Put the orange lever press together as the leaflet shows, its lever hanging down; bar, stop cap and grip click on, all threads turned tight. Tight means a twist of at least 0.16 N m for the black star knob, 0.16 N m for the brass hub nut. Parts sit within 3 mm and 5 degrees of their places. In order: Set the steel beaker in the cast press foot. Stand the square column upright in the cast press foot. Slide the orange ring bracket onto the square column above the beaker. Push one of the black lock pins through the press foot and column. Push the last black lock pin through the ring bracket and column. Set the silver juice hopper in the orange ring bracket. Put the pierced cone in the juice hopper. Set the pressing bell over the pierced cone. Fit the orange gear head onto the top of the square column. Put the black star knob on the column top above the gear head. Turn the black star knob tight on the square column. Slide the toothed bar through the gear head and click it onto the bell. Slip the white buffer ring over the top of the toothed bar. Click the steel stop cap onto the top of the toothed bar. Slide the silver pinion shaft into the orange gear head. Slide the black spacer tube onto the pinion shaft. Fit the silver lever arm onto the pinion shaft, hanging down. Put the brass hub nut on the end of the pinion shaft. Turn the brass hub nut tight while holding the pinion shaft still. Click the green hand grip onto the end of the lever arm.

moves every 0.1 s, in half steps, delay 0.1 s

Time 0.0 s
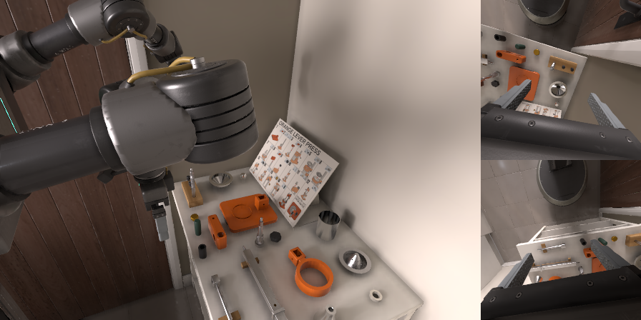C532 R454615367500600500457500590110e492528324 L449611479500600500457500590110e432508428

hold
L503498504
L517496517505496493500
L541494540512492486500e505514505
L572488565516490475500e510528510
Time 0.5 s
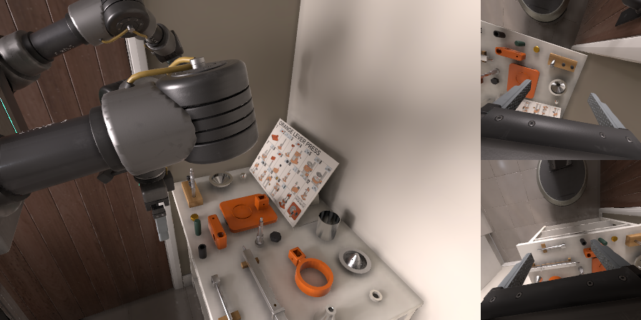C532 R454615367500600500457500590110e492528324 L451610481503600502455500589110e432508428

L600478582520488466500e513538516
L621464591521486458500e513544518
L639454586520488450500e513550518
L652446569515494445500e512554522
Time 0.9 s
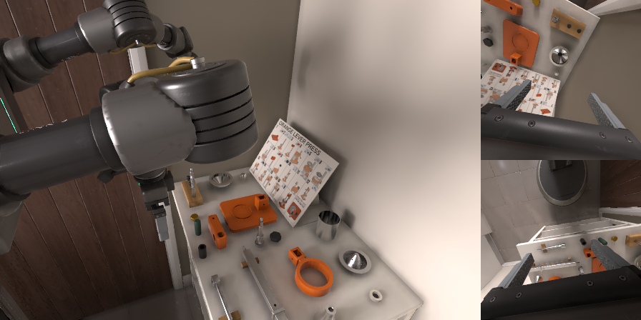C532 R454615367500600500457500590110e492528324 L472605498525595516447500585110e434515431

L657442542508502444500e510556523
L653448506501510449500e511564518
L643460471492516455500e509564515
L626478440483520462500e509564515
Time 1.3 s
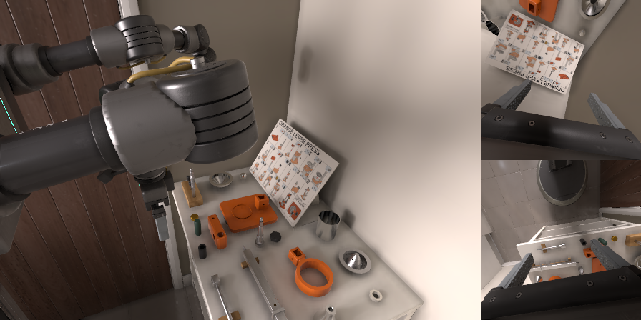C532 R454615367500600500457500590110e492528324 L499595505554582520449512585110e437527436

L600494422477522472500e502556512
L576508410474522480500e506552509
L552516414476520488500e503542506
L532518427479518494500e499536506
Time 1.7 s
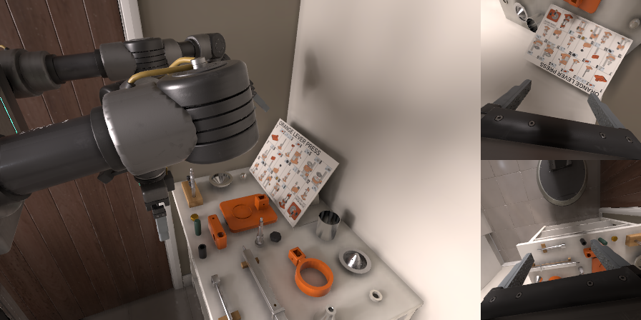C532 R454615367500600500457500590110e492528324 L522594489571570498468535588110e438538439

L518514450485512496500
L506508477
L503502493
hold
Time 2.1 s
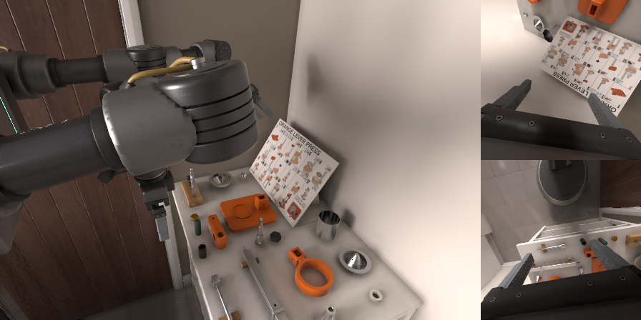C532 R454615367500600500457500590110e492528324 L525596480572568487474543586110e438543440

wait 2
L498500502
L496502511
L492504526504498499500
L487506543508496499500e499520506
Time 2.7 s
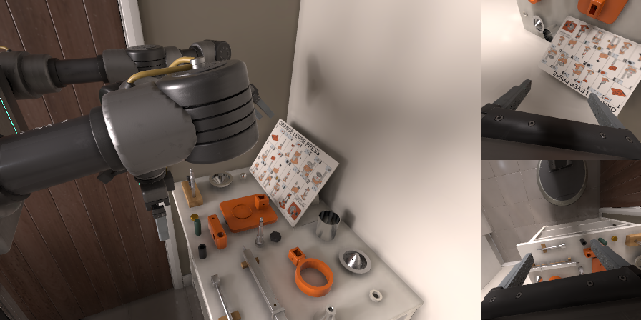C532 R454615367500600500457500590110e492528324 L525597481572568487474543586110e438543441

L484508558511494496500e498528502
L480508571513494496500e498534511
L473504580515494495500e494538513
L470502582520496497500e494542513
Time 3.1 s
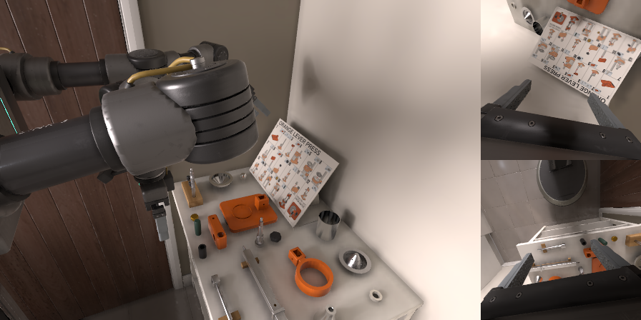C532 R454615367500600500457500590110e492528324 L522598492573568494472538588110e437548442

L466498583524500496500e492546514
L466496575526504498500e490552514
L466492563526510499500e488558514
L467492546527514501500e488560510
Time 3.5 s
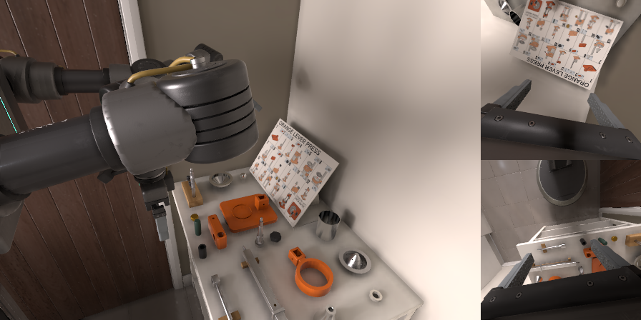C532 R454615367500600500457500590110e492528324 L515598508575566505473524593110e436557446

L487482519527522503500e489552506
L540450463524536500500e496524499
L589416405522550496500e506490489
L604408364518556499500e511470484
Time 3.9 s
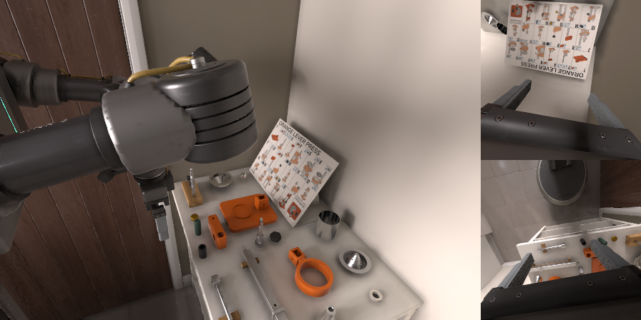C532 R454615367500600500457500590110e492528324 L514593512575566505488507599110e433566448

L586426351515556505500e511466484
L561448349514552512500e511466484
L537466360513548516500e511468482
L520494391509532519500e506484487
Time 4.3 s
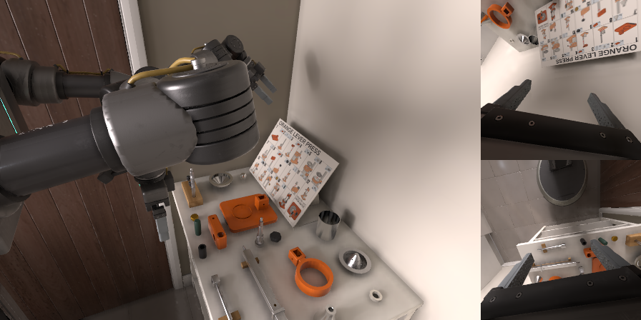C532 R454615367500600500457500590110e492528324 L530580487571569487522497598110e436559445

L512524431501510518500e499498496
L509544460494494513500e500512500
L510544474492488510500e498514500
L506538477492490510500e496508501
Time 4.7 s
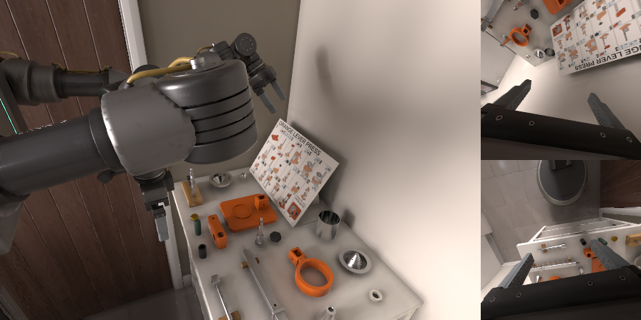C532 R454615367500600500457500590110e492528324 L534581468558579480538496593110e436558443

L503530481493492507500e498506502
L502518487497494505500
L499512492
L499504496498500500500
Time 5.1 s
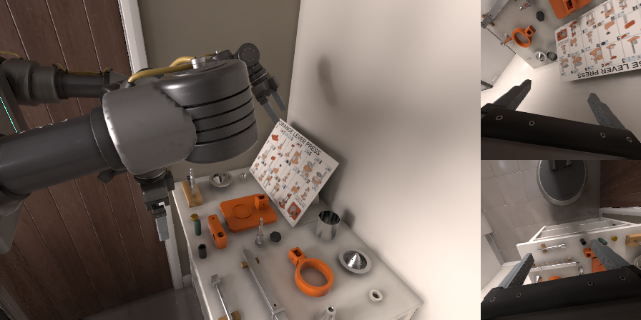C532 R454615367500600500457500590110e492528324 L536588463555581480531503595110e436560443

hold
hold
hold
hold
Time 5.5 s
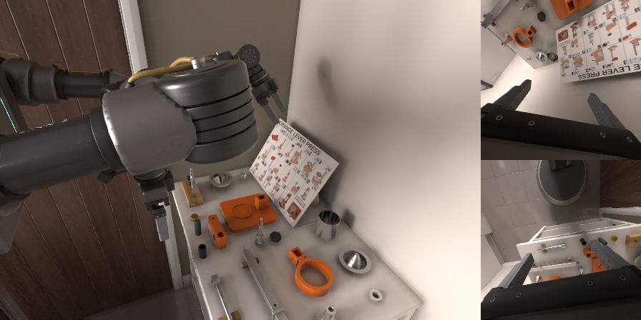C532 R454615367500600500457500590110e492528324 L536589463555581479531503595110e436560443

L503492504504498497500
L512480508509498494500
L523462514516498489500e499482508
L534442519523498482500e498476513
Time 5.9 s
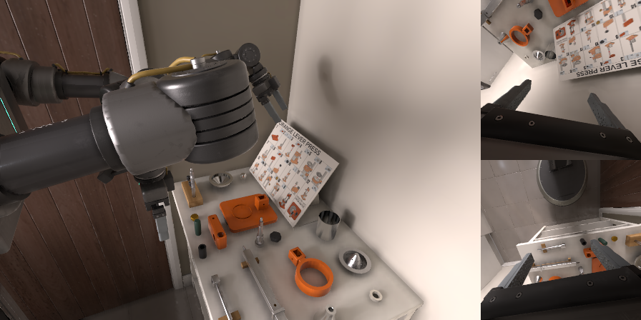C532 R454615367500600500457500590110e492528324 L537586464557580483530499595110e436560443

L540424519530498474500e496478515
L544408511533502468500e497472519
L544402496533506466500e497468519
L541402481529514467500e495460517
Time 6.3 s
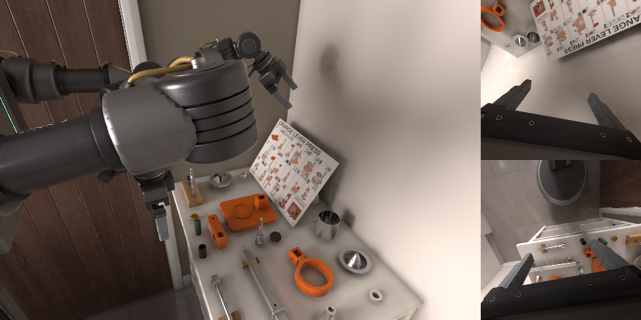C532 R454615367500600500457500590110e492528324 L545571467571571499527474592110e436554446

L532410462525520467500e494460521
L519430448522526474500e494460523
L503456437515532483500e490458522
L483486436509534494500e490462524
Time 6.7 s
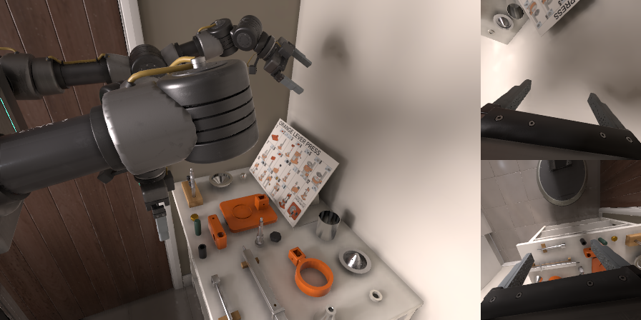C532 R454616367500600500457500590110e492528324 L551554459584555499532452582110e435546450

L466508443503534506500e486462523
L449532454497532517500e487462520
L436544469492526526500e489458520
L428552484491518532500e487462517
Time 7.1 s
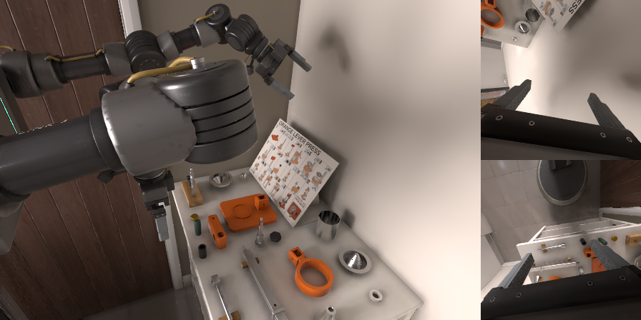C532 R454615367500600500457500590110e492528324 L544557448579559482552453572110e433539454

L424550497492512534500e490468514
L429544502491508532500e492474510
L440534506493504528500
L456524506494500521500
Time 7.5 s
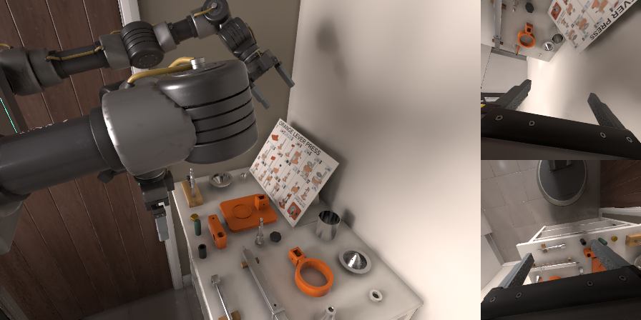C532 R454615367500600500457500590110e492528324 L530567447562573473565470570110e430533458

L474512502496500513500
L488506500
hold
hold
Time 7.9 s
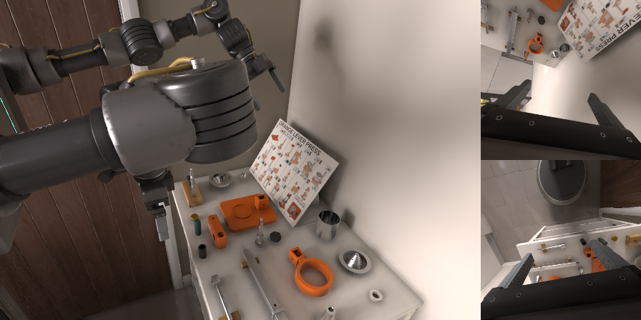C532 R454615367500600500457500590110e492528324 L525569448557577471567477570110e430532458

hold
L500498500
L501488496502500498500
L504464487501502496500
L505432473503504491500e491462497
L502400455504508487500e487446498
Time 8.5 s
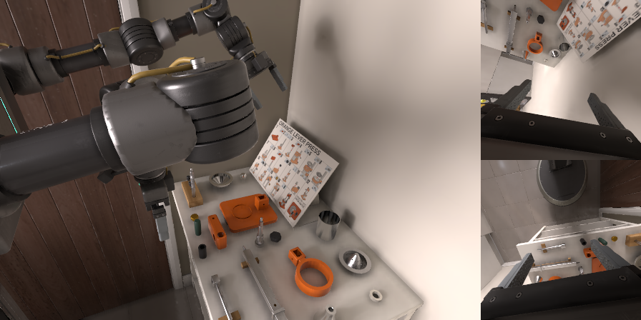C532 R454615367500600500457500590110e492528324 L526566447558577472567475570110e430530458

L493382434505512485500e484436501
L480372418506516487500e479422494
L461378403509518492500e470410491
L437396397510518500500e463402488
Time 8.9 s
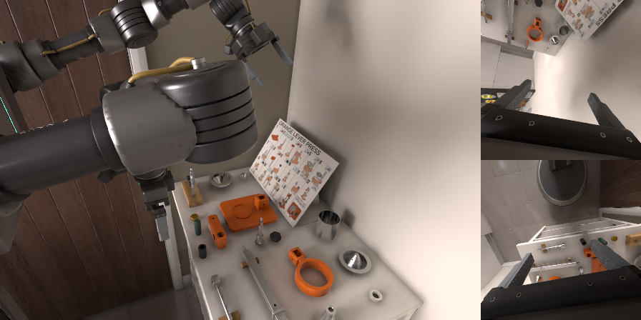C532 R454615367500600500457500590110e492528324 L525544435562572470570467564110e427518457

L416426401514518510500e455400486
L394460417516514522500e446398483
L378490442518506533500e439398478
L365516471517498542500e435404479
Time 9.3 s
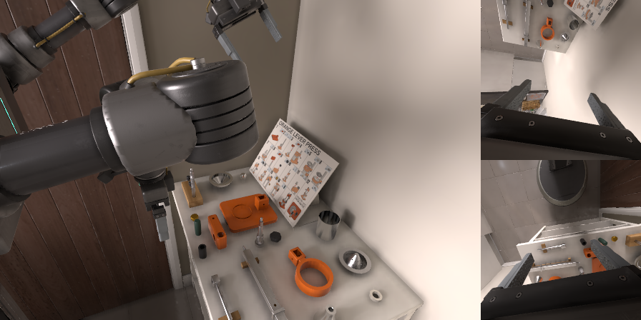C532 R454615367500600500457500590110e492528324 L509528416555578470578465552110e418498455

L358530500518488548500e431412477
L356538525519480550500e431422477
L361536540518474548500e433430475
L368530547518470544500e437442478
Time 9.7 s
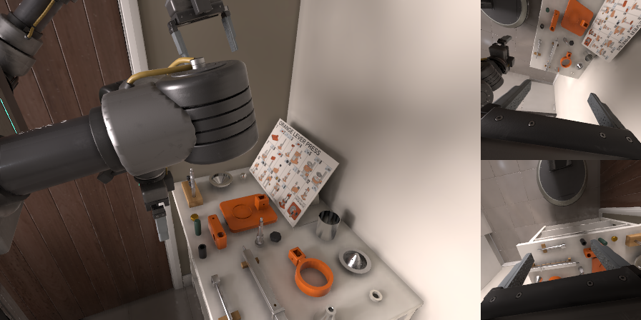C532 R454615367500600500457500590110e492528324 L481533414530594484582483554110e404480451

L384522547515470538500e448454479
L405514539512472532500e458464481
L434508528508480523500e471476485
L462504515504490513500e484486491
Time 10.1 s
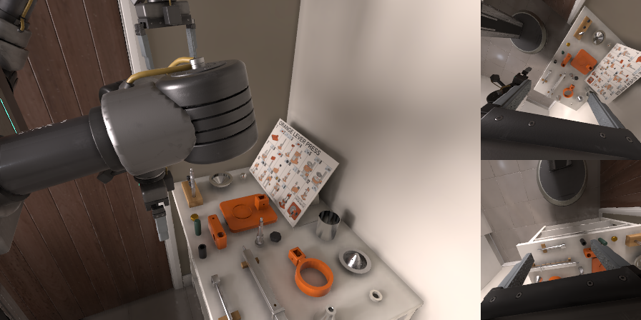C532 R454615367500600500457500590110e492528324 L458538423506600498572497570110e393470448

Le493494495
hold
L502500500500500500500
L500500500
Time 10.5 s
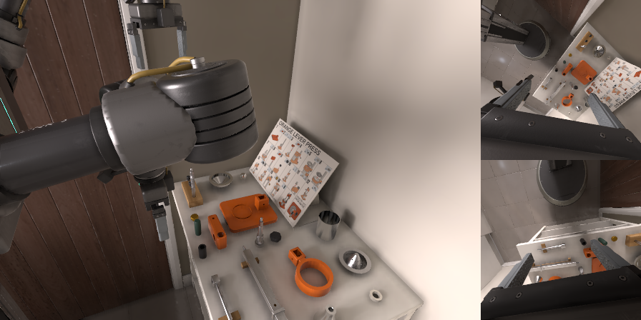C532 R454615367500600500457500590110e492528324 L453539425500600500568500573110e390468446

hold
B502500496
B508500486
B515500472
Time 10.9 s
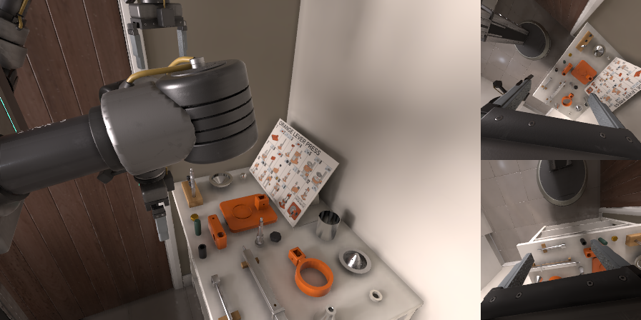C532 R454615367500600500457500590110e492528324 L453539425500600500569500573110e391468447

L508502499 B523499457
R508502497 B530498444
L511502496 B536498435
R505502495 L507502495 B540497428
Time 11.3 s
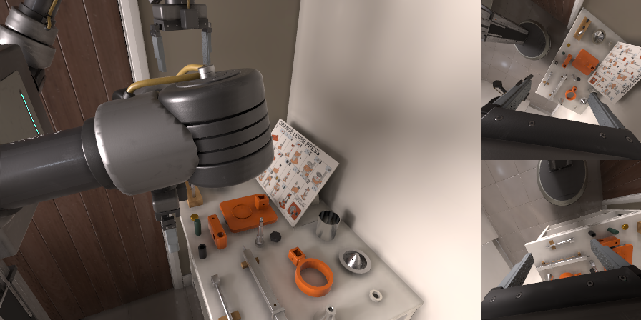C532 R465615358500600500470500595110e497528313 L472539416500600500578500563110e409468446

B542497424
B543497421
L497498496 B542497423
B541497425
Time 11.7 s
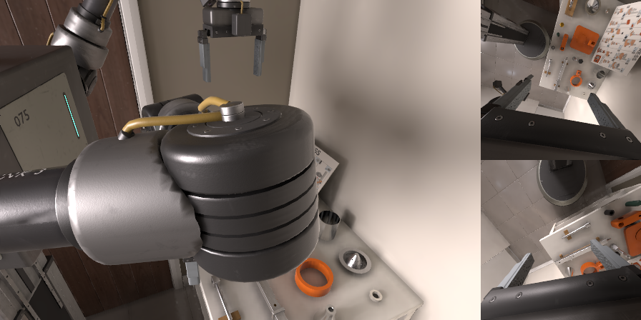C532 R481615340500600500491500600110e502528290 L500539395500600500590500545110e444468438

B537498434
B532498443
B525499454
B518499466
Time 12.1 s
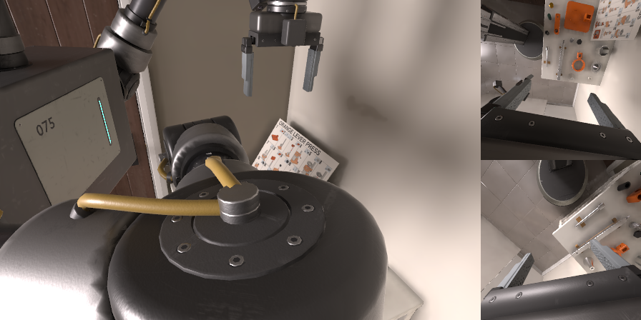C532 R491616322500600500509500600110e502528268 L520539373500600500596500527110e474468425

R495496505 L493496505 B510499482
B503499495
L493498507 B500500507
R497498505 B499500516
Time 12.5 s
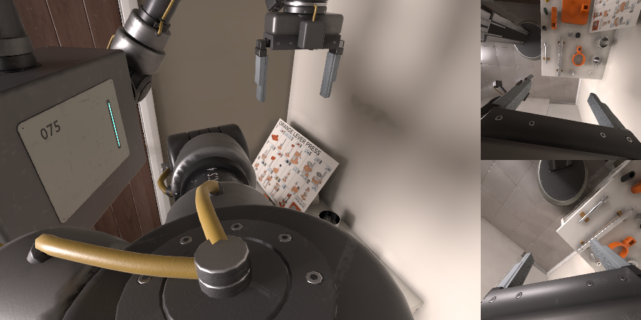C532 R493615318500600500513500599110e501528262 L524539367500600500597500523110e484468420

L499500504 B500500525
B500500533
R502502502 B500500541
B500500548
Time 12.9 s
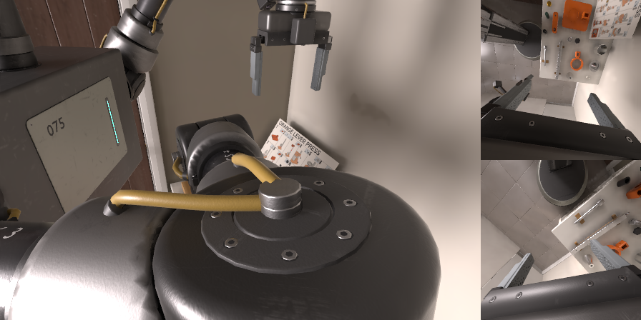C532 R495615325500600500506500600110e507528268 L522539377500600500595500531110e479468425

L497498505 B500500556
R498498502 B500500562
L497500505500498500500 B500500568
B500500572
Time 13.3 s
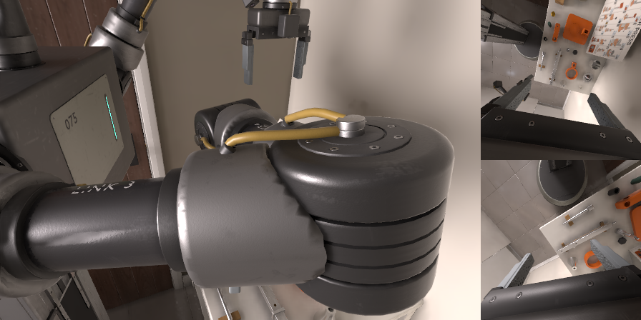C532 R499615341500600500490500599110e519528285 L517539396500600500589500546110e468468436

B500500578
R500500502 B500500581
L498498500 B500500585
B500500587
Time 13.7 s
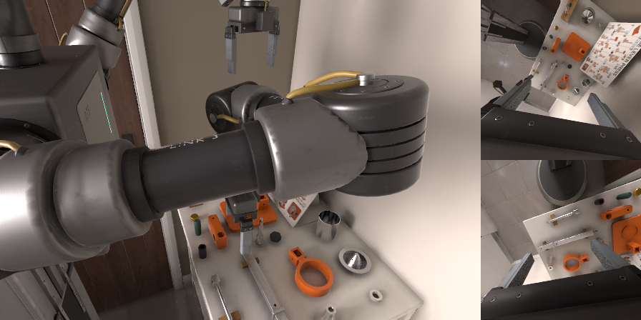C532 R500615363500600500468500595110e532528312 L506539421500600500576500565110e449468448

B500500588
B500500588
B500500588
B500500586
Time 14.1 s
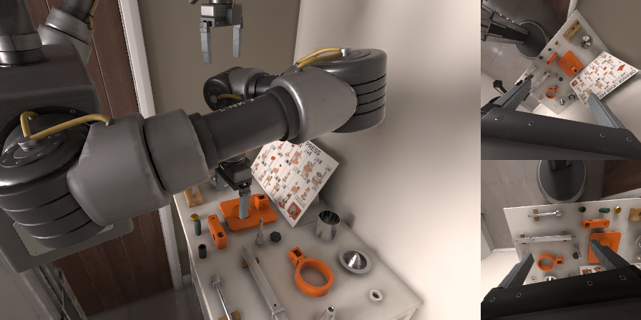C532 R495615387500600500445500584110e538528345 L486539444500600500558500582110e425468457

B500500586
B500500582
B500500578
B500500574
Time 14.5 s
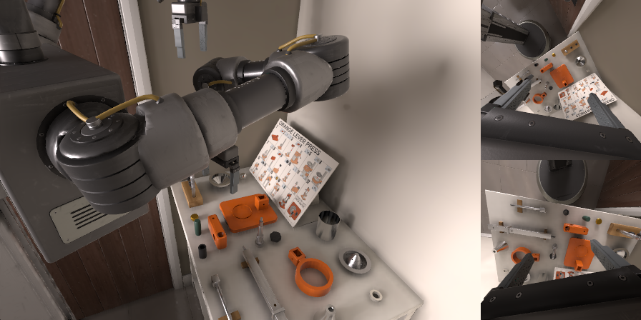C532 R485615408500600500427500568110e537528378 L463539462500600500536500593110e400468459

B500499568
B500499563
L502500498 B500499555
R502500498 B500499548
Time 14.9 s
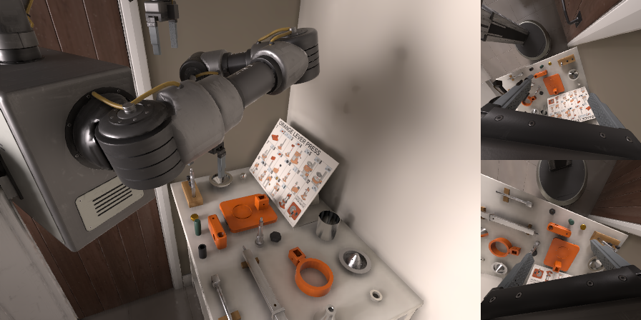C532 R474615422500600500415500553110e530528404 L442539471500600500518500598110e380468456

B500499542
R502500498 B501499534
B501499525
L504500499 B500499516
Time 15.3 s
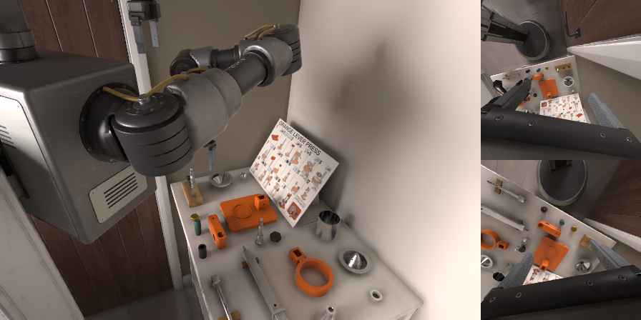C532 R466615430500600500410500543110e523528419 L429539474500600500507500600110e368468453

R504500497 L506500499500502500500 B500499508
hold
hold
hold
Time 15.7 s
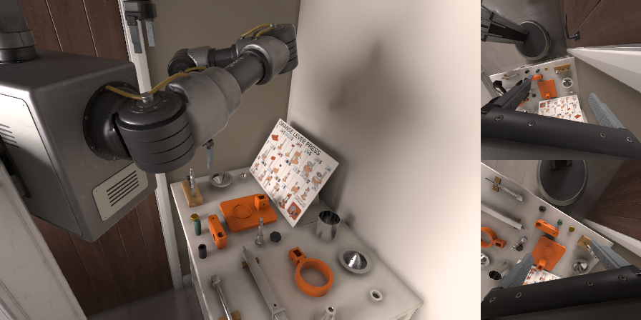C532 R465615431500600500409500541110e522528423 L427539475500600500506500600110e365468452

hold
hold
hold
hold
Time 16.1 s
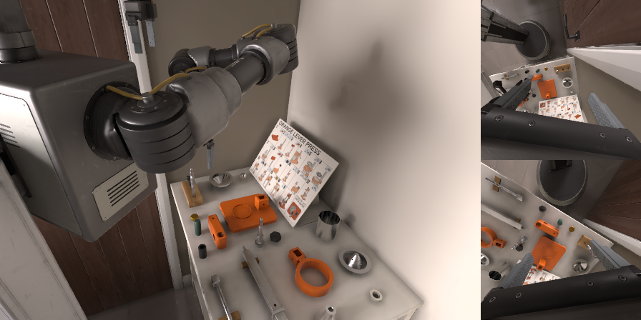C532 R465615431500600500409500542110e522528423 L427539475500600500506500600110e365468452

hold
R500502500 L500502500
R500514500e500514500 L500514500e500514500
R500532500e500532500 L500532500e500532500
R500546500e500546500 L500548500e500546502
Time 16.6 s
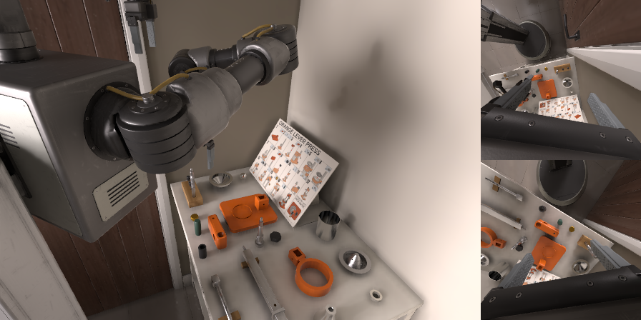C532 R465616431500600500409500542110e522529423 L427540475500600500506500600110e365469452

R500552500e500552502 L500552500e499550504
R500552500e500552502 L500552500e499548504
R500544500e500544500 L500544500e500544500
R500528500e500530498 L498528500e503534491
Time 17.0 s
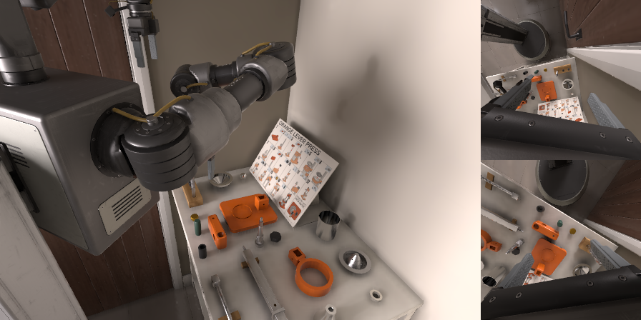C532 R465627431500600500409500542110e522540423 L427550475500600500506500600110e365479453

hold
L500500498
hold
hold
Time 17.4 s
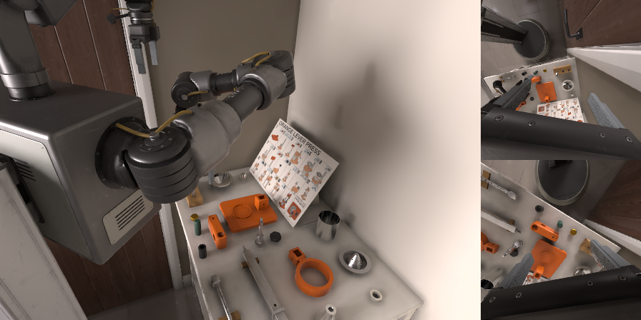C532 R465630431500600500409500542110e522543423 L427554475500600500506500600110e365483451

hold
R502502500500500500488e498492498
R504500497500504500500e497482496
R511500492502524498500e495460493
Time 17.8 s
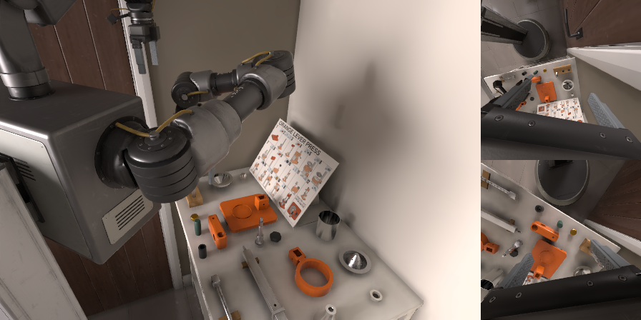C532 R465630431500600500409500542110e522543423 L427554475500600500506500600110e365483452

R518502489502550498500e498456488
R530506485504574497500e509472484
R538506483504590497500
R546510482506598497500
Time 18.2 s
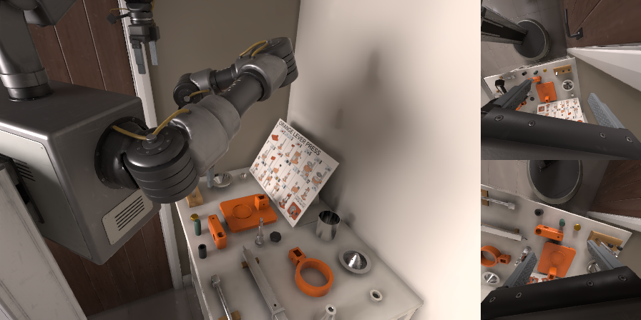C532 R469631429502600501426501567098e522536421 L427554475500600500506500600110e365483451

R551512481506600497500e539520477
R555514480508600499500
R559516480508598499500
R564520481508598499500
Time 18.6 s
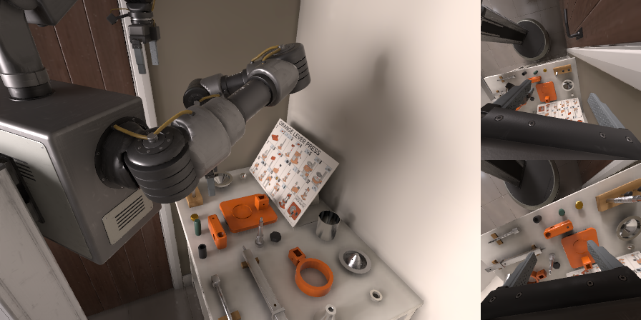C532 R479633425505600503485498599098e530539416 L427554475500600500506500600110e365483451

R568522480508598499500
R572522481508596501500e552516448
R574524483509594503500e554516440
R578524484509596503500
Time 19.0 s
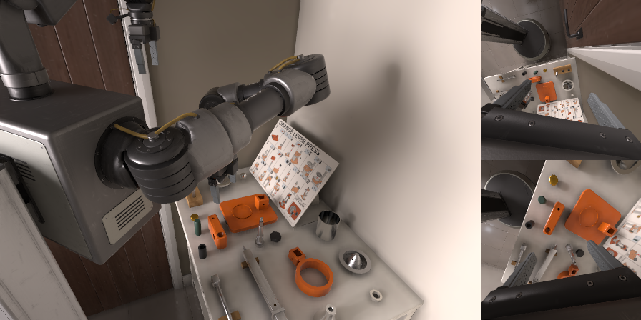C532 R492637421508600504551493586098e540543407 L427554475500600500506500600110e365483452

R580526482509594503500
R582526484509594503500
R581526488507594505500
R584524492507594505500e541520422
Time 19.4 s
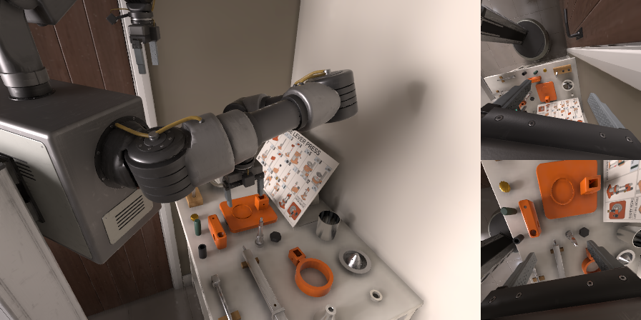C532 R508643418508600505593491535098e552548392 L427554475500600500506500600110e365483452

R586524493507594505500e534518425
R587524497507590503500e529516432
R589524499505590505500
R590522503505592505500
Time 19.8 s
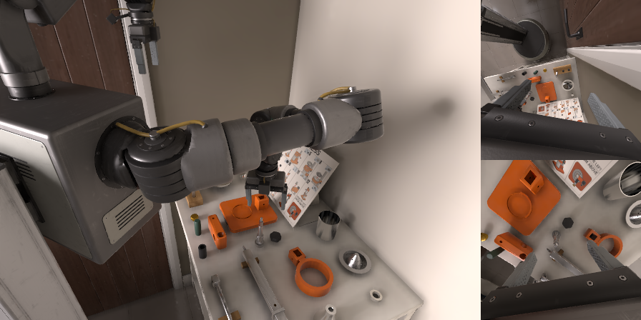C532 R526648417507600504595494470098e559552376 L427554475500600500506500600110e365483452

R590522507505592505500
R593520510505590503500
R594518516505590503500
R593516522503590506500e501508496
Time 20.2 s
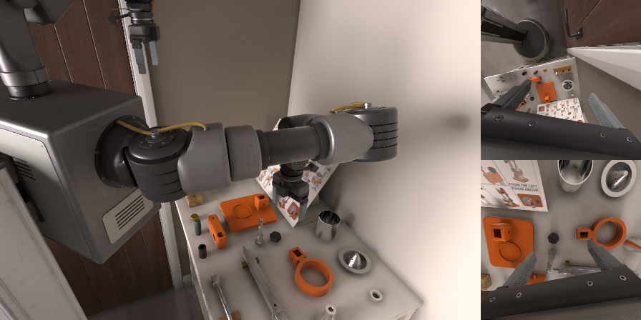C532 R544652418505600503558499418098e562556367 L427554475500600500506500600110e365483452

R592516525503590506500
R592516529501590504500
R591520531501588504500
R587524532501586504500
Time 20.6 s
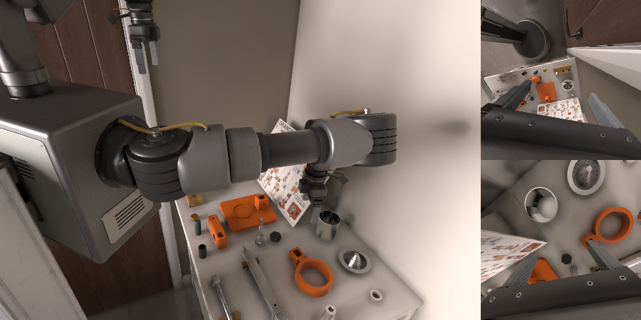C532 R563656422503600501497501400098e562559367 L427554475500600500506500600110e365483452

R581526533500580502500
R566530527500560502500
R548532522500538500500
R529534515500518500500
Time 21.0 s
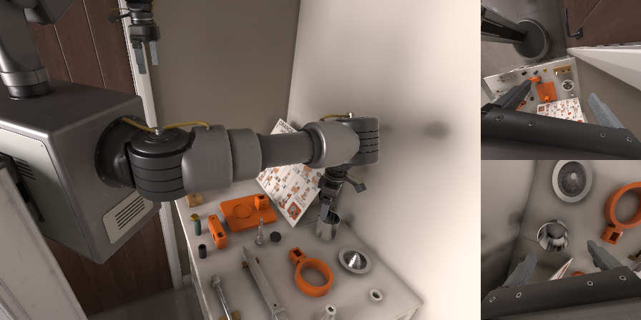C532 R580661429500600500446500416098e559565377 L427554475500600500506500600110e365483452

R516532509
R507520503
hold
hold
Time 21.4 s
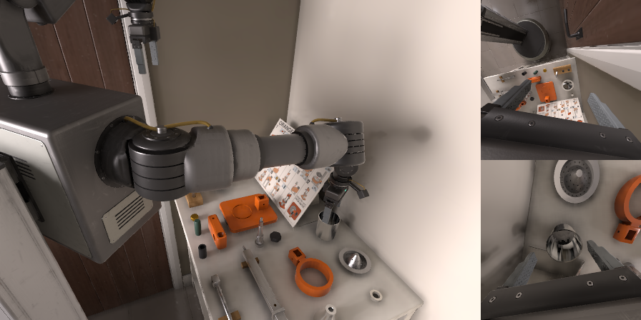C532 R584667431500600500439500421098e556570383 L427554475500600500506500600110e365483452

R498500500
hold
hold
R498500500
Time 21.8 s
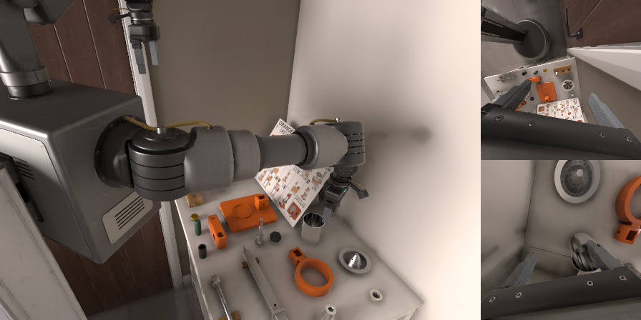C532 R584667431500600500439500421098e556570383 L427554475500600500506500600110e365483452

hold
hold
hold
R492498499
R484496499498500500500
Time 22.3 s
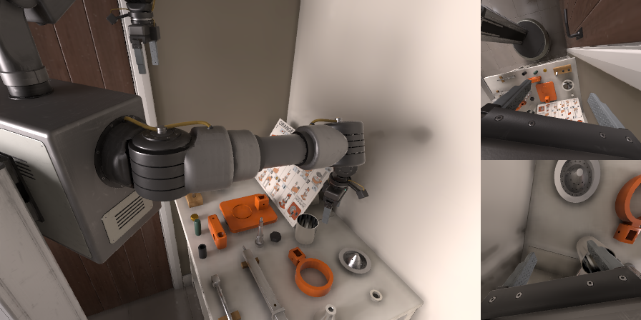C532 R584667431500600500439500421098e556570383 L427554475500600500506500600110e365483452

R471494495
R458490491498500498500
R440486484
R429484480e517480467
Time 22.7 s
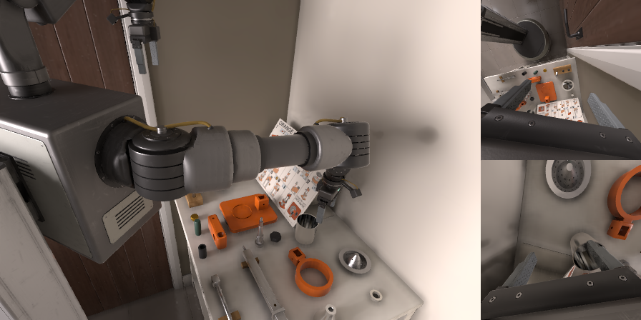C532 R577666430501600499439500421098e558569380 L427554475500600500506500600110e365483452

R427488476
R435496479
R459510485
R478520492498500502500
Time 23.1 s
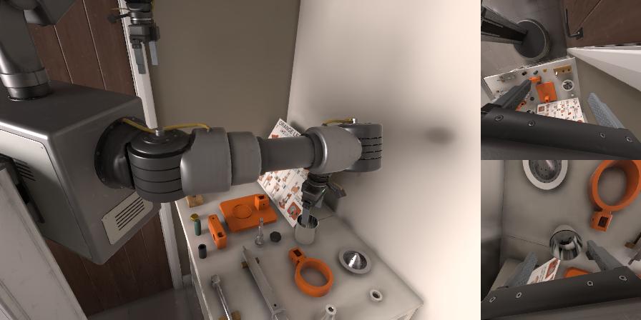C532 R563664425501600499439500421098e560566373 L427554475500600500506500600110e365483452

R493518497
hold
hold
hold
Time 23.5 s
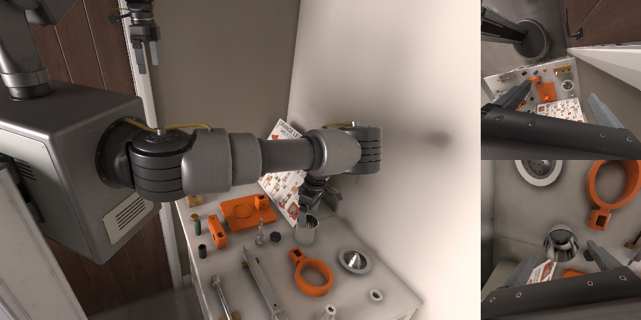C532 R562667425500600498439499421098e560568373 L427554475500600500506500600110e365483452

hold
hold
hold
R502498498
hold
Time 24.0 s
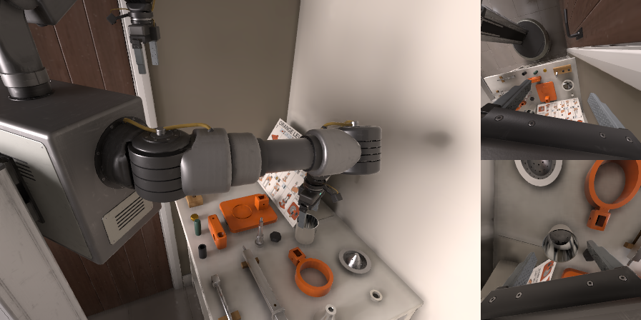C532 R562667425500600498439499421098e560568373 L427554475500600500506500600110e365483452

hold
hold
hold
R498512502
R498524502
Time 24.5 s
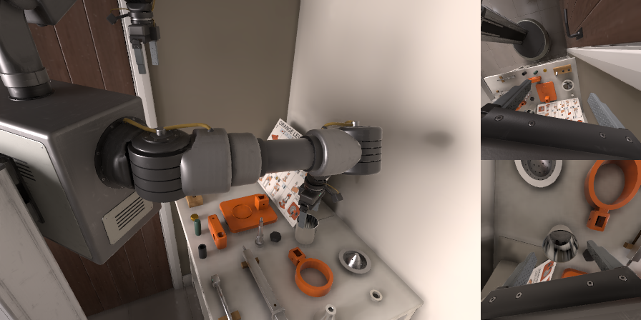C532 R562667424500600498439499421098e561568372 L427554475500600500506500600110e365483452

R498540502
R498546502502500500500
R498544500
R500532502
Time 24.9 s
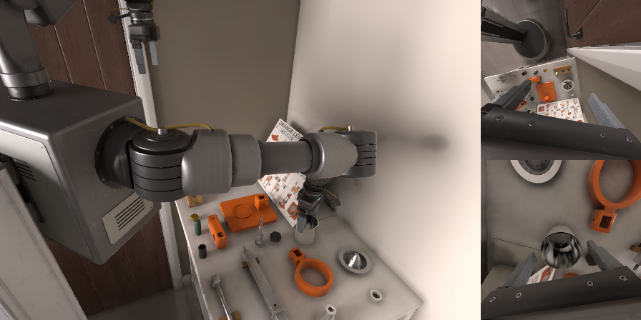C532 R562674425500600498439499421098e559572374 L427554475500600500506500600110e365483452

R500516502
hold
hold
R500500498500500500460
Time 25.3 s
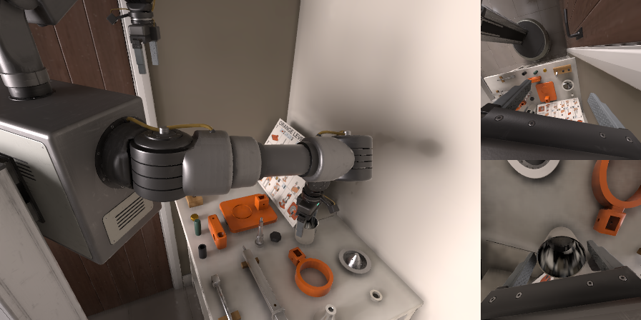C532 R562678425500600499439499421098e559575375 L427554475500600500506500600110e365483452

R500500498500500500460
R500500500500500500460
hold
R500498500500500500460
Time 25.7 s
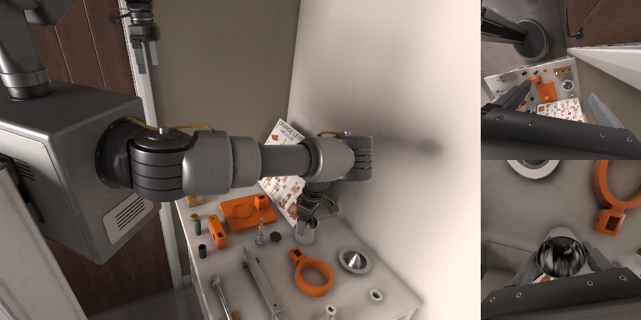C532 R562678425500600499439499421076e559575375 L427554475500600500506500600110e365483452

R500498500500500500490
R500498500500500500490
R500500500500500500490
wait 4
R498482500
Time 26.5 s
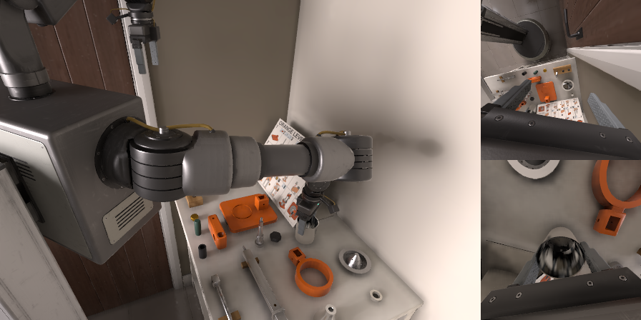C532 R562678425500600499439499421074e559575375 L427554475500600500506500600110e365483452

R496460501
R485432507500496500500
R470418513500490500500
R438416531500482500500e497450519
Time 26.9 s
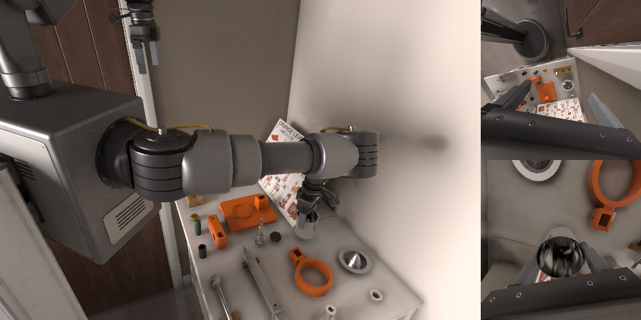C532 R560669426500600499441499420074e560571374 L427554475500600500506500600110e365483452

R410428544500476500500
R389446552500472500500
R382462555500472502500
R378478558498472502500
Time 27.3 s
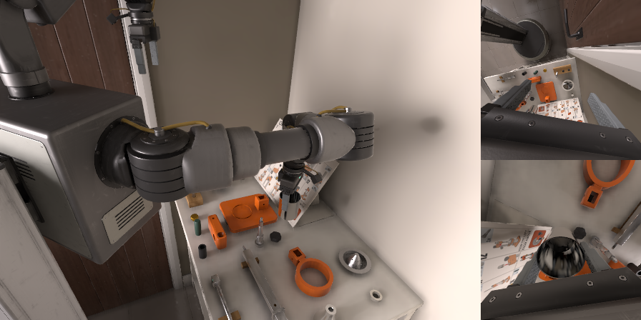C532 R542656434501600500455500411074e558563380 L427554475500600500506500600110e365483452

R378490558500472502500e455494589
R378506558500472500500
R384520555500474500500
R402542545500478502500
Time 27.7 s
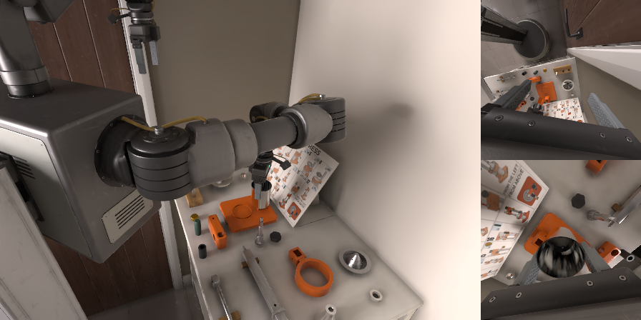C532 R518655446500600500473500404074e549562397 L427554475500600500506500600110e365482452

R429558533502482502500
R460560517
R485546507
R498526500
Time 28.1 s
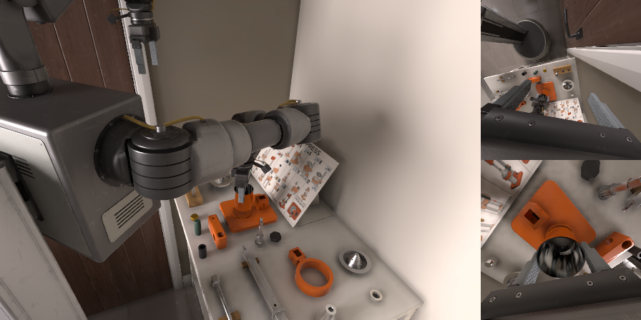C532 R505666452500600500483500401074e540570409 L427554475500600500506500600110e365483452

hold
R500498500
hold
hold
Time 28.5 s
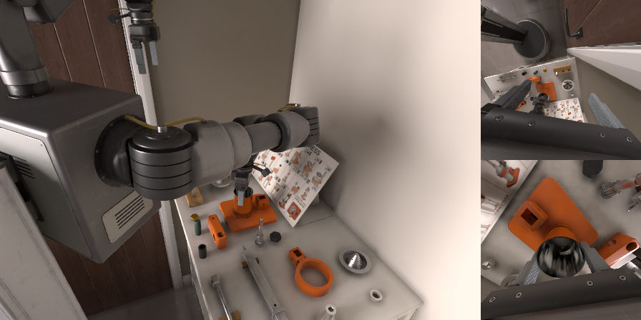C532 R505668452500600500483500401074e539572409 L427554475500600500506500600110e365483452

hold
R496508503500500498500
R494516503497500496500
R494524503
R498526500500500498500
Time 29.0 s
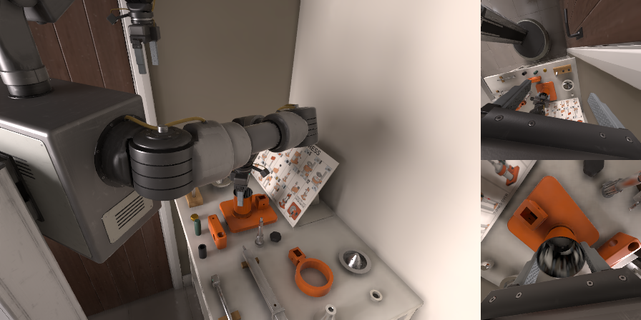C532 R504670452501600500483500401074e537573411 L427554475500600500506500600110e365483452

R498518500
R500506500
hold
hold
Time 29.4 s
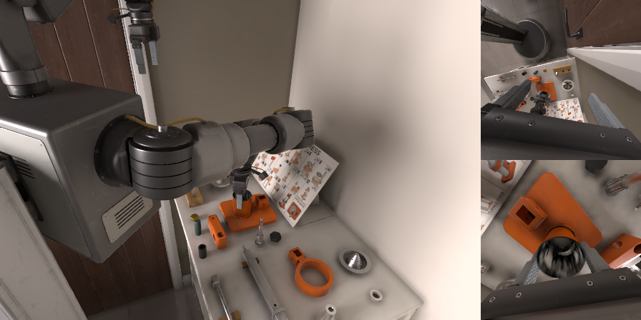C532 R504673453502600499483500401074e536575411 L427554475500600500506500600110e365482452

hold
R500502498
hold
R502502498
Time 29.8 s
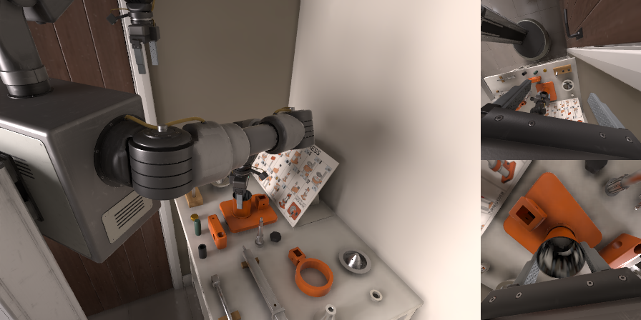C532 R504673453502600500483500401074e536575411 L427554475500600500506500600110e365483452

R502502498
hold
hold
R500502498500500500518
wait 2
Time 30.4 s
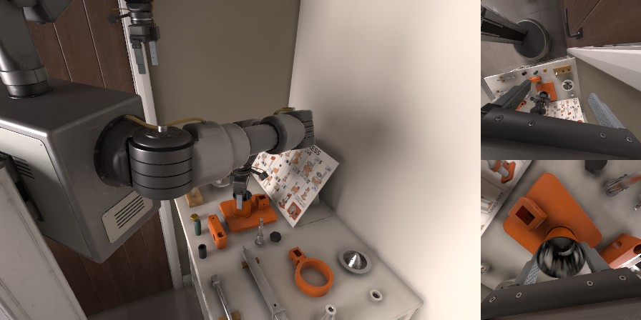C532 R504673452502600500483500401074e537575411 L427554475500600500506500600110e365483452

hold
hold
hold
R500490500
R500472500e503478504
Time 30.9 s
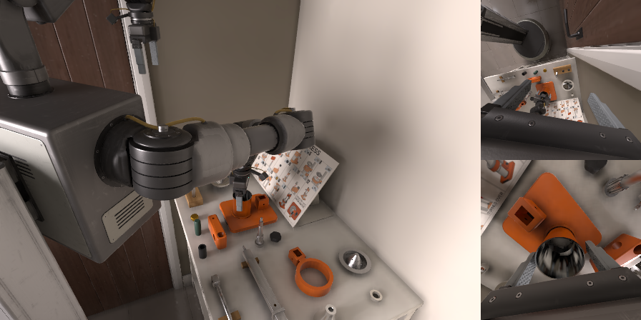C532 R504673452502600499483500401092e537576411 L427554475500600500506500600110e365483452

R500450500500500500460e508458501
R500432500
R502432479500510500500e520446484
R508450442500526500500e533452468
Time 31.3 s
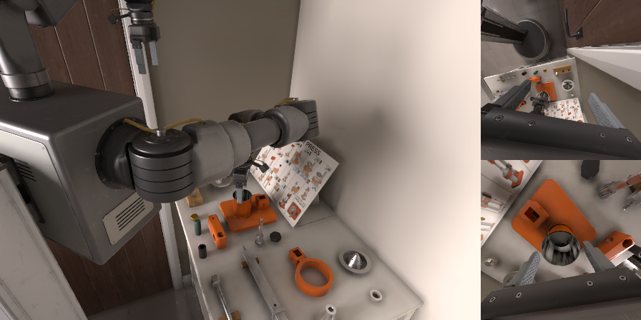C532 R504662452502600500483500402076e538569411 L427554475500600500506500600110e365483451

R514482406500538500500e547480445
R516514383500542500500e555514430
R515534374500540502500e552530424
R514538370500540502500e547532421
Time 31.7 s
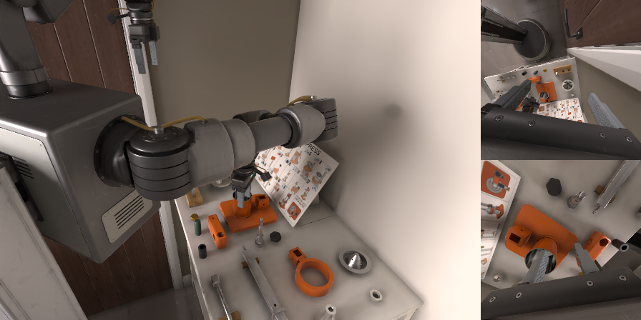C532 R507660433502600500458501409052e547564401 L427554475500600500506500600110e365483452

R512530370500540502500e543526418
R510524368500538500500
R514520368500538500500
R517518365500540502500
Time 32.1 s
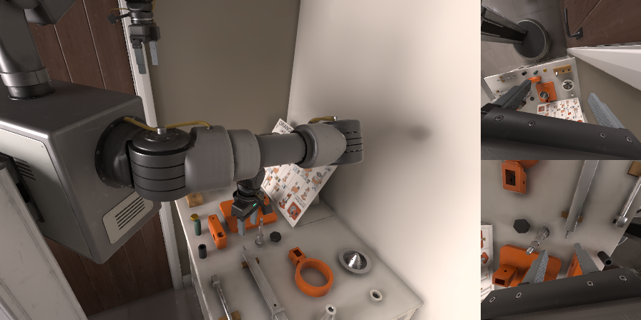C532 R509666407501600501435501424052e556570384 L427554475500600500506500600110e365483452

R528516367498544502500
R539512371498546502500
R546518389498544502500
R545532411500538500500
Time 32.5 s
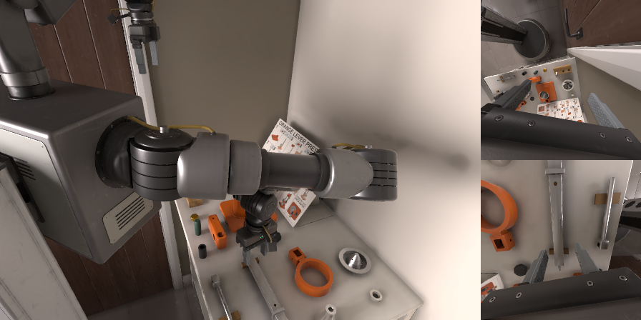C532 R515669380500600500415500448052e563574358 L427554475500600500506500600110e365483452

R538544441500526500500
R523544472500514500500
R509532492
R502516500
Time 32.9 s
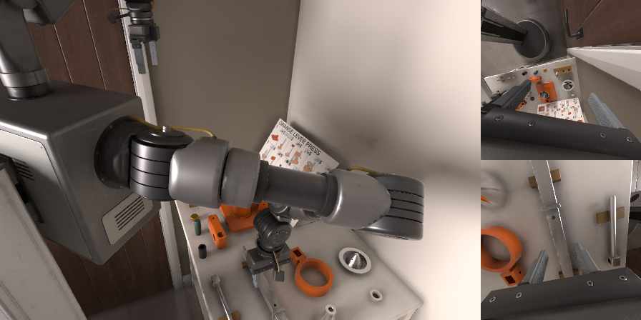C532 R522677370500600500407500463052e563575337 L427554475500600500506500600110e365483452

hold
hold
hold
hold
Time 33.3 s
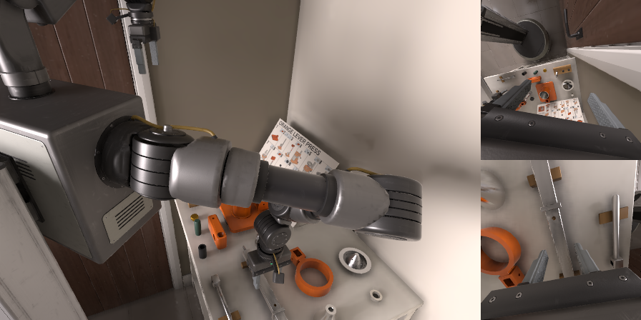C532 R522679370500600500407500462052e563575337 L427554475500600500506500600110e365483452

R498510502
R497524505500498500500
R497538505
R496544503
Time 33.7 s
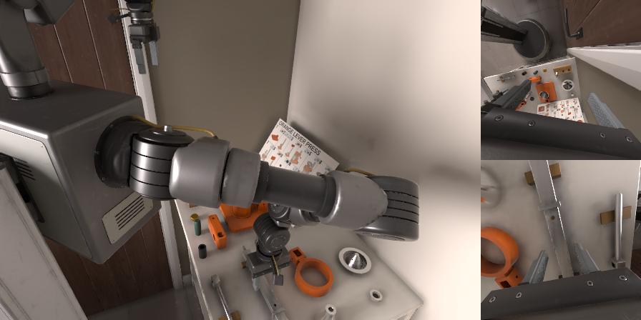C532 R522681370500600500408500462052e563577338 L427554475500600500506500600110e365483452

R498542502
R500532500
R500516500
hold
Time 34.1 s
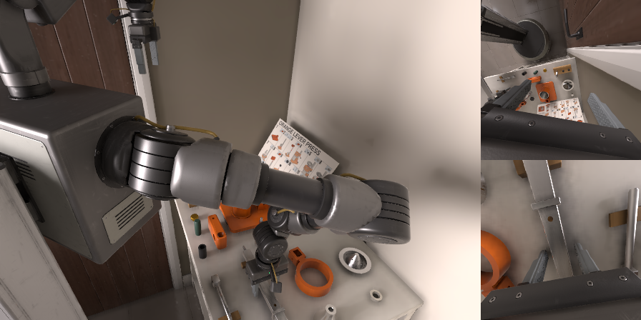C532 R521689371500600500408500462052e562581340 L427554475500600500506500600110e365483452

hold
R500500500500500500460
R500500500500500500460
R500500500500500500460
hold
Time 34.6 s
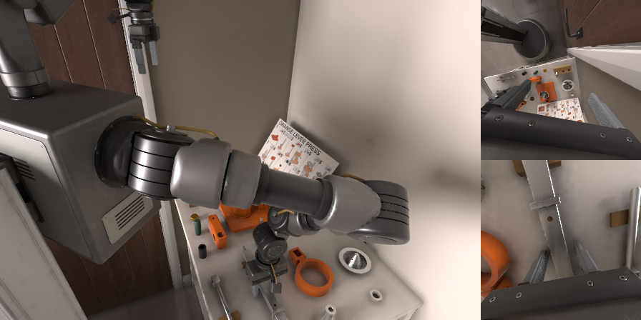C532 R521690371500600500408500461044e562582340 L427554475500600500506500600110e365483452

R500500500500500500464
hold
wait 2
R500482500
R500460502
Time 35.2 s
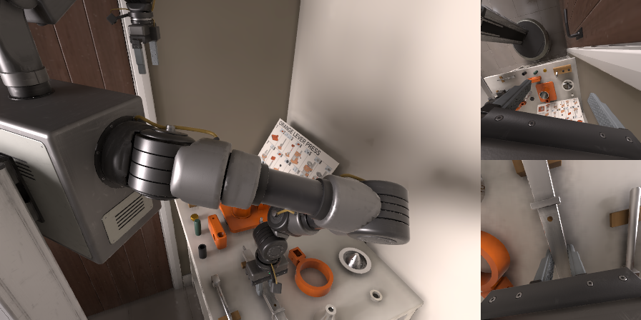C532 R521690371500600500408500462026e562582340 L427554475500600500506500600110e365483452

R502432512502502500500
R507410527507504503500
R512404555519506507500
R514408581535508512500
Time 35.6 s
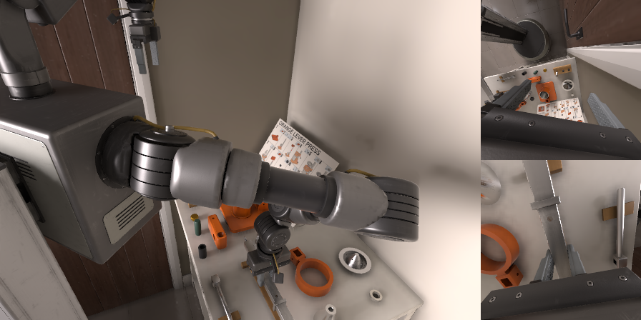C532 R522678373499600502407500463026e563576337 L427554475500600500506500600110e365483452

R513420599543510515500
R515428607545510514500
R511434612543508515500
R506436617545506514500
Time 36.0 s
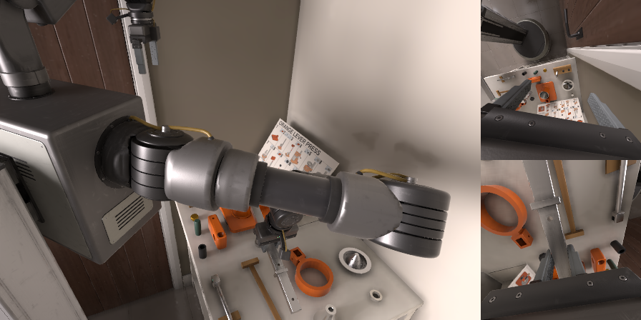C532 R525662391491595529405500469026e562568324 L427554475500600500506500600110e365483452

R500438620545504516500
R500440618545502516500
R497438614545500514500
R497436614547500514500e506506525
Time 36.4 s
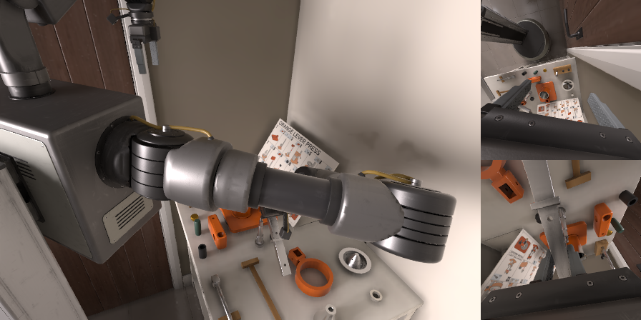C532 R525650414482580557404498471026e562568323 L427554475500600500506500600110e365483452

R495432612547498514500e507508537
R495430611549498514500
R492426605549496514500
R493426599547496516500
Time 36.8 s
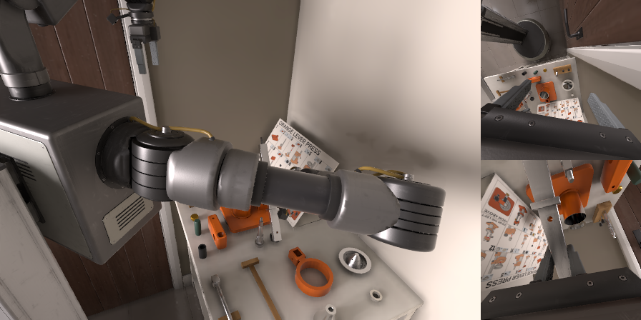C532 R525639434475559577405498470026e563570329 L427554475500600500506500600110e365483452

R492428597549496516500
R491438589549496516500
R492462572547496514500
R494486550539498512500
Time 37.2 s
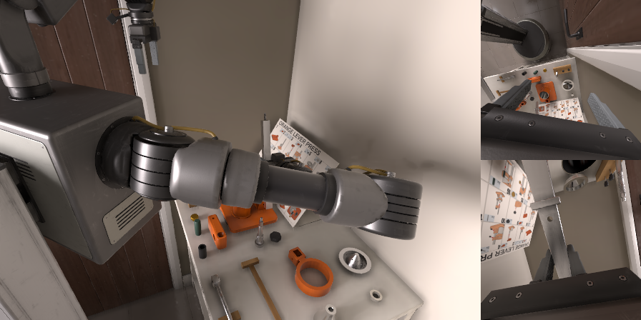C532 R523624456467523592406499466026e563577340 L427554475500600500506500600110e365483452

R497508527528500507500
R498514511517500505500
R498510502e495516517
R498502500502500502500
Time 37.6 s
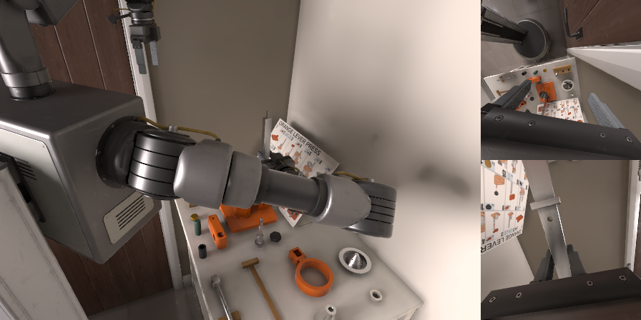C532 R523624464465502594406501465026e561587348 L427554475500600500506500600110e365483452

hold
hold
hold
hold
R498496498
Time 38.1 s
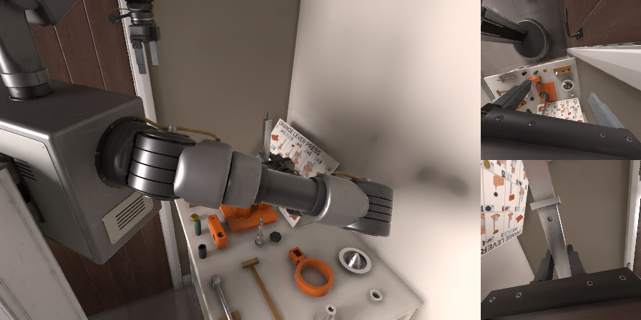C532 R523625464465501594406500465026e561587349 L427554475500600500506500600110e365483452

hold
R498496498
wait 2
R500504498502498500500
R500510498500494500500
R500516498
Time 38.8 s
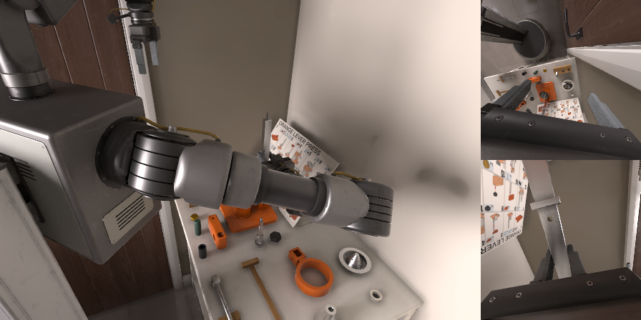C532 R523625464464500593407500464026e561587349 L427554475500600500506500600110e365483452

R500516498
R498512498
hold
hold
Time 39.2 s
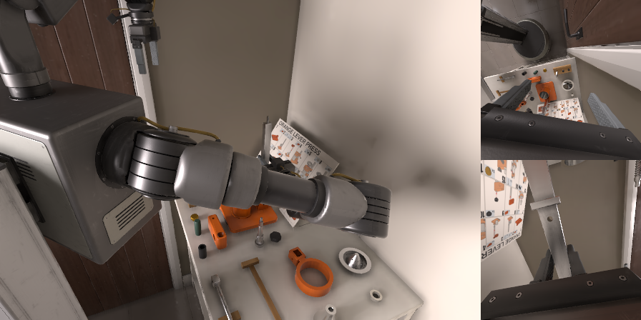C532 R523628463462501593407500462026e560589350 L427554475500600500506500600110e365483452

R500504500500500502500
hold
hold
R498498500
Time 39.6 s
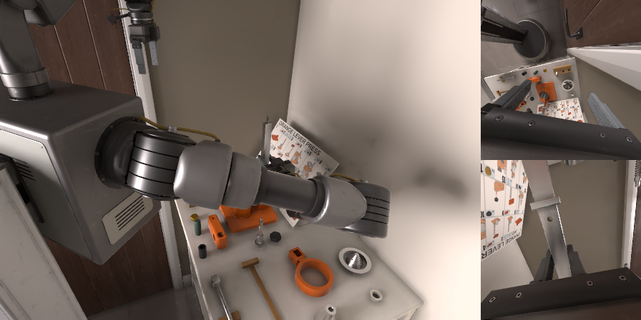C532 R523628463462500593407500462026e560589350 L427554475500600500506500600110e365483452

R498492500
R498492500500496502500
R500494500502494502500
R498500500
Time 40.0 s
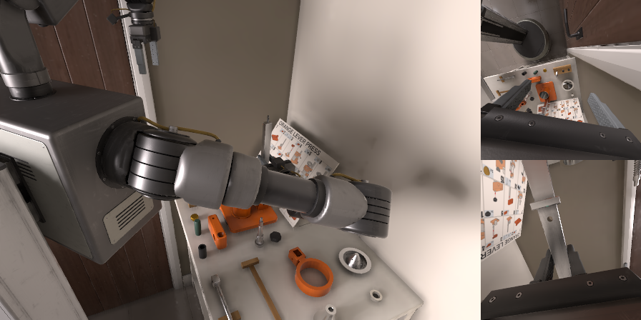C532 R523627463461500592408499461026e561588350 L427554475500600500506500600110e365483452

R498506500
hold
hold
hold
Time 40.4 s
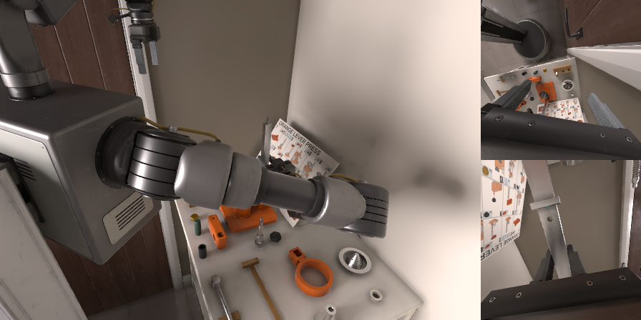C532 R523628463460500592408500460026e560589351 L427554475500600500506500600110e365483452

R500512498
R500524498
R498546498
R498568500
R500580500
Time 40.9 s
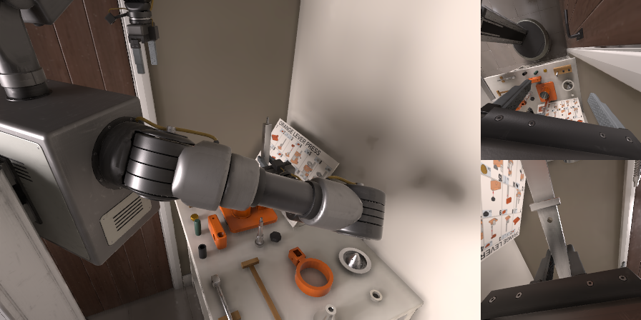C532 R523629463461496592408501461026e560591351 L426553474500600500506500600110e365483452

R504574499
R502536500e494512513
hold
hold
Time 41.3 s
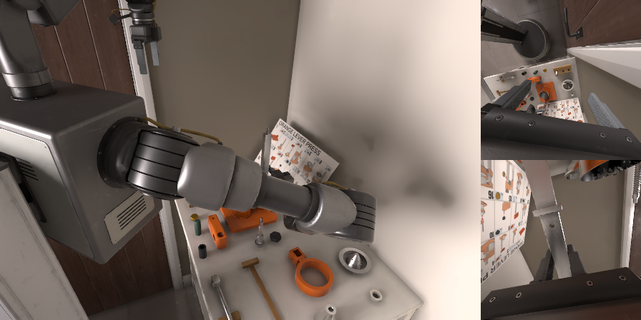C532 R523640463461499592408500461026e557597354 L428554475500600500506500600110e365483452

hold
hold
R498500498500498500500
R498500498500500500524
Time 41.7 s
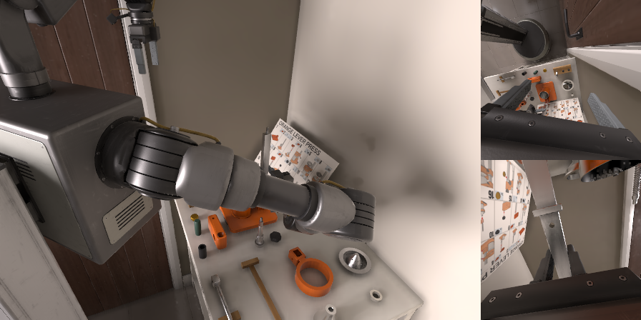C532 R523640463461499592408500461026e557596354 L427554475500600500506500600110e365483452

hold
hold
hold
hold
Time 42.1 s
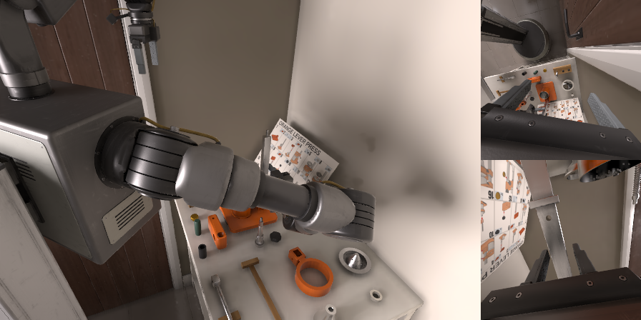C532 R523640463462499592408501462050e557597354 L427554475500600500506500600110e365483452

hold
R500498498
R505498483
R514500465500500500512
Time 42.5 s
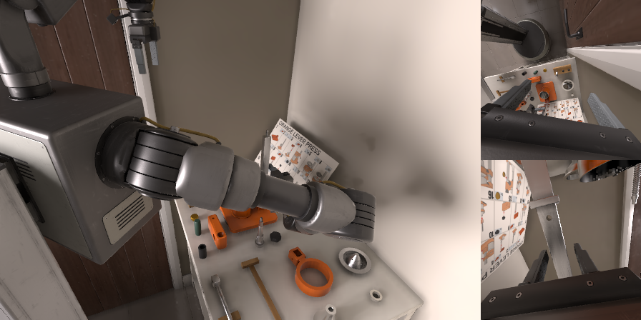C532 R523640463461499592408500461050e557596354 L427554475500600500506500600110e365483452

R525502445
R528504430501500494500
R535512423507498468500
R536522427512496441500
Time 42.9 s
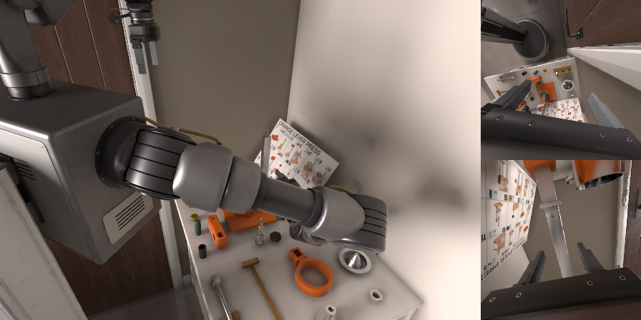C532 R528640451462500592408504462062e559594346 L427554475500600500506500600110e365483452

R535532435515494420500
R532540442515490410500e508468474
R532544448516486406500e507470481
R534546449518484406500e505474483
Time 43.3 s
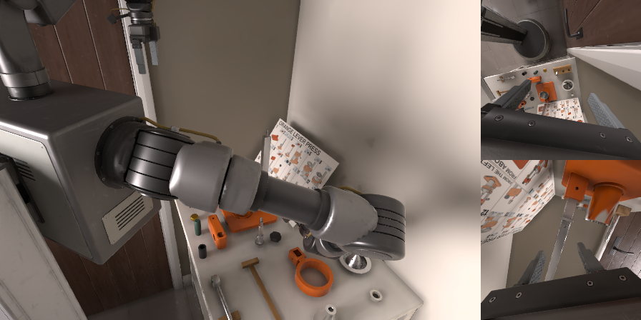C532 R535647438460513591427556460062e561587337 L427554475500600500506500600110e365483452

R532544448518480407500
R531542446518476407500
R529542444516472408500
R530540440516468408500
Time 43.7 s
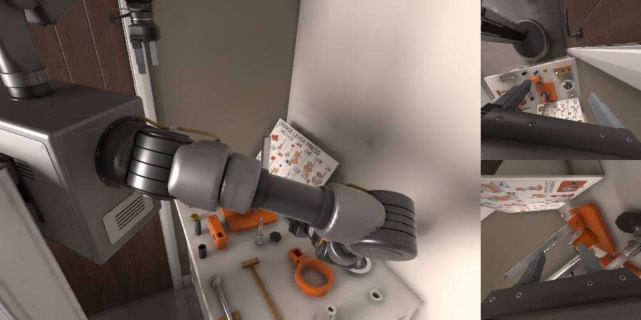C532 R541656427461528588484592464062e561582333 L427554475500600500506500600110e365483452

R530538438517464412500
R531536436517462414500
R531534434518458416500e496486466
R530532430518456416500
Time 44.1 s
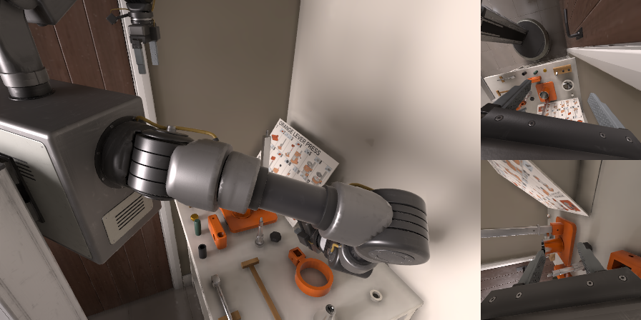C532 R548664414461542582548585479062e561578328 L427554475500600500506500600110e365483452

R529532424518452418500
R527528424519450420500
R527528424517446420500
R524530429517444424500
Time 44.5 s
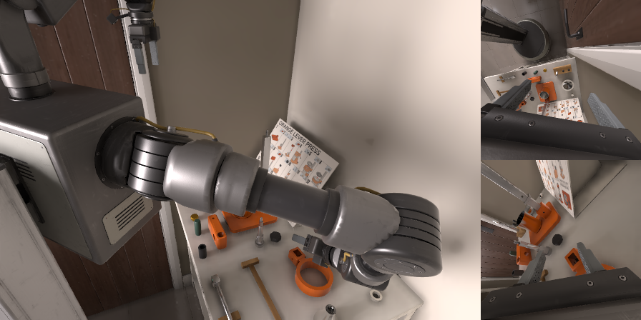C532 R554670399463554575589545511062e560575321 L427554475500600500506500600110e365483452

R517534444515446432500e495496485
R506536464511456447500e497506494
R498536488506472466500
R492530510
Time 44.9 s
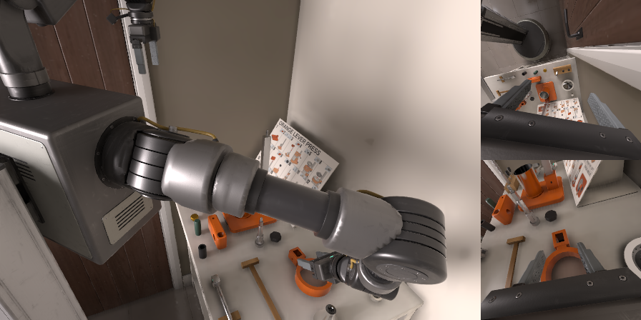C532 R556677389464564568589503545062e560574318 L427554475500600500506500600110e365483452

R490520514
hold
hold
hold
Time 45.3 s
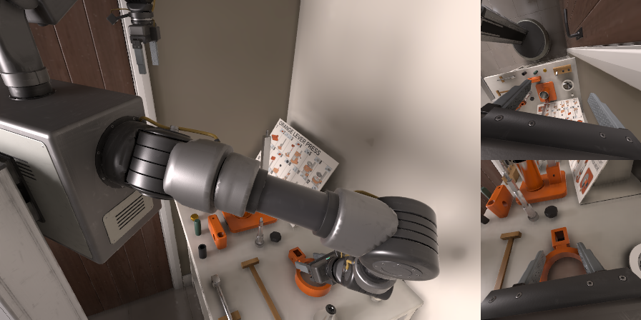C532 R555680391464564568588500547062e560576321 L427554475500600500506500600110e365483452

R494508511
R488518524500502500500
R480530538
R477542543
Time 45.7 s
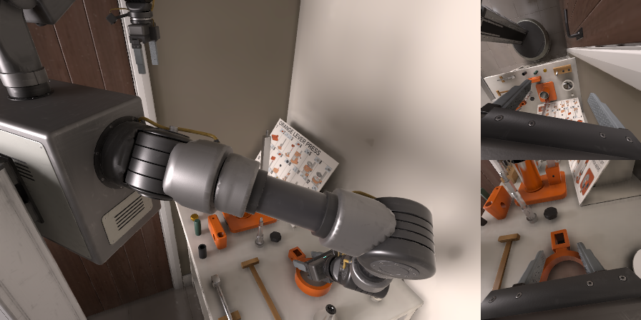C532 R554682394465564568589500546062e560578323 L427554475500600500506500600110e365483452

R477542543
R483532531
R491516516
R495506505500502500460
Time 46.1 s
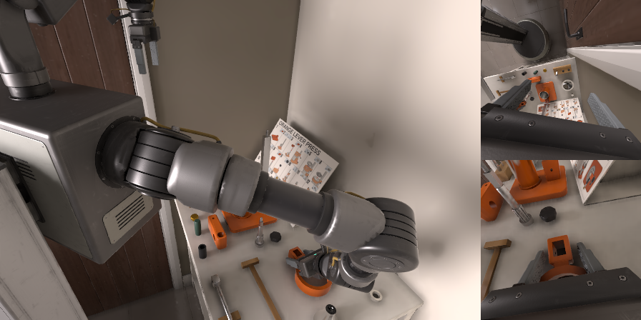C532 R550689401465564568589500546062e560584330 L427554475500600500506500600110e365483452

R498502500500500500460
R498502500500500500460
R500502500500500500460
R500504498500500502460
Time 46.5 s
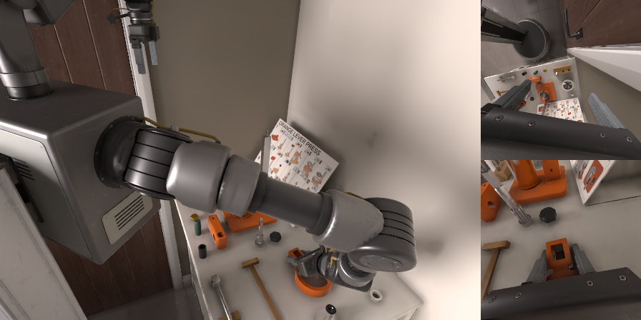C532 R550689402465564568589499546038e560585330 L427554475500600500506500600110e365483452

R502502498500500502490
R502502498500500500490
R502502498500500500490
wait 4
R502484498
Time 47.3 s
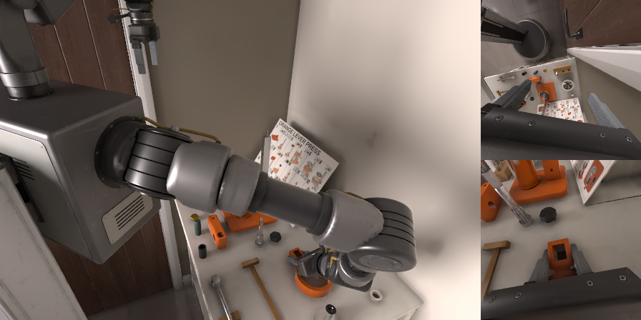C532 R550689402465564568589500546038e560585330 L427554475500600500506500600110e365483452

R500464500
R488436512496504501500
R474414523490508504500
R456398538487510506500
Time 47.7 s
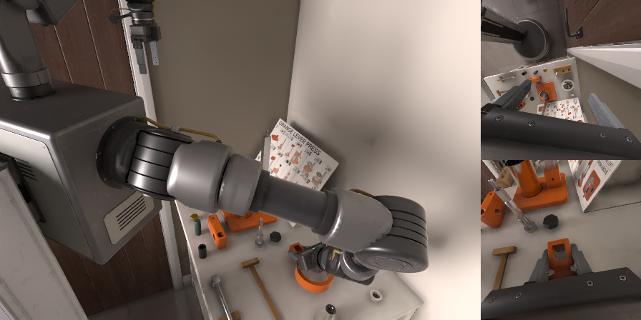C532 R549681403466565568590501544038e561580327 L428554475500600500506500600110e365483452

R443392548483512507500
R435394556479512510500
R433398558478512512500
R431402559478512512500
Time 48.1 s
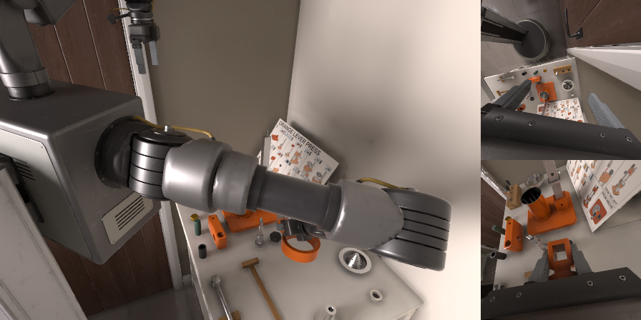C532 R537660412468571563593512535038e561570321 L427554475500600500506500600110e365483452

R429404561478512512500e514478548
R426402564478514512500
R424404566478516512500
R422410566476516512500
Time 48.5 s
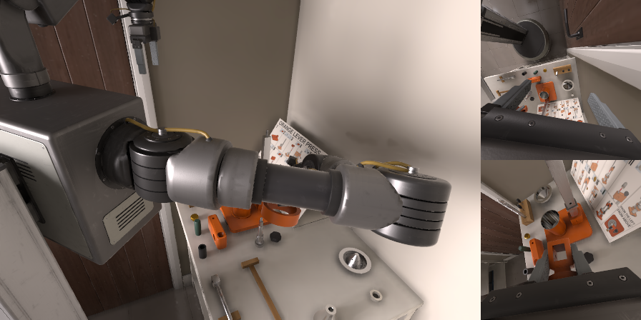C532 R523642424467577555594524523038e563566329 L427554475500600500506500600110e365483452

R423412570473518511500
R423416572471520511500
R421420573471524509500e480432654
R420428575471532507500e465422658
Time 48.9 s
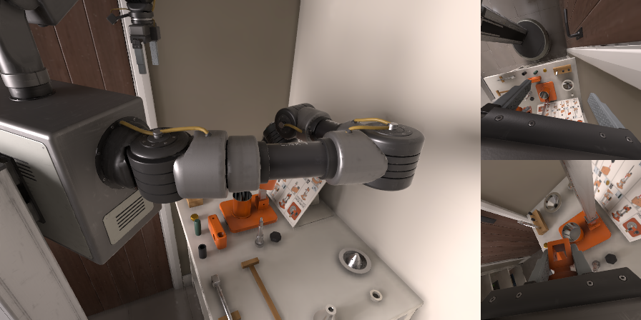C532 R508625438467583545594534505038e564559352 L427554475500600500506500600110e365483451

R422434578470538501500e445416664
R429444581471548495500e423414666
R440454577475556486500
R459460568484562476500
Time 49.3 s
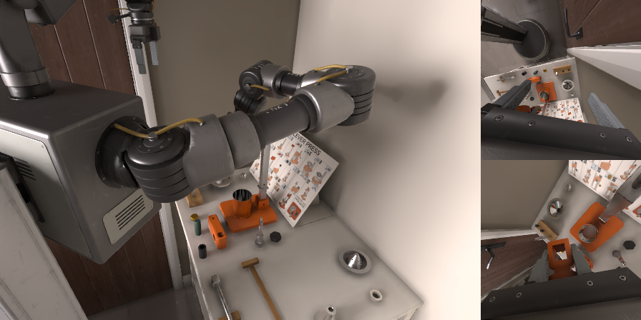C532 R494613454479591535590532471038e554543385 L427554475500600500506500600110e365483452

R479464556492562467500e372400616
R501462542499558462500e360378583
R518456531507556458500e350372559
R532448523513552457500e350384536
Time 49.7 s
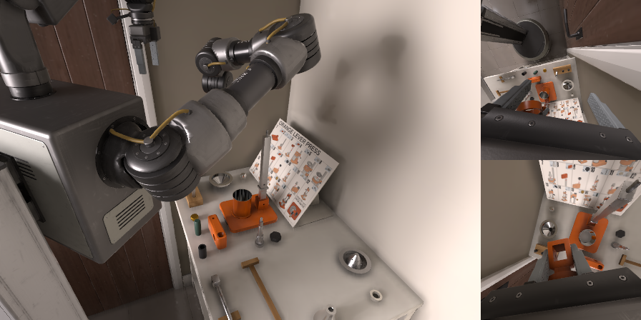C532 R491606465515593533575511435038e530523409 L427554475500600500506500600110e365483452

R543444515515548457500e352404524
R554440509517546458500e360424514
R562440504517542458500e378448509
R566450497516536463500e399468505
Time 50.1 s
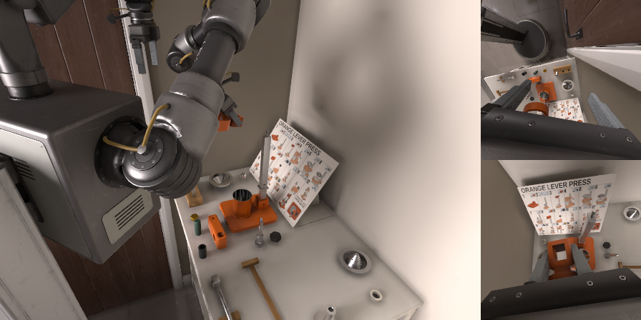C532 R498596468549581532554501416038e500503415 L427554475500600500506500600110e365483452

R567464488513528469500e432484504
R558484484509516480500e474496502
R544500484e506502501
R527508489
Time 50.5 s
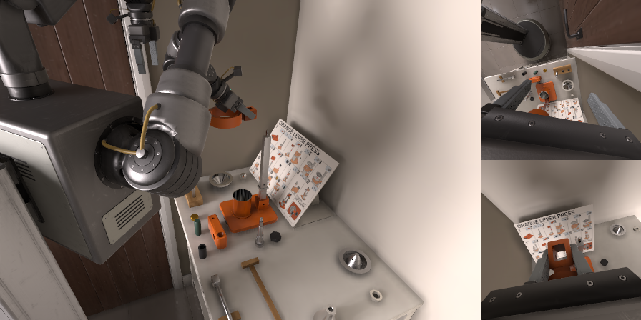C532 R512589467572564527536500407038e485499416 L427554475500600500506500600110e365483452

R511504494500500500500
hold
hold
R496496499498500502500
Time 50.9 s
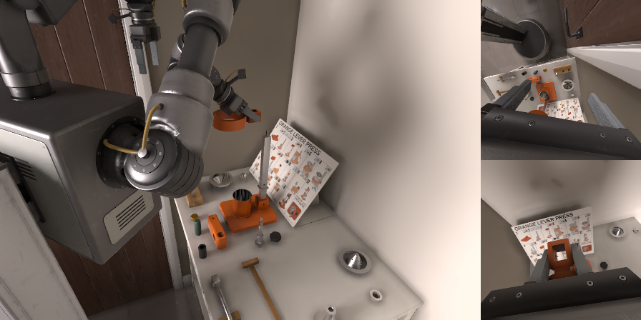C532 R514590466572563527535500407038e487500416 L427554475500600500506500600110e365483452

hold
hold
R511504494
R523508490
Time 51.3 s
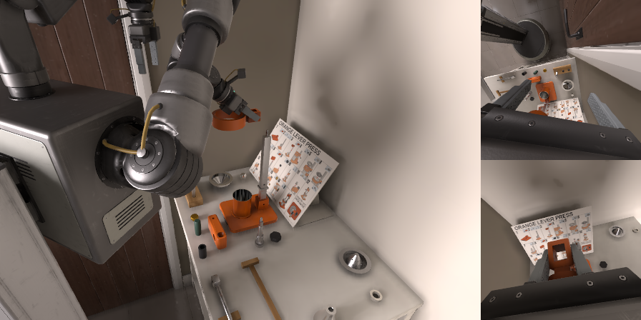C532 R514590466572564527536500407038e487500416 L427554475500600500506500600110e365483452

R540514483
R551518477499502504500
R553520477
R541518481
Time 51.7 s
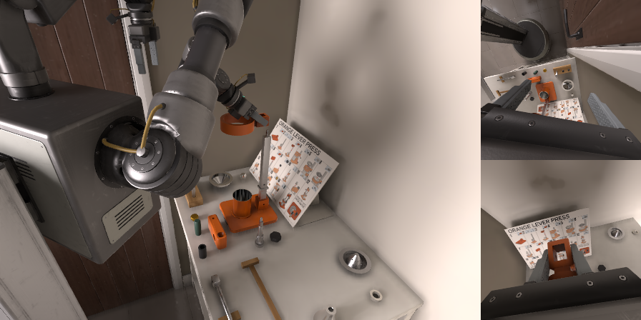C532 R523593463571565526535500406038e494501415 L427554475500600500506500600110e365483452

R520520488
R505522495
R496524499
R496522501e493516516
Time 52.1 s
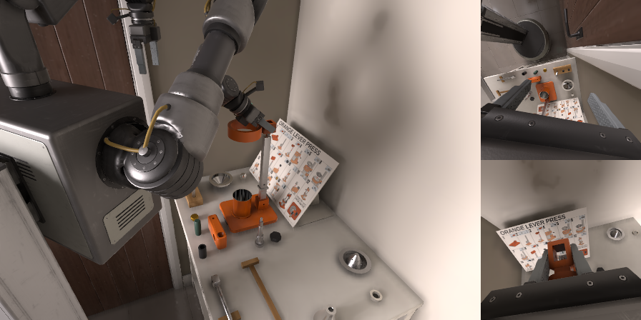C532 R527598461571565526535500406038e499504415 L427554475500600500506500600110e365483452

R498524498
R500522498
hold
hold
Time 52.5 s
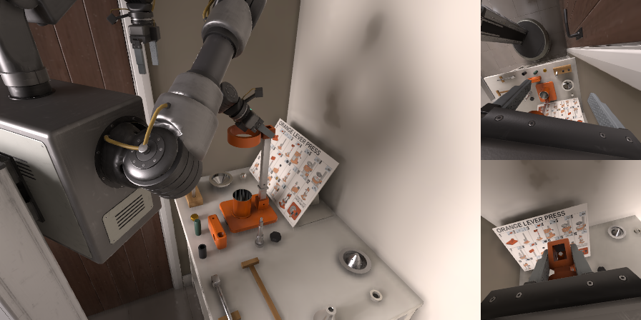C532 R527603461571565526535500406038e499507418 L427554475500600500506500600110e365483452

hold
R496498499
hold
R500506500
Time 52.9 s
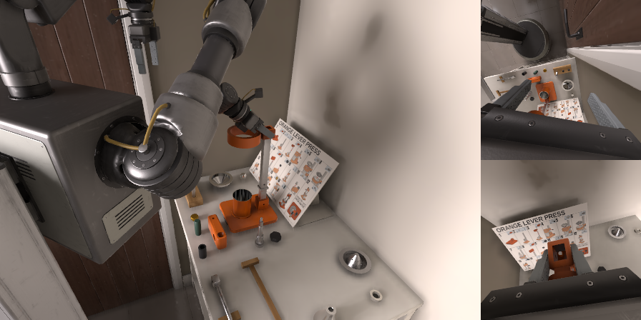C532 R527603461571565526535500406038e499507418 L427554475500600500506500600110e365483452

R500518500
R500534498
R498550498
R498560498
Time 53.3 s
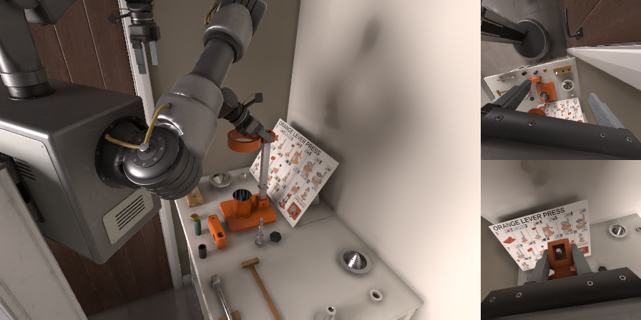C532 R527608461571565526535500406038e499510420 L427554475500600500506500600110e365483452

R498564500
R500564500
R500566498
R500564498
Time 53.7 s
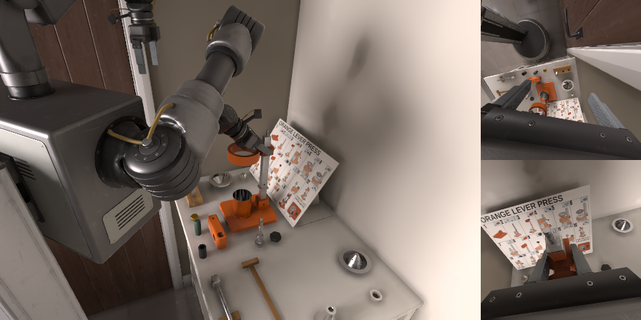C532 R527622461571565526534500406038e499521427 L427554475500600500506500600110e365483452

R498564498e510566521
R498564498e513570518
R498564498e511572516
R500564498e510566512
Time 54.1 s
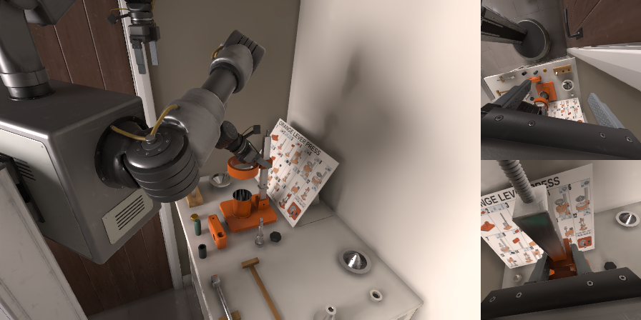C532 R527635461572565526534500406038e501535431 L427554475500600500506500600110e365483452

R500564498e510568510
R498564498e508568509
R498562498e507568507
R498556498
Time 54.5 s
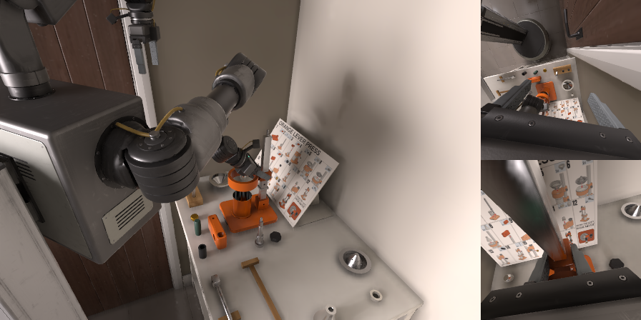C532 R527647461572565526534499406038e502549434 L427554475500600500506500600110e365483452

R500544498
R500526500
R498512498
hold
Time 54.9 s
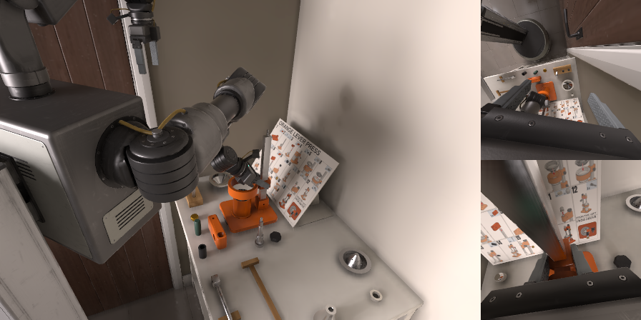C532 R527657461571565526535500406038e503558435 L427554475500600500506500600110e365483452

R500502498
hold
hold
R498500498
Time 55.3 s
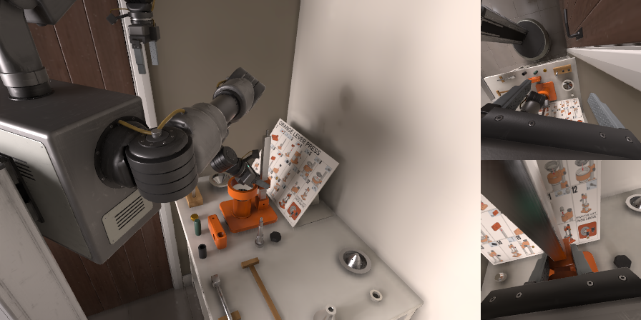C532 R527657461572565526535500406038e503558435 L427554475500600500506500600110e365483452

R498500498500500500518
hold
hold
hold
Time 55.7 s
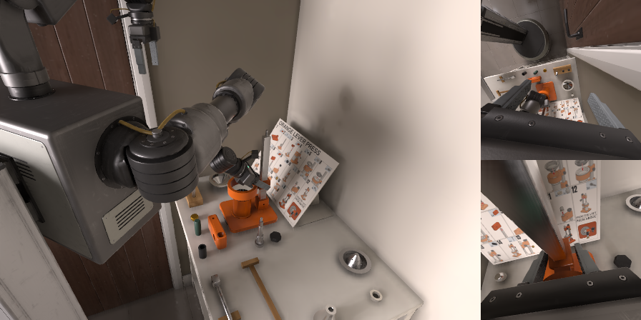C532 R527657461572564527535500406056e502558435 L427554475500600500506500600110e365483452

R498498498
R487488496
R474476490500500500482
R459462485
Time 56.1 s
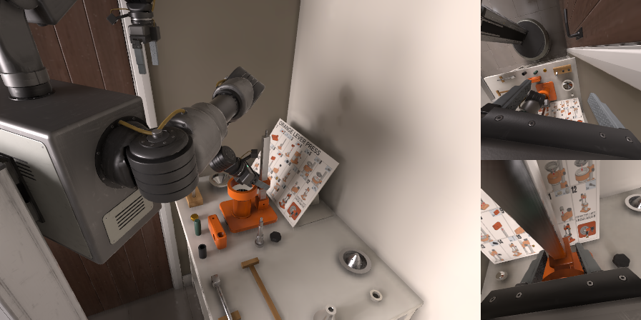C532 R525656460571565526535500406056e502558435 L427554475500600500506500600110e365483452

R448454483500500502500e455450510
R431450490500502514500e462430503
R419452502503506528500
R412466519504510544500
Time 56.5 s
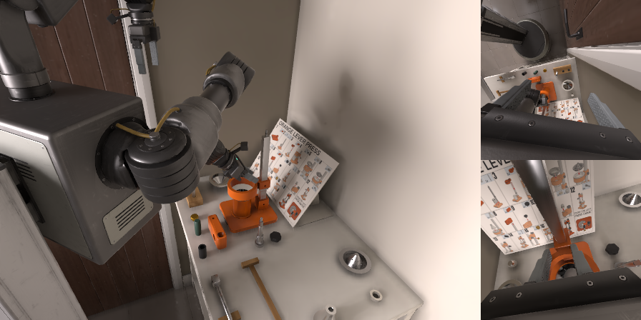C532 R513647458568569526534503406038e495548436 L427554475500600500506500600110e366483451

R411480538501512553500
R414494552500512557500
R414502556500512559500
R415510557498514559500
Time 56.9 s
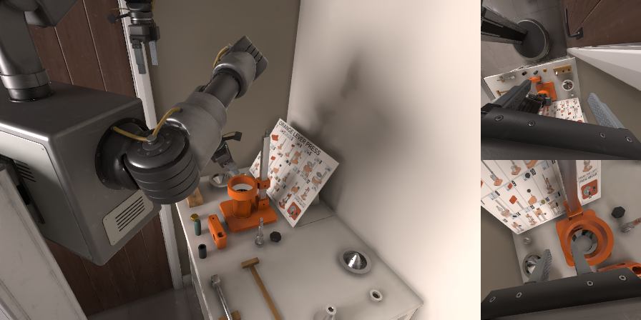C532 R496643465542588523523514404038e502538432 L427554475500600500506500600110e366483451

R413514560496514558500
R411522558493514556500
R411524558492516556500
R411532558490516557500
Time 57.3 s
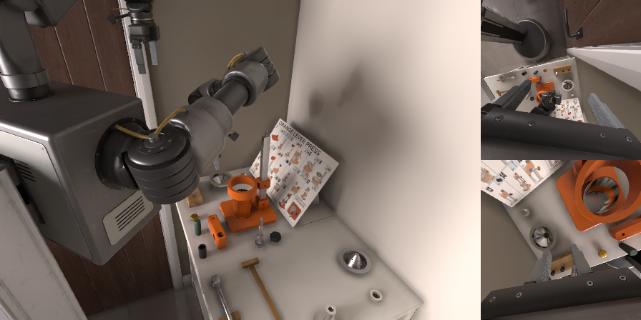C532 R480646475512598518510517402038e510544429 L427554475500600500506500600110e365483451

R413536558489516555500
R412546556487516553500
R417554551486514549500
R428560541488510539500
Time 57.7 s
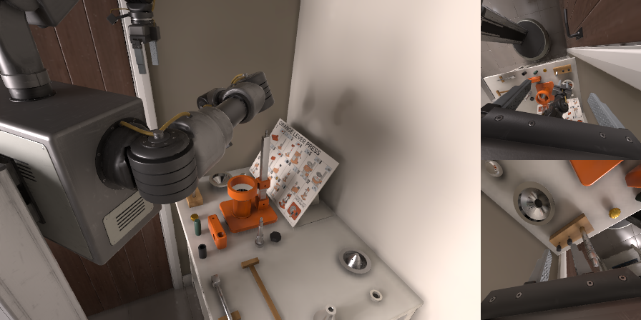C532 R460654487473596509492507401038e509559432 L427554475500600500506500600110e366483451

R442562530492506526500
R459554519496504515500
R475540510
R489522504
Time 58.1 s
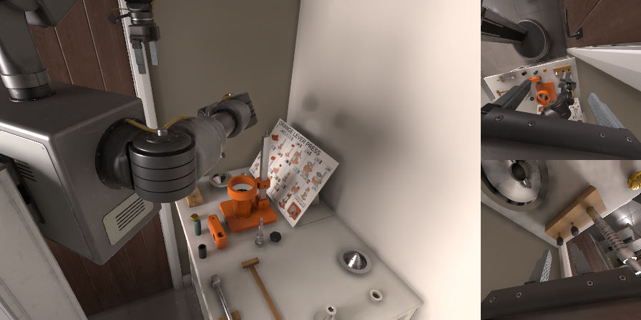C532 R450665493458591505487499401038e499574435 L427554475500600500506500600110e366483451

hold
hold
hold
hold
hold
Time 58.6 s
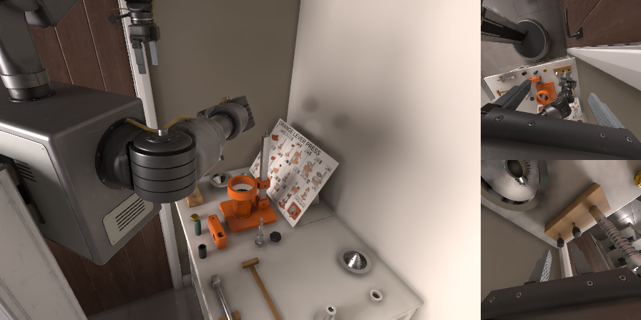C532 R449667493458591505487500401038e497576435 L427554475500600500506500600110e366483451

hold
hold
R502502500
hold
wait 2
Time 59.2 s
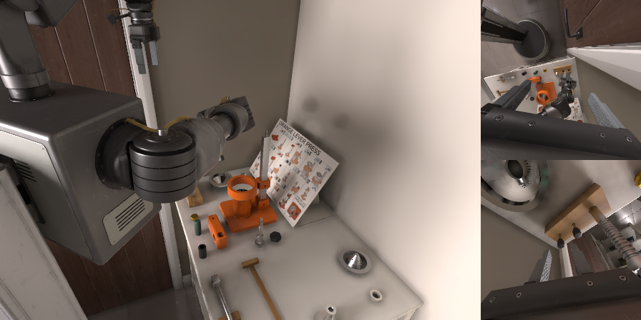C532 R449668493458591505487500401038e497577435 L427554475500600500506500600110e366483451

R494508501
R488520502
R482534501
R478542502
R480538503
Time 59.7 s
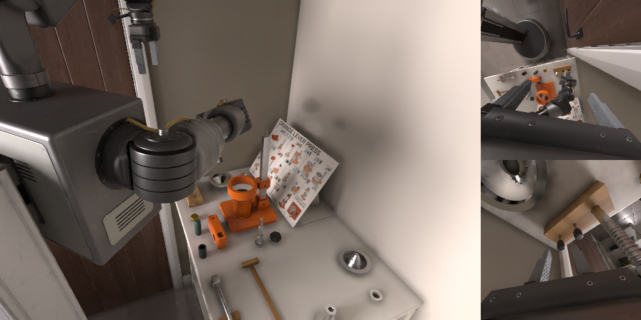C532 R447671494458591505487500401038e494579436 L427554475500600500506500600110e366483451

R484528503
R494514501502502498500
hold
R502500500
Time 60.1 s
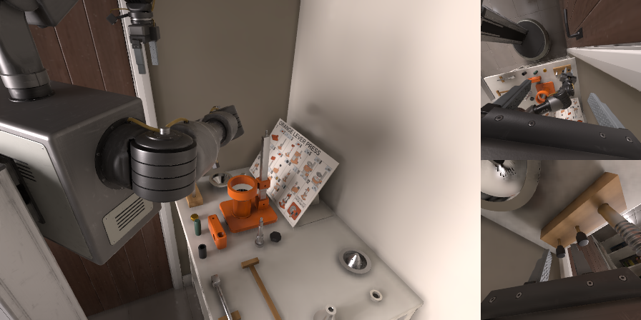C532 R444677494458591506487500401038e489584436 L427554475500600500506500600110e366483451

R500500500500500500462
hold
hold
hold
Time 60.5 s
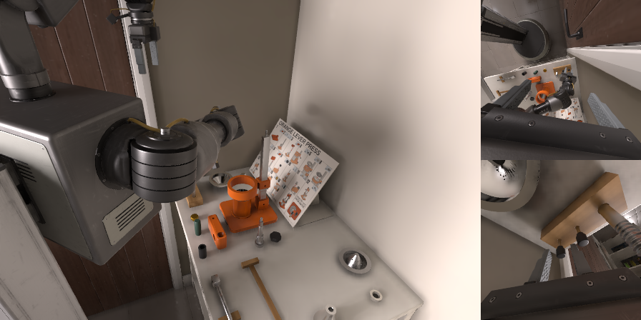C532 R444677494459591506486500401032e489584436 L427554475500600500506500600110e366483451

hold
hold
hold
hold
R500482500e507478503
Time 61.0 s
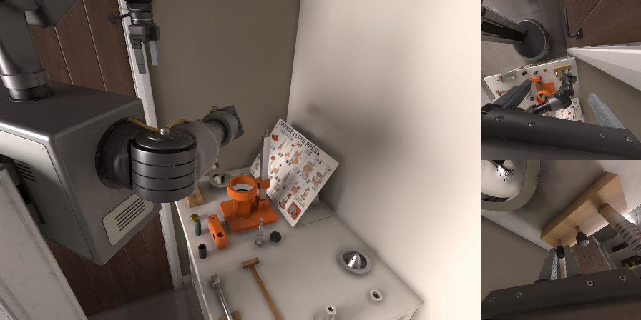C532 R444677494459591506486500401015e489584436 L427554475500600500506500600110e366483451

R502464500
R504440499502494500500
R507428493504490499500
R520408484510482498500
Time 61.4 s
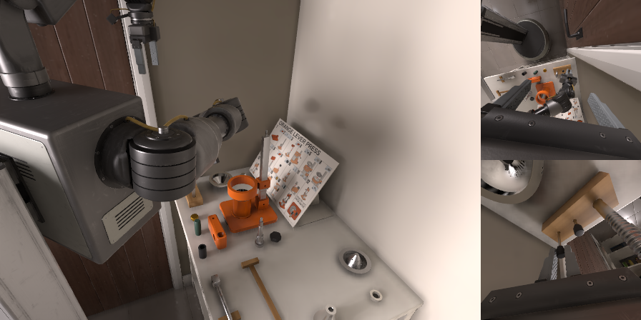C532 R444669494459591506489501401015e492578436 L427554475500600500506500600110e365483452

R534400472516478497500
R545392466520476499500
R552392459524478500500
R557394456526478499500e603416441
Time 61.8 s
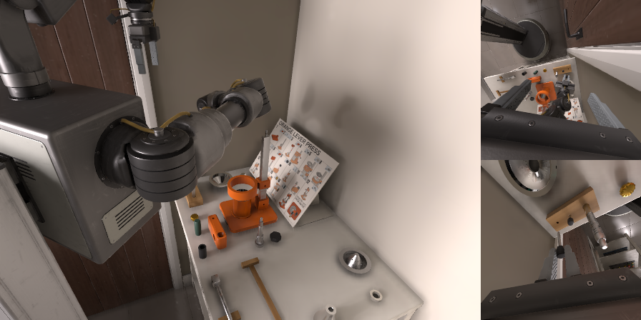C532 R451649488459591511503514401015e508563432 L427554475500600500506500600110e365483452

R561394453528478497500
R564396450528478495500
R566400448530478495500
R567404444532478495500
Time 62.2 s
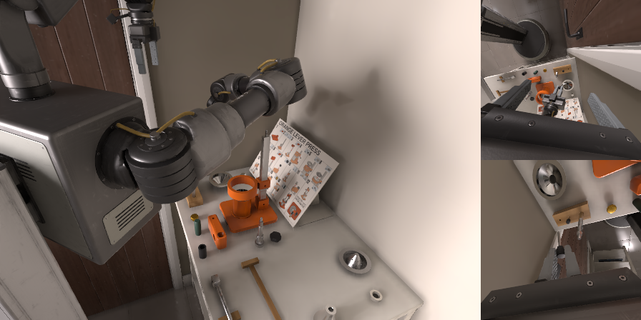C532 R464628479459588523518533407015e528547419 L427554475500600500506500600110e365483451

R571408441533476494500
R575416438535474492500e579458385
R578424436539474491500e579472371
R579438431545472488500e579492356
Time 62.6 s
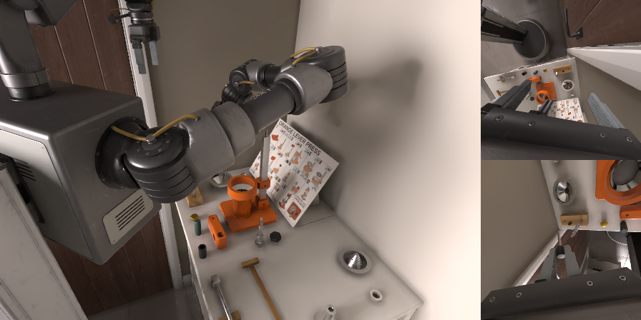C532 R478609467458583538535553422015e545537398 L427554475500600500506500600110e365483452

R583454427549470487500e574520343
R587480426552470485500e567552336
R587508428552472485500e554574332
R582542435550474485500
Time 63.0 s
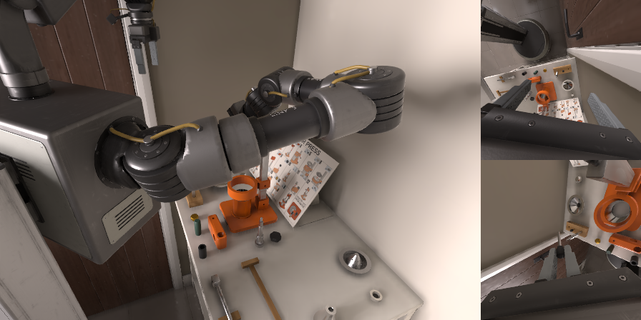C532 R495602452456571556553570453015e559539368 L427554475500600500506500600110e365483452

R577566442546476486500
R569588453540480487500
R563598463536484488500
R556608472532486488500
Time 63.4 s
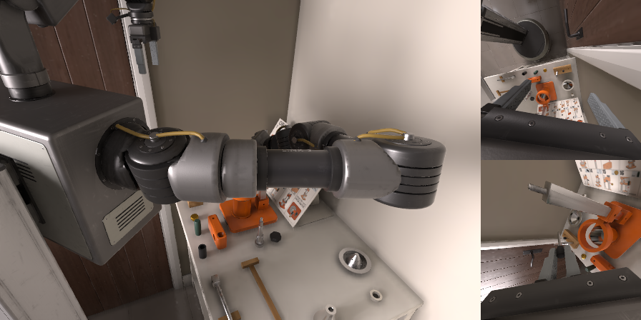C532 R510616441453556568565574485015e564557339 L427554475500600500506500600110e365483452

R553612477529488489500e497542482
R550618481527490489500e499542504
R546620484525490490500e498556521
R543624489523492490500
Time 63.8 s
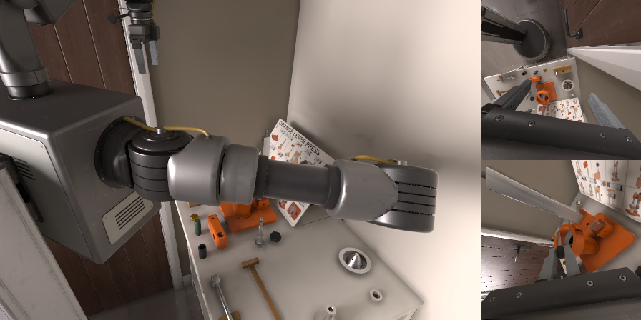C532 R521639437450545574571570505015e564567334 L427554475500600500506500600110e365483452

R542622495523492490500
R538622499522492488500
R534620506518492487500
R523608514516492485500
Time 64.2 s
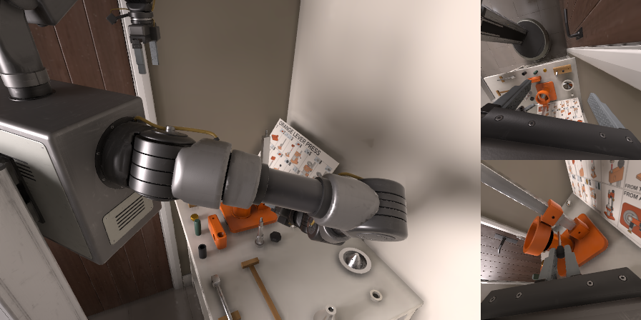C532 R529664435448537577575563520015e562582343 L427554475500600500506500600110e365483452

R514590522513490483500
R505558530509492484500
R499530531508496488500
R496512521505498493500
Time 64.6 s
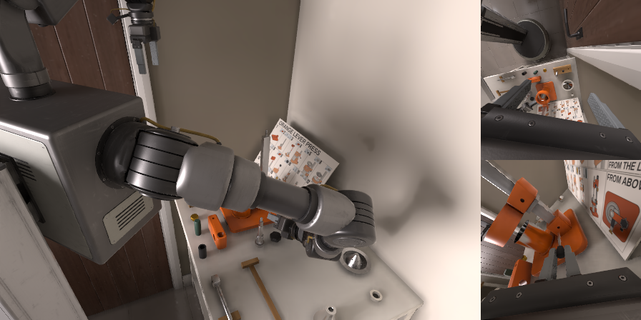C532 R532680440447536577580552530015e557598353 L427554475500600500506500600110e365483452

R497504507
hold
hold
R497498505498502500500
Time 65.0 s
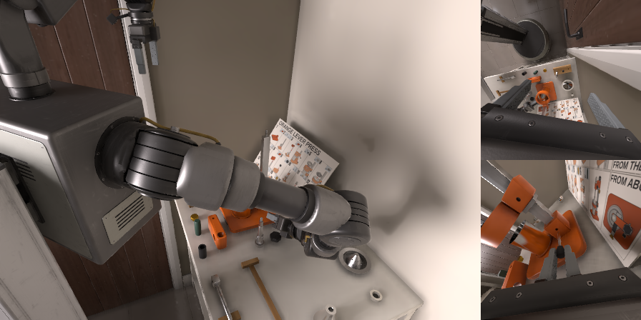C532 R532681441448536577581550531015e556600355 L427554475500600500506500600110e365483452

R494496511498502498500
R493496516498502498500
R495498515
R496498511
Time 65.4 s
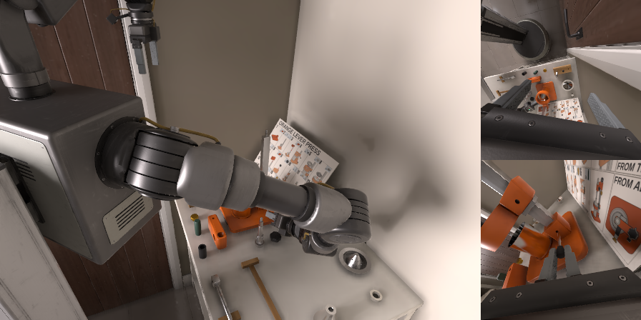C532 R531681443449537577581550530015e556599356 L427554475500600500506500600110e365483452

hold
hold
hold
R495498509 L496500503
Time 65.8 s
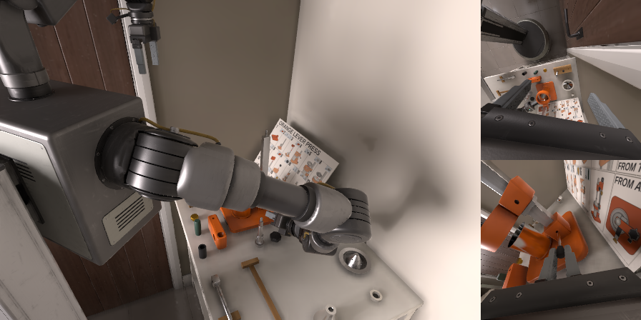C532 R531681443449538577581550530015e556599356 L427554475500600500506500600110e366483452

R497498505
R500498498
hold
R496496503498498500500e501494508 L500502502
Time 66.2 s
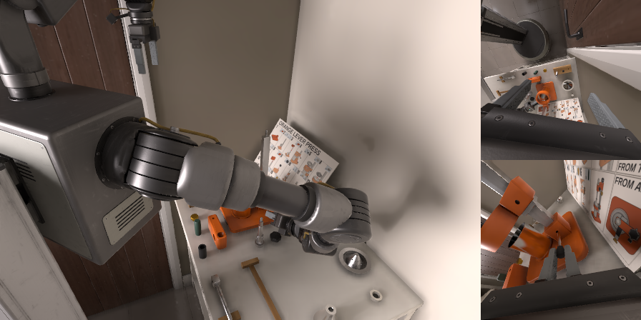C532 R531680443449538577581550530015e556599356 L427554475500600500506500600110e365483452

R495496505e502492512
hold
R498500500
hold
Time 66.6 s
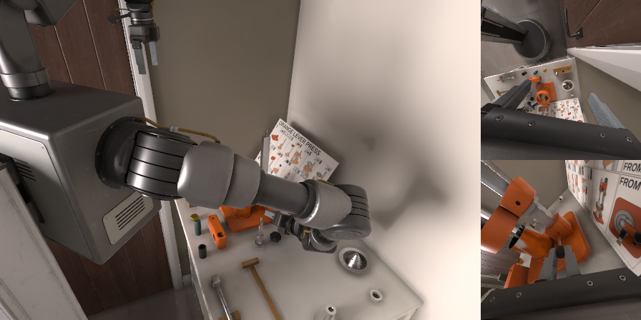C532 R530680444448538576581551530015e557598357 L427554475500600500506500600110e365483452

hold
R495500509
R492500522
R486500537
R483500544
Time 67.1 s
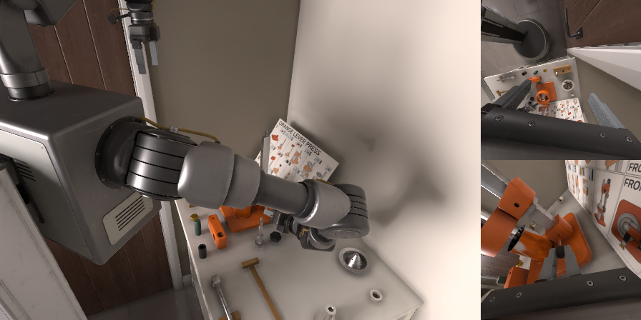C532 R529680447448538577581550530015e556598359 L427554475500600500506500600110e365483452

R483500542
R489500530
R495498515
R499498504 L500498498
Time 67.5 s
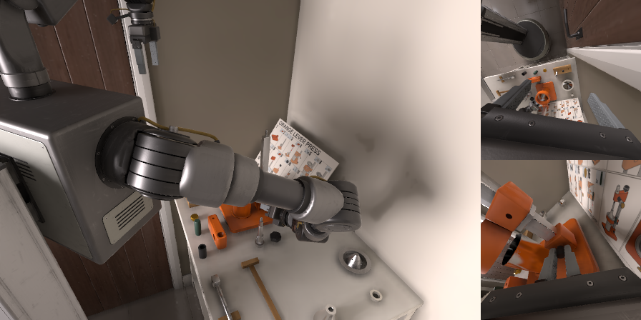C532 R526680454448538576581551530015e554600364 L427554475500600500506500600110e365483452

hold
R498500502
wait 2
R500500500
R500502498500500500517
hold
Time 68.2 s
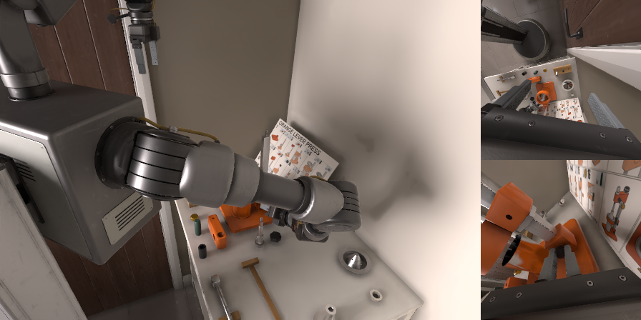C532 R526680454448538576581550530015e554600364 L427554475500600500506500600110e365483452

hold
hold
R505496491
R515488479
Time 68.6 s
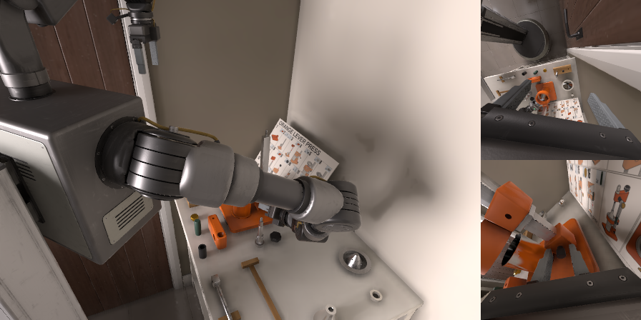C532 R526680454448538576581550530032e554600364 L427554475500600500506500600110e365483452

R522474466498500500506
R527458457494502501500
R519434460487506504500
R504404475479510508500
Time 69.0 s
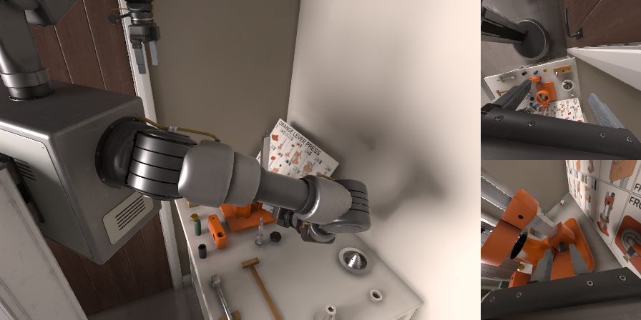C532 R530676448448540576581551528037e558594358 L427554475500600500506500600110e365483452

R486384490471512511500
R476374500469512511500
R467372508471512509500
R464374512473514507500
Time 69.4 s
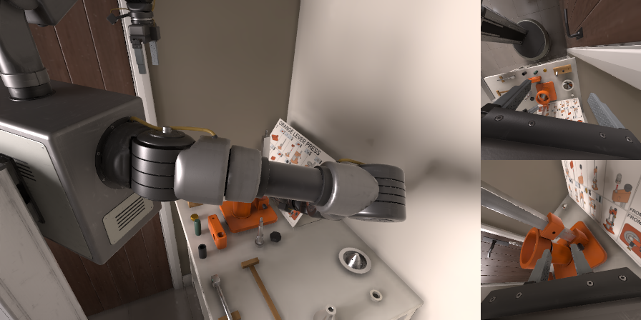C532 R529654445452549573579560512038e564575347 L427554475500600500506500600110e365483452

R460374517473514507500
R459380519473516509500
R453382524471518509500
R448382529469520507500
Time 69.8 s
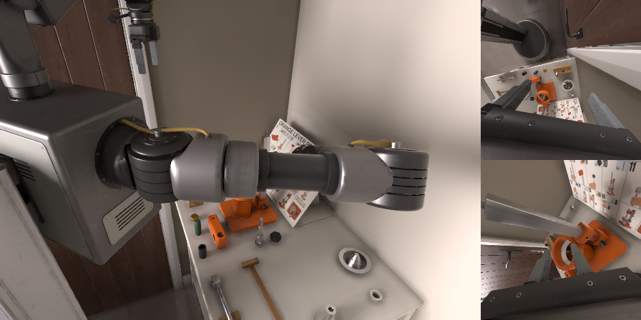C532 R521630447456559568576565492038e565563344 L427554475500600500506500600110e365483452

R443386534468522505500e491418575
R437392535467526506500e481404591
R430402541463532508500e468398609
R422414544459536509500e451394624
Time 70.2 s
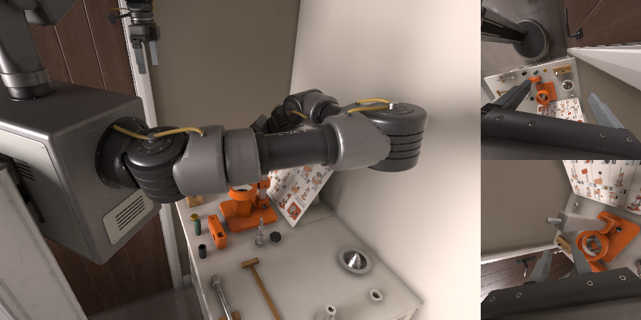C532 R511607453463571560569564467038e563547356 L427554475500600500506500600110e365483452

R415434549457542508500e432392636
R407458551457548508500e411400641
R405488551456554506500
R403516551458558505500
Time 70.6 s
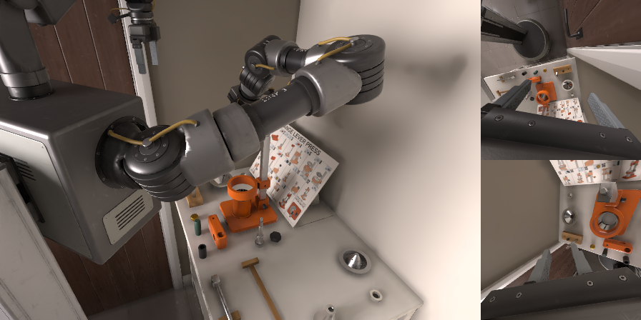C532 R494594462474585546551553432038e550527382 L427554475500600500506500600110e365483452

R407546549460558505500
R414570543464556504500
R425588537468552502500
R431602532472550501500
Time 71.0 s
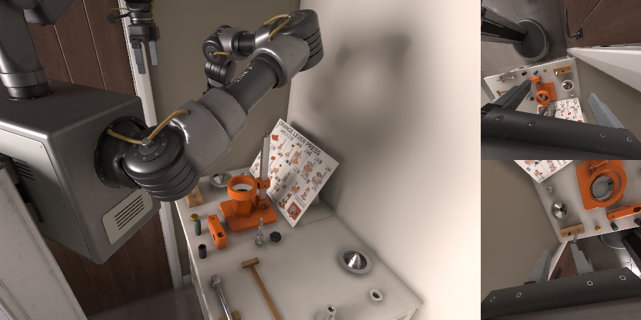C532 R476601472486595529517531406038e528522409 L427554475500600500506500600110e365483452

R438608527478546500500e407562585
R445612524481544497500
R449616521481540497500
R452622518483540497500
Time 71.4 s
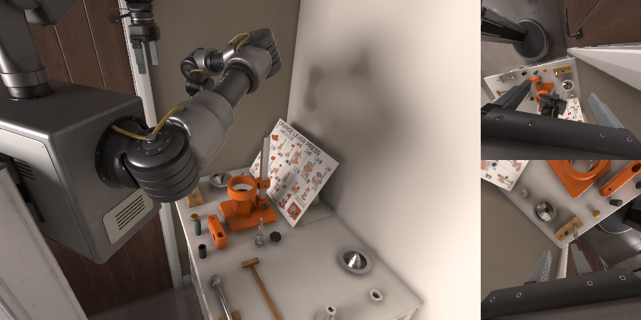C532 R463622478493599515484513402038e509534428 L427554475500600500506500600110e365483452

R456624516485538496500
R462624515485538495500
R468618512489536496500
R473606509493532497500e437580511
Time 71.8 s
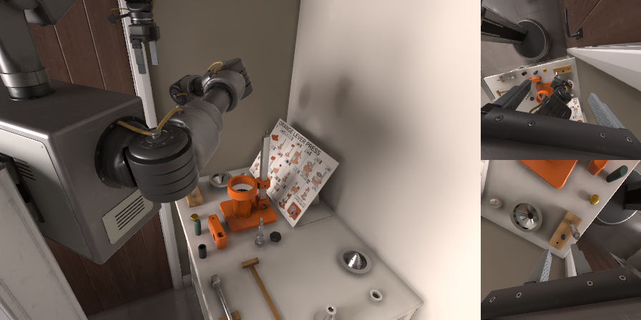C532 R454648482498600503458502409038e492554438 L427554475500600500506500600110e365483452

R483588505498528498500
R493560505500520500500
R500536502502514500500
hold
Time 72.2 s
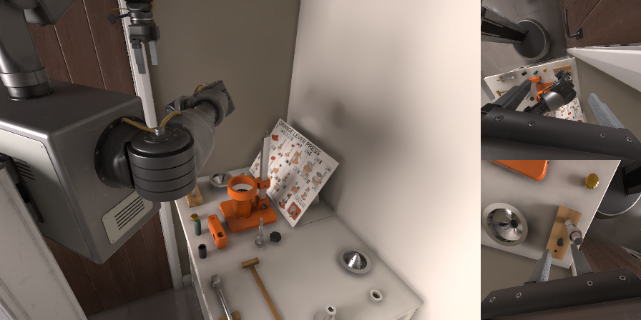C532 R449665483500600499441500419038e482568439 L427554475500600500506500600110e365483452

R500504500
hold
hold
R500510502
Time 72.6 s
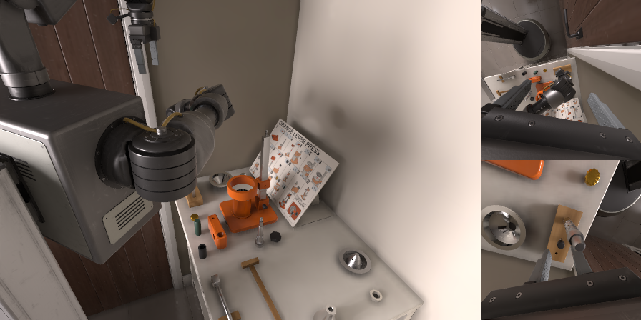C532 R449668483500600500439500421038e482570439 L427554475500600500506500600110e365483452

R500522502
R500538500
R500546500
R500544500
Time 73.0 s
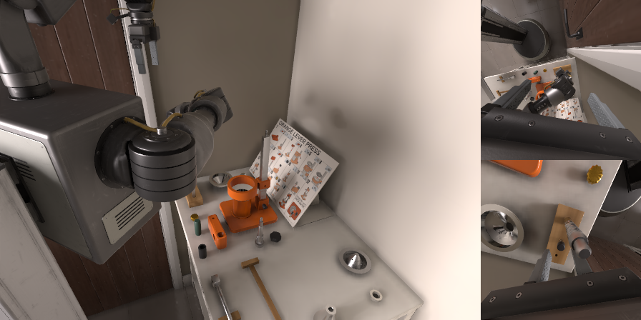C532 R449672484500600500439500421038e480573439 L427554475500600500506500600110e365483452

R498532502
R498516500
hold
R502500500500500500500
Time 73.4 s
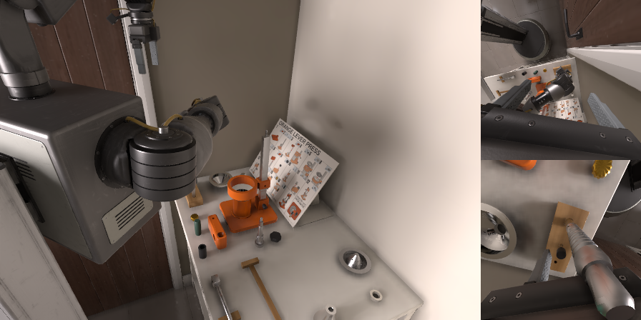C532 R449679484500600500439500421038e477579439 L427554475500600500506500600110e365483452

R502500500500500500462
hold
hold
hold
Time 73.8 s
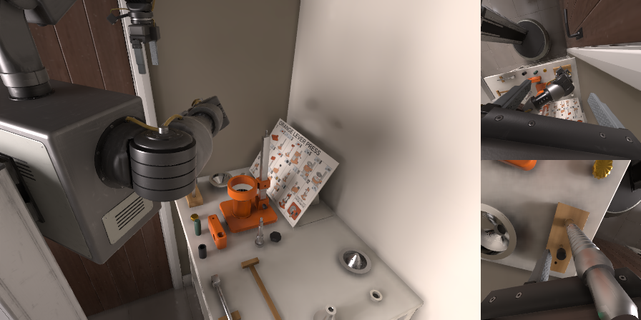C532 R449679484500600500439500421034e478579438 L427554475500600500506500600110e365483452

hold
hold
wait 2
R500482500
R500462500
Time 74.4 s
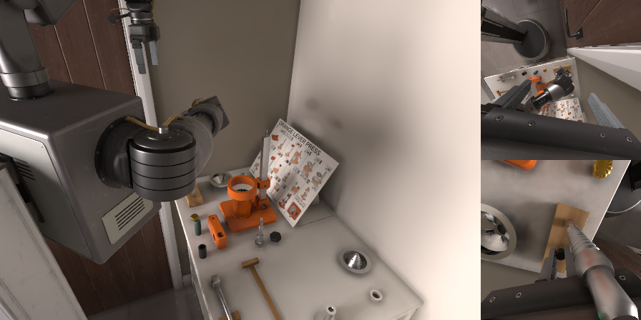C532 R449679484500600500439500421015e478579438 L427554475500600500506500600110e365483452

R500440500500500502500
R498426500503500504500
R499406504510500508500e557428498
R497390509517498515500
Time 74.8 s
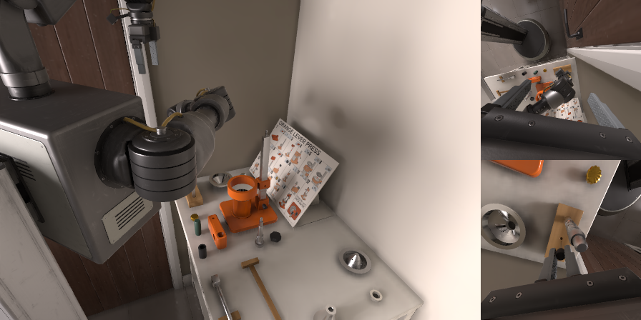C532 R449666484499600502439501421015e483571439 L427554475500600500506500600110e365483452

R502378510522496523500
R506374509523494526500
R509374507524492530500
R513376504524492532500e612446446
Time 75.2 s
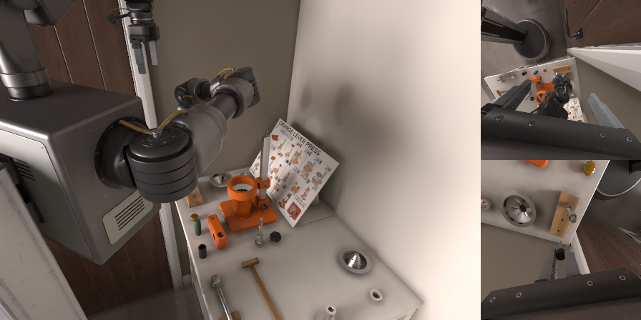C532 R450641486484597517441504419015e501556435 L427554475500600500506500600110e365483452

R522382496527492536500
R532390488529492538500
R549410477531494539500
R564428469533498539500
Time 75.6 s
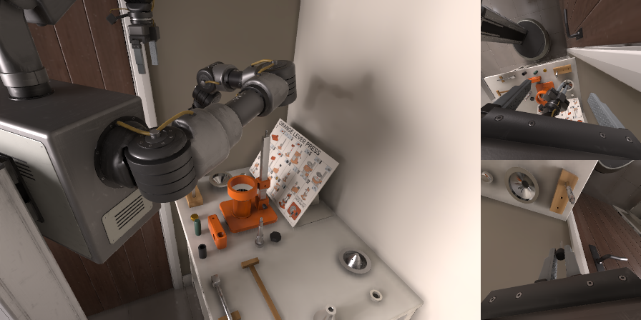C532 R454618485460585533444506417015e524549423 L427554475500600500506500600110e365483452

R580456458535504539500
R588480448533510537500
R592506443530514533500e595584347
R592524443529518529500e574582343
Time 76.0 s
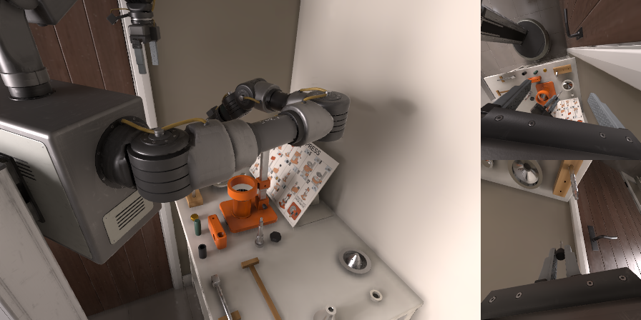C532 R470610476443563553439510422015e549559397 L427554475500600500506500600110e365483452

R593540441527520528500e555582340
R593550439525522526500e536572348
R595560439522522523500
R593564441520522521500
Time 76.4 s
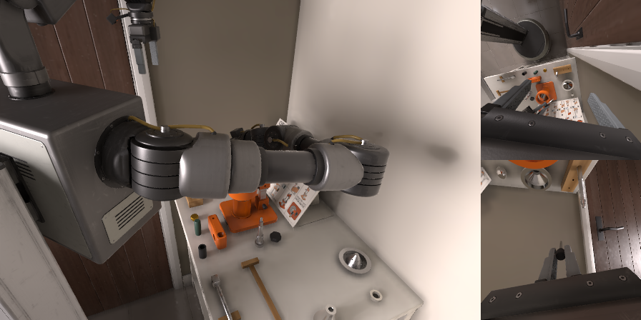C532 R489618464442541571426511433015e561574366 L427554475500600500506500600110e365483452

R593570441520522519500
R591574442520522519500
R587578442520522519500
R586580444519520517500
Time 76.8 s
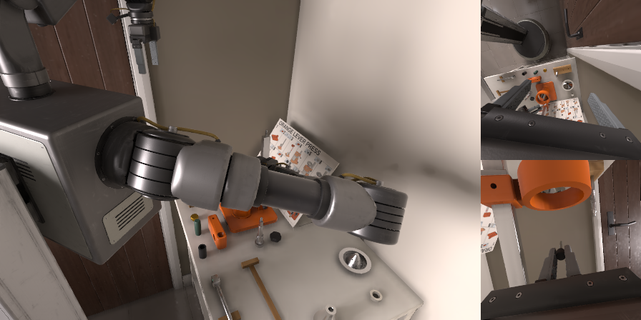C532 R507631452449523583416509446015e562584343 L427554475500600500506500600110e365483452

R586584448519520517500
R585586453519520517500
R571580465517518517500e476564500
R557570478513514514500
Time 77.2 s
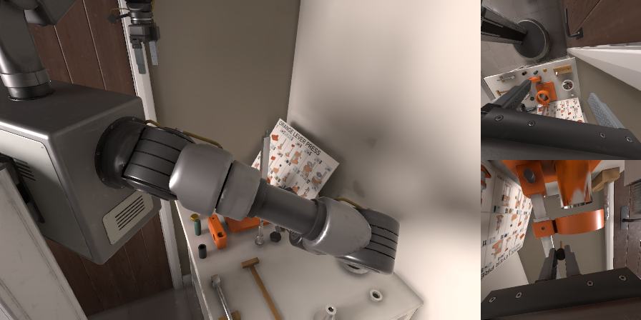C532 R525647442459507591409505459015e558594335 L427554475500600500506500600110e365483452

R535550500508510509500
R515532516
R501516516500504500500
hold
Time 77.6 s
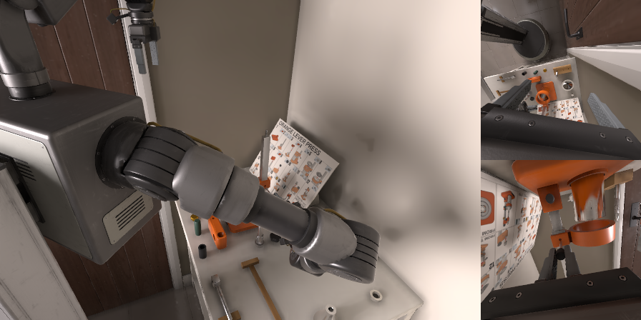C532 R531656442464500593407502464015e554604338 L427554475500600500506500600110e365483452

hold
R500500500
hold
R498500502500502500500
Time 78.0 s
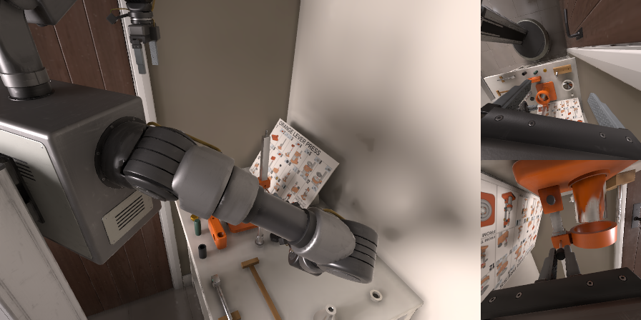C532 R531657442465501594406502465015e554605339 L427554475500600500506500600110e365483452

R497500505502504502500
R495500509502504502500
R494500513
R494498513
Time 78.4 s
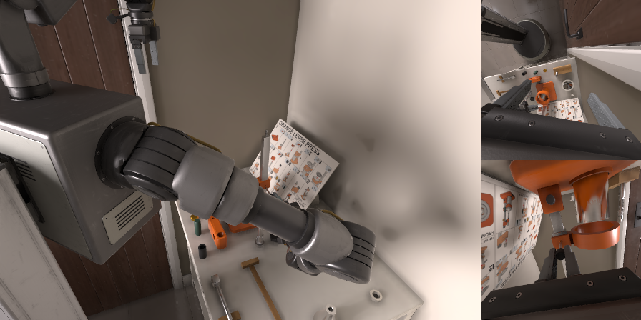C532 R530657444467499594406502467015e553606339 L427554475500600500506500600110e365483452

hold
R499500504
hold
hold
R501500496
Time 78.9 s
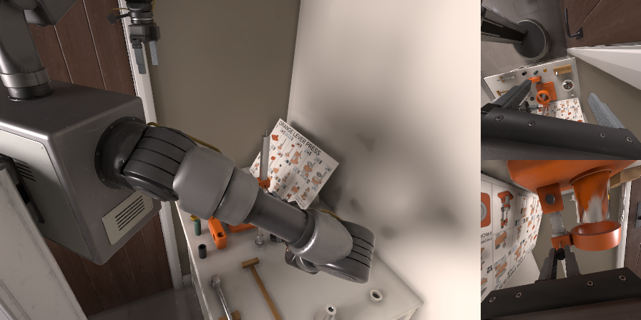C532 R530657445467499594406502467015e553606340 L427554475500600500506500600110e365483452

R505500491
R501500496
R499500504498500500500
R497500507
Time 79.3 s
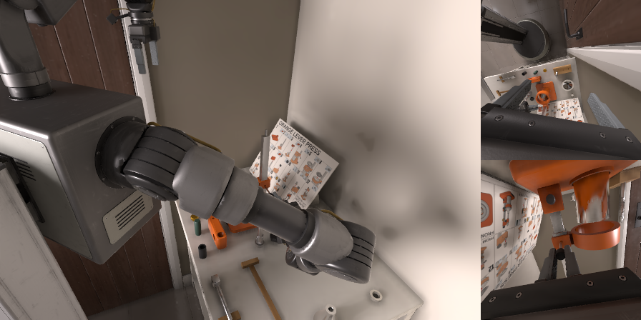C532 R530657444467499594406502467015e553606339 L427554475500600500506500600110e365483452

R499500504
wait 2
R494500511
R490500522
R485500541
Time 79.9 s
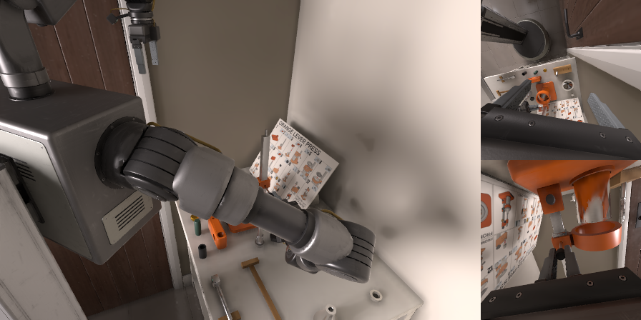C532 R530657445467500594406501467015e553606340 L427554475500600500506500600110e365483452

R478498559
R475496567 L494504511
R474496561
R477496545 L492504512
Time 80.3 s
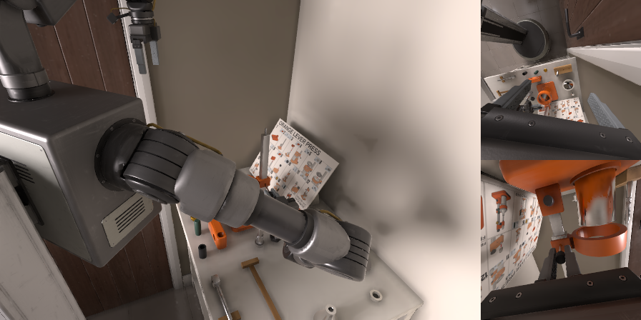C532 R529657451468500595405501468016e552608343 L428554474500600500506500600110e366483452

hold
hold
R486494511
R487496508 L498500502
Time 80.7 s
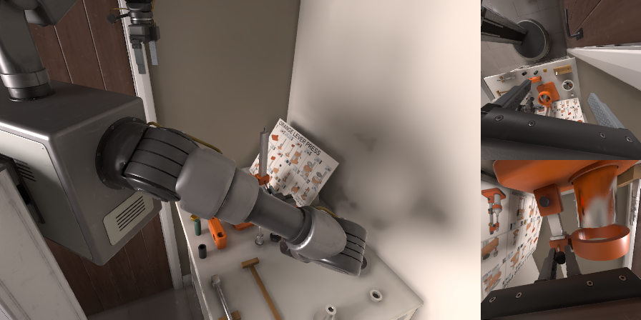C532 R528657454469501595405502469016e552609346 L427554474500600500506500600110e365483452

R488496510
R489498504
R489498496
R494498487 L498500498
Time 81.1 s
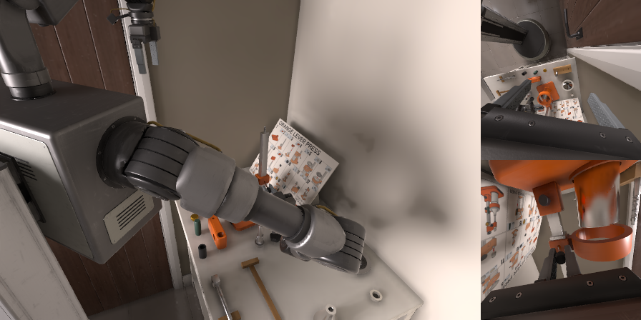C532 R527657455469500595405501469016e552609346 L427554475500600500506500600110e365483452

R495498481
R495498483
hold
R500500500
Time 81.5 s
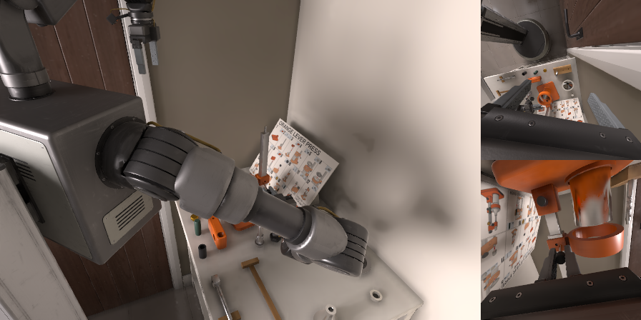C532 R527657452467500594406501467016e552608345 L427554475500600500506500600110e365483452

hold
R498500502
hold
R502498502498494498500
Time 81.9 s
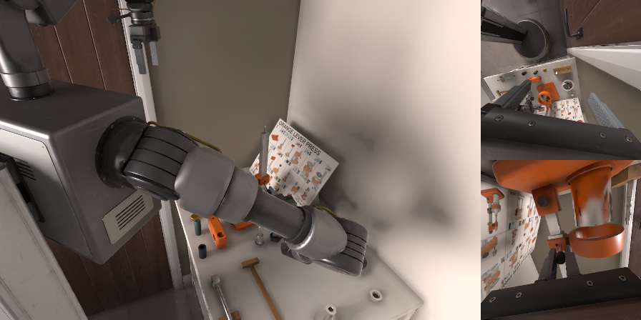C532 R527657452467500594406501467016e552608344 L427554475500600500506500600110e365483452

R507500503497490496500
R511500506495486497500
R509500507493484497500
R511496506493484497500
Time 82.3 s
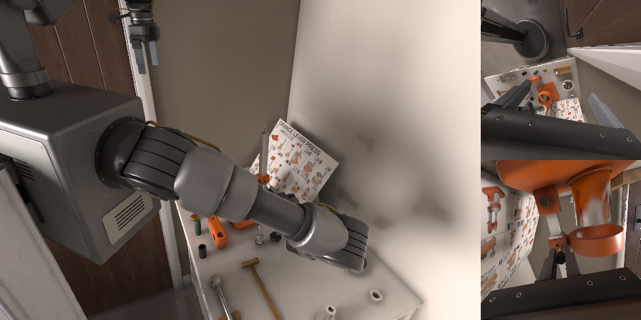C532 R528657453460503592408502460016e553607346 L427554475500600500506500600110e365483452

R511498506493484497500
R509498505495484497500
R509498505495486497500
hold
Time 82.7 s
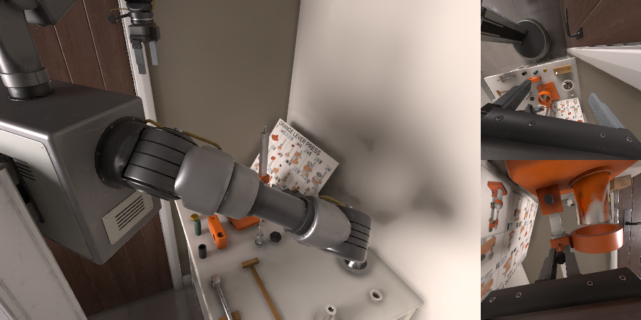C532 R530656454450507586413502450016e555604349 L427554475500600500506500600110e365483452

hold
hold
hold
R498500502
R497500507 L498500500
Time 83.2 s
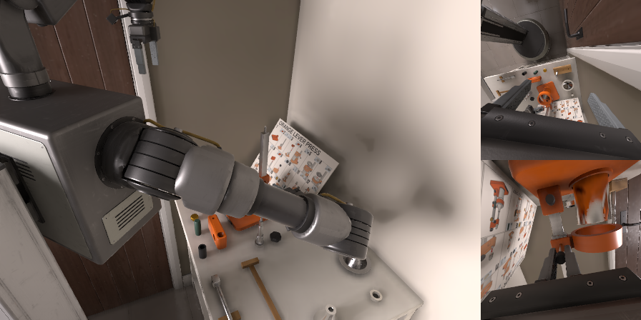C532 R531656454449508585414502448016e555603350 L427554475500600500506500600110e365483452

R496500511
R494498511498500498500
R494498511
R494498511
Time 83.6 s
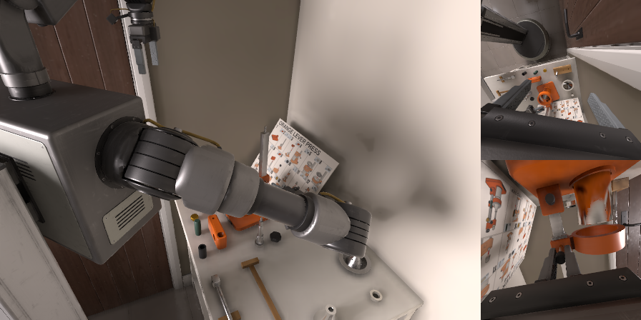C532 R530656456449509585414502448016e555603351 L427554475500600500506500600110e365483452

R494500511
R494500511
R494500511
R494500511
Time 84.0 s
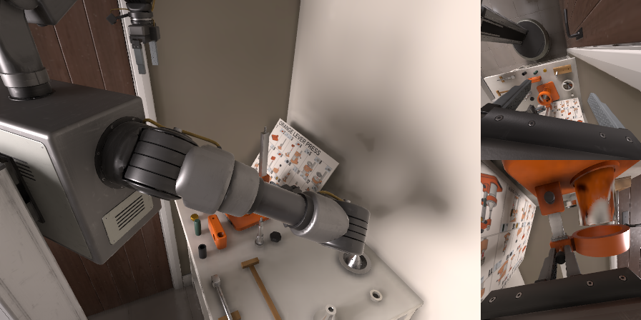C532 R529656459448510585415502448016e555603352 L427554475500600500506500600110e365483452

R494500511
R494500511
R494500511e498500514
R495500509
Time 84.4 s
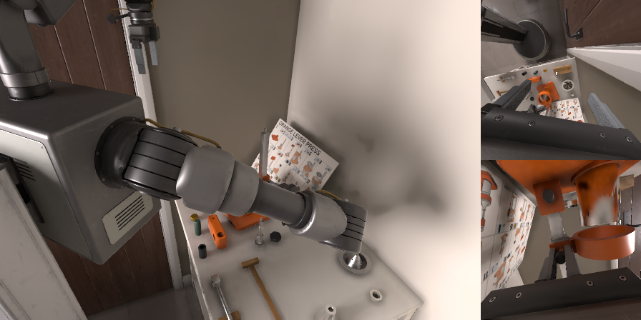C532 R527656461449510585414502448016e554604354 L427554475500600500506500600110e365483452

R497500507
R498500502
hold
hold
R500500500500500500510
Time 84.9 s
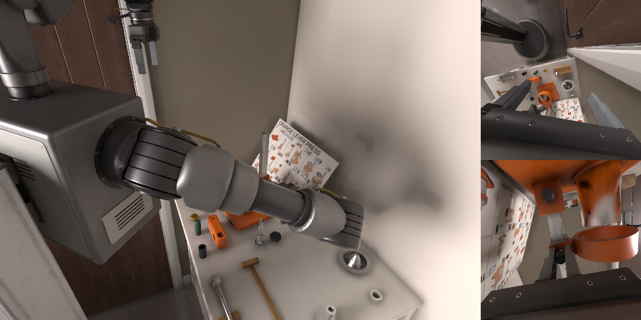C532 R527656462449510585415502448016e554603356 L427554475500600500506500600110e365483452

hold
hold
hold
R500500498
R503500493
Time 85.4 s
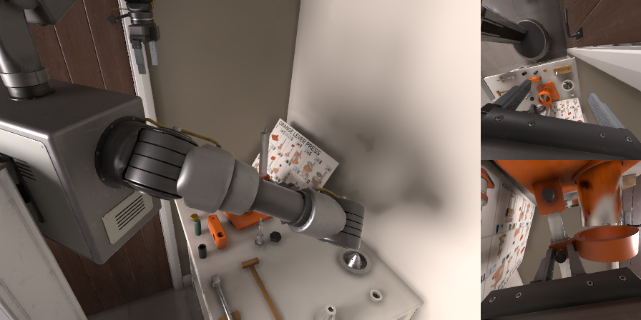C532 R527656462449510585414502448026e554603356 L427554475500600500506500600110e365483452

R508498486
R509498484
R507498484
R505500491
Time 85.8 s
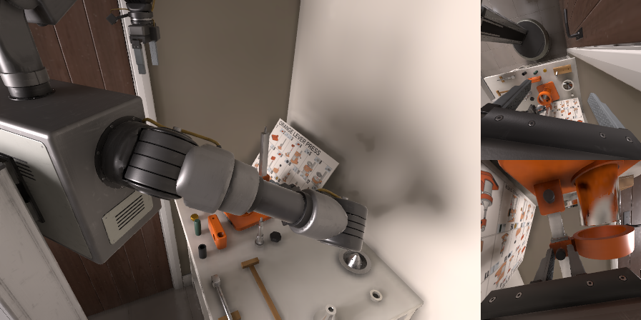C532 R528656460449510585414502448026e554603354 L427554475500600500506500600110e365483452

R502500498
hold
R498500500500500500474
R500500500
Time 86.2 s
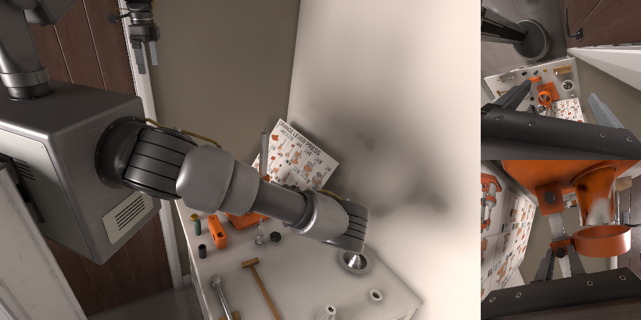C532 R529656459449510585415502448026e555603353 L427554475500600500506500600110e365483452

hold
hold
hold
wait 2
R497498505
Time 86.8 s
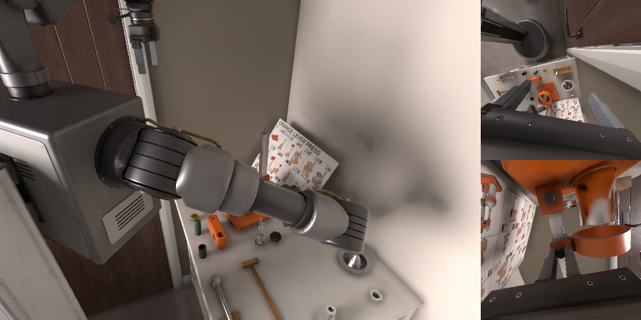C532 R529656459449510585415502448015e555603353 L427554475500600500506500600110e365483452

R493500509
R492500512
R494500511
R494500511
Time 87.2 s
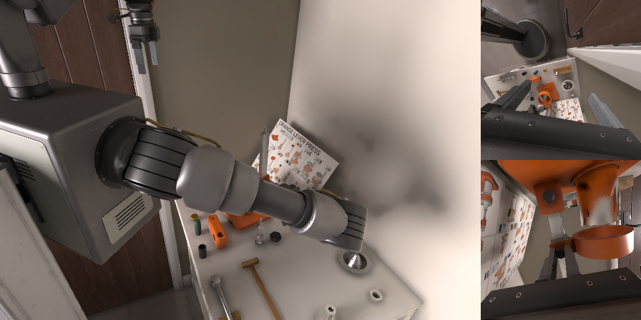C532 R528656460449510585415502448015e554603354 L427554475500600500506500600110e365483452

R494500511
hold
hold
B500500500
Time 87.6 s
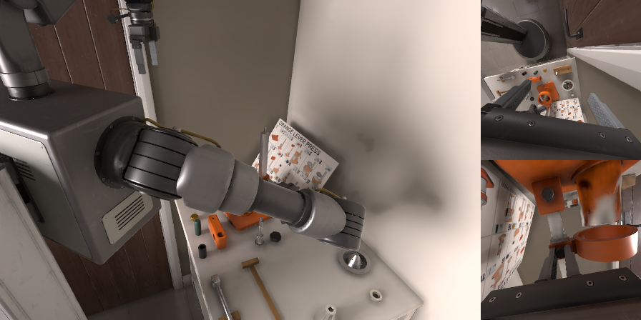C532 R527656462449510585415502448015e554603356 L427554475500600500506500600110e365483452

hold
hold
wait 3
R500500500500500500517
hold
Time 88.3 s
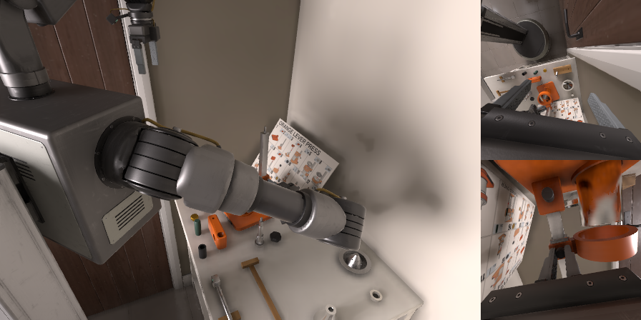C532 R527656462449510585415502448015e554603356 L427554475500600500506500600110e365483452

hold
hold
R500500498
R507498484
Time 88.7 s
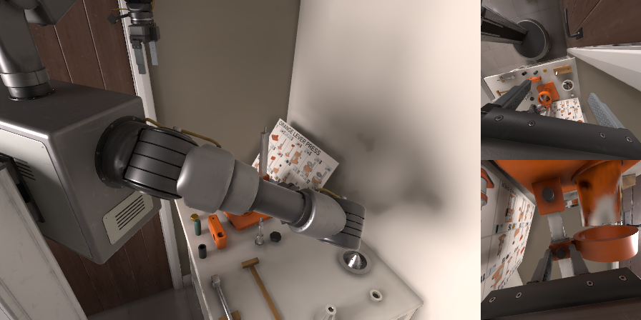C532 R527656462448510585415502448032e554603356 L427554475500600500506500600110e365483452

R517496469500500500512
R524490449498500502500
R517484436494502503500
R494478440484506501500
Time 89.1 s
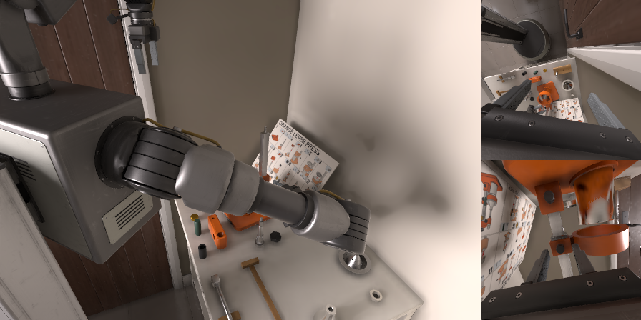C532 R530655456449510585415502448044e555602351 L427554475500600500506500600110e365483452

R464474456475510498500
R441470474471512497500
R430472484471512495500
R426472493471512495500
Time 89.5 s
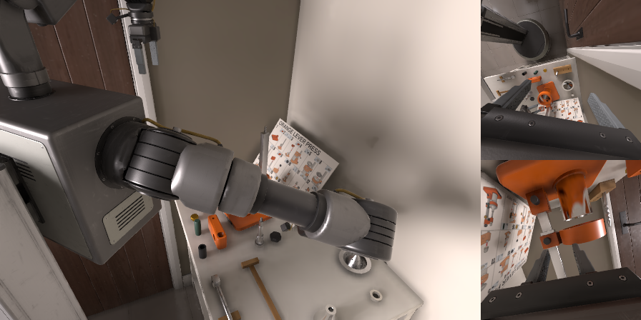C532 R525651447454522586411495454044e560591340 L427554475500600500506500600110e365483452

R427476501471512495500
R430478508471512495500
R433480514471514495500e506486544
R435484521469514495500
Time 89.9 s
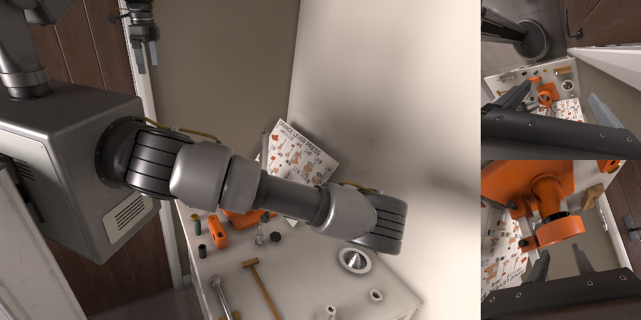C532 R510646446463541583407489464044e561586340 L427554475500600500506500600110e365483452

R434488530466516494500
R439494535466516494500
R448498538470516493500
R455502542472514493500
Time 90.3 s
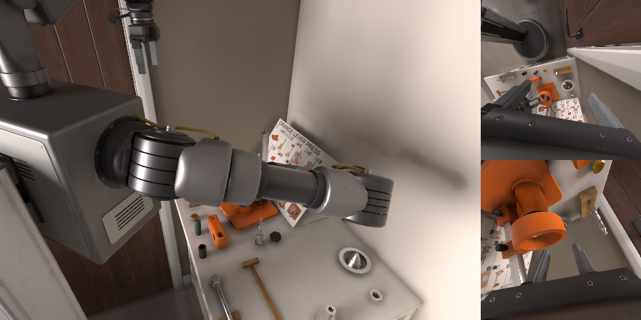C532 R498643451472558577404486476044e561584357 L427554475500600500506500600110e365483452

R459506546472514493500e465456648
R459514556468516493500
R459522570464518492500
R463536581464518490500
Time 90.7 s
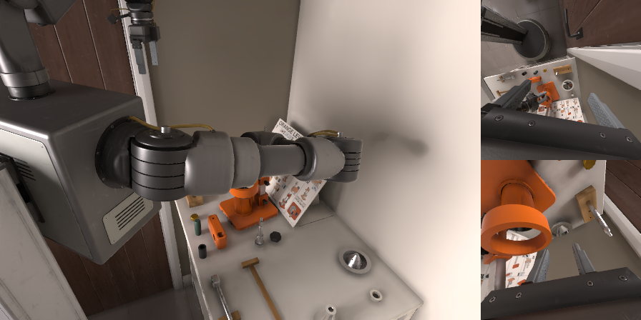C532 R488644461484575565401487490044e554577386 L427554475500600500506500600110e365483452

R468544587464518490500
R476552585466516490500
R483554578472514491500
R490558569476512492500e407512573
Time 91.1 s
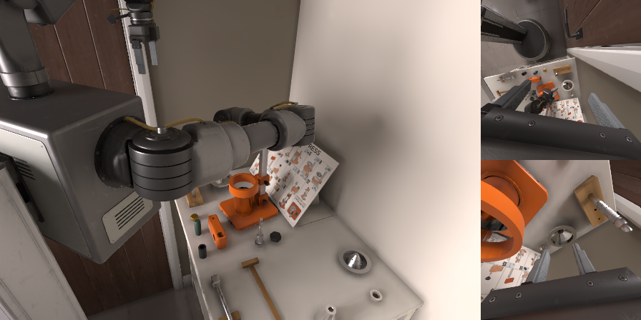C532 R482653478496589546400493504044e534572414 L427554475500600500506500600110e365483452

R495560562481512493500
R497558555487508494500
R498556547491504497500
R500550535
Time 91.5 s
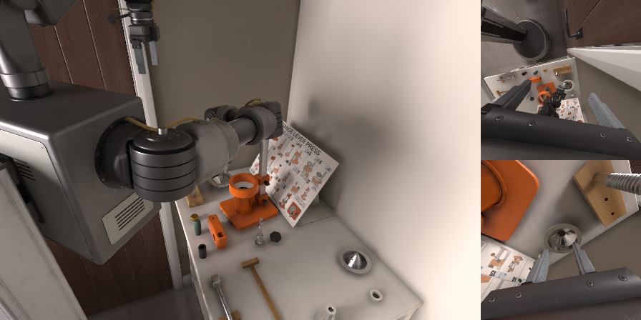C532 R480665492503594533401499513044e516576427 L427554475500600500506500600110e365483452

R501540520
R503524508
hold
hold
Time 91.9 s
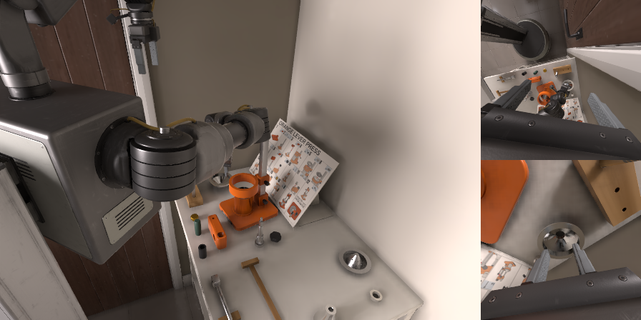C532 R480673497504595531401499513044e510581429 L427554475500600500506500600110e365483452

hold
hold
R499510504
R499520508500500498500
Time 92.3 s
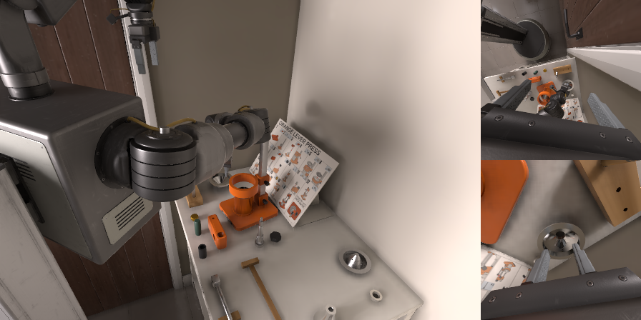C532 R480673497504595531401499513044e510582429 L427554475500600500506500600110e365483452

R500534512
R500542514
R502540512
R500528510500500500540
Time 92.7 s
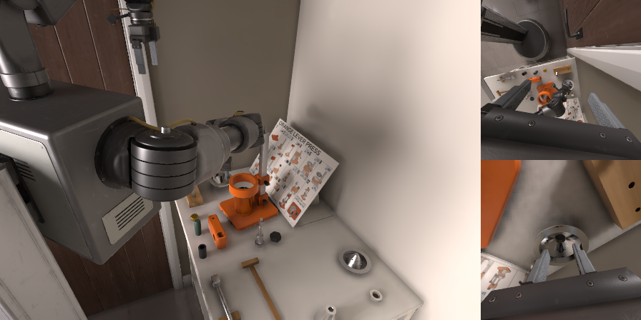C532 R481680499504595531401500513044e506586430 L427554475500600500506500600110e365483452

R501516504500500500540
R500506502500500500540
R500500500500500500540
R500498500500500500540
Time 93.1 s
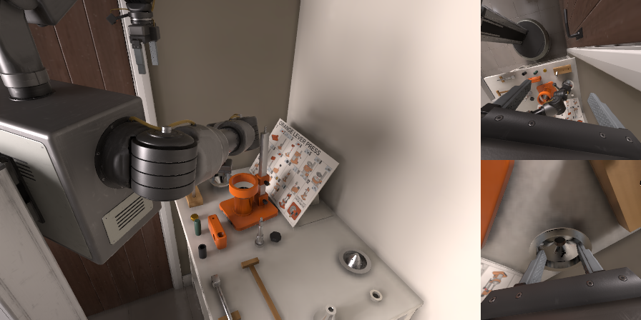C532 R481683500504595531401500513060e503589430 L427554475500600500506500600110e365483452

R500498500500500500540
R500498500500500500540
R498498500500500500540
R500498500500500500540
R500500500500500500540
R500500498500500500540
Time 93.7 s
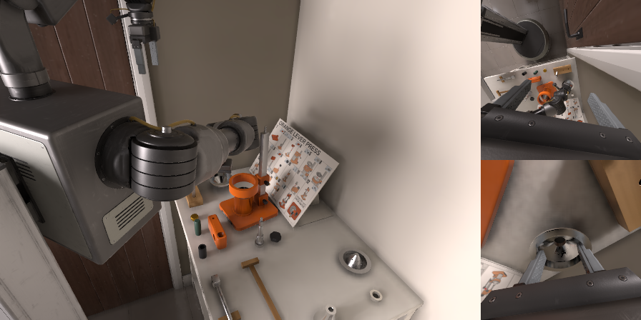C532 R481683500504595530401500513061e502589430 L427554475500600500506500600110e365483452

R500500498500500500540
R500498500500500500540
R500498500500500500540
R500500500500500500540
R500500500500500500540
R500500500500500500540
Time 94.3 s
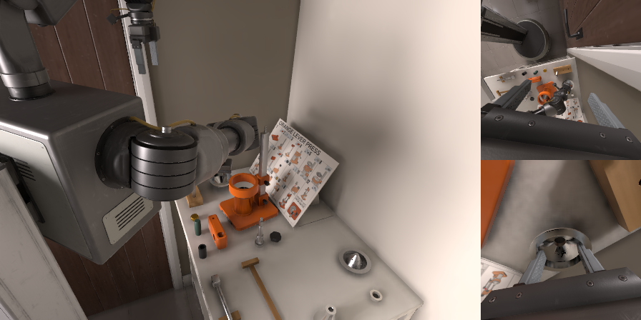C532 R481683500504595530401500513061e503589430 L427554475500600500506500600110e365483452

R500498500500500500540
R500498500500500500540
R500498500500500500540e500494500
R500500498500500500540e498496502
R500500498502500500540e502496502
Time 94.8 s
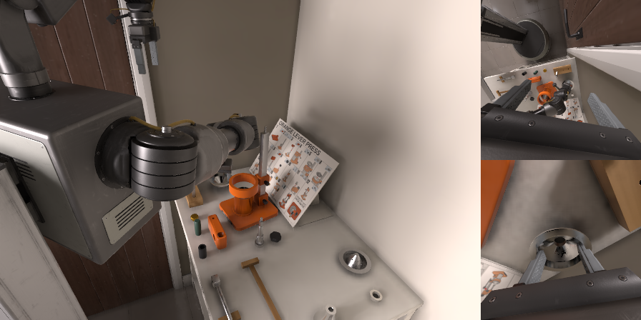C532 R481683500504595530401500513061e502588430 L427554475500600500506500600110e365483452

R500500500500500500540
R500498500500500500540
R500498500500500500540
R500500500500500500540
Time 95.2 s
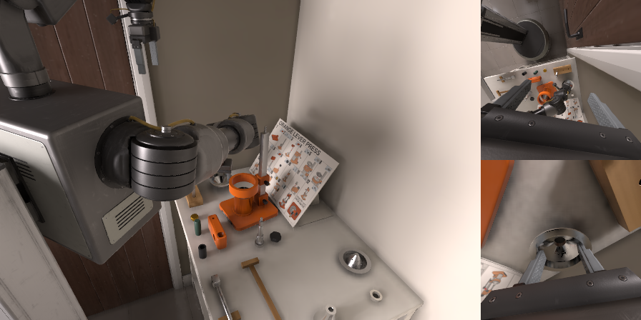C532 R481683500504595530401500513061e502588431 L427554475500600500506500600110e365483452

R500500500500500500540
R500500498500500500540
R500498498500500500540
R500498500500500500540
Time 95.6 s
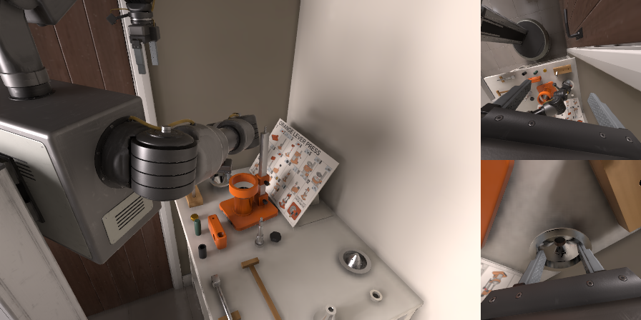C532 R481683500504595530401500513061e502588431 L427554475500600500506500600110e365483452

R500498500500500500540
R500500500500500500540
R500500500500500500540
R500500500500500500540
R500500500500500500540
R500498500500500500540
R500498500500500500540
R500498500500500500540
R500500500500500500540
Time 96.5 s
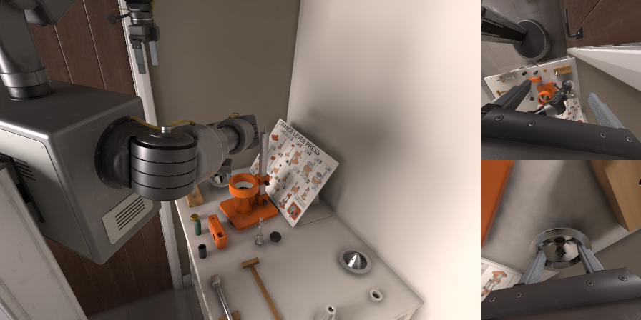C532 R481683500504595530401500513061e502588431 L427554475500600500506500600110e365483452

R500500498500500500540
R500500498500500500540
R500500500500500500540
R500498500502500500540
R500498500502500500540
R500498500500500500540
R500500500500500500540
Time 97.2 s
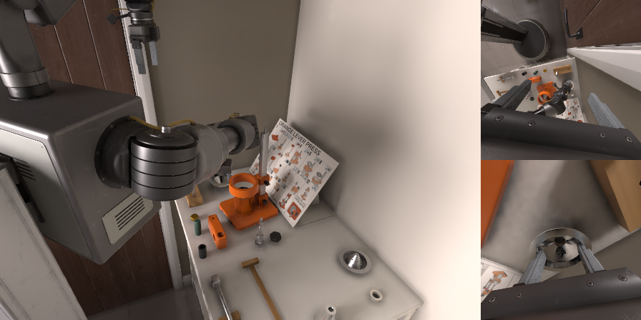C532 R481683500504595531401500513061e503588430 L427554475500600500506500600110e365483452

R500500500500500500540
R500500498500500500540
R500498500500500500540
R500498500500500500540
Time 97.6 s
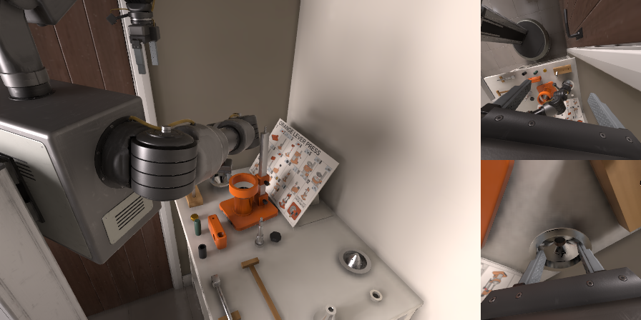C532 R481683500504595531401500513061e503588430 L427554475500600500506500600110e365483452

R500498500500500500540
R498500498500500500540
R500500500500500500540
R500500500500500500540
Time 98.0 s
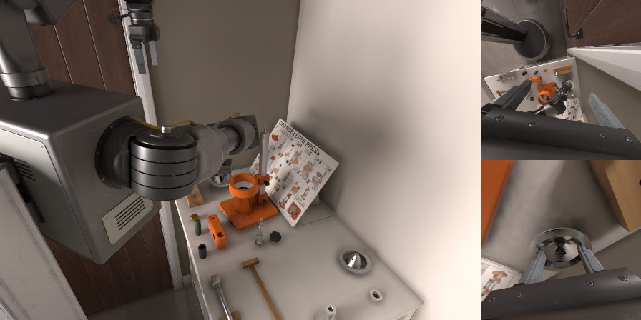C532 R481683500504595531401500513061e503588430 L427554475500600500506500600110e365483452

R500498500500500500540
R500498498500500500540
R500498500500500500540
R500500500500500500540
R500500500500500500540
R500496500500500500540
R500478500500500500540
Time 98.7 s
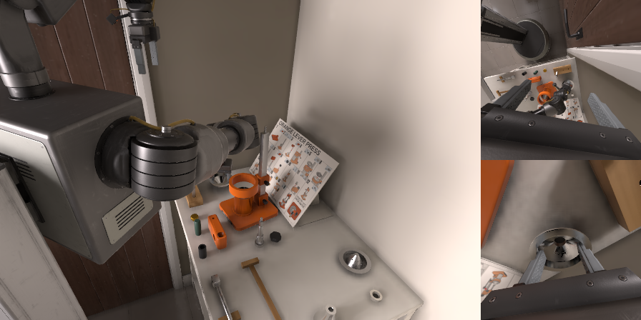C532 R481683500504595531401500513061e502588431 L427554475500600500506500600110e365483452

R502456498500498500540
R504430489500494500540
R512410478498488500540
R523396459498480498540e574422479
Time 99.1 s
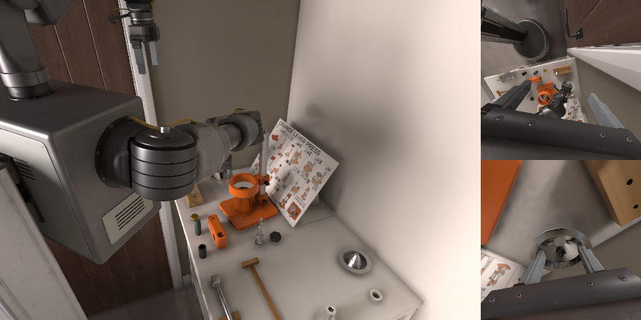C532 R481675500504595531401500511061e507583430 L427554475500600500506500600110e365483452

R532392442498472498540e586416467
R540398426498468498540e597420449
R547404419498466500540e595428439
R550412412498464500540
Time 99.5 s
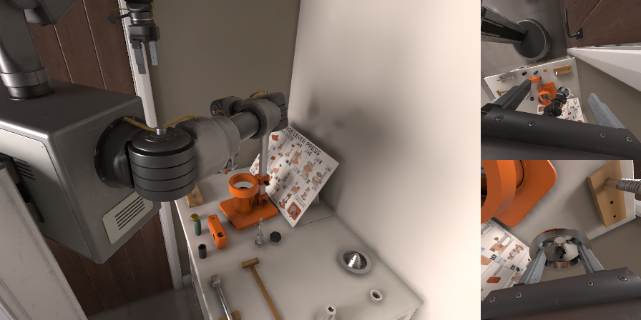C532 R487654489500595530400502494061e523567424 L427554475500600500506500600110e365483452

R551416408498462498540
R552428402498460498540
R554446401500460500540
R549482410500464500540
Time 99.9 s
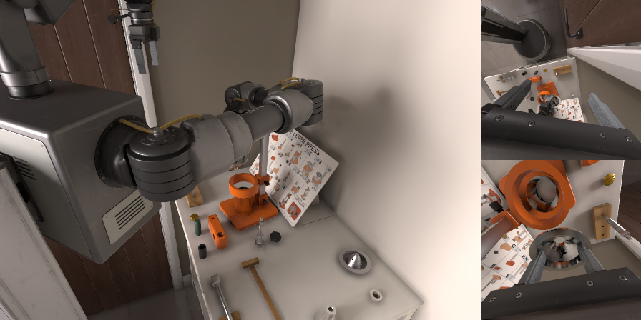C532 R497637471493595529405502468061e541555408 L427554475500600500506500600110e365483452

R540514428500470500540
R523536459500482500540e527516459
R509538484500494500540
R500522498498500500540
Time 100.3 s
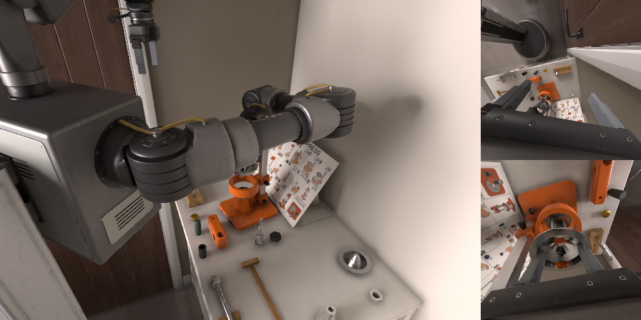C532 R505638456487595528413503450061e552556393 L427554475500600500506500600110e365483452

R498506500498500500540
R500498500500500500540
R500500498500500500540
R502500498500500500540
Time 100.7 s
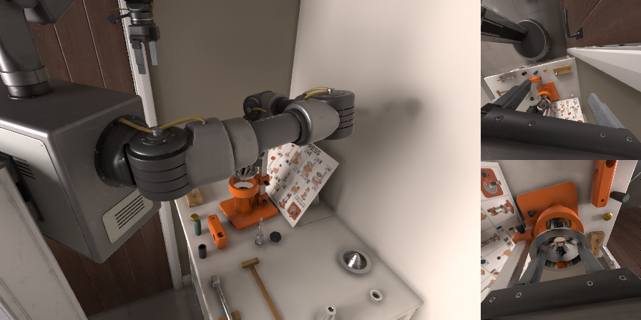C532 R505641457487595527414503450061e552557393 L427554475500600500506500600110e365483452

R500500500500500500540
R500500500500500500540
R498498500500500500540
R498498500500500500540
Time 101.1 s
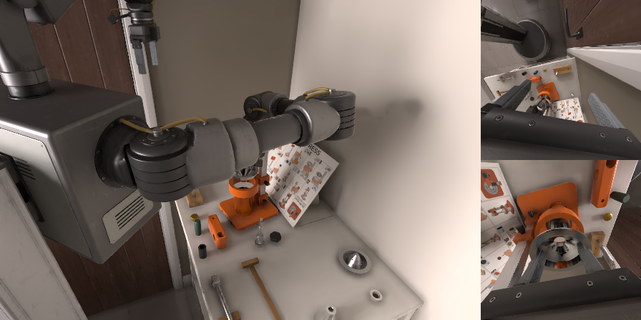C532 R505641456487595527414503450061e552557393 L427554475500600500506500600110e365483452

R500498500500500500540
R500500500500500500540
R500500498500500500540
R500500500500500500540
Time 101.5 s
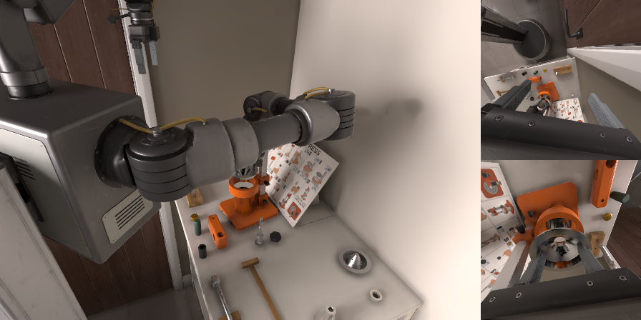C532 R505641456487595527414503450061e552557393 L427554475500600500506500600110e365483452

R500504500500500500540
R500516500500500500540
R500532500500500500540
R502550500500500500540
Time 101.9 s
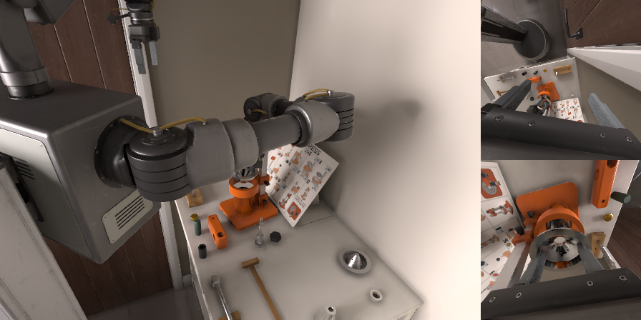C532 R505643456487595527414502450061e552558393 L427554475500600500506500600110e365483452

R502554500500500500540
R500546500500500500540
R500530500500500500540
R500514500500500500540
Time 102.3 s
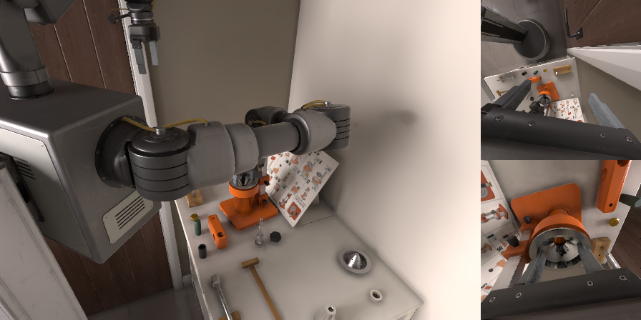C532 R505653457487595527414502450061e551565394 L427554475500600500506500600110e365483452

R500502500502500500540
R500500498500500500540
R500500500500500500540
R500500500500500500540
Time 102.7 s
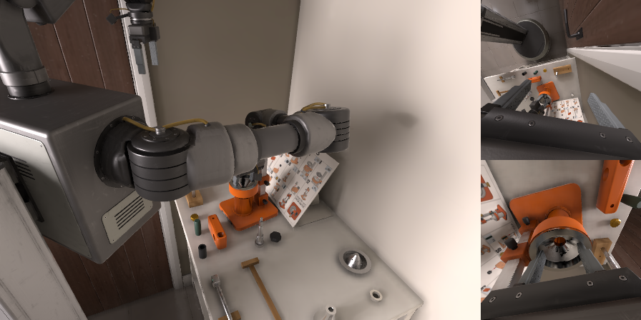C532 R505654456487595527414502450061e551566394 L427554475500600500506500600110e365483452

R500500500500500500540
R500500500500500500540
R500500500500500500490
R500500500500500500490
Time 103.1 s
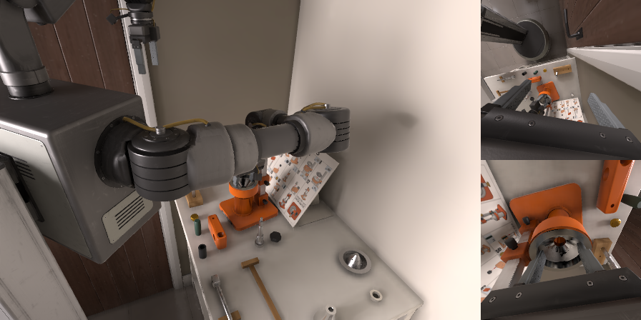C532 R505654456487595527414503449054e551566394 L427554475500600500506500600110e365483452

R500500500500500500495
hold
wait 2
R501490496
R503472491
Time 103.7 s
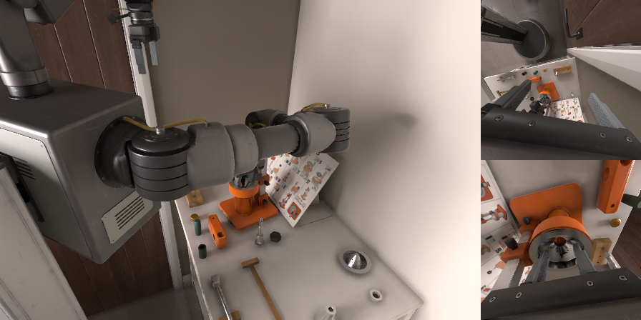C532 R505654456487595527414503450046e551566393 L427554475500600500506500600110e365483452

R511452484498502500540
R523436472496506501540e517450471 Le500502500
R551444457492512501540
R585472439488520502540
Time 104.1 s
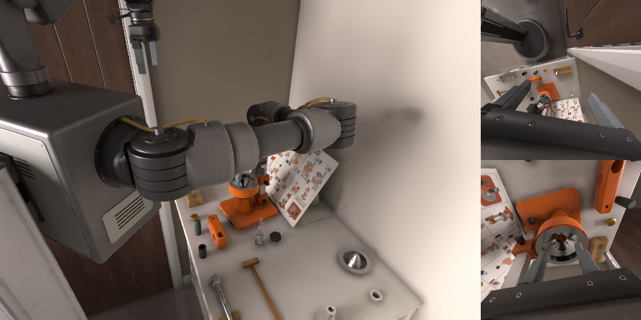C532 R508645453487595527413502451060e554561390 L427554475500600500506500600110e365483452

R610504430486524500535
R620526428486524500500
R620538430488524500500e523508423
R616540433488524500500
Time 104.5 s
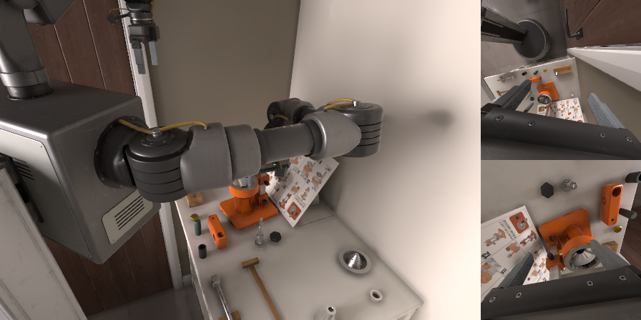C532 R527644440490597520407498464110e560558374 L427554475500600500506500600110e365483452

R615538435487522498500
R616538433487522498500
R618540431489524498500
R618540433489524496500
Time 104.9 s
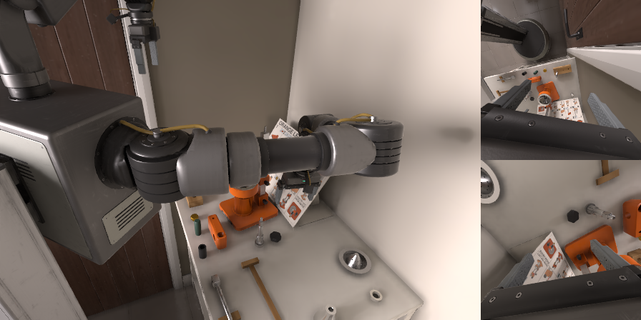C532 R551652427493599513402495480110e563561361 L427554475500600500506500600110e365483452

R618540433489522496500e504510475
R619540435489522496500e500508486
R617540435489522496500e497510496
R615546435489522496500
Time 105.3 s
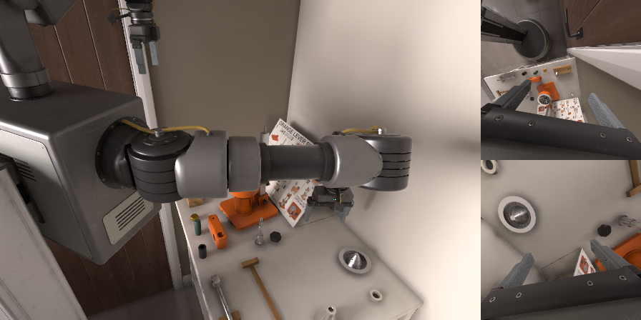C532 R575660413496600507400496496110e564564355 L427554475500600500506500600110e365483452

R603554441491520495500
R587562450493518495500
R558560470495512495500
R532554484
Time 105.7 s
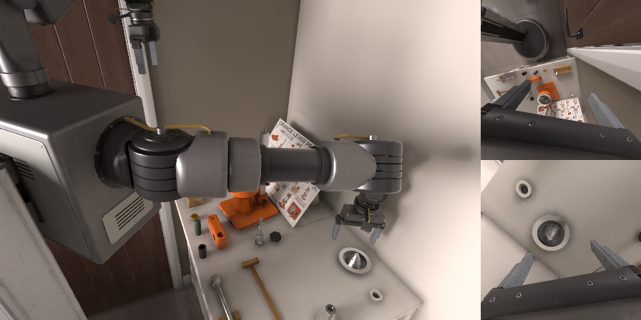C532 R596670401498600501401498511110e563570359 L427554475500600500506500600110e365483452

R510536496
R500516500
hold
hold
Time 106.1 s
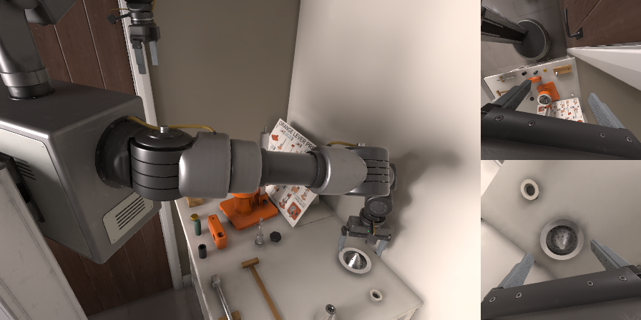C532 R600678399500600500401500513110e562575363 L427554475500600500506500600110e365483452

R500500502
hold
hold
hold
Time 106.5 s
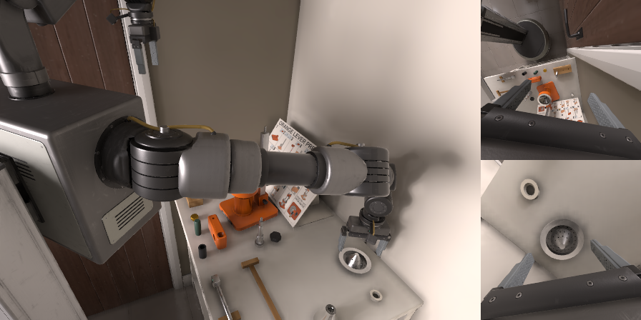C532 R600678399500600500401500513110e562575363 L427554475500600500506500600110e365483452

hold
R498510498
R497522496
R495538497
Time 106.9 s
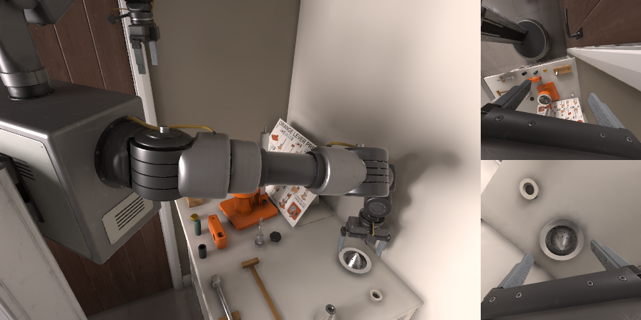C532 R600680399500600500401500513110e562576363 L427554475500600500506500600110e365483452

R496546499
R496542501
R498530500
R500516500
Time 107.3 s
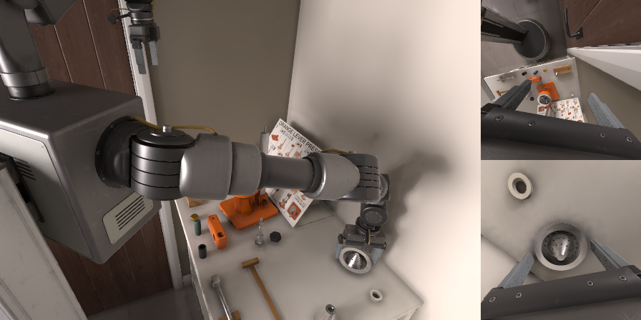C532 R599688398500600500401500513110e560581365 L427554475500600500506500600110e365483452

hold
hold
R500500500500500500460
R500500500500500500460
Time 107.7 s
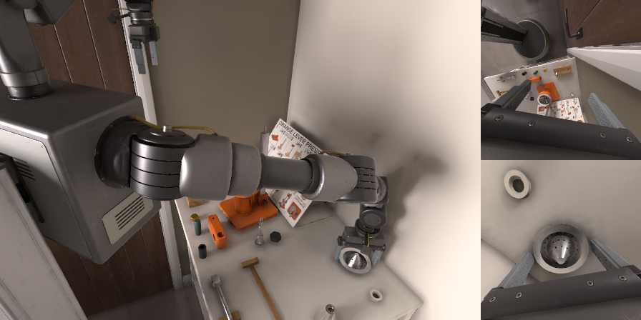C532 R599689398500600500401500513110e560583366 L427554475500600500506500600110e365483452

R498500500500500500460
R498498500500500500460
R500498500500500500490
R500498500500500500490
R500500500500500500490
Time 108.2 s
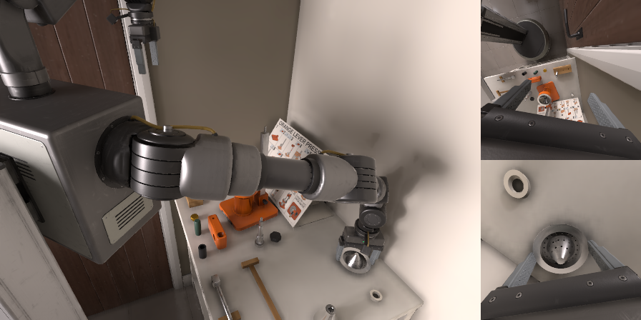C532 R599689398500600500401500513099e560583366 L427554475500600500506500600110e365483452

hold
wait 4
R500482500
R498462500
R488436502500494500500
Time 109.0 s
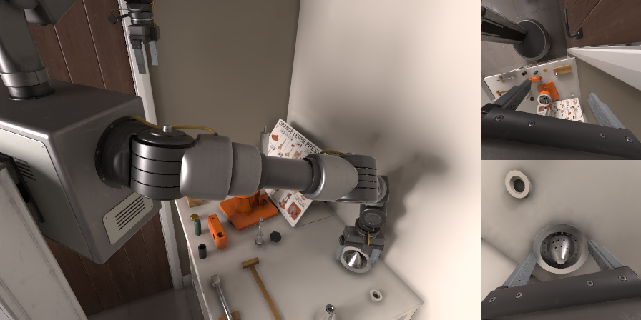C532 R599687399500600500401500513099e560583366 L427554475500600500506500600110e365483452

R473418509500484500500e517434460
R456400516500476502500e517424458
R439394521499472504500e512428465
R427398525499472504500
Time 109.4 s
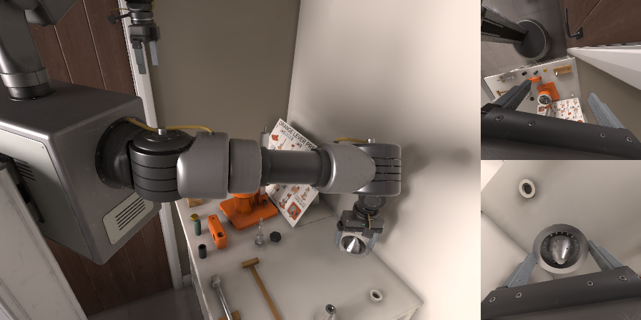C532 R593670401500600500400500501099e563570358 L427554475500600500506500600110e365483452

R420400530499470504500
R412406533499470504500
R409412536497470505500
R403420539499468504500e495448519
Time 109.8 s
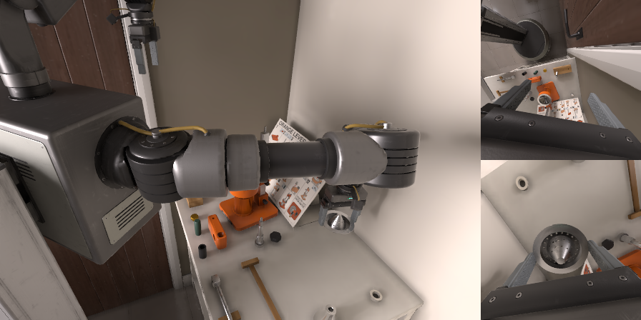C532 R579653406498600500401498483099e564559353 L427554475500600500506500600110e365483452

R400428542499468504500e493446532
R394436547499466504500e488438547
R389442550499464504500
R387454552500462502500
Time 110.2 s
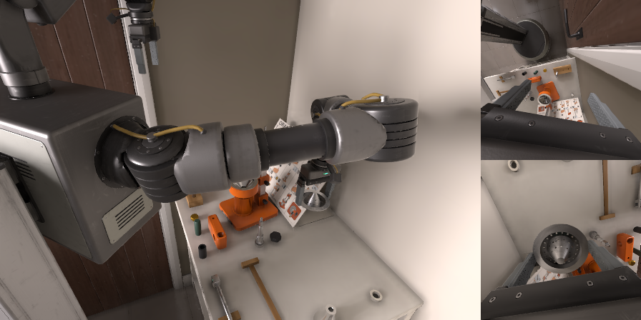C532 R557637415496600498409496459099e563549358 L427554475500600500506500600110e365483452

R386460556500458502500e476458573
R386472558500456502500e466452587
R389478562500456502500e461458592
R390486566502454502500e456472595
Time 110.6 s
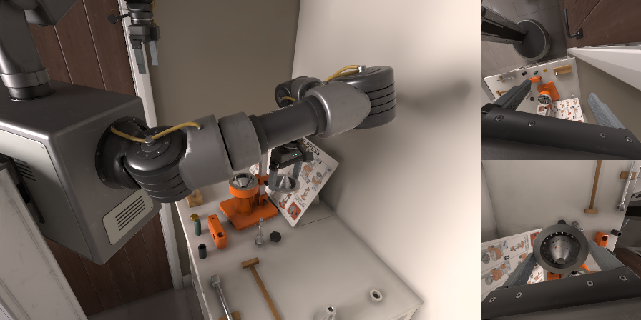C532 R534629426496600498424496435099e558540373 L427554475500600500506500600110e365483452

R391492572504450499500e448480600
R397502575504446499500e439488604
R405510582504442497500
R419524585503438495500
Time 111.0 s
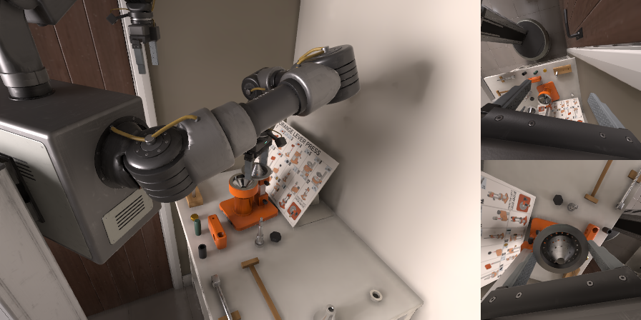C532 R513629441497600498452497412099e548535393 L427554475500600500506500600110e365483452

R434534587503436495500
R460550572503444495500
R483560552503454495500
R504556522504474497500
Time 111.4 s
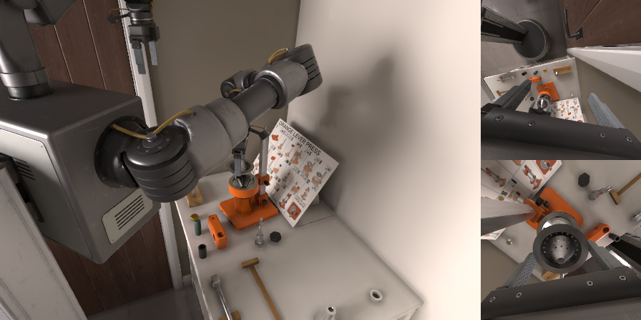C532 R501637457501600499492499400099e534539412 L427554475500600500506500600110e365483452

R513540502
R511522494
R506506497500500500500
R500500500
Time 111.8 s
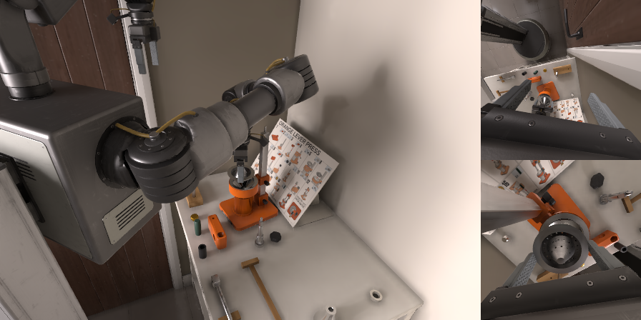C532 R503644458502600501500501400099e533544415 L427554475500600500506500600110e365483452

hold
hold
R507504495
R512510490
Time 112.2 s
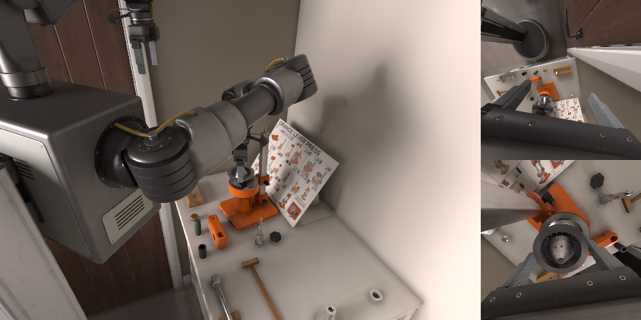C532 R502644459502600500500500400099e532545415 L427554475500600500506500600110e365483452

R514518487
R512524488498500498500
R509526492
R504522497
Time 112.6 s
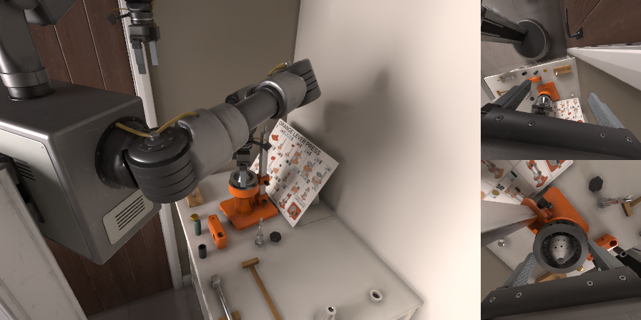C532 R505648456502600499500499400099e534547414 L427554475500600500506500600110e365483452

R500514500
hold
hold
hold
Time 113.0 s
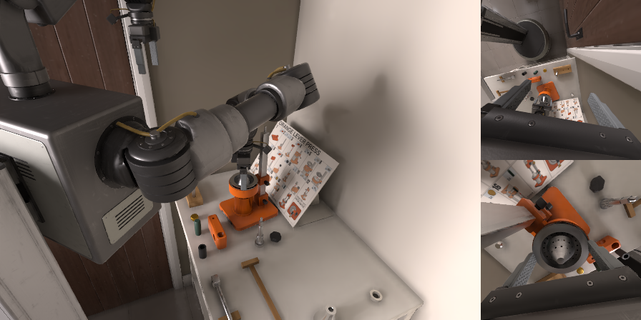C532 R505651456503600499500499400099e534549414 L427554475500600500506500600110e365483452

hold
R500498500500500500511
hold
hold
hold
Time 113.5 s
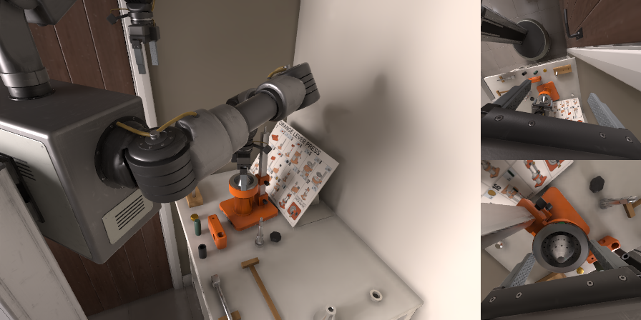C532 R506650456503600499500499400110e534549414 L427554475500600500506500600110e365483452

R498492500
R498476500
R498454500
R498436500
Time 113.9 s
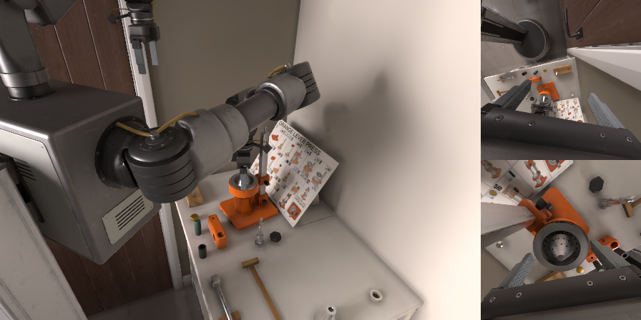C532 R505648456503600499500499400110e534548414 L427554475500600500506500600110e365483452

R504432487498508498460
R510438464495520497460
R521466435493532495460
R535506409493540493460
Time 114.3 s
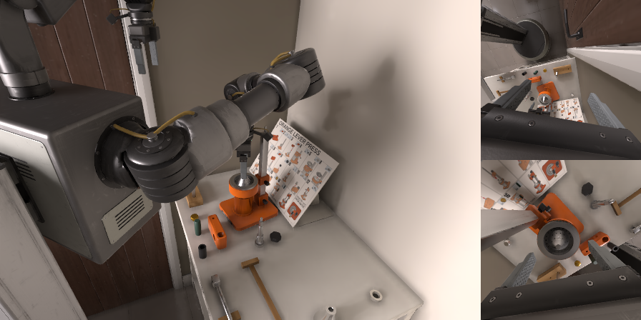C532 R506636453504600498494498400094e536539410 L427554475500600500506500600110e365483452

R546538391492544491472
R550550388492542491500e550528447
R552550388492538491500e545528445
R552546389492536491500e546528439
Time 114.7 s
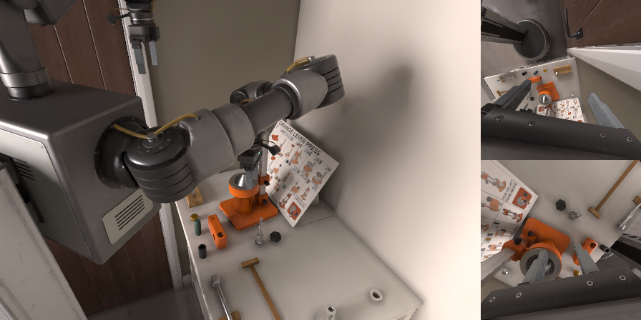C532 R514640433508599492466495406052e545542400 L427554475500600500506500600110e365483452

R556542389492536489500e547530433
R558540388492536489500e545528429
R560536388492534489500
R562532388492534489500
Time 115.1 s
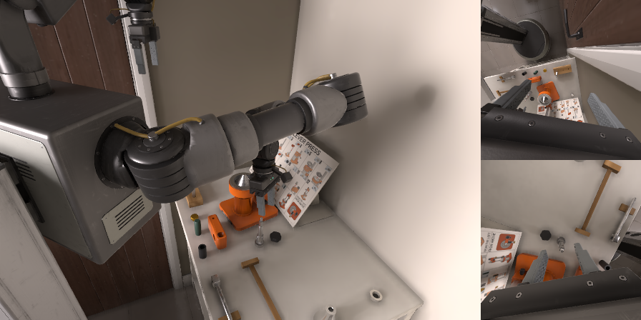C532 R525649411511598485443494418052e554548387 L427554475500600500506500600110e365483452

R562530390490532490500
R564528389490532490500
R568524391490532488500
R571520392490532488500e519512409
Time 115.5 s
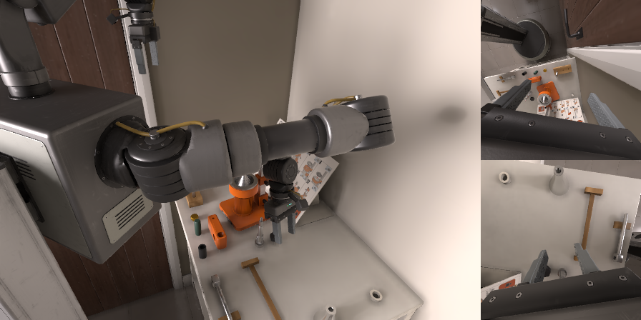C532 R538656388514596476425494434052e561554369 L427554475500600500506500600110e365483452

R570520390490532488500
R569522395489530486500
R564530402490526488500
R553536418494518489500
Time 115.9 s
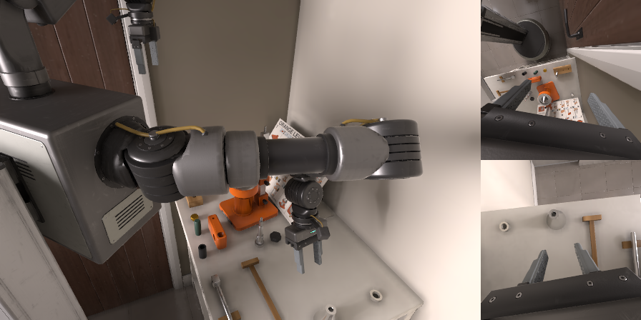C532 R552660366515593466412497453052e564557350 L427554475500600500506500600110e365483452

R540538436497510492500
R523534459497504496500e497526470
R511524482
R503512495
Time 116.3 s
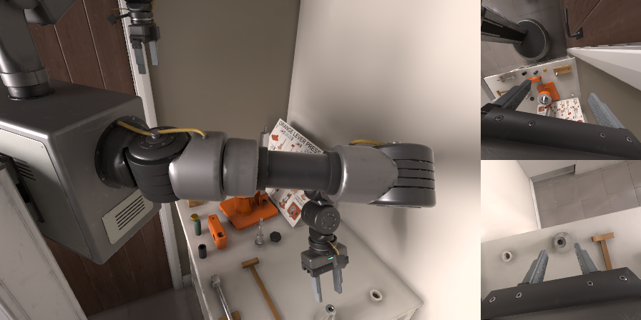C532 R561667353516591461408500461052e564562340 L427554475500600500506500600110e365483452

hold
hold
hold
R502508498
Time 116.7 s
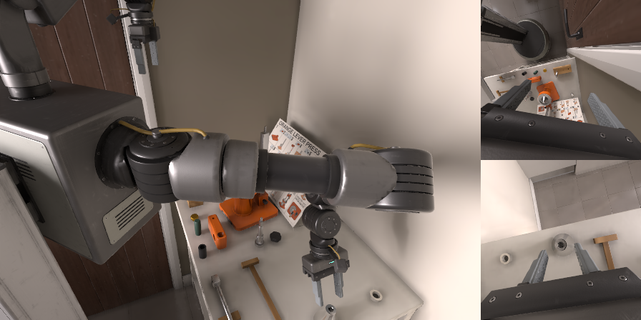C532 R561669352517591461408500461052e564564339 L427554475500600500506500600110e365483452

R503520493
R506536489500502500500e499522494
R506544487e498532488
R505540485
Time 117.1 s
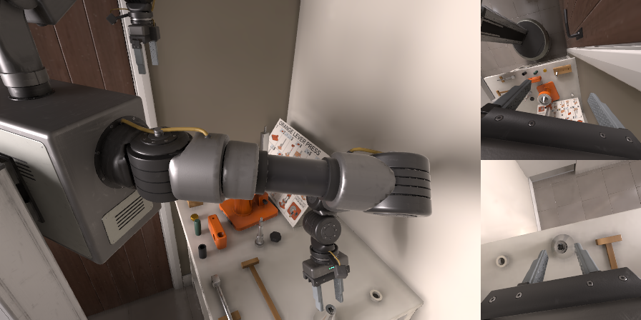C532 R562674350516591461407500462052e564566339 L427554475500600500506500600110e365483452

R504528489
R503512495
R502504498
hold
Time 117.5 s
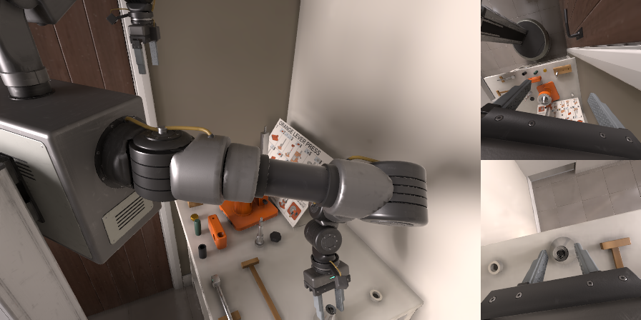C532 R563679348516591461407500462052e564570339 L427554475500600500506500600110e365483452

R500500500500500500460
R500500500500500500460
R498500500500500500460
hold
R500498500500500500462
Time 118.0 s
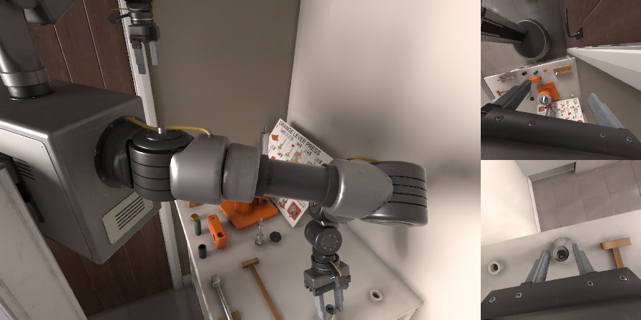C532 R563679348516591461407500462038e564570339 L427554475500600500506500600110e365483452

hold
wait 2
R498500500
hold
hold
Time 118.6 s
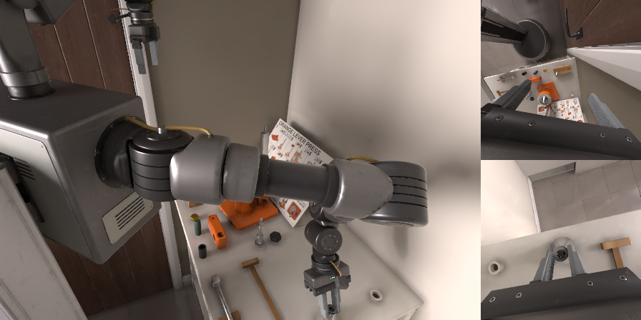C532 R563679348516591461407500462026e564570339 L427554475500600500506500600110e365483452

hold
R500484500
R498464502500498500500
R492444514503490504500
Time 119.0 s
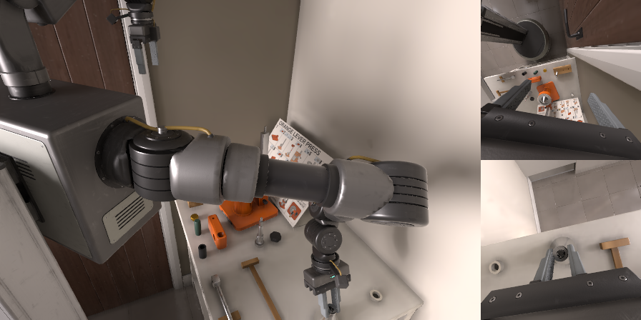C532 R563677348516591461407500462026e564570338 L427554475500600500506500600110e365483452

R483430531505478505500
R469426558505464507500
R457430582505456507500
R448440600505452507500e506472570 Le500502500
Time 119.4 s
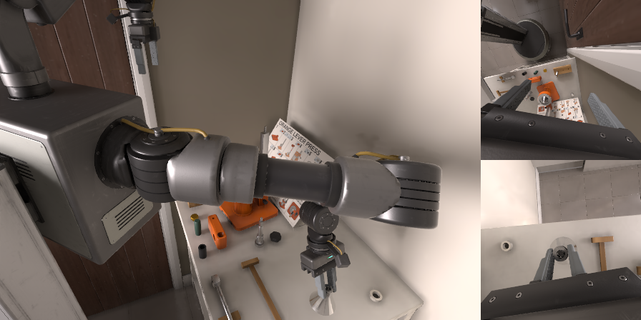C532 R559664356519593468416498446026e564565334 L427554475500600500506500600110e365483452

R445446605505450507500e502464591
R444450607505450505500e498448608
R441452606505452505500e485436624
R441452606505454503500e477434624
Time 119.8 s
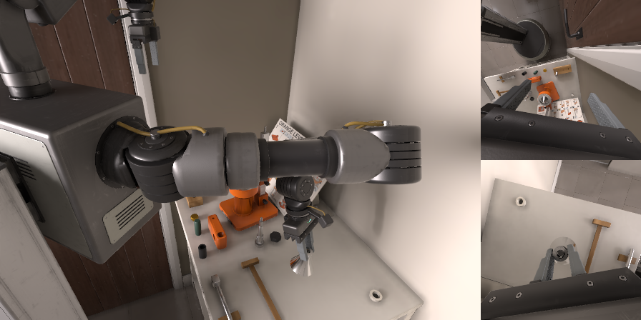C532 R548653378525595479439498421026e564558351 L427554475500600500506500600110e365483452

R443452605504454501500e469444615
R443454605504454501500e458438611
R443454605504454499500e448436609
R443454605504454497500e444444599
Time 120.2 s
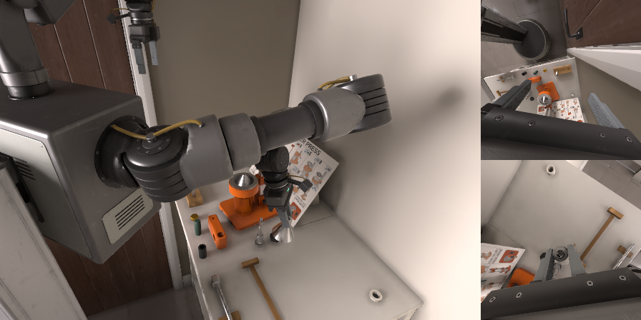C532 R536644399529595491468500405026e558545376 L427554475500600500506500600110e365483452

R443452605504454497500e444458585
R442452608501454496500e435452584
R443452605501454494500e423438580
R444452607503454491500e421442573
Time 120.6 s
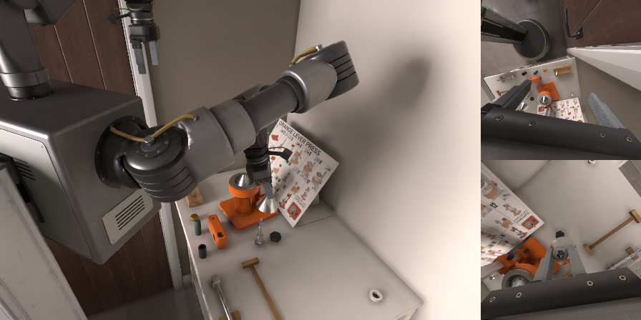C532 R525634421533594502500502400026e546534395 L427554475500600500506500600110e365483452

R443452605503456491500e427456559
R441458606501454492500e430470555
R443464605500454490500e430478553
R450482596500460490500e438494551
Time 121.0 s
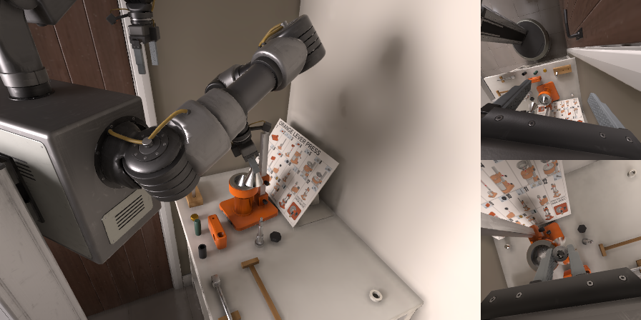C532 R513625442536592513532501405026e531524408 L427554475500600500506500600110e365483452

R461502578502468489500e447508546
R476520549501480494500
R490528522502492498500
R497520505
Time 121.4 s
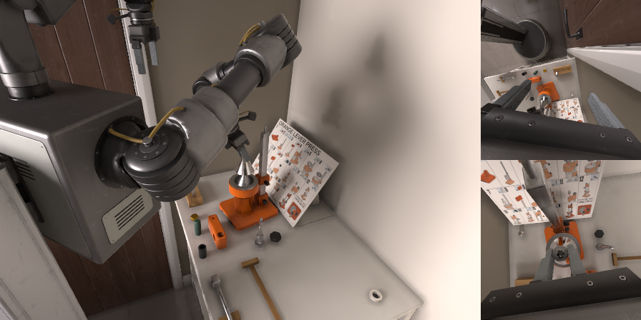C532 R506626456538590520550498413026e520525418 L427554475500600500506500600110e365483452

hold
R500500498
hold
hold
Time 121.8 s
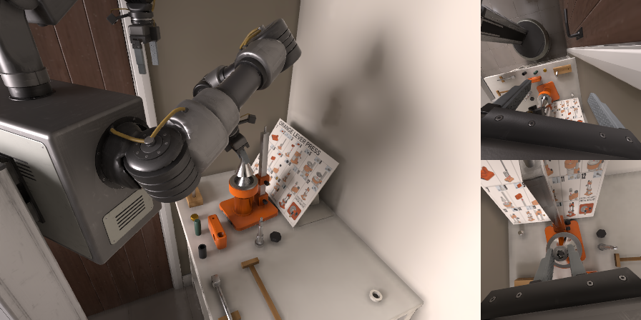C532 R506628456538590521550499413026e520527419 L427554475500600500506500600110e365483452

hold
R502510500
R502524502498500500500
R502542502
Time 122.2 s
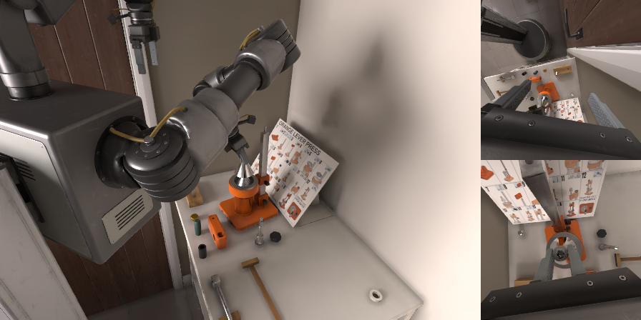C532 R506629457538590521550499413026e520528419 L427554475500600500506500600110e365483452

R502550502
R502548498
R500534498
R498518498
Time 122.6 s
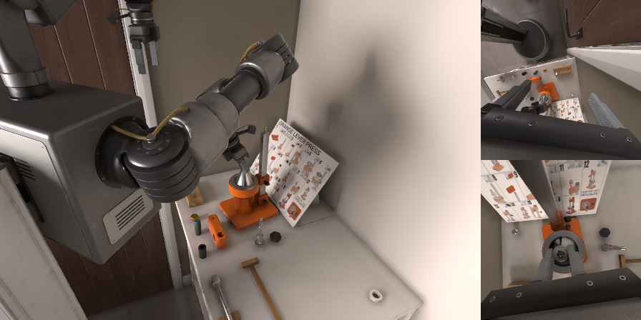C532 R507639457538590520550498413026e520535422 L427554475500600500506500600110e365483452

hold
hold
R500500500
hold
hold
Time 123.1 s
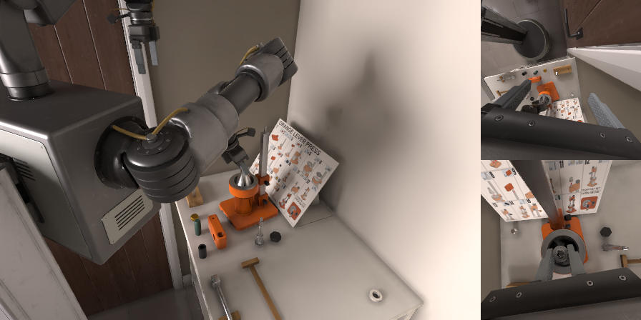C532 R506640457538590520550498413026e520537423 L427554475500600500506500600110e365483452

R502500500500500500522
hold
R500500500
hold
R498498500
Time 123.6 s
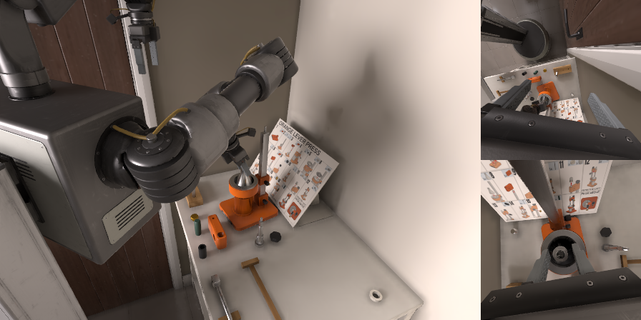C532 R507640457538590520550499413048e520537422 L427554475500600500506500600110e365483452

R493482495
R484464491500500500514
R473444484496494501500
R464442478492484501500e486444488
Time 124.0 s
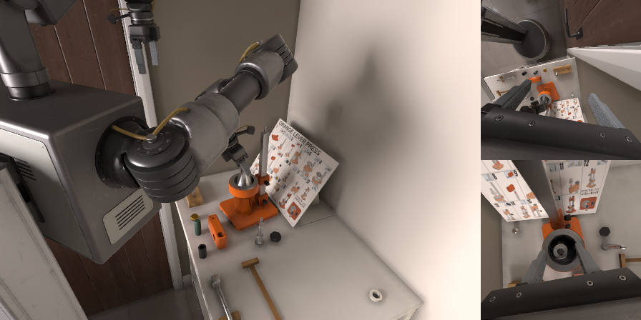C532 R505637456538590520550499413062e519535422 L427554475500600500506500600110e365483452

R457478465478458504500
R457528453467434508500
R462570446461420511500
R466588445464418512500
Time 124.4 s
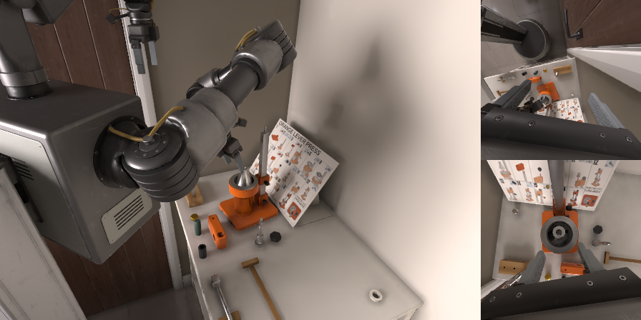C532 R497632449531594517571489430062e519529420 L426554475500600500506500600110e365483452

R465594441468416514500e533568500
R462590435472416517500e530570497
R460584432477416518500e542590487
R461584428481416518500e544604482
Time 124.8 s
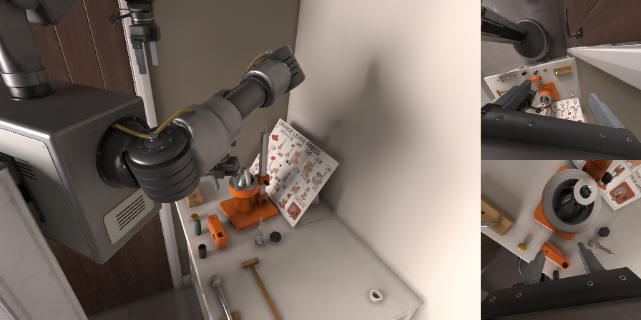C532 R490650438514599508598487484062e525543421 L427554475500600500506500600110e365483452

R469586438486428515500
R478584453492446512500
R485570474495470507500e512574490
R492550489e514564485
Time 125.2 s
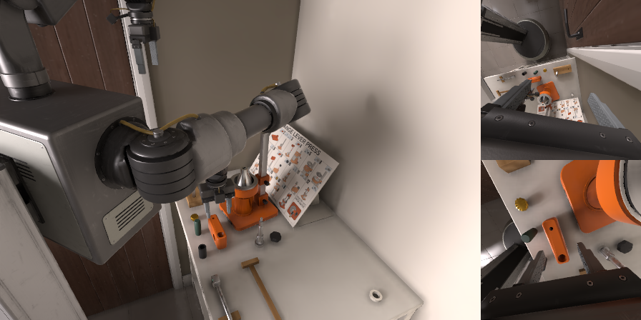C532 R483668425502600501594498534062e531562418 L427554475500600500506500600110e365483452

R497528496e508542488
R500510498
hold
hold
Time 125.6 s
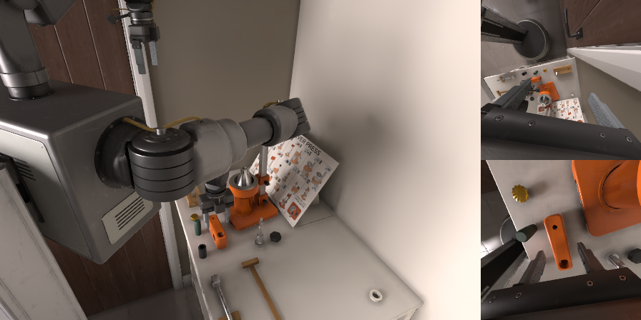C532 R482675424500600500592500539062e532571416 L427554475500600500506500600110e365483452

hold
R500510500
R498524500
R498540500500502502500
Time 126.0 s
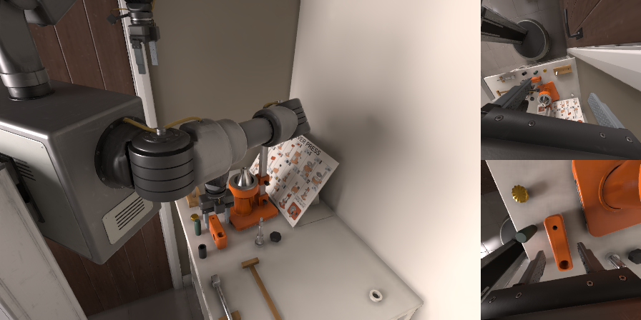C532 R482676424500600500592500539062e532572416 L427554475500600500506500600110e365483452

R498546502
R500544500
R498532500
R500516500
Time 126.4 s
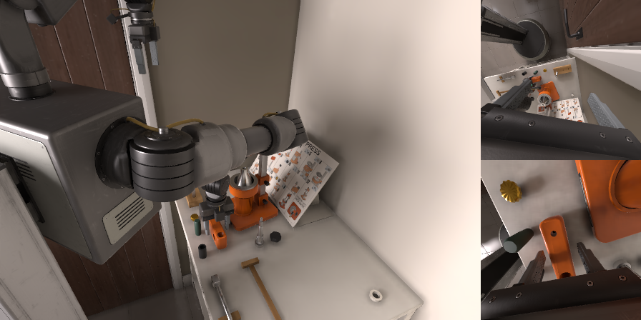C532 R482685424499600500593501538062e532579415 L427554475500600500506500600110e365483452

hold
R500500500
R500500500500500500460
R500500500500500500460
R500500500500500500460
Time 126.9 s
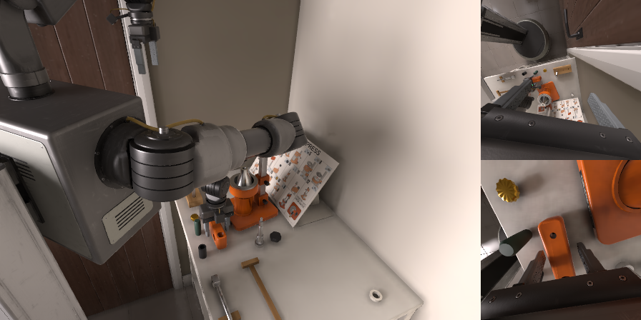C532 R482686424500600500593500538062e532581415 L427554475500600500506500600110e365483452

R500500500500500500460
R500500500500500500463
hold
hold
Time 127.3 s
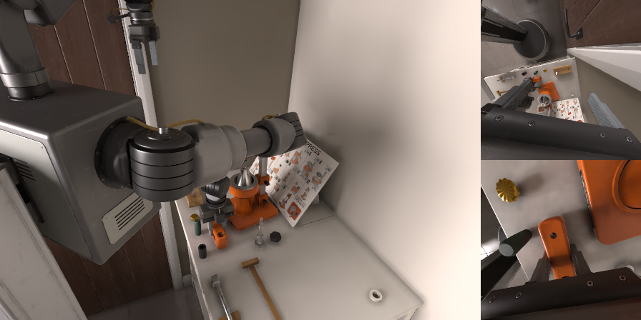C532 R482686424500600500592500538036e532581415 L427554475500600500506500600110e365483452

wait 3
R500482500
R500460500500502500500
R499428506500510500500
R498402511500522500500e504420510
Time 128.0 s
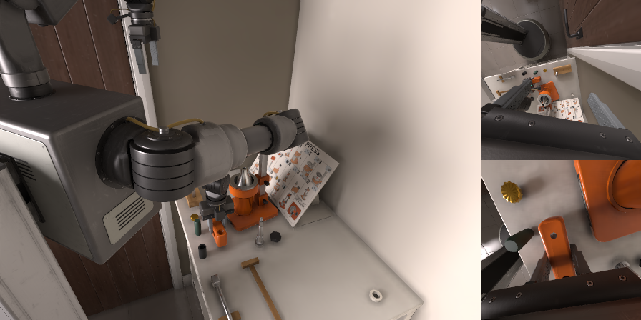C532 R482681424500600500593500537036e532578415 L427554475500600500506500600110e365483452

R498382521500536500500e502402510 Le500500502
R499372527500546500500e499394504
R502372534500550500500e499396496
R505370540500552498500e497392492
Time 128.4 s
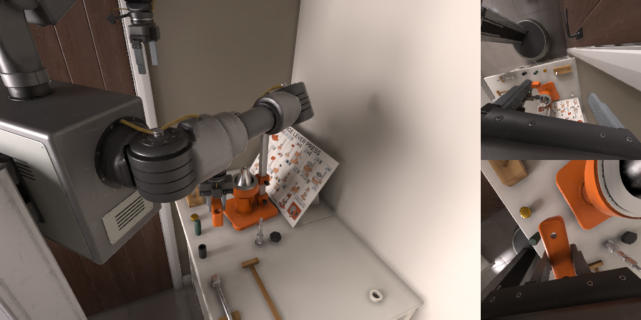C532 R482658428500600500599500511036e533561416 L427554475500600500506500600110e365484452

R507372541500552498500e499394484
R510370543500552500500e496398476
R514372546502552500500e499406470
R519374550502552500500e495412468
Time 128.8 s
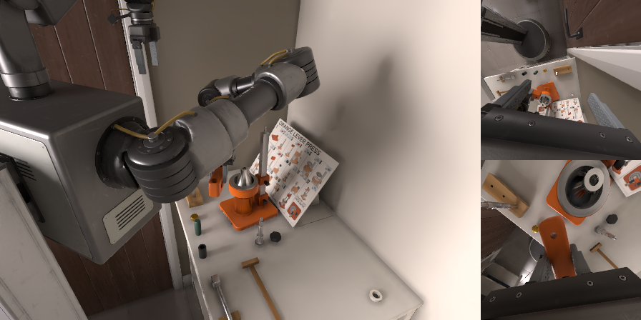C532 R484633437500600500597500476036e533540413 L427554475500600500506500600110e365484452

R525380552500550500500e484406468
R530384558500548500500e476408470
R538386565502548500500e475422474
R547392569502546500500e466426480
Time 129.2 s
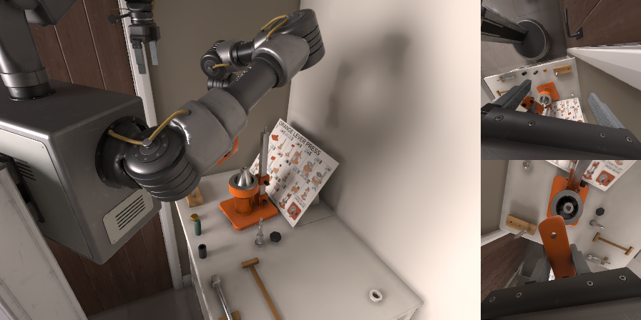C532 R489609448500600500583500444036e531521407 L427554475500600500506500600110e365484452

R555400574502544500500e459436489
R562410575502544498500e456452502
R566432566502542500500e459466507
R568454553502536500500e467476508
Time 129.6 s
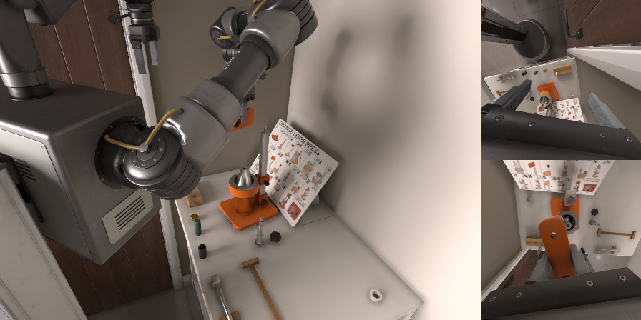C532 R501590462501600500561500421036e523509404 L427554475500600500506500600110e365484453

R555484525502520498500
R536506500500508498500
R519512491
hold
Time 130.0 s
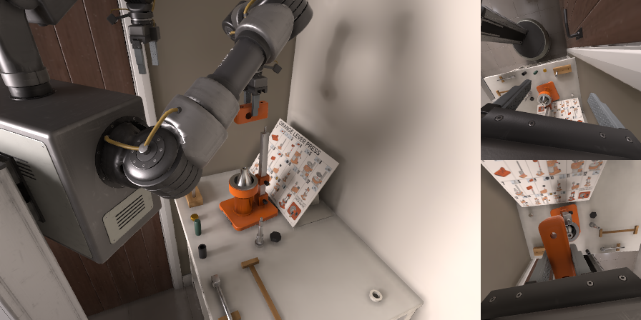C532 R511588467501600501550500413036e520507405 L427554475500600500506500600110e365484452

hold
R496496499
hold
hold
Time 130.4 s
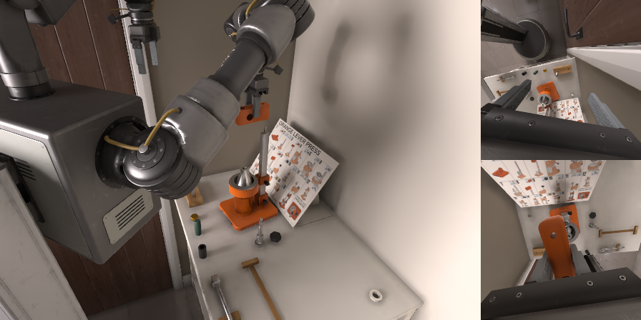C532 R511588467501600500550500413036e521508405 L427554475500600500506500600110e365484452

R506502489
R510508478500498500500
R513516471
R511518472
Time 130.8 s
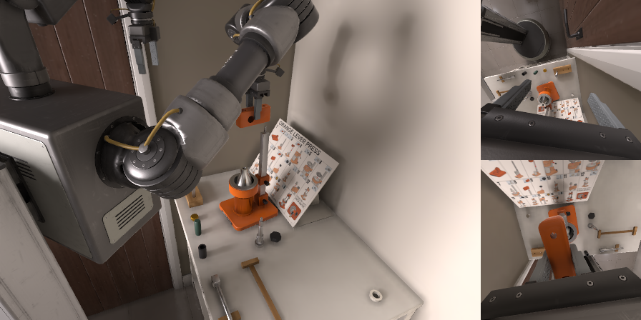C532 R512590464501600500550500414036e523508403 L427554475500600500506500600110e365484453

R507520483
R503522493
R498524500
R498524500500500498500
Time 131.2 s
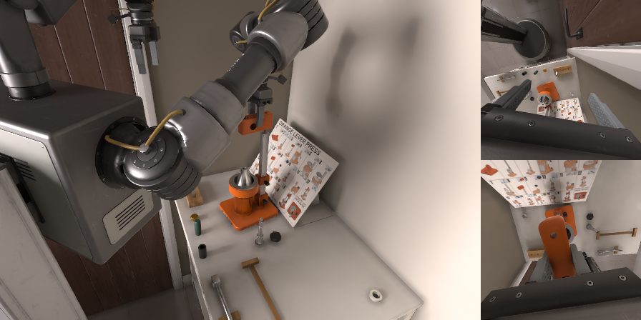C532 R514595461501600500551500414036e527510401 L427554475500600500506500600110e365484453

R498522498
R500520498
R500510498
hold
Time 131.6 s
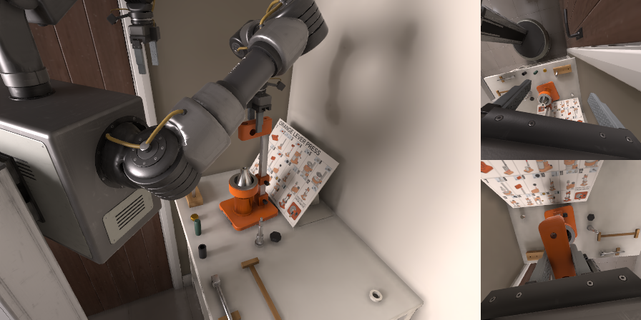C532 R514600461502600500551499414036e529513403 L427554475500600500506500600110e365484452

hold
hold
hold
R498506498
R498518498
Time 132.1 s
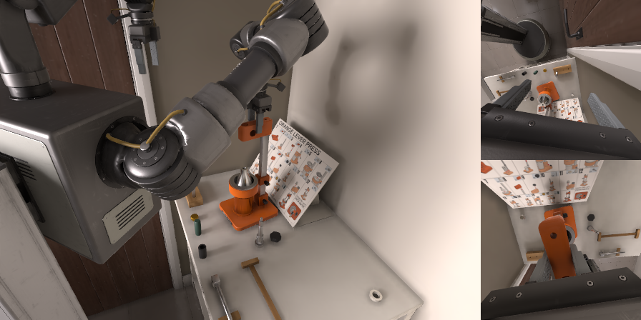C532 R514601461502600500551499414036e529514403 L427554475500600500506500600110e365484452

R500534498
R500544498
R500540498
R498528498
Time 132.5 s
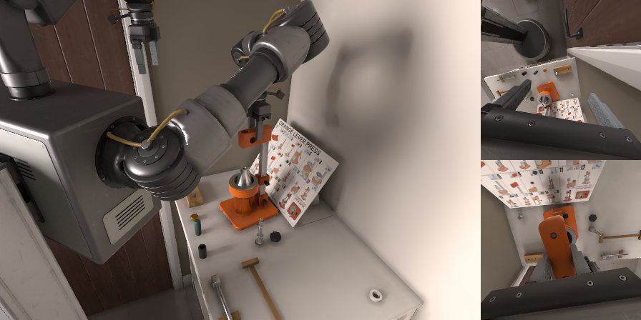C532 R514608461502600500551499414036e530518404 L427554475500600500506500600110e365484452

R498512498e499504504
R498502498e496498503
Re498498500
hold
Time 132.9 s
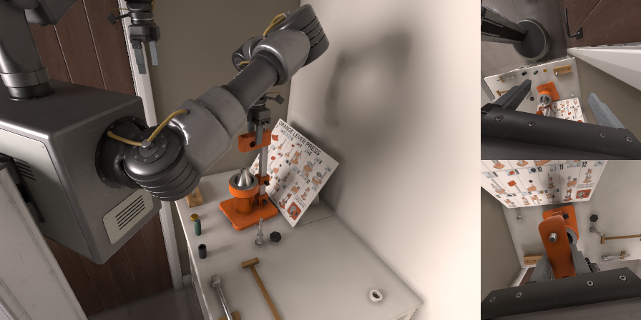C532 R514611461502600500551500414036e531520405 L427554475500600500506500600110e365483452

hold
R500496500
hold
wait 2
R498500500500500500522
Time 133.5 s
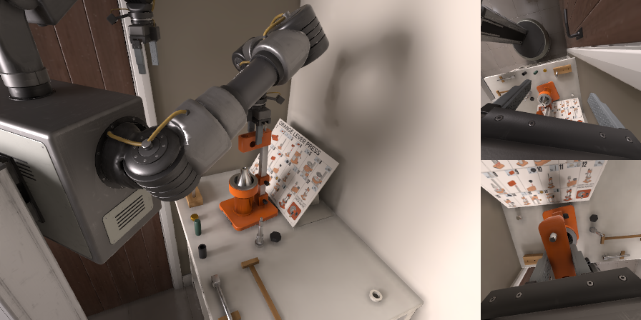C532 R514611461501600500551499414036e531520405 L427554475500600500506500600110e365484452

hold
hold
hold
hold
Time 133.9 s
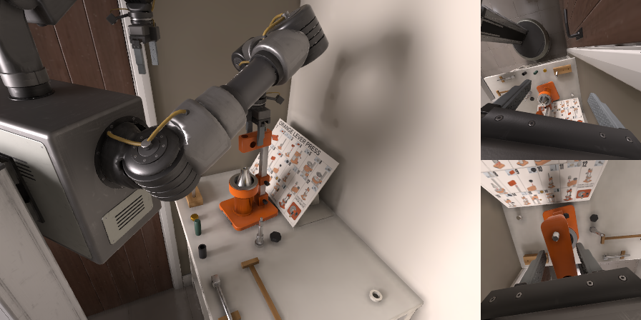C532 R514611461501600500551499414058e531520405 L427554475500600500506500600110e365484452

R502500498
R500494498
R500478498
R498456498500500500504
R498436498
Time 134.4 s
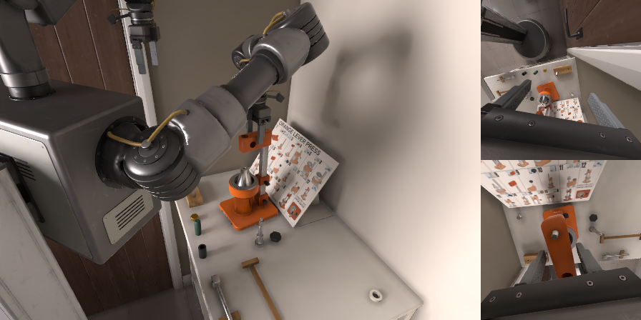C532 R514610461501600500551499414058e531519405 L427554475500600500506500600110e365484452

R501426496500488500500
R516428489500460500500
R531444480502432502500
R543472468502414502500
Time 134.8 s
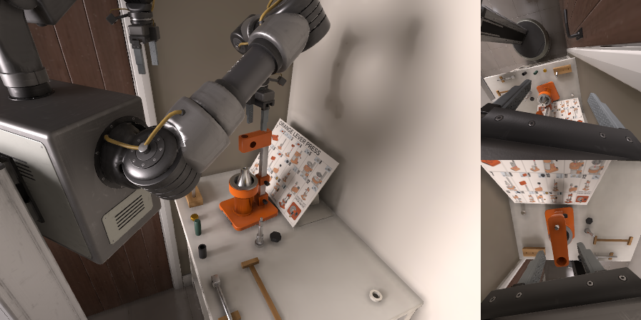C532 R516594460501600501565500424062e529511401 L427554475500600500506500600110e365484452

R547498455502406500500
R545512445502402500500e543502444
R538524441502404500500e555522444
R531542436502406498500e556532448
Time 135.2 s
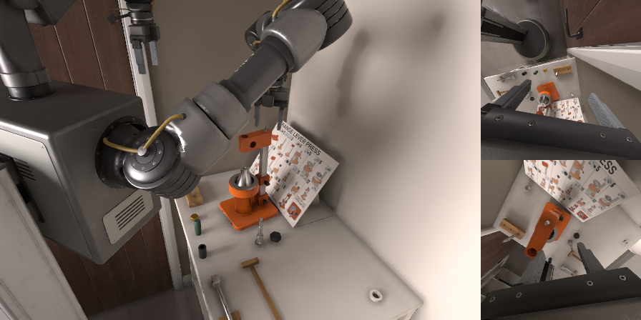C532 R525594450499600503598501480062e535508390 L427554475500600500506500600110e365484452

R526564437500410498500e555544456
R522586439500418498500e553558466
R519604444498430498500e553576477
R516616451498442498500e548586486
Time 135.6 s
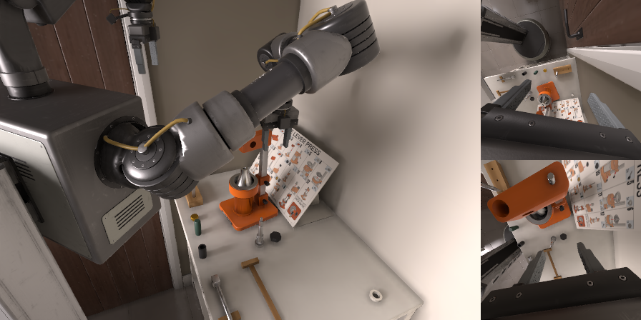C532 R530608438499600503592500539062e546517381 L427554475500600500506500600110e365483453

R513624457498450498500e543594490
R512626461500456498500e534594496
R510626466500460498500e530596495
R509628468500462498500e524598498
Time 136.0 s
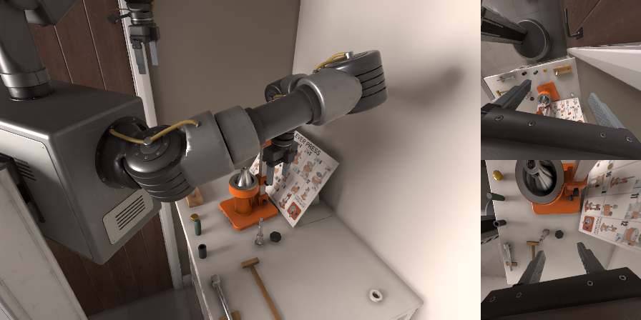C532 R533633429500600501573499568062e555535379 L427554475500600500506500600110e365484452

R509630470498464498500e520602497
R509630472498464500500e513600496
R508626476500466500500
R505612481500468500500
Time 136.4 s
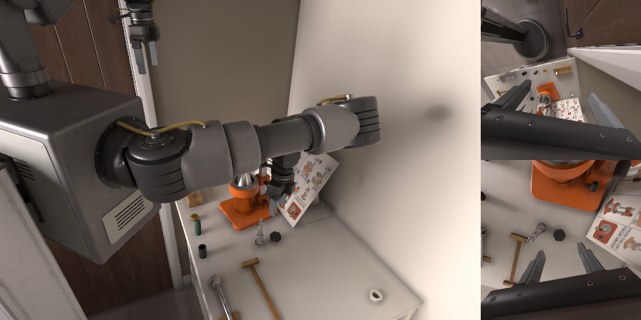C532 R535660423500600500553501585062e559555378 L427554475500600500506500600110e365484453

R504594485500472500500e498564500
R501568494502478500500e496556501
R500542498502486500500e498536498
R500518500
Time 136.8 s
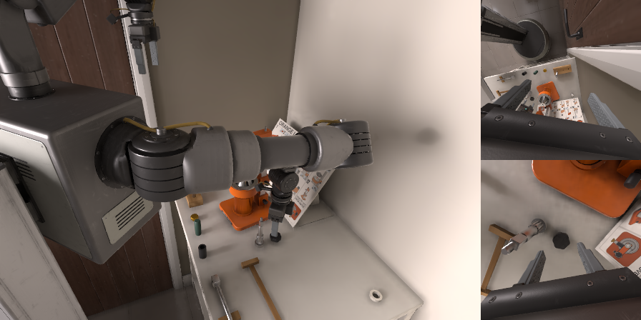C532 R535677421500600500537500593062e558569379 L427554475500600500506500600110e365484453

R500504500
hold
hold
R498510502
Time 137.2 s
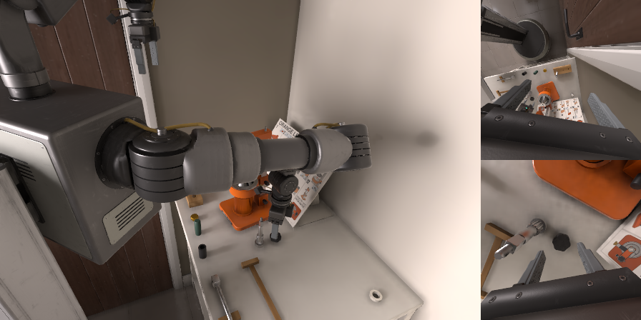C532 R535679421500600500536500593062e558571379 L427554475500600500506500600110e365484452

R498522502
R498538502
R498546502
R500542502
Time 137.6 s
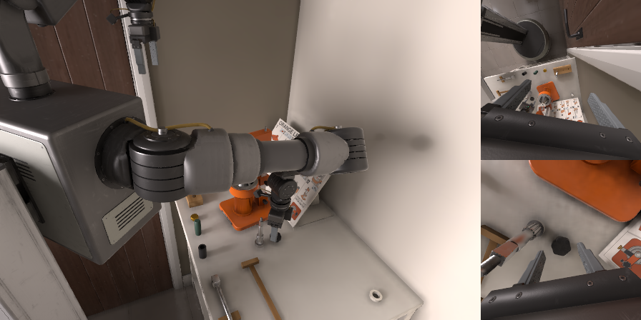C532 R535684421500600500536500593062e557574380 L427554475500600500506500600110e365484452

R500530502
R500516500
hold
hold
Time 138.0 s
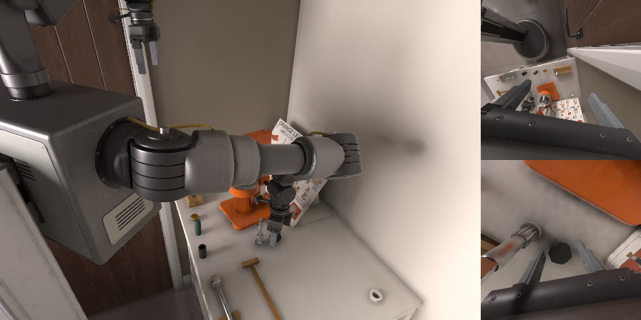C532 R535690422500600500536500593062e556578382 L427554475500600500506500600110e365484452

R498500500500500500460
R498500500500500500460
R500500500500500500460
R500500500500500500460
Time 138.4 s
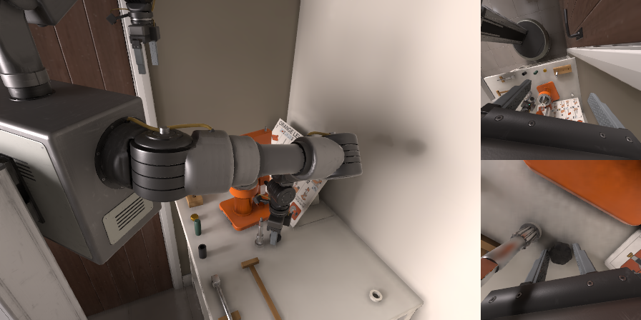C532 R535690422500600500536500593046e556578382 L427554475500600500506500600110e365484452

R500500500500500500490
R500500498500500500490
R500500498500500500490
hold
hold
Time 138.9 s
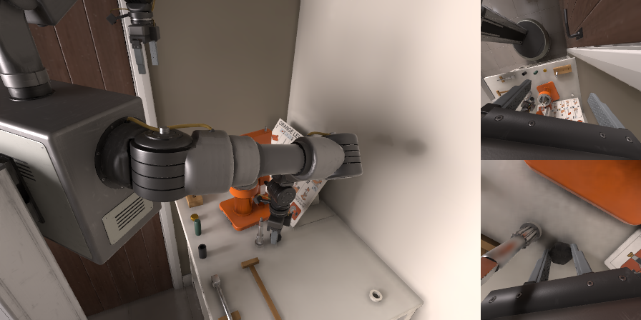C532 R535690421500600500536500593039e556578382 L427554475500600500506500600110e365484452

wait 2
R500482500
R500462502
R501432508502498500500
R498412514
R500390522502496498500
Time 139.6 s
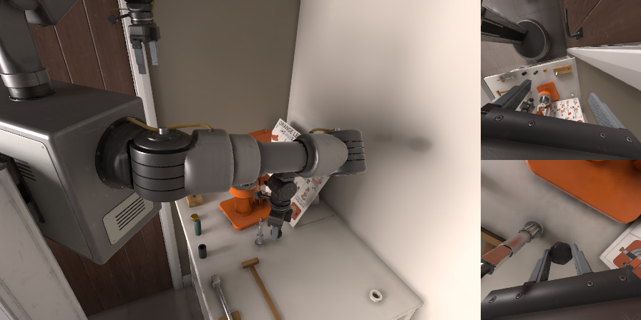C532 R535683422500600500535500594039e557574380 L427554475500600500506500600110e365484452

R501380528500496498500
R502374532500496498500e501418504
R502372536502496500500
R502374536502496500500
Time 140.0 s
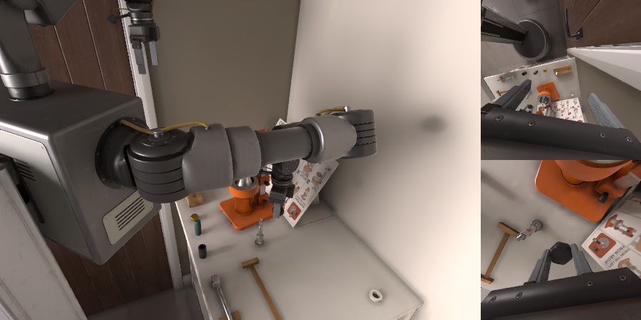C532 R535663426501600502533498594039e559560379 L427554475500600500506500600110e365484452

R503374538502496498500
R503374538502496498500e480414514
R501374542502494498500e474406515
R501374542502494498500e466394512
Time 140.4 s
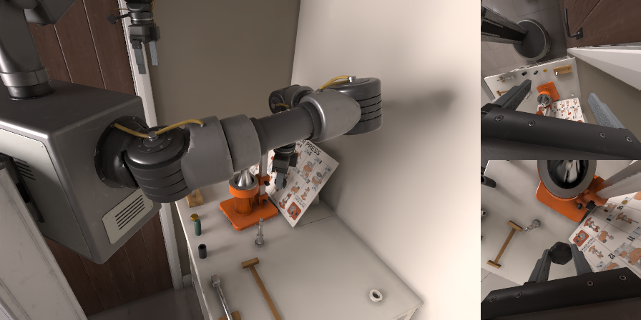C532 R536634435502600504530496595039e557544380 L427554475500600500506500600110e365483453

R502374544504494497500e462404513
R502376548504490497500e458410513
R499382553502486498500e449414521
R487394567498474498500e433422548
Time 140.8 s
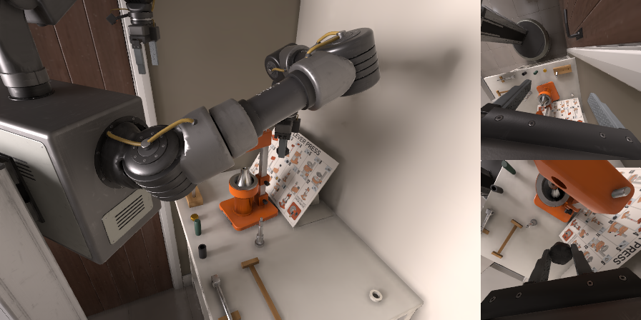C532 R536609444503600506525493597039e549525382 L427554475500600500506500600110e365484453

R471418576492464499500e417434571
R454450577490466502500e411452582
R447474570490476502500
R459504546
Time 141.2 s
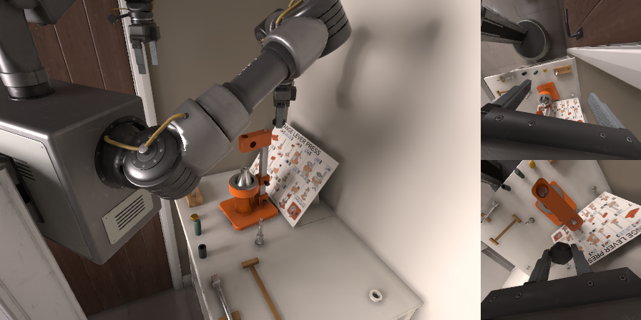C532 R532591458502600503504497600039e534511394 L427554475500600500506500600110e365483453

R476520524498496500500
R493520507
hold
hold
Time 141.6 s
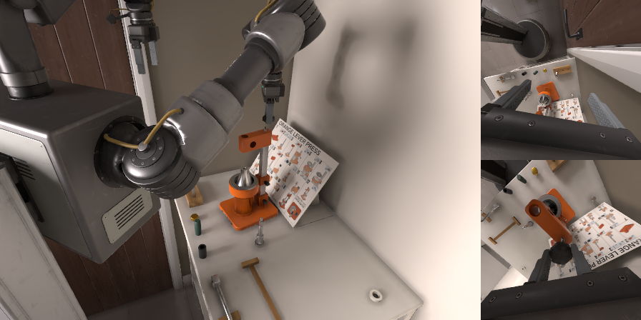C532 R525593465502600500499500600039e527512403 L427554475500600500506500600110e365484453

R498500500
hold
hold
R496504503
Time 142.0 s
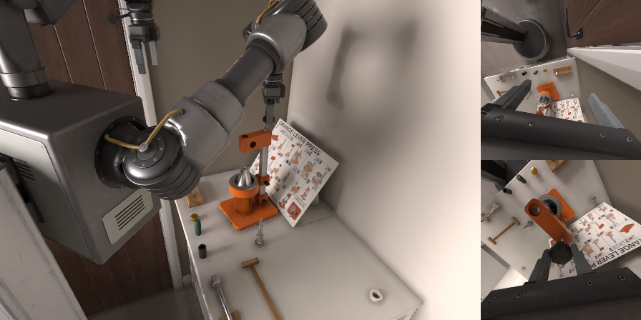C532 R525593465501600500499500600039e527512403 L427554475500600500506500600110e365484453

R493510505
R489514508
R487514508
R491516506
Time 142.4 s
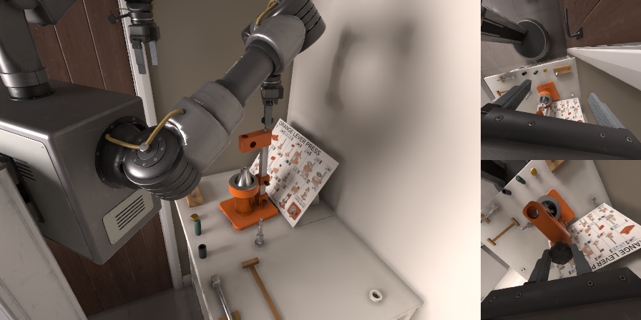C532 R524595465501600500499500600039e527513404 L427554475500600500506500600110e365484453

R496516503
R500512500
R502508498
hold
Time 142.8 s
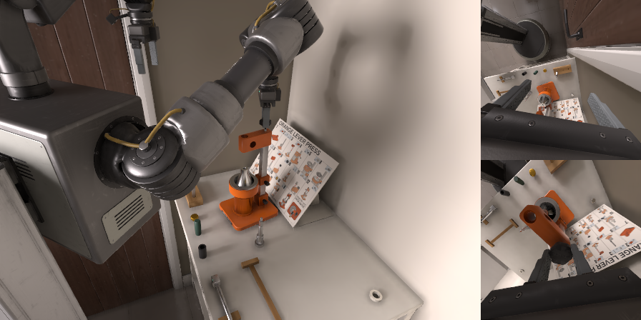C532 R523597466502600500499500600039e527514405 L427554475500600500506500600110e365483453

hold
hold
R502502500500500500500
R502496500
R502500500
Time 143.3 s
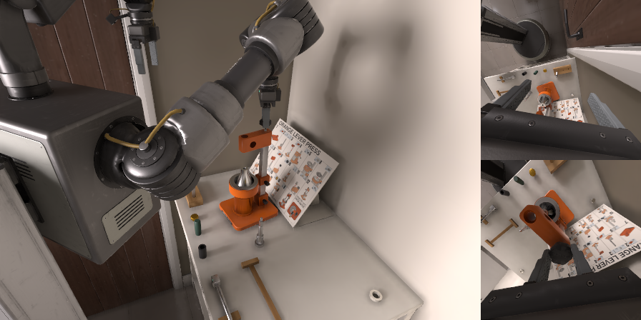C532 R523597466502600500499500600039e527514405 L427554475500600500506500600110e365484453

R502506498500500502500
R502508498
R500504498
hold
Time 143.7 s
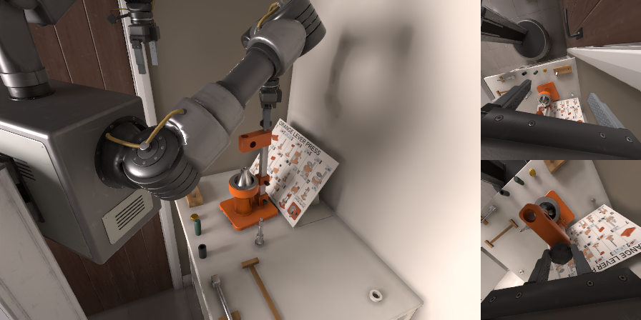C532 R524598466501600501499499600039e528515404 L427554475500600500506500600110e365484453

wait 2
R500508500
R500514500
R500514500
hold
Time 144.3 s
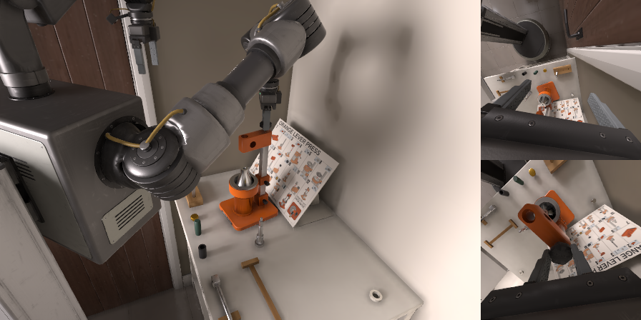C532 R523600466501600501499499600039e528515405 L427554475500600500506500600110e365484453

hold
R500500500
hold
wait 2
R500502498500544500507
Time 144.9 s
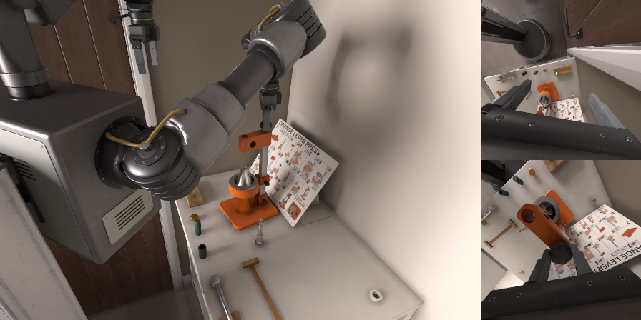C532 R523600466501600501499499600039e528516405 L427554475500600500506500600110e365484453

R500504498500586500500
R500504498500610502500
R500504500500612502500e504508501
R500504500500612502500
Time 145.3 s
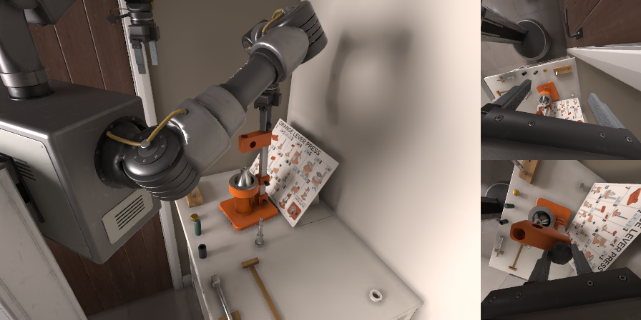C532 R523600466501600501553499585039e530518405 L427554475500600500506500600110e365484453

R500504498500612502500e500498500
R500504498500612502500
R500504498500612502500e502500498
R500504500500612502500
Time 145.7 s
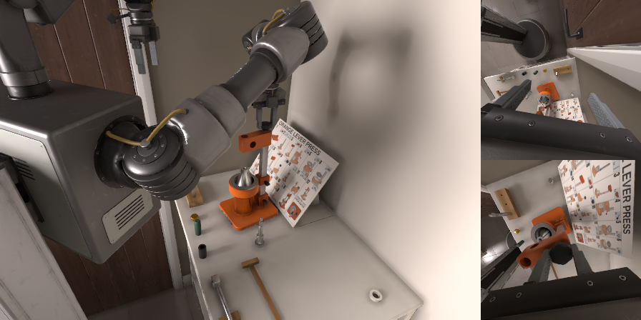C532 R524600466501600501597499523039e530518405 L427554475500600500506500600110e365483453

R498504498500612502500e498498500
R498504500500614502500
R498504498500612502500e500496498
R498504500500610502500
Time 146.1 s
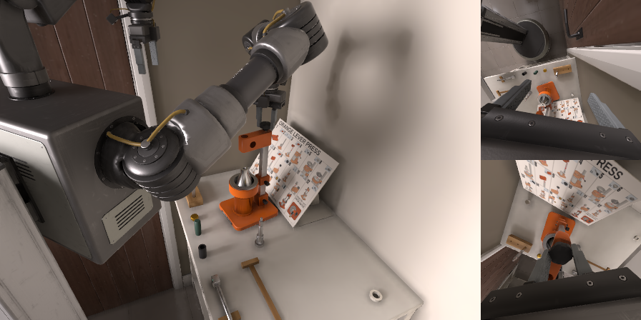C532 R524600466501600501590500456039e530518405 L427554475500600500506500600110e365484453

R498504498500612502500e500496498
R498504500502612502500
R498504500502612502500e502500498
R498504500500612502500e502504500
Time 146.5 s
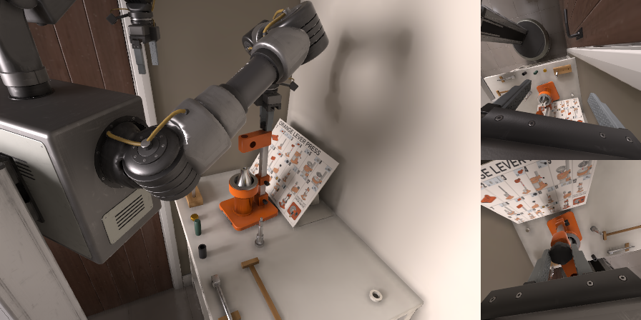C532 R524600466501600501524501403039e530518405 L427554475500600500506500600110e365483453

R498504500500610502500e498500500
R498504500500610502500e502502500
R498504500500612502500e500500500
R500504500500612502500e502502500
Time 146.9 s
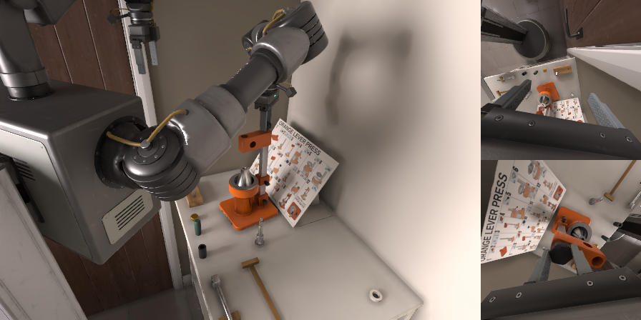C532 R524600466501600501459502409039e530518405 L427554475500600500506500600110e365484453

R500504500502612502500e504506499
R500504500502612502500e502502500
R500504500500612502500e500502502
R500504500500612502500e498500502
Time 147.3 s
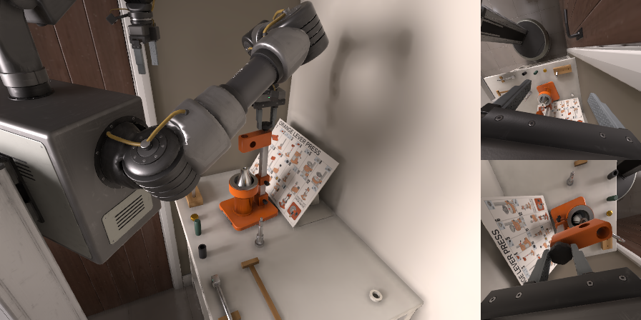C532 R524600466501600502404502473039e531518405 L427554475500600500506500600110e365484453

R500504500500612502500
R500504500500612502500e502506502
R500504500500604502500e500502500
R500504500500568502500
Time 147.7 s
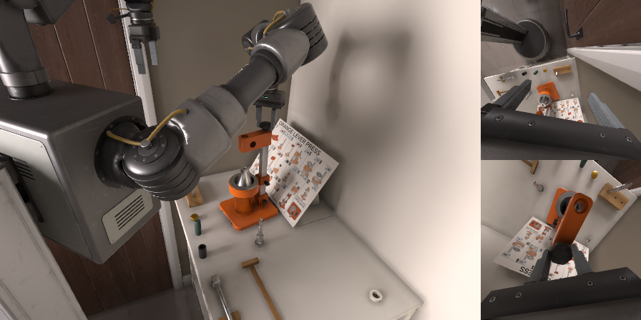C532 R524600466502600501413501548039e530519405 L427554475500600500506500600110e365483453

R500504500500528500500
R500504500500506500500
hold
hold
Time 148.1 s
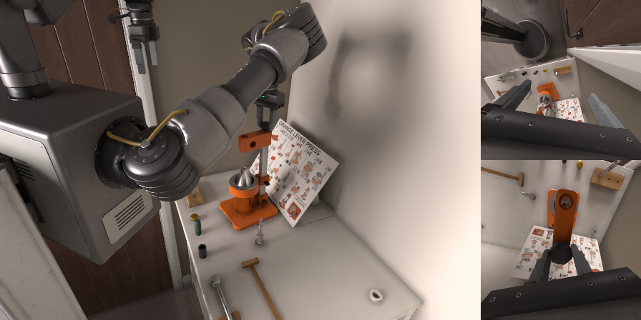C532 R523600466502600501425501566039e530519406 L427554475500600500506500600110e365484453

R500500500
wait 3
R500500500500500500513
hold
hold
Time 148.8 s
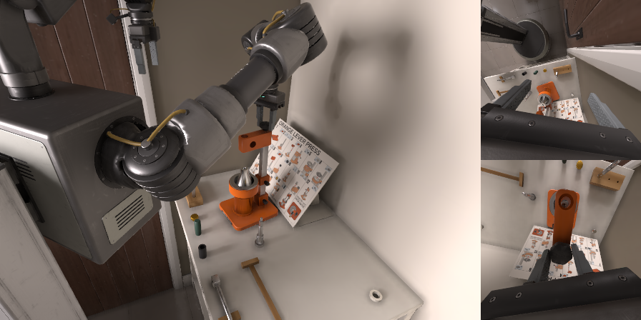C532 R523600466502600500425501566047e530519406 L427554475500600500506500600110e365484453

hold
R500500500500482500500
R500502498500442500500
R500504498498404500500
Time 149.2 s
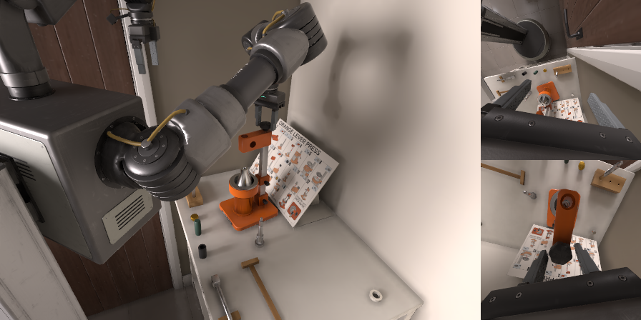C532 R524600466502600501419501559052e530519406 L427554475500600500506500600110e365484453

R500502498498388500500e487480498
R500500500498384500500
R498498500498384498500
R498500500498382498500e492492501
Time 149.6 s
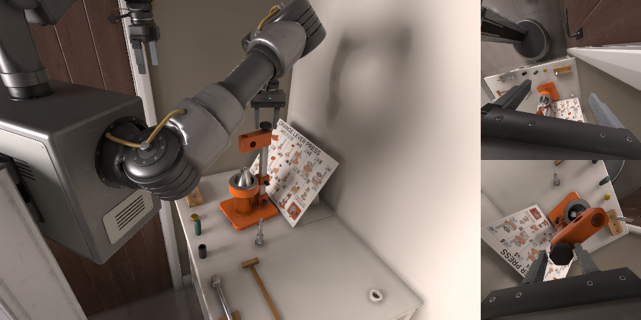C532 R524601466501600500401501486052e528516405 L427554475500600500506500600110e365484453

R500500500498382498500e502502500
R500500500498386500500
R502500500498384500500e502502500
R502500500498386500500
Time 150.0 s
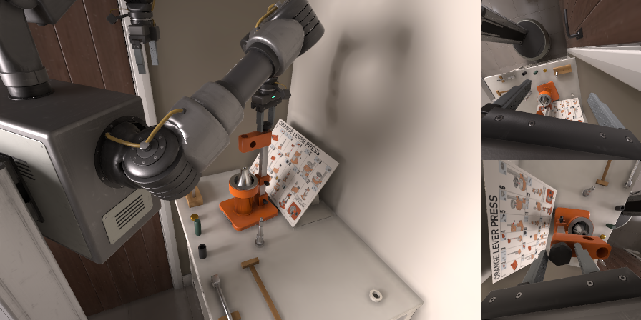C532 R524601466502600500443501418052e527515405 L427554475500600500506500600110e365483453

R500500500498386500500e502502500
R498498500500384498500e502502500
R498500500500384498500
R500500498498384498500e500500498
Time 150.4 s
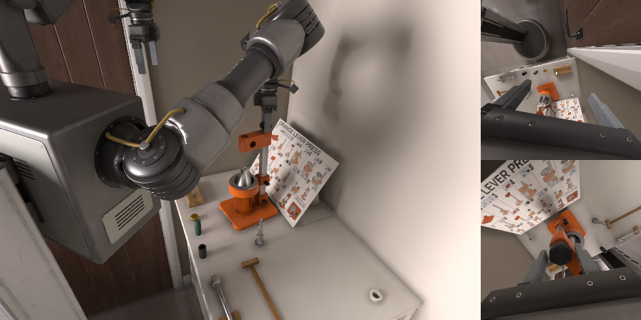C532 R523601466502600500519500402052e528515405 L427554475500600500506500600110e365483453

R500498500498384498500
R500500500498384500500e504504499
R500500500498384500500
R500502500498384500500e506504499
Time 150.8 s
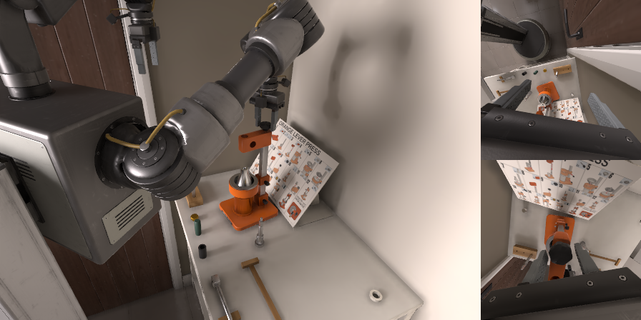C532 R523601466502600500585499447052e527514405 L427554475500600500506500600110e365484452

R500498500498384498500e502502500
R500500500498386498500e504506499
R500500500498384498500
R500500500498384500500e502500498
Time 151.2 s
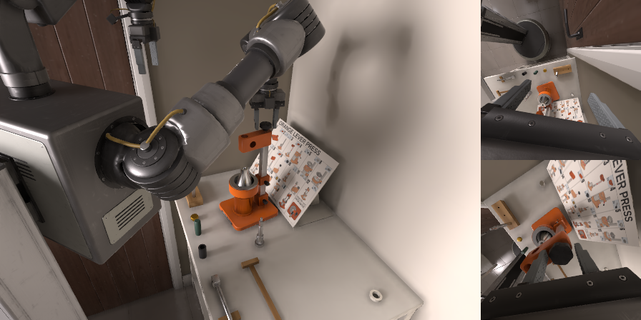C532 R523601466502600501597498525052e528515405 L427554475500600500506500600110e365484453

R500498500498384500500e506502497
R500500500498384500500
R500500500498384498500e500500500
R500500500498384498500
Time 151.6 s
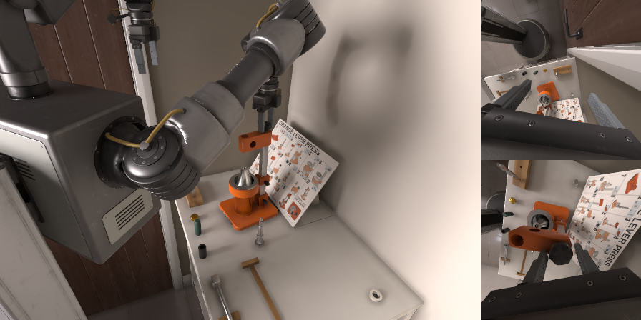C532 R524601466502600501549498587052e528515405 L427554475500600500506500600110e365483453

R500500498498384500500
R500498498498400500484
R498500498500442500500
R498500500500480500500
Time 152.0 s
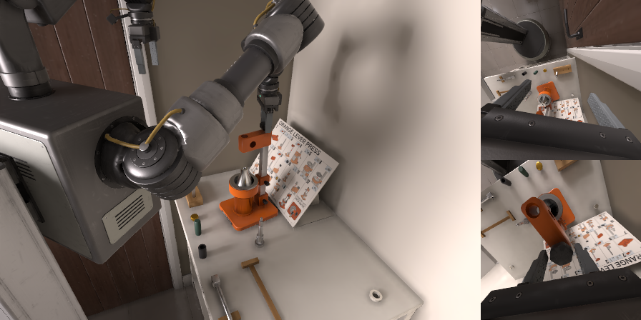C532 R524601466501600501478499597049e526513404 L427554475500600500506500600110e365484453

hold
R500500500500518500500
R500500500500560500500
R500500500502598500495
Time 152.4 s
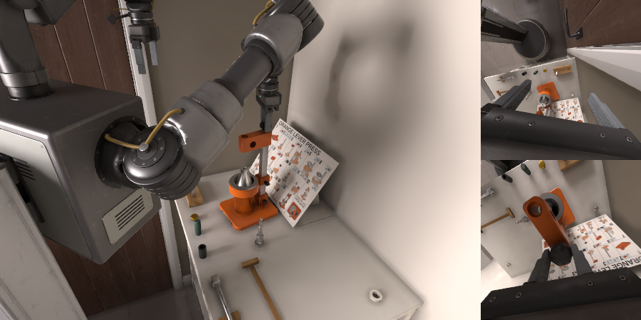C532 R523601466501600501483499598039e526512404 L427554475500600500506500600110e365484453

R500500500502614502500
R502500500502616502500
R500500500502616500500
R500500500502616500500e506512501
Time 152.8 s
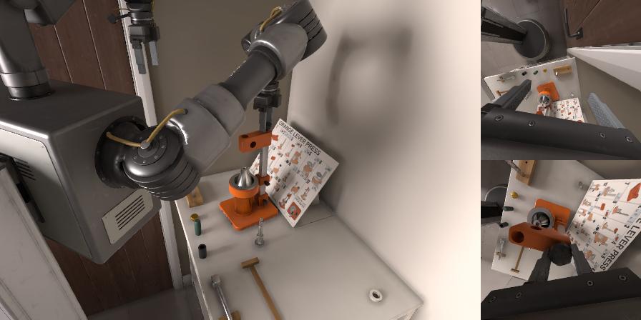C532 R524601466501600501557499582039e529517405 L427554475500600500506500600110e365484453

R500500500504618499500
R500500500504616499500e502498498
R500500500504616499500
R500500498502616500500e498494498
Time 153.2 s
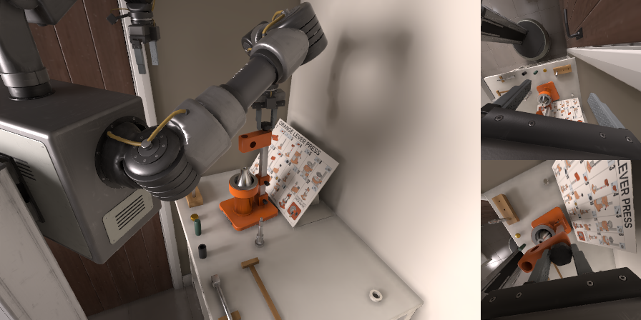C532 R524601466502600501599498514039e530519405 L427554475500600500506500600110e365484453

R500500498502618500500
R500500498502616500500e498496498
R500500498502616500500
R498500498502616500500e496496501
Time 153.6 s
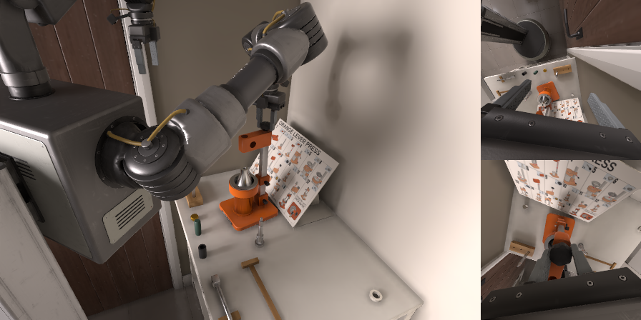C532 R524601466502600500578499438039e530519405 L427554475500600500506500600110e365484453

R498500498502618500500
R498500500502618500500e494494501
R498500500502616500500
R498500500502616500500e498496500
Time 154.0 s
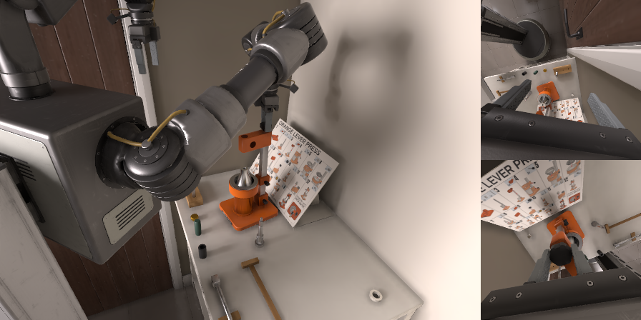C532 R524601466502600500508500400039e530519406 L427554475500600500506500600110e365484453

R498500500502618502500e502502500
R498500500502616502500e500496498
R498500500504618501500
R498500500504616499500e502498498
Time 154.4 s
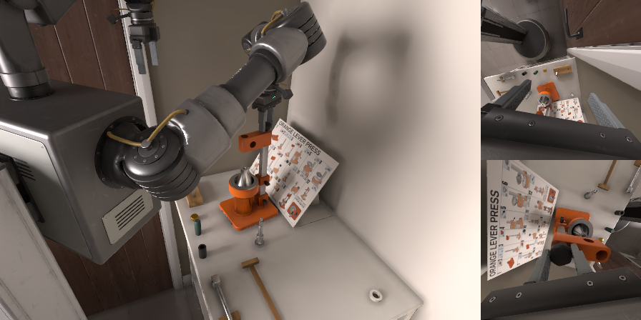C532 R524601466501600500433501426039e530519406 L427554475500600500506500600110e365484453

R498500500502618500500
R500500500502616500500e500496498
R500500500504618499500e504500497
R500500500504616499500e501496496
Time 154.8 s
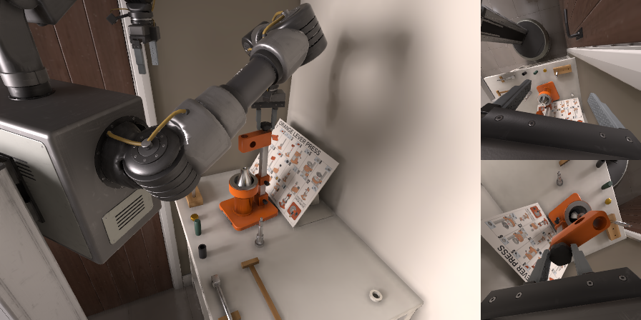C532 R524601466501600500400501499039e530519406 L427554475500600500506500600110e365483453

R500500500502616500500e502502498
R500500500502600500500
R500500500502560500500
hold
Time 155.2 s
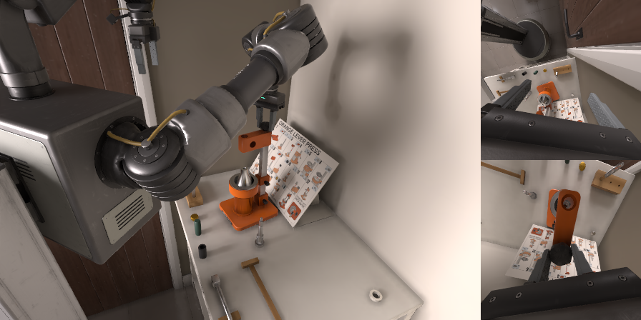C532 R523601466501600501425501566039e531520405 L427554475500600500506500600110e365484453

hold
R500500500500500500513
hold
hold
hold
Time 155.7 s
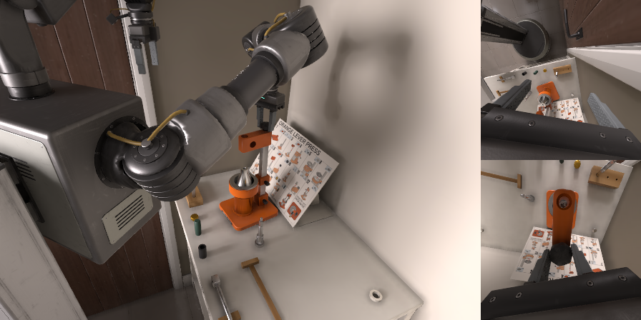C532 R523601466501600501427500569043e531520405 L427554475500600500506500600110e365484453

R500500500500498500500
R500500500500464500500
R500500500500420500500e491484497
R500498498498390498500
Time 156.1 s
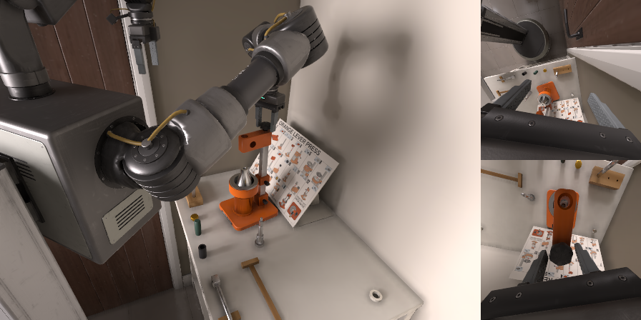C532 R524601466501600501422500563052e531520405 L427554475500600500506500600110e365484453

R500498498498384498500
R498498500498382498500
R498500500500384500500
R500500500500382500500e498494498
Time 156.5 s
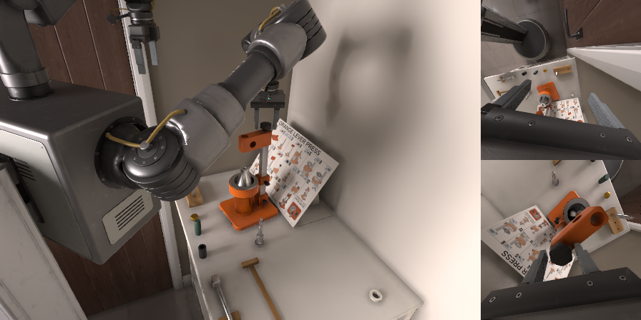C532 R523601466501600501401501489052e528516405 L427554475500600500506500600110e365484452

R502500500498384498500e500500500
R502500500498384498500
R500500500498384498500e500500500
R498498500500384500500e506506499
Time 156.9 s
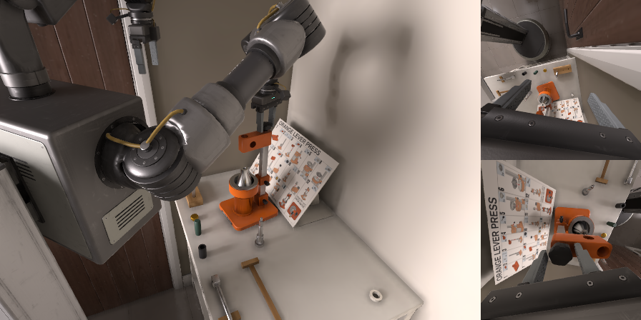C532 R524601466501600500440501420052e528515405 L427554475500600500506500600110e365484453

R498500500500384500500
R502500498500384498500e500500500
R500500498498382498500
R500500500498384498500e502504502
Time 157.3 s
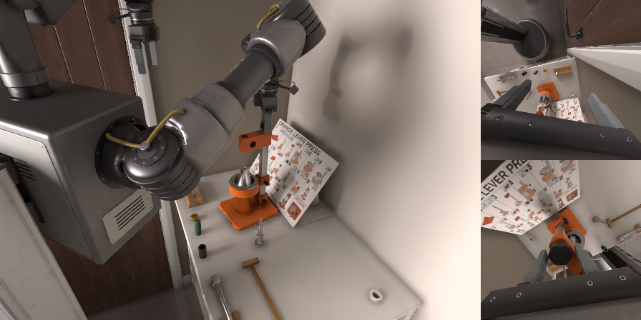C532 R524601466501600501517501402052e528515405 L427554475500600500506500600110e365484452

R500498502498384498500
R500500500500384500500e504502499
R500500500498382500500e502502498
R500500498498384500500e504504499
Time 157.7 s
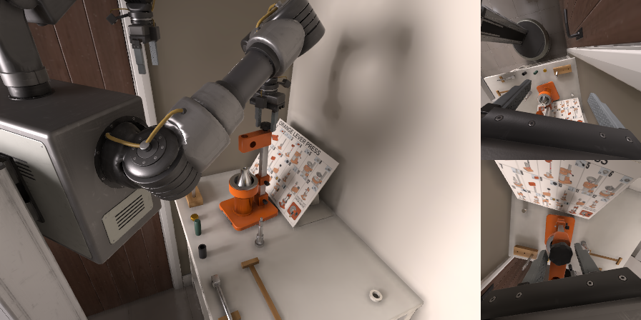C532 R523601466501600501584499445052e528515405 L427554475500600500506500600110e365484453

R500498500500384498500
R500500500500382498500e500498498
R498500500498384498500e502506502
R498500500498384500500
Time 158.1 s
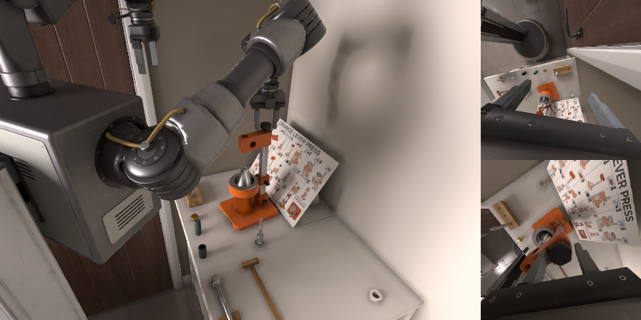C532 R524601466502600501597498524052e528515405 L427554475500600500506500600110e365484453

R500498500498384500500e500500500
R502500498498384498500
R500500500498384498500e502504500
R500498500498384500500
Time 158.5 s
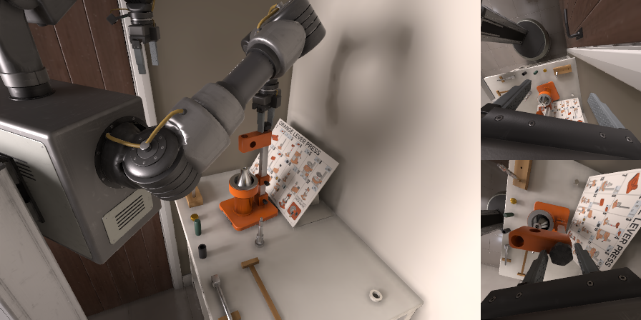C532 R524601466501600501549499587052e528515405 L427554475500600500506500600110e365484453

R500500500498386500483
R500500500500420500500
R498500498500464500500
R500500498
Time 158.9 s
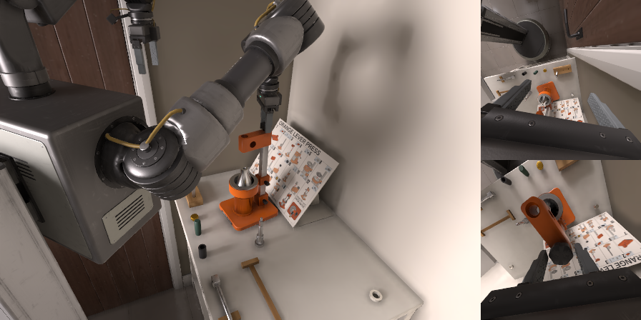C532 R524601466501600501479499598046e527513405 L427554475500600500506500600110e365484453

R500500498500502500500
R500500498500538500500
R500500500500582500495
R500500500500610500500
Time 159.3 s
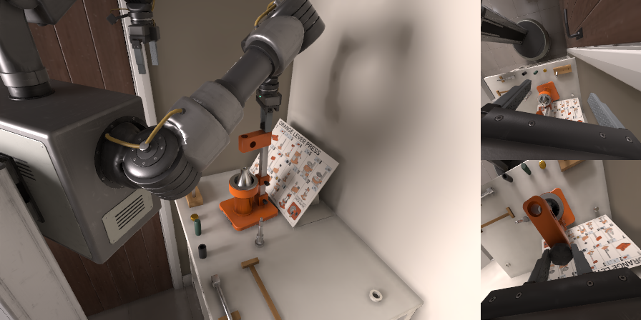C532 R523601466501600501477499597039e527514405 L427554475500600500506500600110e365484453

R500500500502616500500
R500500498502616502500
R500500500502616502500e508514501
R500500500502618502500e504506499
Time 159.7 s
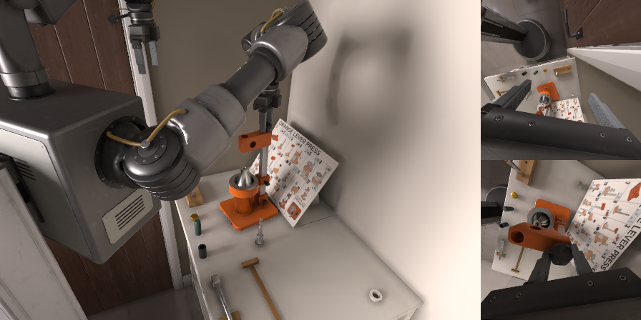C532 R524601466501600501558499582039e530518405 L427554475500600500506500600110e365484453

R498500500502616500500e500502500
R500500500502616500500e502500500
R500500500502616500500e502500500
R500500500502616500500e500498498
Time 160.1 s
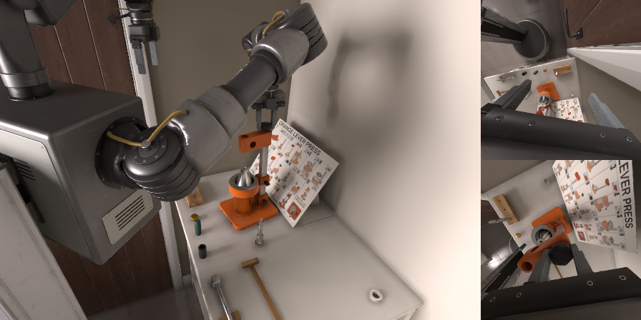C532 R524601466501600500599499514039e530519405 L427554475500600500506500600110e365484452

R498500500502616500500e500500498
R498500498502618500500e500500498
R500500500502616500500e500496498
R500500500502616500500e500498500
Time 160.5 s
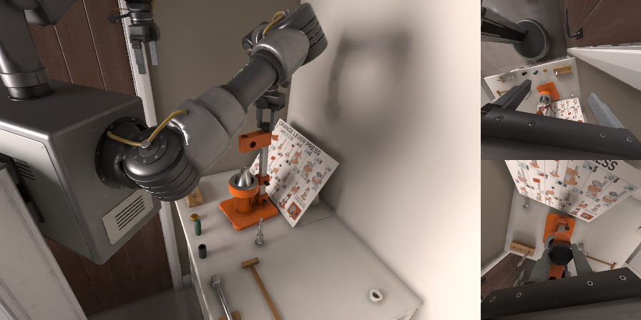C532 R524601466501600501578500437039e530519405 L427554475500600500506500600110e365484452

R498500500502616500500e500498500
R498500498502618502500e502502500
R498500500502618502500e500498498
R498500500502618502500
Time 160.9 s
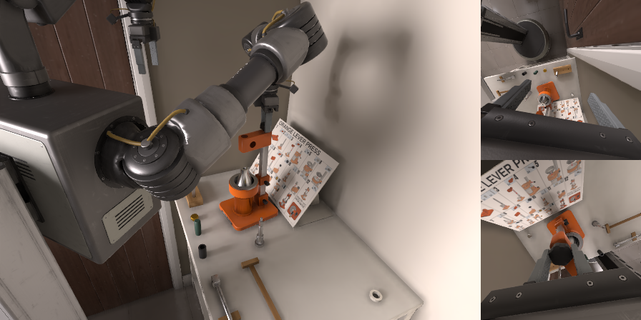C532 R524601466501600501508500400039e530519405 L427554475500600500506500600110e365483453

R498500500502618500500e502500498
R500500500502616500500e502500498
R500500500502616500500e499496496
R500500500502618500500e504502497
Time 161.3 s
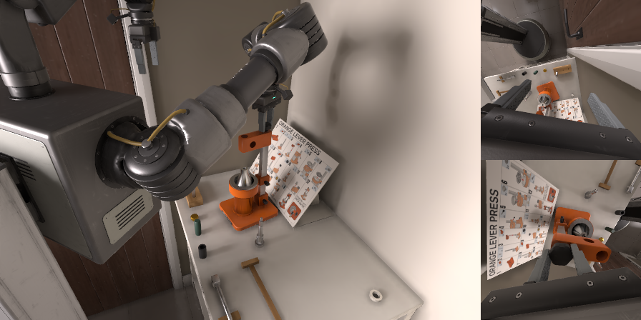C532 R524601466501600500433501426039e530519406 L427554475500600500506500600110e365483453

R500500500502618500500e502500498
R500500500504616499500e504500497
R500500500502616500500e502502498
R500500500502616500500e500500500
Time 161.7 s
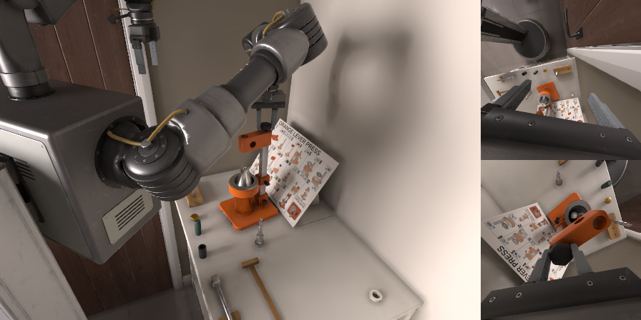C532 R524601466501600500400501499039e530519405 L427554475500600500506500600110e365484453

R500500500502614500500
R500500500502578500500
R500500500500536500500
hold
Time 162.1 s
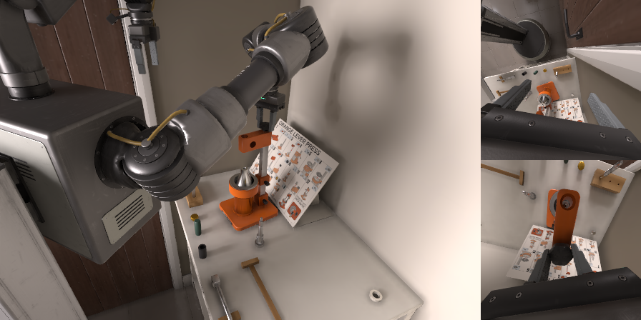C532 R523601466501600501422500563039e531521405 L427554475500600500506500600110e365484453

hold
R500500500500500500513
hold
hold
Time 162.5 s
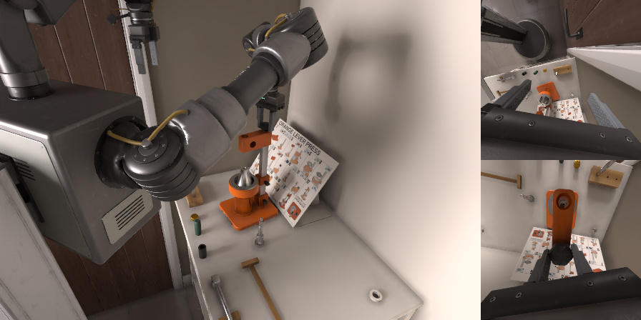C532 R524601466501600501428500569039e531521406 L427554475500600500506500600110e365484453

hold
R500500498500496498500
R498500498500462498500
R498500500500420500500e491482495
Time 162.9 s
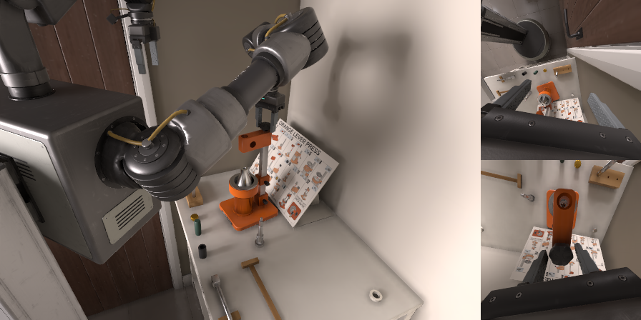C532 R524601466501600501426501567052e531521406 L427554475500600500506500600110e365484453

R500498500500392500500
R500498500500386500500
R500500498498382498500
R500500500498382498500
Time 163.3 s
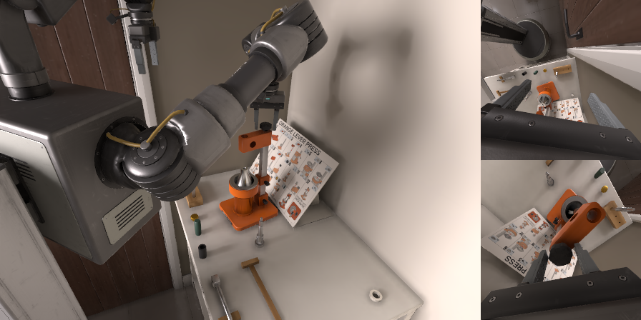C532 R523601466501600501401501510052e530517405 L427554475500600500506500600110e365484452

R500498500500382500500
R500498500500384500500e504500499
R500498500500386498500
R500502500500386498500e503506504
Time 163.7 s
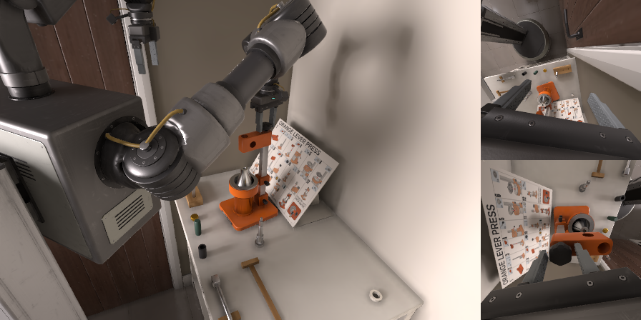C532 R523601466501600501432501427052e528515404 L427554475500600500506500600110e365484453

R500500500498382500500
R500500500498384500500e500504500
R498498500500384498500
R498500498500382498500e502502500
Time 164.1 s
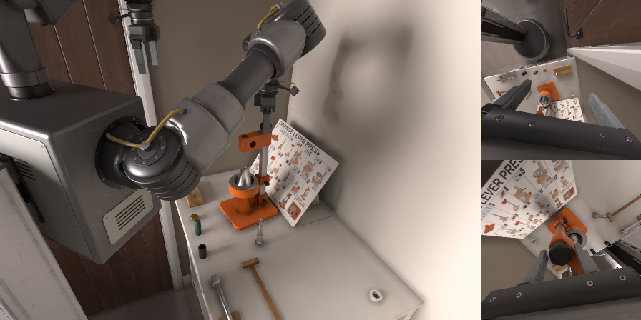C532 R523601466500600501506501400052e528515405 L427554475500600500506500600110e365484453

R500498500500382498500e502504502
R502500500498386500500
R502500500498386500500e498500500
R500500500500382500500
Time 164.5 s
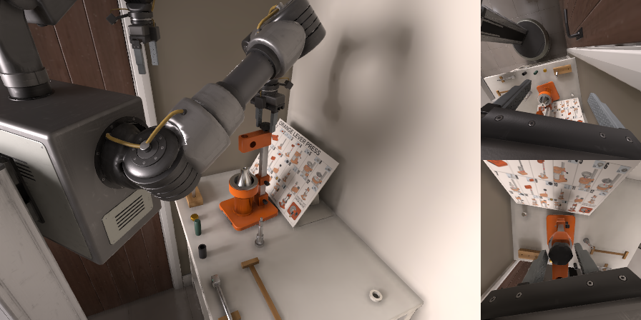C532 R524601466500600500577500437052e528516405 L427554475500600500506500600110e365484452

R498500500500384500500e504502499
R498500498500382498500e502502502
R500500498500384498500e502504502
R502500500498382498500
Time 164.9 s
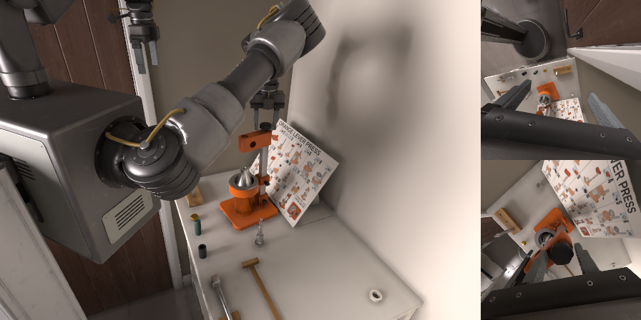C532 R523601466501600500599499513052e528515405 L427554475500600500506500600110e365483453

R502498500498382500500e498500500
R500498500498384500500e502504502
R500500500500384500500
R500500500500384500500e500500500
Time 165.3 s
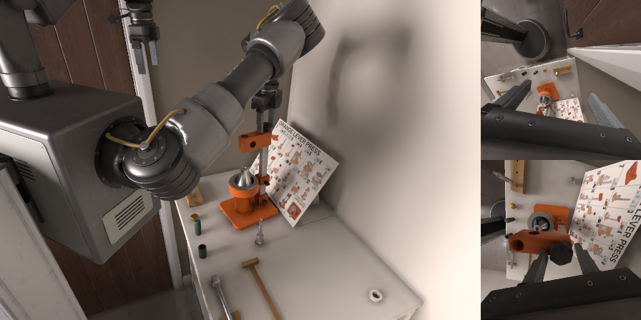C532 R523601466501600500558499581052e528516405 L427554475500600500506500600110e365484452

R500500500500384498500
R500500500498386498483
R498498500498420500500
R498500498500462500500
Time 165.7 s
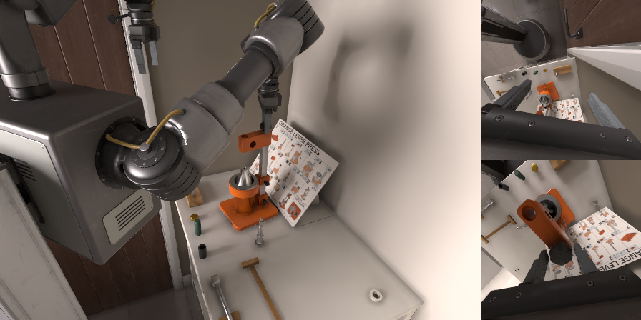C532 R524601466502600500483500599042e527514405 L427554475500600500506500600110e365484452

R500500498500492500500
R500500498500502500500
R498500498500538500496
R498500498500582500500
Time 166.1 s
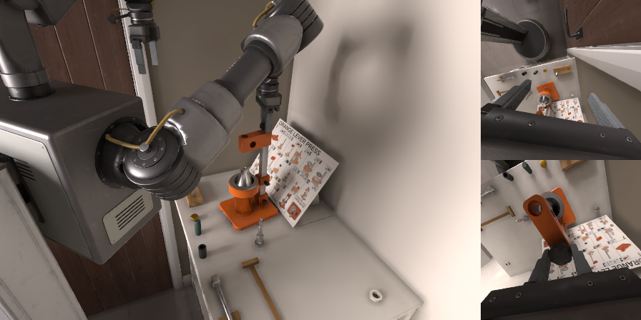C532 R524601466502600501477500597038e526513405 L427554475500600500506500600110e365484452

R498500500500610502500
R498500500502618502500
R500500498502618502500
R500500498502618500500e511514502
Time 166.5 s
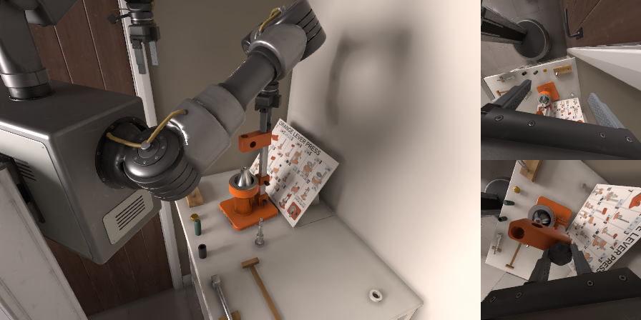C532 R524601466501600500550499587038e529517405 L427554475500600500506500600110e365484452

R500500498500616500500
R498500500500618500500e500500500
R498500500502618500500
R498500500502618500500e498496498
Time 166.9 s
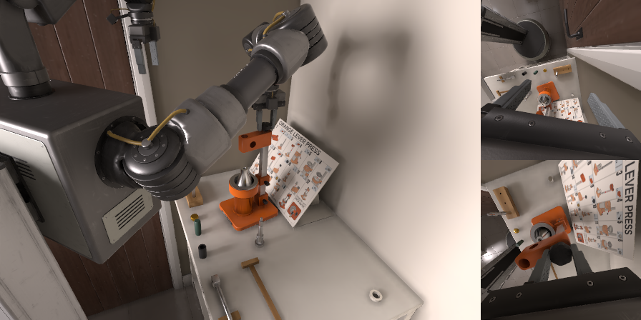C532 R524601466501600500597499523038e530519406 L427554475500600500506500600110e365483453

R500500500502616502500
R500500498502616500500e500496498
R500500500500616500500e500498498
R500500500500618500500e498496498
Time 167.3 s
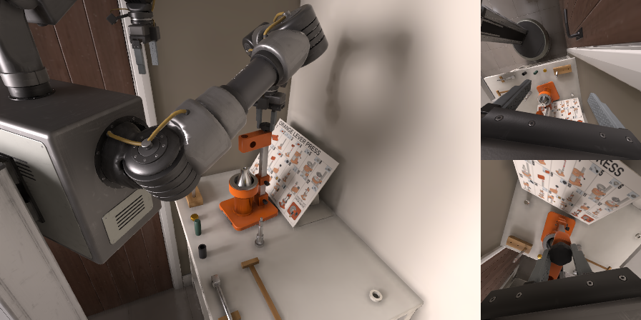C532 R523601466501600500584500445038e531520405 L427554475500600500506500600110e365484453

R500500500500618500500e500502500
R500500500502618500500e502498498
R500500500502618502500e504502497
R500500500500616502500e500498498
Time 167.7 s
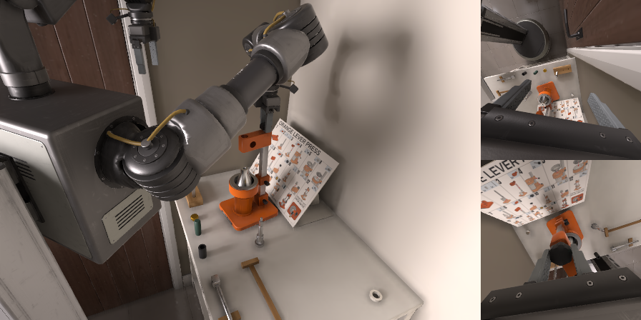C532 R523602466501600501527500404038e531519405 L427554475500600500506500600110e365483453

R500500500500616500500
R500500500502616500500e500498500
R500500498502616500500
R500500498502616500500e498494498
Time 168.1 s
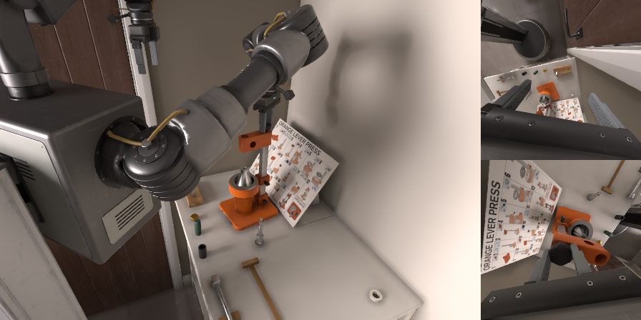C532 R524602466501600501440501420038e531520405 L427554475500600500506500600110e365484453

R500500500502618502500
R500500500502618500500e496496501
R500500500500616500500e498498500
R500500500500616500500e496496501
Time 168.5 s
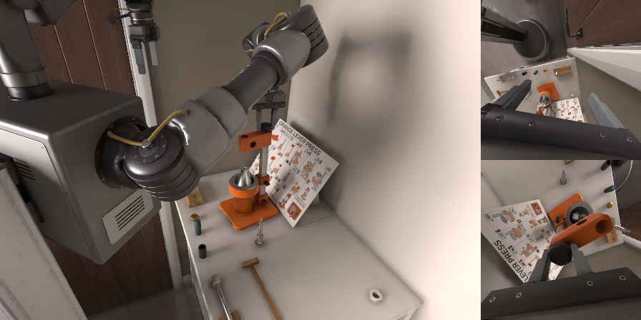C532 R524602466501600501401501489038e531520405 L427554475500600500506500600110e365484453

R500500498500616500500e500502500
R500500498502614500500
R500500498500580500500
R500500498500536500500
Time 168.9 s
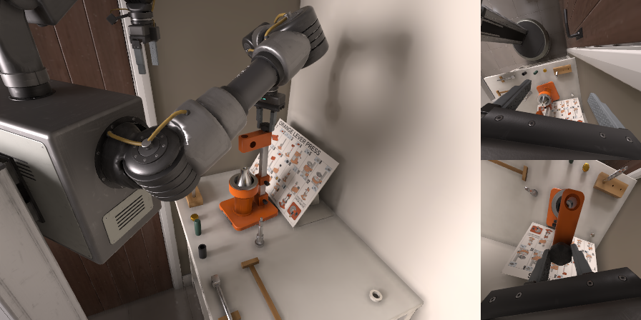C532 R524602466501600501423501563038e531520405 L427554475500600500506500600110e365484452

R498500498500508500500
hold
hold
R498500500500500500514
hold
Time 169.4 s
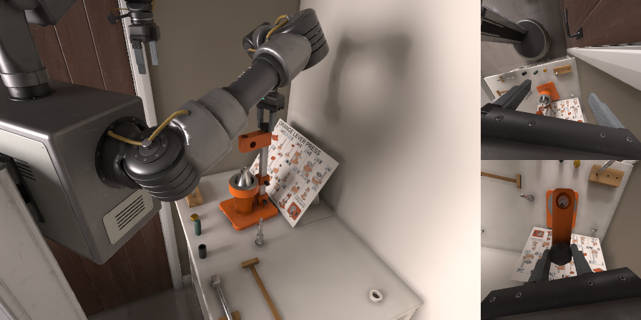C532 R524602466501600501428500569038e532521406 L427554475500600500506500600110e365484452

hold
hold
R500500500
hold
R502500500500482500500
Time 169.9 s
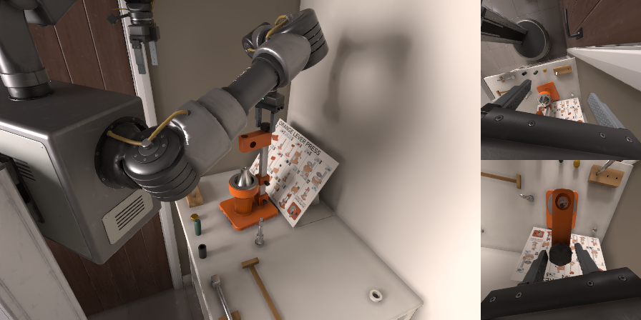C532 R523602466501600501428500569052e532521406 L427554475500600500506500600110e365484452

R500500500498442500500e491484497
R500500498498406498500
R498498498498388498500
R500498500500386498500
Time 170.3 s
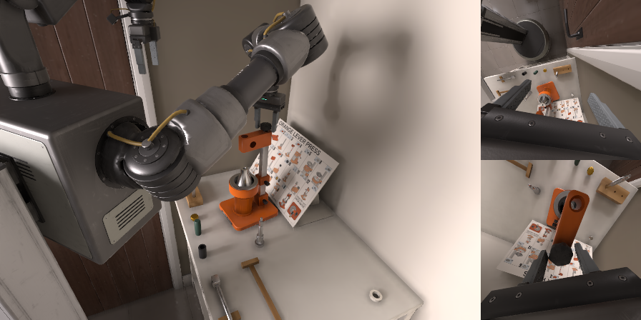C532 R524602466501600500408501540052e530519406 L427554475500600500506500600110e365484453

R500500500500386500500
R500500500498386500500
R500500500498386498500
R500500500498386498500e498498500
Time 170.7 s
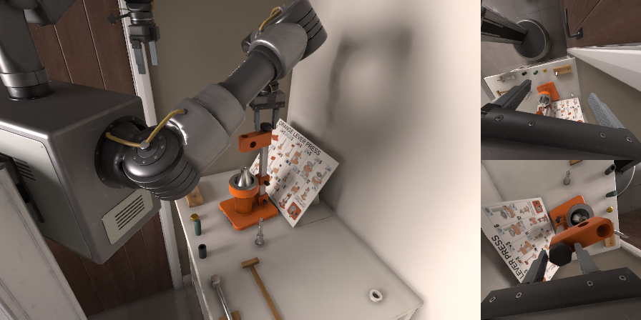C532 R523602466501600501407501462052e529516405 L427554475500600500506500600110e365484453

R500498500500386498500
R500498500500386498500e504504499
R500500500498386498500e502504500
R500500500498386498500
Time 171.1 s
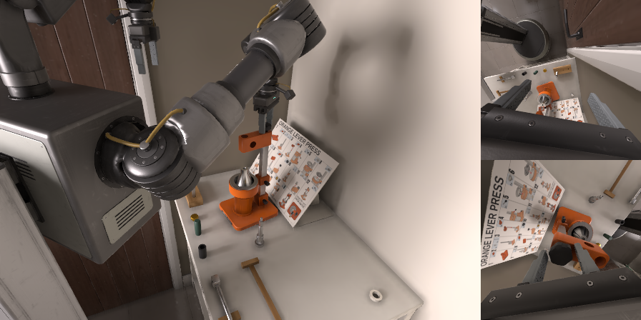C532 R523602466502600501463502407052e528515405 L427554475500600500506500600110e365484453

R500500500498384498500e500500500
R498500500498384498500
R498500500498386500500e502502500
R500498500498386500500e502500498
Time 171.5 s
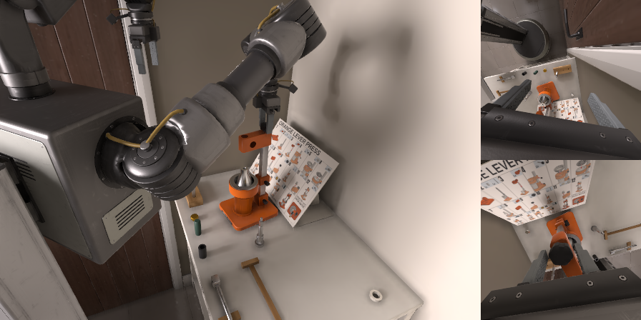C532 R523602466502600501541500409052e528516405 L427554475500600500506500600110e365484453

R502500498500386500500e508506497
R502500498500384498500
R500500500500384498500e502502500
R498498500498402498500
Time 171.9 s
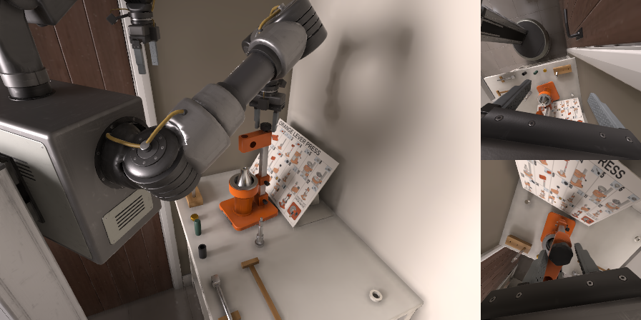C532 R524602466501600501594499466052e529516404 L427554475500600500506500600110e365484452

R498500500498444500500
R500500500500480500500
R500500500
R500498500500500500482
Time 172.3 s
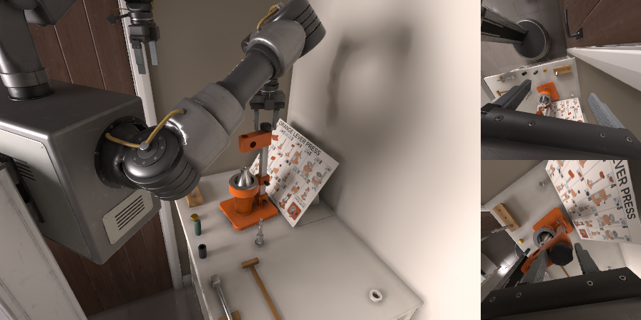C532 R523602466501600501599499511052e528515405 L427554475500600500506500600110e365484452

R500498500
hold
hold
R500500498500518500500
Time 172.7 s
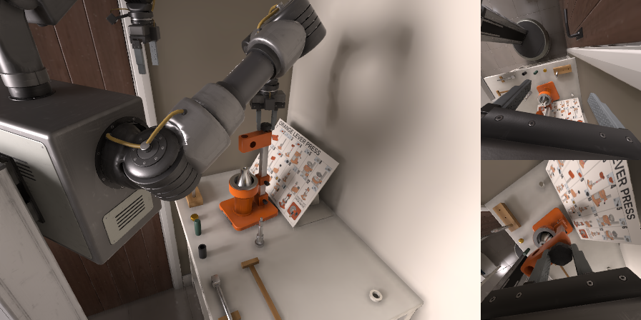C532 R524602466501600501599499511039e528515405 L427554475500600500506500600110e365484453

R500500498502558500494
R500500500502594500500
R500500500502612502500
R500500498502614502500e509514503
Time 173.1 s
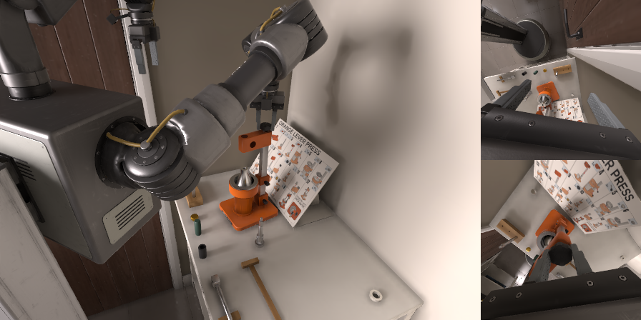C532 R524602466501600501597499476039e530517405 L427554475500600500506500600110e365484452

R498500498502616502500e504506501
R498500500502614502500
R498500500502616502500e500502502
R498500500502614502500e498498500
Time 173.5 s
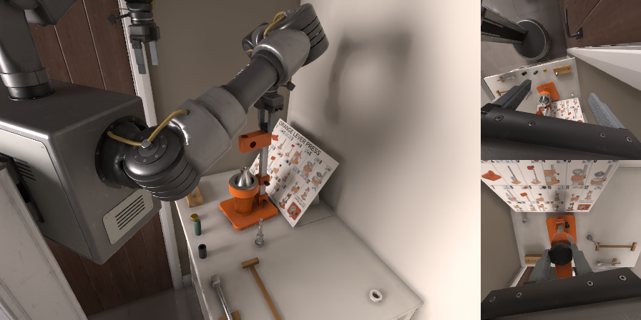C532 R524602466502600501550500413039e531520405 L427554475500600500506500600110e365484453

R498500500502614502500e498496498
R498500500502614502500e502502500
R498500500502614502500e502498498
R500500500504614501500e504500497
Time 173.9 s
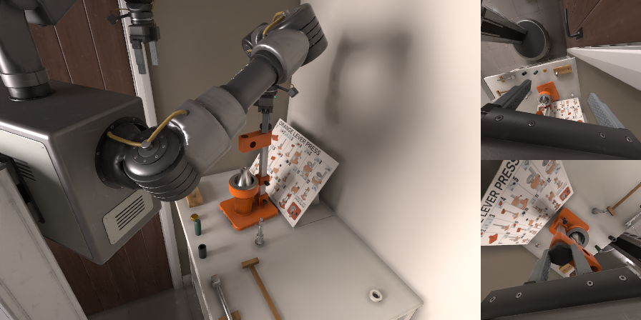C532 R524602466502600500473501404039e530519406 L427554475500600500506500600110e365484452

R500500500504614499500e502498498
R500500500502616500500e502502500
R500500500502618500500e500498500
R500500498500464500500e500500500
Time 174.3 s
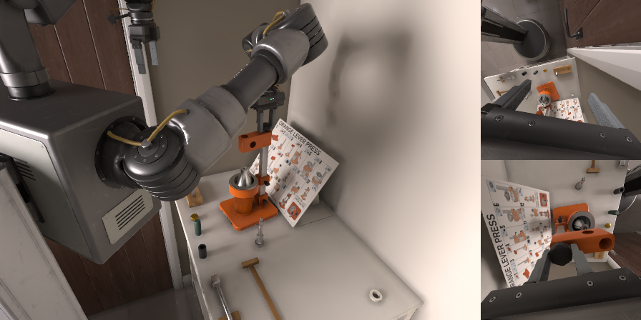C532 R524602466501600501413501451040e530519406 L427554475500600500506500600110e365483453

R500500498498418500504
hold
R500500498500482500500
hold
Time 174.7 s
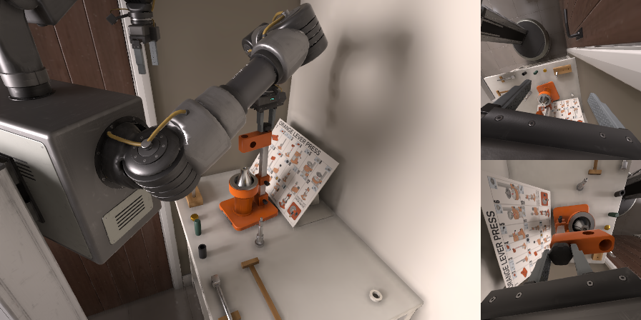C532 R524602466501600501421501438039e530519405 L427554475500600500506500600110e365484453

R500500498500506500500
R500500500500520500500
R500500500500534500500
R500500500500540500500e496496501
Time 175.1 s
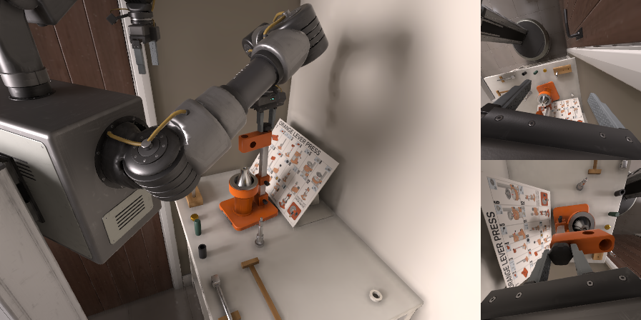C532 R524602466501600501418501443039e531520405 L427554475500600500506500600110e365484452

R500500498500534500500
hold
R500500498500506500500
hold
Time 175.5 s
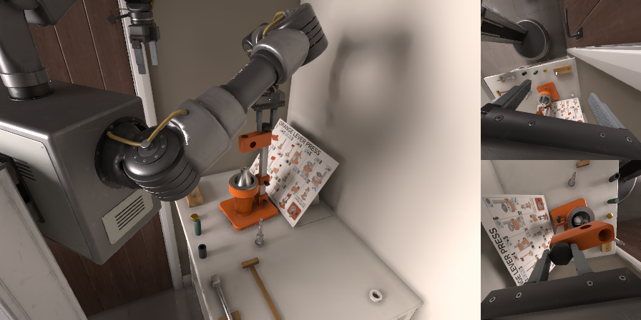C532 R524602466501600501408501461039e530519405 L427554475500600500506500600110e365484452

hold
R498500500500502500517
hold
hold
R500498500
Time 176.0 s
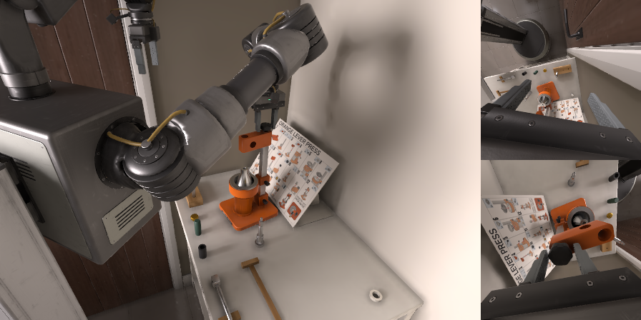C532 R523602466501600501408501461055e530519405 L427554475500600500506500600110e365484452

hold
hold
R500492500
R500478498
R496456499500498500482e483468495
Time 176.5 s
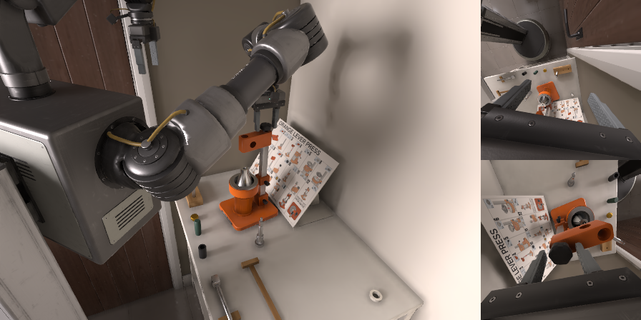C532 R524601466501600501408501462056e530519405 L427554475500600500506500600110e365484452

R488436500500494500500e472454493
R468444504500482500500e465456498
R430484506500464500500e467476510
R404528507498454500500
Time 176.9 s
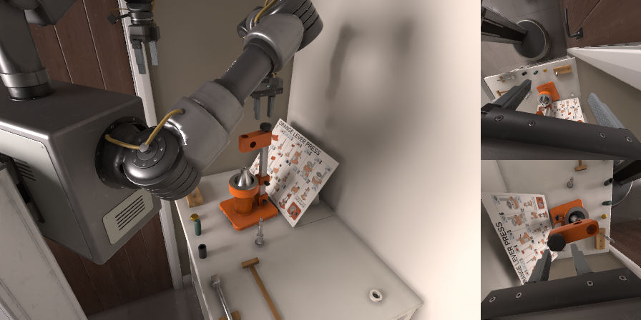C532 R519591466501600501411501454038e526512404 L427554475500600500506500600110e365484453

R392558509498452500500
R396570510498456500500
R396574510500456500500
R396572510500456502500
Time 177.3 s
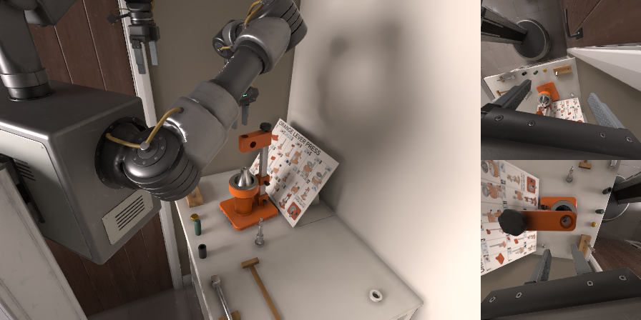C532 R498602468501600500431501428038e520514411 L427554475500600500506500600110e365484452

R396570508500458502500e452532551
R395572506500458502500e442532553
R396572508500458500500
R398574508500460500500
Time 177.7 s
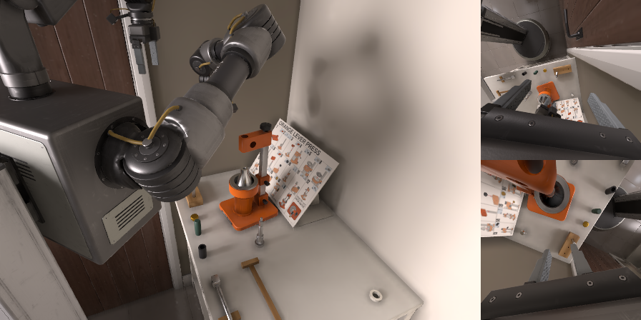C532 R477617470501600500455500411038e510521421 L427554475500600500506500600110e365484452

R400578509500460502500
R414578507500464502500
R432580506500472502500
R458570503500484500500
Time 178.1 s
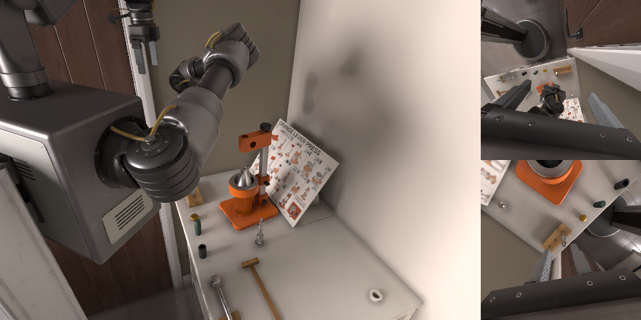C532 R458633472500600499481500402038e497531431 L427554475500600500506500600110e365484452

R478556500500492500500
R492536499e489520508
R500518500
hold
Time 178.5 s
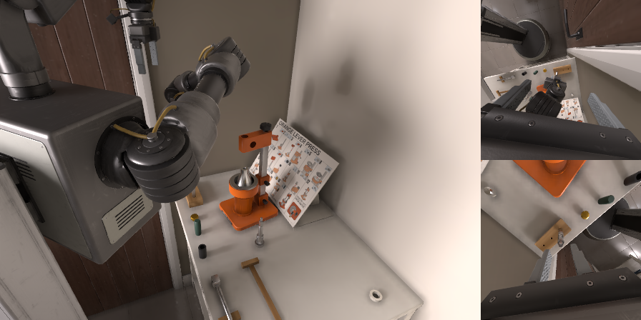C532 R454643472500600499486499401038e491539435 L427554475500600500506500600110e365484452

hold
hold
R500510500
R500522500
R500540498
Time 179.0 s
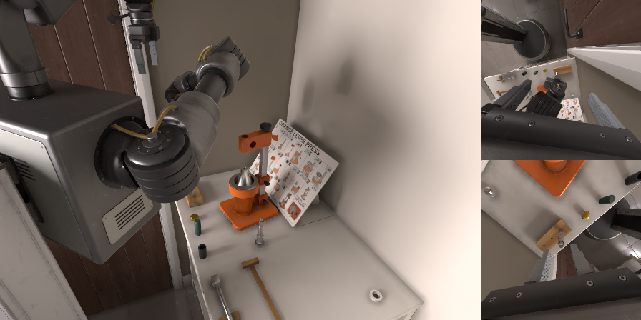C532 R454643472500600500486500401038e491540436 L427554475500600500506500600110e365484453

R500548500502498502500
R500544500
R502532500
R500516498
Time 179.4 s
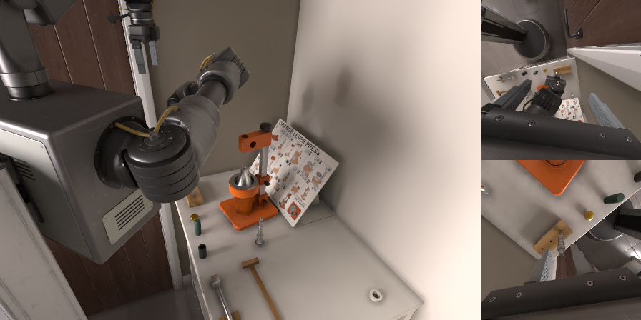C532 R454652472500600500487500401038e491547437 L427554475500600500506500600110e365484453

R500506498
hold
R500498500500500498462
hold
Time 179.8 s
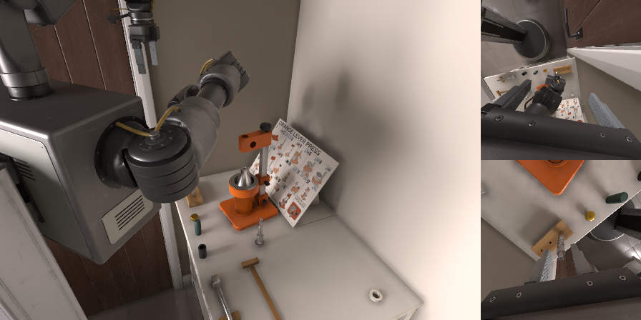C532 R454654472500600501487500401038e491548437 L427554475500600500506500600110e365484453

hold
hold
hold
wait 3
R500484500
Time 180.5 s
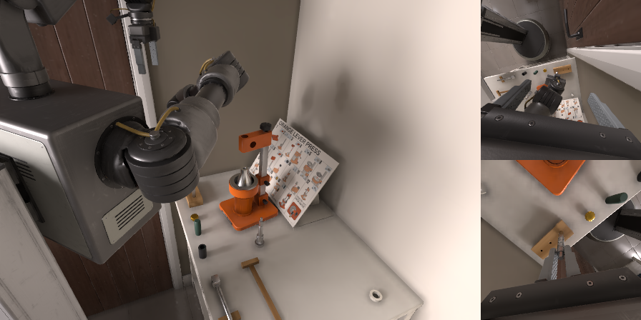C532 R454654472500600500487500401015e491548437 L427554475500600500506500600110e365484453

R500466500
R500442500
R503424495e508442486
R514406485500500498500e514422477
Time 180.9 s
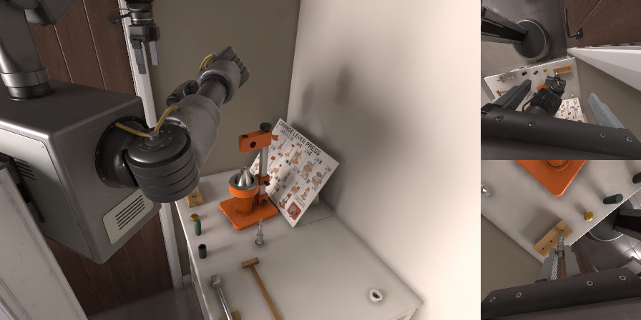C532 R454648472500600500487500401015e491544436 L427554475500600500506500600110e365484453

R524394476499498496500e523412468
R536388463499496494500e529408458
R545388458497494494500e534408451
R555388456497494492500
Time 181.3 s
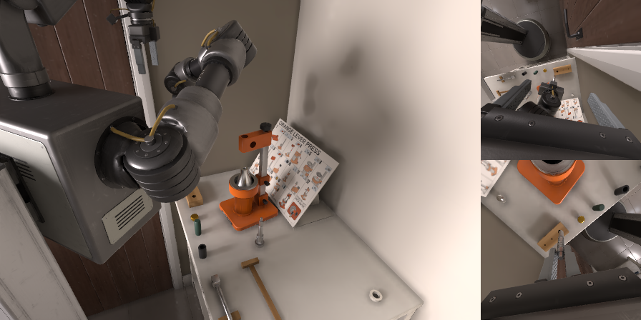C532 R458628468503600500488501401015e496527430 L427554475500600500506500600110e365484452

R558390458497496492500
R561390463499496494500
R563390467499496496500
R566392472500494498500e532428425
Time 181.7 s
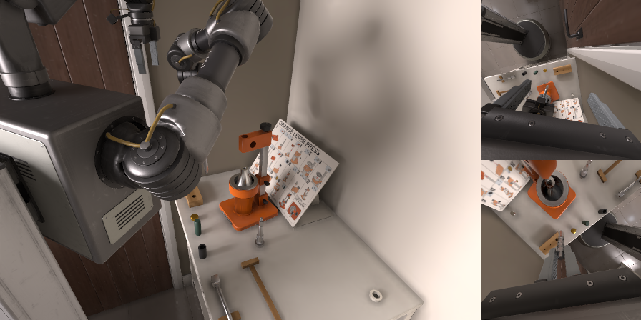C532 R470606459507600499492500400015e504510418 L427554475500600500506500600110e365484453

R569392476e527432422
R570390482500496500500e523440423
R569392488500494502500e518450428
R572394494501494504500e513456433
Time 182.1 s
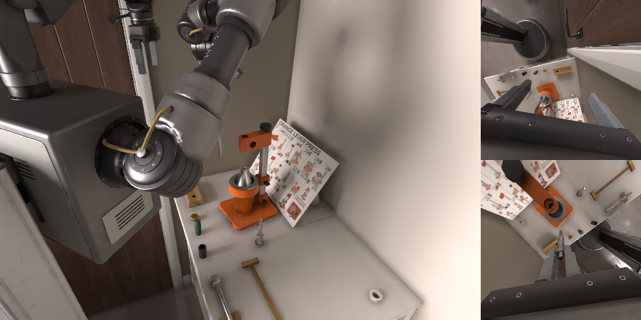C532 R483584454508600499495500400015e510497403 L427554475500600500506500600110e365484453

R575398499503496506500e506460442
R574420503503496506500e505472457
R566448507503496506500e506486475
R546488508e510502490
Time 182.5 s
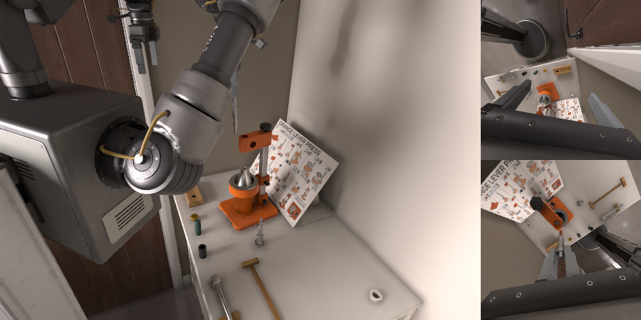C532 R498564454504600501499501400015e512489391 L427554475500600500506500600110e365483453

R523516506500498502500
R507522503
hold
hold
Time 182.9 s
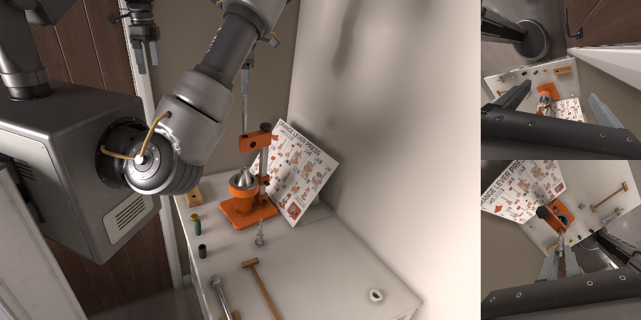C532 R505565455502600501500501400015e514490390 L427554475500600500506500600110e365484452

hold
hold
R502506500
R504514499
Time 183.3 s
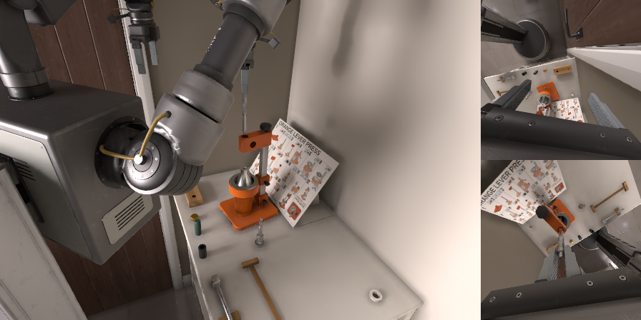C532 R504565455502600501500501400015e514490390 L427554475500600500506500600110e365484452

R502520500
R500520500
R500522498
R500518498
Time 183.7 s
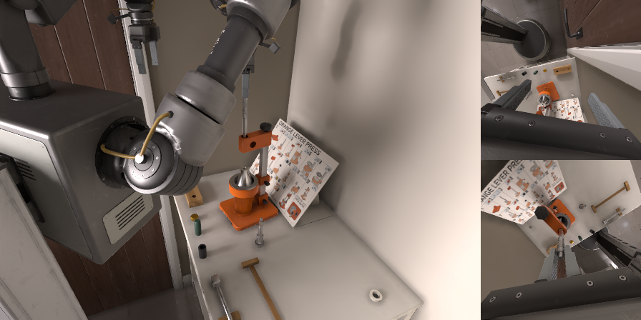C532 R505569455502600501500501400015e516492391 L427554475500600500506500600110e365484453

R498510500
hold
hold
R500498498
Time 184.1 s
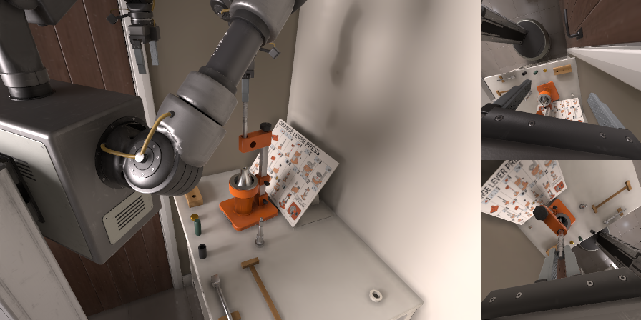C532 R505571455502600501500501400015e518493392 L427554475500600500506500600110e365484452

hold
R500504498
R500518500
R500536500
R500550500
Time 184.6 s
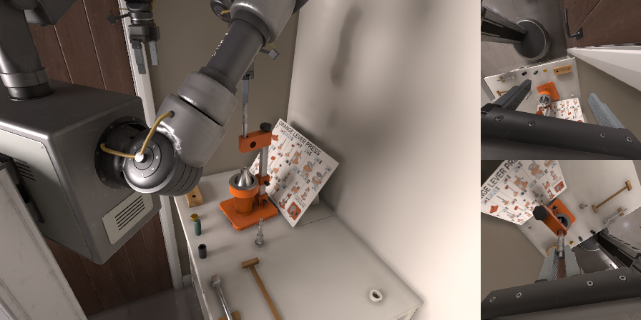C532 R505573455502600502500502400015e518494392 L427554475500600500506500600110e365484452

R502560502
R502564500e521528515
R500564500502500500500e519528515
R500558498e519528513
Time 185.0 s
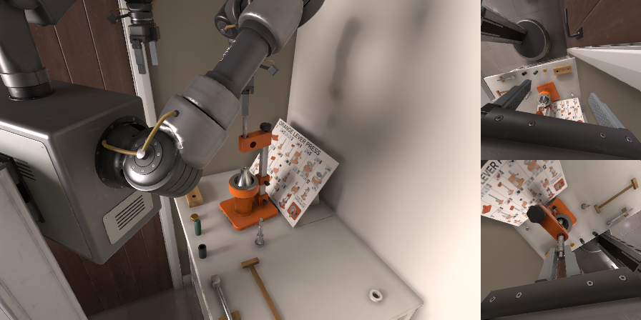C532 R505585455502600501500501400015e523500395 L427554475500600500506500600110e365484453

R500554498502500502500e520530511
R500550498504500501500
R502542500
R502530500
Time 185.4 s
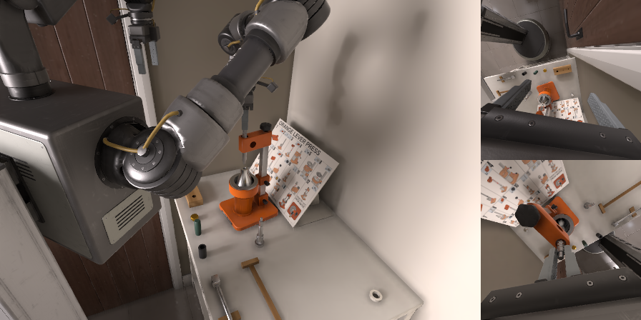C532 R505596455501600503500503400015e527506397 L427554475500600500506500600110e365484452

R500518500
hold
hold
hold
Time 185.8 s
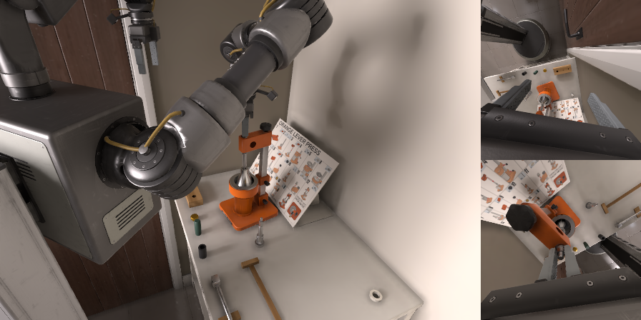C532 R505601455501600504500504400015e528509399 L427554475500600500506500600110e365484452

hold
R500506500
R500514500
R500520500
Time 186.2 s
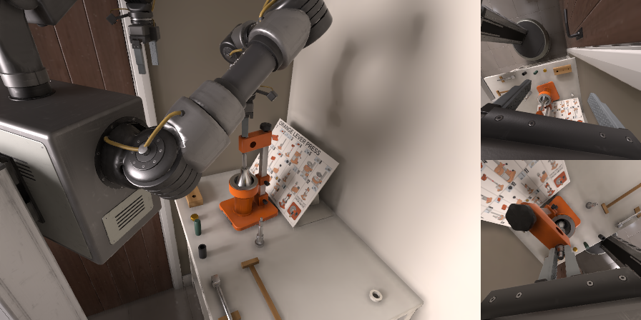C532 R505602455501600504500504400015e528509399 L427554475500600500506500600110e365484452

R500518500
R500518498e511518504
R502518500
hold
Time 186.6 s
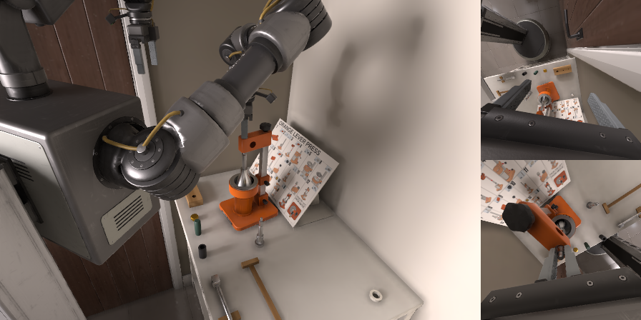C532 R505603455502600505500505400015e529510400 L427554475500600500506500600110e365484453

hold
hold
R504506499
R504498499
R502490500
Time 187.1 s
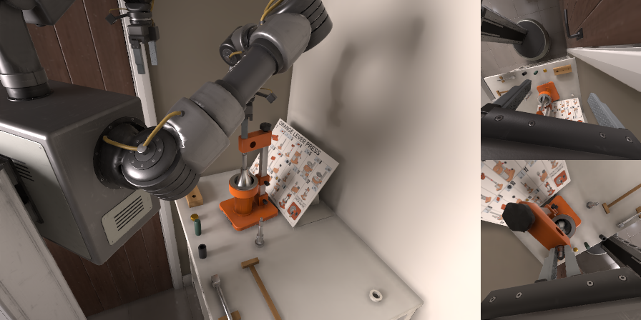C532 R505603455501600505500505400015e530511400 L427554475500600500506500600110e365484452

R500482498500500500500
hold
R498490498
hold
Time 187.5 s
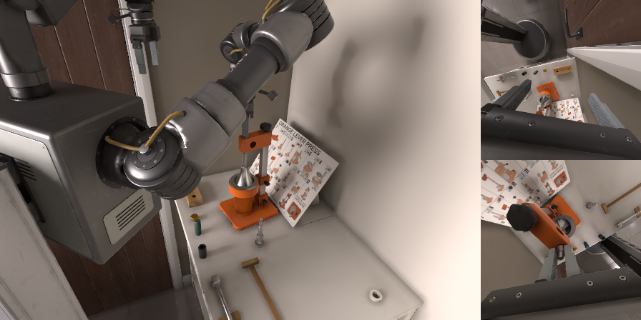C532 R505601455501600504500504400015e529510399 L427554475500600500506500600110e365484452

hold
hold
hold
hold
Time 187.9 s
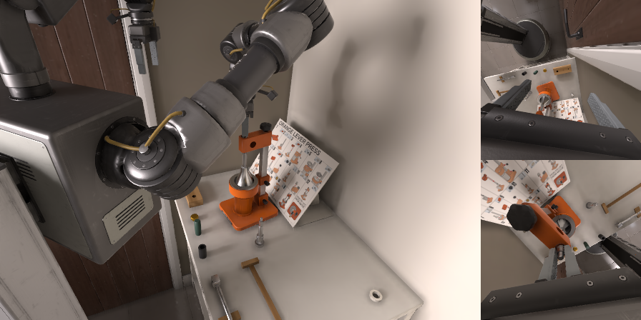C532 R505601455501600504500504400015e529510399 L427554475500600500506500600110e365484452

R498502498
R500508498
R500508498
hold
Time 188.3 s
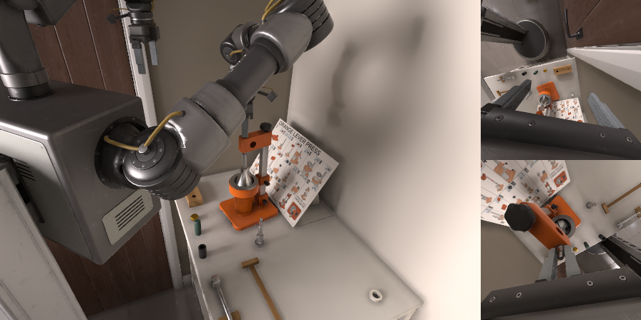C532 R505602455501600505500505400015e530510399 L427554475500600500506500600110e365484452

hold
hold
hold
R500498500500500500519
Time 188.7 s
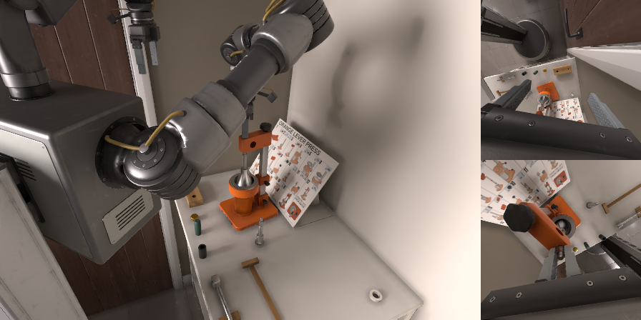C532 R505603455501600504500504400015e530511399 L427554475500600500506500600110e365484452

R500500500
hold
hold
hold
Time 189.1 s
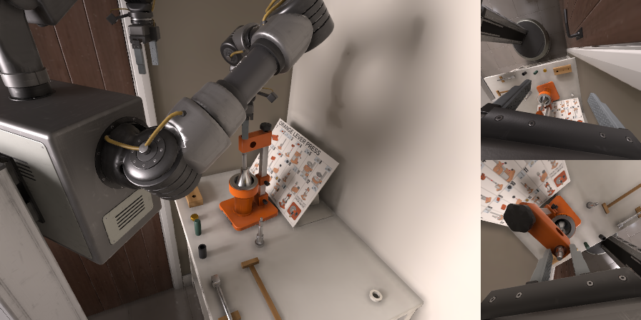C532 R505603455501600504500504400034e530511399 L427554475500600500506500600110e365484452

hold
R500490498
R500472498
R503450493500502500522
R510434486498504498500
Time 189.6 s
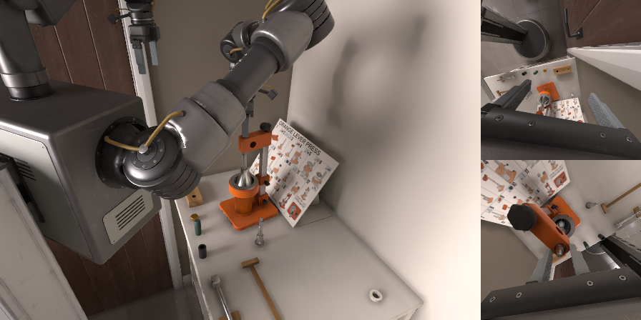C532 R505599455501600504500504400034e530510398 L427554475500600500506500600110e365484452

R533452466497510496500e502466463
R563496442495518493500
R586542424492522491500
R596568420493520493500
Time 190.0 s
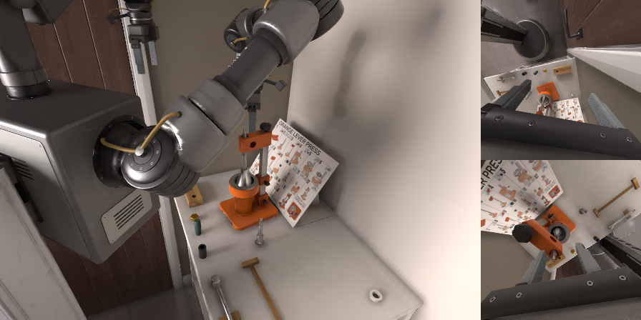C532 R514593446505600502491502400056e531504391 L426554475500600500506500600110e365483453

R592578423493518493500
R590580423493518493500
R584578424494516491500e559564455
R584578424496516490500e557566452
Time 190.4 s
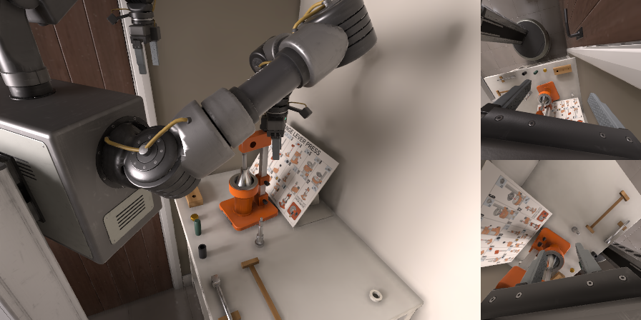C532 R533609431509599496478498402056e543513382 L427554475500600500506500600110e365483453

R584578424496516490500e548560451
R587578426494516491500e542554452
R589580426494518491500e540562450
R587578426496516490500e539572444
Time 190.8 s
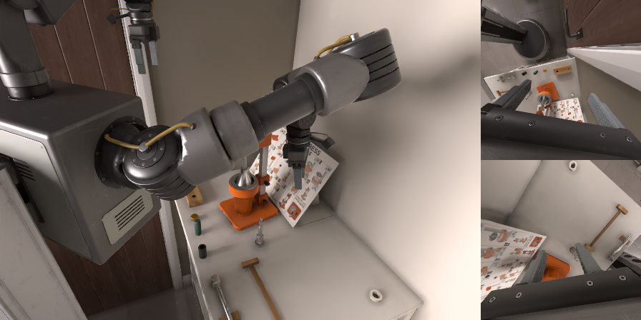C532 R550625416514599491467497406056e554526372 L427554475500600500506500600110e365484453

R586580424496516490500e538574437
R587578426496516490500e532580440
R587578426496516490500e525574443
R587578426498516490500e519574444
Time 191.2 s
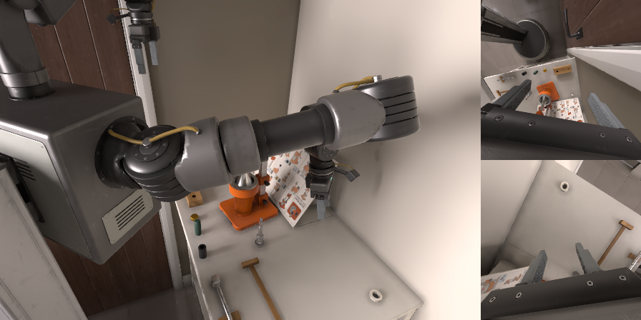C532 R568641400519597487456496410056e561541360 L427554475500600500506500600110e365484453

R587578428498516490500e514570441
R587580428498516490500e510574443
R585582428498516490500e507570456
R583584429498514488500e502564465 Le502500498
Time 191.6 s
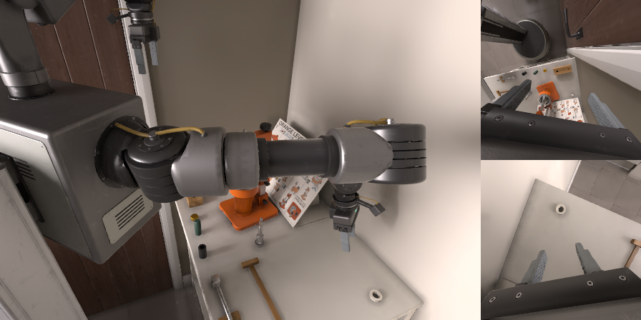C532 R585657385523596482446497416056e564556349 L427554475500600500506500600110e365483453

R576584436498512490500e498560478
R566578448501510492500
R550570463
R531554480502502498500
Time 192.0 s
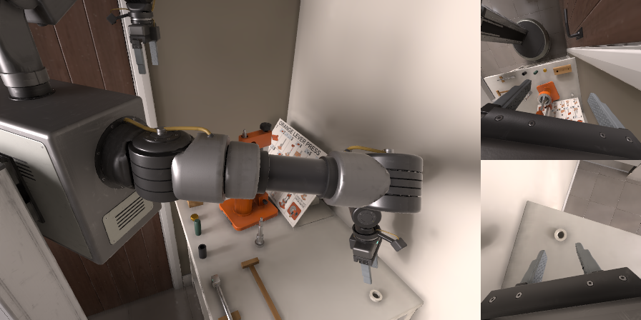C532 R600674372526594479439499421056e564568344 L427554475500600500506500600110e365483452

R513532494
R504514499
R500502502
hold
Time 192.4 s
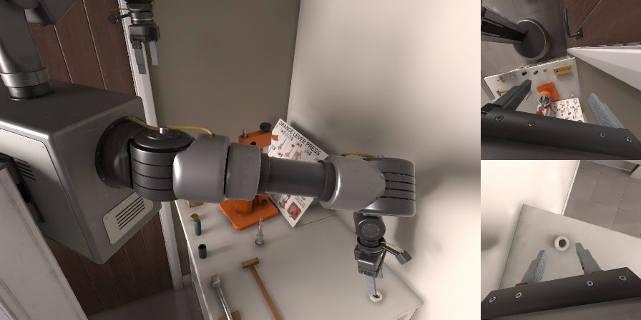C532 R603680370527594479439500421056e564572346 L427554475500600500506500600110e365483453

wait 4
R500498502
hold
hold
hold
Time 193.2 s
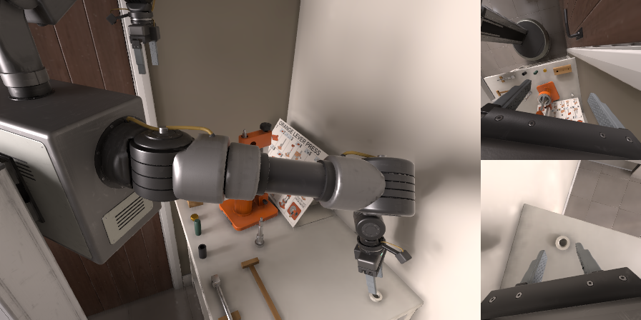C532 R603680371527594479439500421056e564572346 L427554475500600500506500600110e365483452

R500510498
R501522494
R507538491500500498500
R508544488
R508540488
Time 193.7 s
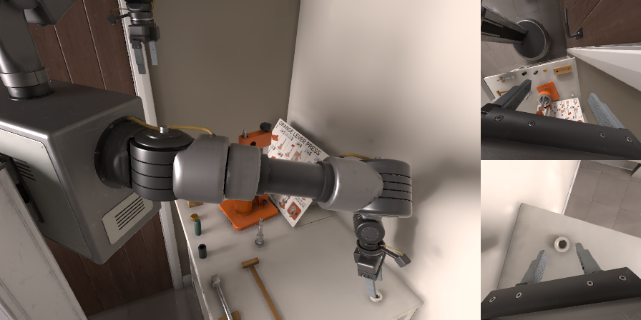C532 R603684370527594479439500421056e564574348 L427554475500600500506500600110e365483452

R507530493
R506516497
hold
hold
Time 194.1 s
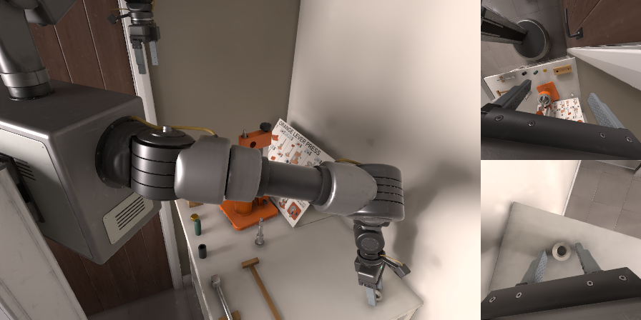C532 R605691368528594479439500421056e563579350 L427554475500600500506500600110e365483452

R498498500500500500460
R498498500500500500460
R500500500500500500460
hold
R500500500500500500460
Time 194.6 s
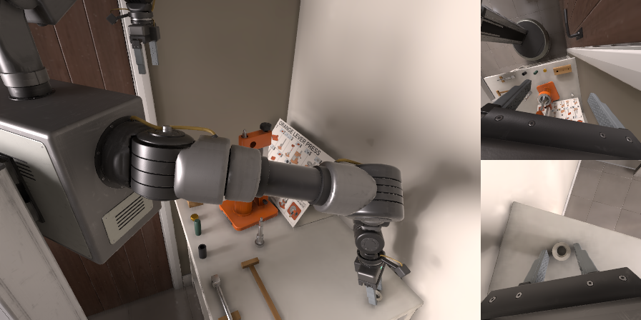C532 R605691368528594479439500421042e563578350 L427554475500600500506500600110e365483452

R498498500500500500490
R500498500500500500490
R500500500500500500490
hold
hold
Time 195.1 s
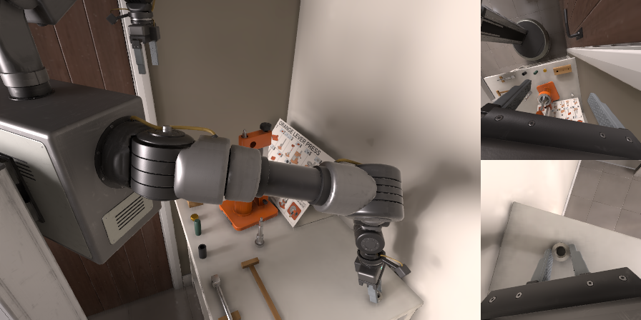C532 R605691368527594479439500421033e563579350 L427554475500600500506500600110e365483452

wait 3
R500482500
R496464501500498500500
R488440510500492502500
R474426523500486502500
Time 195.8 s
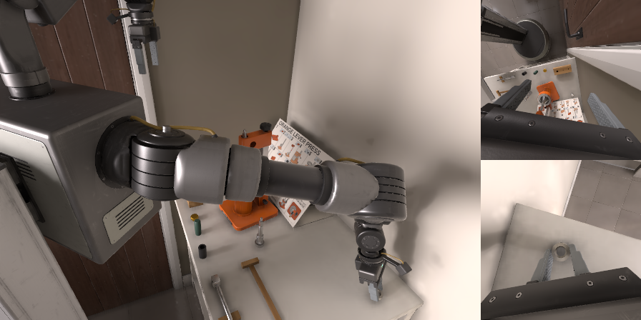C532 R605687368528594479439500421033e563576348 L427554475500600500506500600110e365483452

R454414540501480504500
R436410554501474504500
R426412564501472504500
R425418568501472504500
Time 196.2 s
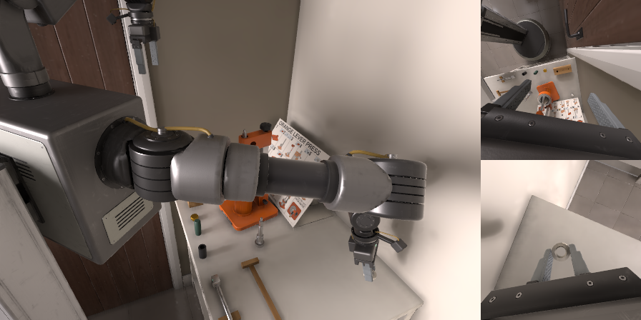C532 R596671376528595484451500413033e564568341 L427554475500600500506500600110e365483452

R421422571501472504500
R419422571500472502500
R417424571500474502500e500454549 Le502500500
R417424573500474502500e497438565
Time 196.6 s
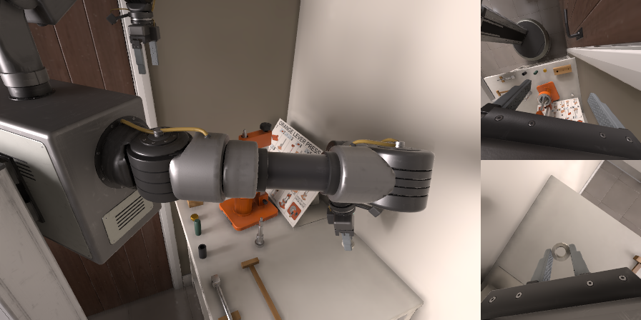C532 R581655389529595491469500405033e565562343 L427554475500600500506500600110e365483452

R419424571500474502500e492426570
R417424571500472502500e485418576
R417424569500472500500e477416579
R417422571500474500500e470416582
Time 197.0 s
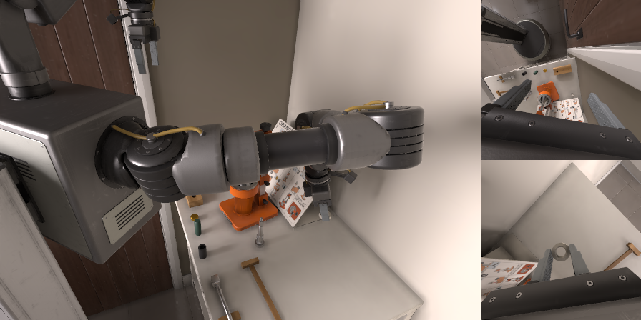C532 R565640404530595497487501401033e563548355 L427554475500600500506500600110e365484453

R417424571500474500500e463420579
R415424572500474500500e453412579
R417424571500474500500e446416574
R419422569500474498500e443420567
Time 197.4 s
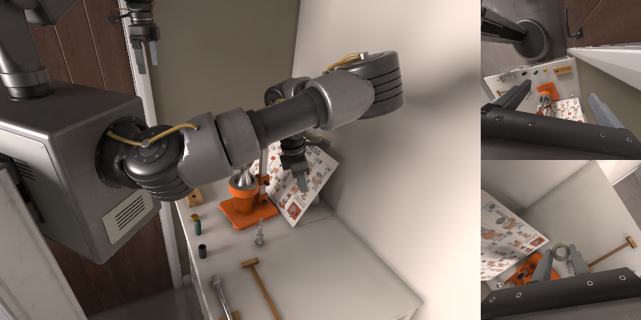C532 R548624418531595503505502400033e556531372 L427554475500600500506500600110e365484452

R419424569500474498500e431416561
R419424569500474498500e428420555
R417424571502474498500e428432551
R417426571502474498500e433444546
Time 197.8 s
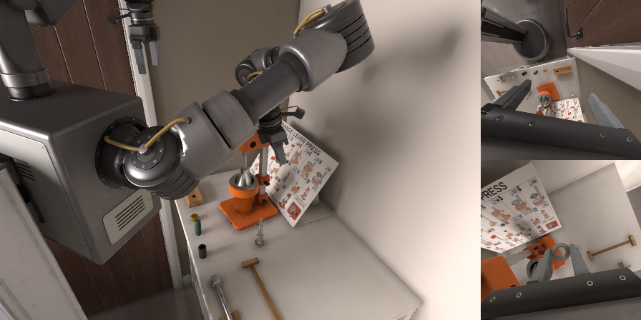C532 R532609432531595509524501403033e543514384 L427554475500600500506500600110e365484452

R419430571500474498500e429450545
R419434571499474496500
R424452566501476496500
R433472558501478496500
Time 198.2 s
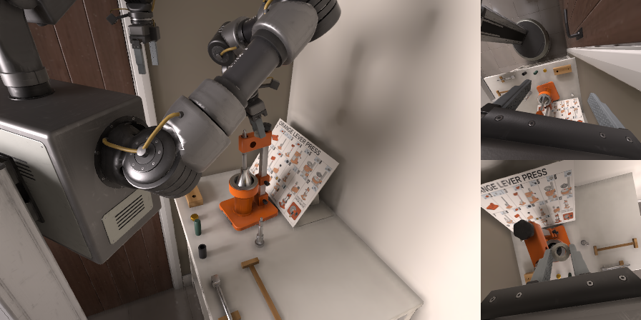C532 R517596445531594514539501408033e528504394 L427554475500600500506500600110e365483453

R456500538502486498500
R479520520
R497520507
hold
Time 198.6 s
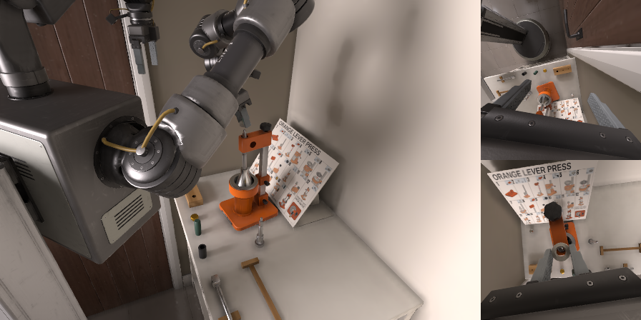C532 R505592455532593518550500414033e520503401 L427554475500600500506500600110e365483453

hold
hold
hold
hold
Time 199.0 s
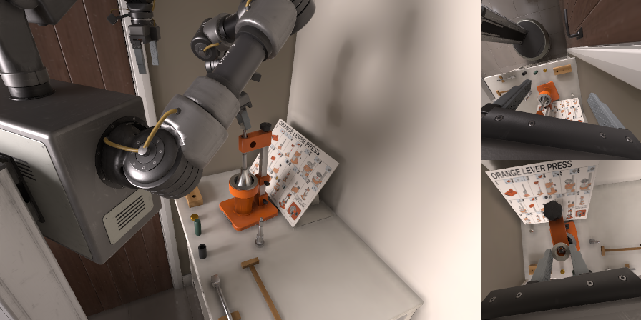C532 R505594455531593519550500413033e520503402 L427554475500600500506500600110e365483453

R500506500
R500512502
R500516500
R498514500
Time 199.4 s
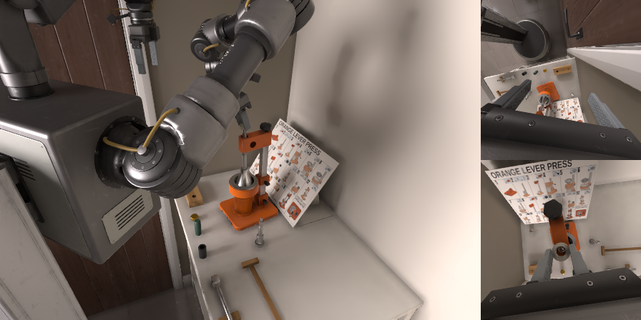C532 R505595456532593519550500413033e520504402 L427554475500600500506500600110e365483453

hold
hold
R500500500
hold
hold
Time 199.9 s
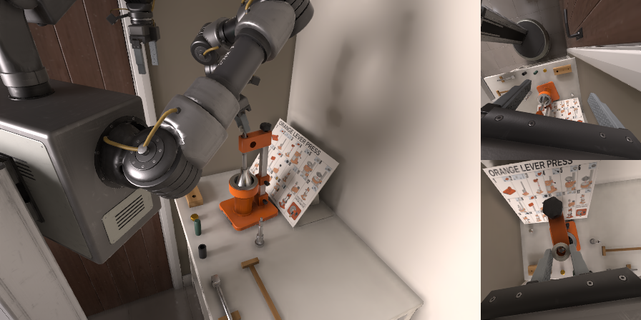C532 R505597456532593519550500413033e520505403 L427554475500600500506500600110e365483453

hold
R500510500
R500522500
R500528500
R500526500e499510508
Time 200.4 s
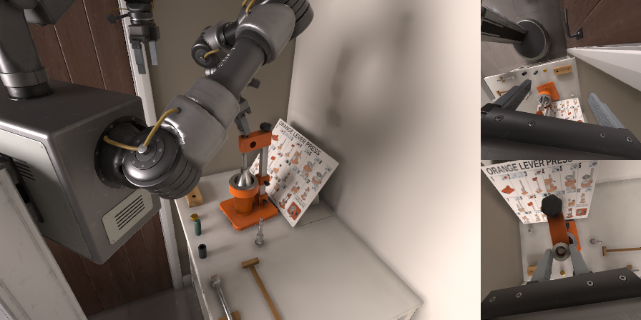C532 R505599456532593519550500413033e521507404 L427554475500600500506500600110e365483453

R500518500
hold
R500500498
hold
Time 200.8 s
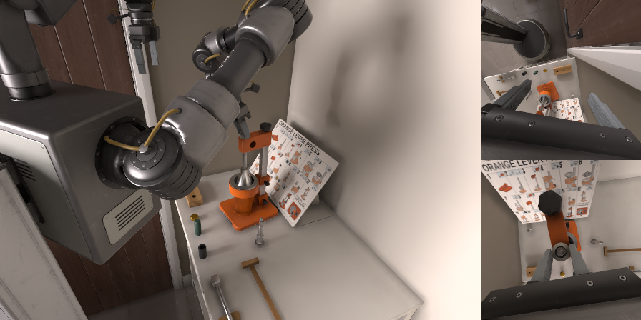C532 R505602456532593519550500413033e520508406 L427554475500600500506500600110e365484452

hold
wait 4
R502500500500500500517
hold
hold
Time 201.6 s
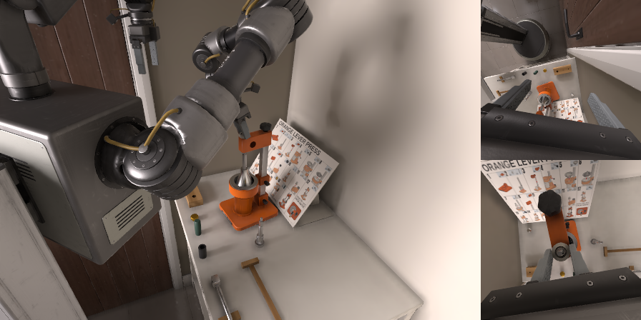C532 R505602456532593519550500413037e521508406 L427554475500600500506500600110e365484452

hold
R495490497
R489474494
R484458491
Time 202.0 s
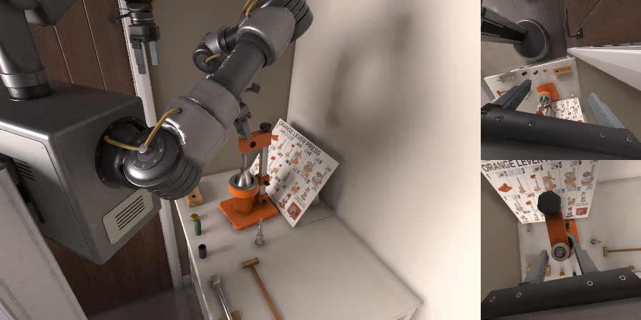C532 R505602455532593518550500413050e521508405 L427554475500600500506500600110e365484452

R484454491
R486462492
hold
hold
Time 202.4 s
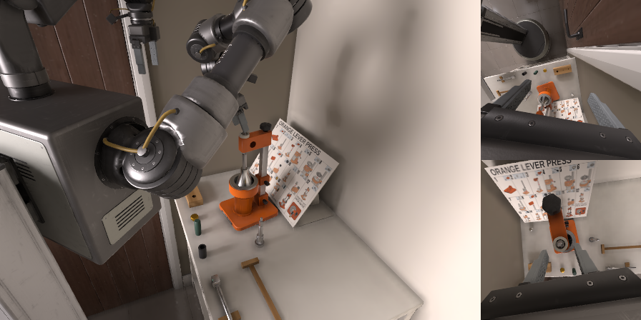C532 R502594454532593519550500413050e519503402 L427554475500600500506500600110e365484452

R502502500
hold
B500500499
B500500489
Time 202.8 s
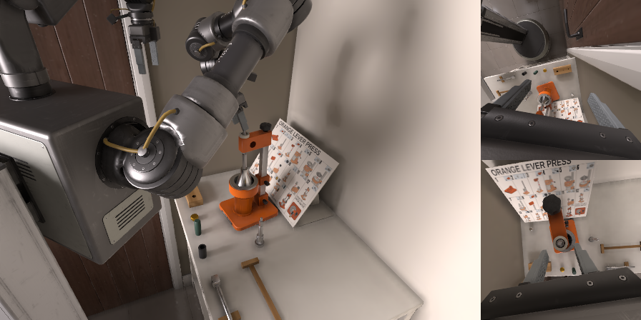C532 R502593454532593519550500413050e519502402 L427554475500600500506500600110e365484452

B500500472
B500500453
R508500497 L508500497 B500500442
L510500496 B500500440
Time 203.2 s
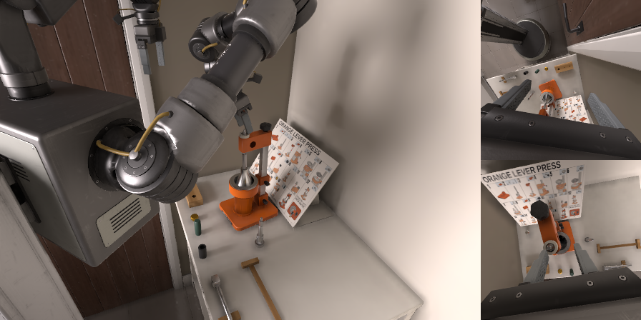C532 R508593447533593516544500410050e521502394 L434554474501600500513500599110e372484455

R503500495 B500500448
B500500463
R492498503 B500500483
hold
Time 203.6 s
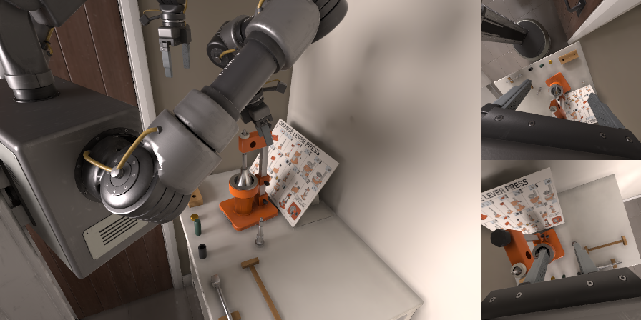C532 R522593429535593512530501405050e526502375 L453554466500600500527500596110e387484458

R495500507 L493500505
L496500503
hold
hold
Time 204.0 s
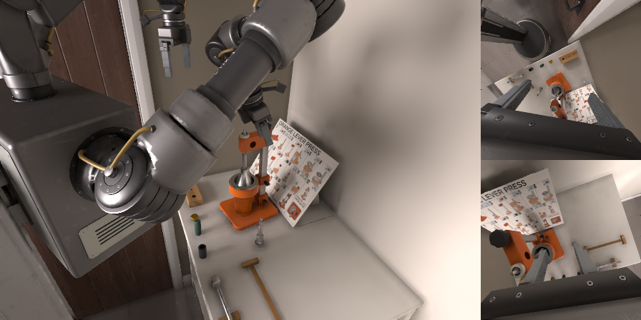C532 R521593430535593511530500405050e526502375 L452554467500600500528500596110e388484458

hold
hold
hold
hold
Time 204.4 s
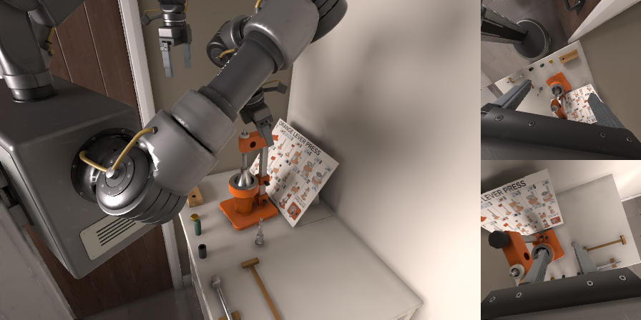C532 R521593429535593511530500405050e526502375 L453554467500600500528500596110e388484458

hold
R502502498 L502502498
R500512498e500512500 L500510498e500512500
R500524500e500524500 L500524500e500524500
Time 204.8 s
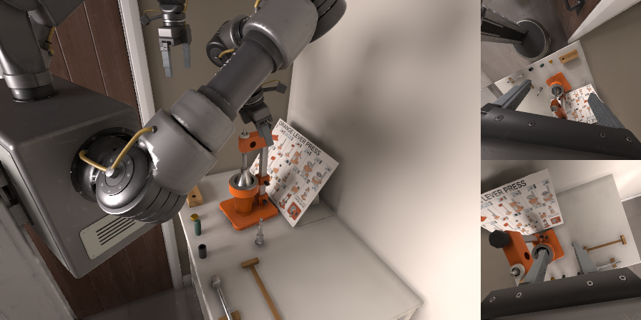C532 R521593429535593511530500405050e526502375 L453554467500600500528500596110e388484458

R498536502e500538500 L498538502e500538500
R500546502e500544502 L500546502e500544502
R500558500e503552506 L500556500e499550508
R500554500e503550504 L500552498e499548506
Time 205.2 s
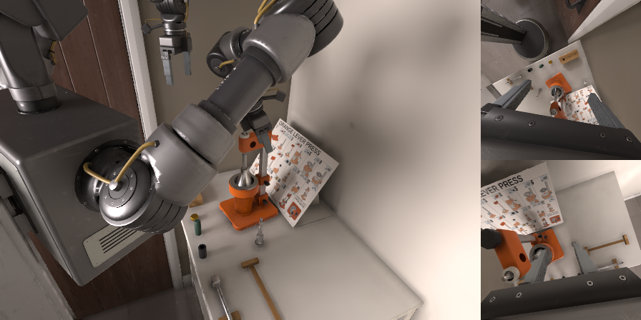C532 R521600429535593511530500405050e526509375 L453561467500600500528500596110e388490459

R500546500e500546500 L500548498e500546502
R500540500e500542498 L500542500e500544498
R500542498e500544498 L498544500e500544500
R500546498e500546500 L498546500e500546500
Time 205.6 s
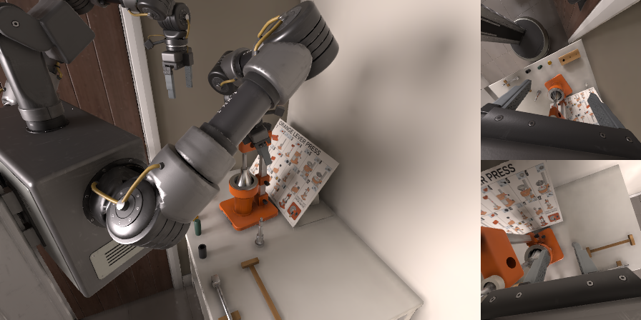C532 R521611429535593511530500405050e526519376 L453571467500600500528500596110e388500460

R500546500e500546500 L500546500e500546500
R500544500e500544500 L502544500e500544500
R500542500e500544500 L500542498e500544500
R500540500e500542498 L500540498e500542498
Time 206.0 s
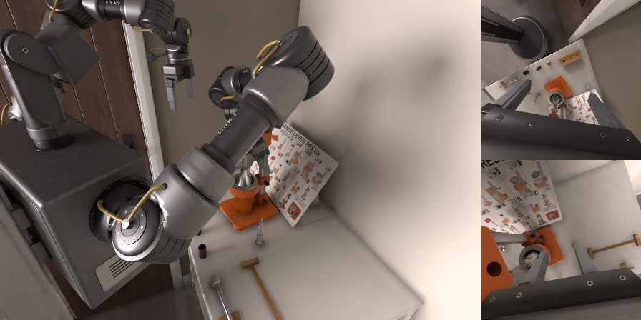C532 R521619429535593511530500405050e526528376 L453579467500600500528500596110e388509460

R500542500e500544500 L498542500e500544500
R500544500e500544500 L500544500e500544500
R500544500e500544500 L500544500e500544500
R500540500e500542498 L500542500e500542498
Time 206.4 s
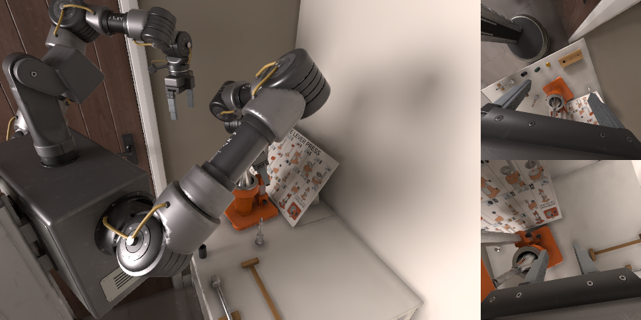C532 R521629429535593511530500405050e526537376 L453589467500600500528500596110e388518460

R500532500e497538496 L500534500e501540492
R500520500e497526494 L500520500e500528490
hold
hold
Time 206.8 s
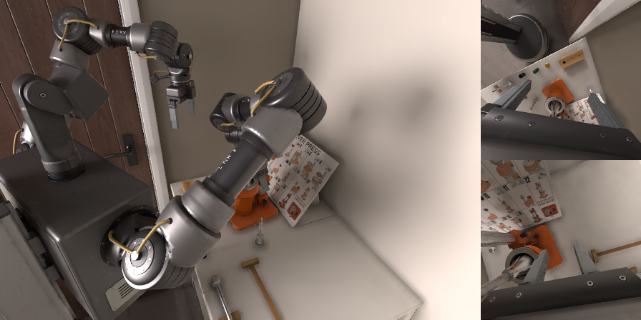C532 R521635430535593511530500404050e526545375 L453596467500600500528500596110e388526458

hold
hold
L500502500
L500500500500500500460
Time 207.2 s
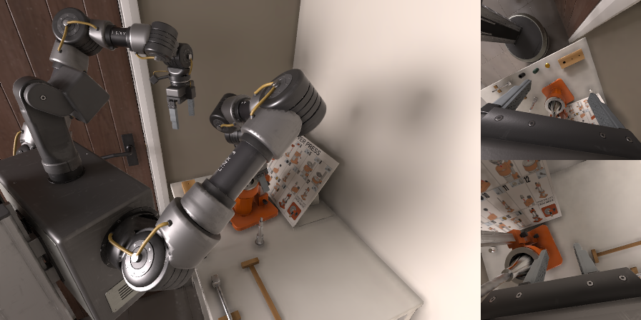C532 R521635429535593511530500404050e526545375 L453596467500600500528500596110e388526458

R497502494498500502500 L506504499502496500460
R496504490499500506500e500494490 L516508501504490497460
R492506477496500513500 L539520505504478497460
R487510460493500519500 L563530509502468500472
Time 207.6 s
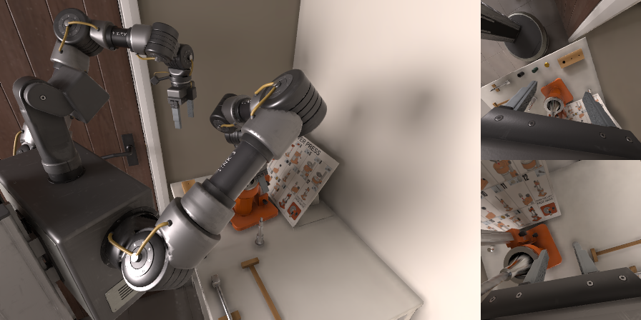C532 R521636429533594510530500405050e526544374 L454597467501600501525499597081e389526458

R482516442491500528500 L584548516502458502500e589532487
R481520428490500534500 L600560525504452501500e604542480
R481518428490500534500 L602568537504450499500e607560487
R481516436491500528500 L598572548506450497500e606576494
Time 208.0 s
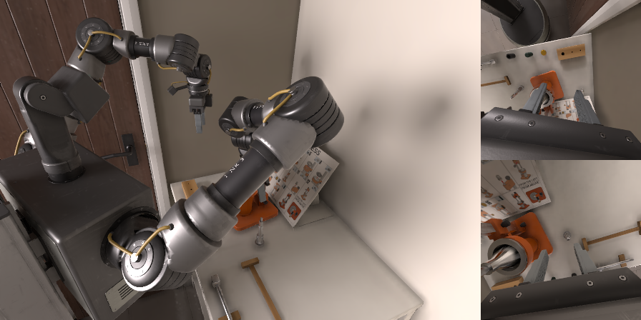C532 R517639418517598505530500405050e534547365 L469605470500600503498497600053e405533456

R482512454493500519500 L586578560505452495500e595582500
R487506472494500513500 L575582572507454493500
R493502485 L567588580510458490500
R497502494499500504500 L559592581512460488500
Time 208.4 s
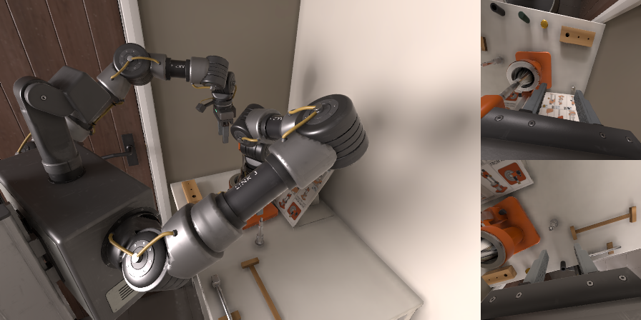C532 R514641408502600501530500405050e540550356 L487621481500600506465495593053e425549455

L550598579514464485500
L542602578515468481500
L530602570517472479500
L520604559517476479500e488576559
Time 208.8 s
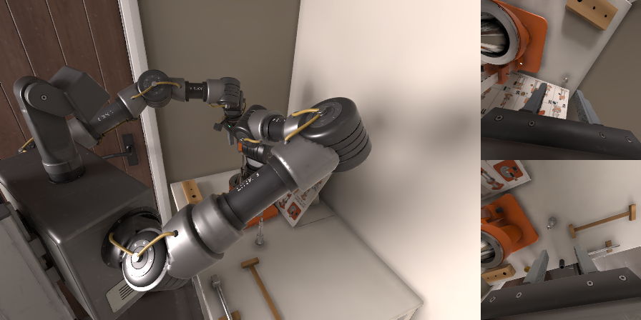C532 R514641407500600500530500405050e541551355 L498640497507599515442492581053e434568460

L514606548514478477500e477576565
L512616545514478475500e471586568
L511608539512480476500e471582558
L508602533511482480500
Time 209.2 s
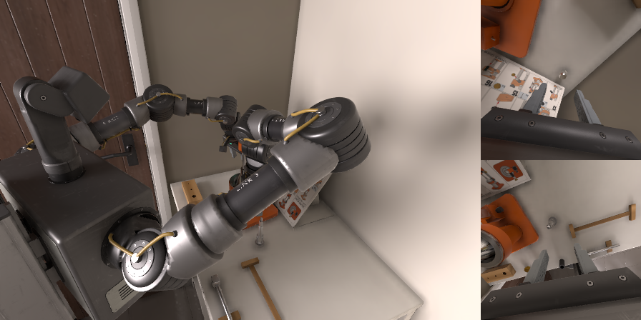C532 R514641407500600500530500405050e541551355 L502662507518595527428494569053e431583472

L509578527507486484500
L509554519504490489500
L506528511501494494500
L503512504
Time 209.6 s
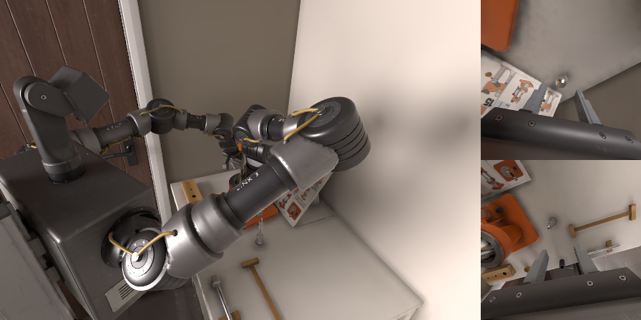C532 R514641407500600500530500405050e541551355 L504678513524591533421499561053e430597476

hold
hold
hold
L501508504
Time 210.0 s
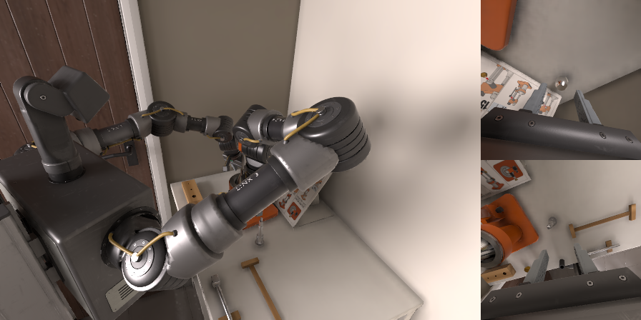C532 R514641407500600500530500405050e541551355 L504680513525591534420500560053e430598476

L504520510
L507536515500500498500
L509542519
L509542517
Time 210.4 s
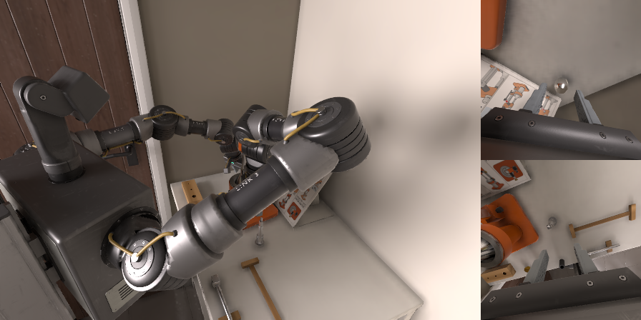C532 R514641407500600500530500405050e541551355 L505685515526591533420500560053e431601475

L510530510
L505514505
hold
hold
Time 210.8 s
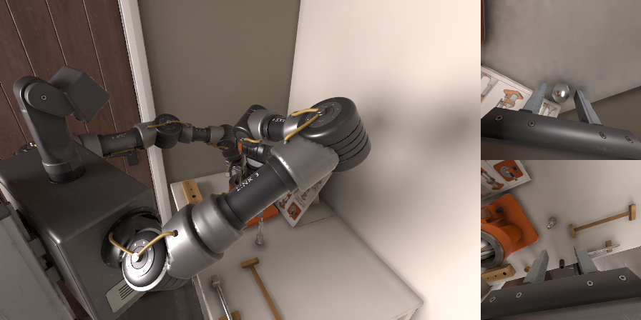C532 R514641407500600500530500405050e541551355 L506690517526591533420500560053e434608472

L498500502502500500460
L500500500500500500460
L500500500500500500460
L500500500500500500460
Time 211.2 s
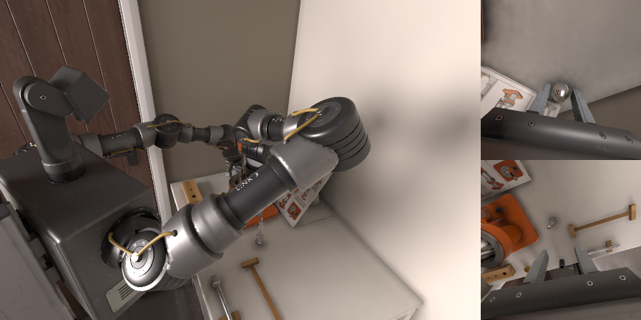C532 R514641407500600500530500405050e541551355 L506690517526591534420500560033e434608472

hold
hold
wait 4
L500482500
L499460496500502502500
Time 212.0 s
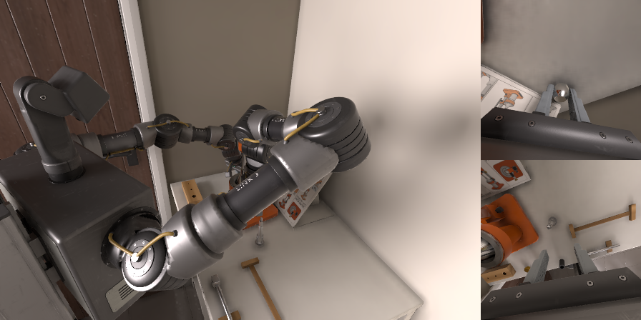C532 R514641407500600500530500405050e541551355 L506690517526591534420500560029e434608472

L500430486500510502500
L499412472501518504500
L500392455499524504500
L502384439499528504500e479402508
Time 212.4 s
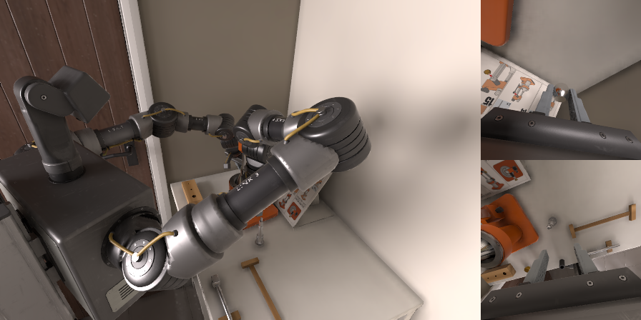C532 R514641407500600500530500405050e541551355 L506675514527591532426498567029e431599475

L504380430499530504500
L503380426499530506500
L506380428499530504500
L506378430499530504500
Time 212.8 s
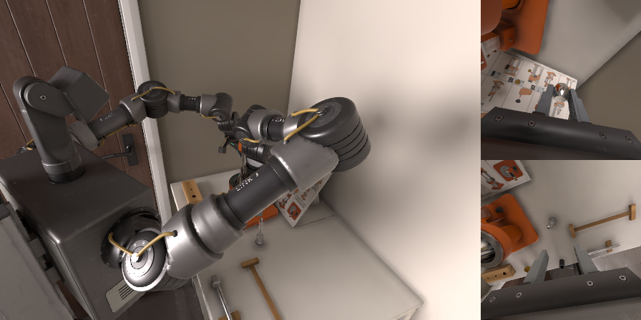C532 R514641407500600500530500405050e541551355 L507651500530592526441497580029e426580476

L507378434496530503500e490418467
L507376436496530501500
L507374436498530498500
L507376436498528498500
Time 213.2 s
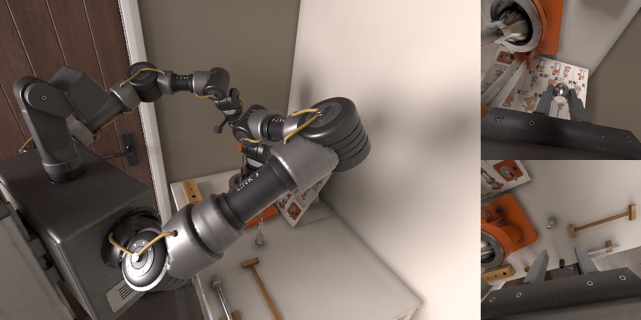C532 R514641407500600500530500405050e541551355 L509627487534592518459497591029e424563470

L505376434496528499500
L502378429495528497500
L496386421495528493500e475436462
L489394415497528492500
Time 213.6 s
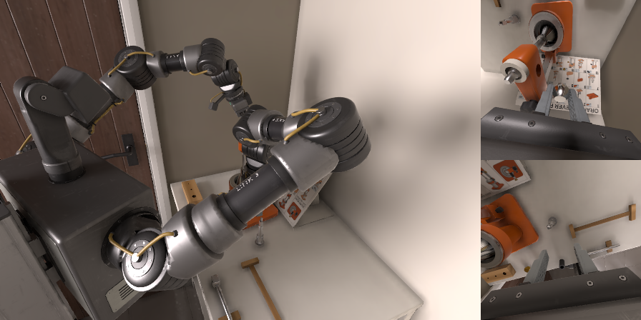C532 R514641407500600500530500405050e541551355 L509602473539592509477500597029e421550461

L483426414499528494500
L480460420503526495500
L487502449504518497500
L494522479502510498500
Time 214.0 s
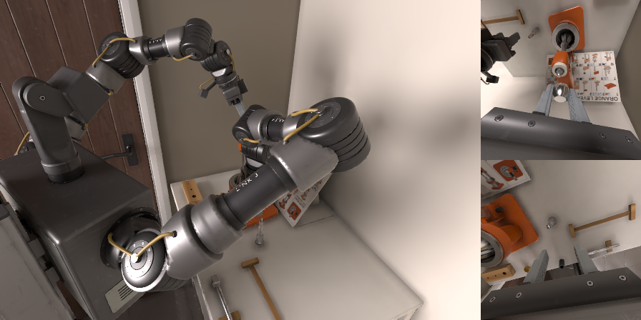C532 R514641407500600500530500405050e541551355 L506589456544590502496500600029e415541457

L499524496
L500510500500502500500
hold
hold
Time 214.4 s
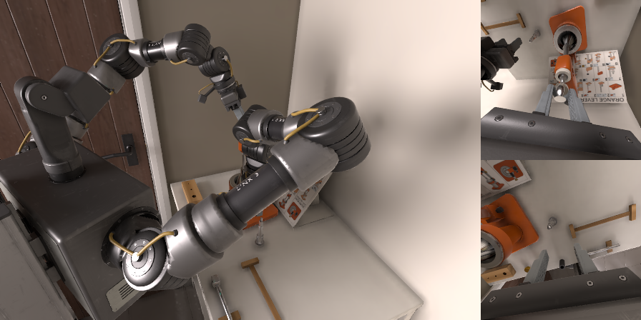C532 R514641408500600500530500405050e541551355 L506593455544590501499499600029e414542460

hold
R500500500 L498516502
L497532505
L498540502
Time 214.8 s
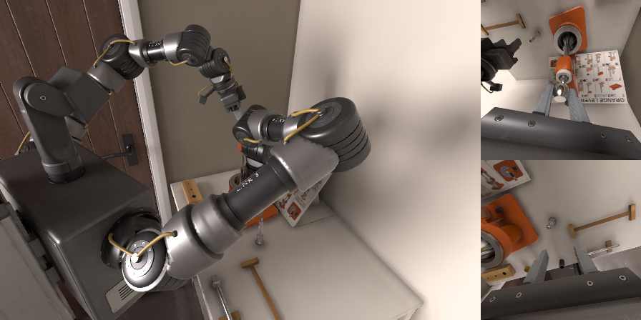C532 R514641407500600500530500405050e541551355 L506594455544590501499499600029e414542461

L500538500
L500524498
hold
hold
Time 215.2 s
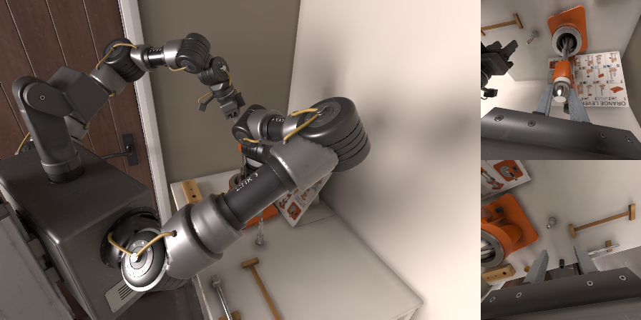C532 R514641407500600500530500405050e541551355 L505599455545589502499499600029e413545465

hold
L500508500
L500502500
L500496500
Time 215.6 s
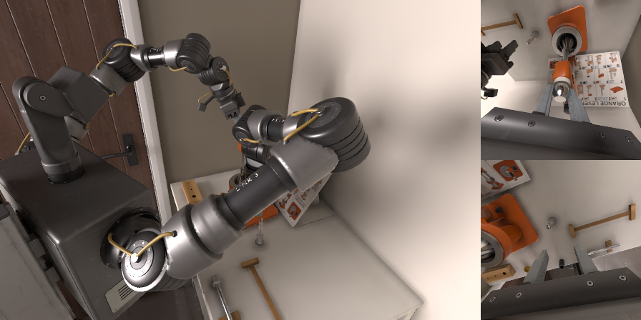C532 R514641407500600500530500405050e541551355 L506599455545589502499499600029e413545465

L500490500
hold
L498490500
hold
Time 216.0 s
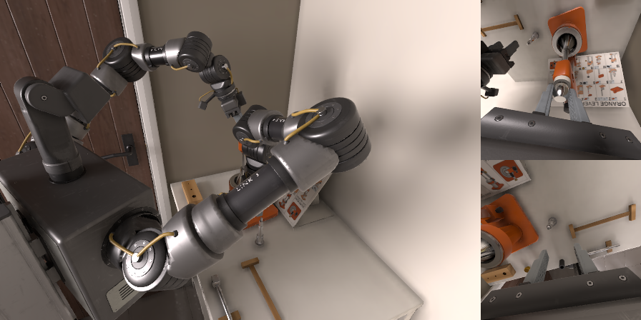C532 R514641407500600500530500405050e541551355 L506598455544590501499499600029e414545463

hold
hold
L500502498
L500504498
hold
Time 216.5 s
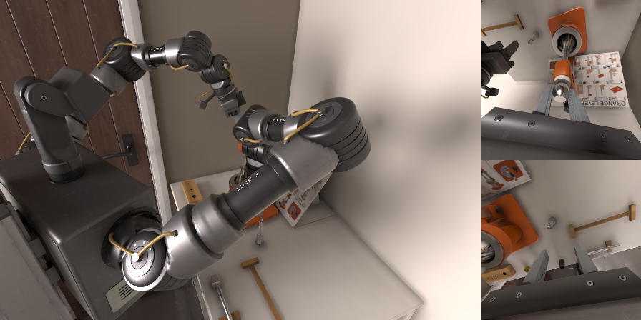C532 R514641407500600500530500405050e541551355 L506598455544590501499499600029e414545463

L498500500
hold
hold
hold
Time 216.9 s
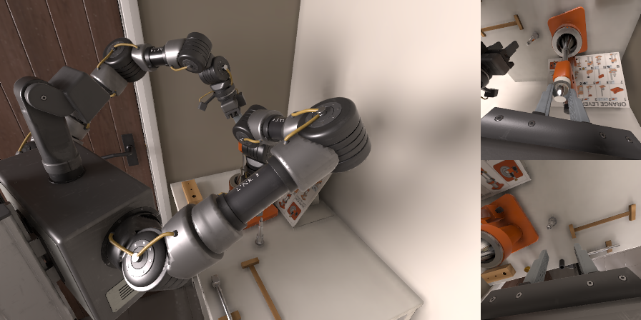C532 R514641407500600500530500405050e541551355 L506599455544590501499499600029e414545464

R500502500502506502494 L498498500500500500521
R502506500507516505500 L498496500
R506514497514528508500 L492482499e490484492
R511524496519540513500 L486468498
R517536495524554522500 L481460497
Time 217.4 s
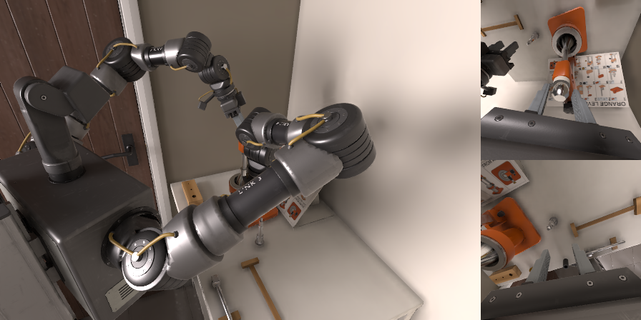C532 R515643407497600505520505402044e544553351 L505598456544590501499499600049e413544463

R521544492527564528500e553576408 L481464497
R525548492526568534500e547584396 L489478498
R527550491525568540500e537594388
R527552491522566545500
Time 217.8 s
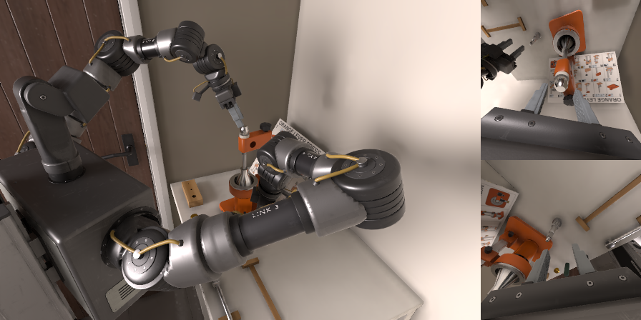C532 R519651406486596526476522405044e554568334 L502591455544590501499499600050e410540462

R527550491520564547500
R525550492517560550500
R525550494515558552500
R519550503513548549500
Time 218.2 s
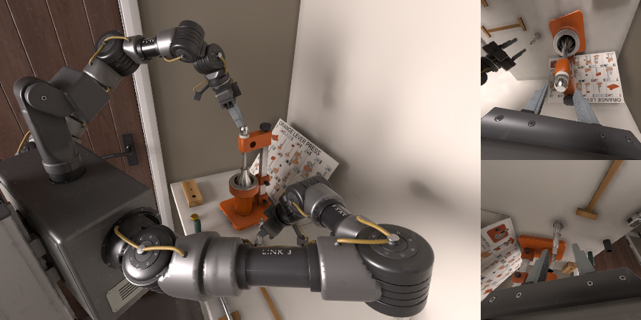C532 R524661404473583548431517430044e557588313 L502591455544590501499499600050e410540462

R508548513511536539500
R497542519506518521500
R493532519 L498500502
R492516514502500502500
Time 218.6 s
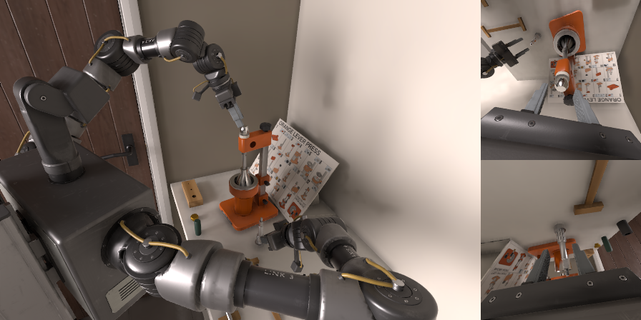C532 R526671406466571561413500451044e557599305 L502591455544590501499499600050e410540462

hold
R498500498500500500500
hold
hold
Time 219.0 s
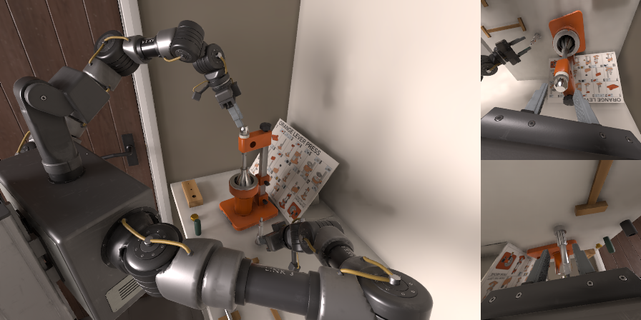C532 R525673407466571562412500452044e557600307 L502591455544590501499499600050e410540462

R492508512
R484518523
R478532534
R475540541
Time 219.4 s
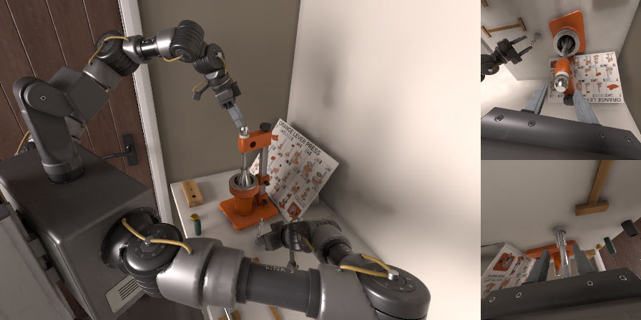C532 R524675410466571562412500452044e558600310 L502591455544590501499499600050e410540462

R478538536
R484530527
R490516514
hold
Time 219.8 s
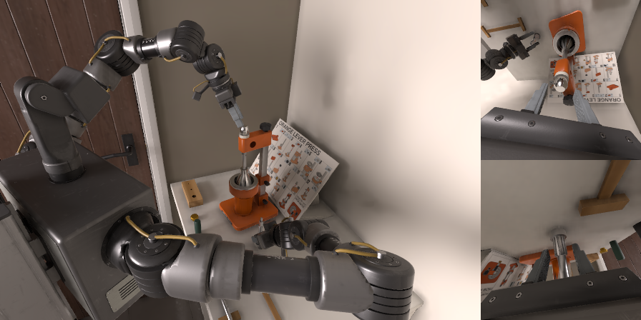C532 R520682417465571561413499451044e560604320 L502591455544590501499499600050e410540462

hold
R500498500500500500460
R500500500500500500460
R500500500500500500460
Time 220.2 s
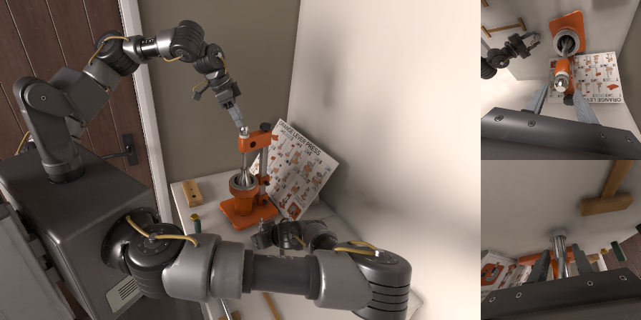C532 R519683417466571562413500452043e560604321 L502591455544590501499499600050e410540462

R500500500500500500472
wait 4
R500484500
R500466500502496498500
R496452501506482489500
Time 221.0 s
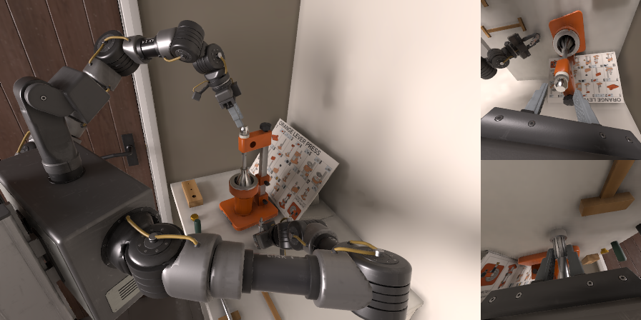C532 R519682417466571561413499452023e560604321 L502591455544590501499499600050e410540462

R490454500512464478500
R482466503521444468500
R477480506526430461500
R473494507531422456500
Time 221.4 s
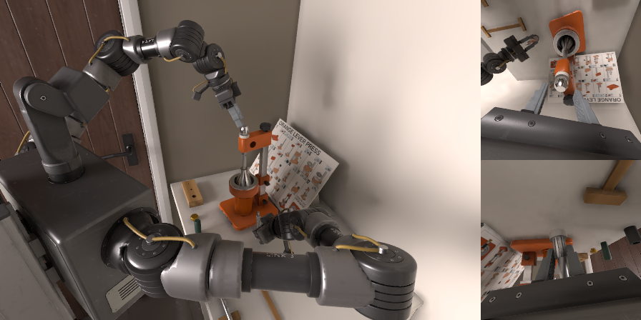C532 R518674417462571559427515434023e560600321 L502591455544590501499499600050e410540462

R472500505533420458500e502488534
R470504503536422461500e500490535
R468504504538420461500
R468506504540422463500
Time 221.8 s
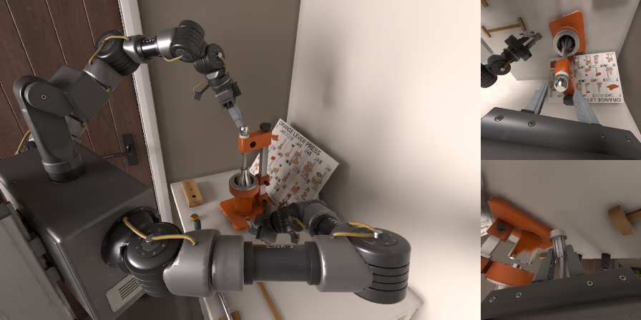C532 R513674418453572552472544414023e560597327 L502591455544590501499499600050e410540462

R470504503543420466500
R470506503543422468500
R468506502545422470500e497492541
R468504502548422471500e497486541
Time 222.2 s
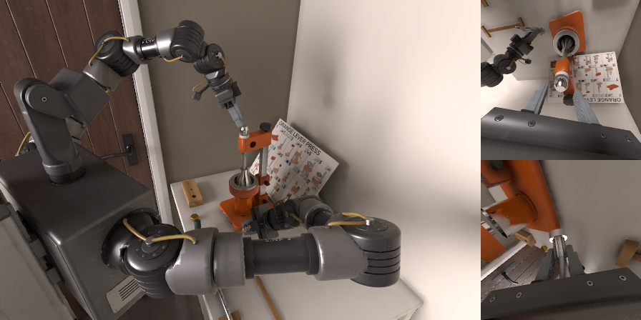C532 R506675419443571543537568437023e560598335 L502591455544590501499499600050e410540461

R470504501550422473500
R468504502550422475500e498510533
R467502500551424479500e497516529
R469502499555422480500e494510534
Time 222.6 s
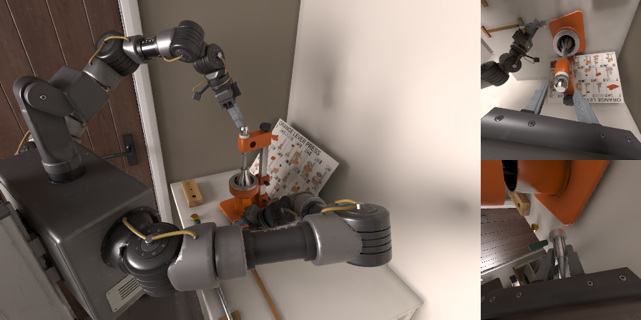C532 R499676420436569533571570492023e560597342 L502591455544590501499499600050e410540462

R469502499556424482500e492498538
R467500500558424486500e493490540
R467500498559426488500e489494541
R469500497561426489500e492502534
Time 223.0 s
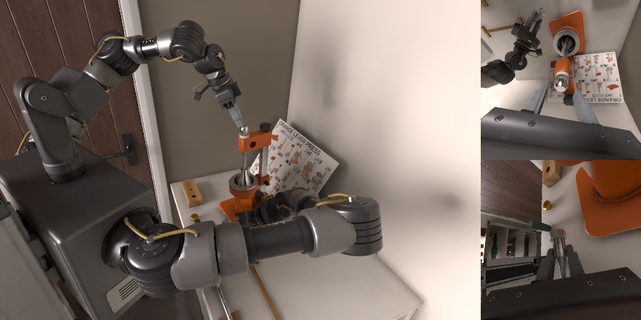C532 R493677420429567523566551555023e558597350 L502591455544590501499499600050e410540462

R471504497561428491500e491516530
R473510497558432496500
R477518496552440497500
R481532497534462498500
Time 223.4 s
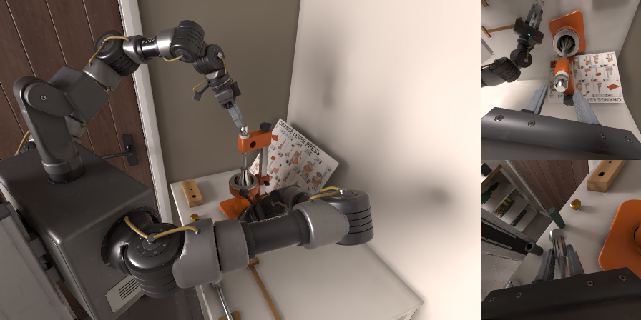C532 R487678419424564513529516594023e557599356 L502591455544590501499499600050e410540462

R490546500514484500500
R496548499
R500540500
R500524500
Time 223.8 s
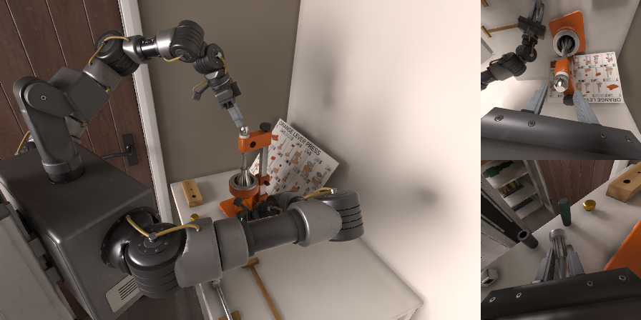C532 R485686419422562509512501599023e555604362 L502591455544590501499499600050e410540462

R500508500
hold
hold
hold
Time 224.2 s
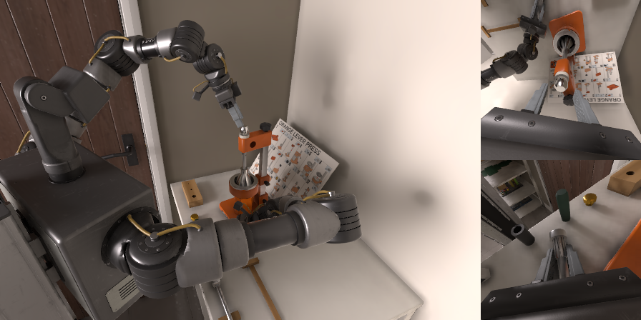C532 R485690419422562509512501599023e555606362 L502591455544590501499499600050e410540462

R500500500502500500517 L493508493501500504506
R502498500 L485518484501500506500
R508492499 L473536470502502510500
R518484497 L462552458500504512500
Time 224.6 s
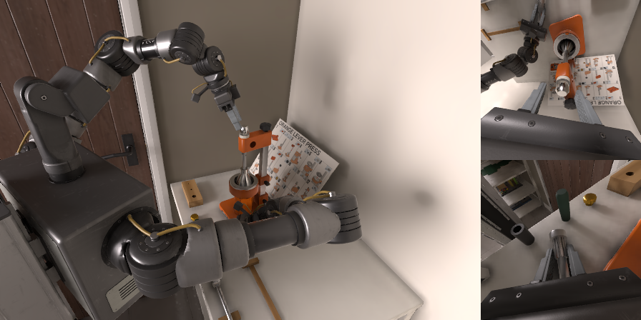C532 R485690419422562510512500599026e555606362 L500592454542591502499499600056e410540462

R528476495 L450570446500504514500
R536472496 L442584437501502516500e498510513
R534472496e506488477 L439592431501502516500e502504502
R526480496e505496481 L439594427499504518500e512510500
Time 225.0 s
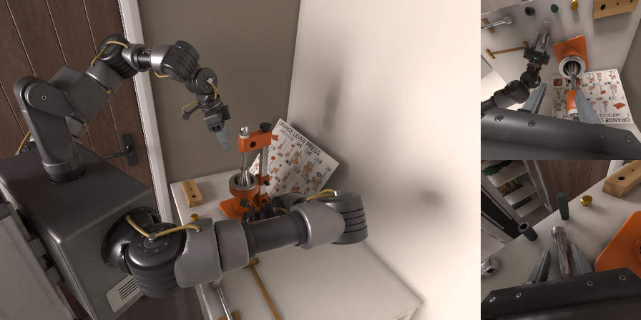C532 R491685418422562510512500599040e556602359 L490608442532595502501498600056e410543465

R514488498e500498490 L441596429499504518500
Re498498498 L446600434499506518500
L451604441499506516500
L456610445499506516500
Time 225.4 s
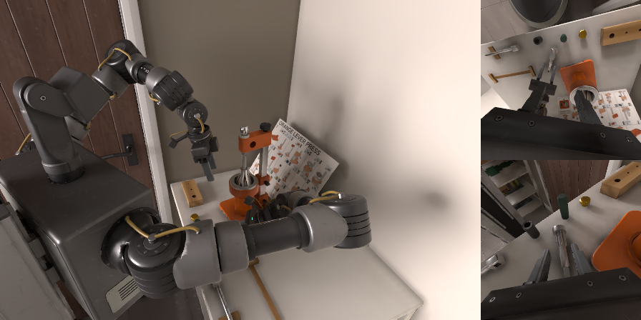C532 R493683418422562510512500599040e557601356 L478628428521598501505498600056e414547465

L467616453499506516500
L479622463499506516500
L497624480498508514500
L509624492500508510500
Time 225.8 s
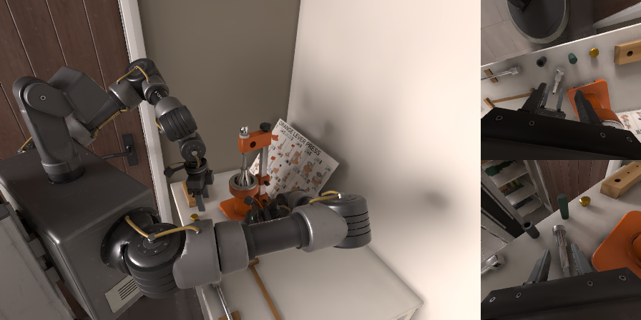C532 R493683418422562510512500599040e557602356 L472652419510600500509499600056e426559464

L514614502499506506500
L515596504
L511570506
L505546503
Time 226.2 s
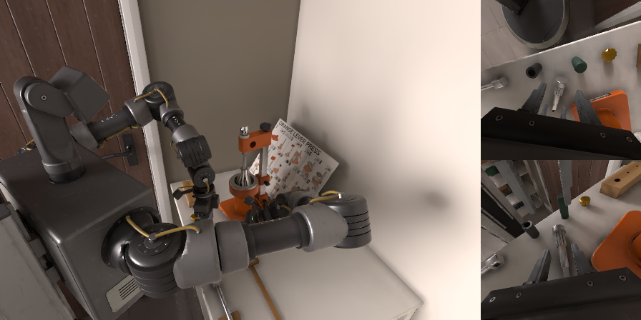C532 R493683418422562510512500599040e557602356 L475674420505600499512500599056e436577463

L502524502
hold
hold
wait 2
L500510500
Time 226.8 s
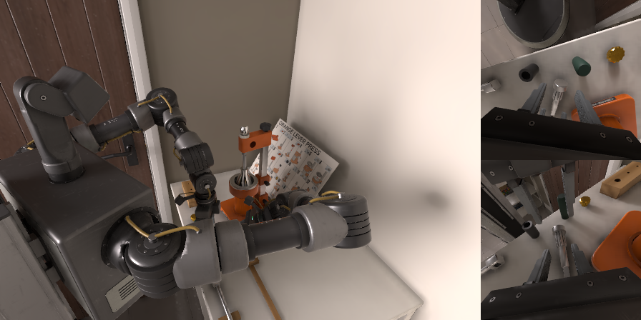C532 R493683418422562510512500599040e557602356 L476678420506600499512500599056e437582464

L502522500
L504538499
L506546501
L504544501
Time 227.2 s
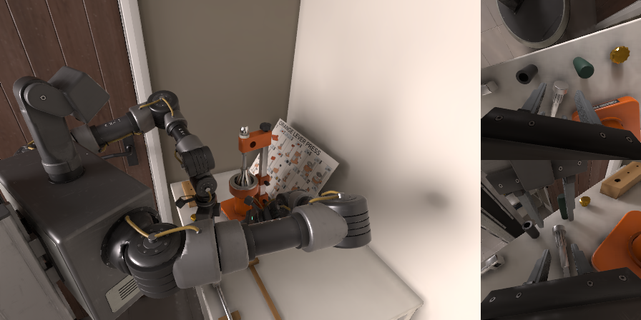C532 R493683418422562510512500599040e557602356 L476682420506600499512500599056e438585463

L502532500
L500516500
hold
hold
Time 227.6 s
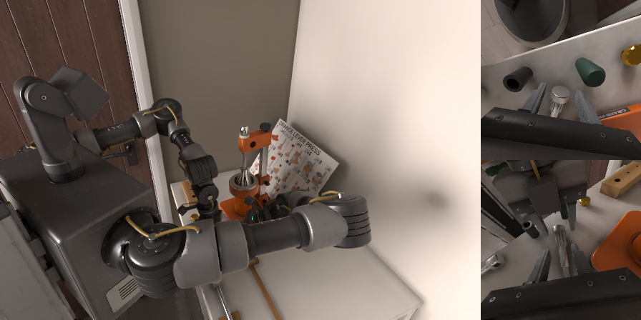C532 R493683418422562510512500599040e557602356 L477689420506600499512500599056e440591463

L500500498502502500460
L500500500502500500460
L500500500500500500460
L500498500500500500460
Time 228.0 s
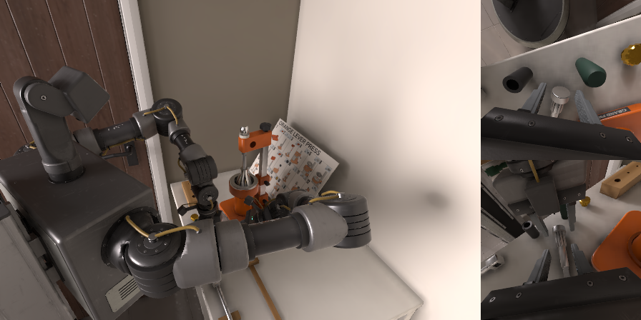C532 R493683418422562510512500599040e557602356 L477689420506600500512499599052e440591462

L498498500500500500463
hold
hold
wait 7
L500480498e496478501
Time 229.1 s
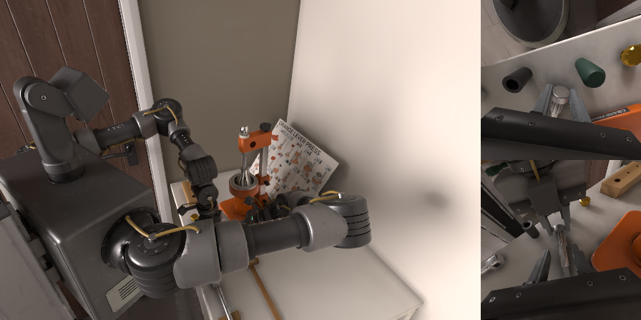C532 R493683418422562510512500599040e557602356 L477689420506600500512500599033e440591463

L498458500e492462501
L494428501e483444507
L487406504500502500500e473430511
L477386508500506500500e462412513
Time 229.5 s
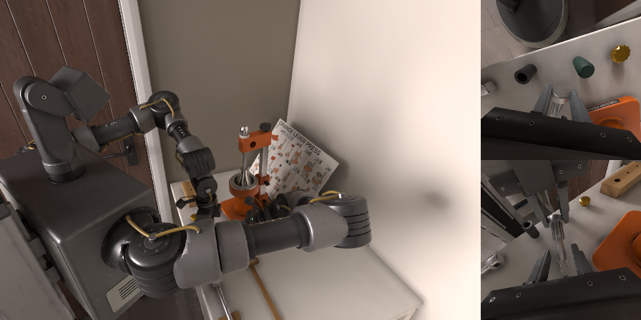C532 R493683418422562510512500599040e557601356 L476679420506600500512500599033e438584463

L471372511500510502500e451402513
L468368514500512502500e443402512
L466368516500512502500e437404509
L465370518501512504500e432410506
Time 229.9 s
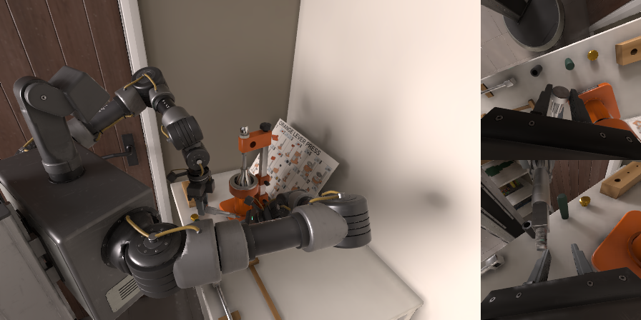C532 R493683418422562510512500599040e557602356 L470654422505600499519499598033e429566465

L463368521501514504500e427412501
L463368523499514504500e419408492
L464370525500514502500e413400479
L464370529500516502500e412408475
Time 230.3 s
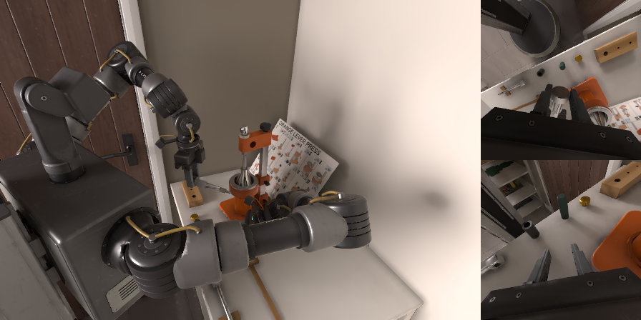C532 R493683418422562510512500599040e557602356 L463628427503600499528500596033e415548465

L465372530500518502500e414420470
R500500500 L468376540498520502500e411422457
L470378552500524502500e416428448
L480388571500530498500e429444453
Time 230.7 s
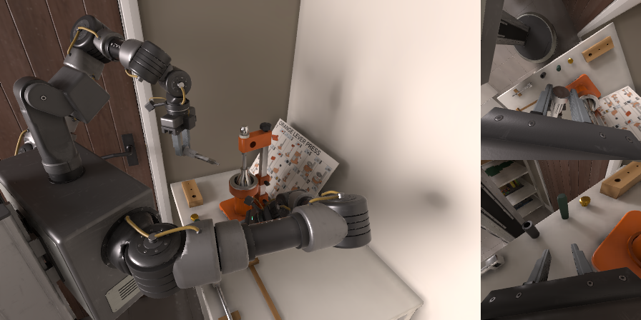C532 R493683418422562510512500599040e557602356 L456603434501600499541501591033e397530459

L493410588499534494500e451462466
L515448609499536492500e480486487
L533486622498536488500e504506510
L552520623500532486500e524528534
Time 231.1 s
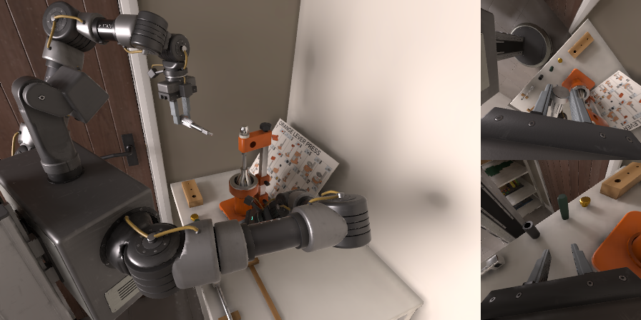C532 R493682418422562510512500599040e557601356 L456588452504600497562500579033e387522452

L561538617500528486500
L566552608500524486500
L569558604502522486500
L574562597502520486500
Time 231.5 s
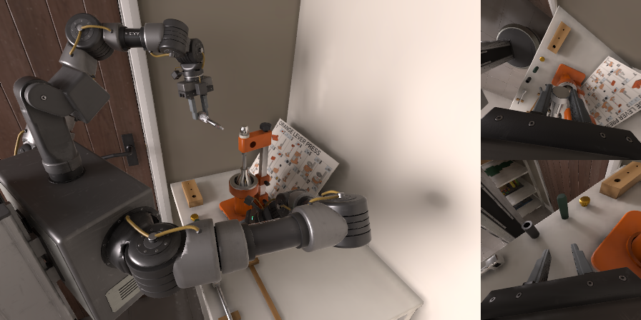C532 R493683418422562510512500599040e557601356 L468596475512599494575495565033e394529459

L579564590502520487500
L579564571502518489500
L576556550505516491500
L558536518503512493500
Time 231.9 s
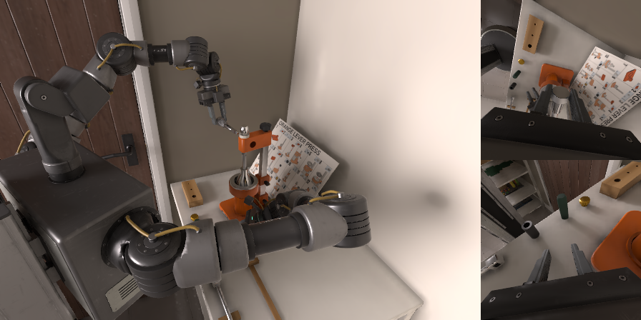C532 R493683418422562510512500599040e557601356 L483608491519598493583488555033e408541465

L540520497503508495500
L521506490501504496500
hold
hold
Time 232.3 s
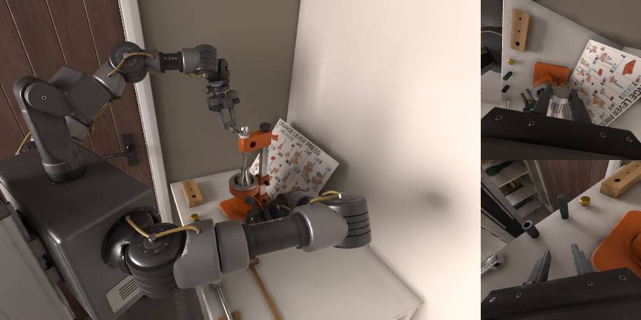C532 R493683418422562510512500599040e557601356 L491612491521598494585485550033e415547465

L500500500
hold
hold
hold
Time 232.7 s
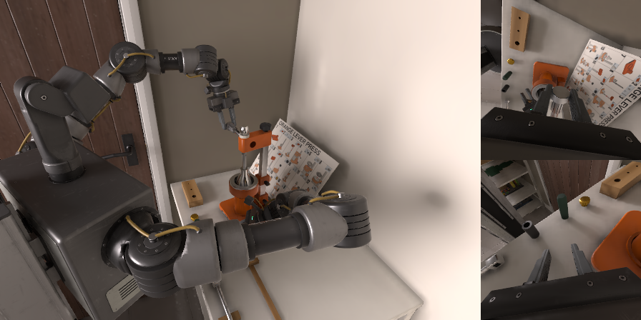C532 R493683418422562510512500599040e557601356 L491612491521597493585485550033e415547465

hold
hold
L501498496
L503500491
L506500489498502498500
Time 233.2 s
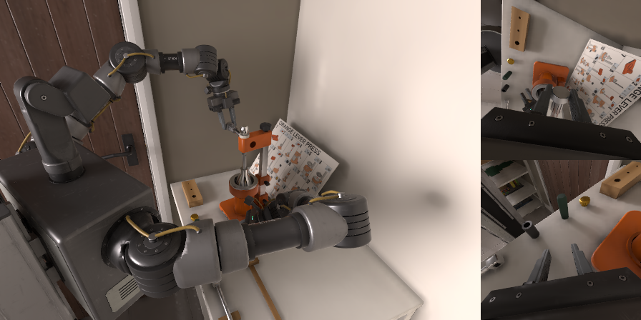C532 R493683418422562510512500599040e557601356 L491612491521597493585485550033e415547465

L507500491
L507500491
L506498489
L506498487
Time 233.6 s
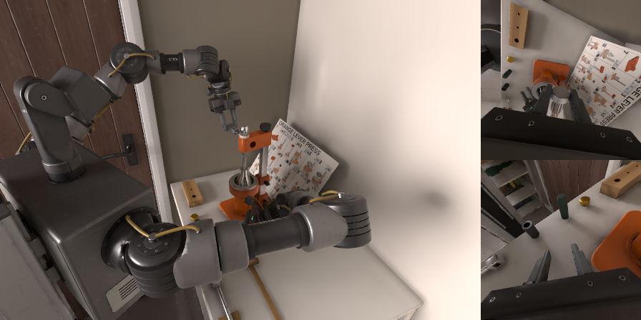C532 R493683418422562510512500599040e557601356 L493613489522597492586485550033e416548465

L506496487
L504498489
L504498489
L504498489
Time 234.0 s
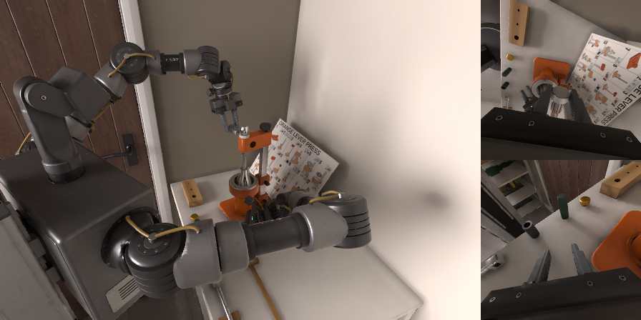C532 R493683418422562510512500599040e557601356 L494613487522597492586485550033e417548464

L506498489
L506498489
L506498487
L506498489
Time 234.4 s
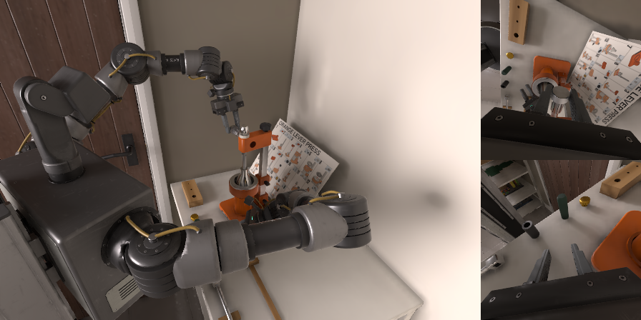C532 R493683418422562510512500599040e557601356 L495613485522597492585485550033e418548463

L504496489
L504498489
L504498489
L506498489
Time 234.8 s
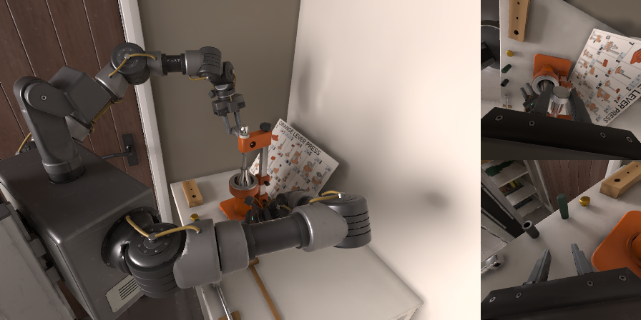C532 R493683418422562510512500599040e557601356 L496613482522597492586485550033e418548462

L506496489
L506498489
L506498489
L504498489
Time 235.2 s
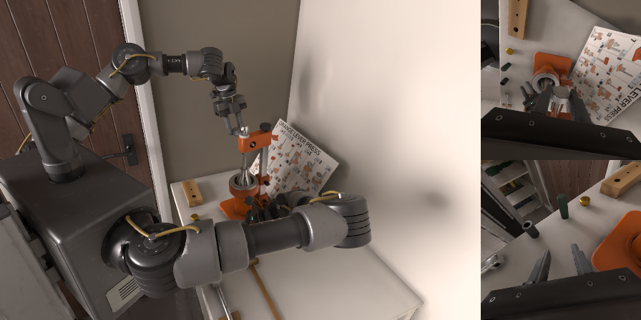C532 R493683418422562510512500599040e557601356 L498613480522597492585485550033e419548461

L504496489
L506498487
L506498487
L506498489
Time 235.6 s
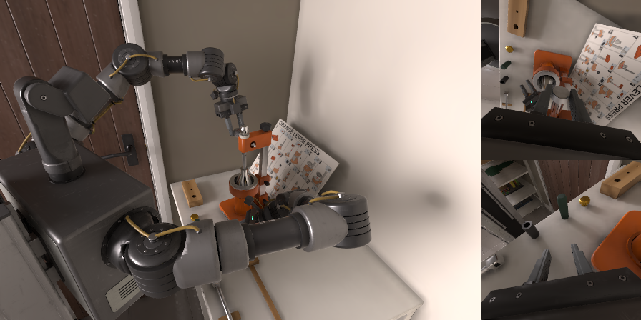C532 R493683418422562510512500599040e557601356 L499613478522597492586485550033e420548460

L505498491
L504498489
L504498489
L506496489
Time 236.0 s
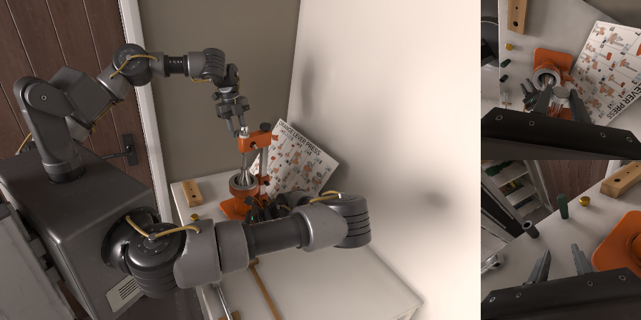C532 R493683418422562510512500599040e557601356 L500613476522597492586485550033e421548459

L506496489
L506498487
L504498489
L504498489
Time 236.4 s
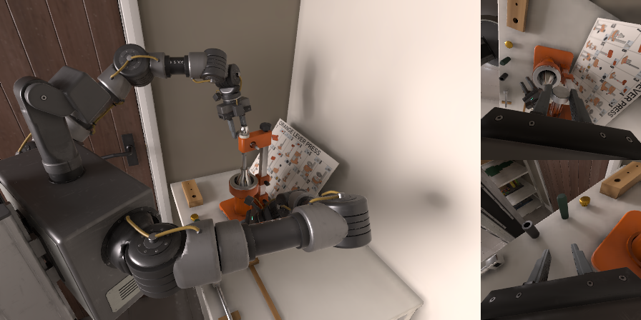C532 R493683418422562510512500599040e557601356 L501613474522597492586485550033e422548458

L504498489
L506498489
L506498489
L506498489
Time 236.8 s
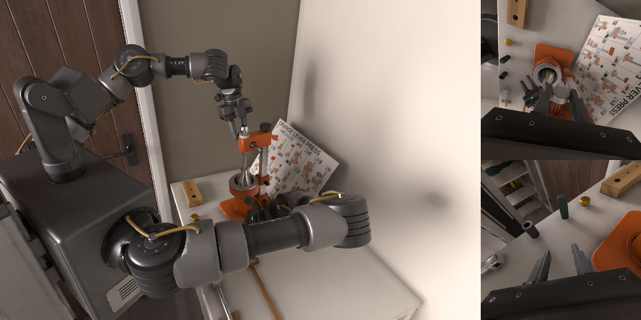C532 R493683418422562510512500599040e557601356 L503613472522597492586485550033e423548457

L506498487
L498498502
L495498507
hold
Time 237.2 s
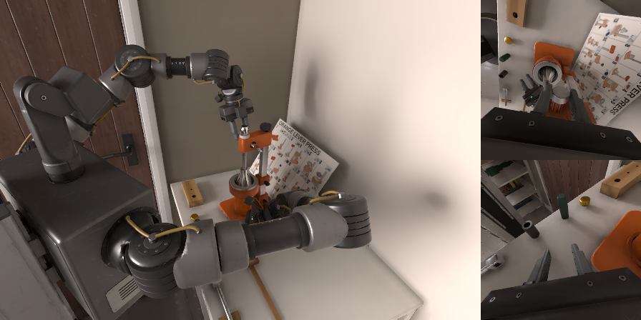C532 R494683418422562510512500599040e557601356 L503613471522597492586485550033e424548456

hold
hold
hold
L500498498
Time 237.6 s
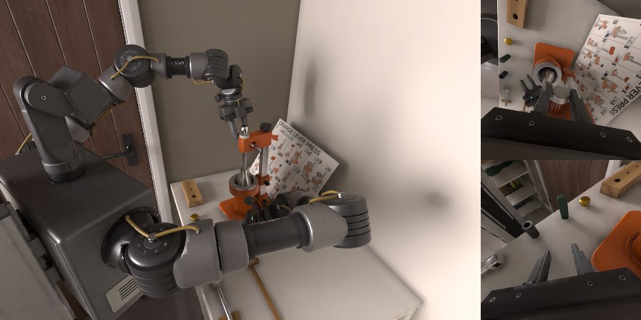C532 R493683418422562510512500599040e557601356 L503613471522597492586485550033e423548457

L501498494
L503498491
L506498487
L506498487
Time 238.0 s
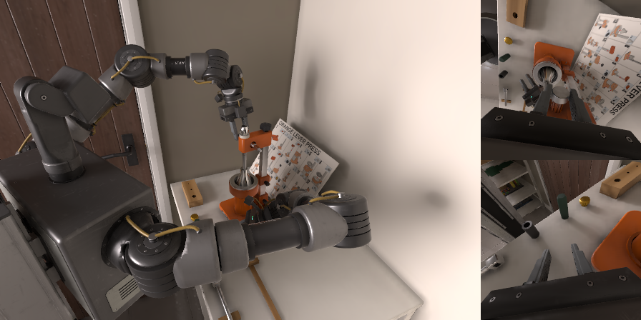C532 R493683418422562510512500599040e557601356 L503613470522597492585485550033e423548456

L506498487
L504498489
L504498489
L504500489
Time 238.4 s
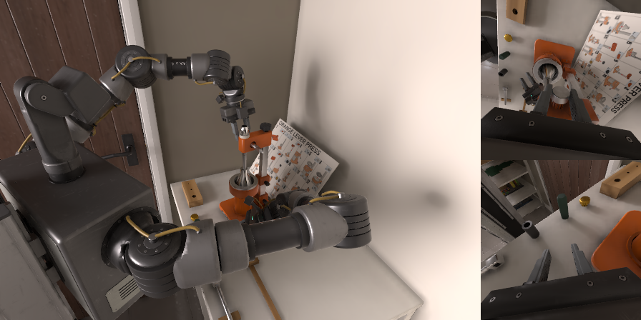C532 R493683418422562510512500599040e557601356 L505613468522597492585485550033e425548455

L506500487
L506500487
L506500489
L506500489
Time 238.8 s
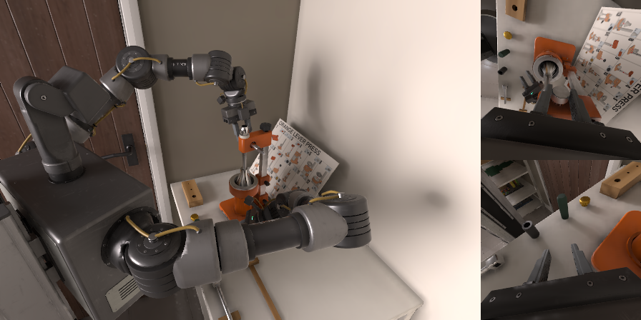C532 R493683418422562510512500599040e557601356 L506613466522597492585485550033e426548454

L506500489
L504500489
hold
hold
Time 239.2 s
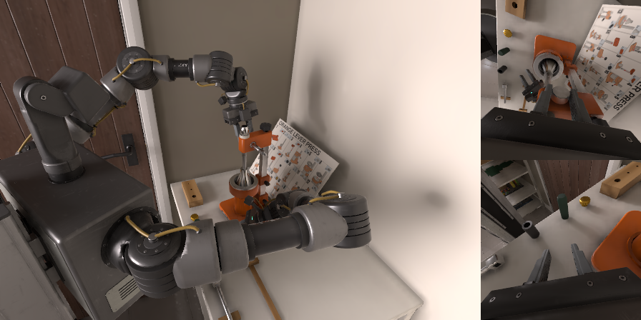C532 R493683418422562510512500599040e557601356 L507613464522597492585485550033e427549453

L500498500
hold
hold
hold
hold
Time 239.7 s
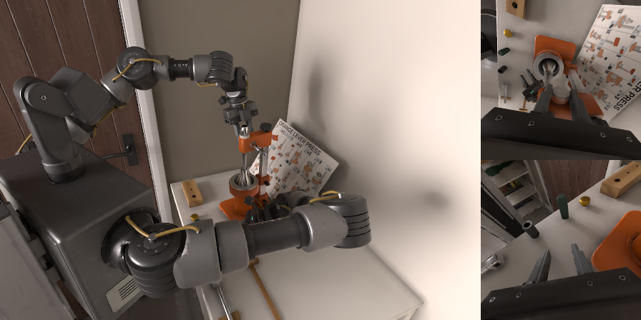C532 R493683418422562510512500599040e557602356 L507613464522597492586485550033e427549452

hold
R498500498495502497510 L500500498500500500519
R495500497488504492500 L498498498
R491496495479508483500 L496484499
R483494493468512477500 L492468501
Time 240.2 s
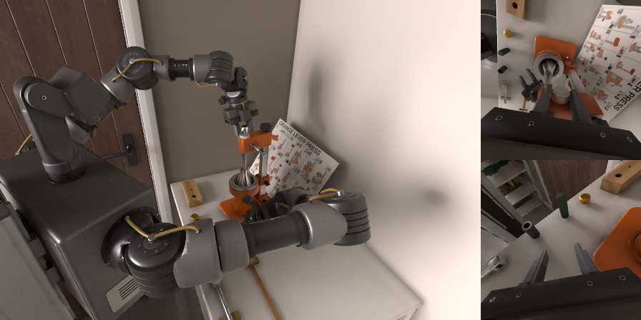C532 R493683417425566508514505599050e557601357 L507612464521597492586485550041e427549452

R474490488458518467500 L490458504
R465488486452522460500 L489460504
R463484486451526454500 L492474503
R463482484453530451500e441434593
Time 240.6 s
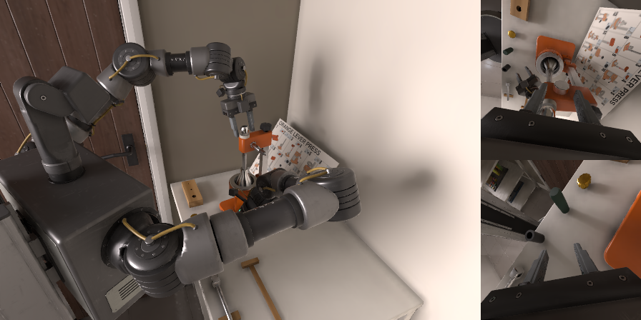C532 R488681415443582495531528591050e553592367 L505605465522597492586485550052e426545450

R463482484457532449500
R463482484462534446500
R461480484466534443500
R463478484470536442500
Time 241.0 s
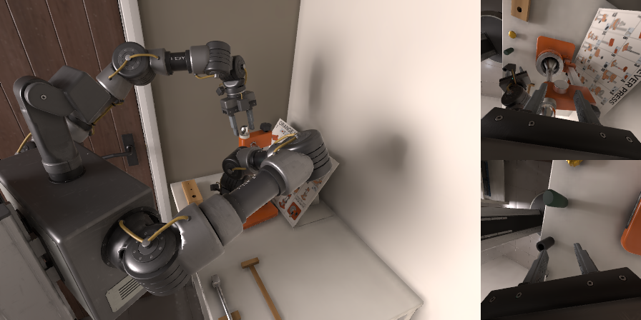C532 R480677412472594479562534571050e539580386 L505604465522597492586485550052e426545449

R463478484474536442500
R465480484480534441500e372462583
R471488483485530446500e378474570
R479500483488526453500e400494556
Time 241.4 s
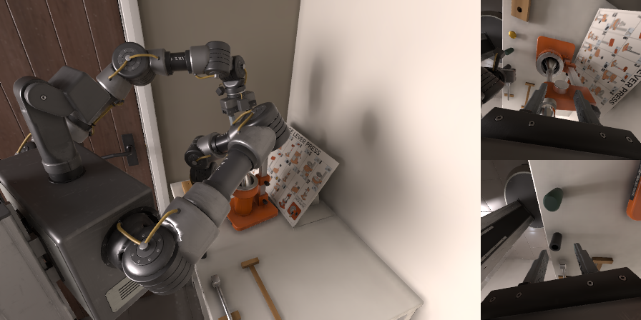C532 R473673409504594466587514548050e517571405 L505604465521597492586485550052e426545449

R489514484493516473500 L500498498
R495522485498506488500
R500518488
R501508494500500500500
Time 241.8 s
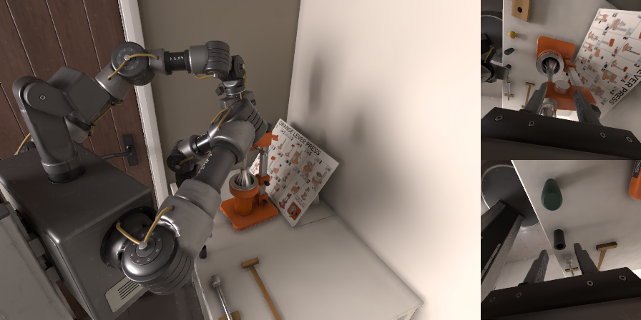C532 R471675406516591461592500539050e503572413 L505604465522597492586485550052e425545449

hold
hold
hold
hold
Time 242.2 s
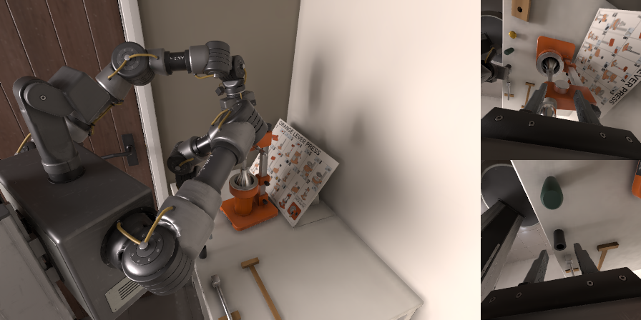C532 R471676405517591461592500539050e503573413 L505604465522597492586485550052e425545449

hold
L500500502
L500500502
hold
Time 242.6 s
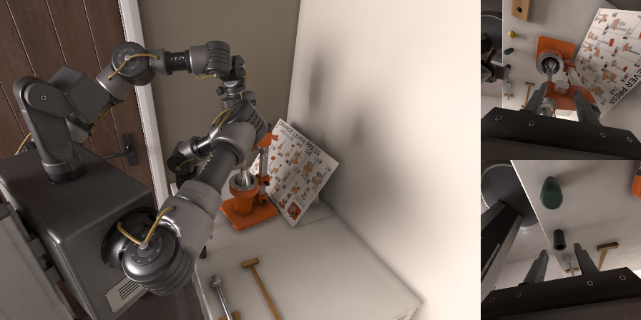C532 R471676405516591461592500539050e503573413 L505604465522597492585485550052e425545449

hold
R500510498
R499520494
R500534488
R503542483
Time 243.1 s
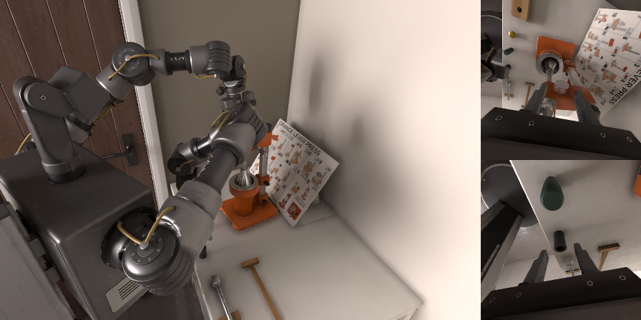C532 R471678405516591461592500539050e503575413 L505604465522597492586485550052e426545449

R505540485
R504530489
R503514493
hold
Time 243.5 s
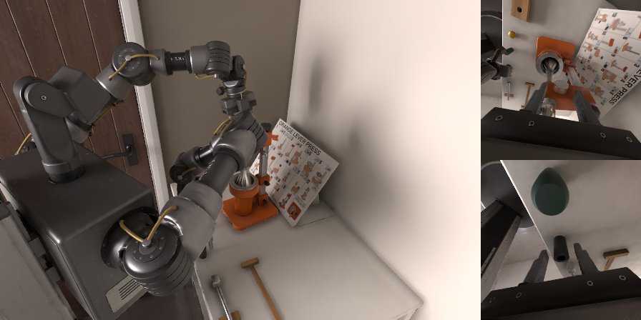C532 R471686402516591461592500539050e504582415 L505604465522597492586485550052e426545449

hold
R498500500500500500460
R500500500500500500460
R500500500500500500460
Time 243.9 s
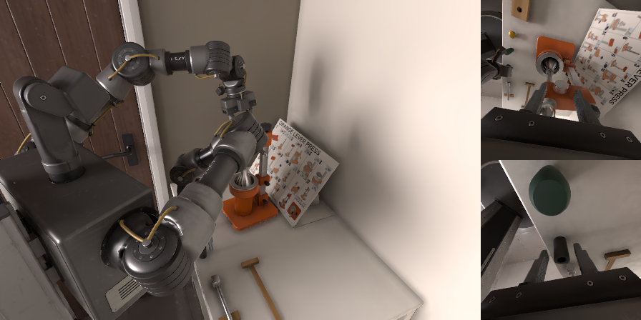C532 R471686402516591461592500539042e504582415 L505604465522597492586485550052e426545449

R500500500500500500466
hold
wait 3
R500482500 L499502504494500499460
R502460500502500500500 L494506511487502498460
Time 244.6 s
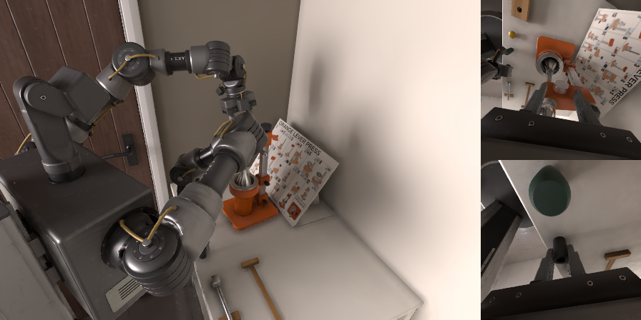C532 R471686402516591461592500539025e504582415 L505604465522597492586485550052e426545449

R509436505511500506500 L488512526475502498460
R520424511522498512500 L484518537467502498473
R539418516534498520500e591414405 L488528535465502498500
R556420519541498525500e612422375 L493534519469504499500
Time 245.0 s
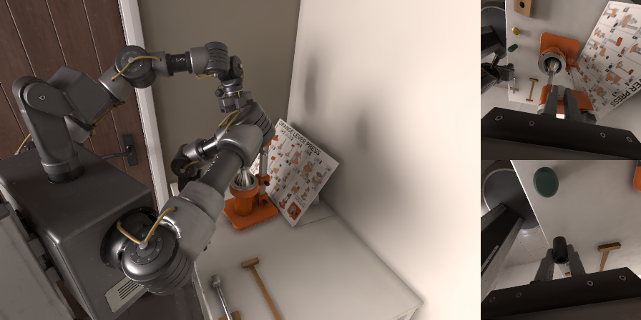C532 R473675403513594468592501540025e510572409 L503606469523595477586492550012e425549457

R567422521545496527500 L507524493482502499500
R569426523547496526500 L518508473
R573428524547496526500 L516498473
R573428524547496526500
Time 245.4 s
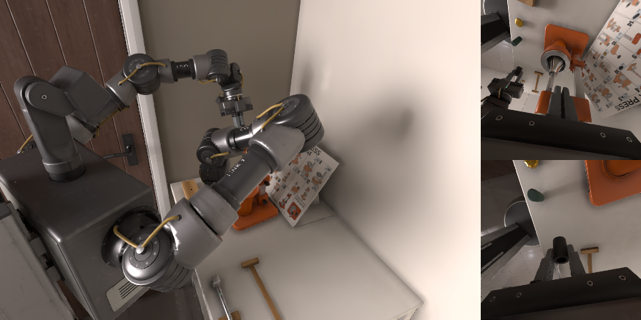C532 R485659407496600498590504543025e534559380 L504611470523590464587498550003e425555462

R574426528549498524500
R574424528549498524500
R574424526549498524500 L498500500
R575424523549498524500e528564345
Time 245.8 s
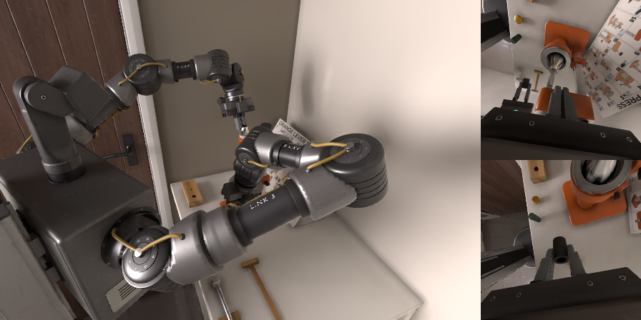C532 R500644413479593531588505546025e552565343 L505611469523590464586498550003e426555461

R575420523548498522500
R575418525548498522500
R574420528548498522500
R573420532550498522500
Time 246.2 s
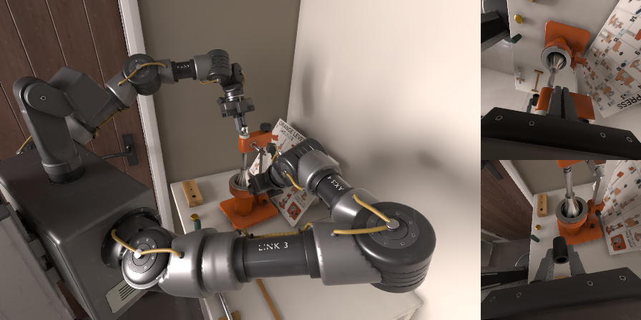C532 R515628417464573559587503549025e556578315 L505611468523590464587498550003e426555461

R556428539544500519500
R536442546537500516500
R509462549522500508500
R491484542
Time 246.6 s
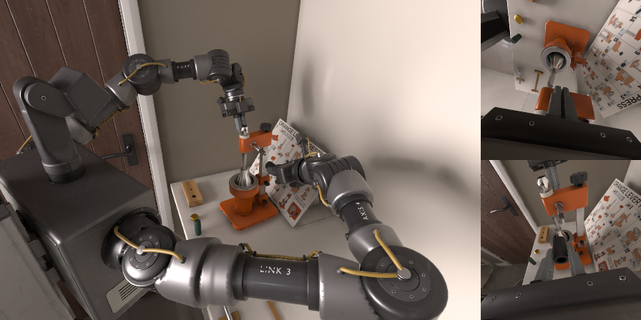C532 R528614424456546577586499550025e556587307 L505611468523591464587498550003e426555461

R488494526
hold
hold
R500500498500500502500
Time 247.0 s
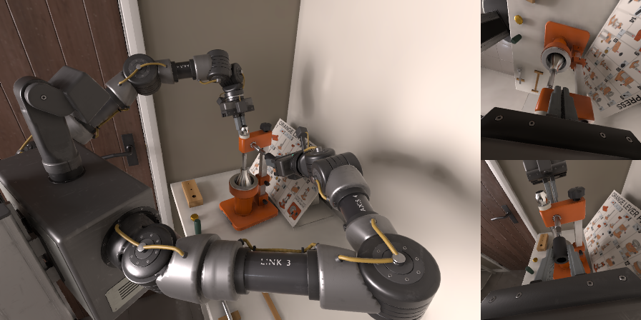C532 R527612430456543578586498550025e557587311 L504611469523590464586498550003e426555461

hold
hold
hold
hold
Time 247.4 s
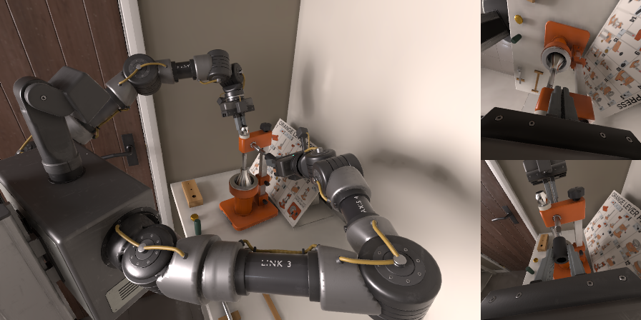C532 R527612430455543579587498550025e557587311 L505611468523590464587498550003e426555461

R498500500 L498500500
hold
hold
R498498500 L498498500
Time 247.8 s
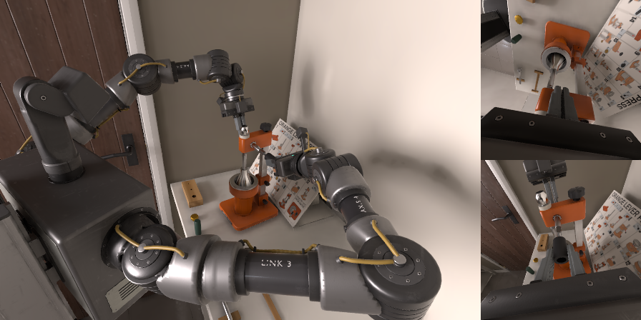C532 R526612430455543579587499550025e557587311 L504611468523590464587498550003e426555461

hold
hold
R494500511 L505500493
R486502527502500500500e502488526 L508500488
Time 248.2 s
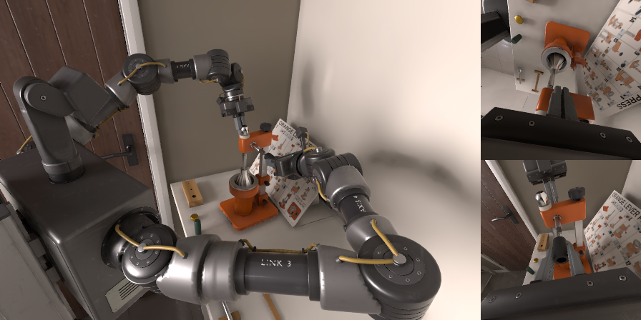C532 R526611430455543579587499550025e557587311 L504611468523590464587498550003e426555461

R482502536 L507500491
R481500534
R487500520
hold
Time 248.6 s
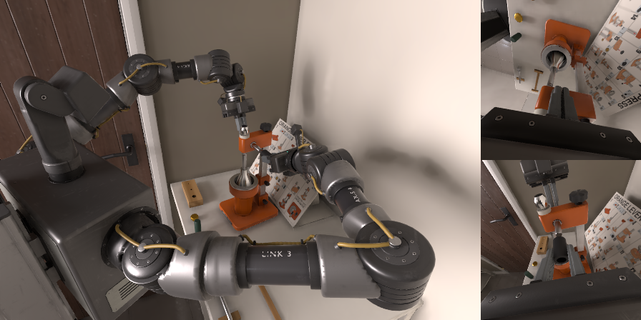C532 R523612436455542579586498550025e558585317 L505611467523590464586498550003e426555460

hold
hold
hold
R492498512
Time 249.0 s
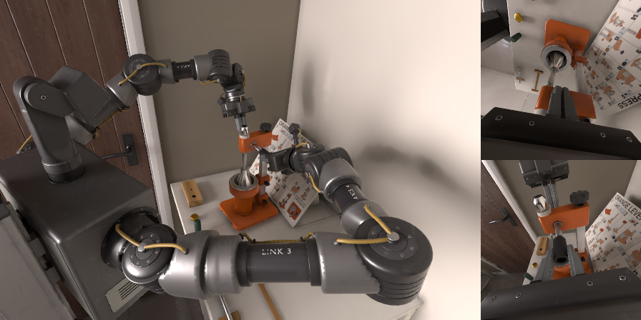C532 R523612437455542579587498550025e558585318 L505611467523590464586498550003e426555460

R484498525
R475498541
R470500550
R472500548
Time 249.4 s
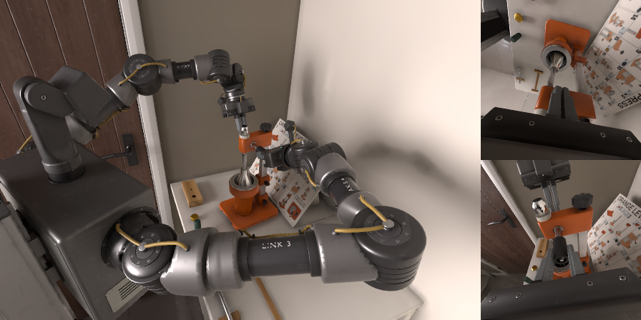C532 R519612443455542579586498550025e558584323 L505611467523591464586498550003e426555460

R480500534
R489498516
R495498505
hold
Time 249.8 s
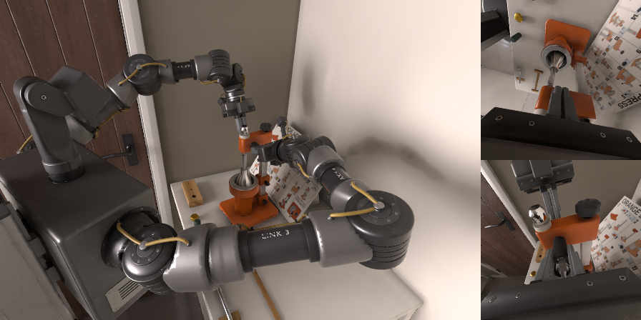C532 R516612449455542579587498550025e558582331 L505611467523590464587498550003e426555460

hold
R500498500500500500519 L493498509
R502498498 L486498523
R506494489 L481500532
R512488478 L483500529
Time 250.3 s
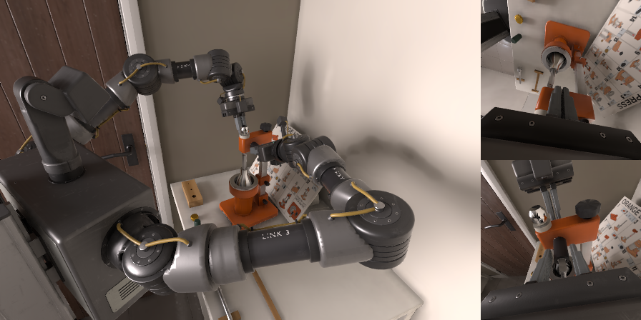C532 R516612449455542579587498550042e558582331 L504611469523591464587498550003e426555461

R520480462 L489500518
R524476453e495494450
R523478455
R517482469
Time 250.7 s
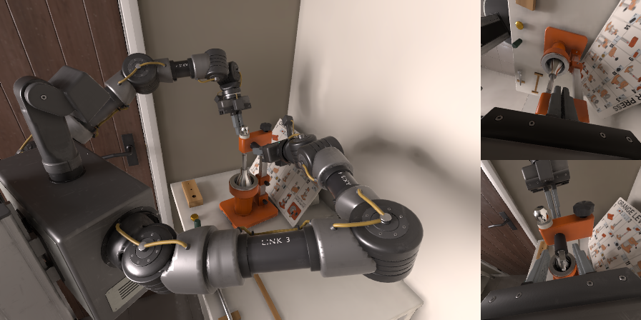C532 R519608443455542579587498550044e558582324 L502611473523590464586498550003e424555463

R509490484
hold
hold
hold
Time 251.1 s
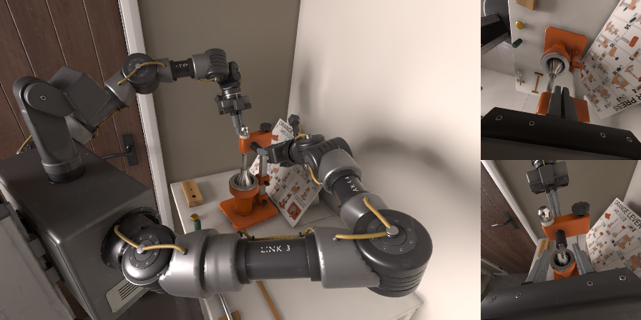C532 R522606438455542579587498550044e557582319 L502611473523590464587498550003e424555463

hold
hold
hold
R500494500e500494498 L498494500e500494500
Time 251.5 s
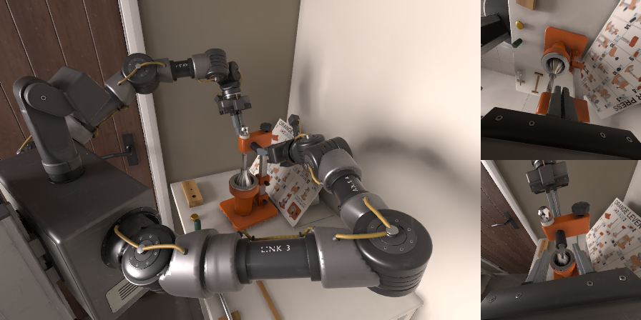C532 R522606438455542579587498550044e557582319 L502611473523590464587498550003e424555463

R500482500e500482498 L500482500e500482500
R500468500e500468500 L500468500e500468500
R498456498e500458500 L498456500e502458498
R498448498e500452500 L498448500e501454496
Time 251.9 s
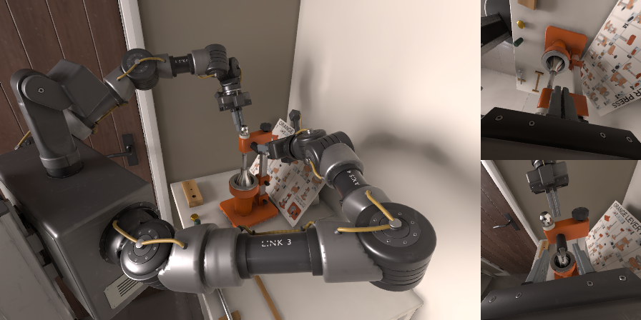C532 R522601438455542579587498550044e557578319 L502606473523590464587498550003e424552463

R498446500e498452500 L500446500e501452494
R500450500e500454500 L500450500e501456496
R500458500e500458500 L500458500e500458500
R500458500e500458500 L500460500e500458502
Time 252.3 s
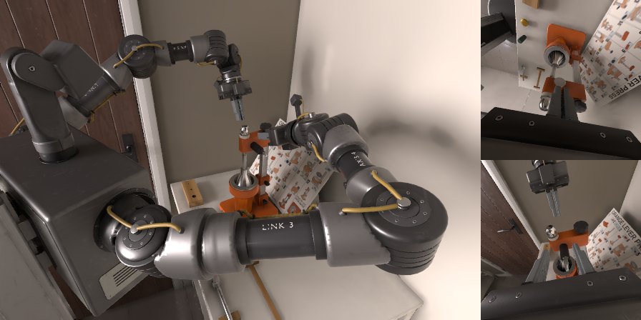C532 R522591438455542579587498550044e557569319 L502596473523590464587498550003e425542462

R500458500e500458500 L498458500e500456500
R498454500e500456500 L498454500e500456500
R498456500e500456500 L500456500e500456500
R498456500e500456500 L500458500e500456500
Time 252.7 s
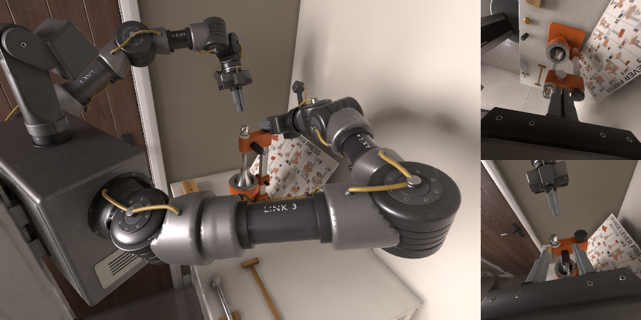C532 R522582438455542579587498550044e557560319 L502587473523590464586498550003e425534462

R500458500e500458500 L500460500e500458500
R500458500e500458500 L500458500e500458500
R500458500e500458500 L498458500e500458500
R500456500e500456500 L498454500e500456500
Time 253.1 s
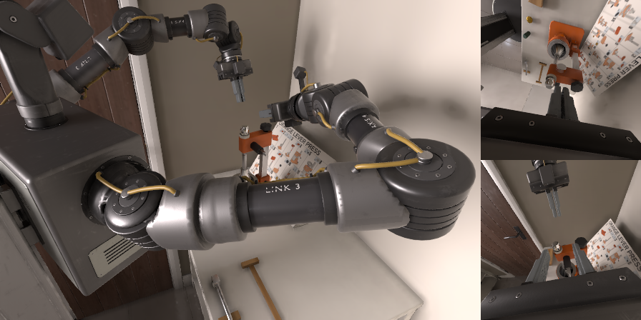C532 R522575438455542579587498550044e557552319 L502580473523590464587498550003e425525462

R500458500e500458500 L500456500e500456500
R500458500e500458500 L500458500e500458500
R500466500e500462500 L500468498e499462504
R500476500e502470500 L500478500e499470506
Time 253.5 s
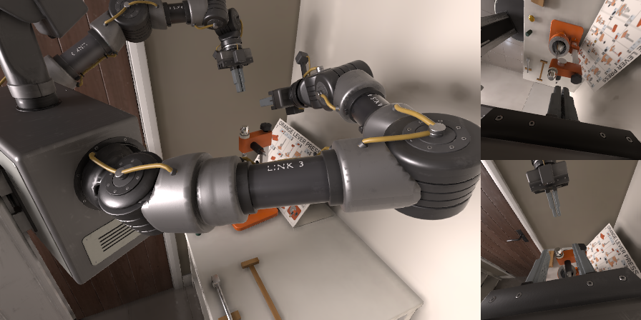C532 R522565438455542579587498550044e557543319 L502570473523590464587498550003e425516462

Re502484500 Le499484504
hold
hold
hold
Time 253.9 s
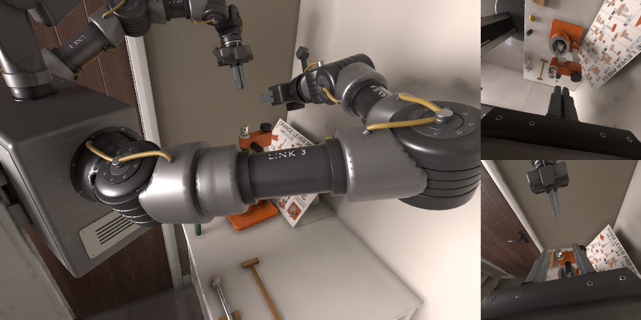C532 R522563438455542579587498550044e557539319 L502568473523590464587498550003e424513463

hold
R498500498500500500490
R495506497496500499500
R495514493489500496500
R489530486480500491500
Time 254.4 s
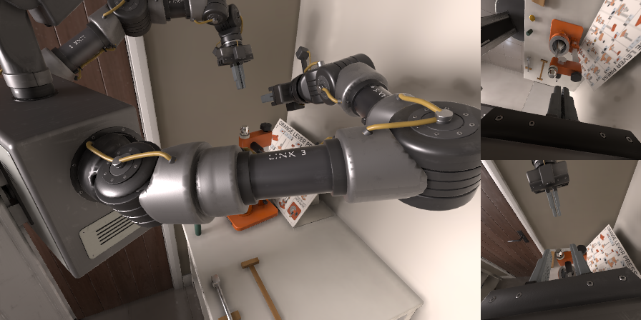C532 R522564438455543578587498550034e557539319 L502568473523590464587498550003e424512463

R486548476472500489500
R477570463463500484500
R471586452458500481500
R468596447456500479500e492464536
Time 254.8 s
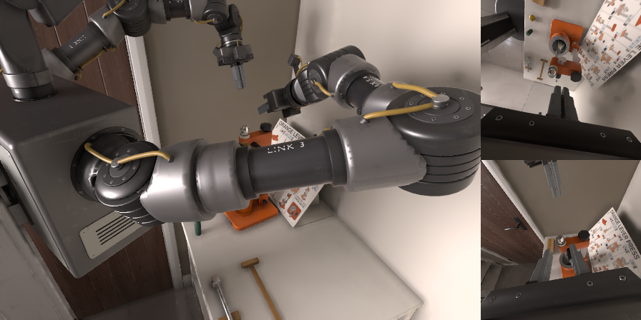C532 R520571434458557571587501550034e556535322 L502568473523590464587498550003e424512463

R468600445454500480500e490462548
R468600443456500479500e490468559
R468600443456500479500e490476571
R468598443456502481500e487478579
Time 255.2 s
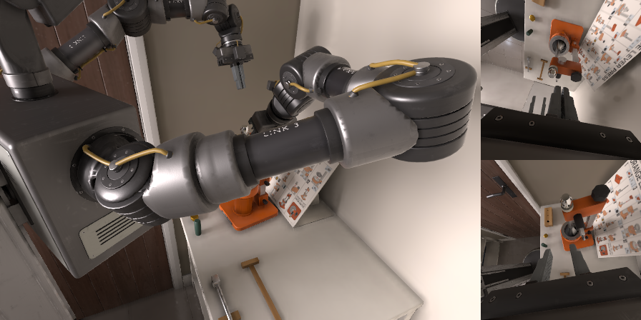C532 R513593422469583547587504549034e555529331 L502568473523590464587498550003e424512463

R467598441458502481500e484484592
R469600438458502479500e478490605
R469596440458500479500
R468596443458502479500 L498500500
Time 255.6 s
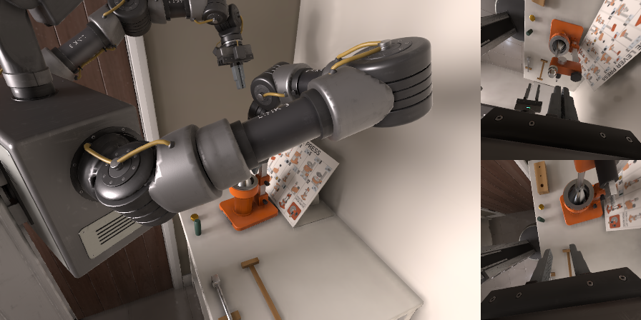C532 R507611412480595524588506547034e552525349 L502568473523590464587498550003e424512463

R468594443458502479500
R467596441457502477500
R467594441459500477500e437556641
R467594439459500477500e432570634
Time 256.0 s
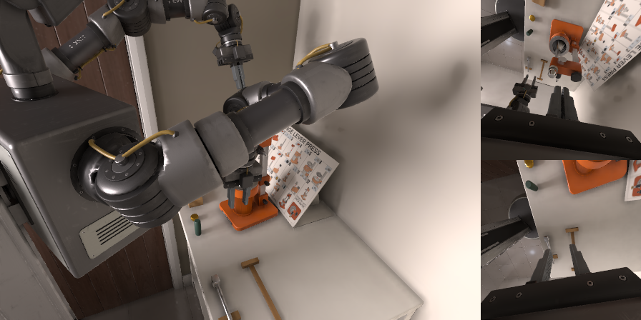C532 R500633398497600491590507543034e544531375 L502568473523590464587498550003e424512463

R469592440460502479500e427586618
R469592438460502479500
R469592438461502476500
R473592438461500476500
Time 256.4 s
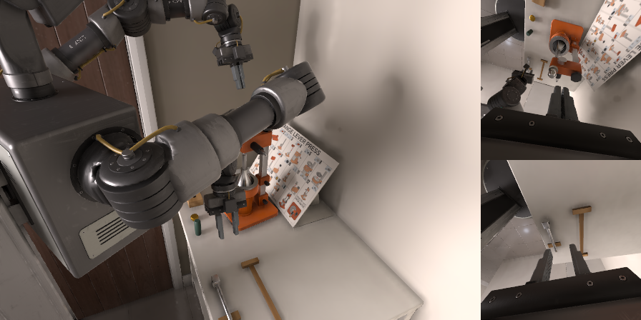C532 R493652386512592463591505541034e530548400 L502568473523590464587498550003e424512463

R477590439466500478500
R483584440473500482500
R491572449482500489500
R501554459491500493500
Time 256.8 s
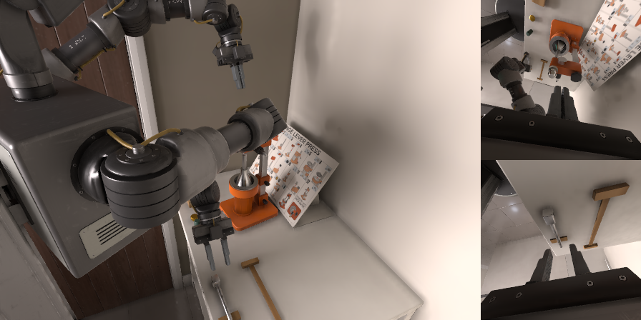C532 R489669375524579444592501540034e514574412 L502568473523590464587498550003e424512463

R505538473
R505520485
hold
hold
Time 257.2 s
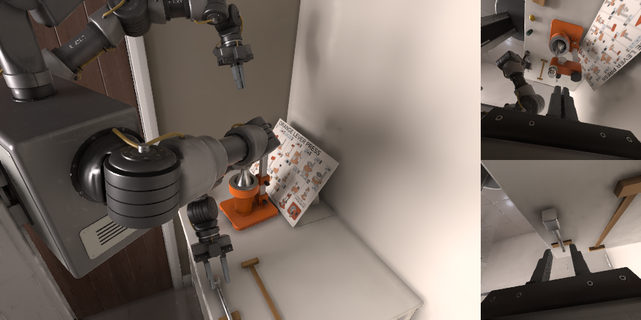C532 R489679367527574439592500540034e512584411 L502568473523590464587498550003e424512463

hold
hold
R501510492
R503522483e497516496
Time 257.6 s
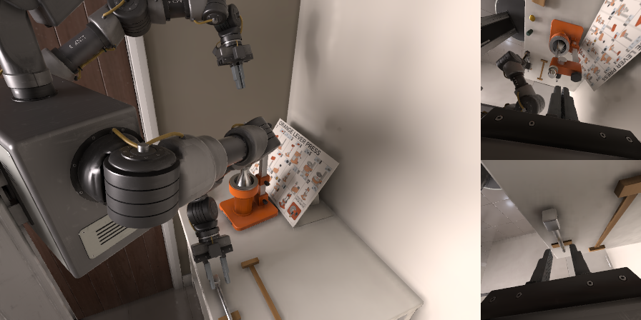C532 R489679367527575439592500540034e512584411 L502568473523590464587498550003e424512463

R507536472498500500500
R511542468
R511540470
R510530476e514534477
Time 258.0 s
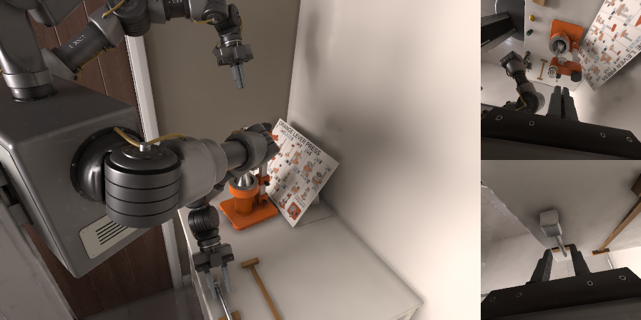C532 R490686363527574438592500540034e512589409 L502568473523590464587498550003e424512463

Re515522481
R501504496
R500500500
R500500500500500500466
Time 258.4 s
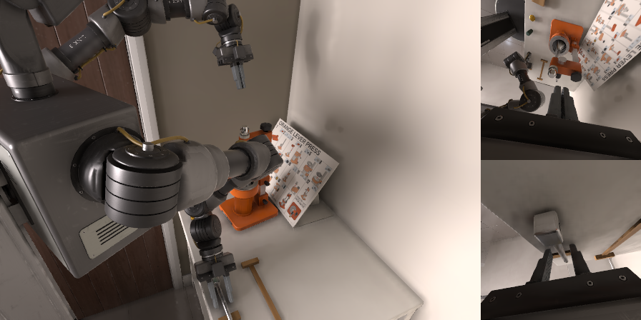C532 R492690360527574439592500540034e514594405 L502568473523590464587498550003e424512463

hold
hold
hold
hold
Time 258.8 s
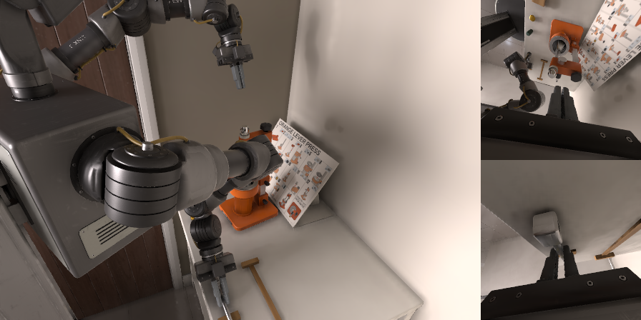C532 R492690360527574438592500540012e514594405 L502568473523590464587498550003e424512463

hold
R500484500 L498512500498500502500
R500466502502500500500 L498526502497500505500
R508446511509506492500 L499550506497500507500
R516432522517512483500 L497572509495500507500
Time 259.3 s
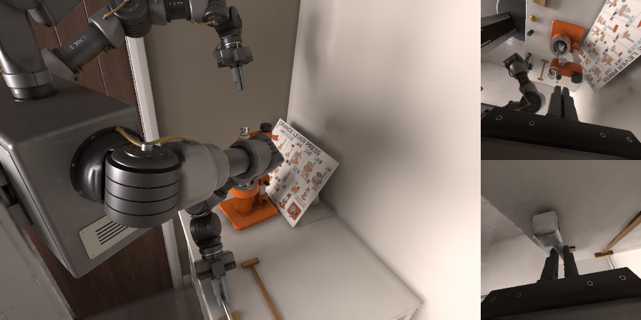C532 R492687360527575439592500540011e515592406 L502570473522590463587500550003e425514463

R530428545530520474500e517414515 L496598511493500509500
R544428565541526468500 L496614513494500511500
R554436580549530467500 L498624511494500511500
R557444583551532469500 L500618502496500511500
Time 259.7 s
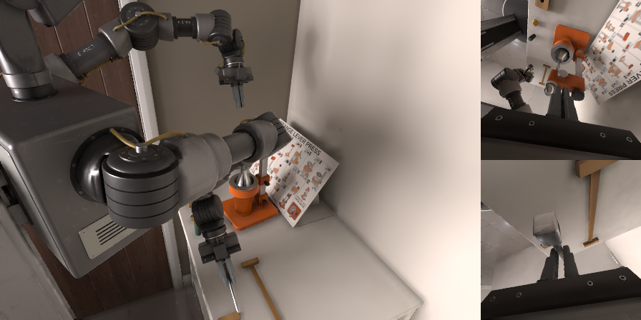C532 R497673368532581451594478526011e519576408 L501588475516590459586507550003e429524467

R557446585554534470500 L505600485
R556444588554536472500 L511574472
R551442584555536476500e512422488 L514538465500500500500
R549440585557536480500e493406495 L514514465
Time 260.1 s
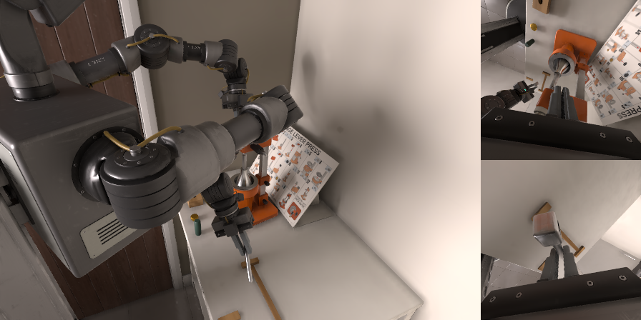C532 R509662385541587473589456491011e524559406 L502609473511590458586513550003e433537468

R547438585560536482500e493408493 L512500478
R547436583562536485500e499424484
R542436580563536489500e510440476
R540434578563536491500e506444479 L500498500
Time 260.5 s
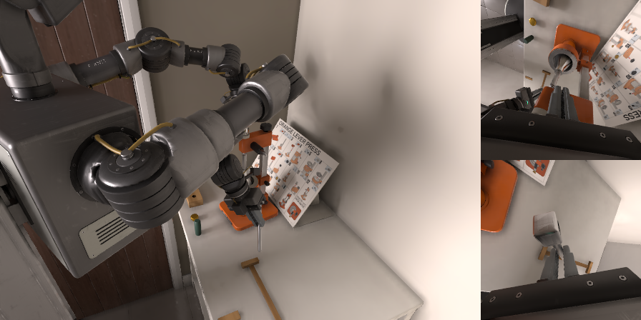C532 R519649402548588498576457450011e524542404 L504611468511590457586513549003e435538466

R532432580564536495500e503450481
R522434579562532497500e496456489
R509444578553526501500e484466499
R497458574539518501500e479478508
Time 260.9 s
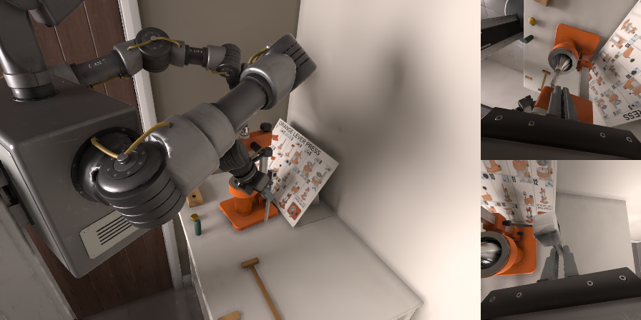C532 R526636419554581523558484420011e524532400 L505611468511590457586513549003e435538466

R486476561522510500500e474490517
R483488544
R489496520
R495498505
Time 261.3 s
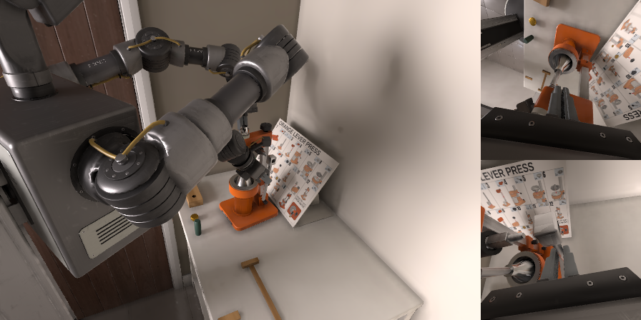C532 R524631431556576533551500414011e520529402 L505611468511590457586513549003e435538466

hold
hold
hold
R495500507498500500500 L501500496
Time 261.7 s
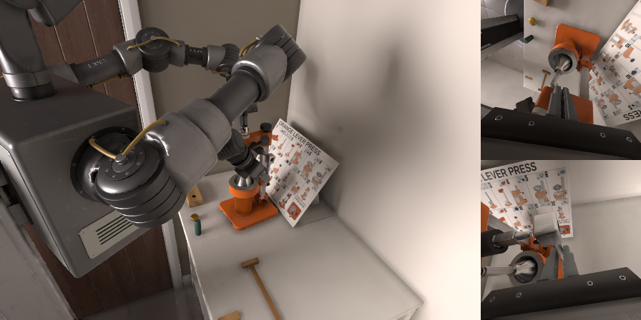C532 R524630432556576533551500414011e519529403 L505611468511590457586513549003e435538466

R490502514 L504502489500498500500
R487502520498502500500
R486500523
R486498523
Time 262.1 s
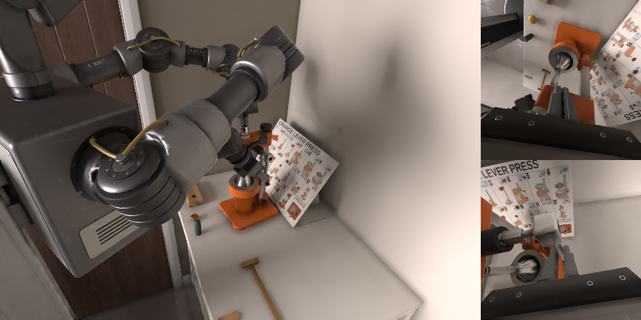C532 R522631434556576532550499414011e518530404 L505611467511590458585513550003e435538466

R487498519
R492498512
hold
hold
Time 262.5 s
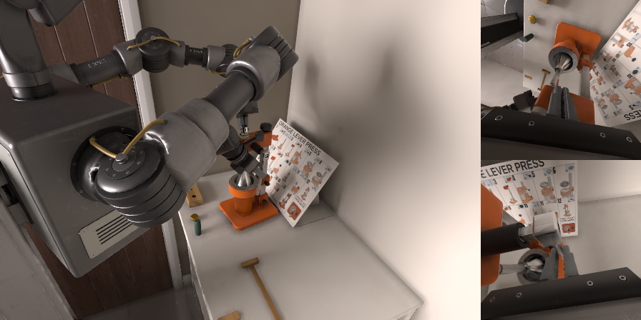C532 R520631438556576532550499413011e516530406 L505611467511590457585513550003e435538466

hold
hold
hold
R500498498
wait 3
R497500507
R494500511
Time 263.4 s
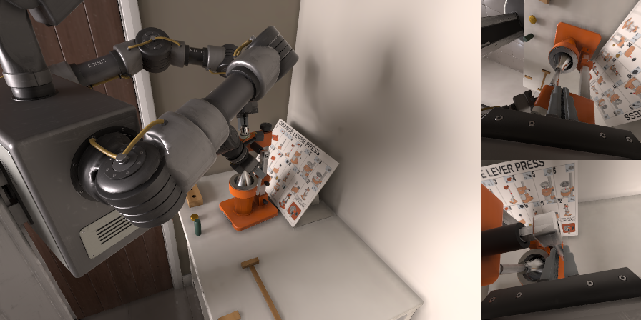C532 R520631438556576532550499413011e516530406 L505611467511590457585513550003e435538466

R490498514
R490498514
R493498509
hold
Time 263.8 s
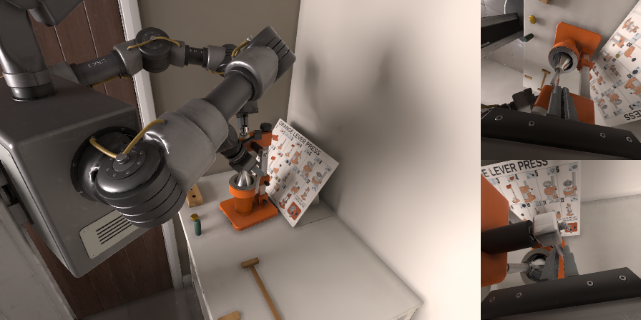C532 R519631441556576532550499413011e515530407 L505611467511590457585513550003e435538466

hold
hold
R504500501505500495500e481498509
R507500505508500488500e465496520
R509498507509500484500e450502529
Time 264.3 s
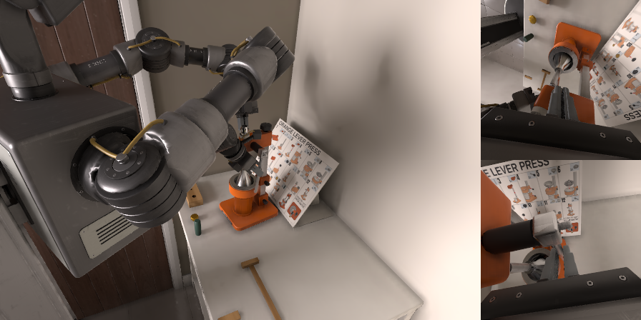C532 R519631441557575532550500413011e513530407 L505611467511590458585513550003e435538466

R509498507507500484500e450508529
R507498503504500489500e469504518
R502498502
hold
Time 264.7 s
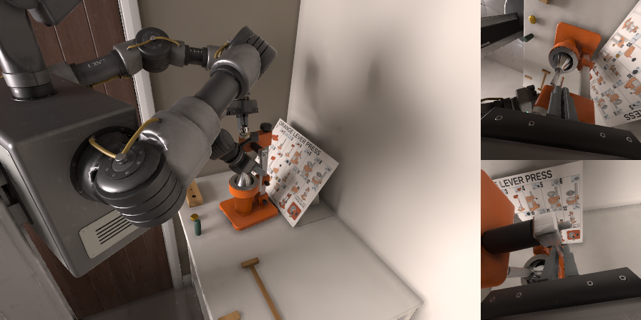C532 R521631442564568536550499413011e505531412 L505611467511590457585513550003e435538466

hold
hold
R500500498500500500521 L492500510
R498498498 L486498523
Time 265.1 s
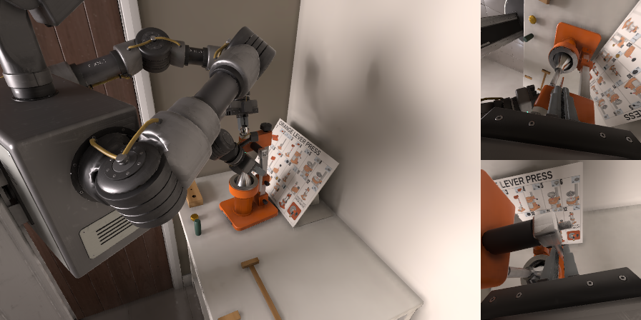C532 R521631442564568536550499413011e505531412 L505611467511590458585513550003e435538466

R488488492 L481498532
R476476488500500500524 L483498529
R458462479498500502500 L489498516
R441460474494498503500 L495498505
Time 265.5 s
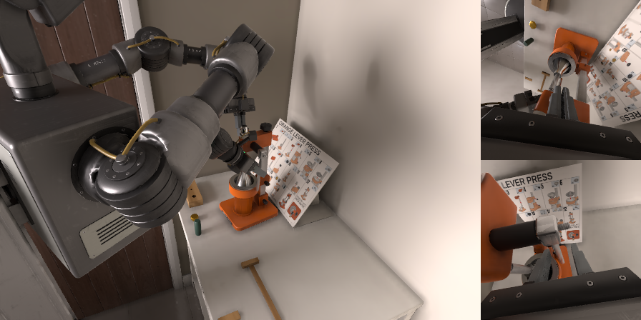C532 R519629441564568536550499413046e503529412 L502611472511590457585513550003e433538469

R424494481484494511500
R412540493471490521500
R410578508464486527500e507542515
R414596517464484529500e507558519
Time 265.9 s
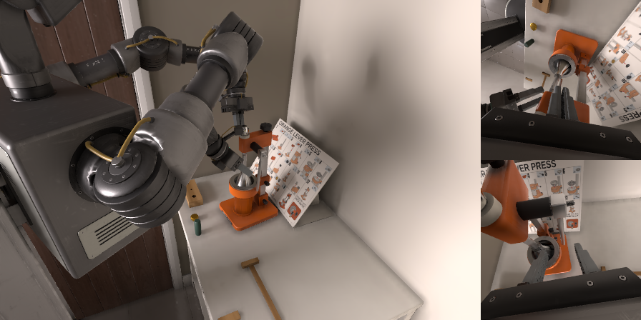C532 R504627437557576531554494416052e498525413 L501611473511590458586513550003e433538469

R414602519469482530500
R410596518471482531500e525592516
R405590514473482533500e525598514
R405586514476482535500e522598508
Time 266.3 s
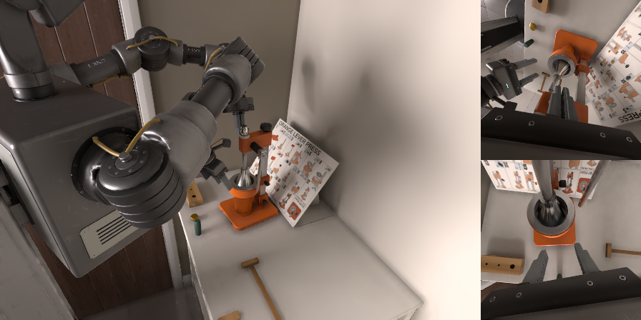C532 R486647441537591517565487425052e500540417 L502611473511590457585513550003e433538469

R403584513478480538500e521604502
R402584511481480540500e511596502
R420582510485482533500e500584500
R440578506490486524500e492584499
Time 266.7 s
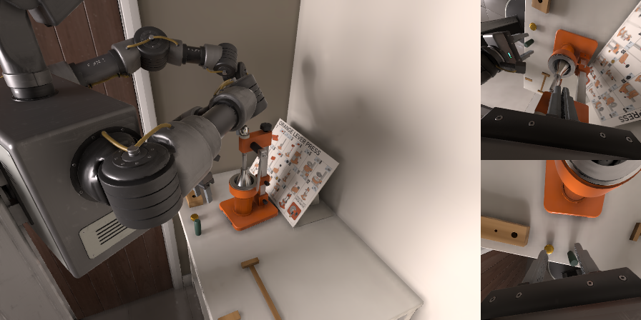C532 R467664444512599505577494436052e503560418 L502611473511590458585513550003e433538469

R464564502494494513500e501578492
R484546501499498506500
R498526500
hold
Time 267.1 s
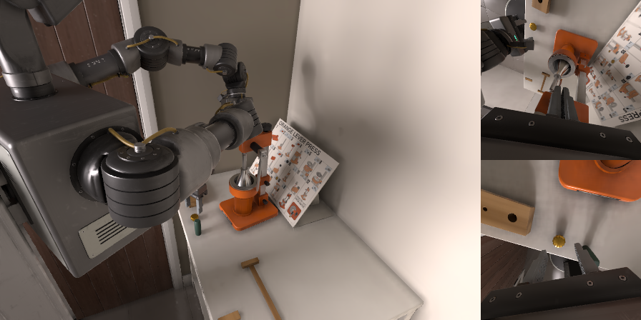C532 R458678445500600499581500441052e501575418 L502611473511590457585513550003e433538469

hold
R500500498
hold
R500506500
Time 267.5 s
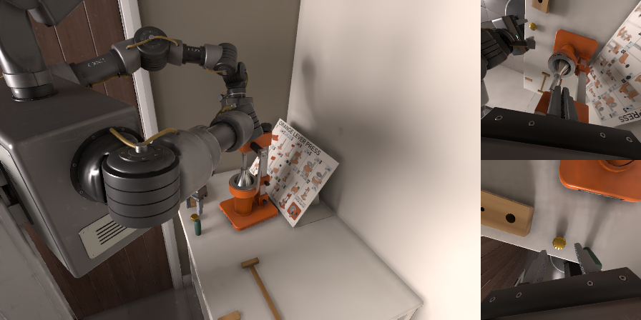C532 R458679445500600500581500441052e502575418 L502611473511590458585513550003e433538469

R498516502 L500500500
R499530504
R499544504e491548493
R499548504e490556492
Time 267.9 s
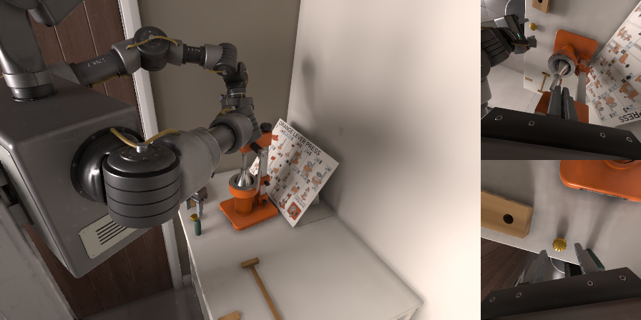C532 R458682445500600500581500441052e501578418 L502611473511590458585513550003e433538469

R498540500
R500524500
R500510500
hold
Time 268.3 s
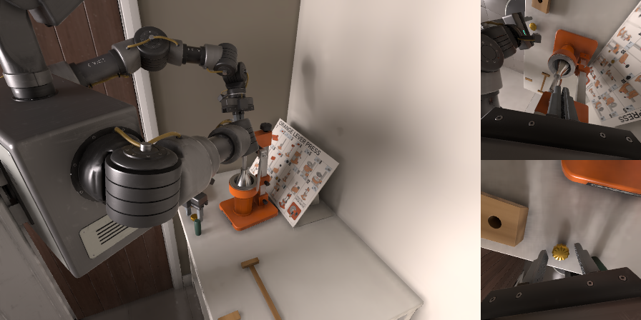C532 R458690445500600500581500441052e499586416 L502611473511590457585513550003e433538469

hold
R500500500500500498460
R500500500500500498460
R500500500500500500460
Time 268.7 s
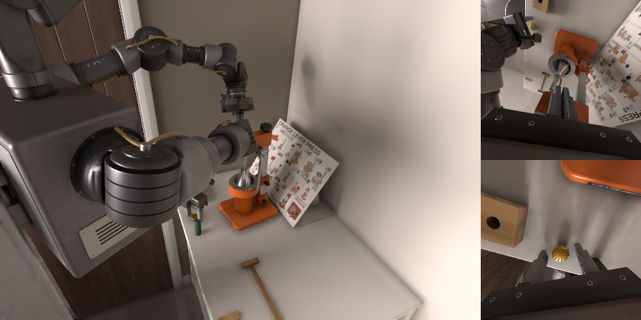C532 R458690446500600500581500441052e499586416 L502611473511590458585513550003e433538469

hold
hold
hold
hold
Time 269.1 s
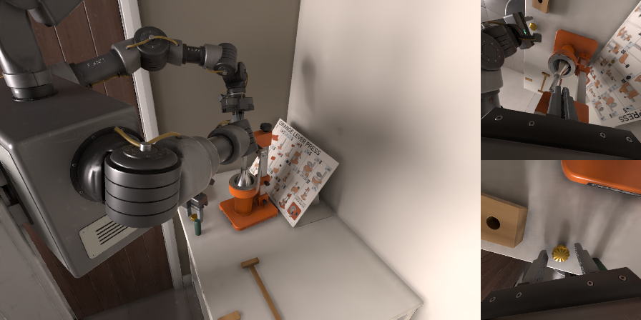C532 R458690446500600500581500441052e499586416 L502611473511590457585513550003e433538469

R500500500500500500462
hold
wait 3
R500482500 L500496500502500498540
R502462500 L502490498503500495540
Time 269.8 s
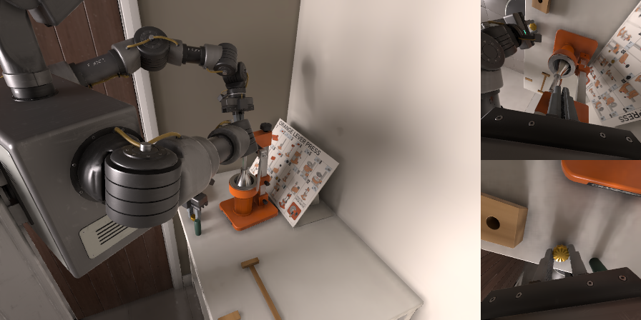C532 R458690446500600500581500441029e499586416 L502611473511590457585513550003e433538469

R508444499509490505500 L505472493507500493540
R517434495520476511500 L506456487511500492540
R539430491533462515500 L509444484512500490500
R554428486542454517500 L511446482510500490500
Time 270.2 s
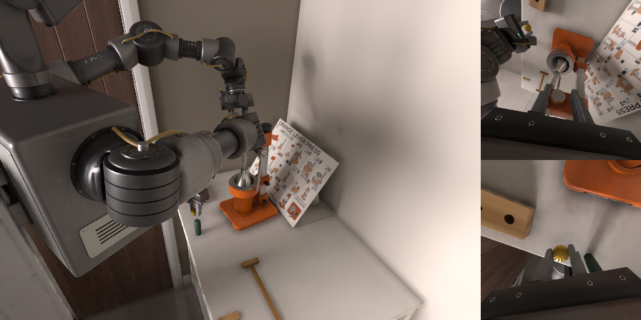C532 R460681445497600506585506448029e507579415 L502606472515591461586507551045e430533471

R564432483547452516500 L509468484507500493500
R570434480551450511500 L508492486504500497500
R574438479554452507500 L503504493502500500500
R575440479556454505500
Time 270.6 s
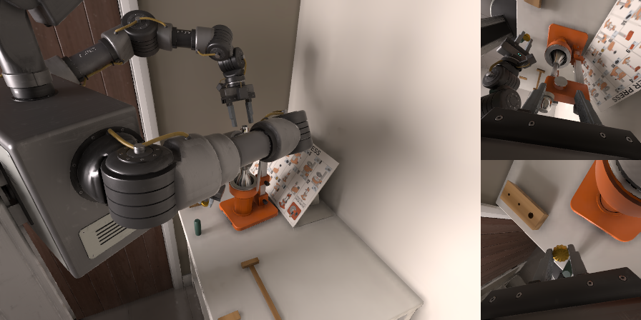C532 R472667442481592533595526483029e534572396 L504599469520592467586500551056e427528471

R577440478557456502500
R577438476561458500500e576516318 L500498498
R577438478562462495500e553518326
R581436478566466493500e534520334
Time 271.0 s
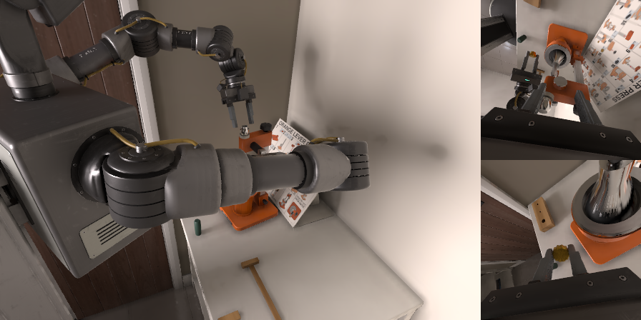C532 R487654438466574558594525524029e555574362 L504600468520592467586500551056e427528471

R579436476565470491500e519514353
R583434473567474488500
R583434473568478484500
R583434473570480484500
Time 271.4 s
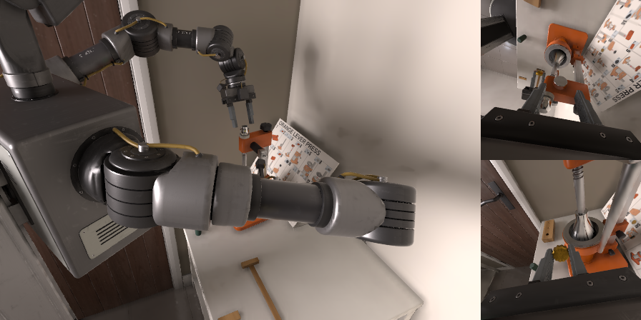C532 R503641433455546577587502550029e559576332 L504600468520592467586500551056e427528471

R581432476570484482500
R580430480568490482500
R564430493562494483500
R546436508551496487500
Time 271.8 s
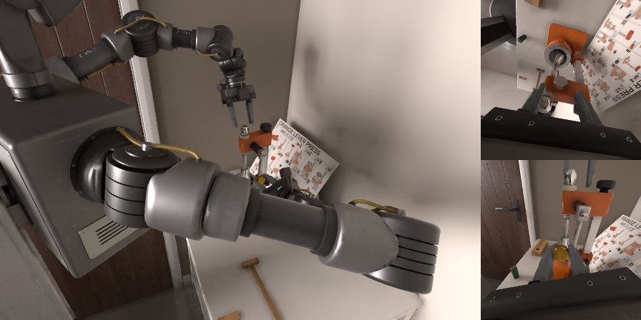C532 R519627428450513586579466551029e558578317 L504599468520592467586500551056e427528471

R522450523531498493500
R503468528
R495484519
hold
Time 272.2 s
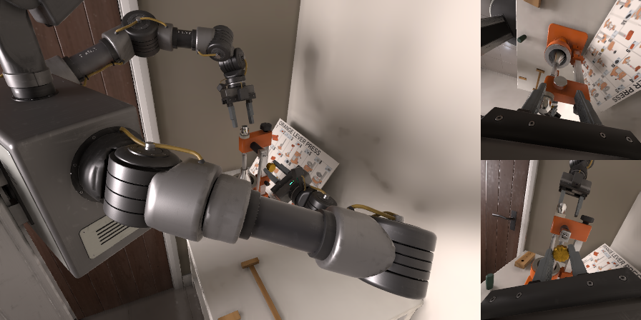C532 R525616431449496586576450543029e557581318 L504600469520592467586500551056e427528471

hold
hold
hold
hold
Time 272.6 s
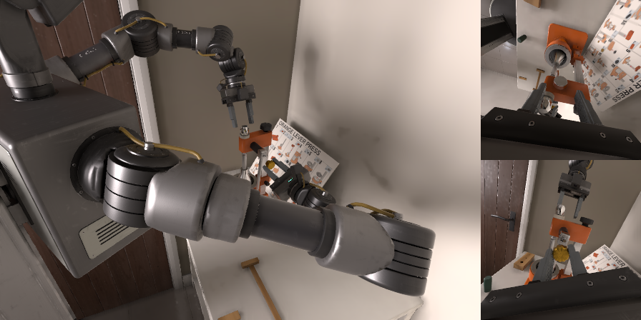C532 R525615432449496586576450542029e558580319 L504599468520592467586500551056e427528471

hold
R498500502
hold
hold
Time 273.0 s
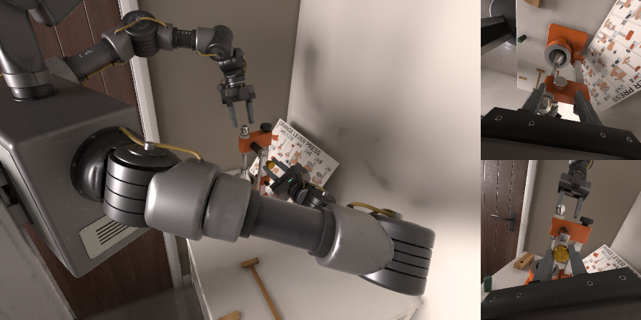C532 R525616432449496586576450543029e558581319 L504600469520592467586500551056e427528471

hold
L501512496
L505528491
L507544484
L509552482
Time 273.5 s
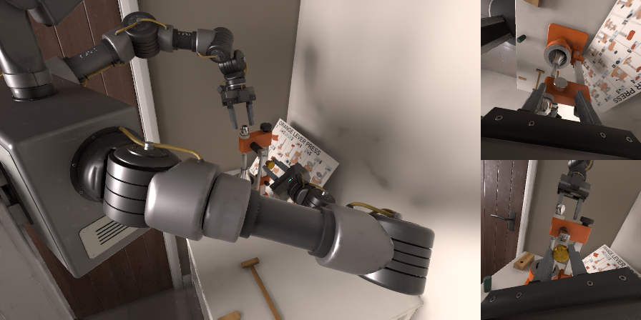C532 R525616432449496586576450543029e558581319 L505602468520592467586500551056e427529471

L509548482
L506538487
L503520493
hold
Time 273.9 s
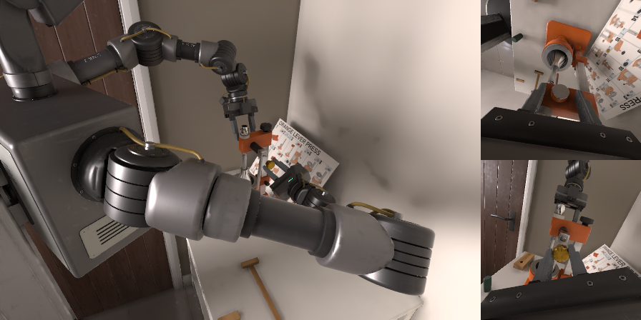C532 R525616432449496586576451543029e558581319 L507611465520592467586500551056e429535472

hold
L498498500500500500460
L498498500500500500460
L500498500500500500460
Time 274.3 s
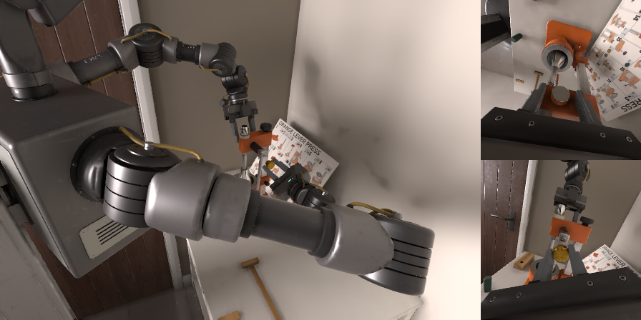C532 R525616432449496586576450543029e558581319 L507612464520592467586500551056e429536472

L500500500500500500460
L500500500500500500464
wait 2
L500500500502500500500
L500500500504500497500
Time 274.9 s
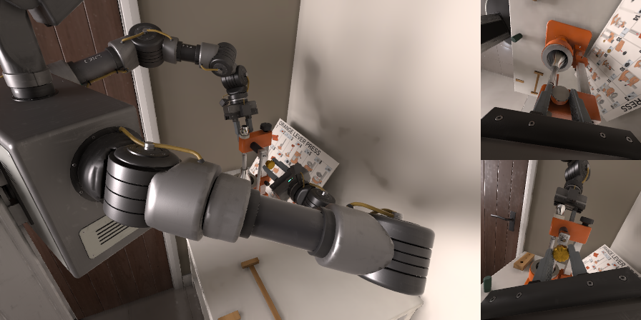C532 R525616432449496586576450543029e558581319 L507612464520592467586500551033e429536472

L500500500503500495500
L500500500503500493500
hold
hold
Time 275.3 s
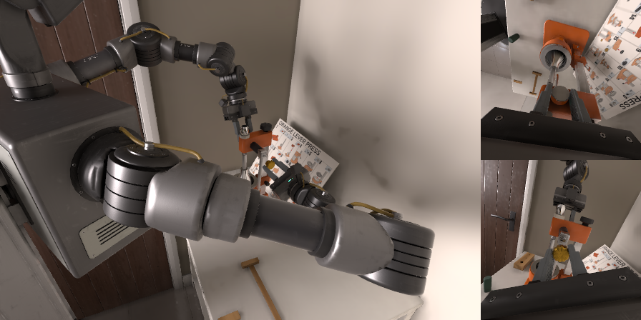C532 R525616432449496586576450543029e558581319 L507612464523592469586496551033e428535474

hold
R498492502e503490506
R497486507502502500500
R496482513
R496484515
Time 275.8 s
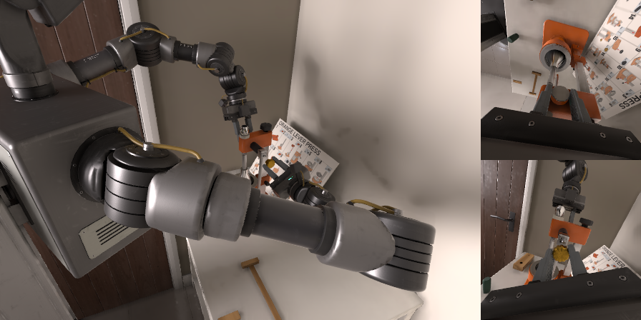C532 R524614433449496586576450542029e558579320 L507612464523592469586496551033e427535474

R495486515
R492494514500500502500
R493498509
hold
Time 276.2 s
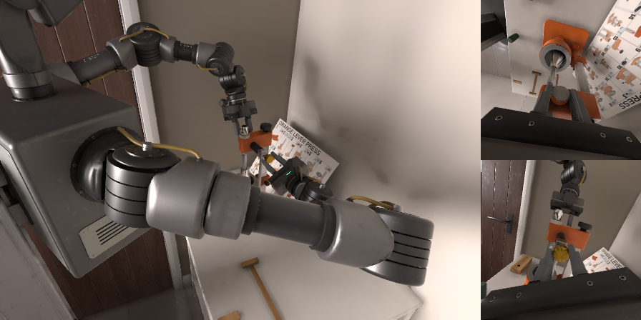C532 R523612436450495586576450542029e558579322 L507612464523592469586496551033e427535474

hold
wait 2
R495500507
R494500511
R493498509
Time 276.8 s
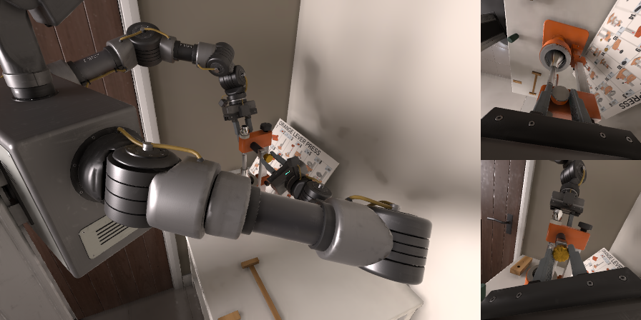C532 R523612437450495586576451541029e558579322 L507612464523592469586496551033e427535474

hold
R498500502
hold
hold
R498500502478498538504
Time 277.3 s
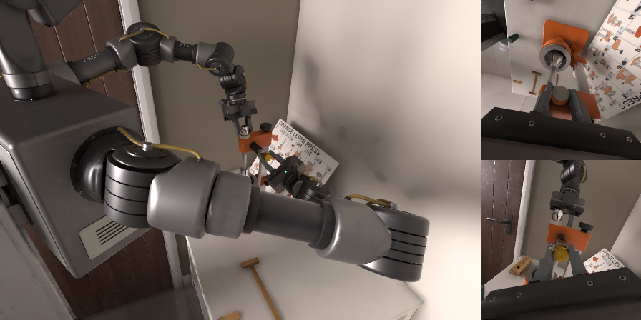C532 R522612438450495586576451542029e558580323 L507612464523592469586496551033e427535474

R498500502454496577500
R498500502442494597500
R498500502441494602500e499504496
R498500502439494602500
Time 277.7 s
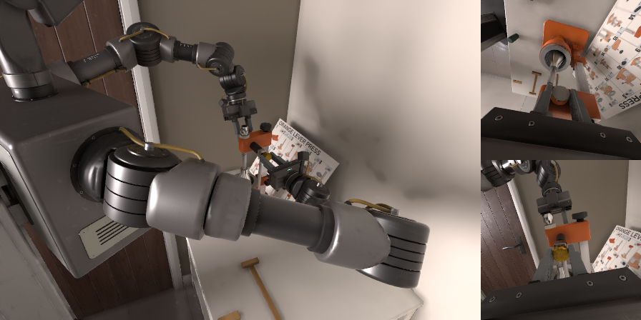C532 R522612438450495586586506551029e558581322 L507612464523592469586496551033e427535474

R498500502441494602500
R498500500441494602500
R498500500440494600500
R496500501442492599500
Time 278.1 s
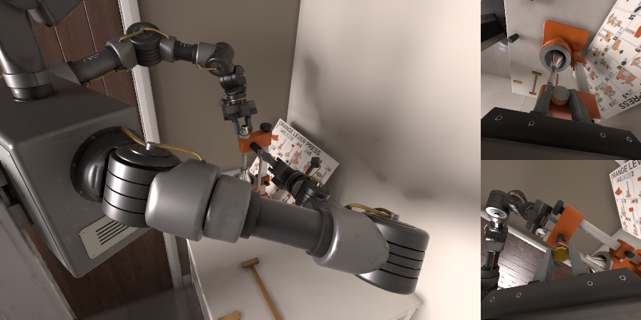C532 R522612438450495586553577535029e557583321 L507612464523592469586496551033e427535474

R496498501442492599500e498508498
R496498501442494599500
R496498501442494599500
R498498500443494601500
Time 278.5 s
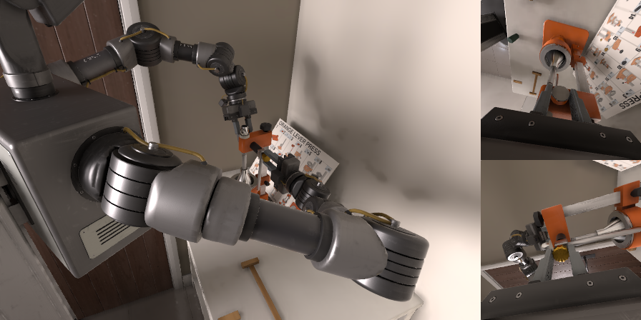C532 R522612438450495586487599498029e557585320 L507612464523592469586496550033e427535474

R498498502443492601500e498508500
R498498502443494601500 L500500498500498500500
R498498502443494601500
R498498500442494599500
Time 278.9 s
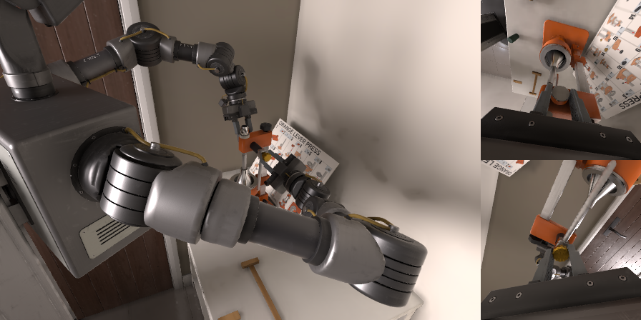C532 R522612438449495586429559462029e556587319 L507612464523592469586496550033e427535474

R498496500442494599500e498506498
R498496502442494599500
R498496502443494601500
R498498502443494601500
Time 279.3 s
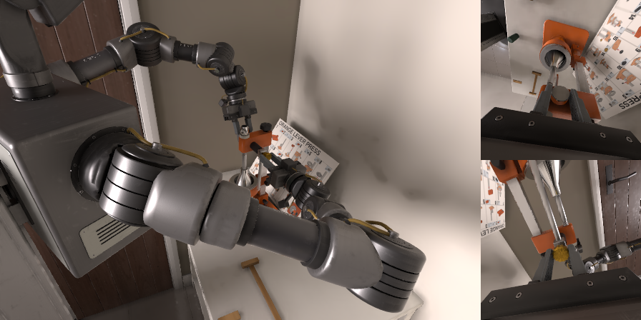C532 R522612438449495586416483449029e555588318 L507612464523592469586496551033e427535474

R498498500442494599500
R498498500442494599500e498506498
R498498502443494601500
R498498502443494601500
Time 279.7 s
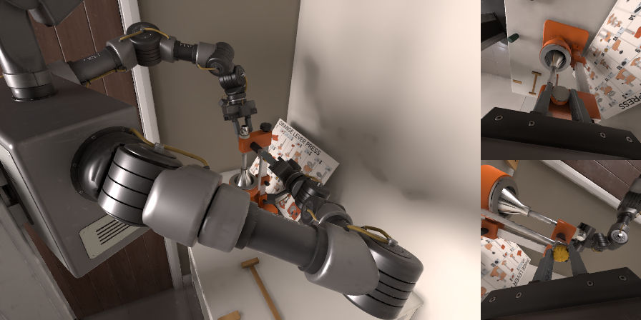C532 R522612438450495586454417468029e555591317 L507612464523592469586496551033e427535474

R498498502445494595500
R498498500466496561500
R498498500486498525500
hold
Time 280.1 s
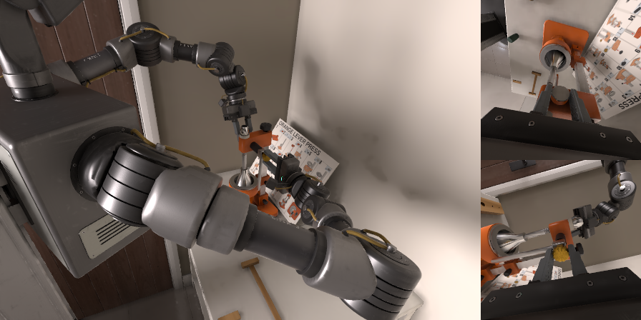C532 R522612438450495587505400497029e554593316 L507612464523592469586496551033e427535474

hold
R498498502502500502512
hold
hold
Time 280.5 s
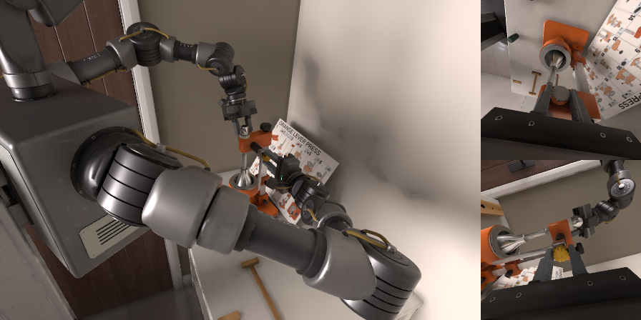C532 R522612438450495586506400497033e554593316 L507612464523592469586496551033e427535474

hold
R500502498503500493500
R500502498522502462500
R500500498544504425500e505488505
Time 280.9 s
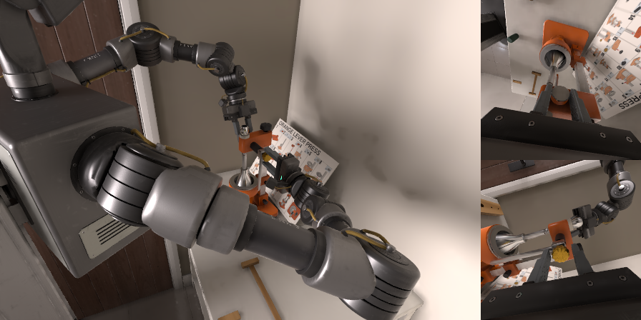C532 R522612438450495586502400495041e554593316 L507612464523592469586496551033e427535474

R498500500555506405500
R500498500558506401500
R498500500558506401500
R500500500556504401500
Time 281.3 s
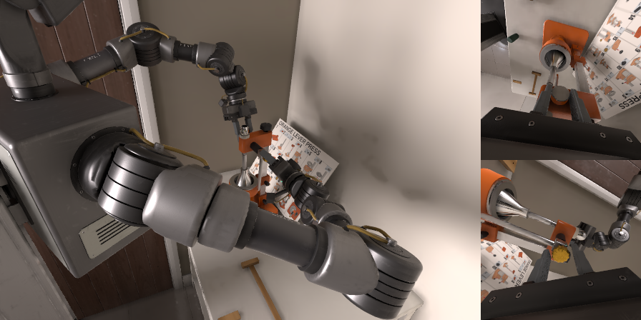C532 R522612438450494586443427462041e554591317 L507612464523592469586496551033e427535474

R500500500556506401500e505486507
R500500500556506401500
R500500500558506401500
R500500500556504403500
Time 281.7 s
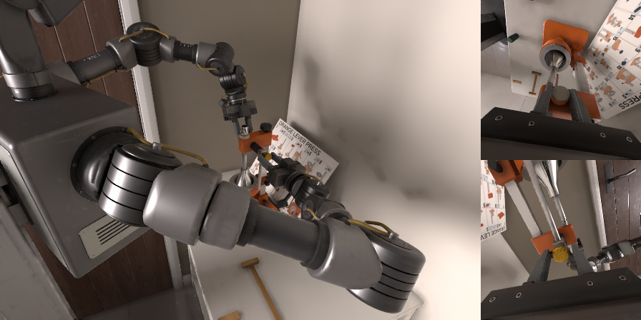C532 R522612438449496586414499449041e555589318 L507612464523592469586496551033e427535474

R500500500556506403500e505486505
R498500500558506401500
R500498500558506401500
R500498500556506401500
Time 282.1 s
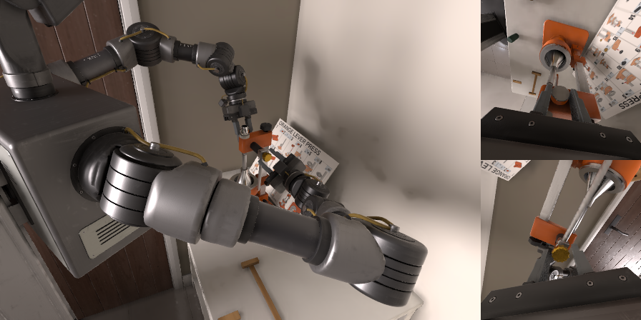C532 R522612438450496586437570467041e556586319 L507612464523592469586496551033e427535474

R500500498556506401500e503488508
R498500498558506401500
R500500500558504401500
R500500500556504403500
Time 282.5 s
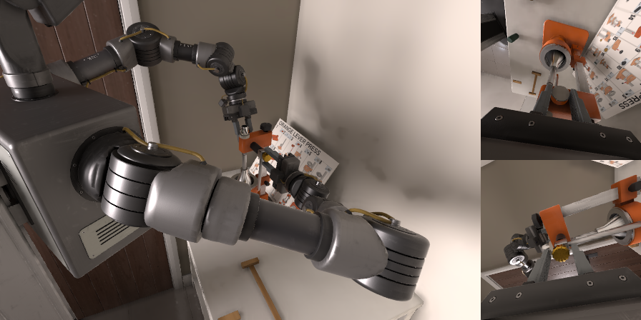C532 R522612438451496587500600504041e557584320 L507612464523592469586496551033e427535474

R500498500556506403500
R498500500556506403500e503490508
R500500500558506401500
R500500502558506401500
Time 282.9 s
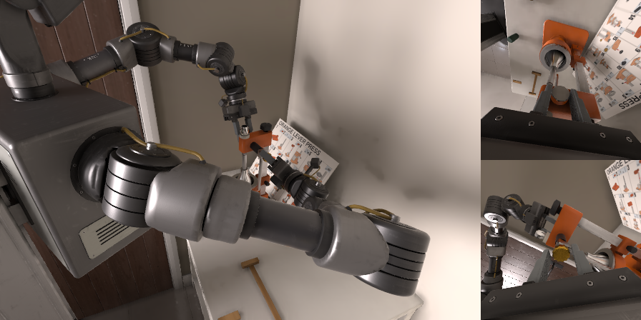C532 R522612438451496587562569538041e557583321 L507612464523592469586496551033e427535474

R500500500558506401500
R498498500556504401500e504488510
R500498500556504401500
R498498500558504403500
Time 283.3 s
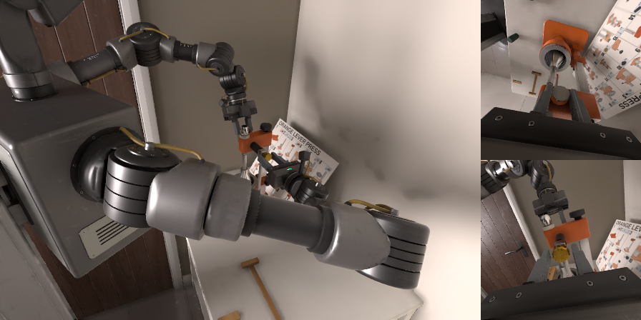C532 R522612438451495587587496549041e558582322 L507612464523592469586496551033e427535474

R500500500558506401500
R500500500553506408484e503488508
R500500500534504439500
hold
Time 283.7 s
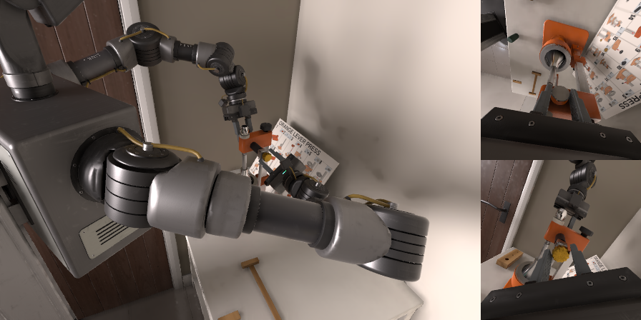C532 R522612438451495587563428531030e558580324 L507612464523592469586496551033e427535474

R498500500503500495500
R498500500497498507500
R500500500477498541494
R500500500456496577500
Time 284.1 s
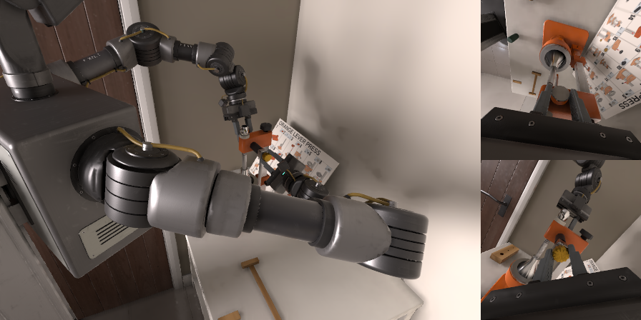C532 R522612438450494587562428531029e558580324 L507612464523592469586496551033e427535474

R500500500444494597500
R500500500442494599500e499504494
R498500500441496602500
R498500500441496602500
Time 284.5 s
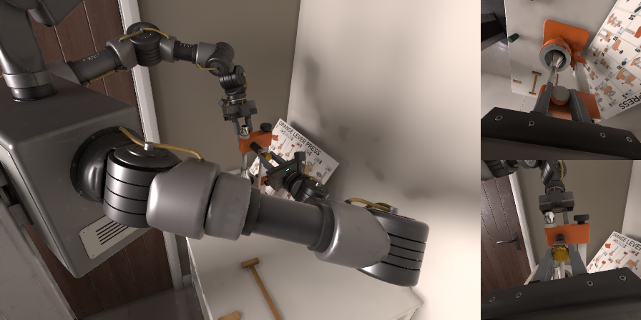C532 R522612438451495587587495549029e558581323 L507612464523592469586496551033e427535474

R498500500443496601500
R500500500443494601500
R498500500443494601500e499504496
R498500500441494602500
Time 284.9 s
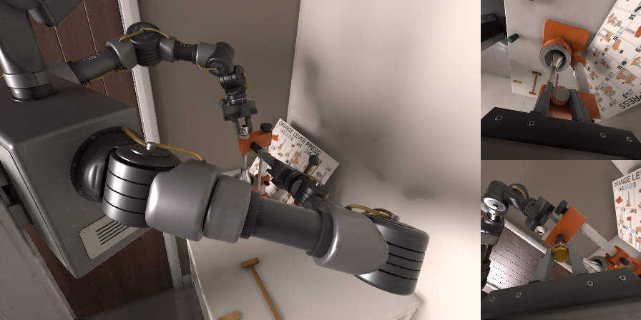C532 R522612438451495587561569538029e557583321 L507612464523592469586496551033e427535474

R498500500440494600500
R498500500441494602500
R498498500443496601500
R498498500443496601500e497506496
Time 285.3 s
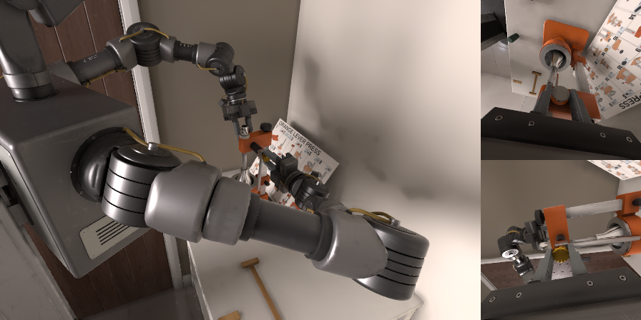C532 R522612438450496587496600502029e557584320 L507612464523592469586496551033e427535474

R498498500442494599500
R498498500443494601500
R498498500443494601500
R498498500443496601500
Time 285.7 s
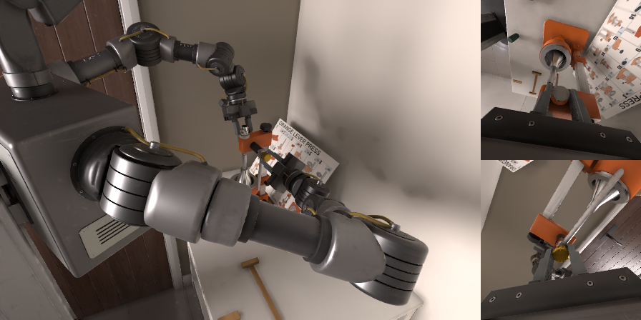C532 R522612438450497586435567464029e556586319 L507612464523592469586496551033e427535474

R498498500443496601500e498508498
R498498500443496601500
R500498500443496601500
R500498500443496601500
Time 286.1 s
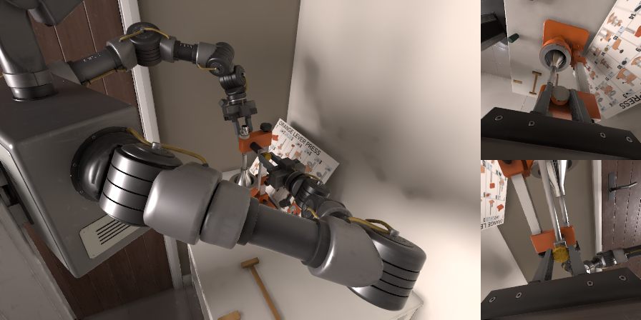C532 R522612438449496586414493449029e556588318 L507612464523592469586496550033e427535474

R500498500441496604500
R500498500443496601500e497508496
R500498500443496601500
R500498500442494599500
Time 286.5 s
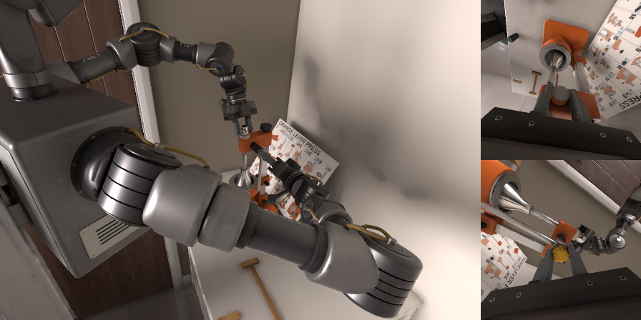C532 R522612438449495586448422465029e555591318 L507612464523592469586496551033e427535474

R498498500441494602500
R498498500445494595500
R498500500464496563500
hold
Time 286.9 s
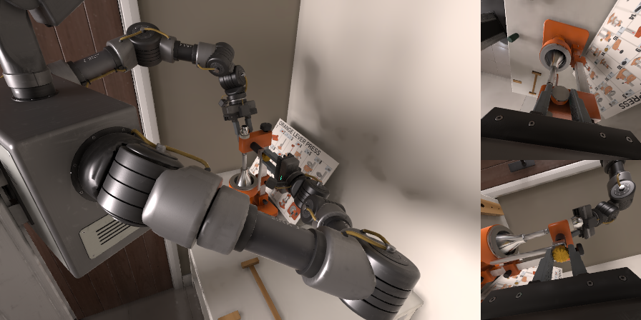C532 R522612438450495586511401501029e554593316 L507612464523592469586496551033e427535474

R500498500499500504500
hold
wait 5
R500496500500500500512
hold
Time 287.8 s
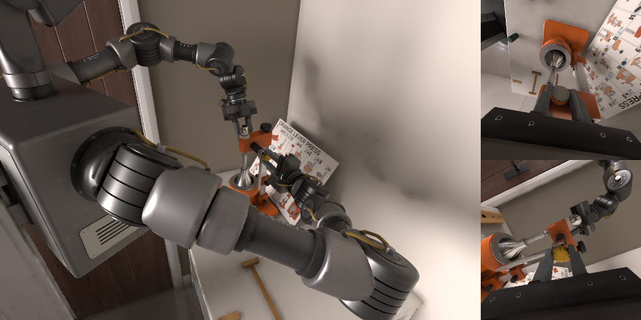C532 R522612438450495586516401503029e553594316 L507612464523592469586496551033e427535474

hold
hold
R498502498
hold
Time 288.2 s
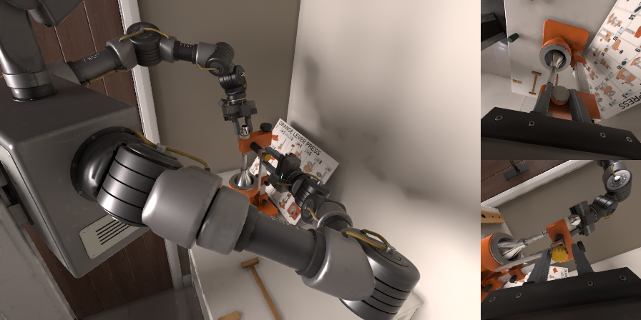C532 R522611438450495586516401503041e554593316 L507612464523592469586496551033e427535474

R498500500513502480500e503494504
R500500500535504443500
R500500500552506412500
R500500500558506401500
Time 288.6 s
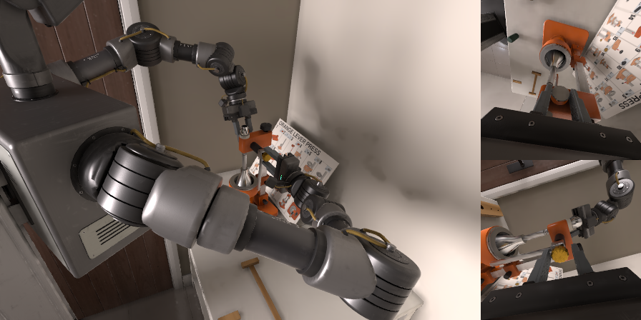C532 R522612438450494586499400493041e554592317 L507612464523592469586496551033e427535474

R498498500559506398500e505488505
R500500500558506401500
R500500500559506398500
R500500498558506401500e505486505
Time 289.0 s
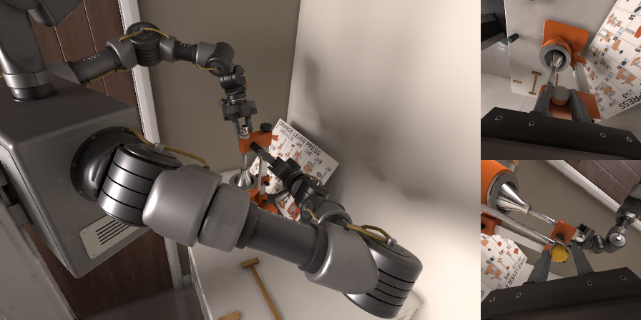C532 R522611438450494586437435459041e555591318 L507612464523592469586496551033e427535474

R500498500558506401500
R500500500559508398500
R498500500560506400500
R498502498557506399500e505486505
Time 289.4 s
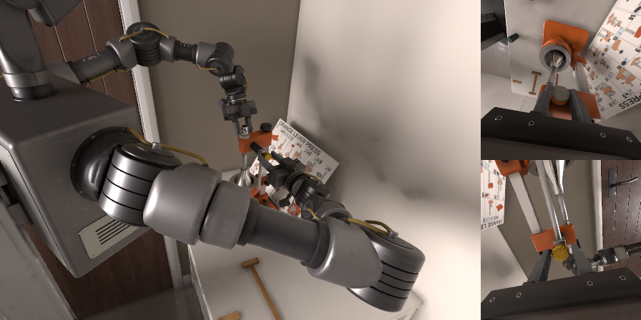C532 R522611438449494586414510450041e555588318 L507612464523592469586496551033e427535474

R500500500557506399500
R500498500559508398500
R498500500560506400500
R498500500558506401500e503490508
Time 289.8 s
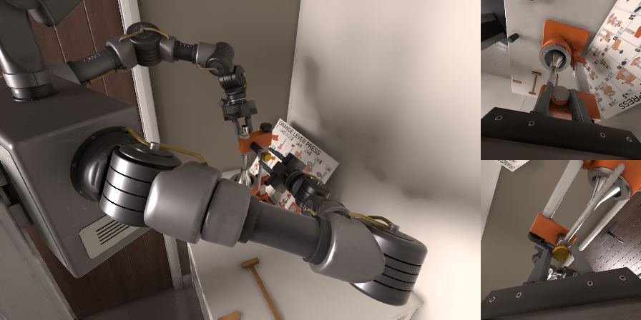C532 R522612438449495586446579473041e556586319 L507612464523592469586496551033e427535474

R500500500558506401500
R500498500560506400500
R500500500560506400500e503490508
R500500500559506398500
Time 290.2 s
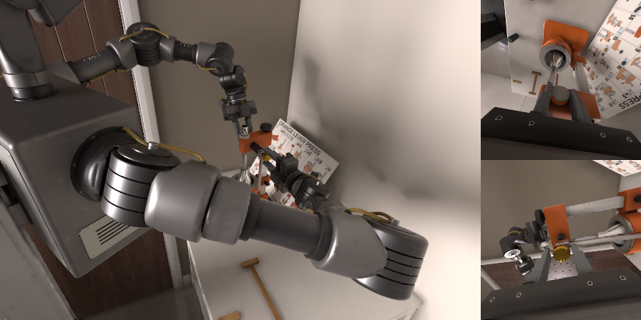C532 R522612438449495586511599512041e557585320 L507612464523592469586496551033e427535474

R500500500557508399500
R500500500559508398500
R498500500558506401500e503490508
R498500500558504401500
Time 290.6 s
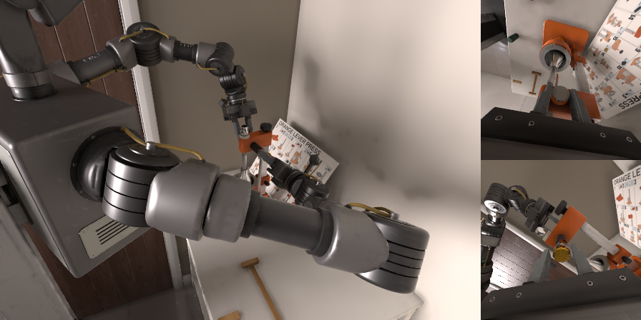C532 R522612438450495587571556544041e557583321 L507612464523592469586496551033e427535474

R498498500558506401500
R500500500560506400500
R500498500559506398500e504488510
R500500500557506399500
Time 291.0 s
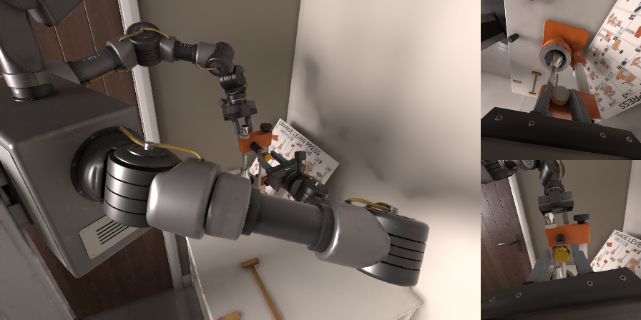C532 R522612438450495587585478548041e558581323 L507612464523592469586496551033e427535474

R500500500547504419483
R500500500525502459500
R500498500
hold
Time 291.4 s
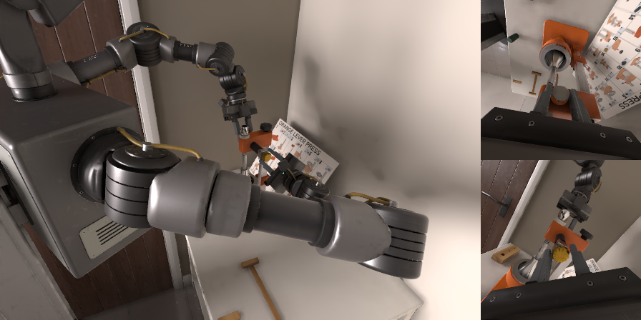C532 R522612438450495586560426530029e558579324 L507612464523592469586496551033e427535474

R498498500500500500500
R498498500500500500493
R498498500487500520504
R500498500466496559500
R500498500450494588500e497508496
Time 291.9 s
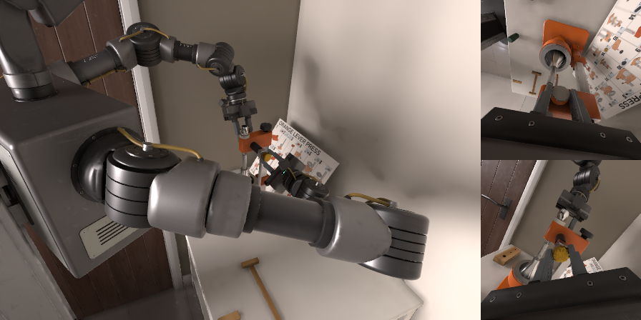C532 R522612438450495587566433534029e558579324 L507612464523592469586496551033e427535474

R500500500444494599500
R498500500441494602500
R498500500441494602500e499506494
R498500500442494599500
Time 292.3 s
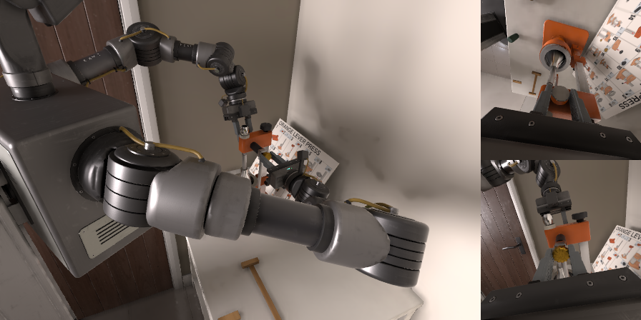C532 R522612438450495586586506550029e558581323 L507612464523592469586496551033e427535474

R498500500441494602500
R498500500441494602500
R498498498442494599500
R498498498442494599500e497506496
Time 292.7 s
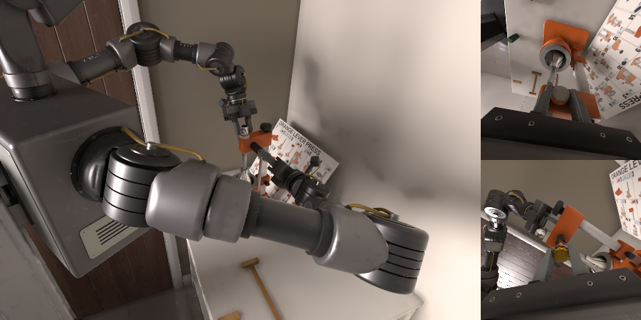C532 R522612438450495587553577535029e557583321 L507612464523592469586496551033e427535474

R498498498443492601500
R498498500443492603500
R496498501443494601500
R498496500443494601500e498508498
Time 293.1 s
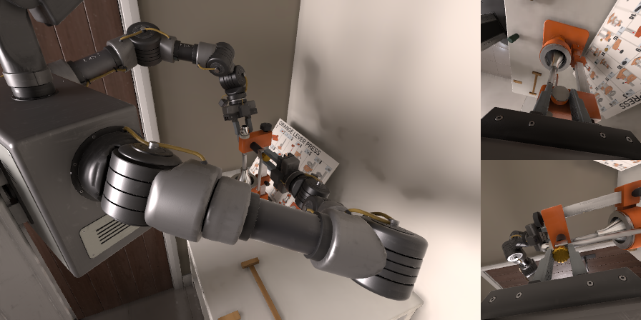C532 R522612438450495586487599498029e557585320 L507612464523592469586496550033e427535474

R498496500443494601500
R498496500442494599500
R498496500443494601500
R498496500443494601500
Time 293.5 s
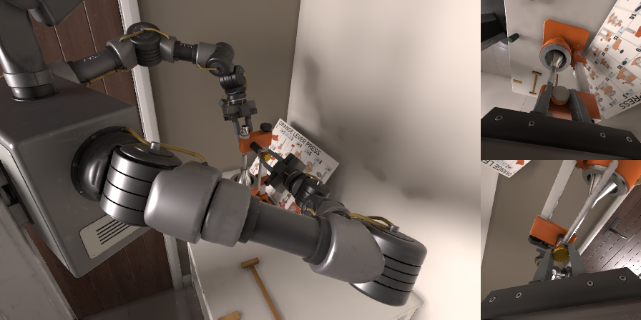C532 R522612439449496586429559461029e556587319 L507612464523592469586496551033e427535474

R498496500444494601500e498510498
R498496500443494601500
R498498500443494601500
R498498500443494601500
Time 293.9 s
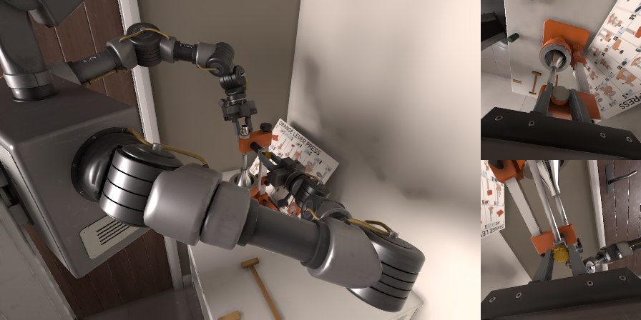C532 R522612439449495586416481449029e556589319 L507612464523592469586496551033e427536474

R498498500443494601500e497506496
R498498500443494601500
R498498500443492601500
R498498500443492601500
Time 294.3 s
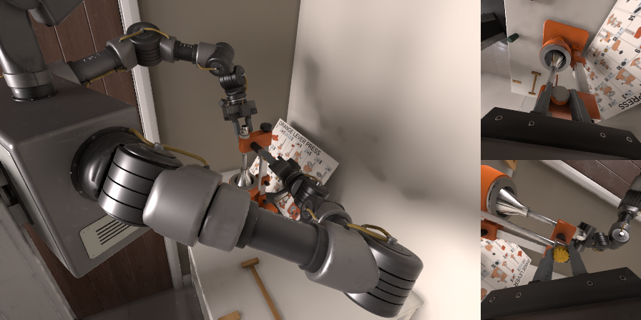C532 R522612439450495587456416469029e555591318 L507612464523592470586496551033e427535474

R498498500442492599500
R498498500453494581500
R498498500477498545500
hold
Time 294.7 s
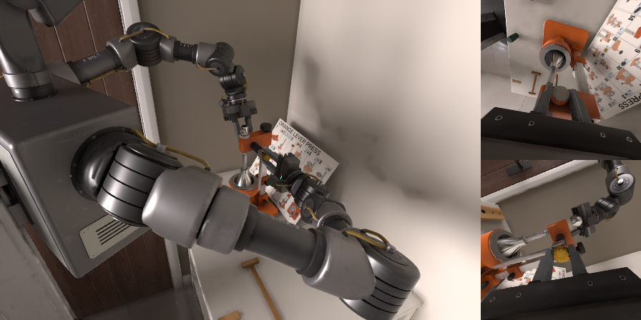C532 R522612439450495586515401503029e554593316 L507612464523592470586496551033e427535474

hold
L500500498
R500498500502500500513
hold
hold
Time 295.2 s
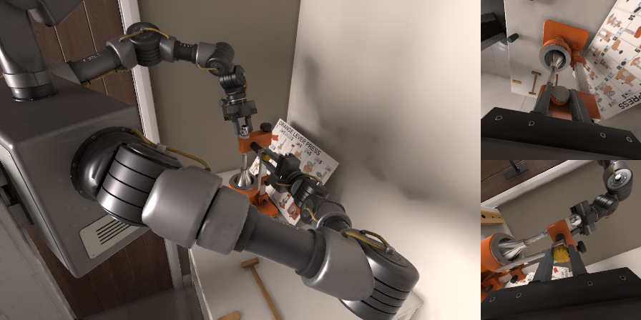C532 R522612439450495586516401503031e553594316 L507612464523592470586496551033e427535474

hold
R498500500503500493500
R498500500522502462500e505490503
R500500498544504425500
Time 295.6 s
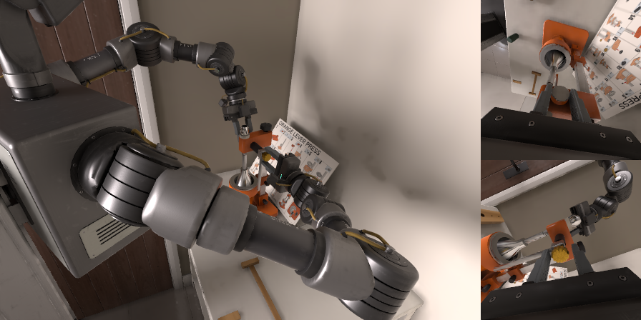C532 R522611439450495586512401501042e553594316 L507612464523592470586496551033e427535474

R502500498557506405500
R500500500558506401500
R498500500558506401500e505488505
R498500500557506399500
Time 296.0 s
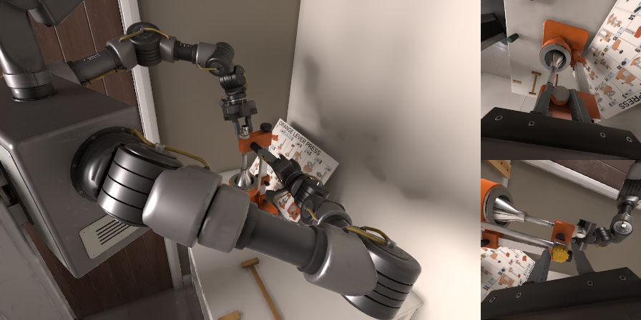C532 R522612439450494586450420466042e554592317 L507612464523592469586496551033e427535474

R500500500557508399500
R500500500557506399500e505486505
R500498500559506398500
R500498500559506398500
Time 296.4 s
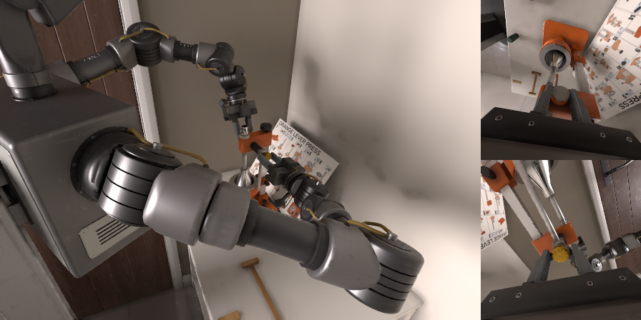C532 R522612439450495586416479450042e555589318 L507612464523592469586496551033e427535474

R498500498558506401500
R500500498557506399500e505486505
R500500500558506401500
R500500500559506398500
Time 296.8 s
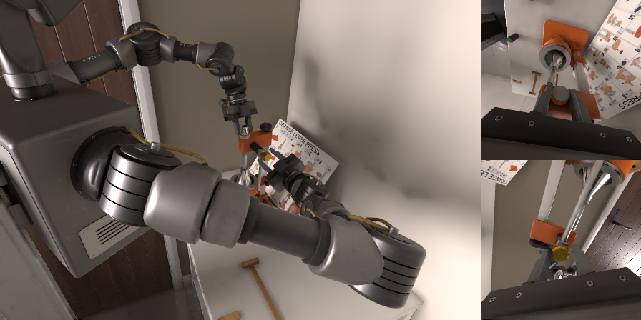C532 R522612438450495586433565464042e556587319 L507612464523592469586496551033e427535474

R498500500559506398500
R500498500559508398500e503488508
R500498500558506401500
R498500500558506401500
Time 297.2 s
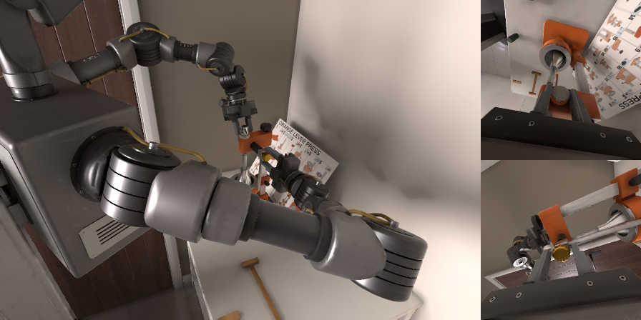C532 R522612439450495587494600502042e557585320 L507612464523592469586496551033e427535474

R498500500558506401500
R500500500559506398500
R500498500559506398500e504490510
R500500500557506399500
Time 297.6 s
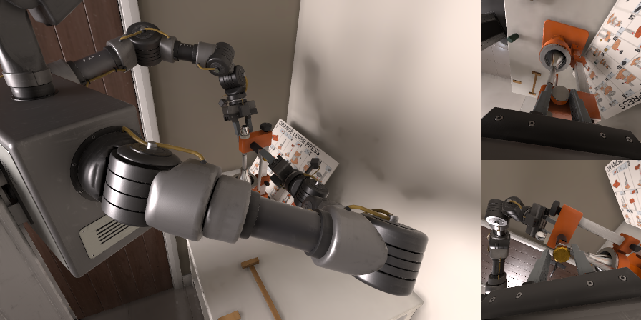C532 R522612439450495587558572538042e557584321 L507612464523592469586496551033e427535474

R500500500559506398500
R500500498559506398500
R498500498559506398500e504488510
R498498500558506401500
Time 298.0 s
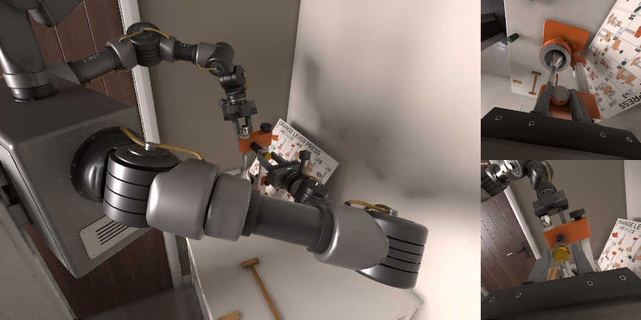C532 R522612439450495587587498550042e558582322 L507612464523592469586496551033e427535474

R500498500558506401500
R500500500555506407481
R500500500536504439500
R498500500514502475500
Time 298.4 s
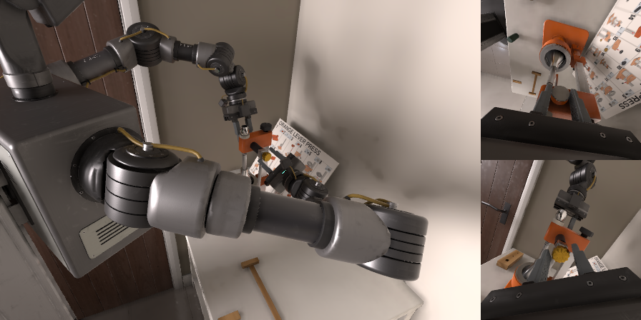C532 R522612439450494587563429531036e558580324 L507612464523592469586496551033e427535474

hold
R500500500495500507500
R500500500476498539500e500498500
R500500500456494575492
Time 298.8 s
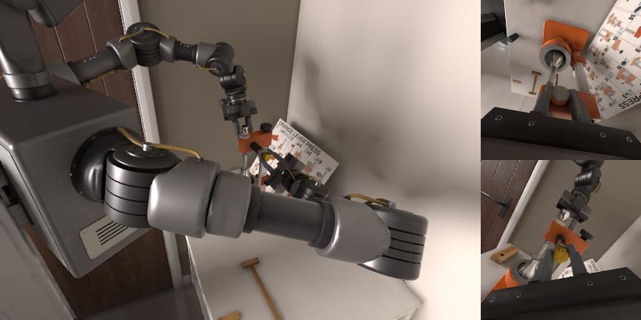C532 R522612439450494587563428531029e558580324 L507612464523592469586496551033e427535474

R500500500445494595500
R498500500443494601500
R498500500443494601500e499506494
R498500500443494601500
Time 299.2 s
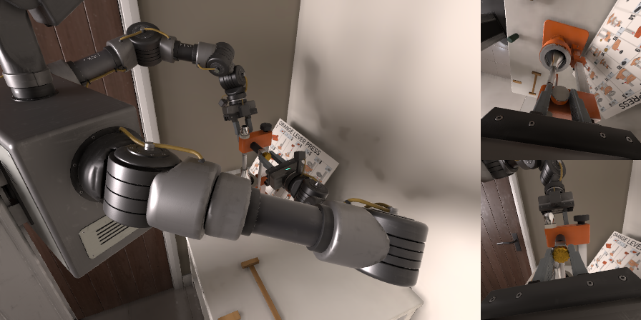C532 R522612439451494587587496549029e558582323 L507612464523592469586496551033e427535474

R498500500443494601500
R498500500442492599500
R498498500442492599500
R498498498442492599500e497506496
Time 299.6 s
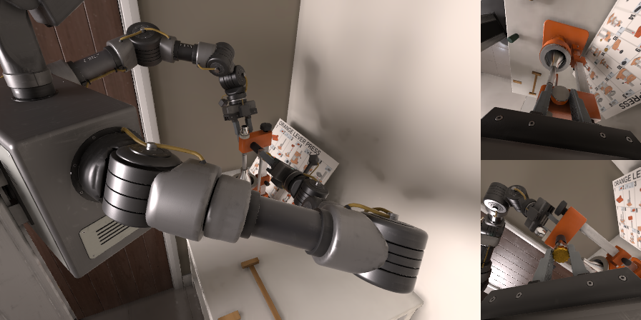C532 R522612439451495587560570539029e557583322 L507612464523592469586496551033e427535474

R498498498443494601500
R498498498443494601500
R498498498443494601500
R498496498443494603500e498506498
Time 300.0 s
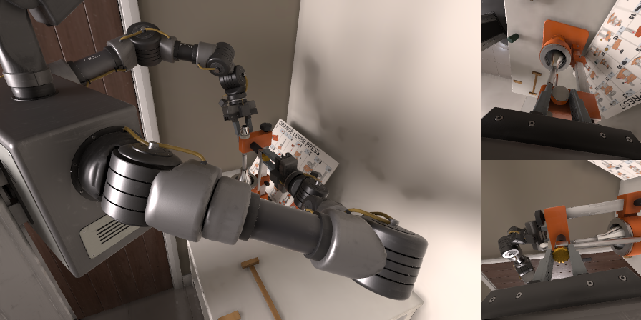C532 R522612439451496587496600502029e557585320 L507612464523592469586496550033e427535474

R498496500444494601500
R498496500443494603500
R498496500444494601500
R498496500443494601500
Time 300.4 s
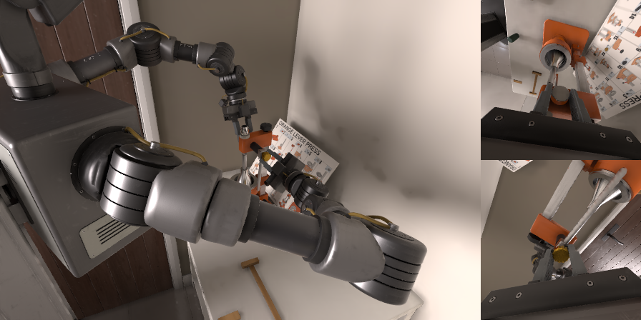C532 R522612439450496587434566465029e556586320 L507612464523592469586496550033e427535474

R498496500443494601500e498508498
R498496500443494601500
R498496500443496603500
R498498500443496601500
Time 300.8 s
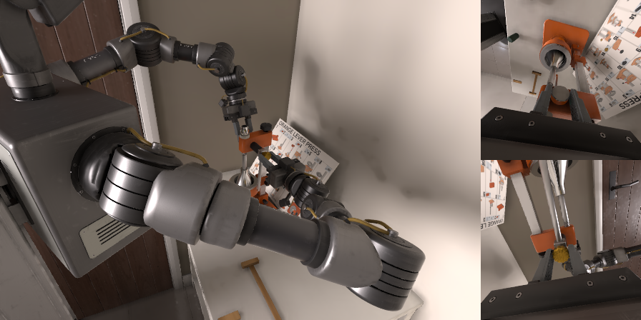C532 R522612439450495586414491449029e556588319 L507612464523592469586496551033e427535474

R498498500443494601500e497508496
R500498500443494601500
R500498500443494601500
R498498500443494601500
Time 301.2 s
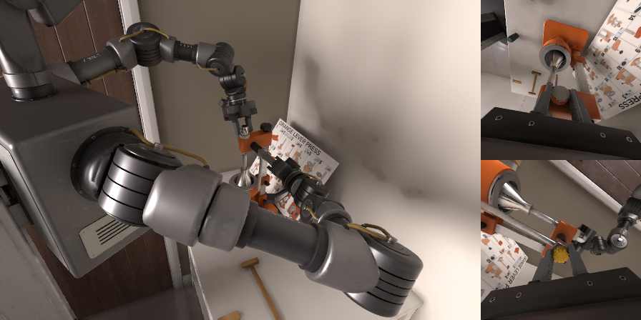C532 R522612439450496587449421466029e555590318 L507612464523592469586496551033e427535474

R498498500444494601500e496512499
R498498500448494596500
R498498500468496562500
R500498500486498527500
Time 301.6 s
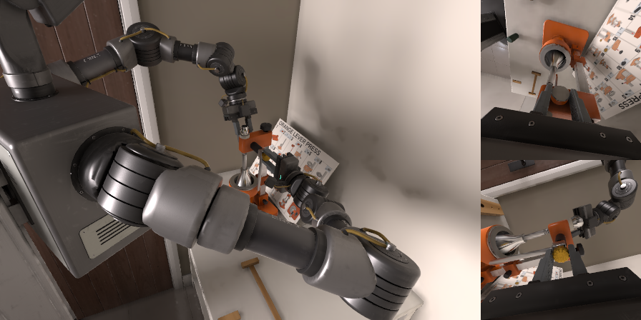C532 R522612439450495587512401501029e554593317 L507612464523592470586496551033e427535474

hold
hold
hold
R500498500502500502512
hold
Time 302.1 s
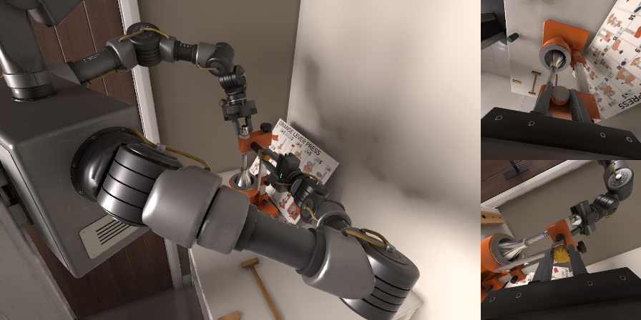C532 R522612439450495586516401504029e554593317 L507612464523592469586496551033e427535474

hold
R498500500500500500500
R498500500512502478500
R498500500534504441500
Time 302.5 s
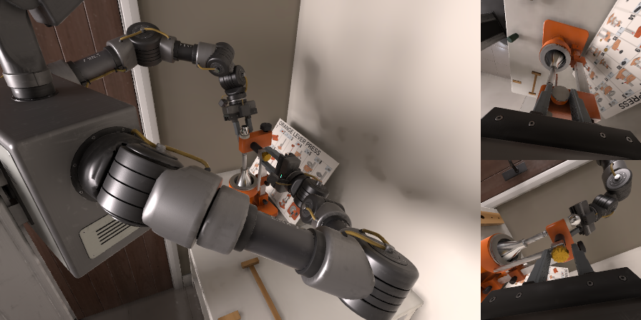C532 R522611439450494586516401503041e554593317 L507612464523592469586496551033e427535474

R500500498552504412500e505488505
R500500498556504401500
R500500500557506399500
R498500500558506401500
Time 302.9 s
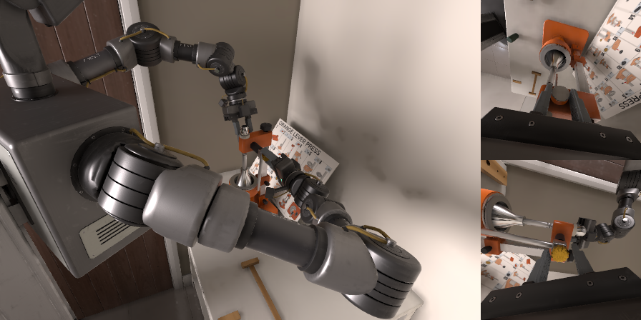C532 R522612439449495586458415470041e554592318 L507612464523592469586496551033e427535474

R498500500560506400500e505486507
R500500500559506398500
R500500500557506399500
R500500498557506399500
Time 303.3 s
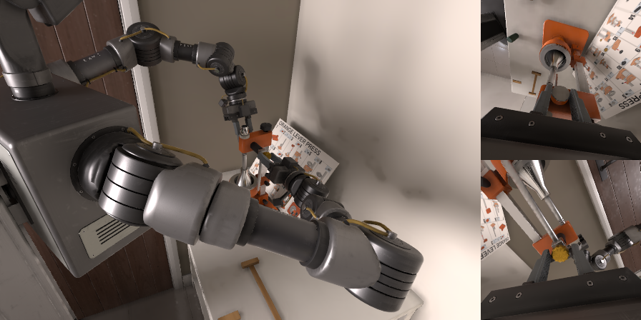C532 R522612439449495586416479450041e555589319 L507612464523592469586496551033e427535474

R500498498559506398500
R498500500559506398500e505488505
R498500500559506398500
R498500500557506399500
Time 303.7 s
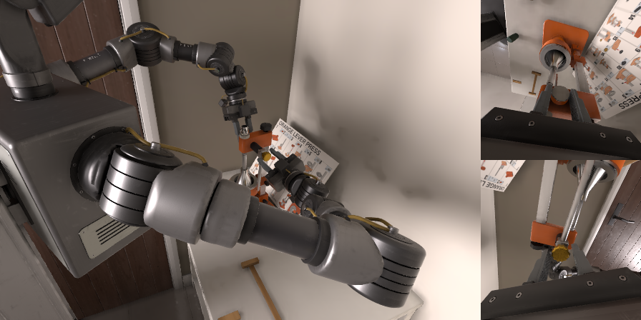C532 R522612439450495586428557461041e556587319 L507612464523592469586496551033e427535474

R500500500557506399500
R500500500558506401500e505484507
R500500500559506398500
R500498500559506398500
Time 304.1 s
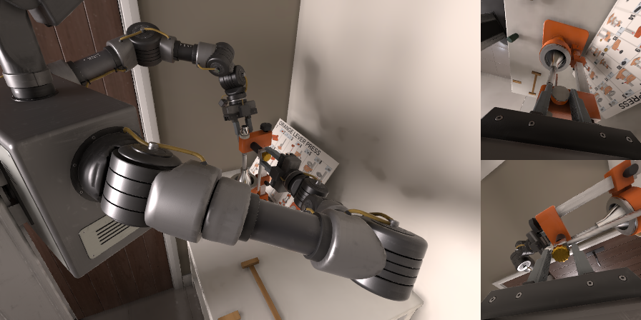C532 R522612439450496587485599496041e557585320 L507612464523592469586496551033e427535474

R498498500557506399500
R498500500557506399500
R500498500558506401500
R500500500559504398500e504490510
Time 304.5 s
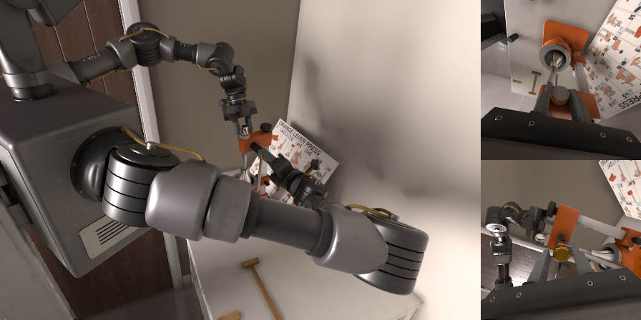C532 R522612439451496587552578533041e557583321 L507612464523592469586496551033e427535474

R500500500559504398500
R500500500559506398500
R500500500560506400500
R500498500558506401500e504488510
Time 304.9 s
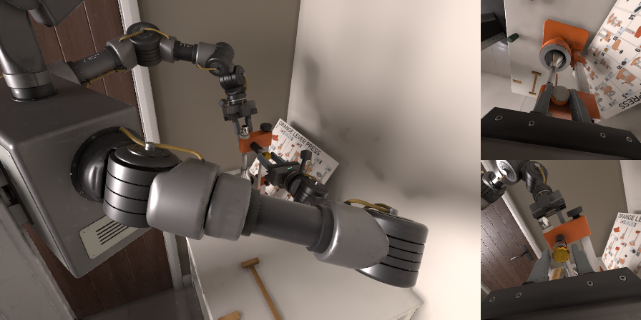C532 R522612439451495587587508549041e558582323 L507612464523592469586496551033e427535474

R498500500557506399500
R498498500559506398500
R498500498547504421500
R500500498525502457500
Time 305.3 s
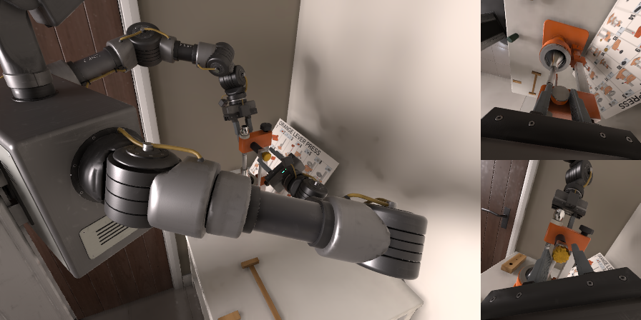C532 R522612439451494587572441537041e558580324 L507612464523592469586496551033e427535474

R500500500
hold
R500500500500500500483
hold
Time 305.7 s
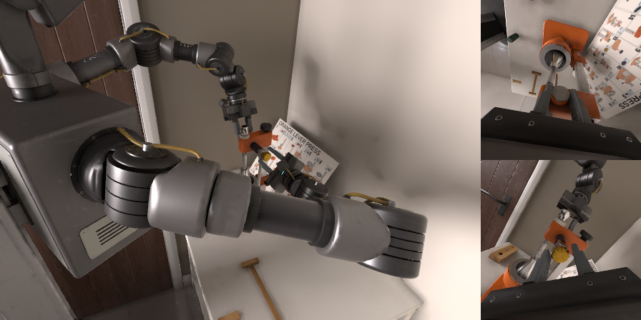C532 R522612439450494587559425529041e558580325 L507612464523592469586496551033e427535474

hold
hold
hold
hold
R498498500488498522493
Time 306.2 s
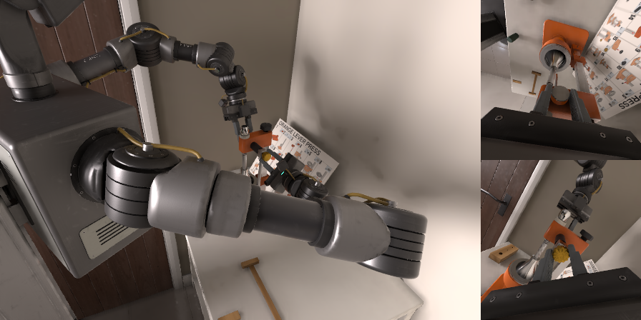C532 R522612439450494587559425529029e558580325 L507612464523592469586496551033e427535474

R498498500466496559500
R498498500448496588504e499502494
R498498500442494599500
R498498500442494599500
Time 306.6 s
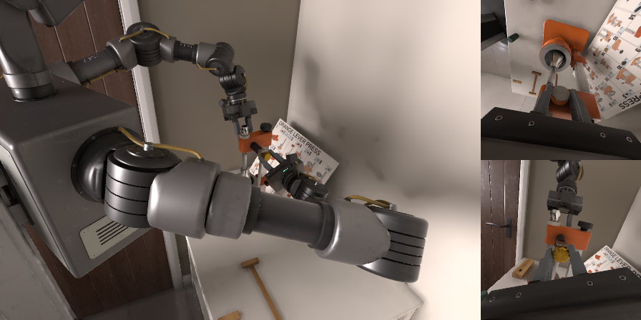C532 R522612439451495587583466545029e558581324 L507612464523592469586496551033e427535474

R498500500443494601500
R498500500442496599500e497508496
R498500500443494601500
R498498500443494601500
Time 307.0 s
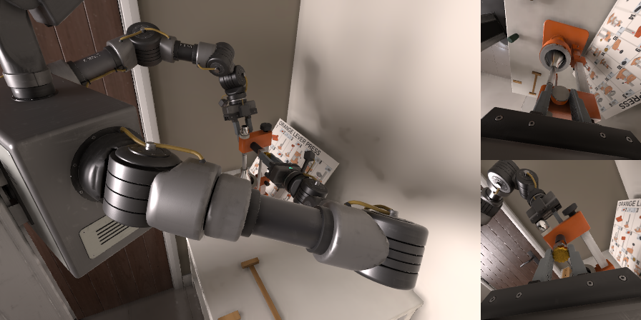C532 R522612439451496587577544546029e558582322 L507612464523592469586496551033e427535474

R498498500441494602500
R498498500442494599500e499504496
R498498500443494601500
R498498500441494604500
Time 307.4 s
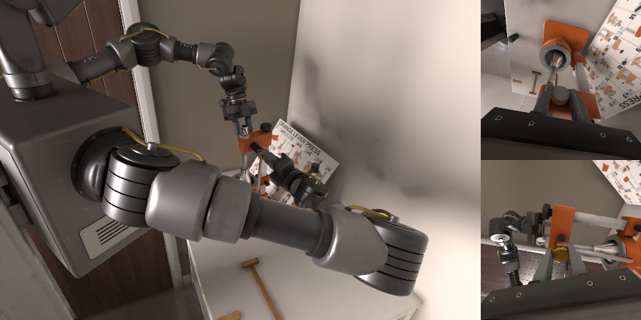C532 R522612439450496587524596518029e557584321 L507612464523592469586496551033e427535474

R498498500441494602500
R498498500443494601500e497508496
R498498500443496601500
R498498500450496588500
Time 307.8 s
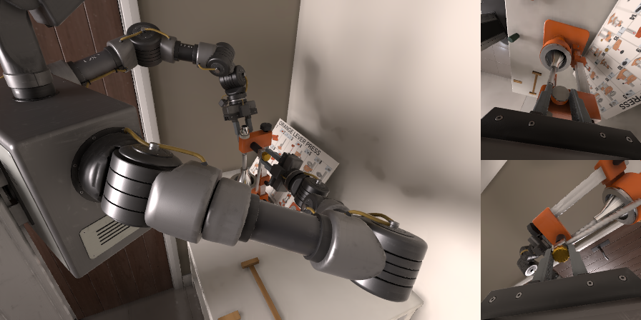C532 R522612439450496586456587478030e557586320 L507612464522592469586496551033e427536474

R500500500516500473500 L498500500500500500500
R500500500
hold
hold
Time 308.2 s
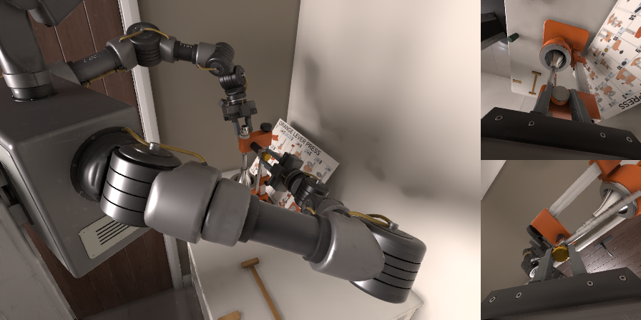C532 R522612439449496586457588479029e556586320 L507612464523592469586496551033e427536474

hold
R500500500495500507492
R500500500489500516500
R500500500486500523500
R500500498486500523500
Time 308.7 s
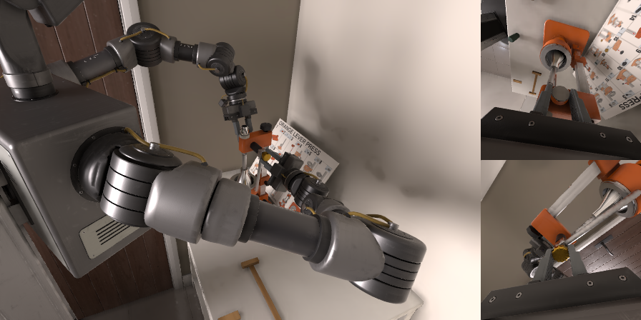C532 R522612439449496586454586477029e556586320 L507612464522592469586497551033e428536474

hold
R500500500497500507500
hold
hold
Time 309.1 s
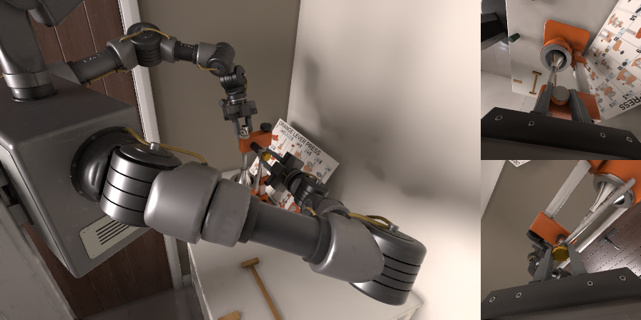C532 R522612439450496586446579472028e556587320 L507612464522592469586497551033e428535474

R500498500495500507490
R500498498492500514500
R500500498494500511500
hold
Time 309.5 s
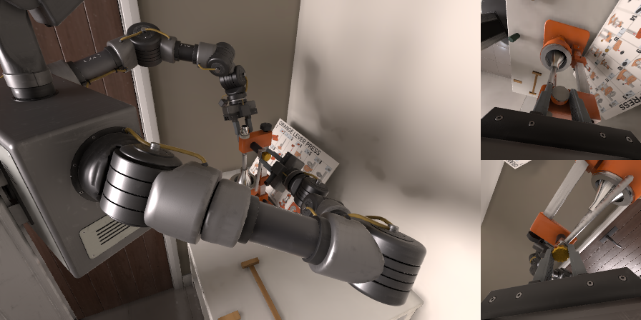C532 R522612439450496586443576470028e556587320 L507612464522592469586497551033e428536474

R500500500498498502500
hold
hold
hold
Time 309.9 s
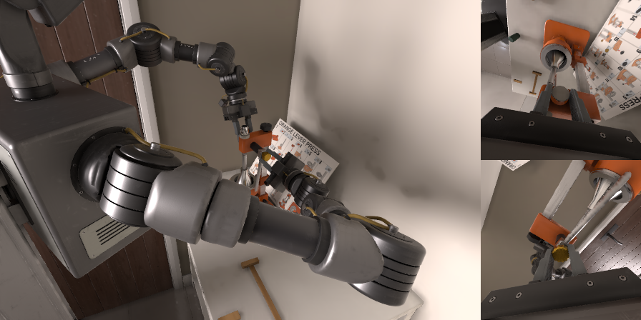C532 R522612439449496586441575469028e556587320 L507612464522592469586497551033e428536474

R500500498497500507500
R500500498493500509500
R500498498493500509500
R500498500497500505500
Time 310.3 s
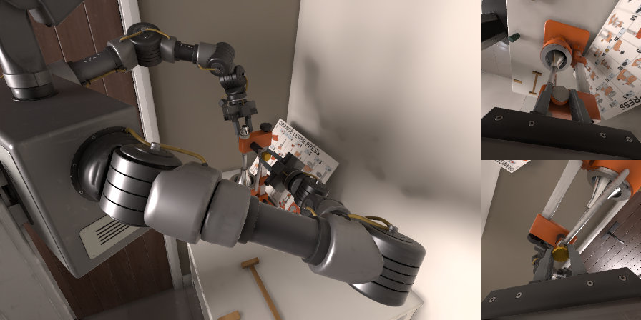C532 R522612439449496586438572467028e556587320 L507612464522592469586497551033e428536474

hold
hold
R500500498495500507500
R500500498492500514500e502494502
R500500498492500514500
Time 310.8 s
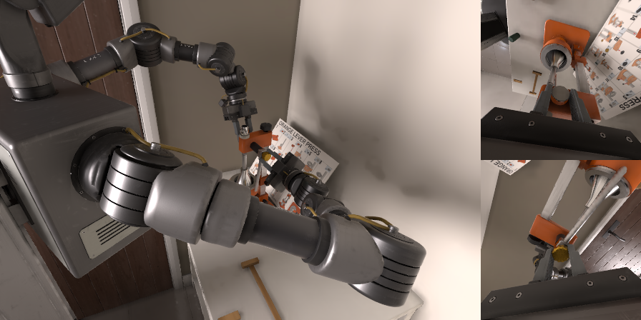C532 R522612439449496586437570466028e556587320 L507612464522592469586497551033e428536474

hold
hold
R500498500500500500516 L500500500502500498519
hold
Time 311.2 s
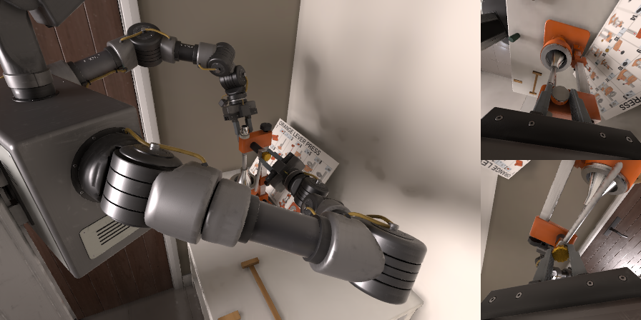C532 R522612439450496586434565464028e556586320 L507612464522592469586497551033e428536474

hold
L500498500
L500498500500500500500
hold
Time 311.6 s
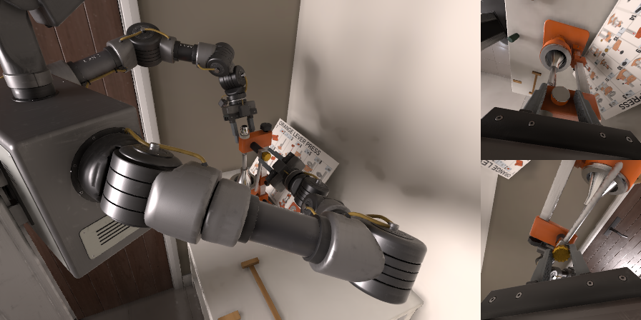C532 R522612439450496586434565464041e556586320 L507612464523592469586496551052e427536474

R499500496 L500498500
R507502484 L497486505
R517504467498500500500 L493472509
R523512447492498501500 L488456514
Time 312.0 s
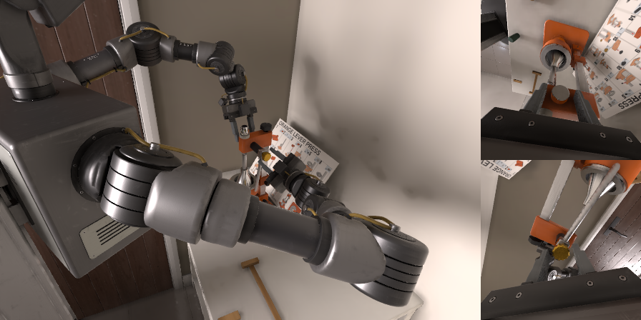C532 R523612437450496586433565464044e556586319 L506610465523592469586496551052e427535474

R514526439484494503503 L486448515
R477554463472492503500 L488450514
R434578495462488503500 L490464512
R407592516456488504500 L494480511
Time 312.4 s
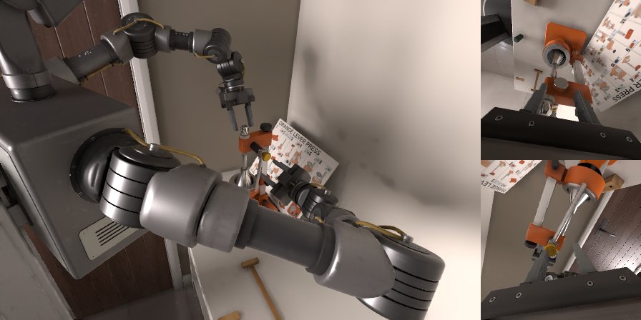C532 R522620428446507584434558453047e556583311 L504601467523592469586496551052e425529474

R402594519454490502500
R398594510451492500500e503514566
R402590497451494498500e502512569
R406590482451494496500e499514565
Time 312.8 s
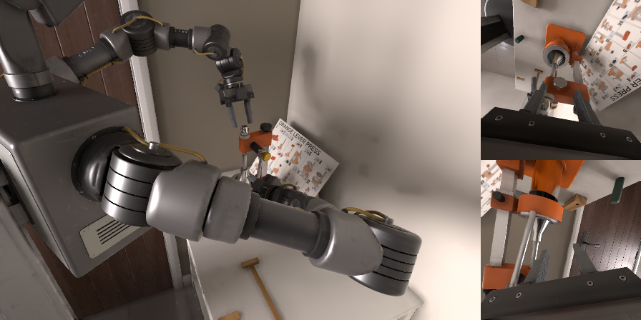C532 R502638431441532574437538432047e557587322 L504599469523592469586496551052e424528474

R410590471448496495500e498514567
R418586461446498493500e496510568
R423584454446500491500e492512570
R430580461456500491500e486520571
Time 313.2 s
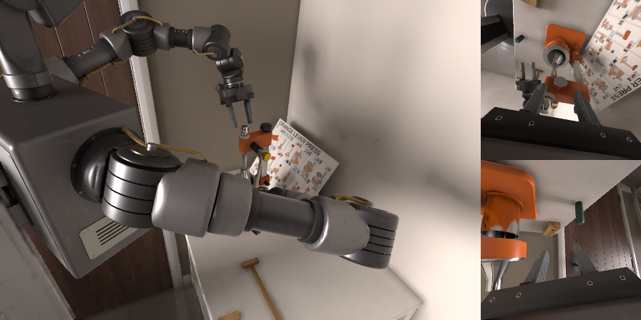C532 R484657425441558556439513422047e556589336 L504599468522592469586496551052e424528474

R438576472466500492500
R454558492481500495500
R468538505491500497500
R483520507
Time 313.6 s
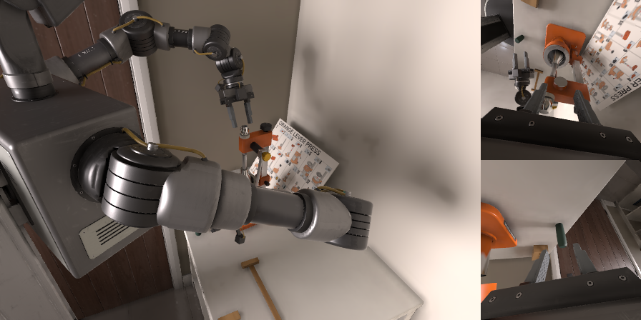C532 R474669421443570544439500421047e553595349 L504599469523592469586496551052e424528474

hold
hold
hold
R493510505
R482520513
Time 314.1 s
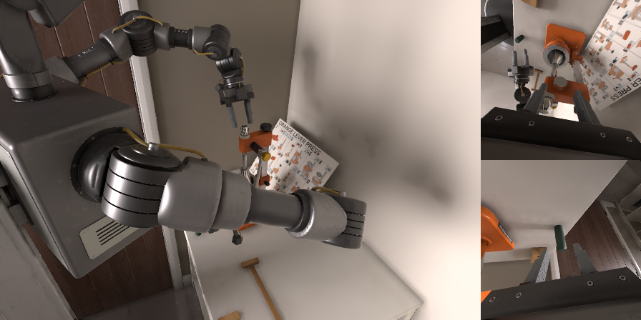C532 R472672421444571543439500421047e551597351 L504599468523592469586496551052e424528474

R471534521500498500500
R464540527
R468538524
R474530517
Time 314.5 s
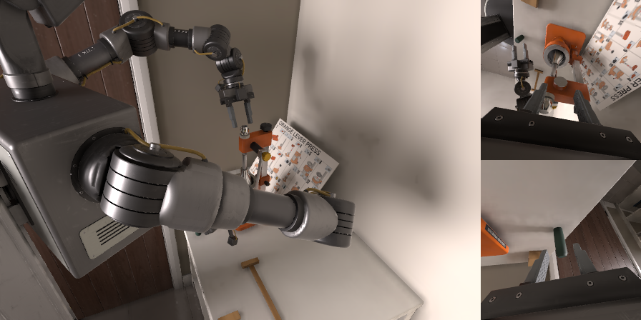C532 R467678425443571542440500420047e547602356 L504599469523592469586496551052e424528474

R489516508
R496506503
hold
R500498500500500500460
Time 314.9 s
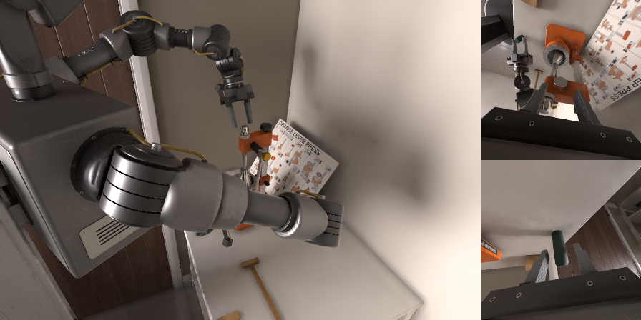C532 R464682427443571542440500420047e545606359 L504599469523592469586496551052e424528474

R500500500500500500460
R500500500500500500460
R500500500500500500460
R500498500500500500470
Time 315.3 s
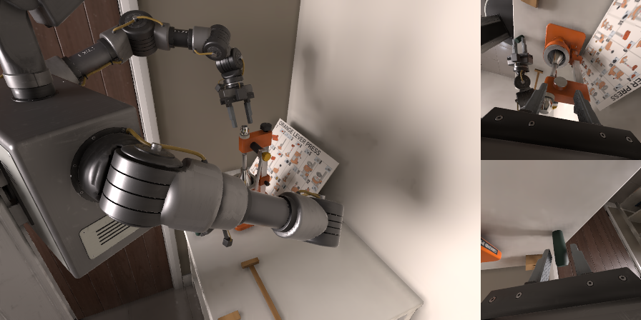C532 R464682428443571542440500420030e545606359 L504599469523592469586496551052e424528474

hold
hold
hold
R500484498
R502464500502500498500
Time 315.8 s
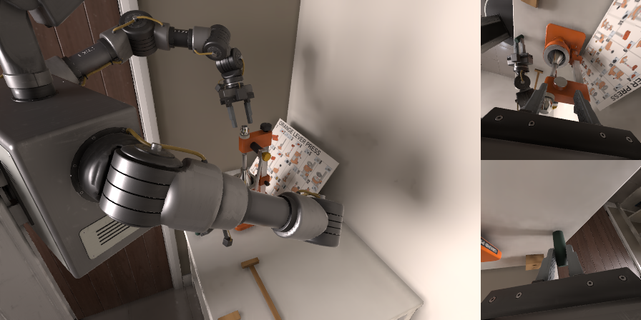C532 R464682428443571542440500420021e545606359 L504599469523592469586496551052e424528474

R512446500506498487500e520456509
R526440498508494474500
R556452494513488455500
R582474494514482441500
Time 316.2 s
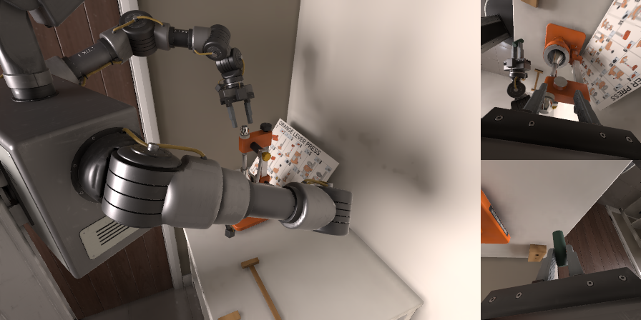C532 R467671427451575544443510419021e548598360 L504599468523592469586496551052e424528474

R600494493513480433500
R608504491508478432500
R610510489504478432500e504452524
R612512489501478433500
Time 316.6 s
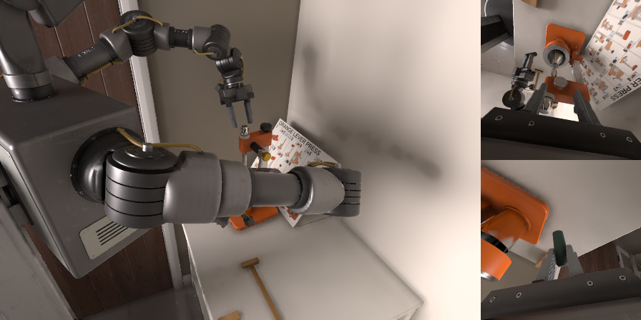C532 R487670425482587546466538414021e551587362 L504599468523592469586496551052e424528474

R612512489494478432500
R612510489490478433500
R612508489486476433500
R613510486482476434500e481476554
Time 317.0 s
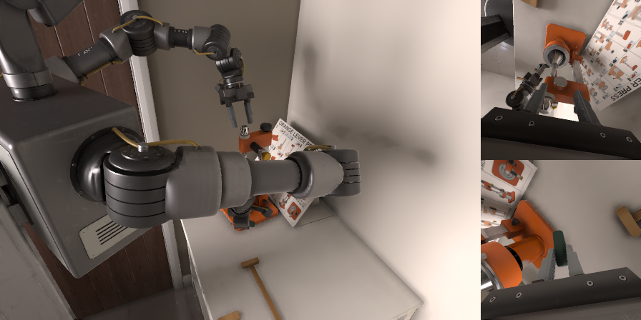C532 R510672423515589543500543410021e551580368 L504599469523592469586496551052e424528474

R615508486479478435500e473486557
R613508486477480437500e473510543
R609514487473482438500e469528544
R601526485470484442500
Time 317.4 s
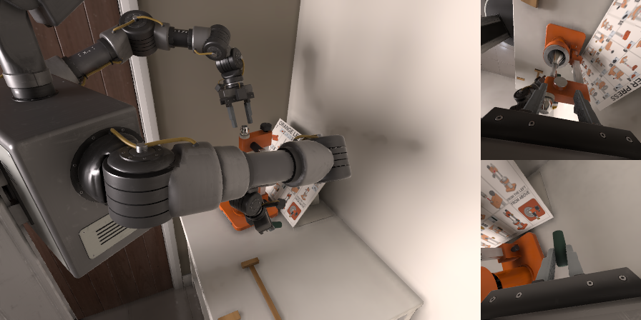C532 R532673420547581535529523407021e547577377 L504599469523592469586496551052e424528474

R579542488476490455500
R552554493485494474500e481550505
R524556496492498489500e493552485
R510548496e499546474
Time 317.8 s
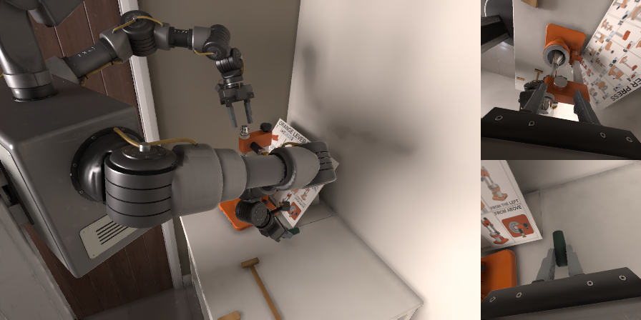C532 R546681419565571528539501408021e542585382 L504600469523592469586496551052e424528474

R501540496e501538473
R500532498e499528482
R498520498e499512494
R498508500e498502500
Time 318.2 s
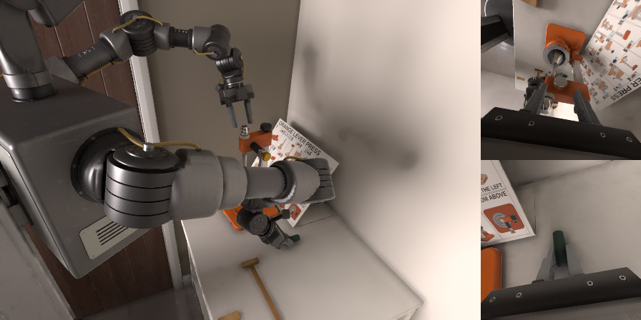C532 R547689418565571527539500408021e542593378 L504599468523592469586496551052e424528474

hold
hold
hold
R500502498500500500500
R500500498500500498521
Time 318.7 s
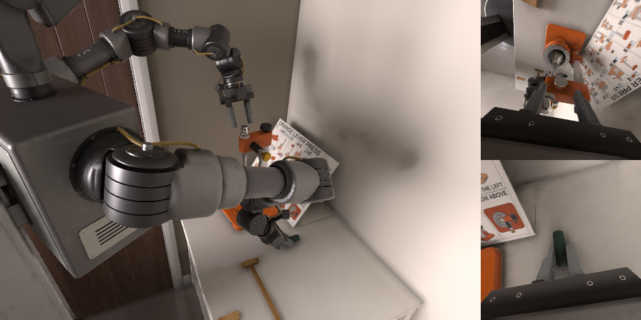C532 R547689418565571528539500408021e542593378 L504599468523592469586496551052e424528474

L500500500
R500500500
hold
R498498500
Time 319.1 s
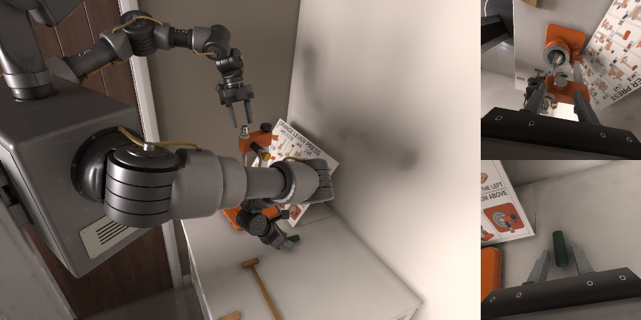C532 R547689418566570527539499408042e542593378 L504600468523592469586496551052e424528474

R493492497
R487486494
R480480491
R478476492
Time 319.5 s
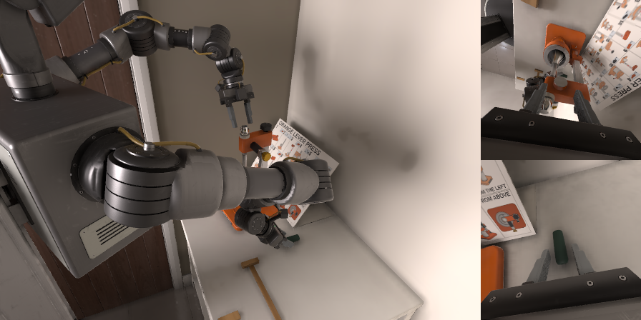C532 R545687418566570528539500408042e542594378 L504599468523592469586496551052e424528474

R476474492
R478478492500500500504e484486535
R478482492e476464561
R487480494498500502500e476450559
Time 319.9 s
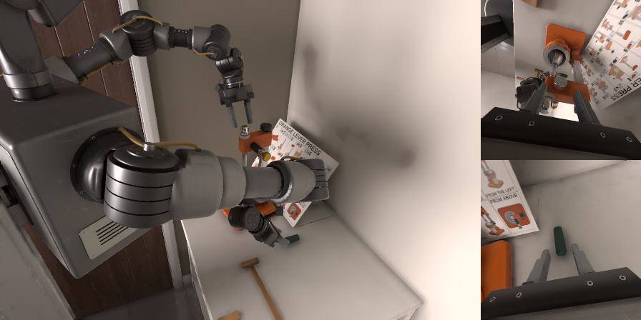C532 R541682416565571528540500408042e540594380 L504599468522592469586496551052e424528474

R495476495492502514500e515434516
R504472497485502529500
R515476504481502542500
R524484510480500548500e568450403
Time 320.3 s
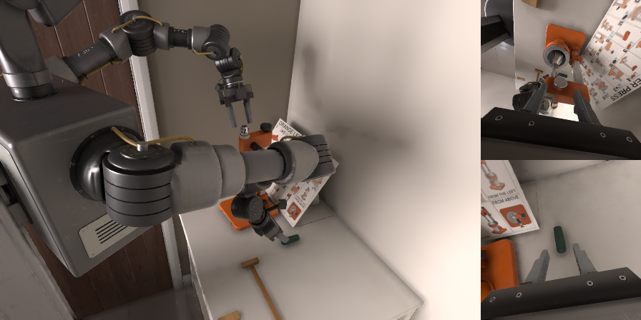C532 R540677415556580522539499408046e542582384 L503599469523592469586496551052e424528474

R531490515482498548500e552470412
R529494515482498546500
R527496516483498544500
R525498516485500541500
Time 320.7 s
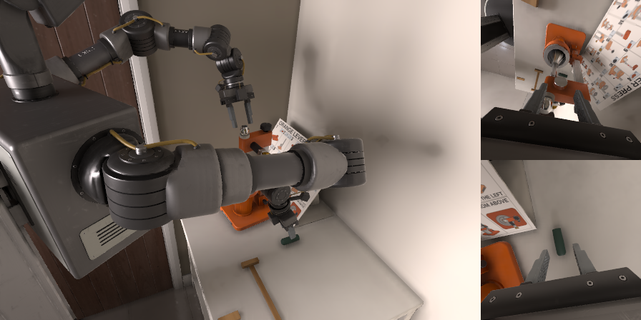C532 R545676417528596510539499408046e552574369 L504599468523592469586496551052e424528474

R524502510486500537500
R520506509487500533500
R513514506492500522500
R509520505496500511500
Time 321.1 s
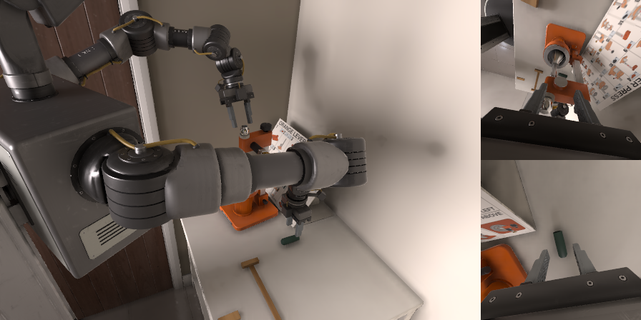C532 R550676419506600502540500408046e552573368 L504599468523592469586496551052e424528474

R502514502499500504500
hold
R500500500
hold
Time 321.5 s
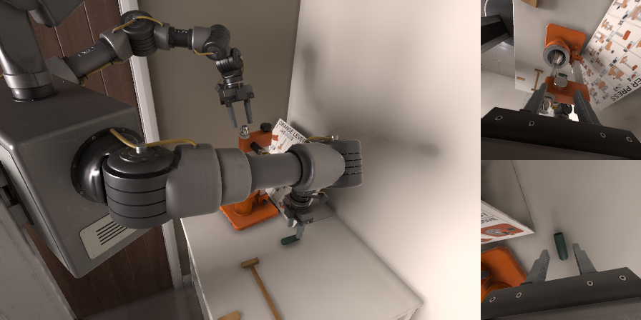C532 R551679420500600500540500408046e551575370 L504599468523592469586496551052e424528474

hold
R498510500
R496522501500502500500
R494540501
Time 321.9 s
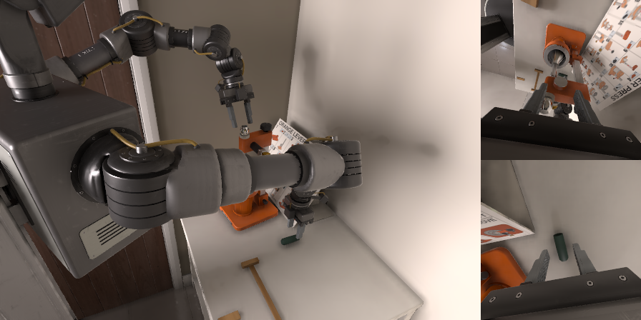C532 R551680420500600500540500408046e551575370 L504599468523592469586496551052e424528474

R496546503500502500500
R498544500
R500532500
R500518500
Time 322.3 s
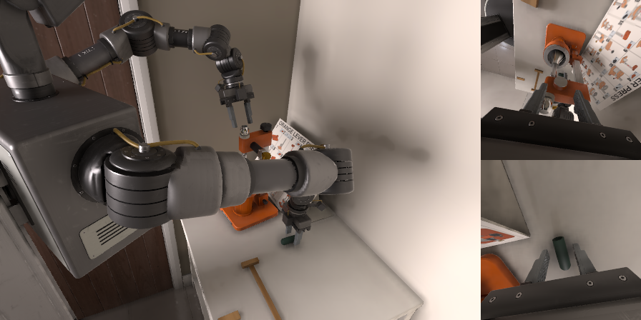C532 R550689420500600500539500408046e549581372 L504600468523592469586496551052e424528474

hold
hold
R500500498500500500460
R500500498500500500460
R500500500500500500460
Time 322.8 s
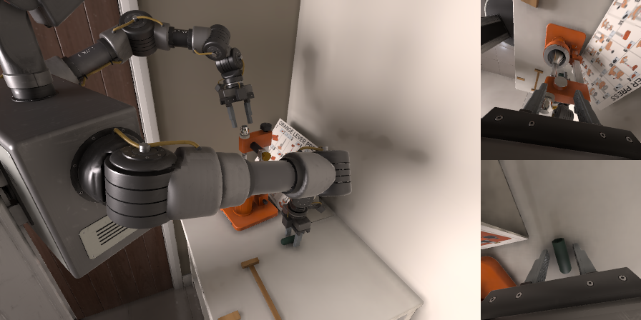C532 R550690420500600500539500408046e548583372 L504599468523592469586496551052e424528474

R500500500500500500460
R500498500500500500472
hold
hold
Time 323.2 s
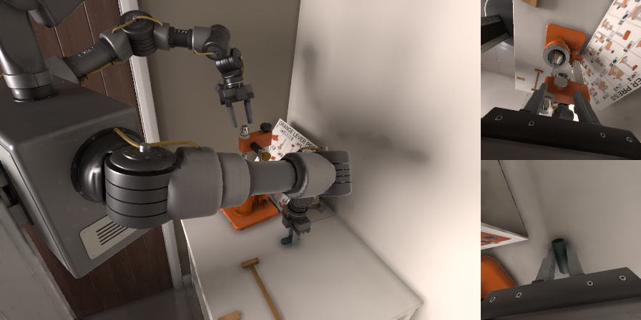C532 R550690420500600500539500408021e548583372 L504599468523592469586496551052e424528474

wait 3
R498482500
R498462500500498500500
R494436503503488508500
R490420504509472517500e524440474
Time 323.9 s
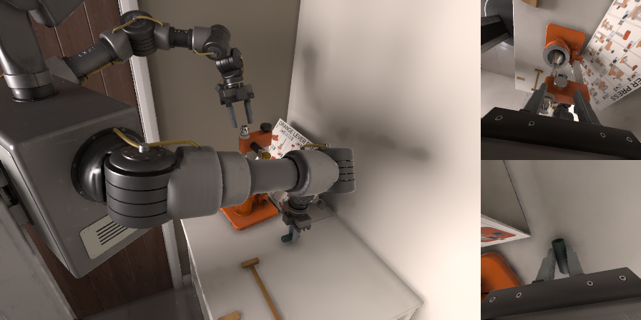C532 R550686420500600500540500408021e549580371 L504600468523592469586496551052e424528474

R485410507517452528500e527436459
R477410508522438533500
R472422513530430535500
R471432517537428536500
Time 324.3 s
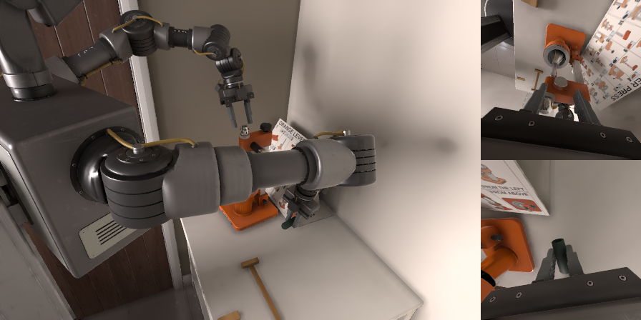C532 R546668422480598509567520428021e554569364 L504599468523592469586496551052e424528474

R469446522544430533500
R468458524550432530500
R466472528556436529500
R466484528561440526500
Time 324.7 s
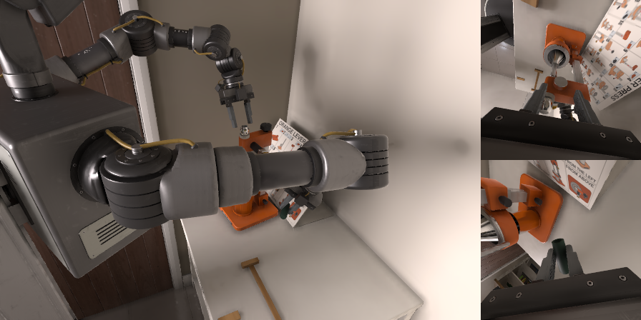C532 R540658426452585521583552478021e557566358 L504599468523592469586496551052e424528474

R467496530567446523500
R467502530571450520500
R467510530574456518500
R467516530578462515500
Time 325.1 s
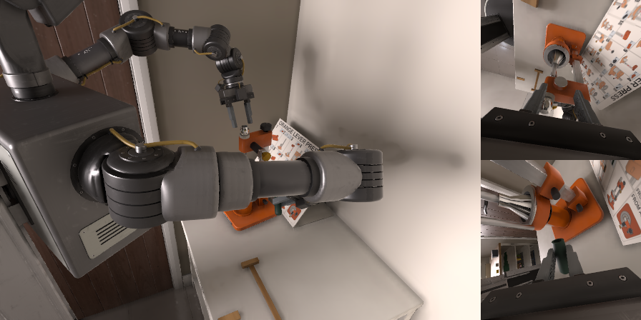C532 R534657432430563533571561535021e556573357 L504599468523592469586496551052e424528474

R467522530582468514500
R468524528582474514500
R470528526584482514500
R470524526581488512500
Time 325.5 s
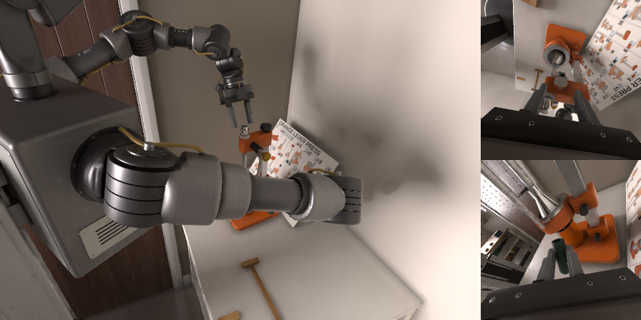C532 R527661438416533543554534577021e551590359 L504599468523592469586496551052e424528474

R469514522571494514500
R471500517558498516500
R478488512535502516500
R483482509517502515500
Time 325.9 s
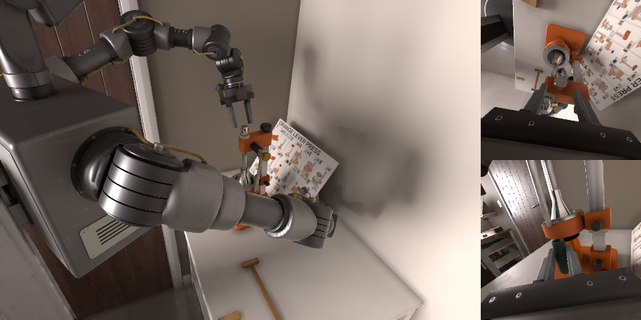C532 R522663442413503549549500587021e540611363 L504600468523592469586496551052e424528474

R491484506506500509500
hold
R500498500500500502500
hold
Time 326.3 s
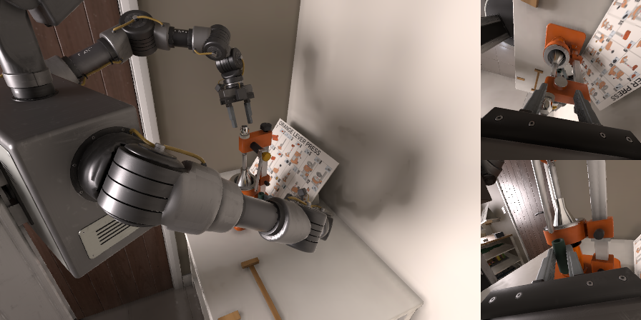C532 R520661443413496549549498587021e537614364 L504599468523592469586496551052e424528474

hold
R488496500498500502500
R478492500497500505500
R470488501497500507500
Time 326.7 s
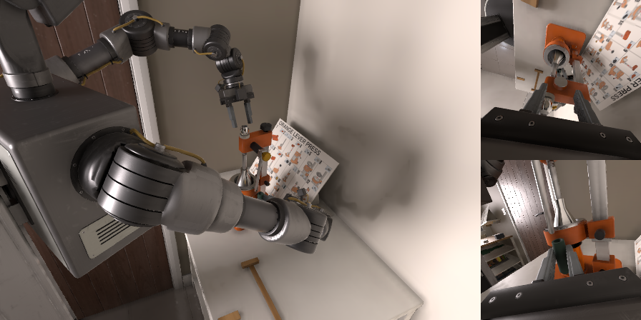C532 R519660443413495549549499587021e537615363 L504600468523592469586496551052e424528474

R470486501497500509500
R478482500497500507500
R492480499
R498484500
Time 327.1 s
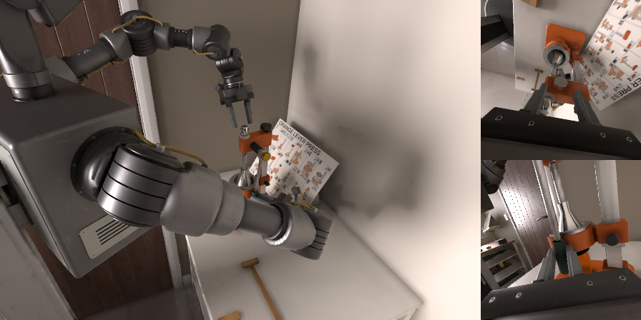C532 R514657443413492549549504587021e539614359 L504600468523592469586496551052e424528474

hold
hold
hold
hold
R498486502
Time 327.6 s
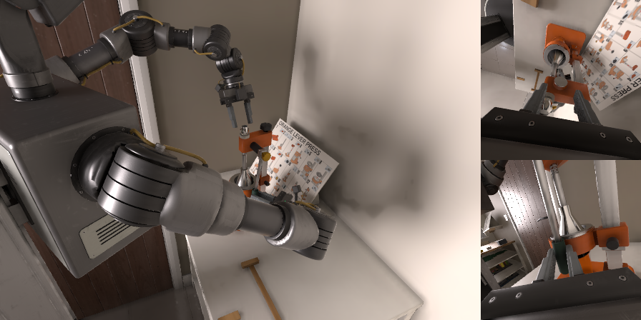C532 R514656443413493549549504587021e540613358 L504600468523592469586496551052e424528474

R500472502
R502456502
R502448500
R502440502
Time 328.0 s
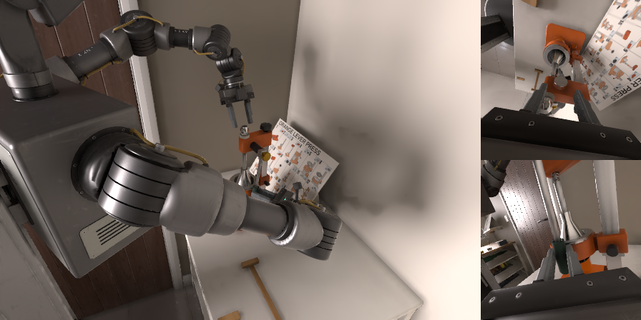C532 R515653443413493549549504587021e543610356 L504600468522592469586496551052e424528474

R502442502
R502454500
R502464500
R502474500
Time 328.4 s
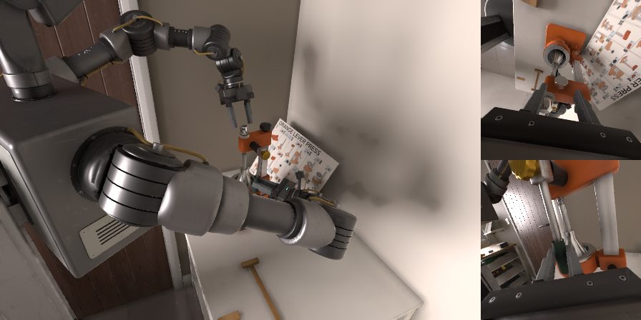C532 R515641443413493549549504587021e548604352 L504600468523592469586496551052e424528474

hold
hold
hold
R494494503
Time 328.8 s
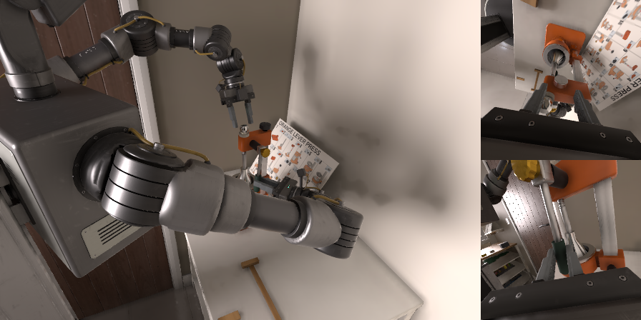C532 R516640443413495549549506587021e549602351 L504600469522592469586497551052e424528474

R492504503
R492512503
R494518501
R498514500
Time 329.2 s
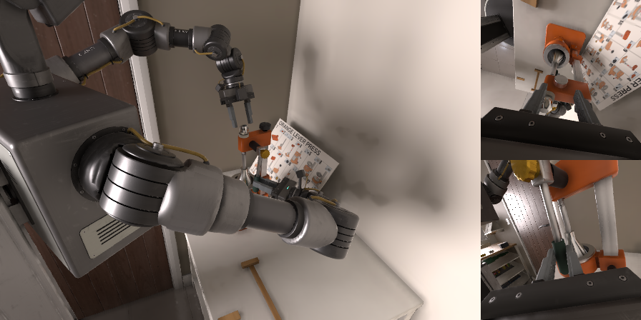C532 R515641443413493549549504587021e547604352 L504599468523592469586496551052e424528474

R498508498
hold
hold
R502504500501500496500
R507502503503500491500
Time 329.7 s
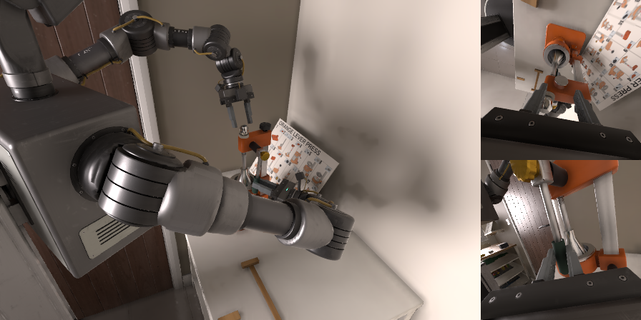C532 R515642443413491549549503587021e546606353 L504600468523592469586496551052e424528474

R509502505504500489500
R509500505504500489500
hold
hold
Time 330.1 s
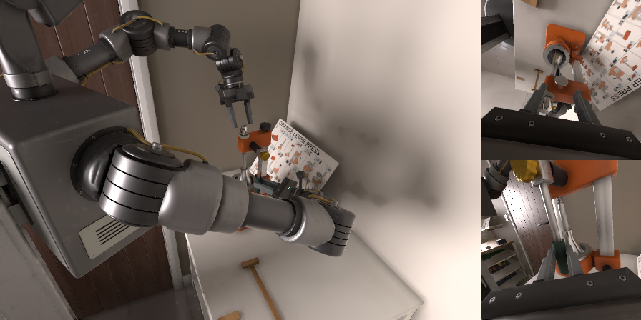C532 R517642444413494549549498587021e547604354 L504600468523592469586496551052e424528474

hold
R498500500500500498521
hold
hold
hold
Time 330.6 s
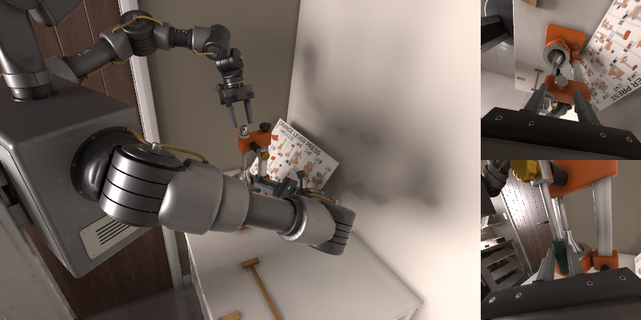C532 R517643444413495549549498587029e547603354 L504599468523592469586496551052e424528474

R504500497
R516500489
R535500480500500500538
R556498470
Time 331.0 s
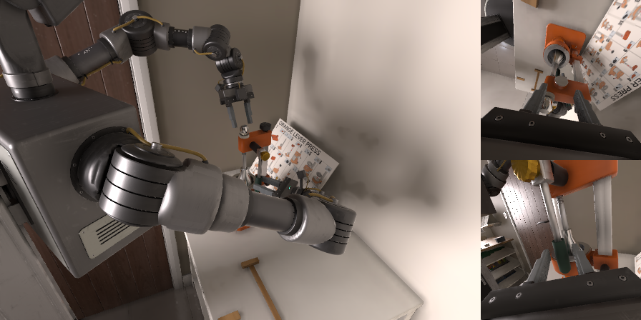C532 R518643443413496549549498587042e548603354 L504599468523592469586496551052e424528474

R572494461
R582488455
R579482454
R565484462
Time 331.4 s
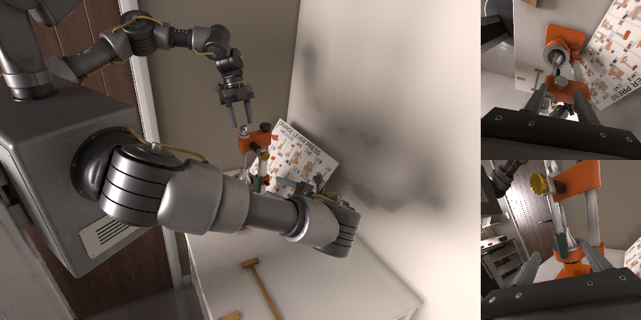C532 R531642436413496549549498587080e549602351 L504599468523592469586496551052e424528474

R546488474
R524492486
R509496494
hold
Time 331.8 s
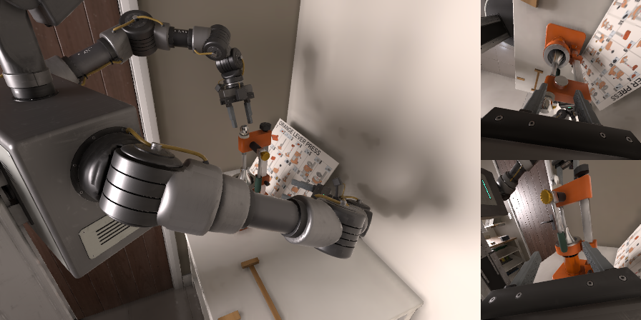C532 R542639430413496549549498587080e550601350 L504599468523592469586496551052e424528474

hold
hold
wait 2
R498502502
hold
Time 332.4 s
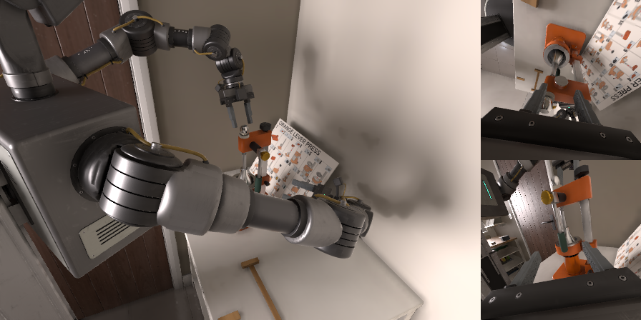C532 R542639430413496549549498587080e550601350 L504599468523592469586496551052e424528474

hold
hold
L495480505
L492460512
L485434519
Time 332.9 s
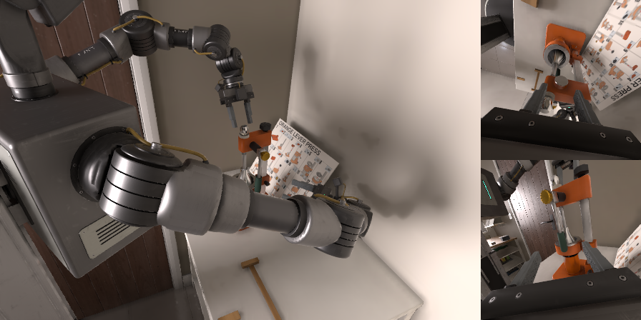C532 R542639430413496549549498587080e549601351 L503599469522592469586496551052e424527474

L481424522
L483426521
L488444514
L495472507
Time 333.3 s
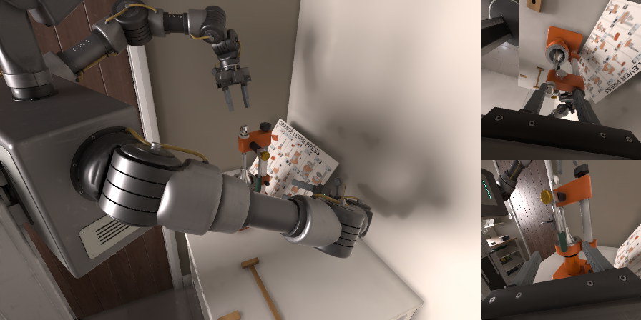C532 R542639430413496549549498587080e549601351 L500584473523592469586496551052e421519471

L499490504
hold
hold
hold
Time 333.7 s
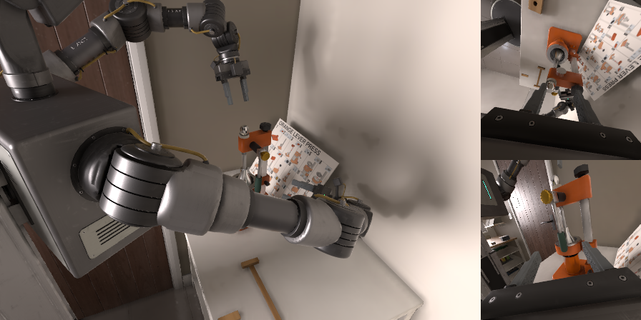C532 R542639430413496549549498587080e549601351 L500581474523592469586496551052e421517470

hold
hold
hold
hold
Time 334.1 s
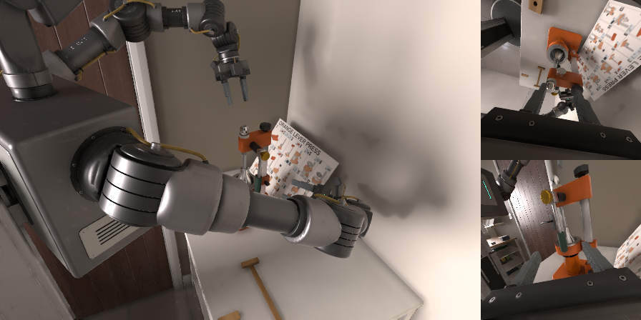C532 R542639430413496549549498587080e549601351 L500581474523592469586496551052e421517470

hold
hold
hold
hold
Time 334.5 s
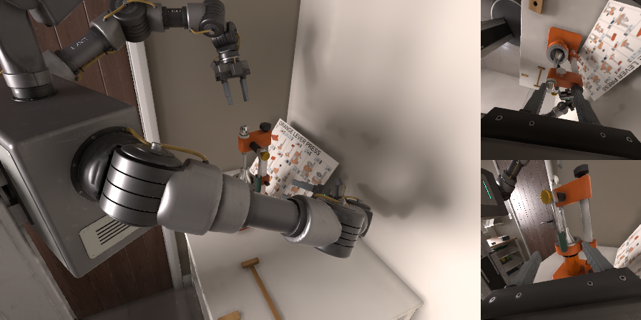C532 R542639430413496549549498587080e549601351 L500581474523592469586496551052e421517470

hold
hold
hold
hold
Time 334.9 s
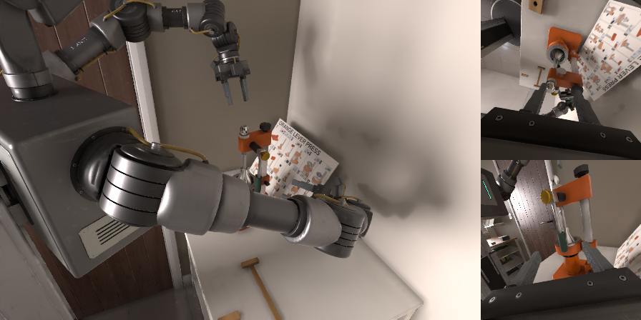C532 R542639430413496549549498587080e549601351 L500581474523592469586496551052e421517470

done
